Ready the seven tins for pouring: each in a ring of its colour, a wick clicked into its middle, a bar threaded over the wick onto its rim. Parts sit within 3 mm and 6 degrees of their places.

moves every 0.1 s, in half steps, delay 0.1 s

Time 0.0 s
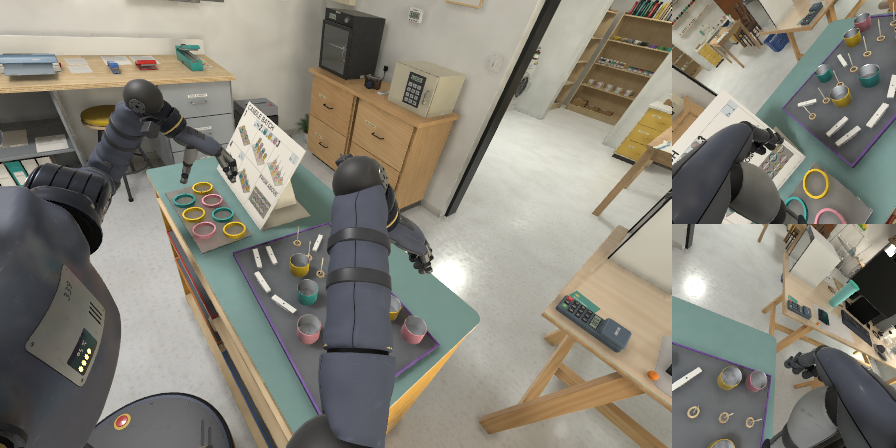C539 R541602347500600500596500529096t515488623i521606624m504606625r487607622l472604602e512583264 L434613419500600500404500471096t515512623i521394624m504394625r487393622l472396602e362627420

hold
R500494500 L500494500
R500482500e500482500 L500482500e500482500
R500466500e500466500 L500466500e500466500
R498452498e500456500 L500452498e502454504
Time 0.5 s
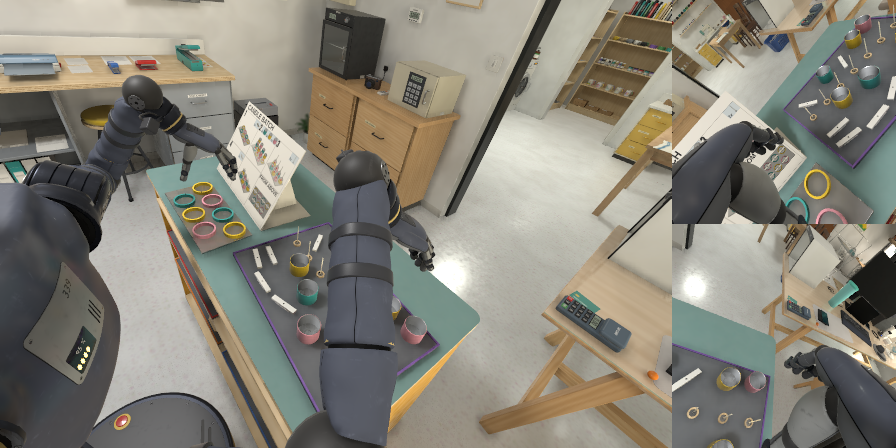C539 R541599347500600500596500529096t515488623i521606624m504606625r487607622l472604602e512581264 L434610419500600500404500471096t515512623i521394624m504394625r487393622l472396602e362625421

R498450498e500456502 L500450498e502454504
R500454500e500454500 L500454500e500454502
R502458500e500458500 L500458500e500458500
R500458500e500460500 L500460500e500460500
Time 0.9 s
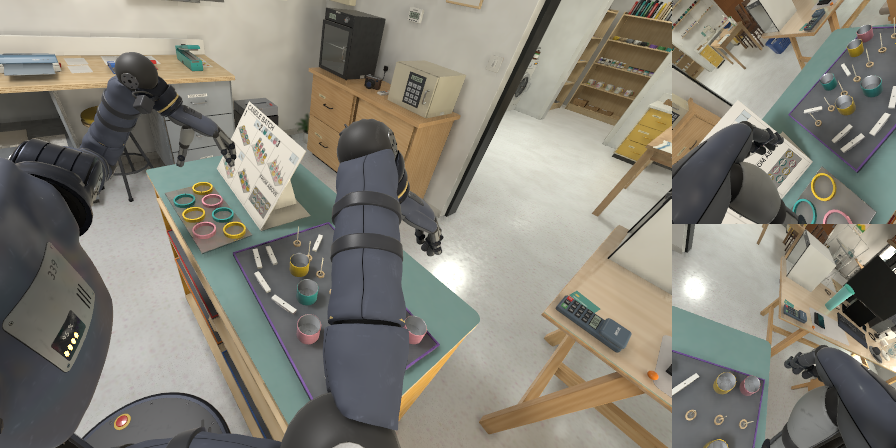C539 R541589347500600500596500529096t515488623i521606624m504606625r487607622l472604602e512571265 L434600419500600500404500471096t515512623i521394624m504394625r487393622l472396602e362615422

R500466500e500464500 L500466500e498466496
R500482500e502474498 L500480498e495478490
L500494498
hold
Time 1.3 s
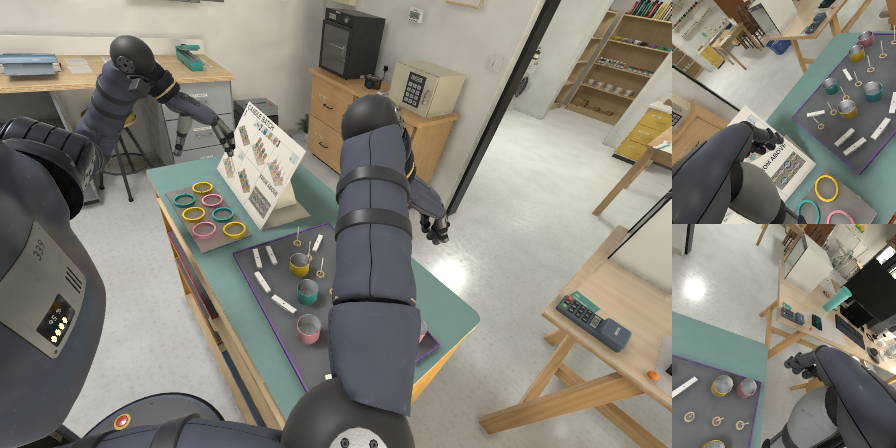C539 R541583347500600500596500529096t515488623i521606624m504606625r487607622l472604602e512563264 L434594419500600500404500471096t515512623i521394624m504394625r487393622l472396602e362607420

hold
hold
hold
B500500498
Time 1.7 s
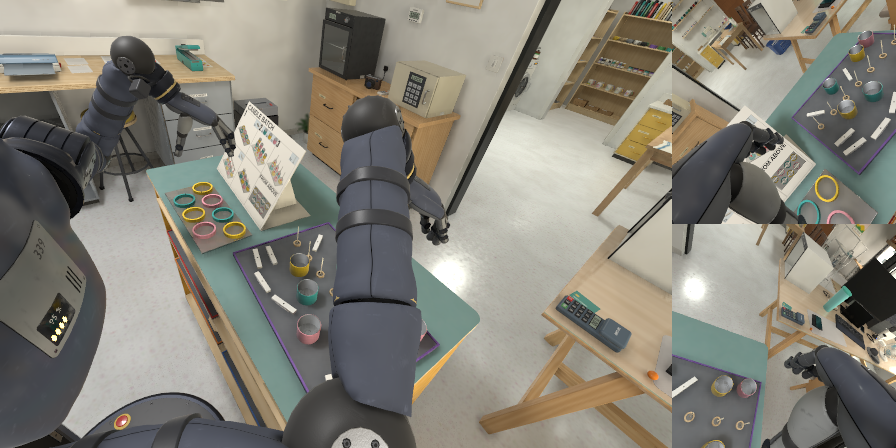C539 R541583347500600500596500529096t515488623i521606624m504606625r487607622l472604602e512564264 L434594419500600500404500471096t515512623i521394624m504394625r487393622l472396602e362607420

R500498498 B500500491
B500500482
B500500472
R502500496 B500500464
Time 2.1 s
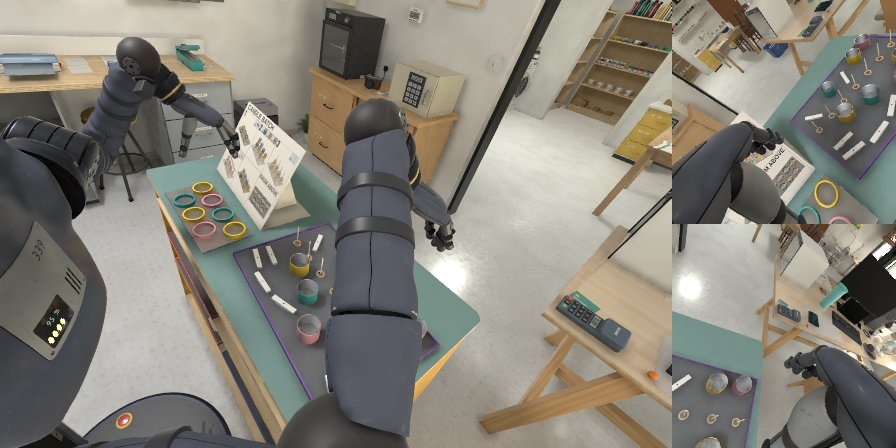C539 R542583342500600500597500526096t515488623i521606624m504606625r487607622l472604602e511564261 L439594418500600500403500474096t515512623i521394624m504394625r487393622l472396602e365607421

L502500498 B500500456
B500500449
R500500498 B500500442
L502498498 B500500437
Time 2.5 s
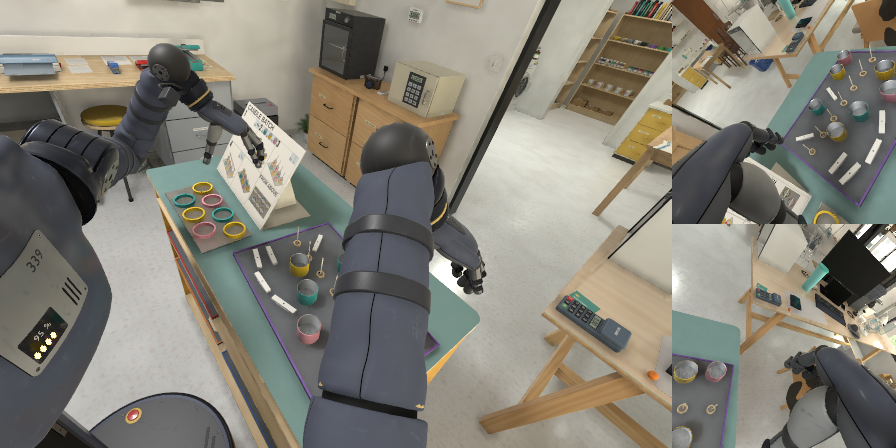C539 R548583317500600500600500510096t515488623i521606624m504606625r487607622l472604602e503564242 L458594409500600500400500490096t515512623i521394624m504394625r487393622l472396602e387607425

B500500431
B500500427
B500500423
R500498498 B500500421
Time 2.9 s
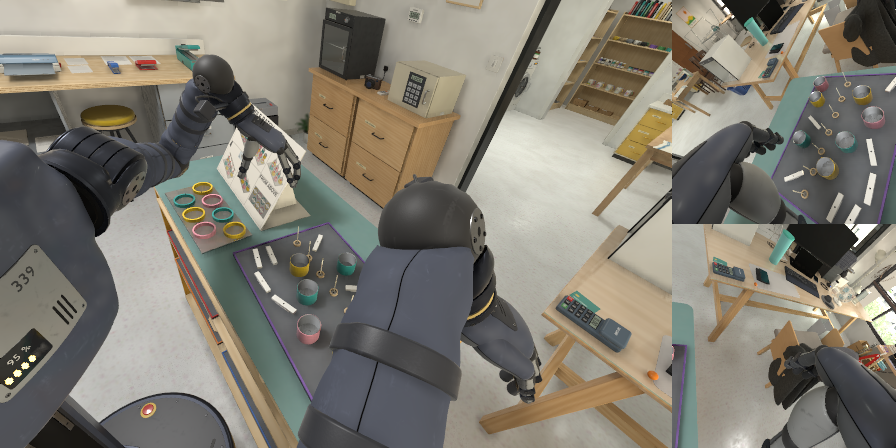C539 R549583288500600500600500491096t515488623i521606624m504606625r487607622l472604602e493564225 L479594395500600500400500509096t515512623i521394624m504394625r487393622l472396602e408607425

B500500419
B500500419
R498500498 B500500419
B500500421
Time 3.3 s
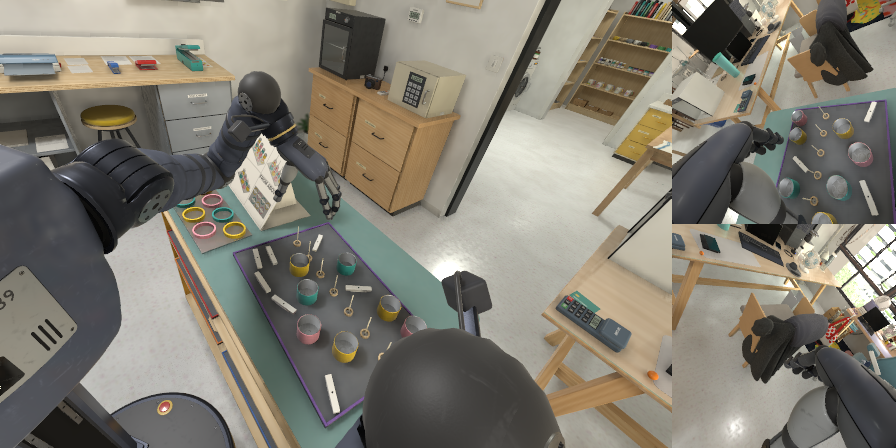C539 R542583251500600500594500466096t515488623i521606624m504606625r487607622l472604602e473564204 L500594373500600500406500533096t515512623i521394624m504394625r487393622l472396602e439607419

B500500423
B500500427
B500500431
B500500437
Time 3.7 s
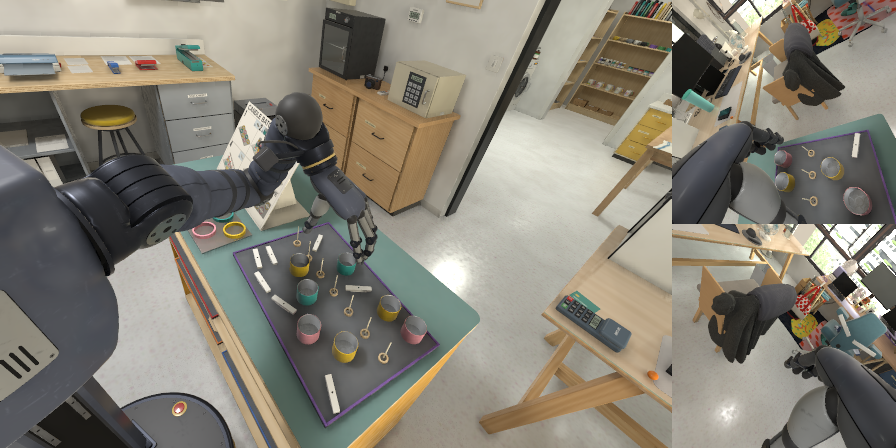C539 R528583219500600500584500446096t515488623i521606624m504606625r487607622l472604602e449564189 L515594347500600500416500554096t515512623i521394624m504394625r487393622l472396602e467607406

R500498502 B500500443
B500500450
B500500457
R500500502 L500500502 B500500465
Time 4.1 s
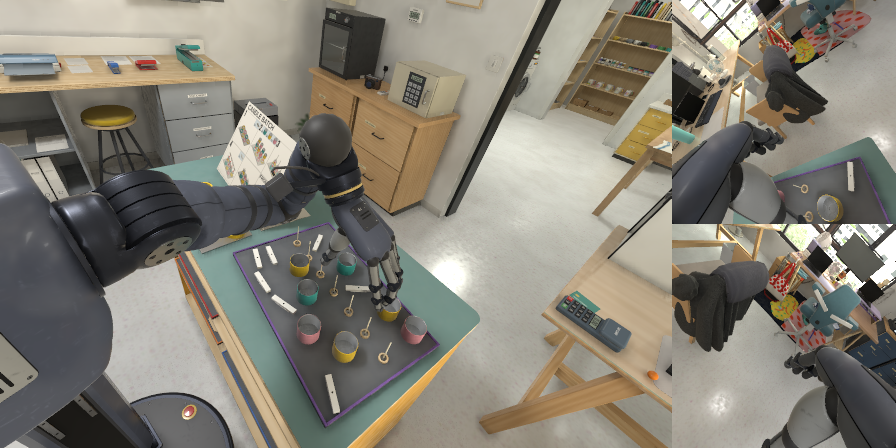C539 R513583199500600500574500432096t515488623i521606624m504606625r487607622l472604602e429564182 L522594327500600500426500568096t515512623i521394624m504394625r487393622l472396602e485607392

B500500473
R502500502 B500500482
R502500504 L498500504 B500500491
B505500498
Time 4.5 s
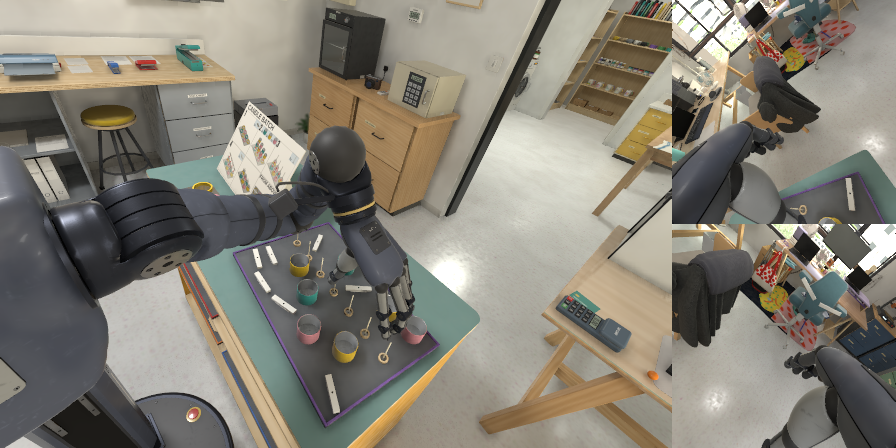C539 R506583190500600500568500427096t515488623i521606624m504606625r487607622l472604602e419564180 L524594318500600500431500573096t515512623i521394624m504394625r487393622l472396602e493607384

B517500501
B533500501
B546500501
B552500500
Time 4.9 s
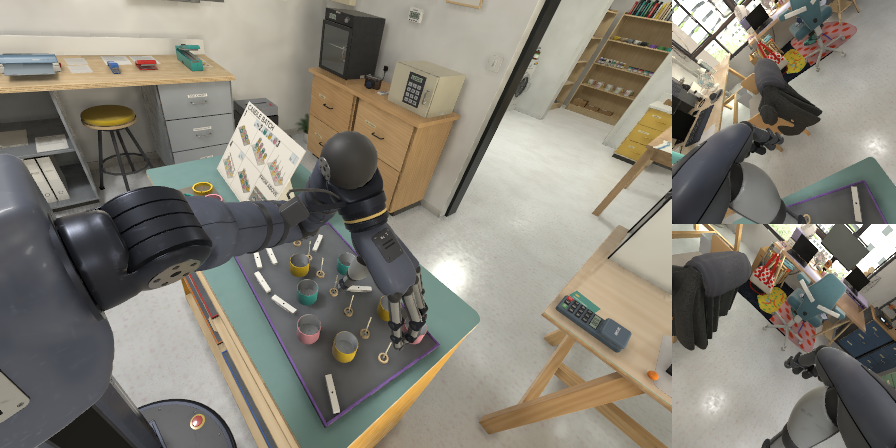C539 R514582182500600499569499427096t515488623i521606624m504606625r487607622l472604602e428564171 L531594310501600500431501573096t515512623i521394624m504394625r487393622l472396602e501608375

B551500500
B544500500
B531500500
B515500500
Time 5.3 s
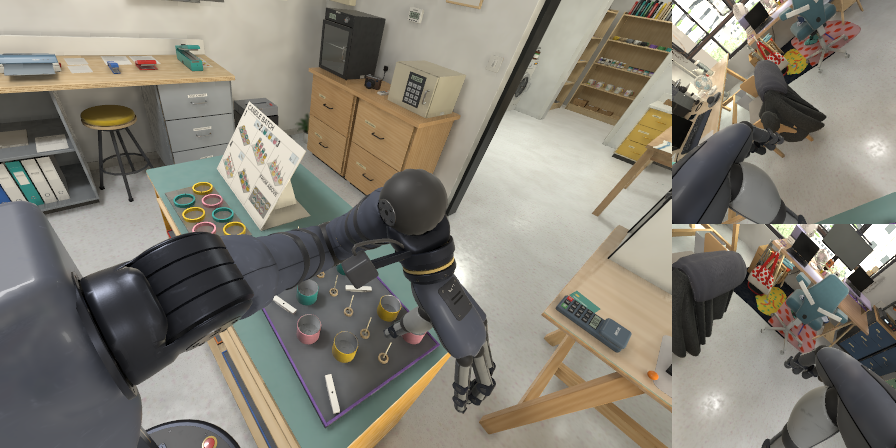C539 R528583168499600500568501427096t515488623i521606624m504606625r487607622l472604602e439564159 L545594295500600500431500573096t515512623i521394624m504394625r487393622l472396602e513607363

B503500503
B499500509
B499500518
B500500526
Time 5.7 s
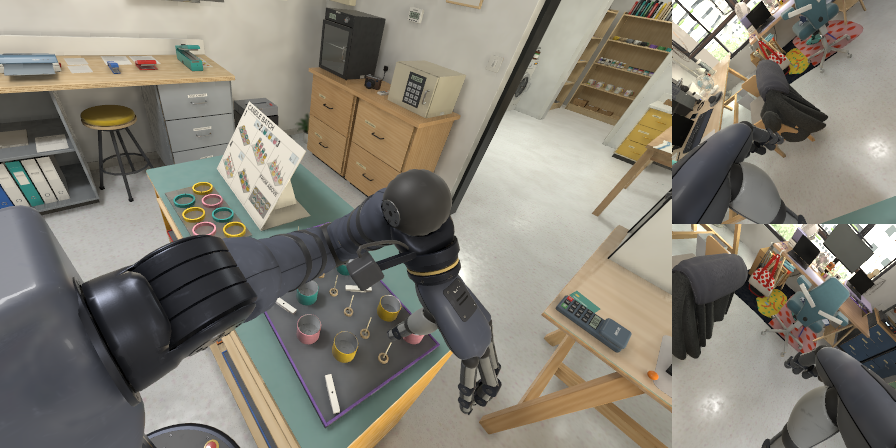C539 R530582169500600500570500428096t515488623i521606624m504606625r487607622l472604602e443564157 L545594297500600500430500572096t515512623i521394624m504394625r487393622l472396602e514607361

B500500533
R504502500 L502500502 B500500540
B500500547
B500500553
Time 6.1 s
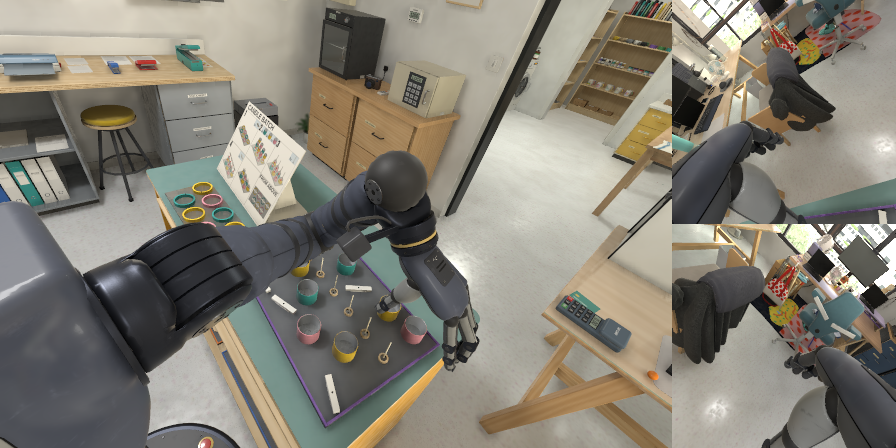C539 R541583181500600500577500436096t515488623i521606624m504606625r487607622l472604602e454564159 L542594310500600500423500564096t515512623i521394624m504394625r487393622l472396602e505608370

R500498504 B500500558
B500500564
B500500569
L498500502 B500500573
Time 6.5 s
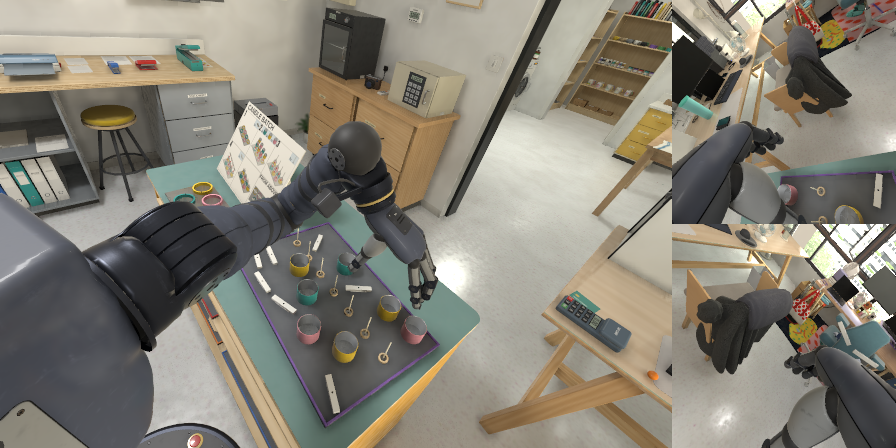C539 R556583205500600500587500452096t515488623i521606624m504606625r487607622l472604602e473564167 L533594332500600500412500548096t515512623i521394624m504394625r487393622l472396602e487608383

B500500576
B500500578
B500500581
B500500582
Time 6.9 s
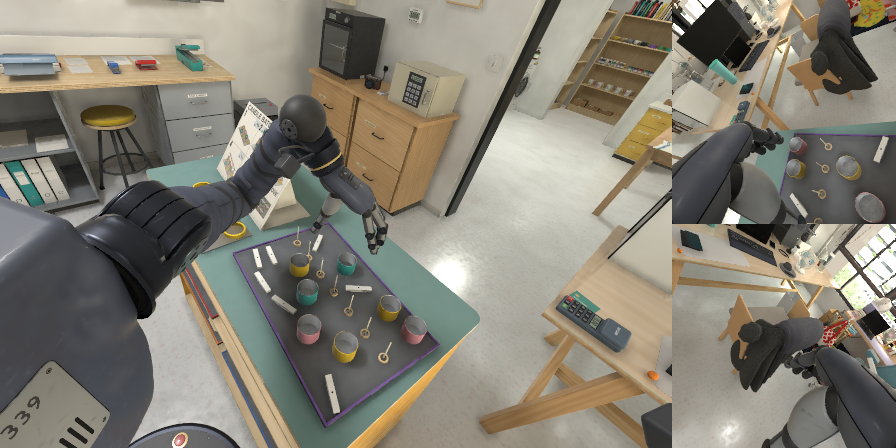C539 R569583244500600500597500476096t515488623i521606624m504606625r487607622l472604602e502564187 L514594360500600500403500524096t515512623i521394624m504394625r487393622l472396602e452608398

B500500583
B500500582
B500500582
B500500580
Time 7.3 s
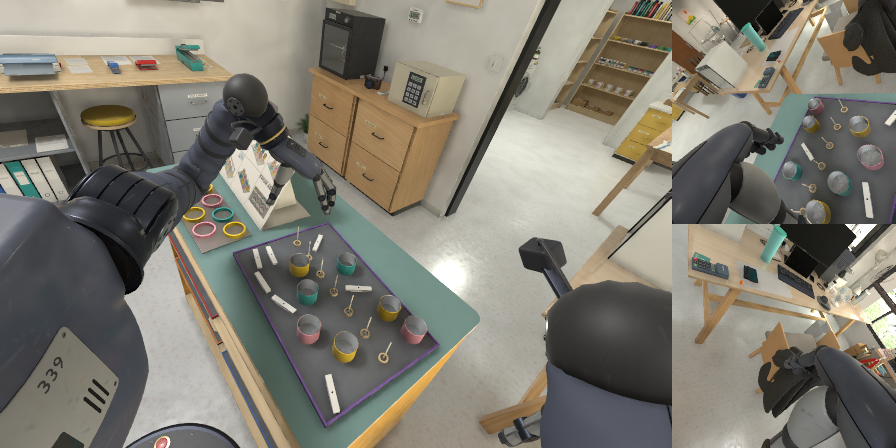C539 R572583277500600500600500498096t515488623i521606624m504606625r487607622l472604602e517564204 L492594378500600500400500502096t515512623i521394624m504394625r487393622l472396602e428608401

B500500578
B500500574
B500500570
B500500565
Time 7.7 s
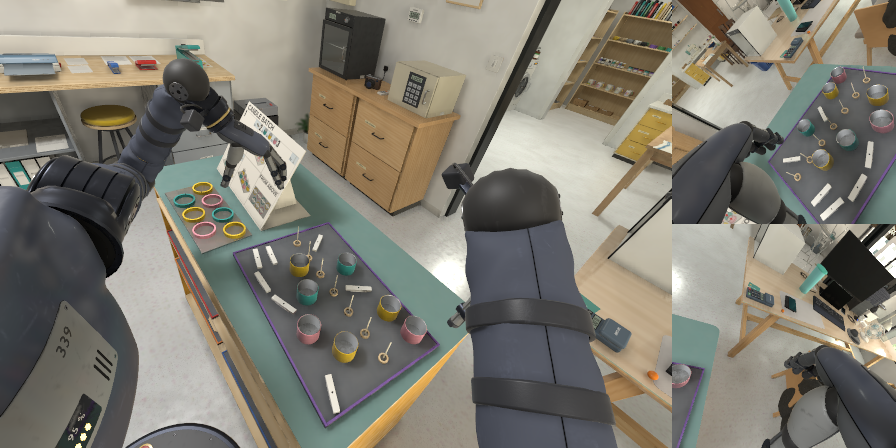C539 R565583316500600500597500524096t515488623i521606624m504606625r487607622l472604602e532564235 L463594393500600500403500476096t515512623i521394624m504394625r487393622l472396602e391608398

B500500561
L502500498 B500500555
R500500498 B500500549
B500500542
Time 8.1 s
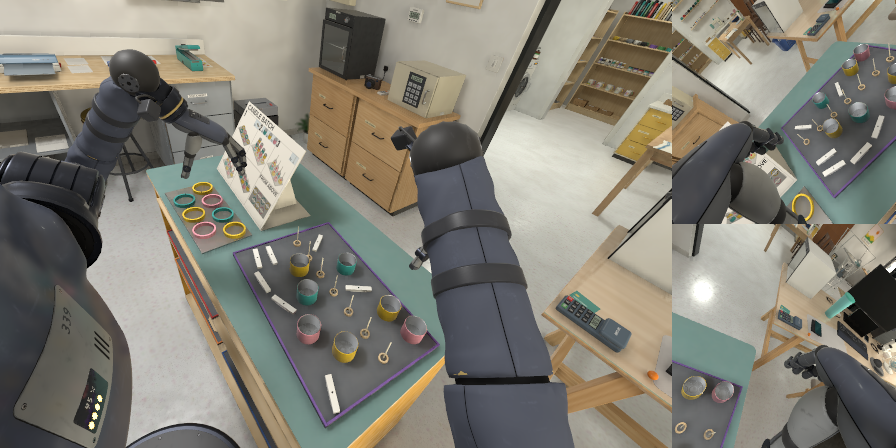C539 R557583338500600500592500539096t515488623i521606624m504606625r487607622l472604602e536564250 L444594398500600500408500461096t515512623i521394624m504394625r487393622l472396602e374608393

B500500535
R502500496 B500500527
B500500520
B500500513
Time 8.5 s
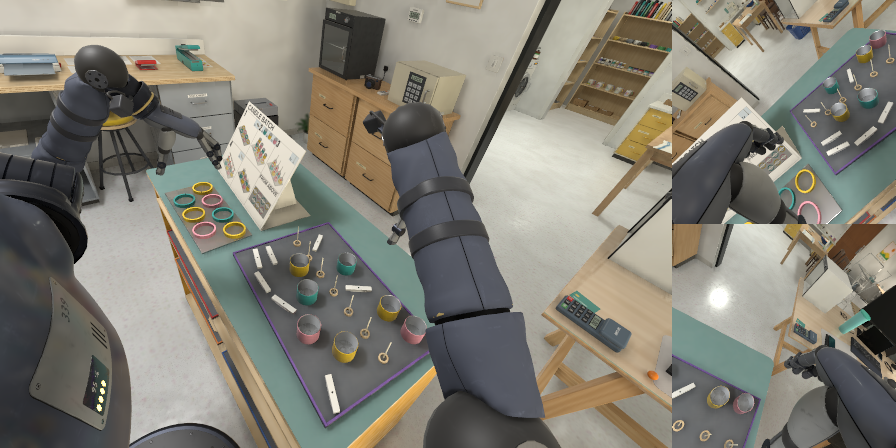C539 R550583352500600500588500548096t515488623i521606624m504606625r487607622l472604602e538564265 L430594400500600500412500452096t515512623i521394624m504394625r487393622l472396602e359608386

R502500498 L504498498
hold
L502500500
hold
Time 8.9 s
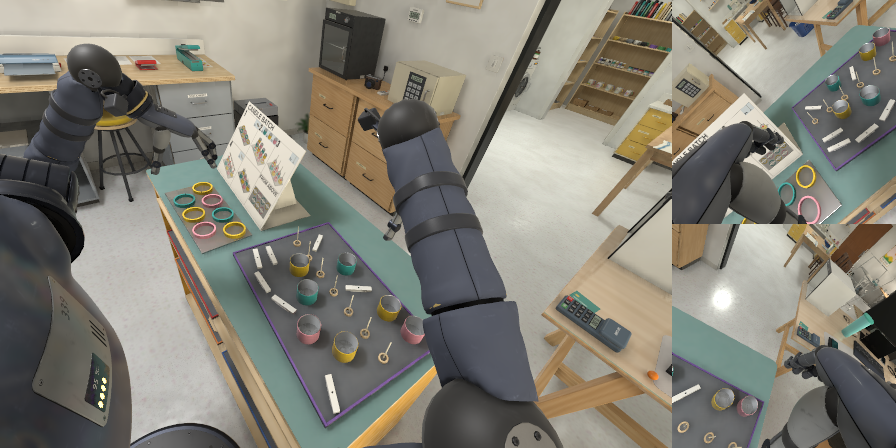C539 R549583353500600500587500549096t515488623i521606624m504606625r487607622l472604602e539564266 L430594400500600500413500451096t515512623i521394624m504394625r487393622l472396602e358607386

hold
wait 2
Li501500500r500508501l500501501
Li502500500m501500500r500538496l502520507
Lm502500500r502563471l505552499
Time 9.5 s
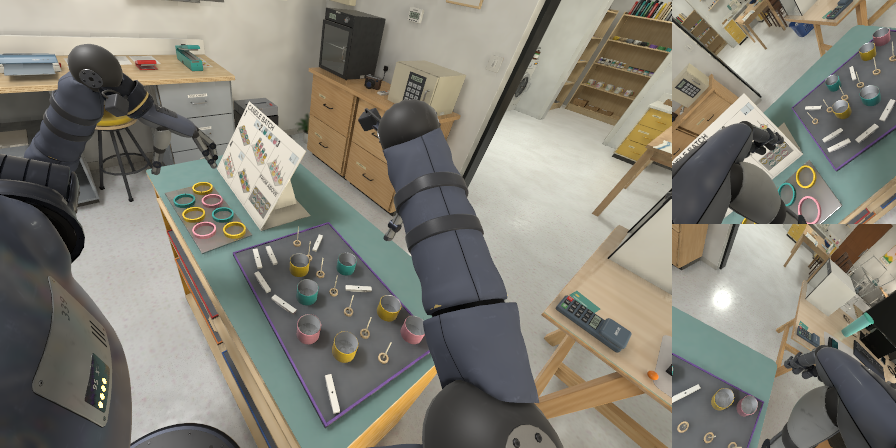C539 R549583352500600500587500549096t515488623i521606624m504606625r487607622l472604602e539564266 L430594400500600500413500451096t515512623i521394624m504394625r487395622l472396602e358607386

Li502500500r502555450l507563471
Lr502528451l505543452
Lr501506472
Ll501500484
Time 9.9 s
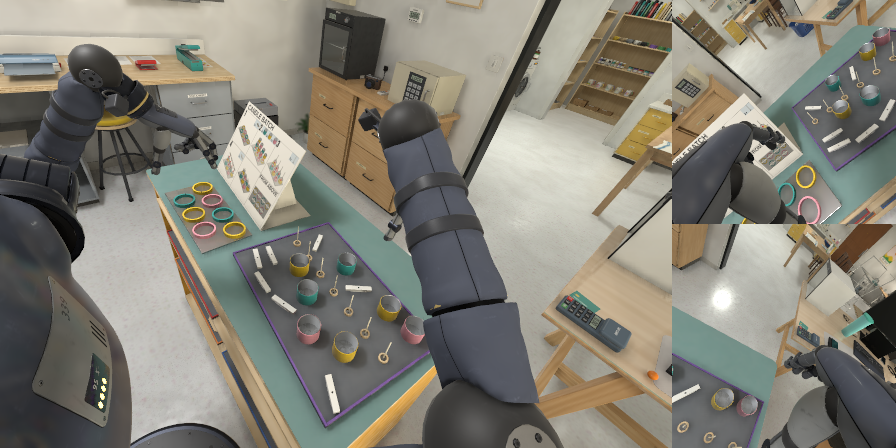C539 R549583352500600500587500549096t515488623i521606624m504606625r487607622l472604602e539564266 L430594400500600500413500451096t515512623i524395624m506394625r489460577l479462579e358607386

Lr500499497l501500498
R505500491500502500500 L508506503t500492501i500511501m500508500r500499498l500500497
R514500476500508500500e507484475 L521516510t500488501i500515501m500512500e485484496
R525500455500514500500e514480458 L538528518t500488501i500513500m500512500l500499497e482476498
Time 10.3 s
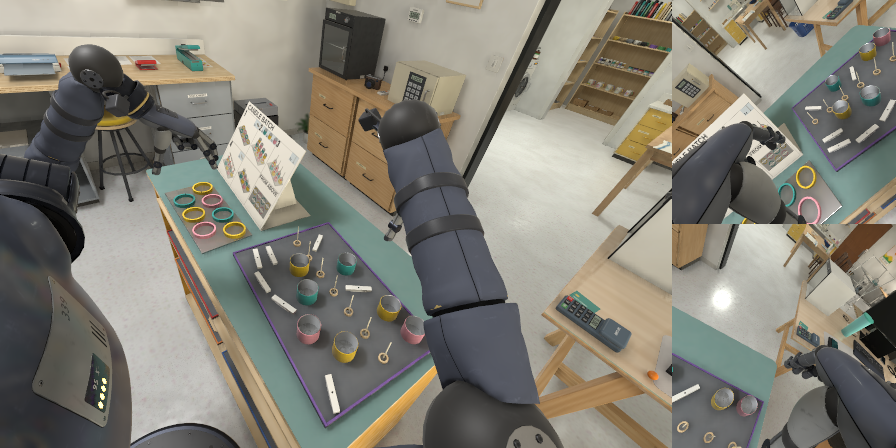C539 R550583351500600500588500548096t515488623i521606624m504606625r487607622l472604602e539562263 L431595401500600500413500451094t515508624i524401626m506398625r490459567l479462561e357606386

R535498436500516500500e518492446 L555540522t500488500i500504500m500512500e491476507
R544500423500516500500e519504436 L571550525t500494500i500504500m500505500e504478516
R549500414500516500500e518508428 L581558523t500495500m500505500e515478525
R551500410500516502500e516506424 L587562519t500496500i500504500m500501500
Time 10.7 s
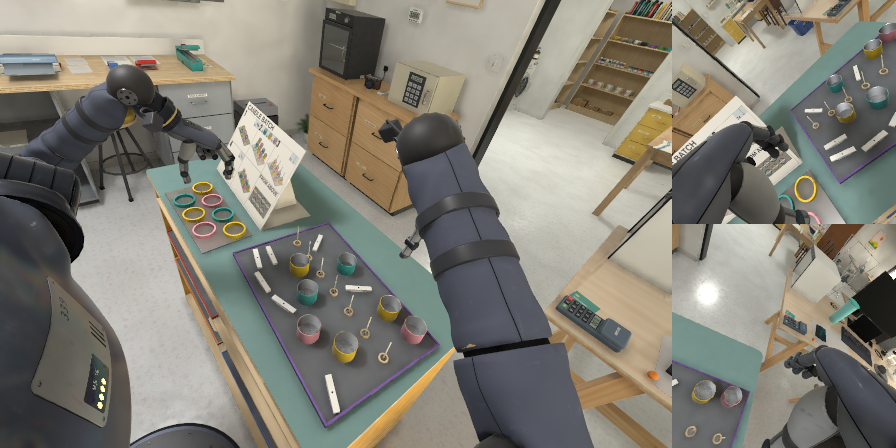C539 R558582337501600500593499537096t515488623i521606624m504606625r487607622l472604602e544562250 L444605406499600500413499451070t515495624i524411625m506410625r490459566l479461559e358600389

R550500408498518502500 L590564512t500489500i500506500m500505500r500500498l500500498
R552498408500518500500 L591564504502498498500t500499500i500501500m500501500r500501500l501500500
R552500408500516500500 L590562496t500502500i500499500
R547500414498516500500 L587560491r500500501l500500501
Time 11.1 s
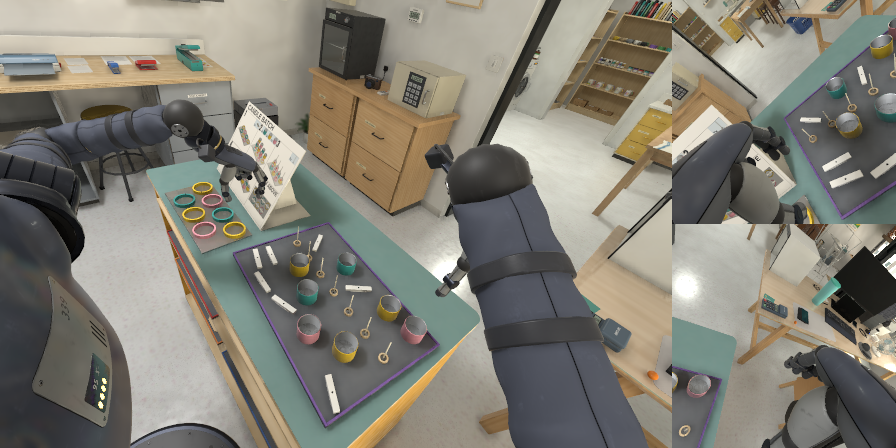C539 R569582317500600500597500525096t515488623i521606624m504606625r487607622l472604602e546564233 L463619408499600500413499450060t515489624i524415625m506413625r490460565l479461559e365584400

R540502427498516500500 L585560485e588346553
R532500444500516500500 L584558481500498498500e623350543
R522500461500514500500 L586558473e644392531
R514500478500510500500 L583556465e647434516
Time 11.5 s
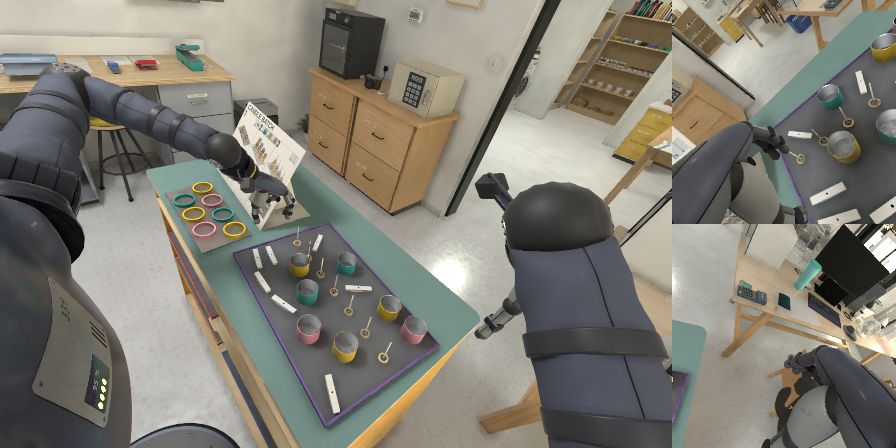C539 R577583303500600500599500514096t515488623i521606624m504606625r487607622l472604602e545565225 L479630405499600500413500450065t515493624i524413625m506413625r490460566l478461559e382559408

R505500491 L571548466e631458504
R500498498 L555536470e608470494
L538524478e578478492
L521514486e546488493
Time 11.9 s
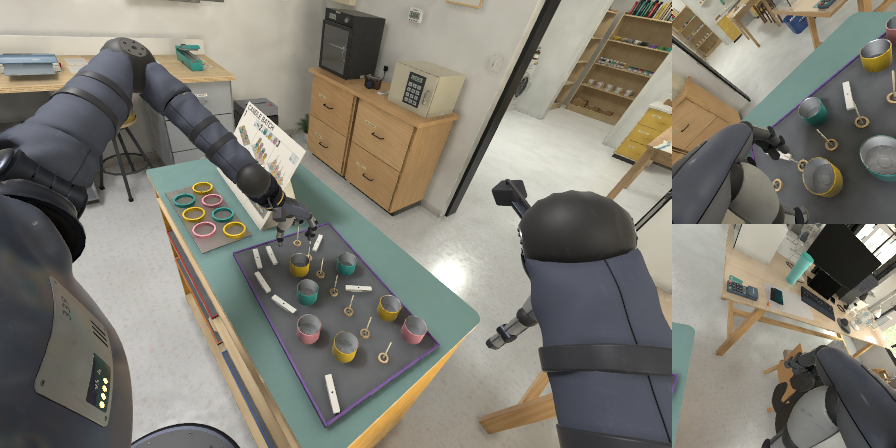C539 R579583300500600500600500510096t515488623i521606624m504606625r487607622l472604602e545565223 L495641398500600500413500450065t515493624i524413625m506413625r490460566l478461559e410548410

Le520494496
L502500500
hold
L500500500
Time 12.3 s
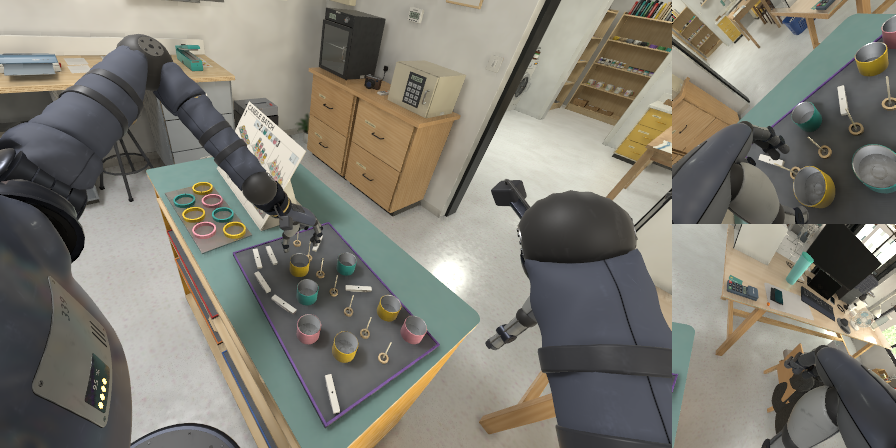C539 R579583300500600500600500510096t515488623i521606624m504606625r487607622l472604602e545565223 L498643397500600500413500450065t515493624i524413625m506413625r490460566l478461559e417546409

L500508500
L500522500
L500538500e526512499
L500552500e532518501
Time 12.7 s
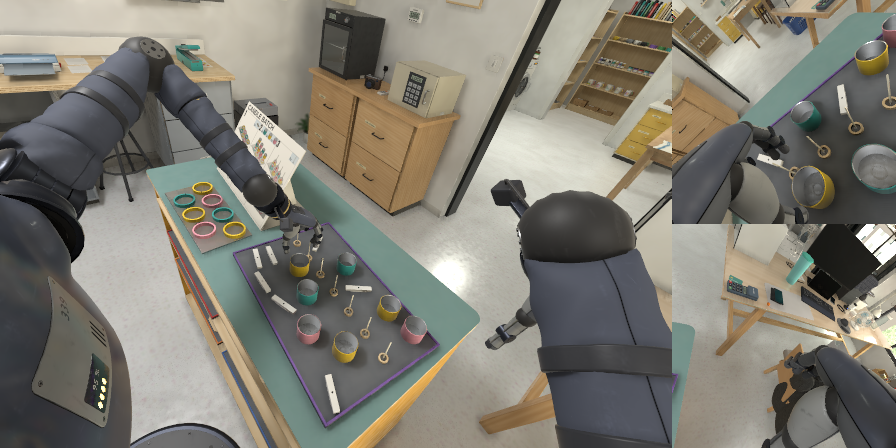C539 R578583300500600500600500510096t515488623i521606624m504606625r487607622l472604602e545565223 L498646397500600500414500450065t515493624i524413625m506413625r490460566l478461559e419548409

L500556500e528528503
L500552500e528524501
L500540500e536510494
L500528500e531498493
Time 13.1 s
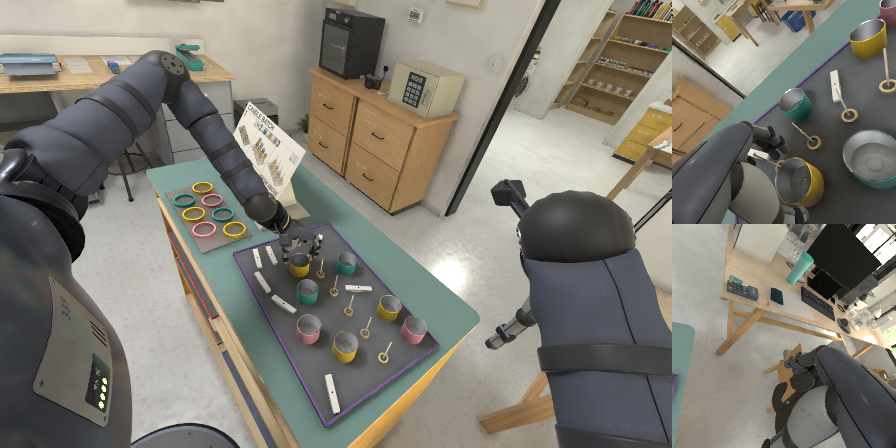C539 R579583300500600500600500510096t515488623i521606624m504606625r487607622l472604602e545565223 L498658397500600500413500450065t515493624i524413625m506413625r490460566l478461559e427552409

L500516500e527494491
L498506500e513496495
Le500498500
hold
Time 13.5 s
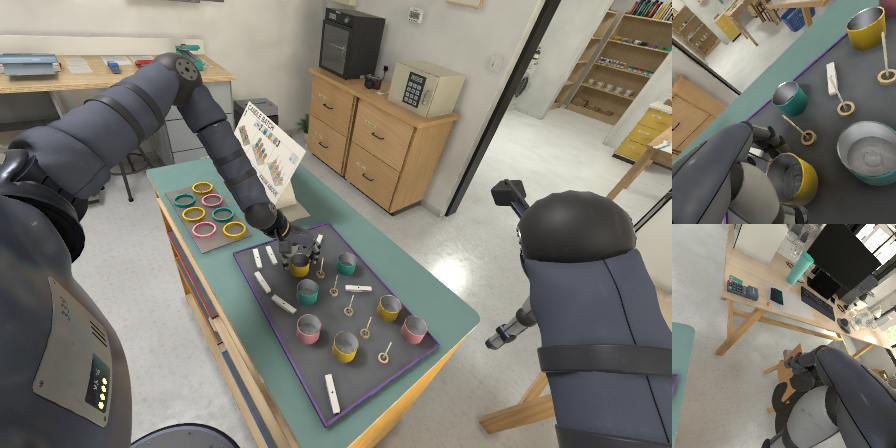C539 R579583300500600500600500510096t515488623i521606624m504606625r487607622l472604602e545565223 L498661397500600500413500450065t515493624i524413625m506413625r490460566l478461559e430551408

hold
Lt500495500i500505500m500505500
hold
Lt500495500i500505500m501505500
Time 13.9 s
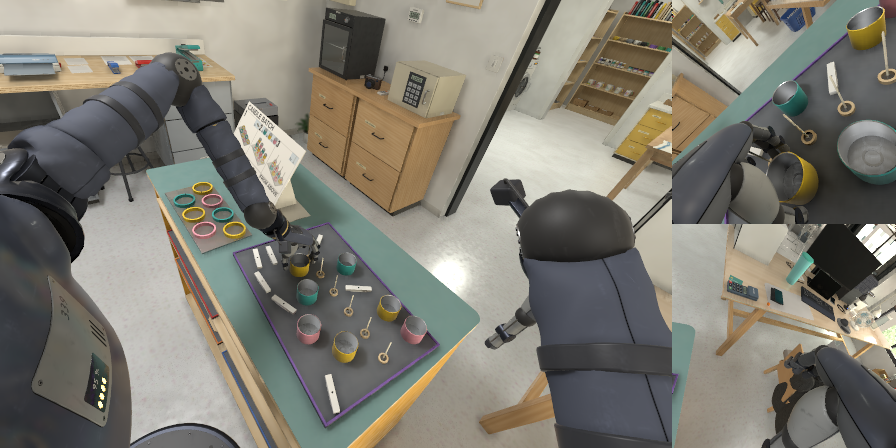C539 R578583300500600500600500510096t515488623i521606624m504606625r487607622l472604602e545565223 L498661397500600500413500450064t515493624i524414625m506413625r490460566l478461559e430551408

Lt500496500i500505500m501505500
Lt500496500i500505500m500505500
Lt500496500i500505500m500505500
Lt500501500i499500500m500505500
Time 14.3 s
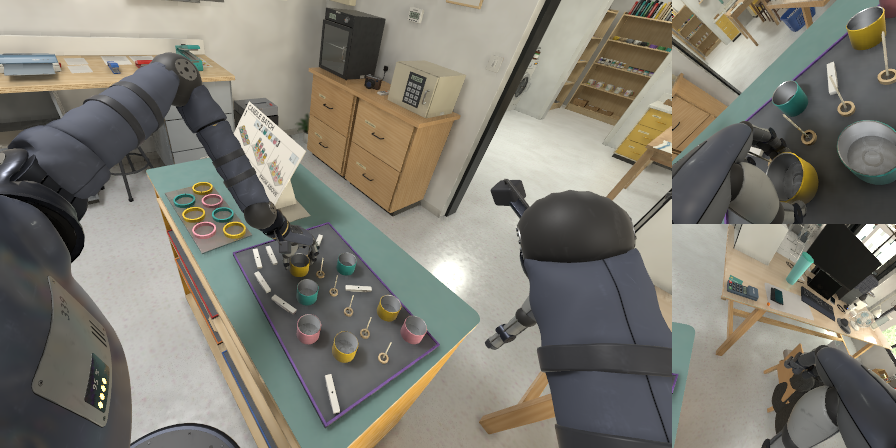C539 R578583300500600500600500510096t515488623i521606624m504606625r487607622l472604602e545565223 L498661397500600500414500450052t515487624i524421626m506421625r490460566l478461559e430551408

Lt500499500i500501500m500501500
Lt500494499i500503499m500502499r500500498l501500499
Lt500492499m500501499r500500497l501500497
Li500503500
Lm500503500r500500497
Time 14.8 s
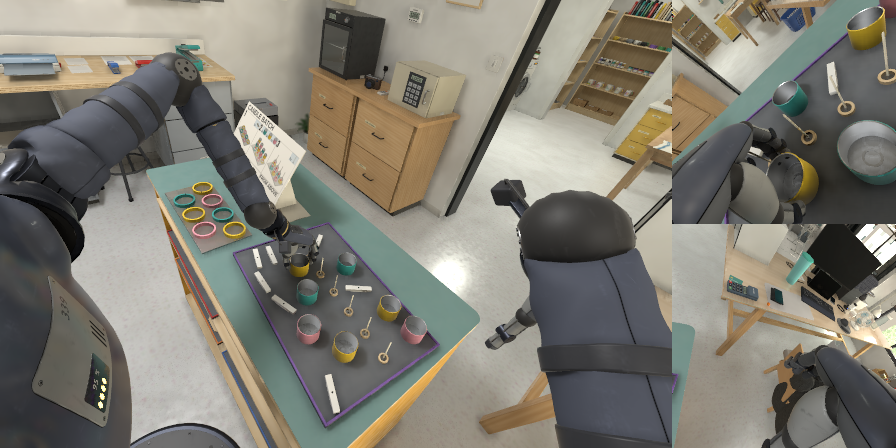C539 R579583300500600500600500510096t515488623i521606624m504606625r487607622l472604602e545565223 L498661397500600500414500450050t515486624i524421625m506422625r490460564l479461557e430551408

Lt501494500i499504500r500500497l500500498
Ll500500498
Lr500499498l500499498
L500492500
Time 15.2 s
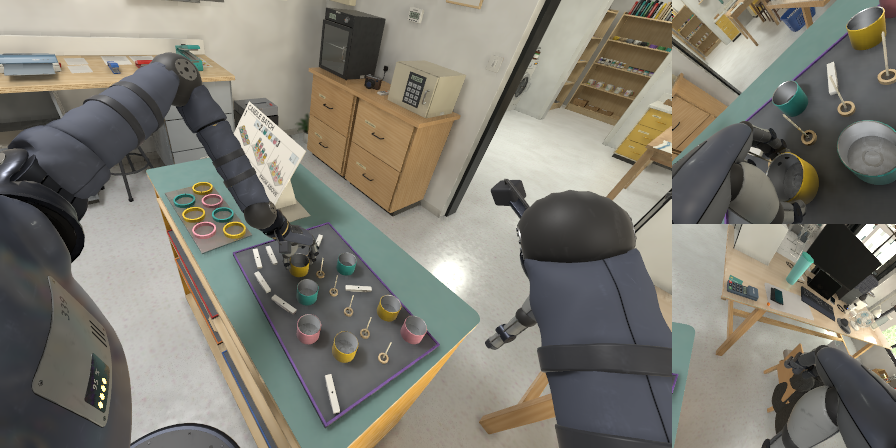C539 R579583300500600500600500510096t515488623i521606624m504606625r487607622l472604602e545565223 L498661397500600500414500450050t515487624i523422625m506422626r490460561l479461555e430551408

L500476500
L500452500r500499498l500499499
L500430500
L491420507
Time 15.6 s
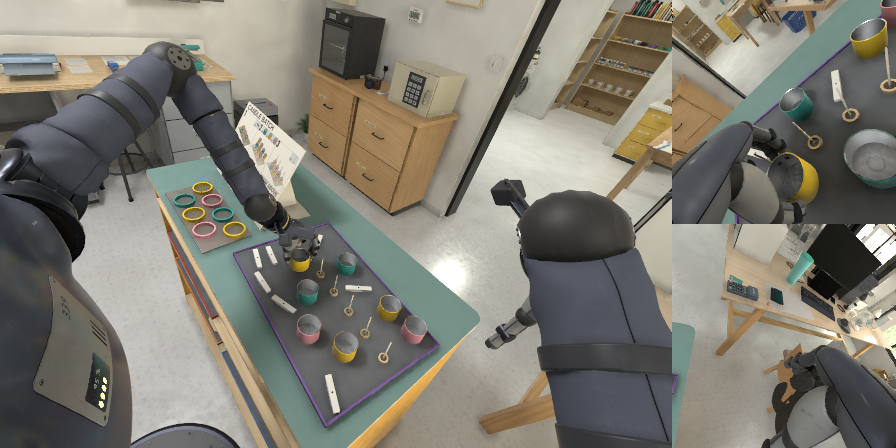C539 R579583300500600500600500510096t515488623i521606624m504606625r487607622l472604602e545565223 L498651397500600500414500450050t515487624i523422625m506422626r490459559l478459554e427543406

L469424528500498502500
L447442548502498502500e436440483
L432468562502498502500e426464490
L425488568502498502500e423484496
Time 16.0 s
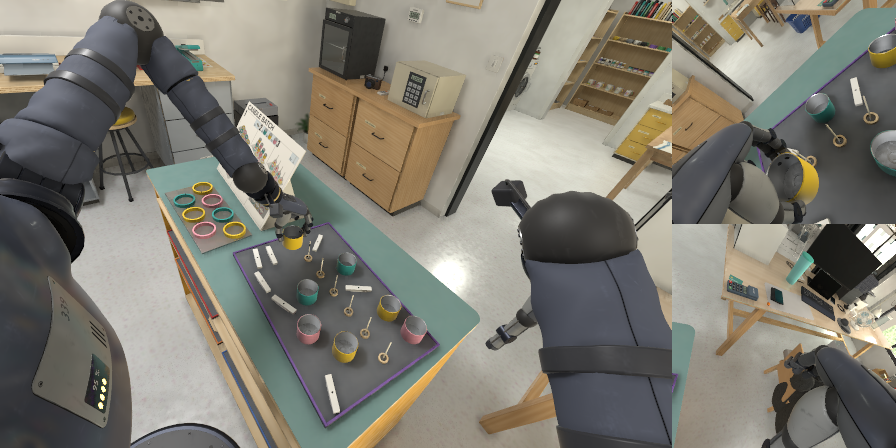C539 R579583300500600500600500510096t515488623i521606624m504606625r487607622l472604602e545565223 L488638406500600501414500449050t515487624i523422625m506422626r490458559l478459553e413532403

L421498571502498502500
L421500571502496504500
L423500569
L423500569502496502500
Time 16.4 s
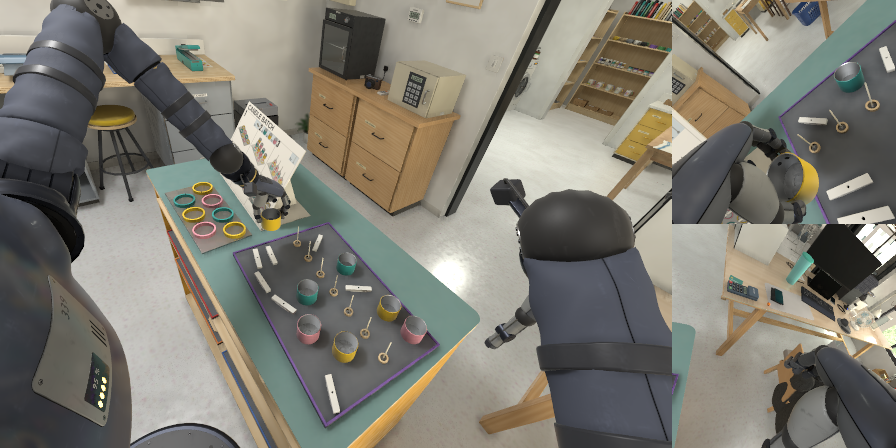C539 R578583300500600500600500510096t515488623i521606624m504606625r487607622l472604602e545565223 L472638420498600502415500447050t515487624i523422625m506422626r490458559l478459553e400531403

L423500571504496502500
L421500571
L421500571502498504500
L423500571502496504500
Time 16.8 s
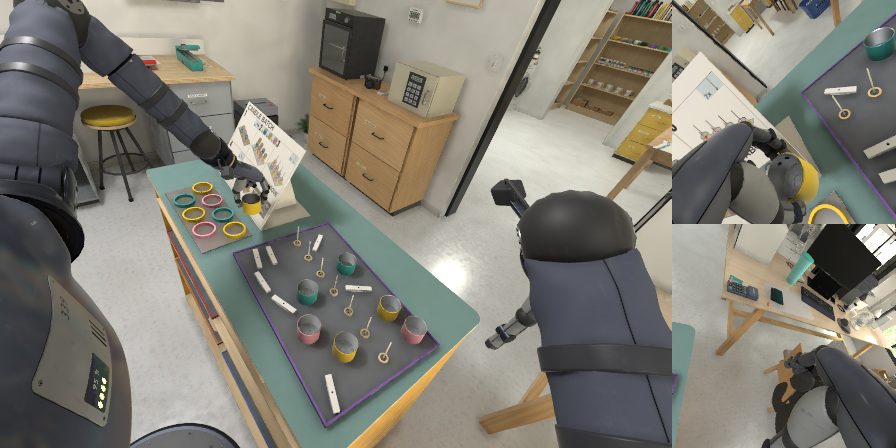C539 R578583300500600500600500510096t515488623i521606624m504606625r487607622l472604602e545565223 L455638435498600504416500445050t515487624i523422625m506422626r490458559l478459553e389530400

L425500570504496502500
L423500569504496502500
L421500571502496504500
L421500571502496504500
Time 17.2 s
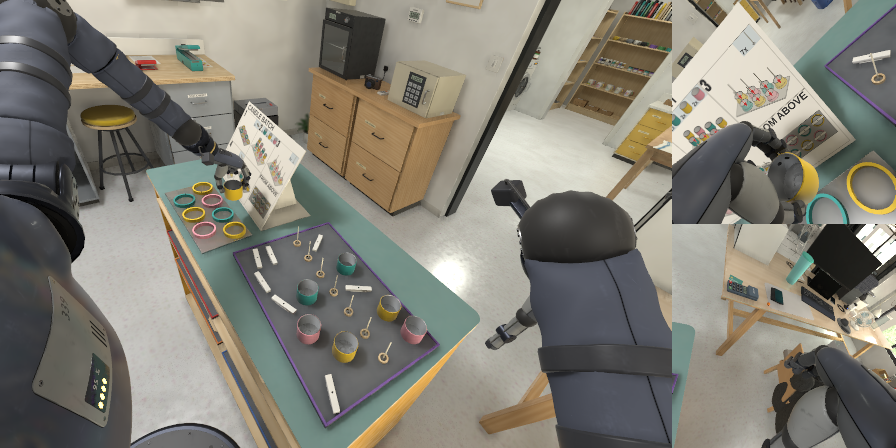C539 R579583300500600500600500510096t515488623i521606624m504606625r487607622l472604602e545565223 L438638451496600506418500443050t515487624i523422625m506422626r490458559l478459553e384530398

L423500571
L423500569502498502500e485524508
L423500569504496502500
L423500571504496502500
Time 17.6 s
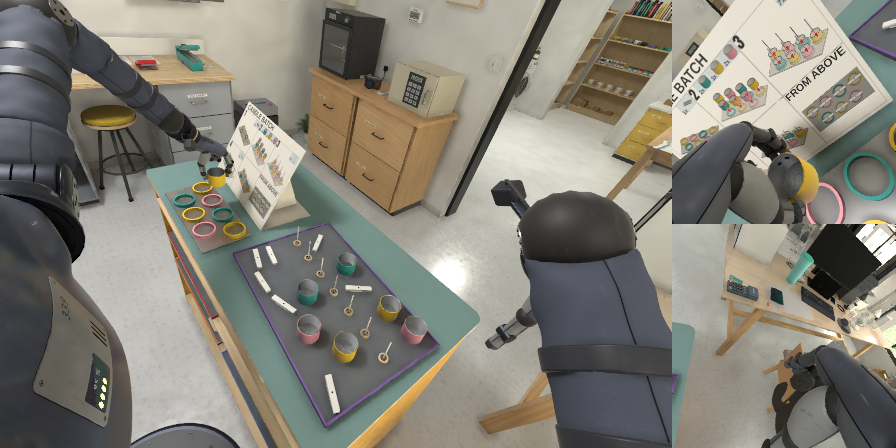C539 R579583300500600500600500510096t515488623i521606624m504606625r487607622l472604602e545565223 L421638466494600507419500441050t515487624i523422625m506422626r490458559l478459553e382533399

L421502571502496502500
L432514562502496502500t499494500m500503499
L452536543
L473548525502498502500
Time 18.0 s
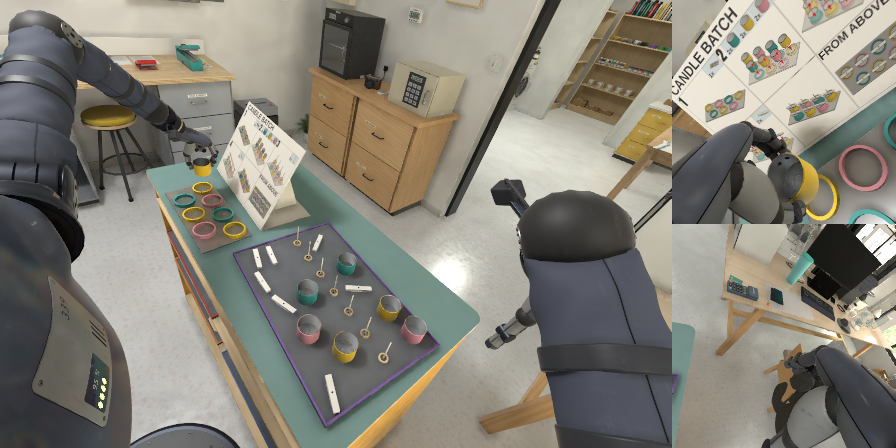C539 R579583300500600500600500510096t515488623i521606624m504606625r487607622l472604602e545565223 L405641480494599509421500439050t515487624i523422625m506422625r490458559l478459553e380541403

L487542511504498504500
L496524502504498502500
L502510498
hold
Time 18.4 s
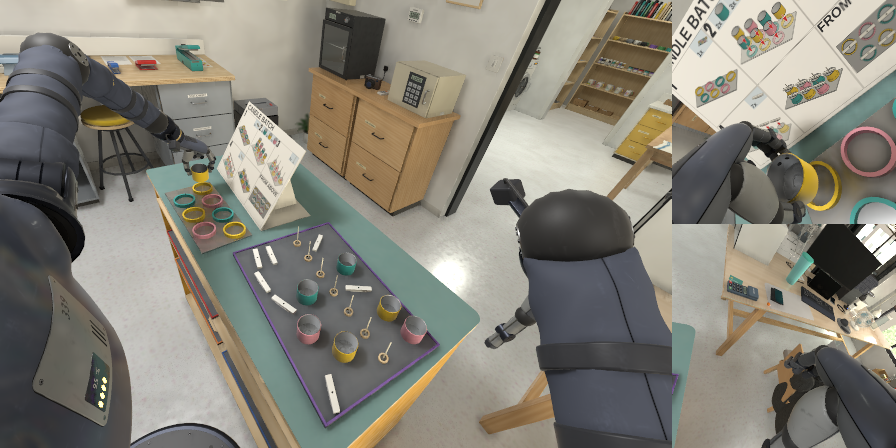C539 R578583300500600500600500510096t515488623i521606624m504606625r487607622l472604602e545565223 L403648483492599510421501438050t514487625i523422625m506422625r490458559l478459553e378550405

hold
hold
L500512500498500500500
L498524498498500498500t501493500i500503500
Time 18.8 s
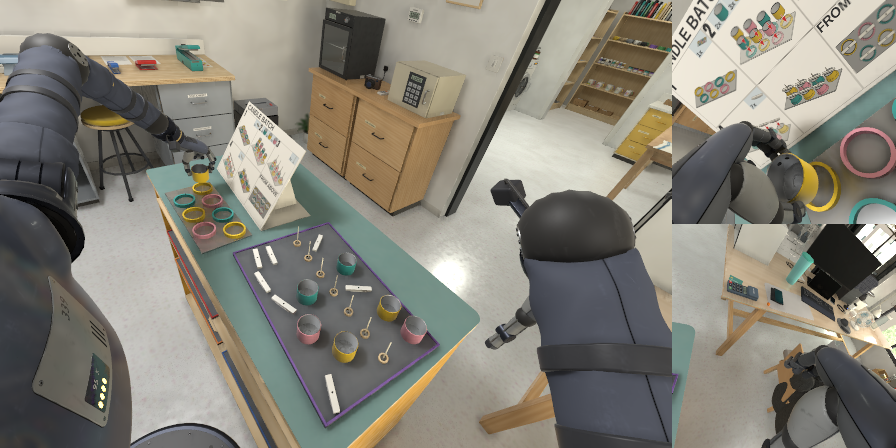C539 R578583300500600500600500510096t515488623i521606624m504606625r487607622l472604602e545565223 L403649483492599510421501438050t514487625i523422625m506422625r490458559l478459553e378550405

L498532498
L500530500
L500526500
L500520500
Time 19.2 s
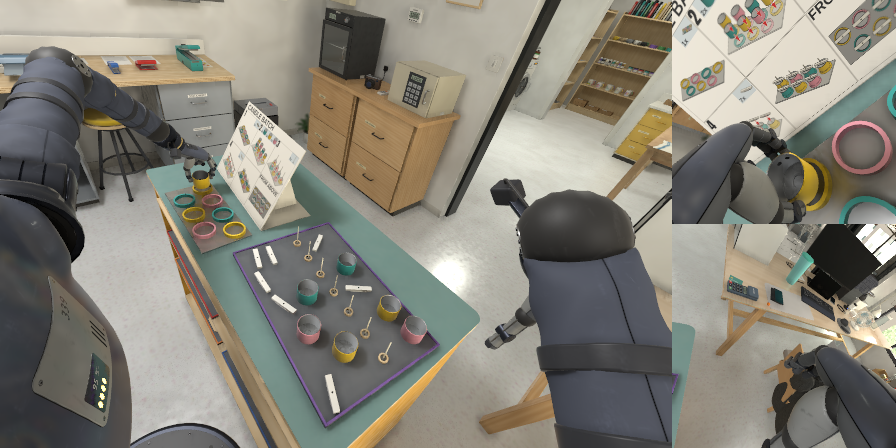C539 R578583300500600500600500510096t515488623i521606624m504606625r487607622l472604602e545565223 L403656483493599509421501438050t515487625i524422626m506422625r490458559l478459553e377557406

L502514498
L504508498
L504506496
L504504496
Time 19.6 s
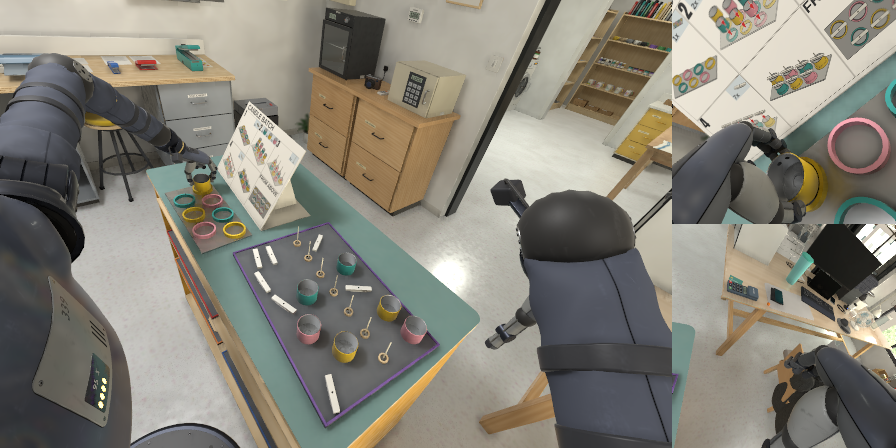C539 R578583300500600500600500510096t515488623i521606624m504606625r487607622l472604602e545565223 L403658482493599510421501438050t515487625i524422626m506422625r490458559l478459553e376559406

L502504498496500496500
L498504502491500495500
L496506504491500493500
L496506504491500491500
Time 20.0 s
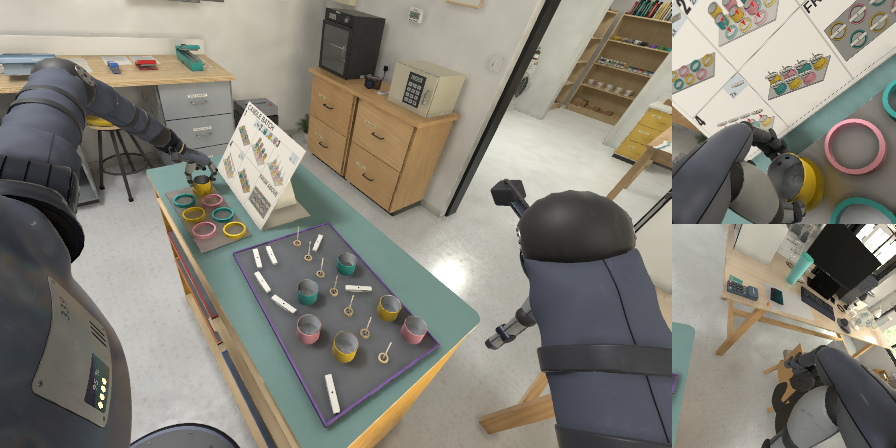C539 R578583300500600500600500510096t515488623i521606624m504606625r487607622l472604602e545565223 L403659482496600506421500438050t515487625i524422626m506422625r490458559l478459553e376561406

L496506504491500493500
L496504504491500495500
L496502502
hold
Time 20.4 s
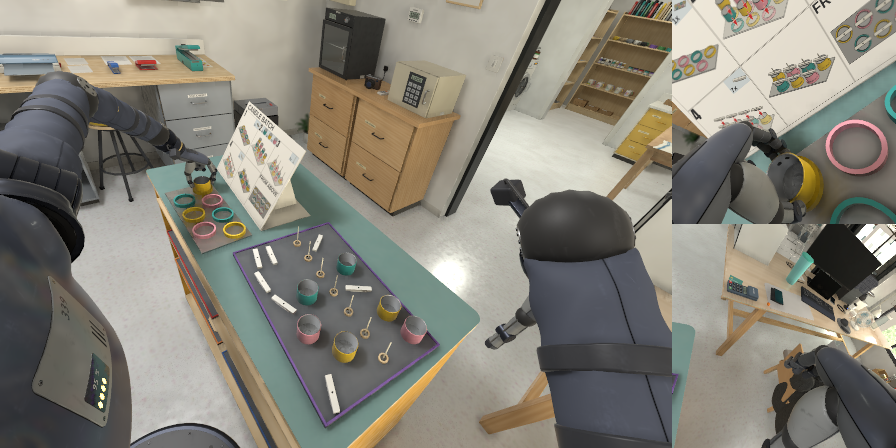C539 R578583300500600500600500510096t515488623i521606624m504606625r487607622l472604602e545565223 L402661483501600499421500438050t515487625i524422626m506422625r490458559l478459553e375567407

hold
Lt501495500i500503500m500502500
Lt500498500i500501500m500501500
Lt500501500i500499500m500499500
Lt500502500i500498500m500498500
Lt500503500i500496500m500496500
Lt500505500i500495500m500496500
Lt500506500i500493500m500493500r500501503l500500502
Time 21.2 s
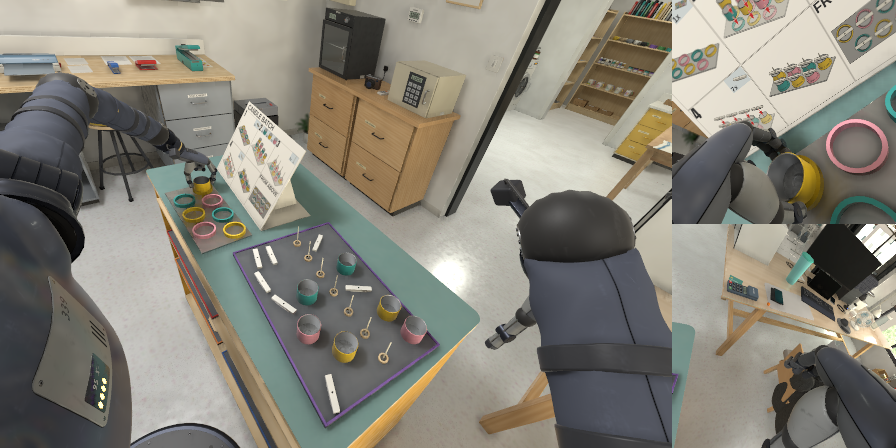C539 R578583300500600500600500510096t515488623i521606624m504606625r487607622l472604602e545565223 L402661483501600499421500438054t515489625i524419626m506420625r490458559l478459553e375567407

Lt500504500m500494500r500502503l500500503
Lr500502504l501502505
Lr500501503l501502503
L500496500l501501503
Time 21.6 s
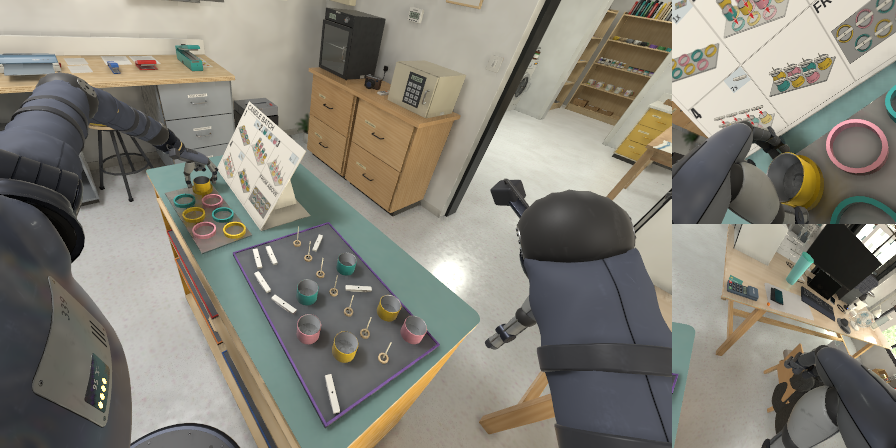C539 R578583300500600500600500510096t515488623i521606624m504606625r487607622l472604602e545565223 L402661483501600499421500438066t515494625i524413626m507413625r490461562l479460557e375567407

L500482500r500500502
L502462498l500500501
L507440493
L512426481500498500500r500499501
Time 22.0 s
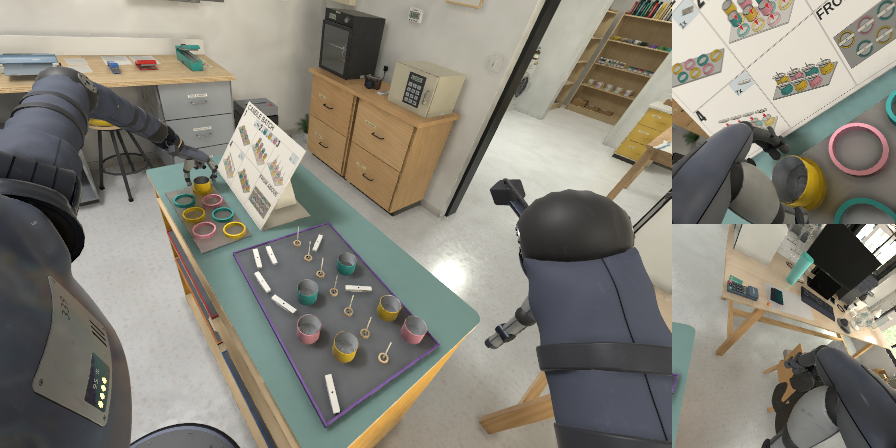C539 R578583300500600500600500510096t515488623i521606624m504606625r487607622l472604602e545565223 L403655483501600499421500438066t515494625i524413626m507413625r490461565l479461559e377559407

L525436455
L536456428500496500500
L545478413
L548492408498498500500
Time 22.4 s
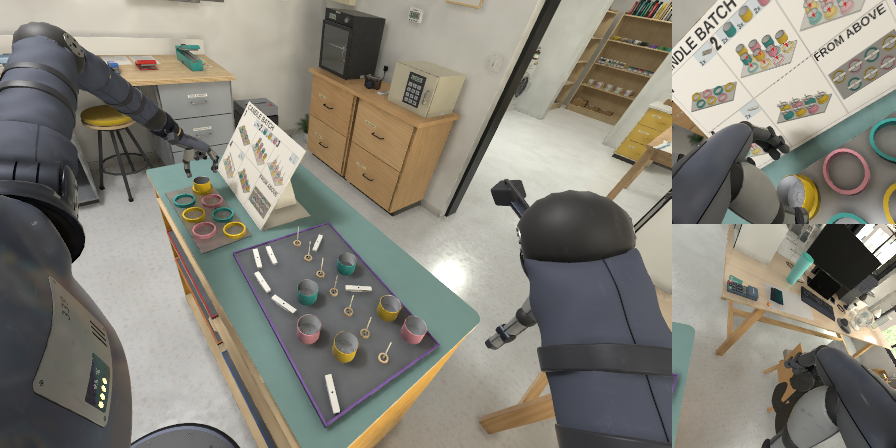C539 R579583300500600500600500510096t515488623i521606624m504606625r487607622l472604602e545565223 L409643471501600500423501436067t515494625i524413626m507413625r490460566l479461559e377540401

L552502406498498500500
L552502408498498500500
L555500410498498500500
L559500411
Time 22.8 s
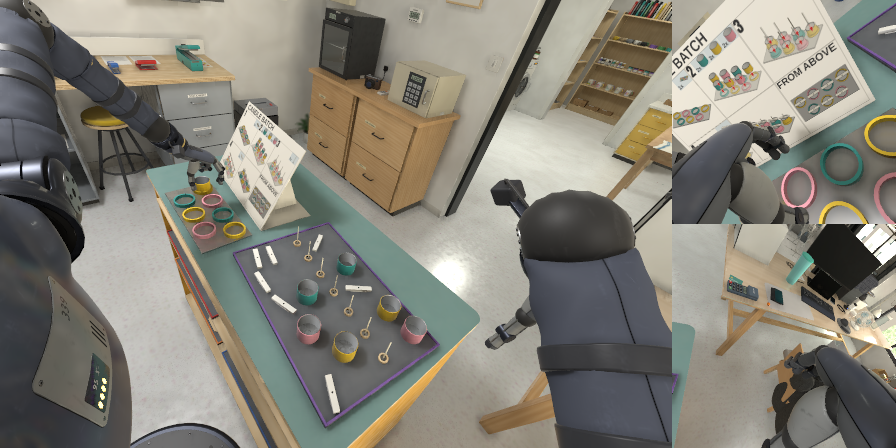C539 R578583300500600500600500510096t515488623i521606624m504606625r487607622l472604602e545565223 L419643454501600500424500435067t515494625i524413626m507413625r490460566l479461559e373534396

L565500416500498500500
L572500424500498500500
L581500431500498500500
L586502438498496500500
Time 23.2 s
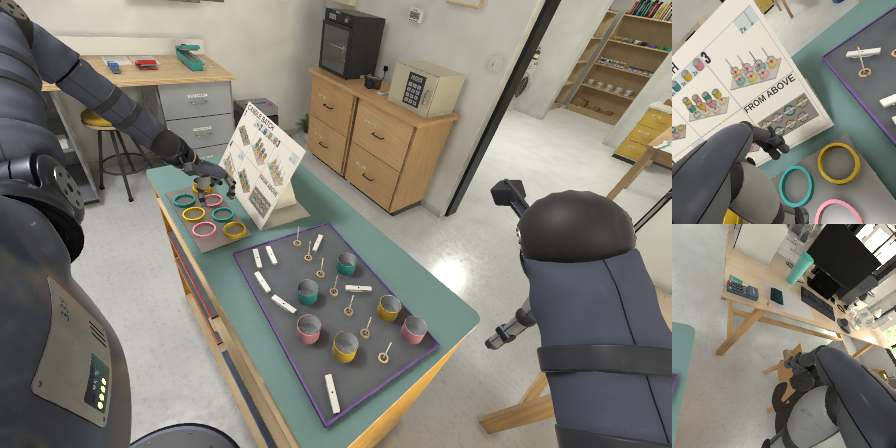C539 R578583300500600500600500510096t515488623i521606624m504606625r487607622l472604602e545565223 L433643435501600500425500433067t515494625i524413626m507413625r490460566l479461559e368535394

L589502446
L591500450500498500500
L592500454
L590500460500498500500
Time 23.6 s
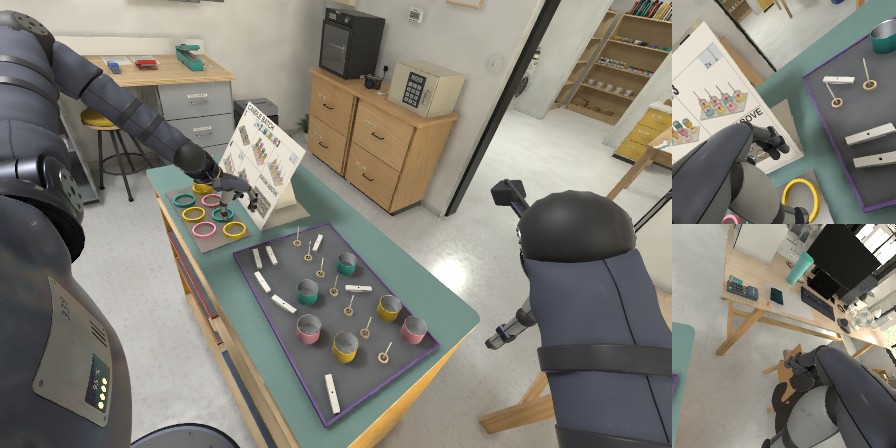C539 R579583300500600500600500510096t515488623i521606624m504606625r487607622l472604602e545565223 L455643422500600499427500432067t515494625i524413626m507413625r490460566l479461559e372550402

L573500470
L552500482502496498500
L545498487502496498500
L547498485
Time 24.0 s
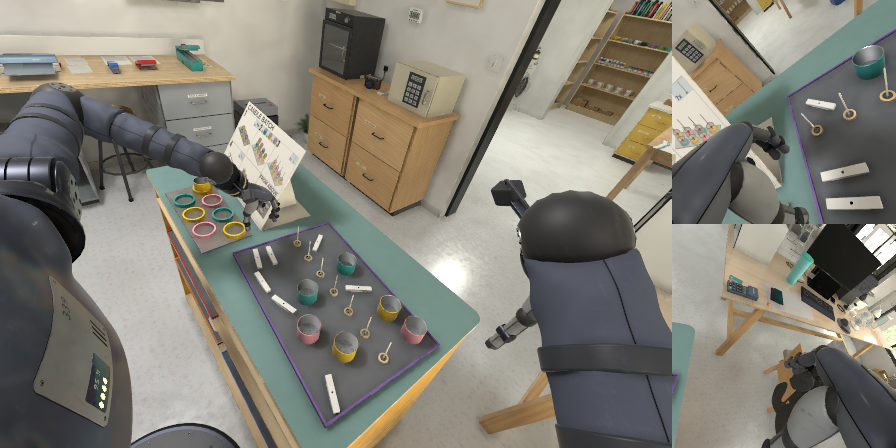C539 R579583300500600500600500510096t515488623i521606624m504606625r487607622l472604602e545565223 L470643416501600500428500430067t515494625i524413626m507413625r490460566l479461559e372587403

L560500479
L584502475500498500500
L599500471
L603500471500498500500
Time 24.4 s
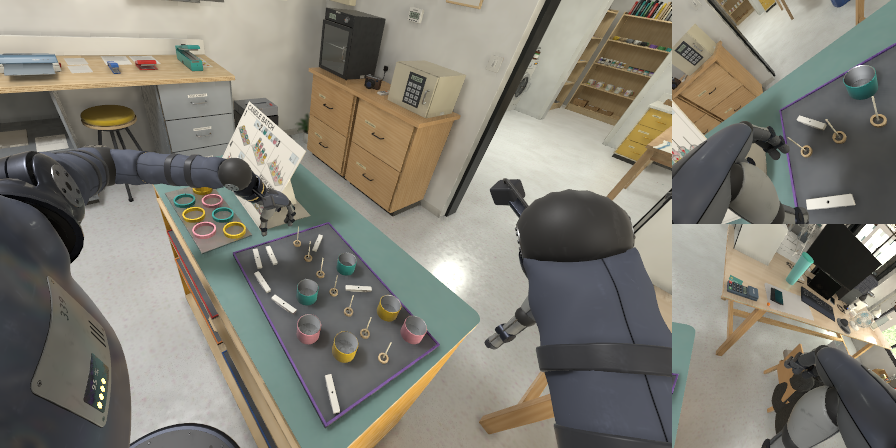C539 R578583300500600500600500510096t515488623i521606624m504606625r487607622l472604602e545565223 L482643412501600499429500429067t515494625i524413626m507413625r490460566l479461559e384606402

L604498473500496500500
L604498475
L602498477502498500500
L603500481502498500500
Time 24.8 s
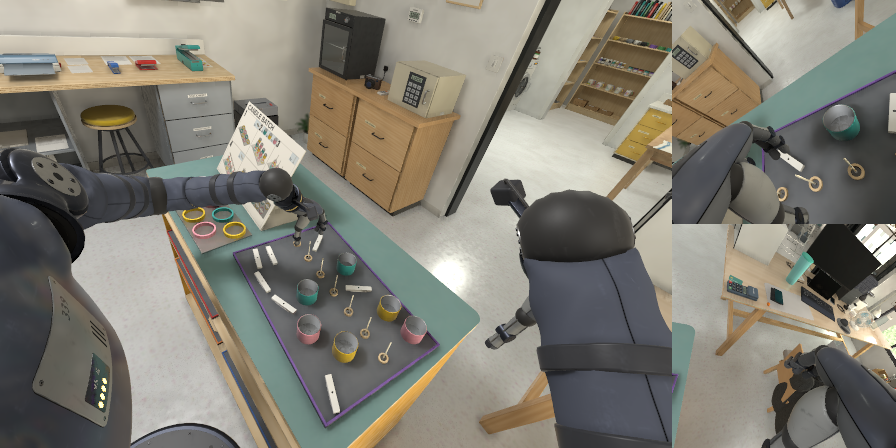C539 R579583300500600500600500510096t515488623i521606624m504606625r487607622l472604602e545565223 L508643406500600499431499428067t515494625i524413626m507413625r490460566l479461559e417619397

L597500483
L583500485500498500500
L563500489502496500500
L542500493
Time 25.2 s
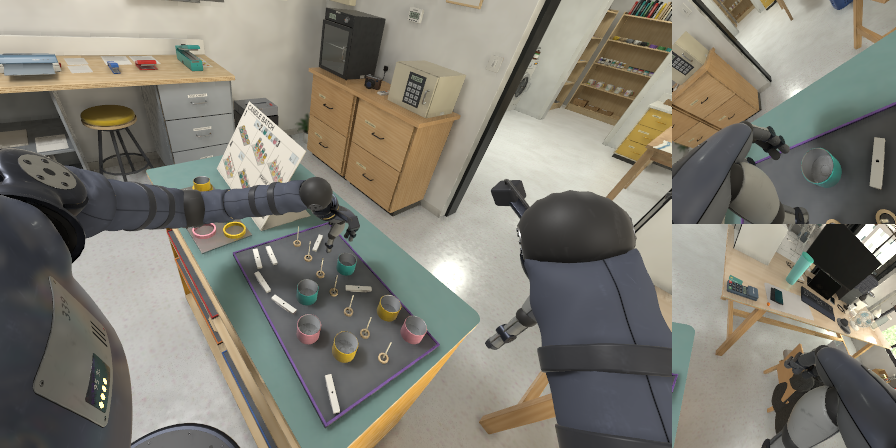C539 R579583300500600500600500510096t515488623i521606624m504606625r487607622l472604602e545565223 L528643402499600499432499427067t515494625i524413626m507413625r490460566l479461559e436619392

L524500495500498498500
hold
hold
hold
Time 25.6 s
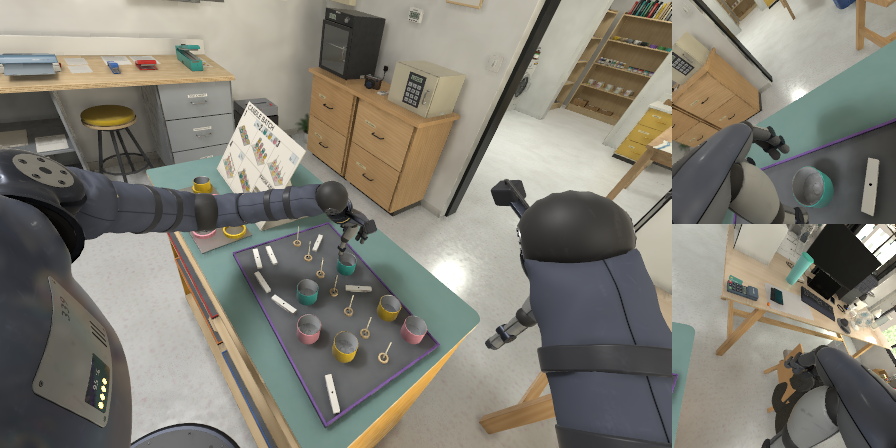C539 R579583300500600500600500510096t515488623i521606624m504606625r487607622l472604602e545565223 L532643402500600500433499426067t515494625i524413626m507413625r490460566l479461559e439619390

hold
L500514502
L498532502
L498548500
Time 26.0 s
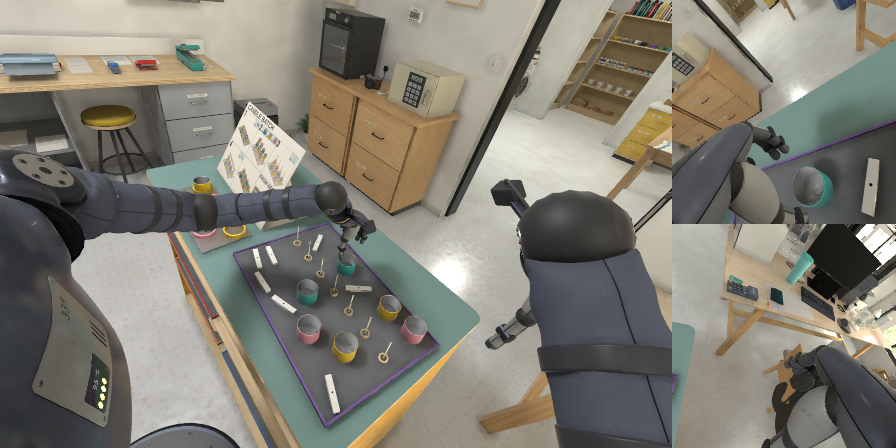C539 R579583300500600500600500510096t515488623i521606624m504606625r487607622l472604602e545565223 L532645402500600500433500426067t515494625i524413626m507413625r490460566l479461559e438620390

L498556500
L498554500
L500546498e490510497
L500532500
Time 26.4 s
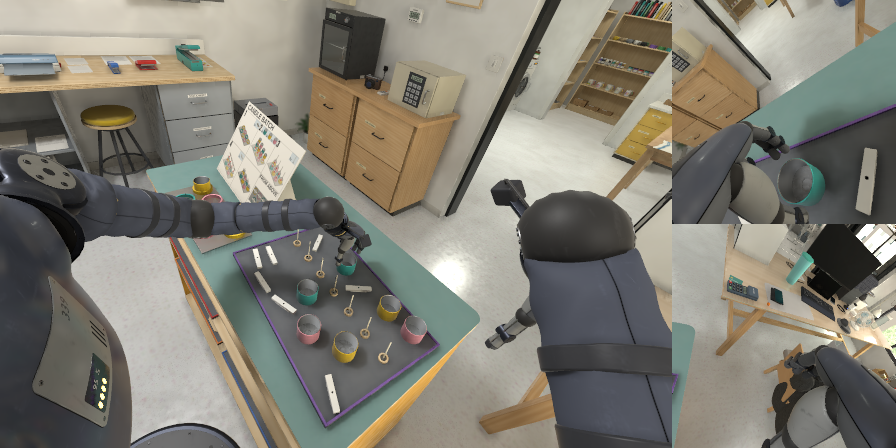C539 R579583300500600500600500510096t515488623i521606624m504606625r487607622l472604602e545565223 L532656402500600500433500426067t515494625i524413626m507413625r490460566l479461559e436624388

L500520502
L500510500
L500504498
hold
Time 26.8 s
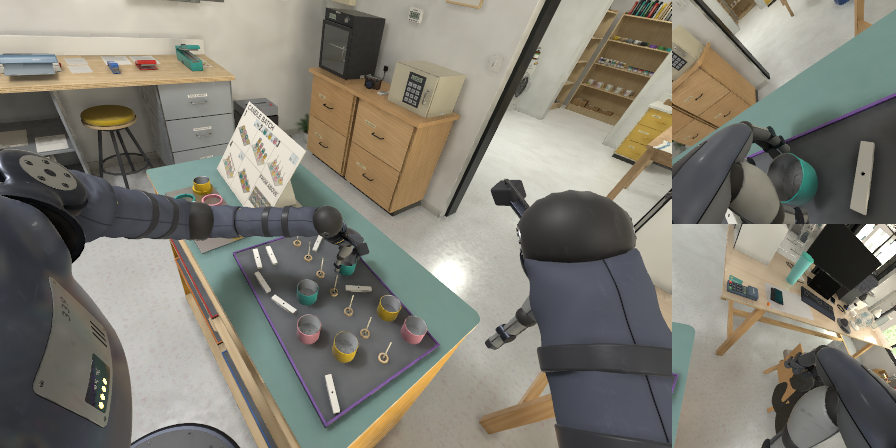C539 R579583300500600500600500510096t515488623i521606624m504606625r487607622l472604602e545565223 L532660402500600500433500426067t515494625i524413626m507413625r490460566l479461559e435624388

hold
Li500503500m500504500
Lt500498500i500504500m500505500
Lm500505500
Li500504500m500505500
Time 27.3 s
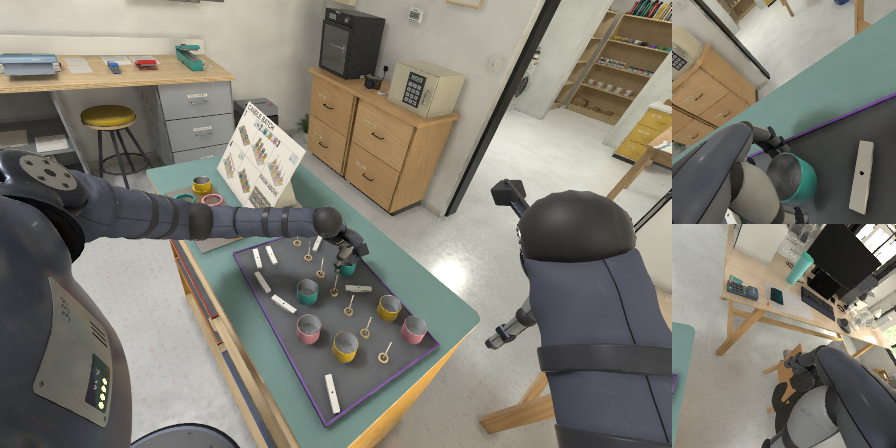C539 R579583300500600500600500510096t515488623i521606624m504606625r487607622l472604602e545565223 L532660402500600500433500426064t515494625i524415626m506416625r490460566l479461559e435624388

Lt500498500i500504500m500505500
Li500505500m500505500
Li500505500m500505500
Lt500498500i500505500m500505500
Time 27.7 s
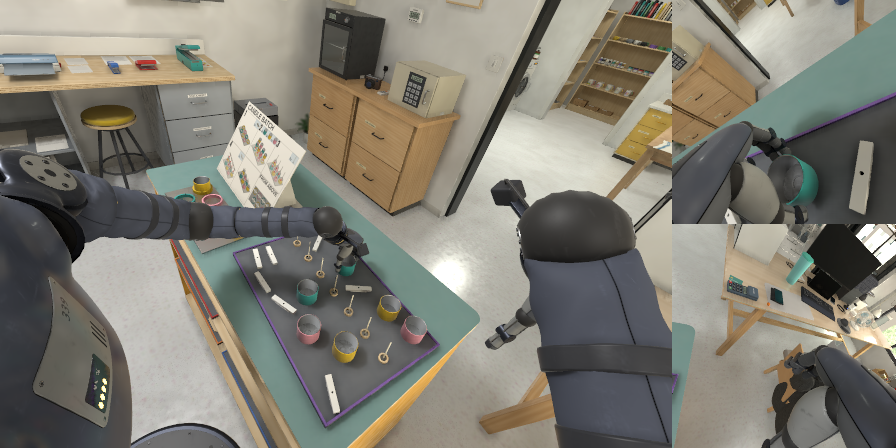C539 R579583300500600500600500510096t515488623i521606624m504606625r487607622l472604602e545565223 L532660402500600500433500426055t515491625i524420626m506422626r490460566l479461559e435624388

Li500506500m500505500
Lt500502500i500506500m500501500
Li500506500
Lt500497499i500501499m500502499
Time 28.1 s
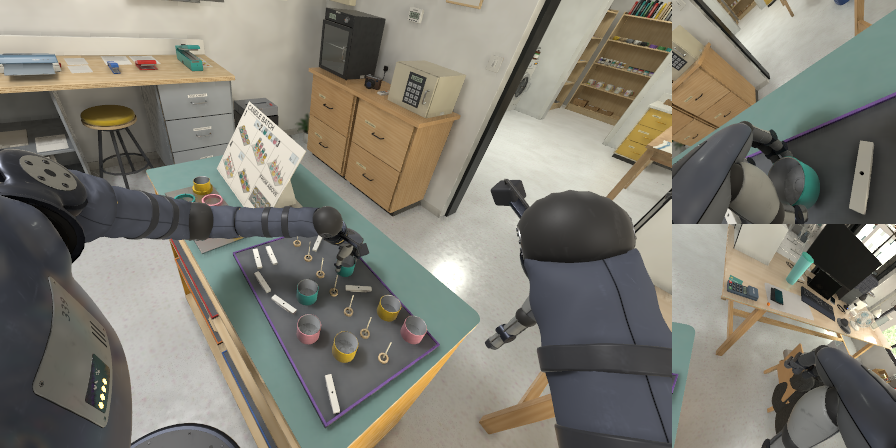C539 R579583300500600500600500510096t515488623i521606624m504606625r487607622l472604602e545565223 L532660402500600500433500426052t515492625i524426626m506425626r490460566l479461559e435624388

Lt501492499i499501499m500504499r500500497l500500498
hold
Lt500493500i499503500m500504500r500500497l501500497
Li500504500m500505499r500500497
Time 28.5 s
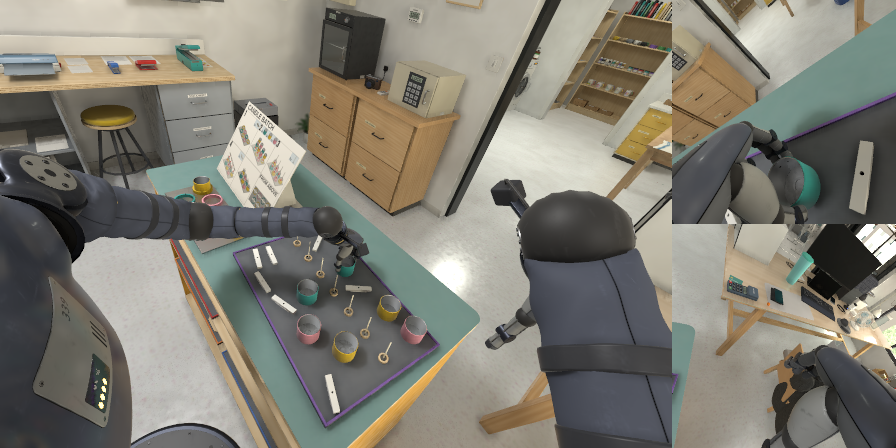C539 R579583300500600500600500510096t515488623i521606624m504606625r487607622l472604602e545565223 L532660402500600500433500426050t515491624i523426625m506426625r490460563l478461557e435624388

Ll501499498
L498496500m500504499r500499498l500499498
L500482500
L500462500
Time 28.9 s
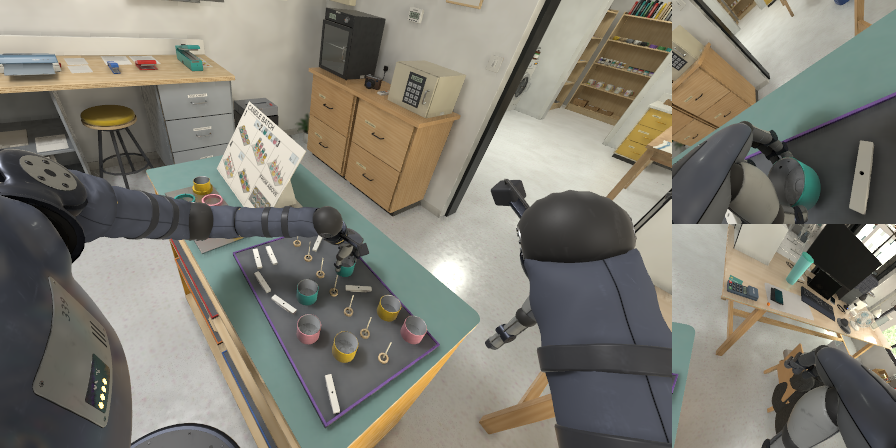C539 R579583300500600500600500510096t515488623i521606624m504606625r487607622l472604602e545565223 L532660402500600500433500426050t515492624i524427626m506427625r490459561l479460555e435624388

L500438500r499499498l500500499
L494422501
L471420507
L441432512
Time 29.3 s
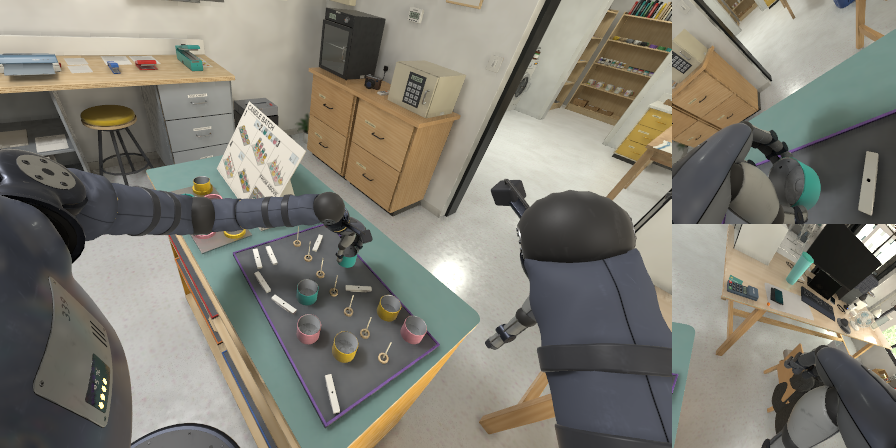C539 R579583300500600500600500510096t515488623i521606624m504606625r487607622l472604602e545565223 L532648402500600500433500426050t515492624i524427626m506427625r490459559l479460554e437621390

L416458519
L402482523
L396496523e395488530
L396500523
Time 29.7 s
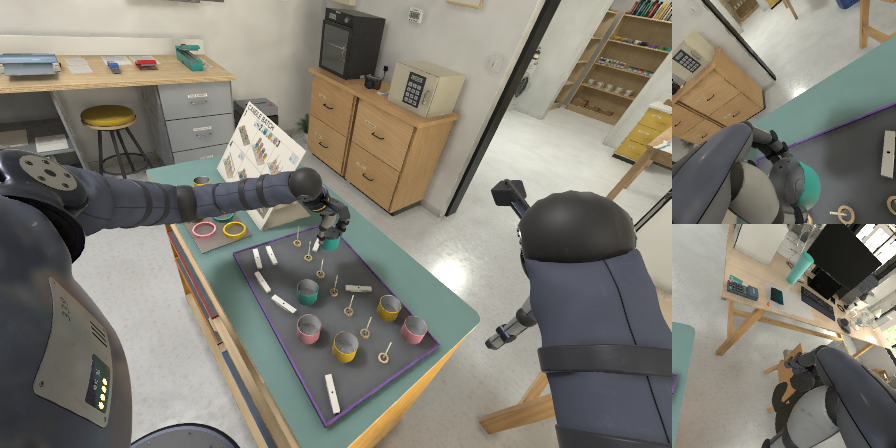C539 R579583300500600500600500510096t515488623i521606624m504606625r487607622l472604602e545565223 L515638406500600500433500426050t515492624i524427626m506427625r490458559l478460554e423619397

L396500523
L396502523
L396500525
L402500525
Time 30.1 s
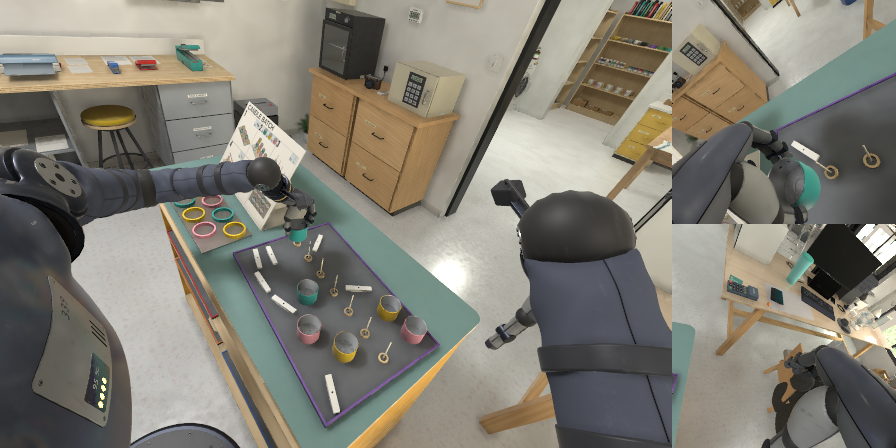C539 R579583300500600500600500510096t515488623i521606624m504606625r487607622l472604602e545565223 L489638411500600500433500426050t515492624i524427626m506427625r490458559l478460554e391610402

L426500518
L451500513
L461500512e452436505
L461500514e457412509
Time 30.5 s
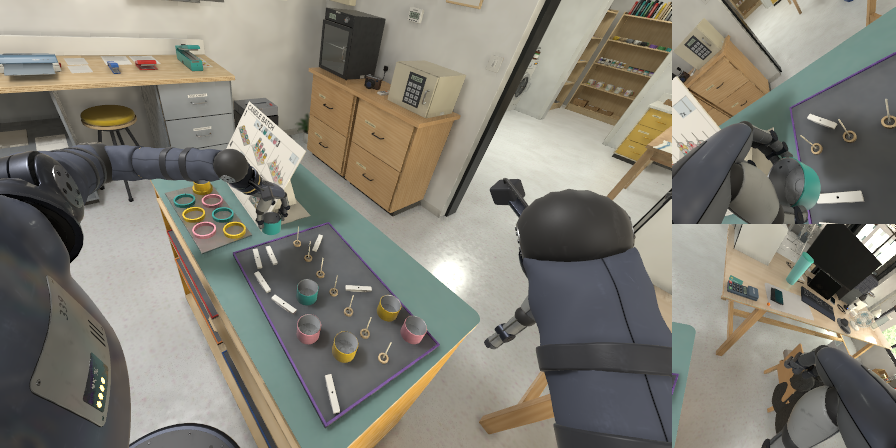C539 R578583300500600500600500510096t515488623i521606624m504606625r487607622l472604602e545565223 L474638415500600500433500426050t515492624i524427626m506427625r490458559l478460554e376596403

L461500512e462408506
L467500508e470442497
L471500507e470488487
L471500511e467528477
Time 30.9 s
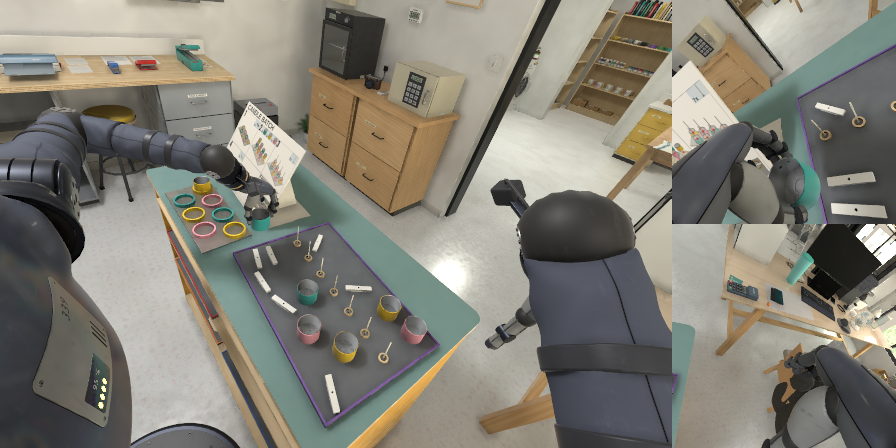C539 R578582300500600500600500510096t515488623i521606624m504606625r487607622l472604602e545565223 L467638417500600500432500426050t515492624i524427626m506427625r490458559l478460554e368583402

L471500513
L471500513
L471500511500502500500e474554467
L469500509t501493500e476546466
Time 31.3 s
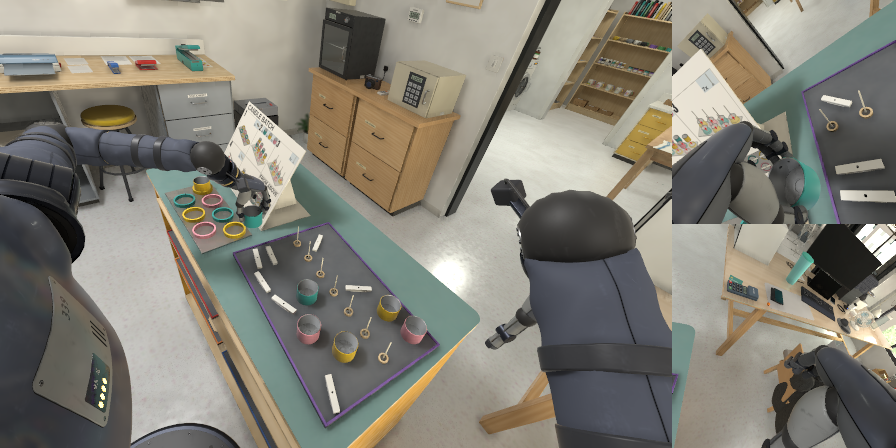C539 R579583300500600500600500510096t515488623i521606624m504606625r487607622l472604602e545565223 L461638420500600500433500426050t515492624i524427626m506427625r490458559l478460554e364591397

L452500519502506502500
L425500532502510504500
L406500544504514502500
L403500549504516502500
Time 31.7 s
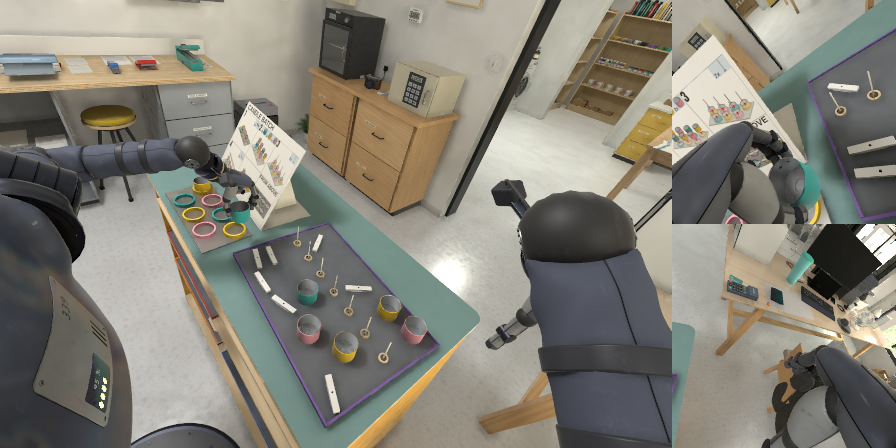C539 R579583300500600500600500510096t515488623i521606624m504606625r487607622l472604602e545565223 L450638424499600501429500429050t515492624i524427626m506427625r490458559l478460554e356602387

L407500552504518504500
L413500556504520504500
L416502557504520504500
L416500561504520504500
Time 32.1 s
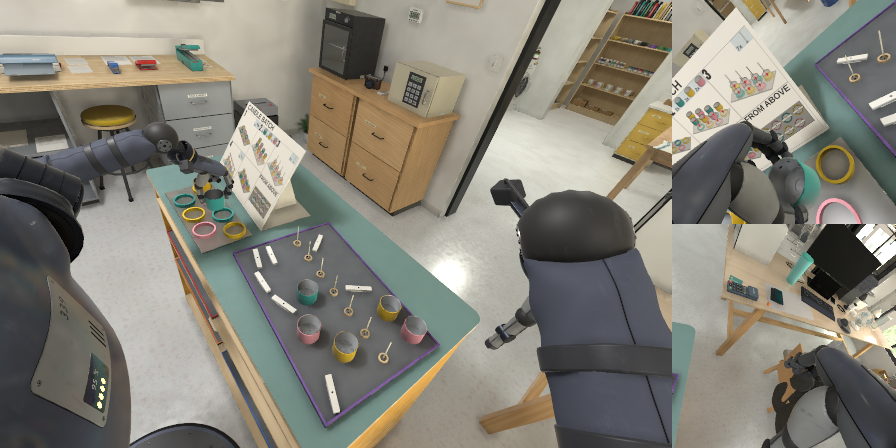C539 R579583300500600500600500510096t515488623i521606624m504606625r487607622l472604602e545565223 L427638437498600504419501441050t515492624i524427626m506427625r490458559l478460554e347607373

L416500563504520504500e492490497
L416500563504518504500e496488504
L418502563504518504500e501490512
L420504563504520504500e508490519
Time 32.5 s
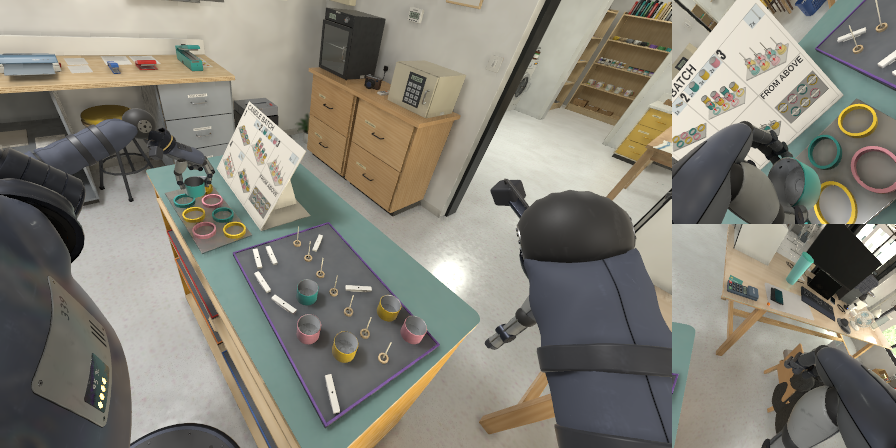C539 R578583300500600500600500510096t515488623i521606624m504606625r487607622l472604602e545565223 L411638449497600507413501451050t515492624i524427626m506427625r490458559l478460554e346605373

L435520551504518504500e510494517
L456542535506518503500e509502511
L476548519504516504500
L490538505504514504500
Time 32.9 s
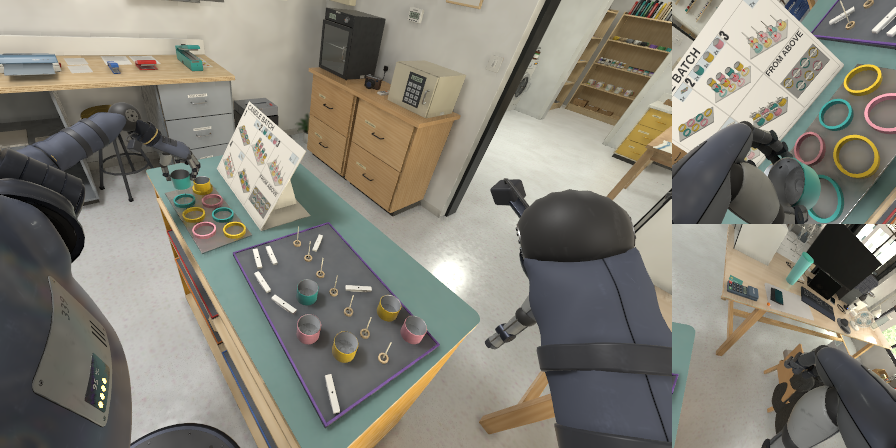C539 R578583300500600500600500510096t515488623i521606624m504606625r487607622l472604602e545565223 L397643461497599510407501464050t515492624i524427626m506427625r490458559l478460554e348604377

L498520500502510502500
L500508498
hold
hold
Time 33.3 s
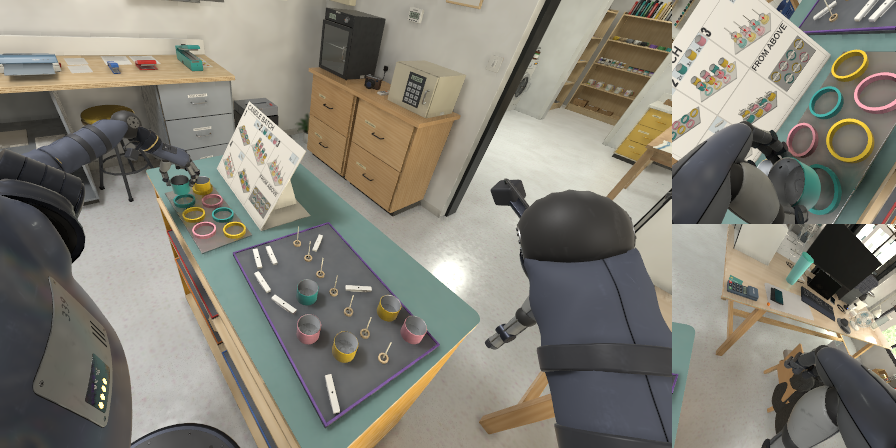C539 R579583300500600500600500510096t515488623i521606624m504606625r487607622l472604602e545565223 L396648462496599512404500471050t515492624i524427626m506427625r490458559l478460554e349605377

L500512502502500500500
L500526502504500502500
L500532502
L500530500
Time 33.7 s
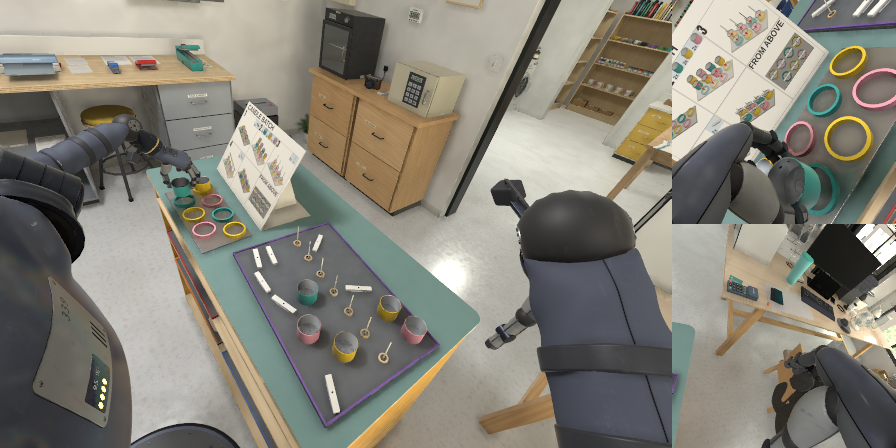C539 R578583300500600500600500510096t515488623i521606624m504606625r487607622l472604602e545565223 L396651462496599514404500471050t515492624i524427626m506427625r490458559l478460554e349607377

L500526500
L500522498
L500514498
L502508498
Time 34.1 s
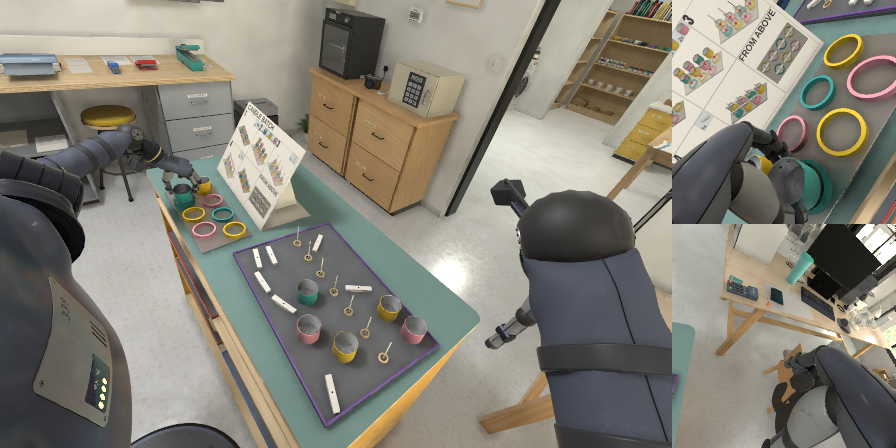C539 R578583300500600500600500510096t515488623i521606624m504606625r487607622l472604602e545565223 L395658462495599514404500471050t515492624i524427626m506427625r490458559l478460554e350609376

L502504496
L502502496500500498500
L500504498496500498500
L500504502492500497500
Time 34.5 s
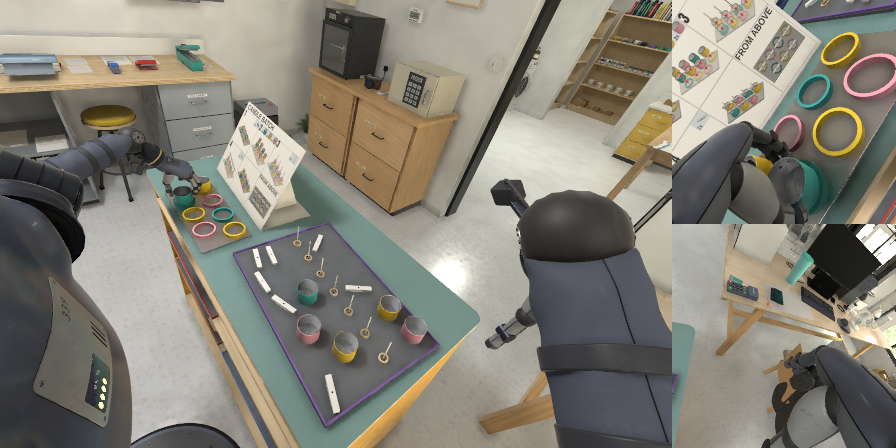C539 R578583300500600500600500510096t515488623i521606624m504606625r487607622l472604602e545565223 L396659461496599513404500471050t515492624i524427626m506427625r490458559l478460554e350609376

L498506504490500497500
L499506506488500497500
L499506506488500497500
L498504504490500497500
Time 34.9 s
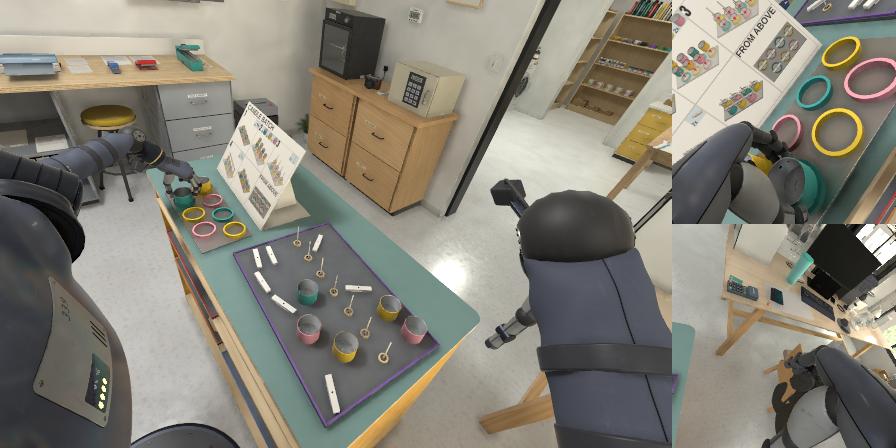C539 R578583300500600500600500510096t515488623i521606624m504606625r487607622l472604602e545565223 L396660462498600505404500471050t515492624i524427626m506427625r490458559l478460554e353608380

hold
hold
hold
Lt500497500i500502500m500502499
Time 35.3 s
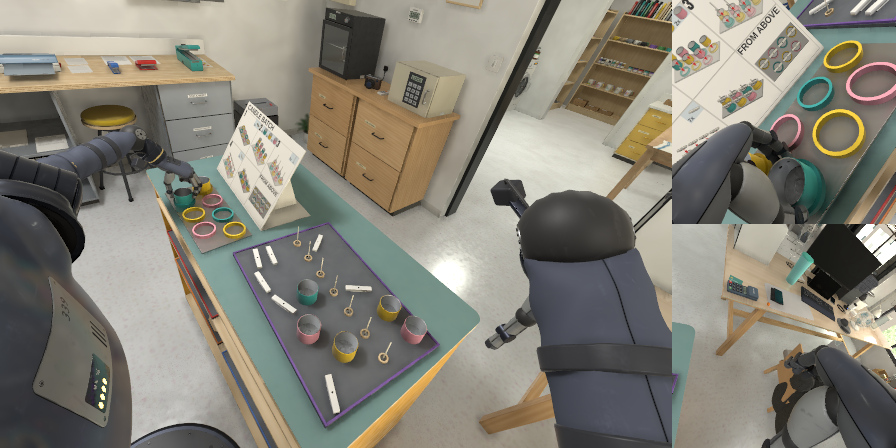C539 R578583300500600500600500510096t515488623i521606624m504606625r487607622l472604602e545565223 L396660462499600502404500471050t515492624i524427626m506427625r490458559l478460554e354608381

Lt500501500i500501500m500501500
Lt500502500i500498500m500498500
Lt500503500i500497500m500497500
Lt500503500i500495500m500495500
Lt500507500i500488500m500488500r500500502l500500501
Lt500503500i500488500m500488500r500500503l500501503
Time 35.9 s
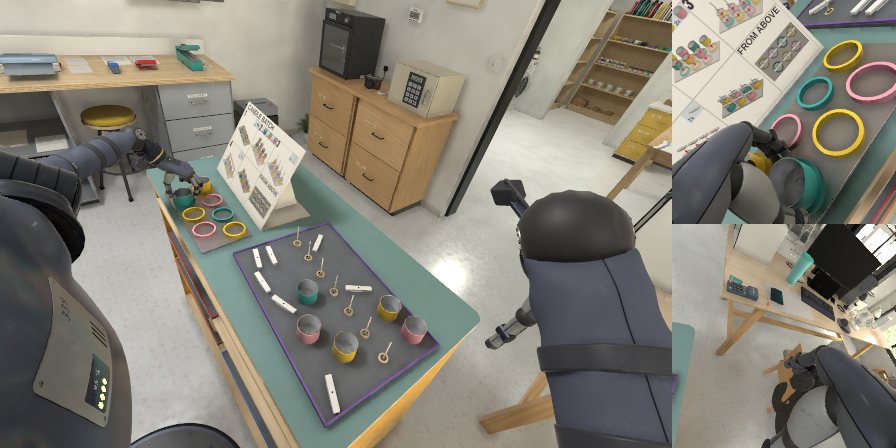C539 R578583300500600500600500510096t515488623i521606624m504606625r487607622l472604602e545565223 L395660462499600502404500471058t515496624i524423626m506423625r490458559l478460554e354608381

Lt500499500r500500504l500501504
Lt500495500i500497500m500497500r500499503l501501504
Lr500500502
Lr500500502
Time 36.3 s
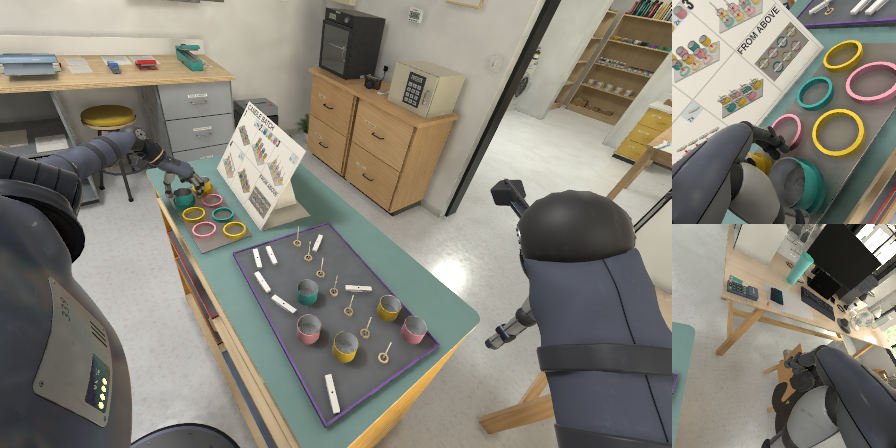C539 R578583300500600500600500510096t515488623i521606624m504606625r487607622l472604602e545565223 L395660462499600502404500471067t515495624i524412626m507413625r490458563l479461559e354608381

Ll500500501
L500488500
L500470500r500501501
L511458493500506500500e490480501
L532456478500516500500r500501501
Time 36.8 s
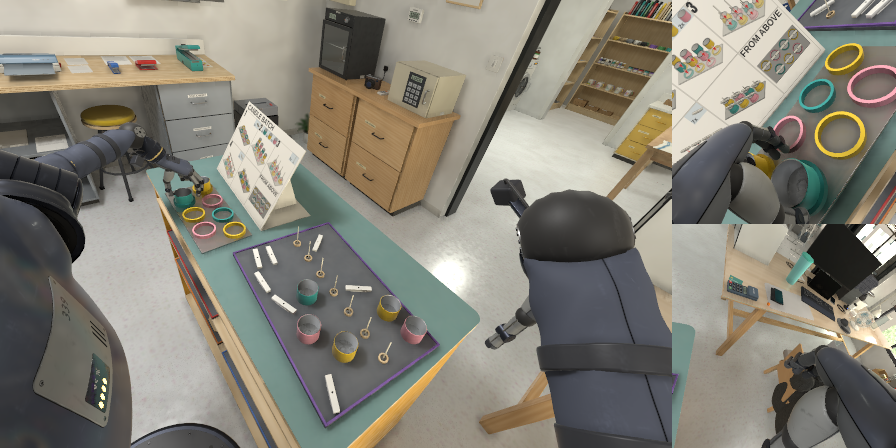C539 R578583300500600500600500510096t515488623i521606624m504606625r487607622l472604602e545565223 L395658462499600502404500471067t515494624i524412626m507413625r490459565l478461559e353607381

L556464462498524500500
L577480449498528500500
L590492440498530498500
L592496438500530498500e507498509
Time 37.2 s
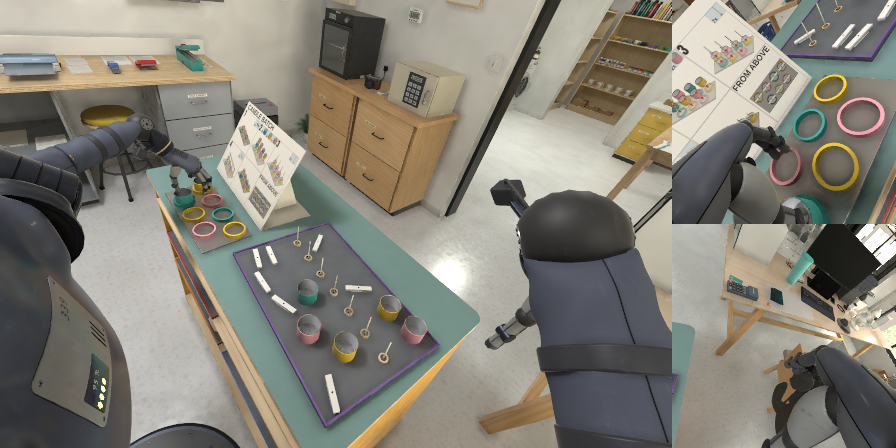C539 R578583300500600500600500510096t515488623i521606624m504606625r487607622l472604602e545565223 L409650453499600501401499490067t515494624i524412626m507413625r490460566l478461559e353605382

L592496438500532500500
L592496438498532500500
L592494440498532498500
L592494440500534498500
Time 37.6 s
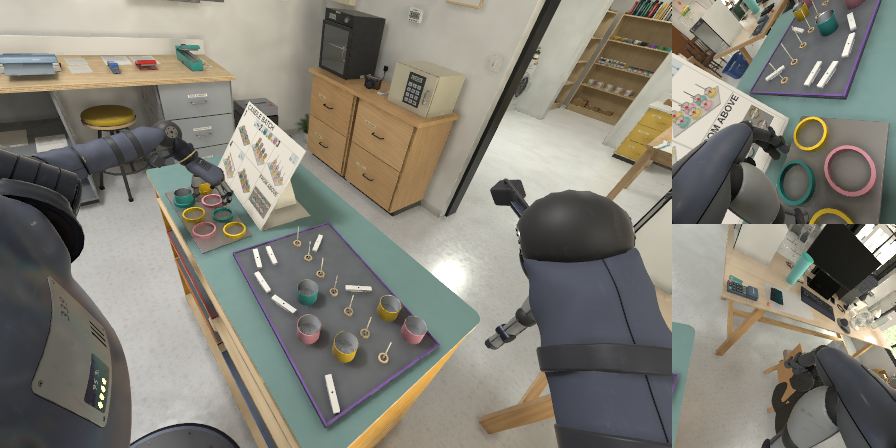C539 R578583300500600500600500510096t515488623i521606624m504606625r487607622l472604602e545565223 L427649441499600501401499511067t515494624i524412626m507413625r490460566l478461559e355604385

L590494438500534498500e530472539
L590494436498532498500e533464543
L587496432498530498500e539462544
L583494431500530498500
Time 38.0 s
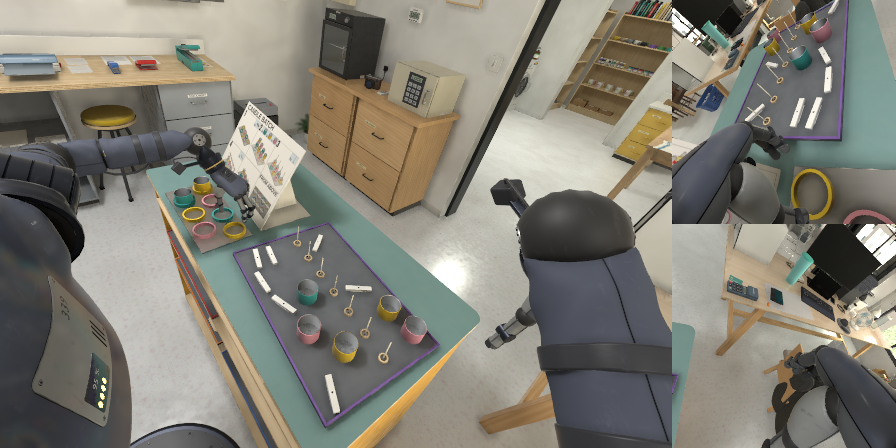C539 R578583300500600500600500510096t515488623i521606624m504606625r487607622l472604602e545565223 L450648425500600500408500538067t515494624i524412626m507413625r490460566l478461559e364596396

L577494431500528498500
L573494432500524498500e553518522
L573494430500520498500e559556510
L574494422498514498500
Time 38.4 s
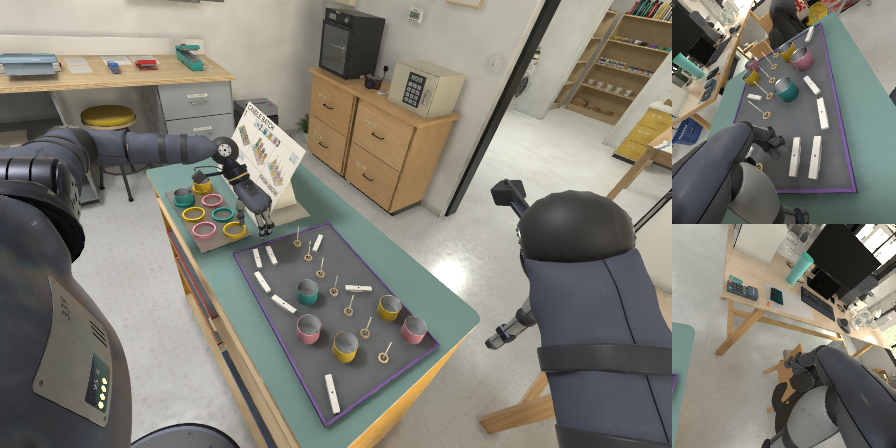C539 R579583300500600500600500510096t515488623i521606624m504606625r487607622l472604602e545565223 L464647412500600501416499554067t515494624i524412626m507413625r490460566l478461559e372594401

L572492418500508500500
L569492414
L567492410500500498500
L565492409
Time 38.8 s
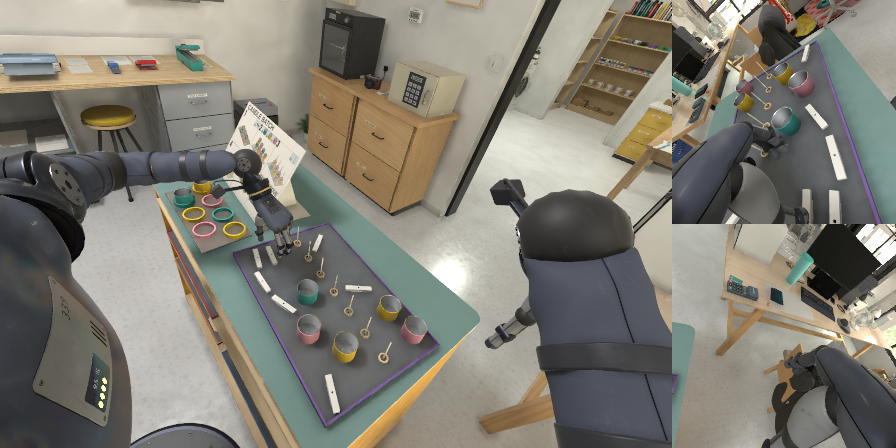C539 R579583300500600500600500510096t515488623i521606624m504606625r487607622l472604602e545565223 L482646392499600501420499560067t515494624i524412626m507413625r490460566l478461559e389609402

L561492409
L556492407
L554494404
L552492402
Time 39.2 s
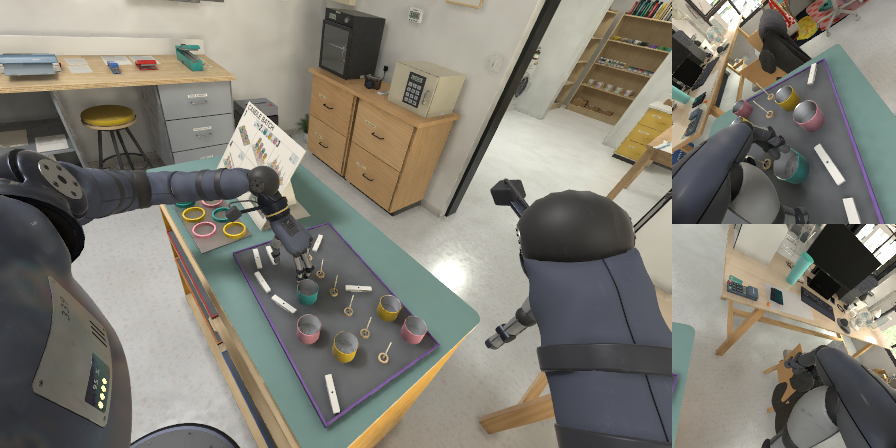C539 R579583300500600500600500510096t515488623i521606624m504606625r487607622l472604602e545565223 L494644374500600500420500560067t515494624i524412626m507413625r490460566l478461559e400616400

L548492404
L541492417
L531494432
L521496451
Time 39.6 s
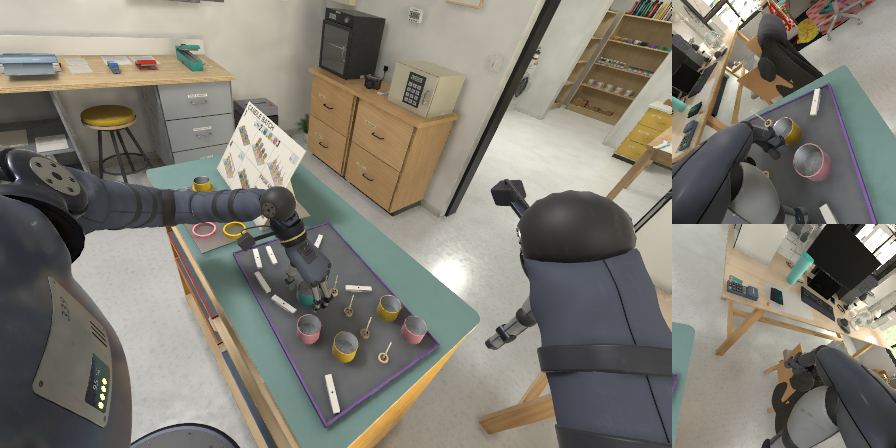C539 R579583300500600500600500510096t515488623i521606624m504606625r487607622l472604602e545565223 L505643352500600500420500560067t515494624i524412626m507413625r490460566l478461559e420624393

L511498469
L504500485
hold
L500500502
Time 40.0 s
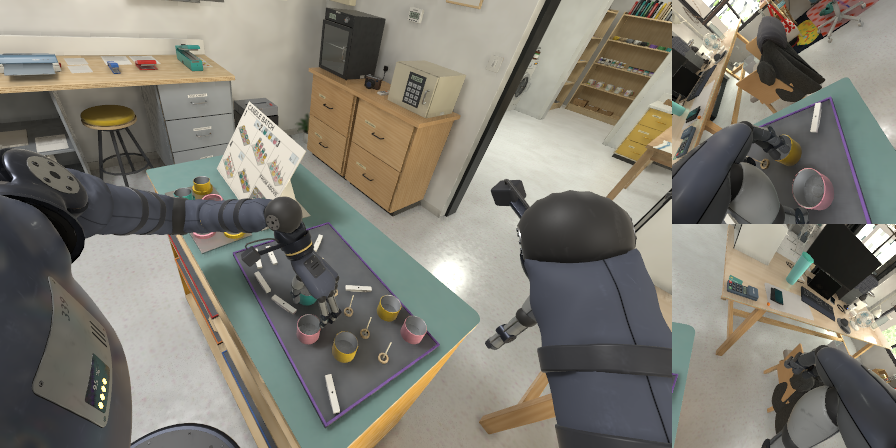C539 R579583300500600500600500510096t515488623i521606624m504606625r487607622l472604602e545565223 L507642346500600500420500560067t515494624i524412626m507413625r490460566l478461559e423625392

hold
hold
L500516502
L502534504
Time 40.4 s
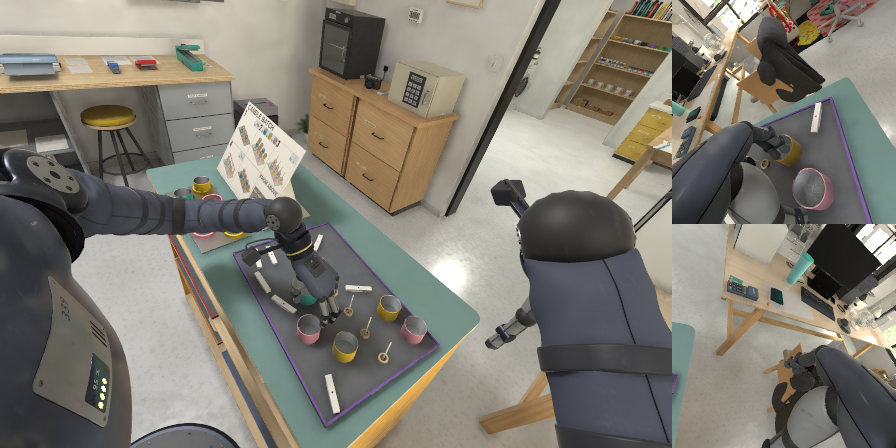C539 R579583300500600500600500510096t515488623i521606624m504606625r487607622l472604602e545565223 L508642347500600500420500560067t515494624i524412626m507413625r490460566l478461559e423625392

L502550504
L500556502
L500554500
L500546500
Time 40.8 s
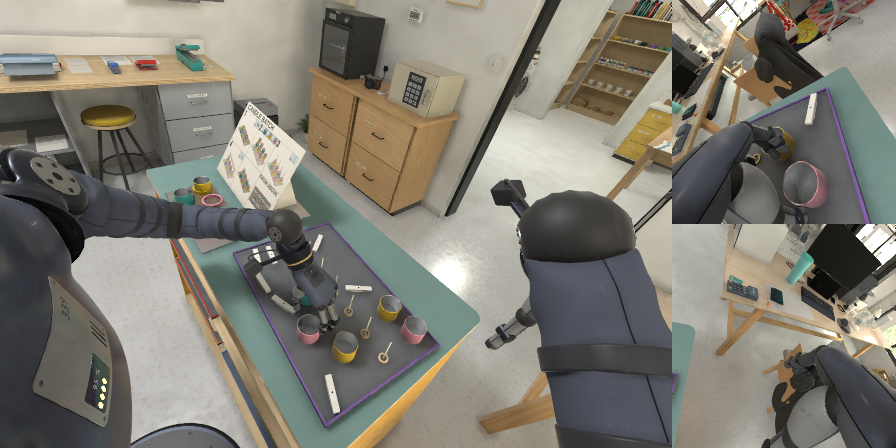C539 R579583300500600500600500510096t515488623i521606624m504606625r487607622l472604602e545565223 L508654347500600500420500560067t515494624i524412626m507413625r490460566l478461559e419628389

L500536500
L500522500
L498510498
hold
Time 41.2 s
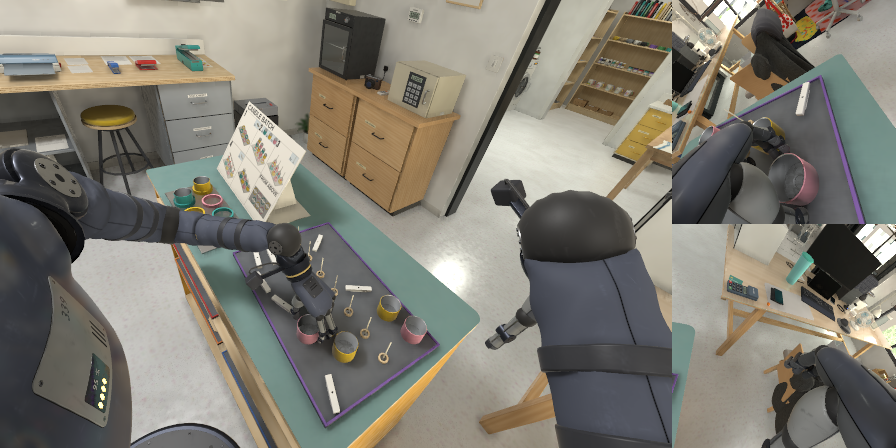C539 R579583300500600500600500510096t515488623i521606624m504606625r487607622l472604602e545565223 L508661347500600500420500560067t515494624i524412626m507413625r490460566l478461559e417630388

L500500500
hold
Lt500496500i500502500m500504500
Lt500495500i500503500m500505500
Lm500505500
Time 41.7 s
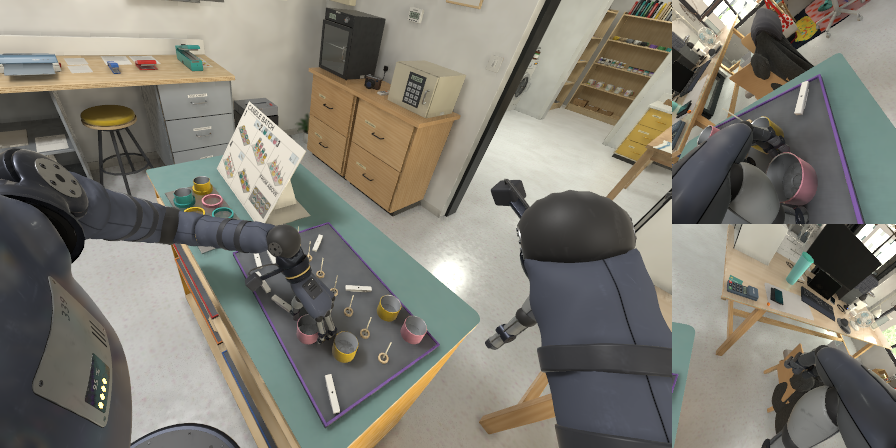C539 R579583300500600500600500510096t515488623i521606624m504606625r487607622l472604602e545565223 L508661347500600500420500560064t515493624i524413626m506415625r490460566l478461559e417630388

Lt500495500i500503500m500505500
Lt500496500i500503500m500505500
Lt500496500i500503500m500505500
Lt500496500i500504500m500505500
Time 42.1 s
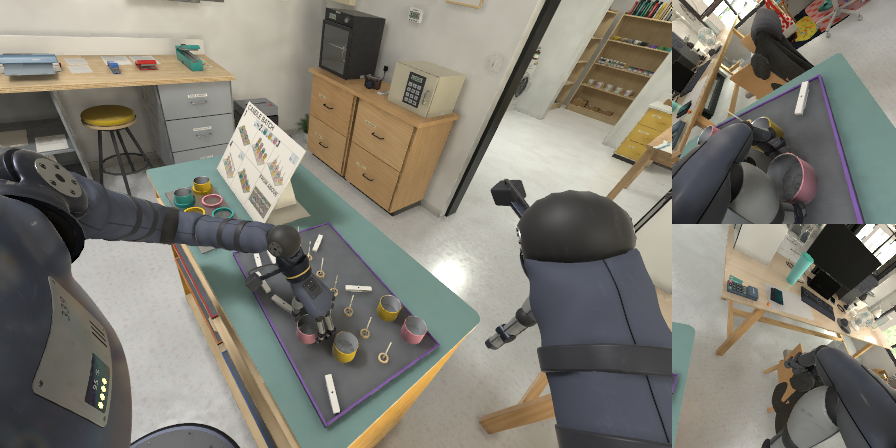C539 R579583300500600500600500510096t515488623i521606624m504606625r487607622l472604602e545565223 L508661347500600500420500560054t515488624i524417626m506421626r490460566l478461559e417630388

Lt500501500i500504500m500500499
Li500505500
Li500506500m500499500
Li500506499
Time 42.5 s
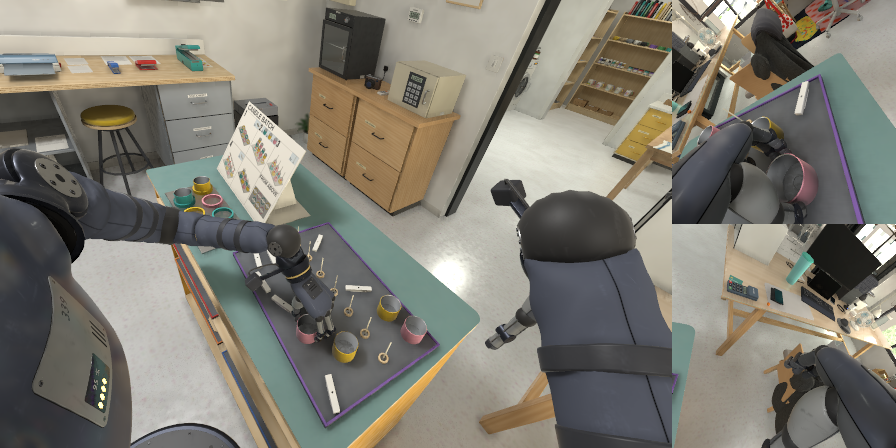C539 R579583300500600500600500510096t515488623i521606624m504606625r487607622l472604602e545565223 L508661347500600500420500560053t515489624i524421626m506421625r490460566l478461559e417630388

Lt500495500i499502499m500502500
Lt500491499m500503499r500500497l501500498
hold
Li500503500m500502500r500500497l501500497
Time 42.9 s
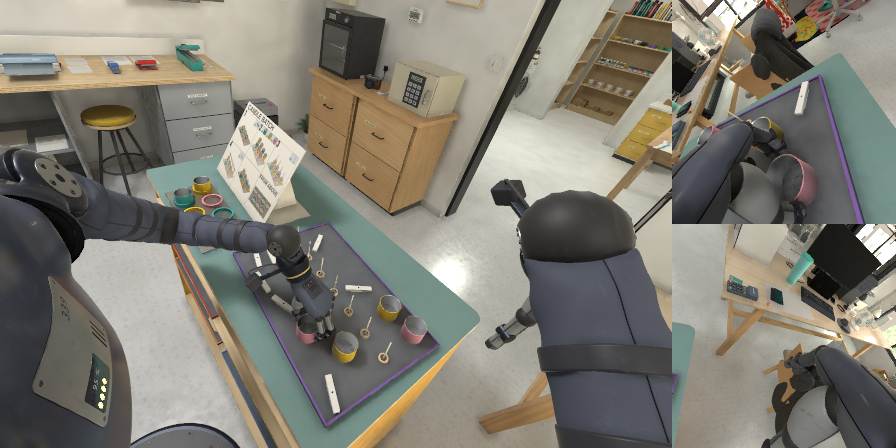C539 R579583300500600500600500510096t515488623i521606624m504606625r487607622l472604602e545565223 L508661347500600500420500560051t515487624i524421625m506421625r490460563l479461558e417630388

Lt500495500i500505500m500503500r500500497
Ll500500498
L500496500r500499498l500499498
L500482500
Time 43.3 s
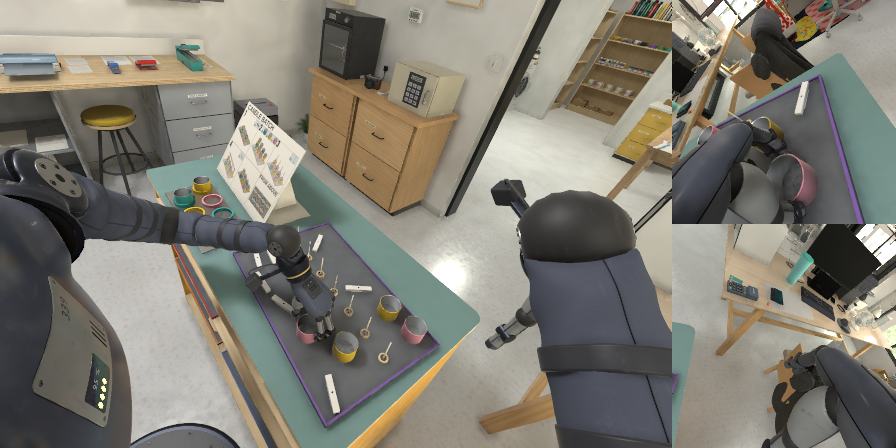C539 R579583300500600500600500510096t515488623i521606624m504606625r487607622l472604602e545565223 L508661347500600500420500560051t515488624i524423626m506422625r490460561l479461555e417630388

L500466500
L500446500t501493500i500503500r500499498l500499499
L499434506
L492448537500490502500
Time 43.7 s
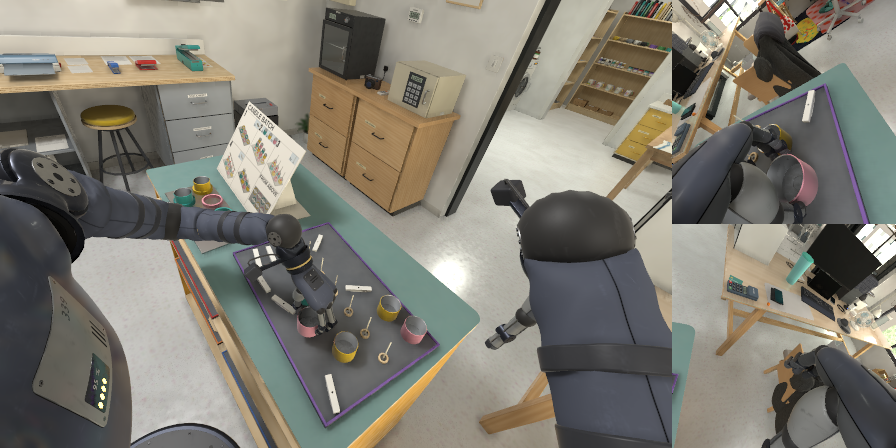C539 R579583300500600500600500510096t515488623i521606624m504606625r487607622l472604602e545565223 L508650348501600500420500560050t515487625i524422626m506422625r490458559l478459554e420627391

L485470568502478502500
L479488587502472502500e452484519
L478498591502470502500e446486518
L478502591502468502500
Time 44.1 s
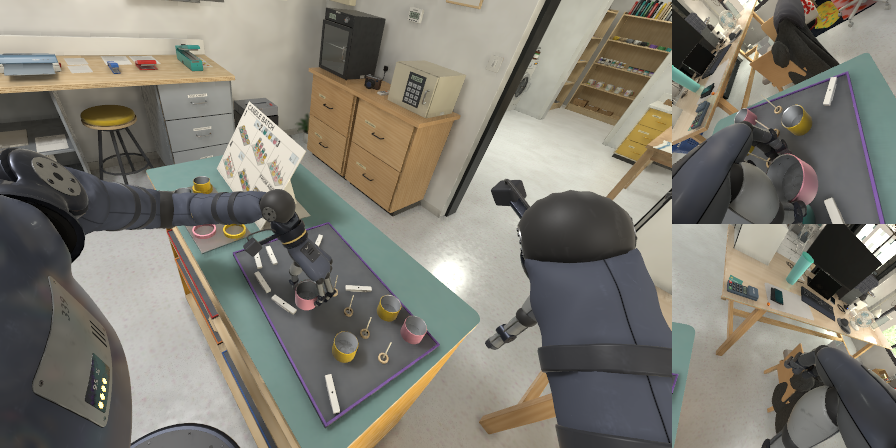C539 R578583300500600500600500510096t515488623i521606624m504606625r487607622l472604602e545565223 L504646365499600501410499544050t515487625i524422626m506422625r490458559l478459554e411622395

L480502591502468500500
L473502589502468500500
L465502588504466502500
L459502585504464502500
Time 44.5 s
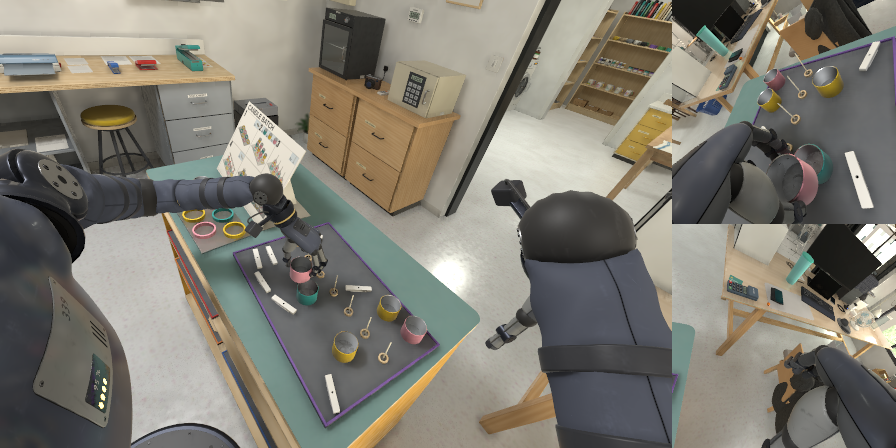C539 R579583300500600500600500510096t515488623i521606624m504606625r487607622l472604602e545565223 L498646385498600503402498520050t515487625i524422626m506422625r490458559l478459554e399617399

L454502581502464502500
L450500578502464502500
L446500574504464502500
L441500573504462502500
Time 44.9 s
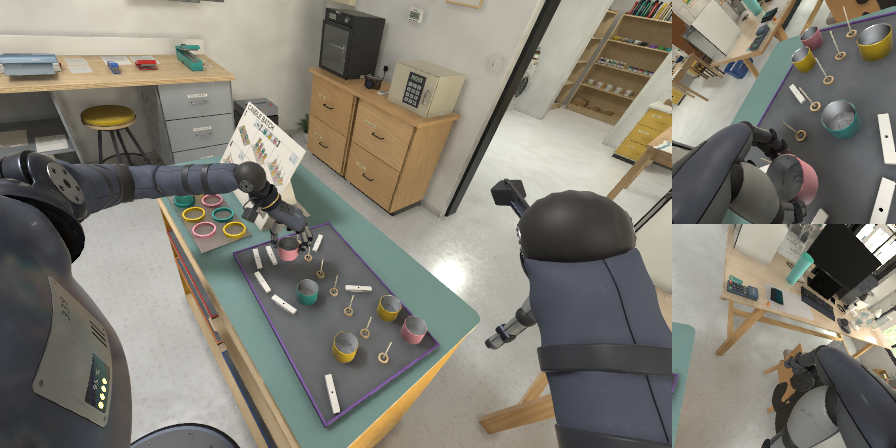C539 R579583300500600500600500510096t515488623i521606624m504606625r487607622l472604602e545565223 L487646402496600504400497492050t515487625i524422626m506422625r490458559l478459554e386609400

L439502571504462502500
L437502569504462502500e443454498
L435500567504462502500e445452496
L433500566502462502500e449456491
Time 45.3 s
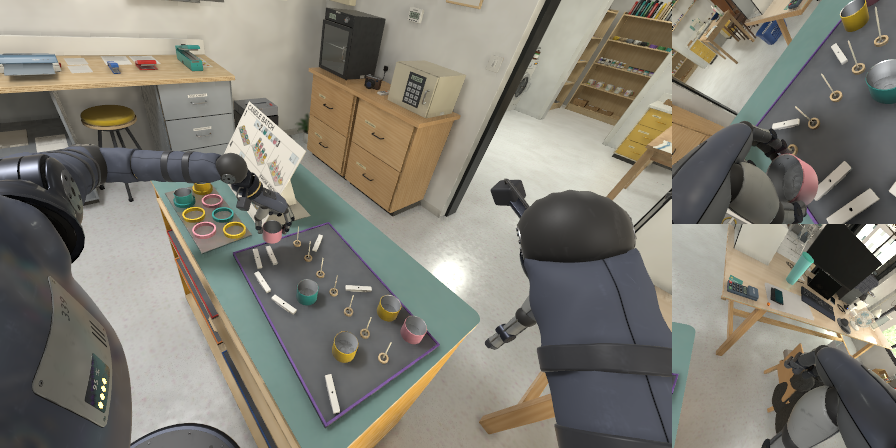C539 R578583300500600500600500510096t515488623i521606624m504606625r487607622l472604602e545565223 L473647418495600505407497463050t515487625i524422626m506422625r490458559l478459554e373599400

L430500564502462502500e456474485
L430502562504462502500e459502474
L428502562504462504500e464526468
L426502562502462504500e470530467
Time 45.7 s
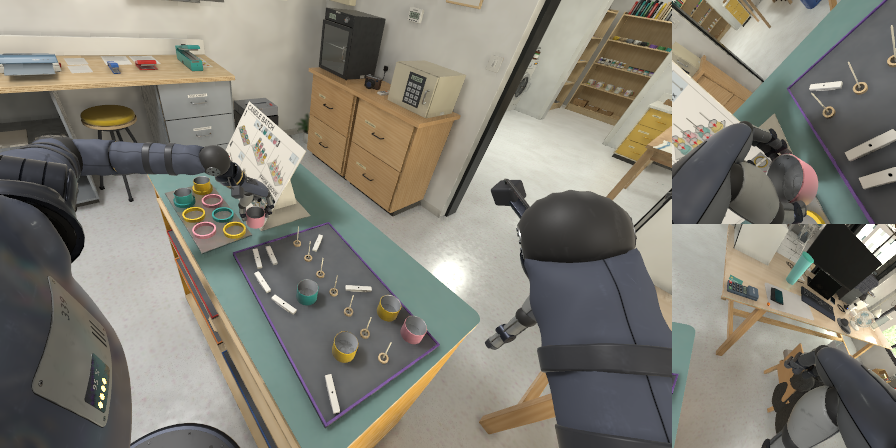C539 R579583300500600500600500510096t515488623i521606624m504606625r487607622l472604602e545565223 L460647430493600505419497441050t515487625i524422626m506422625r490458559l478459554e365596397

L426502560502464504500
L428504560502464504500
L428504560504464502500
L428502560504464502500
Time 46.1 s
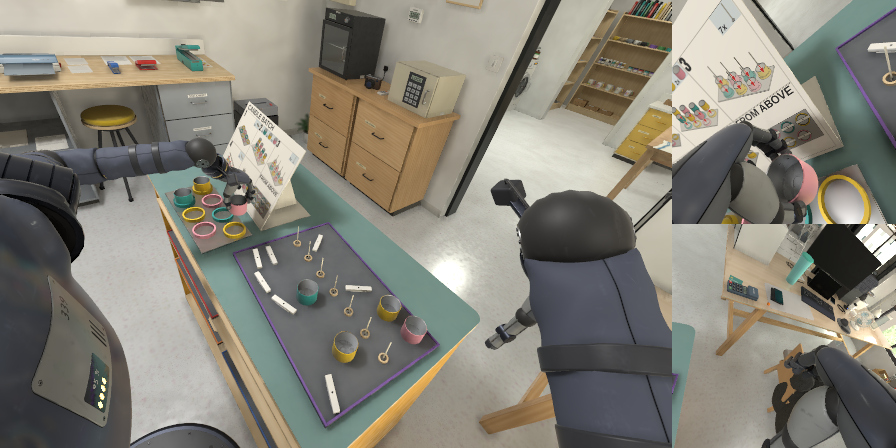C539 R579583300500600500600500510096t515488623i521606624m504606625r487607622l472604602e545565223 L442647445490599504441498419050t515487625i524422626m506422625r490458559l478459554e359604389

L426502558502464502500
L428500560502466502500e493506491
L430500560502468504500e496500496
L439500553504470504500
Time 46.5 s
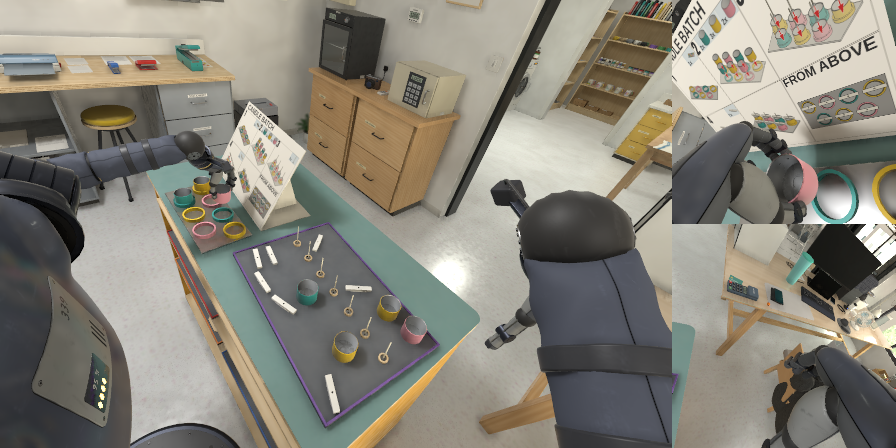C539 R578583300500600500600500510096t515488623i521606624m504606625r487607622l472604602e545565223 L425647458488599503464498407050t516487625i524422626m506422625r490458559l478459554e357606386

L450502544504470502500
L465506530502472502500
L478508518502474502500
L489506507502484502500
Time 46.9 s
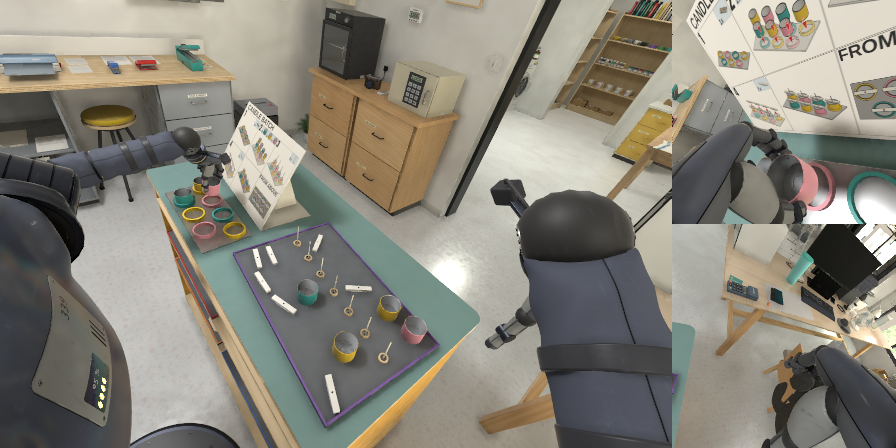C539 R578583300500600500600500510096t515488623i521606624m504606625r487607622l472604602e545565223 L417648465487599502483500402050t516487625i524422626m506422625r490458559l478459554e358606386

hold
hold
hold
L500512500500500498500
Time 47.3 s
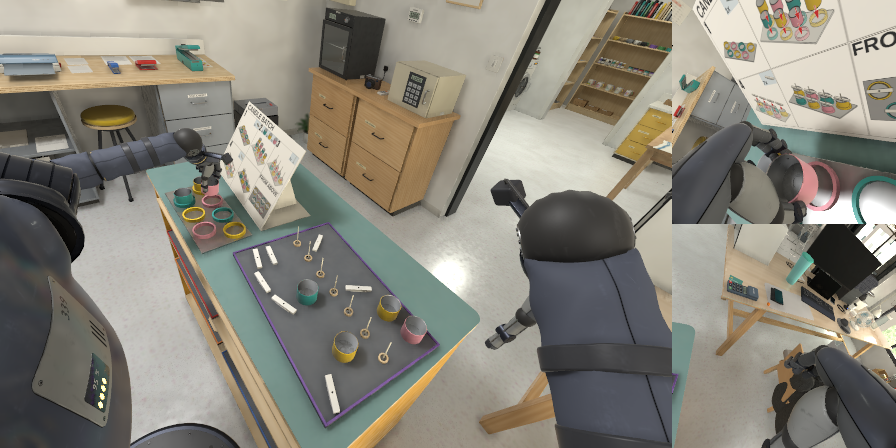C539 R578583300500600500600500510096t515488623i521606624m504606625r487607622l472604602e545565223 L416649465486599502487500401050t516487625i524422626m506422625r490458559l478459554e359607387

L500526502500500496500e498504496
L500532502500500496500
L500530500
L500526498
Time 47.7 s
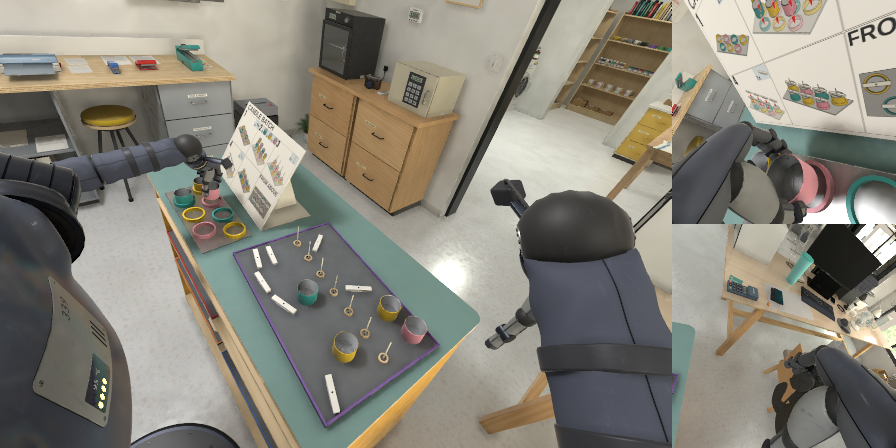C539 R578583300500600500600500510096t515488623i521606624m504606625r487607622l472604602e545565223 L417654466489599502487500401050t516487625i524422626m506422625r490458559l478459554e359608386

L502520500
L502514500
L502510500
L504506500
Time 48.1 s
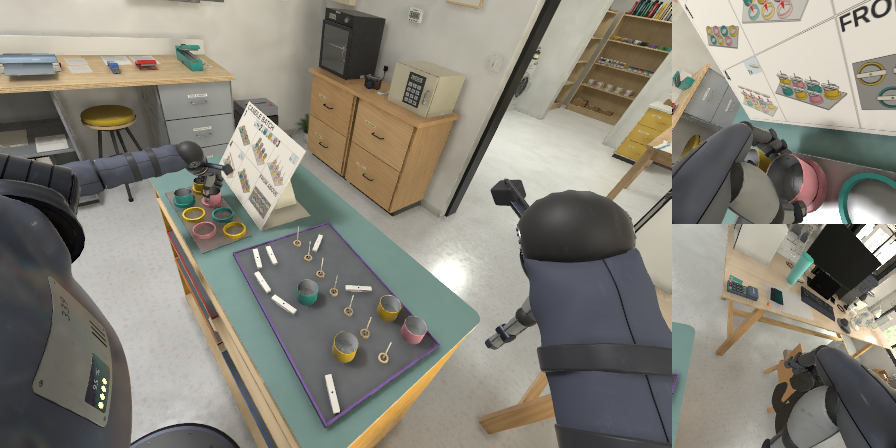C539 R579583300500600500600500510096t515488623i521606624m504606625r487607622l472604602e545565223 L417658466489599502487500401050t516487625i524422626m506422625r490458559l478459554e359609386

L504502500
L502502500500500496500
L498504500499500490500
L494506499499500488500
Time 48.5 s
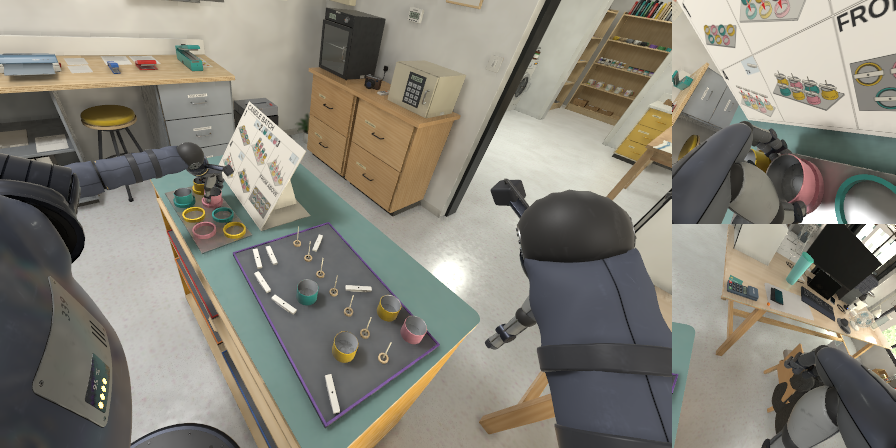C539 R579583300500600500600500510096t515488623i521606624m504606625r487607622l472604602e545565223 L418659466491600502487500401050t515487625i524422626m506422625r490458559l478459554e360610385

L494508499499500488500
L494506501499500488500
L494504501499500488500
L496502500
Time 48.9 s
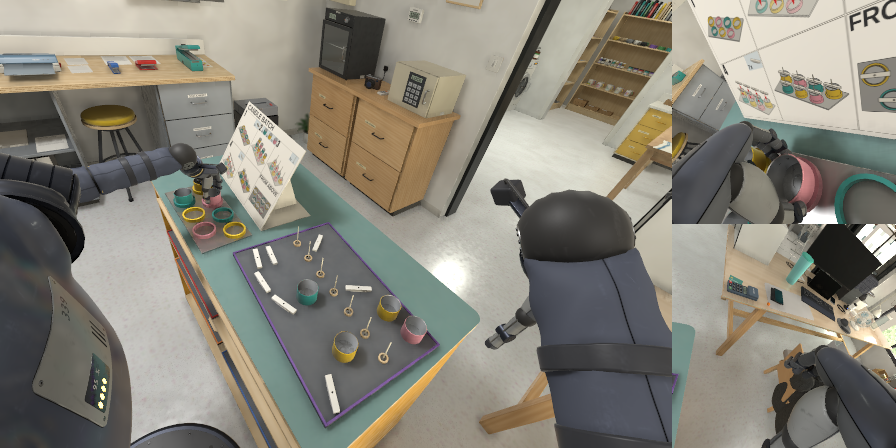C539 R579583300500600500600500510096t515488623i521606624m504606625r487607622l472604602e545565223 L416661466501600500487501401050t516487625i524422626m506422625r490458559l478459554e358613381

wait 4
Lt500497500i499502500m500501500
Lt500501500i500501500m500501500
Lt500502500i500498500m500498500
Lt500503500i500497500m500497500
Lt500503500i500496500m500495500
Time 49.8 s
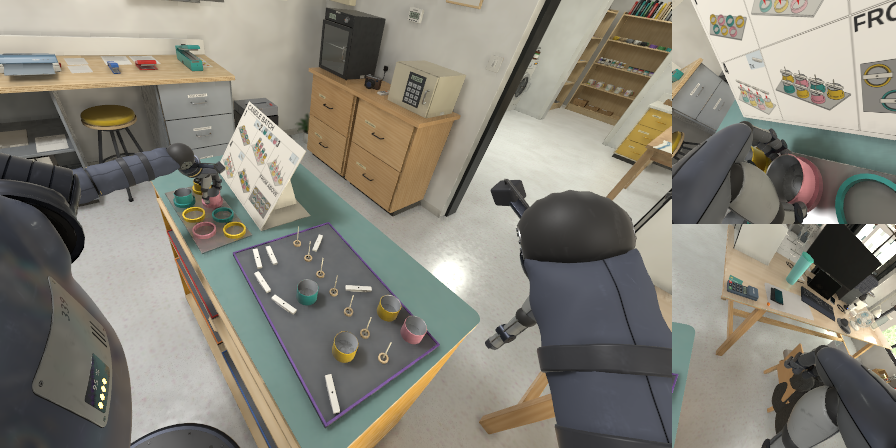C539 R579583300500600500600500510096t515488623i521606624m504606625r487607622l472604602e545565223 L416661466502600500487501401052t516489625i524422626m506421626r490458559l478459554e358613381

Lt500506500i500491500m500492500r500500502l500500501
Lt500504500r500500503l501502503
Lr500500504
Li499499500l500501504
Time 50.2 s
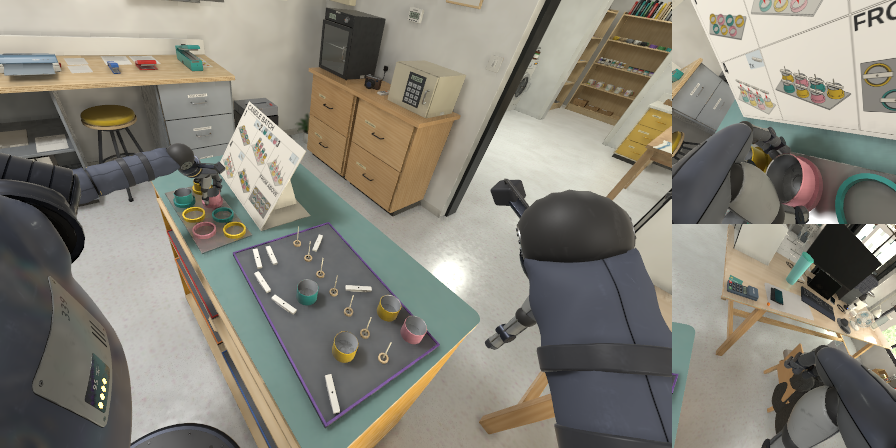C539 R578583300500600500600500510096t515488623i521606624m504606625r487607622l472604602e545565223 L416661466502600500487501401065t516494625i524413626m507414626r490458560l478460555e358613381

Lr500500502l500500502
L500490500r500500502l500500502
L500472500
L504450496500504500500r500500502
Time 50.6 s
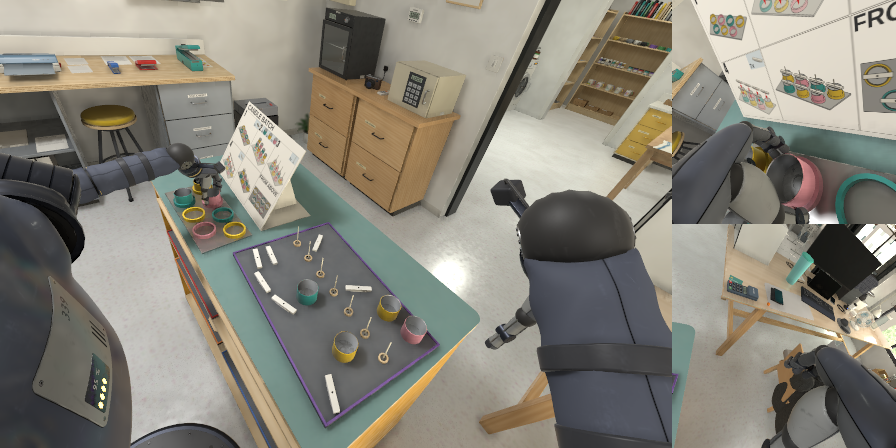C539 R578583300500600500600500510096t515488623i521606624m504606625r487607622l472604602e545565223 L416660466502600500487501401067t516494625i523412626m507412626r490459564l478461558e358613381

L507430491500508500500r500501501l500500501
L523430475500512500500e491476509
L549446452500514500500r500501501e495482509
L565468435498514500500e503492508
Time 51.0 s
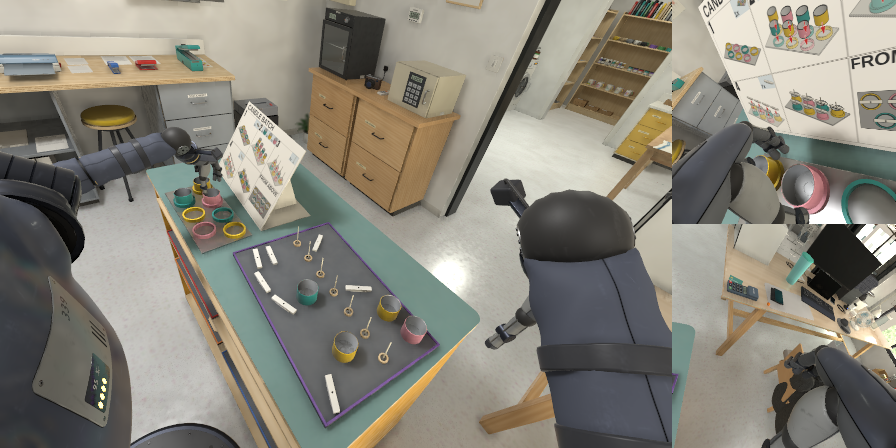C539 R578583300500600500600500510096t515488623i521606624m504606625r487607622l472604602e545565223 L420646462502600501481501402067t515494625i523412626m507412626r490459565l478461560e356609383

L573486428498514500500e505496508
L575496428500516500500
L577500427500516500500
L579500427500516500500
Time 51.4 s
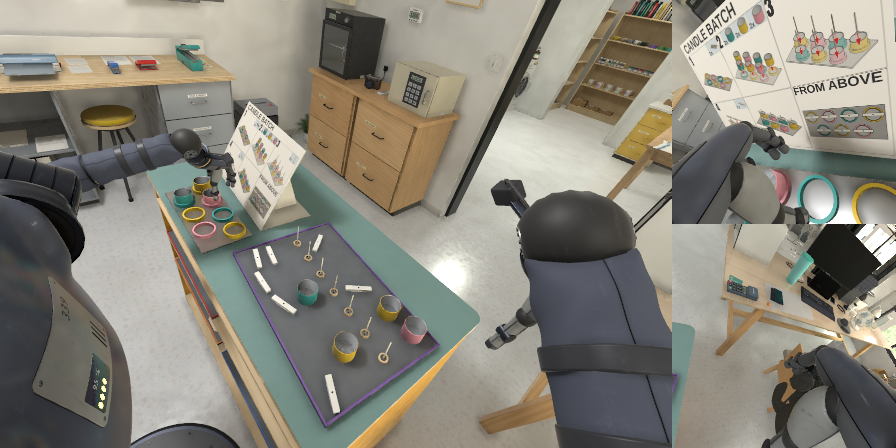C539 R579583300500600500600500510096t515488623i521606624m504606625r487607622l472604602e545565223 L436643446502600500470501405067t516494625i523412626m507412626r490460566l478461560e358608385

L581500431500516500500e526478535
L583500435498516500500
L586500438498518500500
L586500440500518500500
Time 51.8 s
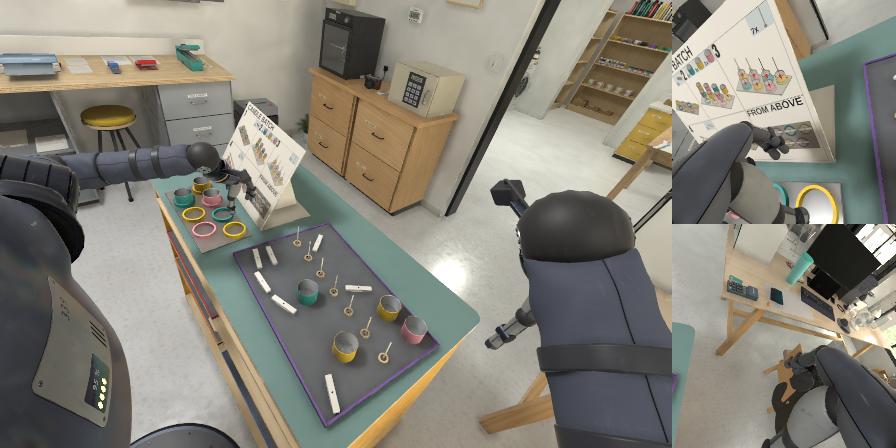C539 R578583300500600500600500510096t515488623i521606624m504606625r487607622l472604602e545565223 L454643431501600500458500409067t516494625i523412626m507412626r490460566l478461560e365602395

L586500440500518498500e564506533
L588500442498518498500e574546516
L590500440498518498500
L590498442500518500500
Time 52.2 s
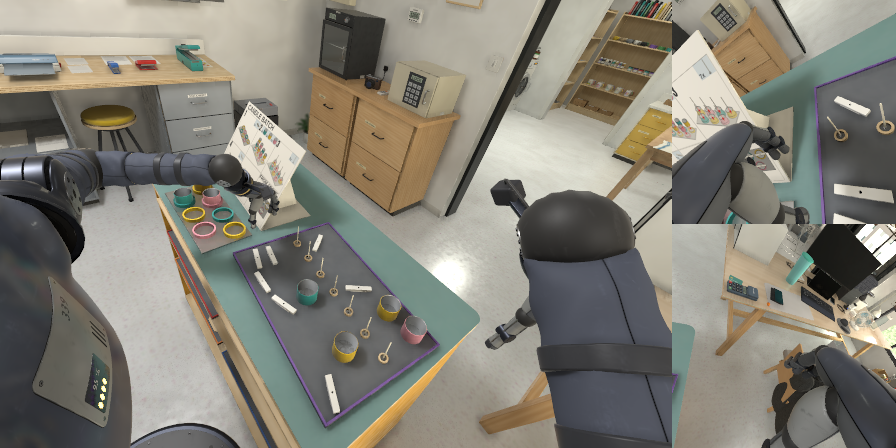C539 R578583300500600500600500510096t515488623i521606624m504606625r487607622l472604602e545565223 L471643420501600500448500415067t516494625i523412626m507412626r490460566l478461560e377605399

L590498442500518500500
L590500442500518500500
L590500442500518498500
L590498444500518498500
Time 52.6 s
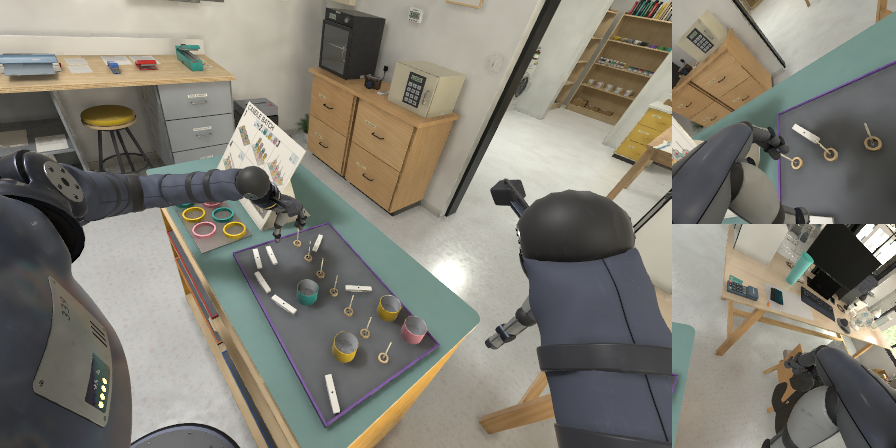C539 R579583300500600500600500510096t515488623i521606624m504606625r487607622l472604602e545565223 L493643406500600500435500424067t516494625i523412626m507412626r490460566l478461560e403620397

L589500444500518500500
L589500444500518500500
L591500446500518498500
L591500446500518498500
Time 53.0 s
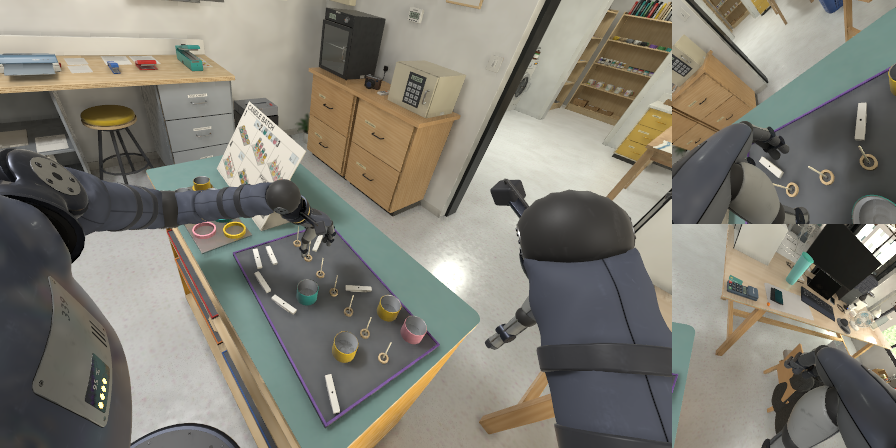C539 R579583300500600500600500510096t515488623i521606624m504606625r487607622l472604602e545565223 L511643395500600500427500432067t516494625i523412626m507412626r490460566l478461560e418624394

L590500444500516500500
L589498446500516500500
L589498446500516498500
L591500446500516498500e577482468
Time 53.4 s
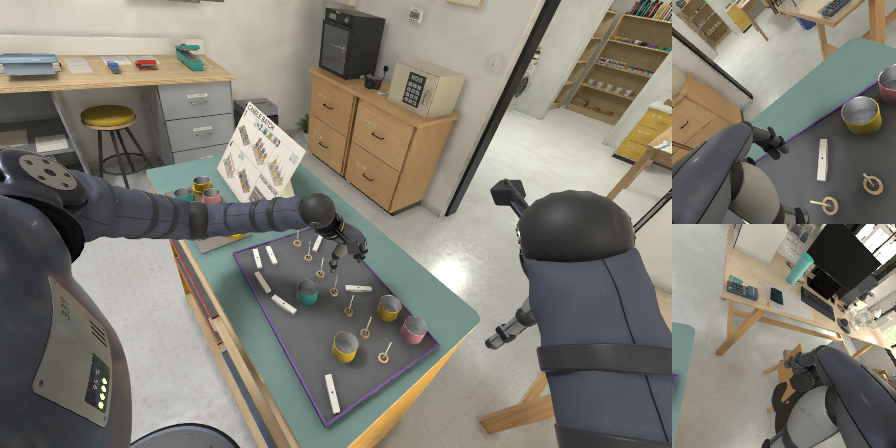C539 R579583300500600500600500510096t515488623i521606624m504606625r487607622l472604602e545565223 L533643382500600500418499443067t516494625i523412626m507412626r490460566l478461560e442623385

L591500446502516500500
L583498451502514500500
L572500456500514498500
L557500468500514498500
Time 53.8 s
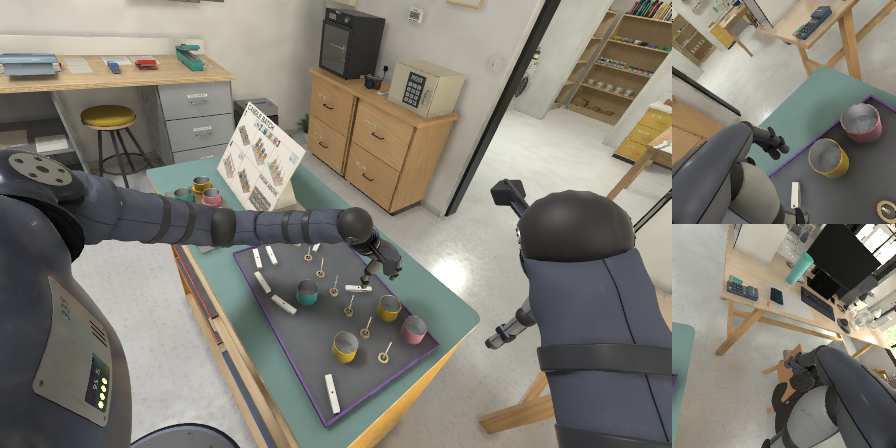C539 R579583300500600500600500510096t515488623i521606624m504606625r487607622l472604602e545565223 L552643370499600500412499453067t516494625i523412626m507412626r490460566l478461560e457618377

L538500478500512498500
L521500488500510498500
hold
hold
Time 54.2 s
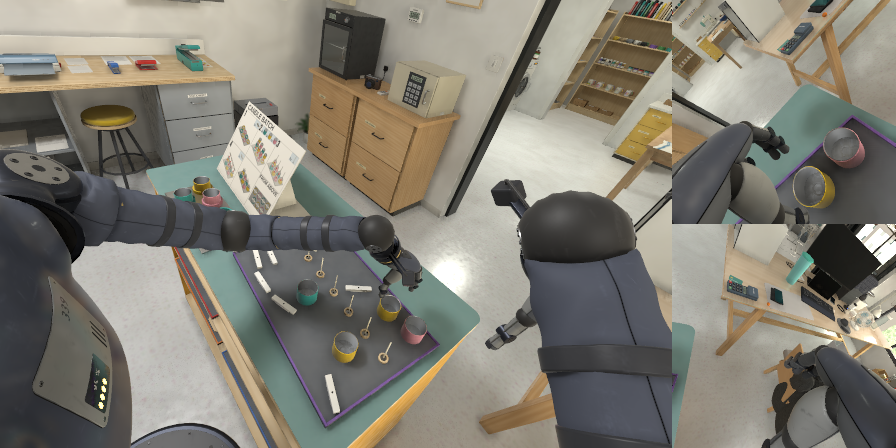C539 R579583300500600500600500510096t515488623i521606624m504606625r487607622l472604602e545565223 L560643366500600500408500460067t516494625i523412626m507412626r490460566l478461560e461617374

hold
hold
L498516502
L498532502
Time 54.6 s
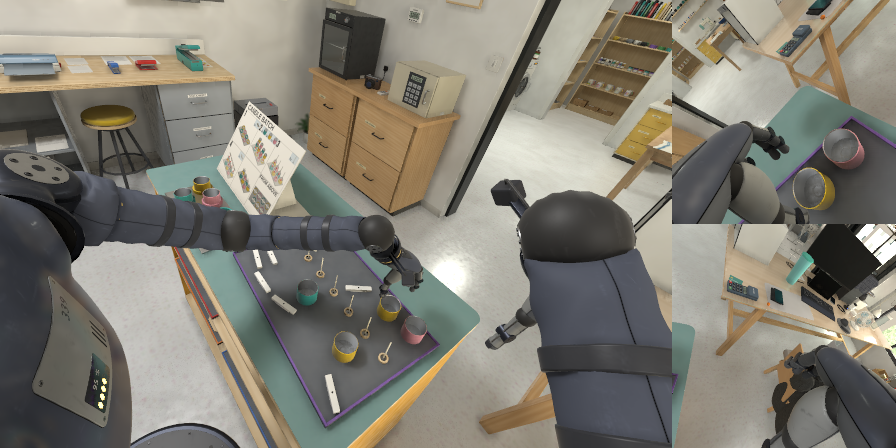C539 R579583300500600500600500510096t515488623i521606624m504606625r487607622l472604602e545565223 L560644366500600500408500461067t516494625i523412626m507412626r490460566l478461560e461617374

L498548502
L500556500
L500556498
L500546500
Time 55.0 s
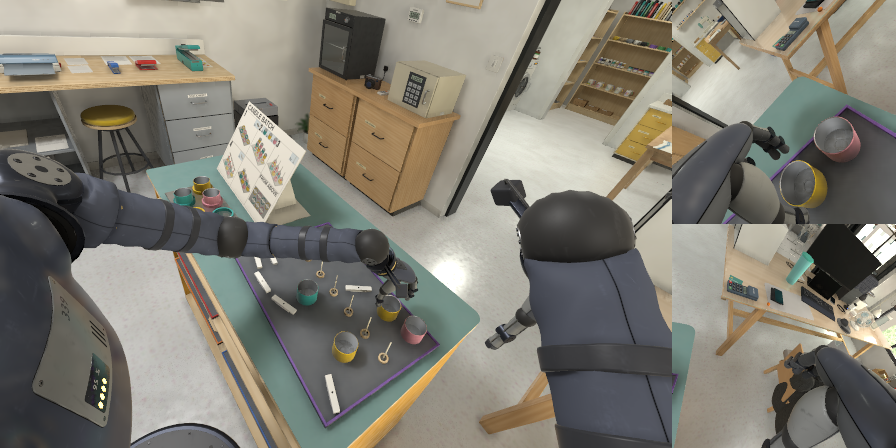C539 R579583300500600500600500510096t515488623i521606624m504606625r487607622l472604602e545565223 L560656366500600500408500461067t516494625i523412626m507412626r490460566l478461560e459621372

L498532500
L498520500
L498512500
L500504500
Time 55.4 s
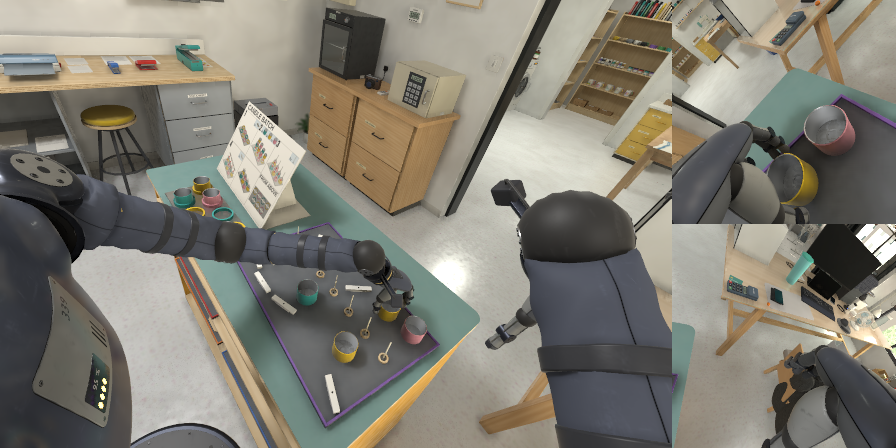C539 R579583300500600500600500510096t515488623i521606624m504606625r487607622l472604602e545565223 L559661366500600500408500461067t516494625i523412626m507412626r490460566l478461560e458623371

hold
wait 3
Lt499496500i500502500m500505500
hold
Lm500505500
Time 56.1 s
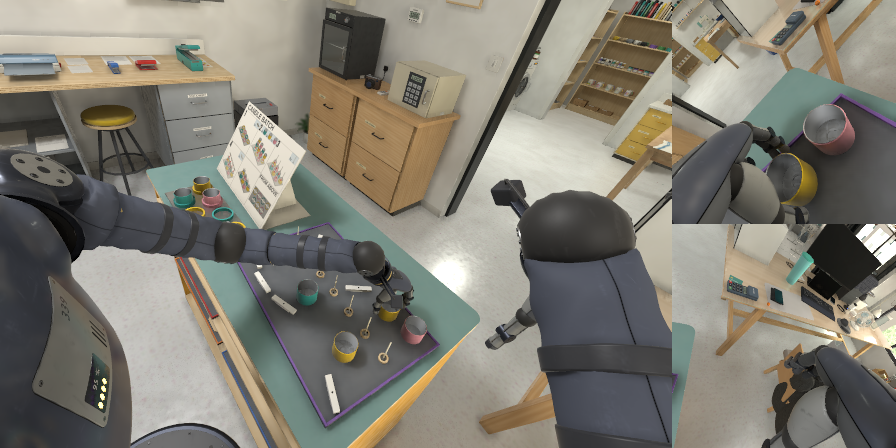C539 R579583300500600500600500510096t515488623i521606624m504606625r487607622l472604602e545565223 L560661366500600500408500461064t515493625i523413626m506415626r490460566l478461560e458623371

Lt500497500i500502500m500505500
Lt500497500m500505500
Lt500497500i500503500m500505500
Lt500497500m500506500
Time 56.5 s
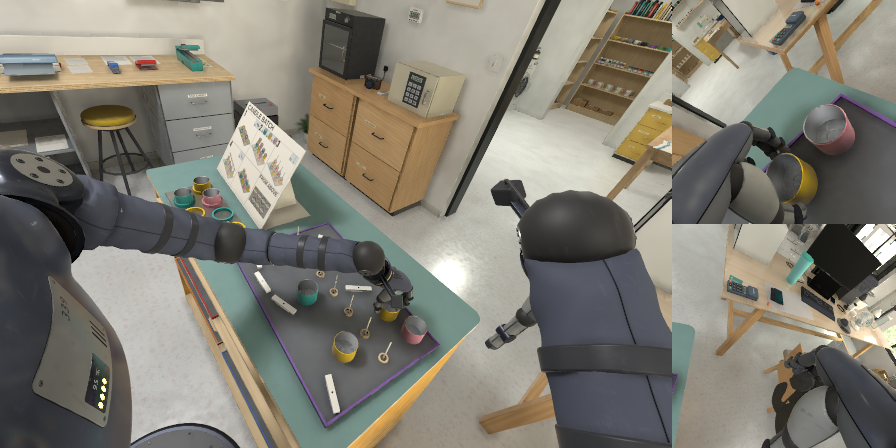C539 R579583300500600500600500510096t515488623i521606624m504606625r487607622l472604602e545565223 L560661366500600500408500461055t515489625i523416626m506421626r490460566l478461560e458623371

Lt500496500i500503500m500502500
Lt500501500i500503500m500500499
Li500504499
Li500505500
Li500505500
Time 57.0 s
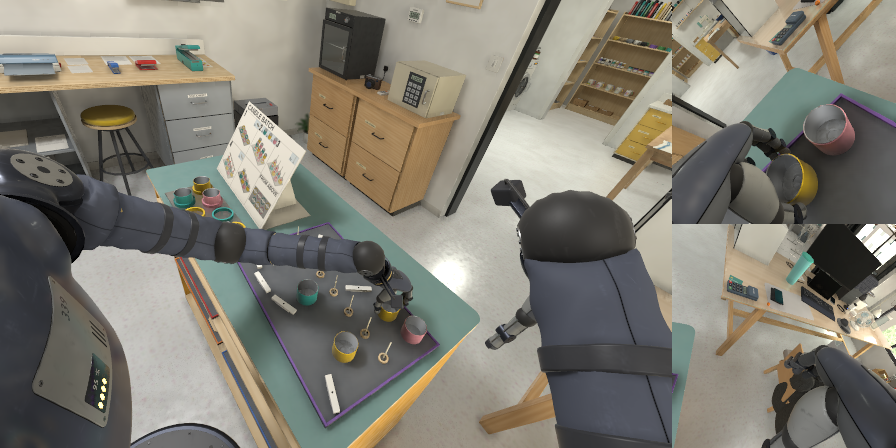C539 R579583300500600500600500510096t515488623i521606624m504606625r487607622l472604602e545565223 L560661366500600500408500461053t515490625i523421625m506422625r490460566l478461560e458623371

Li500505500
Li500501500
Lt501494499i500502499m500502500r500500499l501500499
Lt501492499r500500497l501500497
Li500503500m500503500
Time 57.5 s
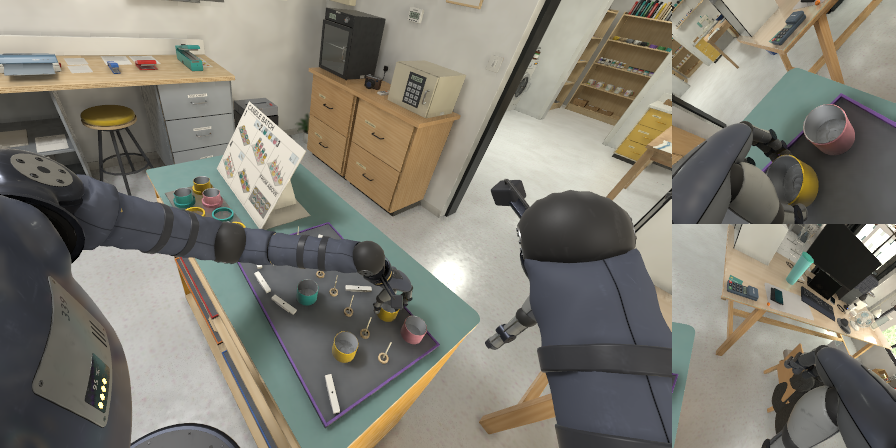C539 R579583300500600500600500510096t515488623i521606624m504606625r487607622l472604602e545565223 L560661366500600500408500461052t515490625i523423626m506422625r490460566l478461560e458623371

Lt500494500i500505500m500503500r500500497
Lr500500497l500500498
Ll500500498
Lr500499498l500499498
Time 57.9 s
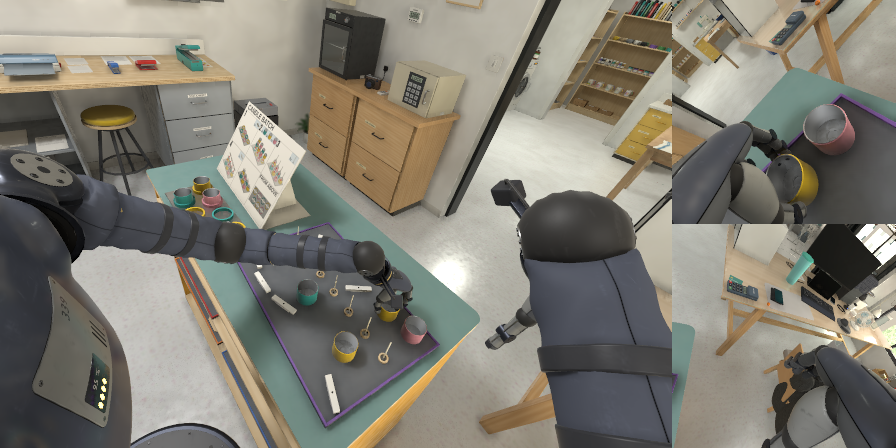C539 R579583300500600500600500510096t515488623i521606624m504606625r487607622l472604602e545565223 L560661366500600500408500461050t515489624i524424626m506423625r490460562l479461556e458623371

L500488500
L500470500
L500448500r499499498l500499499
L498426500e512472517
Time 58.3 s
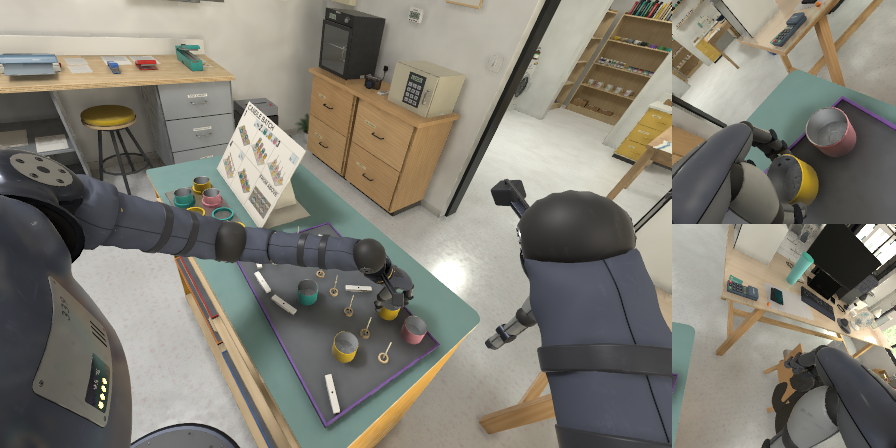C539 R579583300500600500600500510096t515488623i521606624m504606625r487607622l472604602e545565223 L560658367500600500408500461050t515489624i524424626m507423625r491459560l479460555e458622372

L483418510500496502500e503472528
L454426523500492502500
L427446536500488502500
L410472546500486502500
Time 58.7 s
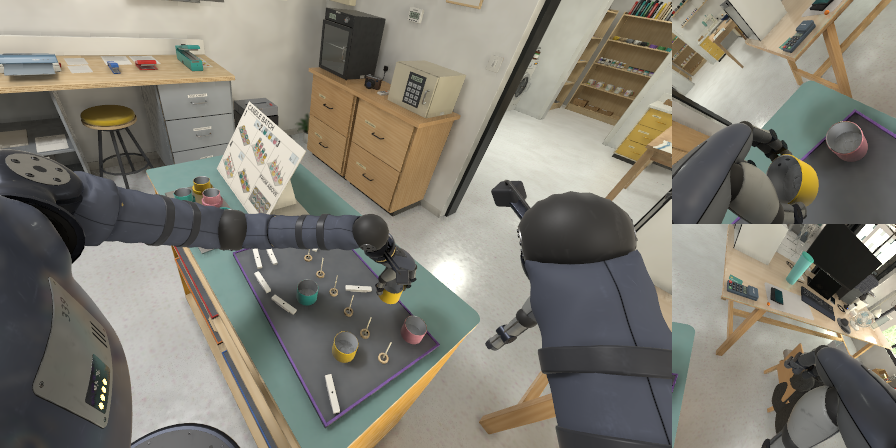C539 R579583300500600500600500510096t515488623i521606624m504606625r487607622l472604602e545565223 L555642369500600501409500458050t515489624i524424626m507423625r490458559l478459554e458618377

L403492553500484502500
L401502553500484504500
L403504551500484504500
L403502551500484504500
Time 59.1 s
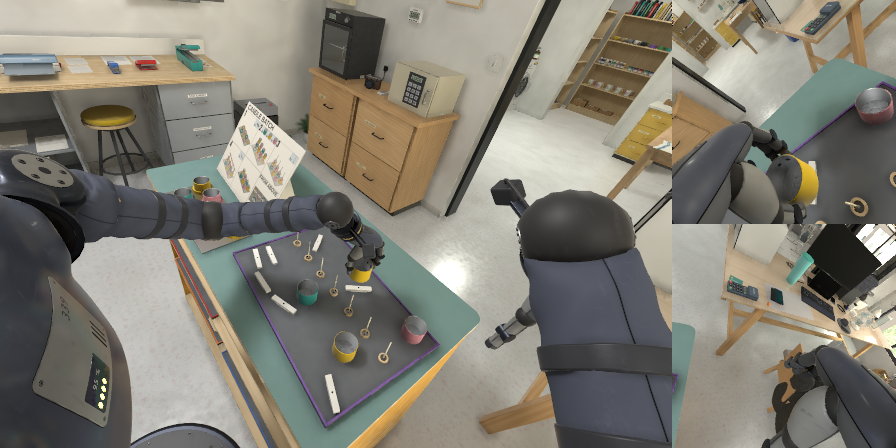C539 R578583300500600500600500510096t515488623i521606624m504606625r487607622l472604602e545565223 L535638379499600501415500448050t515489624i524424626m507423625r490458559l478459554e443621387

L401502551500482504500
L401502551502482502500e411494534
L401502551502482502500
L403500551500482504500
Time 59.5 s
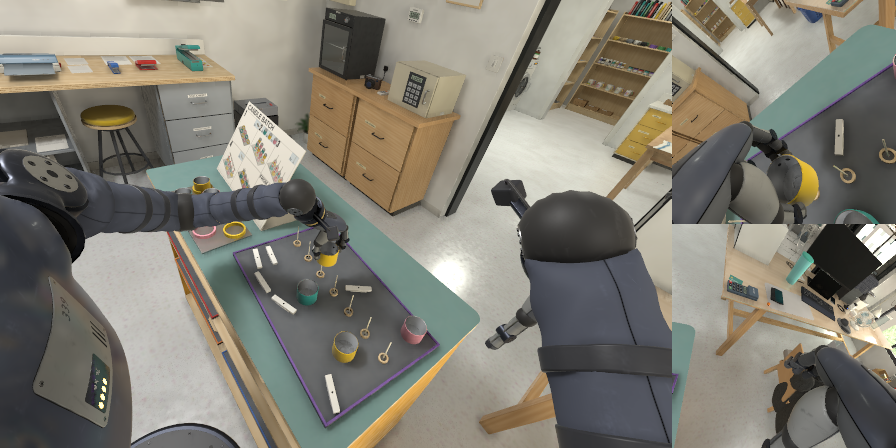C539 R579583300500600500600500510096t515488623i521606624m504606625r487607622l472604602e545565223 L513638390498600502422499437050t515489624i524424626m507423625r490458559l478459554e424622394

L403500551500482504500
L403500551502480504500
L403500551502480504500
L403500551500482504500
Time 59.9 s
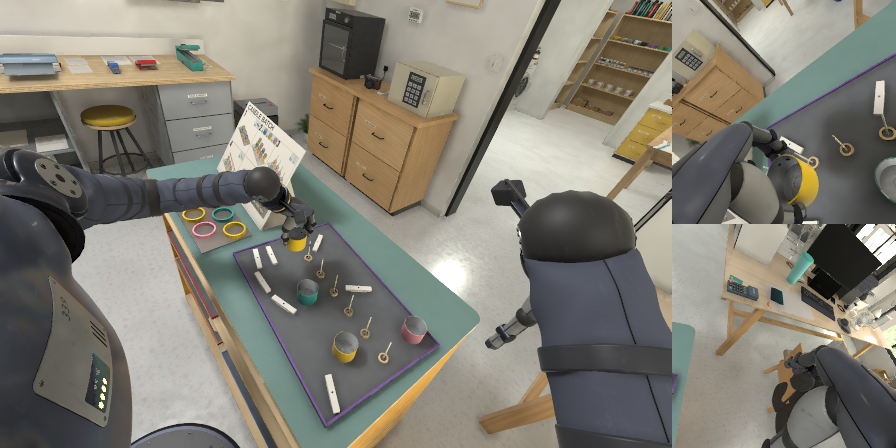C539 R579583300500600500600500510096t515488623i521606624m504606625r487607622l472604602e545565223 L489638403495600503433499426050t515489624i524424626m507423625r490458559l478459554e397616399

L403500553500482502500
L403502553502480502500
L410500546502482504500e406402508
L426498538502484504500e430418502
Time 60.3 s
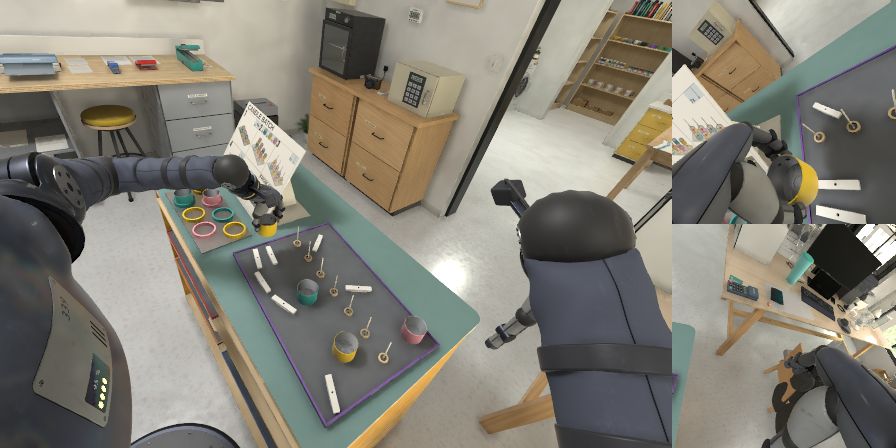C539 R578583300500600500600500510096t515488623i521606624m504606625r487607622l472604602e545565223 L470638413494600503443499418050t515489624i524424626m507423625r490458559l478459554e380606400

L435498533500486502500e443478478
L429502536500486502500e445536454
L414502545502484504500
L403500551502482504500
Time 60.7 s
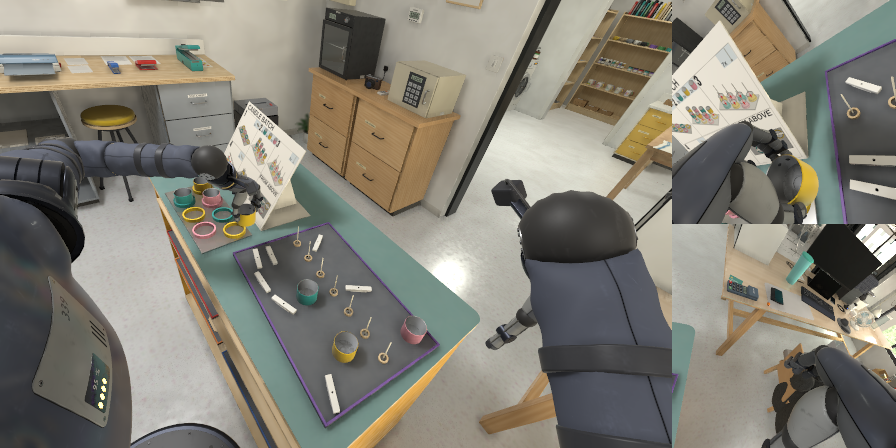C539 R579583300500600500600500510096t515488623i521606624m504606625r487607622l472604602e545565223 L452638422492600503454499411050t515489624i524424626m507423625r490458559l478459554e362602392

L399500553502482504500
L401500551502482504500
L403500551502482504500
L403502553502482502500e469516451
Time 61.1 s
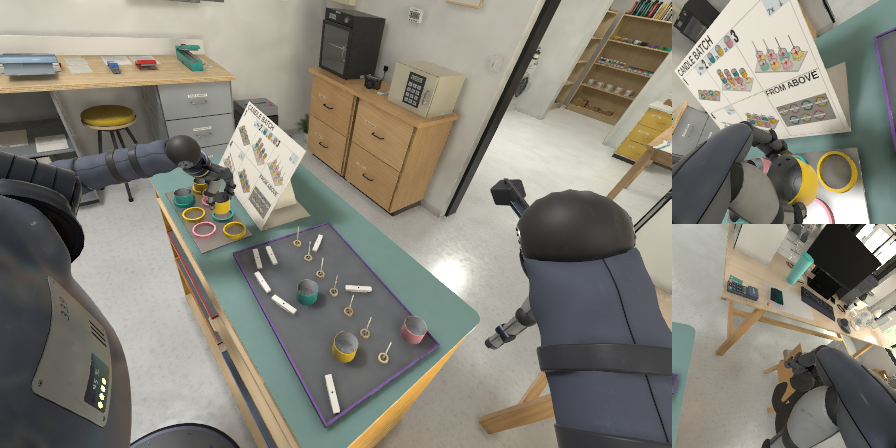C539 R578583300500600500600500510096t515488623i521606624m504606625r487607622l472604602e545565223 L430638433490599502466499406050t515489624i524424626m507423625r490458559l478459554e353610379

L403504553502482502500e471508457
L416518543502484504500
L443540528502484504500
L469548515502486502500t502493500i499504499m500503499
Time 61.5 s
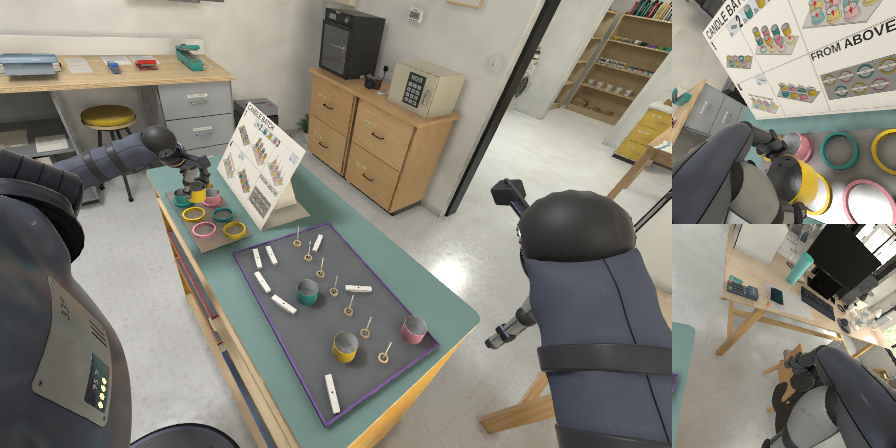C539 R578583300500600500600500510096t515488623i521606624m504606625r487607622l472604602e545565223 L413640443489599502477500403050t515489624i524424626m507423625r490458559l478459554e349612372

L489542507502486502500
L498526502502490502500
L500510500
L500502500500498500500
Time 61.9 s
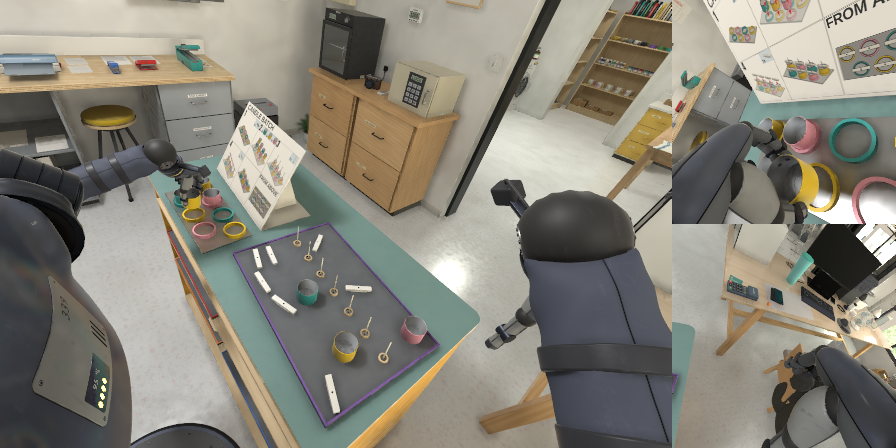C539 R579583300500600500600500510096t515488623i521606624m504606625r487607622l472604602e545565223 L408649445487599502487501401050t516489625i523424625m507424625r490458559l478459554e349615369

Lt499493500
L500498500
L500506500500500502500
L500518500500500504500
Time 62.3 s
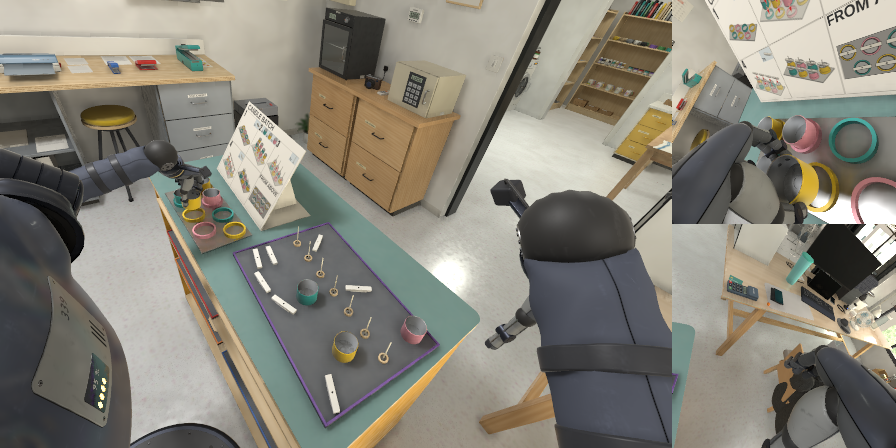C539 R578583300500600500600500510096t515488623i521606624m504606625r487607622l472604602e545565223 L408649445487599502487500401050t515489625i523424625m507424625r490458559l478459554e349615369

L500526500500500504500
L500530500
L500530500
L500524500e498500498
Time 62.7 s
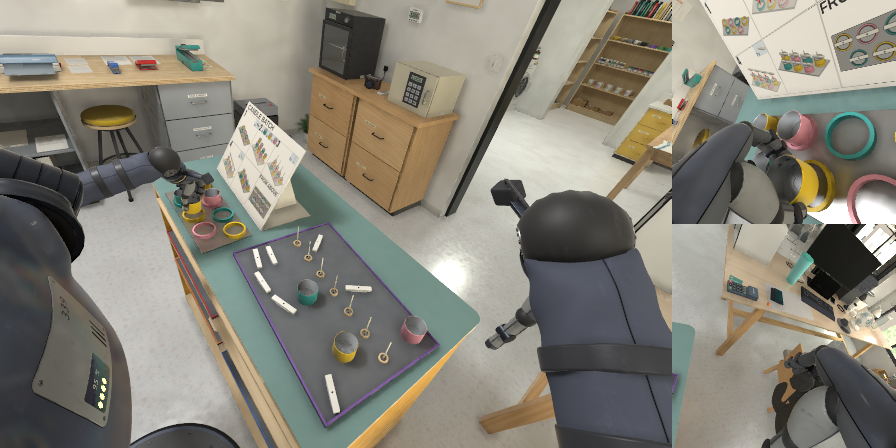C539 R579583300500600500600500510096t515488623i521606624m504606625r487607622l472604602e545565223 L408655445485599502487500401050t515489625i523424625m507424625r490458559l478459554e350616369

L500518500
L502510500
L504506500
L506504497
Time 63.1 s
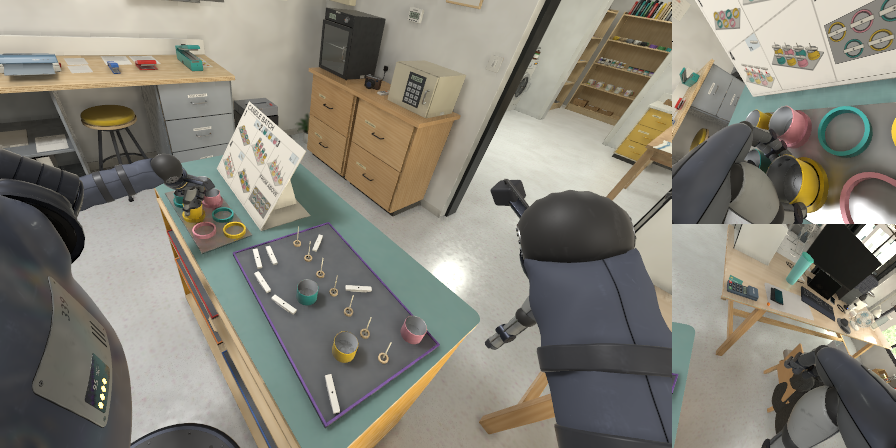C539 R578583300500600500600500510096t515488623i521606624m504606625r487607622l472604602e545565223 L408658445485599502487500401050t515489625i523424625m507424625r490458559l478459554e350616369

L504504498500500498500
L498504500499500494500
L496504500499500490500
L494506501499500488500
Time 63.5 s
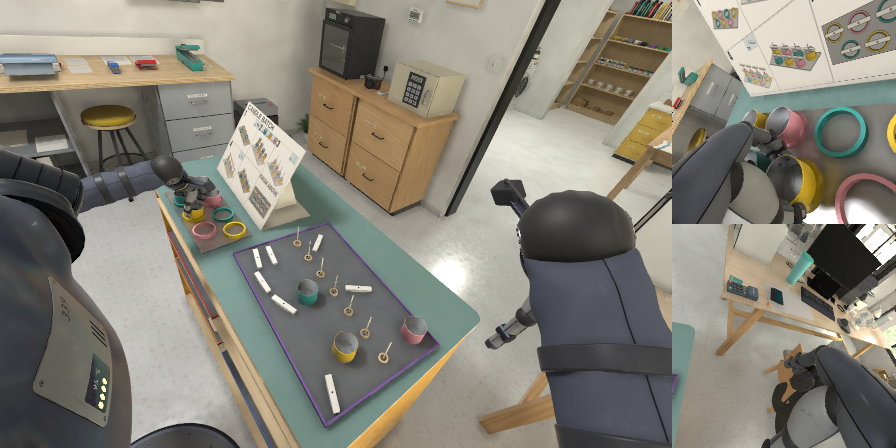C539 R579583300500600500600500510096t515488623i521606624m504606625r487607622l472604602e545565223 L409659445487599502487500401050t515489625i523424625m507424625r490458559l478459554e350617368

L492506501499500488500
L494506501499500488500
L496504500499500492500
L498500500500500496500
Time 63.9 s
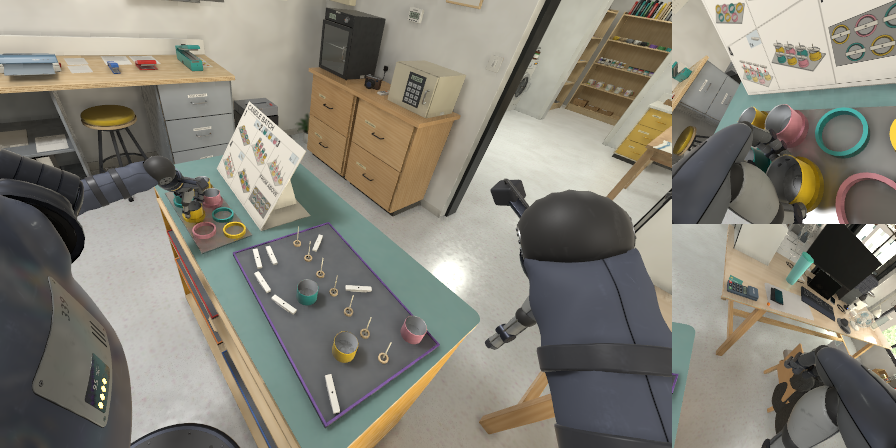C539 R578583300500600500600500510096t515488623i521606624m504606625r487607622l472604602e545565223 L408661445496600501487500401050t515489625i523424625m507424625r490458559l478459554e349619364

hold
hold
Lt500497500i500502500m500501500
Lt501500500i500500501m500501500
Lt500502500i500498500m500498500
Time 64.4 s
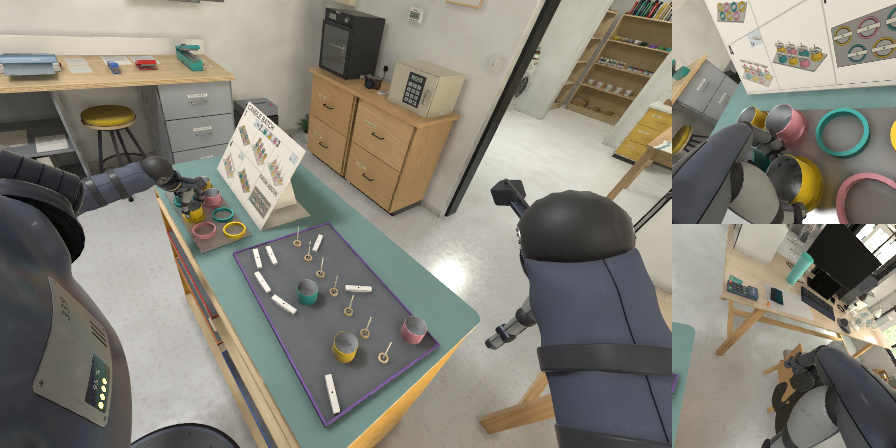C539 R579583300500600500600500510096t515488623i521606624m504606625r487607622l472604602e545565223 L408661445497600501487500401050t515489625i523424625m507424625r490458559l478459554e349619363

Lt500503500i500497500m500497500
Lt500504500i500496499m500496500
Lt500506500i500491500m500491500r500500502l500500501
Lt500502500i500492500r500500503l501502503
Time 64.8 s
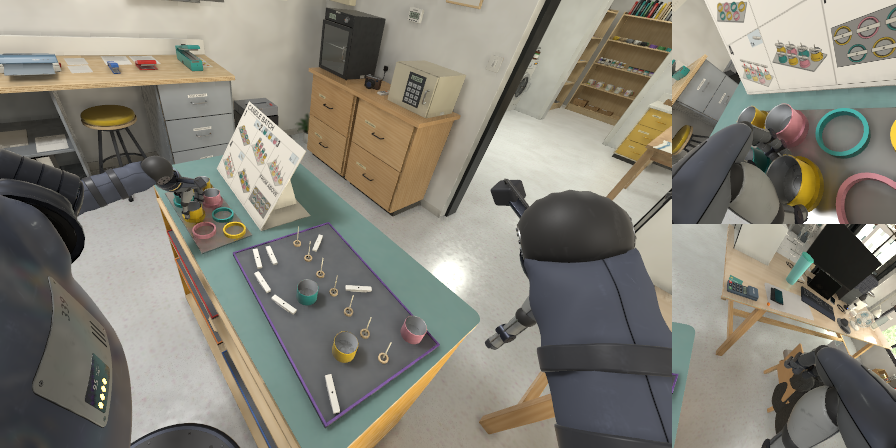C539 R578583300500600500600500510096t515488623i521606624m504606625r487607622l472604602e545565223 L408661445497600501487500401056t515492625i524421625m507421625r490458559l478459554e349619363

Lr500500504l500501504
L500490500
L500472500r500500502l500500502
L513458495500506500500r500500502
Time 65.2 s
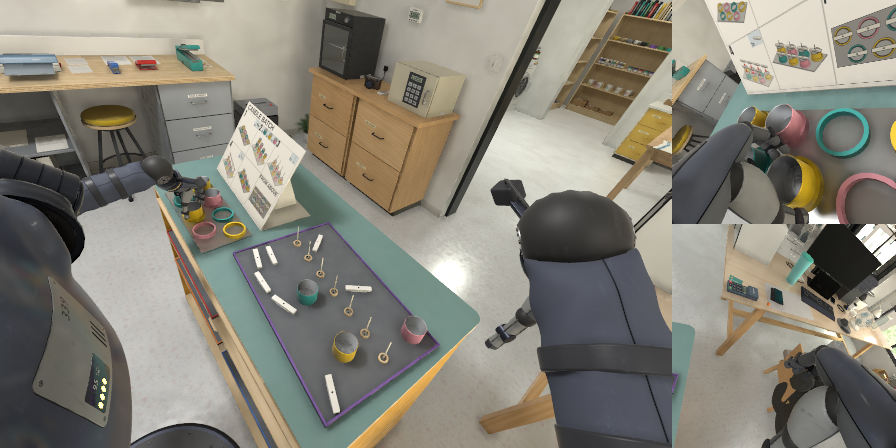C539 R578583300500600500600500510096t515488623i521606624m504606625r487607622l472604602e545565223 L408659445497600501487500401066t515494625i524413625m507413625r490459563l478460557e349618364

L535454488500514500500l501500501
L560462481500520500500r500500502l501500501
L586478473498524500500r500501501e514484541
L601490467498526500500r500501501l500501501e523484550
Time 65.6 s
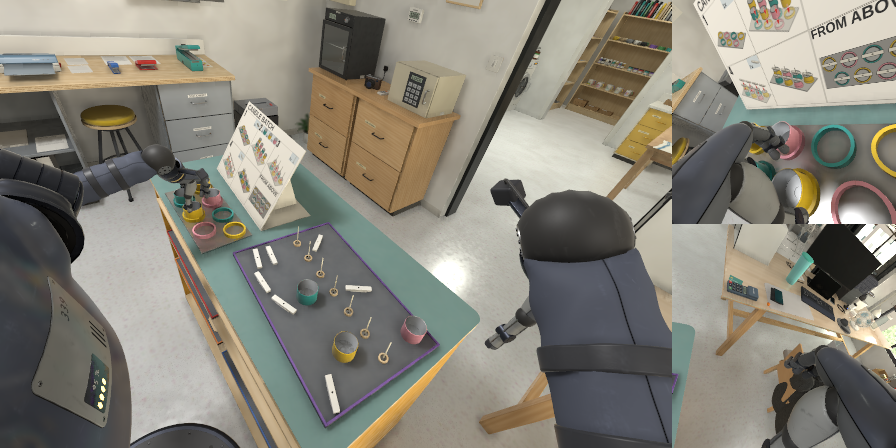C539 R578583300500600500600500510096t515488623i521606624m504606625r487607622l472604602e545565223 L415651443497600501479501402066t515494625i524413625m507413625r490459565l479460559e349616368

L603494467500528498500r500501501e530486551
L603494465500528498500
L603492463500528498500
L600492461500530498500
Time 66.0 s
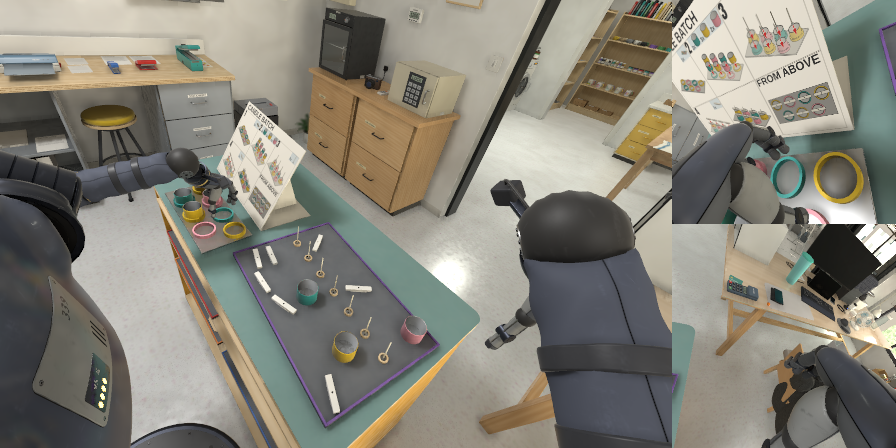C539 R579583300500600500600500510096t515488623i521606624m504606625r487607622l472604602e545565223 L438649435498600501459500409066t515494625i524413625m507413625r490460566l478461560e356613379

L598494455498530498500
L595492447498530498500
L590492440500532498500
L585492434500532498500
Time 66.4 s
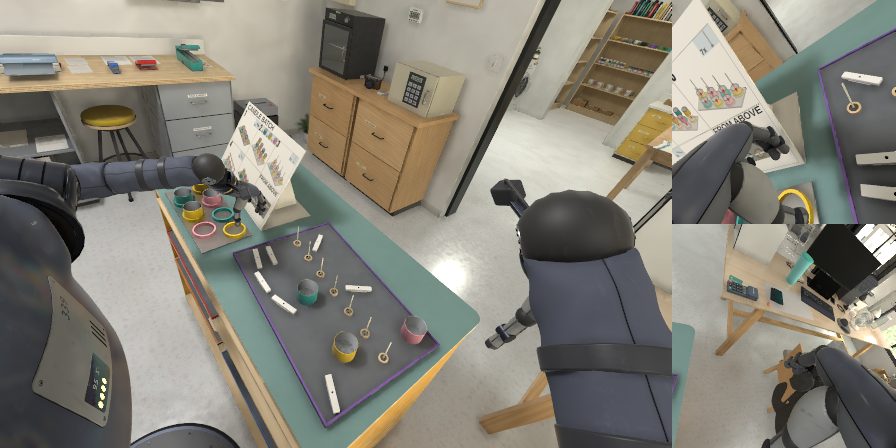C539 R579583300500600500600500510096t515488623i521606624m504606625r487607622l472604602e545565223 L462648424498600501437500422066t515494625i524413625m507413625r490460566l478461560e369608393

L583490431498532498500
L580490425498532498500
L576492421498530498500
L574492418498530498500
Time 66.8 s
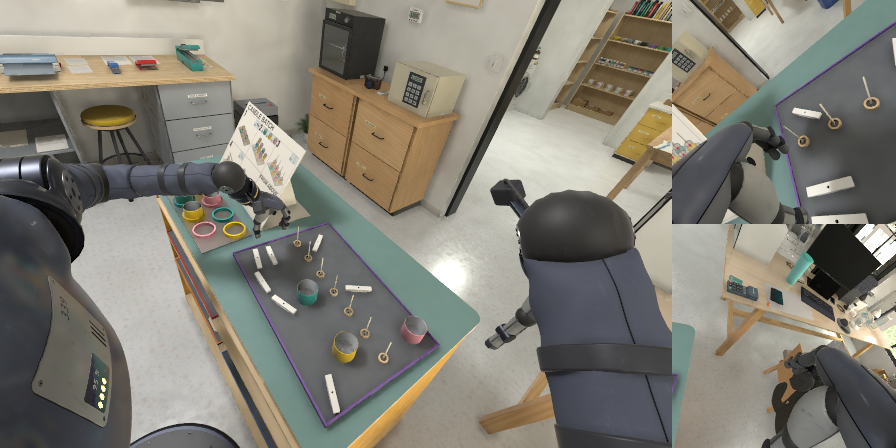C539 R578583300500600500600500510096t515488623i521606624m504606625r487607622l472604602e545565223 L479646409498600501420499439066t515494625i524413625m507413625r490460566l478461560e383614397

L569492416500530498500
L565490414500530498500
L563490413498528498500
L557492417498528498500
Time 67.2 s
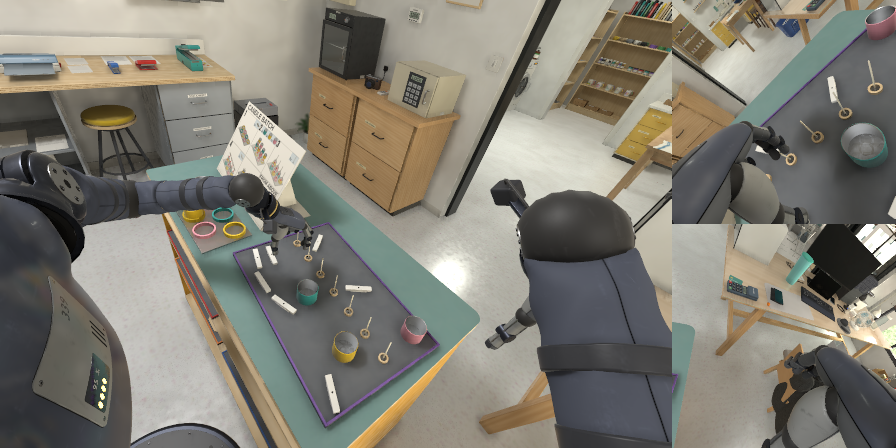C539 R579583300500600500600500510096t515488623i521606624m504606625r487607622l472604602e545565223 L493644392499600501410500456066t515494625i524413625m507413625r490460566l478461560e395621396

L546494427500526500500
L534494442500524500500
L524496461498524498500
L514498478498518498500
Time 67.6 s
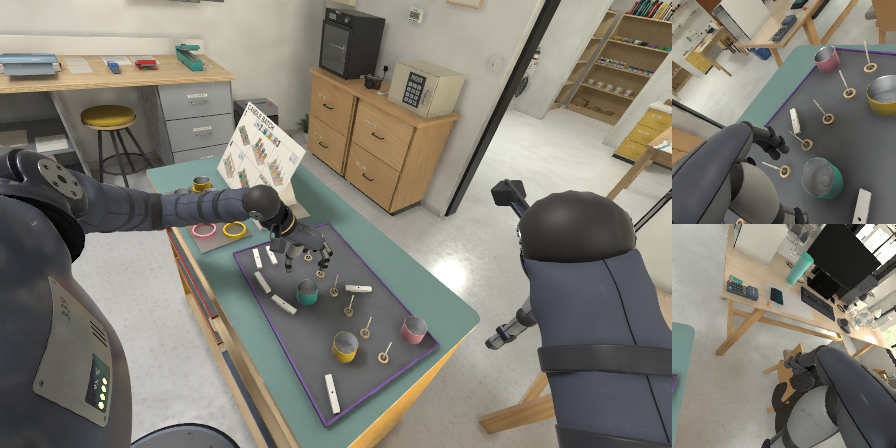C539 R579583300500600500600500510096t515488623i521606624m504606625r487607622l472604602e545565223 L503643376499600501403499475066t515494625i524413625m507413625r490460566l478461560e409625393

hold
L500500498
hold
hold
L500516500
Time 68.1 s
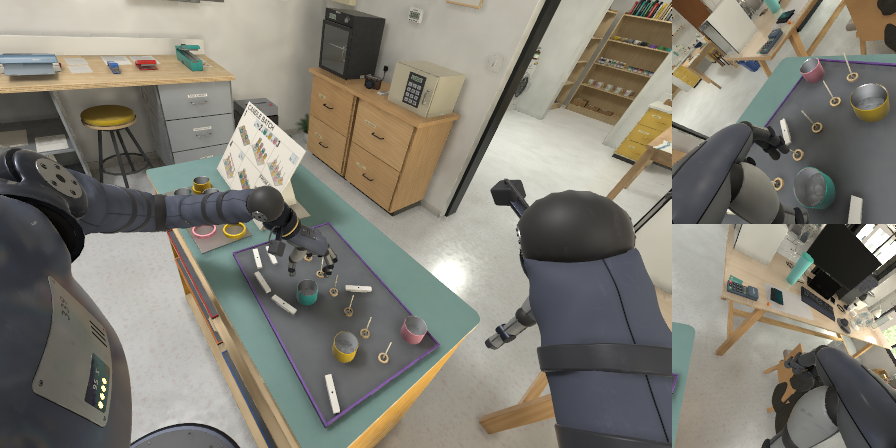C539 R579583300500600500600500510096t515488623i521606624m504606625r487607622l472604602e545565223 L505643374500600500401500483066t515494625i524413625m507413625r490460566l478461560e411625393

L500534500
L498550500
L500556502
L500554500
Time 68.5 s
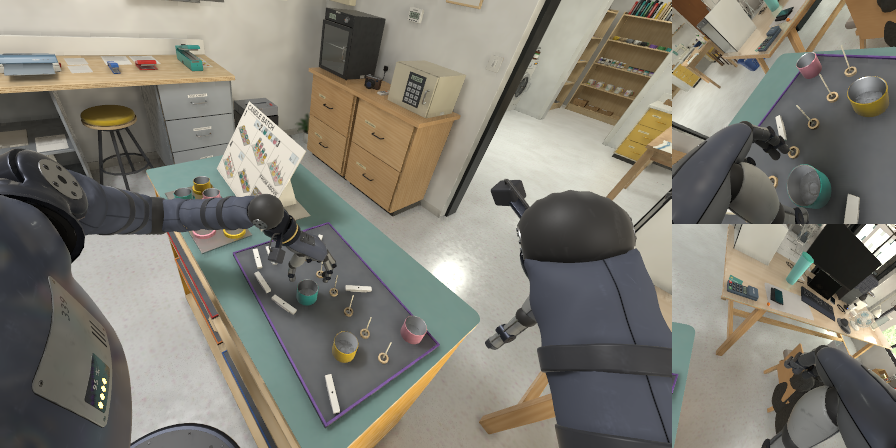C539 R579583300500600500600500510096t515488623i521606624m504606625r487607622l472604602e545565223 L505649374500600500402500483066t515494625i524413625m507413625r490460566l478461560e408627391

L500546498
L500534500
L498522500
L498510500
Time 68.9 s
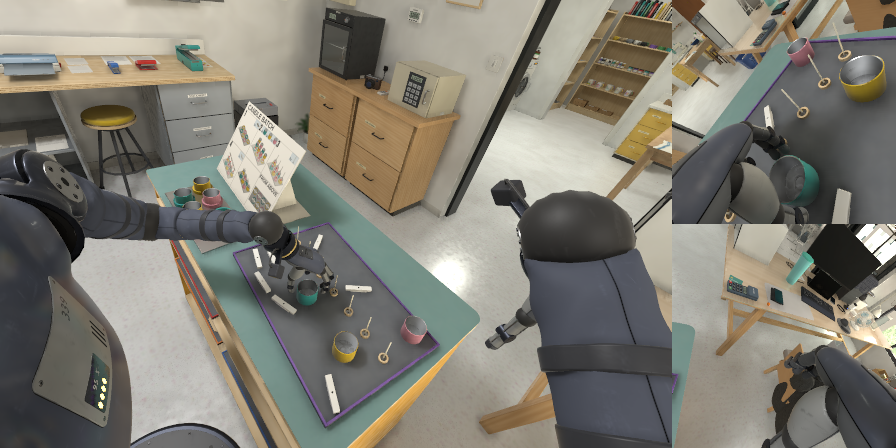C539 R579583300500600500600500510096t515488623i521606624m504606625r487607622l472604602e545565223 L505660374500600500401500483066t515494625i524413625m507413625r490460566l478461560e405630389

hold
hold
Lt500498500i500504500m500504500
Lt500497500i500505500m500505500
Lm500505500
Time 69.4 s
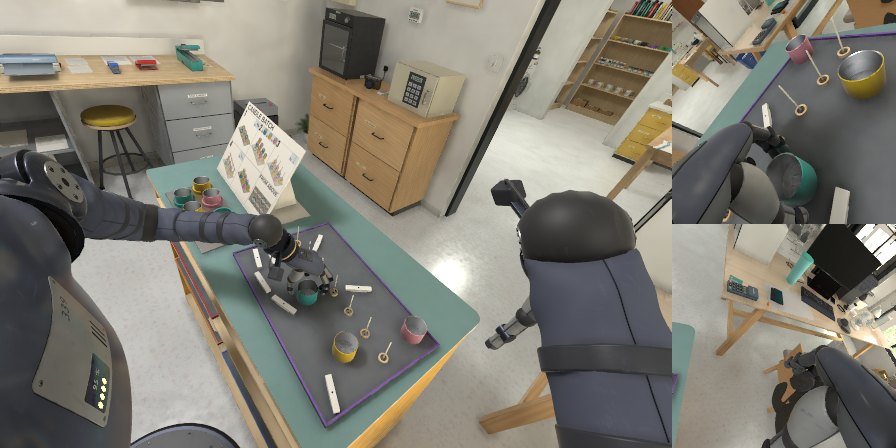C539 R579583300500600500600500510096t515488623i521606624m504606625r487607622l472604602e545565223 L505661374500600500402500483063t515493625i524415625m507415625r490460566l478461560e405630389

Lt500497500i500505500m500505500
Lt500497500i500505500m500505500
Li500505500m500505500
Lt500497500i500505500m500505500
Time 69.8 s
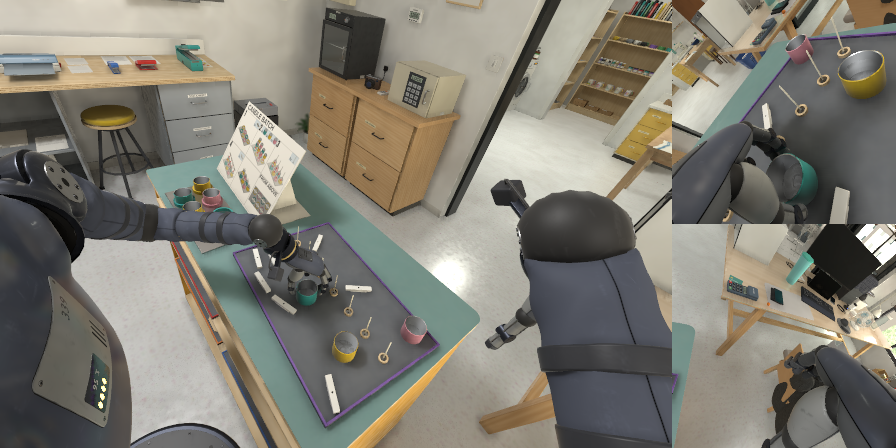C539 R579583300500600500600500510096t515488623i521606624m504606625r487607622l472604602e545565223 L505661374500600500402500483053t515490625i524422626m507422625r490460566l478461560e405630389

Lt500497500i500505500m500505500
Lt500501500i500502500m500499500
Lt500496500m500501500r500500499l501500499
Lt500494499i500501499r500500497l501500497
Lt501493499i500502499m500503499
Li500504499m500504499r500500497
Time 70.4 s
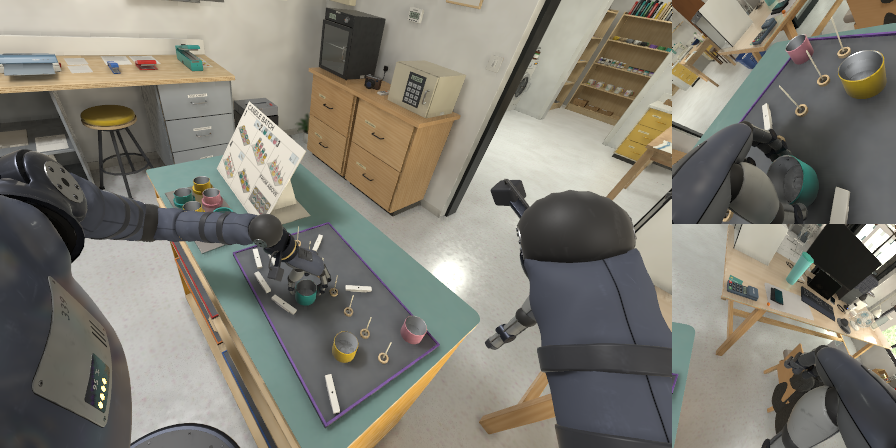C539 R579583300500600500600500510096t515488623i521606624m504606625r487607622l472604602e545565223 L505661374500600500402500483051t515489625i524423625m507423625r490460564l479461558e405630389

Lt500494500r500500497l500499498
Ll500499498
L500496500r500499498
L500482500r500499498l500499498
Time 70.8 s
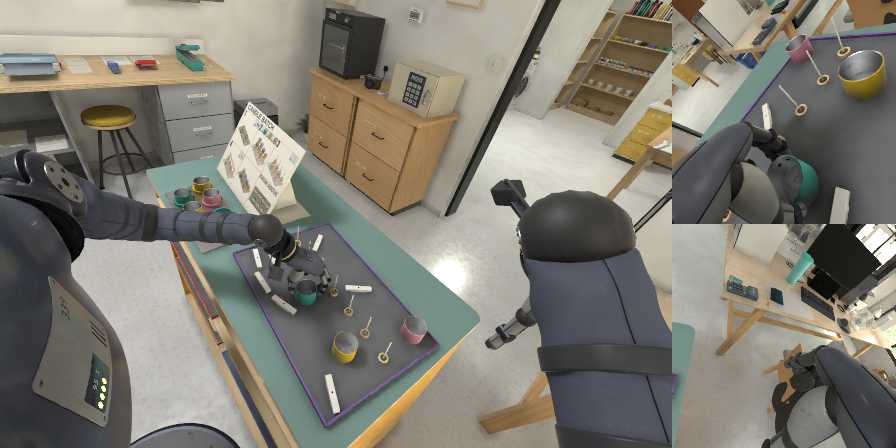C539 R579583300500600500600500510096t515488623i521606624m504606625r487607622l472604602e545565223 L505660374500600500402500483050t515489624i524424625m507424625r490460561l479460555e405630389

L500462500
L500438500
L496420504500498500500
L483420528500490502500
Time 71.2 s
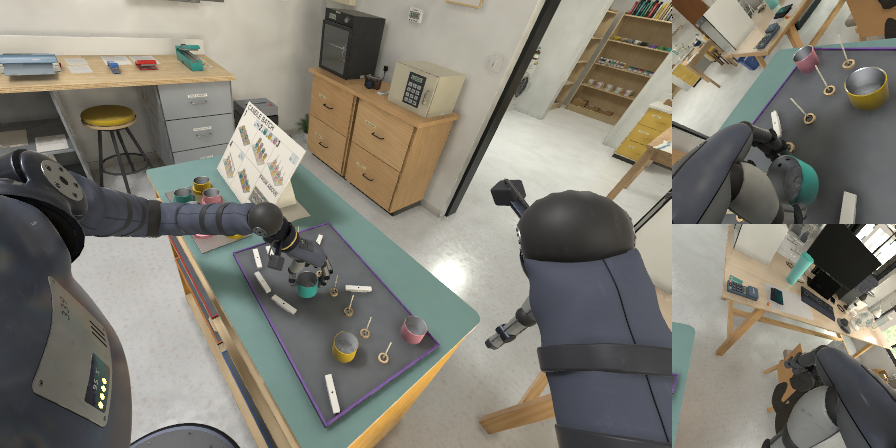C539 R579583300500600500600500510096t515488623i521606624m504606625r487607622l472604602e545565223 L505650374500600500402500482050t515489624i524424625m507424625r490459559l478459554e407628391

L470432554500480502500
L456460575502476502500
L447484588502472504500
L443496591502470504500
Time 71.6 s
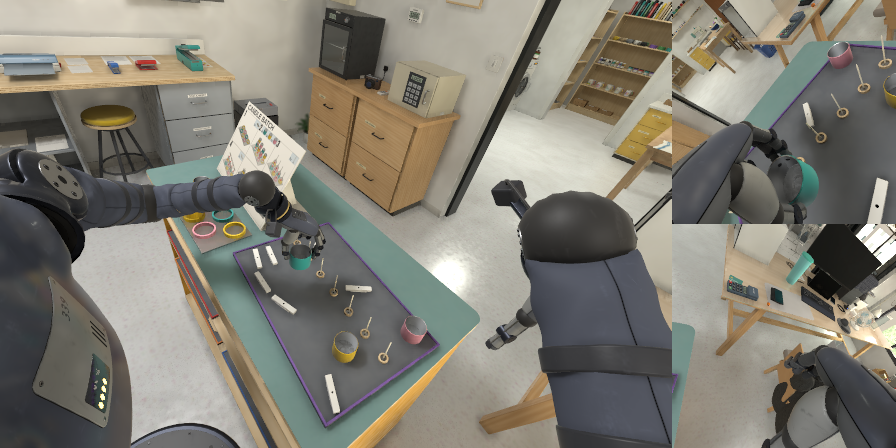C539 R579583300500600500600500510096t515488623i521606624m504606625r487607622l472604602e545565223 L497638387499600501405499468050t515489624i524424625m507424625r490459559l478459554e404622396

L441500589502470502500
L435500584502470502500
L428500578502468504500
L424500575504466504500
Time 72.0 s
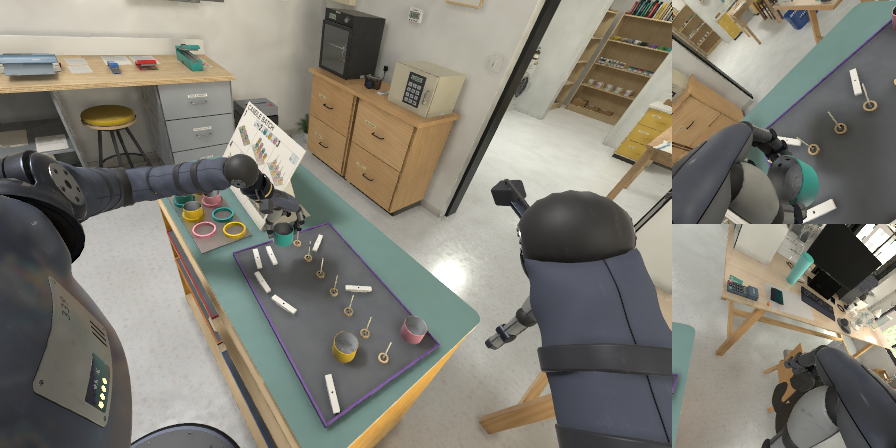C539 R579583300500600500600500510096t515488623i521606624m504606625r487607622l472604602e545565223 L484638406497600502415498447050t515489624i524424625m507424625r490459559l478459554e389614399

L423500573504466504500
L421500571504466504500t501493499i499503500r500499499
L419500569502466504500
L417500565502466504500
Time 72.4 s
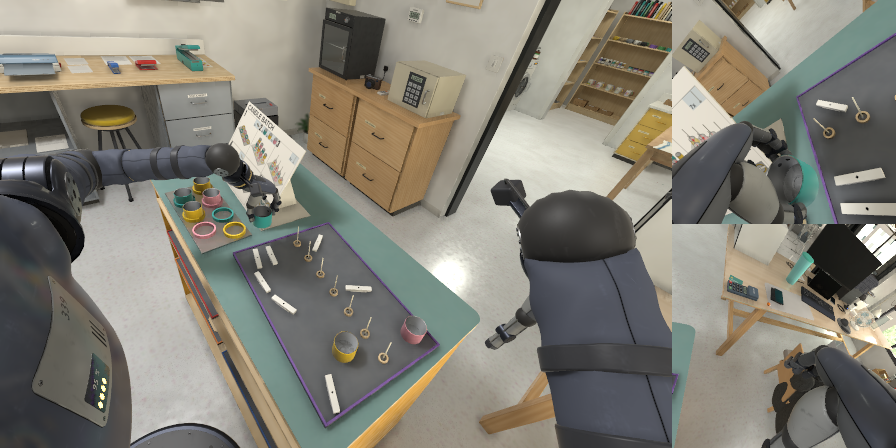C539 R579583300500600500600500510096t515488623i521606624m504606625r487607622l472604602e545565223 L466638422494600503432498427050t515489624i524424625m507424625r490459559l478459554e374604398

L414500564503468506500
L414500564505468506500
L414502564504466504500
L414504564502468504500
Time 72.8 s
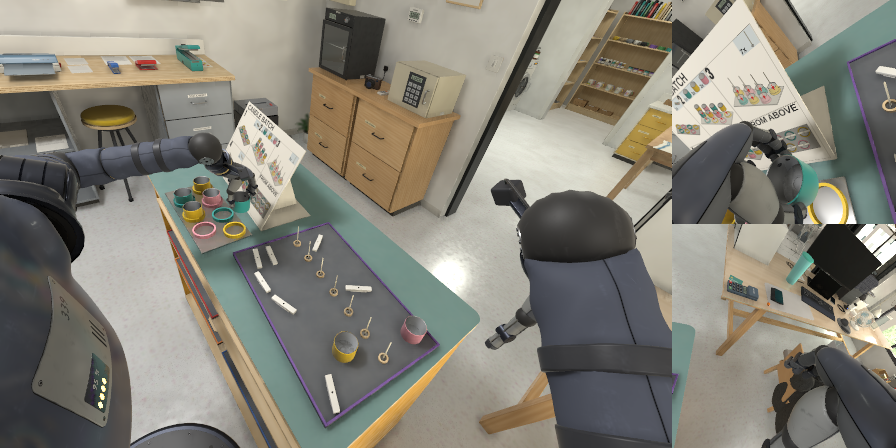C539 R579583300500600500600500510096t515488623i521606624m504606625r487607622l472604602e545565223 L445638438491600503455499411050t515489624i524424625m507424625r490458559l478459554e363606390

L416510561502470504500
L437530547502470504500
L461548528502470504500
L481548514502472504500
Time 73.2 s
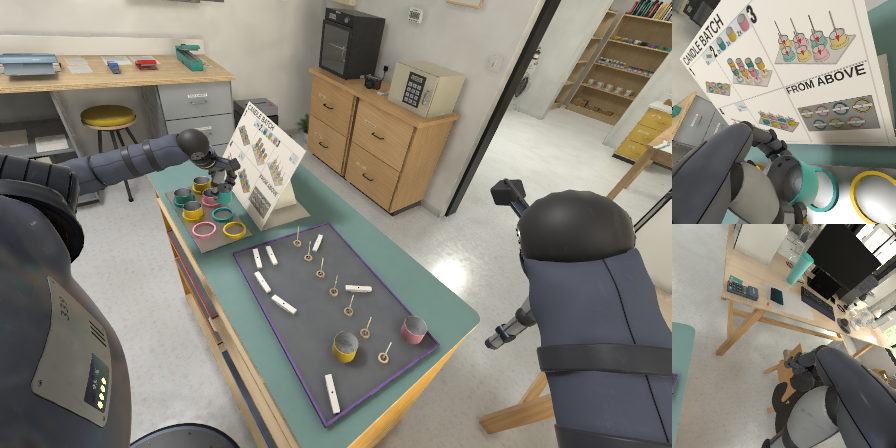C539 R578583300500600500600500510096t515488623i521606624m504606625r487607622l472604602e545565223 L431644448488599502476499403050t515489624i524424625m507424625r490458559l478459554e360610386

L494536505502476504500
L500518500502486502500
hold
hold
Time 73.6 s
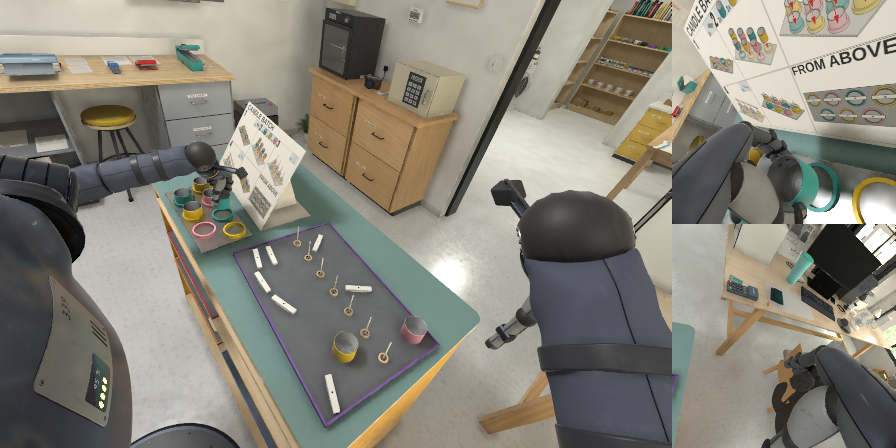C539 R579583300500600500600500510096t515488623i521606624m504606625r487607622l472604602e545565223 L430649449487599502488500401050t515489624i524424625m507424625r490458559l478459554e362612386

hold
hold
L502514500e498496502
L502526498500502502500
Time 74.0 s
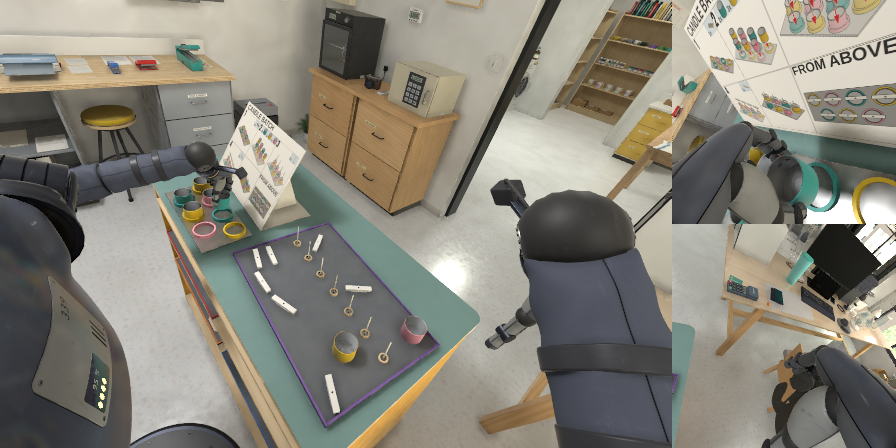C539 R579583300500600500600500510096t515488623i521606624m504606625r487607622l472604602e545565223 L430650449487599502488500401050t515489624i524424625m507424625r490458559l478459554e362611386

L500530498
L500530500
L500528500
L500520500
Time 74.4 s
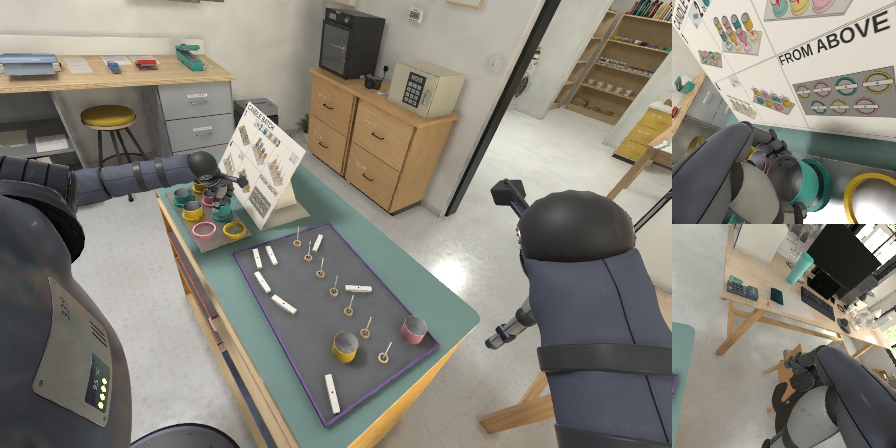C539 R578583300500600500600500510096t515488623i521606624m504606625r487607622l472604602e545565223 L430656449486599502487500401050t515489624i524424625m507424625r490458559l478459554e362612386

L502514500
L504508500
L504504500
L504504500
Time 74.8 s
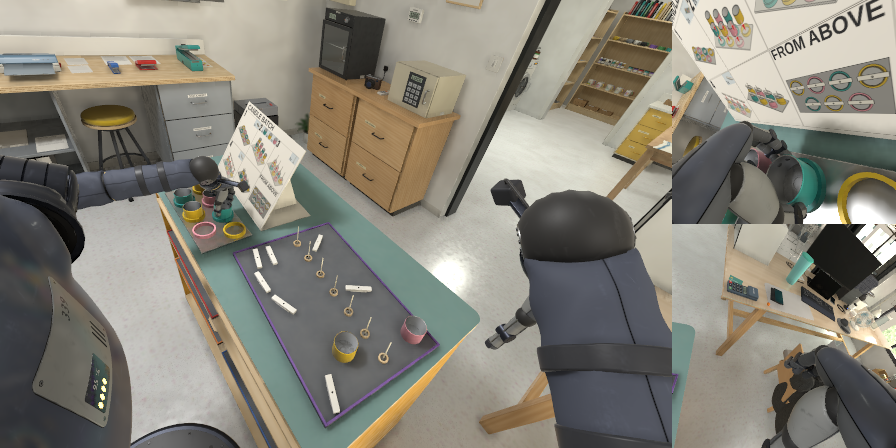C539 R578583300500600500600500510096t515488623i521606624m504606625r487607622l472604602e545565223 L431659449486599502487500401050t515489624i524424625m507424625r490458559l478459554e362614385

L502504498500500496500
L498504498497500490500
L494506499497500488500
L494508501499500488500
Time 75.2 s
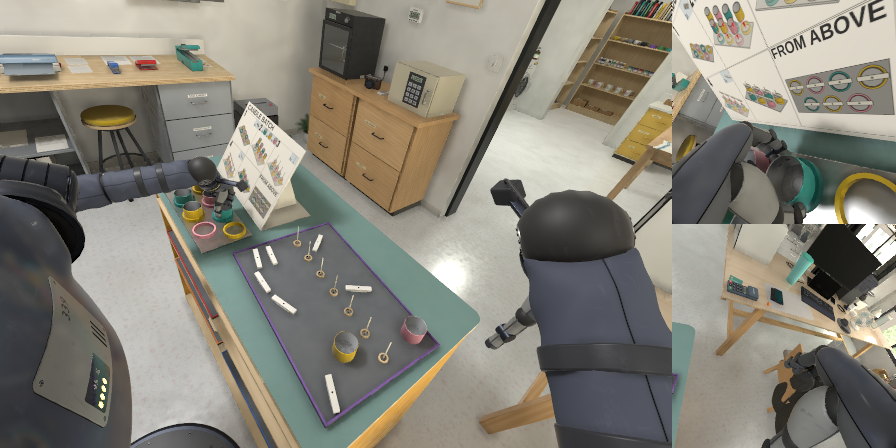C539 R578583300500600500600500510096t515488623i521606624m504606625r487607622l472604602e545565223 L431660448491600501487500401050t515489624i524424625m507424625r490458559l478459554e361615383

L494506501499500488500
L494504501499498488500
hold
Lt500494500m500504499
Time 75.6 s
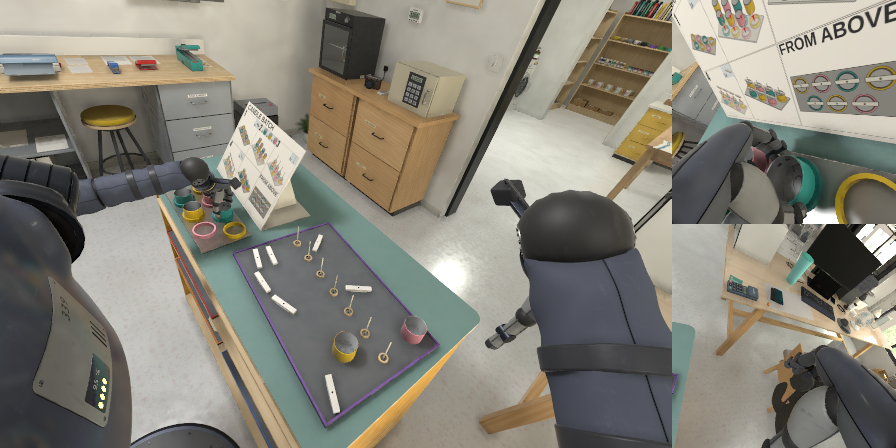C539 R578583300500600500600500510096t515488623i521606624m504606625r487607622l472604602e545565223 L430661449499600500488500401050t515489624i524424625m507424625r490458559l478459554e360617380

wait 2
Lt500497500i500502500m500502500
Lt500499500i500499500m500499500
Lt500501500i500498500m500498500
Lt500503500i500497500m500497500
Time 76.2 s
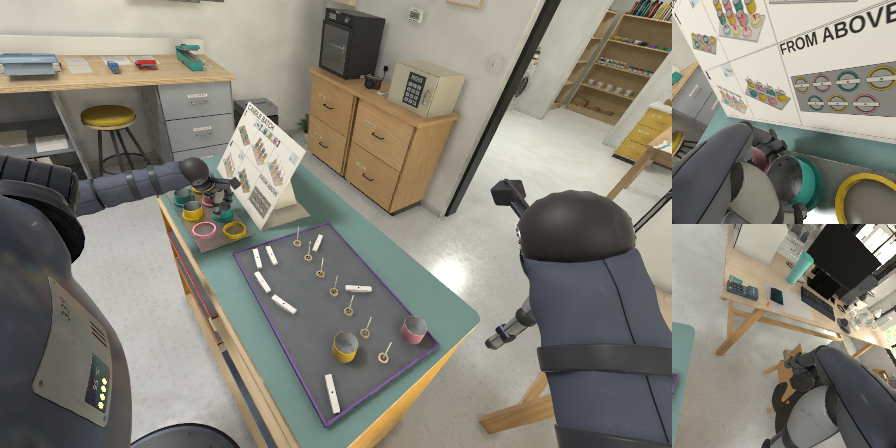C539 R578583300500600500600500510096t515488623i521606624m504606625r487607622l472604602e545565223 L430661449499600500488500401052t515490624i524423625m507423625r490458559l478459554e360617379

Lt500504500i500496500m500496500
Lt500507500i500491500m500491500r500500502l500500501
Lt500503500r500500503l500500503
Lt500501500r500500504
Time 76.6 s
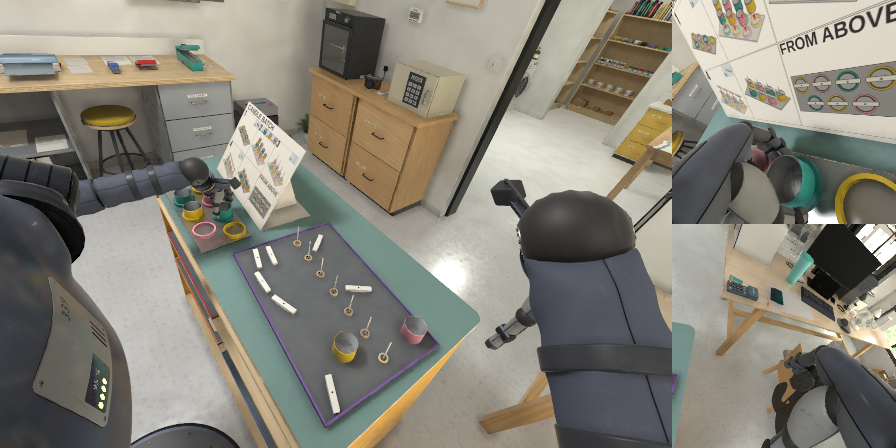C539 R579583300500600500600500510096t515488623i521606624m504606625r487607622l472604602e545565223 L430661449499600500488500401066t515495624i524415625m507415625r490458560l478459555e360617379

Ll500500503
Lt500499500r500500502
L500490500t500499500r500500502
L500472500l500500501
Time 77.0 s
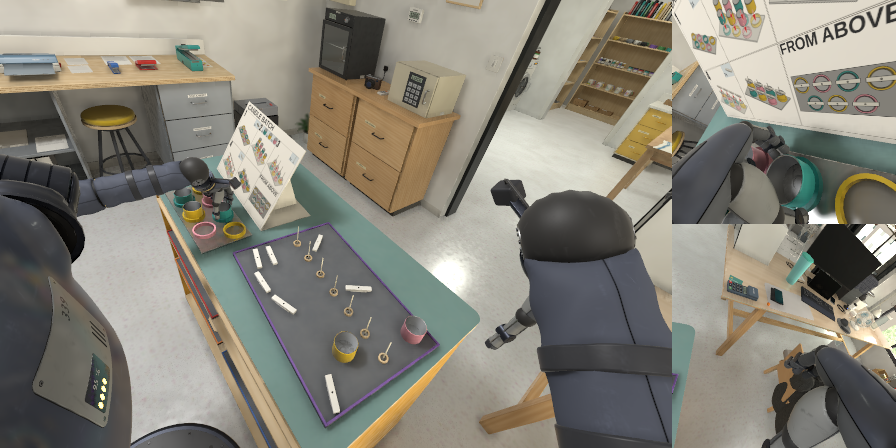C539 R579583300500600500600500510096t515488623i521606624m504606625r487607622l472604602e545565223 L430660449499600500488500401066t515495624i524413625m507413625r490458563l478460557e360617379

L504452496500504500500
L509434491500508500500r500501501e494474517
L526430481500510500500l501501501e501470526
L554444464500510500500r500501501
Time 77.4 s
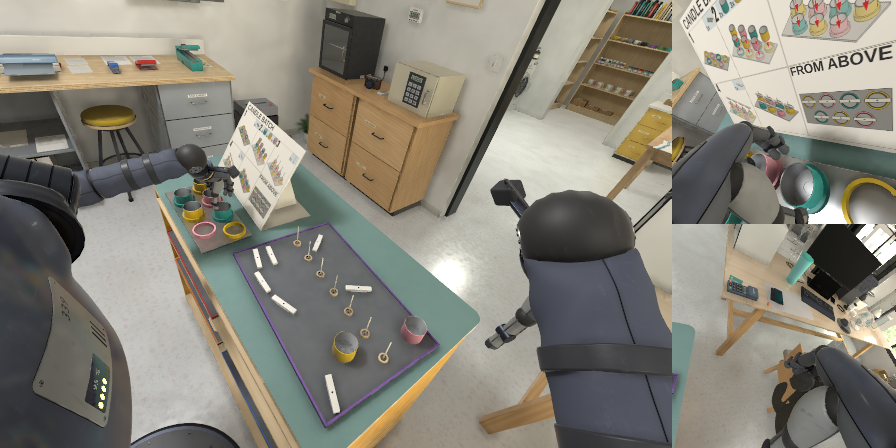C539 R578583300500600500600500510096t515488623i521606624m504606625r487607622l472604602e545565223 L432649447499600501484501401066t515494624i524413625m507413625r490459565l478460558e359614381

L575466450500512500500r500501501
L584486443498512500500l500501501
L586498442498512500500
L586500442500514500500
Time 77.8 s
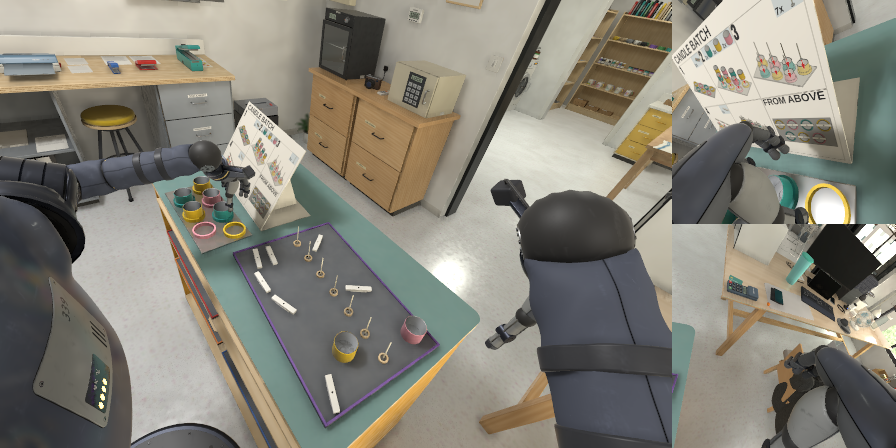C539 R579583300500600500600500510096t515488623i521606624m504606625r487607622l472604602e545565223 L448643436499600500475500403066t515494624i524413625m507413625r490460566l479461559e364610389

L586500440500514498500
L586500440500514498500
L588500440498514498500
L588500440498514500500
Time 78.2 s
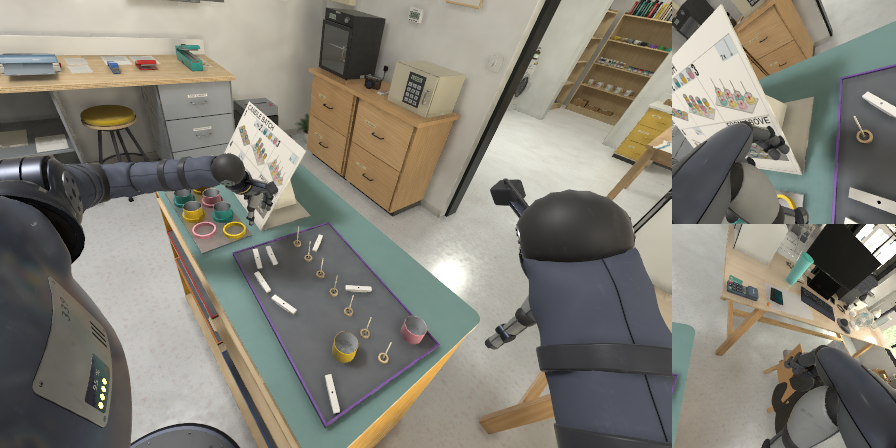C539 R578583300500600500600500510096t515488623i521606624m504606625r487607622l472604602e545565223 L467643424499600501465500406066t515494624i524413625m507413625r490460566l478461560e377611396

L588500440500516500500
L586498440500516498500
L586500440500514498500
L586500440500514500500
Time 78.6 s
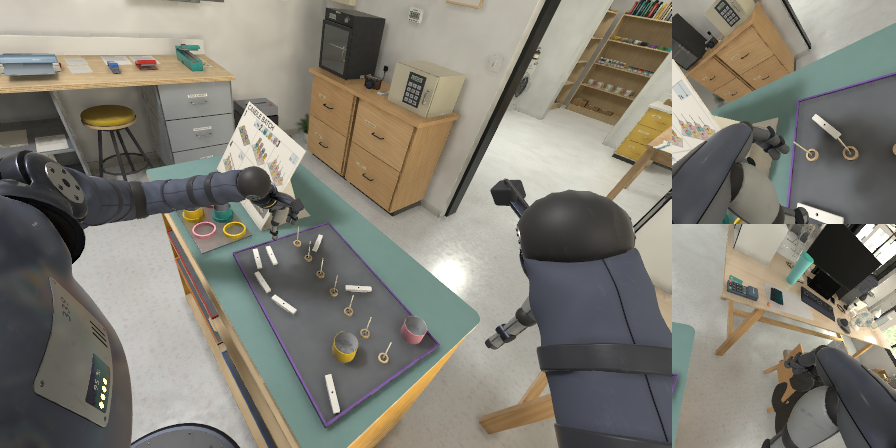C539 R579583300500600500600500510096t515488623i521606624m504606625r487607622l472604602e545565223 L486643411499600500455500411066t515494624i524413625m507413625r490460566l478461560e397620396

L586500440500516500500
L586500440500516498500
L586500440500514498500
L584498441500514500500e582502477
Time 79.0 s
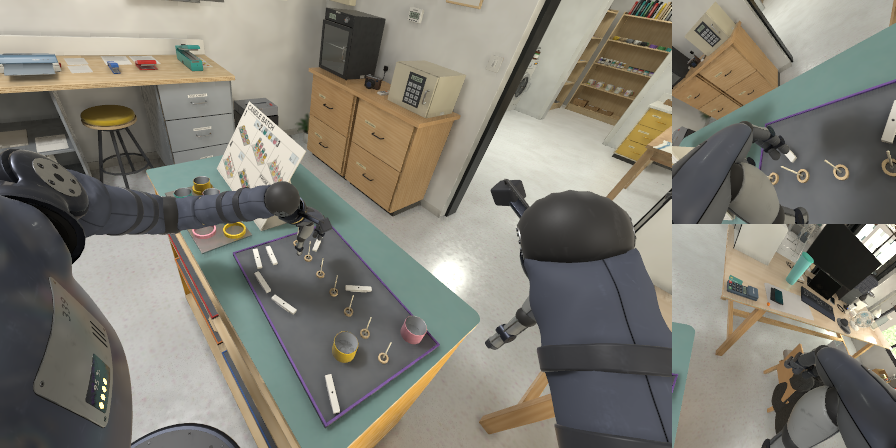C539 R579583300500600500600500510096t515488623i521606624m504606625r487607622l472604602e545565223 L506643398499600501445500416066t515494624i524413625m507413625r490460566l478461560e417626392

L584498441500516500500
L586500442500516498500
L586500440498514498500
L584500441498514498500
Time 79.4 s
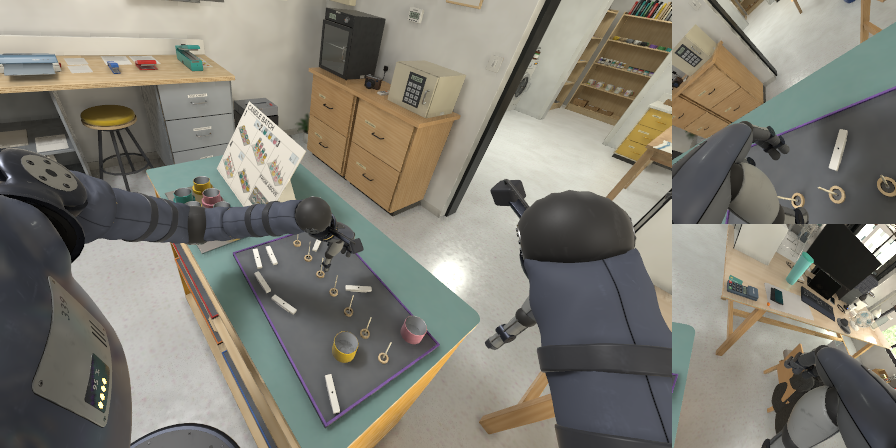C539 R579583300500600500600500510096t515488623i521606624m504606625r487607622l472604602e545565223 L525643385499600500436500423066t515494624i524413625m507413625r490460566l478461560e435626386

L584500441500514498500
L586500440500514498500
L586498440500514498500
L584498443500514500500e568472458
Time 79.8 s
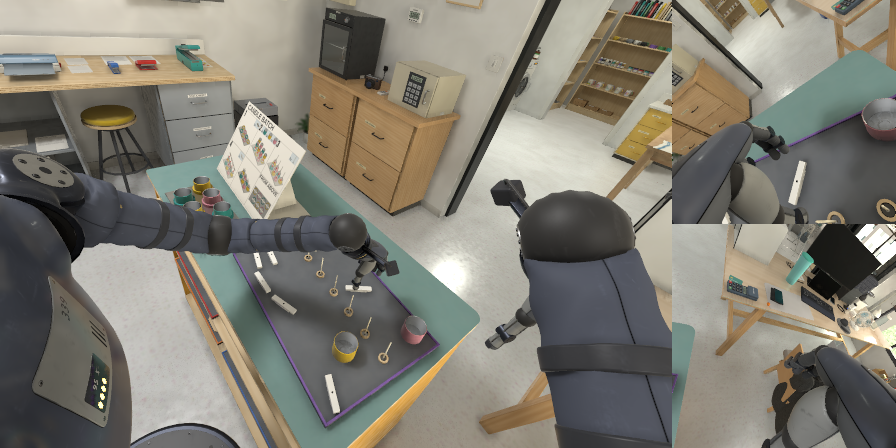C539 R579583300500600500600500510096t515488623i521606624m504606625r487607622l472604602e545565223 L546643370499600500427499431066t515494624i524413625m507413625r490460566l478461560e455623375

L584500443500512500500e566468457
L584500441500512498500e565466449
L579500445500512498500e557466450
L569498452500512498500e548464457
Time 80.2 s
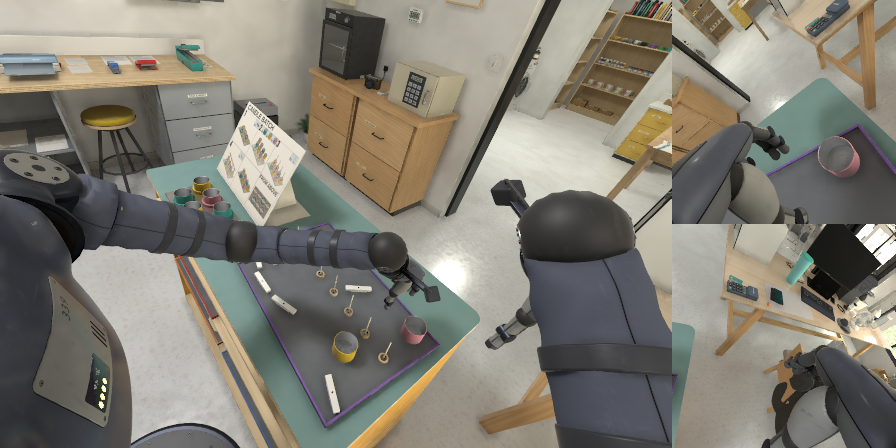C539 R579583300500600500600500510096t515488623i521606624m504606625r487607622l472604602e545565223 L562643359499600500422499438066t515494624i524413625m507413625r490460566l478461560e467617367

L552500464500512498500e535464474
L536500476500512498500e523466493
L521500488500508498500e512476503
hold
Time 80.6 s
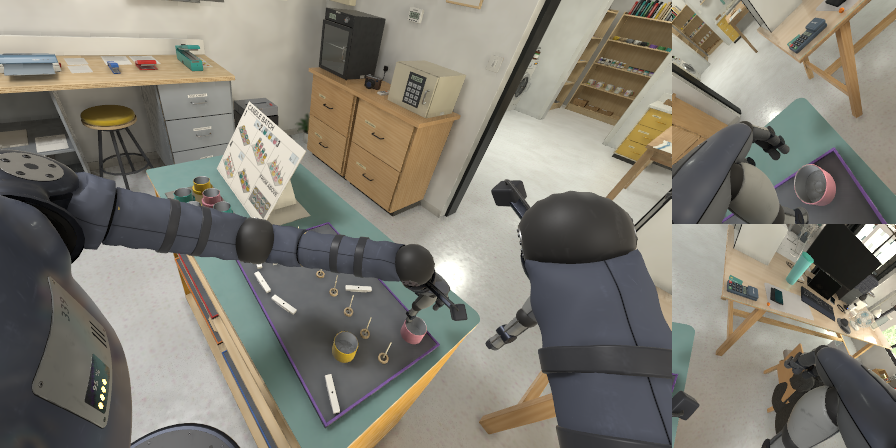C539 R579583300500600500600500510096t515488623i521606624m504606625r487607622l472604602e545565223 L573643352499600500417500445066t515494624i524413625m507413625r490460566l478461560e475609361

hold
hold
hold
L500516502e498500504
L498534502e497500508
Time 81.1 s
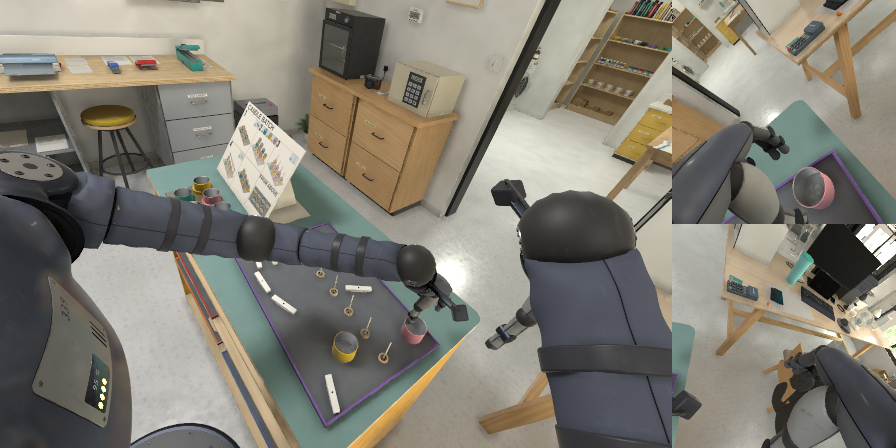C539 R579583300500600500600500510096t515488623i521606624m504606625r487607622l472604602e545565223 L573643351500600500416500445066t515494624i524413625m507413625r490460566l478461560e476607361

L498548502e494508505
L500556502e493516495
L500556500e493518491
L500546498e496508496
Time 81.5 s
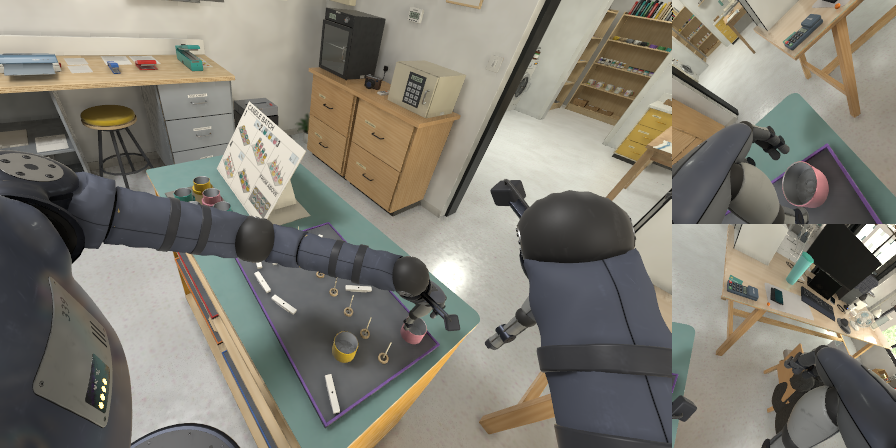C539 R579583300500600500600500510096t515488623i521606624m504606625r487607622l472604602e545565223 L573654352500600500416500445066t515494624i524413625m507413625r490460566l478461560e475610361

L500532500e498500500
L498520502e500498502
L498510500e500498502
hold
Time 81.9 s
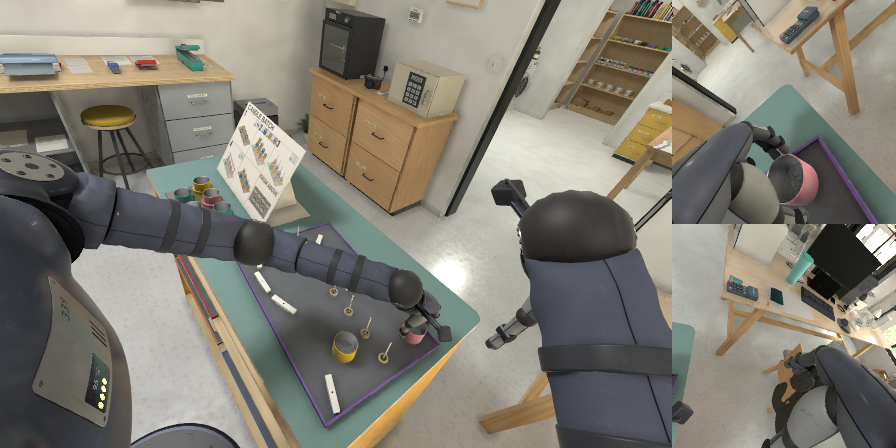C539 R579583300500600500600500510096t515488623i521606624m504606625r487607622l472604602e545565223 L573661352500600500416500445066t515494624i524413625m507413625r490460566l478461560e474610361

hold
Lt500495500i500504500m500504500
Lt500494500i500505500m500505500
Lt500494500i500505500m500505500
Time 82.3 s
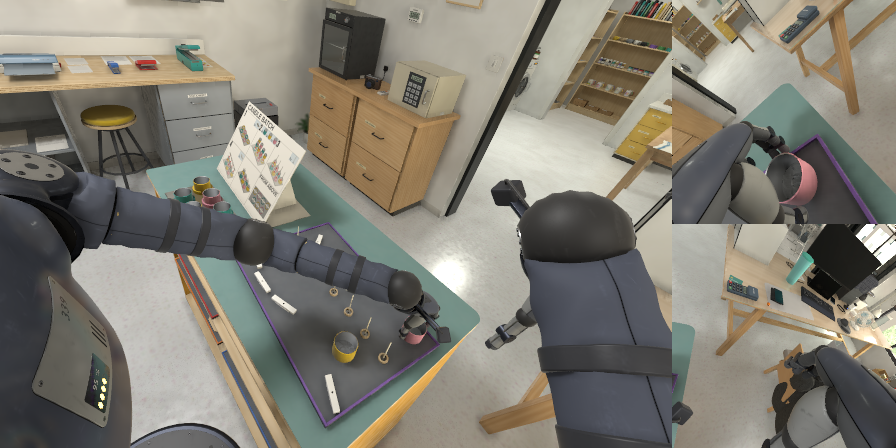C539 R579583300500600500600500510096t515488623i521606624m504606625r487607622l472604602e545565223 L573661352500600500416500445062t515492624i524415625m507415625r490460566l478461560e474610361

Lt500495500i500505500m500505500
Lt500495500i500505500m500505500
L500500500i500505500m500505500
Lt500501500i500501500m499500500
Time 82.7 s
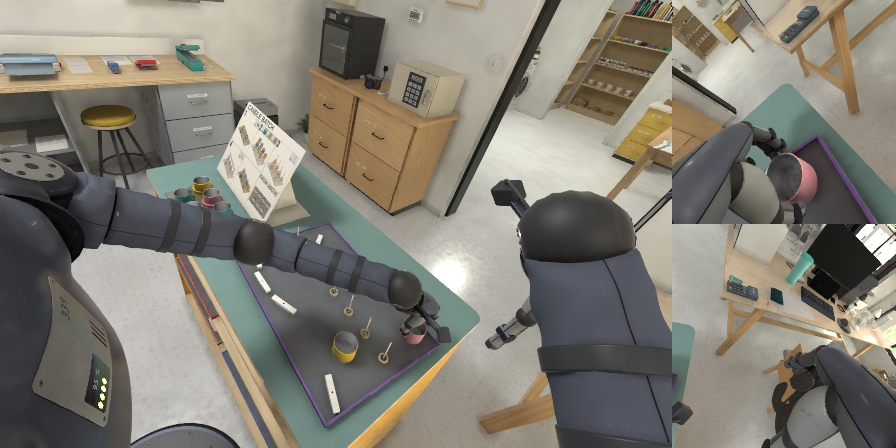C539 R579583300500600500600500510096t515488623i521606624m504606625r487607622l472604602e545565223 L573661352500600500416500445052t515488624i524421625m506421625r490460566l478461560e474610361

Lt500495500i500501500m500501500r500500499l501499499
Lt500493500i500501500r500500497l501500497
Li500502500m500503500
Li500503499m500504499r500500497l500500497
Li500504499r500500497l500500497
Lt501494499
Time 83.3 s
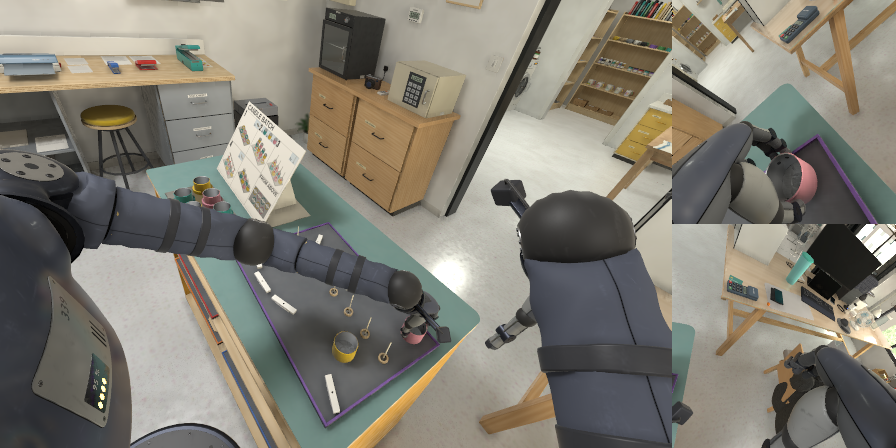C539 R579583300500600500600500510096t515488623i521606624m504606625r487607622l472604602e545565223 L573661352500600500416500445050t515486625i524421625m506421626r490460563l479461557e474610361

L500496500i499503500r500499498l500499498
L500480500
L500460500
L498436502r499499499
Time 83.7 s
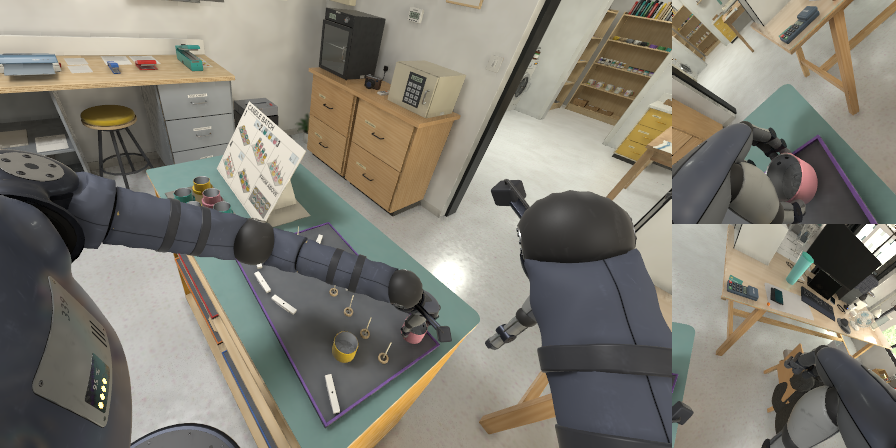C539 R579583300500600500600500510096t515488623i521606624m504606625r487607622l472604602e545565223 L573659352500600500416500445050t515486624i524421625m506421625r490459560l479460554e475609361

L492418505
L470420523
L446434542
L426462558500498502500e448506576
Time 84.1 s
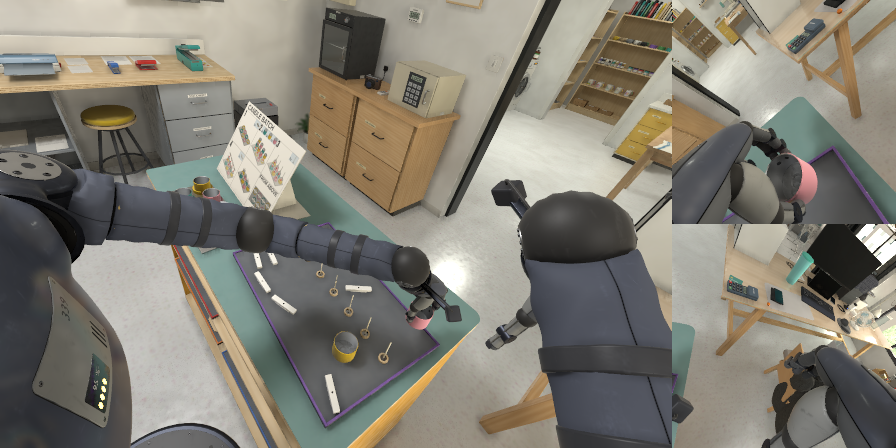C539 R579583300500600500600500510096t515488623i521606624m504606625r487607622l472604602e545565223 L571643354500600500416500445050t515486624i523421625m506421625r490459559l478460554e474605367

L413486566502498502500e434514578
L409500568502498504500e424516575
L411502570
L411502568
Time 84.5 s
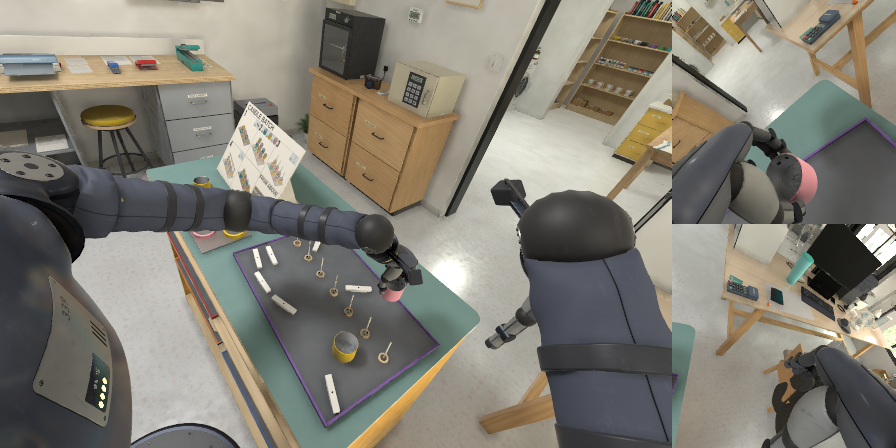C539 R579583300500600500600500510096t515488623i521606624m504606625r487607622l472604602e545565223 L553638367500600502417501444050t515486624i523421625m506421625r490459559l478460554e460608384

L411502568500498502500
L411502568502498504500
L411502568
L411500568502498502500e404486547
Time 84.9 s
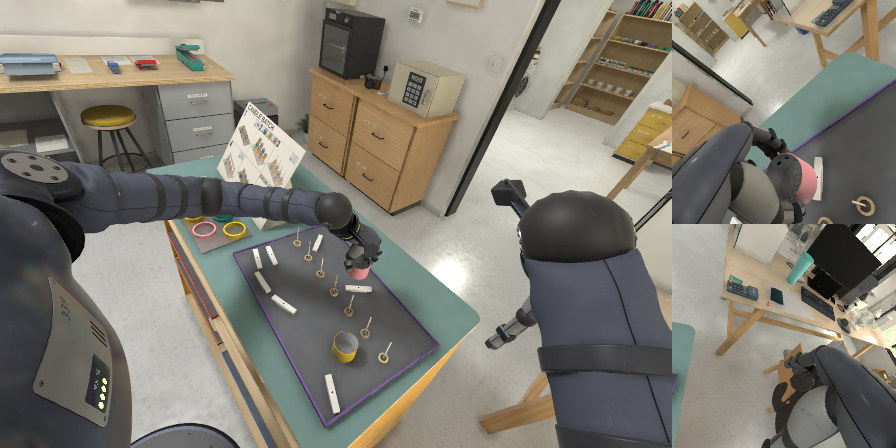C539 R579583300500600500600500510096t515488623i521606624m504606625r487607622l472604602e545565223 L531638384498600503418500443050t515486624i523421625m506421625r490459559l478460554e436610398

L411500566e402478541
L410500564500498502500e403476533
L410500564500498504500e399470529
L408500562502498504500
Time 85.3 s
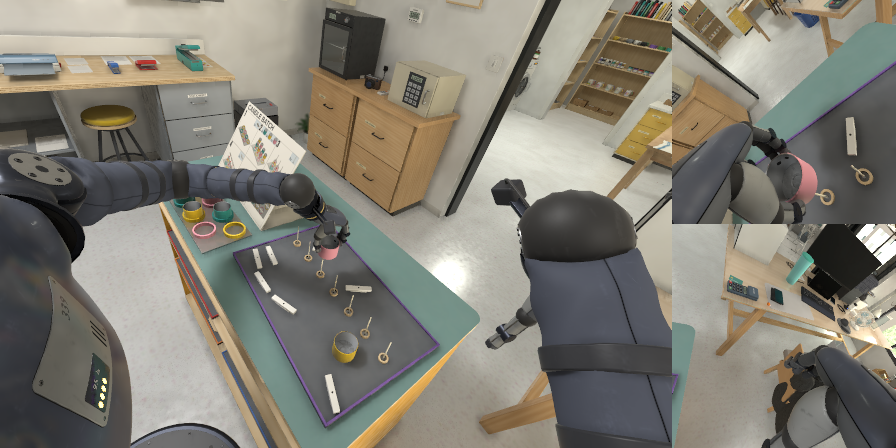C539 R579583300500600500600500510096t515488623i521606624m504606625r487607622l472604602e545565223 L514638397498600504418500442050t515486624i523421625m506421625r490459559l478460554e419606405

L406500558
L403500555502498502500
L403500553502498502500
L403500551502498502500
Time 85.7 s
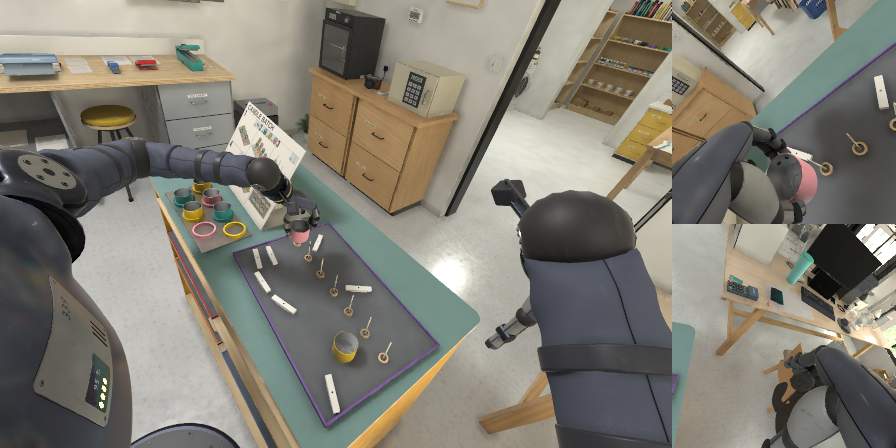C539 R579583300500600500600500510096t515488623i521606624m504606625r487607622l472604602e545565223 L493638410496600506419500441050t515486624i523421625m506421625r490459559l478460554e395596408

L400498547
L398500541500498502500
L395500535502498502500
L392500528502498502500
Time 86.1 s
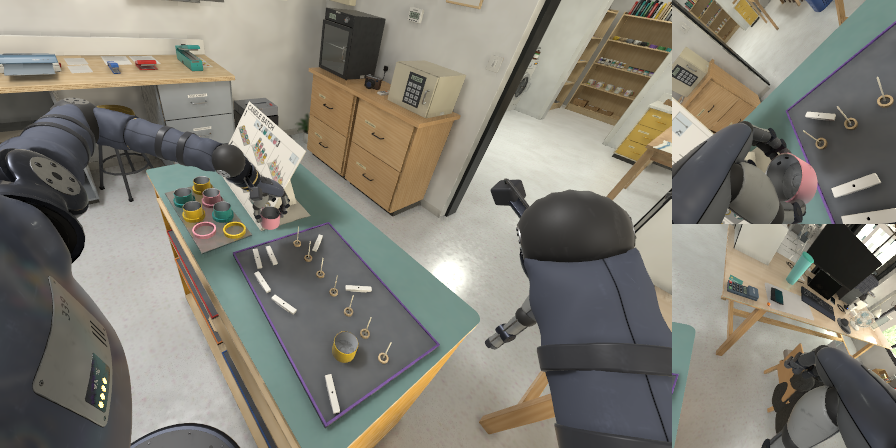C539 R578583300500600500600500510096t515488623i521606624m504606625r487607622l472604602e545565223 L471638420495600507420500440050t515486624i523421625m506421625r490459559l478460554e374576406

L390498522502498502500e444382452
L389498516
L391498512500498502500
L390500510500498502500
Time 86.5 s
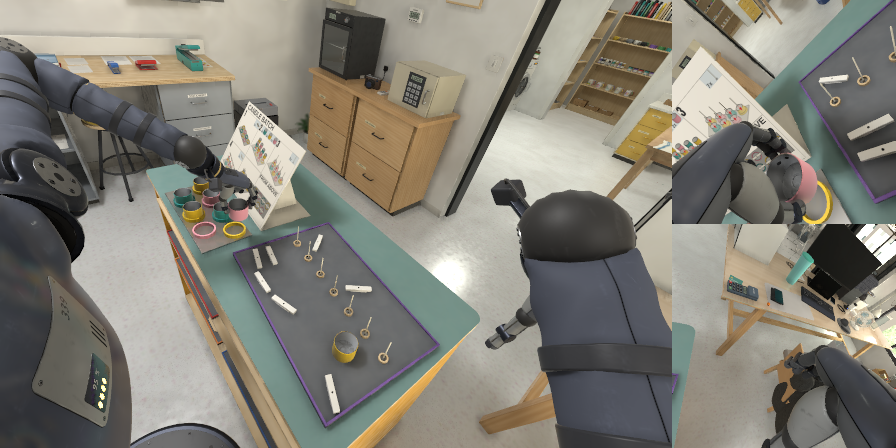C539 R579583300500600500600500510096t515488623i521606624m504606625r487607622l472604602e545565223 L447638425494599509420500439050t515486624i523421625m506421625r490459559l478460554e361550396

L394506509502498502500t499494500i500503500
L418528507
L448548504502498502500
L476548503
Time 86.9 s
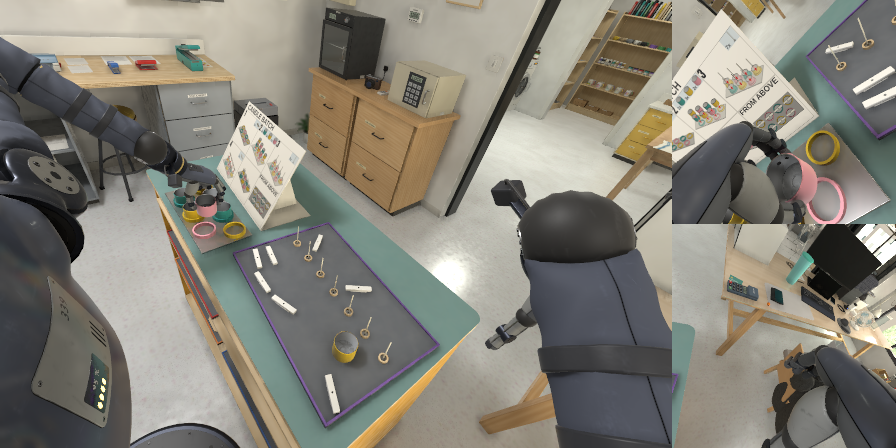C539 R578583300500600500600500510096t515488623i521606624m504606625r487607622l472604602e545565223 L424642427493599510421500438050t514486624i524421625m506421625r490459559l478460554e353542385

L492536503
L500518500
L502504498
hold
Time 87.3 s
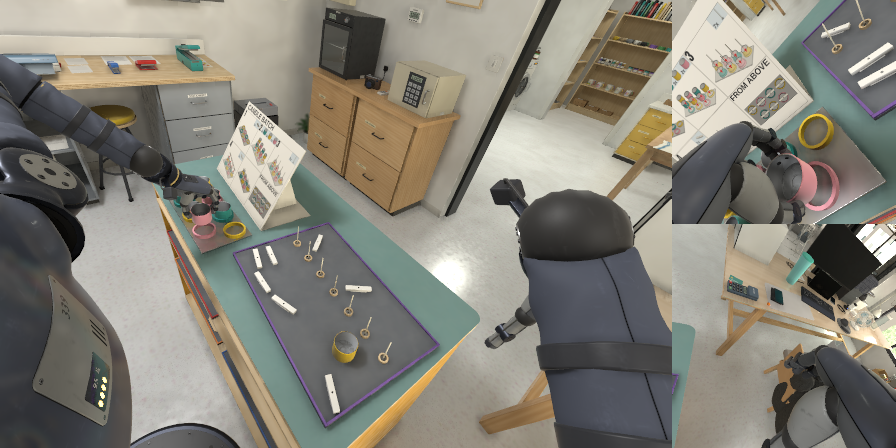C539 R579583300500600500600500510096t515488623i521606624m504606625r487607622l472604602e545565223 L422649427492599510422500438050t514486624i524421625m506421625r490459559l478460554e352546386

L500500500
L500502502
L500512500t501493500
L500524500
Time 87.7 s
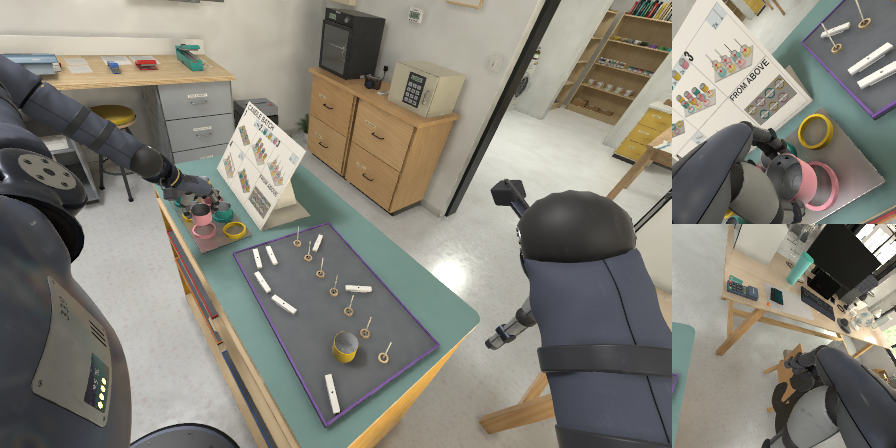C539 R578583300500600500600500510096t515488623i521606624m504606625r487607622l472604602e545565223 L422649427492599510422500438050t514486624i524421625m506421625r490459559l478460554e352546386

L500530500
L500530500
L500526500
L500520500
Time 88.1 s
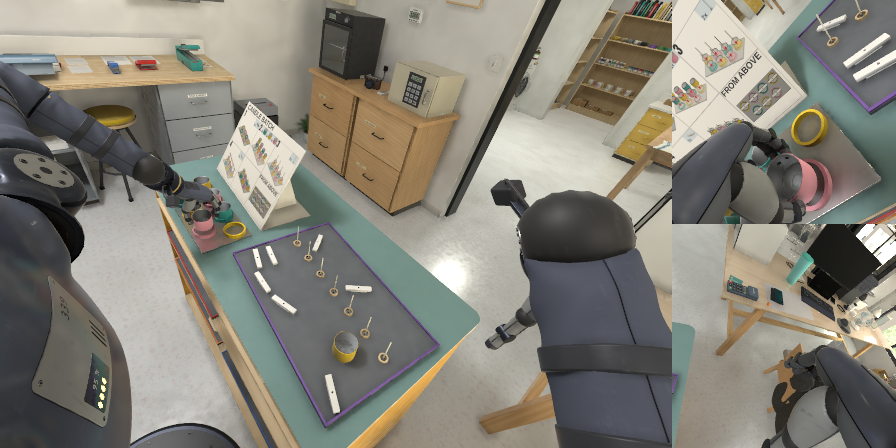C539 R578583300500600500600500510096t515488623i521606624m504606625r487607622l472604602e545565223 L422655427492599510422500438050t515486625i524421625m506421625r490459559l478460554e352551388

L500514498
L502508498
L504504498
L504504496498498498500
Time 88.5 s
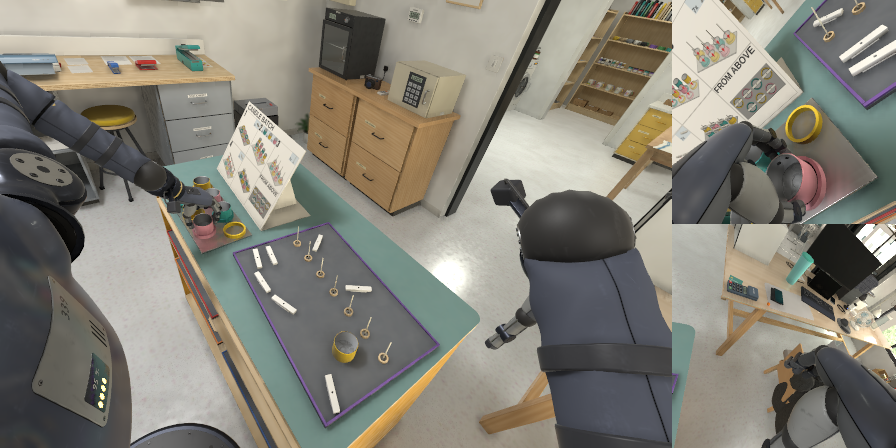C539 R578583300500600500600500510096t515488623i521606624m504606625r487607622l472604602e545565223 L422658427492599510422500438050t515486625i524421625m506421625r490459559l478460554e352554389

L500504498496498496500
L498504502493500495500
L496506502491502493500
L496506504489500493500
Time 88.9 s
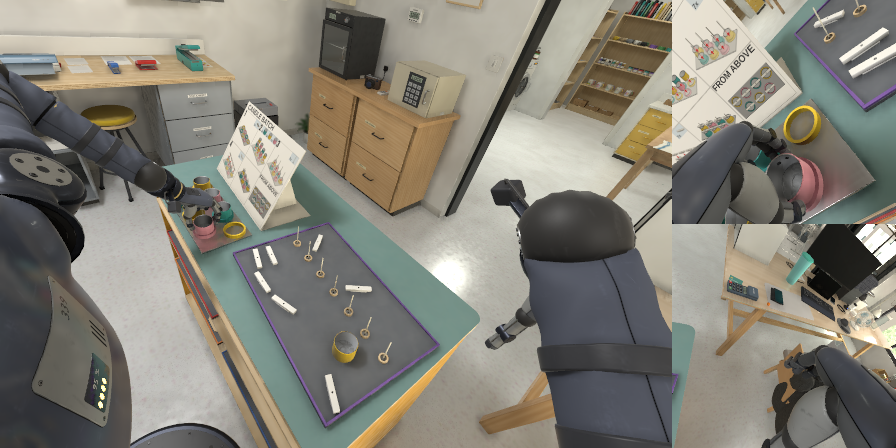C539 R578583300500600500600500510096t515488623i521606624m504606625r487607622l472604602e545565223 L422659427495600507422500437050t515486625i524421625m506421625r490459559l478460554e352555390

L496506504489500493500
L496504504493500493500
hold
L498500502498500498500t502494499m499503500
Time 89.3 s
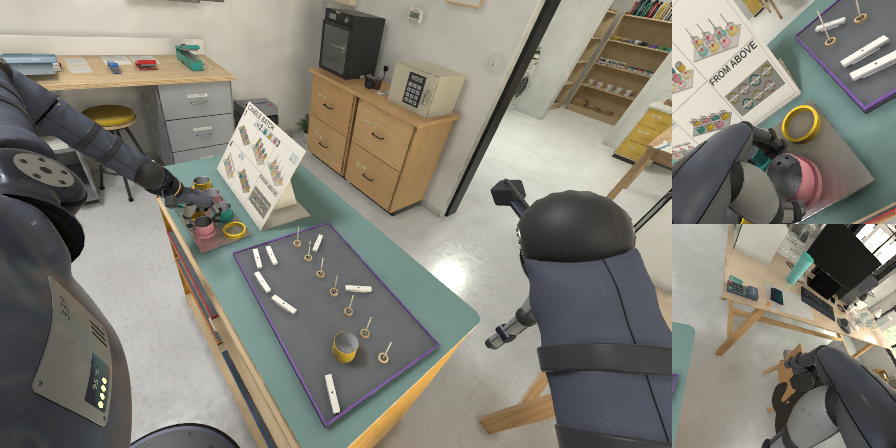C539 R579583300500600500600500510096t515488623i521606624m504606625r487607622l472604602e545565223 L422661427500600500422500438050t515486625i524421625m506421625r490459559l478460554e353554390

hold
L500500500500500500500
hold
hold
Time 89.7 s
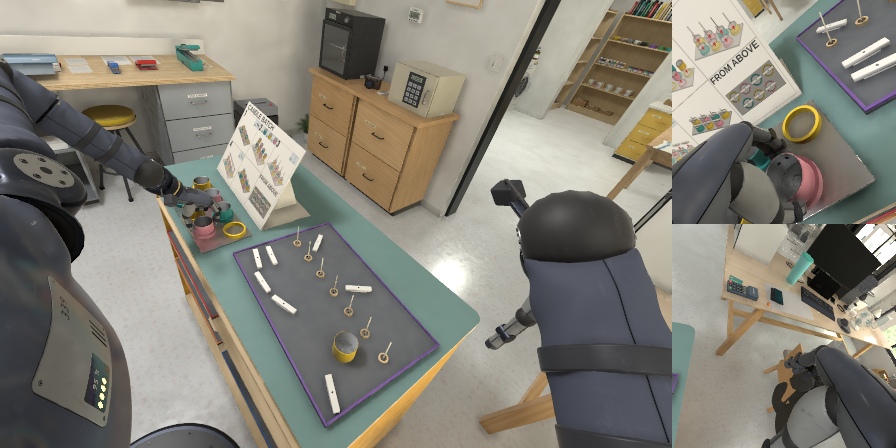C539 R579583300500600500600500510096t515488623i521606624m504606625r487607622l472604602e545565223 L422661427501600499422500438050t516486624i524421625m506421625r490459559l478460554e353554390

Lt499494500
hold
Lt500497500i500501500m500501500
Lt501500500i500499500m500501500
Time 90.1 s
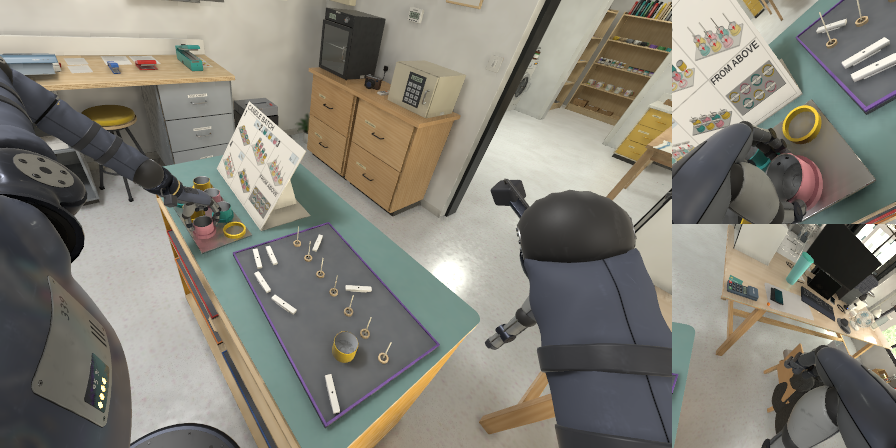C539 R578583300500600500600500510096t515488623i521606624m504606625r487607622l472604602e545565223 L422661427501600499422500438050t515486625i524421625m505421625r490459559l478460554e353554390

Lt501501500i500498500m500498500
Lt501503500i500497500m500497500
Lt500504500i500496500m500496500
Lt500506500i500493500m500493500r500500502l500500501
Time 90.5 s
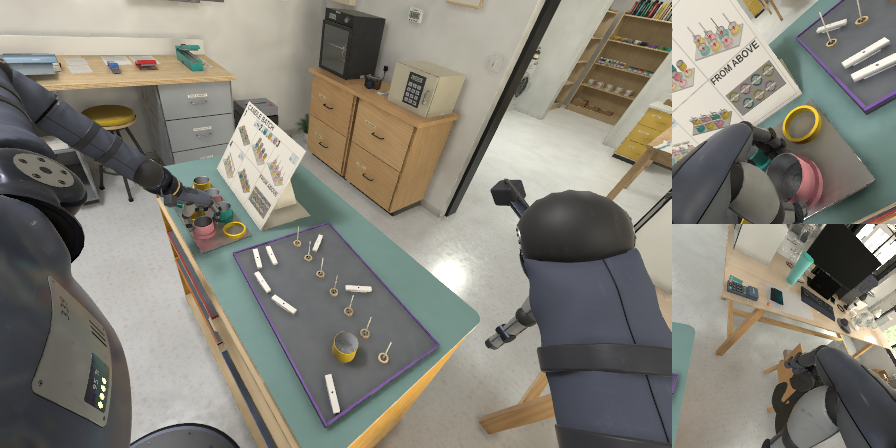C539 R578583300500600500600500510096t515488623i521606624m504606625r487607622l472604602e545565223 L422661427501600499422500438055t516488625i524419625m505419626r490459559l478460554e353554390

Lt499505500l500500503
Lm501496500
Li500499500r500500502l500500503
Lr500500502
L500490500r500500502
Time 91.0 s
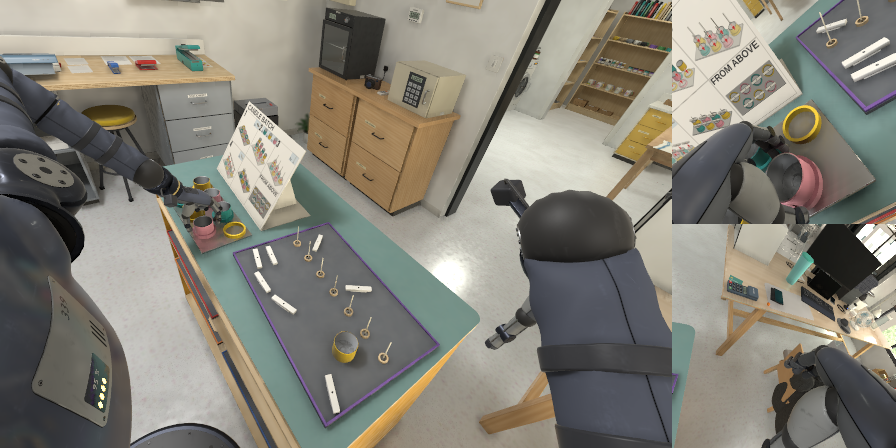C539 R578583300500600500600500510096t515488623i521606624m504606625r487607622l472604602e545565223 L422661427501600499422500438066t516494625i524413625m506413626r490459562l478460557e353554390

L500472500r500500502l501500501
L511458489500502500500r500500502
L529454475500508500500
L552464456500512500500r500501501l500501501
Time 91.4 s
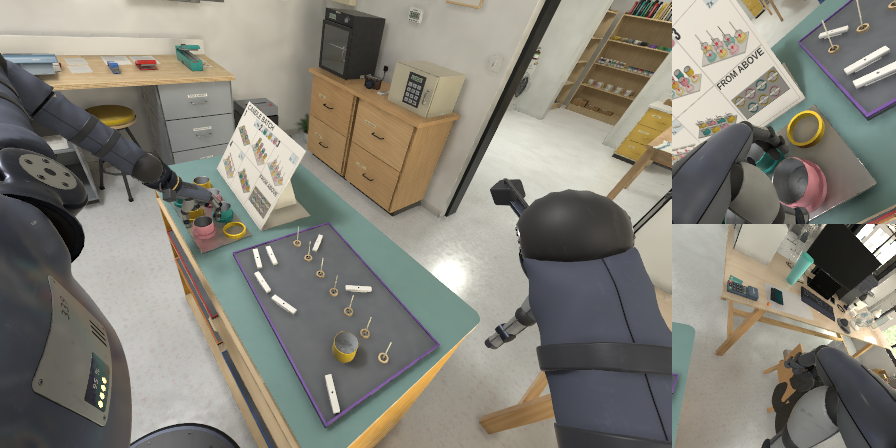C539 R578583300500600500600500510096t515488623i521606624m504606625r487607622l472604602e545565223 L423654426501600499421500439066t516494625i524413625m506413626r490459565l478460558e355547389

L572480440500512500500r500501501
L583490431500512500500
L585494430500514500500
L585494430500514500500l501500500
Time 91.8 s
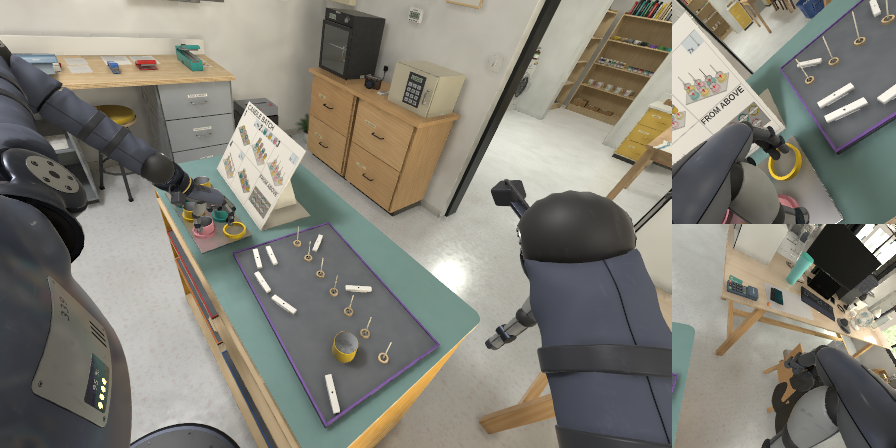C539 R579583300500600500600500510096t515488623i521606624m504606625r487607622l472604602e545565223 L437650414500600500416500445066t516494625i524413625m506413626r490460566l478461559e357549392

L585494428500516500500
L585492428500516500500
L585492428500516500500
L585494428500516500500
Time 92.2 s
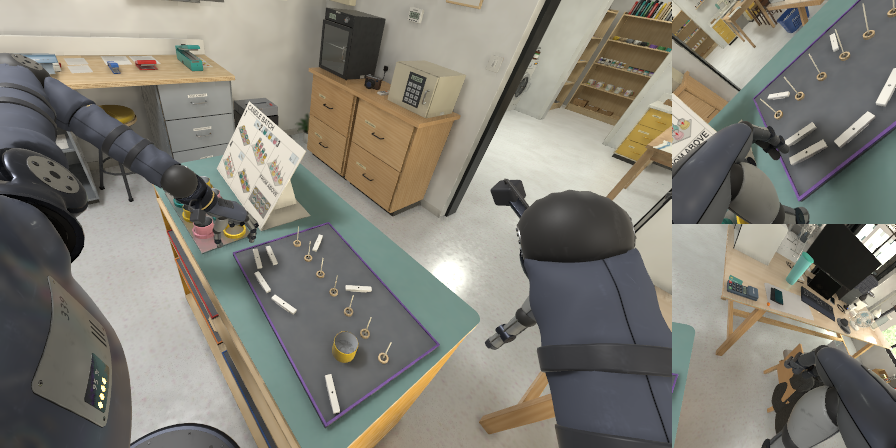C539 R579583300500600500600500510096t515488623i521606624m504606625r487607622l472604602e545565223 L458648397500600500410500457066t516494625i524413625m506413626r490460566l479461559e366566402

L585494428500516500500
L585492430500516498500
L583492429500516498500
L583494429500516500500
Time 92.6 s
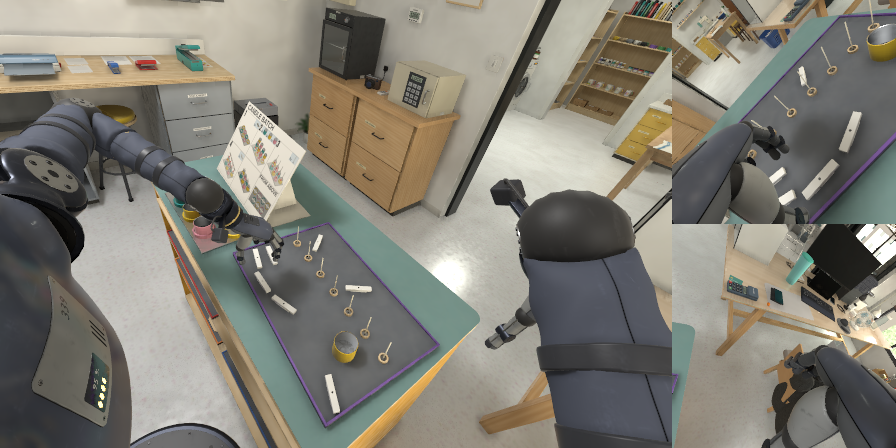C539 R578583300500600500600500510096t515488623i521606624m504606625r487607622l472604602e545565223 L477647382500600500405500468066t516494625i524413625m506413626r490460566l479461559e383587408

L585494428500516500500e609576504
L587494428500516500500
L585494430502516500500
L583494429500516500500
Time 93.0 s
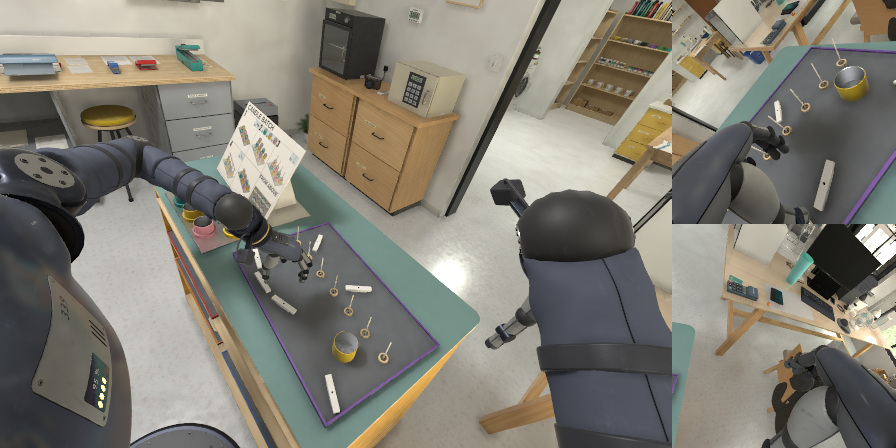C539 R578583300500600500600500510096t515488623i521606624m504606625r487607622l472604602e545565223 L493646368500600500402500478066t516494625i524413625m506413626r490460566l479461559e401599408

L583492429500516500500
L585492428500516498500e609526468
L585492428500514498500e607516464
L577492433500514500500
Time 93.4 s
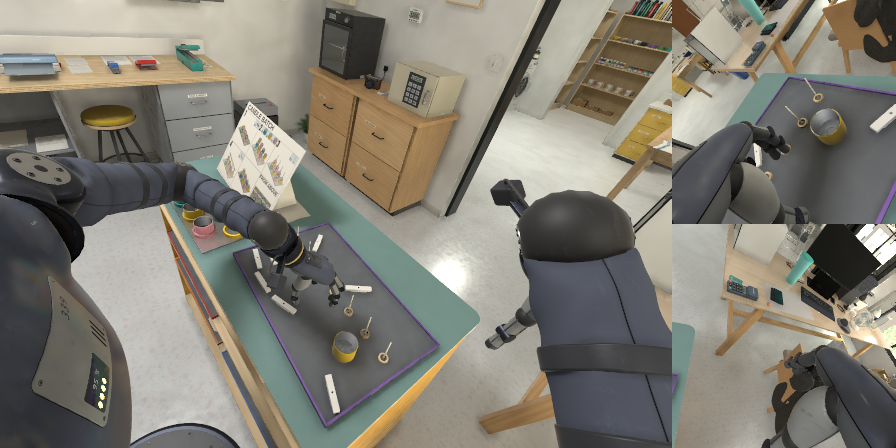C539 R578583300500600500600500510096t515488623i521606624m504606625r487607622l472604602e545565223 L512644353500600500400500490066t516494625i524413625m506413626r490460566l479461559e426608402

L566494443500514500500
L552496456500512498500
L535498470500512498500
L520498484500510498500
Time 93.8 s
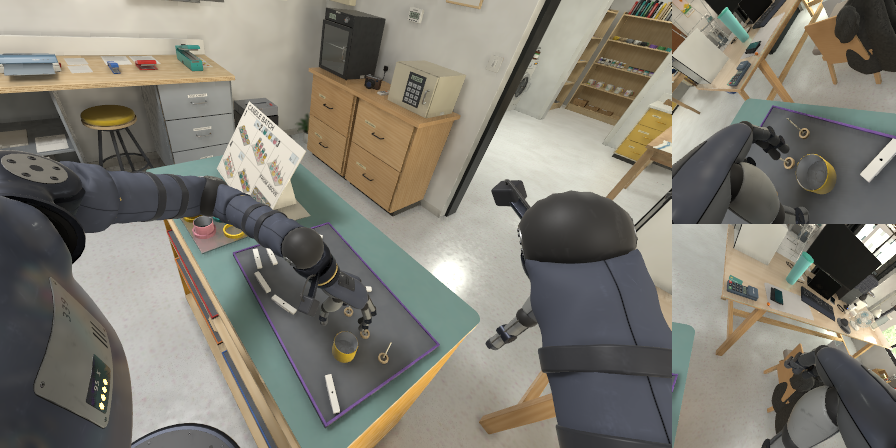C539 R579583300500600500600500510096t515488623i521606624m504606625r487607622l472604602e545565223 L528643339499600500400499502066t516494625i524413625m506413626r490460566l479461559e446610393

L507498493
hold
hold
hold
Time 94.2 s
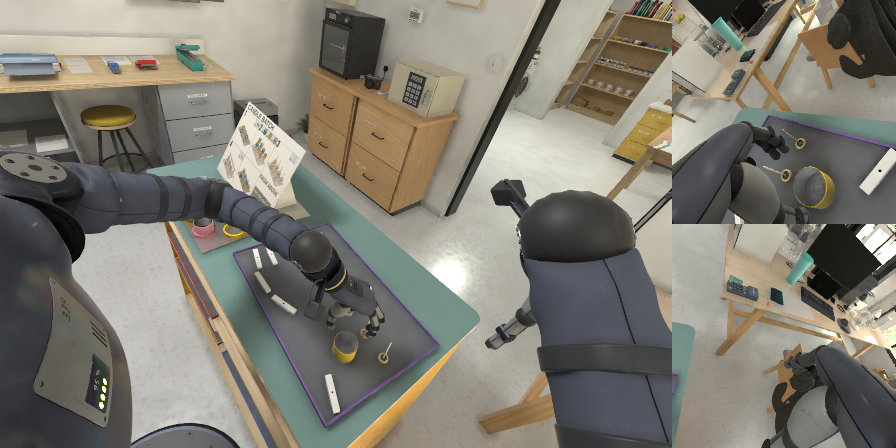C539 R579583300500600500600500510096t515488623i521606624m504606625r487607622l472604602e545565223 L529643338500600500400500505066t516494625i524413625m506413626r490460566l479461559e446610393

hold
L500516500
L500534500
L500548500
L500556500
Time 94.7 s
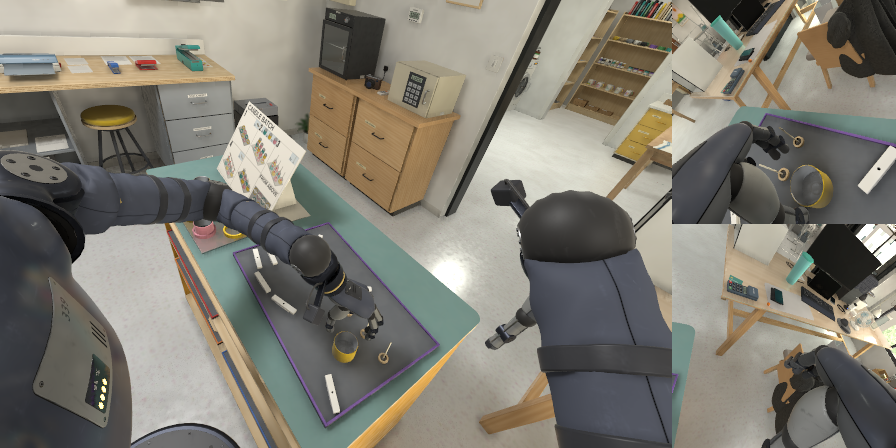C539 R579583300500600500600500510096t515488623i521606624m504606625r487607622l472604602e545565223 L529646338500600500400500505066t516494625i524413625m506413626r490460566l479461559e446612392

L500554500
L500546500
L500532500
L498522500
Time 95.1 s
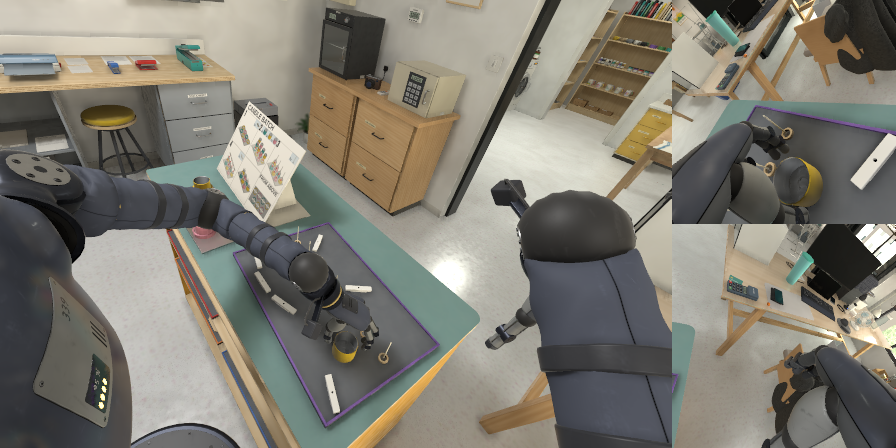C539 R579583300500600500600500510096t515488623i521606624m504606625r487607622l472604602e545565223 L530658338500600500400500505066t516494625i524413626m506413626r490460566l479461559e443616391

L500510500
hold
hold
hold
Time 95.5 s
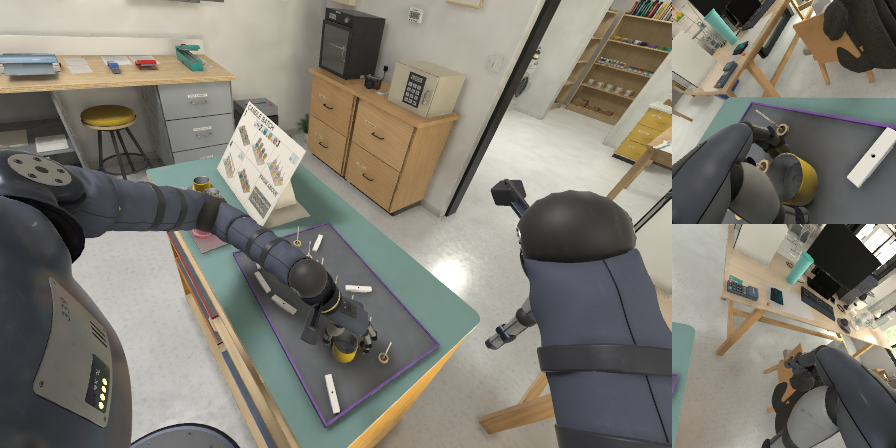C539 R579583300500600500600500510096t515488623i521606624m504606625r487607622l472604602e545565223 L530661338500600500400500505066t516494625i524413625m506413626r490460566l479461559e442618390

Lt499496500i500505500m500505500
hold
Lt500496500m500505500
Lt500496500i500505500m500505500
Lt500496500i500505500m500506500
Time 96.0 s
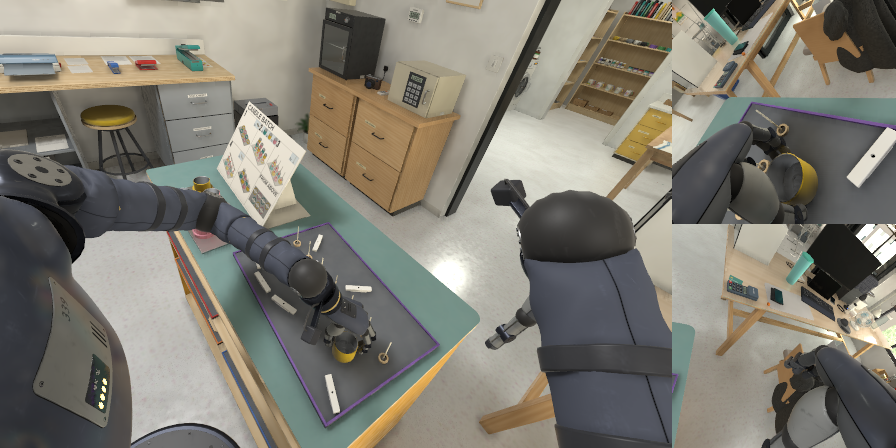C539 R579583300500600500600500510096t515488623i521606624m504606625r487607622l472604602e545565223 L530661338500600500400500505058t515490625i524417626m506418626r490460566l479461559e442618390

Li500505500m500506500
Lt500496500i500505500m500506500
Lt500501500i500505500m500500499
Lt500498500i500501500m500502499
Lt500493500i500501500m500503499r500500498l500500498
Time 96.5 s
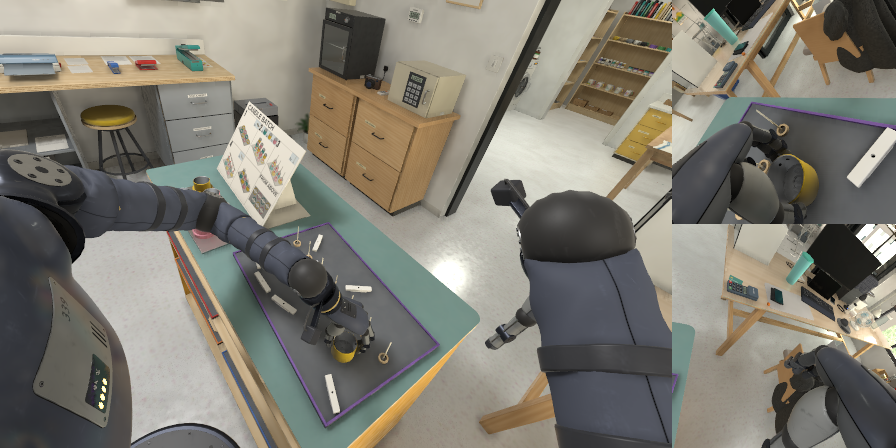C539 R579583300500600500600500510096t515488623i521606624m504606625r487607622l472604602e545565223 L530661338500600500400500505051t515490625i524424626m506423626r490460566l479461559e442618390

Lt501492499r500500497
Li499502499l501500497
Li499503499m500504499r500500497
Lr500500497l501499498
Lt500494500l500499498
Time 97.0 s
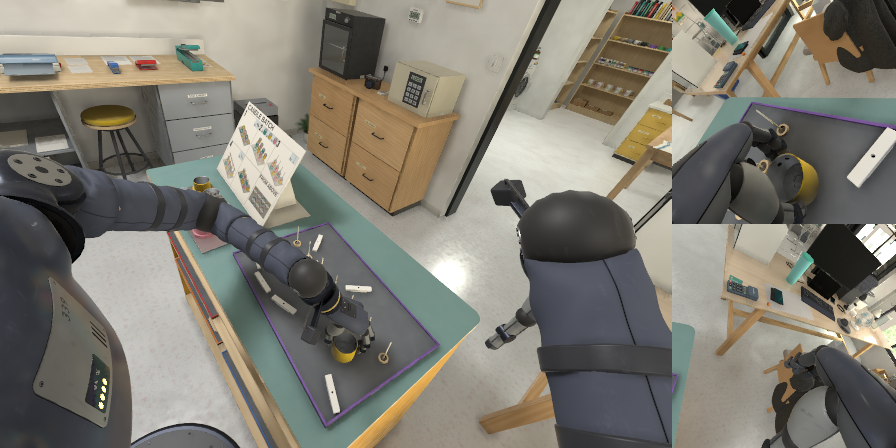C539 R579583300500600500600500510096t515488623i521606624m504606625r487607622l472604602e545565223 L530661338500600500400500505050t515488624i524423625m506423625r490460563l479461557e442618390

L498490500e504490504
L498472500i500503500r500499498l500499498e507482507
L500448500
L500426500
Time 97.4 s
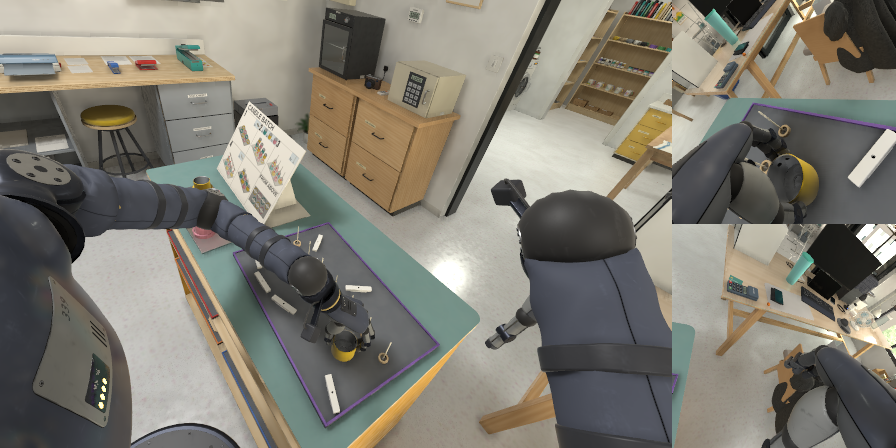C539 R579583300500600500600500510096t515488623i521606624m504606625r487607622l472604602e545565223 L529657338500600500400500505050t515488624i524423625m506424625r490459560l479460554e444614391

L492420517500494502500
L479424545502484502500
L467446570502478502500
L457474587502474502500
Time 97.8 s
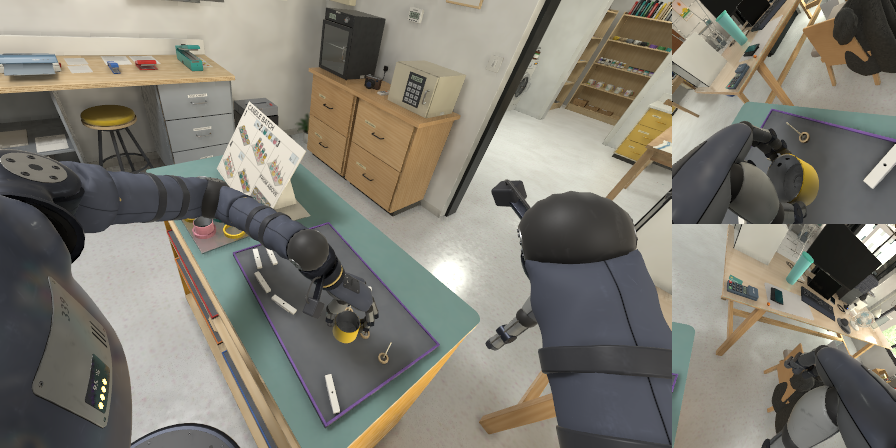C539 R579583300500600500600500510096t515488623i521606624m504606625r487607622l472604602e545565223 L526640344500600501400500497050t515488624i524423625m506424625r490459559l479459553e441608397

L452492596502472502500e432478542
L452498598502472502500
L454500597502470502500
L454500596502470504500
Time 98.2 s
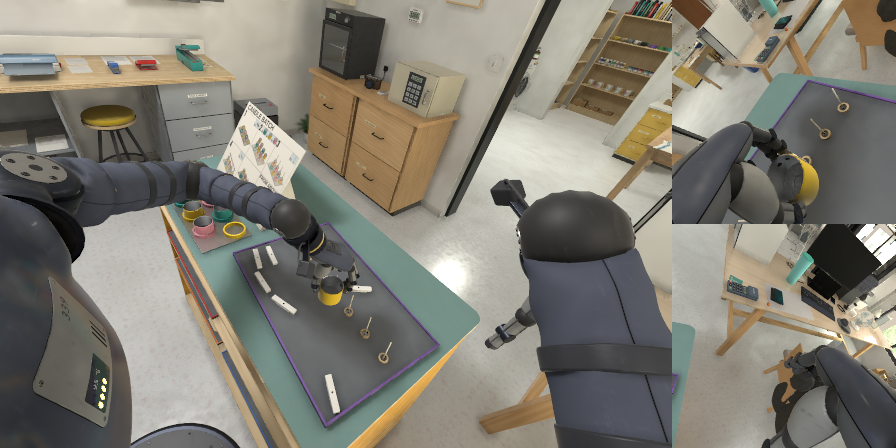C539 R578583300500600500600500510096t515488623i521606624m504606625r487607622l472604602e545565223 L517638362499600502402499479050t515488624i524423625m506424625r490459559l479459553e429605403

L452500596502470504500t499494500r500499500
L450500596502468502500
L446500592502466502500
L441500589504466504500e435468513
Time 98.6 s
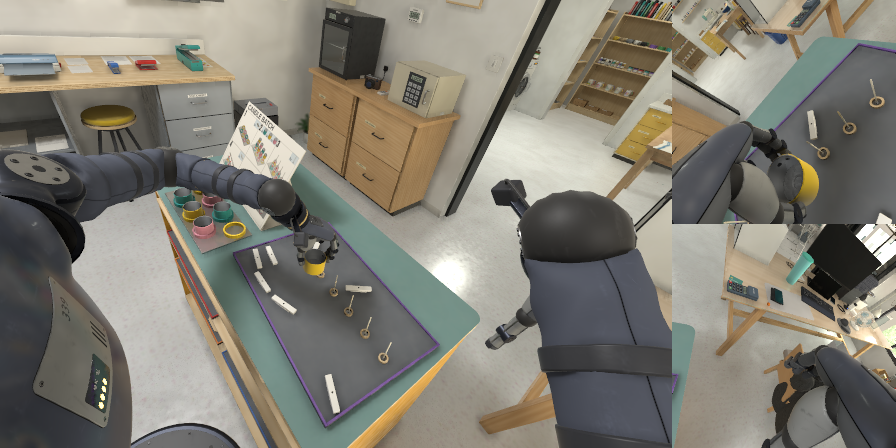C539 R579583300500600500600500510096t515488623i521606624m504606625r487607622l472604602e545565223 L507638384496600503410498456050t515488625i524423625m506424625r490458559l479459553e414601408

L437500587504468504500
L433500584502468502500
L428500578502466502500
L423500573504466504500
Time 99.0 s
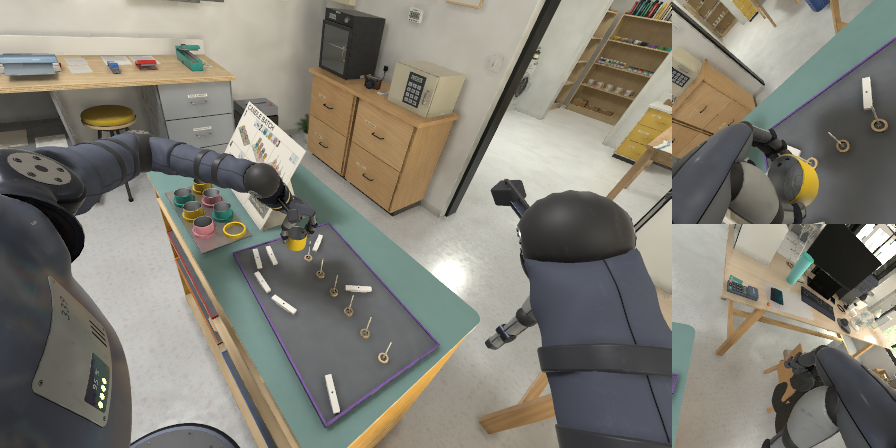C539 R579583300500600500600500510096t515488623i521606624m504606625r487607622l472604602e545565223 L493638403494600503424498435050t514488625i524423625m506424625r490458559l479459553e399593410

L417500567504466504500
L412498560502468502500
L407498552502468502500
L402500547502468504500
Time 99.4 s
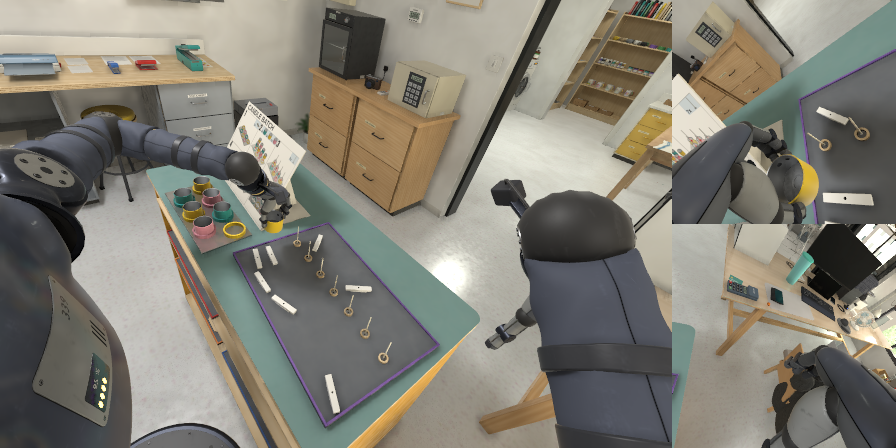C539 R579583300500600500600500510096t515488623i521606624m504606625r487607622l472604602e545565223 L474638418492600503443498418050t514488625i524423625m506424625r490458559l479459553e384584409

L402502543502468504500
L402502543502470502500
L416516537502472502500
L442538524502472504500
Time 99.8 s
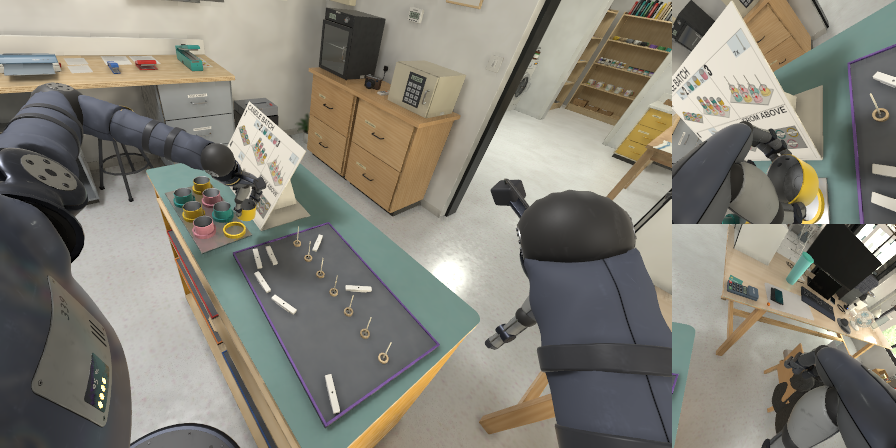C539 R579583300500600500600500510096t515488623i521606624m504606625r487607622l472604602e545565223 L450639429489599503467499406050t514488625i524423625m506424625r490458559l479459553e368568403

L467548514502474504500
L487542507502474502500
L498528502502480502500
hold
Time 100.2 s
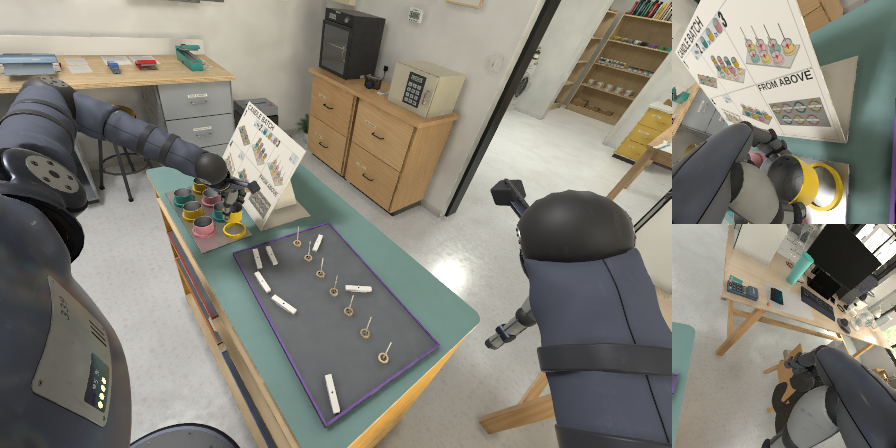C539 R579583300500600500600500510096t515488623i521606624m504606625r487607622l472604602e545565223 L444648431487599502486500401050t514488625i524423625m506424625r490458559l479459553e371572404

hold
L500498498
hold
L502508500t501493500
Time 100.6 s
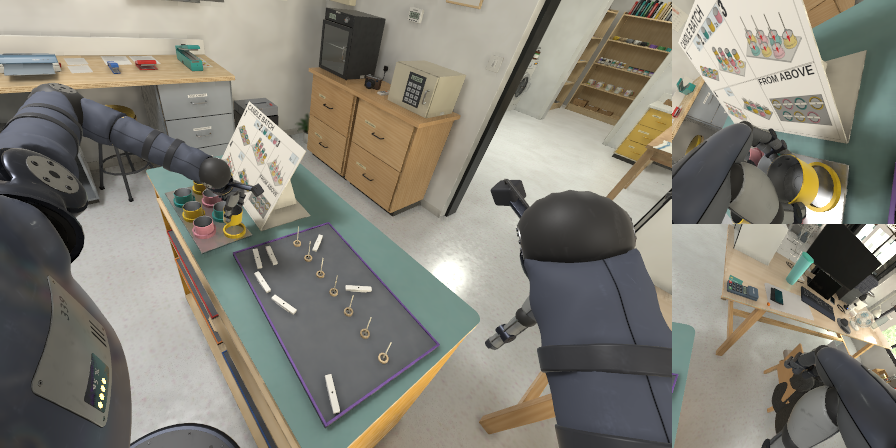C539 R578583300500600500600500510096t515488623i521606624m504606625r487607622l472604602e545565223 L444649431487599502488501401050t514488625i524423625m506424625r490458559l479459553e371572405

L502520500
L500528500
L500530500
L500528500
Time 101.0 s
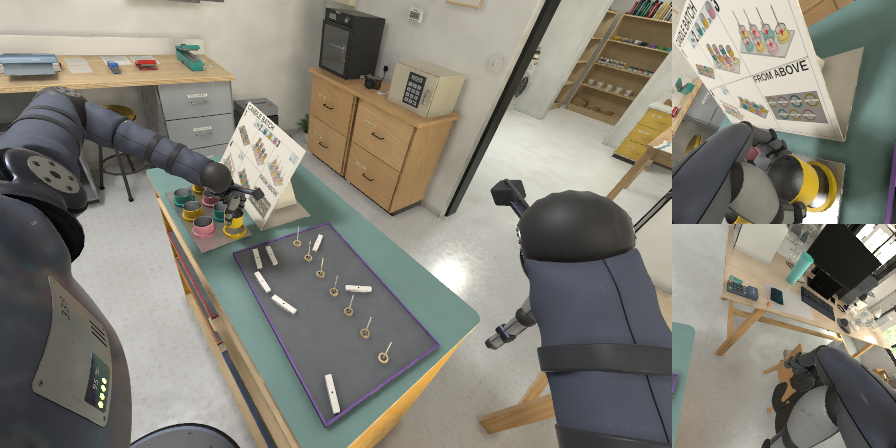C539 R579583300500600500600500510096t515488623i521606624m504606625r487607622l472604602e545565223 L444653431486599502487500401050t515488625i524423625m506424625r490458559l479459553e372575405

L500524500
L500518500
L502512500
L504506498
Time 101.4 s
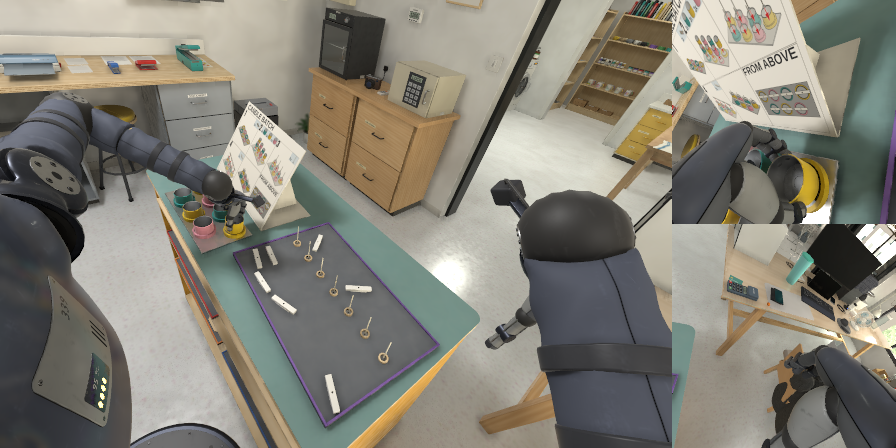C539 R579583300500600500600500510096t515488623i521606624m504606625r487607622l472604602e545565223 L444658432487599502487500401050t515488625i524423625m506424625r490458559l479459553e374577406

L504504498
L502504500500500498500
L500504500499500494500
L496504500499500490500
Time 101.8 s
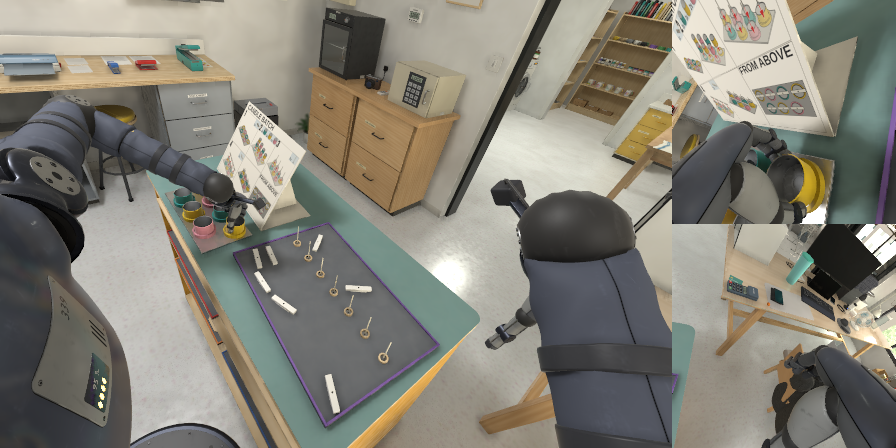C539 R579583300500600500600500510096t515488623i521606624m504606625r487607622l472604602e545565223 L445659431488599502488500401050t515488625i524423625m506424625r490458559l479459553e373577406

L494506501498500486500
L494506501498500486500
L494504501497500488500
L496502500497500492500
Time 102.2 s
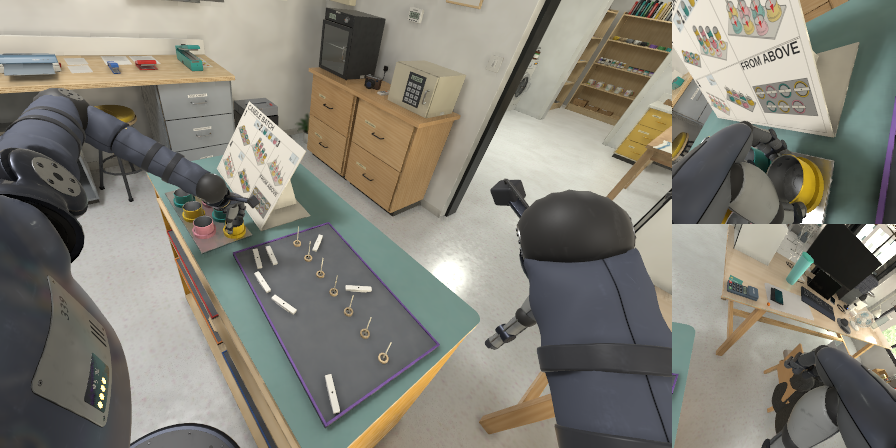C539 R578583300500600500600500510096t515488623i521606624m504606625r487607622l472604602e545565223 L444660431497600501487500401050t515488625i524423625m506424625r490458559l479459553e371573404

L498502500
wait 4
L498502500
hold
hold
Lt500497500i500501500m500502500
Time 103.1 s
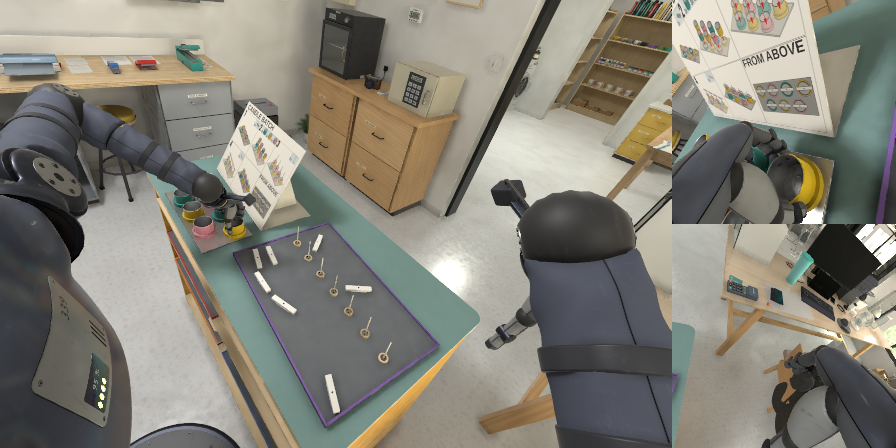C539 R579583300500600500600500510096t515488623i521606624m504606625r487607622l472604602e545565223 L444661431499600500487500401051t515489625i524423625m506423625r490458559l479459553e370572404

Lt499500500i500501500m500501500
Lt500502500i500498500m500498500
Lt500503500i500497500m500497500
Lt500504500i500495500m500496500
Lt500506500i500491500m500491500r500500502l500500501
Lt500503500r500500503l500502503
Lr500499503
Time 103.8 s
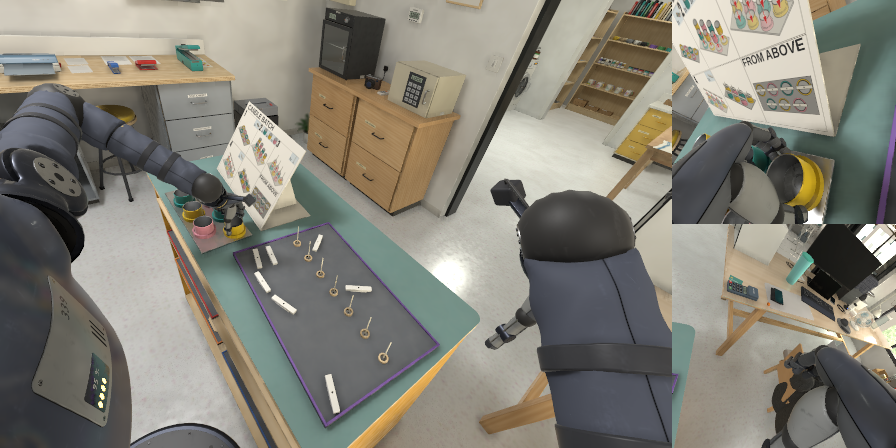C539 R578583300500600500600500510096t515488623i521606624m504606625r487607622l472604602e545565223 L443661431499600500488500401060t515493625i524417625m506419625r490458559l479459553e370572404

L500490500r500500502l500502503
L500476500m500499500r500500502l501501502
L500458500
L502444500r500500502l501500502
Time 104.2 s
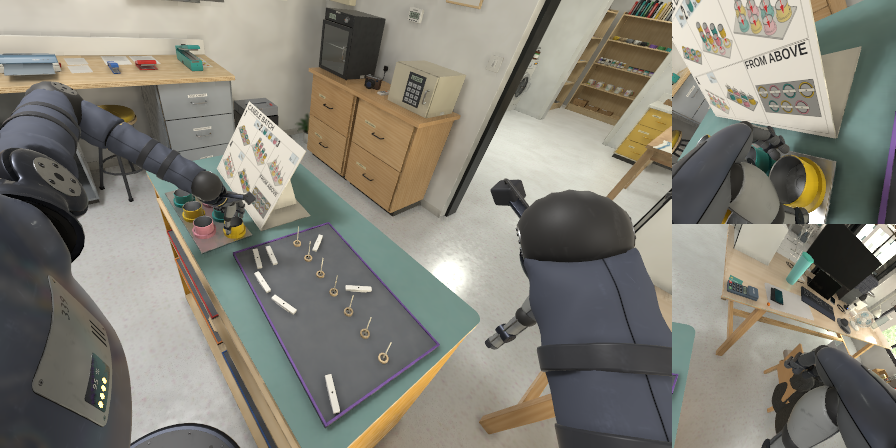C539 R579583300500600500600500510096t515488623i521606624m504606625r487607622l472604602e545565223 L443659432499600500488500401066t515494625i524413625m506413625r490458563l479462557e370571404

L500446500
L500462498500500498500r500501501
L500476500r500501501l500499501
hold
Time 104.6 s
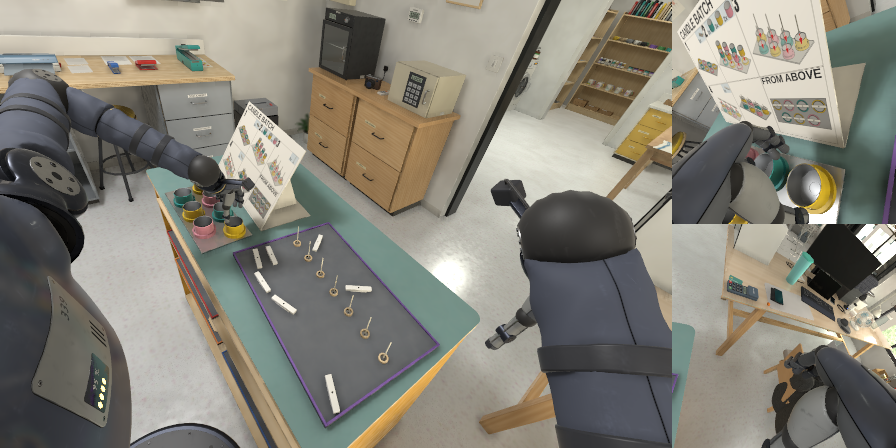C539 R578583300500600500600500510096t515488623i521606624m504606625r487607622l472604602e545565223 L444647431500600500488500401067t515494625i524413625m507413625r490459565l479462559e367565402

Lr500501501
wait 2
Li499499500m500501500
L500500500t500504500i498494501m499511498
Lt500510500i495488500m498534480
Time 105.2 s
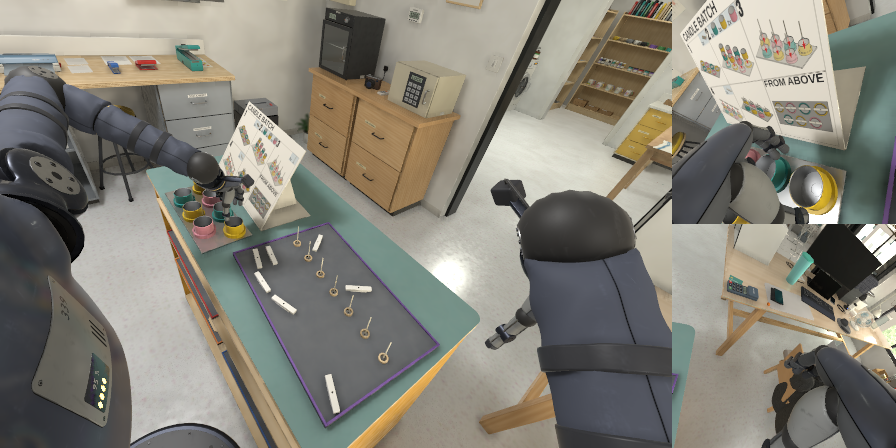C539 R579583300500600500600500510096t515488623i521606624m504606625r487607622l472604602e545565223 L444647432500600500488500401067t515494625i523412625m506413625r490460566l479461560e367565402

Lt500515499i493485499m499540462
Lt500514498i493488498m501530458
hold
Lm501503488
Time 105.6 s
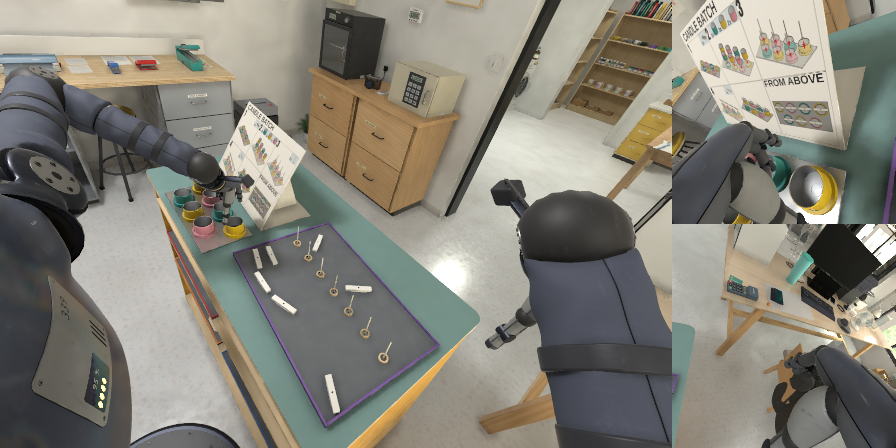C539 R579583300500600500600500510096t515488623i521606624m504606625r487607622l472604602e545565223 L444647432500600500488500401070t515510624i516395624m506455585r490460566l479461560e367565402

Lm500501494
Lm500500495
L504492498500506500500t500492501i500508501
L512480495500516500500t500489501i500512501e493496495
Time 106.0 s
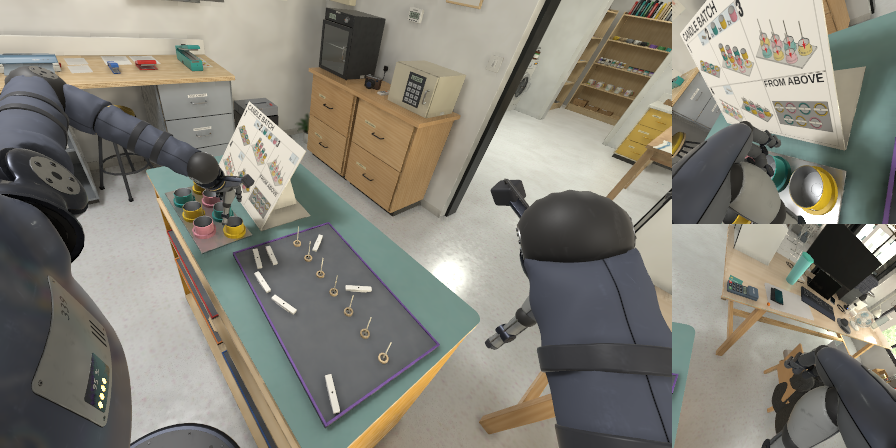C539 R579583300500600500600500510096t515488623i521606624m504606625r487607622l472604602e545565223 L444647432500600500487500401070t515512623i515396624m506457575r490460566l479461560e367565402

L527476487500524500500t500487501i500512501e494504497
L550482477500528500500t500488500i500506499
L572490474500530500500t500488500i500507499
L586496479500532500500t500487500i500509499
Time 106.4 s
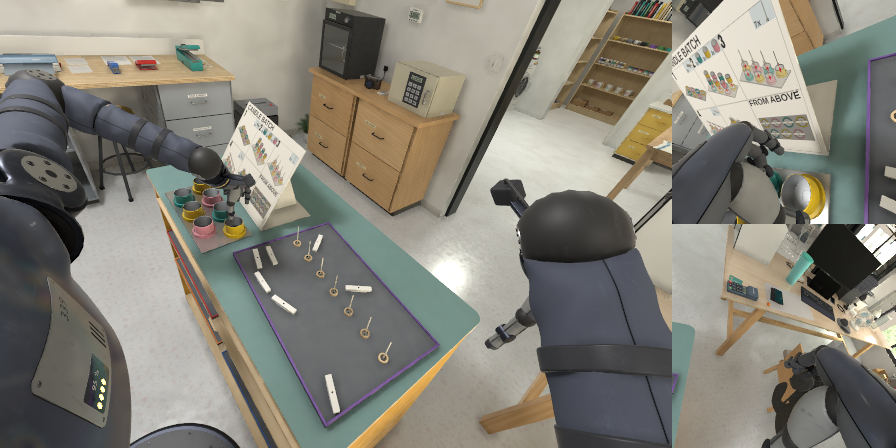C539 R578582300500600500600500510096t515488623i521606624m504606625r487607622l472604602e545565223 L452643428500600500469500405048t515496624i515410626m506457574r490460566l479461560e367566402

L593498486500534500500t500487500i500511500
L593498490500534500500t500489500i500512500
L594496492500532500500t500491500i500512500
L594496494500532498500t500492500i500512500
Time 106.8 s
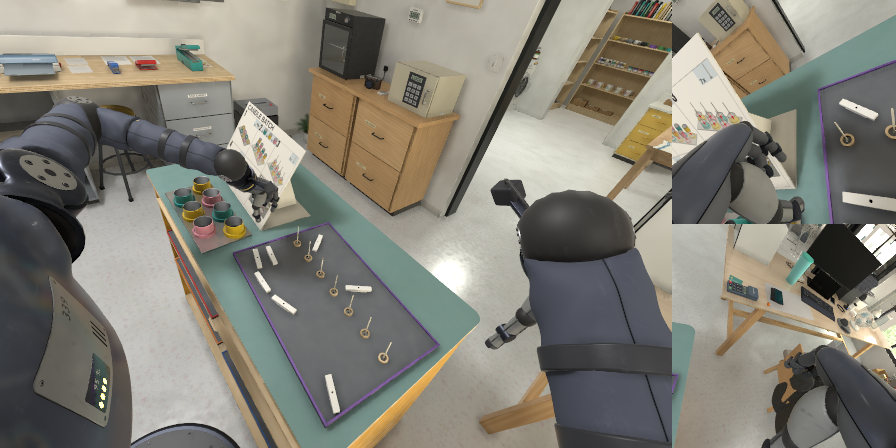C539 R579583300500600500600500510096t515488623i521606624m504606625r487607622l472604602e545565223 L472642425499600500446500416027t515482624i515424625m506457574r490460566l479461560e377579407

L588498495500532498500t500491500i500512500
L576498496500530500500t500491500i500505500
L558498498502528500500t500497500i500506500
L540498498502528498500t500496500
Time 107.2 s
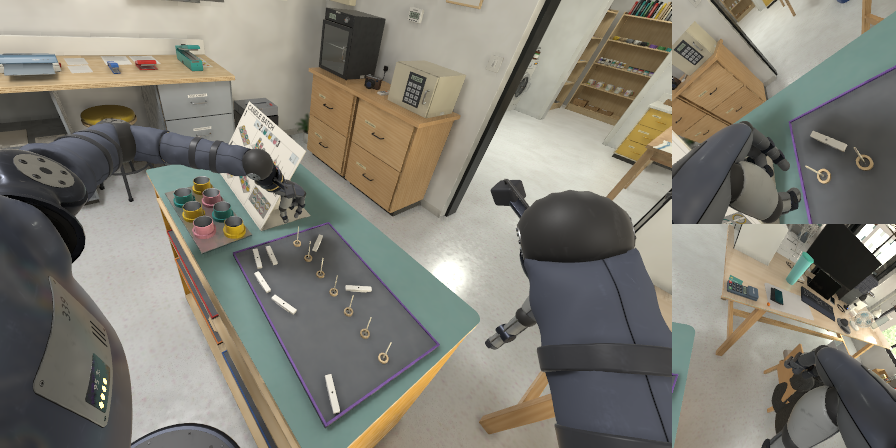C539 R579583300500600500600500510096t515488623i521606624m504606625r487607622l472604602e545565223 L490642424499600500428499431011t515472625i515435626m506457574r490460566l479461560e390589409

L522500498500520498500t500497499i500505499
Lt501486496i502513495m500500498r500500498l500500498
Lt500498499i500503499m500499500r499500500l500500499
L498498500500500500500t501493498i501508498m500500498r500500499l500500499
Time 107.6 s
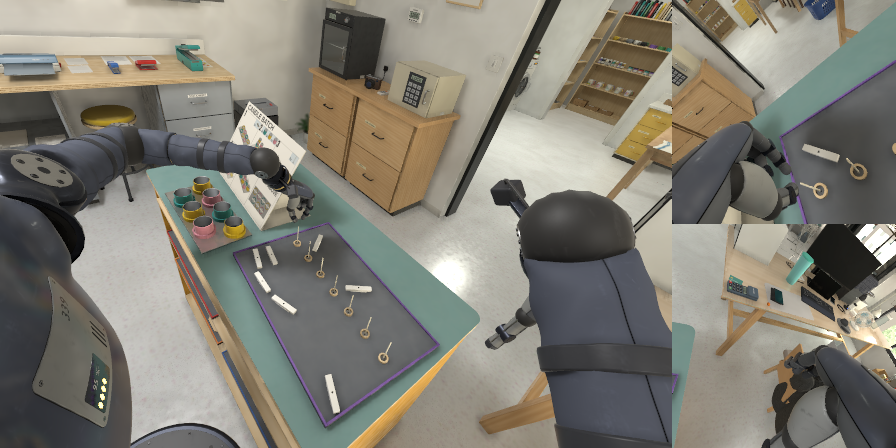C539 R578583300500600500600500510096t515488623i521606624m504606625r487607622l472604602e545565223 L494642424500600500420500440000t515464623i516445623m506457573r490460565l479461559e394591410

L500498500t501490497i502510497m500500497r500500497l500500497
Lt501487496i502513495
L500510500t499507503i498490503m500500502r500500502l500500502
L498526500m500500502r500500502l500500502
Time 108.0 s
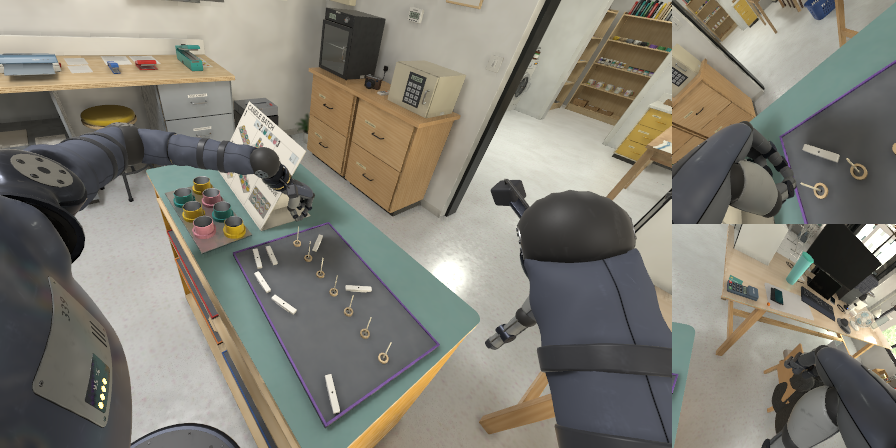C539 R579583300500600500600500510096t515488623i521606624m504606625r487607622l472604602e545565223 L494642424500600500420500440000t515460622i517448623m506456571r490460563l479461557e394591410

L498538500m500500502
L500544498m500500501r500500501l500500501
L500540498
L500528500i500499500
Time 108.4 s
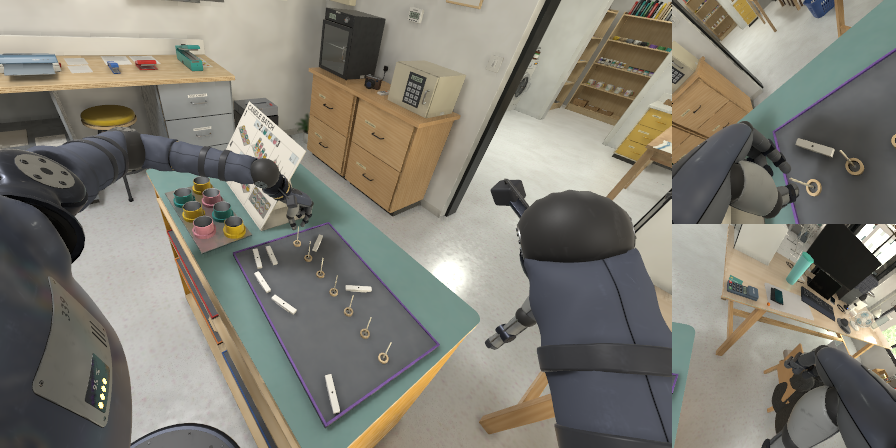C539 R579583300500600500600500510096t515488623i521606624m504606625r487607622l472604602e545565223 L494651424500600500420500440005t515468625i515439625m506456574r490460565l478461559e394594409

L500516500
hold
hold
hold
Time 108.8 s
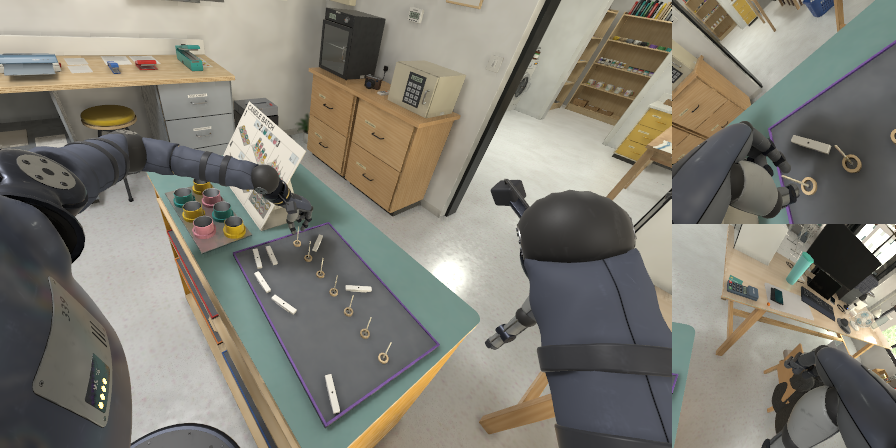C539 R579583300500600500600500510096t515488623i521606624m504606625r487607622l472604602e545565223 L494653424500600500420500440006t515468625i516439625m506456574r490460566l478461559e394595409

hold
hold
hold
L500498500
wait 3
Lt500493500i500505500
hold
hold
Lt500494499i501505500
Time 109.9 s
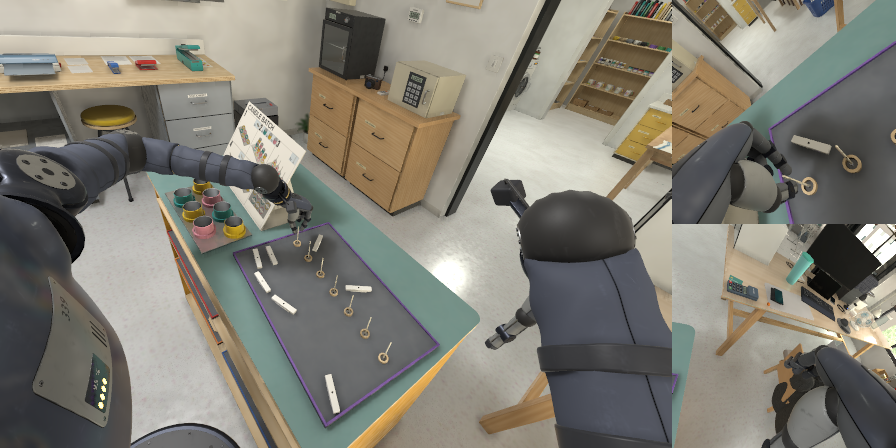C539 R579583300500600500600500510096t515488623i521606624m504606625r487607622l472604602e545565223 L494653424500600500420500440000t515463625i516443626m506456574r490460566l478461559e394595409

Lt500495499i501505500
Lt500496500i501505500
Lt500497499i500503499
Lm500500498r500500498l501500499
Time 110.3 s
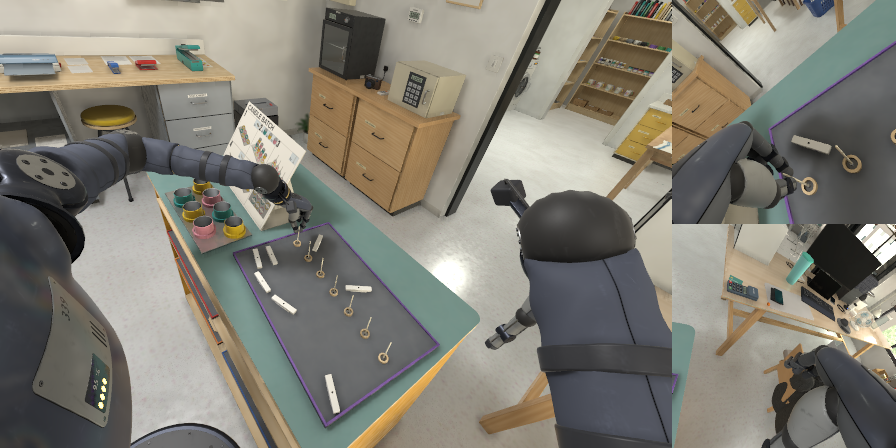C539 R579583300500600500600500510096t515488623i521606624m504606625r487607622l472604602e545565223 L494653424500600500420500440000t515460625i516445626m506456574r490460566l478461559e394595409

Lm500500497l501500498
Lt501497499
Lm500500498r500499498l500499498
L500490498
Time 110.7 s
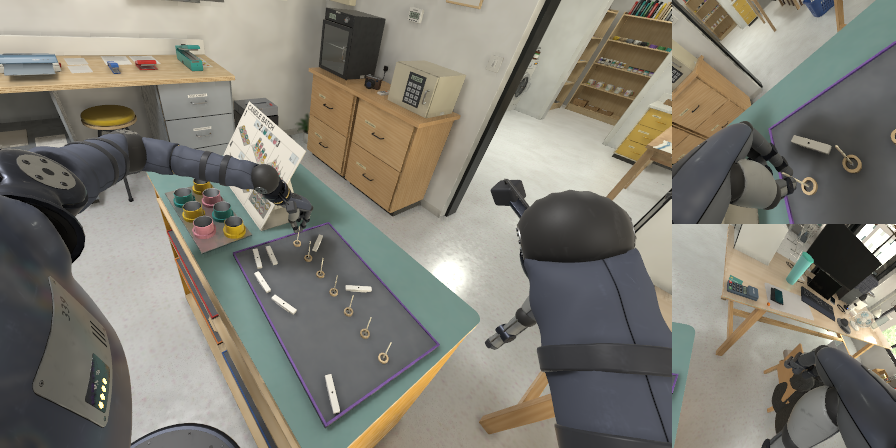C539 R579583300500600500600500510096t515488623i521606624m504606625r487607622l472604602e545565223 L494653424500600500420500440000t515460624i516445626m506456571r490460564l479461557e394595409

L500472498
L488452501
L468438501500496500500
L440444500500492500500
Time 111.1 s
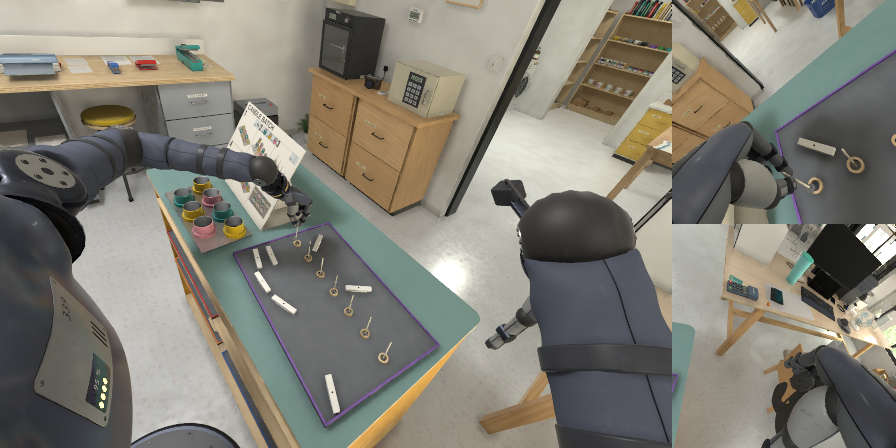C539 R579583300500600500600500510096t515488623i521606624m504606625r487607622l472604602e545565223 L492645424500600500421500439000t515460624i516445626m506456571r490459563l479460557e393592409

L412466502500490500500
L396484509500490500500
L391494516500490500500
L394500528498490500500
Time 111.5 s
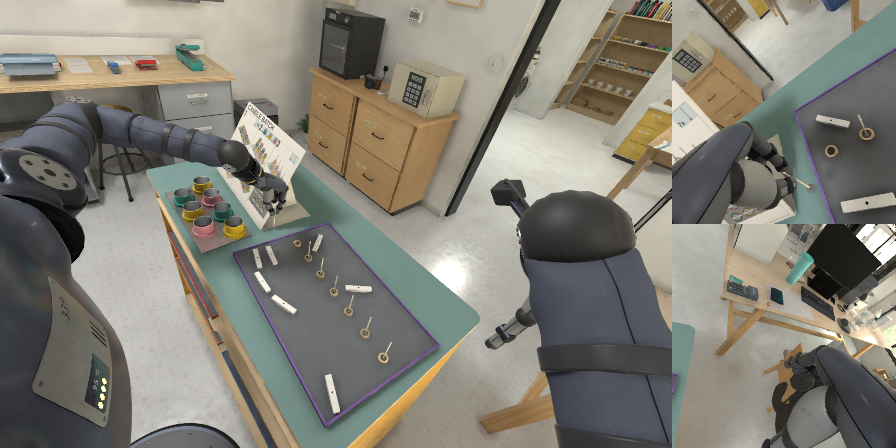C539 R578583300500600500600500510096t515488623i521606624m504606625r487607622l472604602e545565223 L470639426500600501426501433000t515460624i516445626m506456571r490459563l479460557e372573405

L400500541498490500500
L405500554500490500500e450432463
L410500562500490500500
L413500568500490500500
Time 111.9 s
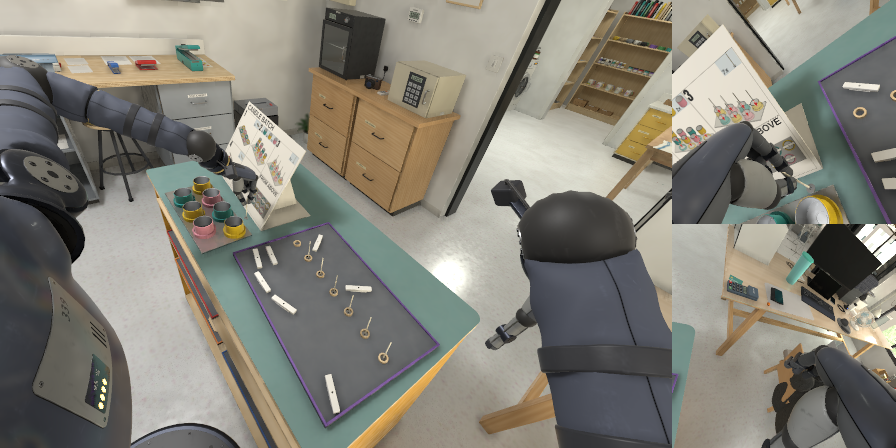C539 R579583300500600500600500510096t515488623i521606624m504606625r487607622l472604602e545565223 L451639435500600500431500428000t515459624i516445626m506456571r490459563l479460557e363560399

L415500574500488500500
L420500577500488500500
L424500579500490502500
L424500579500490502500
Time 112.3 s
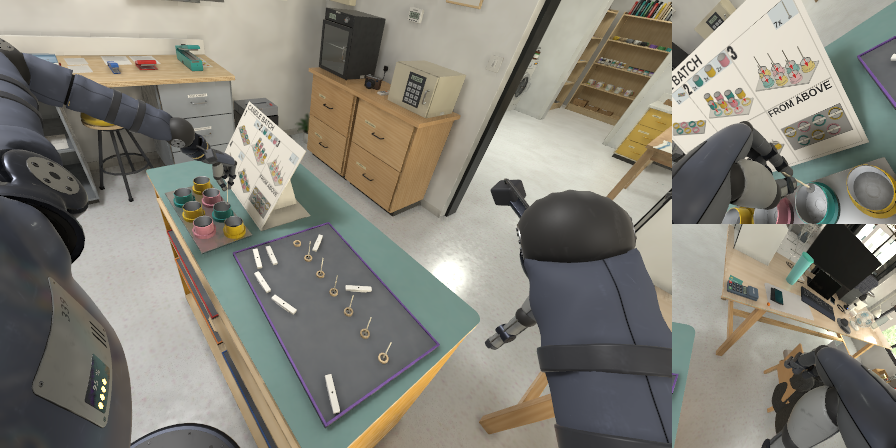C539 R578583300500600500600500510096t515488623i521606624m504606625r487607622l472604602e545565223 L433639451501600500437500422000t515459624i516445626m506456571r490459563l479460557e359552394

L424500581500490500500
L426500580500490500500
L426500580500490500500
L432500574500490500500
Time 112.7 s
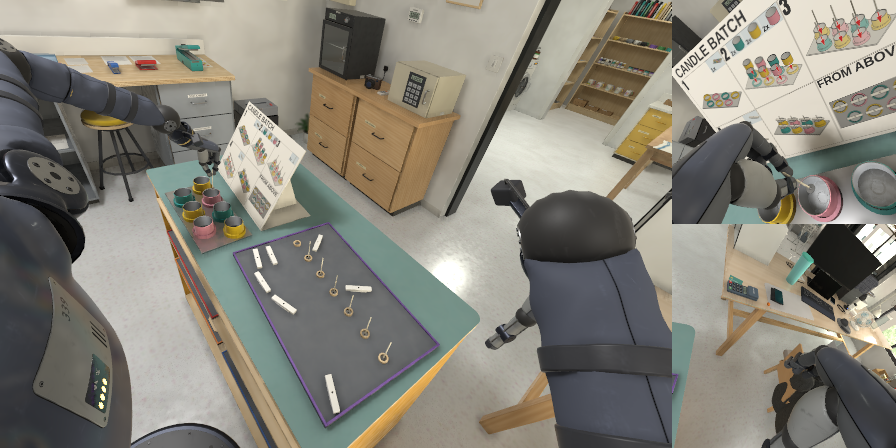C539 R578583300500600500600500510096t515488623i521606624m504606625r487607622l472604602e545565223 L416639469500600500443500418000t515459624i516445626m506456571r490459563l479460557e359552394

L441500565502490500500
L453500549502492502500
L467498534500492502500
L482498520500494500500
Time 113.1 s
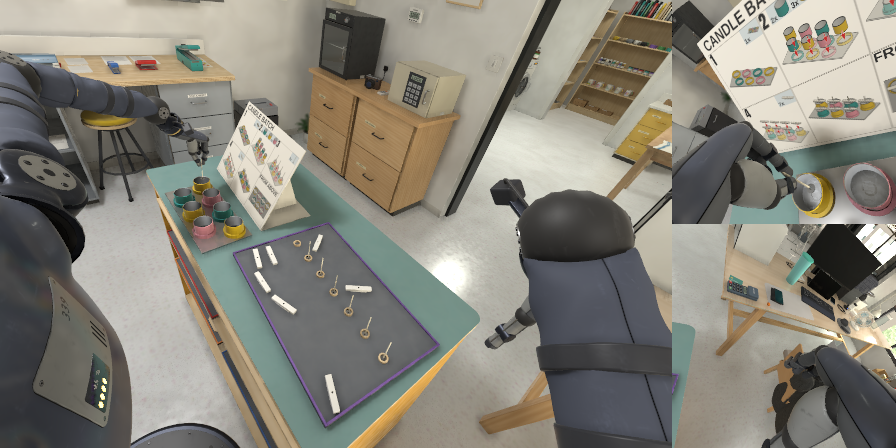C539 R578583300500600500600500510096t515488623i521606624m504606625r487607622l472604602e545565223 L403639482500600500450500414000t515459624i516445626m506456571r490459563l479460557e359559396

hold
hold
L500500498
hold
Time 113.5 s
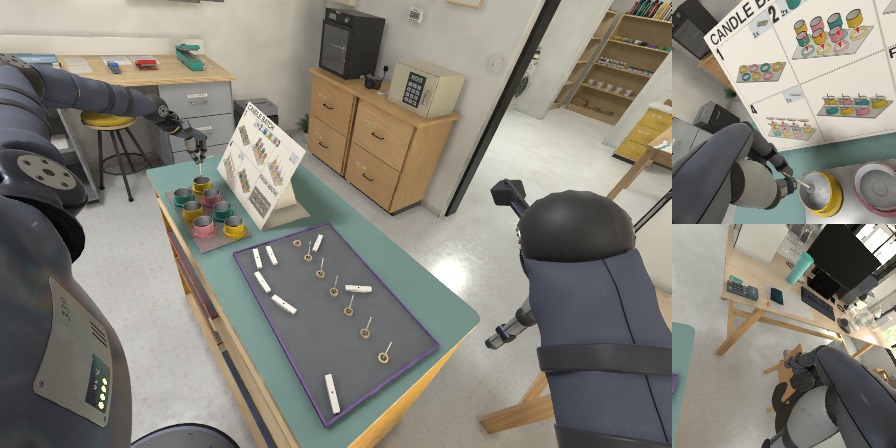C539 R578583300500600500600500510096t515488623i521606624m504606625r487607622l472604602e545565223 L403639483500600500451500413000t515459624i516445626m506456571r490459563l479460557e360559396

L498506496506498499500
L495518492516498496500
L495528490515500494500
L497534492
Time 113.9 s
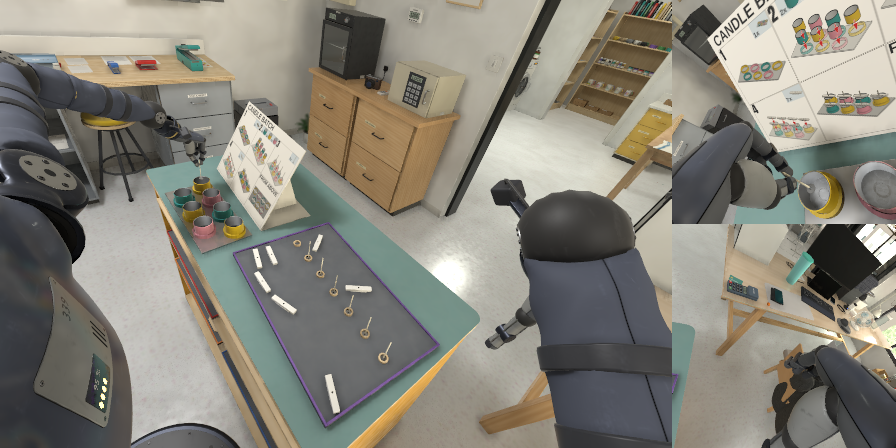C539 R579583300500600500600500510096t515488623i521606624m504606625r487607622l472604602e545565223 L402641482502600507451507413000t515459624i516445626m506456571r490459563l479460557e359558396

L500536498502500500500
L500534502
L500528500
L500520500
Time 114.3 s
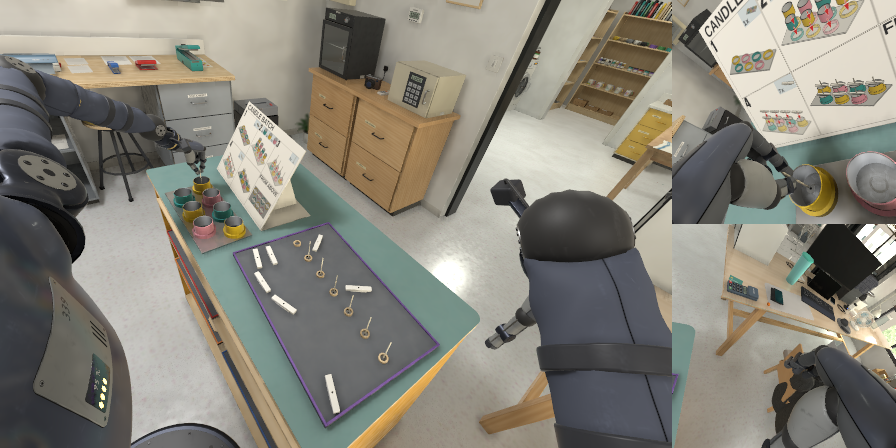C539 R579583300500600500600500510096t515488623i521606624m504606625r487607622l472604602e545565223 L402649482503600509451509413000t515459624i516445626m506456571r490459563l479460557e359560397

L500512500
L500508498
L500506498
hold
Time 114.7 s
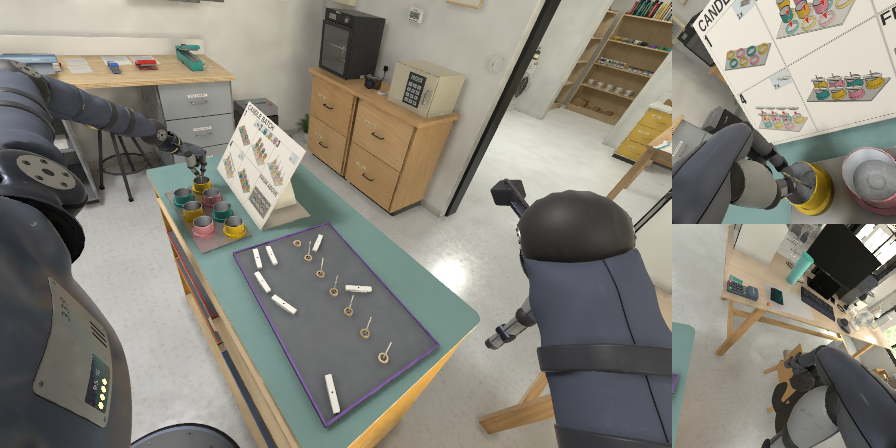C539 R578583300500600500600500510096t515488623i521606624m504606625r487607622l472604602e545565223 L402652482503600509451509413000t515459624i516445626m506456571r490459563l479460557e360562397

hold
hold
Lt499499499i500502499
Lt500499500i500501500
Lt500502500i500498500
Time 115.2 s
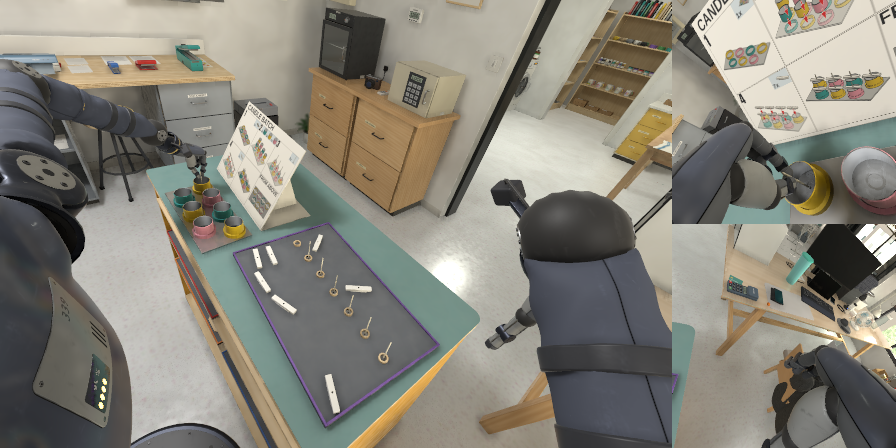C539 R578583300500600500600500510096t515488623i521606624m504606625r487607622l472604602e545565223 L402652482503600509451509413000t515460624i516445626m506456571r490459563l479460557e360562398

Lt501503500i500497500
Lt500504500i499496500
Lt500507500i499493500m500500501r500500501l500500501
Lt500506500m500500502r500500502
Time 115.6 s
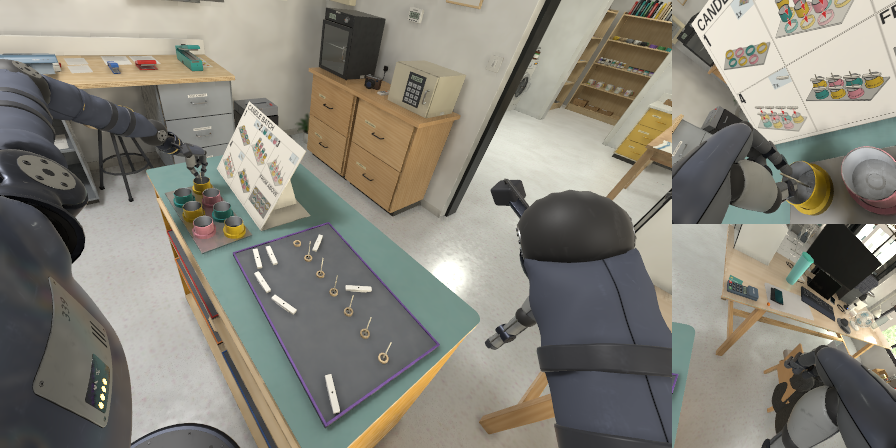C539 R578583300500600500600500510096t515488623i521606624m504606625r487607622l472604602e545565223 L402652482503600509451509413000t515464624i516441626m506456571r490459563l479460557e360562398

Li500496500m500500502l500500502
Li500499500m500500502r500500502
Lt500501500m500500502
Lr500501501l500501501
hold
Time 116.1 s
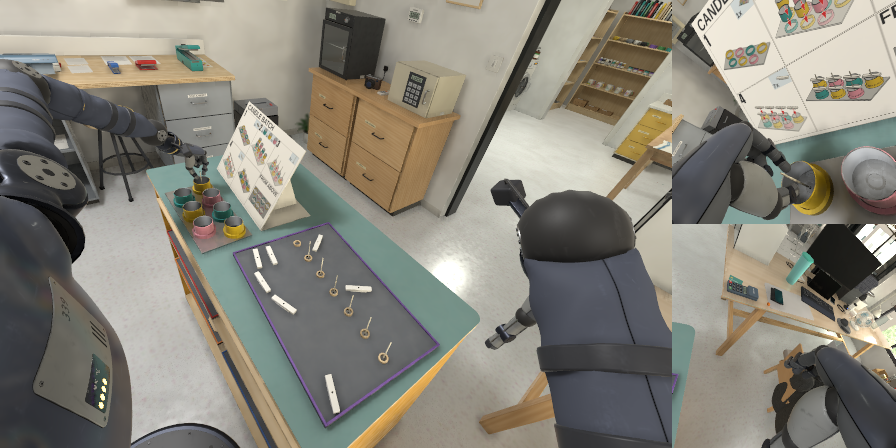C539 R578583300500600500600500510096t515488623i521606624m504606625r487607622l472604602e545565223 L402652482503600509451509413006t515468624i516438626m506456574r490460566l478461559e360562398

hold
L502500498489500491500
L507500493480502480500
L509498489475502475500
L502498484475502477500
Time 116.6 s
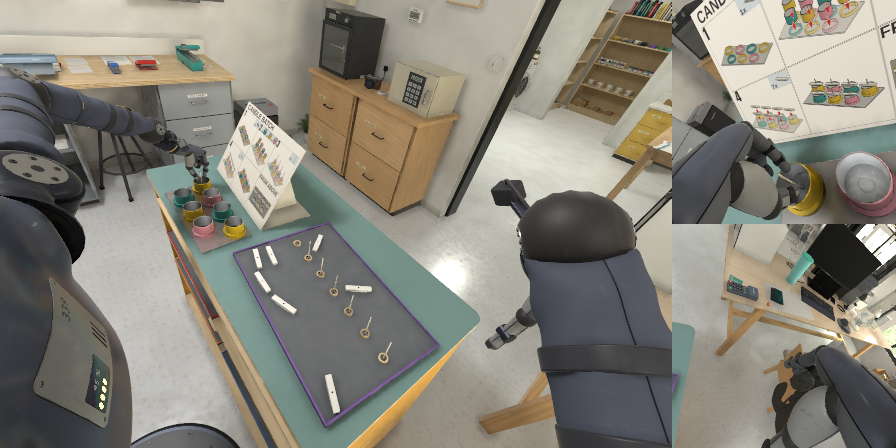C539 R579583300500600500600500510096t515488623i521606624m504606625r487607622l472604602e545565223 L403652481512599499451505413006t515468624i516438626m506456574r490460566l478461559e359565397

L500500480482502484500
L498504478491500491500
L496508484
L497508494
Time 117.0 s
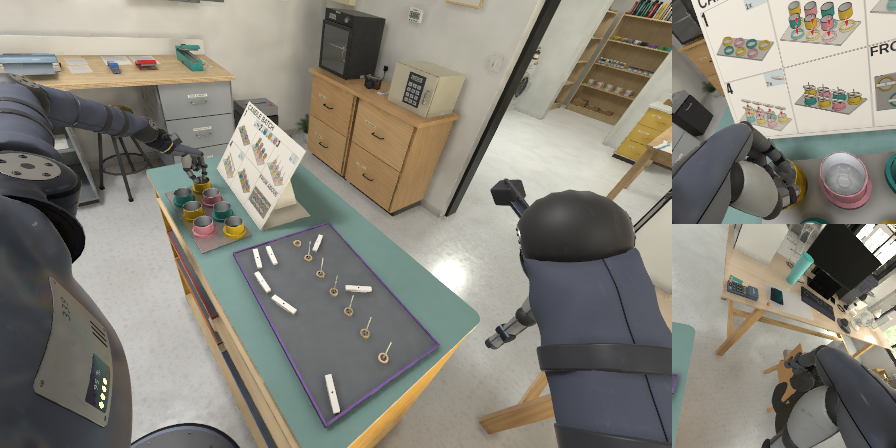C539 R579583300500600500600500510096t515488623i521606624m504606625r487607622l472604602e545565223 L404652476523597488451500413006t515468624i516438626m506456574r490460566l478461559e358568397

L498510500
L500510502e498510500
L500514498e500512502
L498520498e502510504
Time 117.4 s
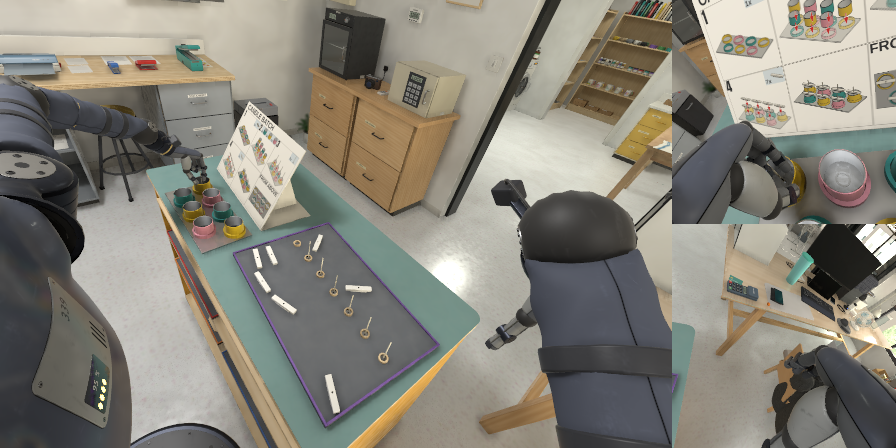C539 R579583300500600500600500510096t515488623i521606624m504606625r487607622l472604602e545565223 L403654476523597489452501413006t515468624i516438626m506456573r490460566l478461559e358569396

L498524498e503512506
L500526498m500500502e503512506
L498530498
L498530496
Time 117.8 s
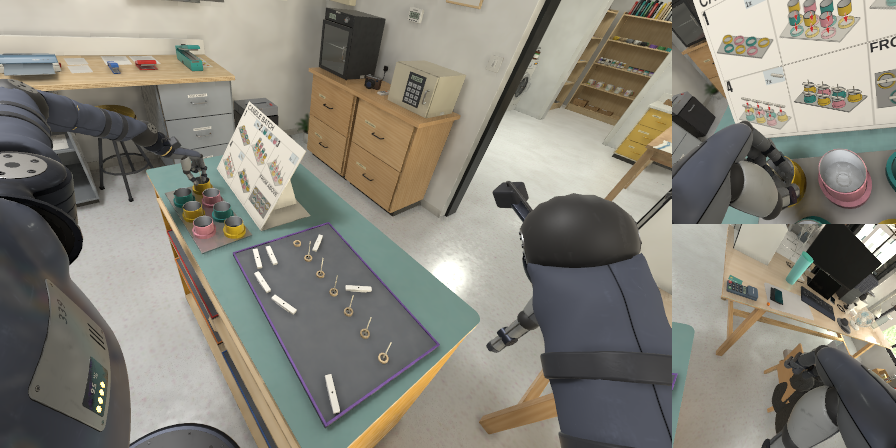C539 R579583299500600501600500510096t515488623i521606624m504606625r487607622l472604602e545565223 L403654476524597491452503412006t515468624i516438626m506457572r490460566l478461559e358570396

L498530496m500500504
hold
Lm500500505
hold
L498528496m499500506
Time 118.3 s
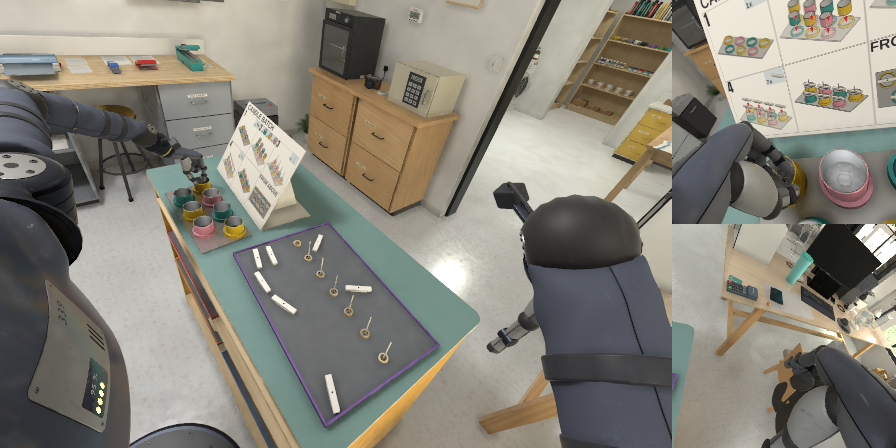C539 R579583299500600501600500510096t515488623i521606624m504606625r487607622l472604602e545565223 L403654476524597491452504412006t515468624i516438626m506457572r490460566l478461559e358570396

L498514496
L500492496m500499506
L500462498
L506432495496502500500
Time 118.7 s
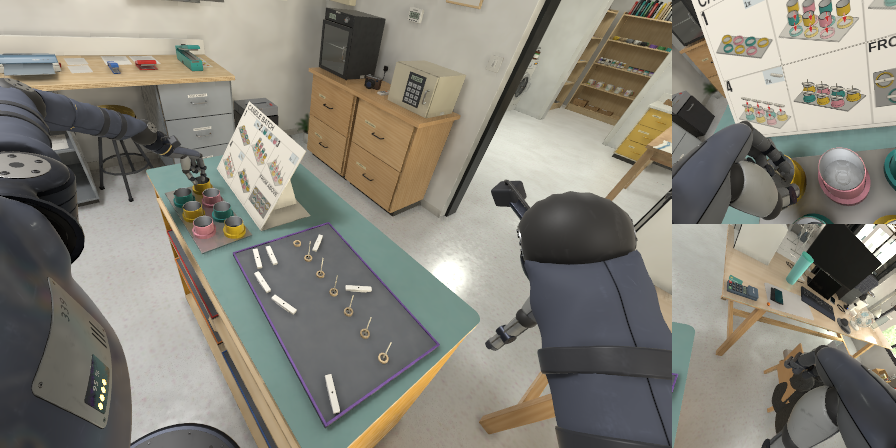C539 R578583300500600500600500510096t515488623i521606624m504606625r487607622l472604602e545565223 L403652476523597489451501413006t515468624i516438626m506457578r490460566l478461559e357570395

L529436471500508502500m500500498
L553458446505516506500
L570482436507520507500
L575496434507520507500m500500498
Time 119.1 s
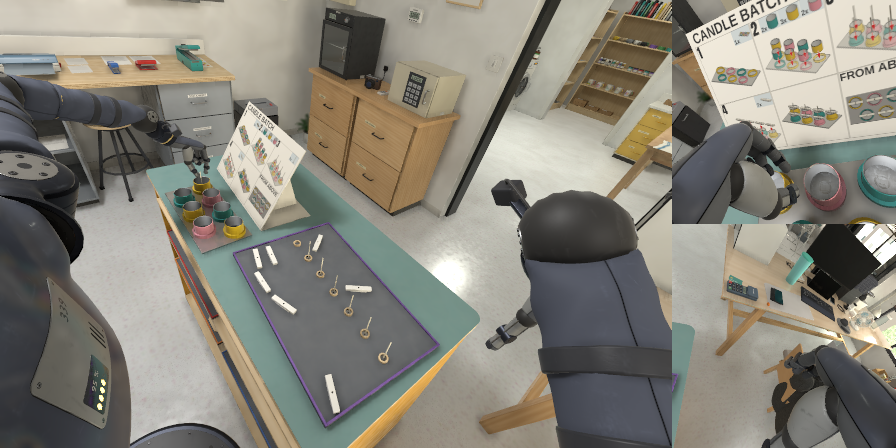C539 R578582300500600500600500510096t515488623i521606624m504606625r487607622l472604602e545565223 L411641468519598489444501417006t515468624i516438626m506456577r490460566l478461559e353564392

L577502429507522507500m500500498
L575500428507524507500
L577498427509524507500
L579500429509524507500
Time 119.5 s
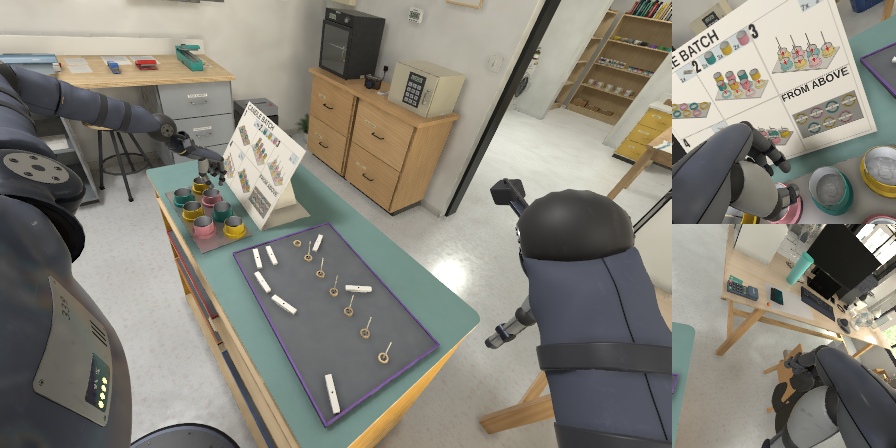C539 R578583300500600500600500510096t515488623i521606624m504606625r487607622l472604602e545565223 L427641453511599492431502428006t515468624i516438626m506456575r490460566l478461559e353558391

L579502431507524507500
L581500435507522507500
L584500439507522507500
L584500441507520507500
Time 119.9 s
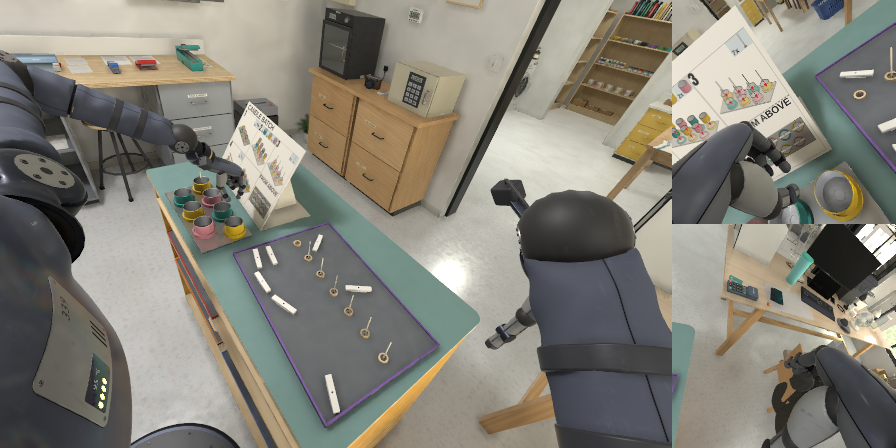C539 R579583300500600500600500510096t515488623i521606624m504606625r487607622l472604602e545565223 L445641438504600497419501441006t515468624i516438626m506456575r490460566l478461559e358557395

L586500442505516506500
L589500446504512504500
L589500450
L592500454
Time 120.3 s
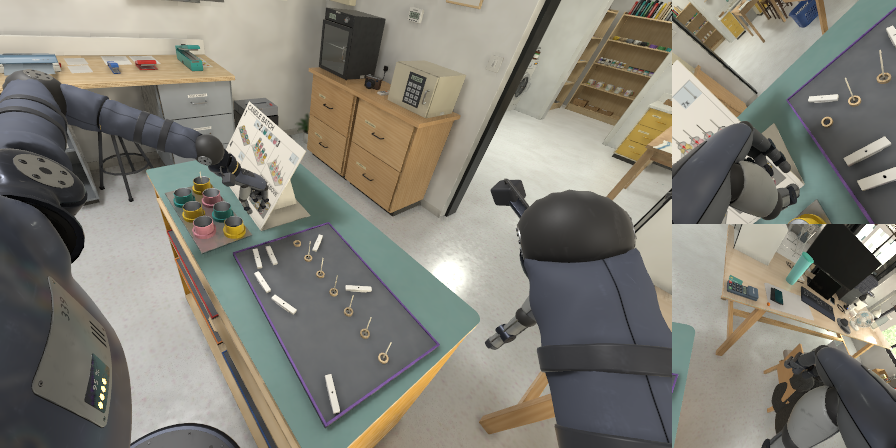C539 R578583300500600500600500510096t515488623i521606624m504606625r487607622l472604602e545565223 L466641425500600500413500450006t515468624i516438626m506456575r490460566l478461559e369570403

L592500454
L592500456e577554528
L594500460e585552523
L594498462
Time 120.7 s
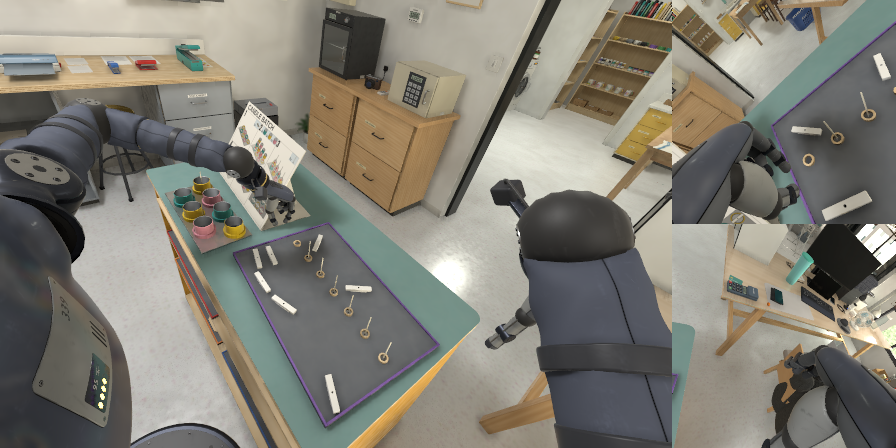C539 R578583300500600500600500510096t515488623i521606624m504606625r487607622l472604602e545565223 L484641417500600500413500450006t515468624i516438626m506456575r490460566l478461559e380579408

L581502465
L567500473
L550500480
L533500488
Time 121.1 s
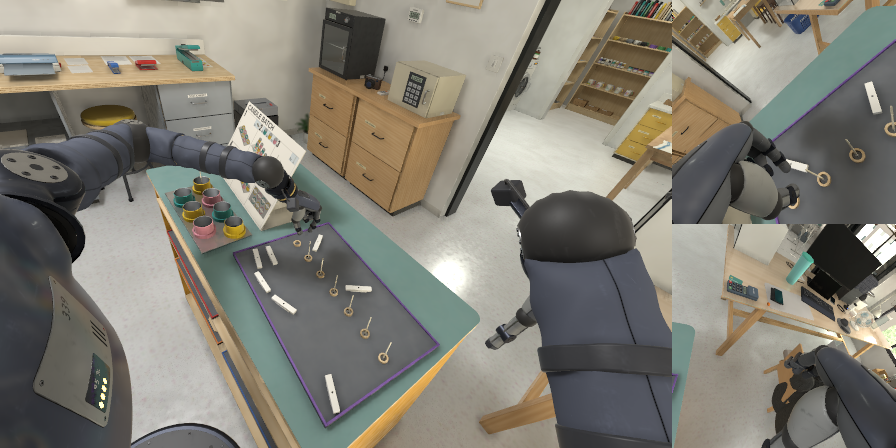C539 R579583300500600500600500510096t515488623i521606624m504606625r487607622l472604602e545565223 L501641410500600500413500450006t515468624i516438626m506456575r490460566l478461559e398589411

L513500495
hold
L500500500
hold
L500502500500502500500
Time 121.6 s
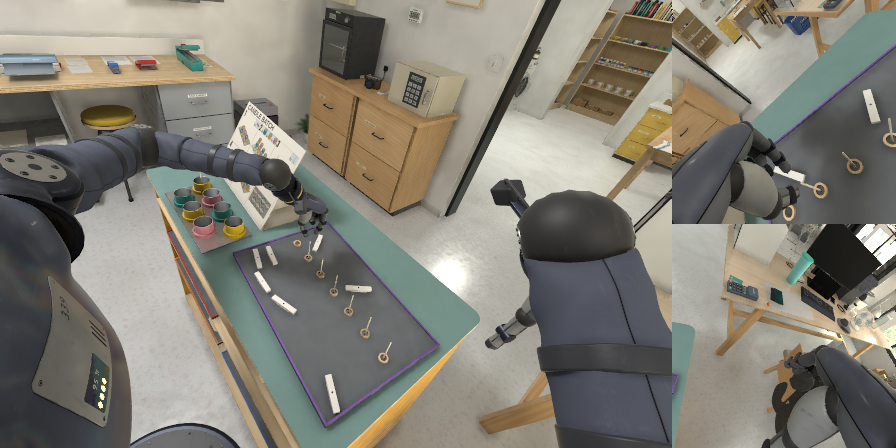C539 R578583300500600500600500510096t515488623i521606624m504606625r487607622l472604602e545565223 L504641409500600500413500450006t515468624i516438626m506456575r490460566l478461559e403591411

L500516500
L498532500
L498542500
L500544500
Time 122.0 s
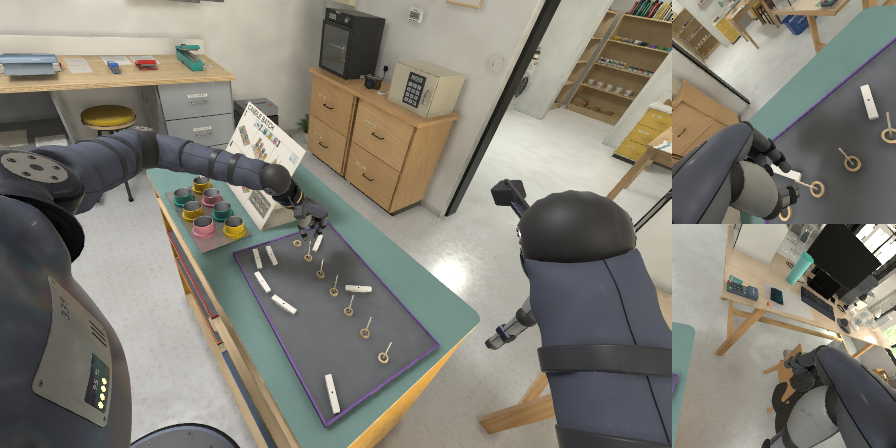C539 R579583300500600500600500510096t515488623i521606624m504606625r487607622l472604602e545565223 L504646409500600500413500451006t515468624i516438626m506456575r490460566l478461559e403592410

L500536500
L500524498
hold
L500504500
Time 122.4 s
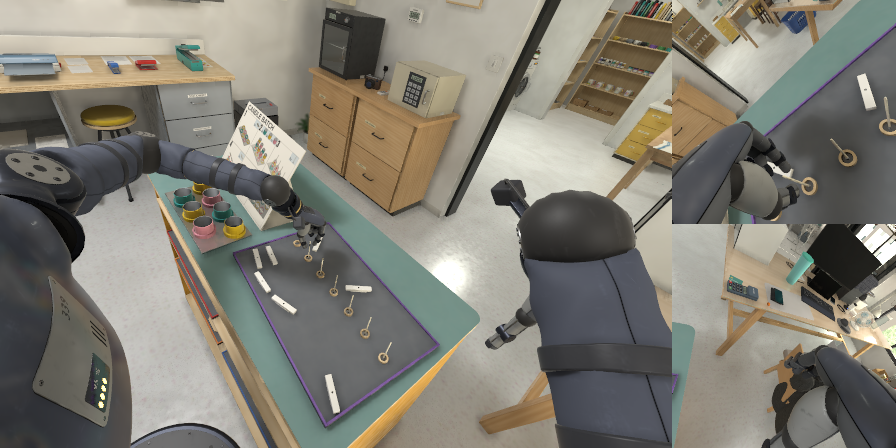C539 R579583300500600500600500510096t515488623i521606624m504606625r487607622l472604602e545565223 L504653409500600500413500451006t515468624i516438626m506456575r490460566l478461559e403595410

L500500500
hold
Lt500496500i500505500
Lt500495500
Li501506500
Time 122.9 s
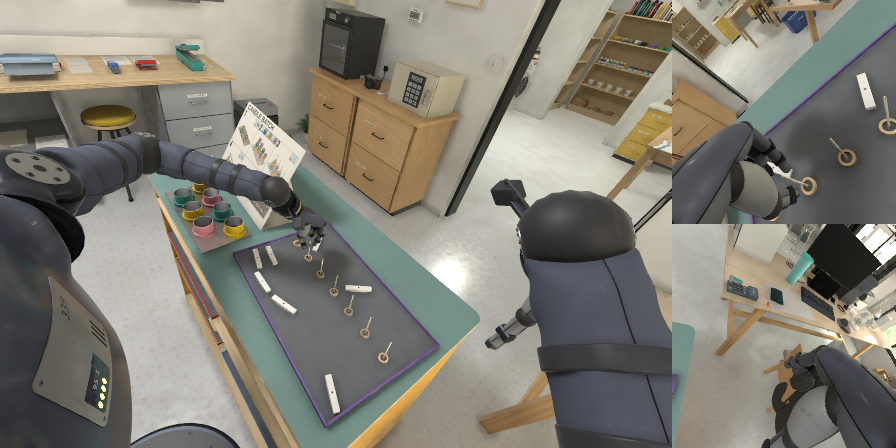C539 R579583300500600500600500510096t515488623i521606624m504606625r487607622l472604602e545565223 L504653409500600500413500451006t515468624i516439626m506456575r490460566l478461559e403595410

Lt500496500i501506500
Lt500496500i501506500
Lt500496500i501505499
Lt500495500i500504499
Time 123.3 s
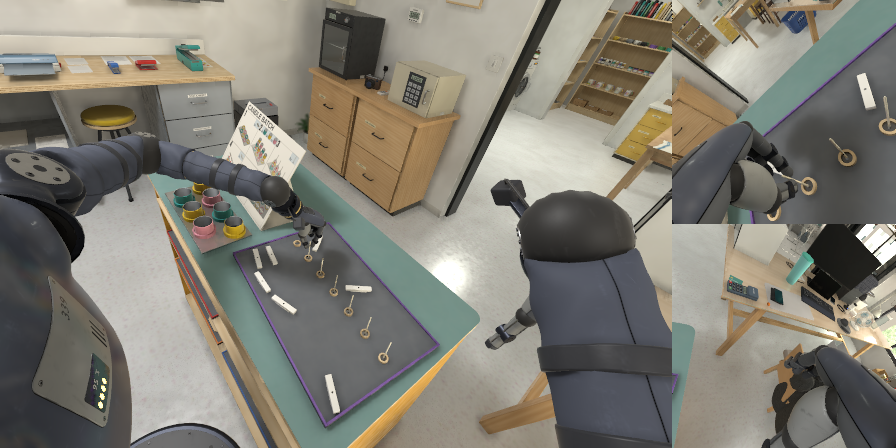C539 R579583300500600500600500510096t515488623i521606624m504606625r487607622l472604602e545565223 L504653409500600500413500451000t515463624i516446626m506456575r490460566l478461559e403595410

Lt500497499i500505499m500500499
Lm500500498r500499498l501500499
Lm500500497l501500498
Li501502499m500500497
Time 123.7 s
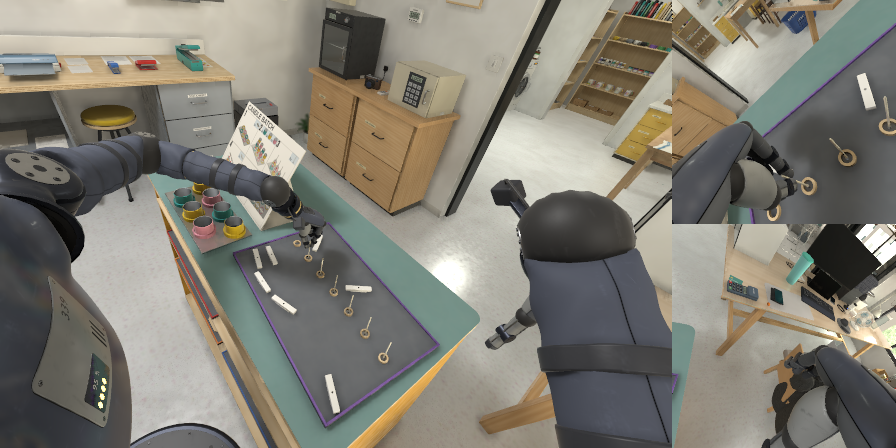C539 R579583300500600500600500510096t515488623i521606624m504606625r487607622l472604602e545565223 L504653409500600500413500451000t515463625i517449626m506456573r490460565l479461559e403595410

L500498500
L500482500
L496462502r499500499l500499499
L483444508500498500500
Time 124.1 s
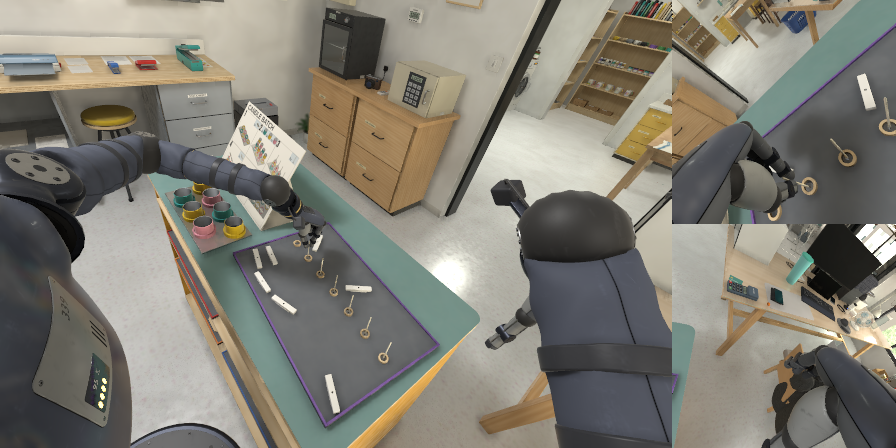C539 R579583300500600500600500510096t515488623i521606624m504606625r487607622l472604602e545565223 L504651409500600500413500451000t515464625i517450625m506456571r490459564l479461558e403595410

L465438516
L437454531500498500500
L416474543500496500500
L404490547
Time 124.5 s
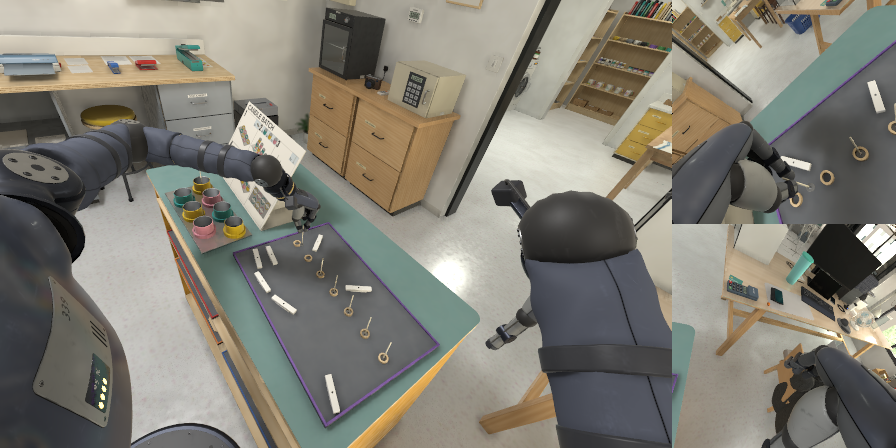C539 R579583300500600500600500510096t515488623i521606624m504606625r487607622l472604602e545565223 L496640413500600500414500450000t515464625i517450625m506456571r490459563l479460557e395588410

L404496547498496500500
L404498547
L405500549500496500500
L405500549500496500500
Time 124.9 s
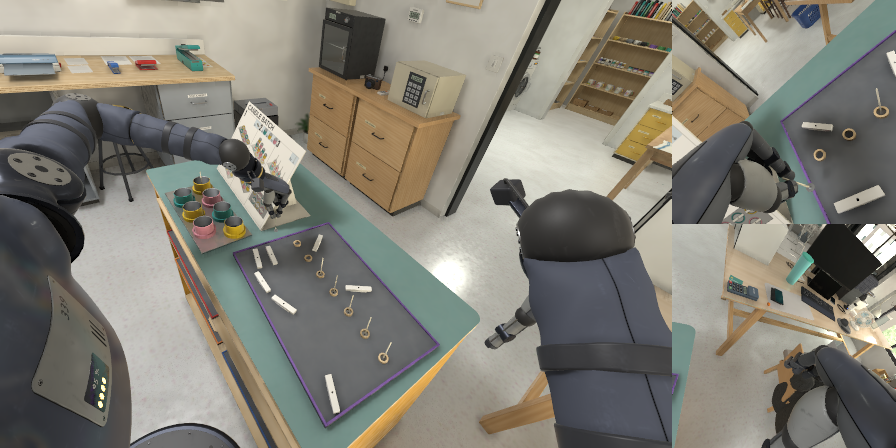C539 R578583300500600500600500510096t515488623i521606624m504606625r487607622l472604602e545565223 L475639423500600500415500447000t515464625i517450625m506456571r490459563l479460557e375575406

L404500547500496500500
L405500549500496500500e448452463
L407500548500496500500
L406500546500496500500
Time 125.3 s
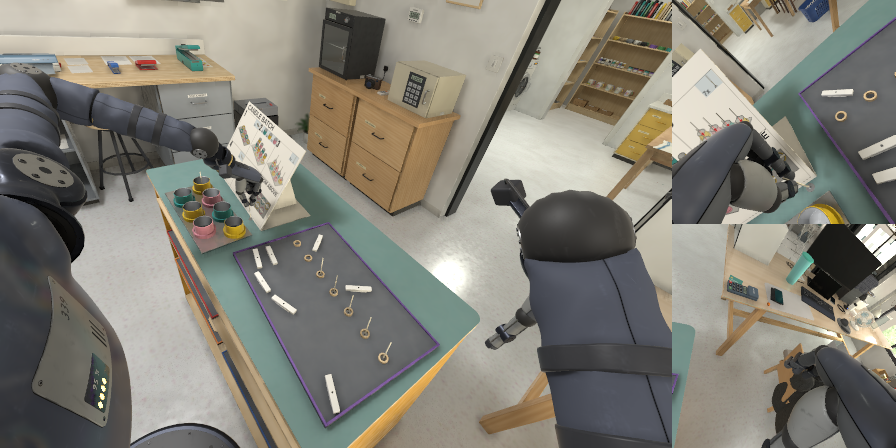C539 R578583300500600500600500510096t515488623i521606624m504606625r487607622l472604602e545565223 L454639434500600500417500445000t515464625i517450625m506456571r490459563l479460557e362563399

L404502547500496502500
L405500549500496500500
L405498549500496500500
L404500547
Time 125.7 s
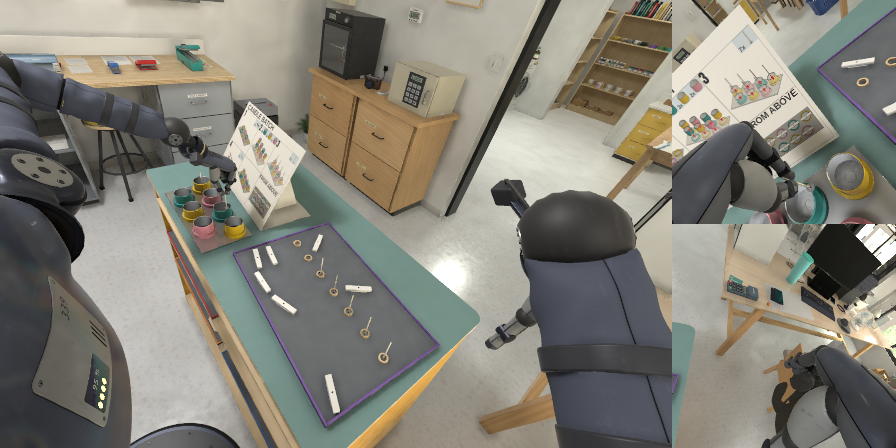C539 R579583300500600500600500510096t515488623i521606624m504606625r487607622l472604602e545565223 L431639445501600500419501442000t515464625i517450625m506456571r490459563l479460557e353553390

L406500546500498500500
L406500546500496500500
L408500546
L418500541500498502500
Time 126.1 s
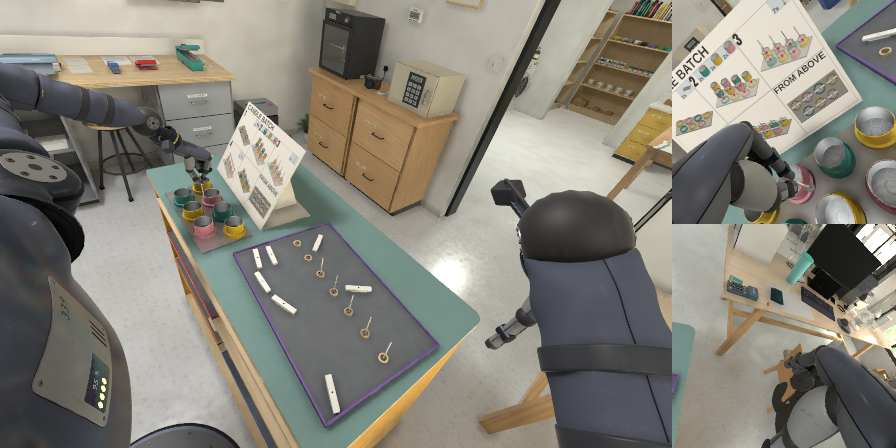C539 R578583300500600500600500510096t515488623i521606624m504606625r487607622l472604602e545565223 L410639456501600500420501439000t515464625i517450625m506456571r490459563l479460557e347557384

L431500534500496502500
L450502523
L469502515500498500500
L487500507
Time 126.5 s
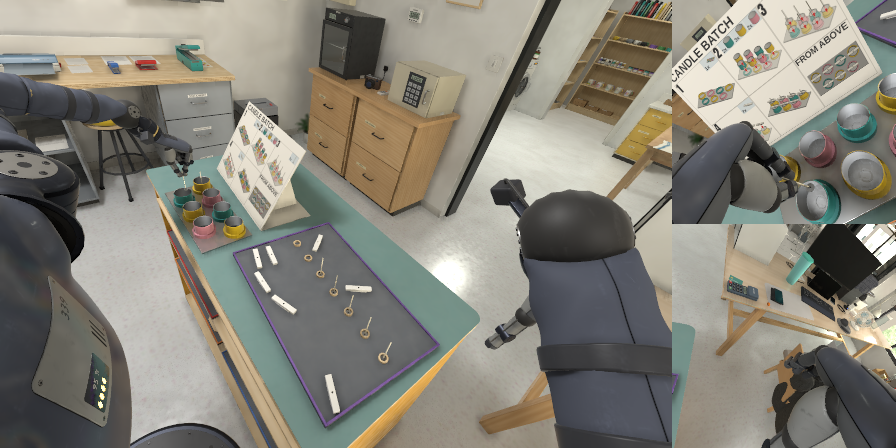C539 R578583300500600500600500510096t515488623i521606624m504606625r487607622l472604602e545565223 L396639462500600500422500438000t515464625i517450625m506456571r490459563l479460557e345560383

L496500502
hold
hold
L498512496500500504500
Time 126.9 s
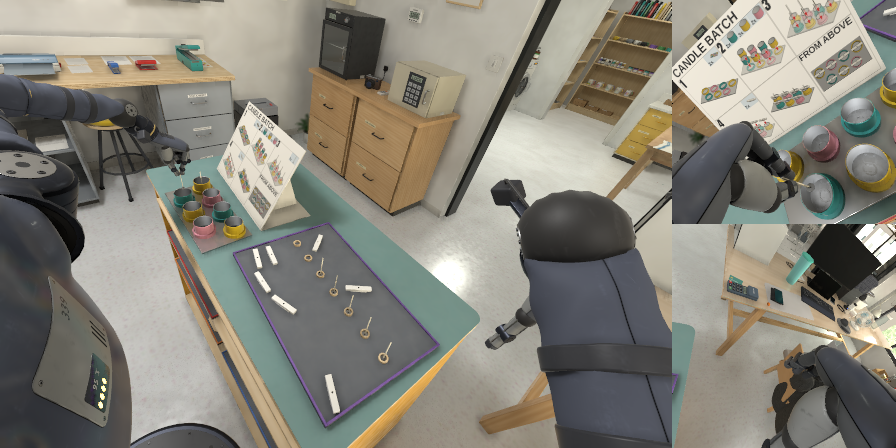C539 R579583300500600500600500510096t515488623i521606624m504606625r487607622l472604602e545565223 L395639463500600500422500438000t515464625i517450625m506456571r490459563l479460557e345561383

L497524494503500506500
L498532496
L500534498
L500530500
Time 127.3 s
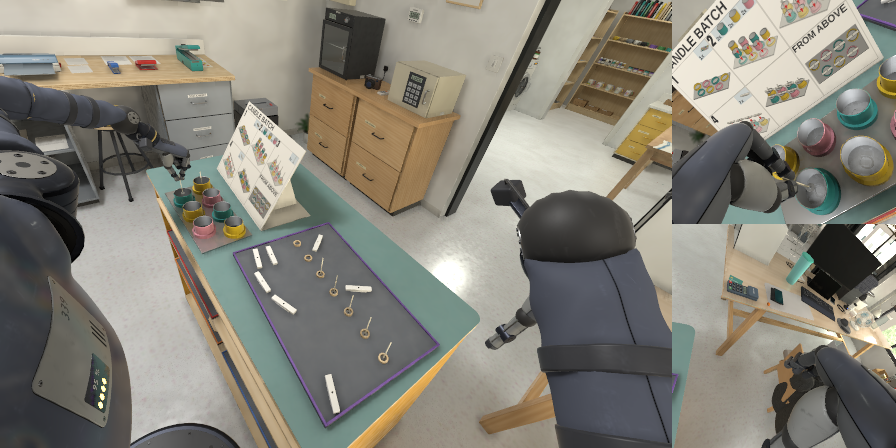C539 R579583300500600500600500510096t515488623i521606624m504606625r487607622l472604602e545565223 L395644462498600501422499438000t515464625i517450625m506456571r490459563l479460557e346561384

L500524500
L500514500
hold
hold
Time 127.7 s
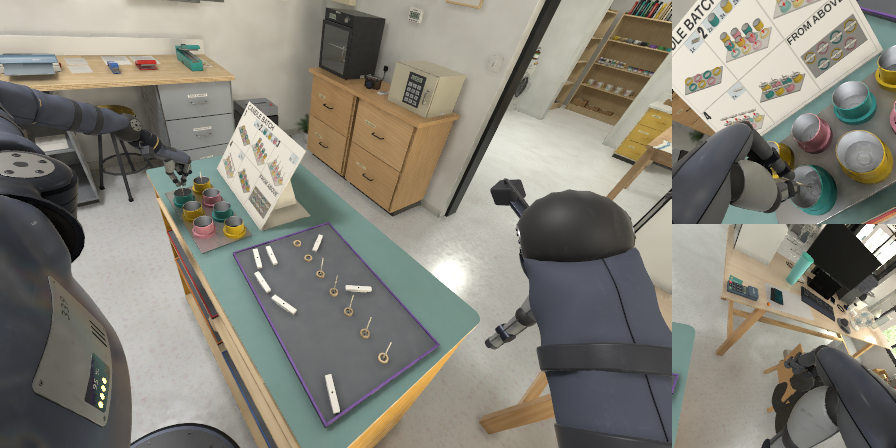C539 R578583300500600500600500510096t515488623i521606624m504606625r487607622l472604602e545565223 L395649462498600501422499438000t515464625i517450625m506456571r490459563l479460557e346563385

hold
L500502498
L500506498
L500510500
L500512500
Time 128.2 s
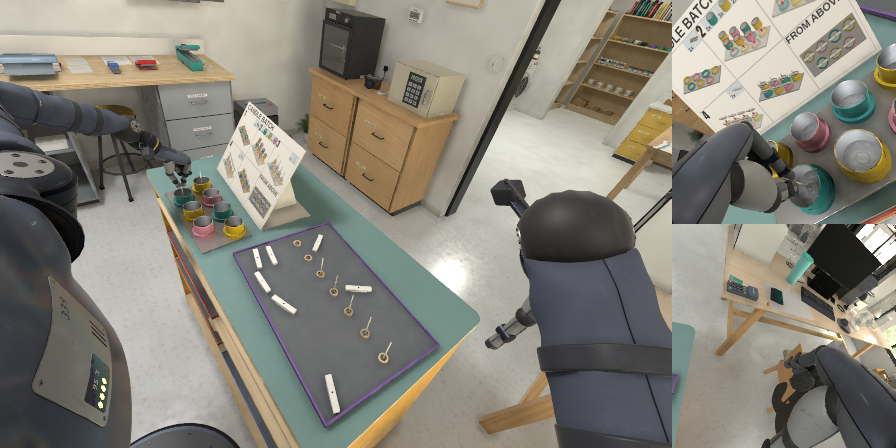C539 R578583300500600500600500510096t515488623i521606624m504606625r487607622l472604602e545565223 L395650462498600501422499438000t515464625i517450625m506456571r490459563l479460557e346563385

L500510500
L500508500
hold
hold
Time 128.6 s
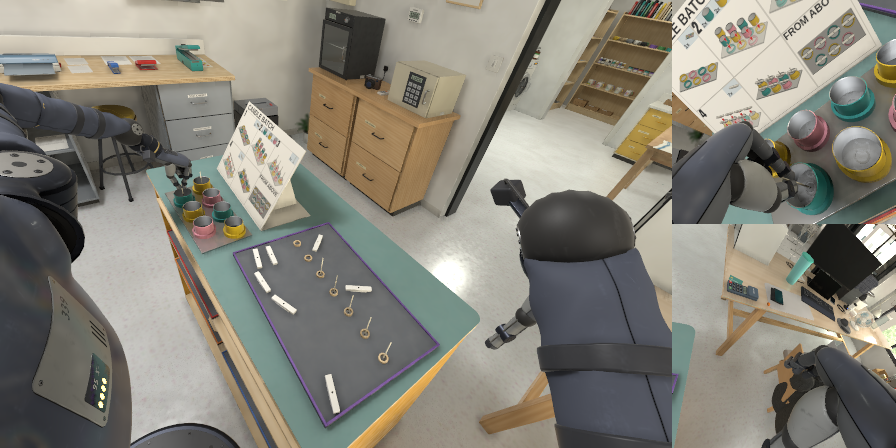C539 R578583300500600500600500510096t515488623i521606624m504606625r487607622l472604602e545565223 L395652462498600501422499438000t515464625i517450625m506456571r490459563l479460557e347564386

hold
Lt501498499
Lt500499500
Lt500501500i500498501
Lt500502500i500496501
Lt500503500i499495502
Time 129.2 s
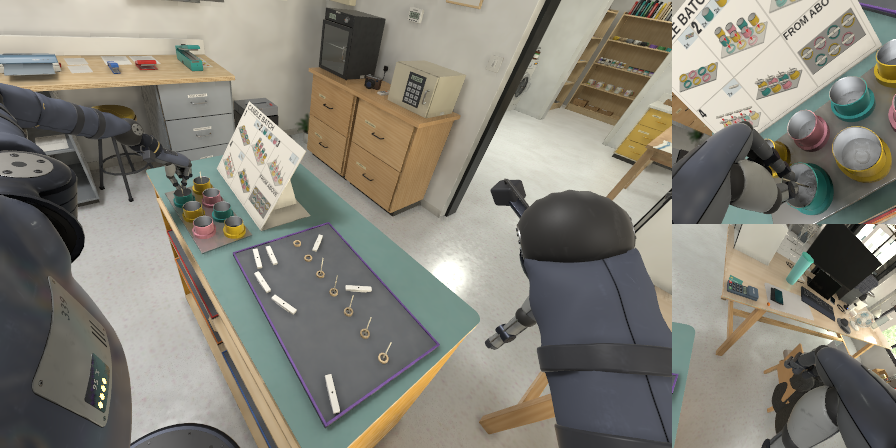C539 R578583300500600500600500510096t515488623i521606624m504606625r487607622l472604602e545565223 L395652462498600501422499438000t515465625i518451625m506456571r490459563l479460557e347564386

Lt500507499i498487501m500500501r500500501l500500501
Lt500508500i498486501m500500502r500500502
Lt500503500i498491500m500500503l500500502
Lt500498500i499497499r500500502
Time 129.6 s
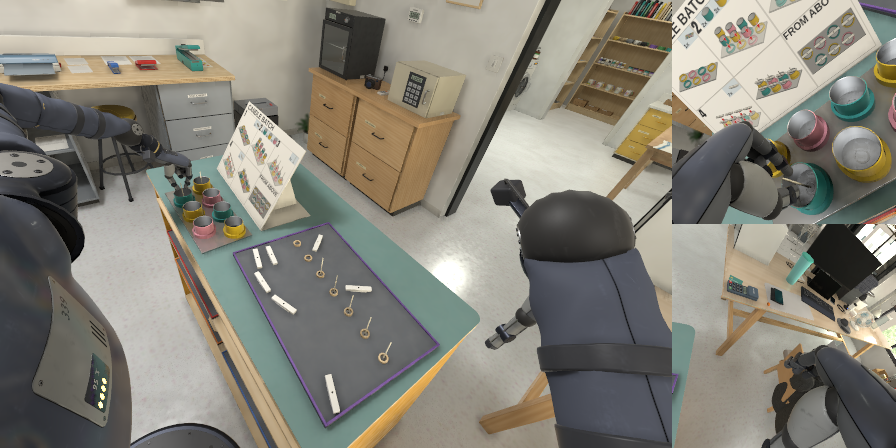C539 R578583300500600500600500510096t515488623i521606624m504606625r487607622l472604602e545565223 L395652462498600501422499438008t515471625i516441626m506456572r490459564l478460557e347564386

hold
Ll500501501
hold
hold
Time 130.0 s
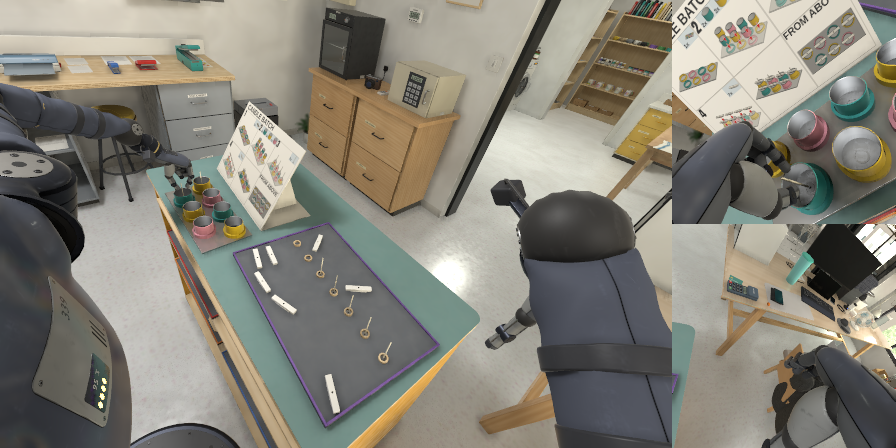C539 R578583300500600500600500510096t515488623i521606624m504606625r487607622l472604602e545565223 L395652462498600501422499438007t515469625i515438625m506456574r490459565l478460559e347564386

L504500496489500491500l501500500
L505498489478500482500
L496498482474500479500
L485498475476500479500
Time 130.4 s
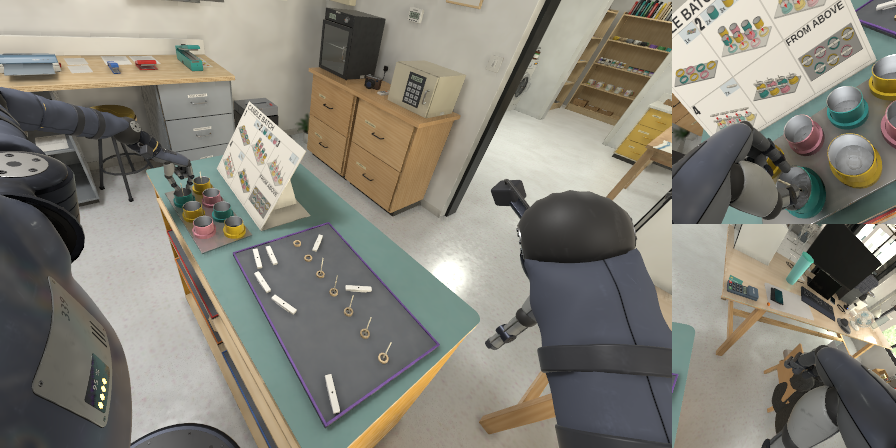C539 R579583300500600500600500510096t515488623i521606624m504606625r487607622l472604602e545565223 L396652460506599491422499438007t515469625i515438625m506456574r490459566l479461559e347567386

L481500476484500484500
L486504479491500491500e487516487
L493508489e491514493
Re500500502 L498508496e498514496
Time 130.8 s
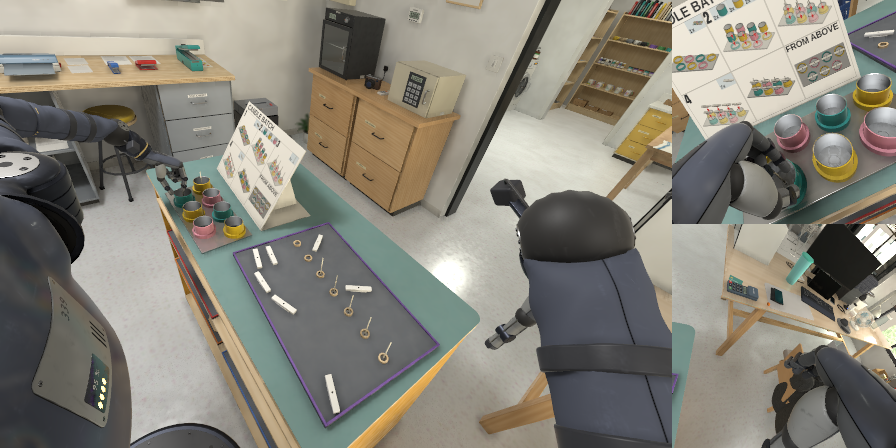C539 R578583300500600500600500510096t515488623i521606624m504606625r487607622l472604602e545565223 L393652455517597480422500438007t515469625i515438625m506456574r490459566l479461559e345571384

L498510500e500510500
L498512500e502506502
L498514498m500500501
L498518498
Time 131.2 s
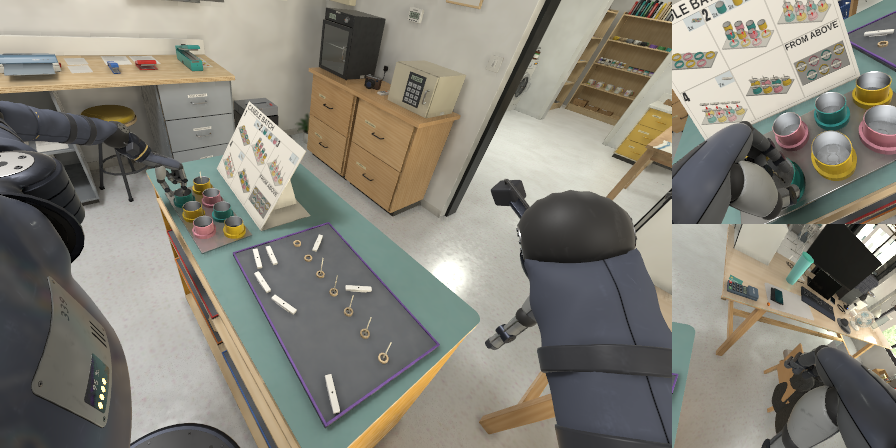C539 R579583300500600500600500510096t515488623i521606624m504606625r487607622l472604602e545565223 L393654455517597480422501438007t515469625i515438625m506456573r490459566l479461559e345573384

L498524500
L496526500m500500502
L494528499m500500503
L494530499
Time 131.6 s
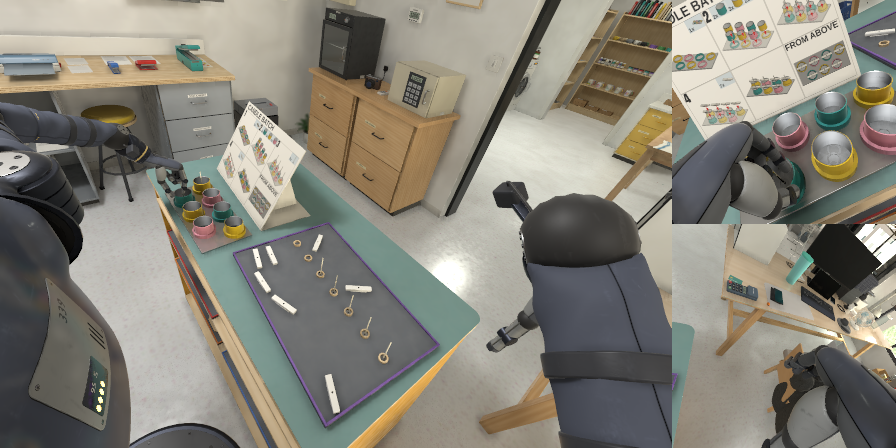C539 R579583299500600500600500510096t515488623i521606624m504606625r487607622l472604602e545565223 L393654455518597482422503437007t515469625i515438625m506457572r490459566l479461559e345574384

Lm500500504
Lm500500505
hold
L494530497m500500506
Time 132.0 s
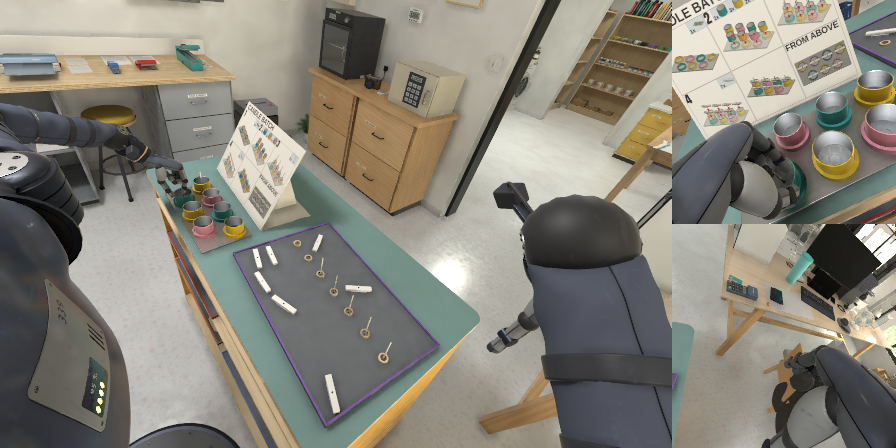C539 R579583299500600501600500510096t515488623i521606624m504606625r487607622l472604602e545565223 L393654455518597483422503437007t515469625i515438625m506457572r490459566l479461559e345574384

L494528497t500498499i500501500m500499504
L494512497t500499500i500500501
L496492496m500499504
L498460500
L506430497i500500499
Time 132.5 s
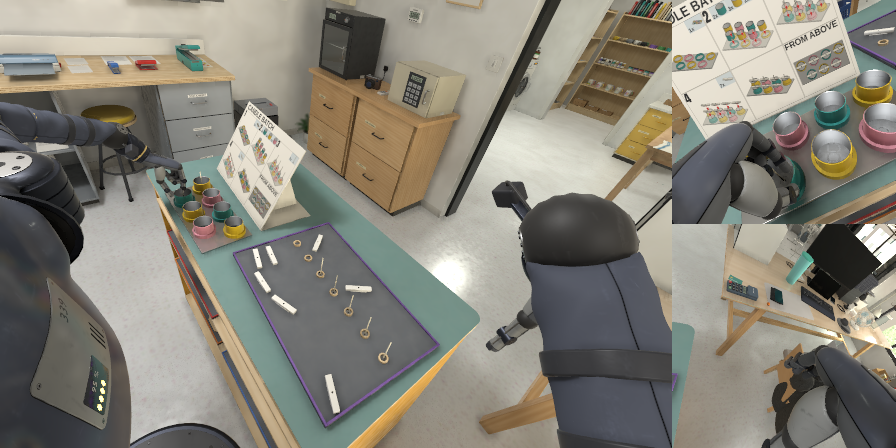C539 R579583300500600500600500510096t515488623i521606624m504606625r487607622l472604602e545565223 L392653455517597481422501438006t515468624i515438626m506456575r490459566l479461559e344573383

L536436478500504502500m500500499
L568460462502510502500m500500498
L586484457504514502500
L592498456504516502500
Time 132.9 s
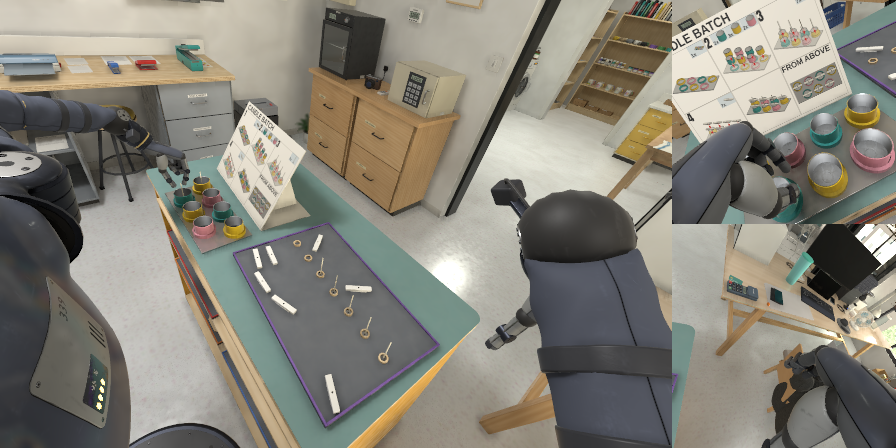C539 R578582300500600500600500510096t515488623i521606624m504606625r487607622l472604602e545565223 L400641451515597481420500440006t515468625i516438625m506456576r490459566l479461559e342567381

L596502453504516500500
L593500452504516500500
L593498450504516502500
L593498452506518501500
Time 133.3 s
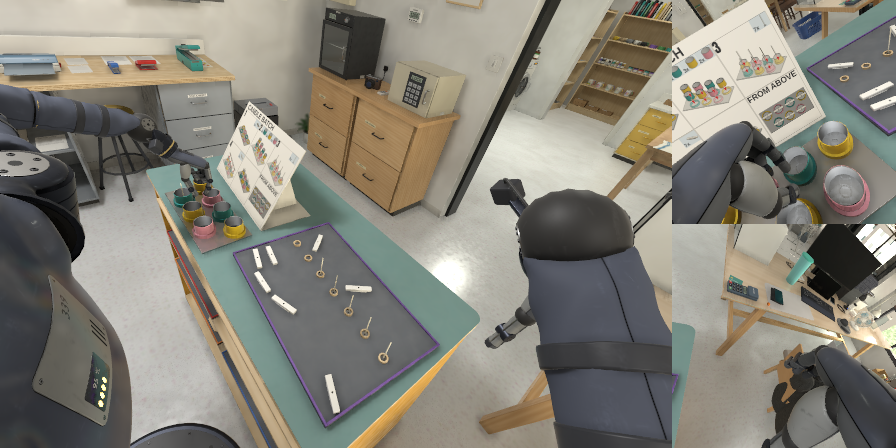C539 R578583300500600500600500510096t515488623i521606624m504606625r487607622l472604602e545565223 L420641441512598482413502451006t515468625i516438625m506456575r490459566l479461559e345564384

L596500453506518501500
L594502454504518500500
L593500452504518500500
L593498452506518501500
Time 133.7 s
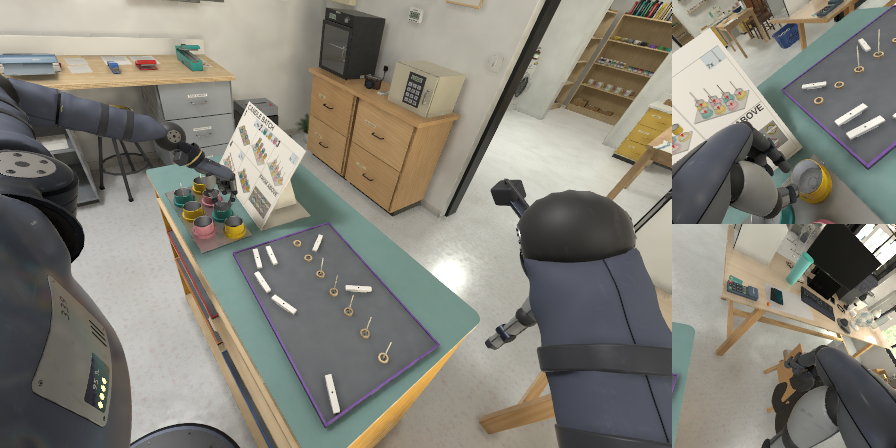C539 R579583300500600500600500510096t515488623i521606624m504606625r487607622l472604602e545565223 L440641431508598485407502463006t515468625i516438625m506456575r490459566l479461559e352564391

L593500452506518501500
L593500452506518501500
L593500452506518501500
L594500454506518501500
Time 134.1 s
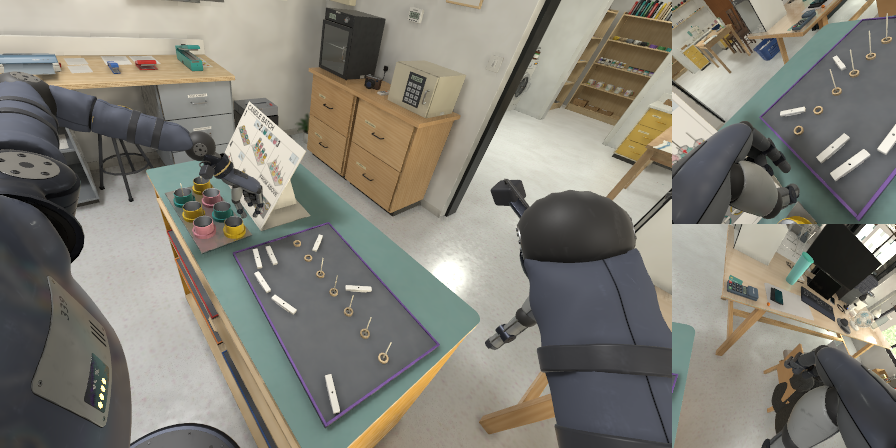C539 R579583300500600500600500510096t515488623i521606624m504606625r487607622l472604602e545565223 L464641419505599489402502478006t515468625i516438625m506456575r490459566l479461559e366570402

L593500452506518501500
L593498452506518501500
L593500452506518499500
L593500452506518499500
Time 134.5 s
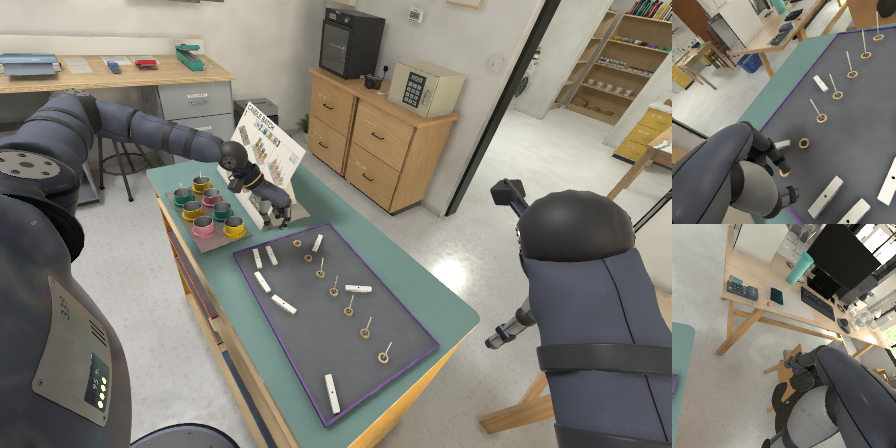C539 R578583300500600500600500510096t515488623i521606624m504606625r487607622l472604602e545565223 L482641410502600492401502490006t515468625i516438625m506456575r490459566l479461559e379576408

L591500452506516501500e591528518
L590498454506516501500e596518514
L582498459504516502500
L569500464504514500500
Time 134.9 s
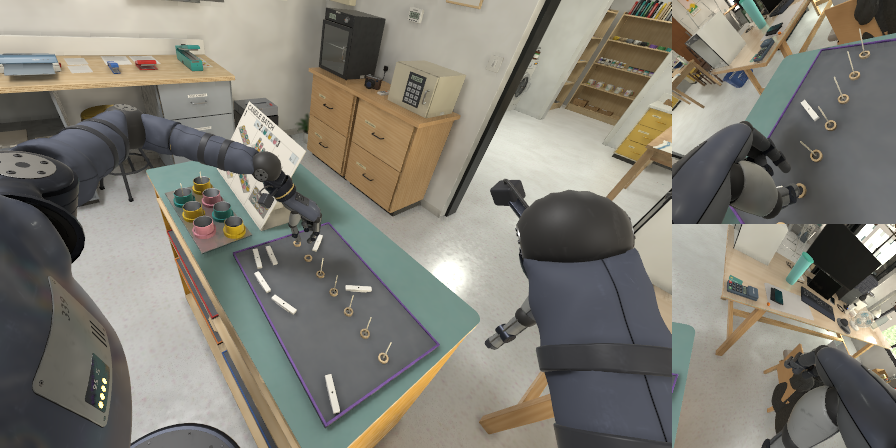C539 R578583300500600500600500510096t515488623i521606624m504606625r487607622l472604602e545566223 L502641400501600496400501503006t515468625i516438625m506456575r490459566l479461559e399582412

L548500475504514500500
L529500485504512500500
L513500493504508500500
hold
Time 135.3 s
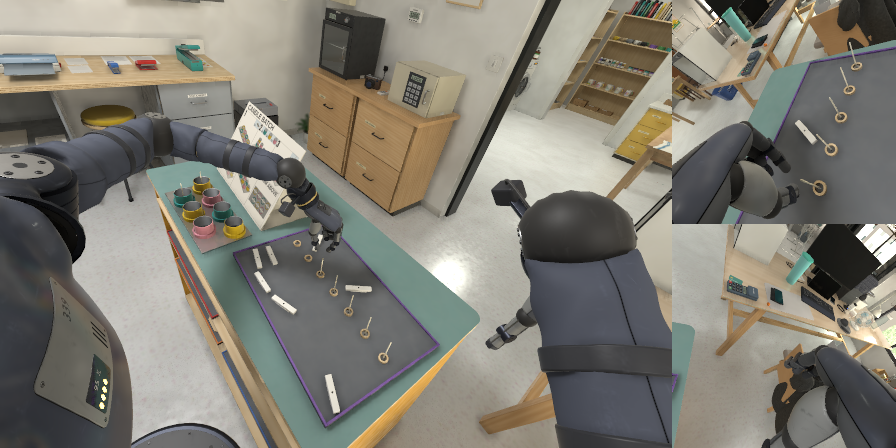C539 R579583300500600500600500510096t515488623i521606624m504606625r487607622l472604602e545566223 L514641394500600499401500514006t515468625i516438625m506456575r490459566l479461559e412584412

L500500500500500500500
hold
L500502498
L500516498
L500532500
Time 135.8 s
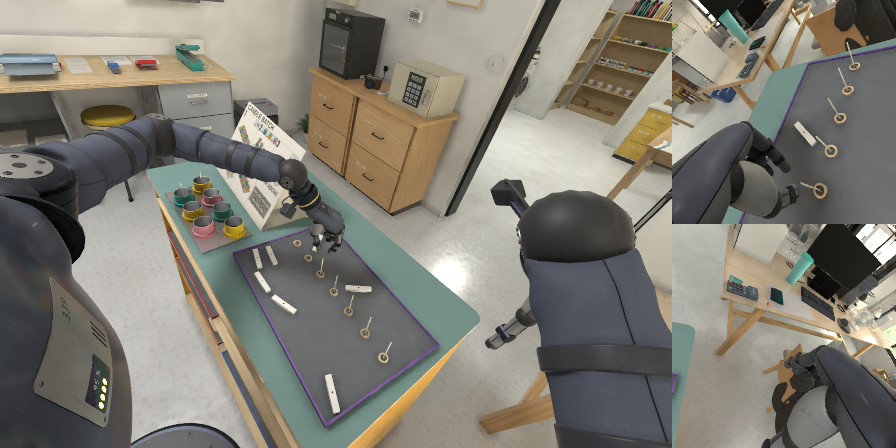C539 R578583300500600500600500510096t515488623i521606624m504606625r487607622l472604602e545566223 L514643394500600500401500515006t515468625i516438625m506456575r490459566l479461559e413585412

L500542500
L500544500
L498536500
L498524500
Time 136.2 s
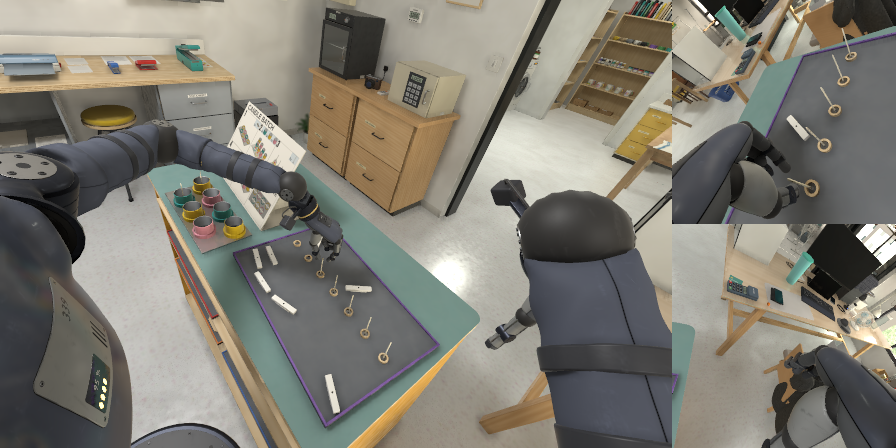C539 R579583300500600500600500510096t515488623i521606624m504606625r487607622l472604602e545566223 L514651394500600500401500515006t515468625i516438625m506456575r490459566l479461559e413588411

hold
L500502500
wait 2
Lt500494500i500503501
hold
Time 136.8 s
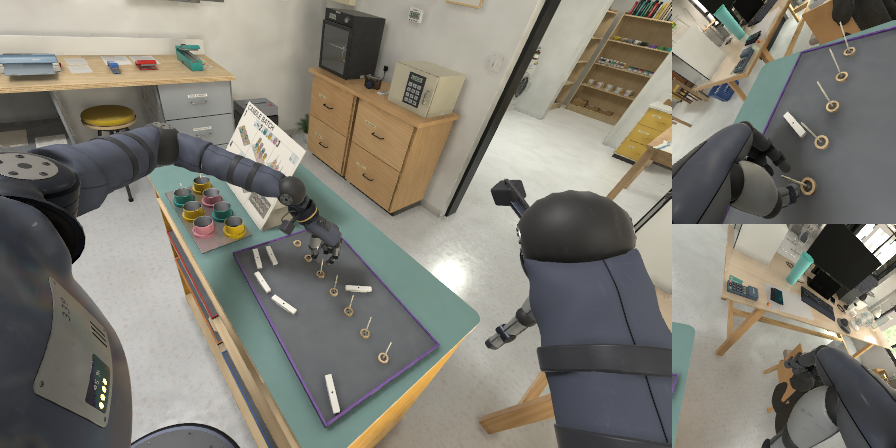C539 R579583300500600500600500510096t515488623i521606624m504606625r487607622l472604602e545566223 L514653394500600500401500515006t515468625i516438625m506456575r490459566l479461559e413589411

Lt500494500i500505500
Lt500494500i501507500
Lt500495500i501507500
Lt500495500i501506500
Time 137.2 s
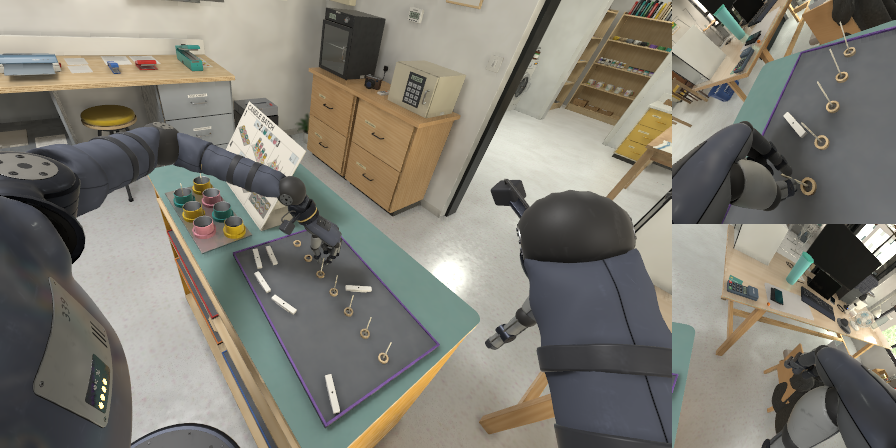C539 R579583300500600500600500510096t515488623i521606624m504606625r487607622l472604602e545566223 L514653394500600500401500515000t515461625i516444626m506456574r490459566l479461559e413589411

Lt501495498i501505498m500500499
Lm500500498r500500498l500500498
Lm500500497
Lt500496499i500503499m500500497r500500498l500500498
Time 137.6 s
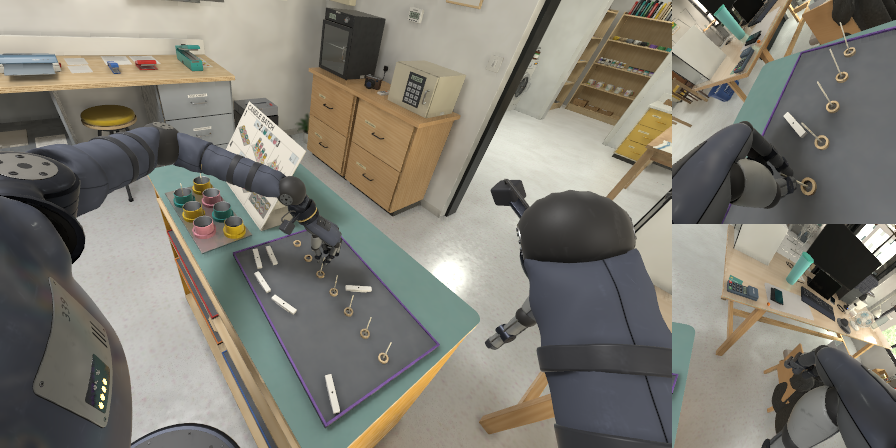C539 R579583300500600500600500510096t515488623i521606624m504606625r487607622l472604602e545566223 L514653394500600500401500515000t515459624i516446626m506456573r490459565l479461558e413589411

hold
L500490500
L500472500
L493452507500494500500
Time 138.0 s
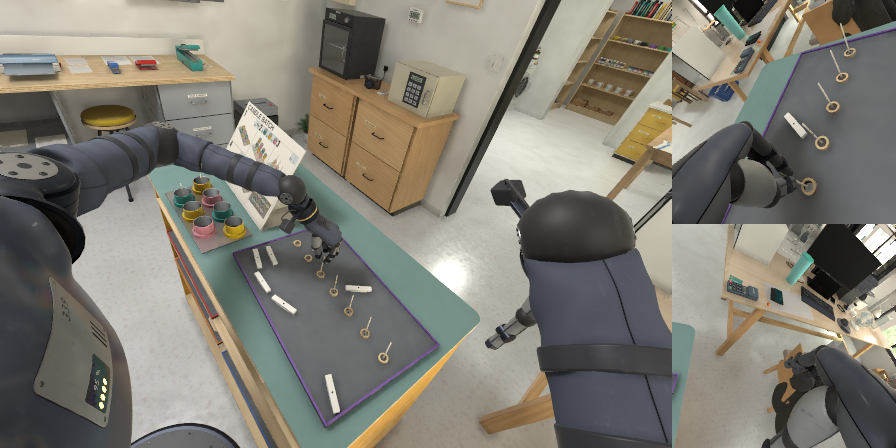C539 R579583300500600500600500510096t515488623i521606624m504606625r487607622l472604602e545566223 L514650394500600500401500515000t515459625i516445626m506456571r490459563l478461557e413588411

L476440517500484500500
L455444533500474500500
L433464549500470500500
L418484559500470500500
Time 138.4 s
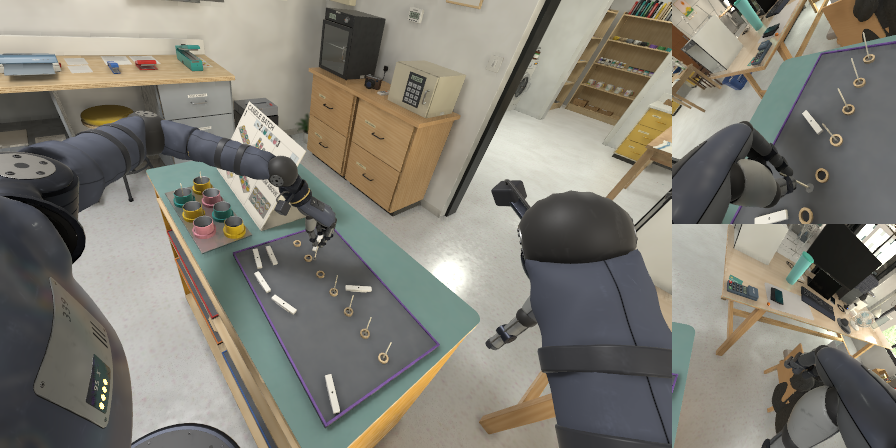C539 R579583300500600500600500510096t515488623i521606624m504606625r487607622l472604602e545566223 L505639401500600500400500498000t515459625i516445626m506456571r490459563l478461557e402583412

L414494564498468500500
L414500564498466502500
L416502563500466502500
L416500563500466500500
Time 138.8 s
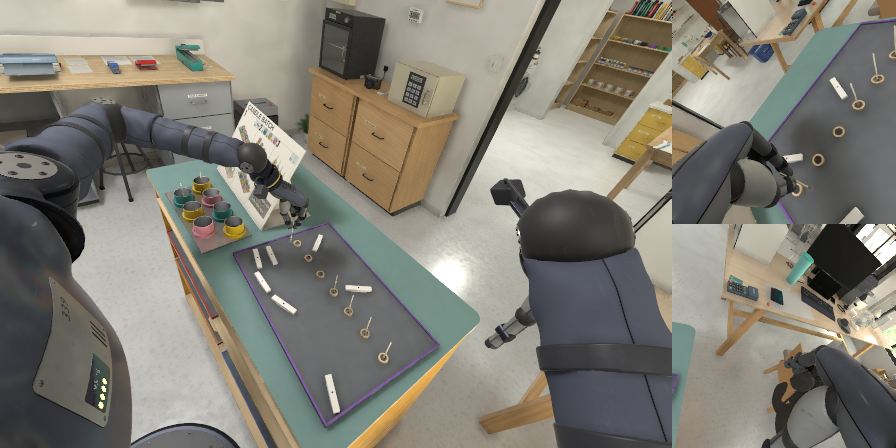C539 R578583300500600500600500510096t515488623i521606624m504606625r487607622l472604602e545566223 L488639413500600499403500476000t515459625i516445626m506456571r490459563l478461557e387579410

L414498564500464500500
L414500564500464502500
L416500563500464502500
L416500563500462500500
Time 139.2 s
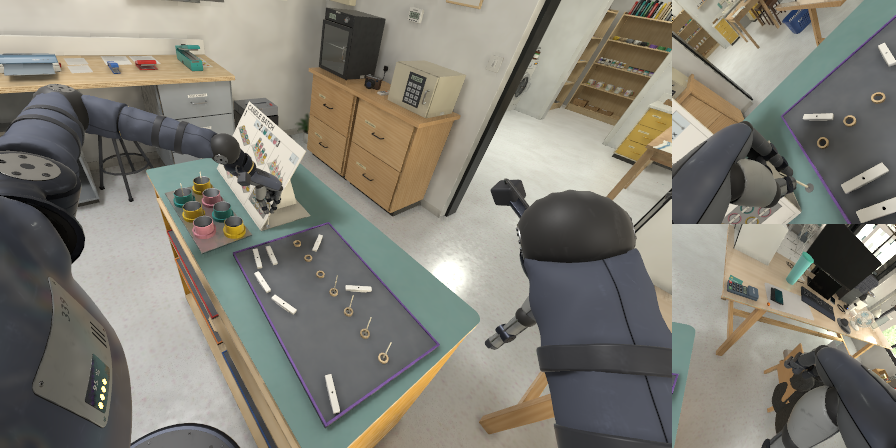C539 R578583300500600500600500510096t515488623i521606624m504606625r487607622l472604602e545566223 L469639427500600499413500451000t515459625i516445626m506456571r490459563l478461557e372573405

L414500564502462500500
L414500564502464500500e455482473
L414500564500464502500
L414500564500464502500
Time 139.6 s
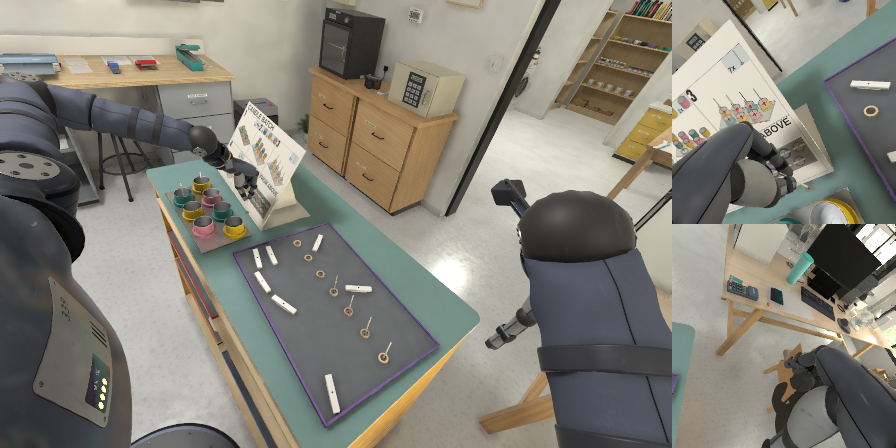C539 R578583300500600500600500510096t515488623i521606624m504606625r487607622l472604602e545565223 L448638443500600500433500426000t515459625i516445626m506456571r490459563l478461557e359567397

L414502564500464500500
L416500563500466500500
L416500563500466500500
L422500559500468500500
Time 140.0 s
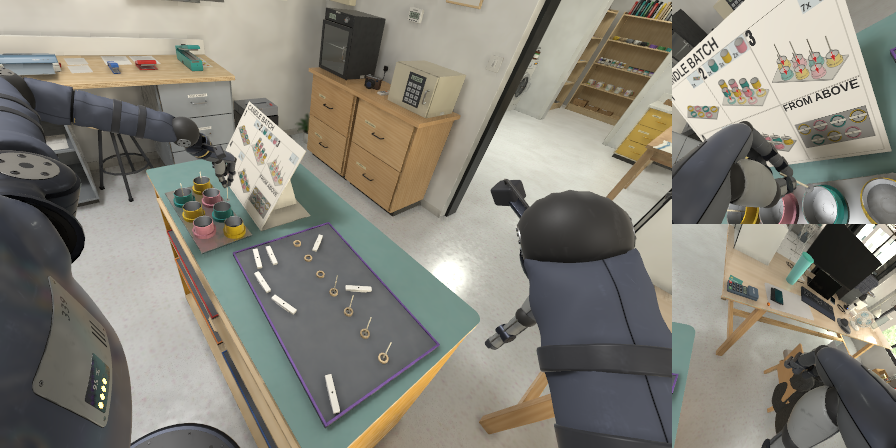C539 R578583300500600500600500510096t515488623i521606624m504606625r487607622l472604602e545565223 L429639457501600500455500411000t515459625i516445626m506456571r490459563l478461557e354564393

L431500550500470502500
L446500540500470502500
L463500528502472500500
L481500514502478500500e500510502
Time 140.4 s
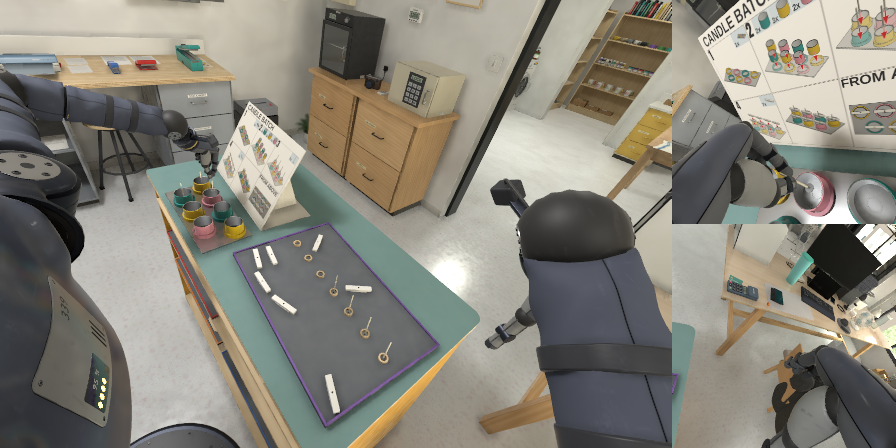C539 R578583300500600500600500510096t515488623i521606624m504606625r487607622l472604602e545565223 L418639465500600499474500404000t515459625i516445626m506456571r490459563l478461557e353563392

L492500505
hold
L500500500
hold
L500506496504500500500
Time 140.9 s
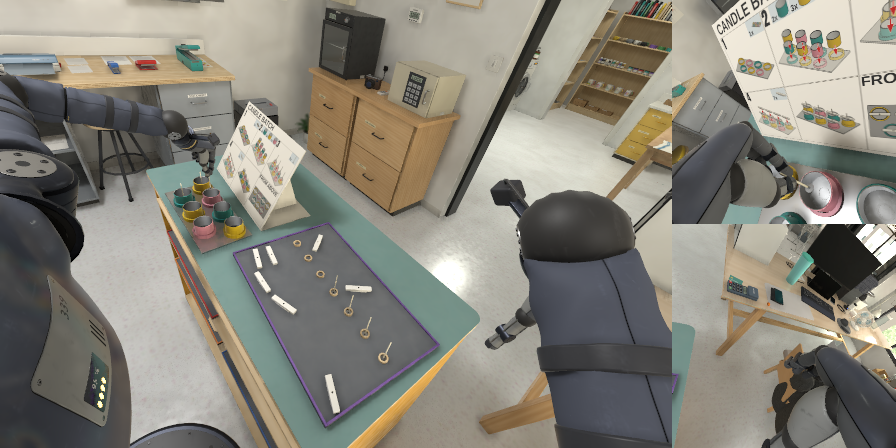C539 R578583300500600500600500510096t515488623i521606624m504606625r487607622l472604602e545565223 L416639466500600500481500402000t515459625i516445626m506456571r490459563l478461557e353564392

L499516490512500495500
L499526488513500495500
L499534492508500497500
L500536498
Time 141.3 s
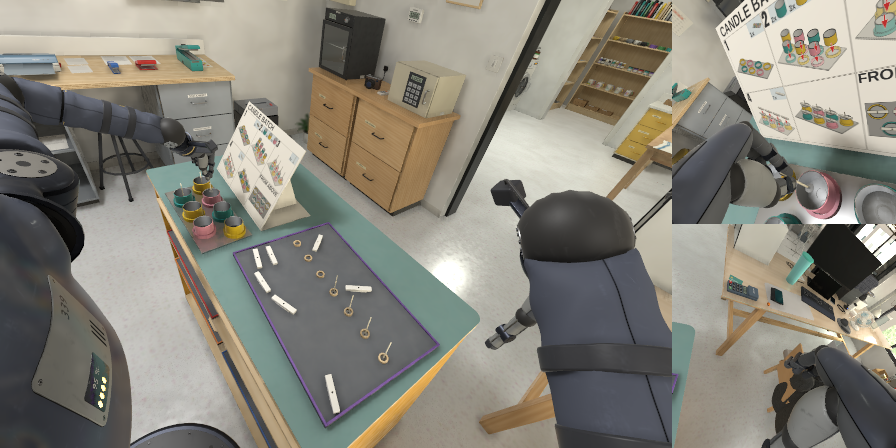C539 R578583300500600500600500510096t515488623i521606624m504606625r487607622l472604602e545565223 L416643465503600507481508402000t515459625i516445626m506456571r490459563l478461557e353564392

L500536500
L500530500
L500520500
L498512500
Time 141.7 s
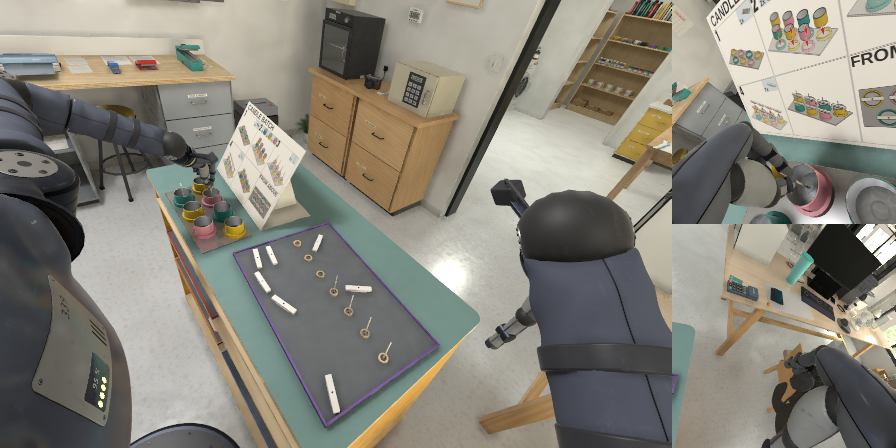C539 R579583300500600500600500510096t515488623i521606624m504606625r487607622l472604602e545565223 L416650465503600507481508402000t515459625i516445626m506456571r490459563l478461557e354565393

L500508500
hold
hold
hold
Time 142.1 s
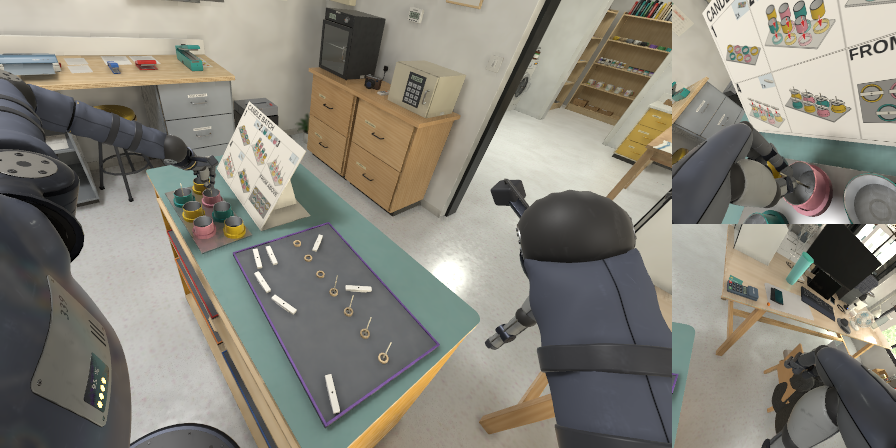C539 R578583300500600500600500510096t515488623i521606624m504606625r487607622l472604602e545565223 L416652465503600507481508402000t515459625i516445626m506456571r490459563l478461557e355565394

L500500498t501498499i500503499r500500499
Lt500499500i500501500
Lt500501500i500499500r500500501
Lt500502500i500498500r500500501
Lt500503500i500497500
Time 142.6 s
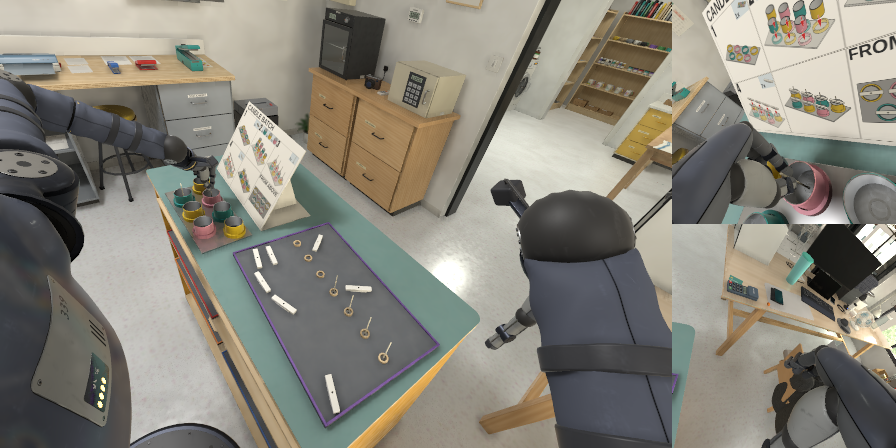C539 R578583300500600500600500510096t515488623i521606624m504606625r487607622l472604602e545565223 L416652465503600507481508402000t515460625i516444626m506456571r490460563l478461557e355565394

Lt500505500i499495500
Lt500508500i499494500m500500502r500500501l500500501
Lr500500502l500500502
Lm500500502
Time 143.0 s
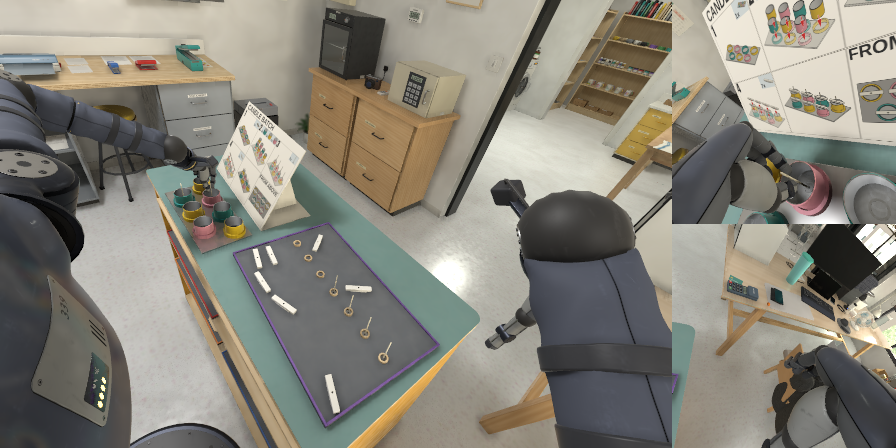C539 R578583300500600500600500510096t515488623i521606624m504606625r487607622l472604602e545565223 L416652465503600507481508402003t515466625i515439626m506456572r490460564l478461558e355565394

Lm500500502
hold
hold
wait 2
L506500497495500488500
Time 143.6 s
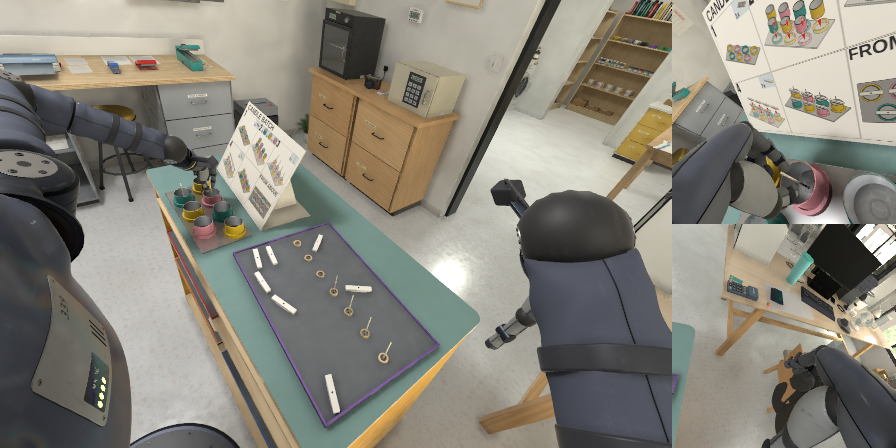C539 R578583300500600500600500510096t515488623i521606624m504606625r487607622l472604602e545565223 L416652465503600507481508402007t515469625i515437626m507456574r490460565l478461559e355565394

L512498495487502477500
L509496491485502473500
L506496485485500475500
L504500479490500481500
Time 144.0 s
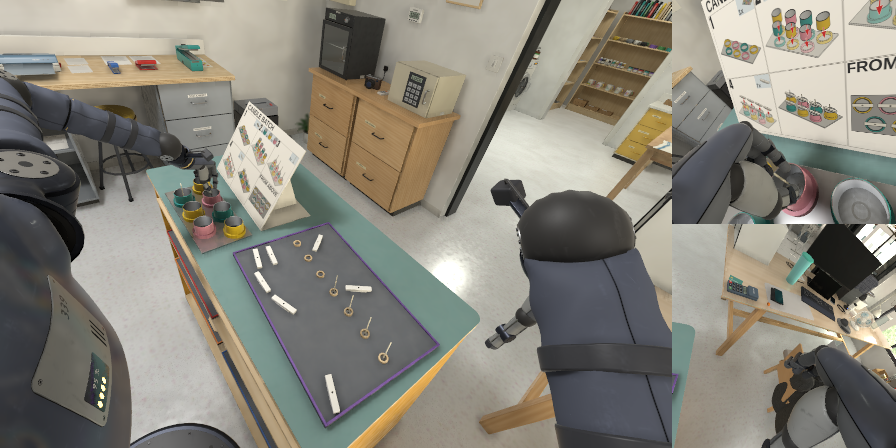C539 R578583300500600500600500510096t515488623i521606624m504606625r487607622l472604602e545565223 L419652463519598499481502402007t515469625i515437626m507456574r490460565l478461559e354564393

L502504478495500488500
L500508486
L500510496
L500510500
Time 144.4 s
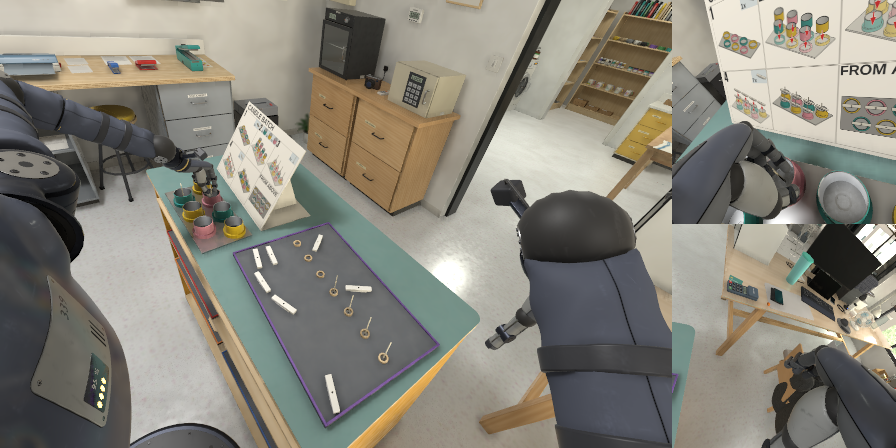C539 R578583300500600500600500510096t515488623i521606624m504606625r487607622l472604602e545565223 L419653459526597495481500402007t515469625i515437626m507456574r490460565l478461559e352563391

L500510500
L500514498
L498520496
L498524498
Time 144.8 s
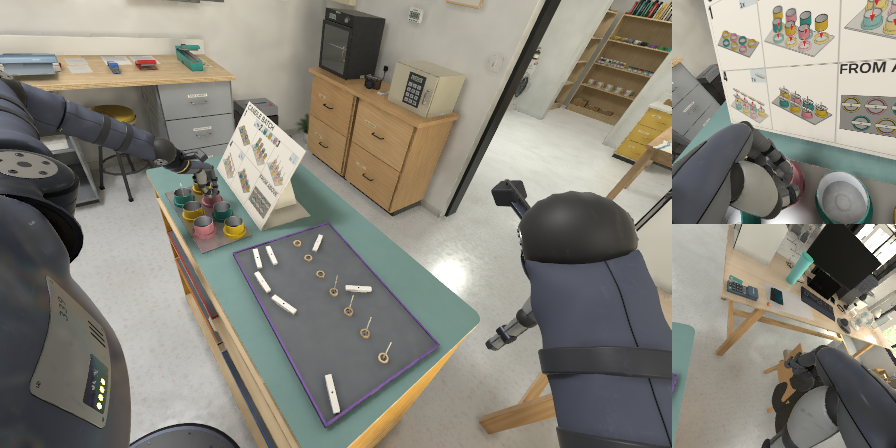C539 R579583300500600500600500510096t515488623i521606624m504606625r487607622l472604602e545565223 L420654459526596496481501402007t515469625i515437626m507456573r490460565l478461559e353564392

L498526498m499500502
L498530498
L498532498
Lm500500504
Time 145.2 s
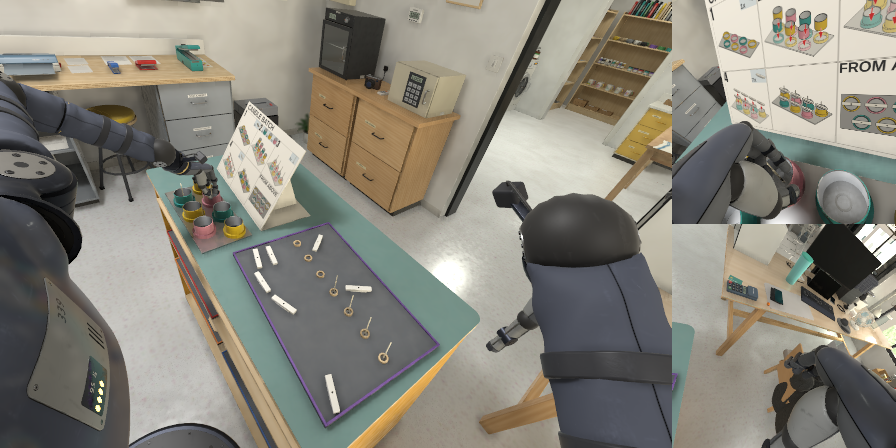C539 R578583299500600501600500510096t515488623i521606624m504606625r487607622l472604602e545565223 L419654459526597498481503402007t515469625i515438626m506456572r490460565l478461559e353565392

hold
hold
L498512496t500499500i500501500m501500505
L498490496
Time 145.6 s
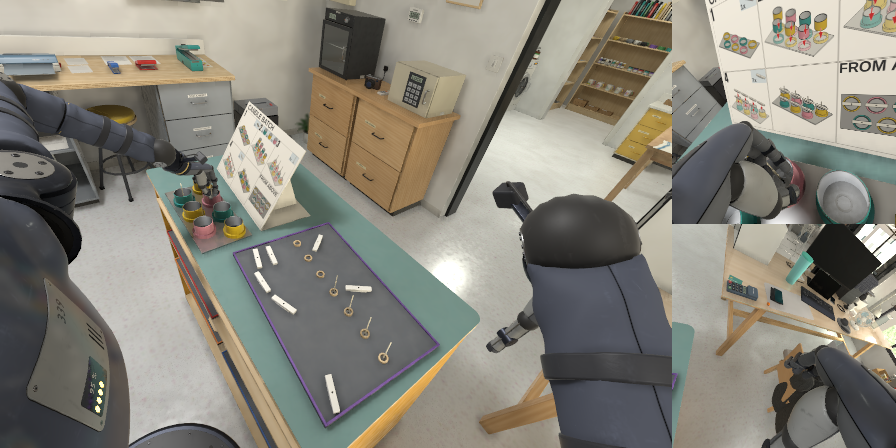C539 R579583299500600500600500510096t515488623i521606624m504606625r487607622l472604602e545565223 L419654459525597497481502402007t515469625i515438626m506457574r490460565l478461559e353564392

L500456500m500500504e486484485
L508428495498502500500m500500501
L535438468500508502500m500500499
L566464445502514502500m500500498
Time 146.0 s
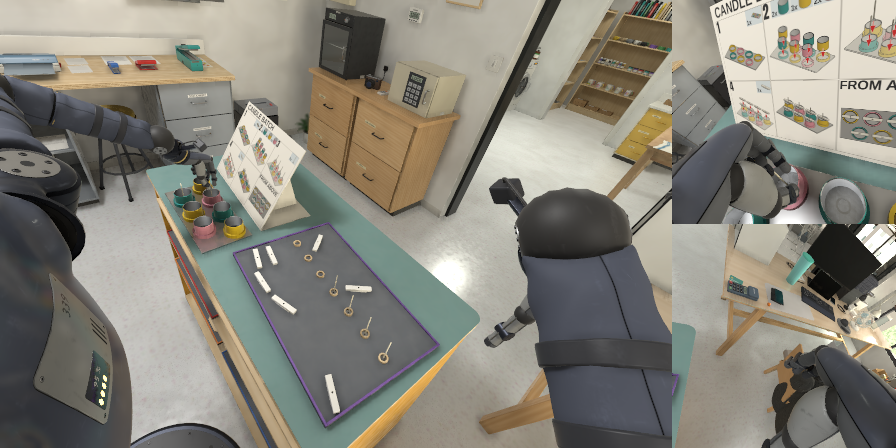C539 R578582300500600500600500510096t515488623i521606624m504606625r487607622l472604602e545565223 L422643456525597495478501402005t515468625i515439626m506457577r490460565l478461559e350561389

L584488439502518504500m500500498
L590500438502520504500m500500498
L589502434502520504500
L587498432502520504500
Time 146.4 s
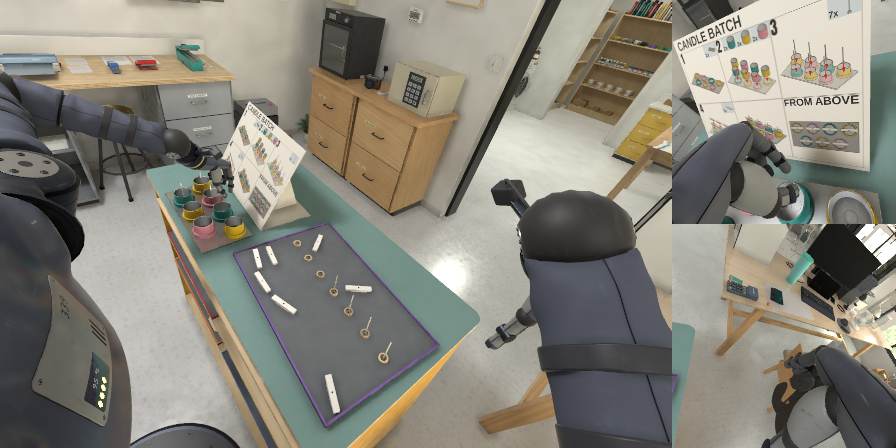C539 R579583300500600500600500510096t515488623i521606624m504606625r487607622l472604602e545565223 L441641443521598494465502406005t515468625i515439626m506456575r490460565l478461559e354563393

L587498432504522504500
L587500432505522506500
L587500432503522506500
L587502434502524504500
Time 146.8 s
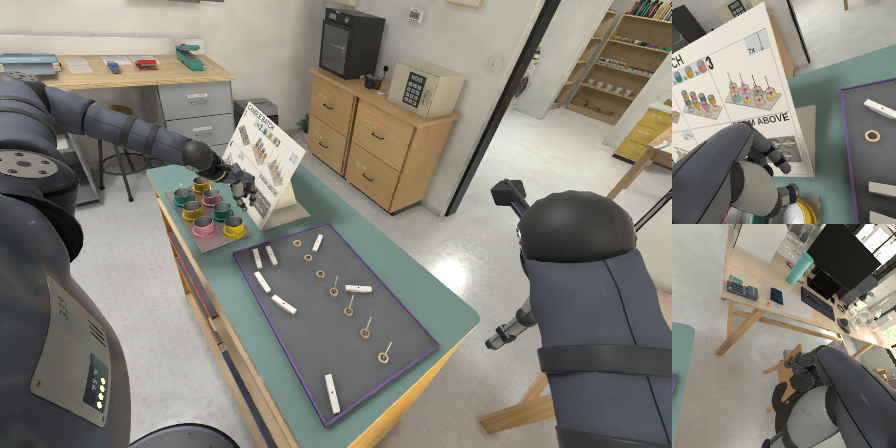C539 R578583300500600500600500510096t515488623i521606624m504606625r487607622l472604602e545565223 L460641428516599494450503414005t515468625i515439626m506457574r490460565l478461559e363568400

L587500434504524504500
L587500432505524506500
L589498432505524506500
L589500432505524506500
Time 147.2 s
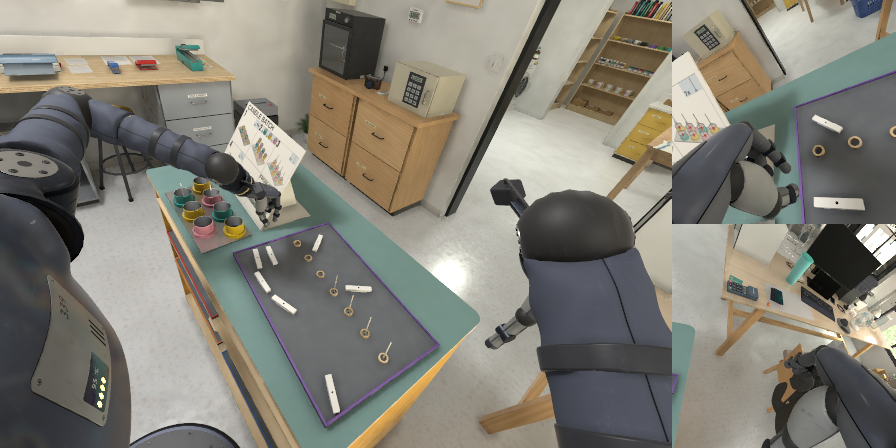C539 R578583300500600500600500510096t515488623i521606624m504606625r487607622l472604602e545565223 L477641415512599494436503423005t515468625i515439626m506457574r490460565l478461559e375574406

L587500432504524504500
L587500432502522504500e595522520
Re500498502 L585500434503522506500
L587498434505522506500
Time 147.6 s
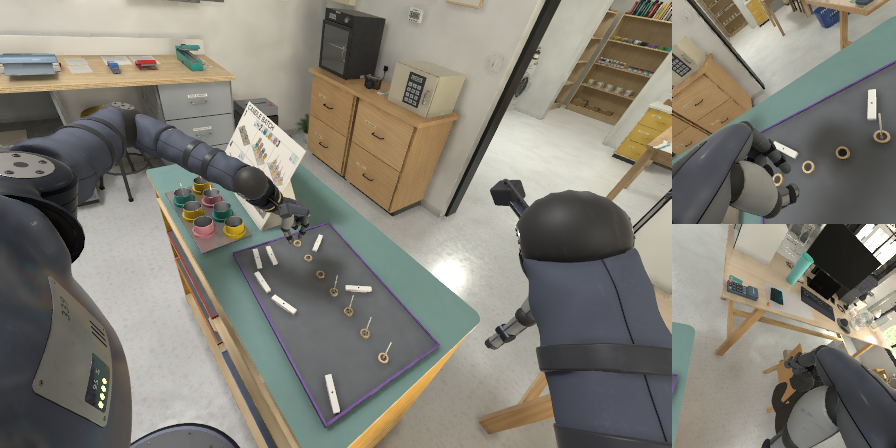C539 R578583300500600500600500510096t515488623i521606624m504606625r487607622l472604602e545565223 L498641399506600496422502437005t515468625i515439626m506457574r490460565l478461559e400581412

L587500432504522504500
L585500434504522504500
L576498441504520504500
L563500451502518504500
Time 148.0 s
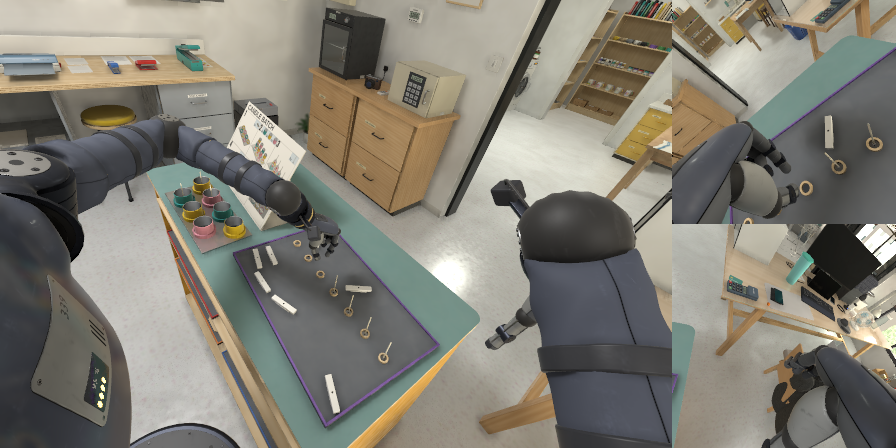C539 R579583300500600500600500510096t515488623i521606624m504606625r487607622l472604602e545565223 L517641385502600499413501451005t515468625i515439626m506457574r490460565l478461559e422585411

L544500465502518504500
L528498477502516502500
L513500489502510500500
hold
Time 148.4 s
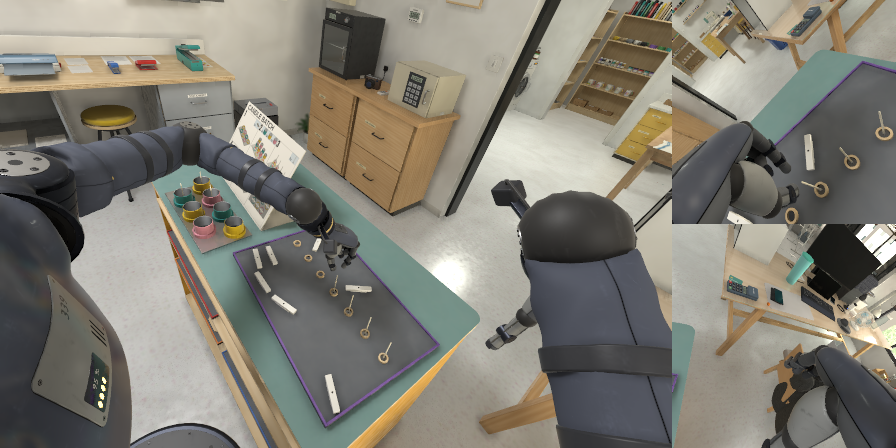C539 R579583300500600500600500510096t515488623i521606624m504606625r487607622l472604602e545565223 L524641379500600500408500460005t515468625i515439626m506457574r490460565l478461559e430585409

L500500500
hold
L500502500
L498516500
L498532500
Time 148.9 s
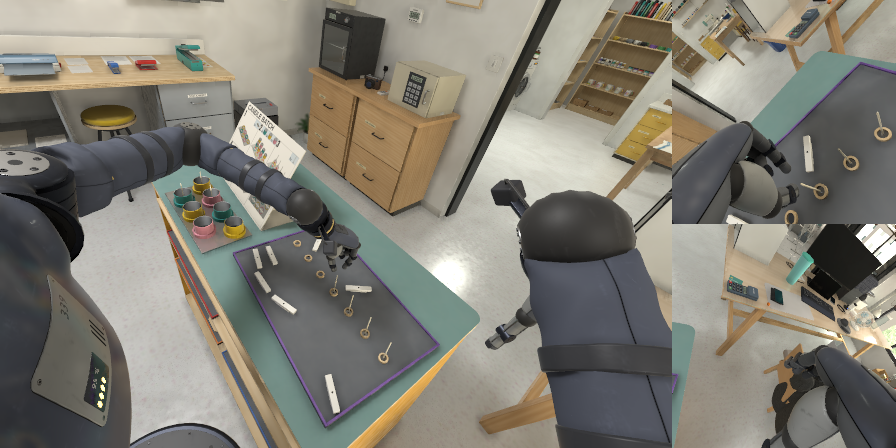C539 R579583300500600500600500510096t515488623i521606624m504606625r487607622l472604602e545565223 L524642379500600500408500461005t515468625i515439626m506457574r490460565l478461559e430586409

L500542500
L500544500
L500536500
L498524498
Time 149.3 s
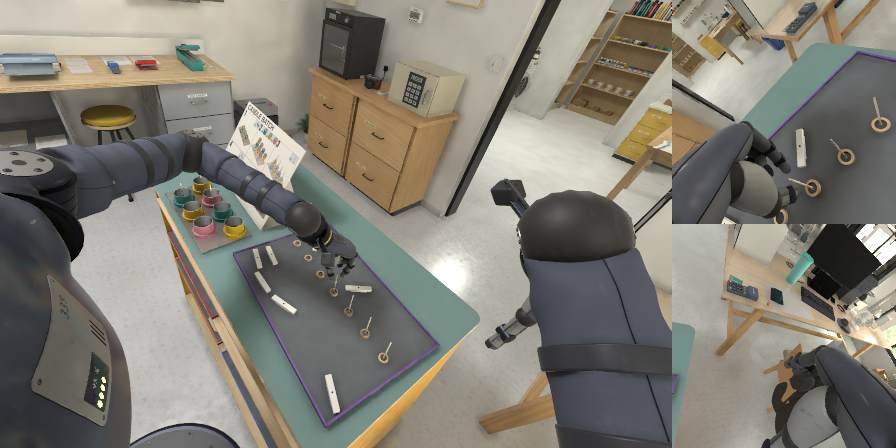C539 R579583300500600500600500510096t515488623i521606624m504606625r487607622l472604602e545565223 L524651379500600500408500461005t515468625i515439626m506457574r490460565l478461559e430590408

L498512500
hold
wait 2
Lt500494500i501507500
hold
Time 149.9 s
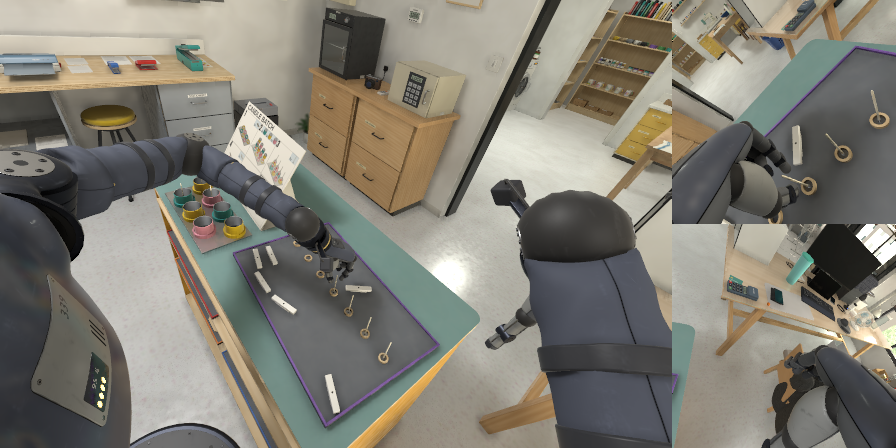C539 R579583300500600500600500510096t515488623i521606624m504606625r487607622l472604602e545565223 L524653379500600500408500461005t515468625i515439626m506457574r490460565l478461559e430591408

Lt500494500i501508500
Lt500494500i501506499
Lt500495500
Lt501497499i501504499l501500500
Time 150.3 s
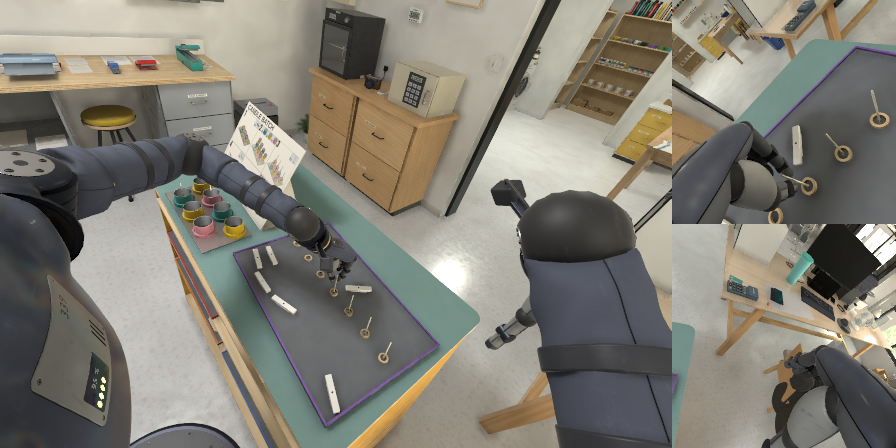C539 R579583300500600500600500510096t515488623i521606624m504606625r487607622l472604602e545565223 L524653379500600500408500461000t515462625i516446626m506457574r490460565l478461559e430591408

Li501505498m500500498r500500499l501500499
Lm500500497r500500498l501500498
Li500504499
L500490500i500502500m500500498r500500498
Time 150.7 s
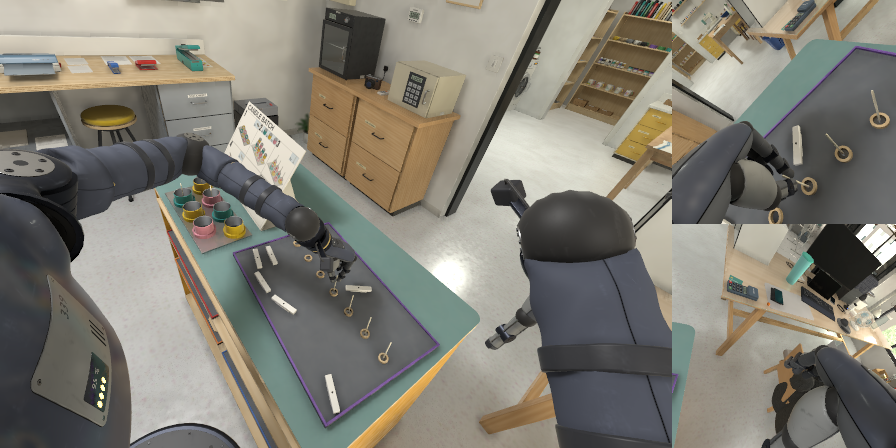C539 R579583300500600500600500510096t515488623i521606624m504606625r487607622l472604602e545565223 L524653379500600500408500461000t515462625i517448626m506457573r490460565l479461558e430591408

L500472500e501480506
L492454505
L478440516500502500500
L455442533
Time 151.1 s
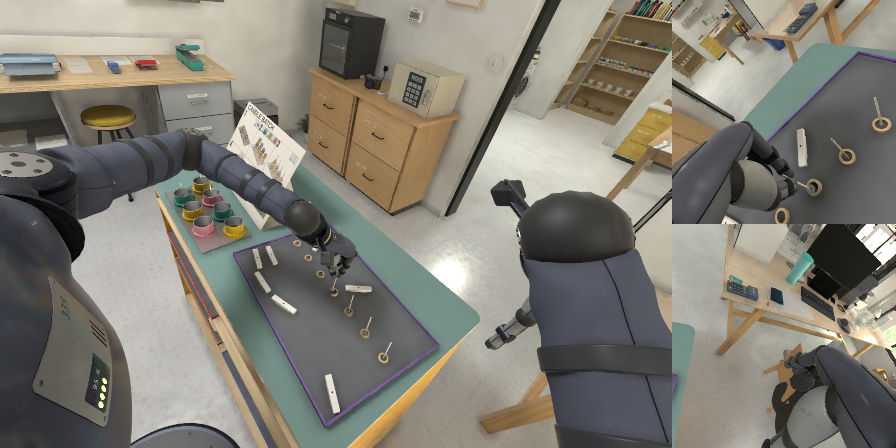C539 R579583300500600500600500510096t515488623i521606624m504606625r487607622l472604602e545565223 L523646380500600500408500461000t515462625i517448626m506457571r490460563l479461557e427586410

L433462551
L420482561498502500500
L414496564
L415500566500504502500
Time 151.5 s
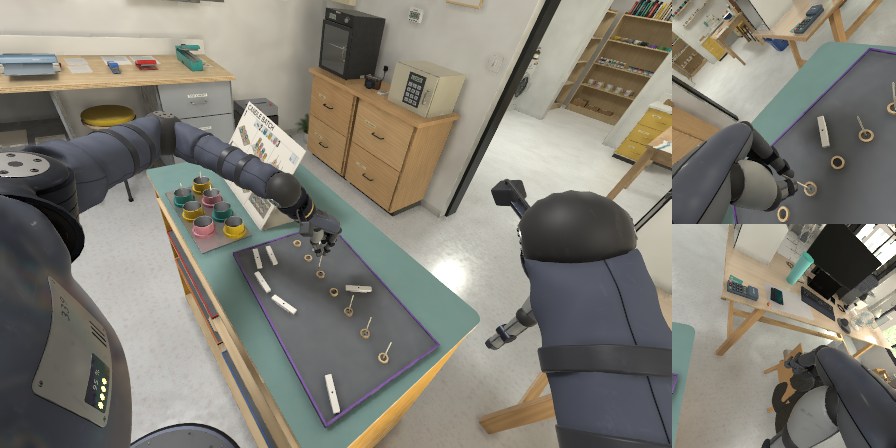C539 R578583300500600500600500510096t515488623i521606624m504606625r487607622l472604602e545565223 L508638391501600500408500462000t515462625i517448626m506457571r490460563l479461557e407581413

L417500565
L416500563500502500500
L414500564500502500500
L414500564
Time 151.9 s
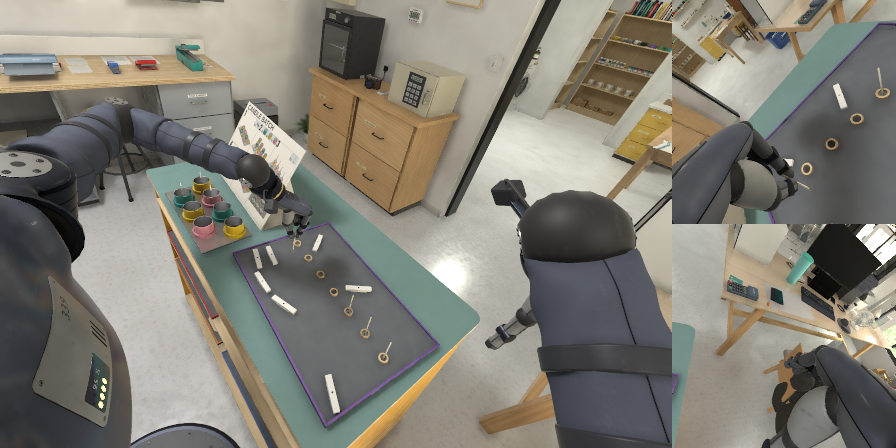C539 R579583300500600500600500510096t515488623i521606624m504606625r487607622l472604602e545565223 L489639406500600500407500464000t515462625i517448626m506457571r490460563l479461557e385576410

L414500560498502500500
L412500558498504500500
L410500558
L409500554500502502500e432478463
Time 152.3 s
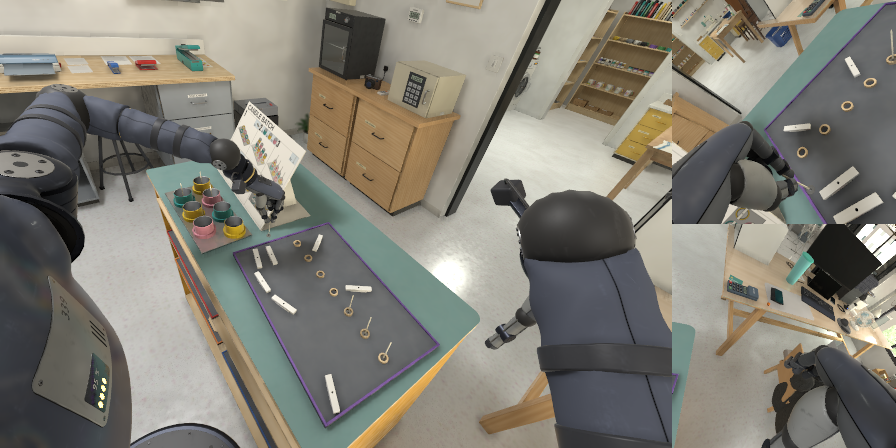C539 R579583300500600500600500510096t515488623i521606624m504606625r487607622l472604602e545565223 L469639419500600499406500466000t515462625i517448626m506457571r490460563l479461557e367570402

L407500552500502502500e437484461
L407500548500504500500
L404500547
L402500543
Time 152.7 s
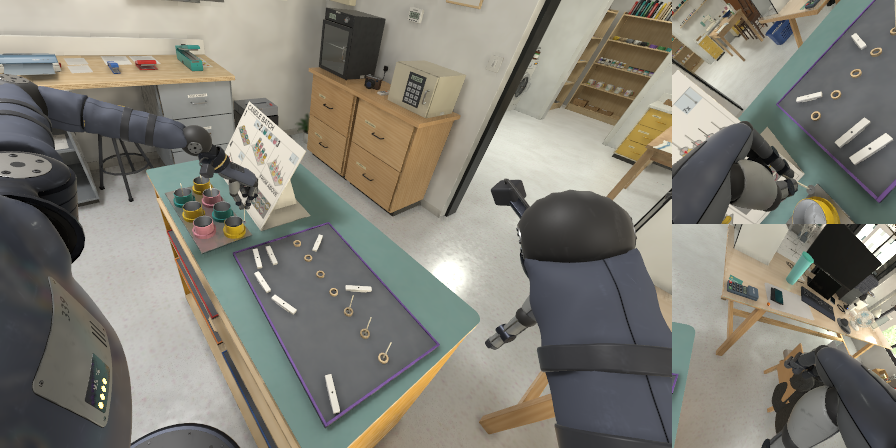C539 R578583300500600500600500510096t515488623i521606624m504606625r487607622l472604602e545565223 L449639430500600499405500467000t515462625i517448626m506457571r490460563l479461557e354567393

L402500539500504500500
L401500537e459500458
Re500494500 L401500537e461510458
L407500534500502502500
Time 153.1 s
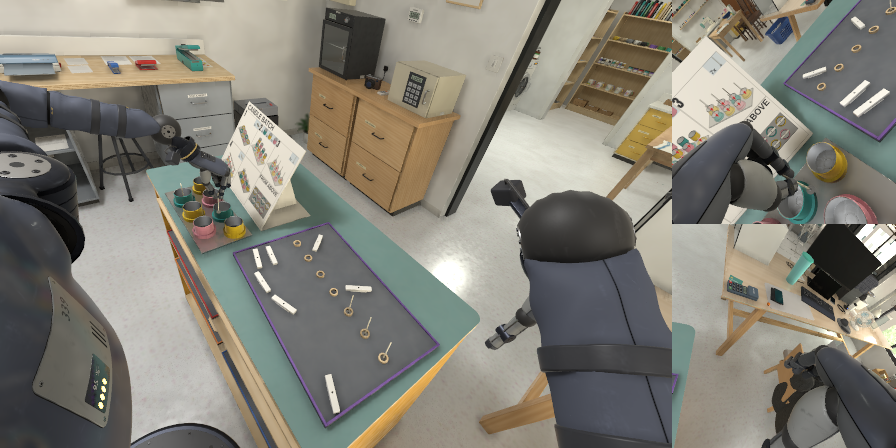C539 R579583300500600500600500510096t515488623i521606624m504606625r487607622l472604602e545566223 L430639438500600500405500469000t515462625i517448626m506457571r490460563l479461557e347565386

L419500529500504502500
L438502521
L459500514500502500500
L477500509500502500500
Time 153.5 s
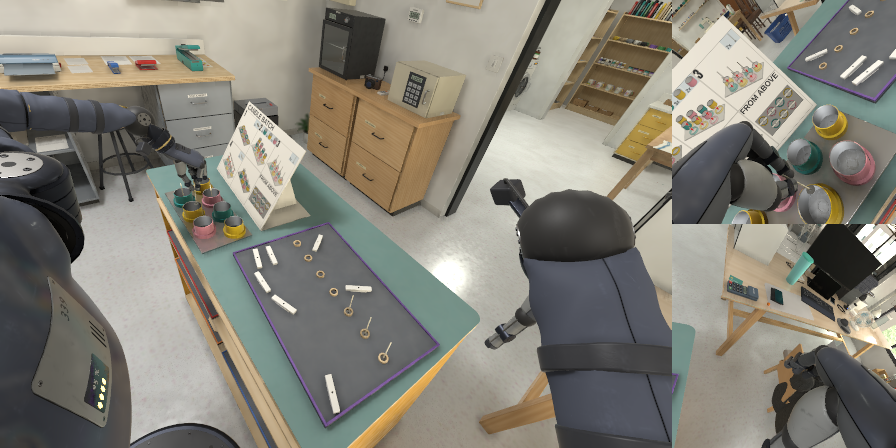C539 R578583300500600500600500510096t515488623i521606624m504606625r487607622l472604602e545565223 L412639444500600500405500470000t515462625i517448626m506457571r490460563l479461557e342568380

L490500505
hold
hold
L496512496503500494500
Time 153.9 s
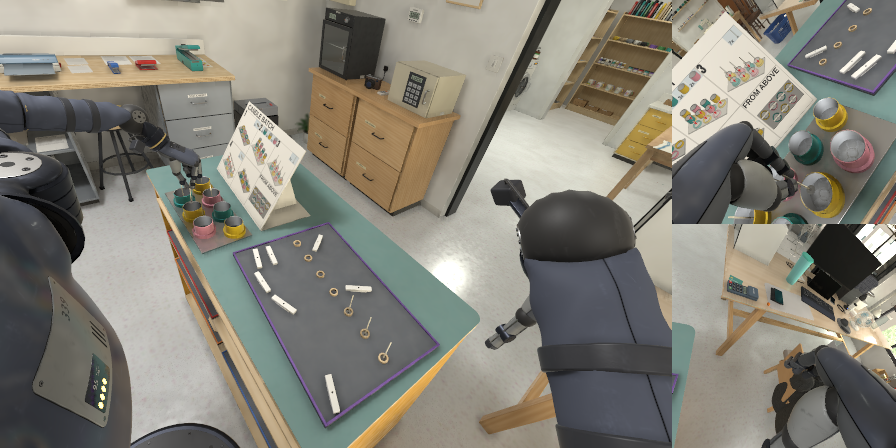C539 R578583300500600500600500510096t515488623i521606624m504606625r487607622l472604602e545565223 L409639445500600500404500471000t515462625i517448626m506457571r490460563l479461557e341568380

L491526495507500489500
L492532497505500491500
L498536498
L500536500
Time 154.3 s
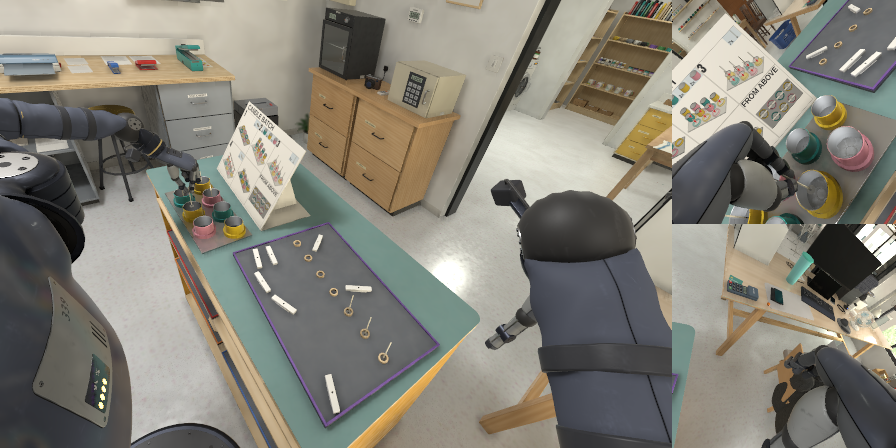C539 R578583300500600500600500510096t515488623i521606624m504606625r487607622l472604602e545565223 L408643445505600503404506471000t515462625i517448626m506457571r490460563l479461557e340571377

L502532502
L500524500
L500516500
L500510500
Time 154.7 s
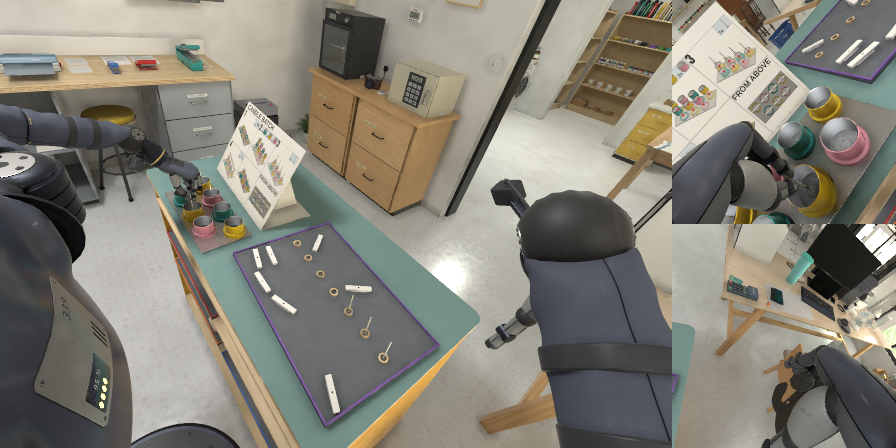C539 R579583300500600500600500510096t515488623i521606624m504606625r487607622l472604602e545565223 L408650445506600502404506471000t515462625i517448626m506457571r490460563l479461557e341573379

L500506498
hold
L500500500
hold
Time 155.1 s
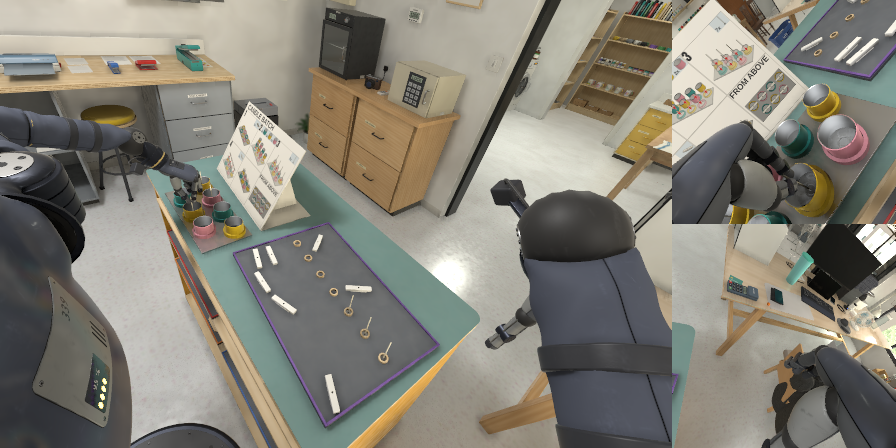C539 R579583300500600500600500510096t515488623i521606624m504606625r487607622l472604602e545565223 L408652445506600503404506471000t515462625i517448626m506457571r490460563l479461557e341574379

hold
Lt500497499
Lt500499500i500501500
Lt500501500i500499500
Lt500502500i500498500
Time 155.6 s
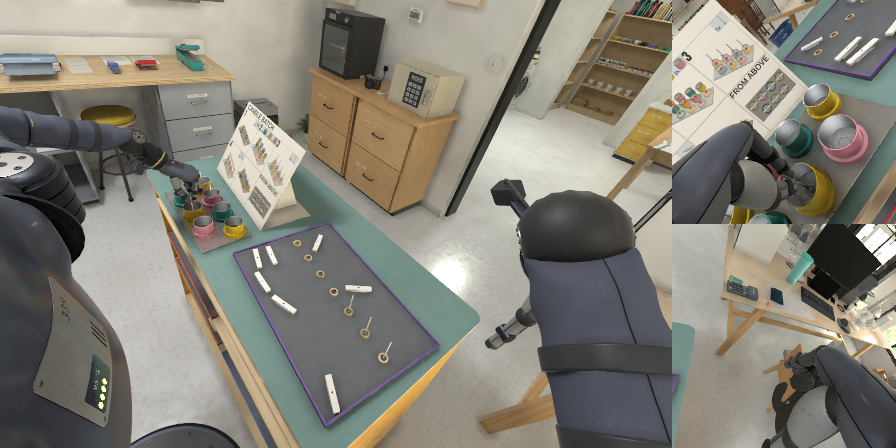C539 R579583300500600500600500510096t515488623i521606624m504606625r487607622l472604602e545565223 L408652445506600503404506471000t515462625i517447626m506457571r490460563l479461557e341574379

Lt500504500i499496500
Lt500505500i499495500
Lt500506500i499491500m500500502r500500501l500500501
Lt500503500r500500502l500500502
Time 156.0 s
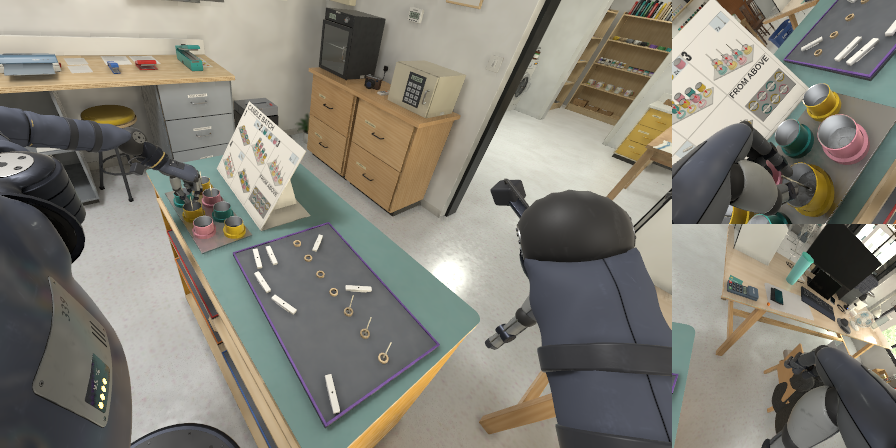C539 R578583300500600500600500510096t515488623i521606624m504606625r487607622l472604602e545565223 L408652445506600503404506471002t515467625i516443626m506457571r490460563l479461557e341574379

Lm500500502
Lm500500502r500500502
Ll500500501
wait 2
L501500494488500499500
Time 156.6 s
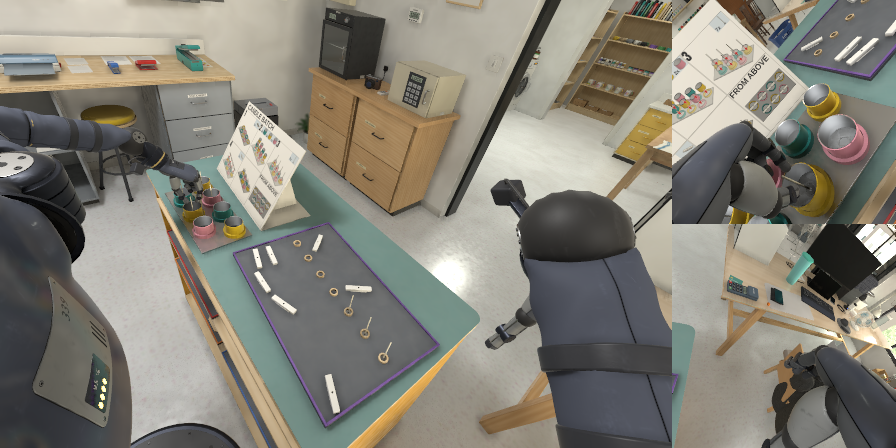C539 R578583300500600500600500510096t515488623i521606624m504606625r487607622l472604602e545565223 L408652445506600503404506471007t515469625i516437626m506457574r490460566l478461559e341574379

L501500488474500497500i500501500
L492498485468502497500
L482498484468502499500
L480502486478500498500
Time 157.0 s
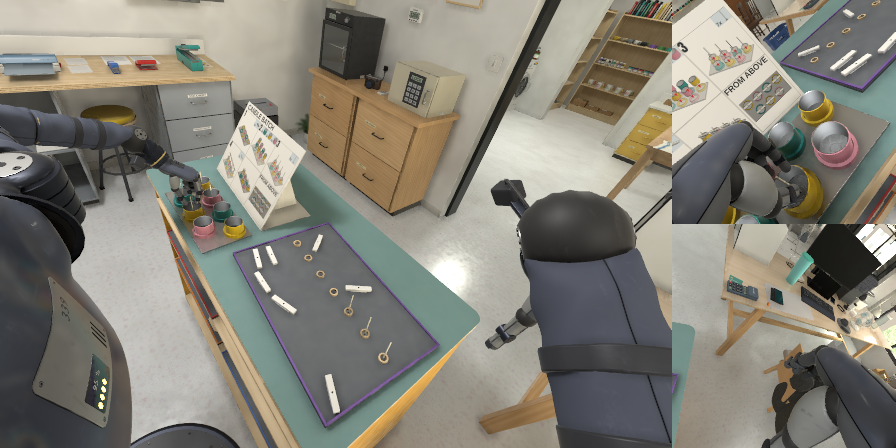C539 R579583300500600500600500510096t515488623i521606624m504606625r487607622l472604602e545565223 L407652442507599487404503471007t515469625i516438626m506457574r490460566l478461560e343574382

L481504488488500499500
L487506491
L496510496498500500500
L500510500
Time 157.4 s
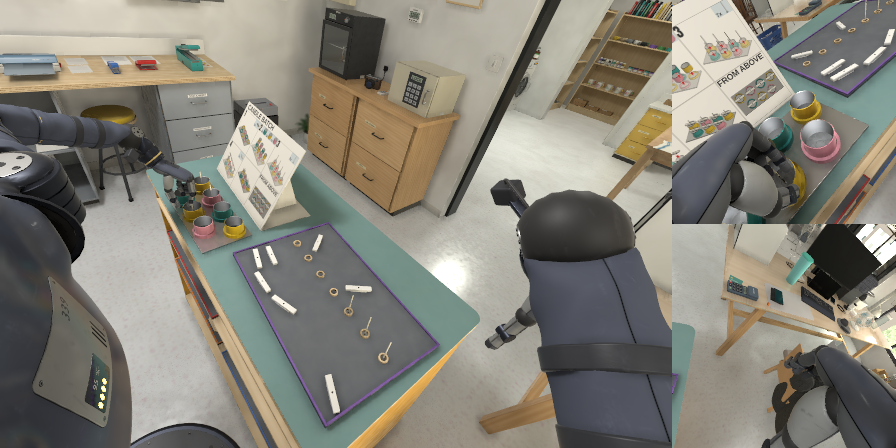C539 R578583300500600500600500510096t515488623i521606624m504606625r487607622l472604602e545565223 L404653439507597475404500471006t515469625i516438626m506457574r490460566l478461560e344575383

L500512500
L498516500
L496520500
L496524500
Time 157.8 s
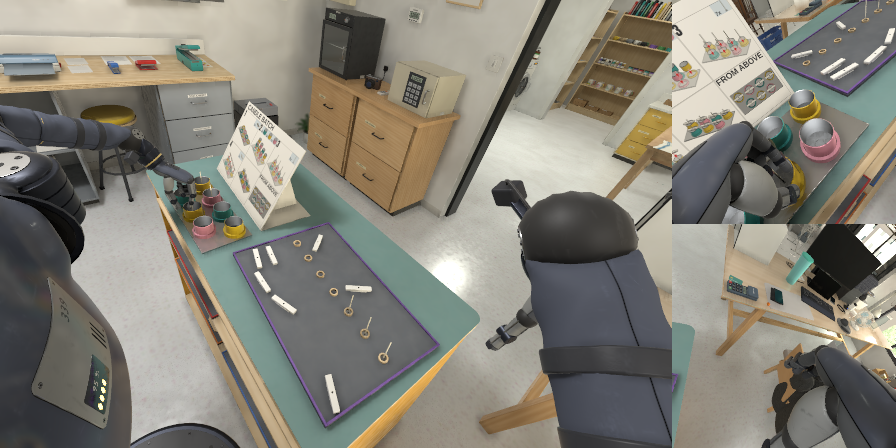C539 R579583300500600500600500510096t515488623i521606624m504606625r487607622l472604602e545565223 L404654439508597476404501471006t515469625i516438626m506457573r490460566l478461560e344575383

L494528501m499500503
L494530499
L492532497m500499504
Lm500499505
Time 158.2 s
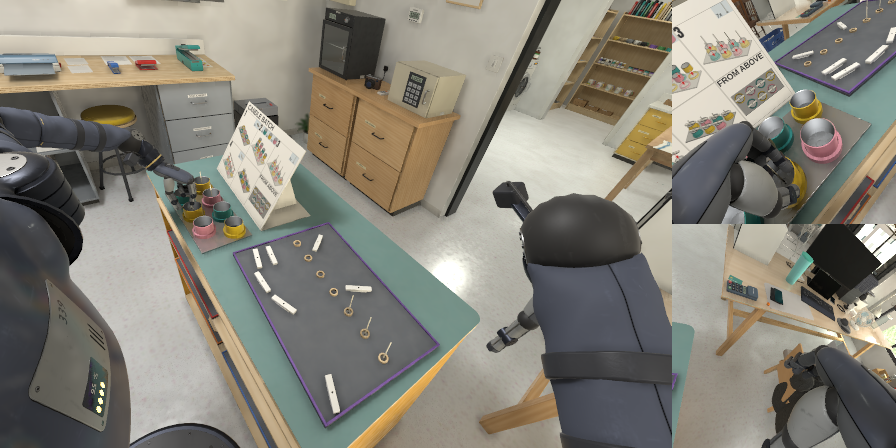C539 R579583299500600501600500510096t515488623i521606624m504606625r487607622l472604602e545565223 L404654439510597477404503471006t515469625i516438626m506457571r490460566l478461560e344576383

hold
Lm500499506
hold
L492528499m500499507
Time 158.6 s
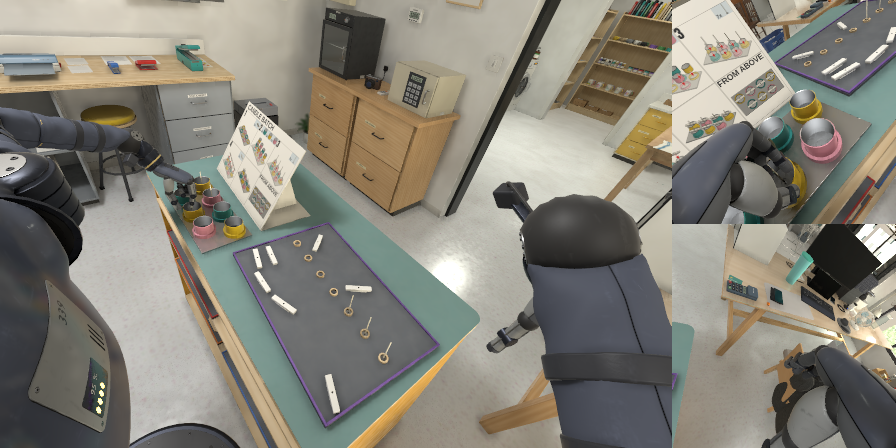C539 R579583299500600501600500510096t515488623i521606624m504606625r487607622l472604602e545565223 L404654439510597478404503471006t515469625i516438626m506457572r490460566l478461560e344576383

L492512499
L494492499m500499507
L498460500
L508430497m500500501
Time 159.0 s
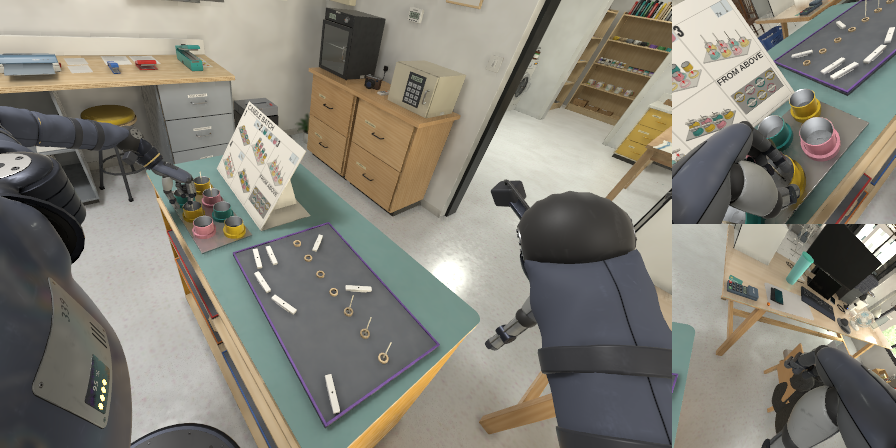C539 R578583301500600500600500510096t515488623i521606624m504606625r487607622l472604602e545565223 L403651439508597476404501471007t515469625i516438626m506456579r490460566l478461560e343574382

L538438482500502502500m500500497
L573464468502506502500
L595486466504506502500m500500497
L601498465504506500500m500500498
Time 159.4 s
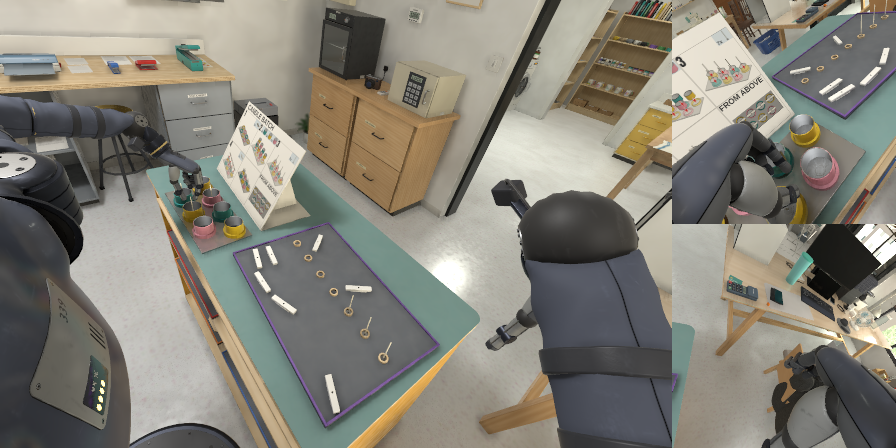C539 R579582300500600500600500510096t515488623i521606624m504606625r487607622l472604602e545565223 L417641434506597477403500474007t515469625i516438626m506456576r490460566l478461560e344570383

L601500463504506500500m500501498
L598500459504506500500
L598498455506506499500
L596498453506508499500
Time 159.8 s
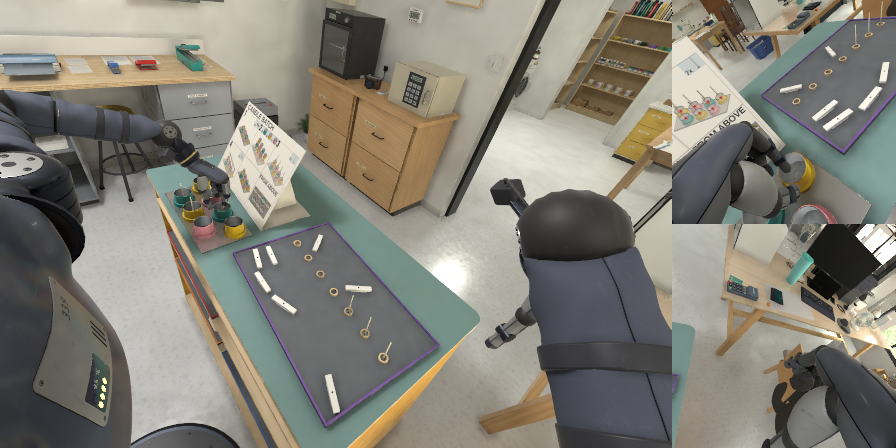C539 R578583300500600500600500510096t515488623i521606624m504606625r487607622l472604602e545565223 L436641426505598480402500478006t515469625i516438626m506456574r490460566l478461560e349569388

L593500452504508500500
L593500450504506500500
L593500446506506499500
L590500444506508499500
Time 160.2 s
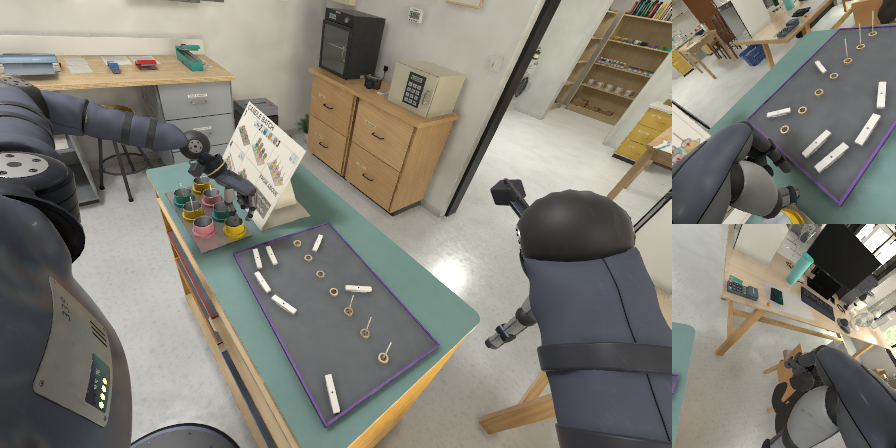C539 R578583300500600500600500510096t515488623i521606624m504606625r487607622l472604602e545565223 L457641416504599483401501484006t515469625i516438626m506457574r490460566l478461560e358570397

L590500442506508501500
L590500442506508501500
L590500442506508499500
L588500442506506499500e584510535
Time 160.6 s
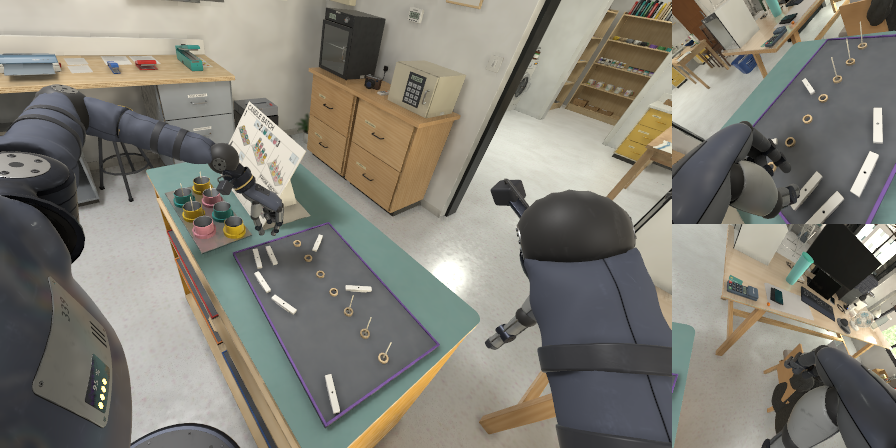C539 R579583300500600500600500510096t515488623i521606624m504606625r487607622l472604602e545565223 L477641403502599488400501490006t515469625i516438626m506457574r490460566l478461560e373573405

L588500440504506500500e592510528
L588498440506508499500
L586502438506508501500
L586498438506506499500
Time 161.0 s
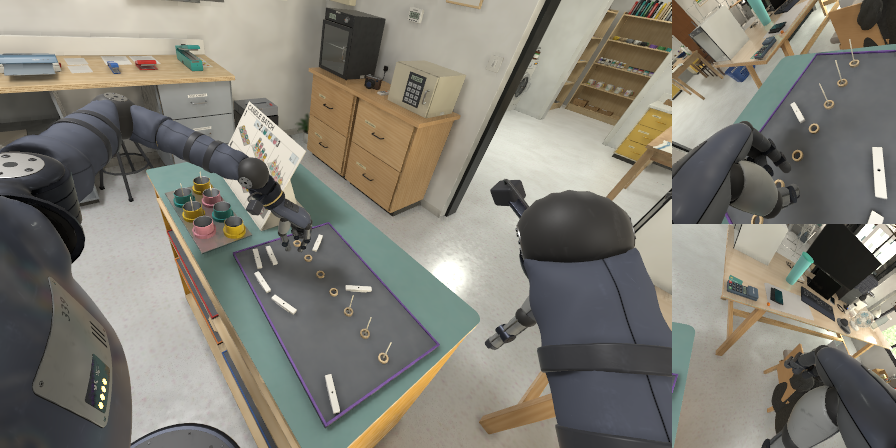C539 R579583300500600500600500510096t515488623i521606624m504606625r487607622l472604602e545565223 L496642391501600492400501496006t515469625i516438626m506457574r490460566l478461560e392576412

L586498438504506500500
L586500438504506500500
L588500438506508499500e607504488
L584500439506508499500
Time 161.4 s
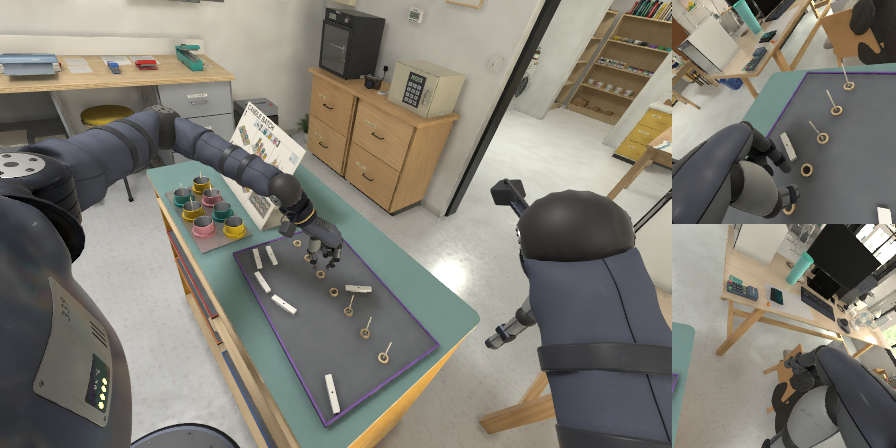C539 R578583300500600500600500510096t515488623i521606624m504606625r487607622l472604602e545565223 L515641377501600495400501501006t515469625i516438626m506457574r490460566l478461560e415580413

L574498444506506499500
L561500453504506500500
L543498467504506500500
L528500479504504500500
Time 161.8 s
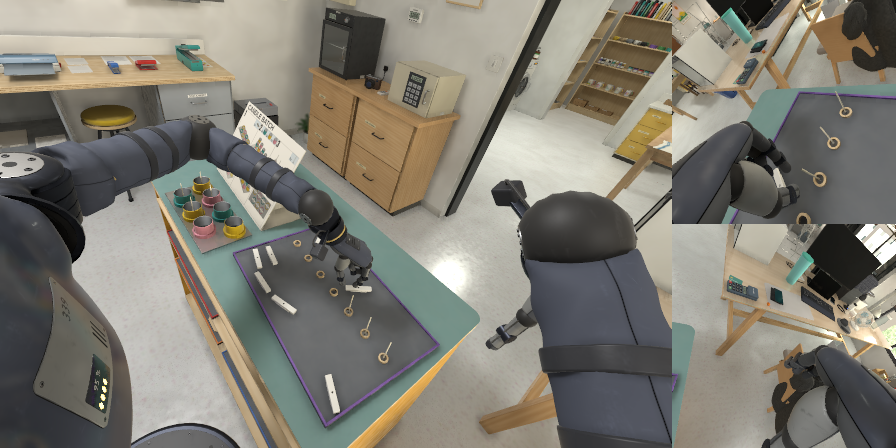C539 R579583300500600500600500510096t515488623i521606624m504606625r487607622l472604602e545565223 L531641366500600499400500506006t515469625i516438626m506457574r490460566l478461560e436581408

L513500491
hold
hold
L500516500
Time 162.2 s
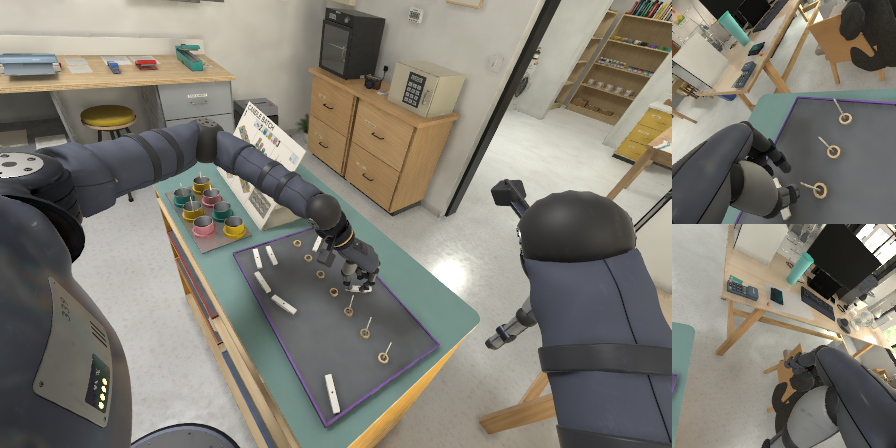C539 R579583300500600500600500510096t515488623i521606624m504606625r487607622l472604602e545565223 L534641364500600500400500507006t515469625i516438626m506457574r490460566l478461560e440581406

L500532500500502500500
L498542500
L500542502
L500536500
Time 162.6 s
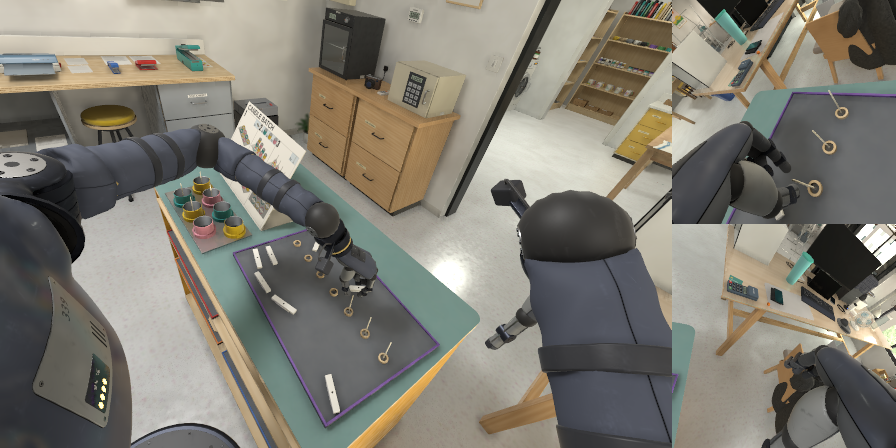C539 R579583300500600500600500510096t515488623i521606624m504606625r487607622l472604602e545565223 L534648364500600500400500508006t515469625i516438626m506457574r490460566l478461560e440584406

L500524498
hold
L500502500
hold
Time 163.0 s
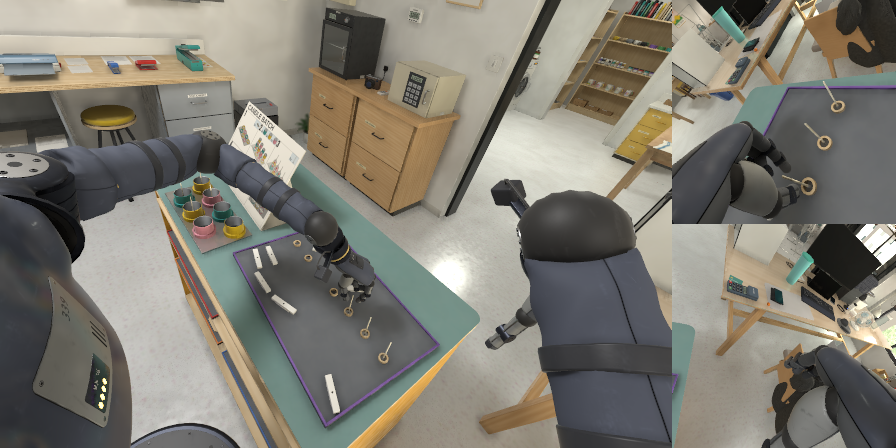C539 R579583300500600500600500510096t515488623i521606624m504606625r487607622l472604602e545565223 L534653364500600500400500508006t515469625i516438626m506457574r490460566l478461560e441587405

hold
L498500500t500493500i500506500
Le504492500
Lt500493500i500507500
Lt500494499i501507499
Lt500497499i501504499
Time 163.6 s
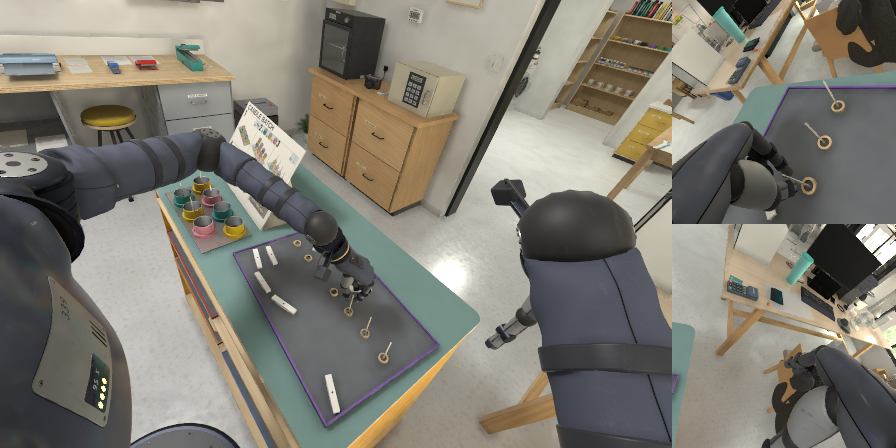C539 R579583300500600500600500510096t515488623i521606624m504606625r487607622l472604602e545565223 L534653364500600500400500508000t515461625i516445626m506457574r490460566l478461560e441586405

Lt500495499i501505499m500500499r500500499l501500499
L500500500m500500498r500500498l501500498
Lm500500497r500500497
Ll500500498
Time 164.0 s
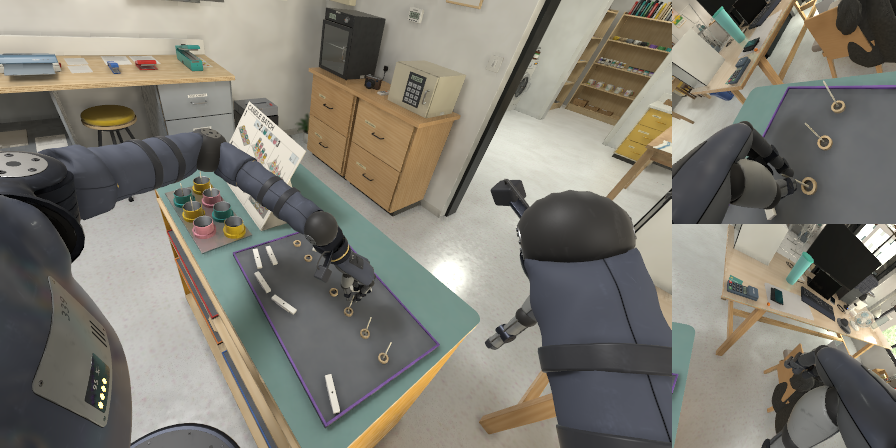C539 R579583300500600500600500510096t515488623i521606624m504606625r487607622l472604602e545565223 L534653364500600500400500508000t515460625i517446626m506457572r490460564l479461558e441586405

L500490500m500500498
L500472500
L491454507500498500500
L478440518500496500500
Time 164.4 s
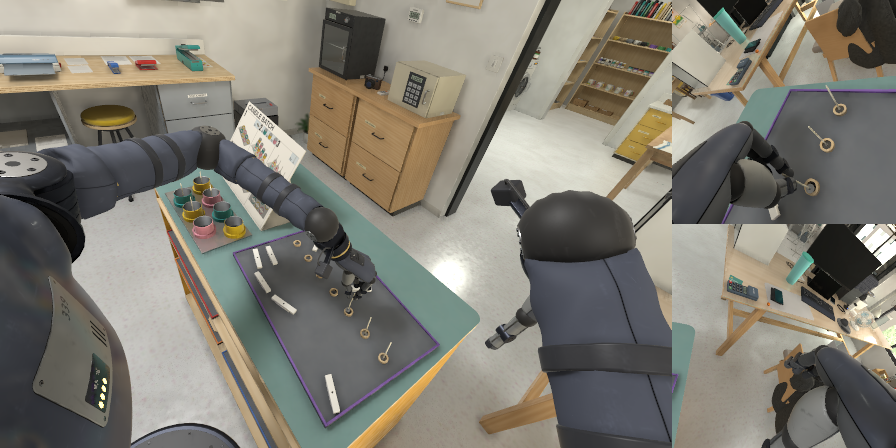C539 R579583300500600500600500510096t515488623i521606624m504606625r487607622l472604602e545565223 L533649364500600500400500508000t515460625i517446626m506457571r490460563l479461557e441585405

L457444535500494500500
L435462553500494500500
L421482565500494500500
L419494569500492500500e402486521
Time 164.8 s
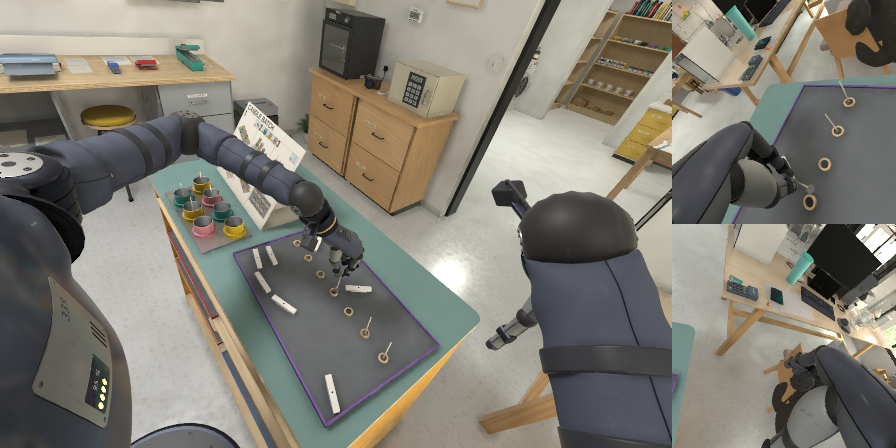C539 R579583300500600500600500510096t515488623i521606624m504606625r487607622l472604602e545565223 L522639373500600500400500504000t515460625i517446626m506457570r490460563l479461557e429579410

L419500567500492502500t501496499r500499499e401484515
L419500567500492502500e404486506
L419500567500492500500
L419502567498492500500
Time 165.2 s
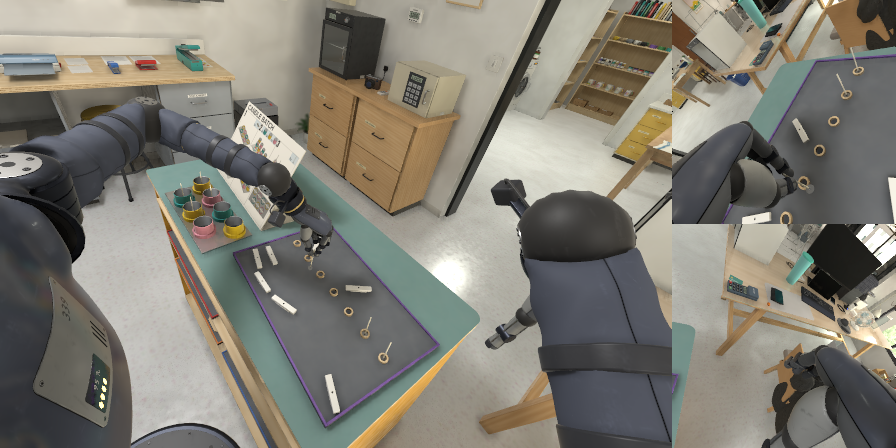C539 R579583300500600500600500510096t515488623i521606624m504606625r487607622l472604602e545565223 L504638388500600500400500497000t515460625i517446626m506457570r490459562l479461557e408577413

L417502567498492500500
L419500567500492500500
L419500567500492502500
L419500567500492502500
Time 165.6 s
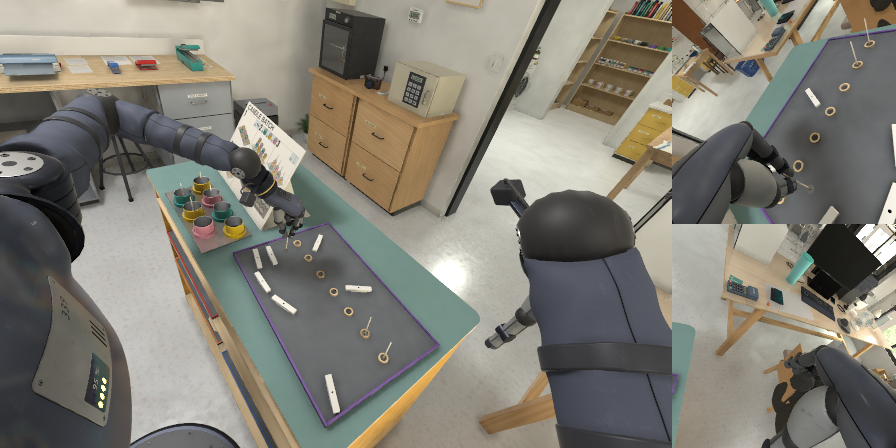C539 R578583300500600500600500510096t515488623i521606624m504606625r487607622l472604602e545565223 L484639405500600500400500490000t515460625i517446626m506457570r490459562l479461557e382574409

L419500567500492500500
L419500567500492500500
L419500567500492502500
L419500567500492502500
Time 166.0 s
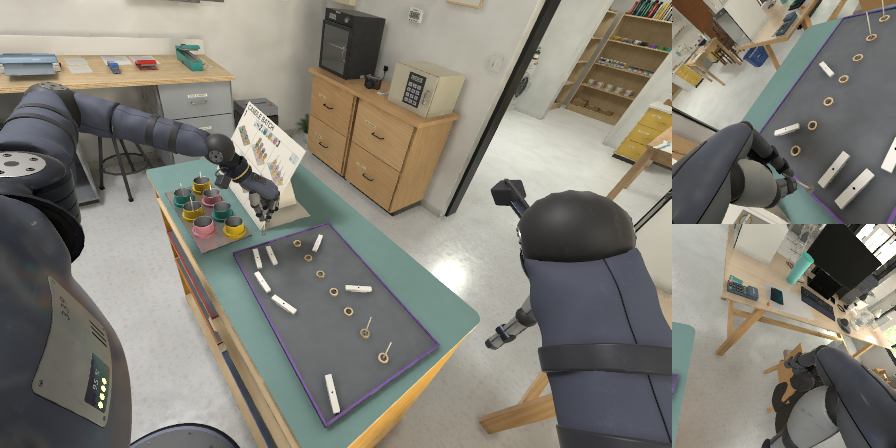C539 R578583300500600500600500510096t515488623i521606624m504606625r487607622l472604602e545565223 L466639420500600500401500484000t515460625i517446626m506457570r490459562l479461557e366571402

L419500567500492500500e450494469
L419500569500492500500e455500471
L419500569500492500500e461502474
L419500567500492502500
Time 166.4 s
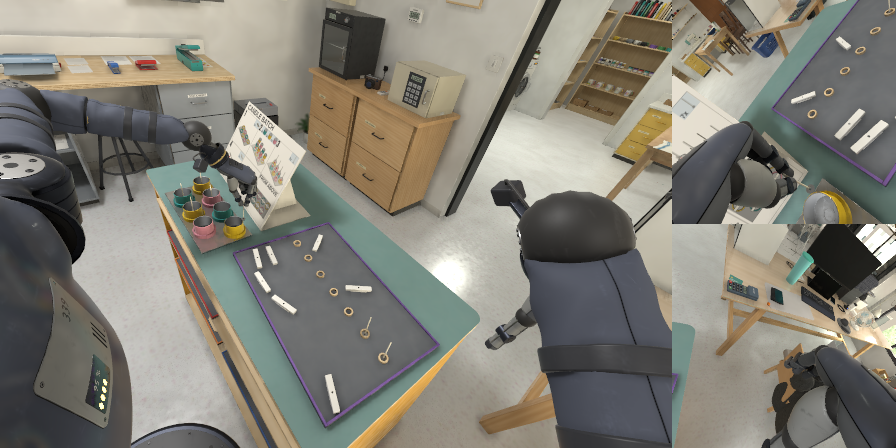C539 R579583300500600500600500510096t515488623i521606624m504606625r487607622l472604602e545565223 L450639433500600500402500479000t515460625i517446626m506457570r490459562l479461557e358570397

L424500563500494502500
L435500553500494500500
L450500542502494500500
L465500530502494500500
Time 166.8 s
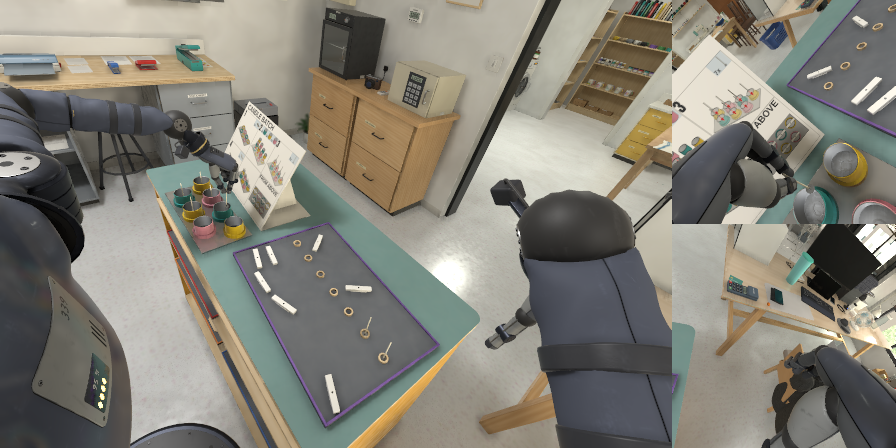C539 R578583300500600500600500510096t515488623i521606624m504606625r487607622l472604602e545565223 L435639446500600500404500474000t515460625i517446626m506457570r490459562l479461557e353570392

L480500516500496500500
L492500505
L498500502500498502500
hold
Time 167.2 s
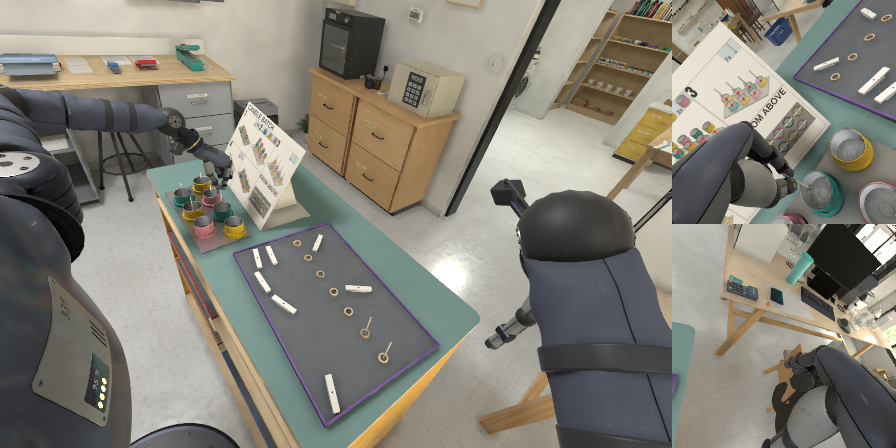C539 R578583300500600500600500510096t515488623i521606624m504606625r487607622l472604602e545565223 L431639449500600500404500471000t515460625i517446626m506457570r490459562l479461557e352570391

hold
hold
L495512494503500492500
L493524493506500483500
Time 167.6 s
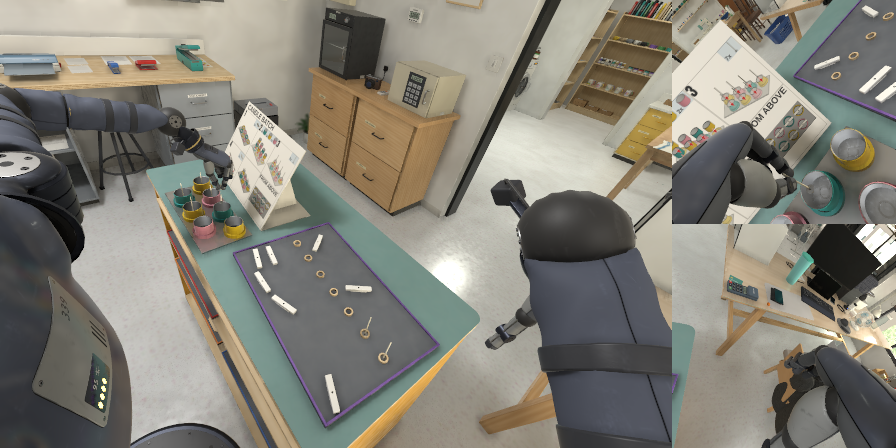C539 R579583300500600500600500510096t515488623i521606624m504606625r487607622l472604602e545565223 L431639449501600500404501471000t515460625i517446626m506457570r490459562l479461557e352570391

L493532495
L498536498
L500536500
L500532500
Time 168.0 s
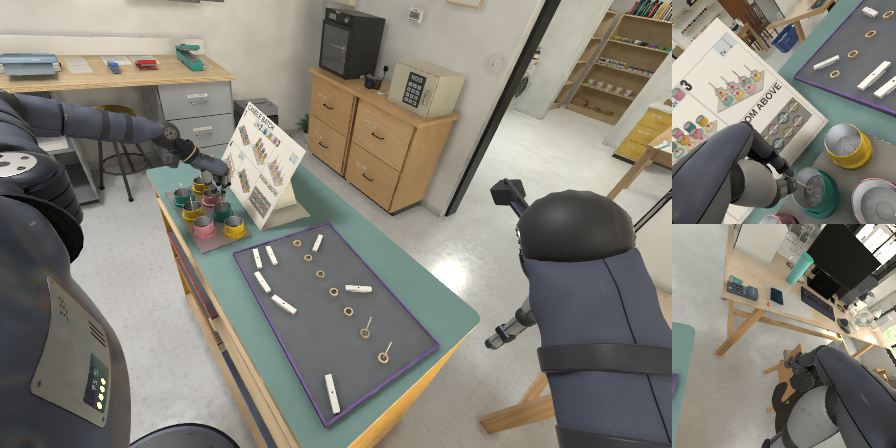C539 R578583300500600500600500510096t515488623i521606624m504606625r487607622l472604602e545565223 L430647448507600503405508471000t515460625i517446626m506457570r490459562l479461557e351572391

L500524500
L500516500
L500510500
L500508500
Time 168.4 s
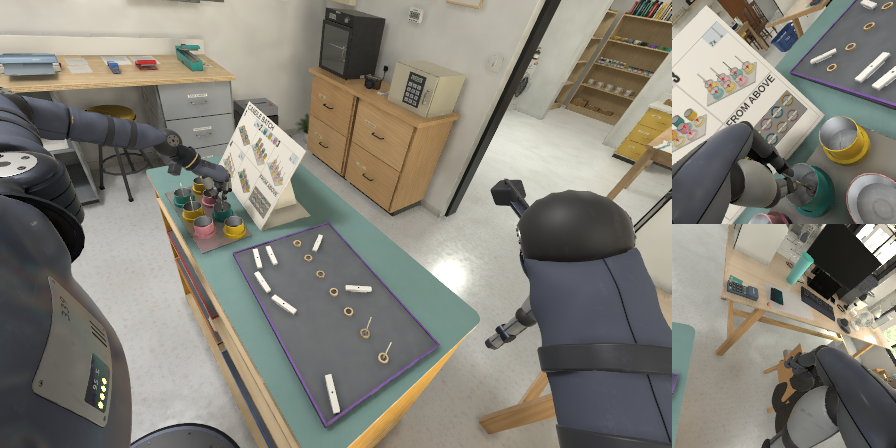C539 R578583300500600500600500510096t515488623i521606624m504606625r487607622l472604602e545565223 L430651448507600503405508471000t515460625i517446626m506457570r490459562l479461557e352572391

hold
hold
hold
Lt501498499i500502499
Lt500499500i500501500
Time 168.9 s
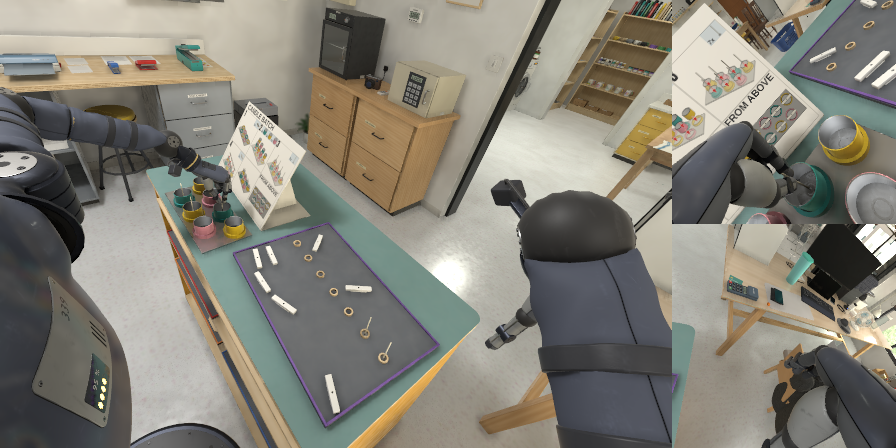C539 R578583300500600500600500510096t515488623i521606624m504606625r487607622l472604602e545565223 L430652448507600503405508471000t515460625i517446626m506457570r490459562l479461557e352572392

Lt500502500i500498500
Lt500503500i500497500
Lt500504500i500496500
Lt500507500i499492500m500500501r500500501l500500501
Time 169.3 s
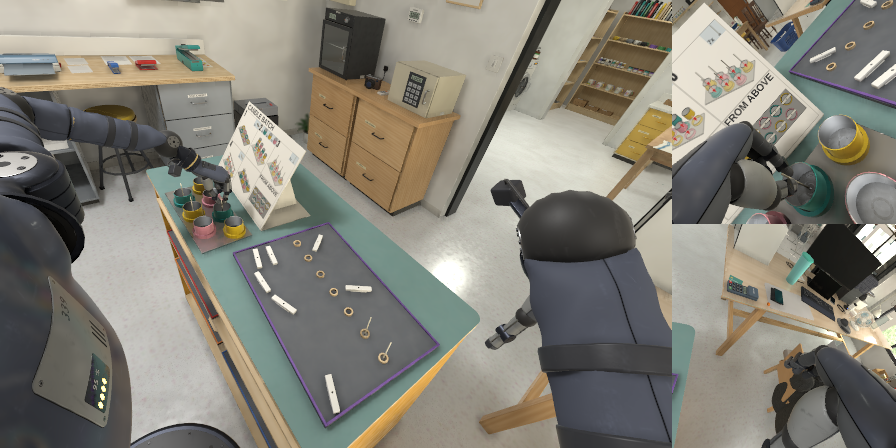C539 R579583300500600500600500510096t515488623i521606624m504606625r487607622l472604602e545565223 L430652448507600503405507471000t515463625i516444626m506457570r490459562l479461557e352572392

Lm500500502r500500502l500500502
Li499495499
Lm500500502r500500502
Lm500500502l500500501
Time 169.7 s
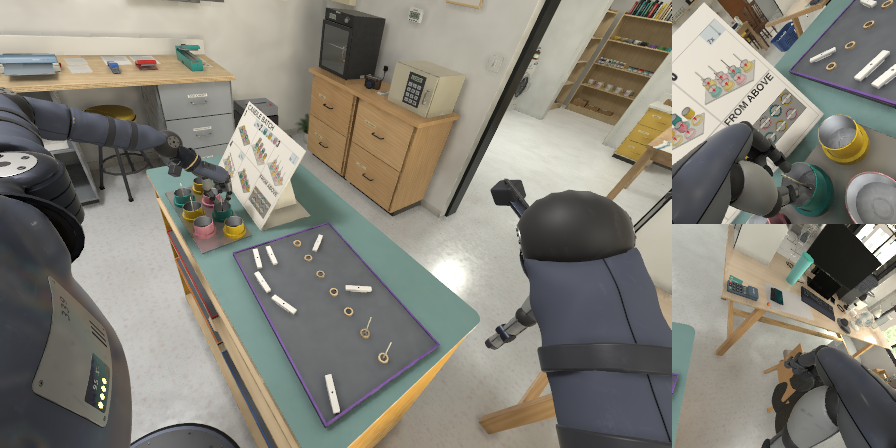C539 R578583300500600500600500510096t515488623i521606624m504606625r487607622l472604602e545565223 L430652448507600503405507471006t515468625i516438625m506457572r490459564l478461558e352572392

Lr500500502
Lr500501501
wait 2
L501498492486502500500
L500498486472502499500
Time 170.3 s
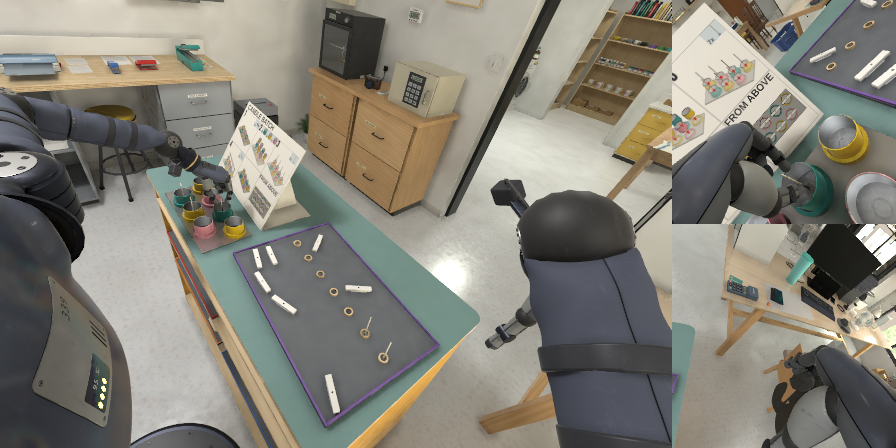C539 R578583300500600500600500510096t515488623i521606624m504606625r487607622l472604602e545565223 L430652447507600499404506471007t515469625i516437625m506457574r490460566l478461559e353572392

L495498487468500499500
L486498485470500499500
L482502486478502498500
L481506488488502499500
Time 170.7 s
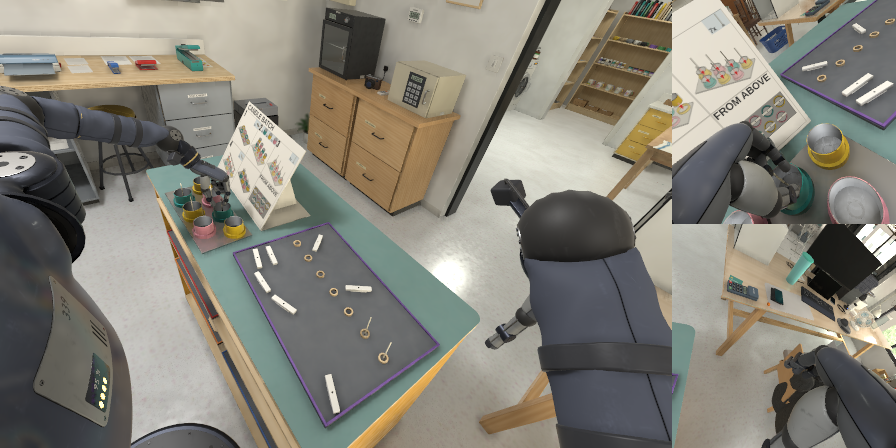C539 R579583300500600500600500510096t515488623i521606624m504606625r487607622l472604602e545565223 L428652444508597479404501471007t515469625i516437625m506457574r490460566l478461559e355573394

L487506491
L494508497
L500510500
L500512500
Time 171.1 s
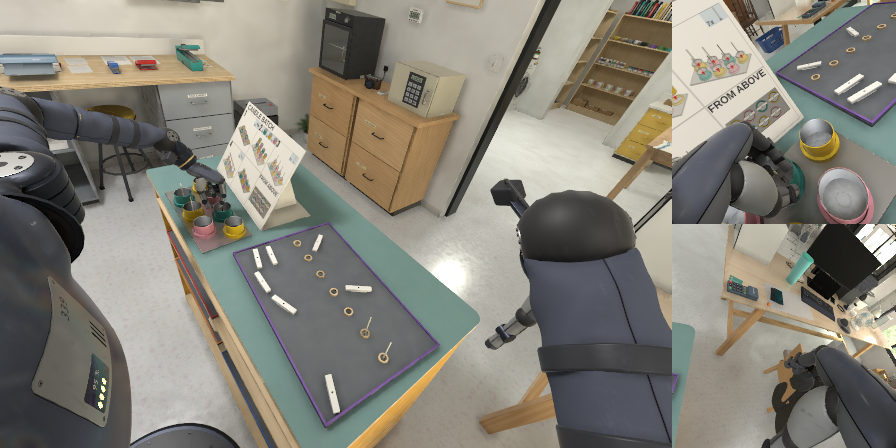C539 R578583300500600500600500510096t515488623i521606624m504606625r487607622l472604602e545565223 L426653442508597476404501471007t515469625i516437625m506457574r490460566l478461559e355573394

L498514500
L496518500
L496524500
L496526500m500500502
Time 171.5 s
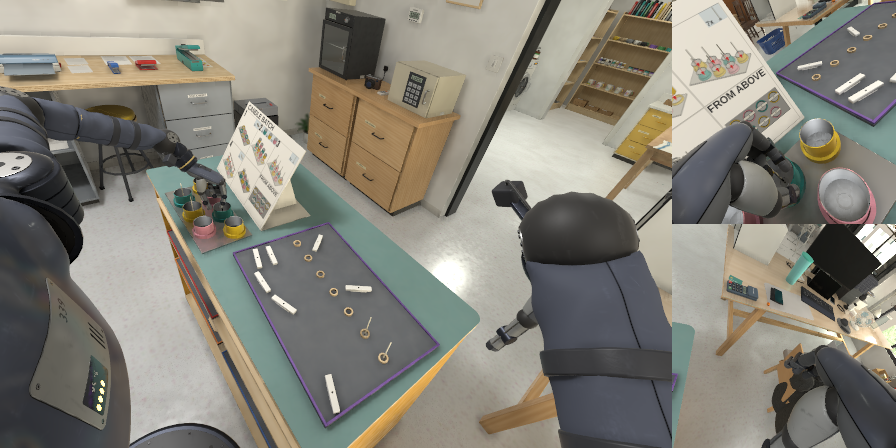C539 R578583300500600500600500510096t515488623i521606624m504606625r487607622l472604602e545565223 L426654442509597477404502471007t515469625i516437625m506457573r490460566l478461559e355573394

L494528499496500504500
L494530499m500499504
hold
Lm500499505
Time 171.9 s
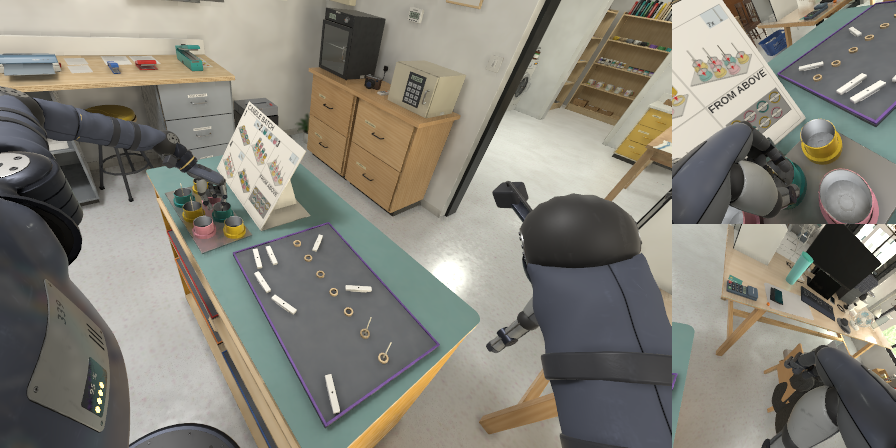C539 R578583299500600501600500510096t515488623i521606624m504606625r487607622l472604602e545565223 L427654443510597478404504471007t515469625i516437625m506457572r490460566l478461559e356574395

hold
Lm500499506
L494528499i500501500
L494512499m500499506
L494492499
L496460500e487498489
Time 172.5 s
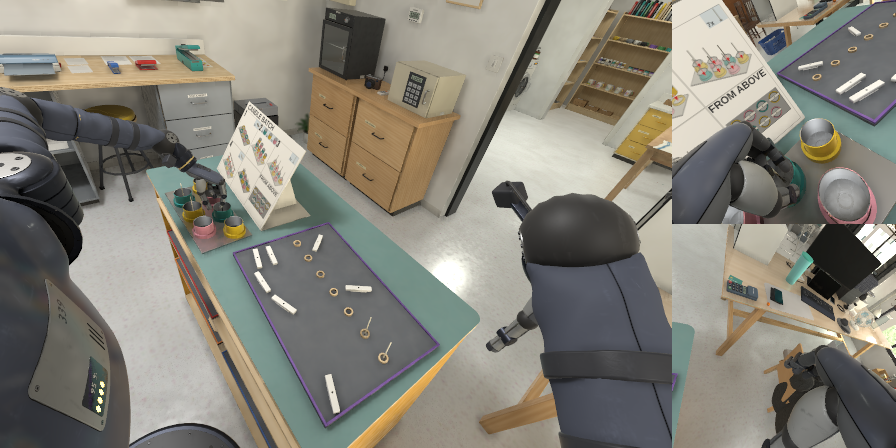C539 R579583300500600500600500510096t515488623i521606624m504606625r487607622l472604602e545565223 L426653442509597477404501471006t515469625i516438625m506456577r490460566l478461559e354573394

L506430495e482498486
L533436470500502500500m500500498
L561462447502504502500
L578486439504506502500
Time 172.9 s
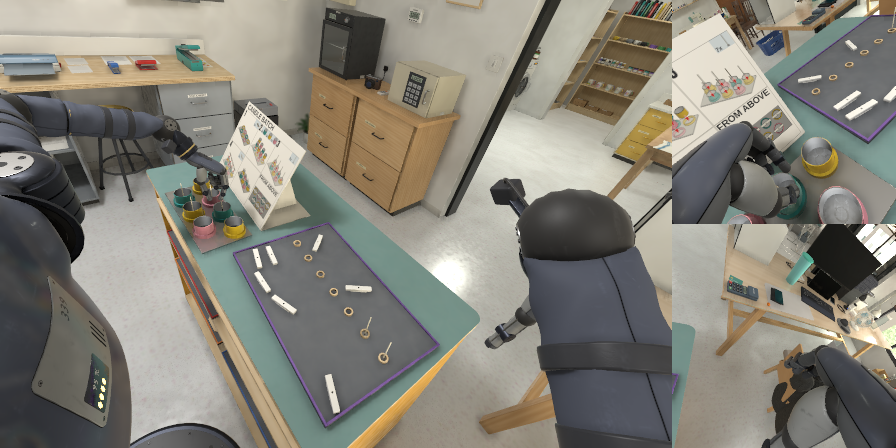C539 R578582300500600500600500510096t515488623i521606624m504606625r487607622l472604602e545565223 L430642438508597476404501472007t515469625i516438625m506456577r490460566l478461559e352573391

L584498437504506500500m500501498
L583500435504506500500
L581500433504504500500
L583498431504506500500m500500499
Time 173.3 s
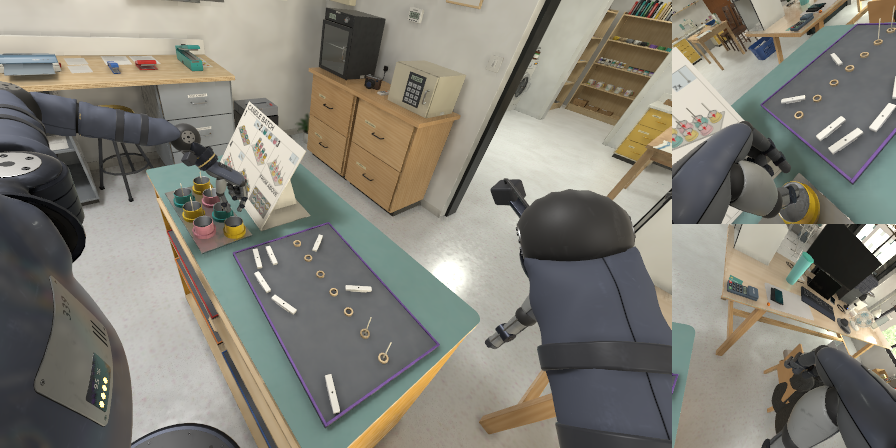C539 R578583300500600500600500510096t515488623i521606624m504606625r487607622l472604602e545565223 L451641423506598480403501477006t515469625i516439625m506457575r490460566l478461559e357571395

L583498433504506500500
L583500435504506502500
L583502435506506501500
L583500433506506499500
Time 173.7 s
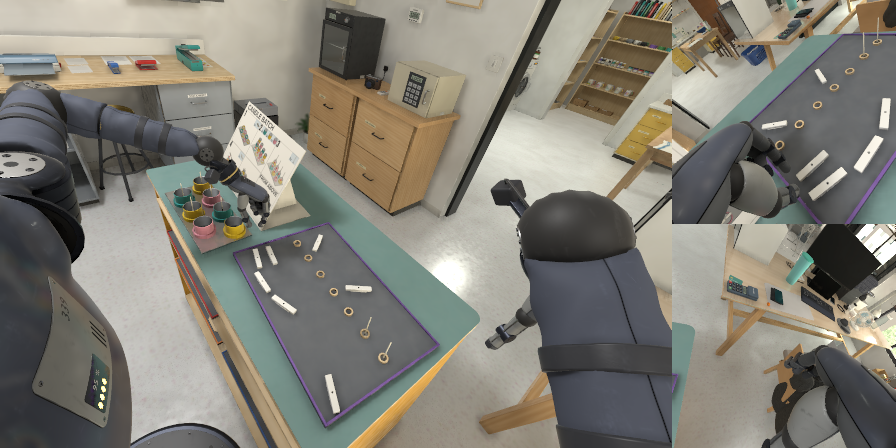C539 R579583300500600500600500510096t515488623i521606624m504606625r487607622l472604602e545565223 L467641410504598482402501481006t515469625i516439625m506456574r490460566l478461559e364571401

L581500433504506500500
L581498433506506499500
L581500433506506499500e588508531
L583500435506506501500e598502528
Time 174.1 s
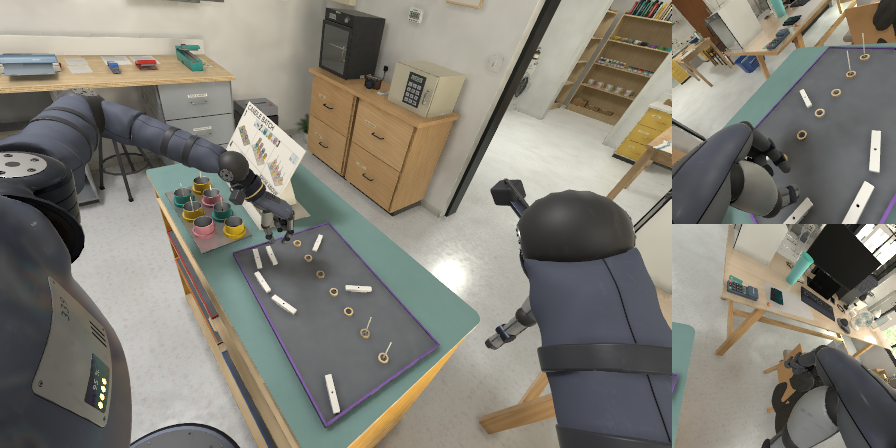C539 R578583300500600500600500510096t515488623i521606624m504606625r487607622l472604602e545565223 L487641394503599487401501487006t515469625i516439625m506456574r490460566l478461559e385575410

L583498435506506501500
L581500433504506502500
L581500433504506500500
L581500435506506499500
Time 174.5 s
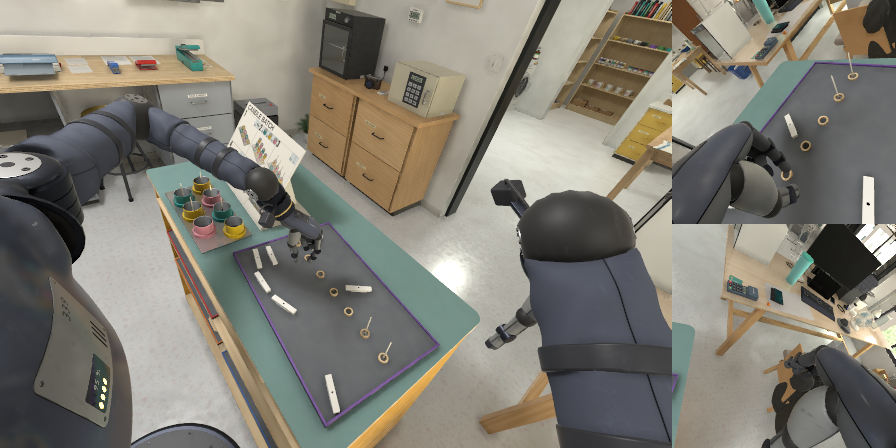C539 R579583300500600500600500510096t515488623i521606624m504606625r487607622l472604602e545565223 L506641379502600491400501492006t515469625i516439625m506456574r490460566l478461559e408577413

L581500433506506499500
L583500433506506499500
L583500433506506499500e608504474
L581500433504506500500e605500467
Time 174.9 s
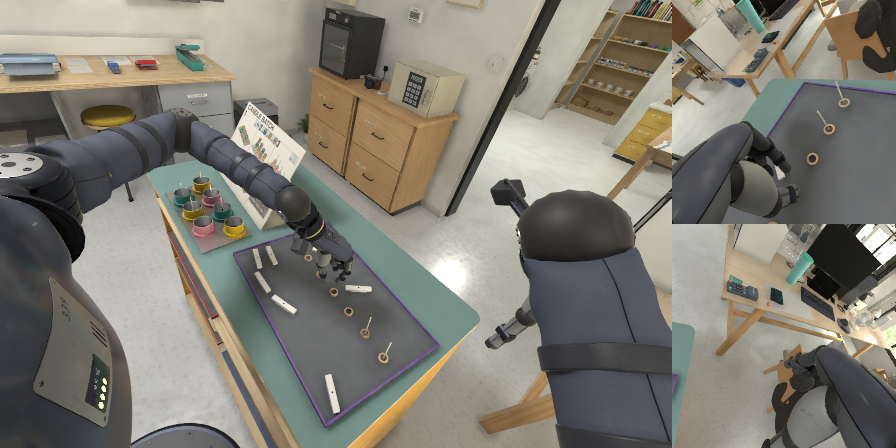C539 R579583300500600500600500510096t515488623i521606624m504606625r487607622l472604602e545565223 L522641367501600494400501496006t515469625i516439625m506456574r490460566l478461559e426579411

L579498435504506500500
L570498442504506500500
L559500453506506499500
L543500465504506500500
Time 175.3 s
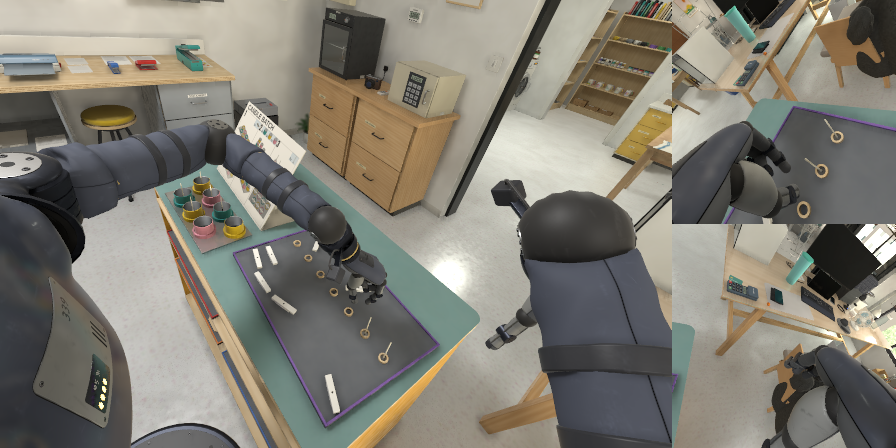C539 R579583300500600500600500510096t515488623i521606624m504606625r487607622l472604602e545565223 L538641353500600498400500500006t515469625i516439625m506456574r490460566l478461559e447580403

L526500477504504500500
L511500491
L504498498
hold
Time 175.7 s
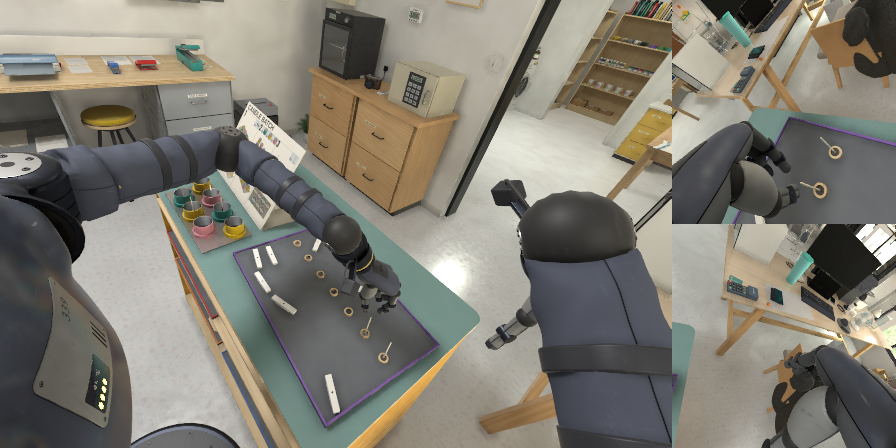C539 R579583300500600500600500510096t515488623i521606624m504606625r487607622l472604602e545565223 L543641349500600500400500503006t515469625i516439625m506456574r490460566l478461559e455580398

hold
L500518500
L500536500e500514498
L498544500e502518496
L498542500e502518496
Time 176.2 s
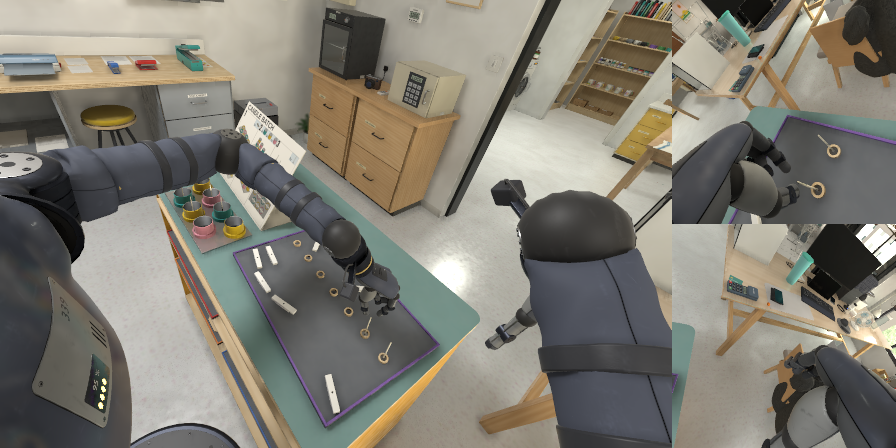C539 R579583300500600500600500510096t515488623i521606624m504606625r487607622l472604602e545565223 L543645349500600500400500503006t515469625i516439625m506456574r490460566l478461559e455582398

L500536500
L500524500
L500510502
hold
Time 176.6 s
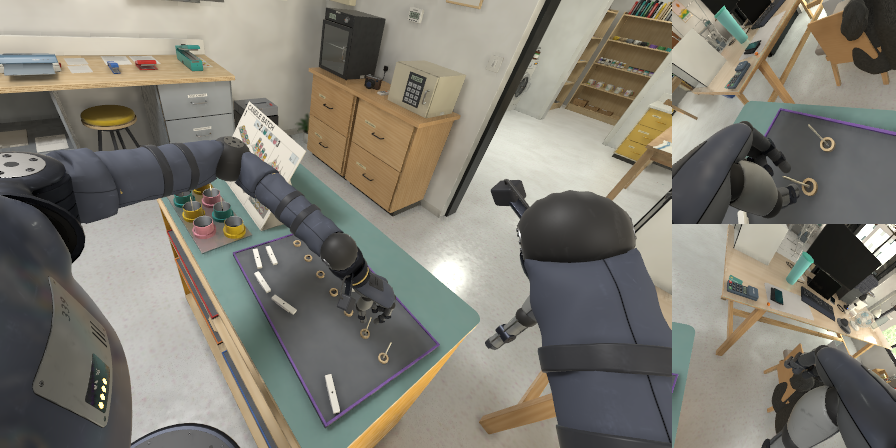C539 R579583300500600500600500510096t515488623i521606624m504606625r487607622l472604602e545565223 L543652349500600500400500503006t515469625i516439625m506456574r490460566l478461559e455585397

L498500500
hold
Lt500494499i500503500
Lt500493499
Li500504500
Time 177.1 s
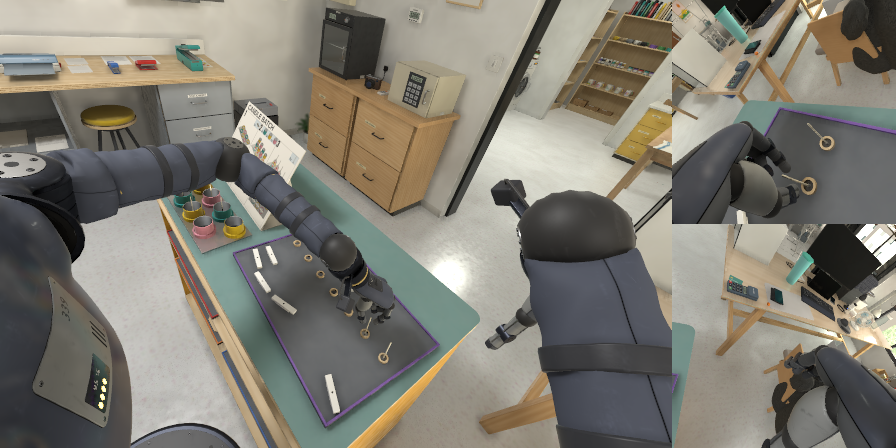C539 R579583300500600500600500510096t515488623i521606624m504606625r487607622l472604602e545565223 L543653350501600500400501503003t515466625i516440625m506456574r490460566l478461559e455586397

Lt500496500i500504500
L500500500t500497500i500504500
Lt500497500i500504500
Lt500496500i500504500
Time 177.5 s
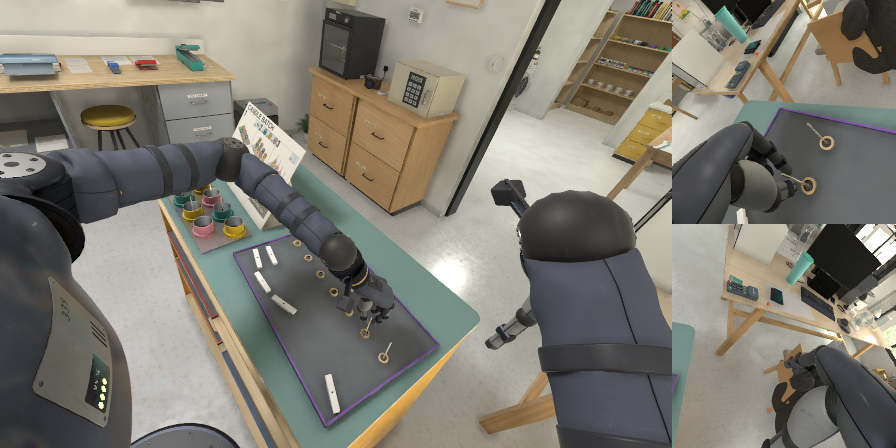C539 R579583300500600500600500510096t515488623i521606624m504606625r487607622l472604602e545565223 L543653350500600500400500503000t515461624i516444625m506457574r490460566l478461559e455586397

Lt501500500i500502500
Lt500498499i500502499m500500499r500500499l501500499
Lm500500497r500499498l501500498
Lt500495499i501504499
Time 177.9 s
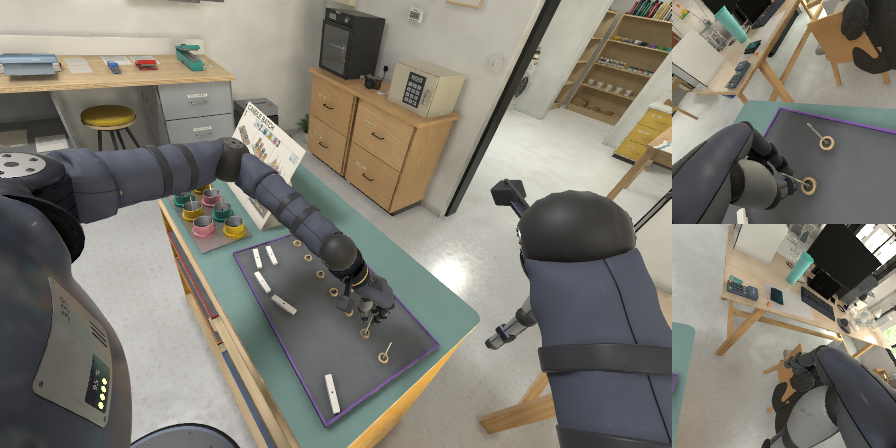C539 R579583300500600500600500510096t515488623i521606624m504606625r487607622l472604602e545565223 L543653350501600500400501503000t515461625i516445626m506457574r490460566l478461559e455586397

Lr500499498
Lm500500499l500500499
L500496500m500500499
L500482500
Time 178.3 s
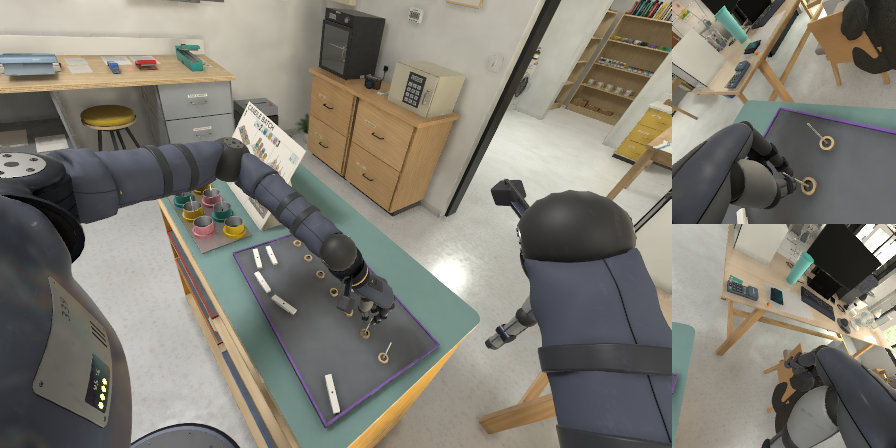C539 R579583300500600500600500510096t515488623i521606624m504606625r487607622l472604602e545565223 L543653350501600500400501503000t515459625i517446626m506457571r490459563l479461557e455586397

L498462502
L486444516500498500500
L469438531500496500500
L447454552500496500500
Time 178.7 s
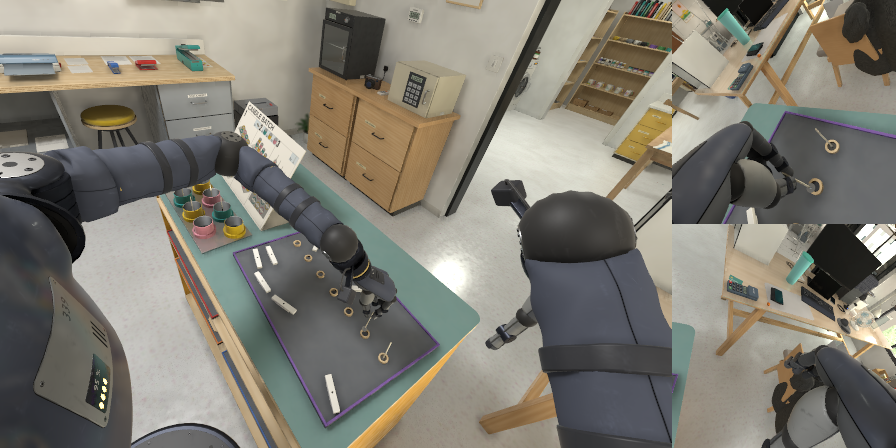C539 R579583300500600500600500510096t515488623i521606624m504606625r487607622l472604602e545565223 L542646351501600500400501502000t515459625i517446626m506456571r490459563l479461557e453582399

L431474570500496502500e420474545
L424490579500494502500e410482542
L424498579498494500500e401492537
L424500577500494500500e403494529
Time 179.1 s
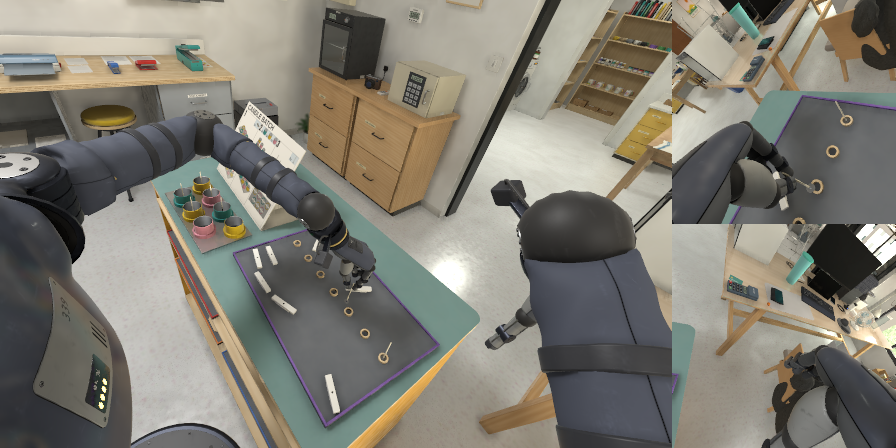C539 R579582300500600500600500510096t515488623i521606624m504606625r487607622l472604602e545565223 L526639367500600500400500498000t515459625i517446626m506456571r490459563l479461557e431577410

L424500577500494502500e400492523
L424500579500494502500e403492515
L424500579500494500500e398488509
L424500577500494500500
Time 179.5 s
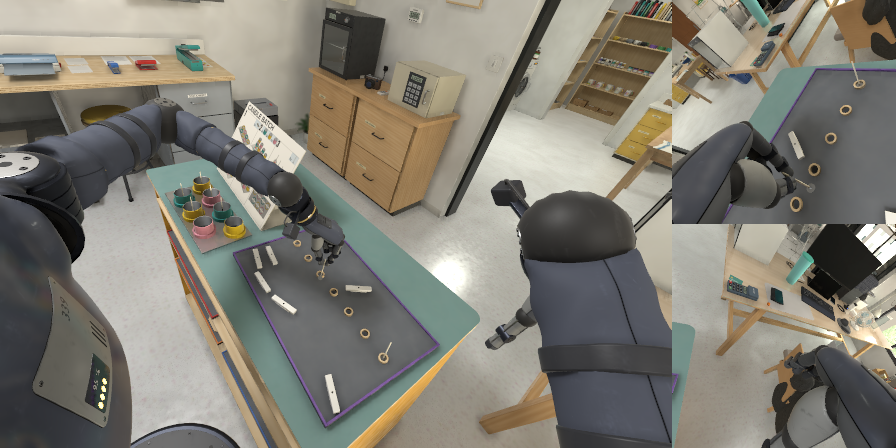C539 R579583300500600500600500510096t515488623i521606624m504606625r487607622l472604602e545565223 L509639384500600500400500493000t515459625i517446626m506456571r490459563l479461557e409575413

L422500577500494502500
L419502573500494502500
L419500571500494500500
L417500569500492500500
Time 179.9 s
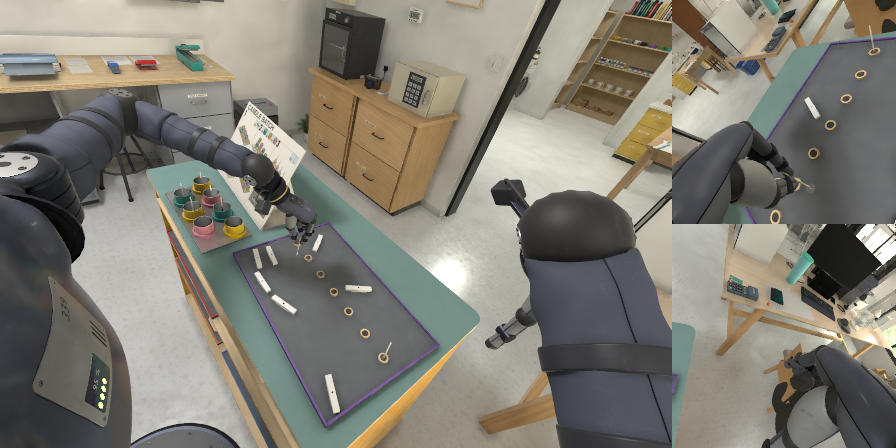C539 R579583300500600500600500510096t515488623i521606624m504606625r487607622l472604602e545565223 L494639399500600500401500489000t515459625i517446626m506456571r490459563l479461557e393574412

L415500568500492500500
L410500564500494500500t502497499
L410500560500494500500
L405500554500494502500
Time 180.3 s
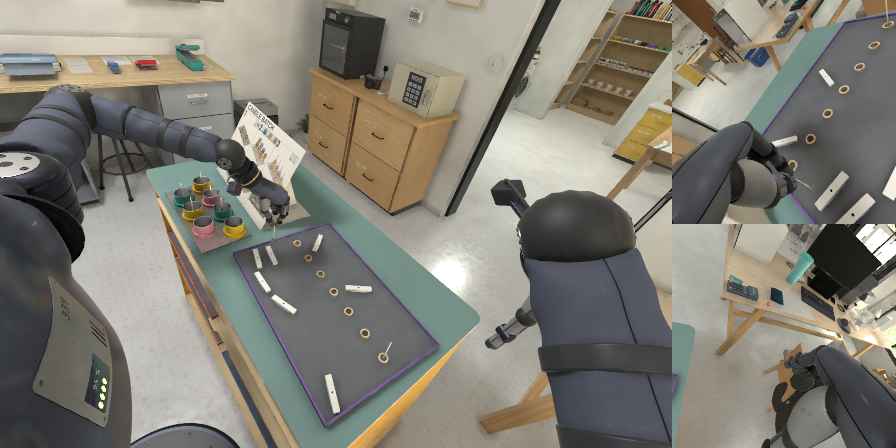C539 R579583300500600500600500510096t515488623i521606624m504606625r487607622l472604602e545565223 L475639413501600500401501484000t515459625i517446626m506456571r490459563l479461557e373573406

L402500547500494502500
L399498537500494500500e424498450
L394500528500494500500e428500443
L391500518498494502500e431500439
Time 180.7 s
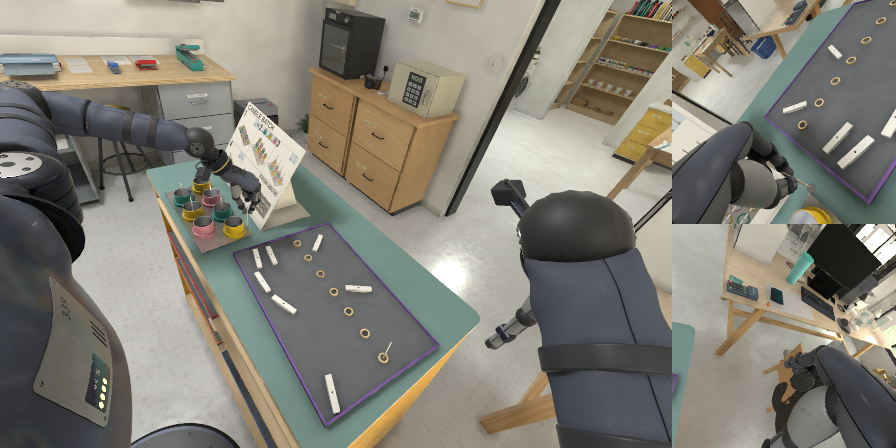C539 R579583300500600500600500510096t515488623i521606624m504606625r487607622l472604602e545565223 L454639424501600500402501479000t516460625i517446626m506456571r490459563l479461557e357571396

L395500513498494502500e437498434
L407500510500494500500
L422500508500494500500
L444500506
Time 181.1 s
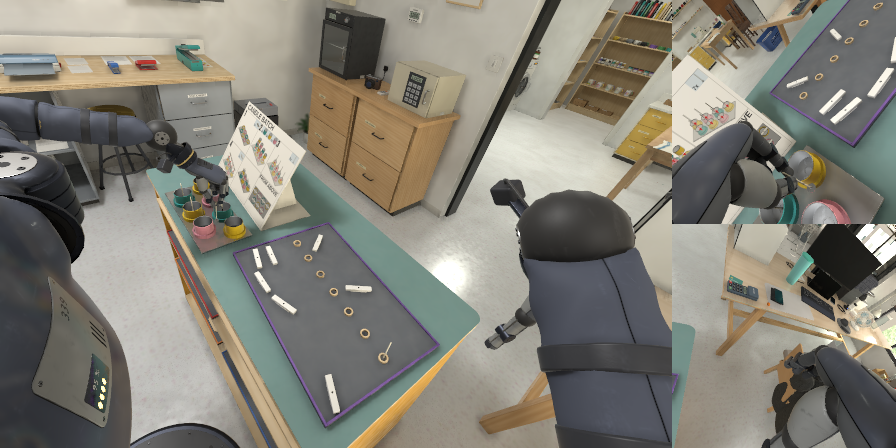C539 R578583300500600500600500510096t515488623i521606624m504606625r487607622l472604602e545565223 L429639427500600500403500474000t516460625i517446626m506456571r490459563l479461557e341571379

L464502504500496502500
L482502502
hold
hold
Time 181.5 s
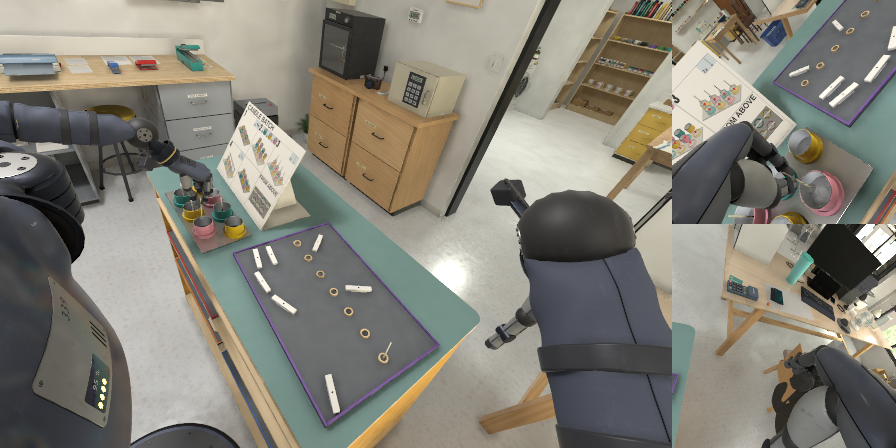C539 R578583300500600500600500510096t515488623i521606624m504606625r487607622l472604602e545565223 L422639428500600500404500472000t516460625i517446626m506456571r490459563l479461557e339571376

hold
hold
L496510496507500493500
L493524493513500487500
L493532495511500491500
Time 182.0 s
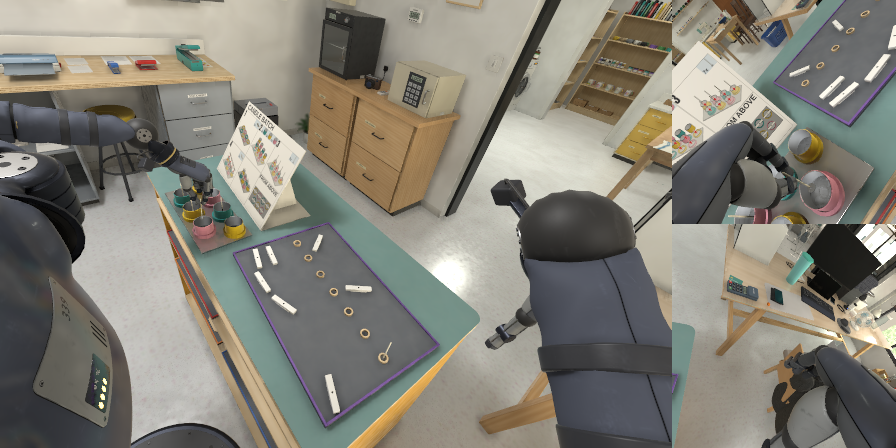C539 R579583300500600500600500510096t515488623i521606624m504606625r487607622l472604602e545565223 L422640428501600502404502472000t516460625i517446626m506456571r490459563l479461557e338571375

L498536498t499496499
L500536502e505510508
L500532502e505516506
L500524500e502510504
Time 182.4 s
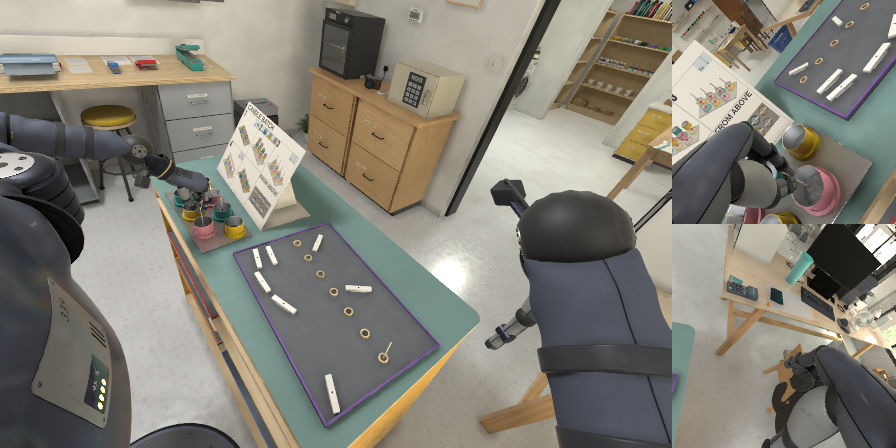C539 R579583300500600500600500510096t515488623i521606624m504606625r487607622l472604602e545565223 L421648427505600507404507472000t515460625i517446626m506456571r490459563l479461557e337574374

L500516498e502504504
L500510498e502500504
L500506500e502498504
hold
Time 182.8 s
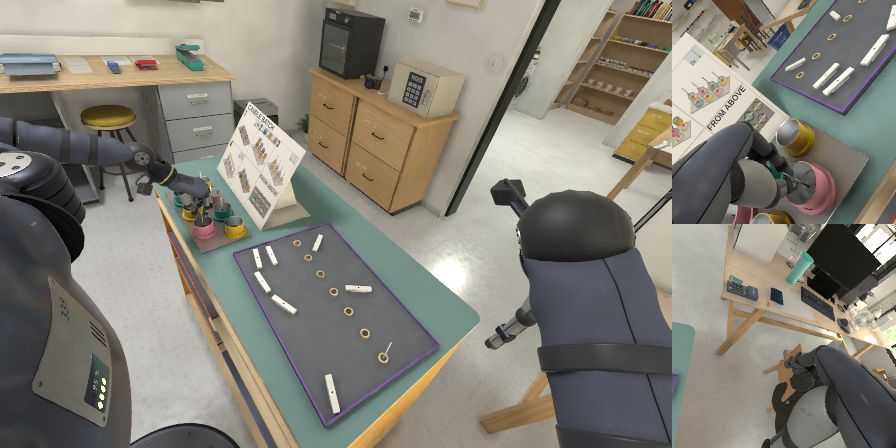C539 R578583300500600500600500510096t515488623i521606624m504606625r487607622l472604602e545565223 L421652427506600507404507472000t515459625i517446626m506456571r490459563l479461557e338574374

Lt501497499
hold
hold
Lt501498499i500502499
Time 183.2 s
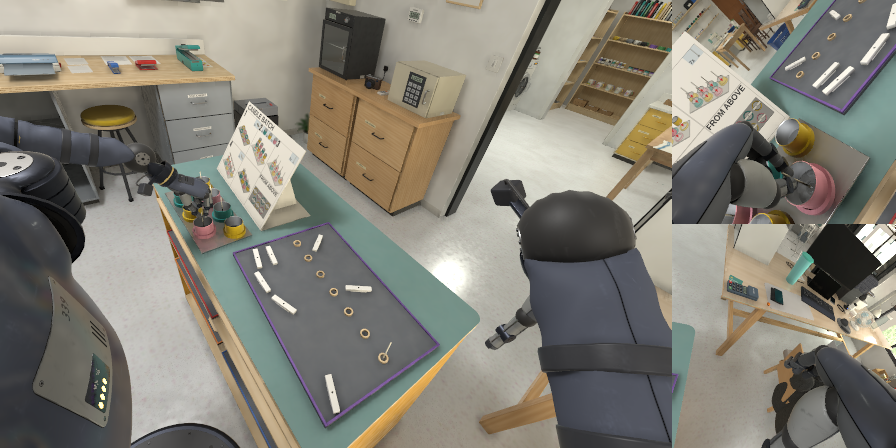C539 R579583300500600500600500510096t515488623i521606624m504606625r487607622l472604602e545565223 L421652427505600507404507472000t515460625i517446626m506456571r490459563l479461557e338574375

Lt499500500i500499500
Lt500501500i500498500
Lt500503500i500497500
Lt500504500i500496500
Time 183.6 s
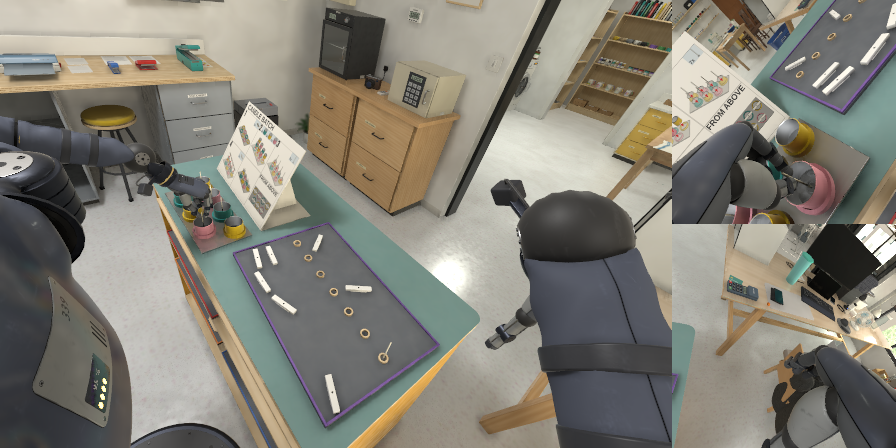C539 R579583300500600500600500510096t515488623i521606624m504606625r487607622l472604602e545565223 L421652427505600507404507472000t515460625i517444626m506456571r490459563l479461557e338574374

Lt500508500i499493500m500500501r500500501l500500501
Lm500500502r500500502l500500502
Li499497500
Lm500500502
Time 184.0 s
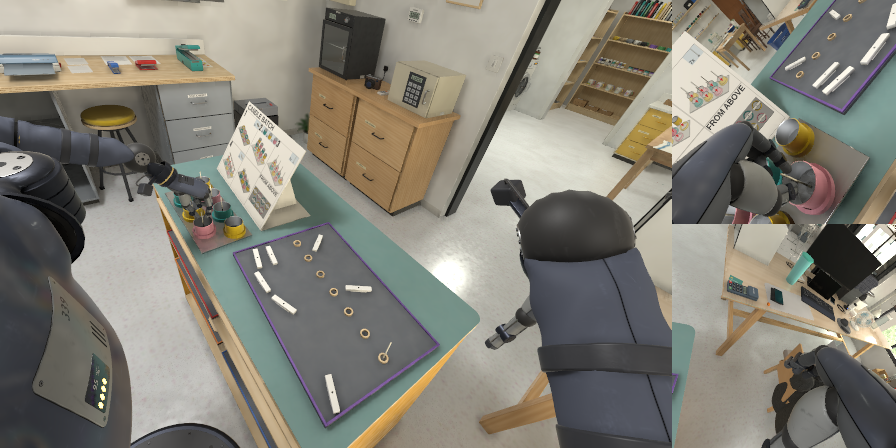C539 R578583300500600500600500510096t515488623i521606624m504606625r487607622l472604602e545565223 L421652427505600507404507472006t515468625i516438626m506456572r490459564l479461558e338574374

Lm500500502r500501501l500500501
hold
hold
L501500494484500498500
L501500490468500497500
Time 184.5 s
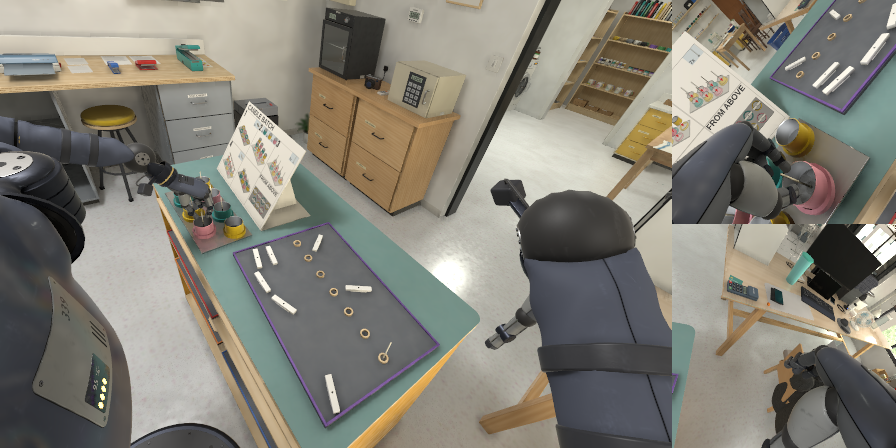C539 R578583300500600500600500510096t515488623i521606624m504606625r487607622l472604602e545565223 L421652427506600502404506471007t515469625i516438626m506457574r490460566l479461559e338575375

L495498488462502498500
L489498487464502498500
L482502486476502499500
L482506486488500499500
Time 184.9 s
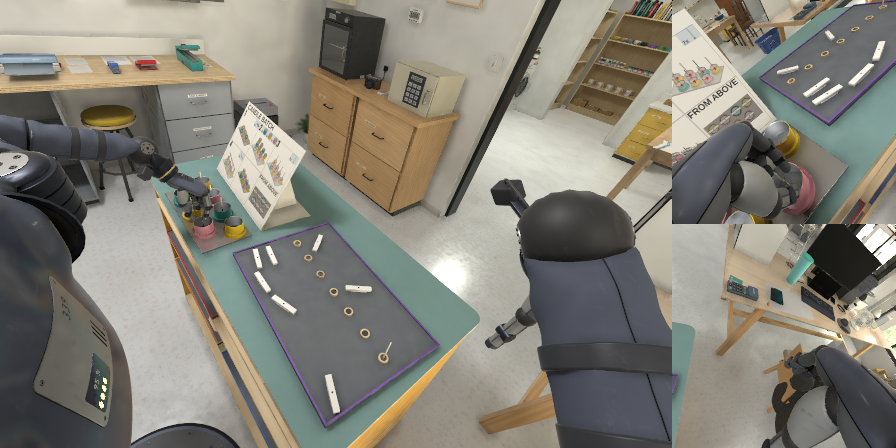C539 R579583300500600500600500510096t515488623i521606624m504606625r487607622l472604602e545565223 L420652423508597479404501471007t515469625i516438626m506456574r490460566l479461559e340577377

L487508491494500501500
L494508499
L500510500
L500512500
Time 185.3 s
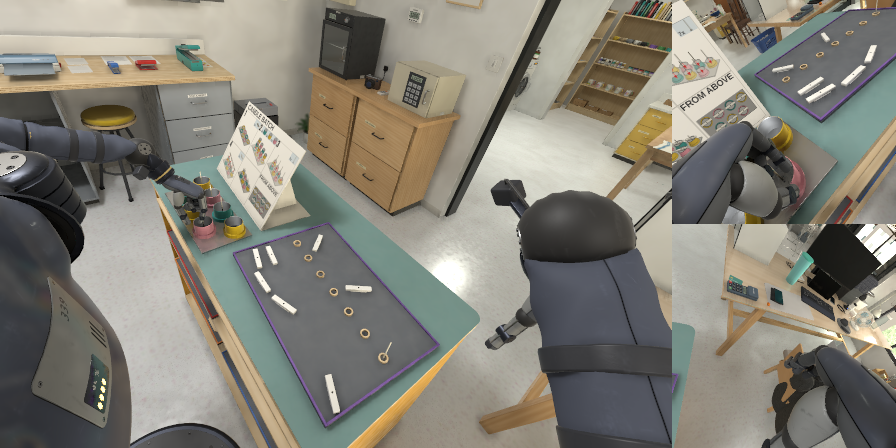C539 R578583300500600500600500510096t515488623i521606624m504606625r487607622l472604602e545565223 L418653422507597475404500472007t515469625i516438626m506457574r490460566l479461559e340578377

L498514498
L496520498
L496524500
L496528502m500500503
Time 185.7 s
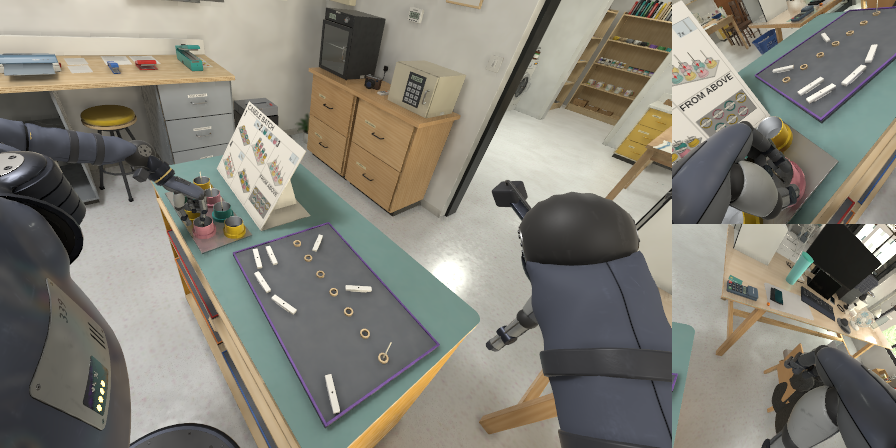C539 R578583299500600500600500510096t515488623i521606624m504606625r487607622l472604602e545565223 L418654422509597476404502472006t515469625i516438626m506457572r490460566l479461559e340578377

L494530501
L492530499
hold
Lm499499505
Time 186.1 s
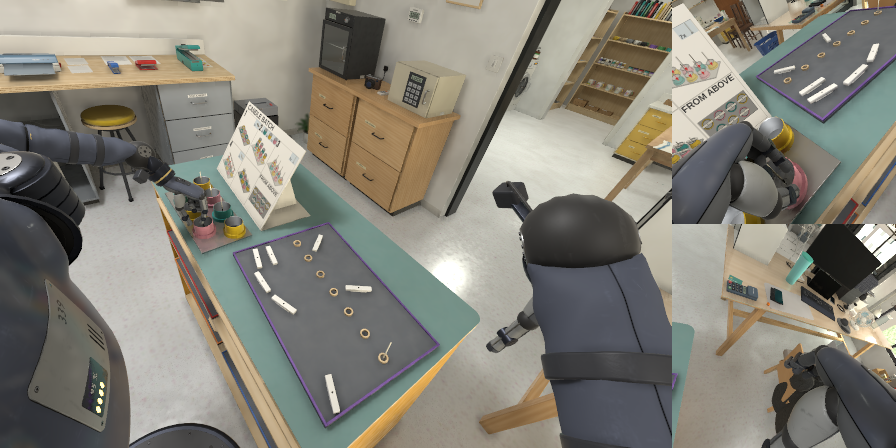C539 R579583299500600501600500510096t515488623i521606624m504606625r487607622l472604602e545565223 L418654422510597478404503472006t515469625i516438626m506457571r490460566l479461559e340579377

Lm499499506
hold
L492528497m500499507
L492512497
L494492499m500498507
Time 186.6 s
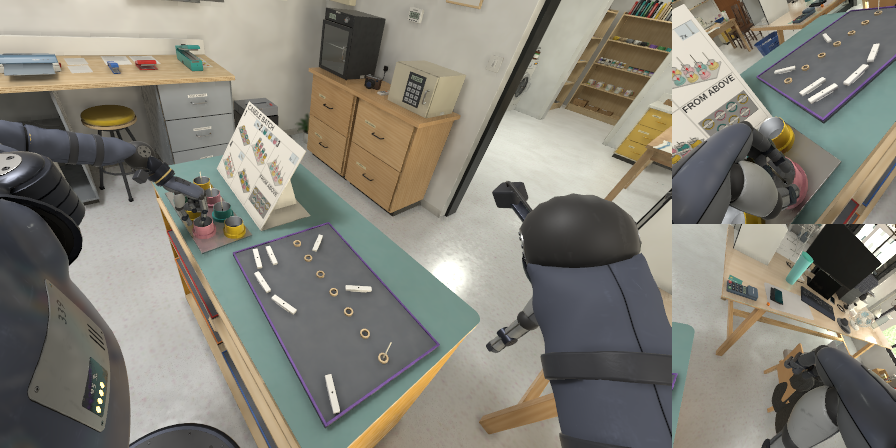C539 R578583299500600500600500510096t515488623i521606624m504606625r487607622l472604602e545565223 L418654422510597478404503472006t515469625i516438626m506457573r490460566l479461559e340578377

L498460500
L508430497m500500501
L538438482500502502500m500500499
L573464468502502500500m500501498e515486523
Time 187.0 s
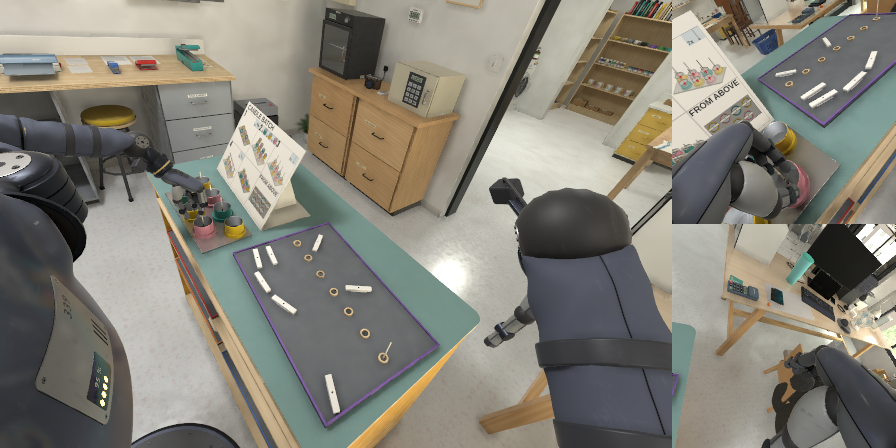C539 R578583301500600500600500510096t515488623i521606624m504606625r487607622l472604602e545565223 L418646422508597475404500472007t515469625i516438626m506455579r490460566l479461559e338576375

L593486464504504500500m500501498e526490537
L599498463504504502500m500501498e537492548
L598500459504504502500m500500498
L596500453504504500500m500500498
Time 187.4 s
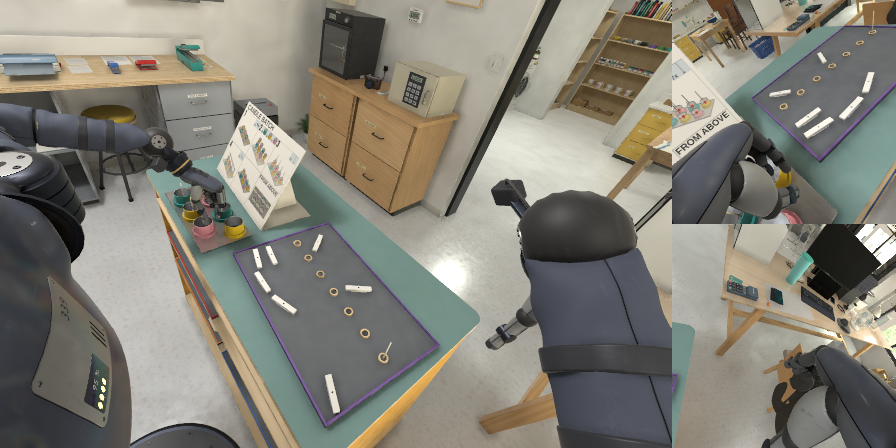C539 R579583300500600500600500510096t515488623i521606624m504606625r487607622l472604602e545565223 L436641415506597478403500474006t515469625i516438626m506456577r490460566l479461559e344573383

L595500447504504500500
L593498446504504500500
L590500444504504500500
L590500444504504500500
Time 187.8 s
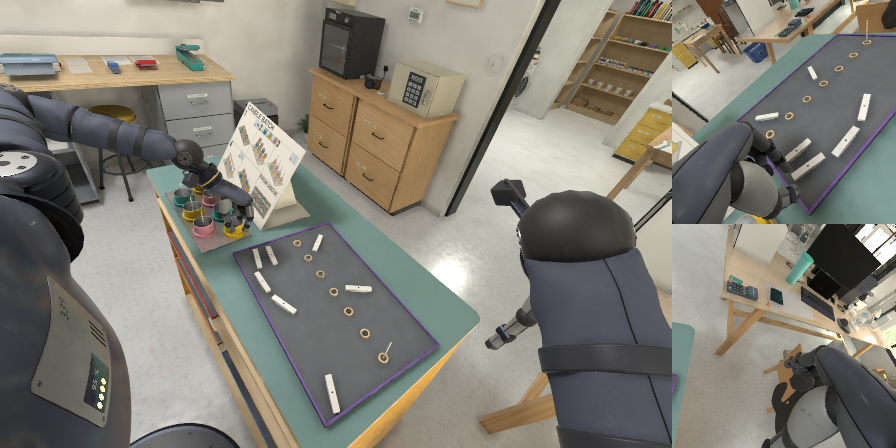C539 R578583300500600500600500510096t515488623i521606624m504606625r487607622l472604602e545565223 L457641404505598481402500478006t515469625i516438626m506456575r490460566l479461559e356571395

L588500440506504499500m500500499
L586500440506504501500
L586498438504504502500
L588498438504504500500
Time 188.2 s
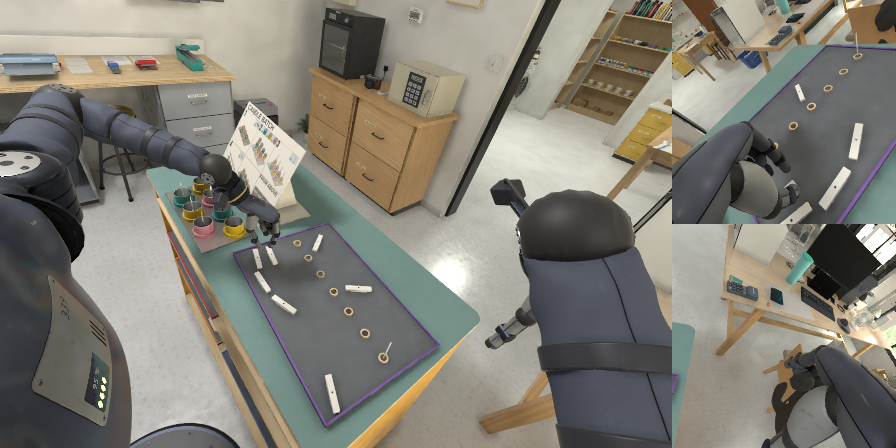C539 R578583300500600500600500510096t515488623i521606624m504606625r487607622l472604602e545565223 L477641391504599484402501481007t515469625i516438626m506456575r490460566l479461559e374573406

L586500438506504499500e614508528
L586500438506504499500e619504519
L586498438506504499500e618504511
L586500436504504500500
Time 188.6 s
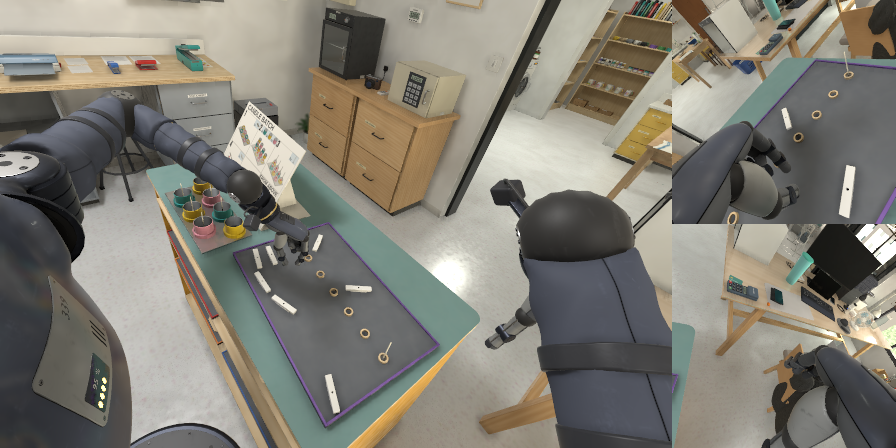C539 R579582300500600500600500510096t515488623i521606624m504606625r487607622l472604602e545565223 L498641376503599488401501485007t515469625i516438626m506456575r490460566l479461559e405575413

L584500437504504502500
L583500435506504501500
L583500435506506499500e614506474
L583500435504506500500e609502466
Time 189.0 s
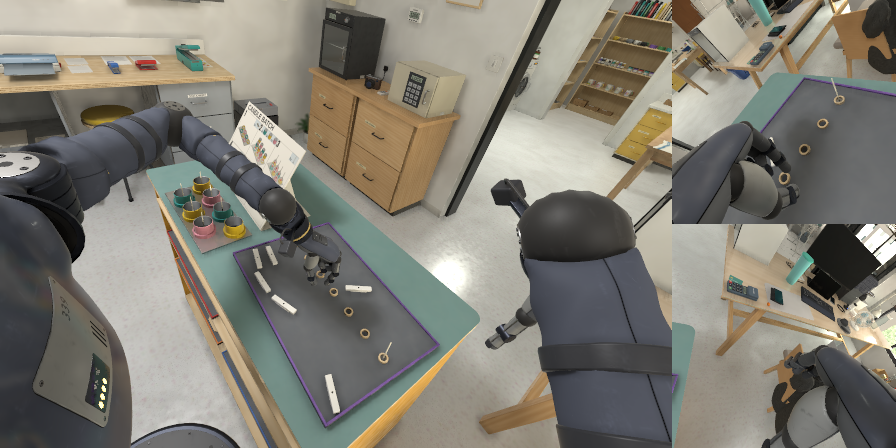C539 R579583300500600500600500510096t515488623i521606624m504606625r487607622l472604602e545565223 L515641364501600492401500488007t515469625i516438626m506456575r490460566l479461559e425577411

L583498435504504500500e604504459
L585498434506504499500e601504451
L583500435506504499500e595500446
L582500437504504500500
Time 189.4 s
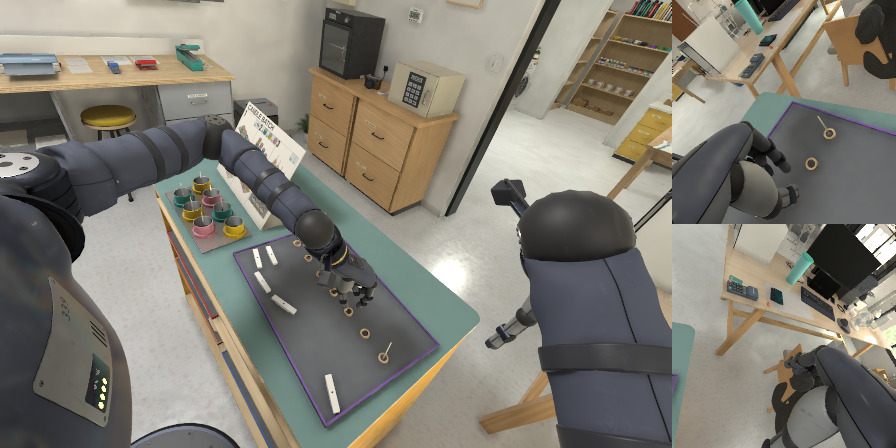C539 R579583300500600500600500510096t515488623i521606624m504606625r487607622l472604602e545565223 L536641348501600496400500493007t515469625i516438626m506456575r490460566l479461559e454577399

L572500444504504500500
L559498453504504500500
L543498465504504500500
L526500477
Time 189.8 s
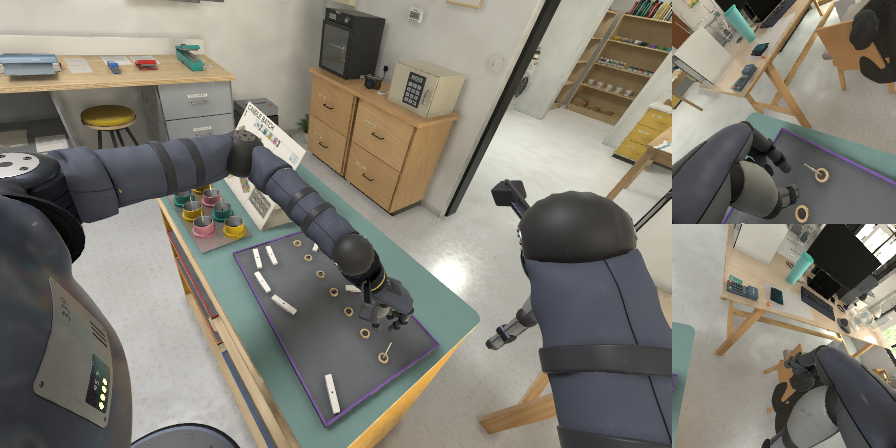C539 R579583300500600500600500510096t515488623i521606624m504606625r487607622l472604602e545565223 L551641337500600499400500496007t515469625i516438626m506456575r490460566l479461559e467578388

L513500491502502498500
hold
hold
L498500500
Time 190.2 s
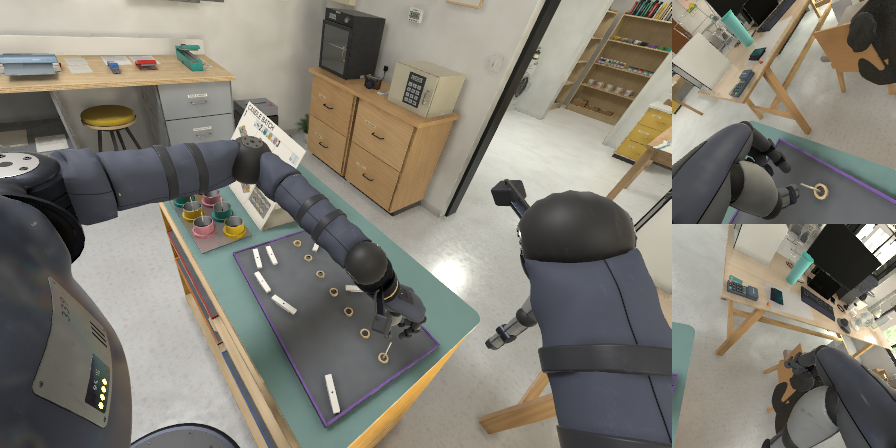C539 R579583300500600500600500510096t515488623i521606624m504606625r487607622l472604602e545565223 L553641335500600500400500497007t515469625i516438626m506456575r490460566l479461559e468578386

L498502498
L498518500
L498534500
L498542500e503518494
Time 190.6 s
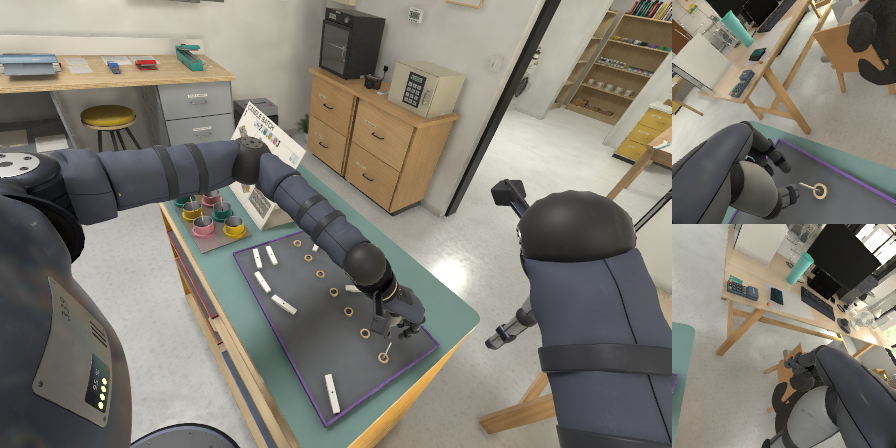C539 R579583300500600500600500510096t515488623i521606624m504606625r487607622l472604602e545565223 L553643335501600500400501497007t515469625i516438626m506456575r490460566l479461559e468579387

L500542500e503516494
L500534500
L500524500
L500510500
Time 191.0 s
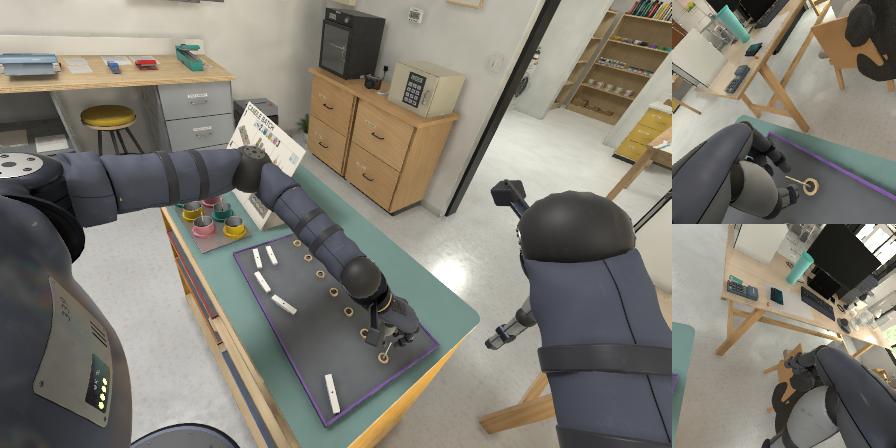C539 R579583300500600500600500510096t515488623i521606624m504606625r487607622l472604602e545565223 L553652335500600500400500497007t515469625i516438626m506456575r490460566l479461559e469583385

hold
hold
hold
Lt500494500i500506500
hold
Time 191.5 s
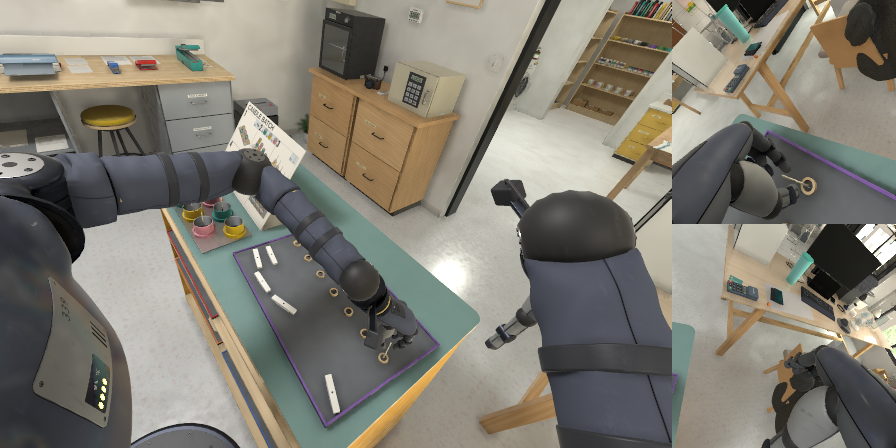C539 R579583300500600500600500510096t515488623i521606624m504606625r487607622l472604602e545565223 L553653335500600500400500497005t515468625i516439626m506456574r490460566l479461559e469584385

Li500506500
Lt500495500i501506500
Lt500495500i501506500
Lt500495500
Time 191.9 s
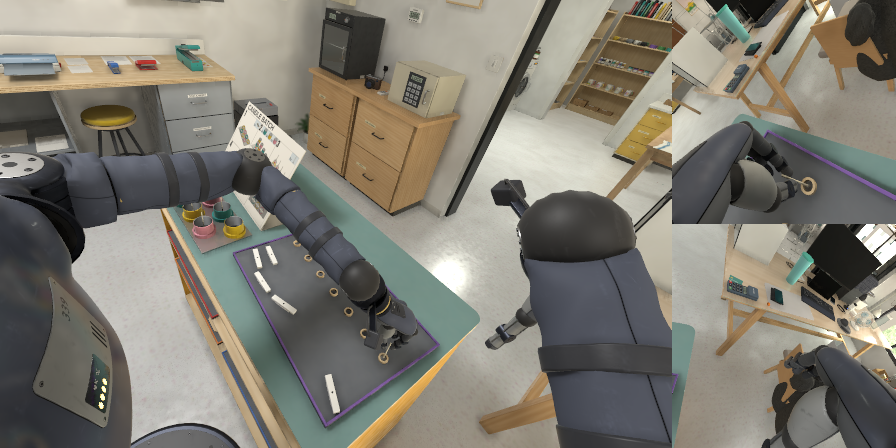C539 R579583300500600500600500510096t515488623i521606624m504606625r487607622l472604602e545565223 L553653335500600500400500497000t515462625i516445626m506456574r490460566l479461559e469584385

Lt500497499i500504499
Lt501497498i501504498m500500498r500500499l500500499
Lm500500497r500499498l500500498
Li501504499
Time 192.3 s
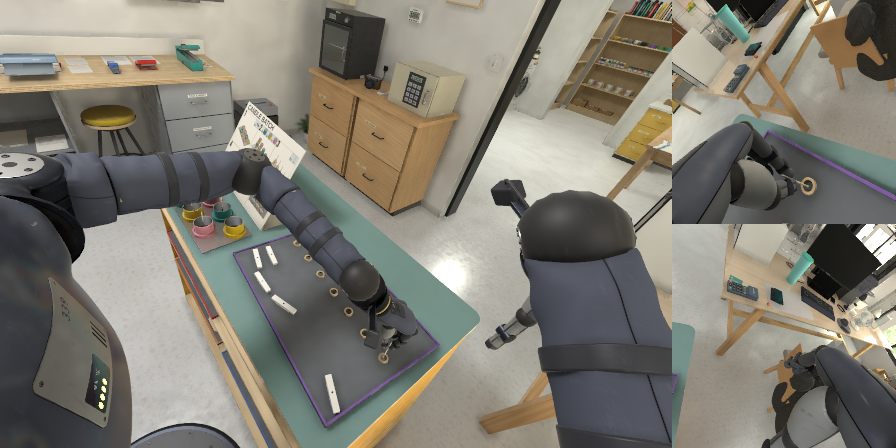C539 R579583300500600500600500510096t515488623i521606624m504606625r487607622l472604602e545565223 L553653335501600500400500497000t515462624i517448625m506456573r490460565l478461558e469584385

Lm500500498r500499498
L500490500
L500472500
L493452507500496500500
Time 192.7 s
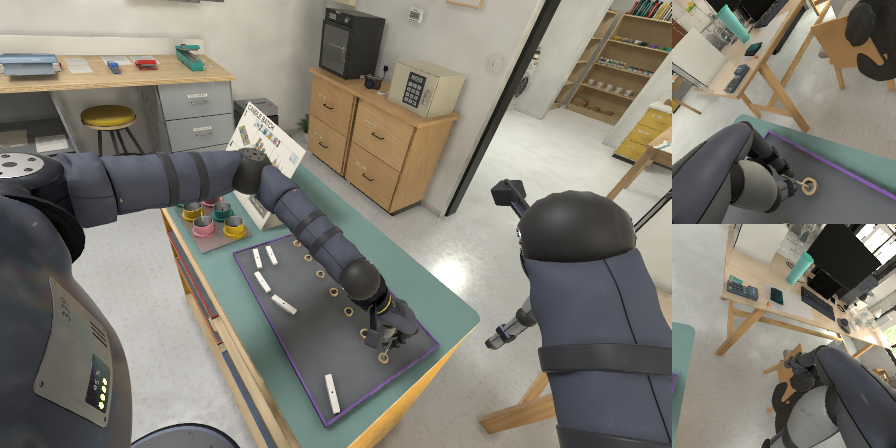C539 R579583300500600500600500510096t515488623i521606624m504606625r487607622l472604602e545565223 L553650335501600500400501497000t515462624i517448626m506456571r490459563l478461557e469583386

L480438520500492502500
L460444543500488502500e464464540
L442464563500486500500e444472554
L430484576500486500500e432484558
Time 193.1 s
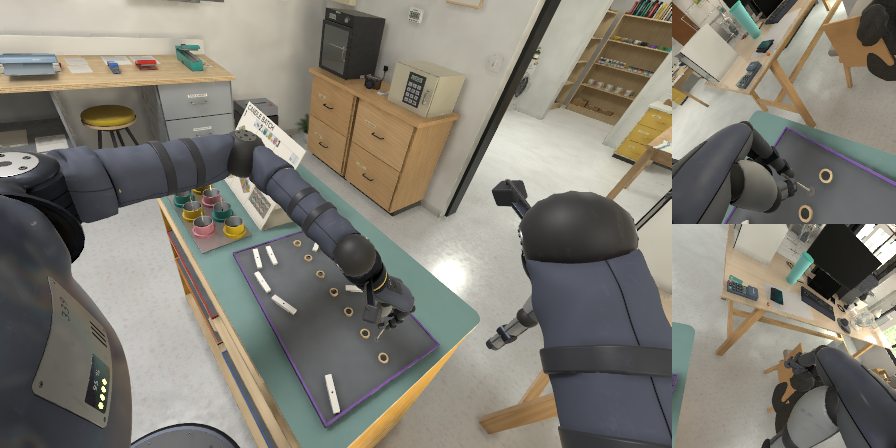C539 R579583300500600500600500510096t515488623i521606624m504606625r487607622l472604602e545565223 L547640341500600500401500490000t515462624i517448626m506456571r490459563l478461557e464578391

L426496580500486500500e420492559
L428500580500486500500e419496551
L428500580500484502500e416496545
L428500578500484502500e416492539
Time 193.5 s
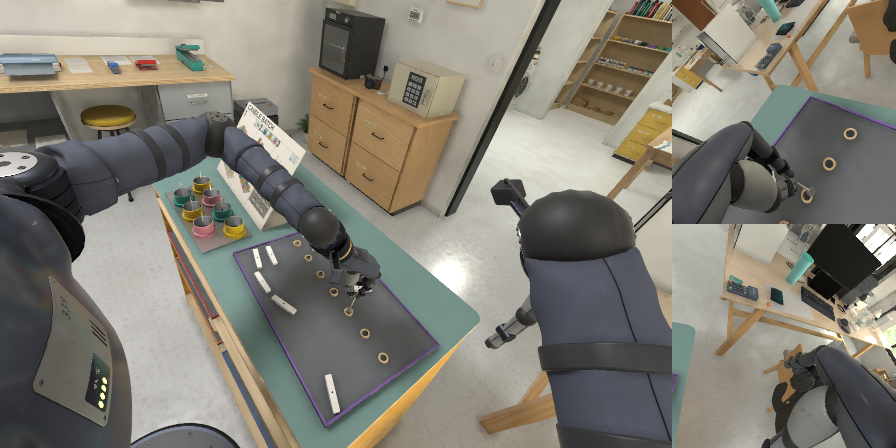C539 R579583300500600500600500510096t515488623i521606624m504606625r487607622l472604602e545564223 L529639361501600500403501477000t515462624i517448626m506456571r490459563l478461557e443575406

L428500578500484502500
L428500580500484502500
L426500580500482500500
L426500578500482500500
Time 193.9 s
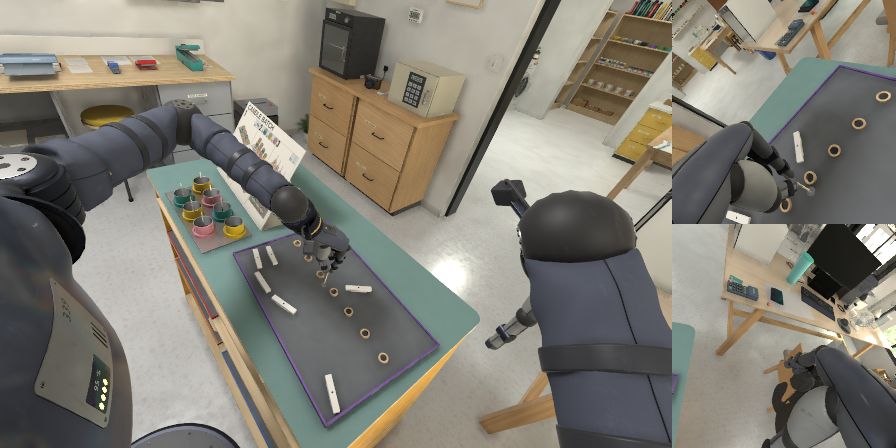C539 R579583300500600500600500510096t515488623i521606624m504606625r487607622l472604602e545565223 L513639378500600500406500465000t515462624i517448626m506456571r490459563l478461557e422575412

L426500576500482502500e407492510
L426500576500482502500e406490504
L426500576500484500500e401490499
L423500573500484500500
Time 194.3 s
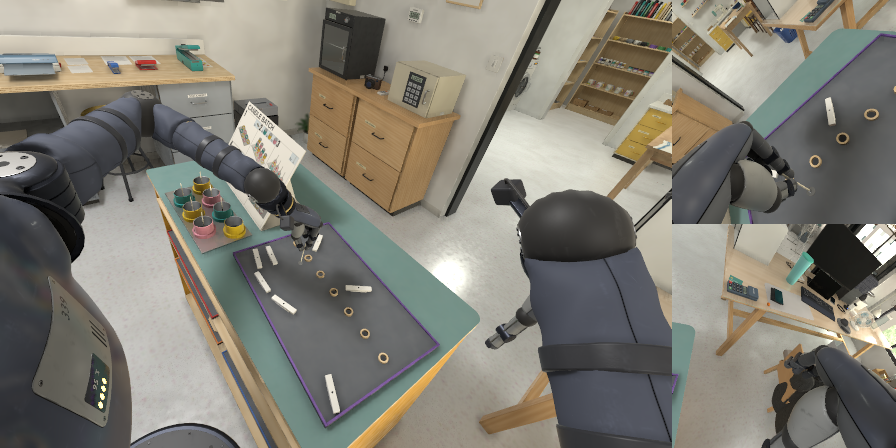C539 R579583300500600500600500510096t515488623i521606624m504606625r487607622l472604602e545565223 L496639395500600500412500453000t515462624i517448626m506456571r490459563l478461557e401573413

L421500573500482502500
L419500571500482502500
L417500569500484500500
L417500565500484500500
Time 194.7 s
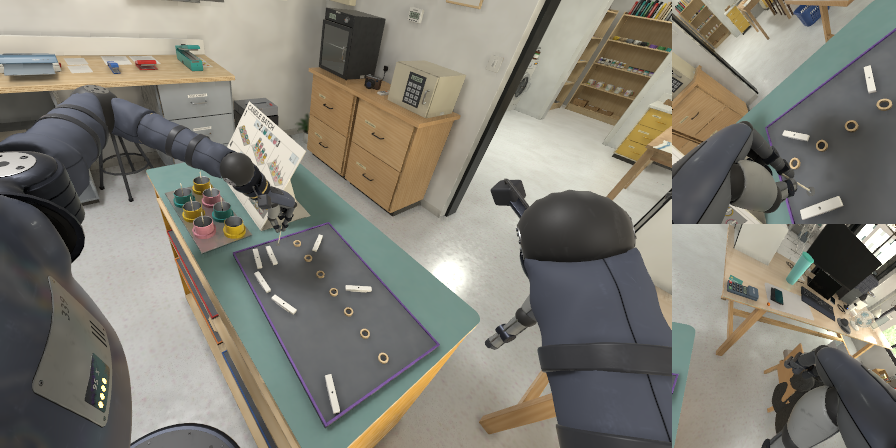C539 R579583300500600500600500510096t515488623i521606624m504606625r487607622l472604602e545565223 L481639409500600500418500443000t515462624i517448626m506456571r490459563l478461557e385573410

L414500564500484502500
L410500560500484502500
L407500554500484500500
L413500550502484500500e433498455
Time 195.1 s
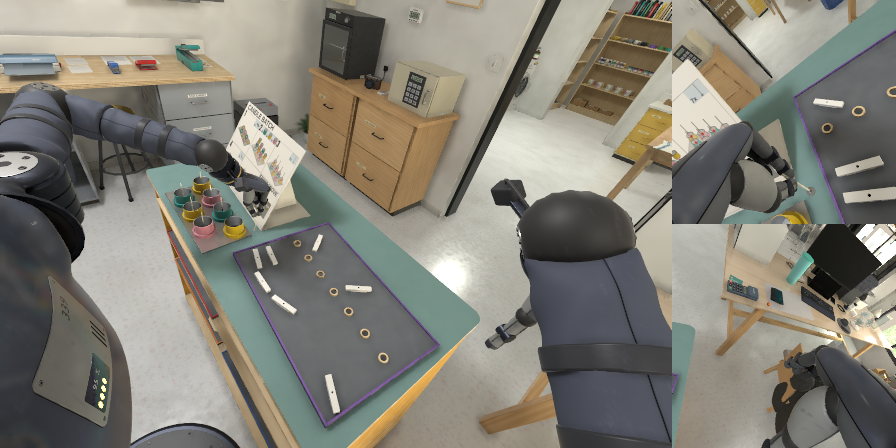C539 R579583300500600500600500510096t515488623i521606624m504606625r487607622l472604602e545565223 L459639424500600500426500432000t515462624i517448626m506456571r490459563l478461557e362572400

L424500542502486500500e447500459
L443500532500486500500e461500470
L462500522500486500500e478500482
L477502513500490502500e489500491
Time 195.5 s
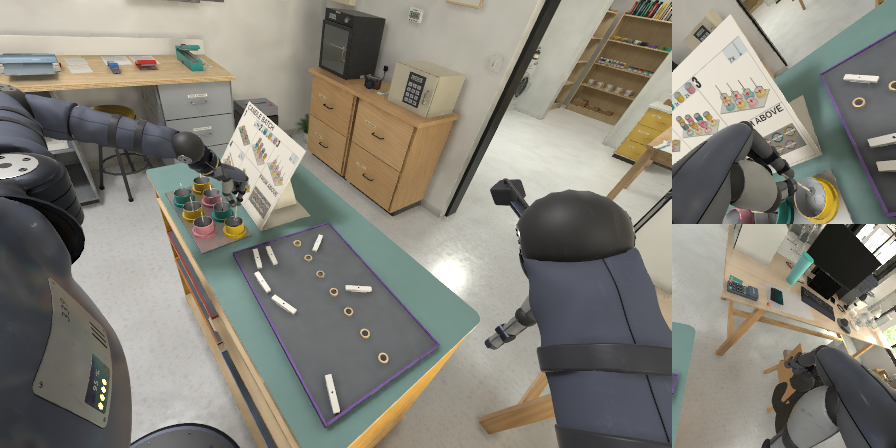C539 R578583300500600500600500510096t515488623i521606624m504606625r487607622l472604602e545565223 L446639431500600500434500425000t515462624i517448626m506456571r490459563l478461557e353572393

Le496500498
hold
hold
hold
L498510496507500489500
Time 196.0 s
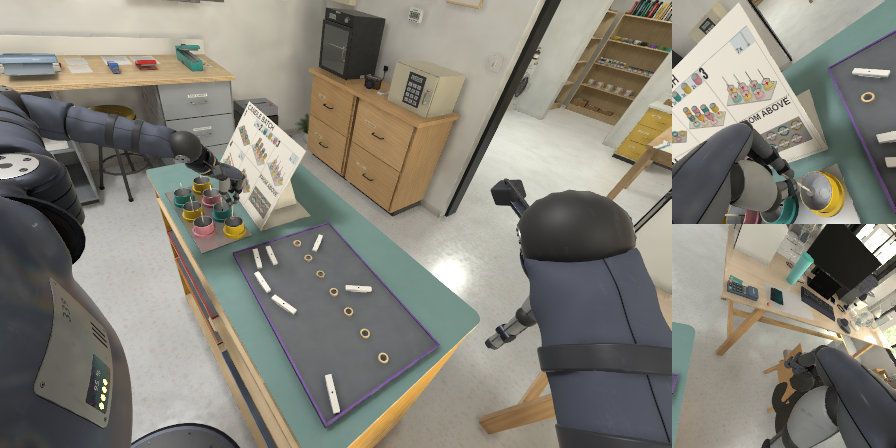C539 R578583300500600500600500510096t515488623i521606624m504606625r487607622l472604602e545565223 L444639432499600500436500424000t515462624i517448626m506456571r490459563l478461557e353572392

L493522493514500482500
L493532493511500487500
L498534496
L502532500
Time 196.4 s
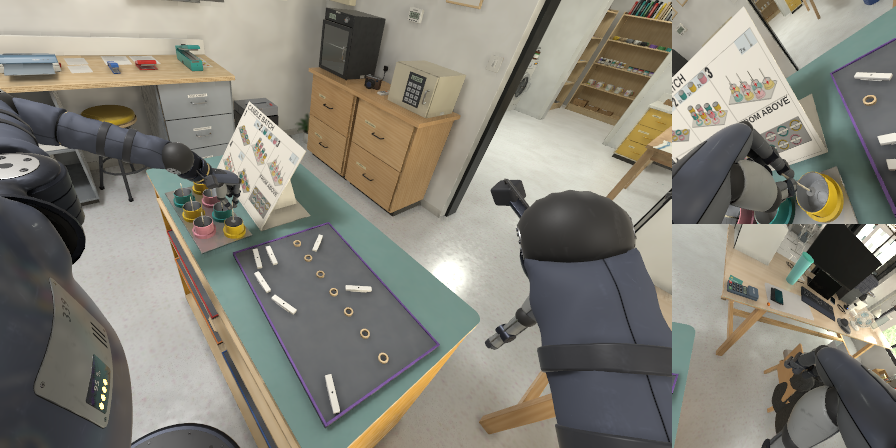C539 R578582300500600500600500510096t515488623i521606624m504606625r487607622l472604602e545565223 L444644431508599507436511424000t515462624i517448626m506456571r490459563l478461557e351572390

L502526500
L500514500
hold
hold
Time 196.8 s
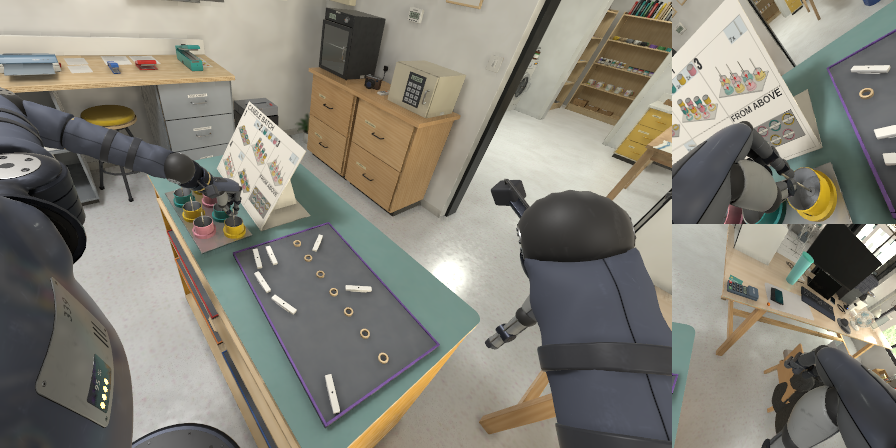C539 R579583300500600500600500510096t515488623i521606624m504606625r487607622l472604602e545565223 L444649431508599507436511424000t515462624i517448626m506456571r490459563l478461557e352572391

hold
L500502500502500500500
L500506500506500499500
L500510498
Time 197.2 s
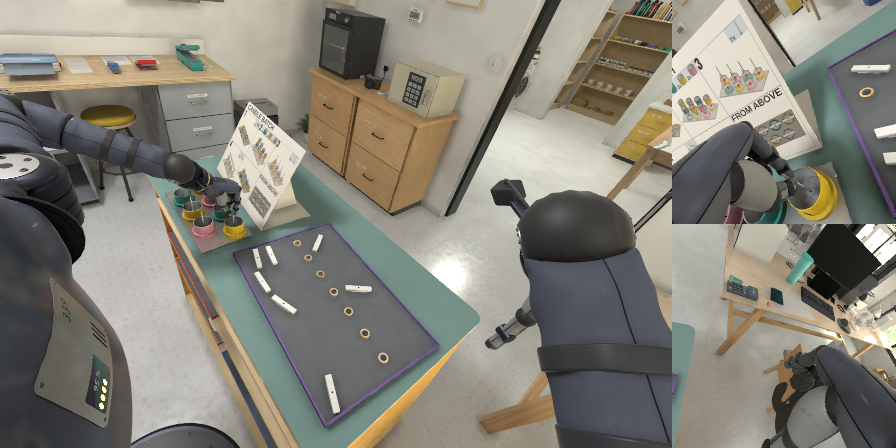C539 R579583300500600500600500510096t515488623i521606624m504606625r487607622l472604602e545565223 L444649431508599507436511424000t515462624i517448626m506456571r490459563l478461557e352572391

L500512498
L500512500
L500508500
L500504500
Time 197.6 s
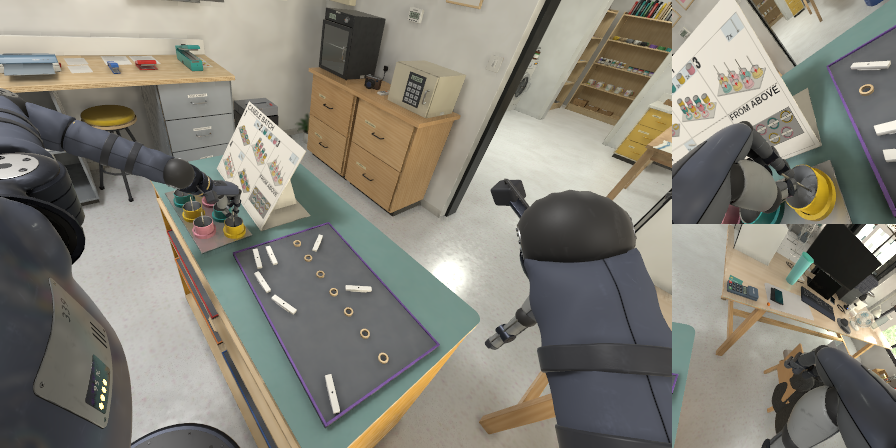C539 R578583300500600500600500510096t515488623i521606624m504606625r487607622l472604602e545565223 L444652431509599509436513424000t515462624i517448626m506456571r490459563l478461557e352573392

hold
hold
Lt501497499i500502499l500500499
Lt500499500i500501500l500500499
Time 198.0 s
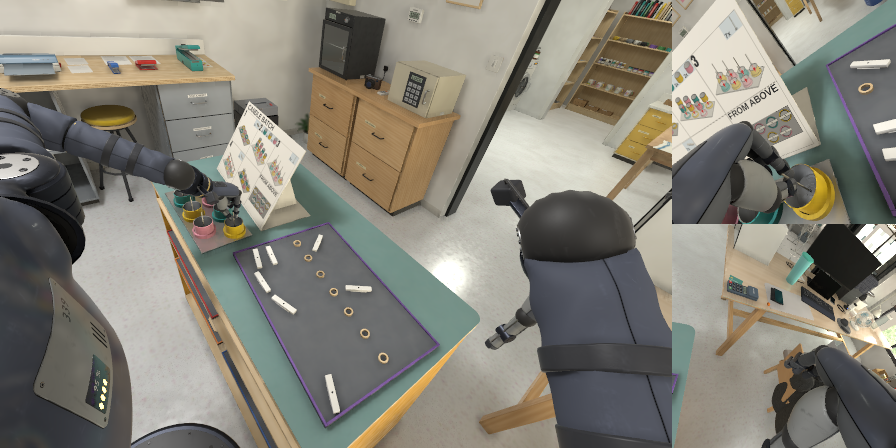C539 R578583300500600500600500510096t515488623i521606624m504606625r487607622l472604602e545565223 L444652431509599509436513424000t515462624i517448626m506456571r490459563l478461557e353573392

Lt500501500i500499500l500500501
Lt500502500i500497501l500500501
Lt500503500i499495501
Lt500504500i499493501
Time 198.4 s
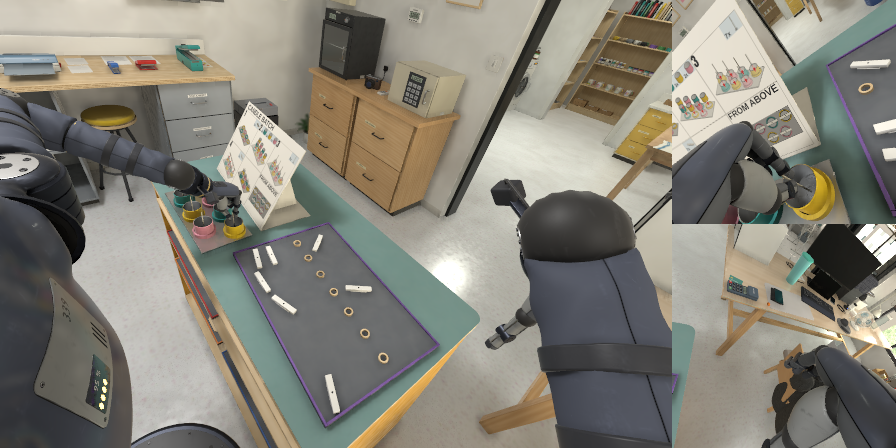C539 R578583300500600500600500510096t515488623i521606624m504606625r487607622l472604602e545565223 L444652431509599509436513424000t515465624i517447626m506456571r490459563l478461558e353573392

Lt500506500i498489500m500500502r500500502l500500501
Lt500503500i499490500l501500501
Li499493499m500500503l501500501
Lr500501501l501500501
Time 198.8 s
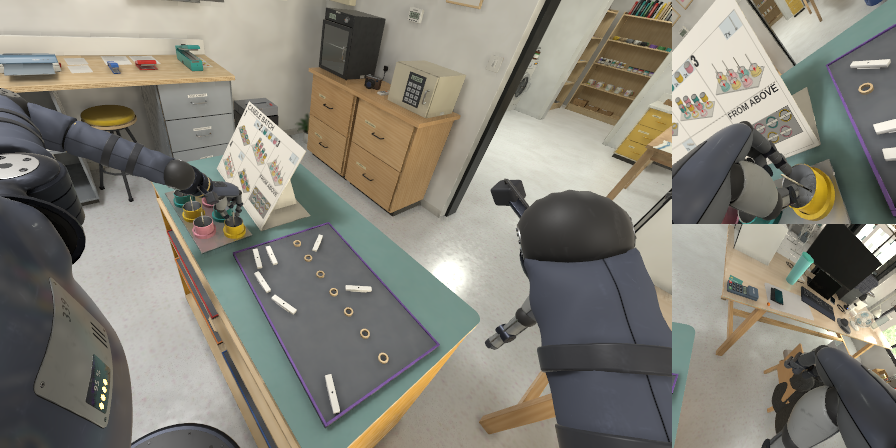C539 R579583300500600500600500510096t515488623i521606624m504606625r487607622l472604602e545565223 L444652431509599509436513424007t515469625i516439626m506456573r491459565l479461559e352573392

hold
Lr500501501
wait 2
L504500496487500493500e498502496
L509498489473502489500
L504498483468502487500
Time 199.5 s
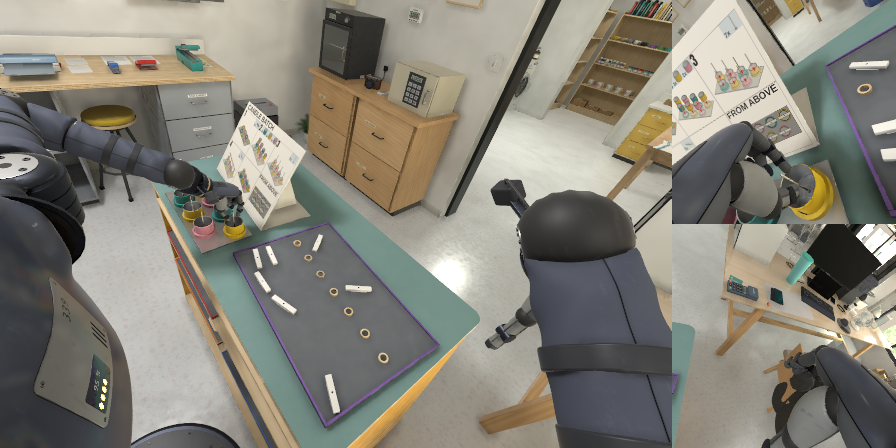C539 R579583300500600500600500510096t515488623i521606624m504606625r487607622l472604602e545565223 L444652431510599506436511424007t515469625i515438626m506456574r491460566l479461559e352573392

L496498480470502487500
L492500479479502490500
L492504481489500495500
L495508487496500498500
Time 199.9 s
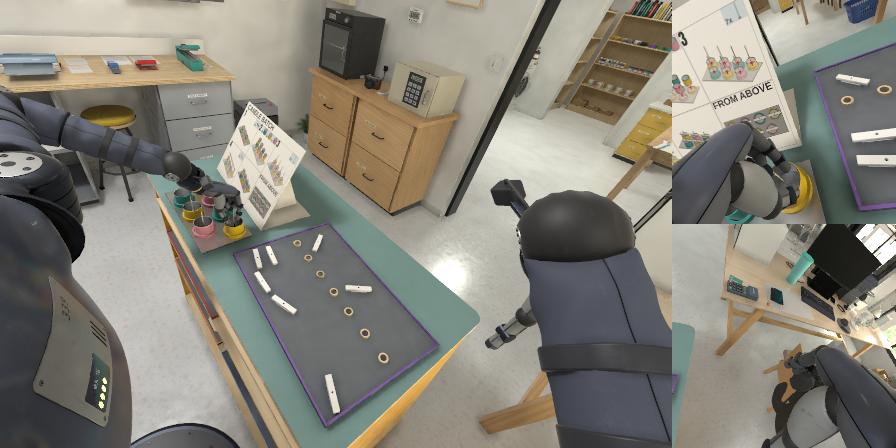C539 R579583300500600500600500510096t515488623i521606624m504606625r487607622l472604602e545565223 L444652426519597485436501424007t515469625i515438626m506456574r491460566l479461559e351570391

L497508494
L500510498
L500512500
L498514500
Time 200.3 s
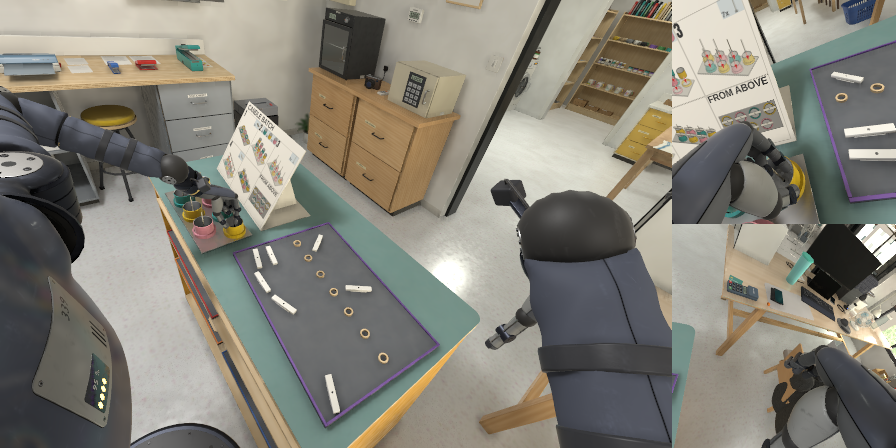C539 R579583300500600500600500510096t515488623i521606624m504606625r487607622l472604602e545565223 L444653424520597483435500424007t515469625i515438626m506456574r491460566l479461559e351570390

L496520498m500501501
L496524498
L496526500
L494530501m501500503
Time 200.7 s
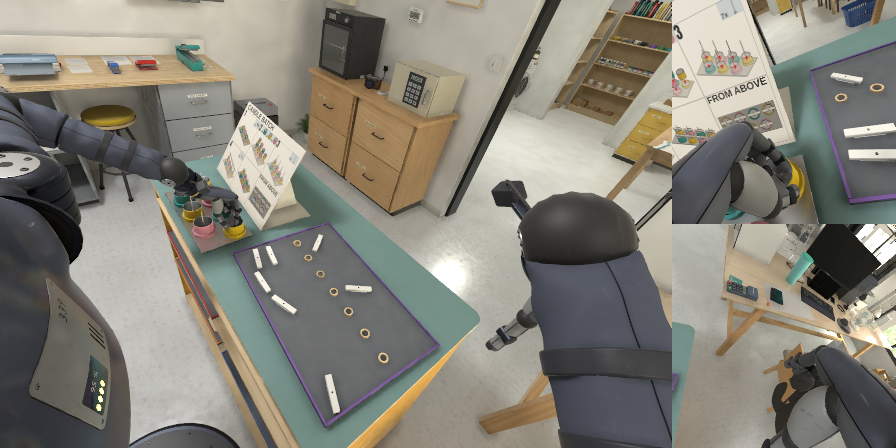C539 R578583300500600500600500510096t515488623i521606624m504606625r487607622l472604602e545565223 L444654424521597485435502424007t515469625i515438626m506457572r491460566l479461559e351571391

Lm501500504
L492530499
Lm500500505
hold
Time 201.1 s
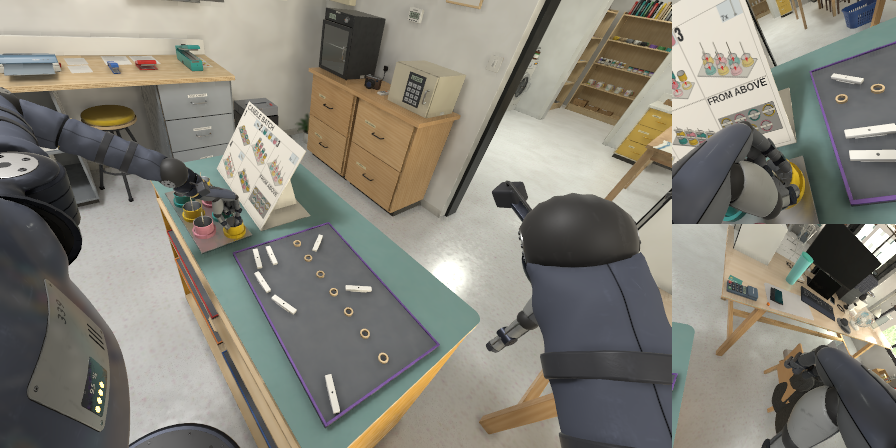C539 R578583299500600500600500510096t515488623i521606624m504606625r487607622l472604602e545565223 L444654424521597486435503424006t515469625i515438626m507457572r491460566l479461559e351571391

Lm499499506
L492528499
L492516499m499499506
L494498499m500499506e495498494
L498472500m500499504e491498487
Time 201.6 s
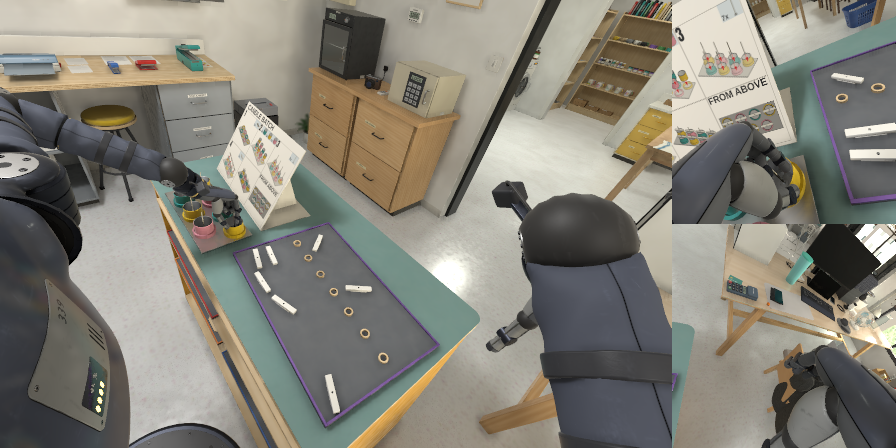C539 R578583299500600500600500510096t515488623i521606624m504606625r487607622l472604602e545565223 L444654424520597486435503424007t515469625i515437626m506457575r491460566l479461559e351571390

L502444500e486490483
L502432496507500509500m500500497
L503436492516500522500
L506452495521500526500m500500497
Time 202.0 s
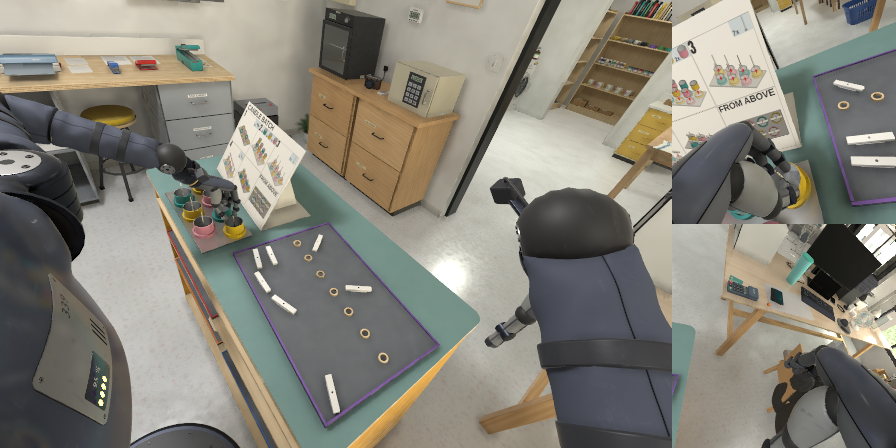C539 R578582300500600500600500510096t515488623i521606624m504606625r487607622l472604602e545564223 L443644424517598486436500424007t515469625i515437626m506456578r491460566l479461559e348569387

L506470499521500524500m500500498
L502486500514500515500
L500496500505500506500
hold
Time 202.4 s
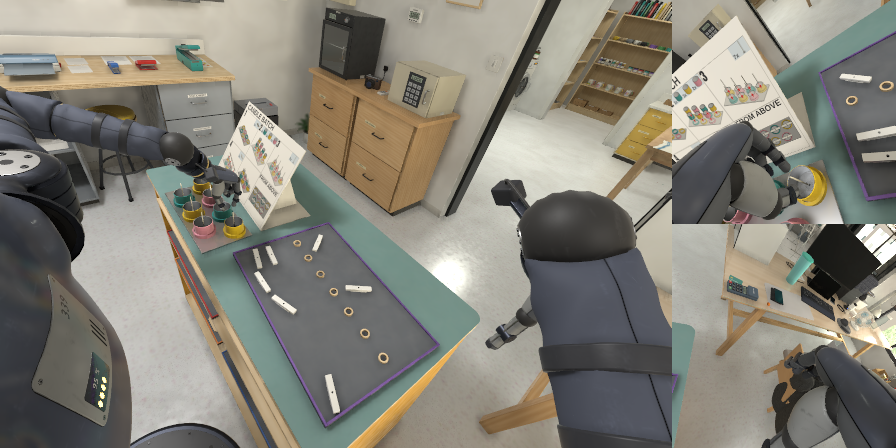C539 R579583300500600500600500510096t515488623i521606624m504606625r487607622l472604602e545564223 L444637424501600500436500423007t515469625i515437626m506456575r491460566l479461559e350569390

hold
hold
Lt500504501i500494501m500501504
Lt500517502i501480502m499498520
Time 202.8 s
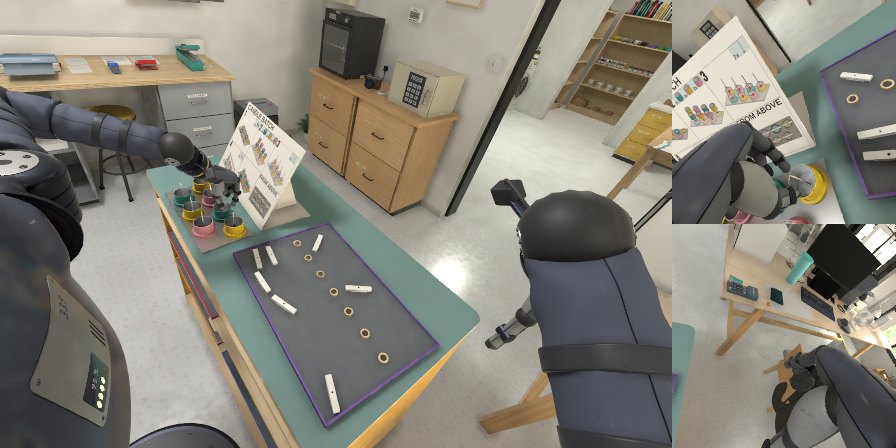C539 R579583300500600500600500510096t515488623i521606624m504606625r487607622l472604602e545564223 L443637424500600500436500423007t515469625i515437626m506456575r491460566l479461559e350569390

Lt500532501i503468501m498477542
Lt500537498i507465498m500445545
Lt500528496i506476496m501446529
Li505487497m502460509
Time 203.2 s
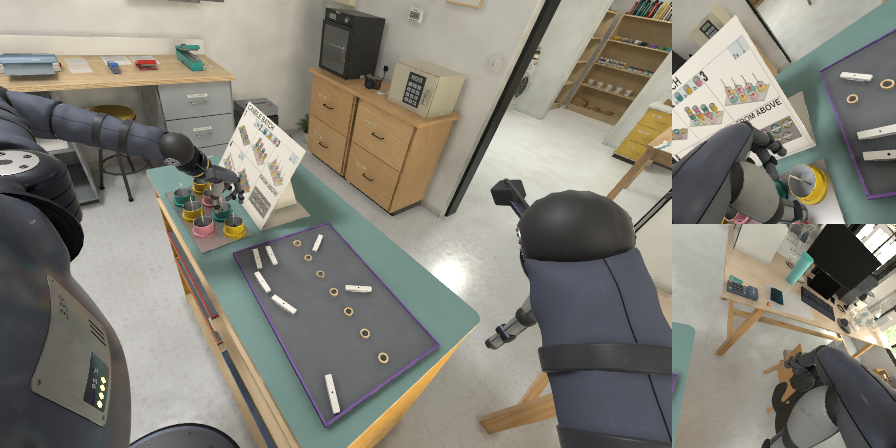C539 R578583300500600500600500510096t515488623i521606624m504606625r487607622l472604602e545564223 L443637424500600500436500423061t515497626i518407627m504436616r491460566l479461559e350569390

Lm501482500
hold
hold
hold
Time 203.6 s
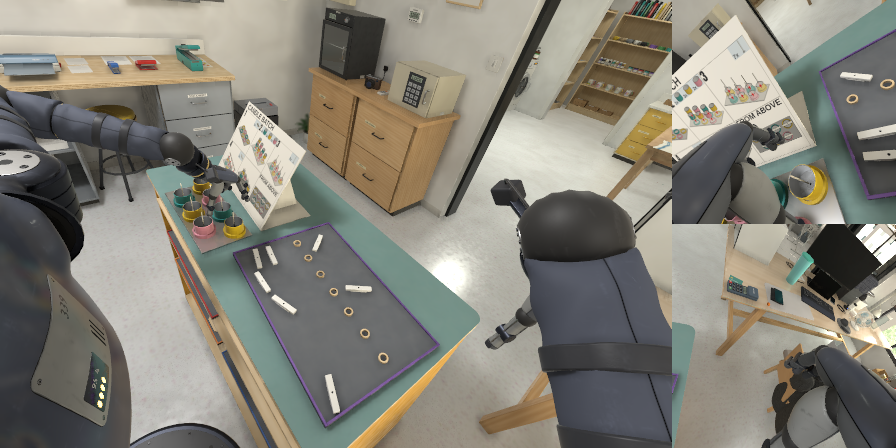C539 R579583300500600500600500510096t515488623i521606624m504606625r487607622l472604602e545564223 L443637424500600500436500423096t515512623i523394624m506395625r491460566l479461559e350569390

L515502492500506500500t500490502i501504501m500504500
L531506485500514500500t500482502i501512501m500512500
L550508475500518500500i500512501m500512500
L563512467500518500500t500488500i500512500m500512500
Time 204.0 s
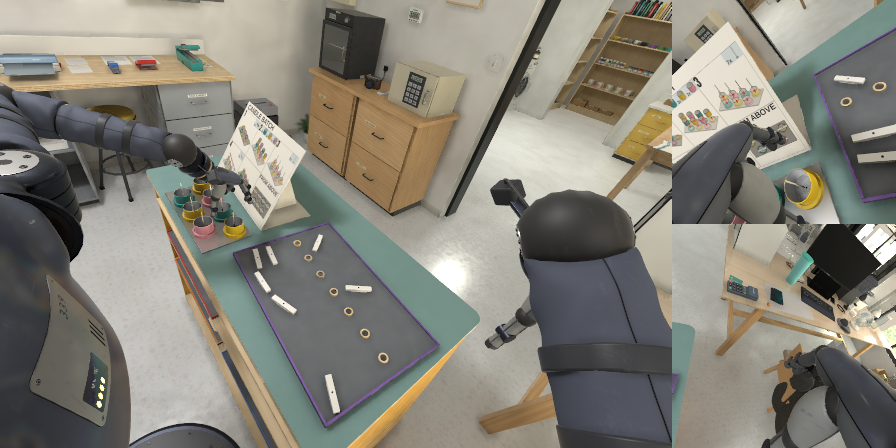C539 R578583300500600500600500510096t515488623i521606624m504606625r487607622l472604602e545564223 L447637422500600500432500427090t515504624i524399625m506399625r491460566l479461559e352569392

L574514462500518500500t500489500i500511500m500512500
L582516459500520500500t500486500i500511500m500512500
L584518459500520500500t500486500i500511500m500512500
L578522461500520500500t500489500i500512500m500512500
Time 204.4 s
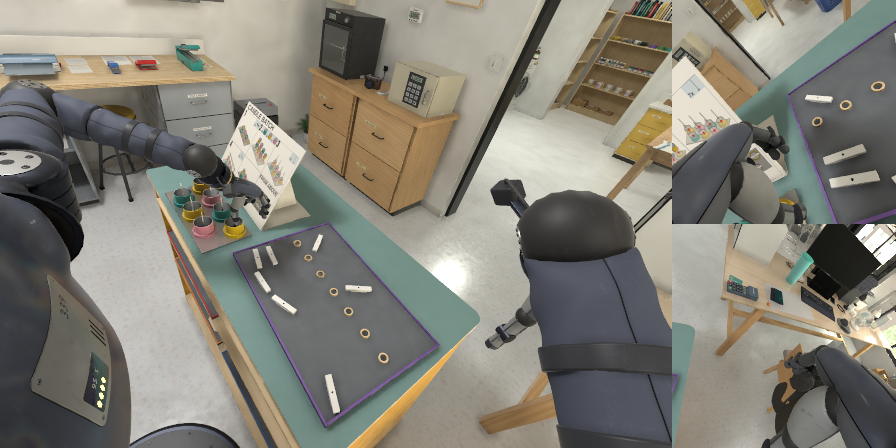C539 R578583300500600500600500510096t515488623i521606624m504606625r487607622l472604602e545564223 L465641413500600500421500439053t515485625i524416626m506416625r491460566l479461559e369572404

L559534469500520500500t500491500i500512500m500512500
L536544480500518500500t500493500i500513500m500512500
L517540490500516498500t500497500i500506500m500505500
L504530498500514498500t500497500i500505500m500505500
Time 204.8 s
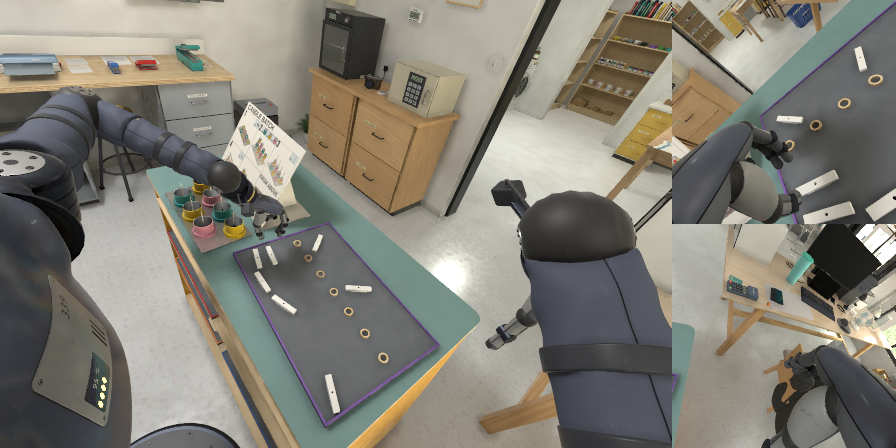C539 R579583300500600500600500510096t515488623i521606624m504606625r487607622l472604602e545564223 L476647408499600500414499450030t515475625i524429626m506429626r491460566l479461559e379574408

L500516500500510498500t501492498i499504499m500504499
Lt500498500i500502500m500503500
L500500498500500500500
hold
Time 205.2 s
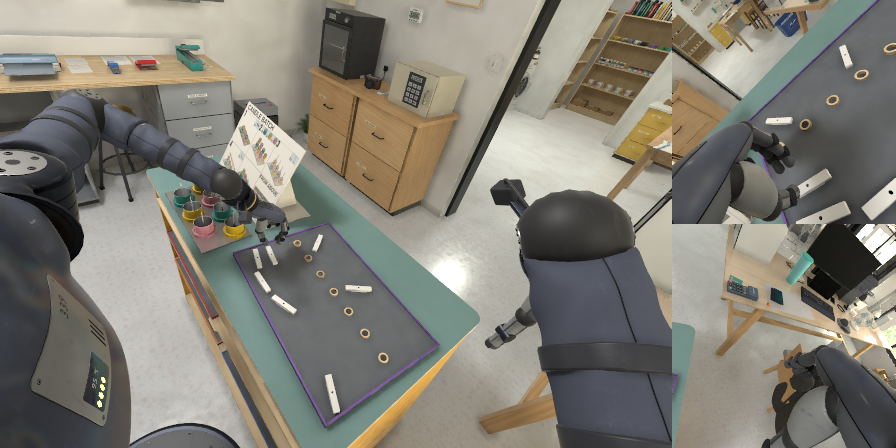C539 R578583300500600500600500510096t515488623i521606624m504606625r487607622l472604602e545564223 L477652407500600500410500456019t515469624i523435625m506435625r491460566l479461559e380575408

hold
L500510500
L498524500
L498538500
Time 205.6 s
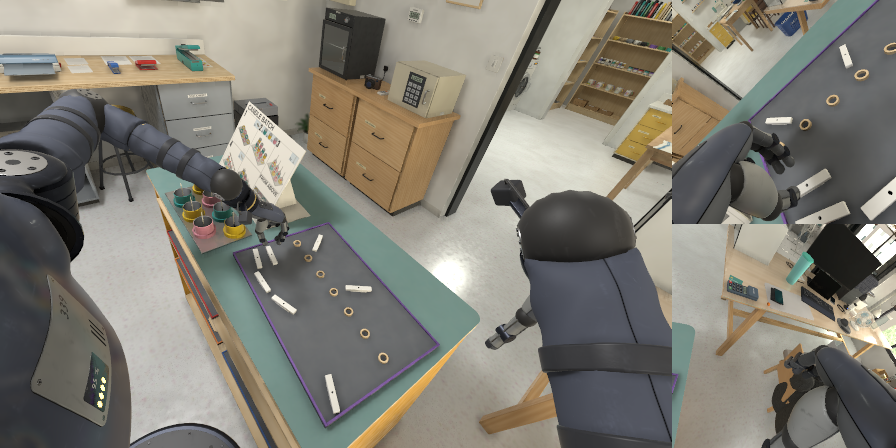C539 R578583300500600500600500510096t515488623i521606624m504606625r487607622l472604602e545564223 L477653407500600500410500456022t515471625i524434626m506435626r491460566l479461559e380575408

L500544500
L502540500
L500534500
L500524498
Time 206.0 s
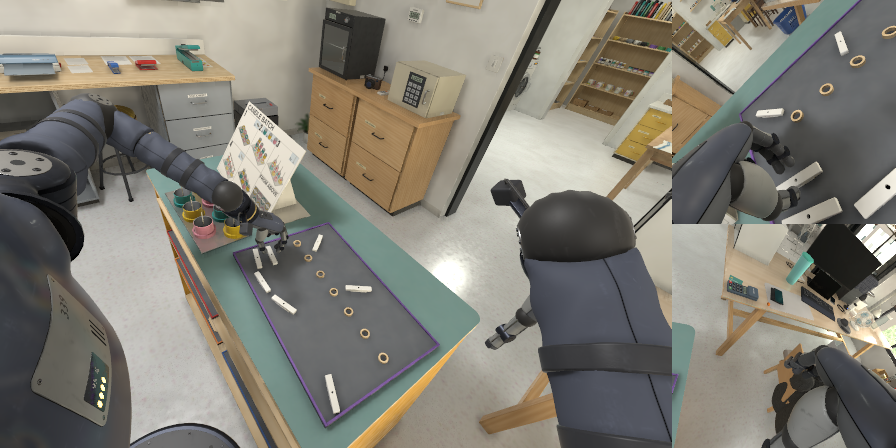C539 R579583300500600500600500510096t515488623i521606624m504606625r487607622l472604602e545564223 L477662407500600499410500456022t515471625i524434626m506435626r491460566l479461559e384578409

L498516498
L498508500
hold
hold
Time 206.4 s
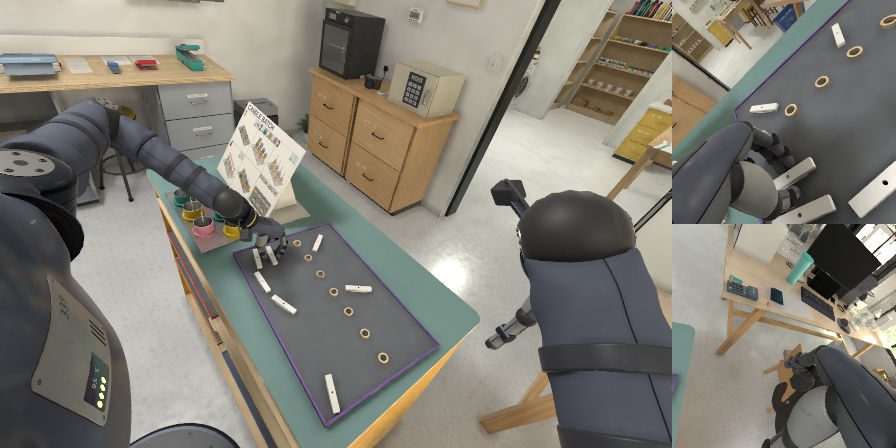C539 R578583300500600500600500510096t515488623i521606624m504606625r487607622l472604602e545564223 L476665407500600500410500456022t515471625i524434626m506435626r491460566l479461559e384578409

Lt500495500i500505500m500505500
Lt500494500i500506500
Li500506500m500506500
Lt500494500i500506500m500506500
Lt500499500i500503500m500506500
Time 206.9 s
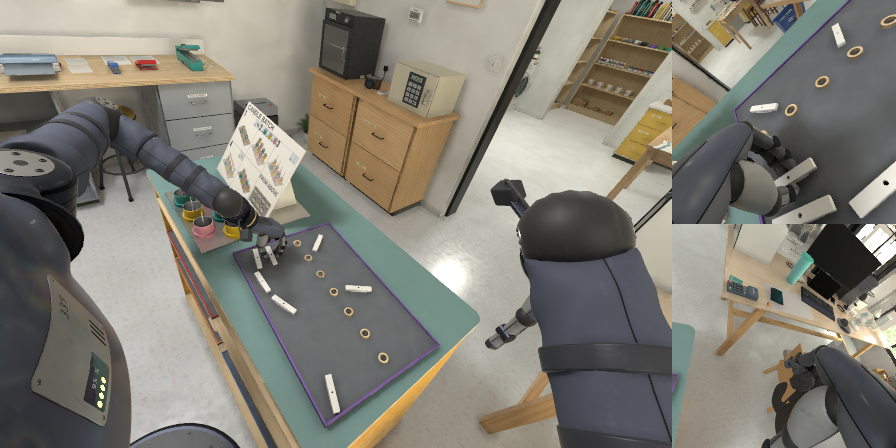C539 R579583300500600500600500510096t515488623i521606624m504606625r487607622l472604602e545564223 L476665407500600500410500456013t515467625i524439626m506439626r491460566l479461559e384578409

Lt501494498i499503499m500502499
L500502500t501489496i499504498m500503497r499500498l500500498
Lt501488496r500500497
Lt501488497i499506498m500505498l501500497
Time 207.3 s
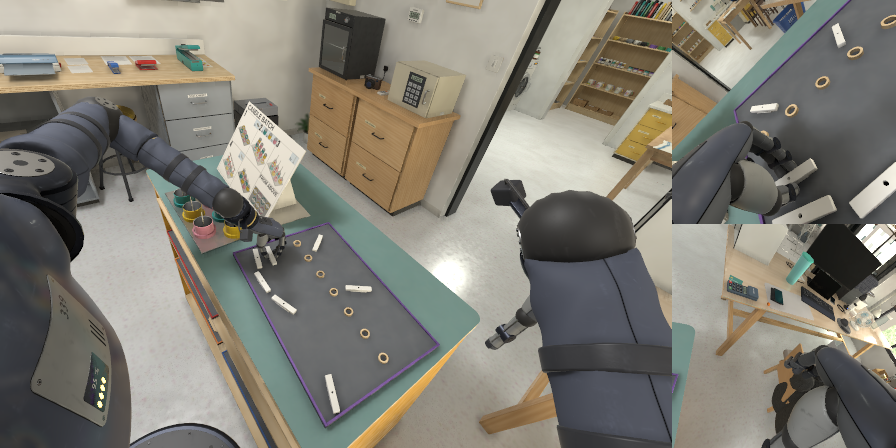C539 R579583300500600500600500510096t515488623i521606624m504606625r487607622l472604602e545564223 L476665407500600500410500456010t515466625i524441626m506441626r490460565l479461559e384578409

Lt501490497r500500497
Lr500500497l501499498
Ll500500498
Lr500500497l500500498
L500496500
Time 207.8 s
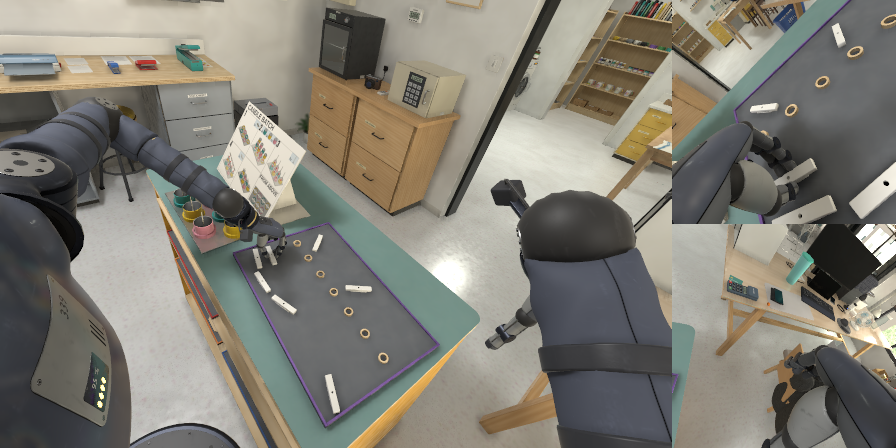C539 R579583300500600500600500510096t515488623i521606624m504606625r487607622l472604602e545564223 L476665407500600500410500456010t515466625i524441626m507441626r491460561l479460555e384578410

L500480500r500499497l500499498
L500460500
L498436500502498500500
L494418505500496500500r499499499l500499498
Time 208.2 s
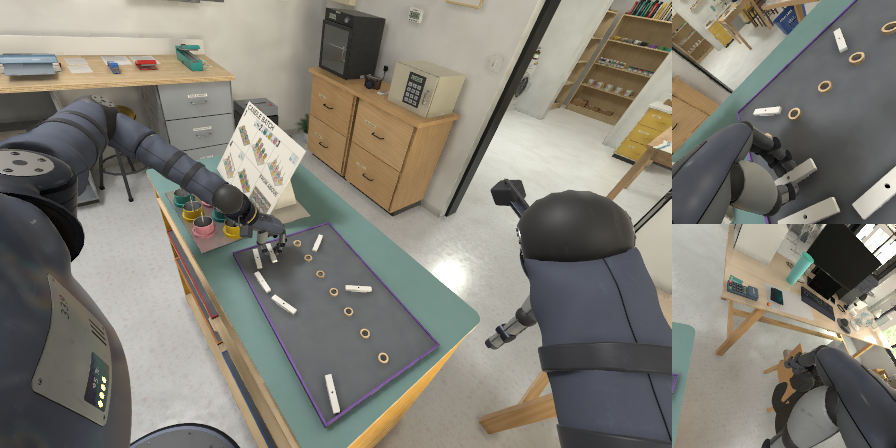C539 R579583300500600500600500510096t515488623i521606624m504606625r487607622l472604602e545564223 L476661407500600500410500456010t515466625i524441626m507441626r491460558l479460553e383577409

L477420525500496500500
L455434547500496500500
L435460565500494500500r500499499l500499499e432486465
L426484576500494500500e434492465
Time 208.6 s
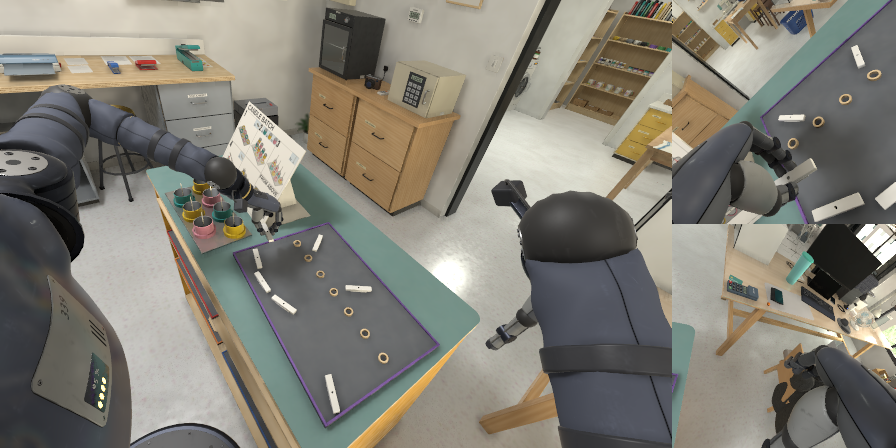C539 R579583300500600500600500510096t515488623i521606624m504606625r487607622l472604602e545565223 L470643414501600500412501453010t515466625i524441626m507441626r490459557l478459551e368572403

L424496579498494500500e442494466
L424498579500494500500e452494469
L424500579500494502500e461494472
L422500579500494502500e465496476
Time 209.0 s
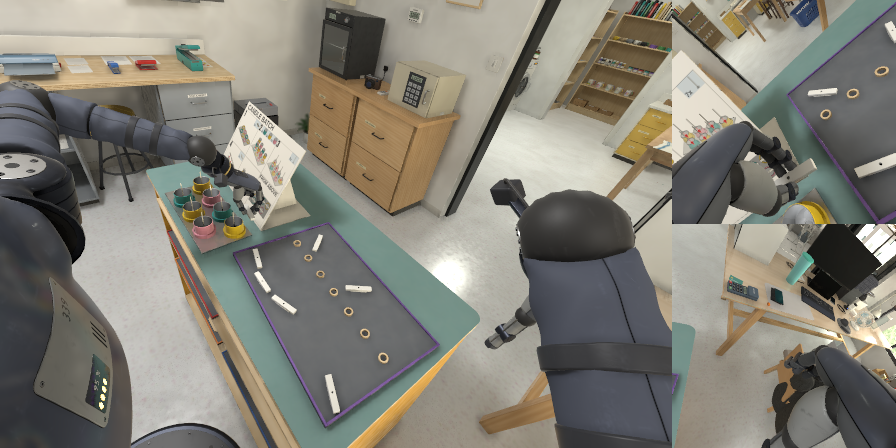C539 R578583300500600500600500510096t515488623i521606624m504606625r487607622l472604602e545565223 L455642429500600500414500449010t515466625i524441626m507441626r490458556l478458551e359571397

L422500579500494500500
L424500581502494500500
L424502581502494500500
L424500579500494500500
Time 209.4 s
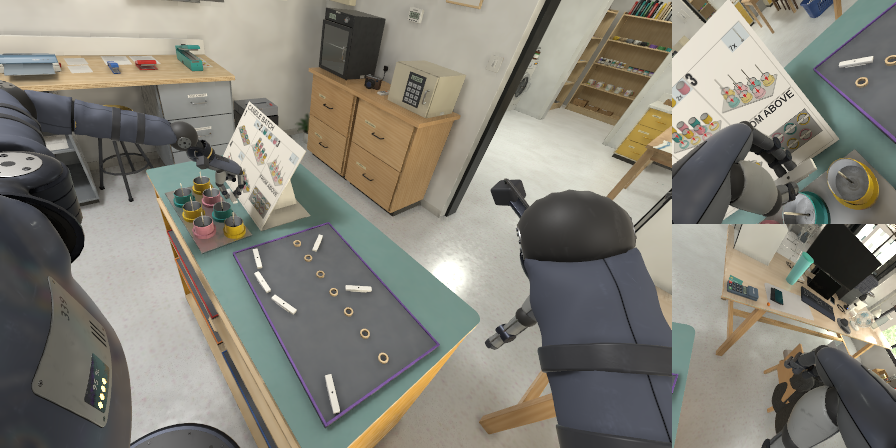C539 R578583300500600500600500510096t515488623i521606624m504606625r487607622l472604602e545565223 L436642449500600500417500444010t515466625i524441626m507441626r490458556l478458551e353570392

L422500579500494500500e494510499
L424498579500494502500e502512504
L424498579502494502500e511510509
L426500576502494500500e517510512
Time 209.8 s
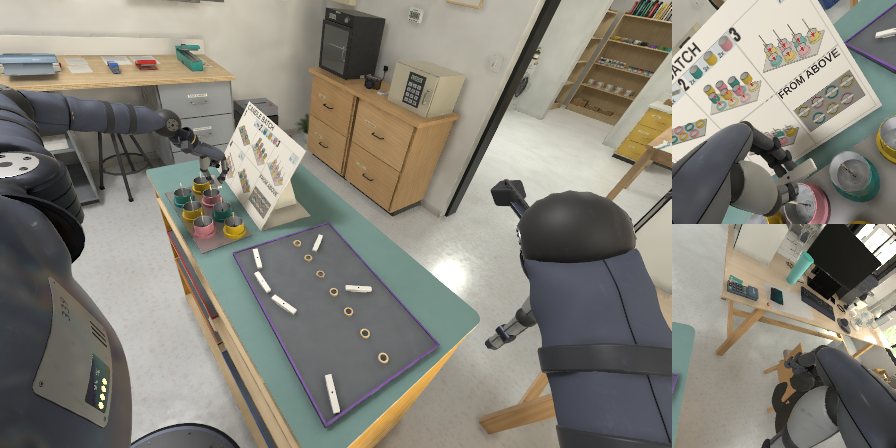C539 R578583300500600500600500510096t515488623i521606624m504606625r487607622l472604602e545565223 L419642466500600500420500440010t515466625i524441626m507441626r490458556l478458551e354572393

L433500568500494500500e520514514
L446498556e522508518
L460500541502496502500
L475500527502496502500
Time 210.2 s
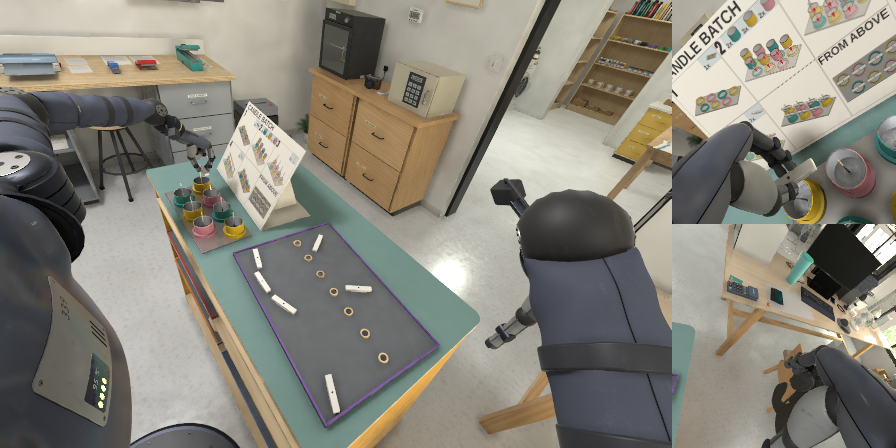C539 R578583300500600500600500510096t515488623i521606624m504606625r487607622l472604602e545565223 L406642479501600499422500438010t515466625i524441626m507441626r490458556l478458551e357574396

L487498513500496500500
L496500504500498500500
hold
hold
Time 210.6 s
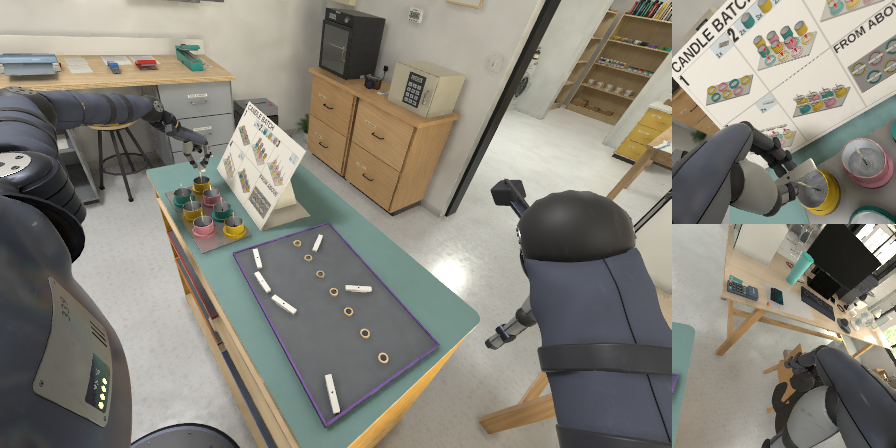C539 R579583300500600500600500510096t515488623i521606624m504606625r487607622l472604602e545565223 L402642483500600500423500436010t515466625i524441626m507441626r490458556l478458551e359574397

L500504498
L498510496500502500500
L498514498t502490497i499505498m499506497r500499499
L500514500
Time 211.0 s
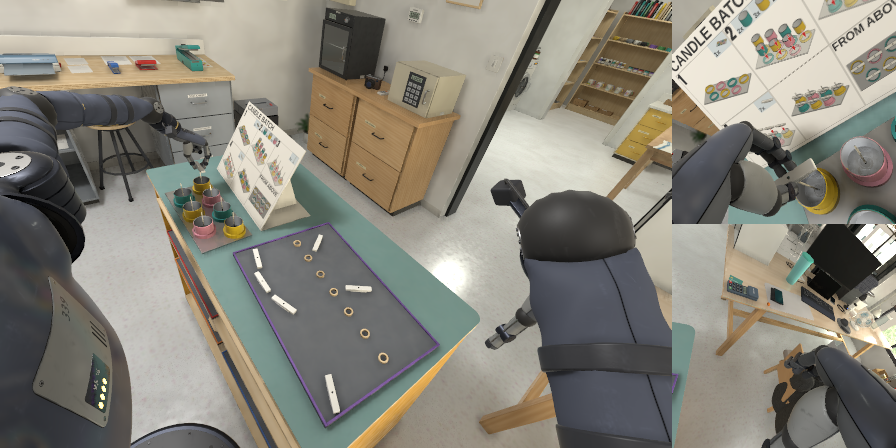C539 R579583300500600500600500510096t515488623i521606624m504606625r487607622l472604602e545565223 L402644482500600500423500437010t515466625i524441626m507441626r490458556l478458551e359574397

L500512500
L500514500
L500518500
L502520500
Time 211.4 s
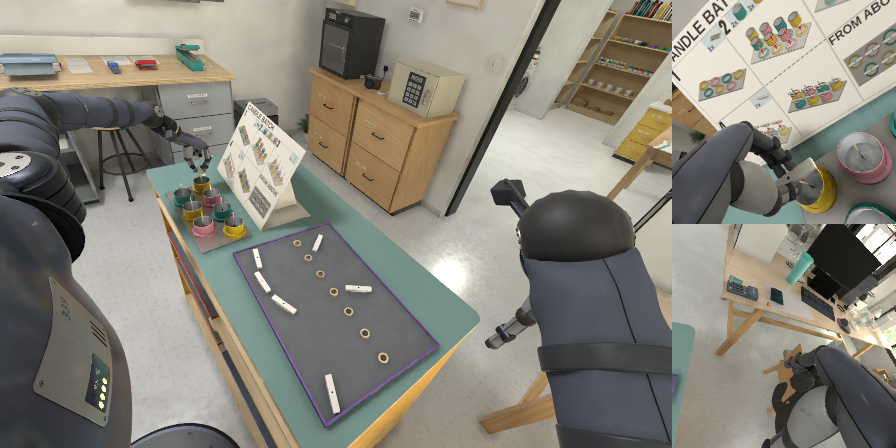C539 R578583300500600500600500510096t515488623i521606624m504606625r487607622l472604602e545565223 L402647483500600500423500437010t515466625i524441625m506442625r490457555l478458550e360574398

L502522500
L500524498
L498522498
L498518500
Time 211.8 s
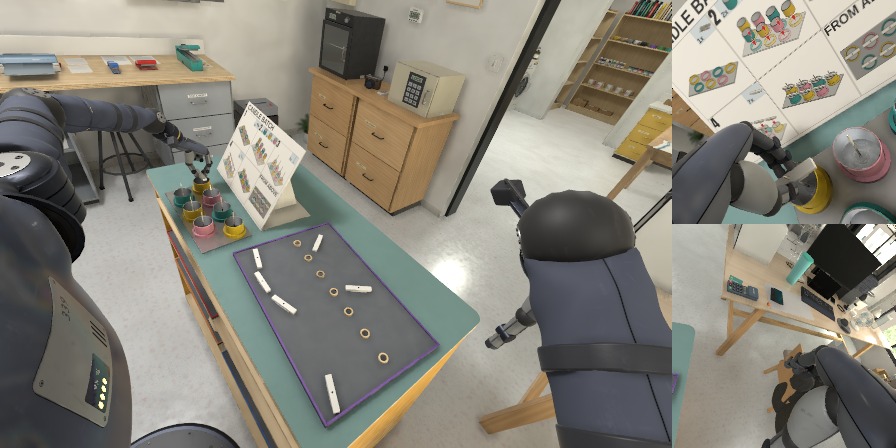C539 R579583300500600500600500510096t515488623i521606624m504606625r487607622l472604602e545565223 L402652482500600500423500437010t515466625i524441625m506442625r490457555l478458550e362574399

L500514500
L502508500
L500504500
hold
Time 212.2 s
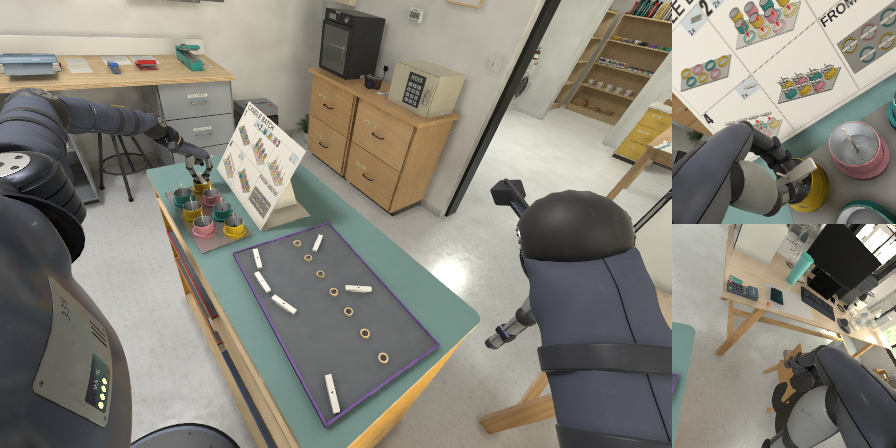C539 R579583300500600500600500510096t515488623i521606624m504606625r487607622l472604602e545565223 L402655483500600500423500437010t515466625i524441625m506442625r490457555l478458550e363574400

hold
hold
Lt500495499i500502500m500502499
Lt500499500i500501500m500501500
Lt500502500i500499500m500498500
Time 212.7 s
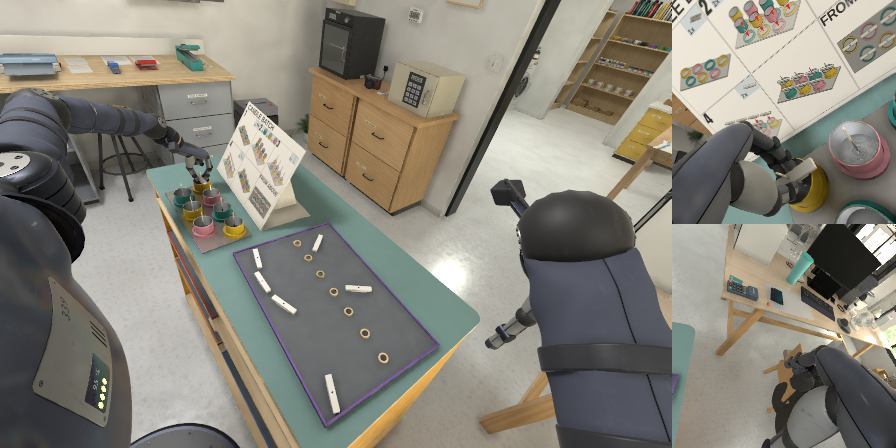C539 R578583300500600500600500510096t515488623i521606624m504606625r487607622l472604602e545565223 L402655483500600500423500437010t515466625i524441626m506441625r490457555l478458550e363574400

Lt500503500i500497500m500497500
Lt500503500i500496500m500496500
Lt500504500i500495500m500495500r500501502l500501501
Lr500502506l501502505
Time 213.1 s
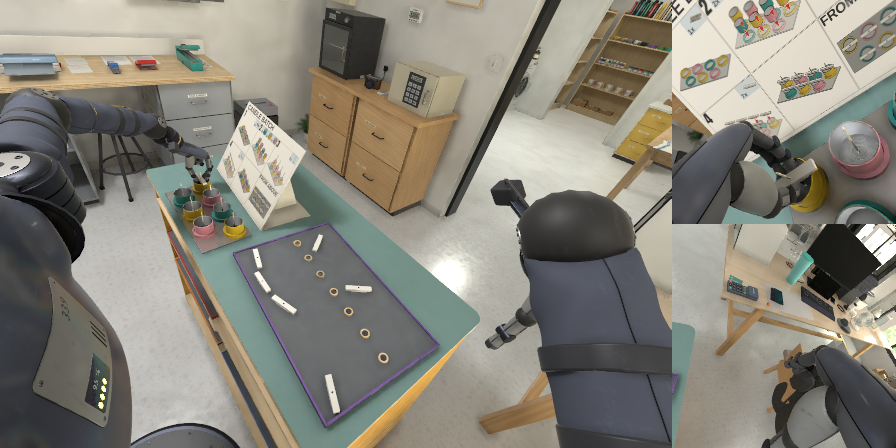C539 R578583300500600500600500510096t515488623i521606624m504606625r487607622l472604602e545565223 L402655483500600500423500437017t515470625i524438626m506438625r490457555l478458550e363574400

Lr500501505l500502504
Lr500503504l501502506
Lr500501505
L500490498l501501504
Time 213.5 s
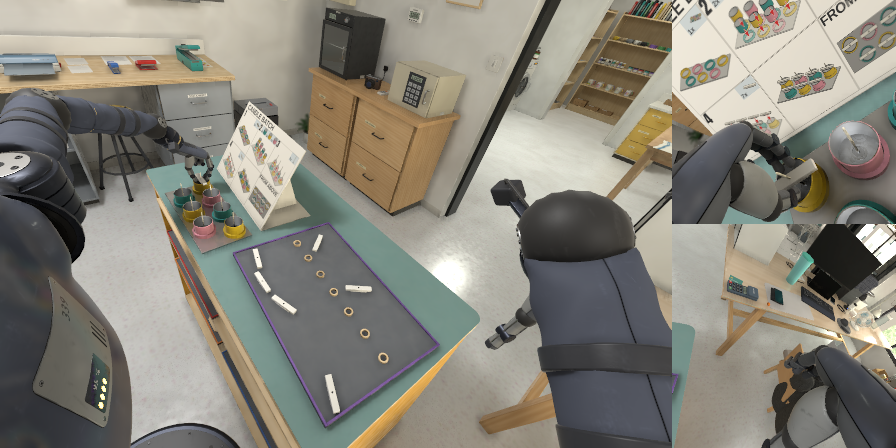C539 R578583300500600500600500510096t515488623i521606624m504606625r487607622l472604602e545565223 L402655483500600500423500437022t515472625i524435626m506435625r490459561l478460555e363574400

L500472498l500500502
L504452496r500500502
L511434489500504500500r500500501l500500501
L525442469500506500500
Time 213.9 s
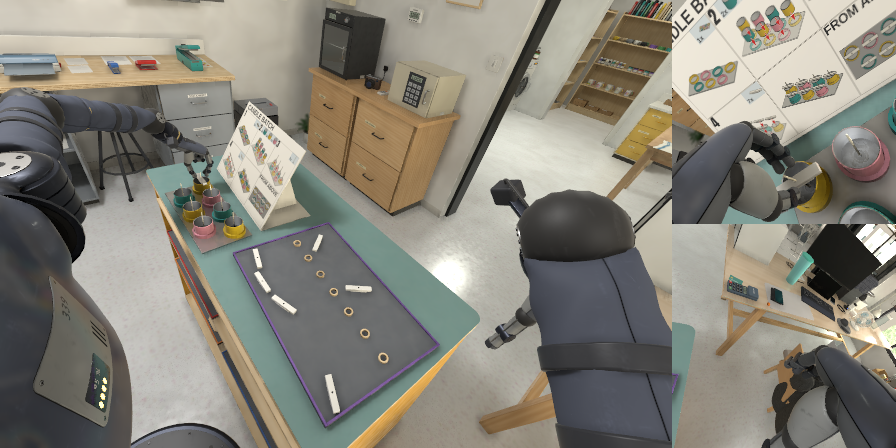C539 R578583300500600500600500510096t515488623i521606624m504606625r487607622l472604602e545565223 L403648482500600500422500437022t515472625i524435626m506435625r490460565l479461559e359574397

L546470441500506500500
L564492421500508500500
L569500414500508500500e474492479
L569502414498508500500e480494482
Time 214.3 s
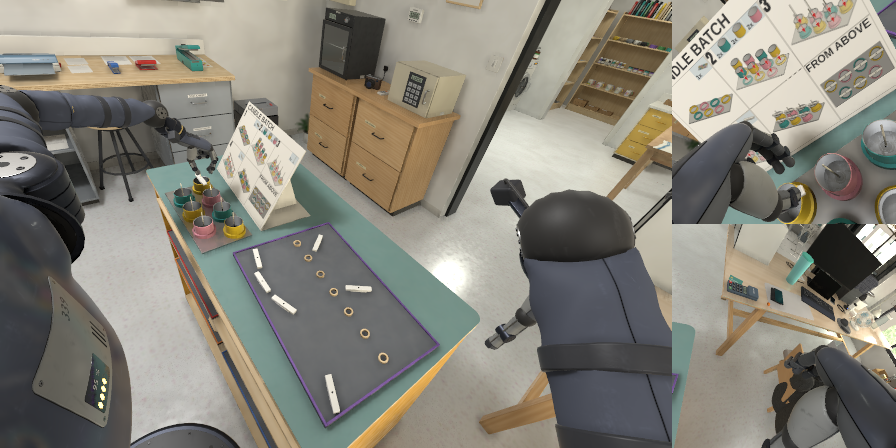C539 R578583300500600500600500510096t515488623i521606624m504606625r487607622l472604602e545565223 L414642468500600501419500441022t515472625i524435626m506435625r490460566l479461560e352571391

L567500416498508498500
L567500416500508498500
L567502416500508500500
L567502416498508500500
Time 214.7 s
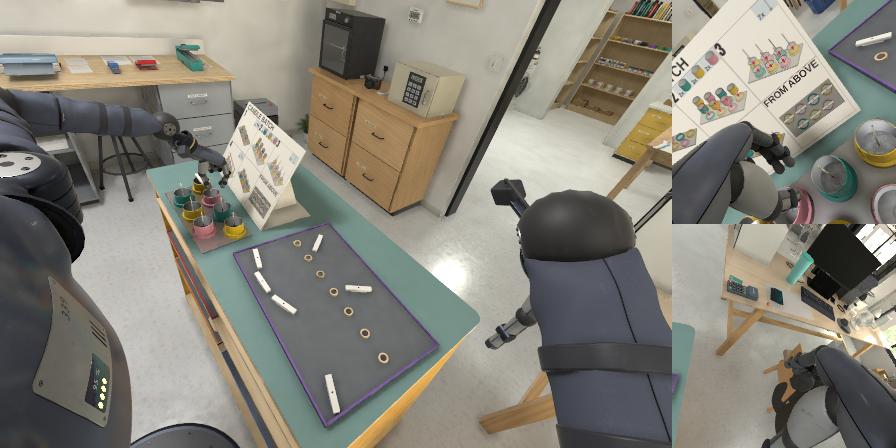C539 R578583300500600500600500510096t515488623i521606624m504606625r487607622l472604602e545565223 L427642452500600501416500446022t515472625i524435626m506435625r490460566l479461560e350570389

L567502416498508500500e509502509
L569500416500508498500e511506511
L567500416500508498500e518506516
L565502416498508500500e522506522
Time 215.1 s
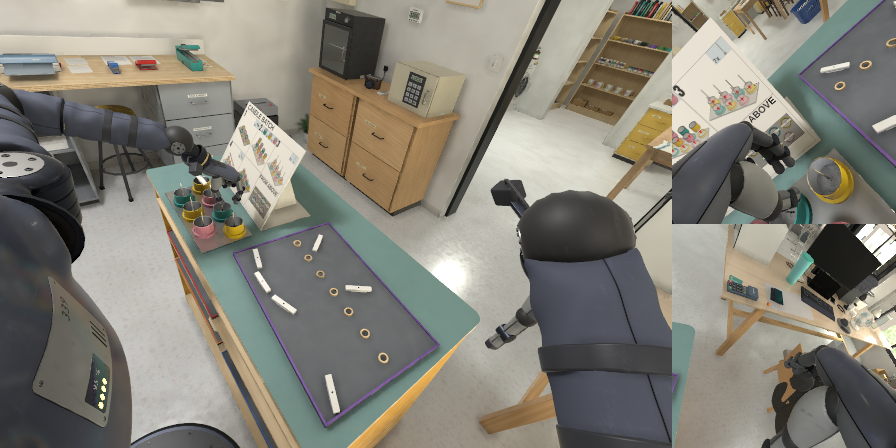C539 R579583300500600500600500510096t515488623i521606624m504606625r487607622l472604602e545565223 L442642434500600501413500451022t515472625i524435626m506435625r490460566l479461560e351569391

L567502416498508500500
L567502416500508500500
L567502416500508500500
L559512427500508500500
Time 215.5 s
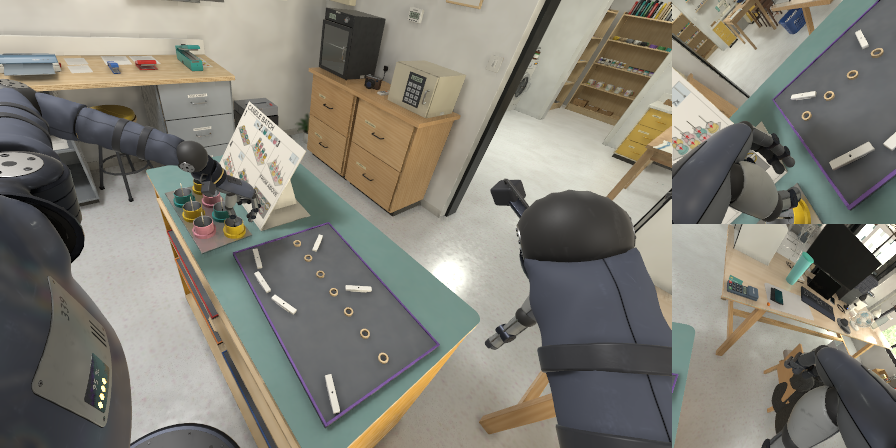C539 R578583300500600500600500510096t515488623i521606624m504606625r487607622l472604602e545565223 L457642416500600500410500456022t515472625i524435626m506435625r490460566l479461560e358570397

L544532445498508500500
L527542467498506500500
L511538487500506500500
L502526496
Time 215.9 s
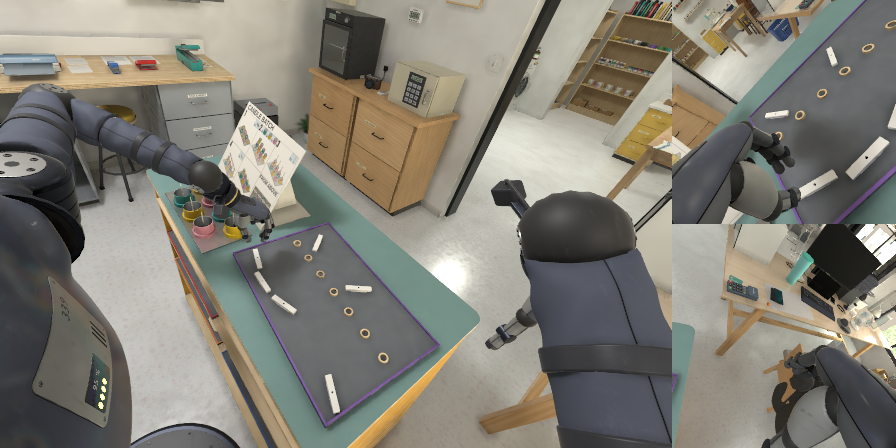C539 R579583300500600500600500510096t515488623i521606624m504606625r487607622l472604602e545565223 L467648403500600500408500461022t515472625i524435626m506435625r490460566l479461560e369573403

L500510498500502498500
hold
hold
hold
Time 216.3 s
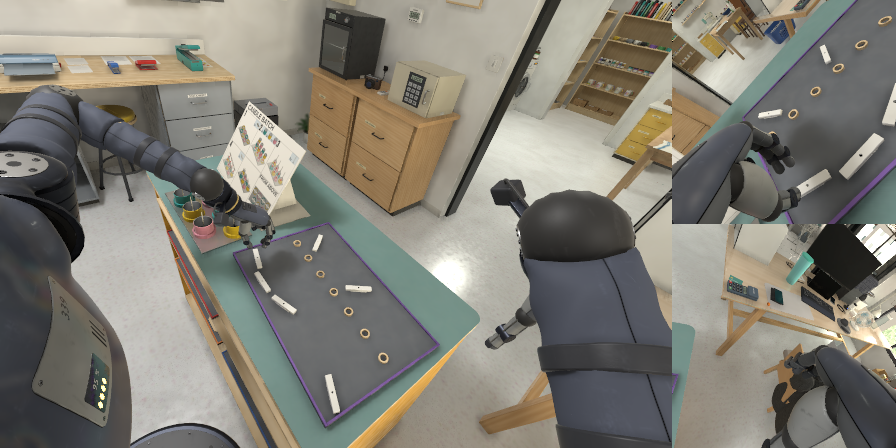C539 R578583300500600500600500510096t515488623i521606624m504606625r487607622l472604602e545565223 L467651403500600500407500464022t515472625i524435626m506435625r490460566l479461560e370573404

L498512502
L498526500
L498538500
L500544500
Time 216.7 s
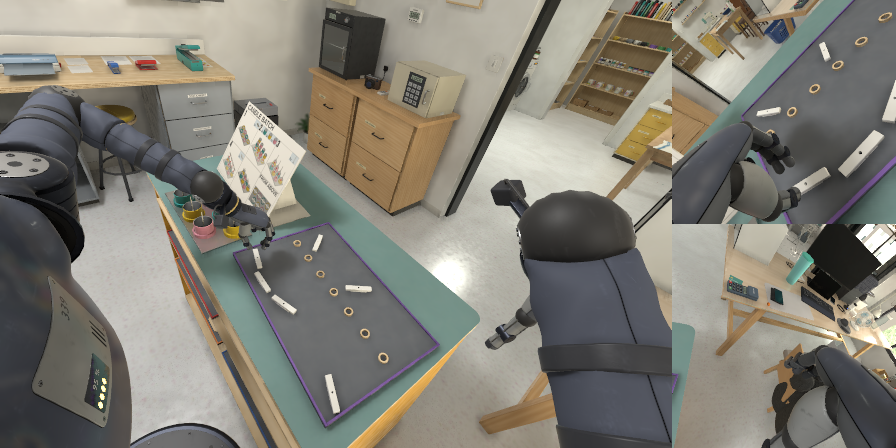C539 R578583300500600500600500510096t515488623i521606624m504606625r487607622l472604602e545565223 L467654403500600500407500463022t515472625i524435626m506435625r490460566l479461560e371573404

L500542500
L500534498
L500524500
L500516500
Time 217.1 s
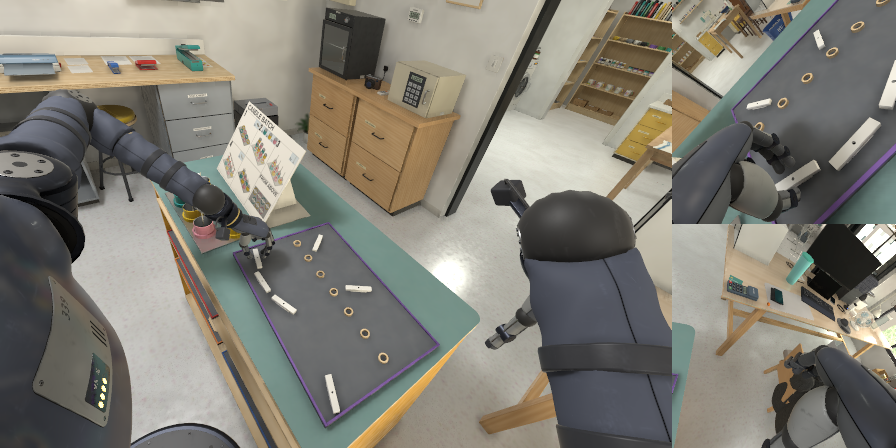C539 R579583300500600500600500510096t515488623i521606624m504606625r487607622l472604602e545565223 L467663403500600500407500463022t515472625i524435626m506435625r490460566l479461560e375575406

L500508500
L500502500500500502500
hold
L500500500
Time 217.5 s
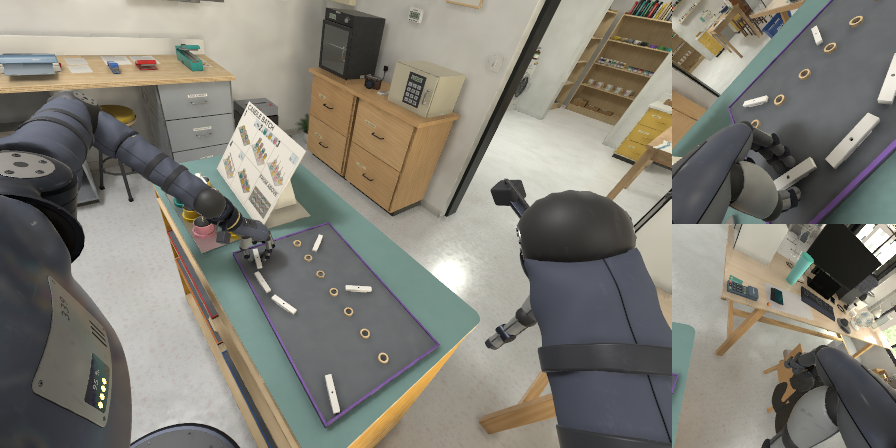C539 R578583300500600500600500510096t515488623i521606624m504606625r487607622l472604602e545565223 L467665403500600500407500464022t515472625i524435626m506435625r490460566l479461560e376576407

Lt500494500i500505500m500504500
Lt500493500i500506500m500505500
Li500506500m500505500
Lt500493500i500507500m500505500
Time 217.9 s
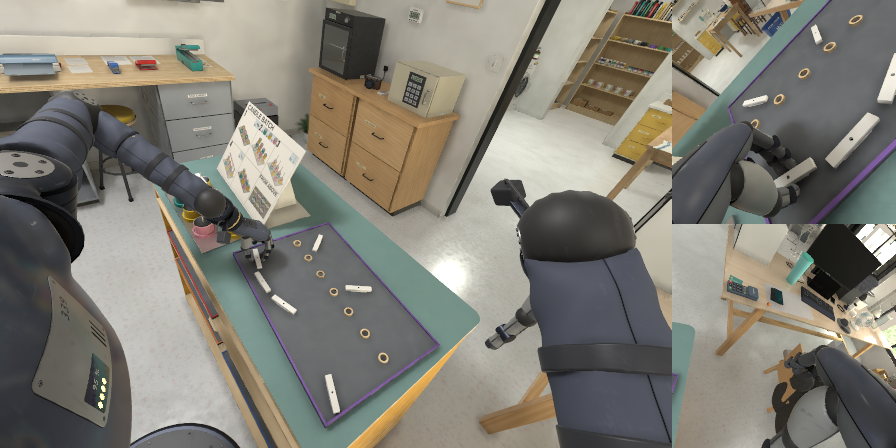C539 R578583300500600500600500510096t515488623i521606624m504606625r487607622l472604602e545565223 L467665403499600500407499464014t515467625i524439626m506438625r490460566l479461560e376576407

Lt500498500i500507500m500505500
Lt500495498i499503499m500501499
Lt501491497i499503498m500502498r500499499l500500499
Lt501487496i499503498m500503498r500500497l501500497
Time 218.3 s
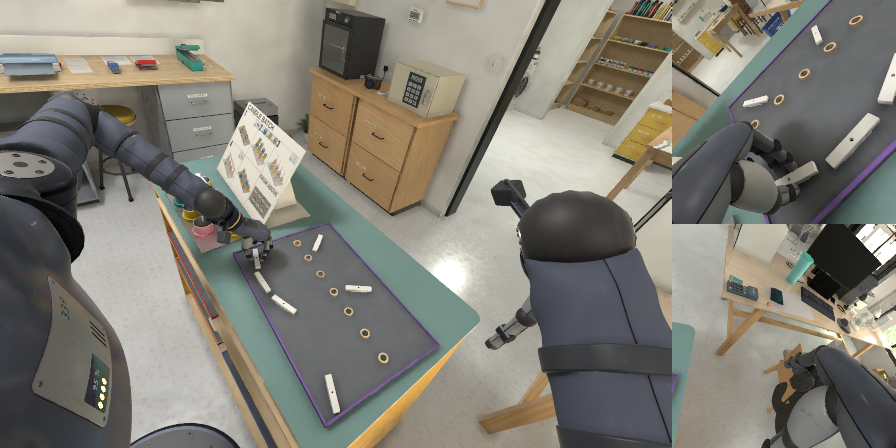C539 R579583300500600500600500510096t515488623i521606624m504606625r487607622l472604602e545565223 L467665403500600500407500463011t515467625i524442626m506441626r490460566l479461560e376576407

Li499504498
Li499505498m500505498r500500497
Lr500500497l501500497
hold
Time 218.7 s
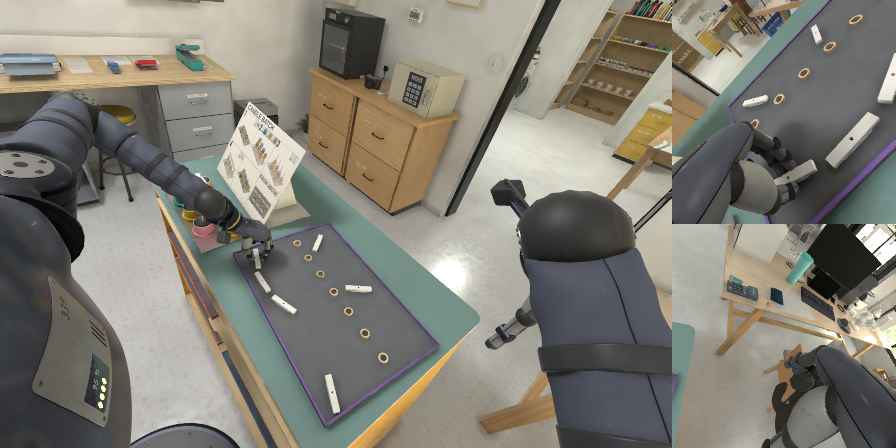C539 R578583300500600500600500510096t515488623i521606624m504606625r487607622l472604602e545565223 L467665403500600500407500463010t515466625i524441626m507440625r491460562l479461557e376576407

Lt502490497r500500497
L500496500r500500497l500500498
L500482500
L500460500
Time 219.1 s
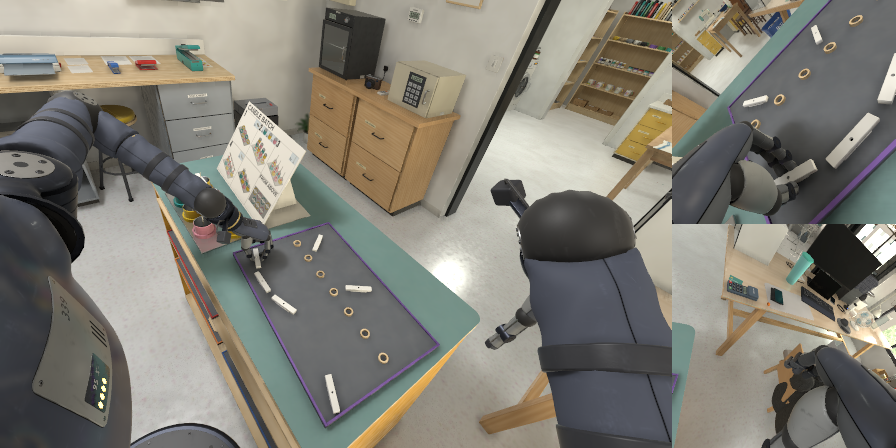C539 R579583300500600500600500510096t515488623i521606624m504606625r487607622l472604602e545565223 L467665403499600500407499464010t515466625i524441626m507440625r491460559l479461554e376576407

L500434500500496500500r499499498l500499499
L494418505500494500500
L472420521500492500500
L448434540500490500500r500499499l500499499e429484459
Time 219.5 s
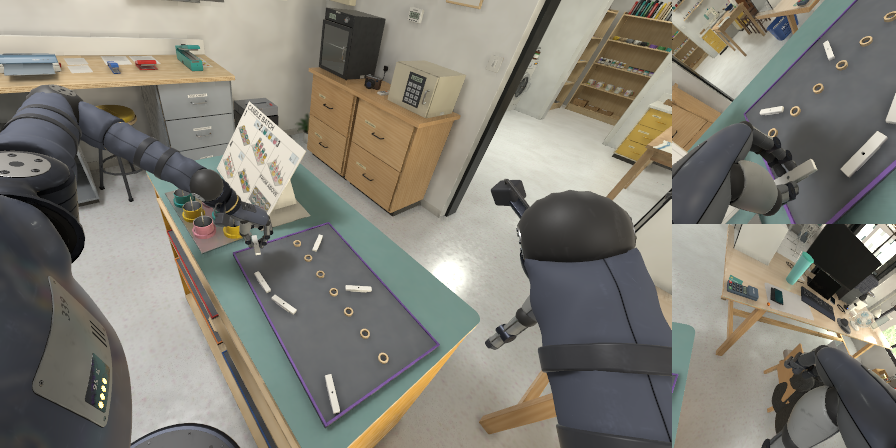C539 R579583300500600500600500510096t515488623i521606624m504606625r487607622l472604602e545565223 L466650404500600500408500461010t515466625i524441626m507440625r490460557l479460552e370573404

L430460558500490500500e424488452
L419484567500490500500e428490447
L415496570500490500500r500498499l500499499
L415500570500490500500
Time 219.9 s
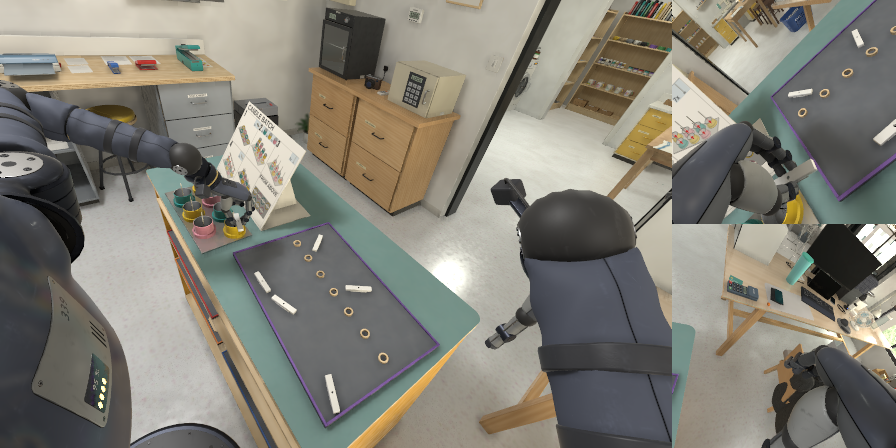C539 R578582300500600500600500510096t515488623i521606624m504606625r487607622l472604602e545565223 L450642417500600500412500453010t515466625i524441626m507440625r490459557l478459551e354570394

L415500570500490500500
L415500570500490500500e470488465
L413500570500488502500e470494467
L413500570500488502500e479498474
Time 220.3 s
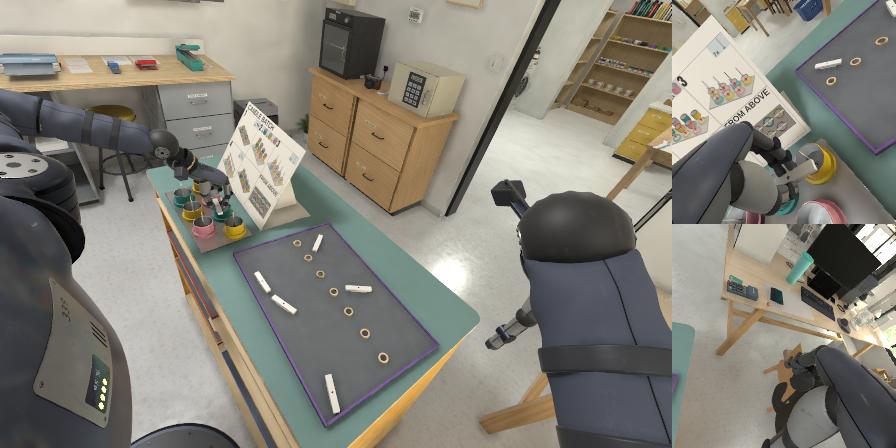C539 R579583300500600500600500510096t515488623i521606624m504606625r487607622l472604602e545565223 L431643432500600500415500447010t515466625i524441626m507440625r490457556l478458551e345566385

L415500570500490500500e486500481
L415500570500490500500e488508485
L415498570502490500500e491516489
L417500567502490502500
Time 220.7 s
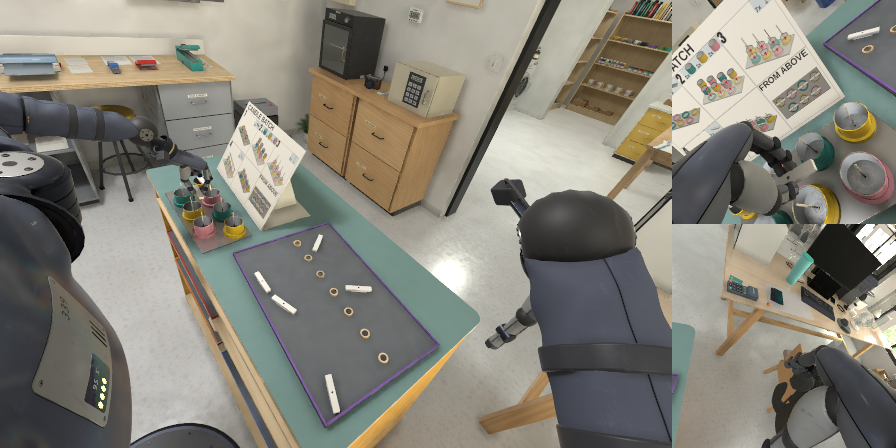C539 R579583300500600500600500510096t515488623i521606624m504606625r487607622l472604602e545565223 L410642449500600500421500439010t515465625i524441626m507440625r490457556l478458551e341568379

L426500560500490502500
L439500551500490500500
L456500537500492500500
L470500523502492502500
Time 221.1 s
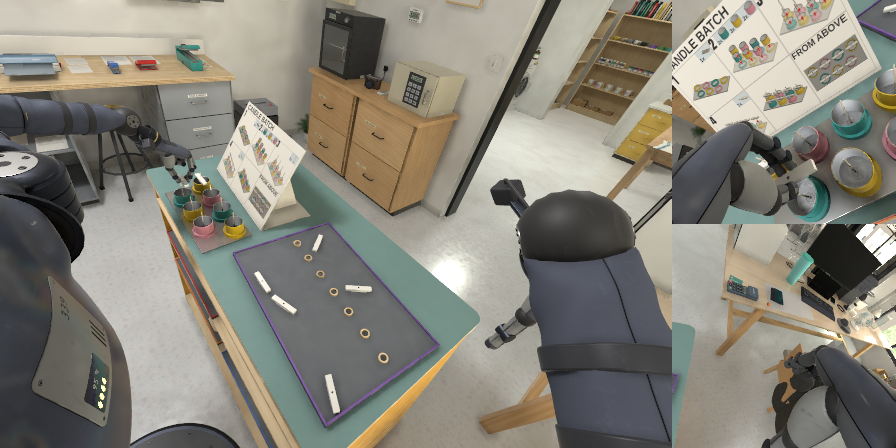C539 R578583300500600500600500510096t515488623i521606624m504606625r487607622l472604602e545565223 L396642460500600499425500433010t515465625i524441626m507440625r490457556l478458551e341571379

L487500509
L496498502
L500498500500500500500
hold
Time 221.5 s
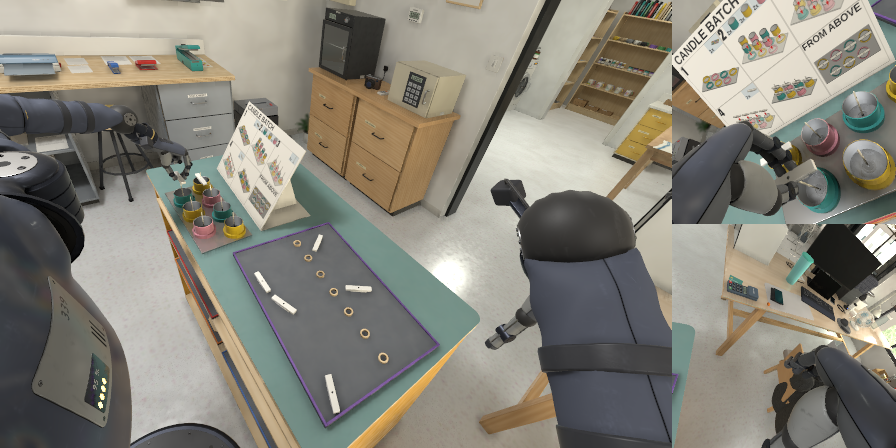C539 R579583300500600500600500510096t515488623i521606624m504606625r487607622l472604602e545565223 L394642462499600500427500432010t515465625i524441626m507440625r490457556l478458551e341571379

L500502500
L500506498500504500500
L502512498500506500500
L502512500
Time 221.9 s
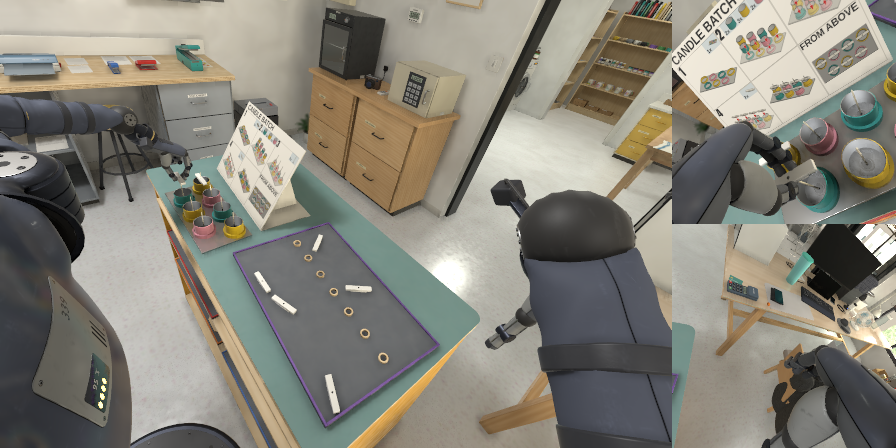C539 R578583300500600500600500510096t515488623i521606624m504606625r487607622l472604602e545565223 L394643462499600500426500433010t515465625i524441626m507440625r490457556l478458551e341571379

L500512500
L500514500
L500514500
L500518498
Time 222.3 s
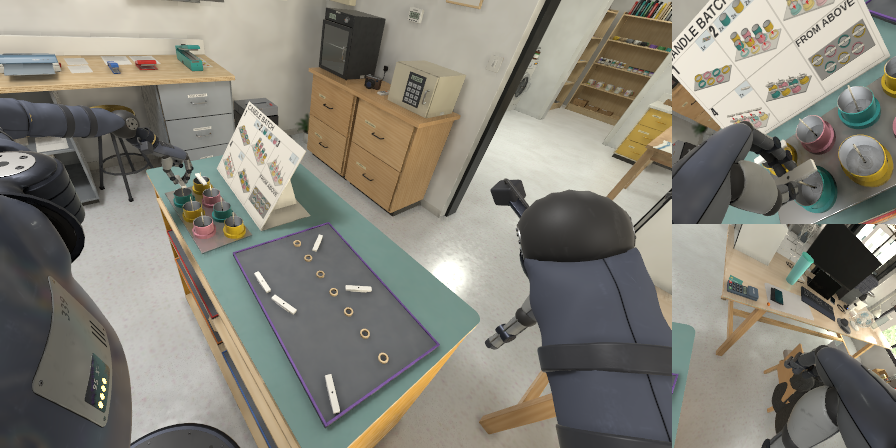C539 R578583300500600500600500510096t515488623i521606624m504606625r487607622l472604602e545565223 L394647462499600500425499434010t515465625i524441626m507440625r490457556l478458551e342572380

L500520498
L500522500
L500524500
L498524500
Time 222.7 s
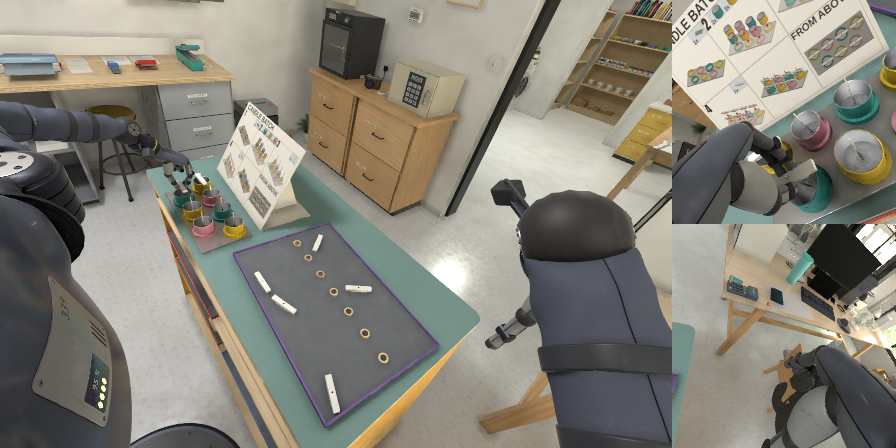C539 R578583300500600500600500510096t515488623i521606624m504606625r487607622l472604602e545565223 L394651462499600500425500434010t515465625i524441626m507440625r490457556l478458551e343573381

L500518500
L502512500
L500508500
L500504500
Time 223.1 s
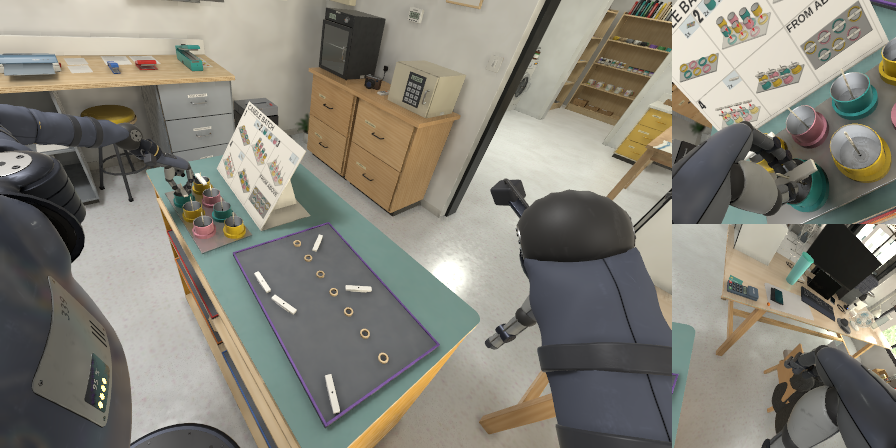C539 R578583300500600500600500510096t515488623i521606624m504606625r487607622l472604602e545565223 L394655462499600500425499434010t515465625i524441626m507440625r490457556l478458551e343574382

hold
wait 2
Lt501495499i499503499m500503499
Lt500499500i500501500m500501500
Lt500502500i500498500m500498500
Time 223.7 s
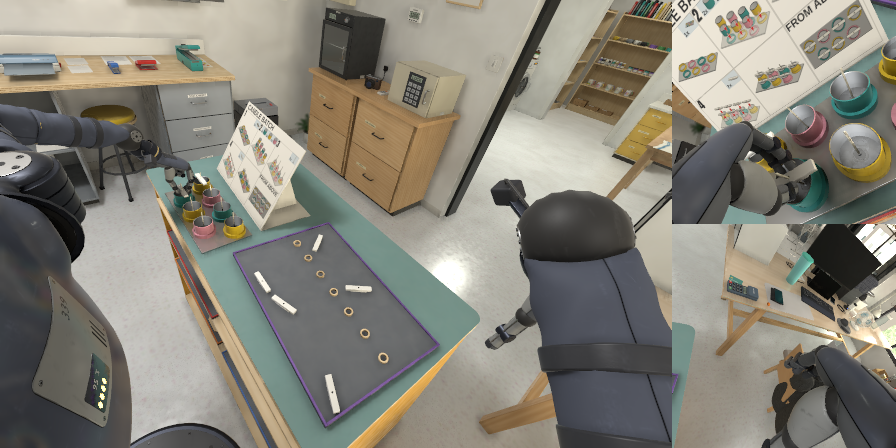C539 R578583300500600500600500510096t515488623i521606624m504606625r487607622l472604602e545565223 L394655462499600500425500434010t515466625i524441626m507440625r490457556l478458551e344575382

Lt500502500i500497500m500497500
Lt500503500i500496500m500496500
Lt500505500i500495500m500495500r500501502l500501501
Lm500497500r500503503l501502505
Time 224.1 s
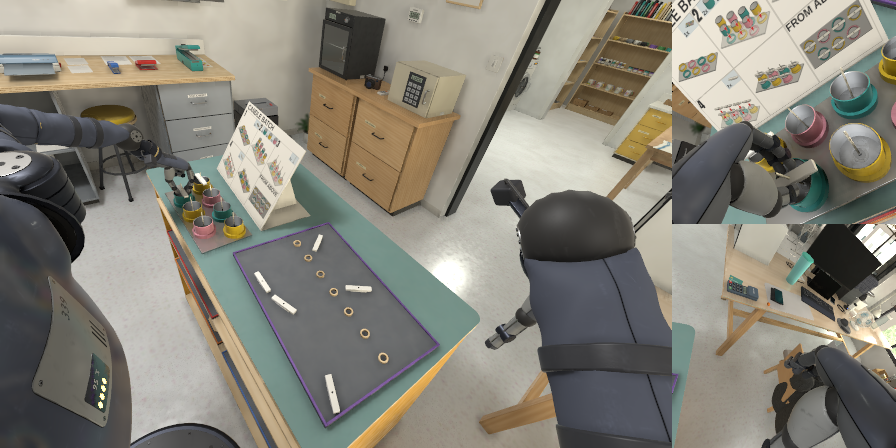C539 R578583300500600500600500510096t515488623i521606624m504606625r487607622l472604602e545565223 L394655462499600500425500434017t515469625i524438626m507437625r490457556l478458551e344575382

Lr500502506l500501504
Lt500500499r500501504l501502504
Lr500500503l500501504
L500490500r500500502l501501504
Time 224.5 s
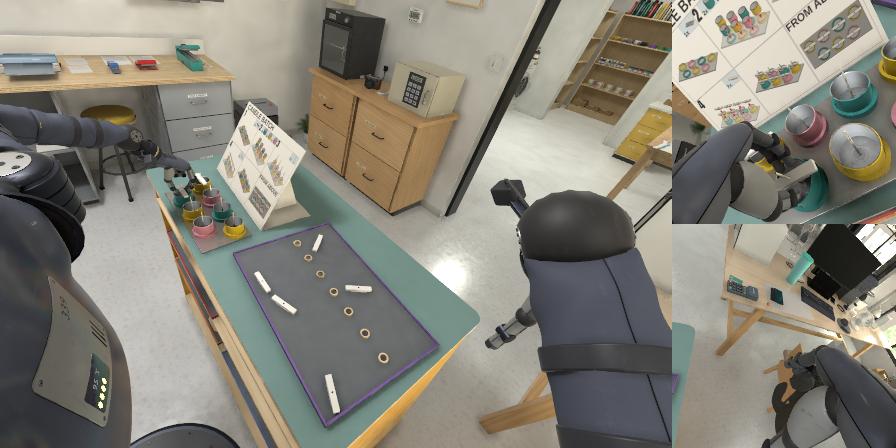C539 R578583300500600500600500510096t515488623i521606624m504606625r487607622l472604602e545565223 L394655462499600500425500434022t515472624i524435626m507434625r490460561l479461556e344575382

L500472500r500500502l500499503
L504452496500504500500r500500502l500500502
L513434489500510498500r500500502l500500501
L531442474500514500500r500500502
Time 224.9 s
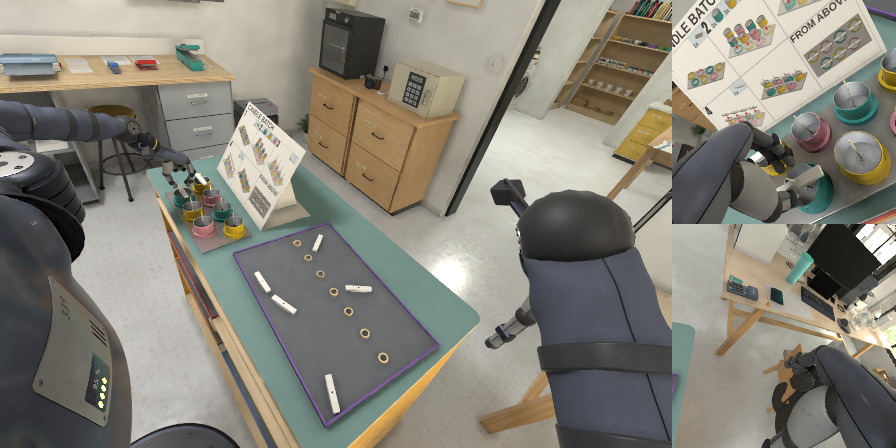C539 R578583300500600500600500510096t515488623i521606624m504606625r487607622l472604602e545565223 L395648461499600500424500435022t515471624i524435626m507434625r490460564l478461559e342573381

L561472453498518500500r500500502
L582494439498518500500
L588500436500518500500e502494504
L587500434500520500500
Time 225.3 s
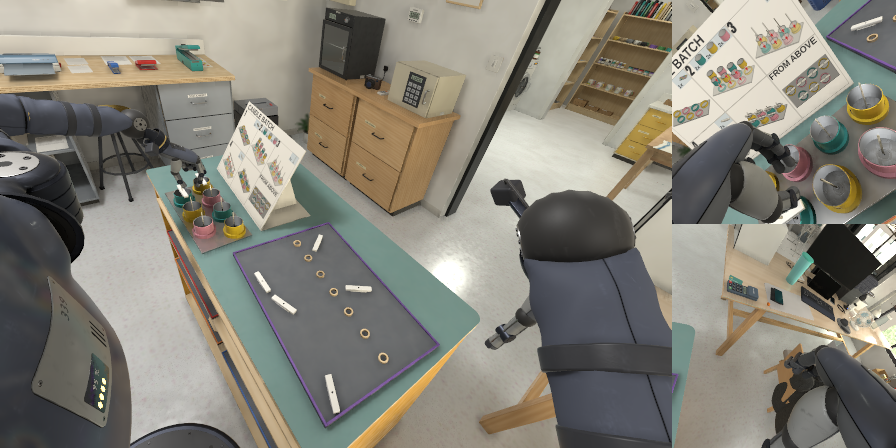C539 R579583300500600500600500510096t515488623i521606624m504606625r487607622l472604602e545565223 L411642449499600500415499447022t515471624i524435626m507434625r490460566l478461560e342569380

L587500434500520498500
L590502436498520498500
L590502440498522500500
L594500444500522500500
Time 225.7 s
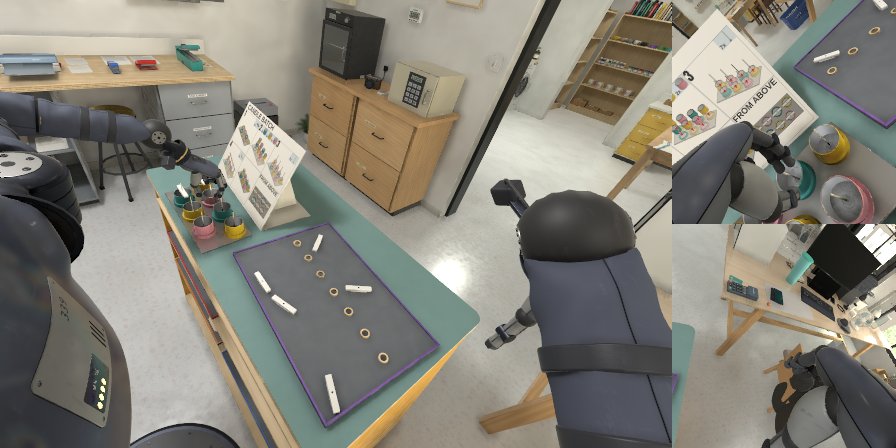C539 R578583300500600500600500510096t515488623i521606624m504606625r487607622l472604602e545565223 L431642435499600500408499461022t515471624i524435626m507434625r490460566l478461560e346568385

L595500449500522500500
L598500457500522498500
L601502463500522498500
L603502471500520500500
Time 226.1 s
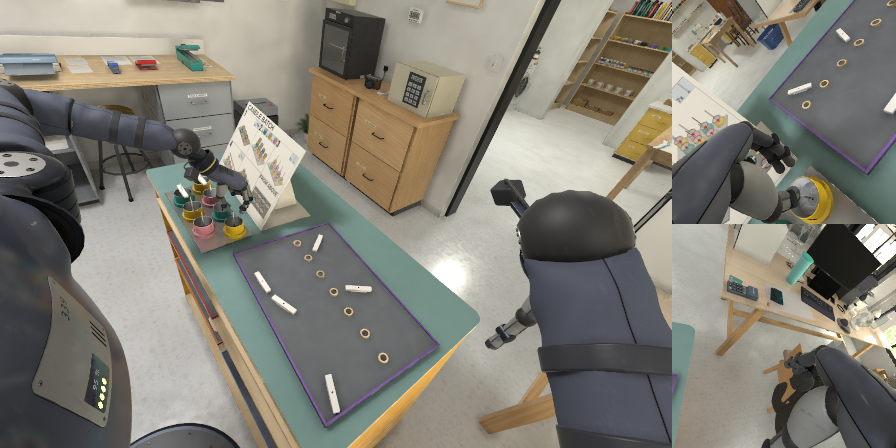C539 R578583300500600500600500510096t515488623i521606624m504606625r487607622l472604602e545565223 L452642425500600500403500477022t515471624i524435626m507434625r490460566l478461560e357570396

L607500480500520500500
L609500488500522500500
L608500496500522500500
L607500503500522498500
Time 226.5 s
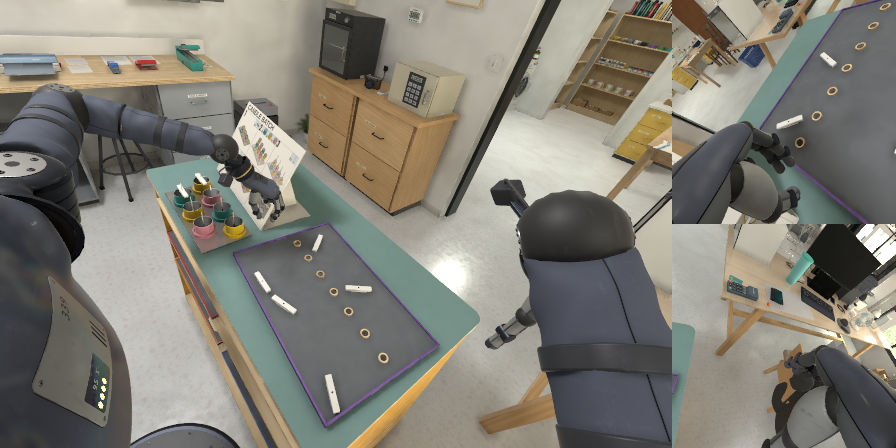C539 R578583300500600500600500510096t515488623i521606624m504606625r487607622l472604602e545565223 L473643422499600500400499492022t515471624i524435626m507434625r490460566l478461560e372573405

L607500506500520498500e606508533
L608500508500520500500
L608498510502520500500
L593514506502518498500
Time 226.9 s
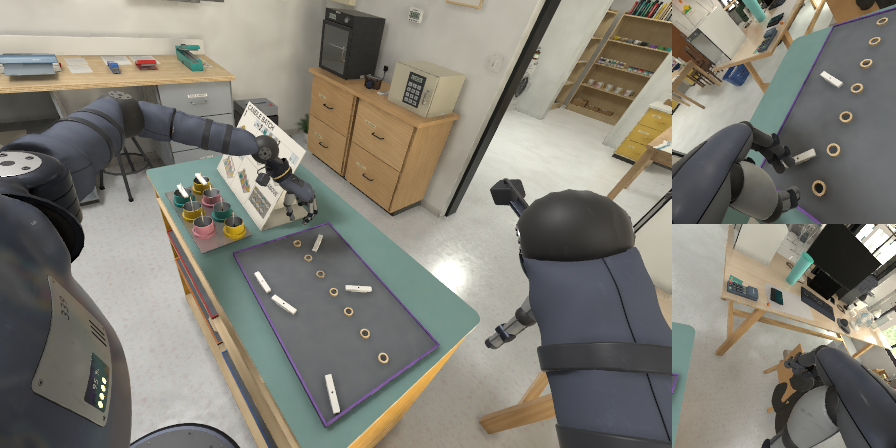C539 R578583300500600500600500510096t515488623i521606624m504606625r487607622l472604602e545565223 L497643424499600499400499507022t515471624i524435626m507434625r490460566l478461560e395575412

L569532505500516498500
L541542504500516500500
L518538502502516498500
L504526502502512498500
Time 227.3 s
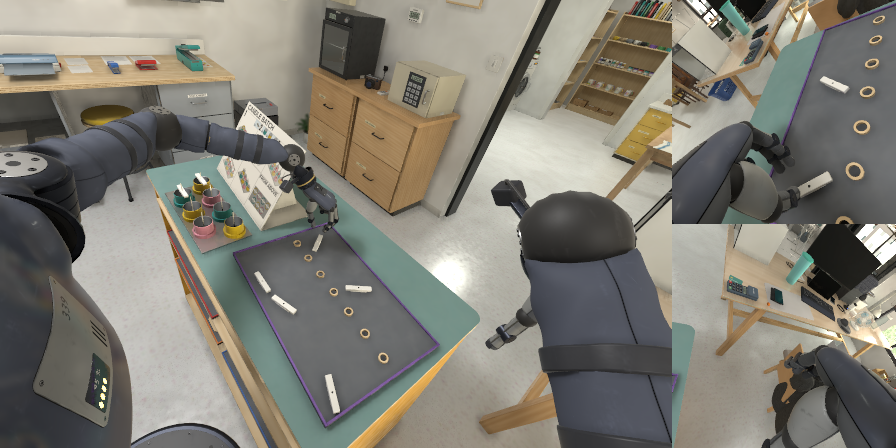C539 R579583300500600500600500510096t515488623i521606624m504606625r487607622l472604602e545565223 L511650425500600500402500522022t515471624i524435626m507434625r490460566l478461560e414582412

hold
hold
L498500500500500500500
hold
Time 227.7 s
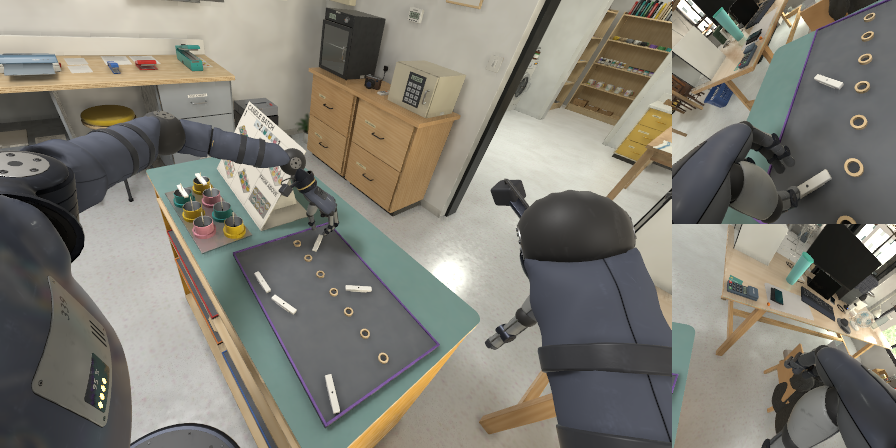C539 R579583300500600500600500510096t515488623i521606624m504606625r487607622l472604602e545565223 L510652425500600500403500524022t515471624i524435626m507434625r490460566l478461560e415583412

hold
L498512500
L498524500
L498536500
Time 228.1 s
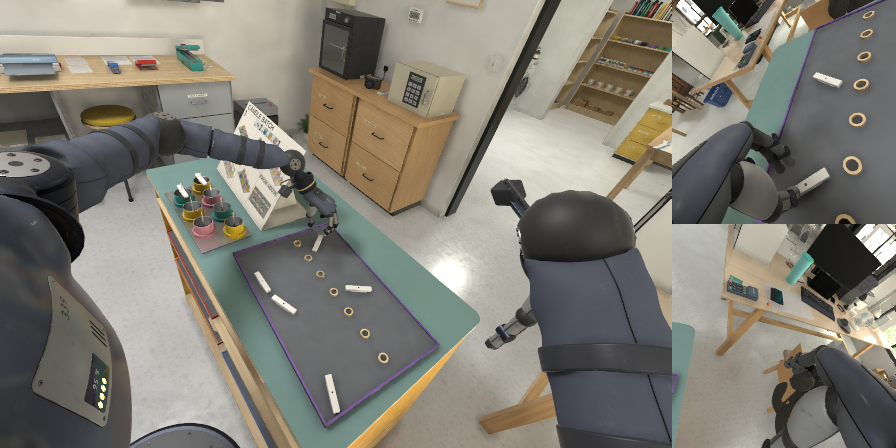C539 R578583300500600500600500510096t515488623i521606624m504606625r487607622l472604602e545565223 L510655425500600500403500524022t515471624i524435626m507434625r490460566l478461560e415584412

L500542500
L500542500e512512497
L500534500
L500522500
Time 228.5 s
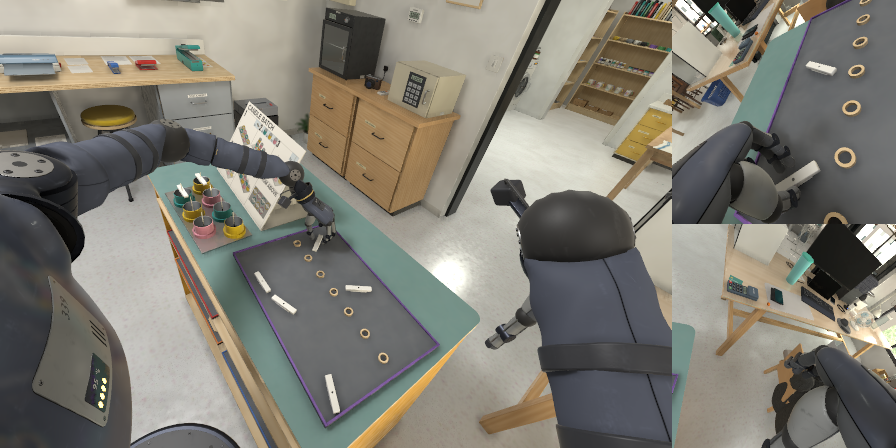C539 R579583300500600500600500510096t515488623i521606624m504606625r487607622l472604602e545565223 L510662426500600500403500524022t515471624i524435626m507434625r490460566l478461560e417587411

L500516498
L500508500
hold
hold
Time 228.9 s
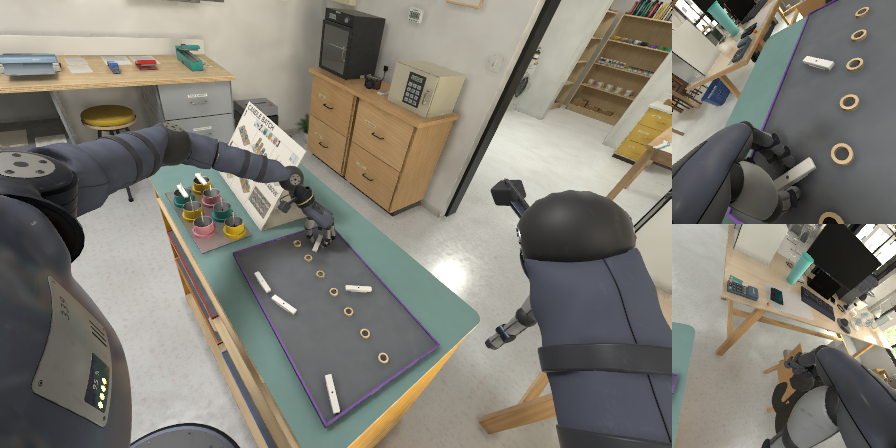C539 R579583300500600500600500510096t515488623i521606624m504606625r487607622l472604602e545565223 L510665425500600500403500524022t515471624i524435626m507434625r490460566l478461560e418588411

Lt500497501i499505500m499505500
Lt500496501i500506500
Lt500496500i500507500m500505500
Lt500493500i500507500m500505500
Lt500493500i500506500m500505500
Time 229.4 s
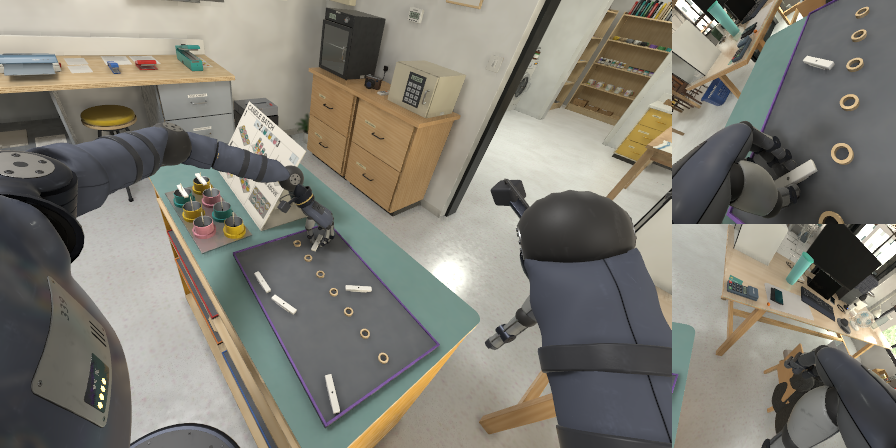C539 R578583300500600500600500510096t515488623i521606624m504606625r487607622l472604602e545565223 L510665426500600500403500524012t515468625i524441626m506440626r490460566l478461560e418588411

Lt500499500i500502500m500503500
Lt500494497i499504498m500502498
Lt501490496i498505497m500504497r500500497l501500498
Lt501488496
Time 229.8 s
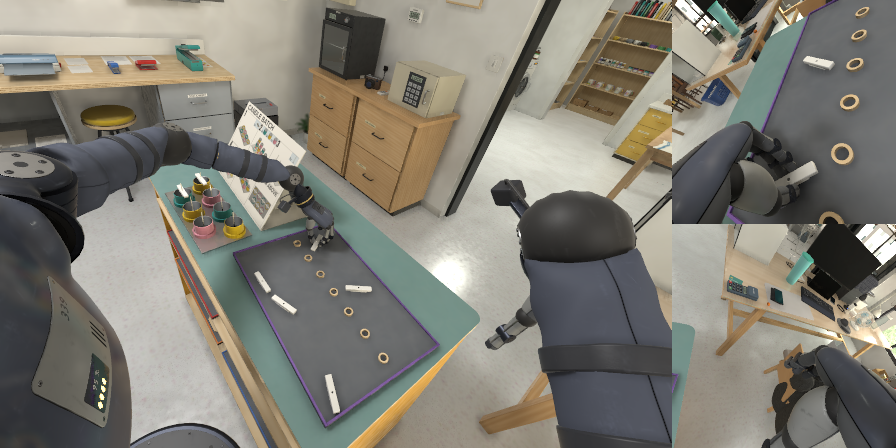C539 R579583300500600500600500510096t515488623i521606624m504606625r487607622l472604602e545565223 L510665425500600500403500524011t515468625i524443626m506441625r490460566l478461559e418588411

Ll501499497
Lt501490497i499505499r500500497l501500497
hold
Lr500500497l500500498
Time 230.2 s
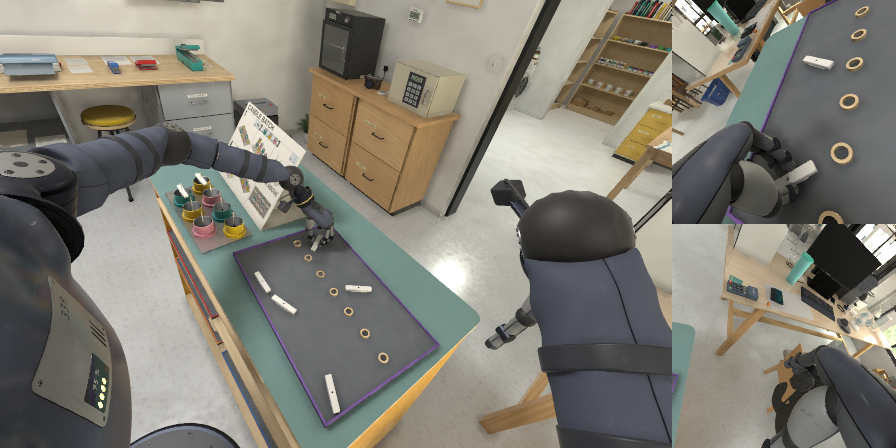C539 R578583300500600500600500510096t515488623i521606624m504606625r487607622l472604602e545565223 L510665426500600500403500524010t515467624i523443626m507441625r491460561l480461556e418588411

L500498500r499500497l500500498
L500482500
L500460500500498500500r500499497l500499498
L500434500500488500500
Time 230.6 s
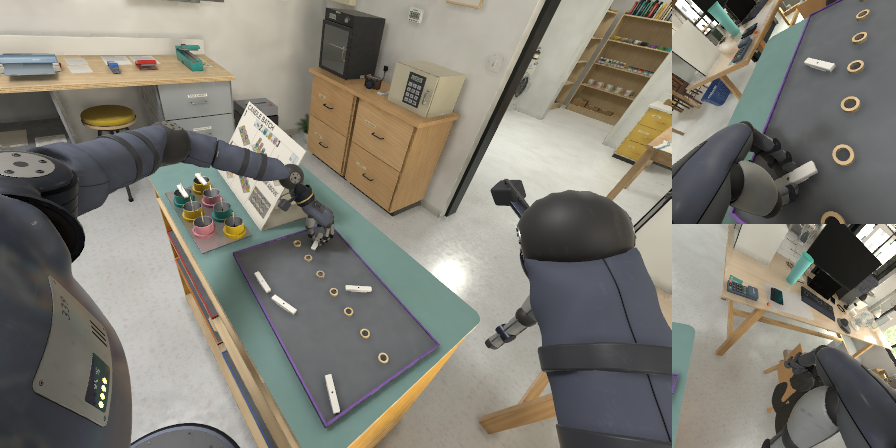C539 R579583300500600500600500510096t515488623i521606624m504606625r487607622l472604602e545565223 L510663426500600500403500524010t515467624i524443626m507441625r490460559l479461554e417588411

L492418499500478500500
L464418498500470500500i499506498r499499499l500499499
L432432499500466500500
L405458500500466500500
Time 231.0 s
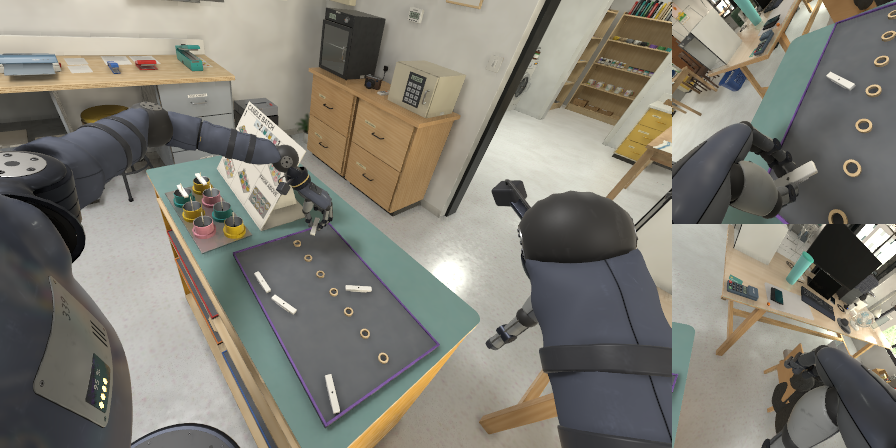C539 R579583300500600500600500510096t515488623i521606624m504606625r487607622l472604602e545565223 L505646425500600500400500506010t515467624i524443626m507441625r490459557l479459552e409579413

L393484499498464500500r500499499l500499499
L390498502498462500500
L390500504498462502500
L393500516498462502500
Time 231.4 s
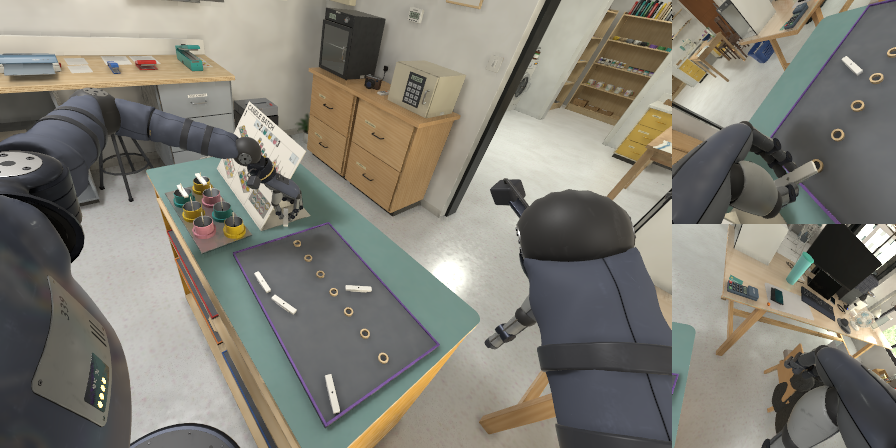C539 R578583300500600500600500510096t515488623i521606624m504606625r487607622l472604602e545565223 L481643426500600500402500479010t515467624i524443626m507441625r490458556l478458551e384574410

L394500528500464500500
L398500539500464500500
Re500498500 L401500549500464500500e433496459
L406500556500466502500e442498464
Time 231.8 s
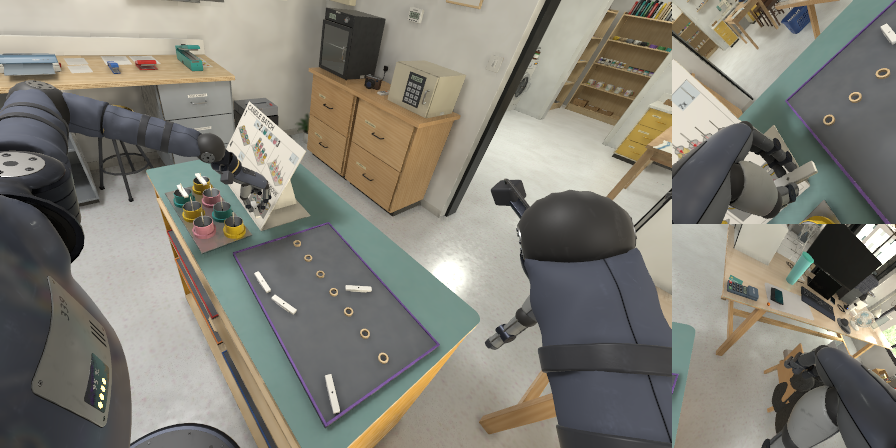C539 R578583300500600500600500510096t515488623i521606624m504606625r487607622l472604602e545565223 L458642432500600500412500452010t515467624i524443626m507441625r490458556l478458551e365571401

L408500560498468502500e450496465
L410500564500474500500e463496470
L413500568500482500500e469498473
L415500572500490502500e478500480
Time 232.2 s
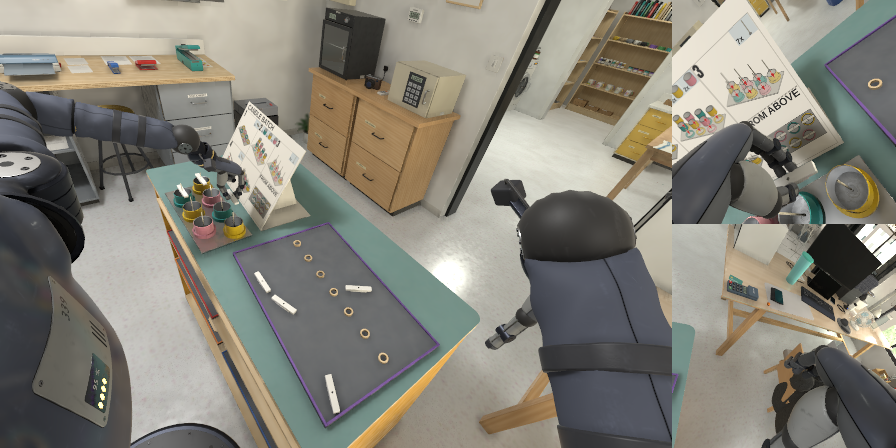C539 R578583300500600500600500510096t515488623i521606624m504606625r487607622l472604602e545564223 L436642448500600500425500434010t515467624i524443626m507441625r490458556l478458551e352571392

L419500573
L431500566
L442498555
L458498541
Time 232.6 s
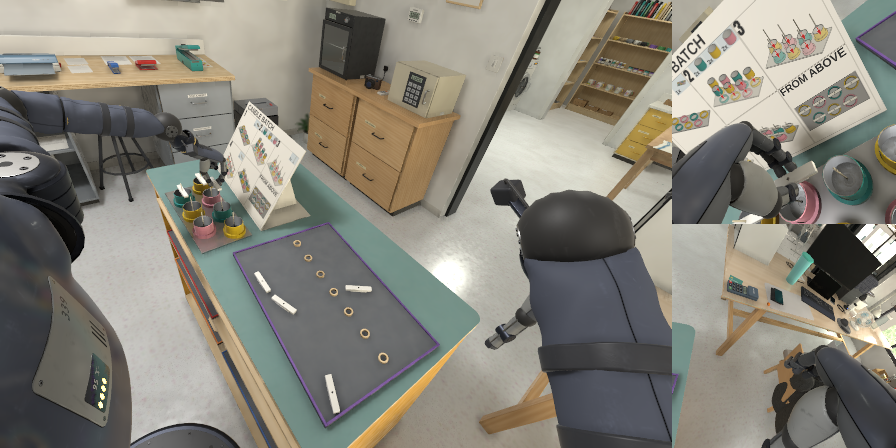C539 R578583300500600500600500510096t515488623i521606624m504606625r487607622l472604602e545564223 L422643461500600500426499432010t515467624i524443626m507441625r490458556l478458551e351571390

L473500527
L487500513
hold
hold
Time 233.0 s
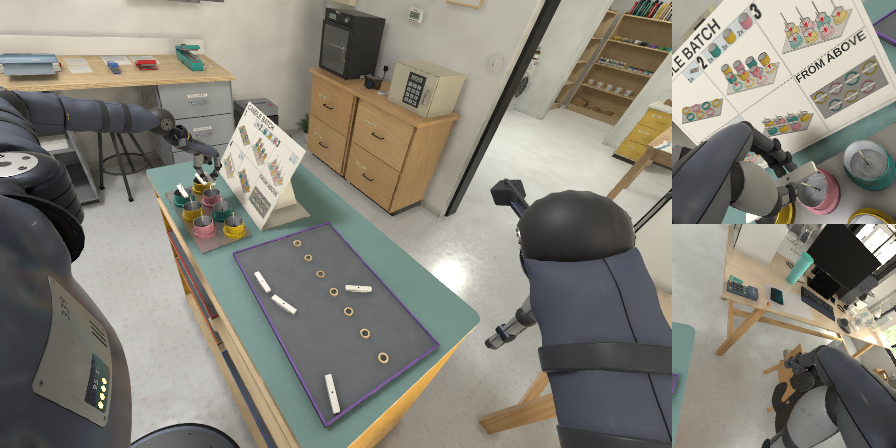C539 R578583300500600500600500510096t515488623i521606624m504606625r487607622l472604602e545564223 L416643466500600500426499432010t515467624i524443626m507441625r490458556l478458551e351571391

hold
hold
L500506498500498498500
L500512498500496498500
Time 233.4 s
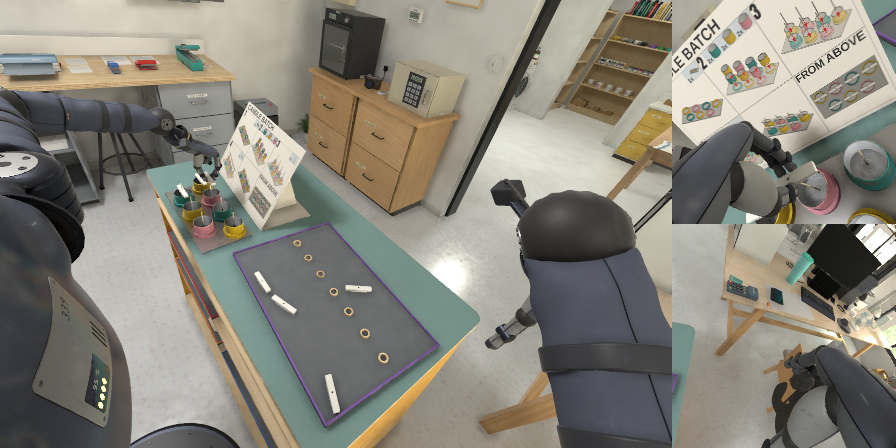C539 R578583300500600500600500510096t515488623i521606624m504606625r487607622l472604602e545564223 L416643466500600500427500432010t515467624i524443626m507441625r490458556l478458551e351571391

L500512500
L502512500
L500514500
L500514500
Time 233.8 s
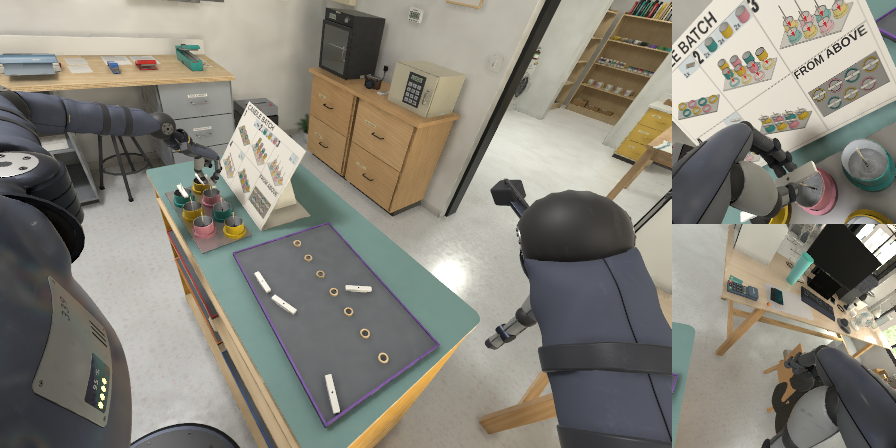C539 R579583300500600500600500510096t515488623i521606624m504606625r487607622l472604602e545564223 L416646466500600500428500431010t515467624i524443626m507441625r490458556l478458551e352571391

L500518500
L500522500
L500522500
L500522498
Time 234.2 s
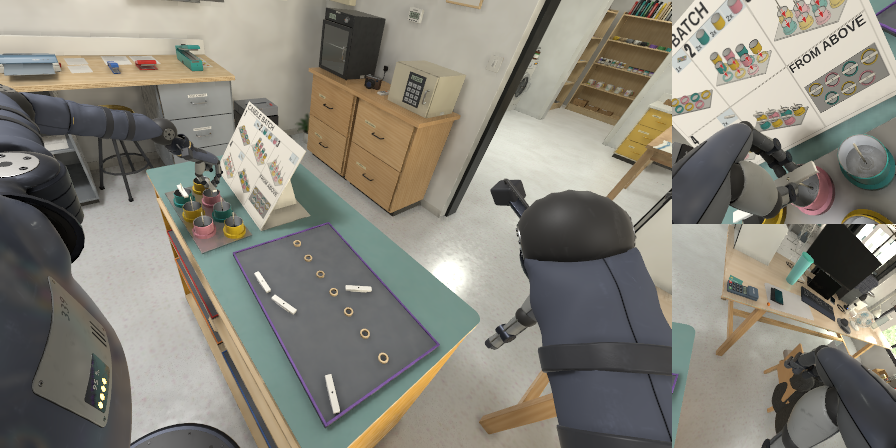C539 R578583300500600500600500510096t515488623i521606624m504606625r487607622l472604602e545564223 L417650466500600500427500431010t515467624i524443626m507441625r490458556l478458551e353571392

L500522498
L498520498
L500514500
L500508500
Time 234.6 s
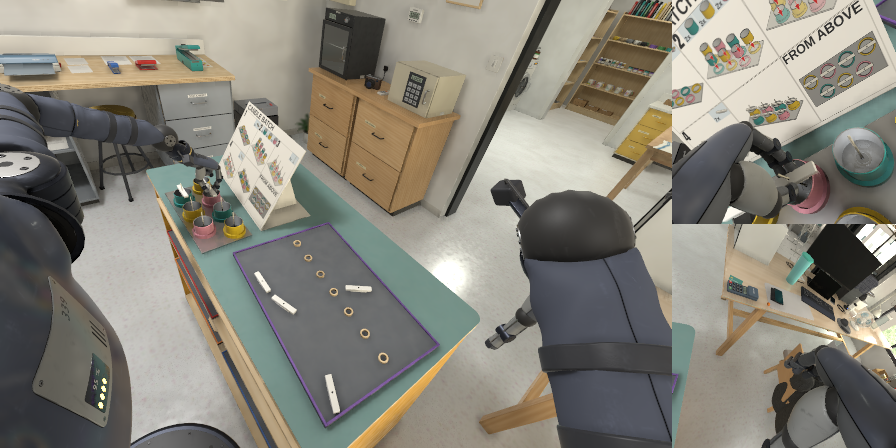C539 R578583300500600500600500510096t515488623i521606624m504606625r487607622l472604602e545564223 L416654465500600500428500431010t515467624i524443626m507441625r490458556l478458551e354572393

L500504500
hold
hold
Lt501493498i500505498m500503499r500499500
Lt500498500i500502500m500501500
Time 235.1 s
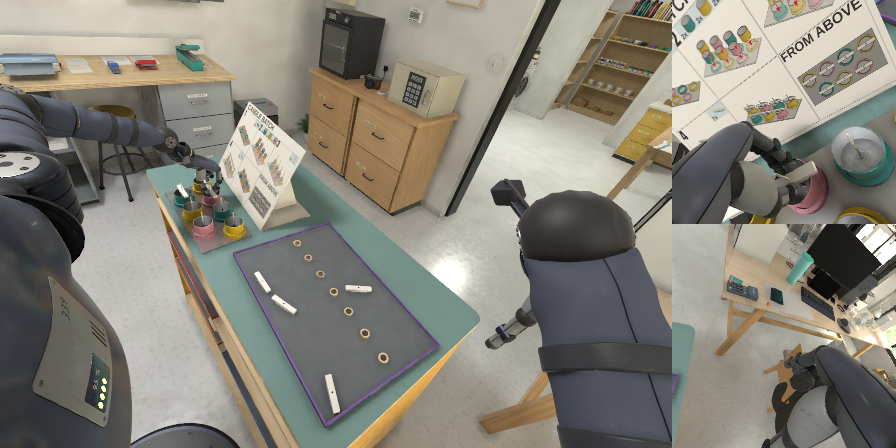C539 R578583300500600500600500510096t515488623i521606624m504606625r487607622l472604602e545564223 L416655465500600500427500431010t515467624i524443626m507441625r490458556l478458551e355572394

Lt500501500i500499500m500499500r500501500
Lt500502500i499497500m500498500r500501500
Lt500503500i500496500m500496500
Lt500504500i500495500m500495500
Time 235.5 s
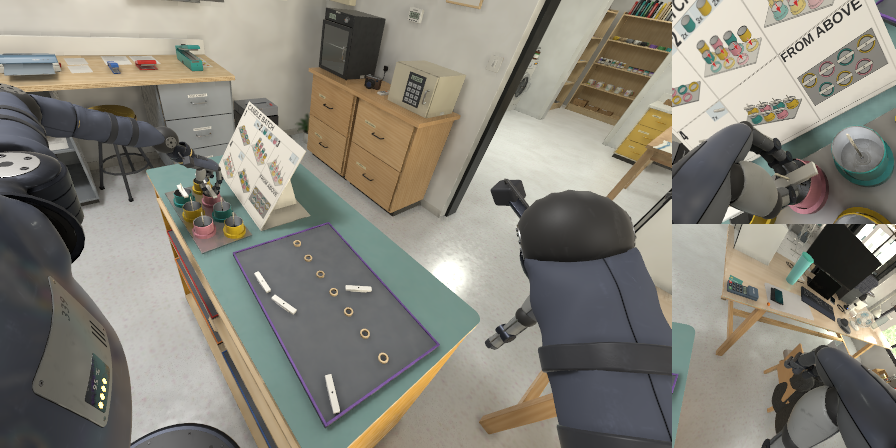C539 R579583300500600500600500510096t515488623i521606624m504606625r487607622l472604602e545564223 L416655465500600500427500431013t514469625i524442626m507440625r490458556l478458551e355572394

Lt500503500i500493500r500500503l501502502
Lt501501500i500495500r500501503l500501503
Lr500501507l501502506
Ll500501504
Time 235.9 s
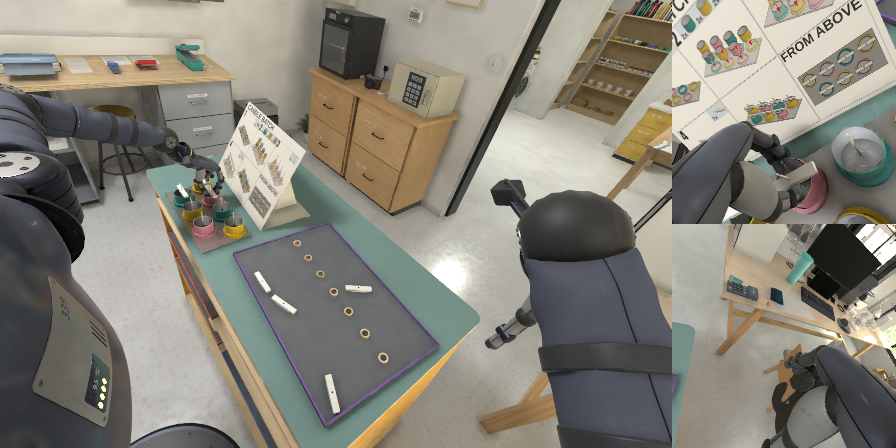C539 R578583300500600500600500510096t515488623i521606624m504606625r487607622l472604602e545564223 L416655465500600500427500431022t515472625i524434626m507435625r490459559l478459553e355572394

L500496498i500500499
L500480498r500500502l500500502
L502462498r500500502
L509442493r500500502e482498484
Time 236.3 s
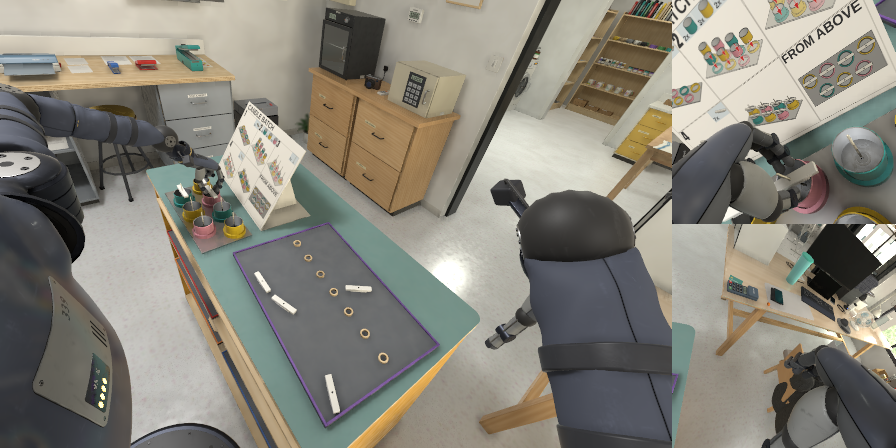C539 R579583300500600500600500510096t515488623i521606624m504606625r487607622l472604602e545564223 L416652465500600500428500431022t515472625i524434625m507435625r490459564l478460557e353571392

L520434484r500500502l500500501e482500484
L548456461
L574484442
L587500432l501500501
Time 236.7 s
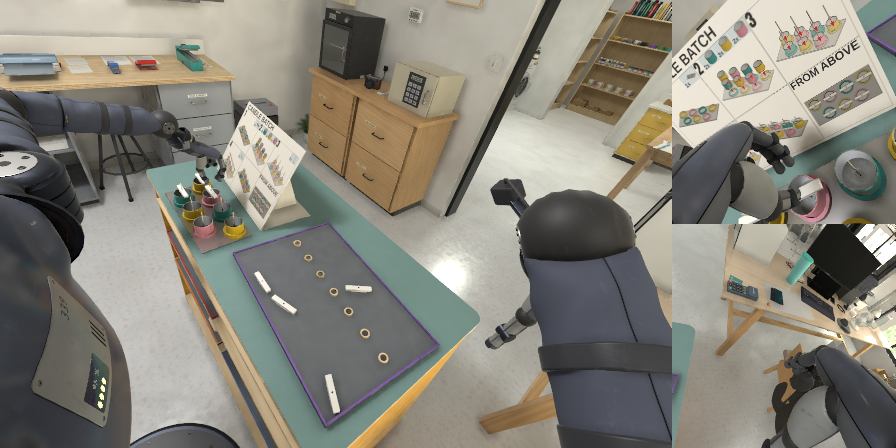C539 R578582300500600500600500510096t515488623i521606624m504606625r487607622l472604602e545564223 L422642461500600500428500431022t515472625i524434625m507435625r490460566l478460559e351571390

L589502430
L587500428
L585500430
L585500430
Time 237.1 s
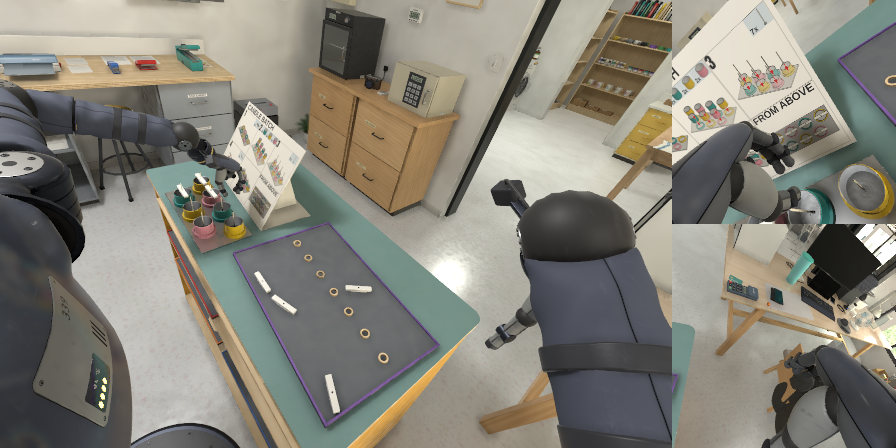C539 R579583300500600500600500510096t515488623i521606624m504606625r487607622l472604602e545564223 L443642444500600500427500431022t515472625i524434625m507435625r490459566l479461559e357570396

L587502428
L585502426
L582500425500498500500
L578500423500496500500
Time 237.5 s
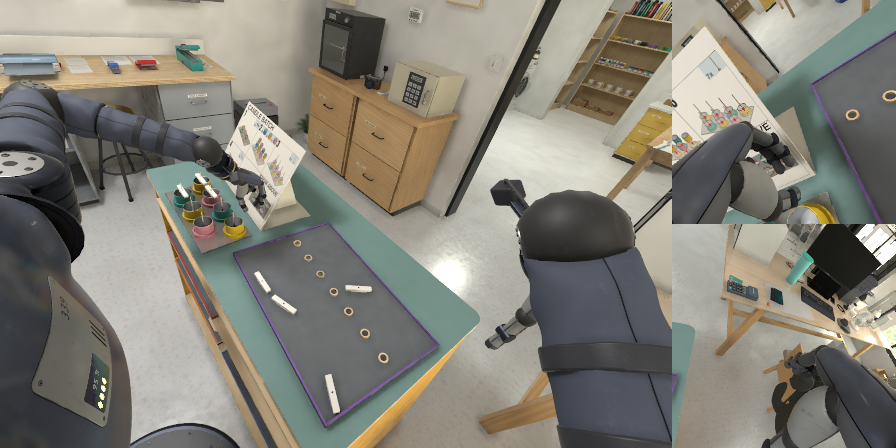C539 R579583300500600500600500510096t515488623i521606624m504606625r487607622l472604602e545564223 L462642428500600500428500431022t515472625i524434625m507435625r490459566l479460560e368572403

L574500420500494500500
L569500414500492500500e580510534
L565500411500492500500e590506531
L556500407500492500500
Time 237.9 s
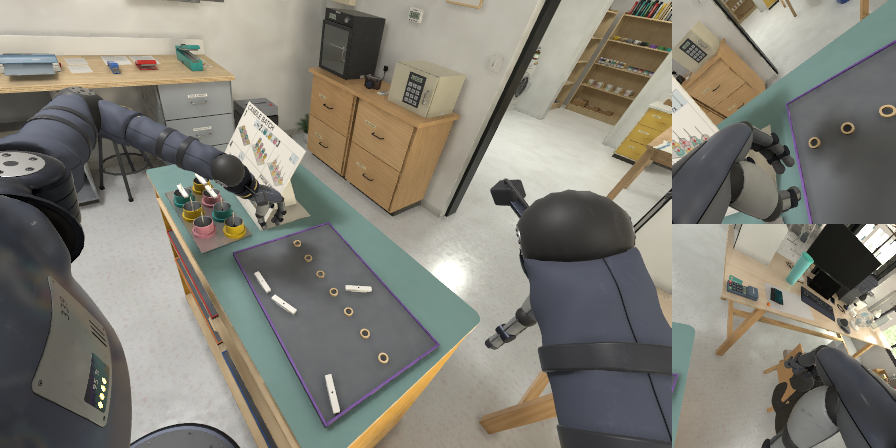C539 R578583300500600500600500510096t515488623i521606624m504606625r487607622l472604602e545564223 L478642410500600500431500428022t515472625i524434625m507435625r490459566l479460560e386574410

L548502400498492500500
L535502396498492500500
L525500393500492500500
L518502391500492500500e608516496
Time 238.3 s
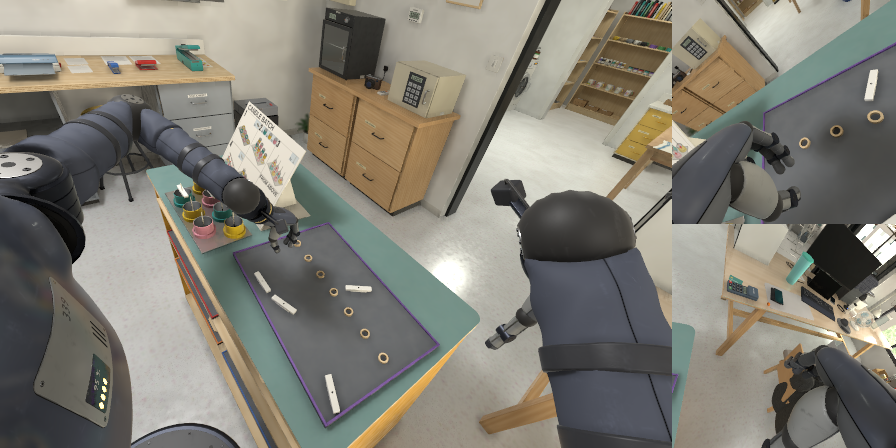C539 R579583300500600500600500510096t515488623i521606624m504606625r487607622l472604602e545564223 L487642388500600500436500423022t515472625i524434625m507435625r490459566l479460560e408578413

L517506394500492500500
L513522416500492500500
L508540441500492500500
L503542470498492500500
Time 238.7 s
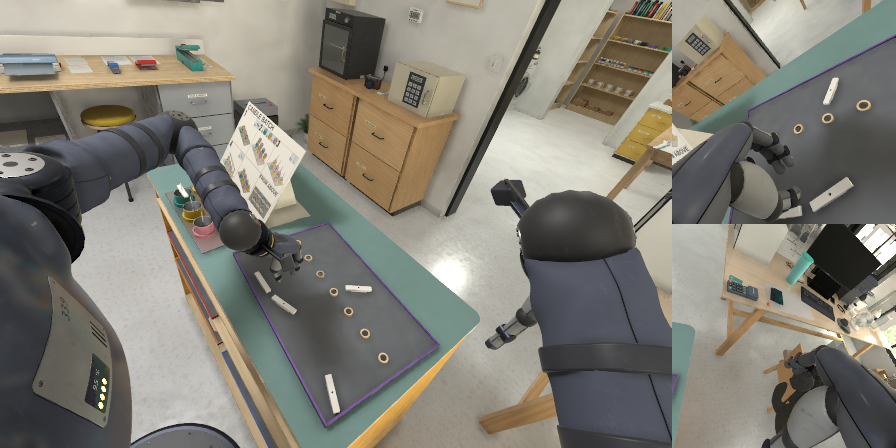C539 R579583300500600500600500510096t515488623i521606624m504606625r487607622l472604602e545564223 L491645369501600500440501420022t515472625i524434625m507435625r490459566l479460560e425582411

L501532490498494500500
L498518498500496500500
hold
L500500500
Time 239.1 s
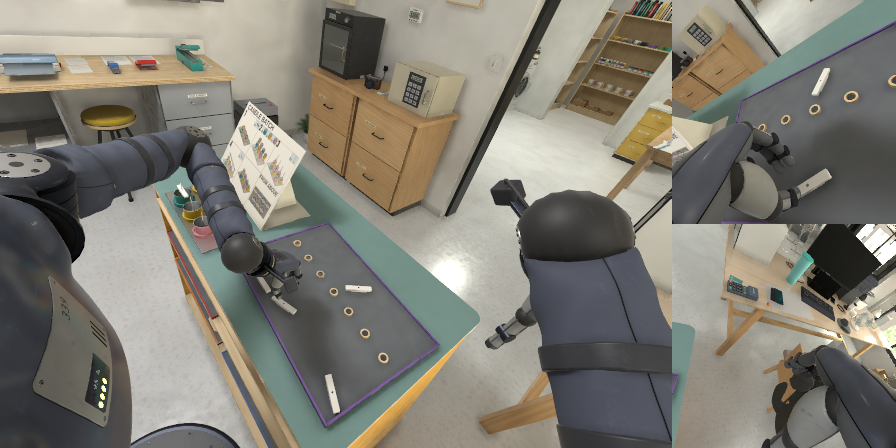C539 R578583300500600500600500510096t515488623i521606624m504606625r487607622l472604602e545564223 L491652365501600500444500417022t515472625i524434625m507435625r490459566l479460560e430588409

hold
L500502502
L500512500
L500524500e504506498
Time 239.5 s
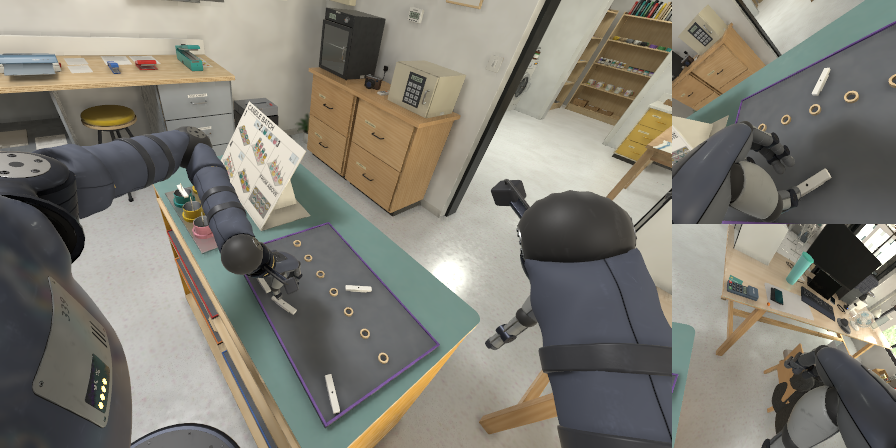C539 R579583300500600500600500510096t515488623i521606624m504606625r487607622l472604602e545564223 L491652365501600500444500417022t515472625i524434625m507435625r490459566l479460560e430588409

L500536498e506512495
L500542500e505516493
L500540500500500502500e505518493
L500534500
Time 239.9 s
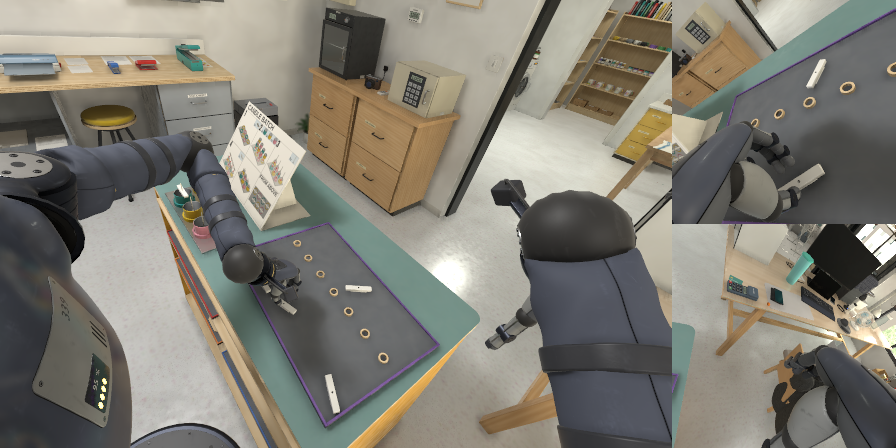C539 R579583300500600500600500510096t515488623i521606624m504606625r487607622l472604602e545564223 L491660365500600500444500417022t515472625i524434625m507435625r490459566l479460560e431591407

L498526500
L500516500
hold
L500502500
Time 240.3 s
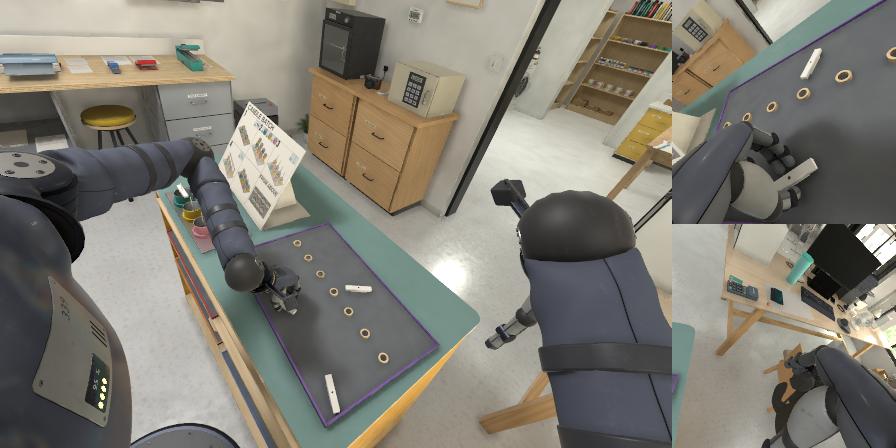C539 R579583300500600500600500510096t515488623i521606624m504606625r487607622l472604602e545564223 L491665365500600500444500417022t515472625i524434625m507435625r490459566l479460560e431593407

hold
hold
Lt500495500i500503500m500504500
Lt500494500i500504500m500505500
Lm500505500
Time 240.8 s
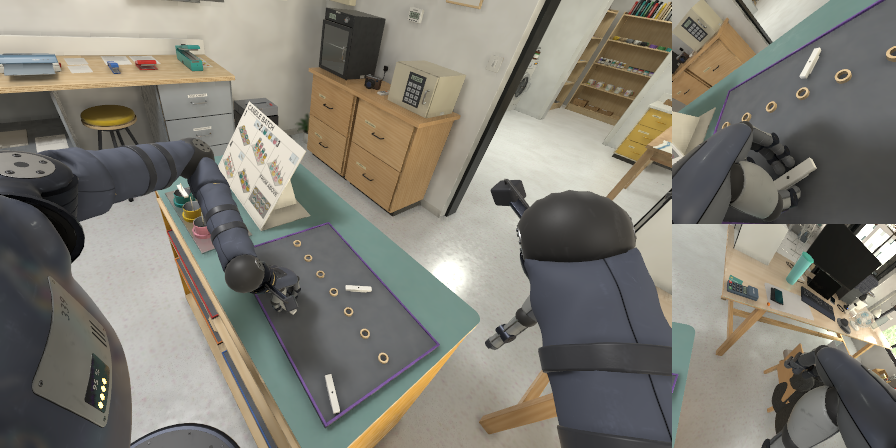C539 R579583300500600500600500510096t515488623i521606624m504606625r487607622l472604602e545564223 L491665365500600500444500417017t515469625i524437625m507438625r490459566l479460560e431593407

Lt500494500i500504501m500505500
Lt500495500i500504501m500505500
Lt500499500i500505500m499500500
Lt500496499i500502499m499502499
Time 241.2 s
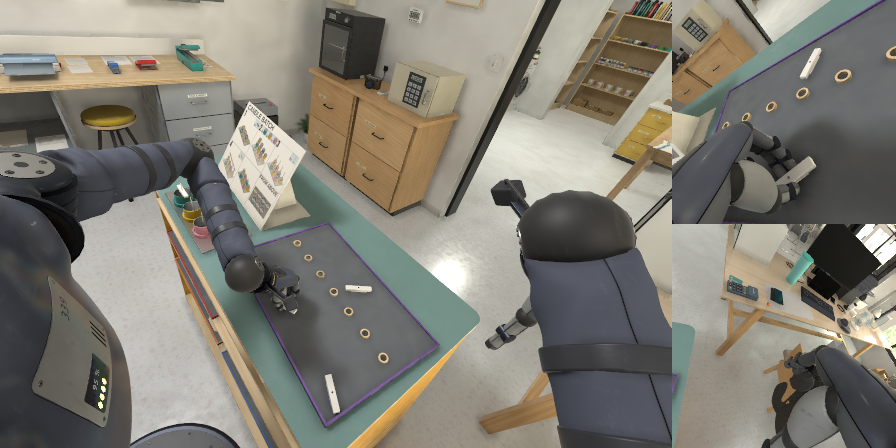C539 R578583300500600500600500510096t515488623i521606624m504606625r487607622l472604602e545564223 L491665365500600500444500417011t515467626i524440626m507441626r490459566l479460560e431593407

Lt500491497i499503498m499504498r500500498l500500499
Lt501488496i499503498m500506497r500500497l500500497
Li499504499m500505498
Li499505499m500506498r500500497
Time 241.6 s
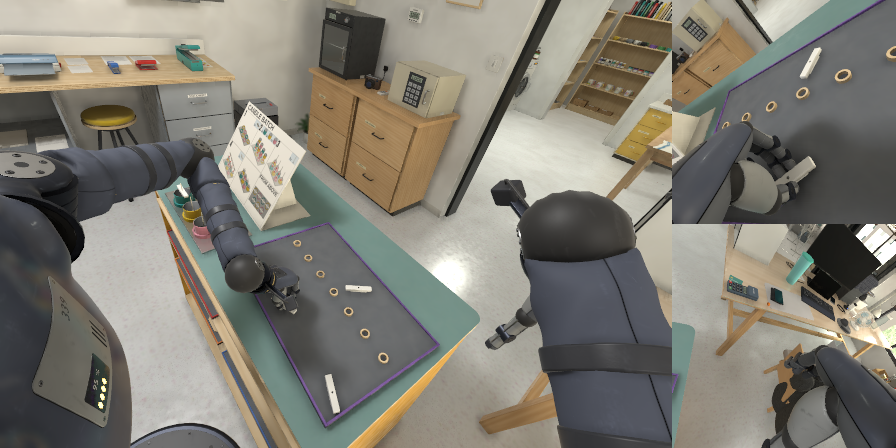C539 R579583300500600500600500510096t515488623i521606624m504606625r487607622l472604602e545564223 L491665365500600500444500417010t515465625i524440625m506441625r490460564l479460558e431593407

Lr500500497l501499498
Lt500490497l501499498
L500496498r500500497l501499498
L500482498r500500497l500500498
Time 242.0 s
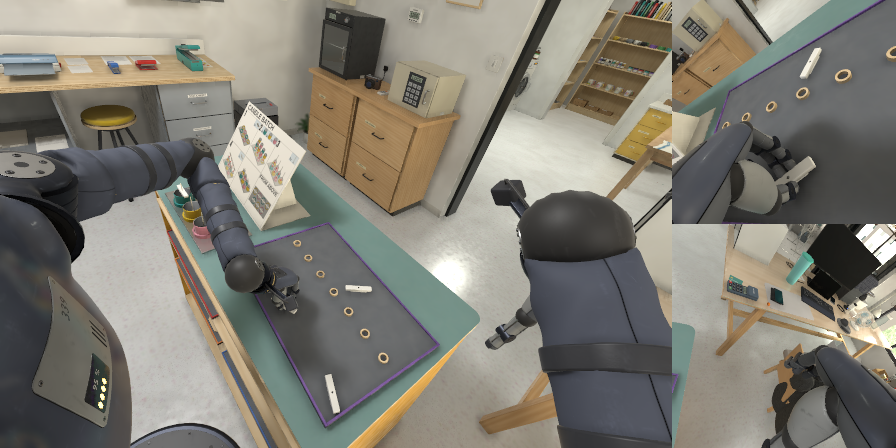C539 R579583300500600500600500510096t515488623i521606624m504606625r487607622l472604602e545564223 L491665365500600500444500417010t515465625i524440626m506441626r490460561l479460555e431593407

L500460500
L500436502500504500500r500499497l500500498
L499422506500510500500e484452516
L498422534500512500500e456440523
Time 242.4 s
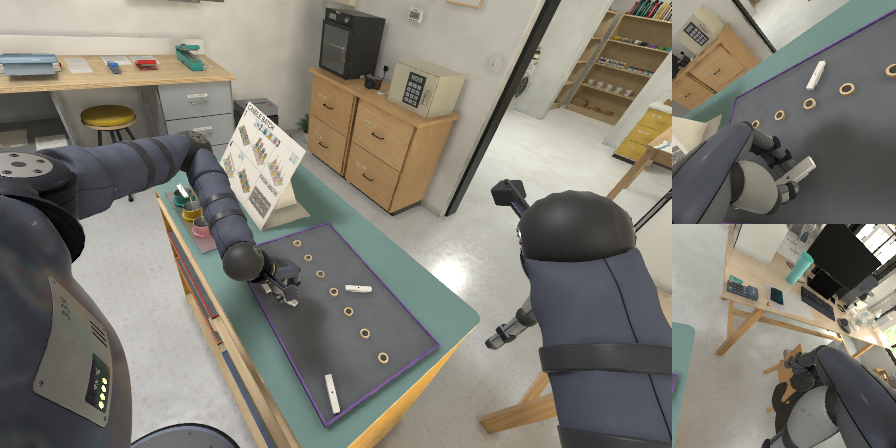C539 R579583300500600500600500510096t515488623i521606624m504606625r487607622l472604602e545564223 L491652366500600500441500419010t515465625i524440626m506441626r491459557l479459552e429587409

L497432565500514500500r499499499l500499499
L496458589500514500500
L495484601500514500500
L490496608500514500500r500499499
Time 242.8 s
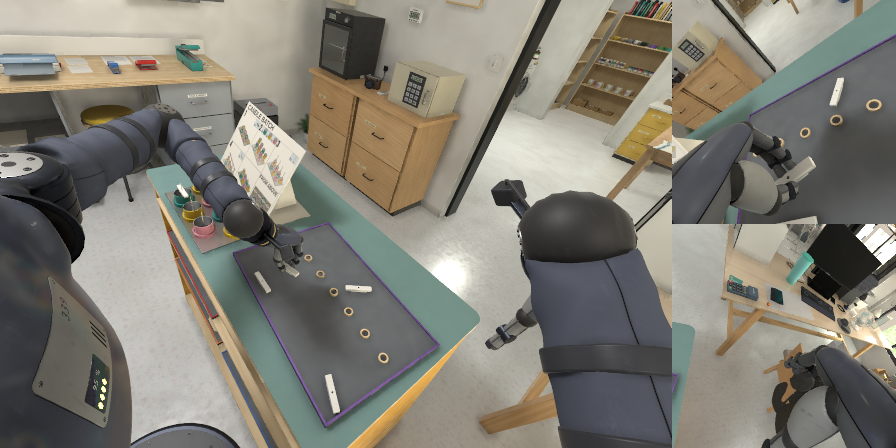C539 R578583300500600500600500510096t515488623i521606624m504606625r487607622l472604602e545564223 L490643380500600500434500425010t515465625i524440626m506441626r490458557l478458552e416579413

L481498605500514500500
L462498597500516500500
L443500589500516500500
L428500580500514498500
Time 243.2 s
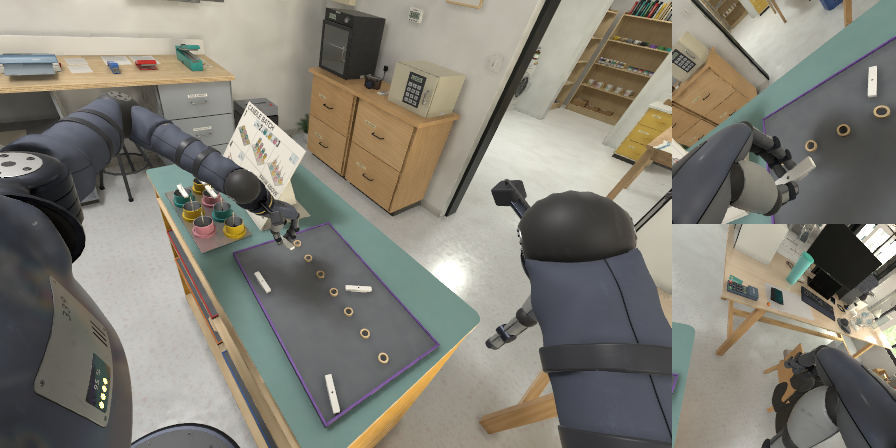C539 R579583300500600500600500510096t515488623i521606624m504606625r487607622l472604602e545564223 L482642405499600500425499434010t515465625i524440626m506441626r490457556l478458551e388575411

L419500573500512498500
L414500564502512500500
L410500560502512500500
L407498554500508500500e414490451
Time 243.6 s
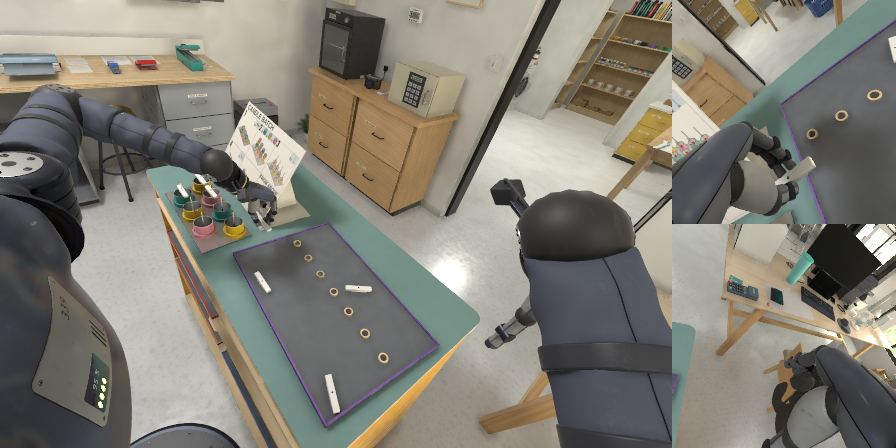C539 R578583300500600500600500510096t515488623i521606624m504606625r487607622l472604602e545564223 L466643418500600500420500441010t515465625i524440626m506441626r490457556l478458551e371573405

L405498553e424494450
L405500549e432494449
L402500547e442492448
L402500545e448488449
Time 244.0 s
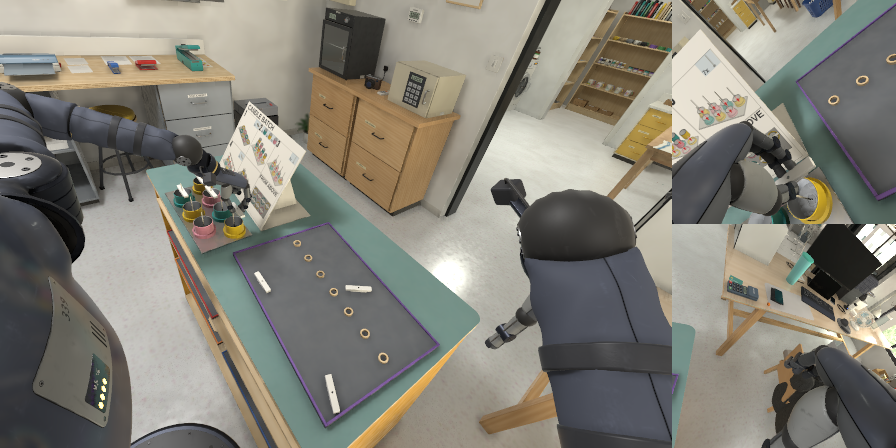C539 R578582300500600500600500510096t515488623i521606624m504606625r487607622l472604602e545564223 L445642429500600500418500442010t515465625i524440626m506441626r490457556l478458551e354571393

L402500543e457490452
L400500541
L402500541
L413498536
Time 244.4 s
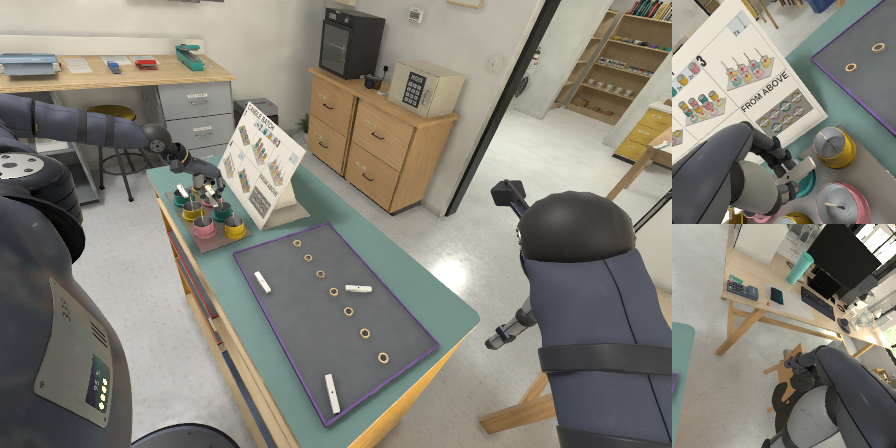C539 R579583300500600500600500510096t515488623i521606624m504606625r487607622l472604602e545564223 L421642440500600500418500442010t515465625i524440626m506441626r490457556l478458551e342568380

L426500526500502502500
L448500518
L467500512
L483500506
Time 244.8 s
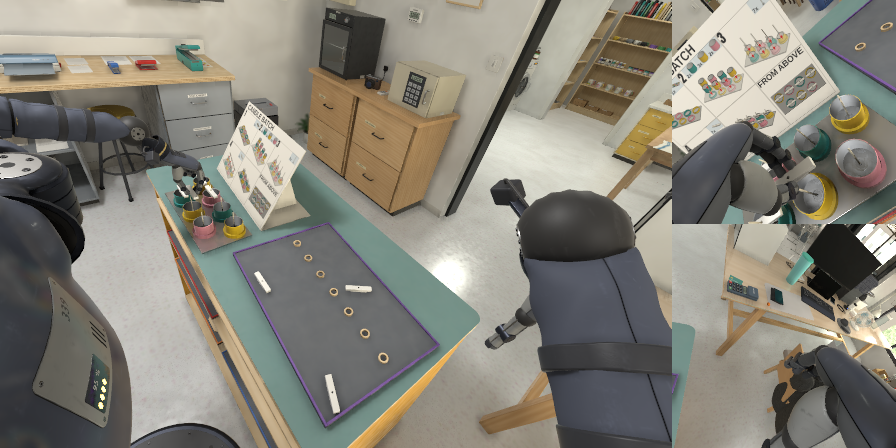C539 R578583300500600500600500510096t515488623i521606624m504606625r487607622l472604602e545564223 L408642444500600500418500443010t515465625i524440626m506441626r490457556l478458551e339568375

L494500503
hold
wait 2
L502506500
L500512500
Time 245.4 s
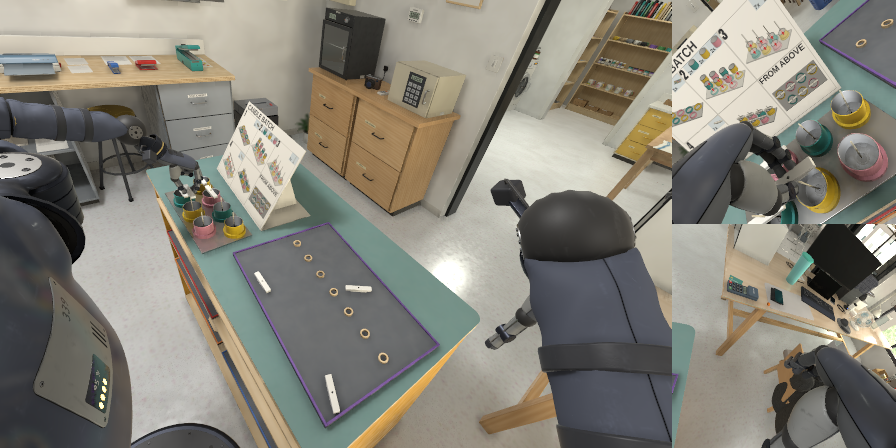C539 R578583300500600500600500510096t515488623i521606624m504606625r487607622l472604602e545564223 L408642445499600500418500443010t515465625i524440626m506441626r490457556l478458551e338569375

L500514500
L500514500e500512502
L500514500e498510498
L500514498
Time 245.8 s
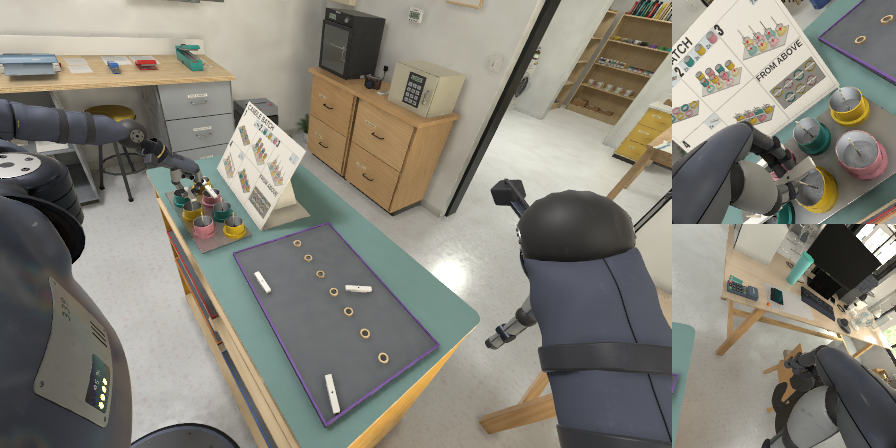C539 R579583300500600500600500510096t515488623i521606624m504606625r487607622l472604602e545564223 L408646445500600500418500443010t515465625i524440626m506441626r490457556l478458551e339570376

L500518498
L500520500
L500522500t500491498m500507497l500500499
L500524500
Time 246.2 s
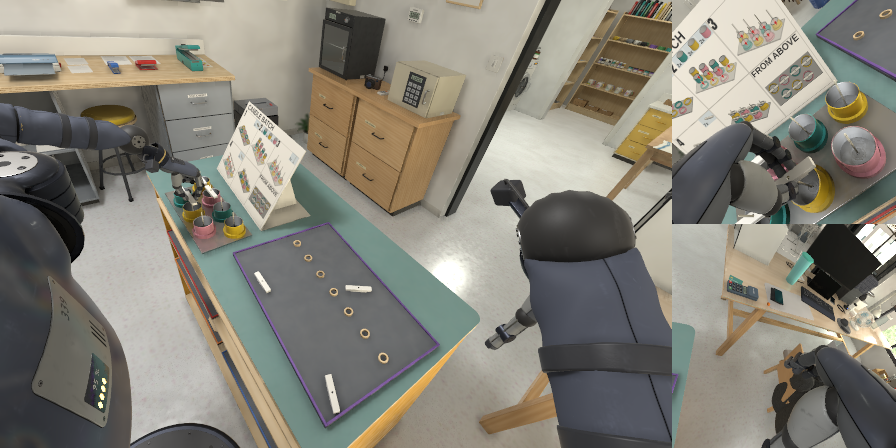C539 R578583300500600500600500510096t515488623i521606624m504606625r487607622l472604602e545564223 L408649444499600500418500443010t515465625i524440626m506441626r490457556l478458551e339571377

L500522500
L500518500
L500514498
L500510498
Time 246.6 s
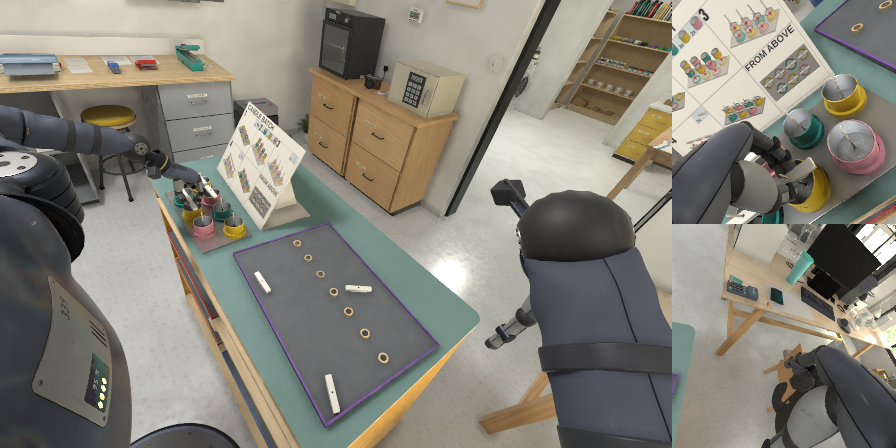C539 R578583300500600500600500510096t515488623i521606624m504606625r487607622l472604602e545564223 L408654445499600500418500443010t515466625i524441626m507442626r490457556l478458551e341572378

L500504500
hold
hold
Lt500492498i500503499m499504498
Lt500497499i500501499m500501499
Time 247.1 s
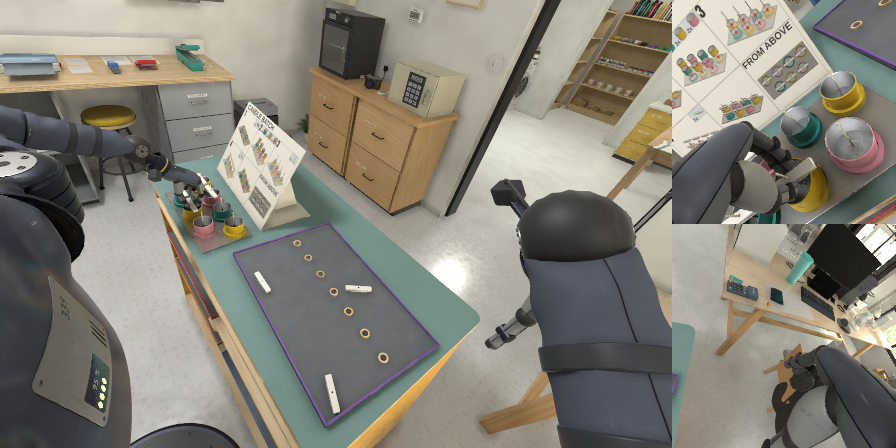C539 R578583300500600500600500510096t515488623i521606624m504606625r487607622l472604602e545564223 L408655444499600500418500443010t515466625i524441626m507442626r490457556l478458551e341572379

Lt500501500i500499500m500499500
Lt500502500i500498500m500498500
Lt500503500i500496500m500497500
Lt500504500i500495500m500496500
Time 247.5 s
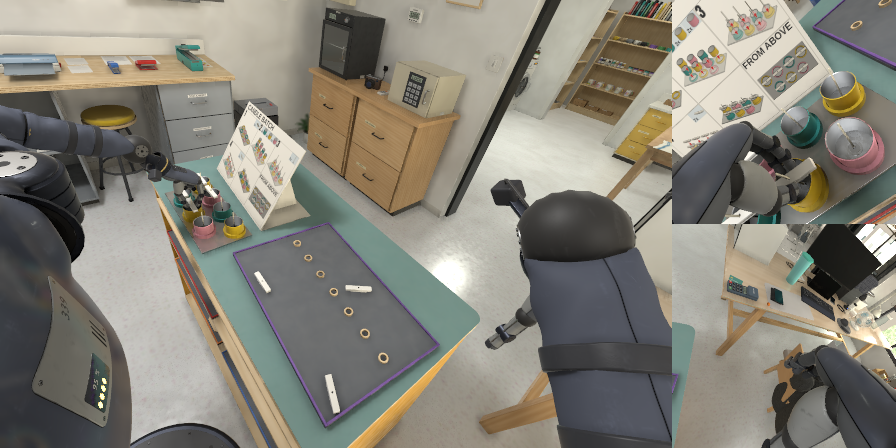C539 R578583300500600500600500510096t515488623i521606624m504606625r487607622l472604602e545564223 L408655444499600500418500443014t515468625i524439626m507440626r490457556l478458551e341572379

Lt500505500m500495500r500500503l500501504
Lt500503499r500501504l500501503
Lr500502507l501502506
Lr500501504l500501503
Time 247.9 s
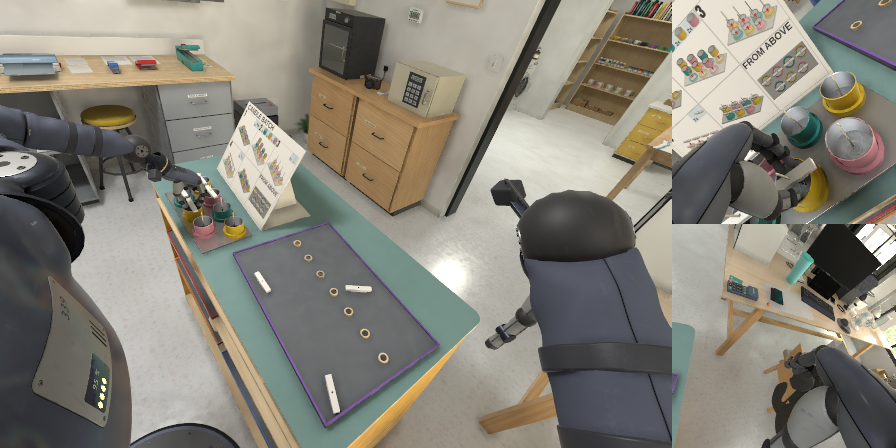C539 R578583300500600500600500510096t515488623i521606624m504606625r487607622l472604602e545564223 L408655444499600500418500443023t515472625i524435626m507435626r490458559l478459554e341572379

L500496500r500500504
L500482500t500499500r500500502l500500502
L502462498r500500502
L508442495r500500502
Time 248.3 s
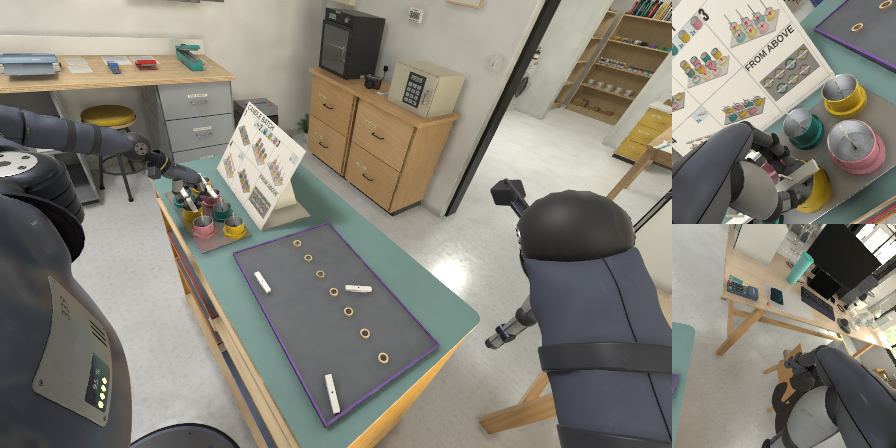C539 R578583300500600500600500510096t515488623i521606624m504606625r487607622l472604602e545564223 L408651445499600500418500443022t515472624i524434626m507434626r490459564l478461558e340571377

L519434490r500500502l501500502
L550456477r500501501
L582484463r500501501e519490526
L598500457e526500535
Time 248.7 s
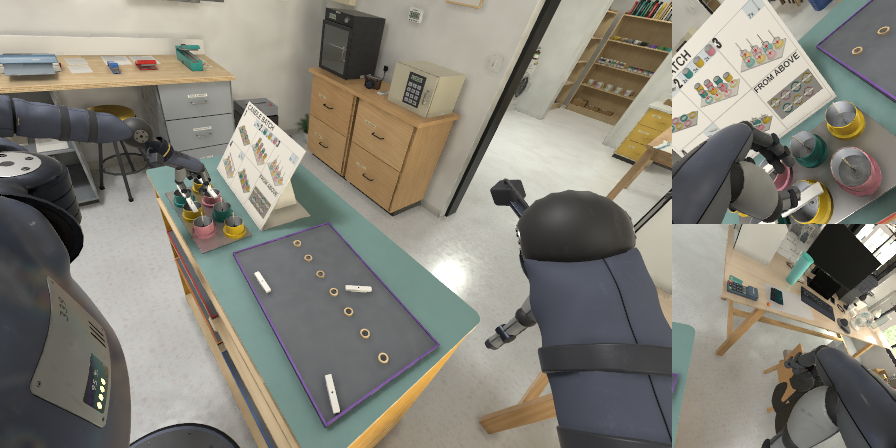C539 R578583300500600500600500510096t515488623i521606624m504606625r487607622l472604602e545564223 L415642441499600500418500443022t515471624i524434626m507434626r490459566l479461559e339567377

L598502455
L596500453
L596498455
L594500456
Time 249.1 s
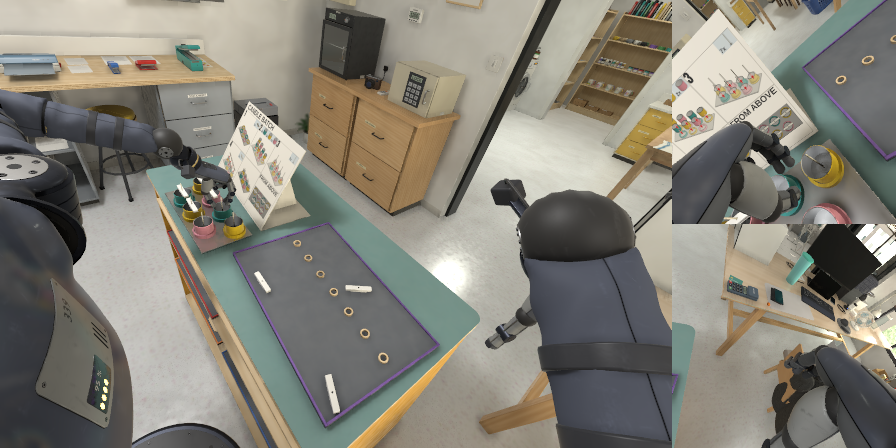C539 R579583300500600500600500510096t515488623i521606624m504606625r487607622l472604602e545565223 L437642431499600500418500443022t515471624i524434626m507434626r490460566l479461559e346568386

L596502455
L596502455
L596500455
L596500455500496498500
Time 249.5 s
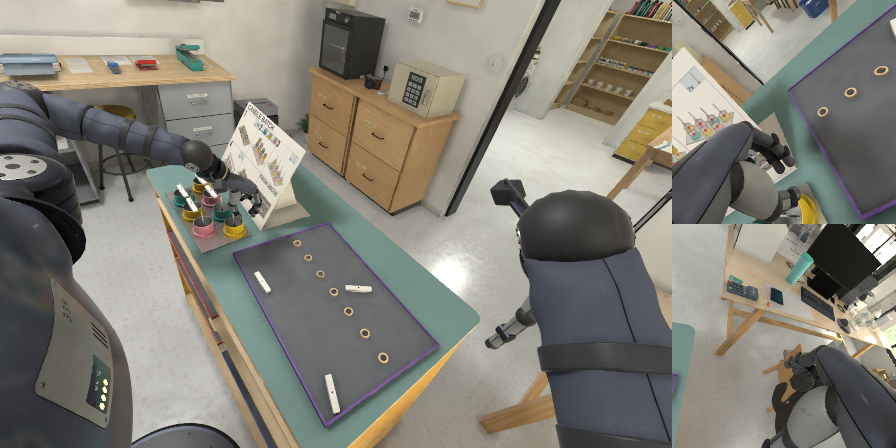C539 R579583300500600500600500510096t515488623i521606624m504606625r487607622l472604602e545565223 L458642421499600500418500443022t515471624i524434626m507434626r490460566l479461559e359571397

L596500455500492498500e592510548
L594500456500486500500e604506549
L594500456500478500500
L596500455500470500500
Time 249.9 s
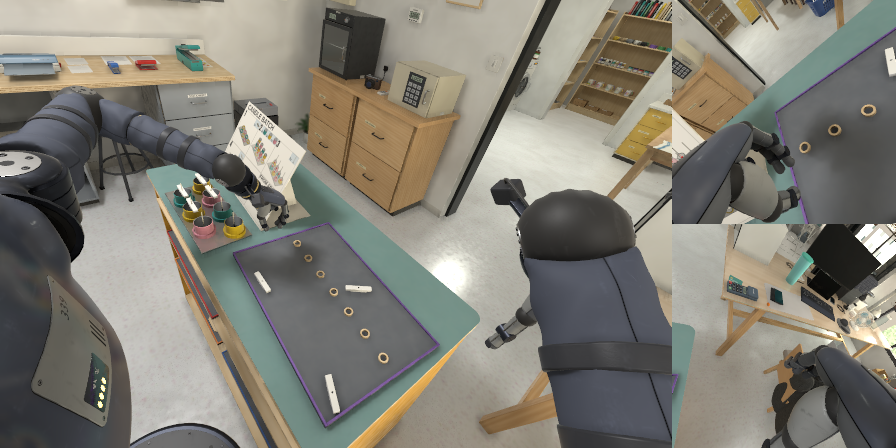C539 R578583300500600500600500510096t515488623i521606624m504606625r487607622l472604602e545564223 L482642411500600500424500435022t515471624i524434626m507434626r490460566l479461559e386574410

L596502453500468500500
L596500455500468500500
L596500455500466500500e640508497
L596500453500464500500
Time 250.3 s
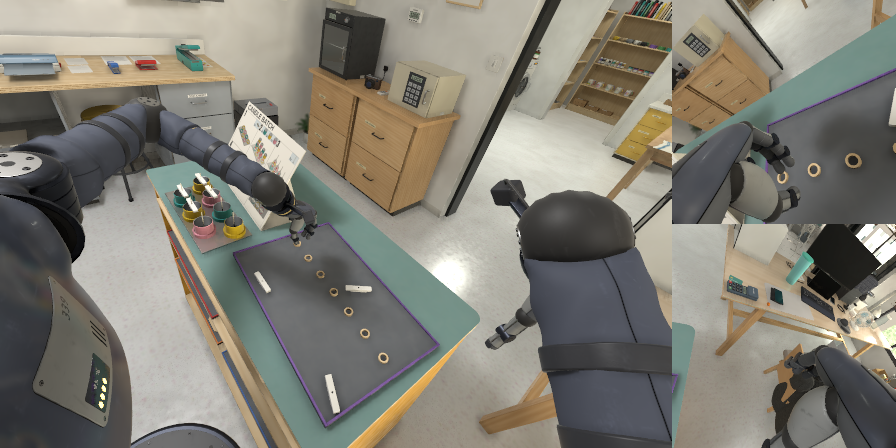C539 R578583300500600500600500510096t515488623i521606624m504606625r487607622l472604602e545564223 L503642401500600500443499418022t515471624i524434626m507434626r490460566l479461559e416577413

L596500453502464500500
L596500453502466500500
L596500455500466500500
L596502455500466498500e618512437
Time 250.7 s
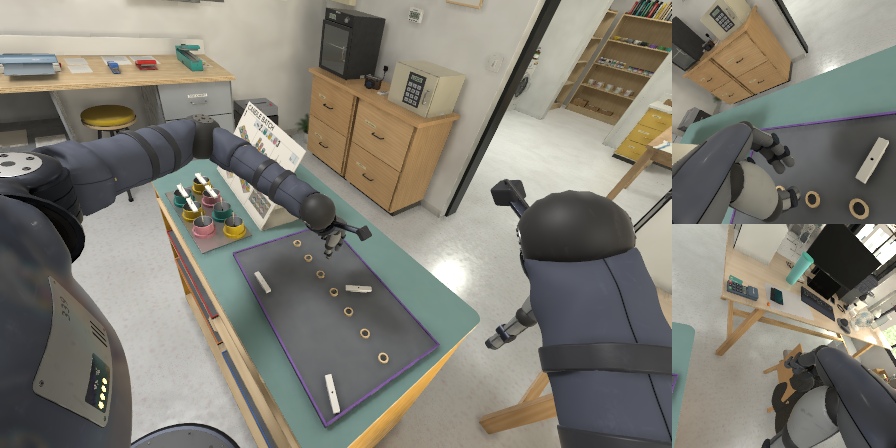C539 R579583300500600500600500510096t515488623i521606624m504606625r487607622l472604602e545564223 L524643391499600500467500406022t515471624i524434626m507434626r490460566l479461559e445580404

L592506456500468498500e607512430
L573520464502468500500e589518430
L548538475502470500500e566526439
L525540489500472498500e538526458
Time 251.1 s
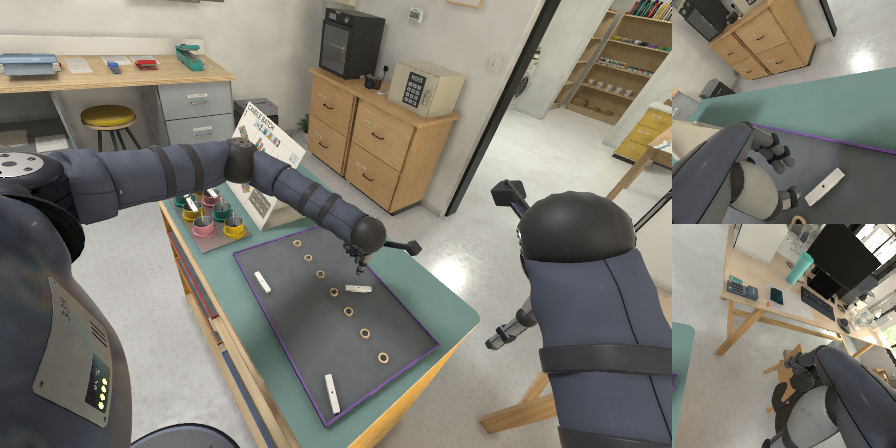C539 R579583300500600500600500510096t515488623i521606624m504606625r487607622l472604602e545564223 L539646384499600500488500401022t515471624i524434626m507434626r490460566l479461559e461583393

L508532499500476498500
L500518500500486500500
L498506500500494500500
hold
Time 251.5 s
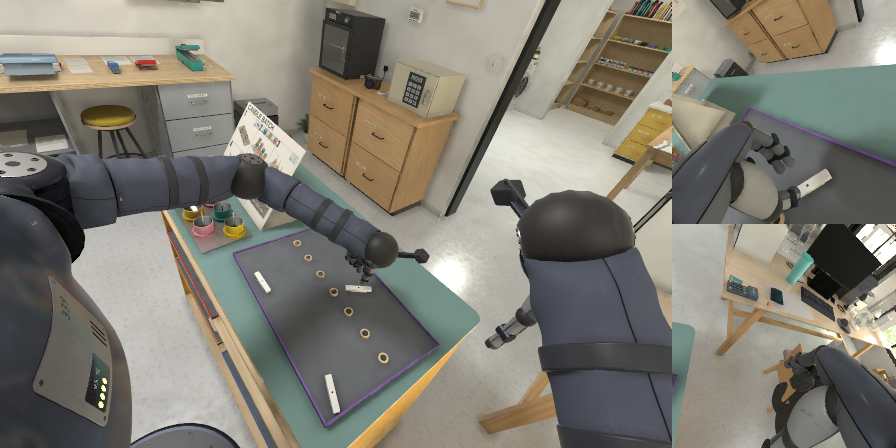C539 R579583300500600500600500510096t515488623i521606624m504606625r487607622l472604602e545564223 L541652383500600500503500400022t515471624i524434626m507434626r490460566l479461559e468587385

L500498500
hold
hold
L500512500
L500526498
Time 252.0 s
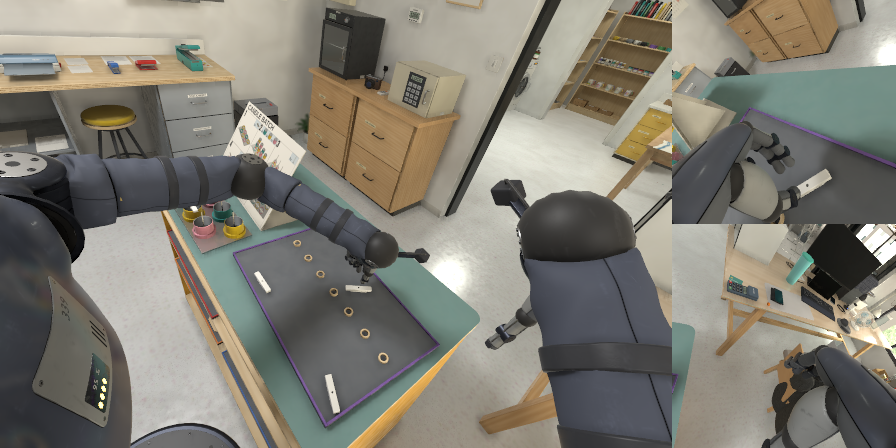C539 R579583300500600500600500510096t515488623i521606624m504606625r487607622l472604602e545564223 L541652383500600500503500400022t515471624i524434626m507434626r490460566l479461559e468587385

L500538498
L500542500
L500540500
L498534500
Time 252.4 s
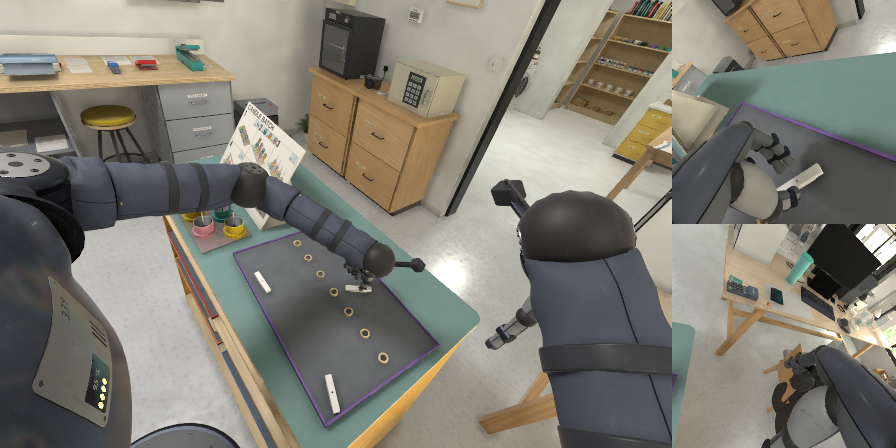C539 R579583300500600500600500510096t515488623i521606624m504606625r487607622l472604602e545564223 L541661383500600500504500400022t515471624i524434626m507434626r490460566l479461559e468593383

L500524500
L498518500
hold
L500502500
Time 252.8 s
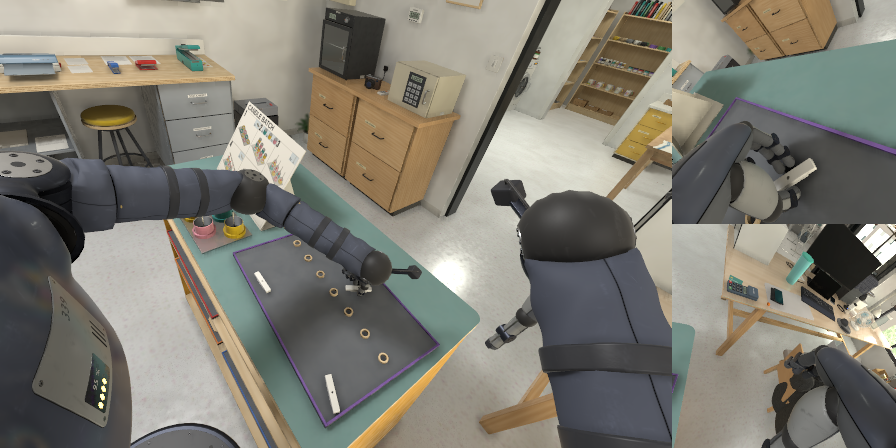C539 R579583300500600500600500510096t515488623i521606624m504606625r487607622l472604602e545564223 L541665383500600500503500400022t515471624i524434626m507435626r490460566l479461559e468595382

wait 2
Lt500496500i500505500m500505500
Lt500495500i500506500m500506500
Li500506500m500506500
Lt500496500i500506500m500506500
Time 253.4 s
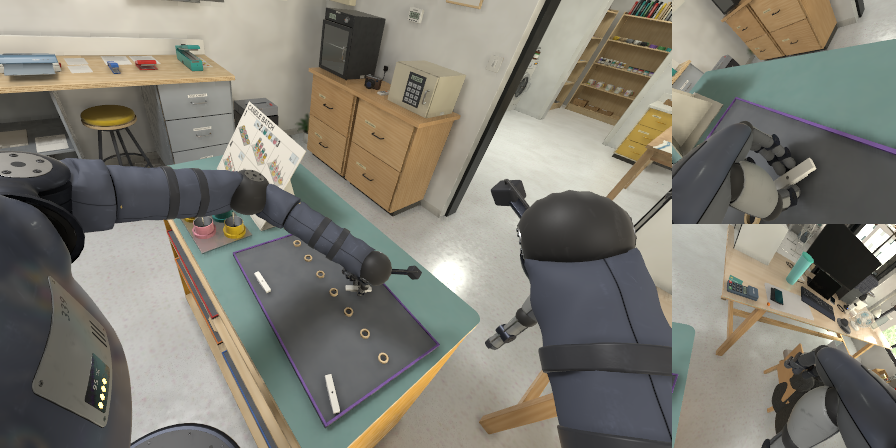C539 R579583300500600500600500510096t515488623i521606624m504606625r487607622l472604602e545564223 L541665383500600500503500400016t515469624i524438626m507438626r490460566l479461559e468595382

Lt500501500i500506500m500506500
Lt500498499i500502499m500502499
Lt501493498i499502499m499502498r500500499l500500499
Lt501488497i499502499m499502498r500500497l500500497
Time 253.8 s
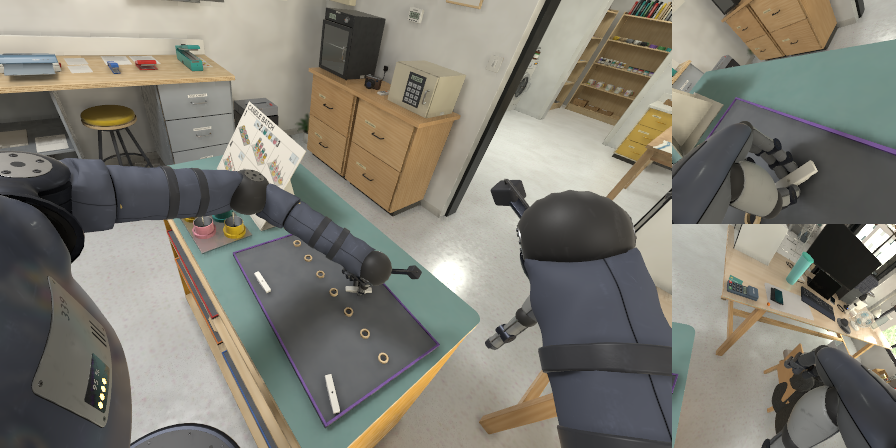C539 R579583300500600500600500510096t515488623i521606624m504606625r487607622l472604602e545564223 L541665383500600500503500400012t515469625i524443626m507443626r490460566l479461559e468595382

Li499503499
Li499504498m500504498r500500497
Li499505498m500505498r500500497l501499498
Ll501499498
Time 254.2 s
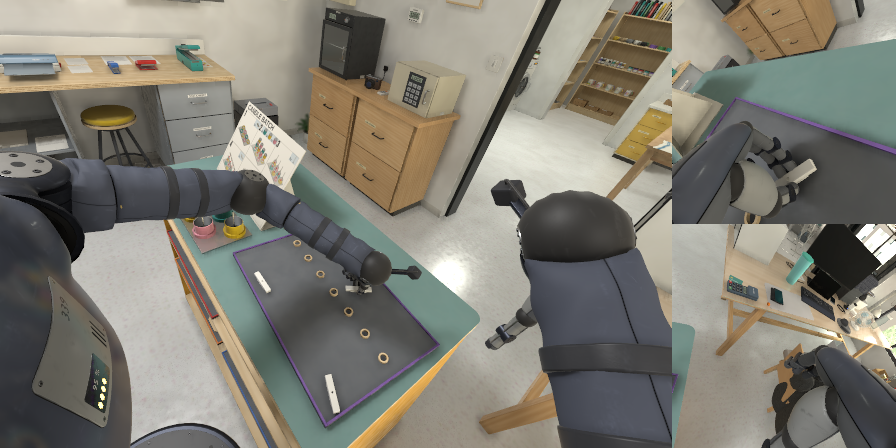C539 R579583300500600500600500510096t515488623i521606624m504606625r487607622l472604602e545564223 L541665383500600500503500400010t515467624i524442625m506442625r490460563l479461557e468595382

Lr500500497l501499498
L500496500r500500497l500500498
L500480500e501484506
L500460500500504500500r500499497l500500498e501474512
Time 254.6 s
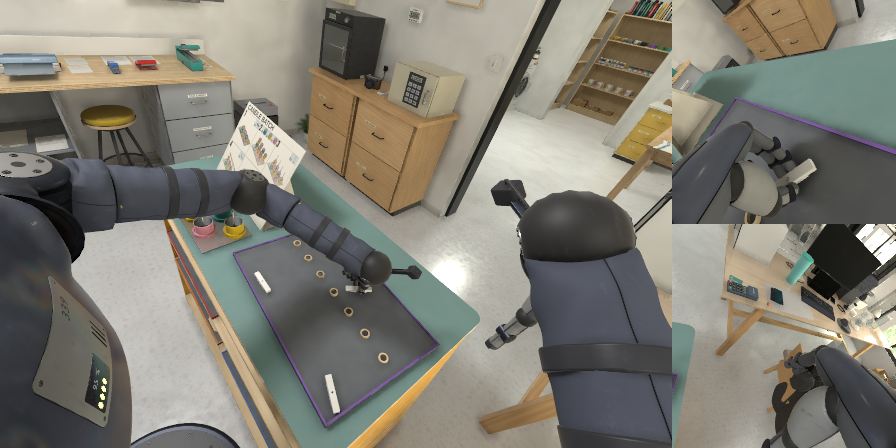C539 R579583300500600500600500510096t515488623i521606624m504606625r487607622l472604602e545564223 L541665383500600500503500400010t515467624i524442625m506442625r490460559l479460554e468595382

L498436500500512500500e491464525
L492420503500522500500e478454539
L470420517500530500500r499499499l500499499
L443432534500534500500
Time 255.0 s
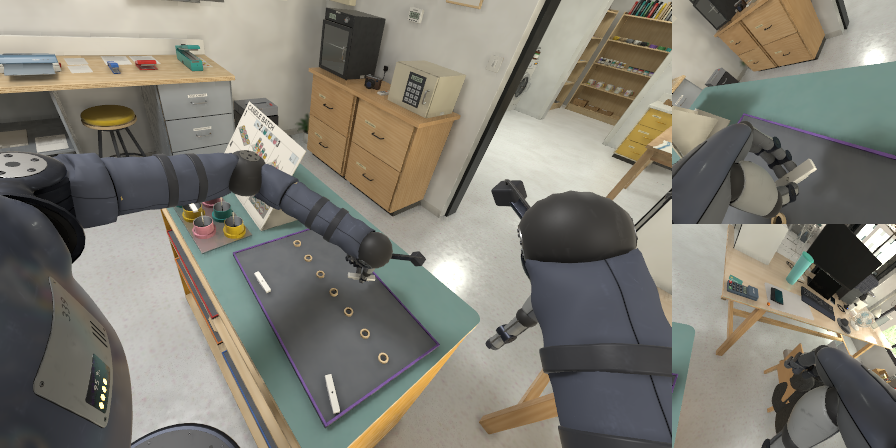C539 R579583300500600500600500510096t515488623i521606624m504606625r487607622l472604602e545564223 L540650383500600500491500400010t515467624i524442625m506442625r490459557l479459552e466587388

L423460549500536500500
L409484554498536500500r500498499l500499499
L406496556498536502500e378480563
L407500554500538502500e371480552
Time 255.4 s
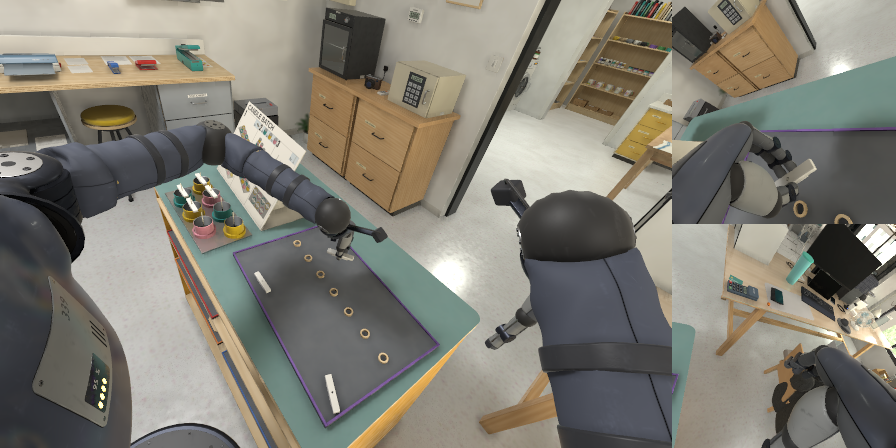C539 R578583300500600500600500510096t515488623i521606624m504606625r487607622l472604602e545564223 L522642394500600500465500406010t515467624i524442625m506442625r490458556l478458551e445581404

L407500554500538500500e367484538
L405500554500536500500
L406500556500536500500
L406502556498534500500
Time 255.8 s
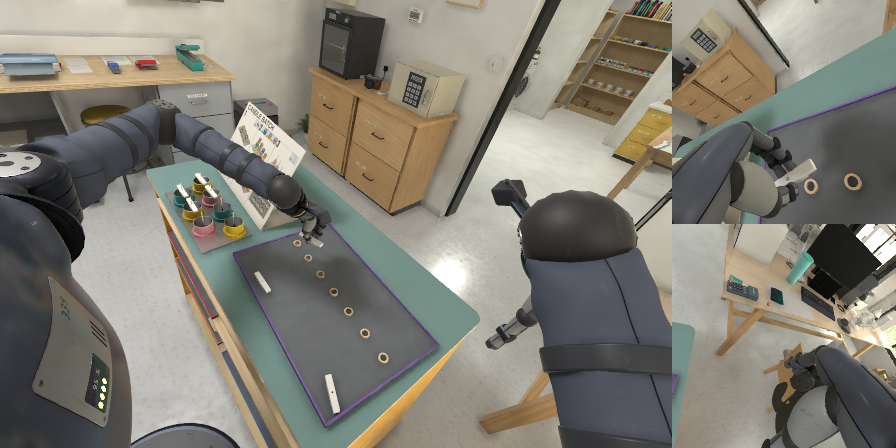C539 R579583300500600500600500510096t515488623i521606624m504606625r487607622l472604602e545564223 L499643408500600501437500422010t515467624i524442625m506442625r490457556l478458551e408576413

L406500556498532500500
L406500556500528500500
L406500556500520500500
L408500556500512500500
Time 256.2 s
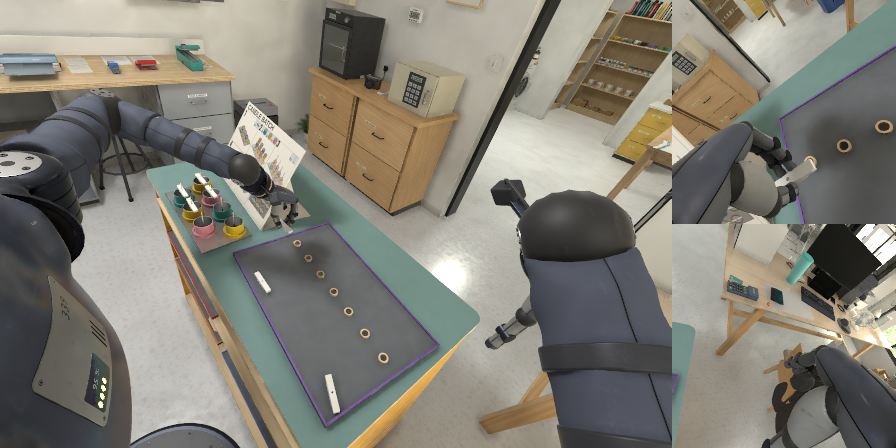C539 R578583300500600500600500510096t515488623i521606624m504606625r487607622l472604602e545564223 L478643420500600500422500437010t515467624i524442625m506442625r490457556l478458551e381574409

L408498556
L406500556
L406500556
L408500556e435494461
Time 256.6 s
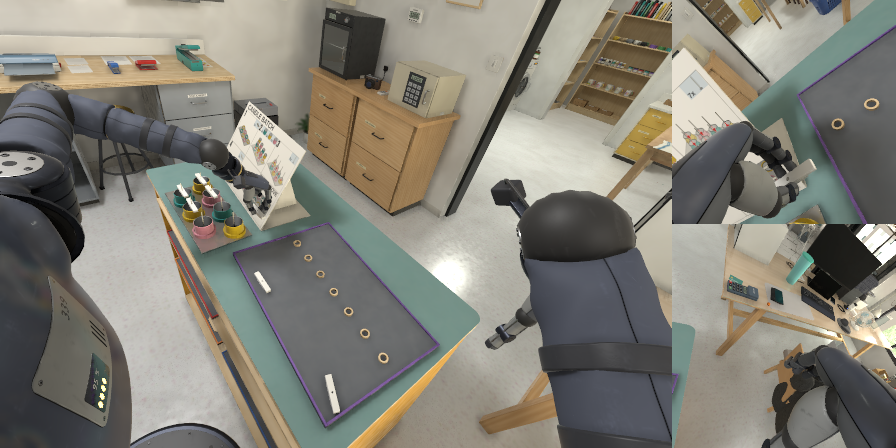C539 R578583300500600500600500510096t515488623i521606624m504606625r487607622l472604602e545564223 L458643432500600500421500439010t515467624i524442625m506442625r490457556l478458551e363571400

L408500556e444498462
L409500554e452498463
L419500547
L432500540
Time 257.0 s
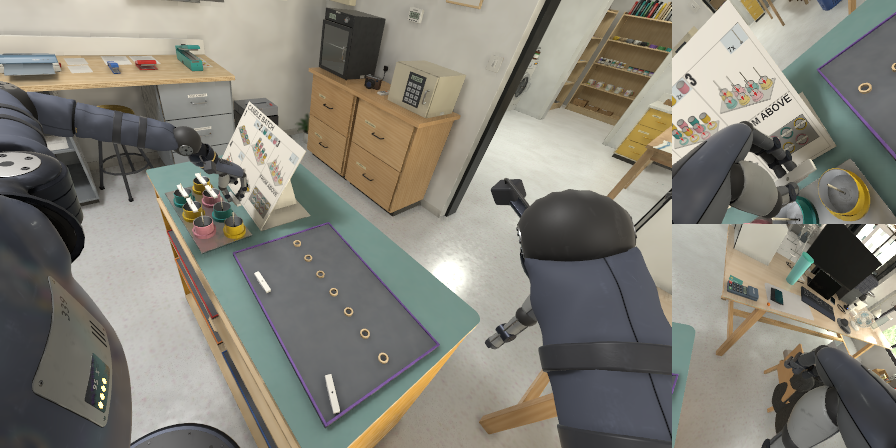C539 R578583300500600500600500510096t515488623i521606624m504606625r487607622l472604602e545564223 L440643443501600500421500438010t515467624i524442625m506442625r490457556l478458551e354571393

L451500529
L470500519
L485500510
hold
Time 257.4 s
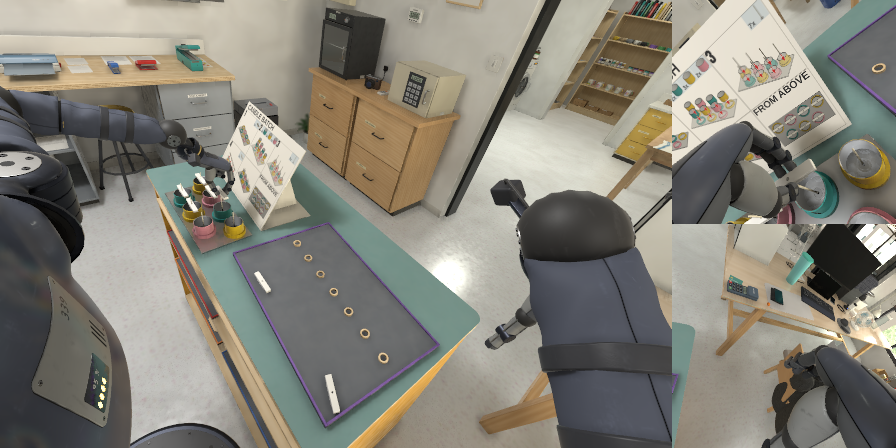C539 R578583300500600500600500510096t515488623i521606624m504606625r487607622l472604602e545564223 L431643448500600500421500438010t515467624i524442625m506442625r490457556l478458551e350570389

hold
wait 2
L500504498
L500510498
L500514498
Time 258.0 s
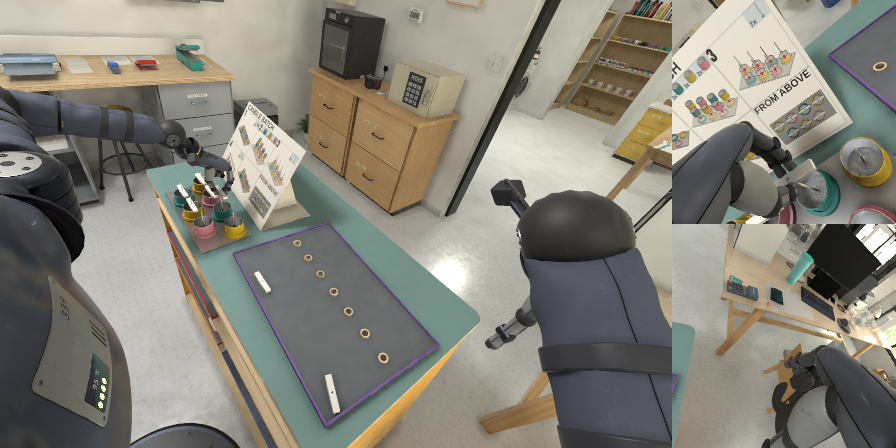C539 R579583300500600500600500510096t515488623i521606624m504606625r487607622l472604602e545564223 L430643448500600500421500438010t515467624i524442625m506442625r490457556l478458551e350569389

L500514498
L500514500
L500514500t500491498
L500516500
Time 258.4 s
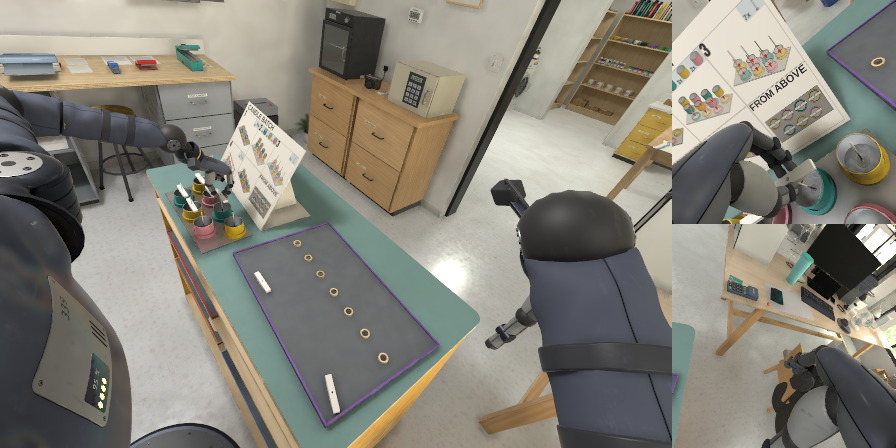C539 R578583300500600500600500510096t515488623i521606624m504606625r487607622l472604602e545564223 L430646448500600500421500439010t515467624i524442625m506442625r490457556l478458551e351569390

L500520500
L500524500
L500524500
L500522498
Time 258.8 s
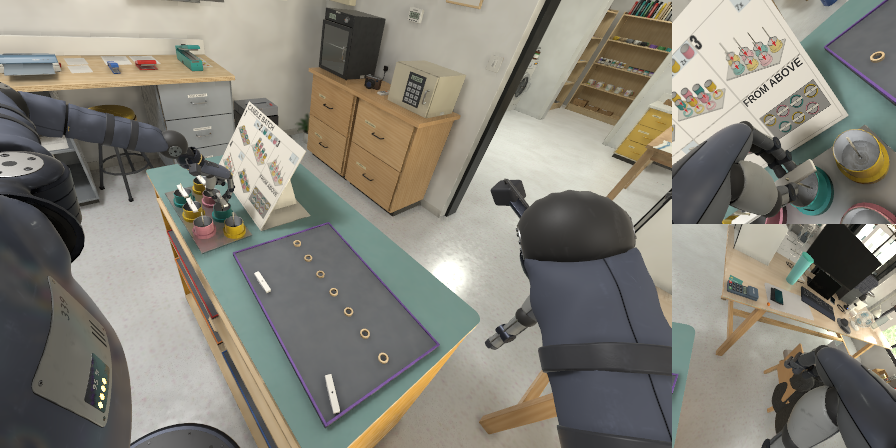C539 R578583300500600500600500510096t515488623i521606624m504606625r487607622l472604602e545564223 L430650448500600500421500438010t515467625i524442625m506442626r490457556l478458551e352570391

L500518498
L500512500
L498510500
hold
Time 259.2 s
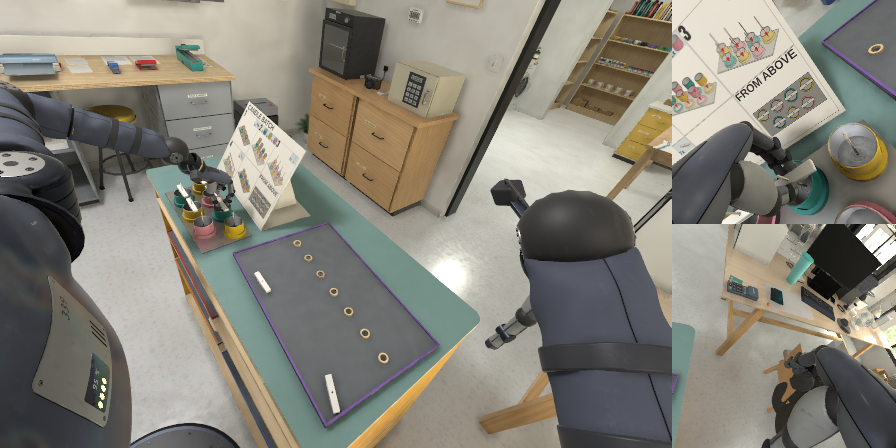C539 R578583300500600500600500510096t515488623i521606624m504606625r487607622l472604602e545564223 L431655448500600500421500439010t515467625i524442625m506442626r490457556l478458551e353570393

hold
hold
Lt500495498i500502499m500502499
Lt500499500i500501500m500501500
Lt500502500i500498500m500498500
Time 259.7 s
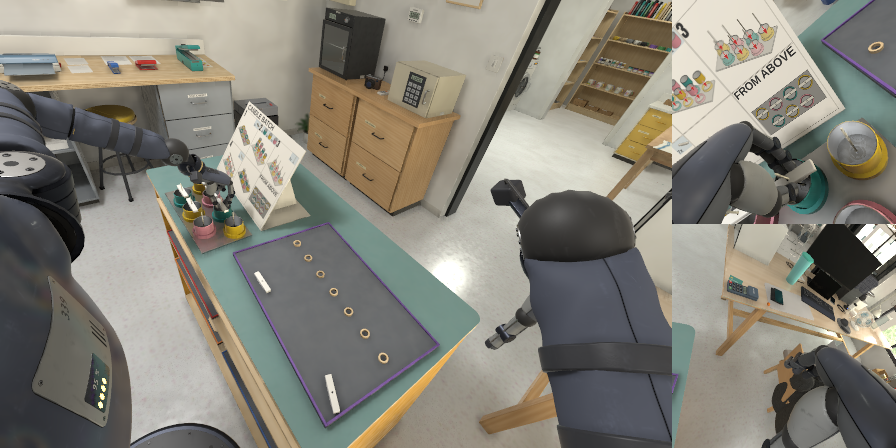C539 R578583300500600500600500510096t515488623i521606624m504606625r487607622l472604602e545564223 L430655448500600500421500439010t515467625i524442625m506442626r490457556l478458551e354570393

Lt500503500i500497500m500497500
Lt500504500i500496500m500496500
Lt500504500i500495500m500494500r500501502l500501501
Lt500502500i500496500m500496500r500503503l501502504
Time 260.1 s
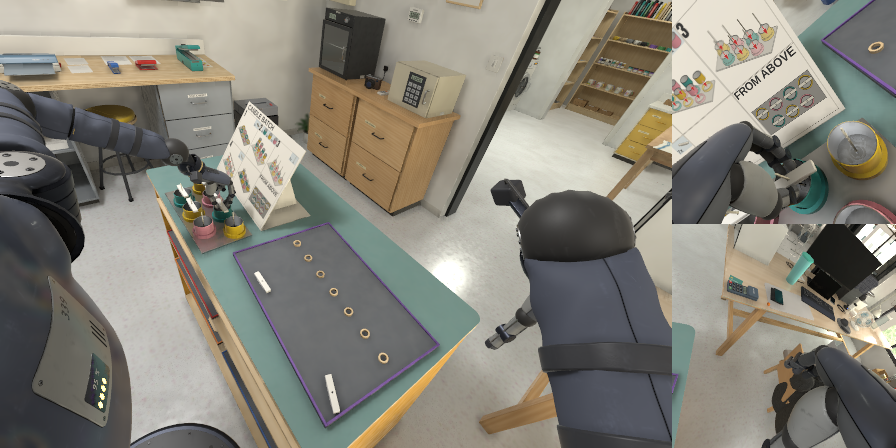C539 R578583300500600500600500510096t515488623i521606624m504606625r487607622l472604602e545564223 L430655448500600500421500439016t514470625i524439625m506439626r490457556l478458551e354570393

Lr500501505l500501503
Lr500501503l501502505
Lr500500502l500501503
L500490500r500499504l500500503
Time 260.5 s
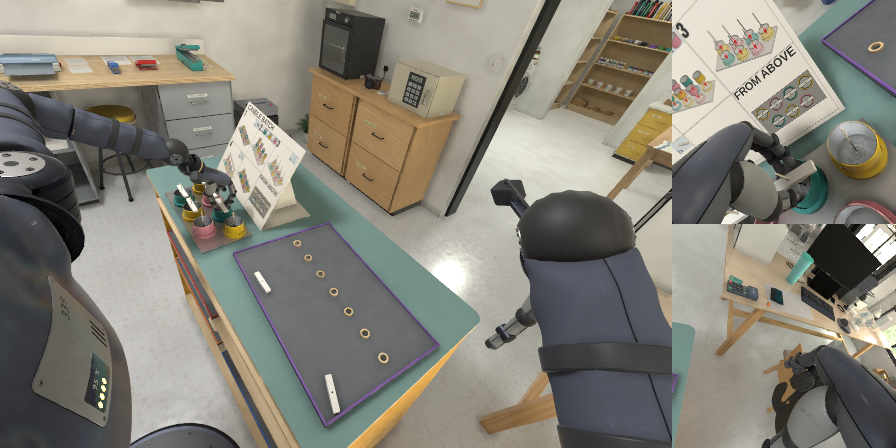C539 R578583300500600500600500510096t515488623i521606624m504606625r487607622l472604602e545564223 L430655448500600500421500438022t514472625i524435625m506435626r490459560l478460555e354570393

L500470500r500500504l500500502e487504489
L506450495500502500500e482506484
L513434489500504500500l501500501
L533442470500506500500r500501501l501500501
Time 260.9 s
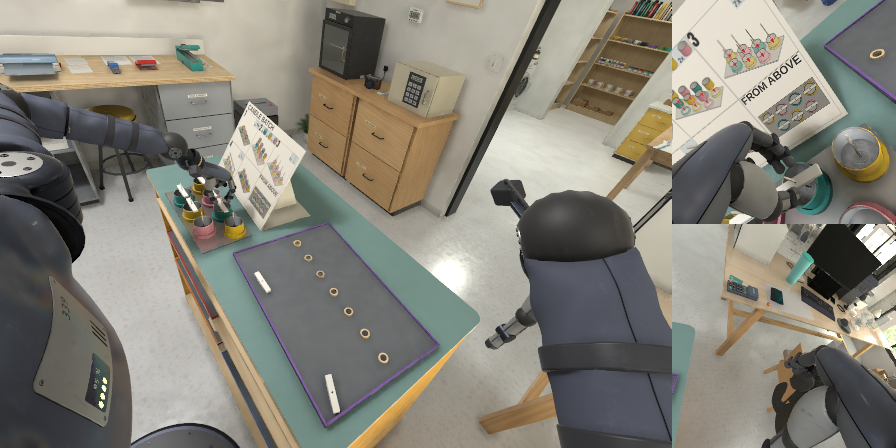C539 R579583300500600500600500510096t515488623i521606624m504606625r487607622l472604602e545564223 L431649448500600500421500439022t514472625i524435625m506435626r490459564l478460558e351570391

L561472447500506500500r500501501
L581494433500506502500r500501501
L587500428500506500500r500500501l500501501
L585502426498506500500
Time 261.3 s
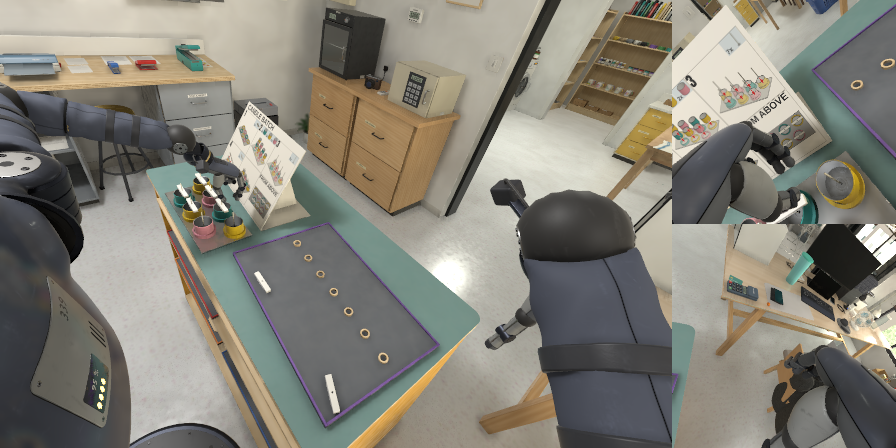C539 R578583300500600500600500510096t515488623i521606624m504606625r487607622l472604602e545564223 L442642438500600501418500442022t514472625i524435625m506435626r490460565l479460559e353570392

L583502427498506500500
L583500427500508500500
L583500427500508500500
L582500425500506500500
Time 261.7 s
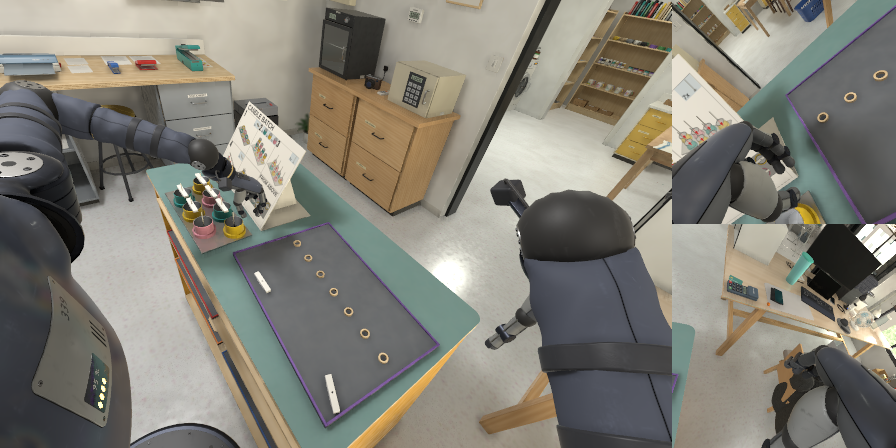C539 R578583300500600500600500510096t515488623i521606624m504606625r487607622l472604602e545564223 L463642420499600500415500447022t514472625i524435625m506435626r490460566l479461560e367572403

L580502423500506498500
L576500419500508498500
L574500418500508500500e590504533
L569500414500508500500e597502526
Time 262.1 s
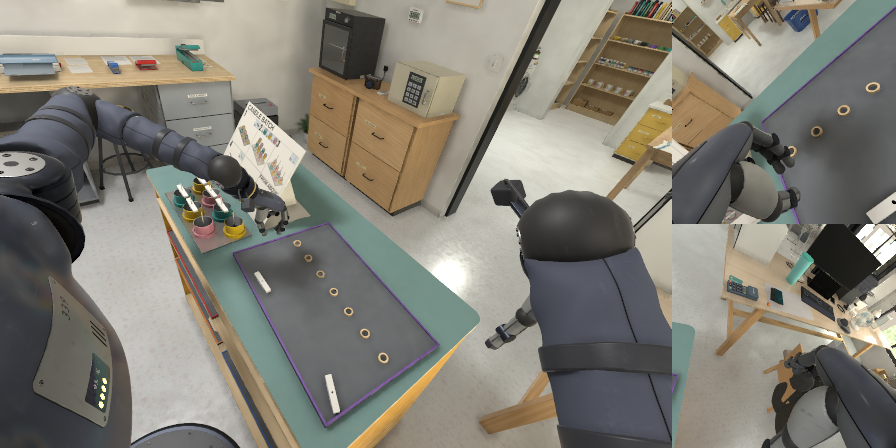C539 R579583300500600500600500510096t515488623i521606624m504606625r487607622l472604602e545564223 L479642405500600500413500451022t514472625i524435625m506435626r490460566l479461560e380574408

L567498412500508500500e597508520
L563502409500508500500
L558502407500506500500
L554500406500506500500
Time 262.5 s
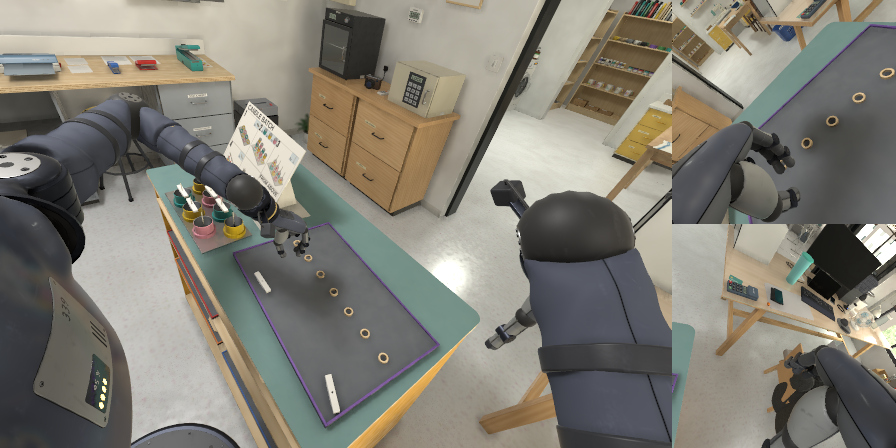C539 R579583300500600500600500510096t515488623i521606624m504606625r487607622l472604602e545564223 L495642383500600500410500457022t514472625i524435625m506435626r490460566l479461560e407577413

L552500402500508500500e608514490
L547500398500508500500e609512482
L543500399500508500500e606512474
L539500397500508500500e601514469
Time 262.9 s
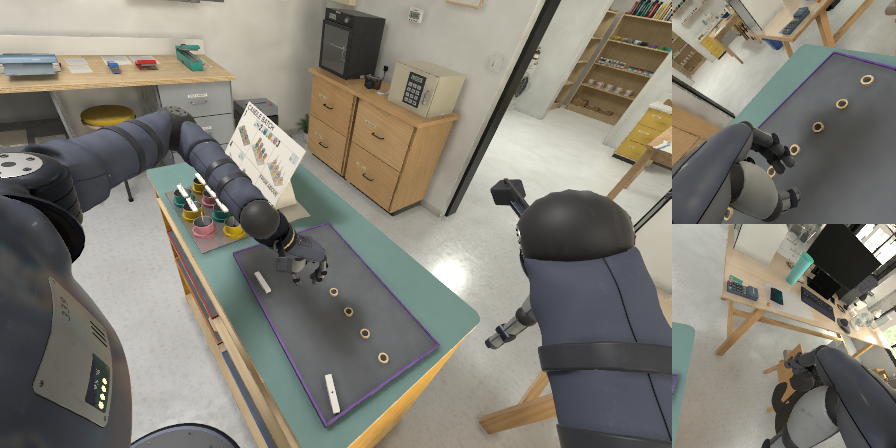C539 R579583300500600500600500510096t515488623i521606624m504606625r487607622l472604602e545564223 L505642364500600500408500461022t514472625i524435625m506435626r490460566l479461560e426579411

L537500395500506500500e602518459
L535500396500506500500e601516449
L535500396500506500500e594516444
L533500396500506498500e590512436
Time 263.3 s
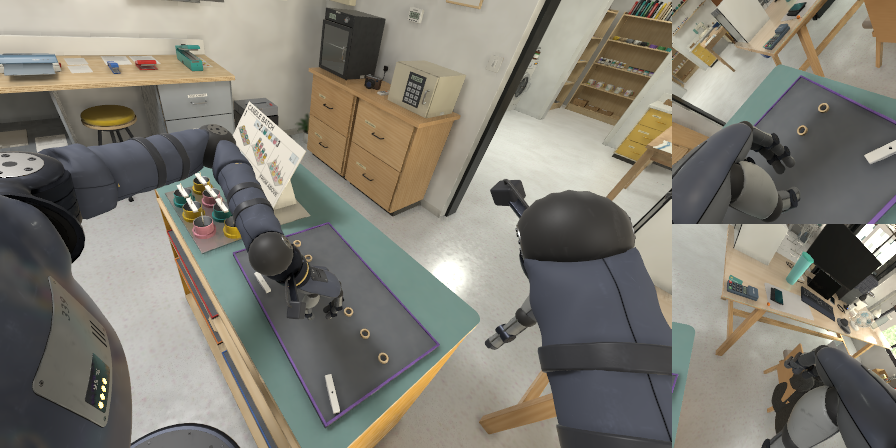C539 R579583300500600500600500510096t515488623i521606624m504606625r487607622l472604602e545564223 L515642339499600500406500467022t514472625i524435625m506435626r490460566l479461560e454584398

L533502394500506498500e585514428
L530512408500508500500e569520430
L523532431e545524449
L514542458498506500500
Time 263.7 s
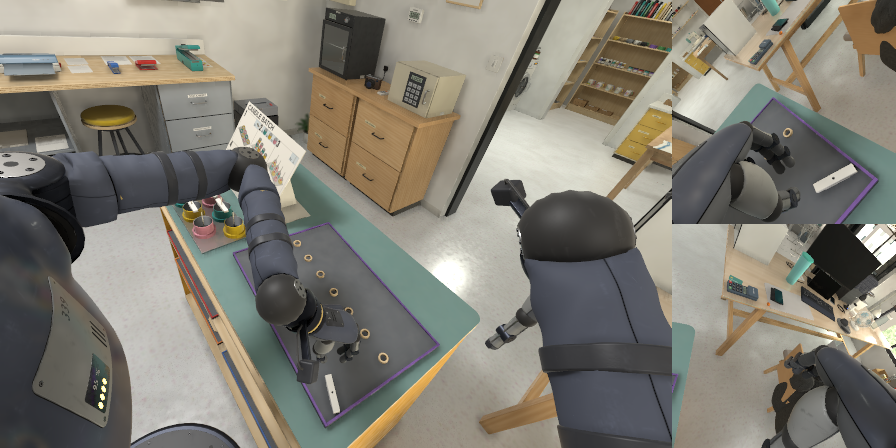C539 R579583300500600500600500510096t515488623i521606624m504606625r487607622l472604602e545564223 L522645318500600501404500471022t514472625i524435625m506435626r490460566l479461560e469588384

L504538481498506498500
L500524496500504498500
L498512500
hold
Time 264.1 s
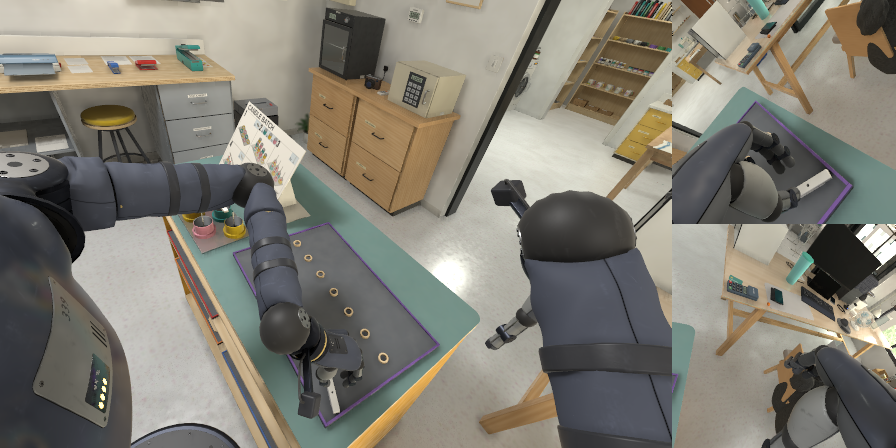C539 R578583300500600500600500510096t515488623i521606624m504606625r487607622l472604602e545564223 L523652314500600500403500474022t514472625i524435625m506435626r490460566l479461560e470591382

hold
hold
L500510502
L498524502
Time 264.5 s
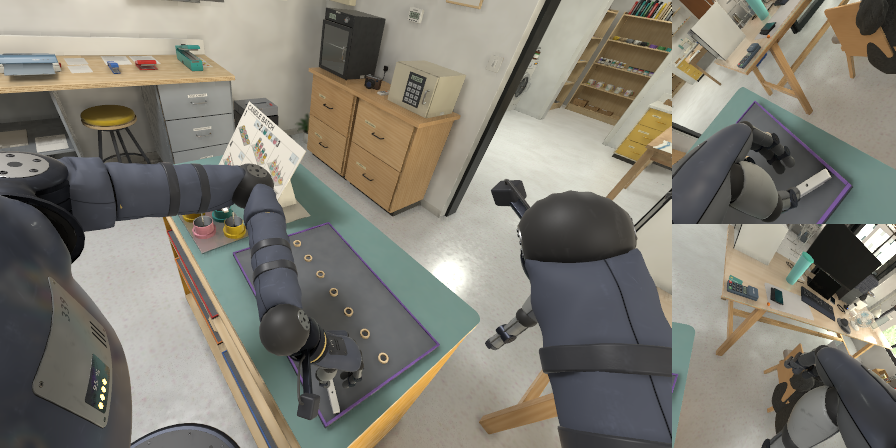C539 R579583300500600500600500510096t515488623i521606624m504606625r487607622l472604602e545564223 L523652313500600500403500474022t514472625i524435625m506435626r490460566l479461560e469592382

L498538500
L500544500
L500540498e498516496
L500534500e500510496
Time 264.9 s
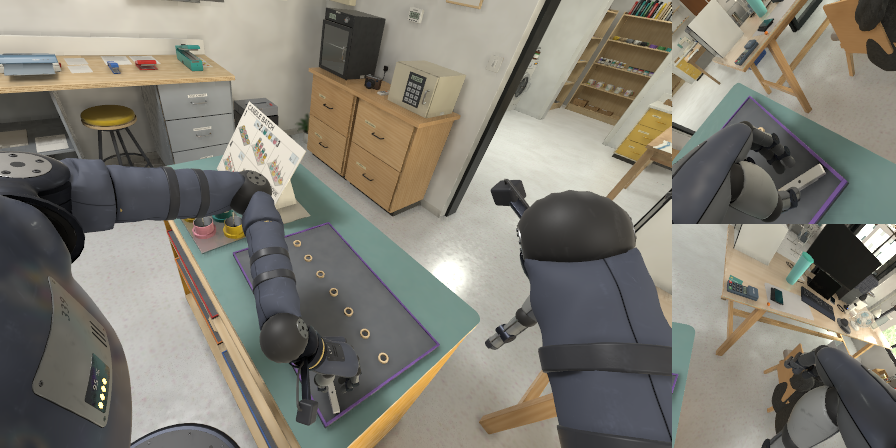C539 R579583300500600500600500510096t515488623i521606624m504606625r487607622l472604602e545564223 L523659314500600500403500474022t514472625i524435625m506435626r490460566l479461560e468596381

L500524500
L500516500
L498508500
hold
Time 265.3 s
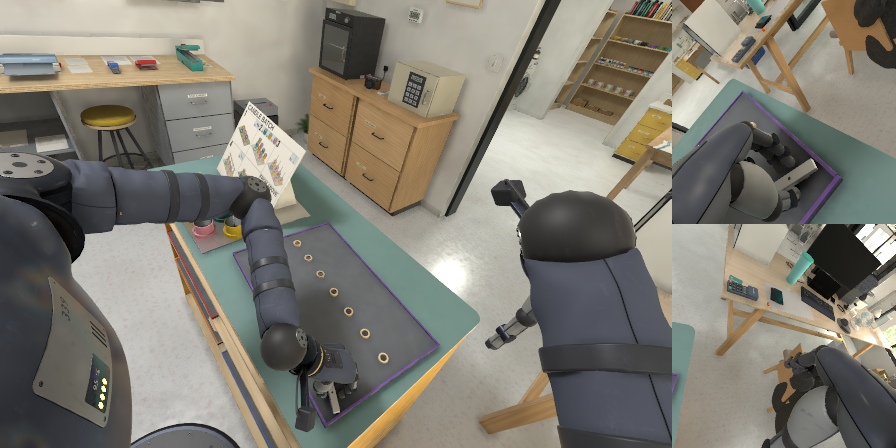C539 R579583300500600500600500510096t515488623i521606624m504606625r487607622l472604602e545564223 L523665314500600500403500474022t514472625i524435625m506435626r490460566l479461560e468598380

L500500500t501500500
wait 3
Lt500494500i500505500m500506500
hold
Lt500494500i500505500m500506500
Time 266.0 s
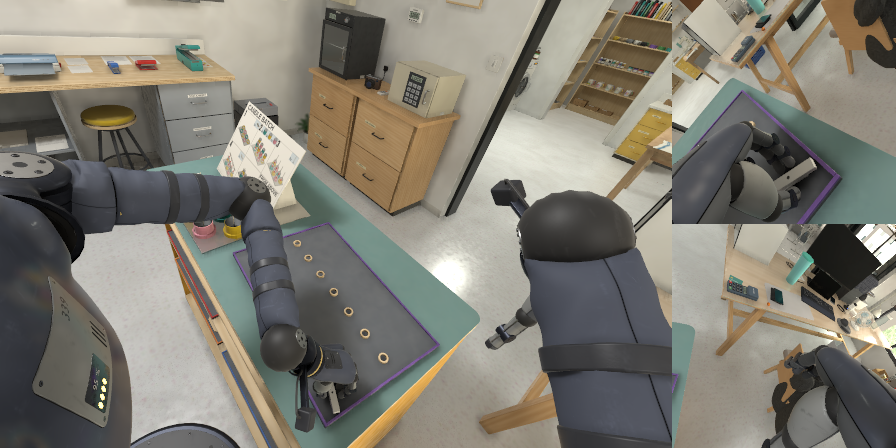C539 R579583300500600500600500510096t515488623i521606624m504606625r487607622l472604602e545564223 L523665314500600500403500474021t515471625i524436625m506436626r490460566l479461560e468598380

Lt500494500i500505500m500506500
Lt500499500i500505500m500506500
Lt500497499i499501500m500502499
Lt501492498i499502499m500503498r500500499l500499499
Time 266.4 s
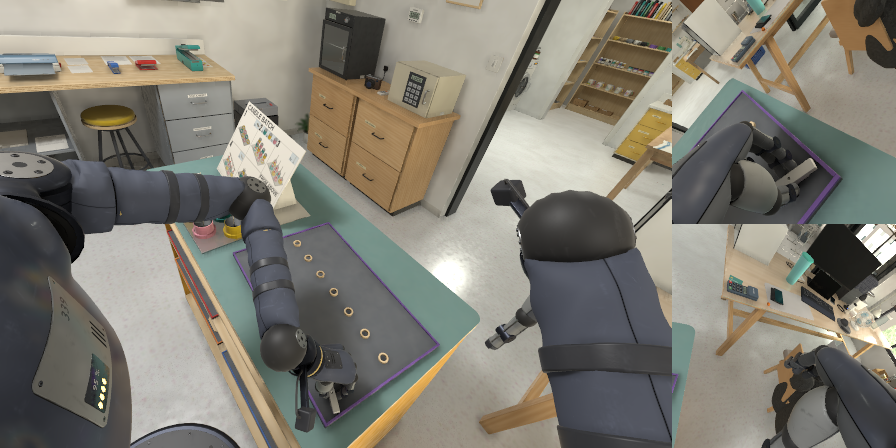C539 R578583300500600500600500510096t515488623i521606624m504606625r487607622l472604602e545564223 L523665314500600500403500474011t515468626i524442626m507442627r490460566l479461560e468598380

Lt501487496i499503498m499503497r500500497l501500497
hold
Li499505499m499506498r500500497l501500497
L500500500r500500497l501500497
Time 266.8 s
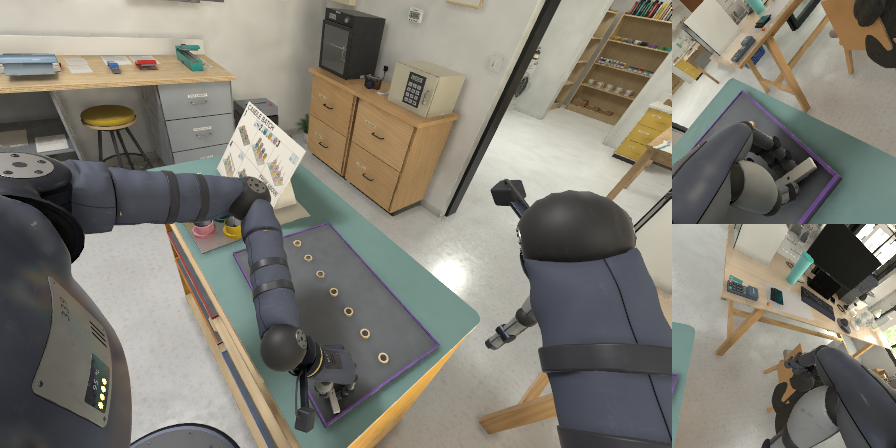C539 R579583300500600500600500510096t515488623i521606624m504606625r487607622l472604602e545564223 L523665314500600500403500474010t515466625i524441625m506441626r490460563l479461557e468598380

Li499506498r500500497
Lr500500497l500500498
L500490500r500500497l500500498
L500472500
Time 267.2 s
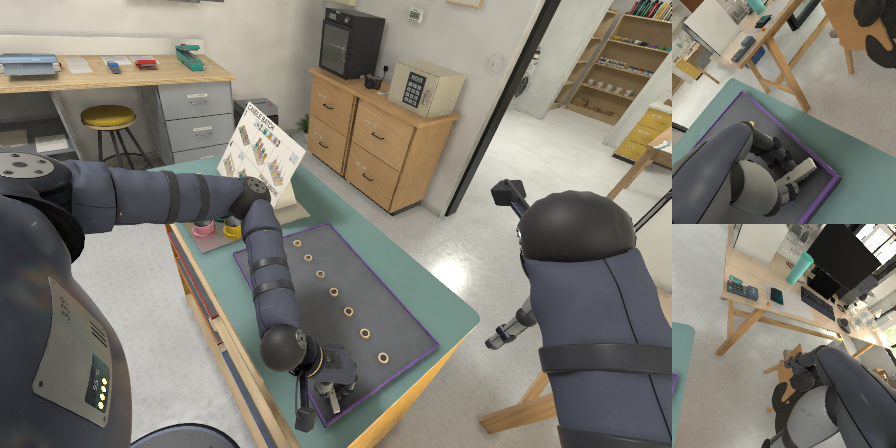C539 R579583300500600500600500510096t515488623i521606624m504606625r487607622l472604602e545564223 L523665314500600500403500474010t515466625i524441625m506442626r491460560l479461554e468598380

L500446500i499505499r500499498l500499498
L498424500e505458513
L490418519e495448527
L477426547r499499499l500499499e471450549
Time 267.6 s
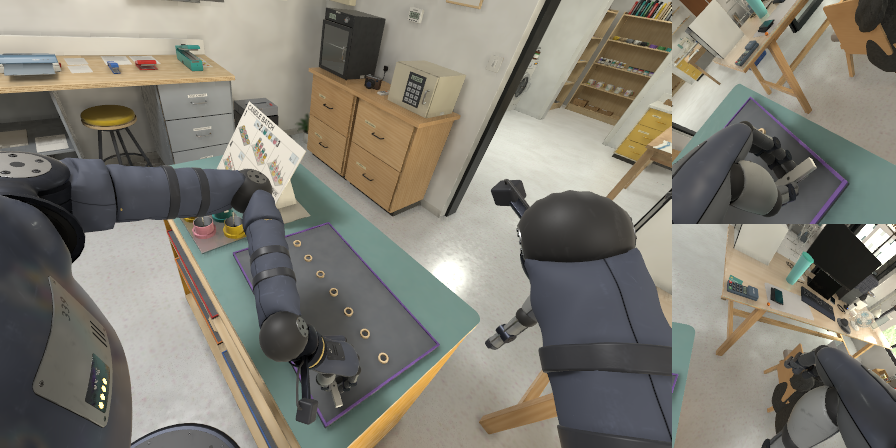C539 R579583300500600500600500510096t515488623i521606624m504606625r487607622l472604602e545564223 L522652314500600500403500475010t515466625i524441626m506442626r491459558l479460552e468590384

L464446572e445462566
L454474592e422474575
L448492598r500499499l500499499e404478579
L448498600e395482570
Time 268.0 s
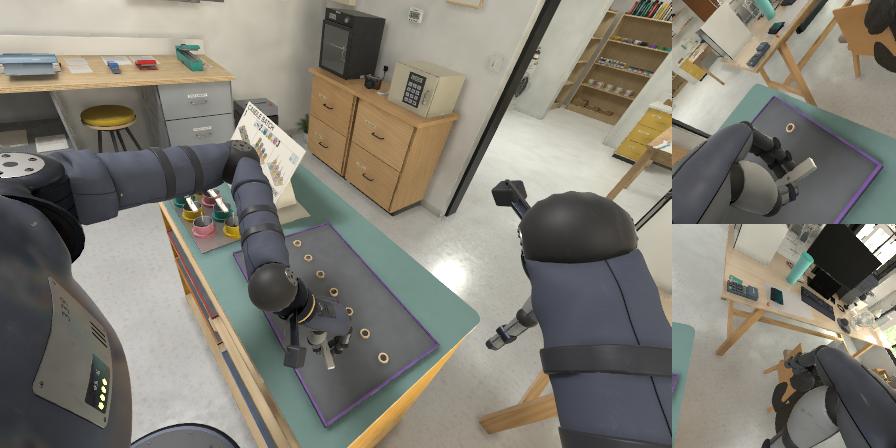C539 R579583300500600500600500510096t515488623i521606624m504606625r487607622l472604602e545564223 L515643328500600500403500474010t515466625i524441626m506442626r490459557l478459551e458584395

L450500598e388486560
L450500598e383482551
L448500598e374480544
L446500598e374478530
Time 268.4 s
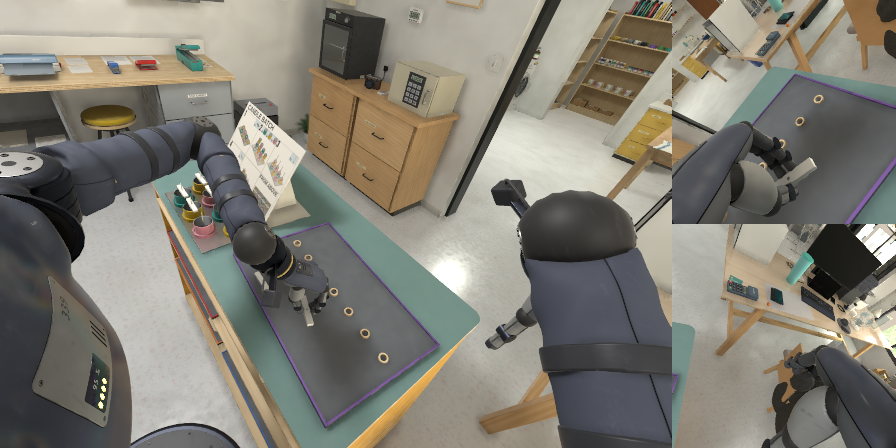C539 R579583300500600500600500510096t515488623i521606624m504606625r487607622l472604602e545564223 L504642350500600500403500475010t515466625i524441626m506442626r490458556l478458551e433580409

L442500595
L437500591500498502500
L433500588500496502500
L431500586500492500500
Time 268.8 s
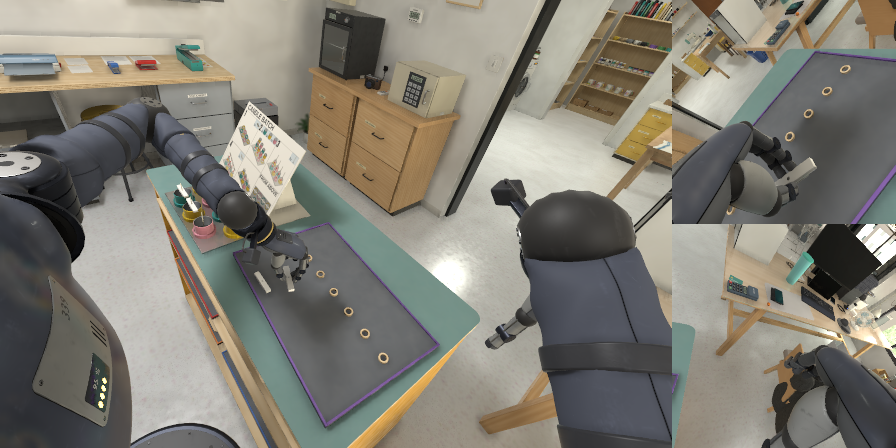C539 R579583300500600500600500510096t515488623i521606624m504606625r487607622l472604602e545564223 L489642373500600500404500474010t515466625i524441626m506442626r490458556l478458551e398576413

L427500584500490500500
L422500581500488500500t500490497m500506497r500499499
L420500577500486500500
L418500575500486500500
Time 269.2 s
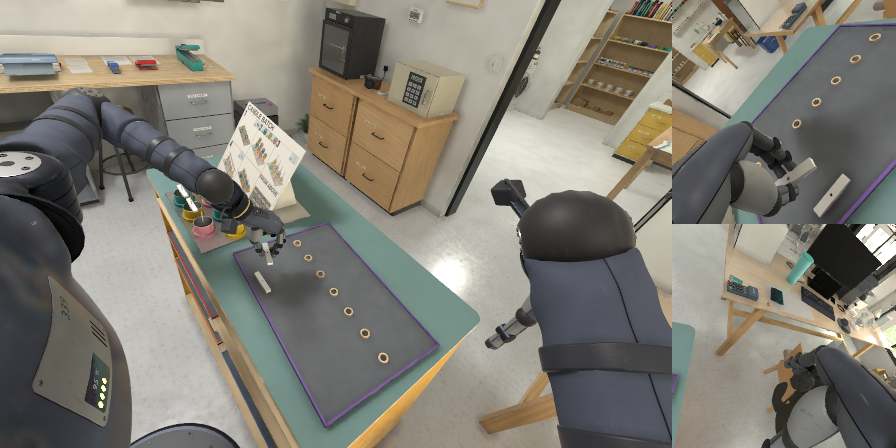C539 R579583300500600500600500510096t515488623i521606624m504606625r487607622l472604602e545564223 L475642389500600500405500467010t515466625i524441626m506442626r490458556l478458551e378574408

L417500571500488500500e408490446
L415498570500488502500e413492443
L413498568500486502500e425492442
L410500564500486500500e433488439
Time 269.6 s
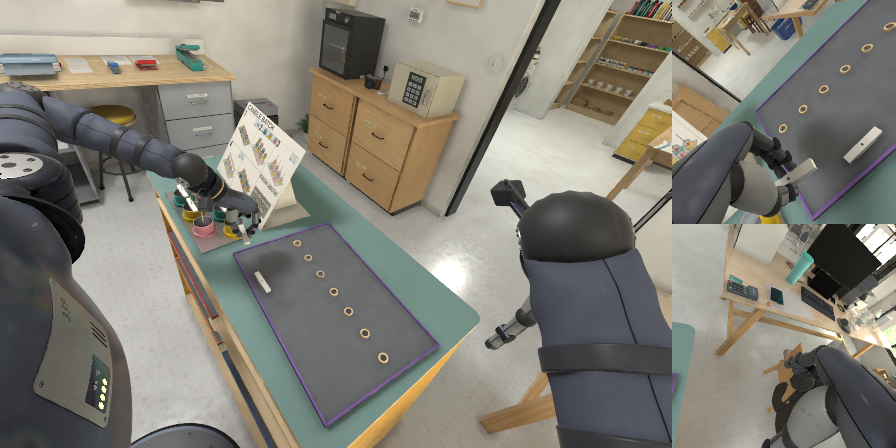C539 R579583300500600500600500510096t515488623i521606624m504606625r487607622l472604602e545564223 L454642407500600500410500457010t515467625i524442626m506442626r490457556l478458550e353571392

L408500562500486500500e441484440
L408500560500486500500e450482443
L413500556502488500500e458484448
L425500546502488500500
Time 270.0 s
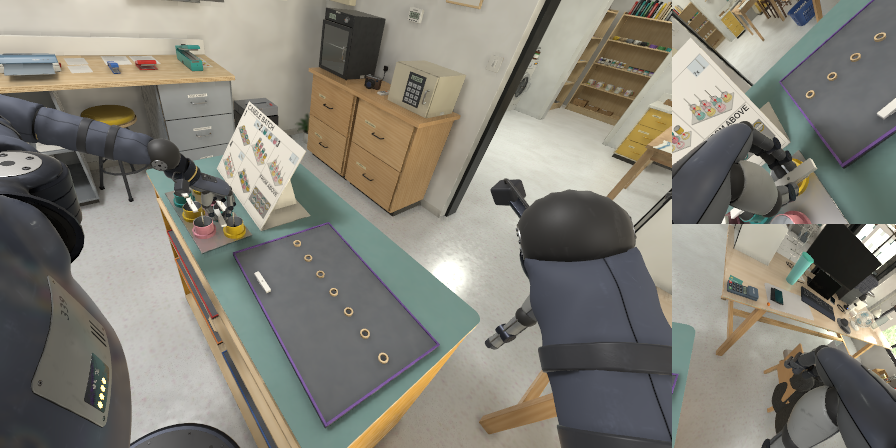C539 R578583300500600500600500510096t515488623i521606624m504606625r487607622l472604602e545564223 L436642419500600500414500449010t515467625i524442626m506442626r490457556l478458550e344568383

L441500535500488502500
L458500525500490502500
L475500515500492500500
hold
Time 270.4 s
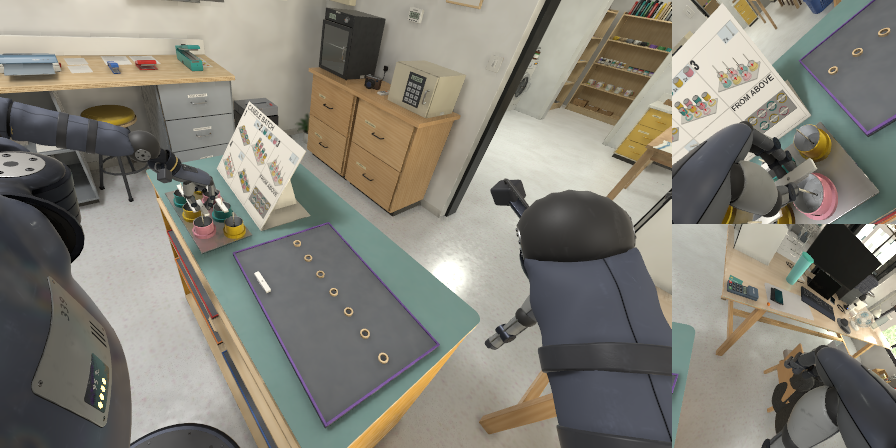C539 R578583300500600500600500510096t515488623i521606624m504606625r487607622l472604602e545564223 L422642427500600501419500441010t515467625i524442626m506442626r490457556l478458550e338565375

hold
hold
hold
L502506500
L502512500500498500500
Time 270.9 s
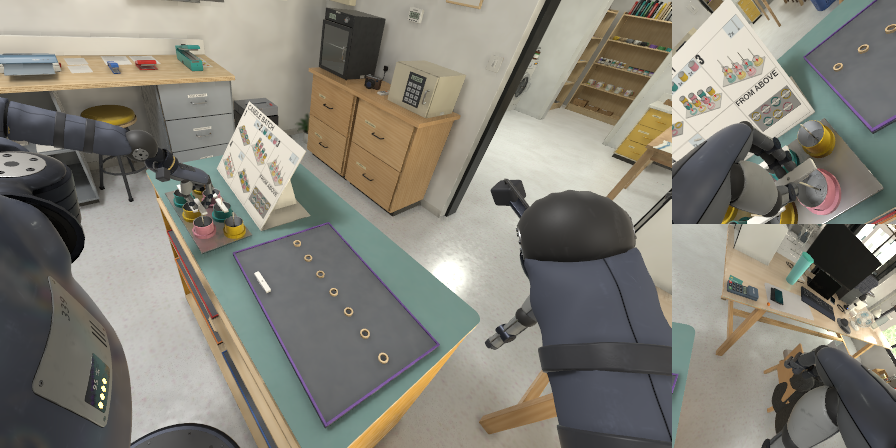C539 R579583300500600500600500510096t515488623i521606624m504606625r487607622l472604602e545564223 L422642428500600500420500440010t515467625i523442626m506442626r490457556l478458550e338565375

L500514500
L500512500
L500512500
L500514500
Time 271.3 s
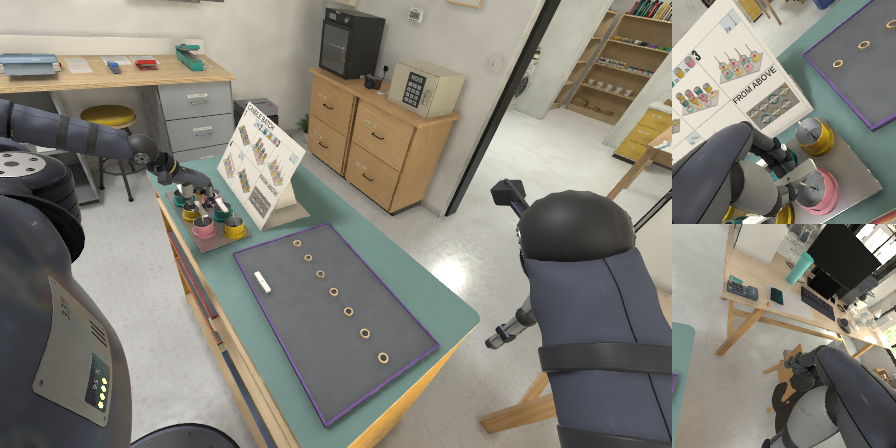C539 R578583300500600500600500510096t515488623i521606624m504606625r487607622l472604602e545564223 L422645428500600500420500439010t515467625i524442626m506442626r490457556l478458550e339566376

L500518500
L500522500
L500522498
L500522498
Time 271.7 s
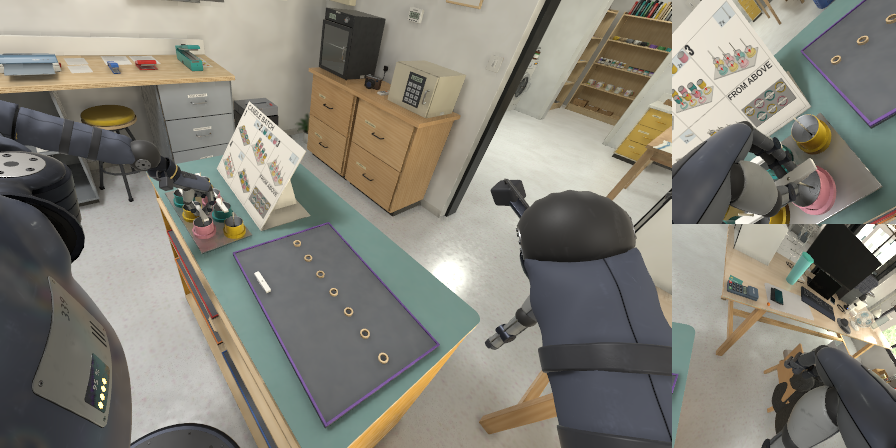C539 R578583300500600500600500510096t515488623i521606624m504606625r487607622l472604602e545564223 L422649428500600500420500439010t515467625i524442626m506442626r490457556l478458550e340566378

L500522498e500510504
Re500504504 L500520500e500512504
L498514500
L498510500
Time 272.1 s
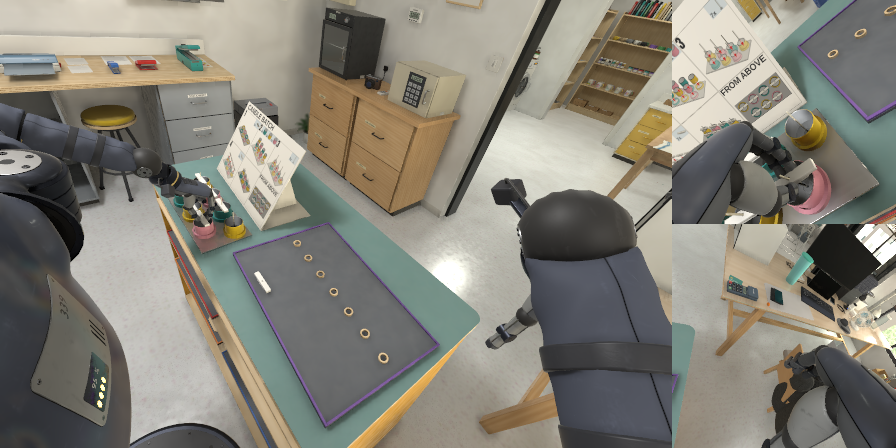C539 R579582300500600500600500510096t515488623i521606624m504606625r487607622l472604602e545564223 L422654428500600500420500439010t515467625i524442626m506442626r490457556l478458550e341568379

hold
hold
hold
Lt500495499i500503499m500503499
Lt500499500i500501500m500501500
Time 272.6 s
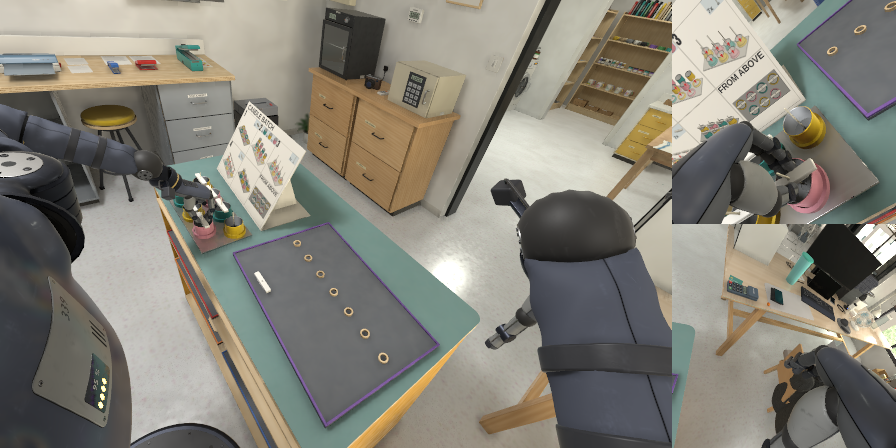C539 R578583300500600500600500510096t515488623i521606624m504606625r487607622l472604602e545565223 L422655428500600500420500439010t515467625i524442626m506442626r490457556l478458550e341568379

Lt500501500i500498500m500498500
Lt500502500i500497500m500497500
Lt500504500i500495500m500496500
Lt500505500i500494500m500493500r500501502l500501501
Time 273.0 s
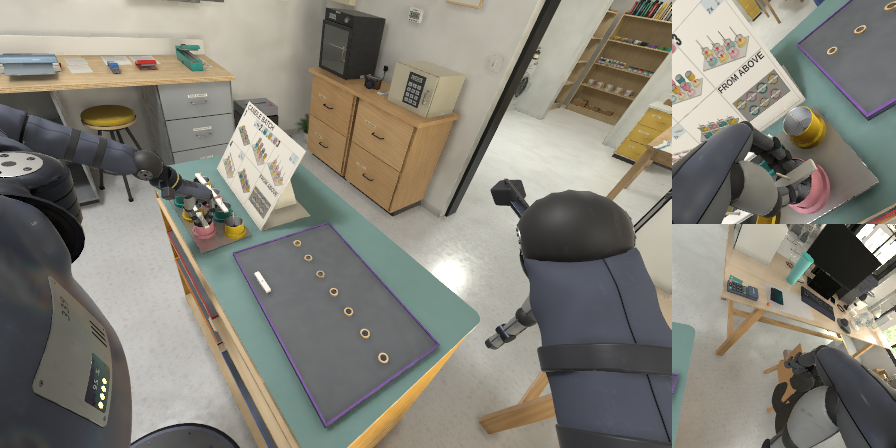C539 R578583300500600500600500510096t515488623i521606624m504606625r487607622l472604602e545565223 L422655428500600500420500439013t514469625i524440626m506440626r490457556l478458550e341568379

Lt500503500m500495500r500502506l501502505
Lt501501499m500497499r500501504l500501504
Lr500503504l501502504
Lr500501505l500501504
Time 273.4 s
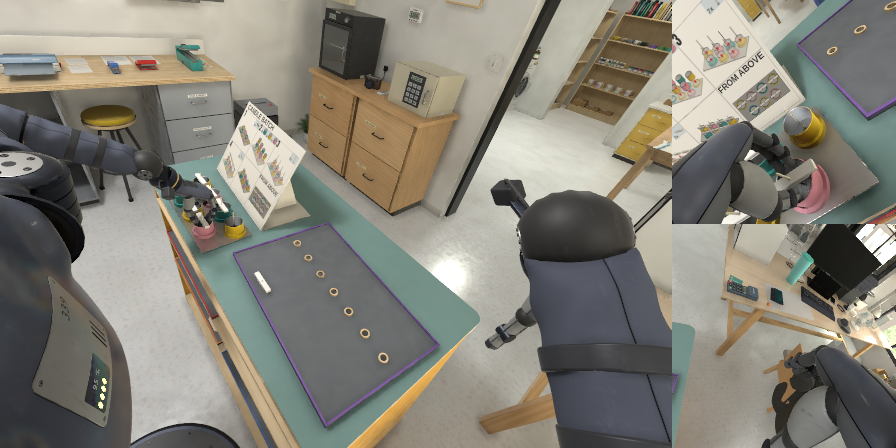C539 R578583300500600500600500510096t515488623i521606624m504606625r487607622l472604602e545565223 L422655428500600500420500439023t515472625i524434626m506434626r490459560l478460554e341568379

L500490500i500501500l501501504
L500472500
L506450497r500500502l500500502
L515434494l500500501
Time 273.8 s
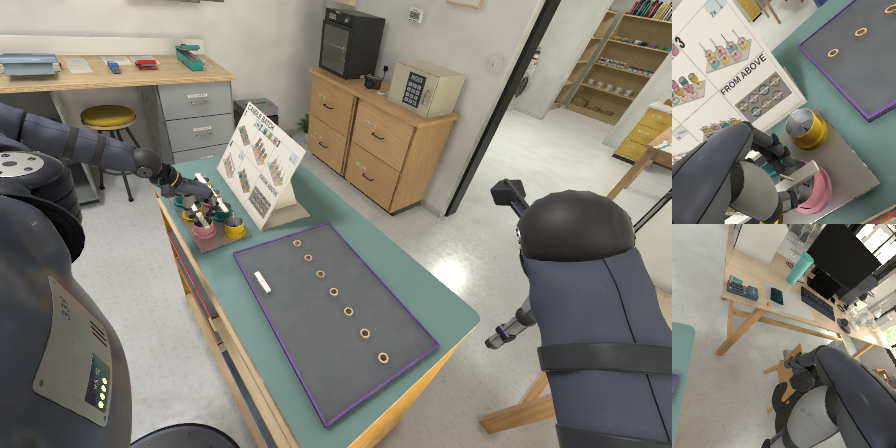C539 R579583300500600500600500510096t515488623i521606624m504606625r487607622l472604602e545565223 L422651428500600500421500439023t515472624i524435626m506434625r490460565l479461559e340567377

L541444486
L574472476e526522535
L600494473
L607502470
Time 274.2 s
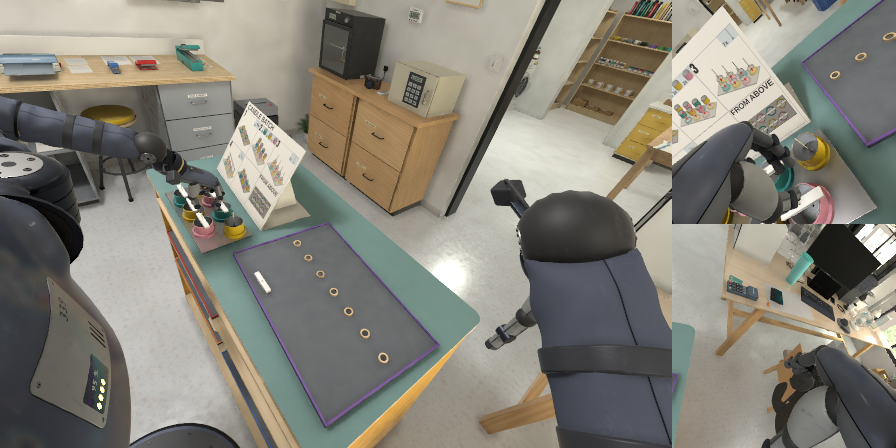C539 R578582300500600500600500510096t515488623i521606624m504606625r487607622l472604602e545565223 L434641424500600500420500439022t515472624i524435626m506434625r490460566l479461559e345569384

L605502467500502500500
L603500463
L600500455
L595502446
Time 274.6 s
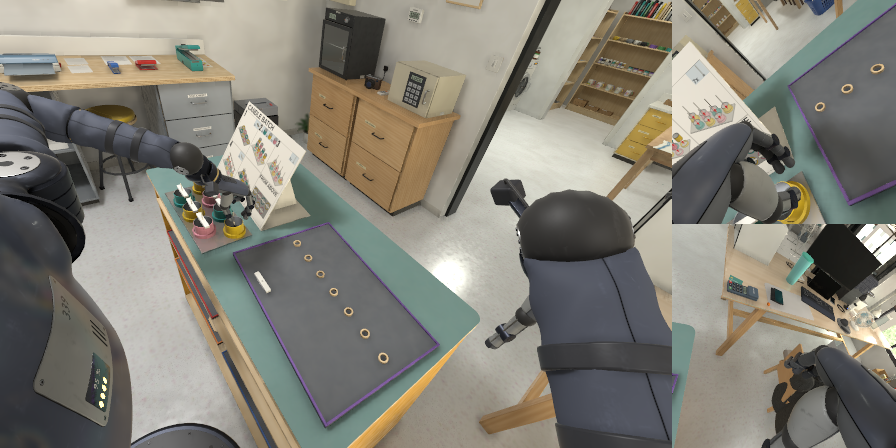C539 R579583300500600500600500510096t515488623i521606624m504606625r487607622l472604602e545565223 L454642418500600500420500440022t515472624i524435626m506434625r490460566l479461559e357571396

L581502431500502500500
L563502417
L542500403
L521500395
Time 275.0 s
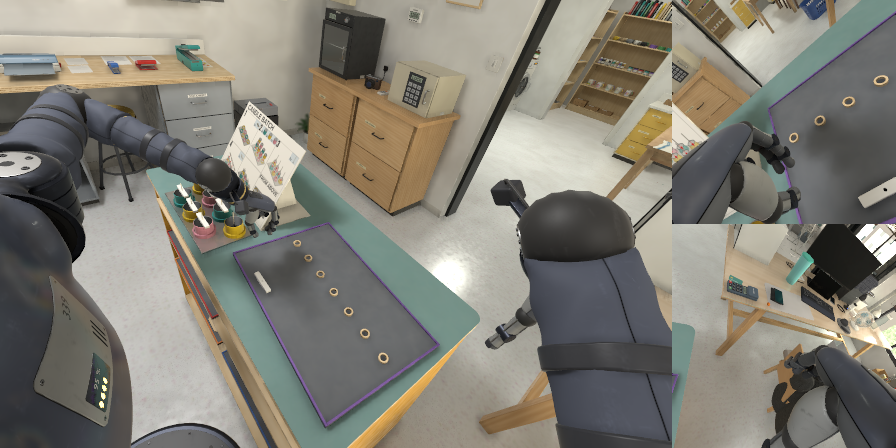C539 R579583300500600500600500510096t515488623i521606624m504606625r487607622l472604602e545565223 L473642400500600500419500441022t515472624i524435626m506434625r490460566l479461559e379574408

L508514405e560508520
L504534429
L503542457
L500540480498502500500
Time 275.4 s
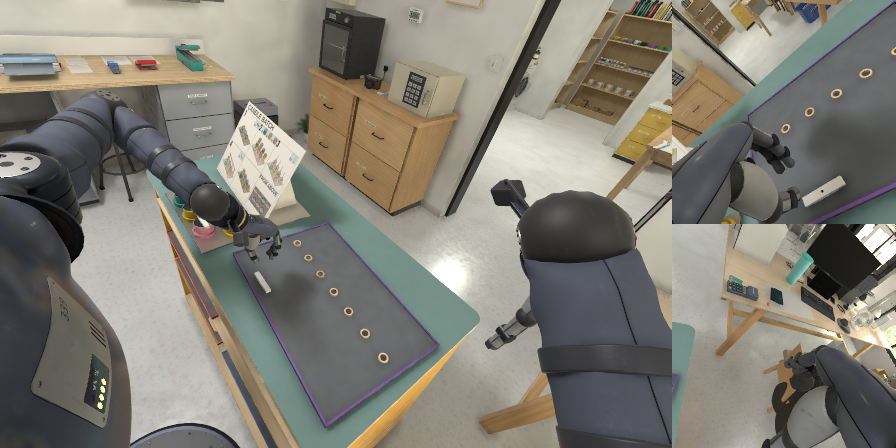C539 R579583300500600500600500510096t515488623i521606624m504606625r487607622l472604602e545565223 L475647382500600500419500441022t515472624i524435626m506434625r490460566l479461559e392577411

L499526494
hold
L498502500
hold
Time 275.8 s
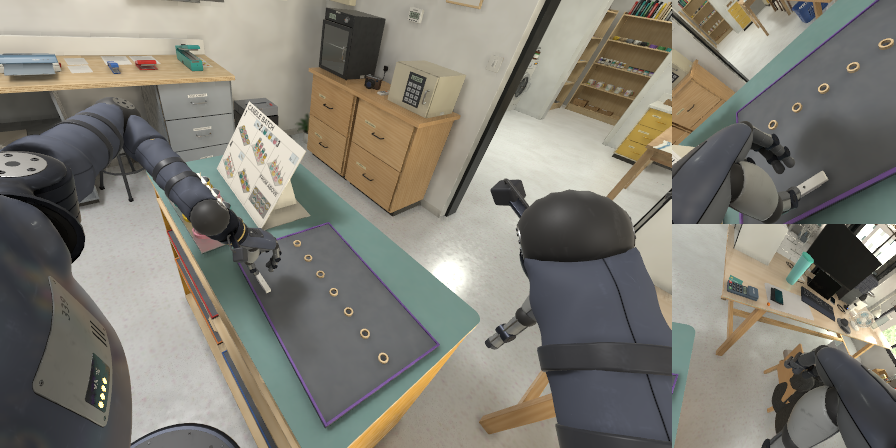C539 R578583300500600500600500510096t515488623i521606624m504606625r487607622l472604602e545565223 L475652380500600500419500441022t515472624i524435626m506434625r490460566l479461559e392578412

hold
L500512500
L500524500
L500536498
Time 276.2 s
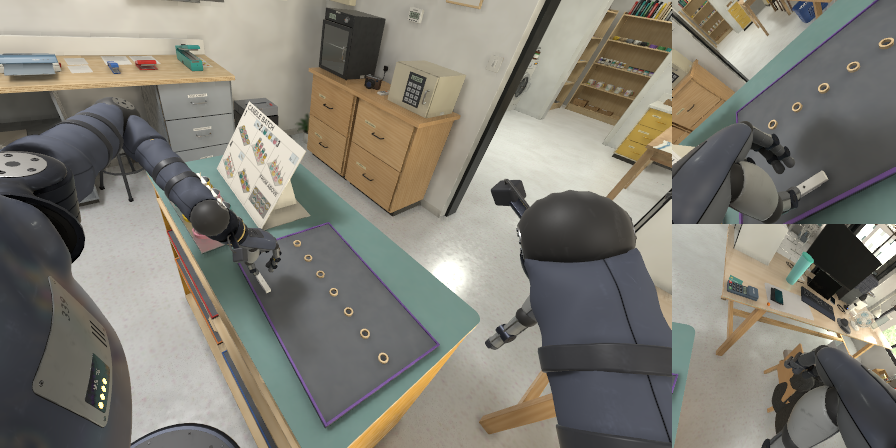C539 R579583300500600500600500510096t515488623i521606624m504606625r487607622l472604602e545565223 L475653381500600500419500441022t515472624i524435626m506434625r490460566l479461559e393578412

L498544498
L500542500
L500534500
L500524500
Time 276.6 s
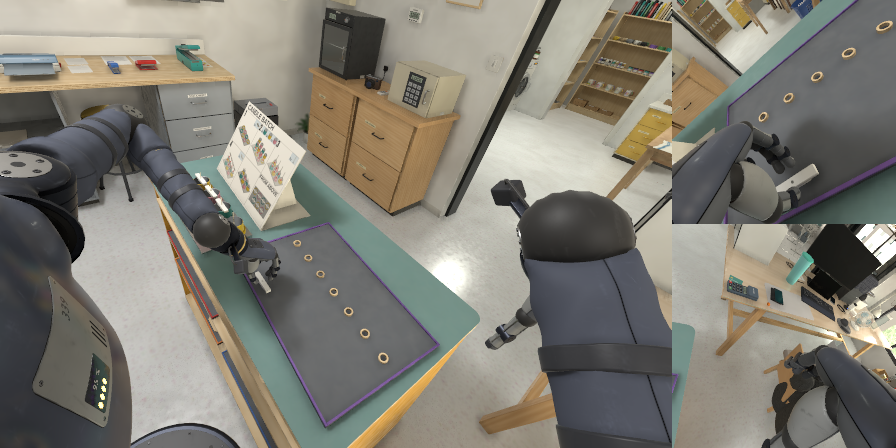C539 R579583300500600500600500510096t515488623i521606624m504606625r487607622l472604602e545565223 L475662380500600500419500442022t515472624i524435626m506434625r490460566l479461559e396583412

L500516500
L500508500
hold
hold
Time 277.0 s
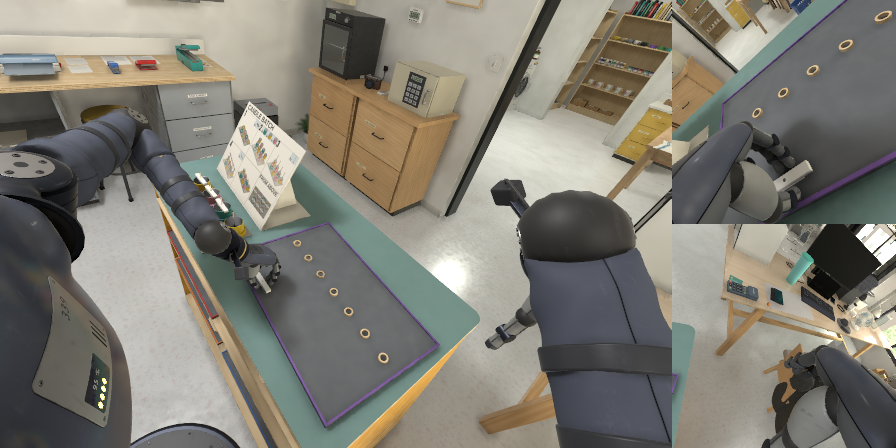C539 R579583300500600500600500510096t515488623i521606624m504606625r487607622l472604602e545565223 L475665381500600500419500442022t515472624i524435626m506434625r490460566l479461559e397584412

Lt500496500i500507499m500505500
hold
Lt500496500i500506500m500505500
Lt500497500i500504500m500505500
Lt500497500i500505500m500505500
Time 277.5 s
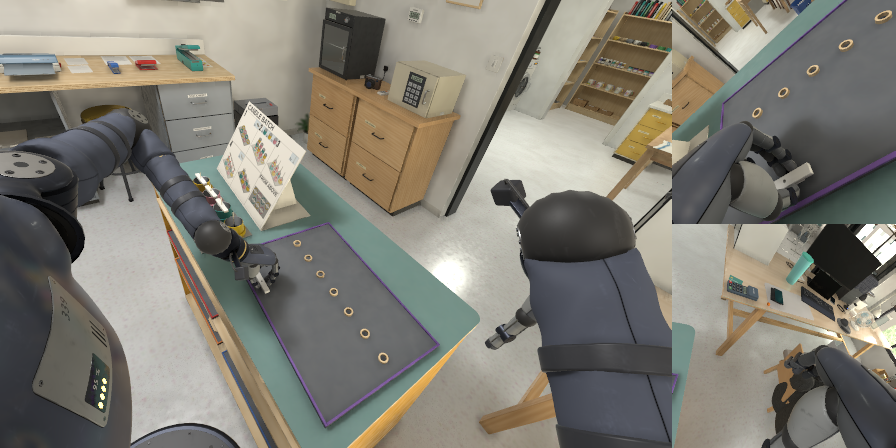C539 R579583300500600500600500510096t515488623i521606624m504606625r487607622l472604602e545565223 L475665381500600500419500441014t515469624i524441625m506439625r490460566l479461559e397584412

Lt500501500i500501500m500505500
Lt500497499i499502499m500501499
Lt501492497i499503498m500502498r500499498l500499498
Lt501489497r500500497l501500497
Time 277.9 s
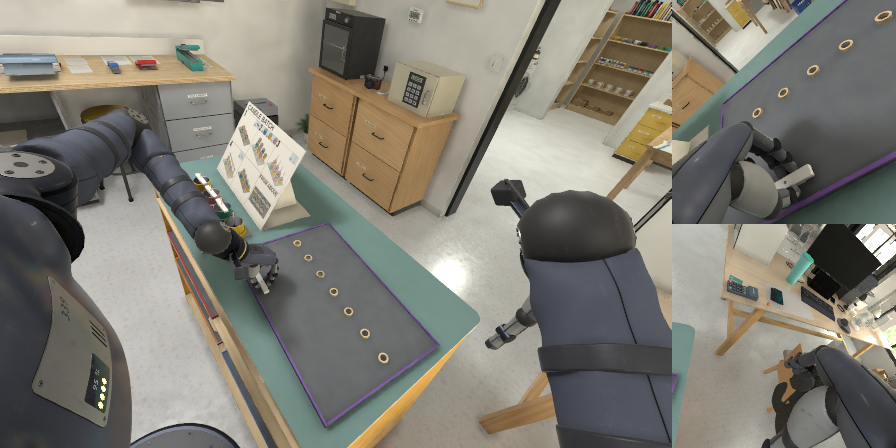C539 R579583300500600500600500510096t515488623i521606624m504606625r487607622l472604602e545565223 L475665381500600500419500441012t515470624i524443626m506443626r490460566l479461559e396584412

Li499504499m500503499
Lr500500497l501499497
Lt500493498m499504498r500500497l501500498
Ll500500498
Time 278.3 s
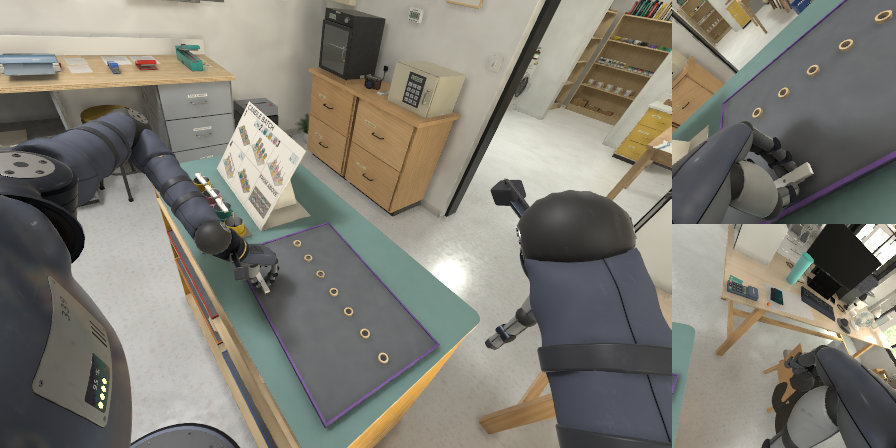C539 R579583300500600500600500510096t515488623i521606624m504606625r487607622l472604602e545565223 L475665381500600500419500441010t515467624i523443626m507441625r491460562l479460556e397584412

Lr500500497l500500498
hold
L500490500m500503499r500499497l500499498
L500472500
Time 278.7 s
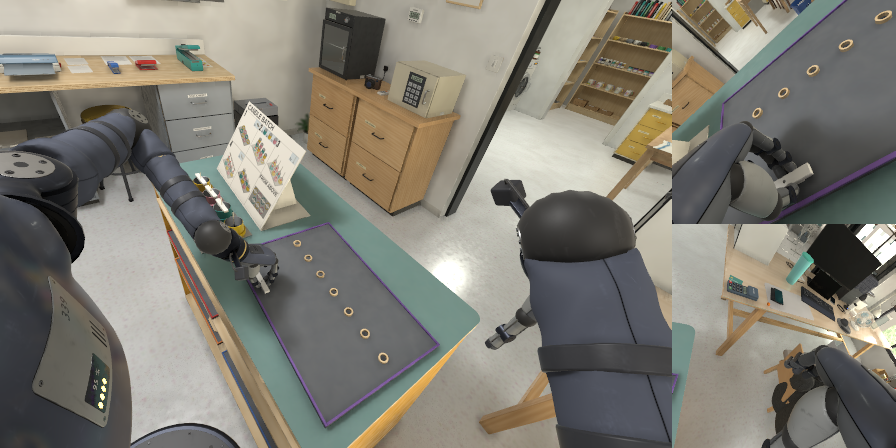C539 R579583300500600500600500510096t515488623i521606624m504606625r487607622l472604602e545565223 L475665381500600500419500441010t515468624i523443626m506442625r491460559l479460554e397584412

L500450500e486476502
L500428500500498500500r499499499l500499499e484470500
L502420516e474466497
L507424546500496502500
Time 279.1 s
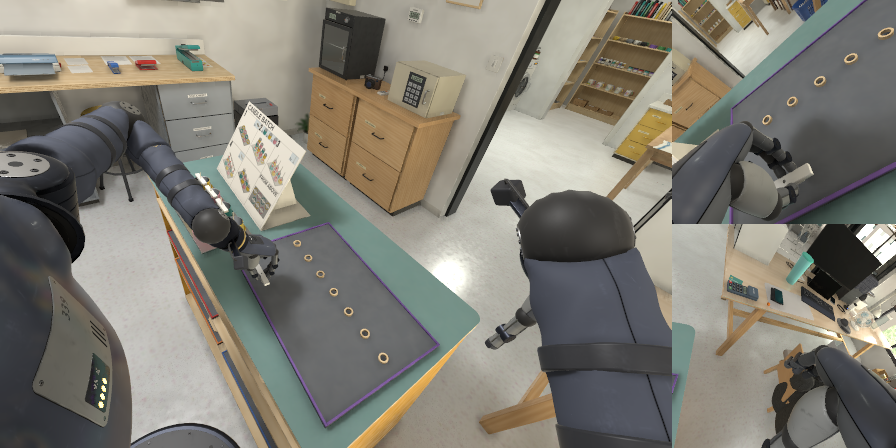C539 R579583300500600500600500510096t515488623i521606624m504606625r487607622l472604602e545565223 L475655381500600500419500441010t515468624i523443626m506442625r491459557l479459552e394579412

L514444573r500499499l500499499
L516472593500498500500
L501490600500496500500
L479496599
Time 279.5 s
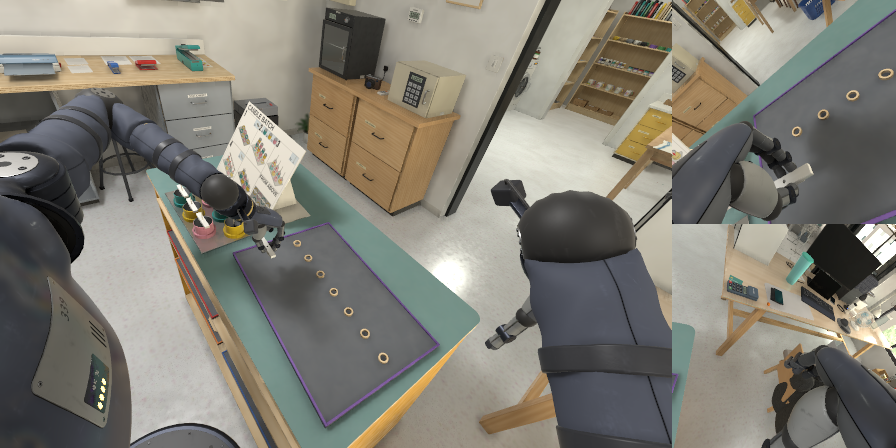C539 R578583300500600500600500510096t515488623i521606624m504606625r487607622l472604602e545565223 L478643395499600500421499439010t515468624i523443626m506442625r490458556l478458551e386574410

L454498592500496498500
L432500580502496498500
L419500571502496500500
L414500564500496500500
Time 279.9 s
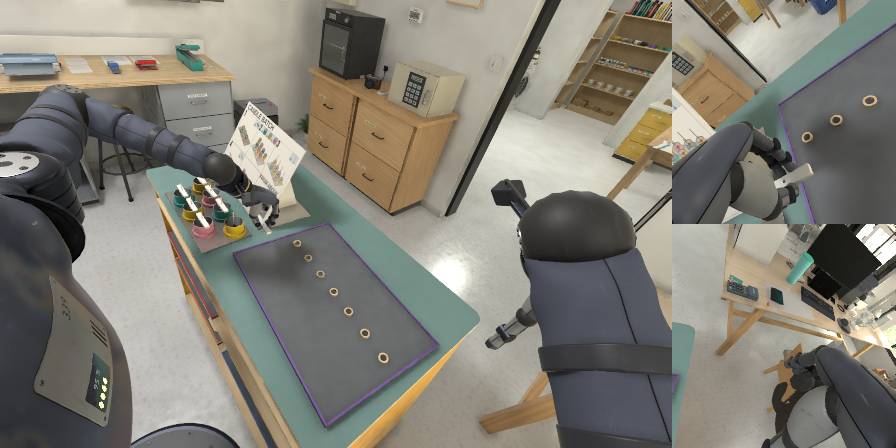C539 R578583300500600500600500510096t515488623i521606624m504606625r487607622l472604602e545565223 L466643417500600500423500437010t515468624i523443626m506442625r490458556l478458551e367572402

L417500553500496500500e433496455
L428500542e443498460
L443498532500496500500e459498470
L460500522e474498479
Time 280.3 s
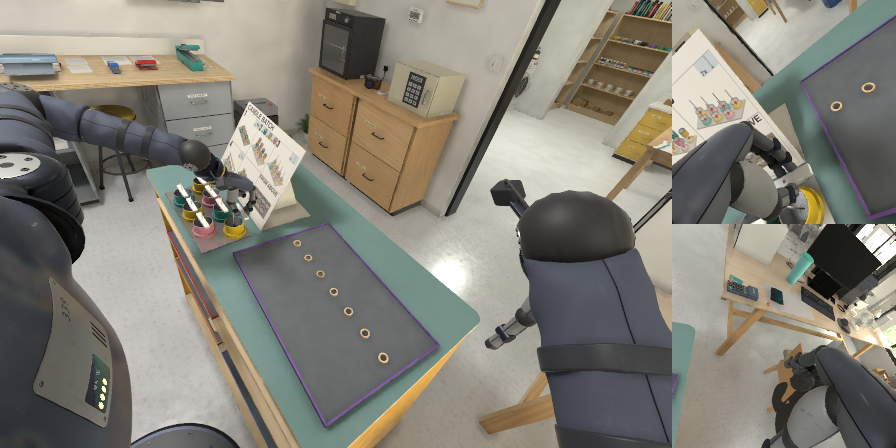C539 R578583300500600500600500510096t515488623i521606624m504606625r487607622l472604602e545565223 L451643427500600500424500435010t515468624i523443626m506442625r490458556l478458551e356572395

L477500513e485498490
Le494500497
L498500500
hold
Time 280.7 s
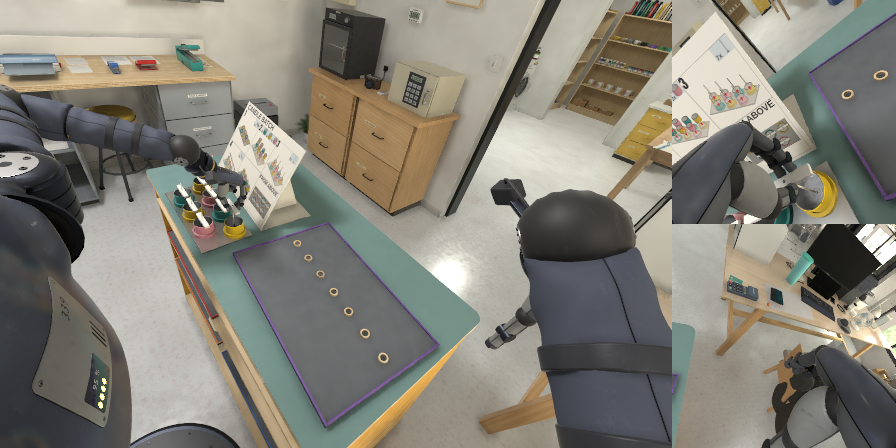C539 R578583300500600500600500510096t515488623i521606624m504606625r487607622l472604602e545565223 L445642430500600500425500434010t515468624i523443626m506442625r490458556l478458551e353571392

hold
L500506498500496500500
L502512498
L502512498500498500500
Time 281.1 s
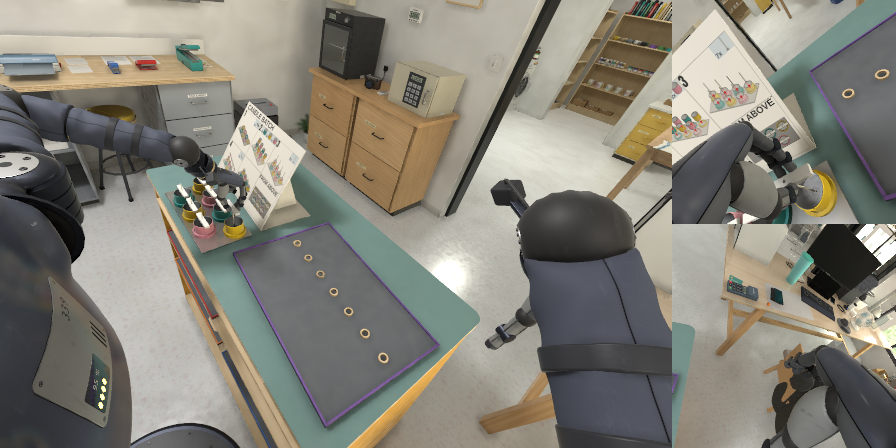C539 R578583300500600500600500510096t515488623i521606624m504606625r487607622l472604602e545565223 L445644430500600500426500433010t515468624i523443626m506442625r490458556l478458551e353571392

L500512500
L500514500
L500514500
L500518500
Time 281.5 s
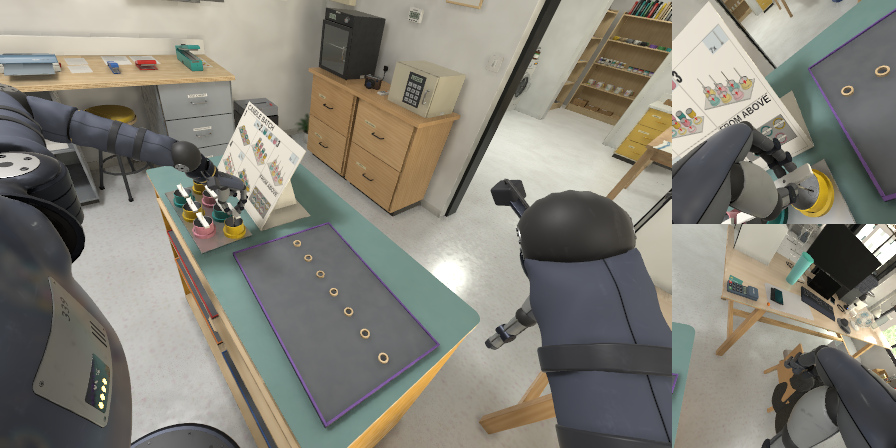C539 R578583300500600500600500510096t515488623i521606624m504606625r487607622l472604602e545565223 L445647430500600500426500432010t515468624i523443626m506442625r490458556l478458551e354571393

L500522500
L500524498
L498524498
L498520500
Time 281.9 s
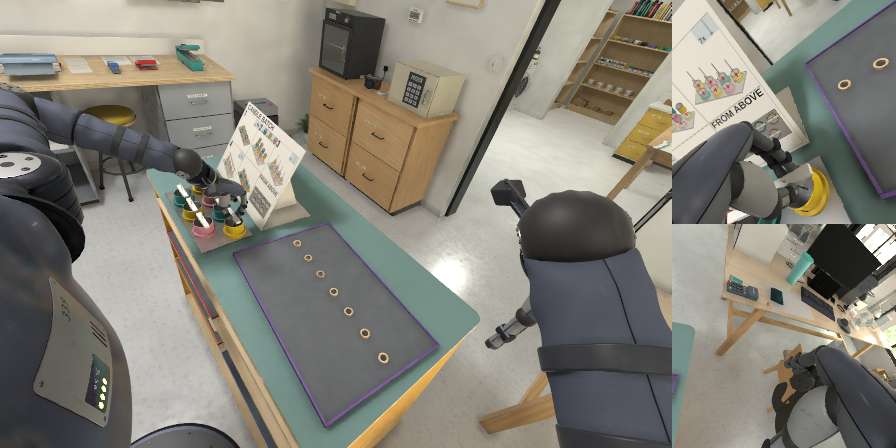C539 R579583300500600500600500510096t515488623i521606624m504606625r487607622l472604602e545565223 L445651430500600500426500432010t515468624i523443626m506442625r490458556l478458551e355571394

L500518500
L500514500
L500508500
L500504500
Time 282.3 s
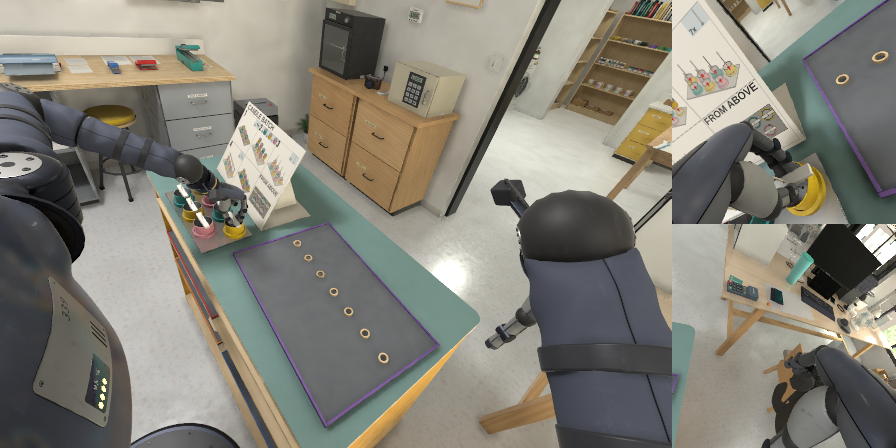C539 R579583300500600500600500510096t515488623i521606624m504606625r487607622l472604602e545565223 L445655430500600500426500432010t515468624i523443626m506442625r490458556l478458551e356572395

hold
hold
Lt500495499i500504499m500503499r500499500
Lt500498500i500501500m500501500
Lt500501500i500499500m500499500r500501500
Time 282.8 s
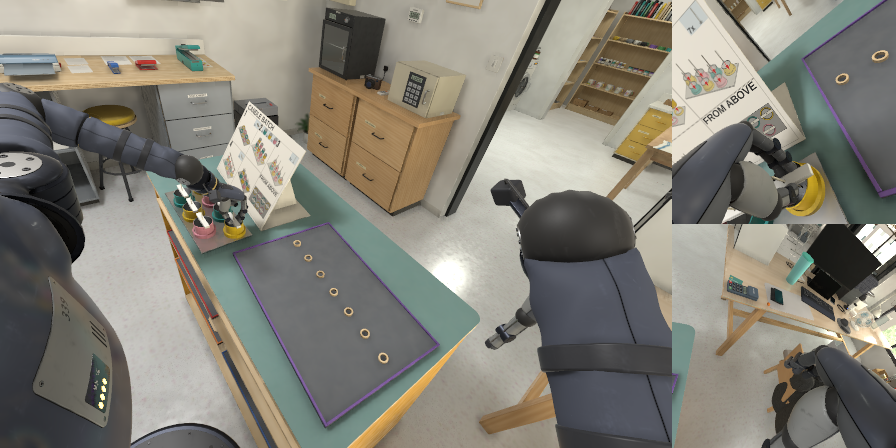C539 R579583300500600500600500510096t515488623i521606624m504606625r487607622l472604602e545565223 L445655430500600500426500432011t515468624i524443626m506442625r490457556l478458551e357572396

Lt500502500i499497500m500498500r500501500
Lt500503500i500496500m500496500
Lt500504500i500496500m500496500
Lt500502500i500494500m500495500r500501502l500501502
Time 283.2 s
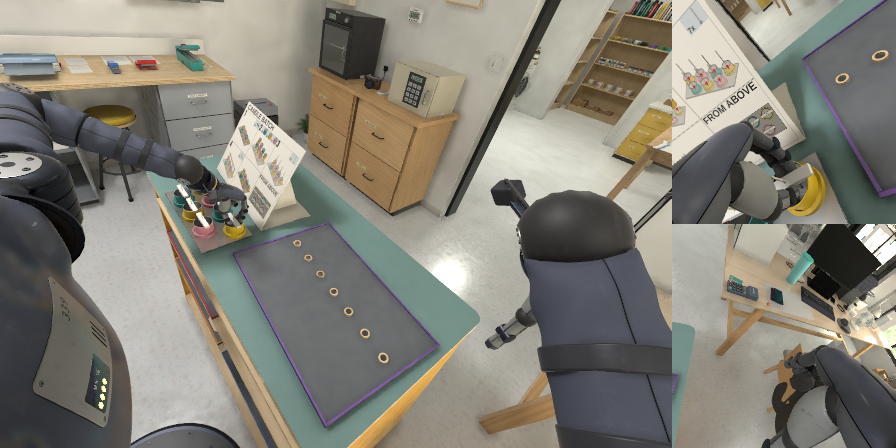C539 R578583300500600500600500510096t515488623i521606624m504606625r487607622l472604602e545565223 L445655430500600500426500432016t515471624i523440626m506439625r490458556l478458551e357572396

Lt501500500r500500504l500501503
Lt500499500
Lr500500503
L500498500i501498500l500500502
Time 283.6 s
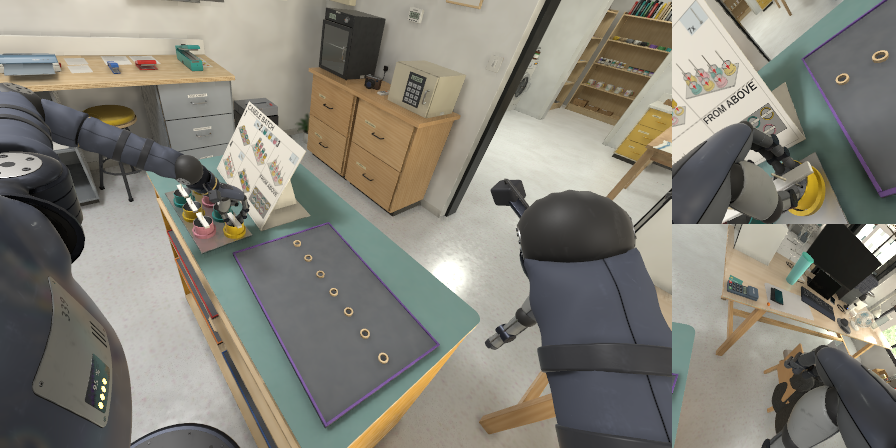C539 R578583300500600500600500510096t515488623i521606624m504606625r487607622l472604602e545565223 L445655430500600500426500432021t515471624i523436626m506435625r490459560l478459554e357572396

L500482500
L500462498
L500436498r500500502l500500501
L494420501i500501500l500500501e471500477
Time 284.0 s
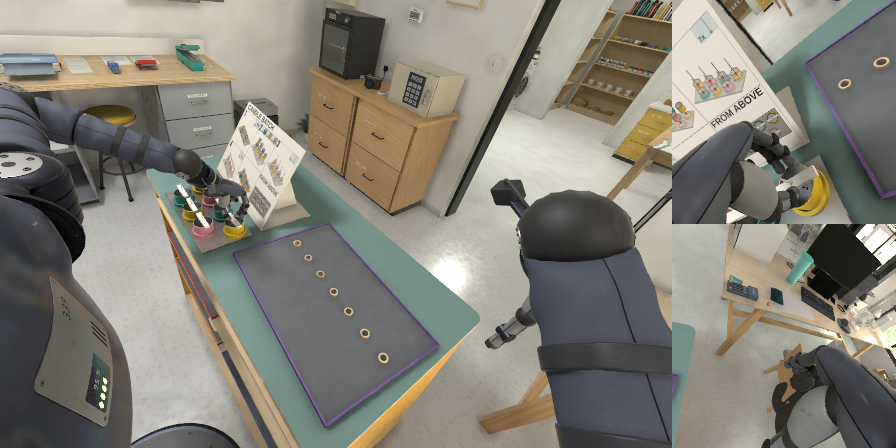C539 R579583300500600500600500510096t515488623i521606624m504606625r487607622l472604602e545565223 L445647430500600500426500432022t515471624i524434626m506435625r490459561l478459555e354571393

L468420503500502500500l500500502e456504461
L439432509500504500500r500500502
L415454511r500501503l501502503
L401472513500502500500
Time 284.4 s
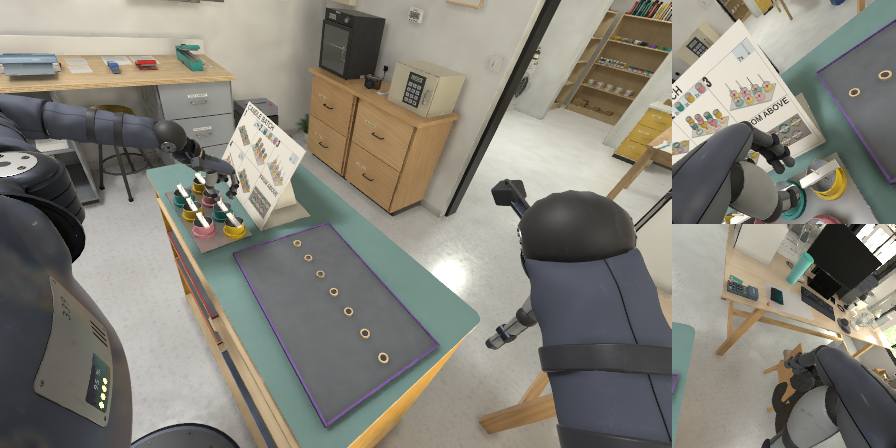C539 R579583300500600500600500510096t515488623i521606624m504606625r487607622l472604602e545565223 L436633431500600500425500434022t515471624i524435626m506435625r490459564l478459557e346571386

L395482515500504500500e452492429
Re500500498 L395484515e456498428
Re500502500 L395484515500502500500e465502433
Re500504500 L397484513500504500500e471506439
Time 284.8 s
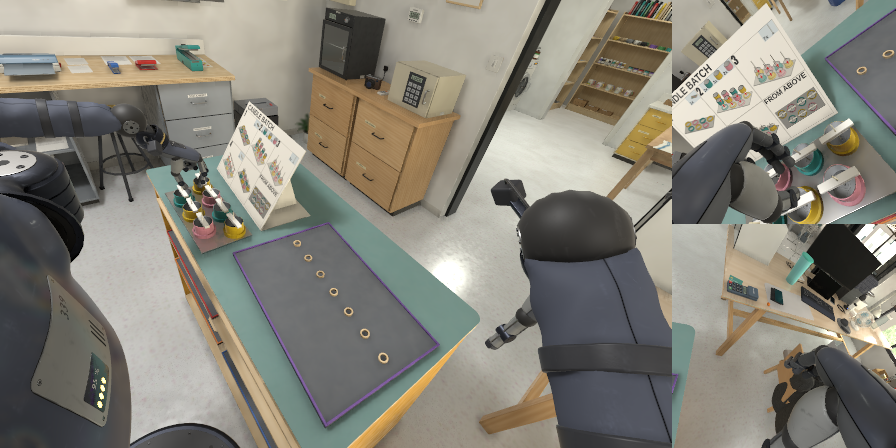C539 R579583300500600500600500510096t515488623i521606624m504606625r487607622l472604602e545565223 L410629435500600500424500435022t515471624i524435626m506435625r490460566l479461559e333569366

L409484512e481508452
L425488510498504502500e486512467
L447492508e492510479
L466494506500502500500e494508485
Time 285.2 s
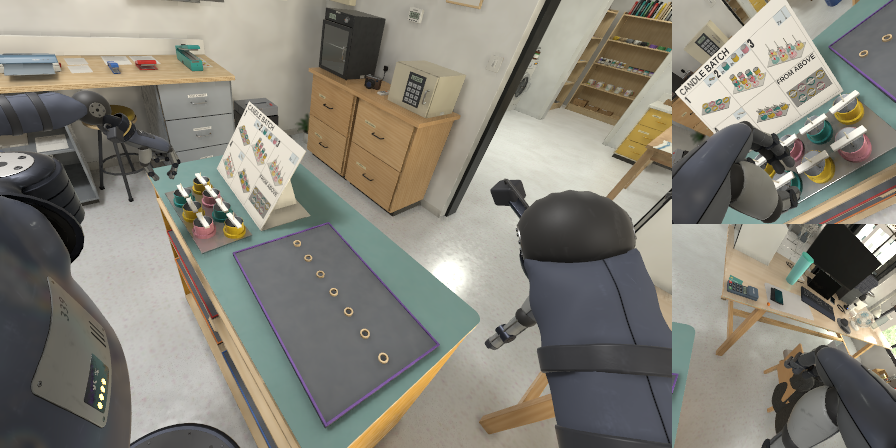C539 R578583300500600500600500510096t515488623i521606624m504606625r487607622l472604602e545565223 L394626437500600500422500437022t515471624i524435626m506435625r490460566l479461559e330571358

L482496504e497502492
hold
hold
hold
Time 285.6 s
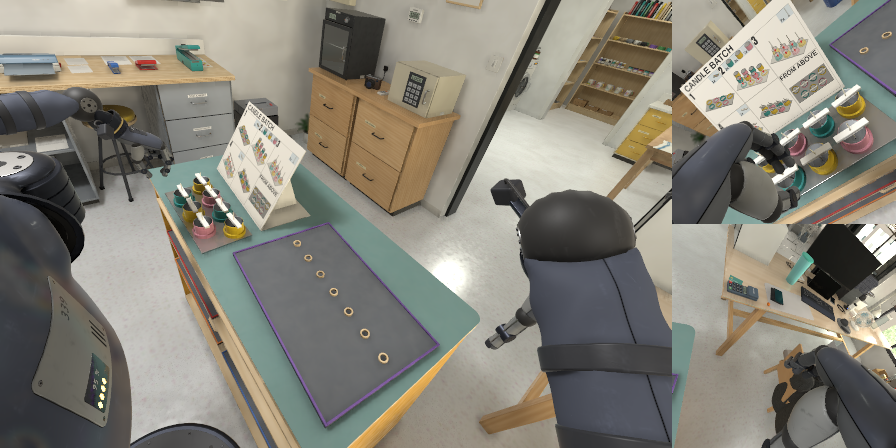C539 R578583300500600500600500510096t515488623i521606624m504606625r487607622l472604602e545565223 L391625437500600500422500437022t515471624i524435626m506435625r490460566l479461559e329572356

hold
hold
hold
hold
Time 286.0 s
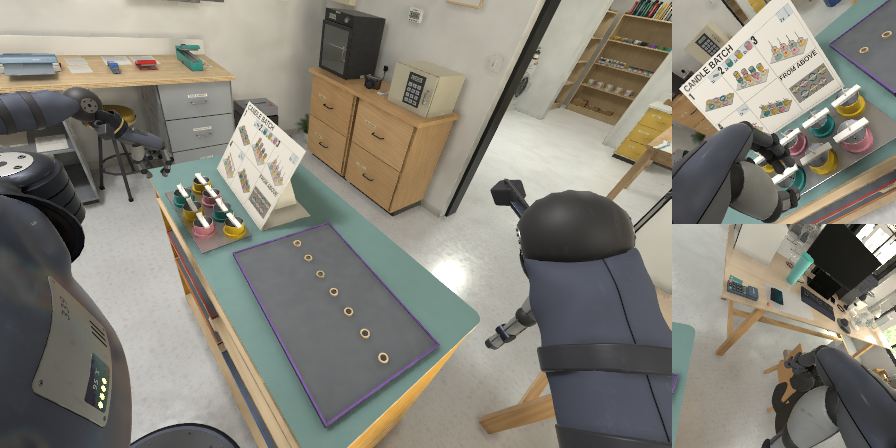C539 R578583300500600500600500510096t515488623i521606624m504606625r487607622l472604602e545565223 L391626437500600500422500437022t515471624i524435626m506435625r490460566l479461559e329572357

hold
hold
hold
hold
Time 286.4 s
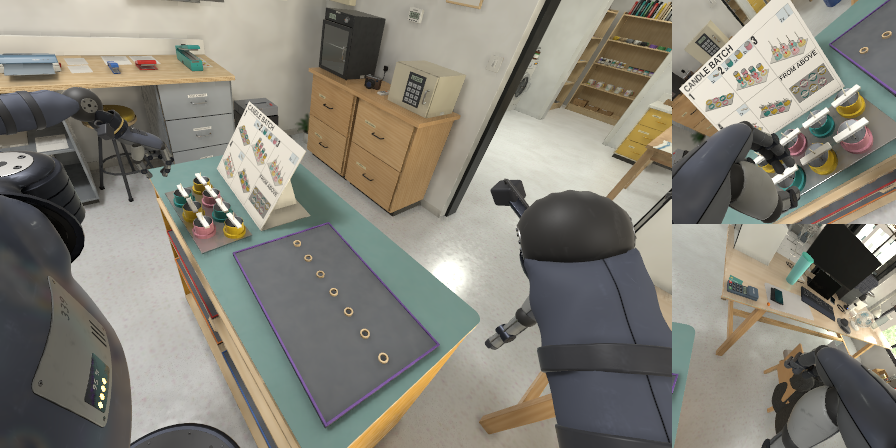C539 R578583300500600500600500510096t515488623i521606624m504606625r487607622l472604602e545565223 L391626437500600500422500437022t515471624i524435626m506435625r490460566l479461559e329572357

done
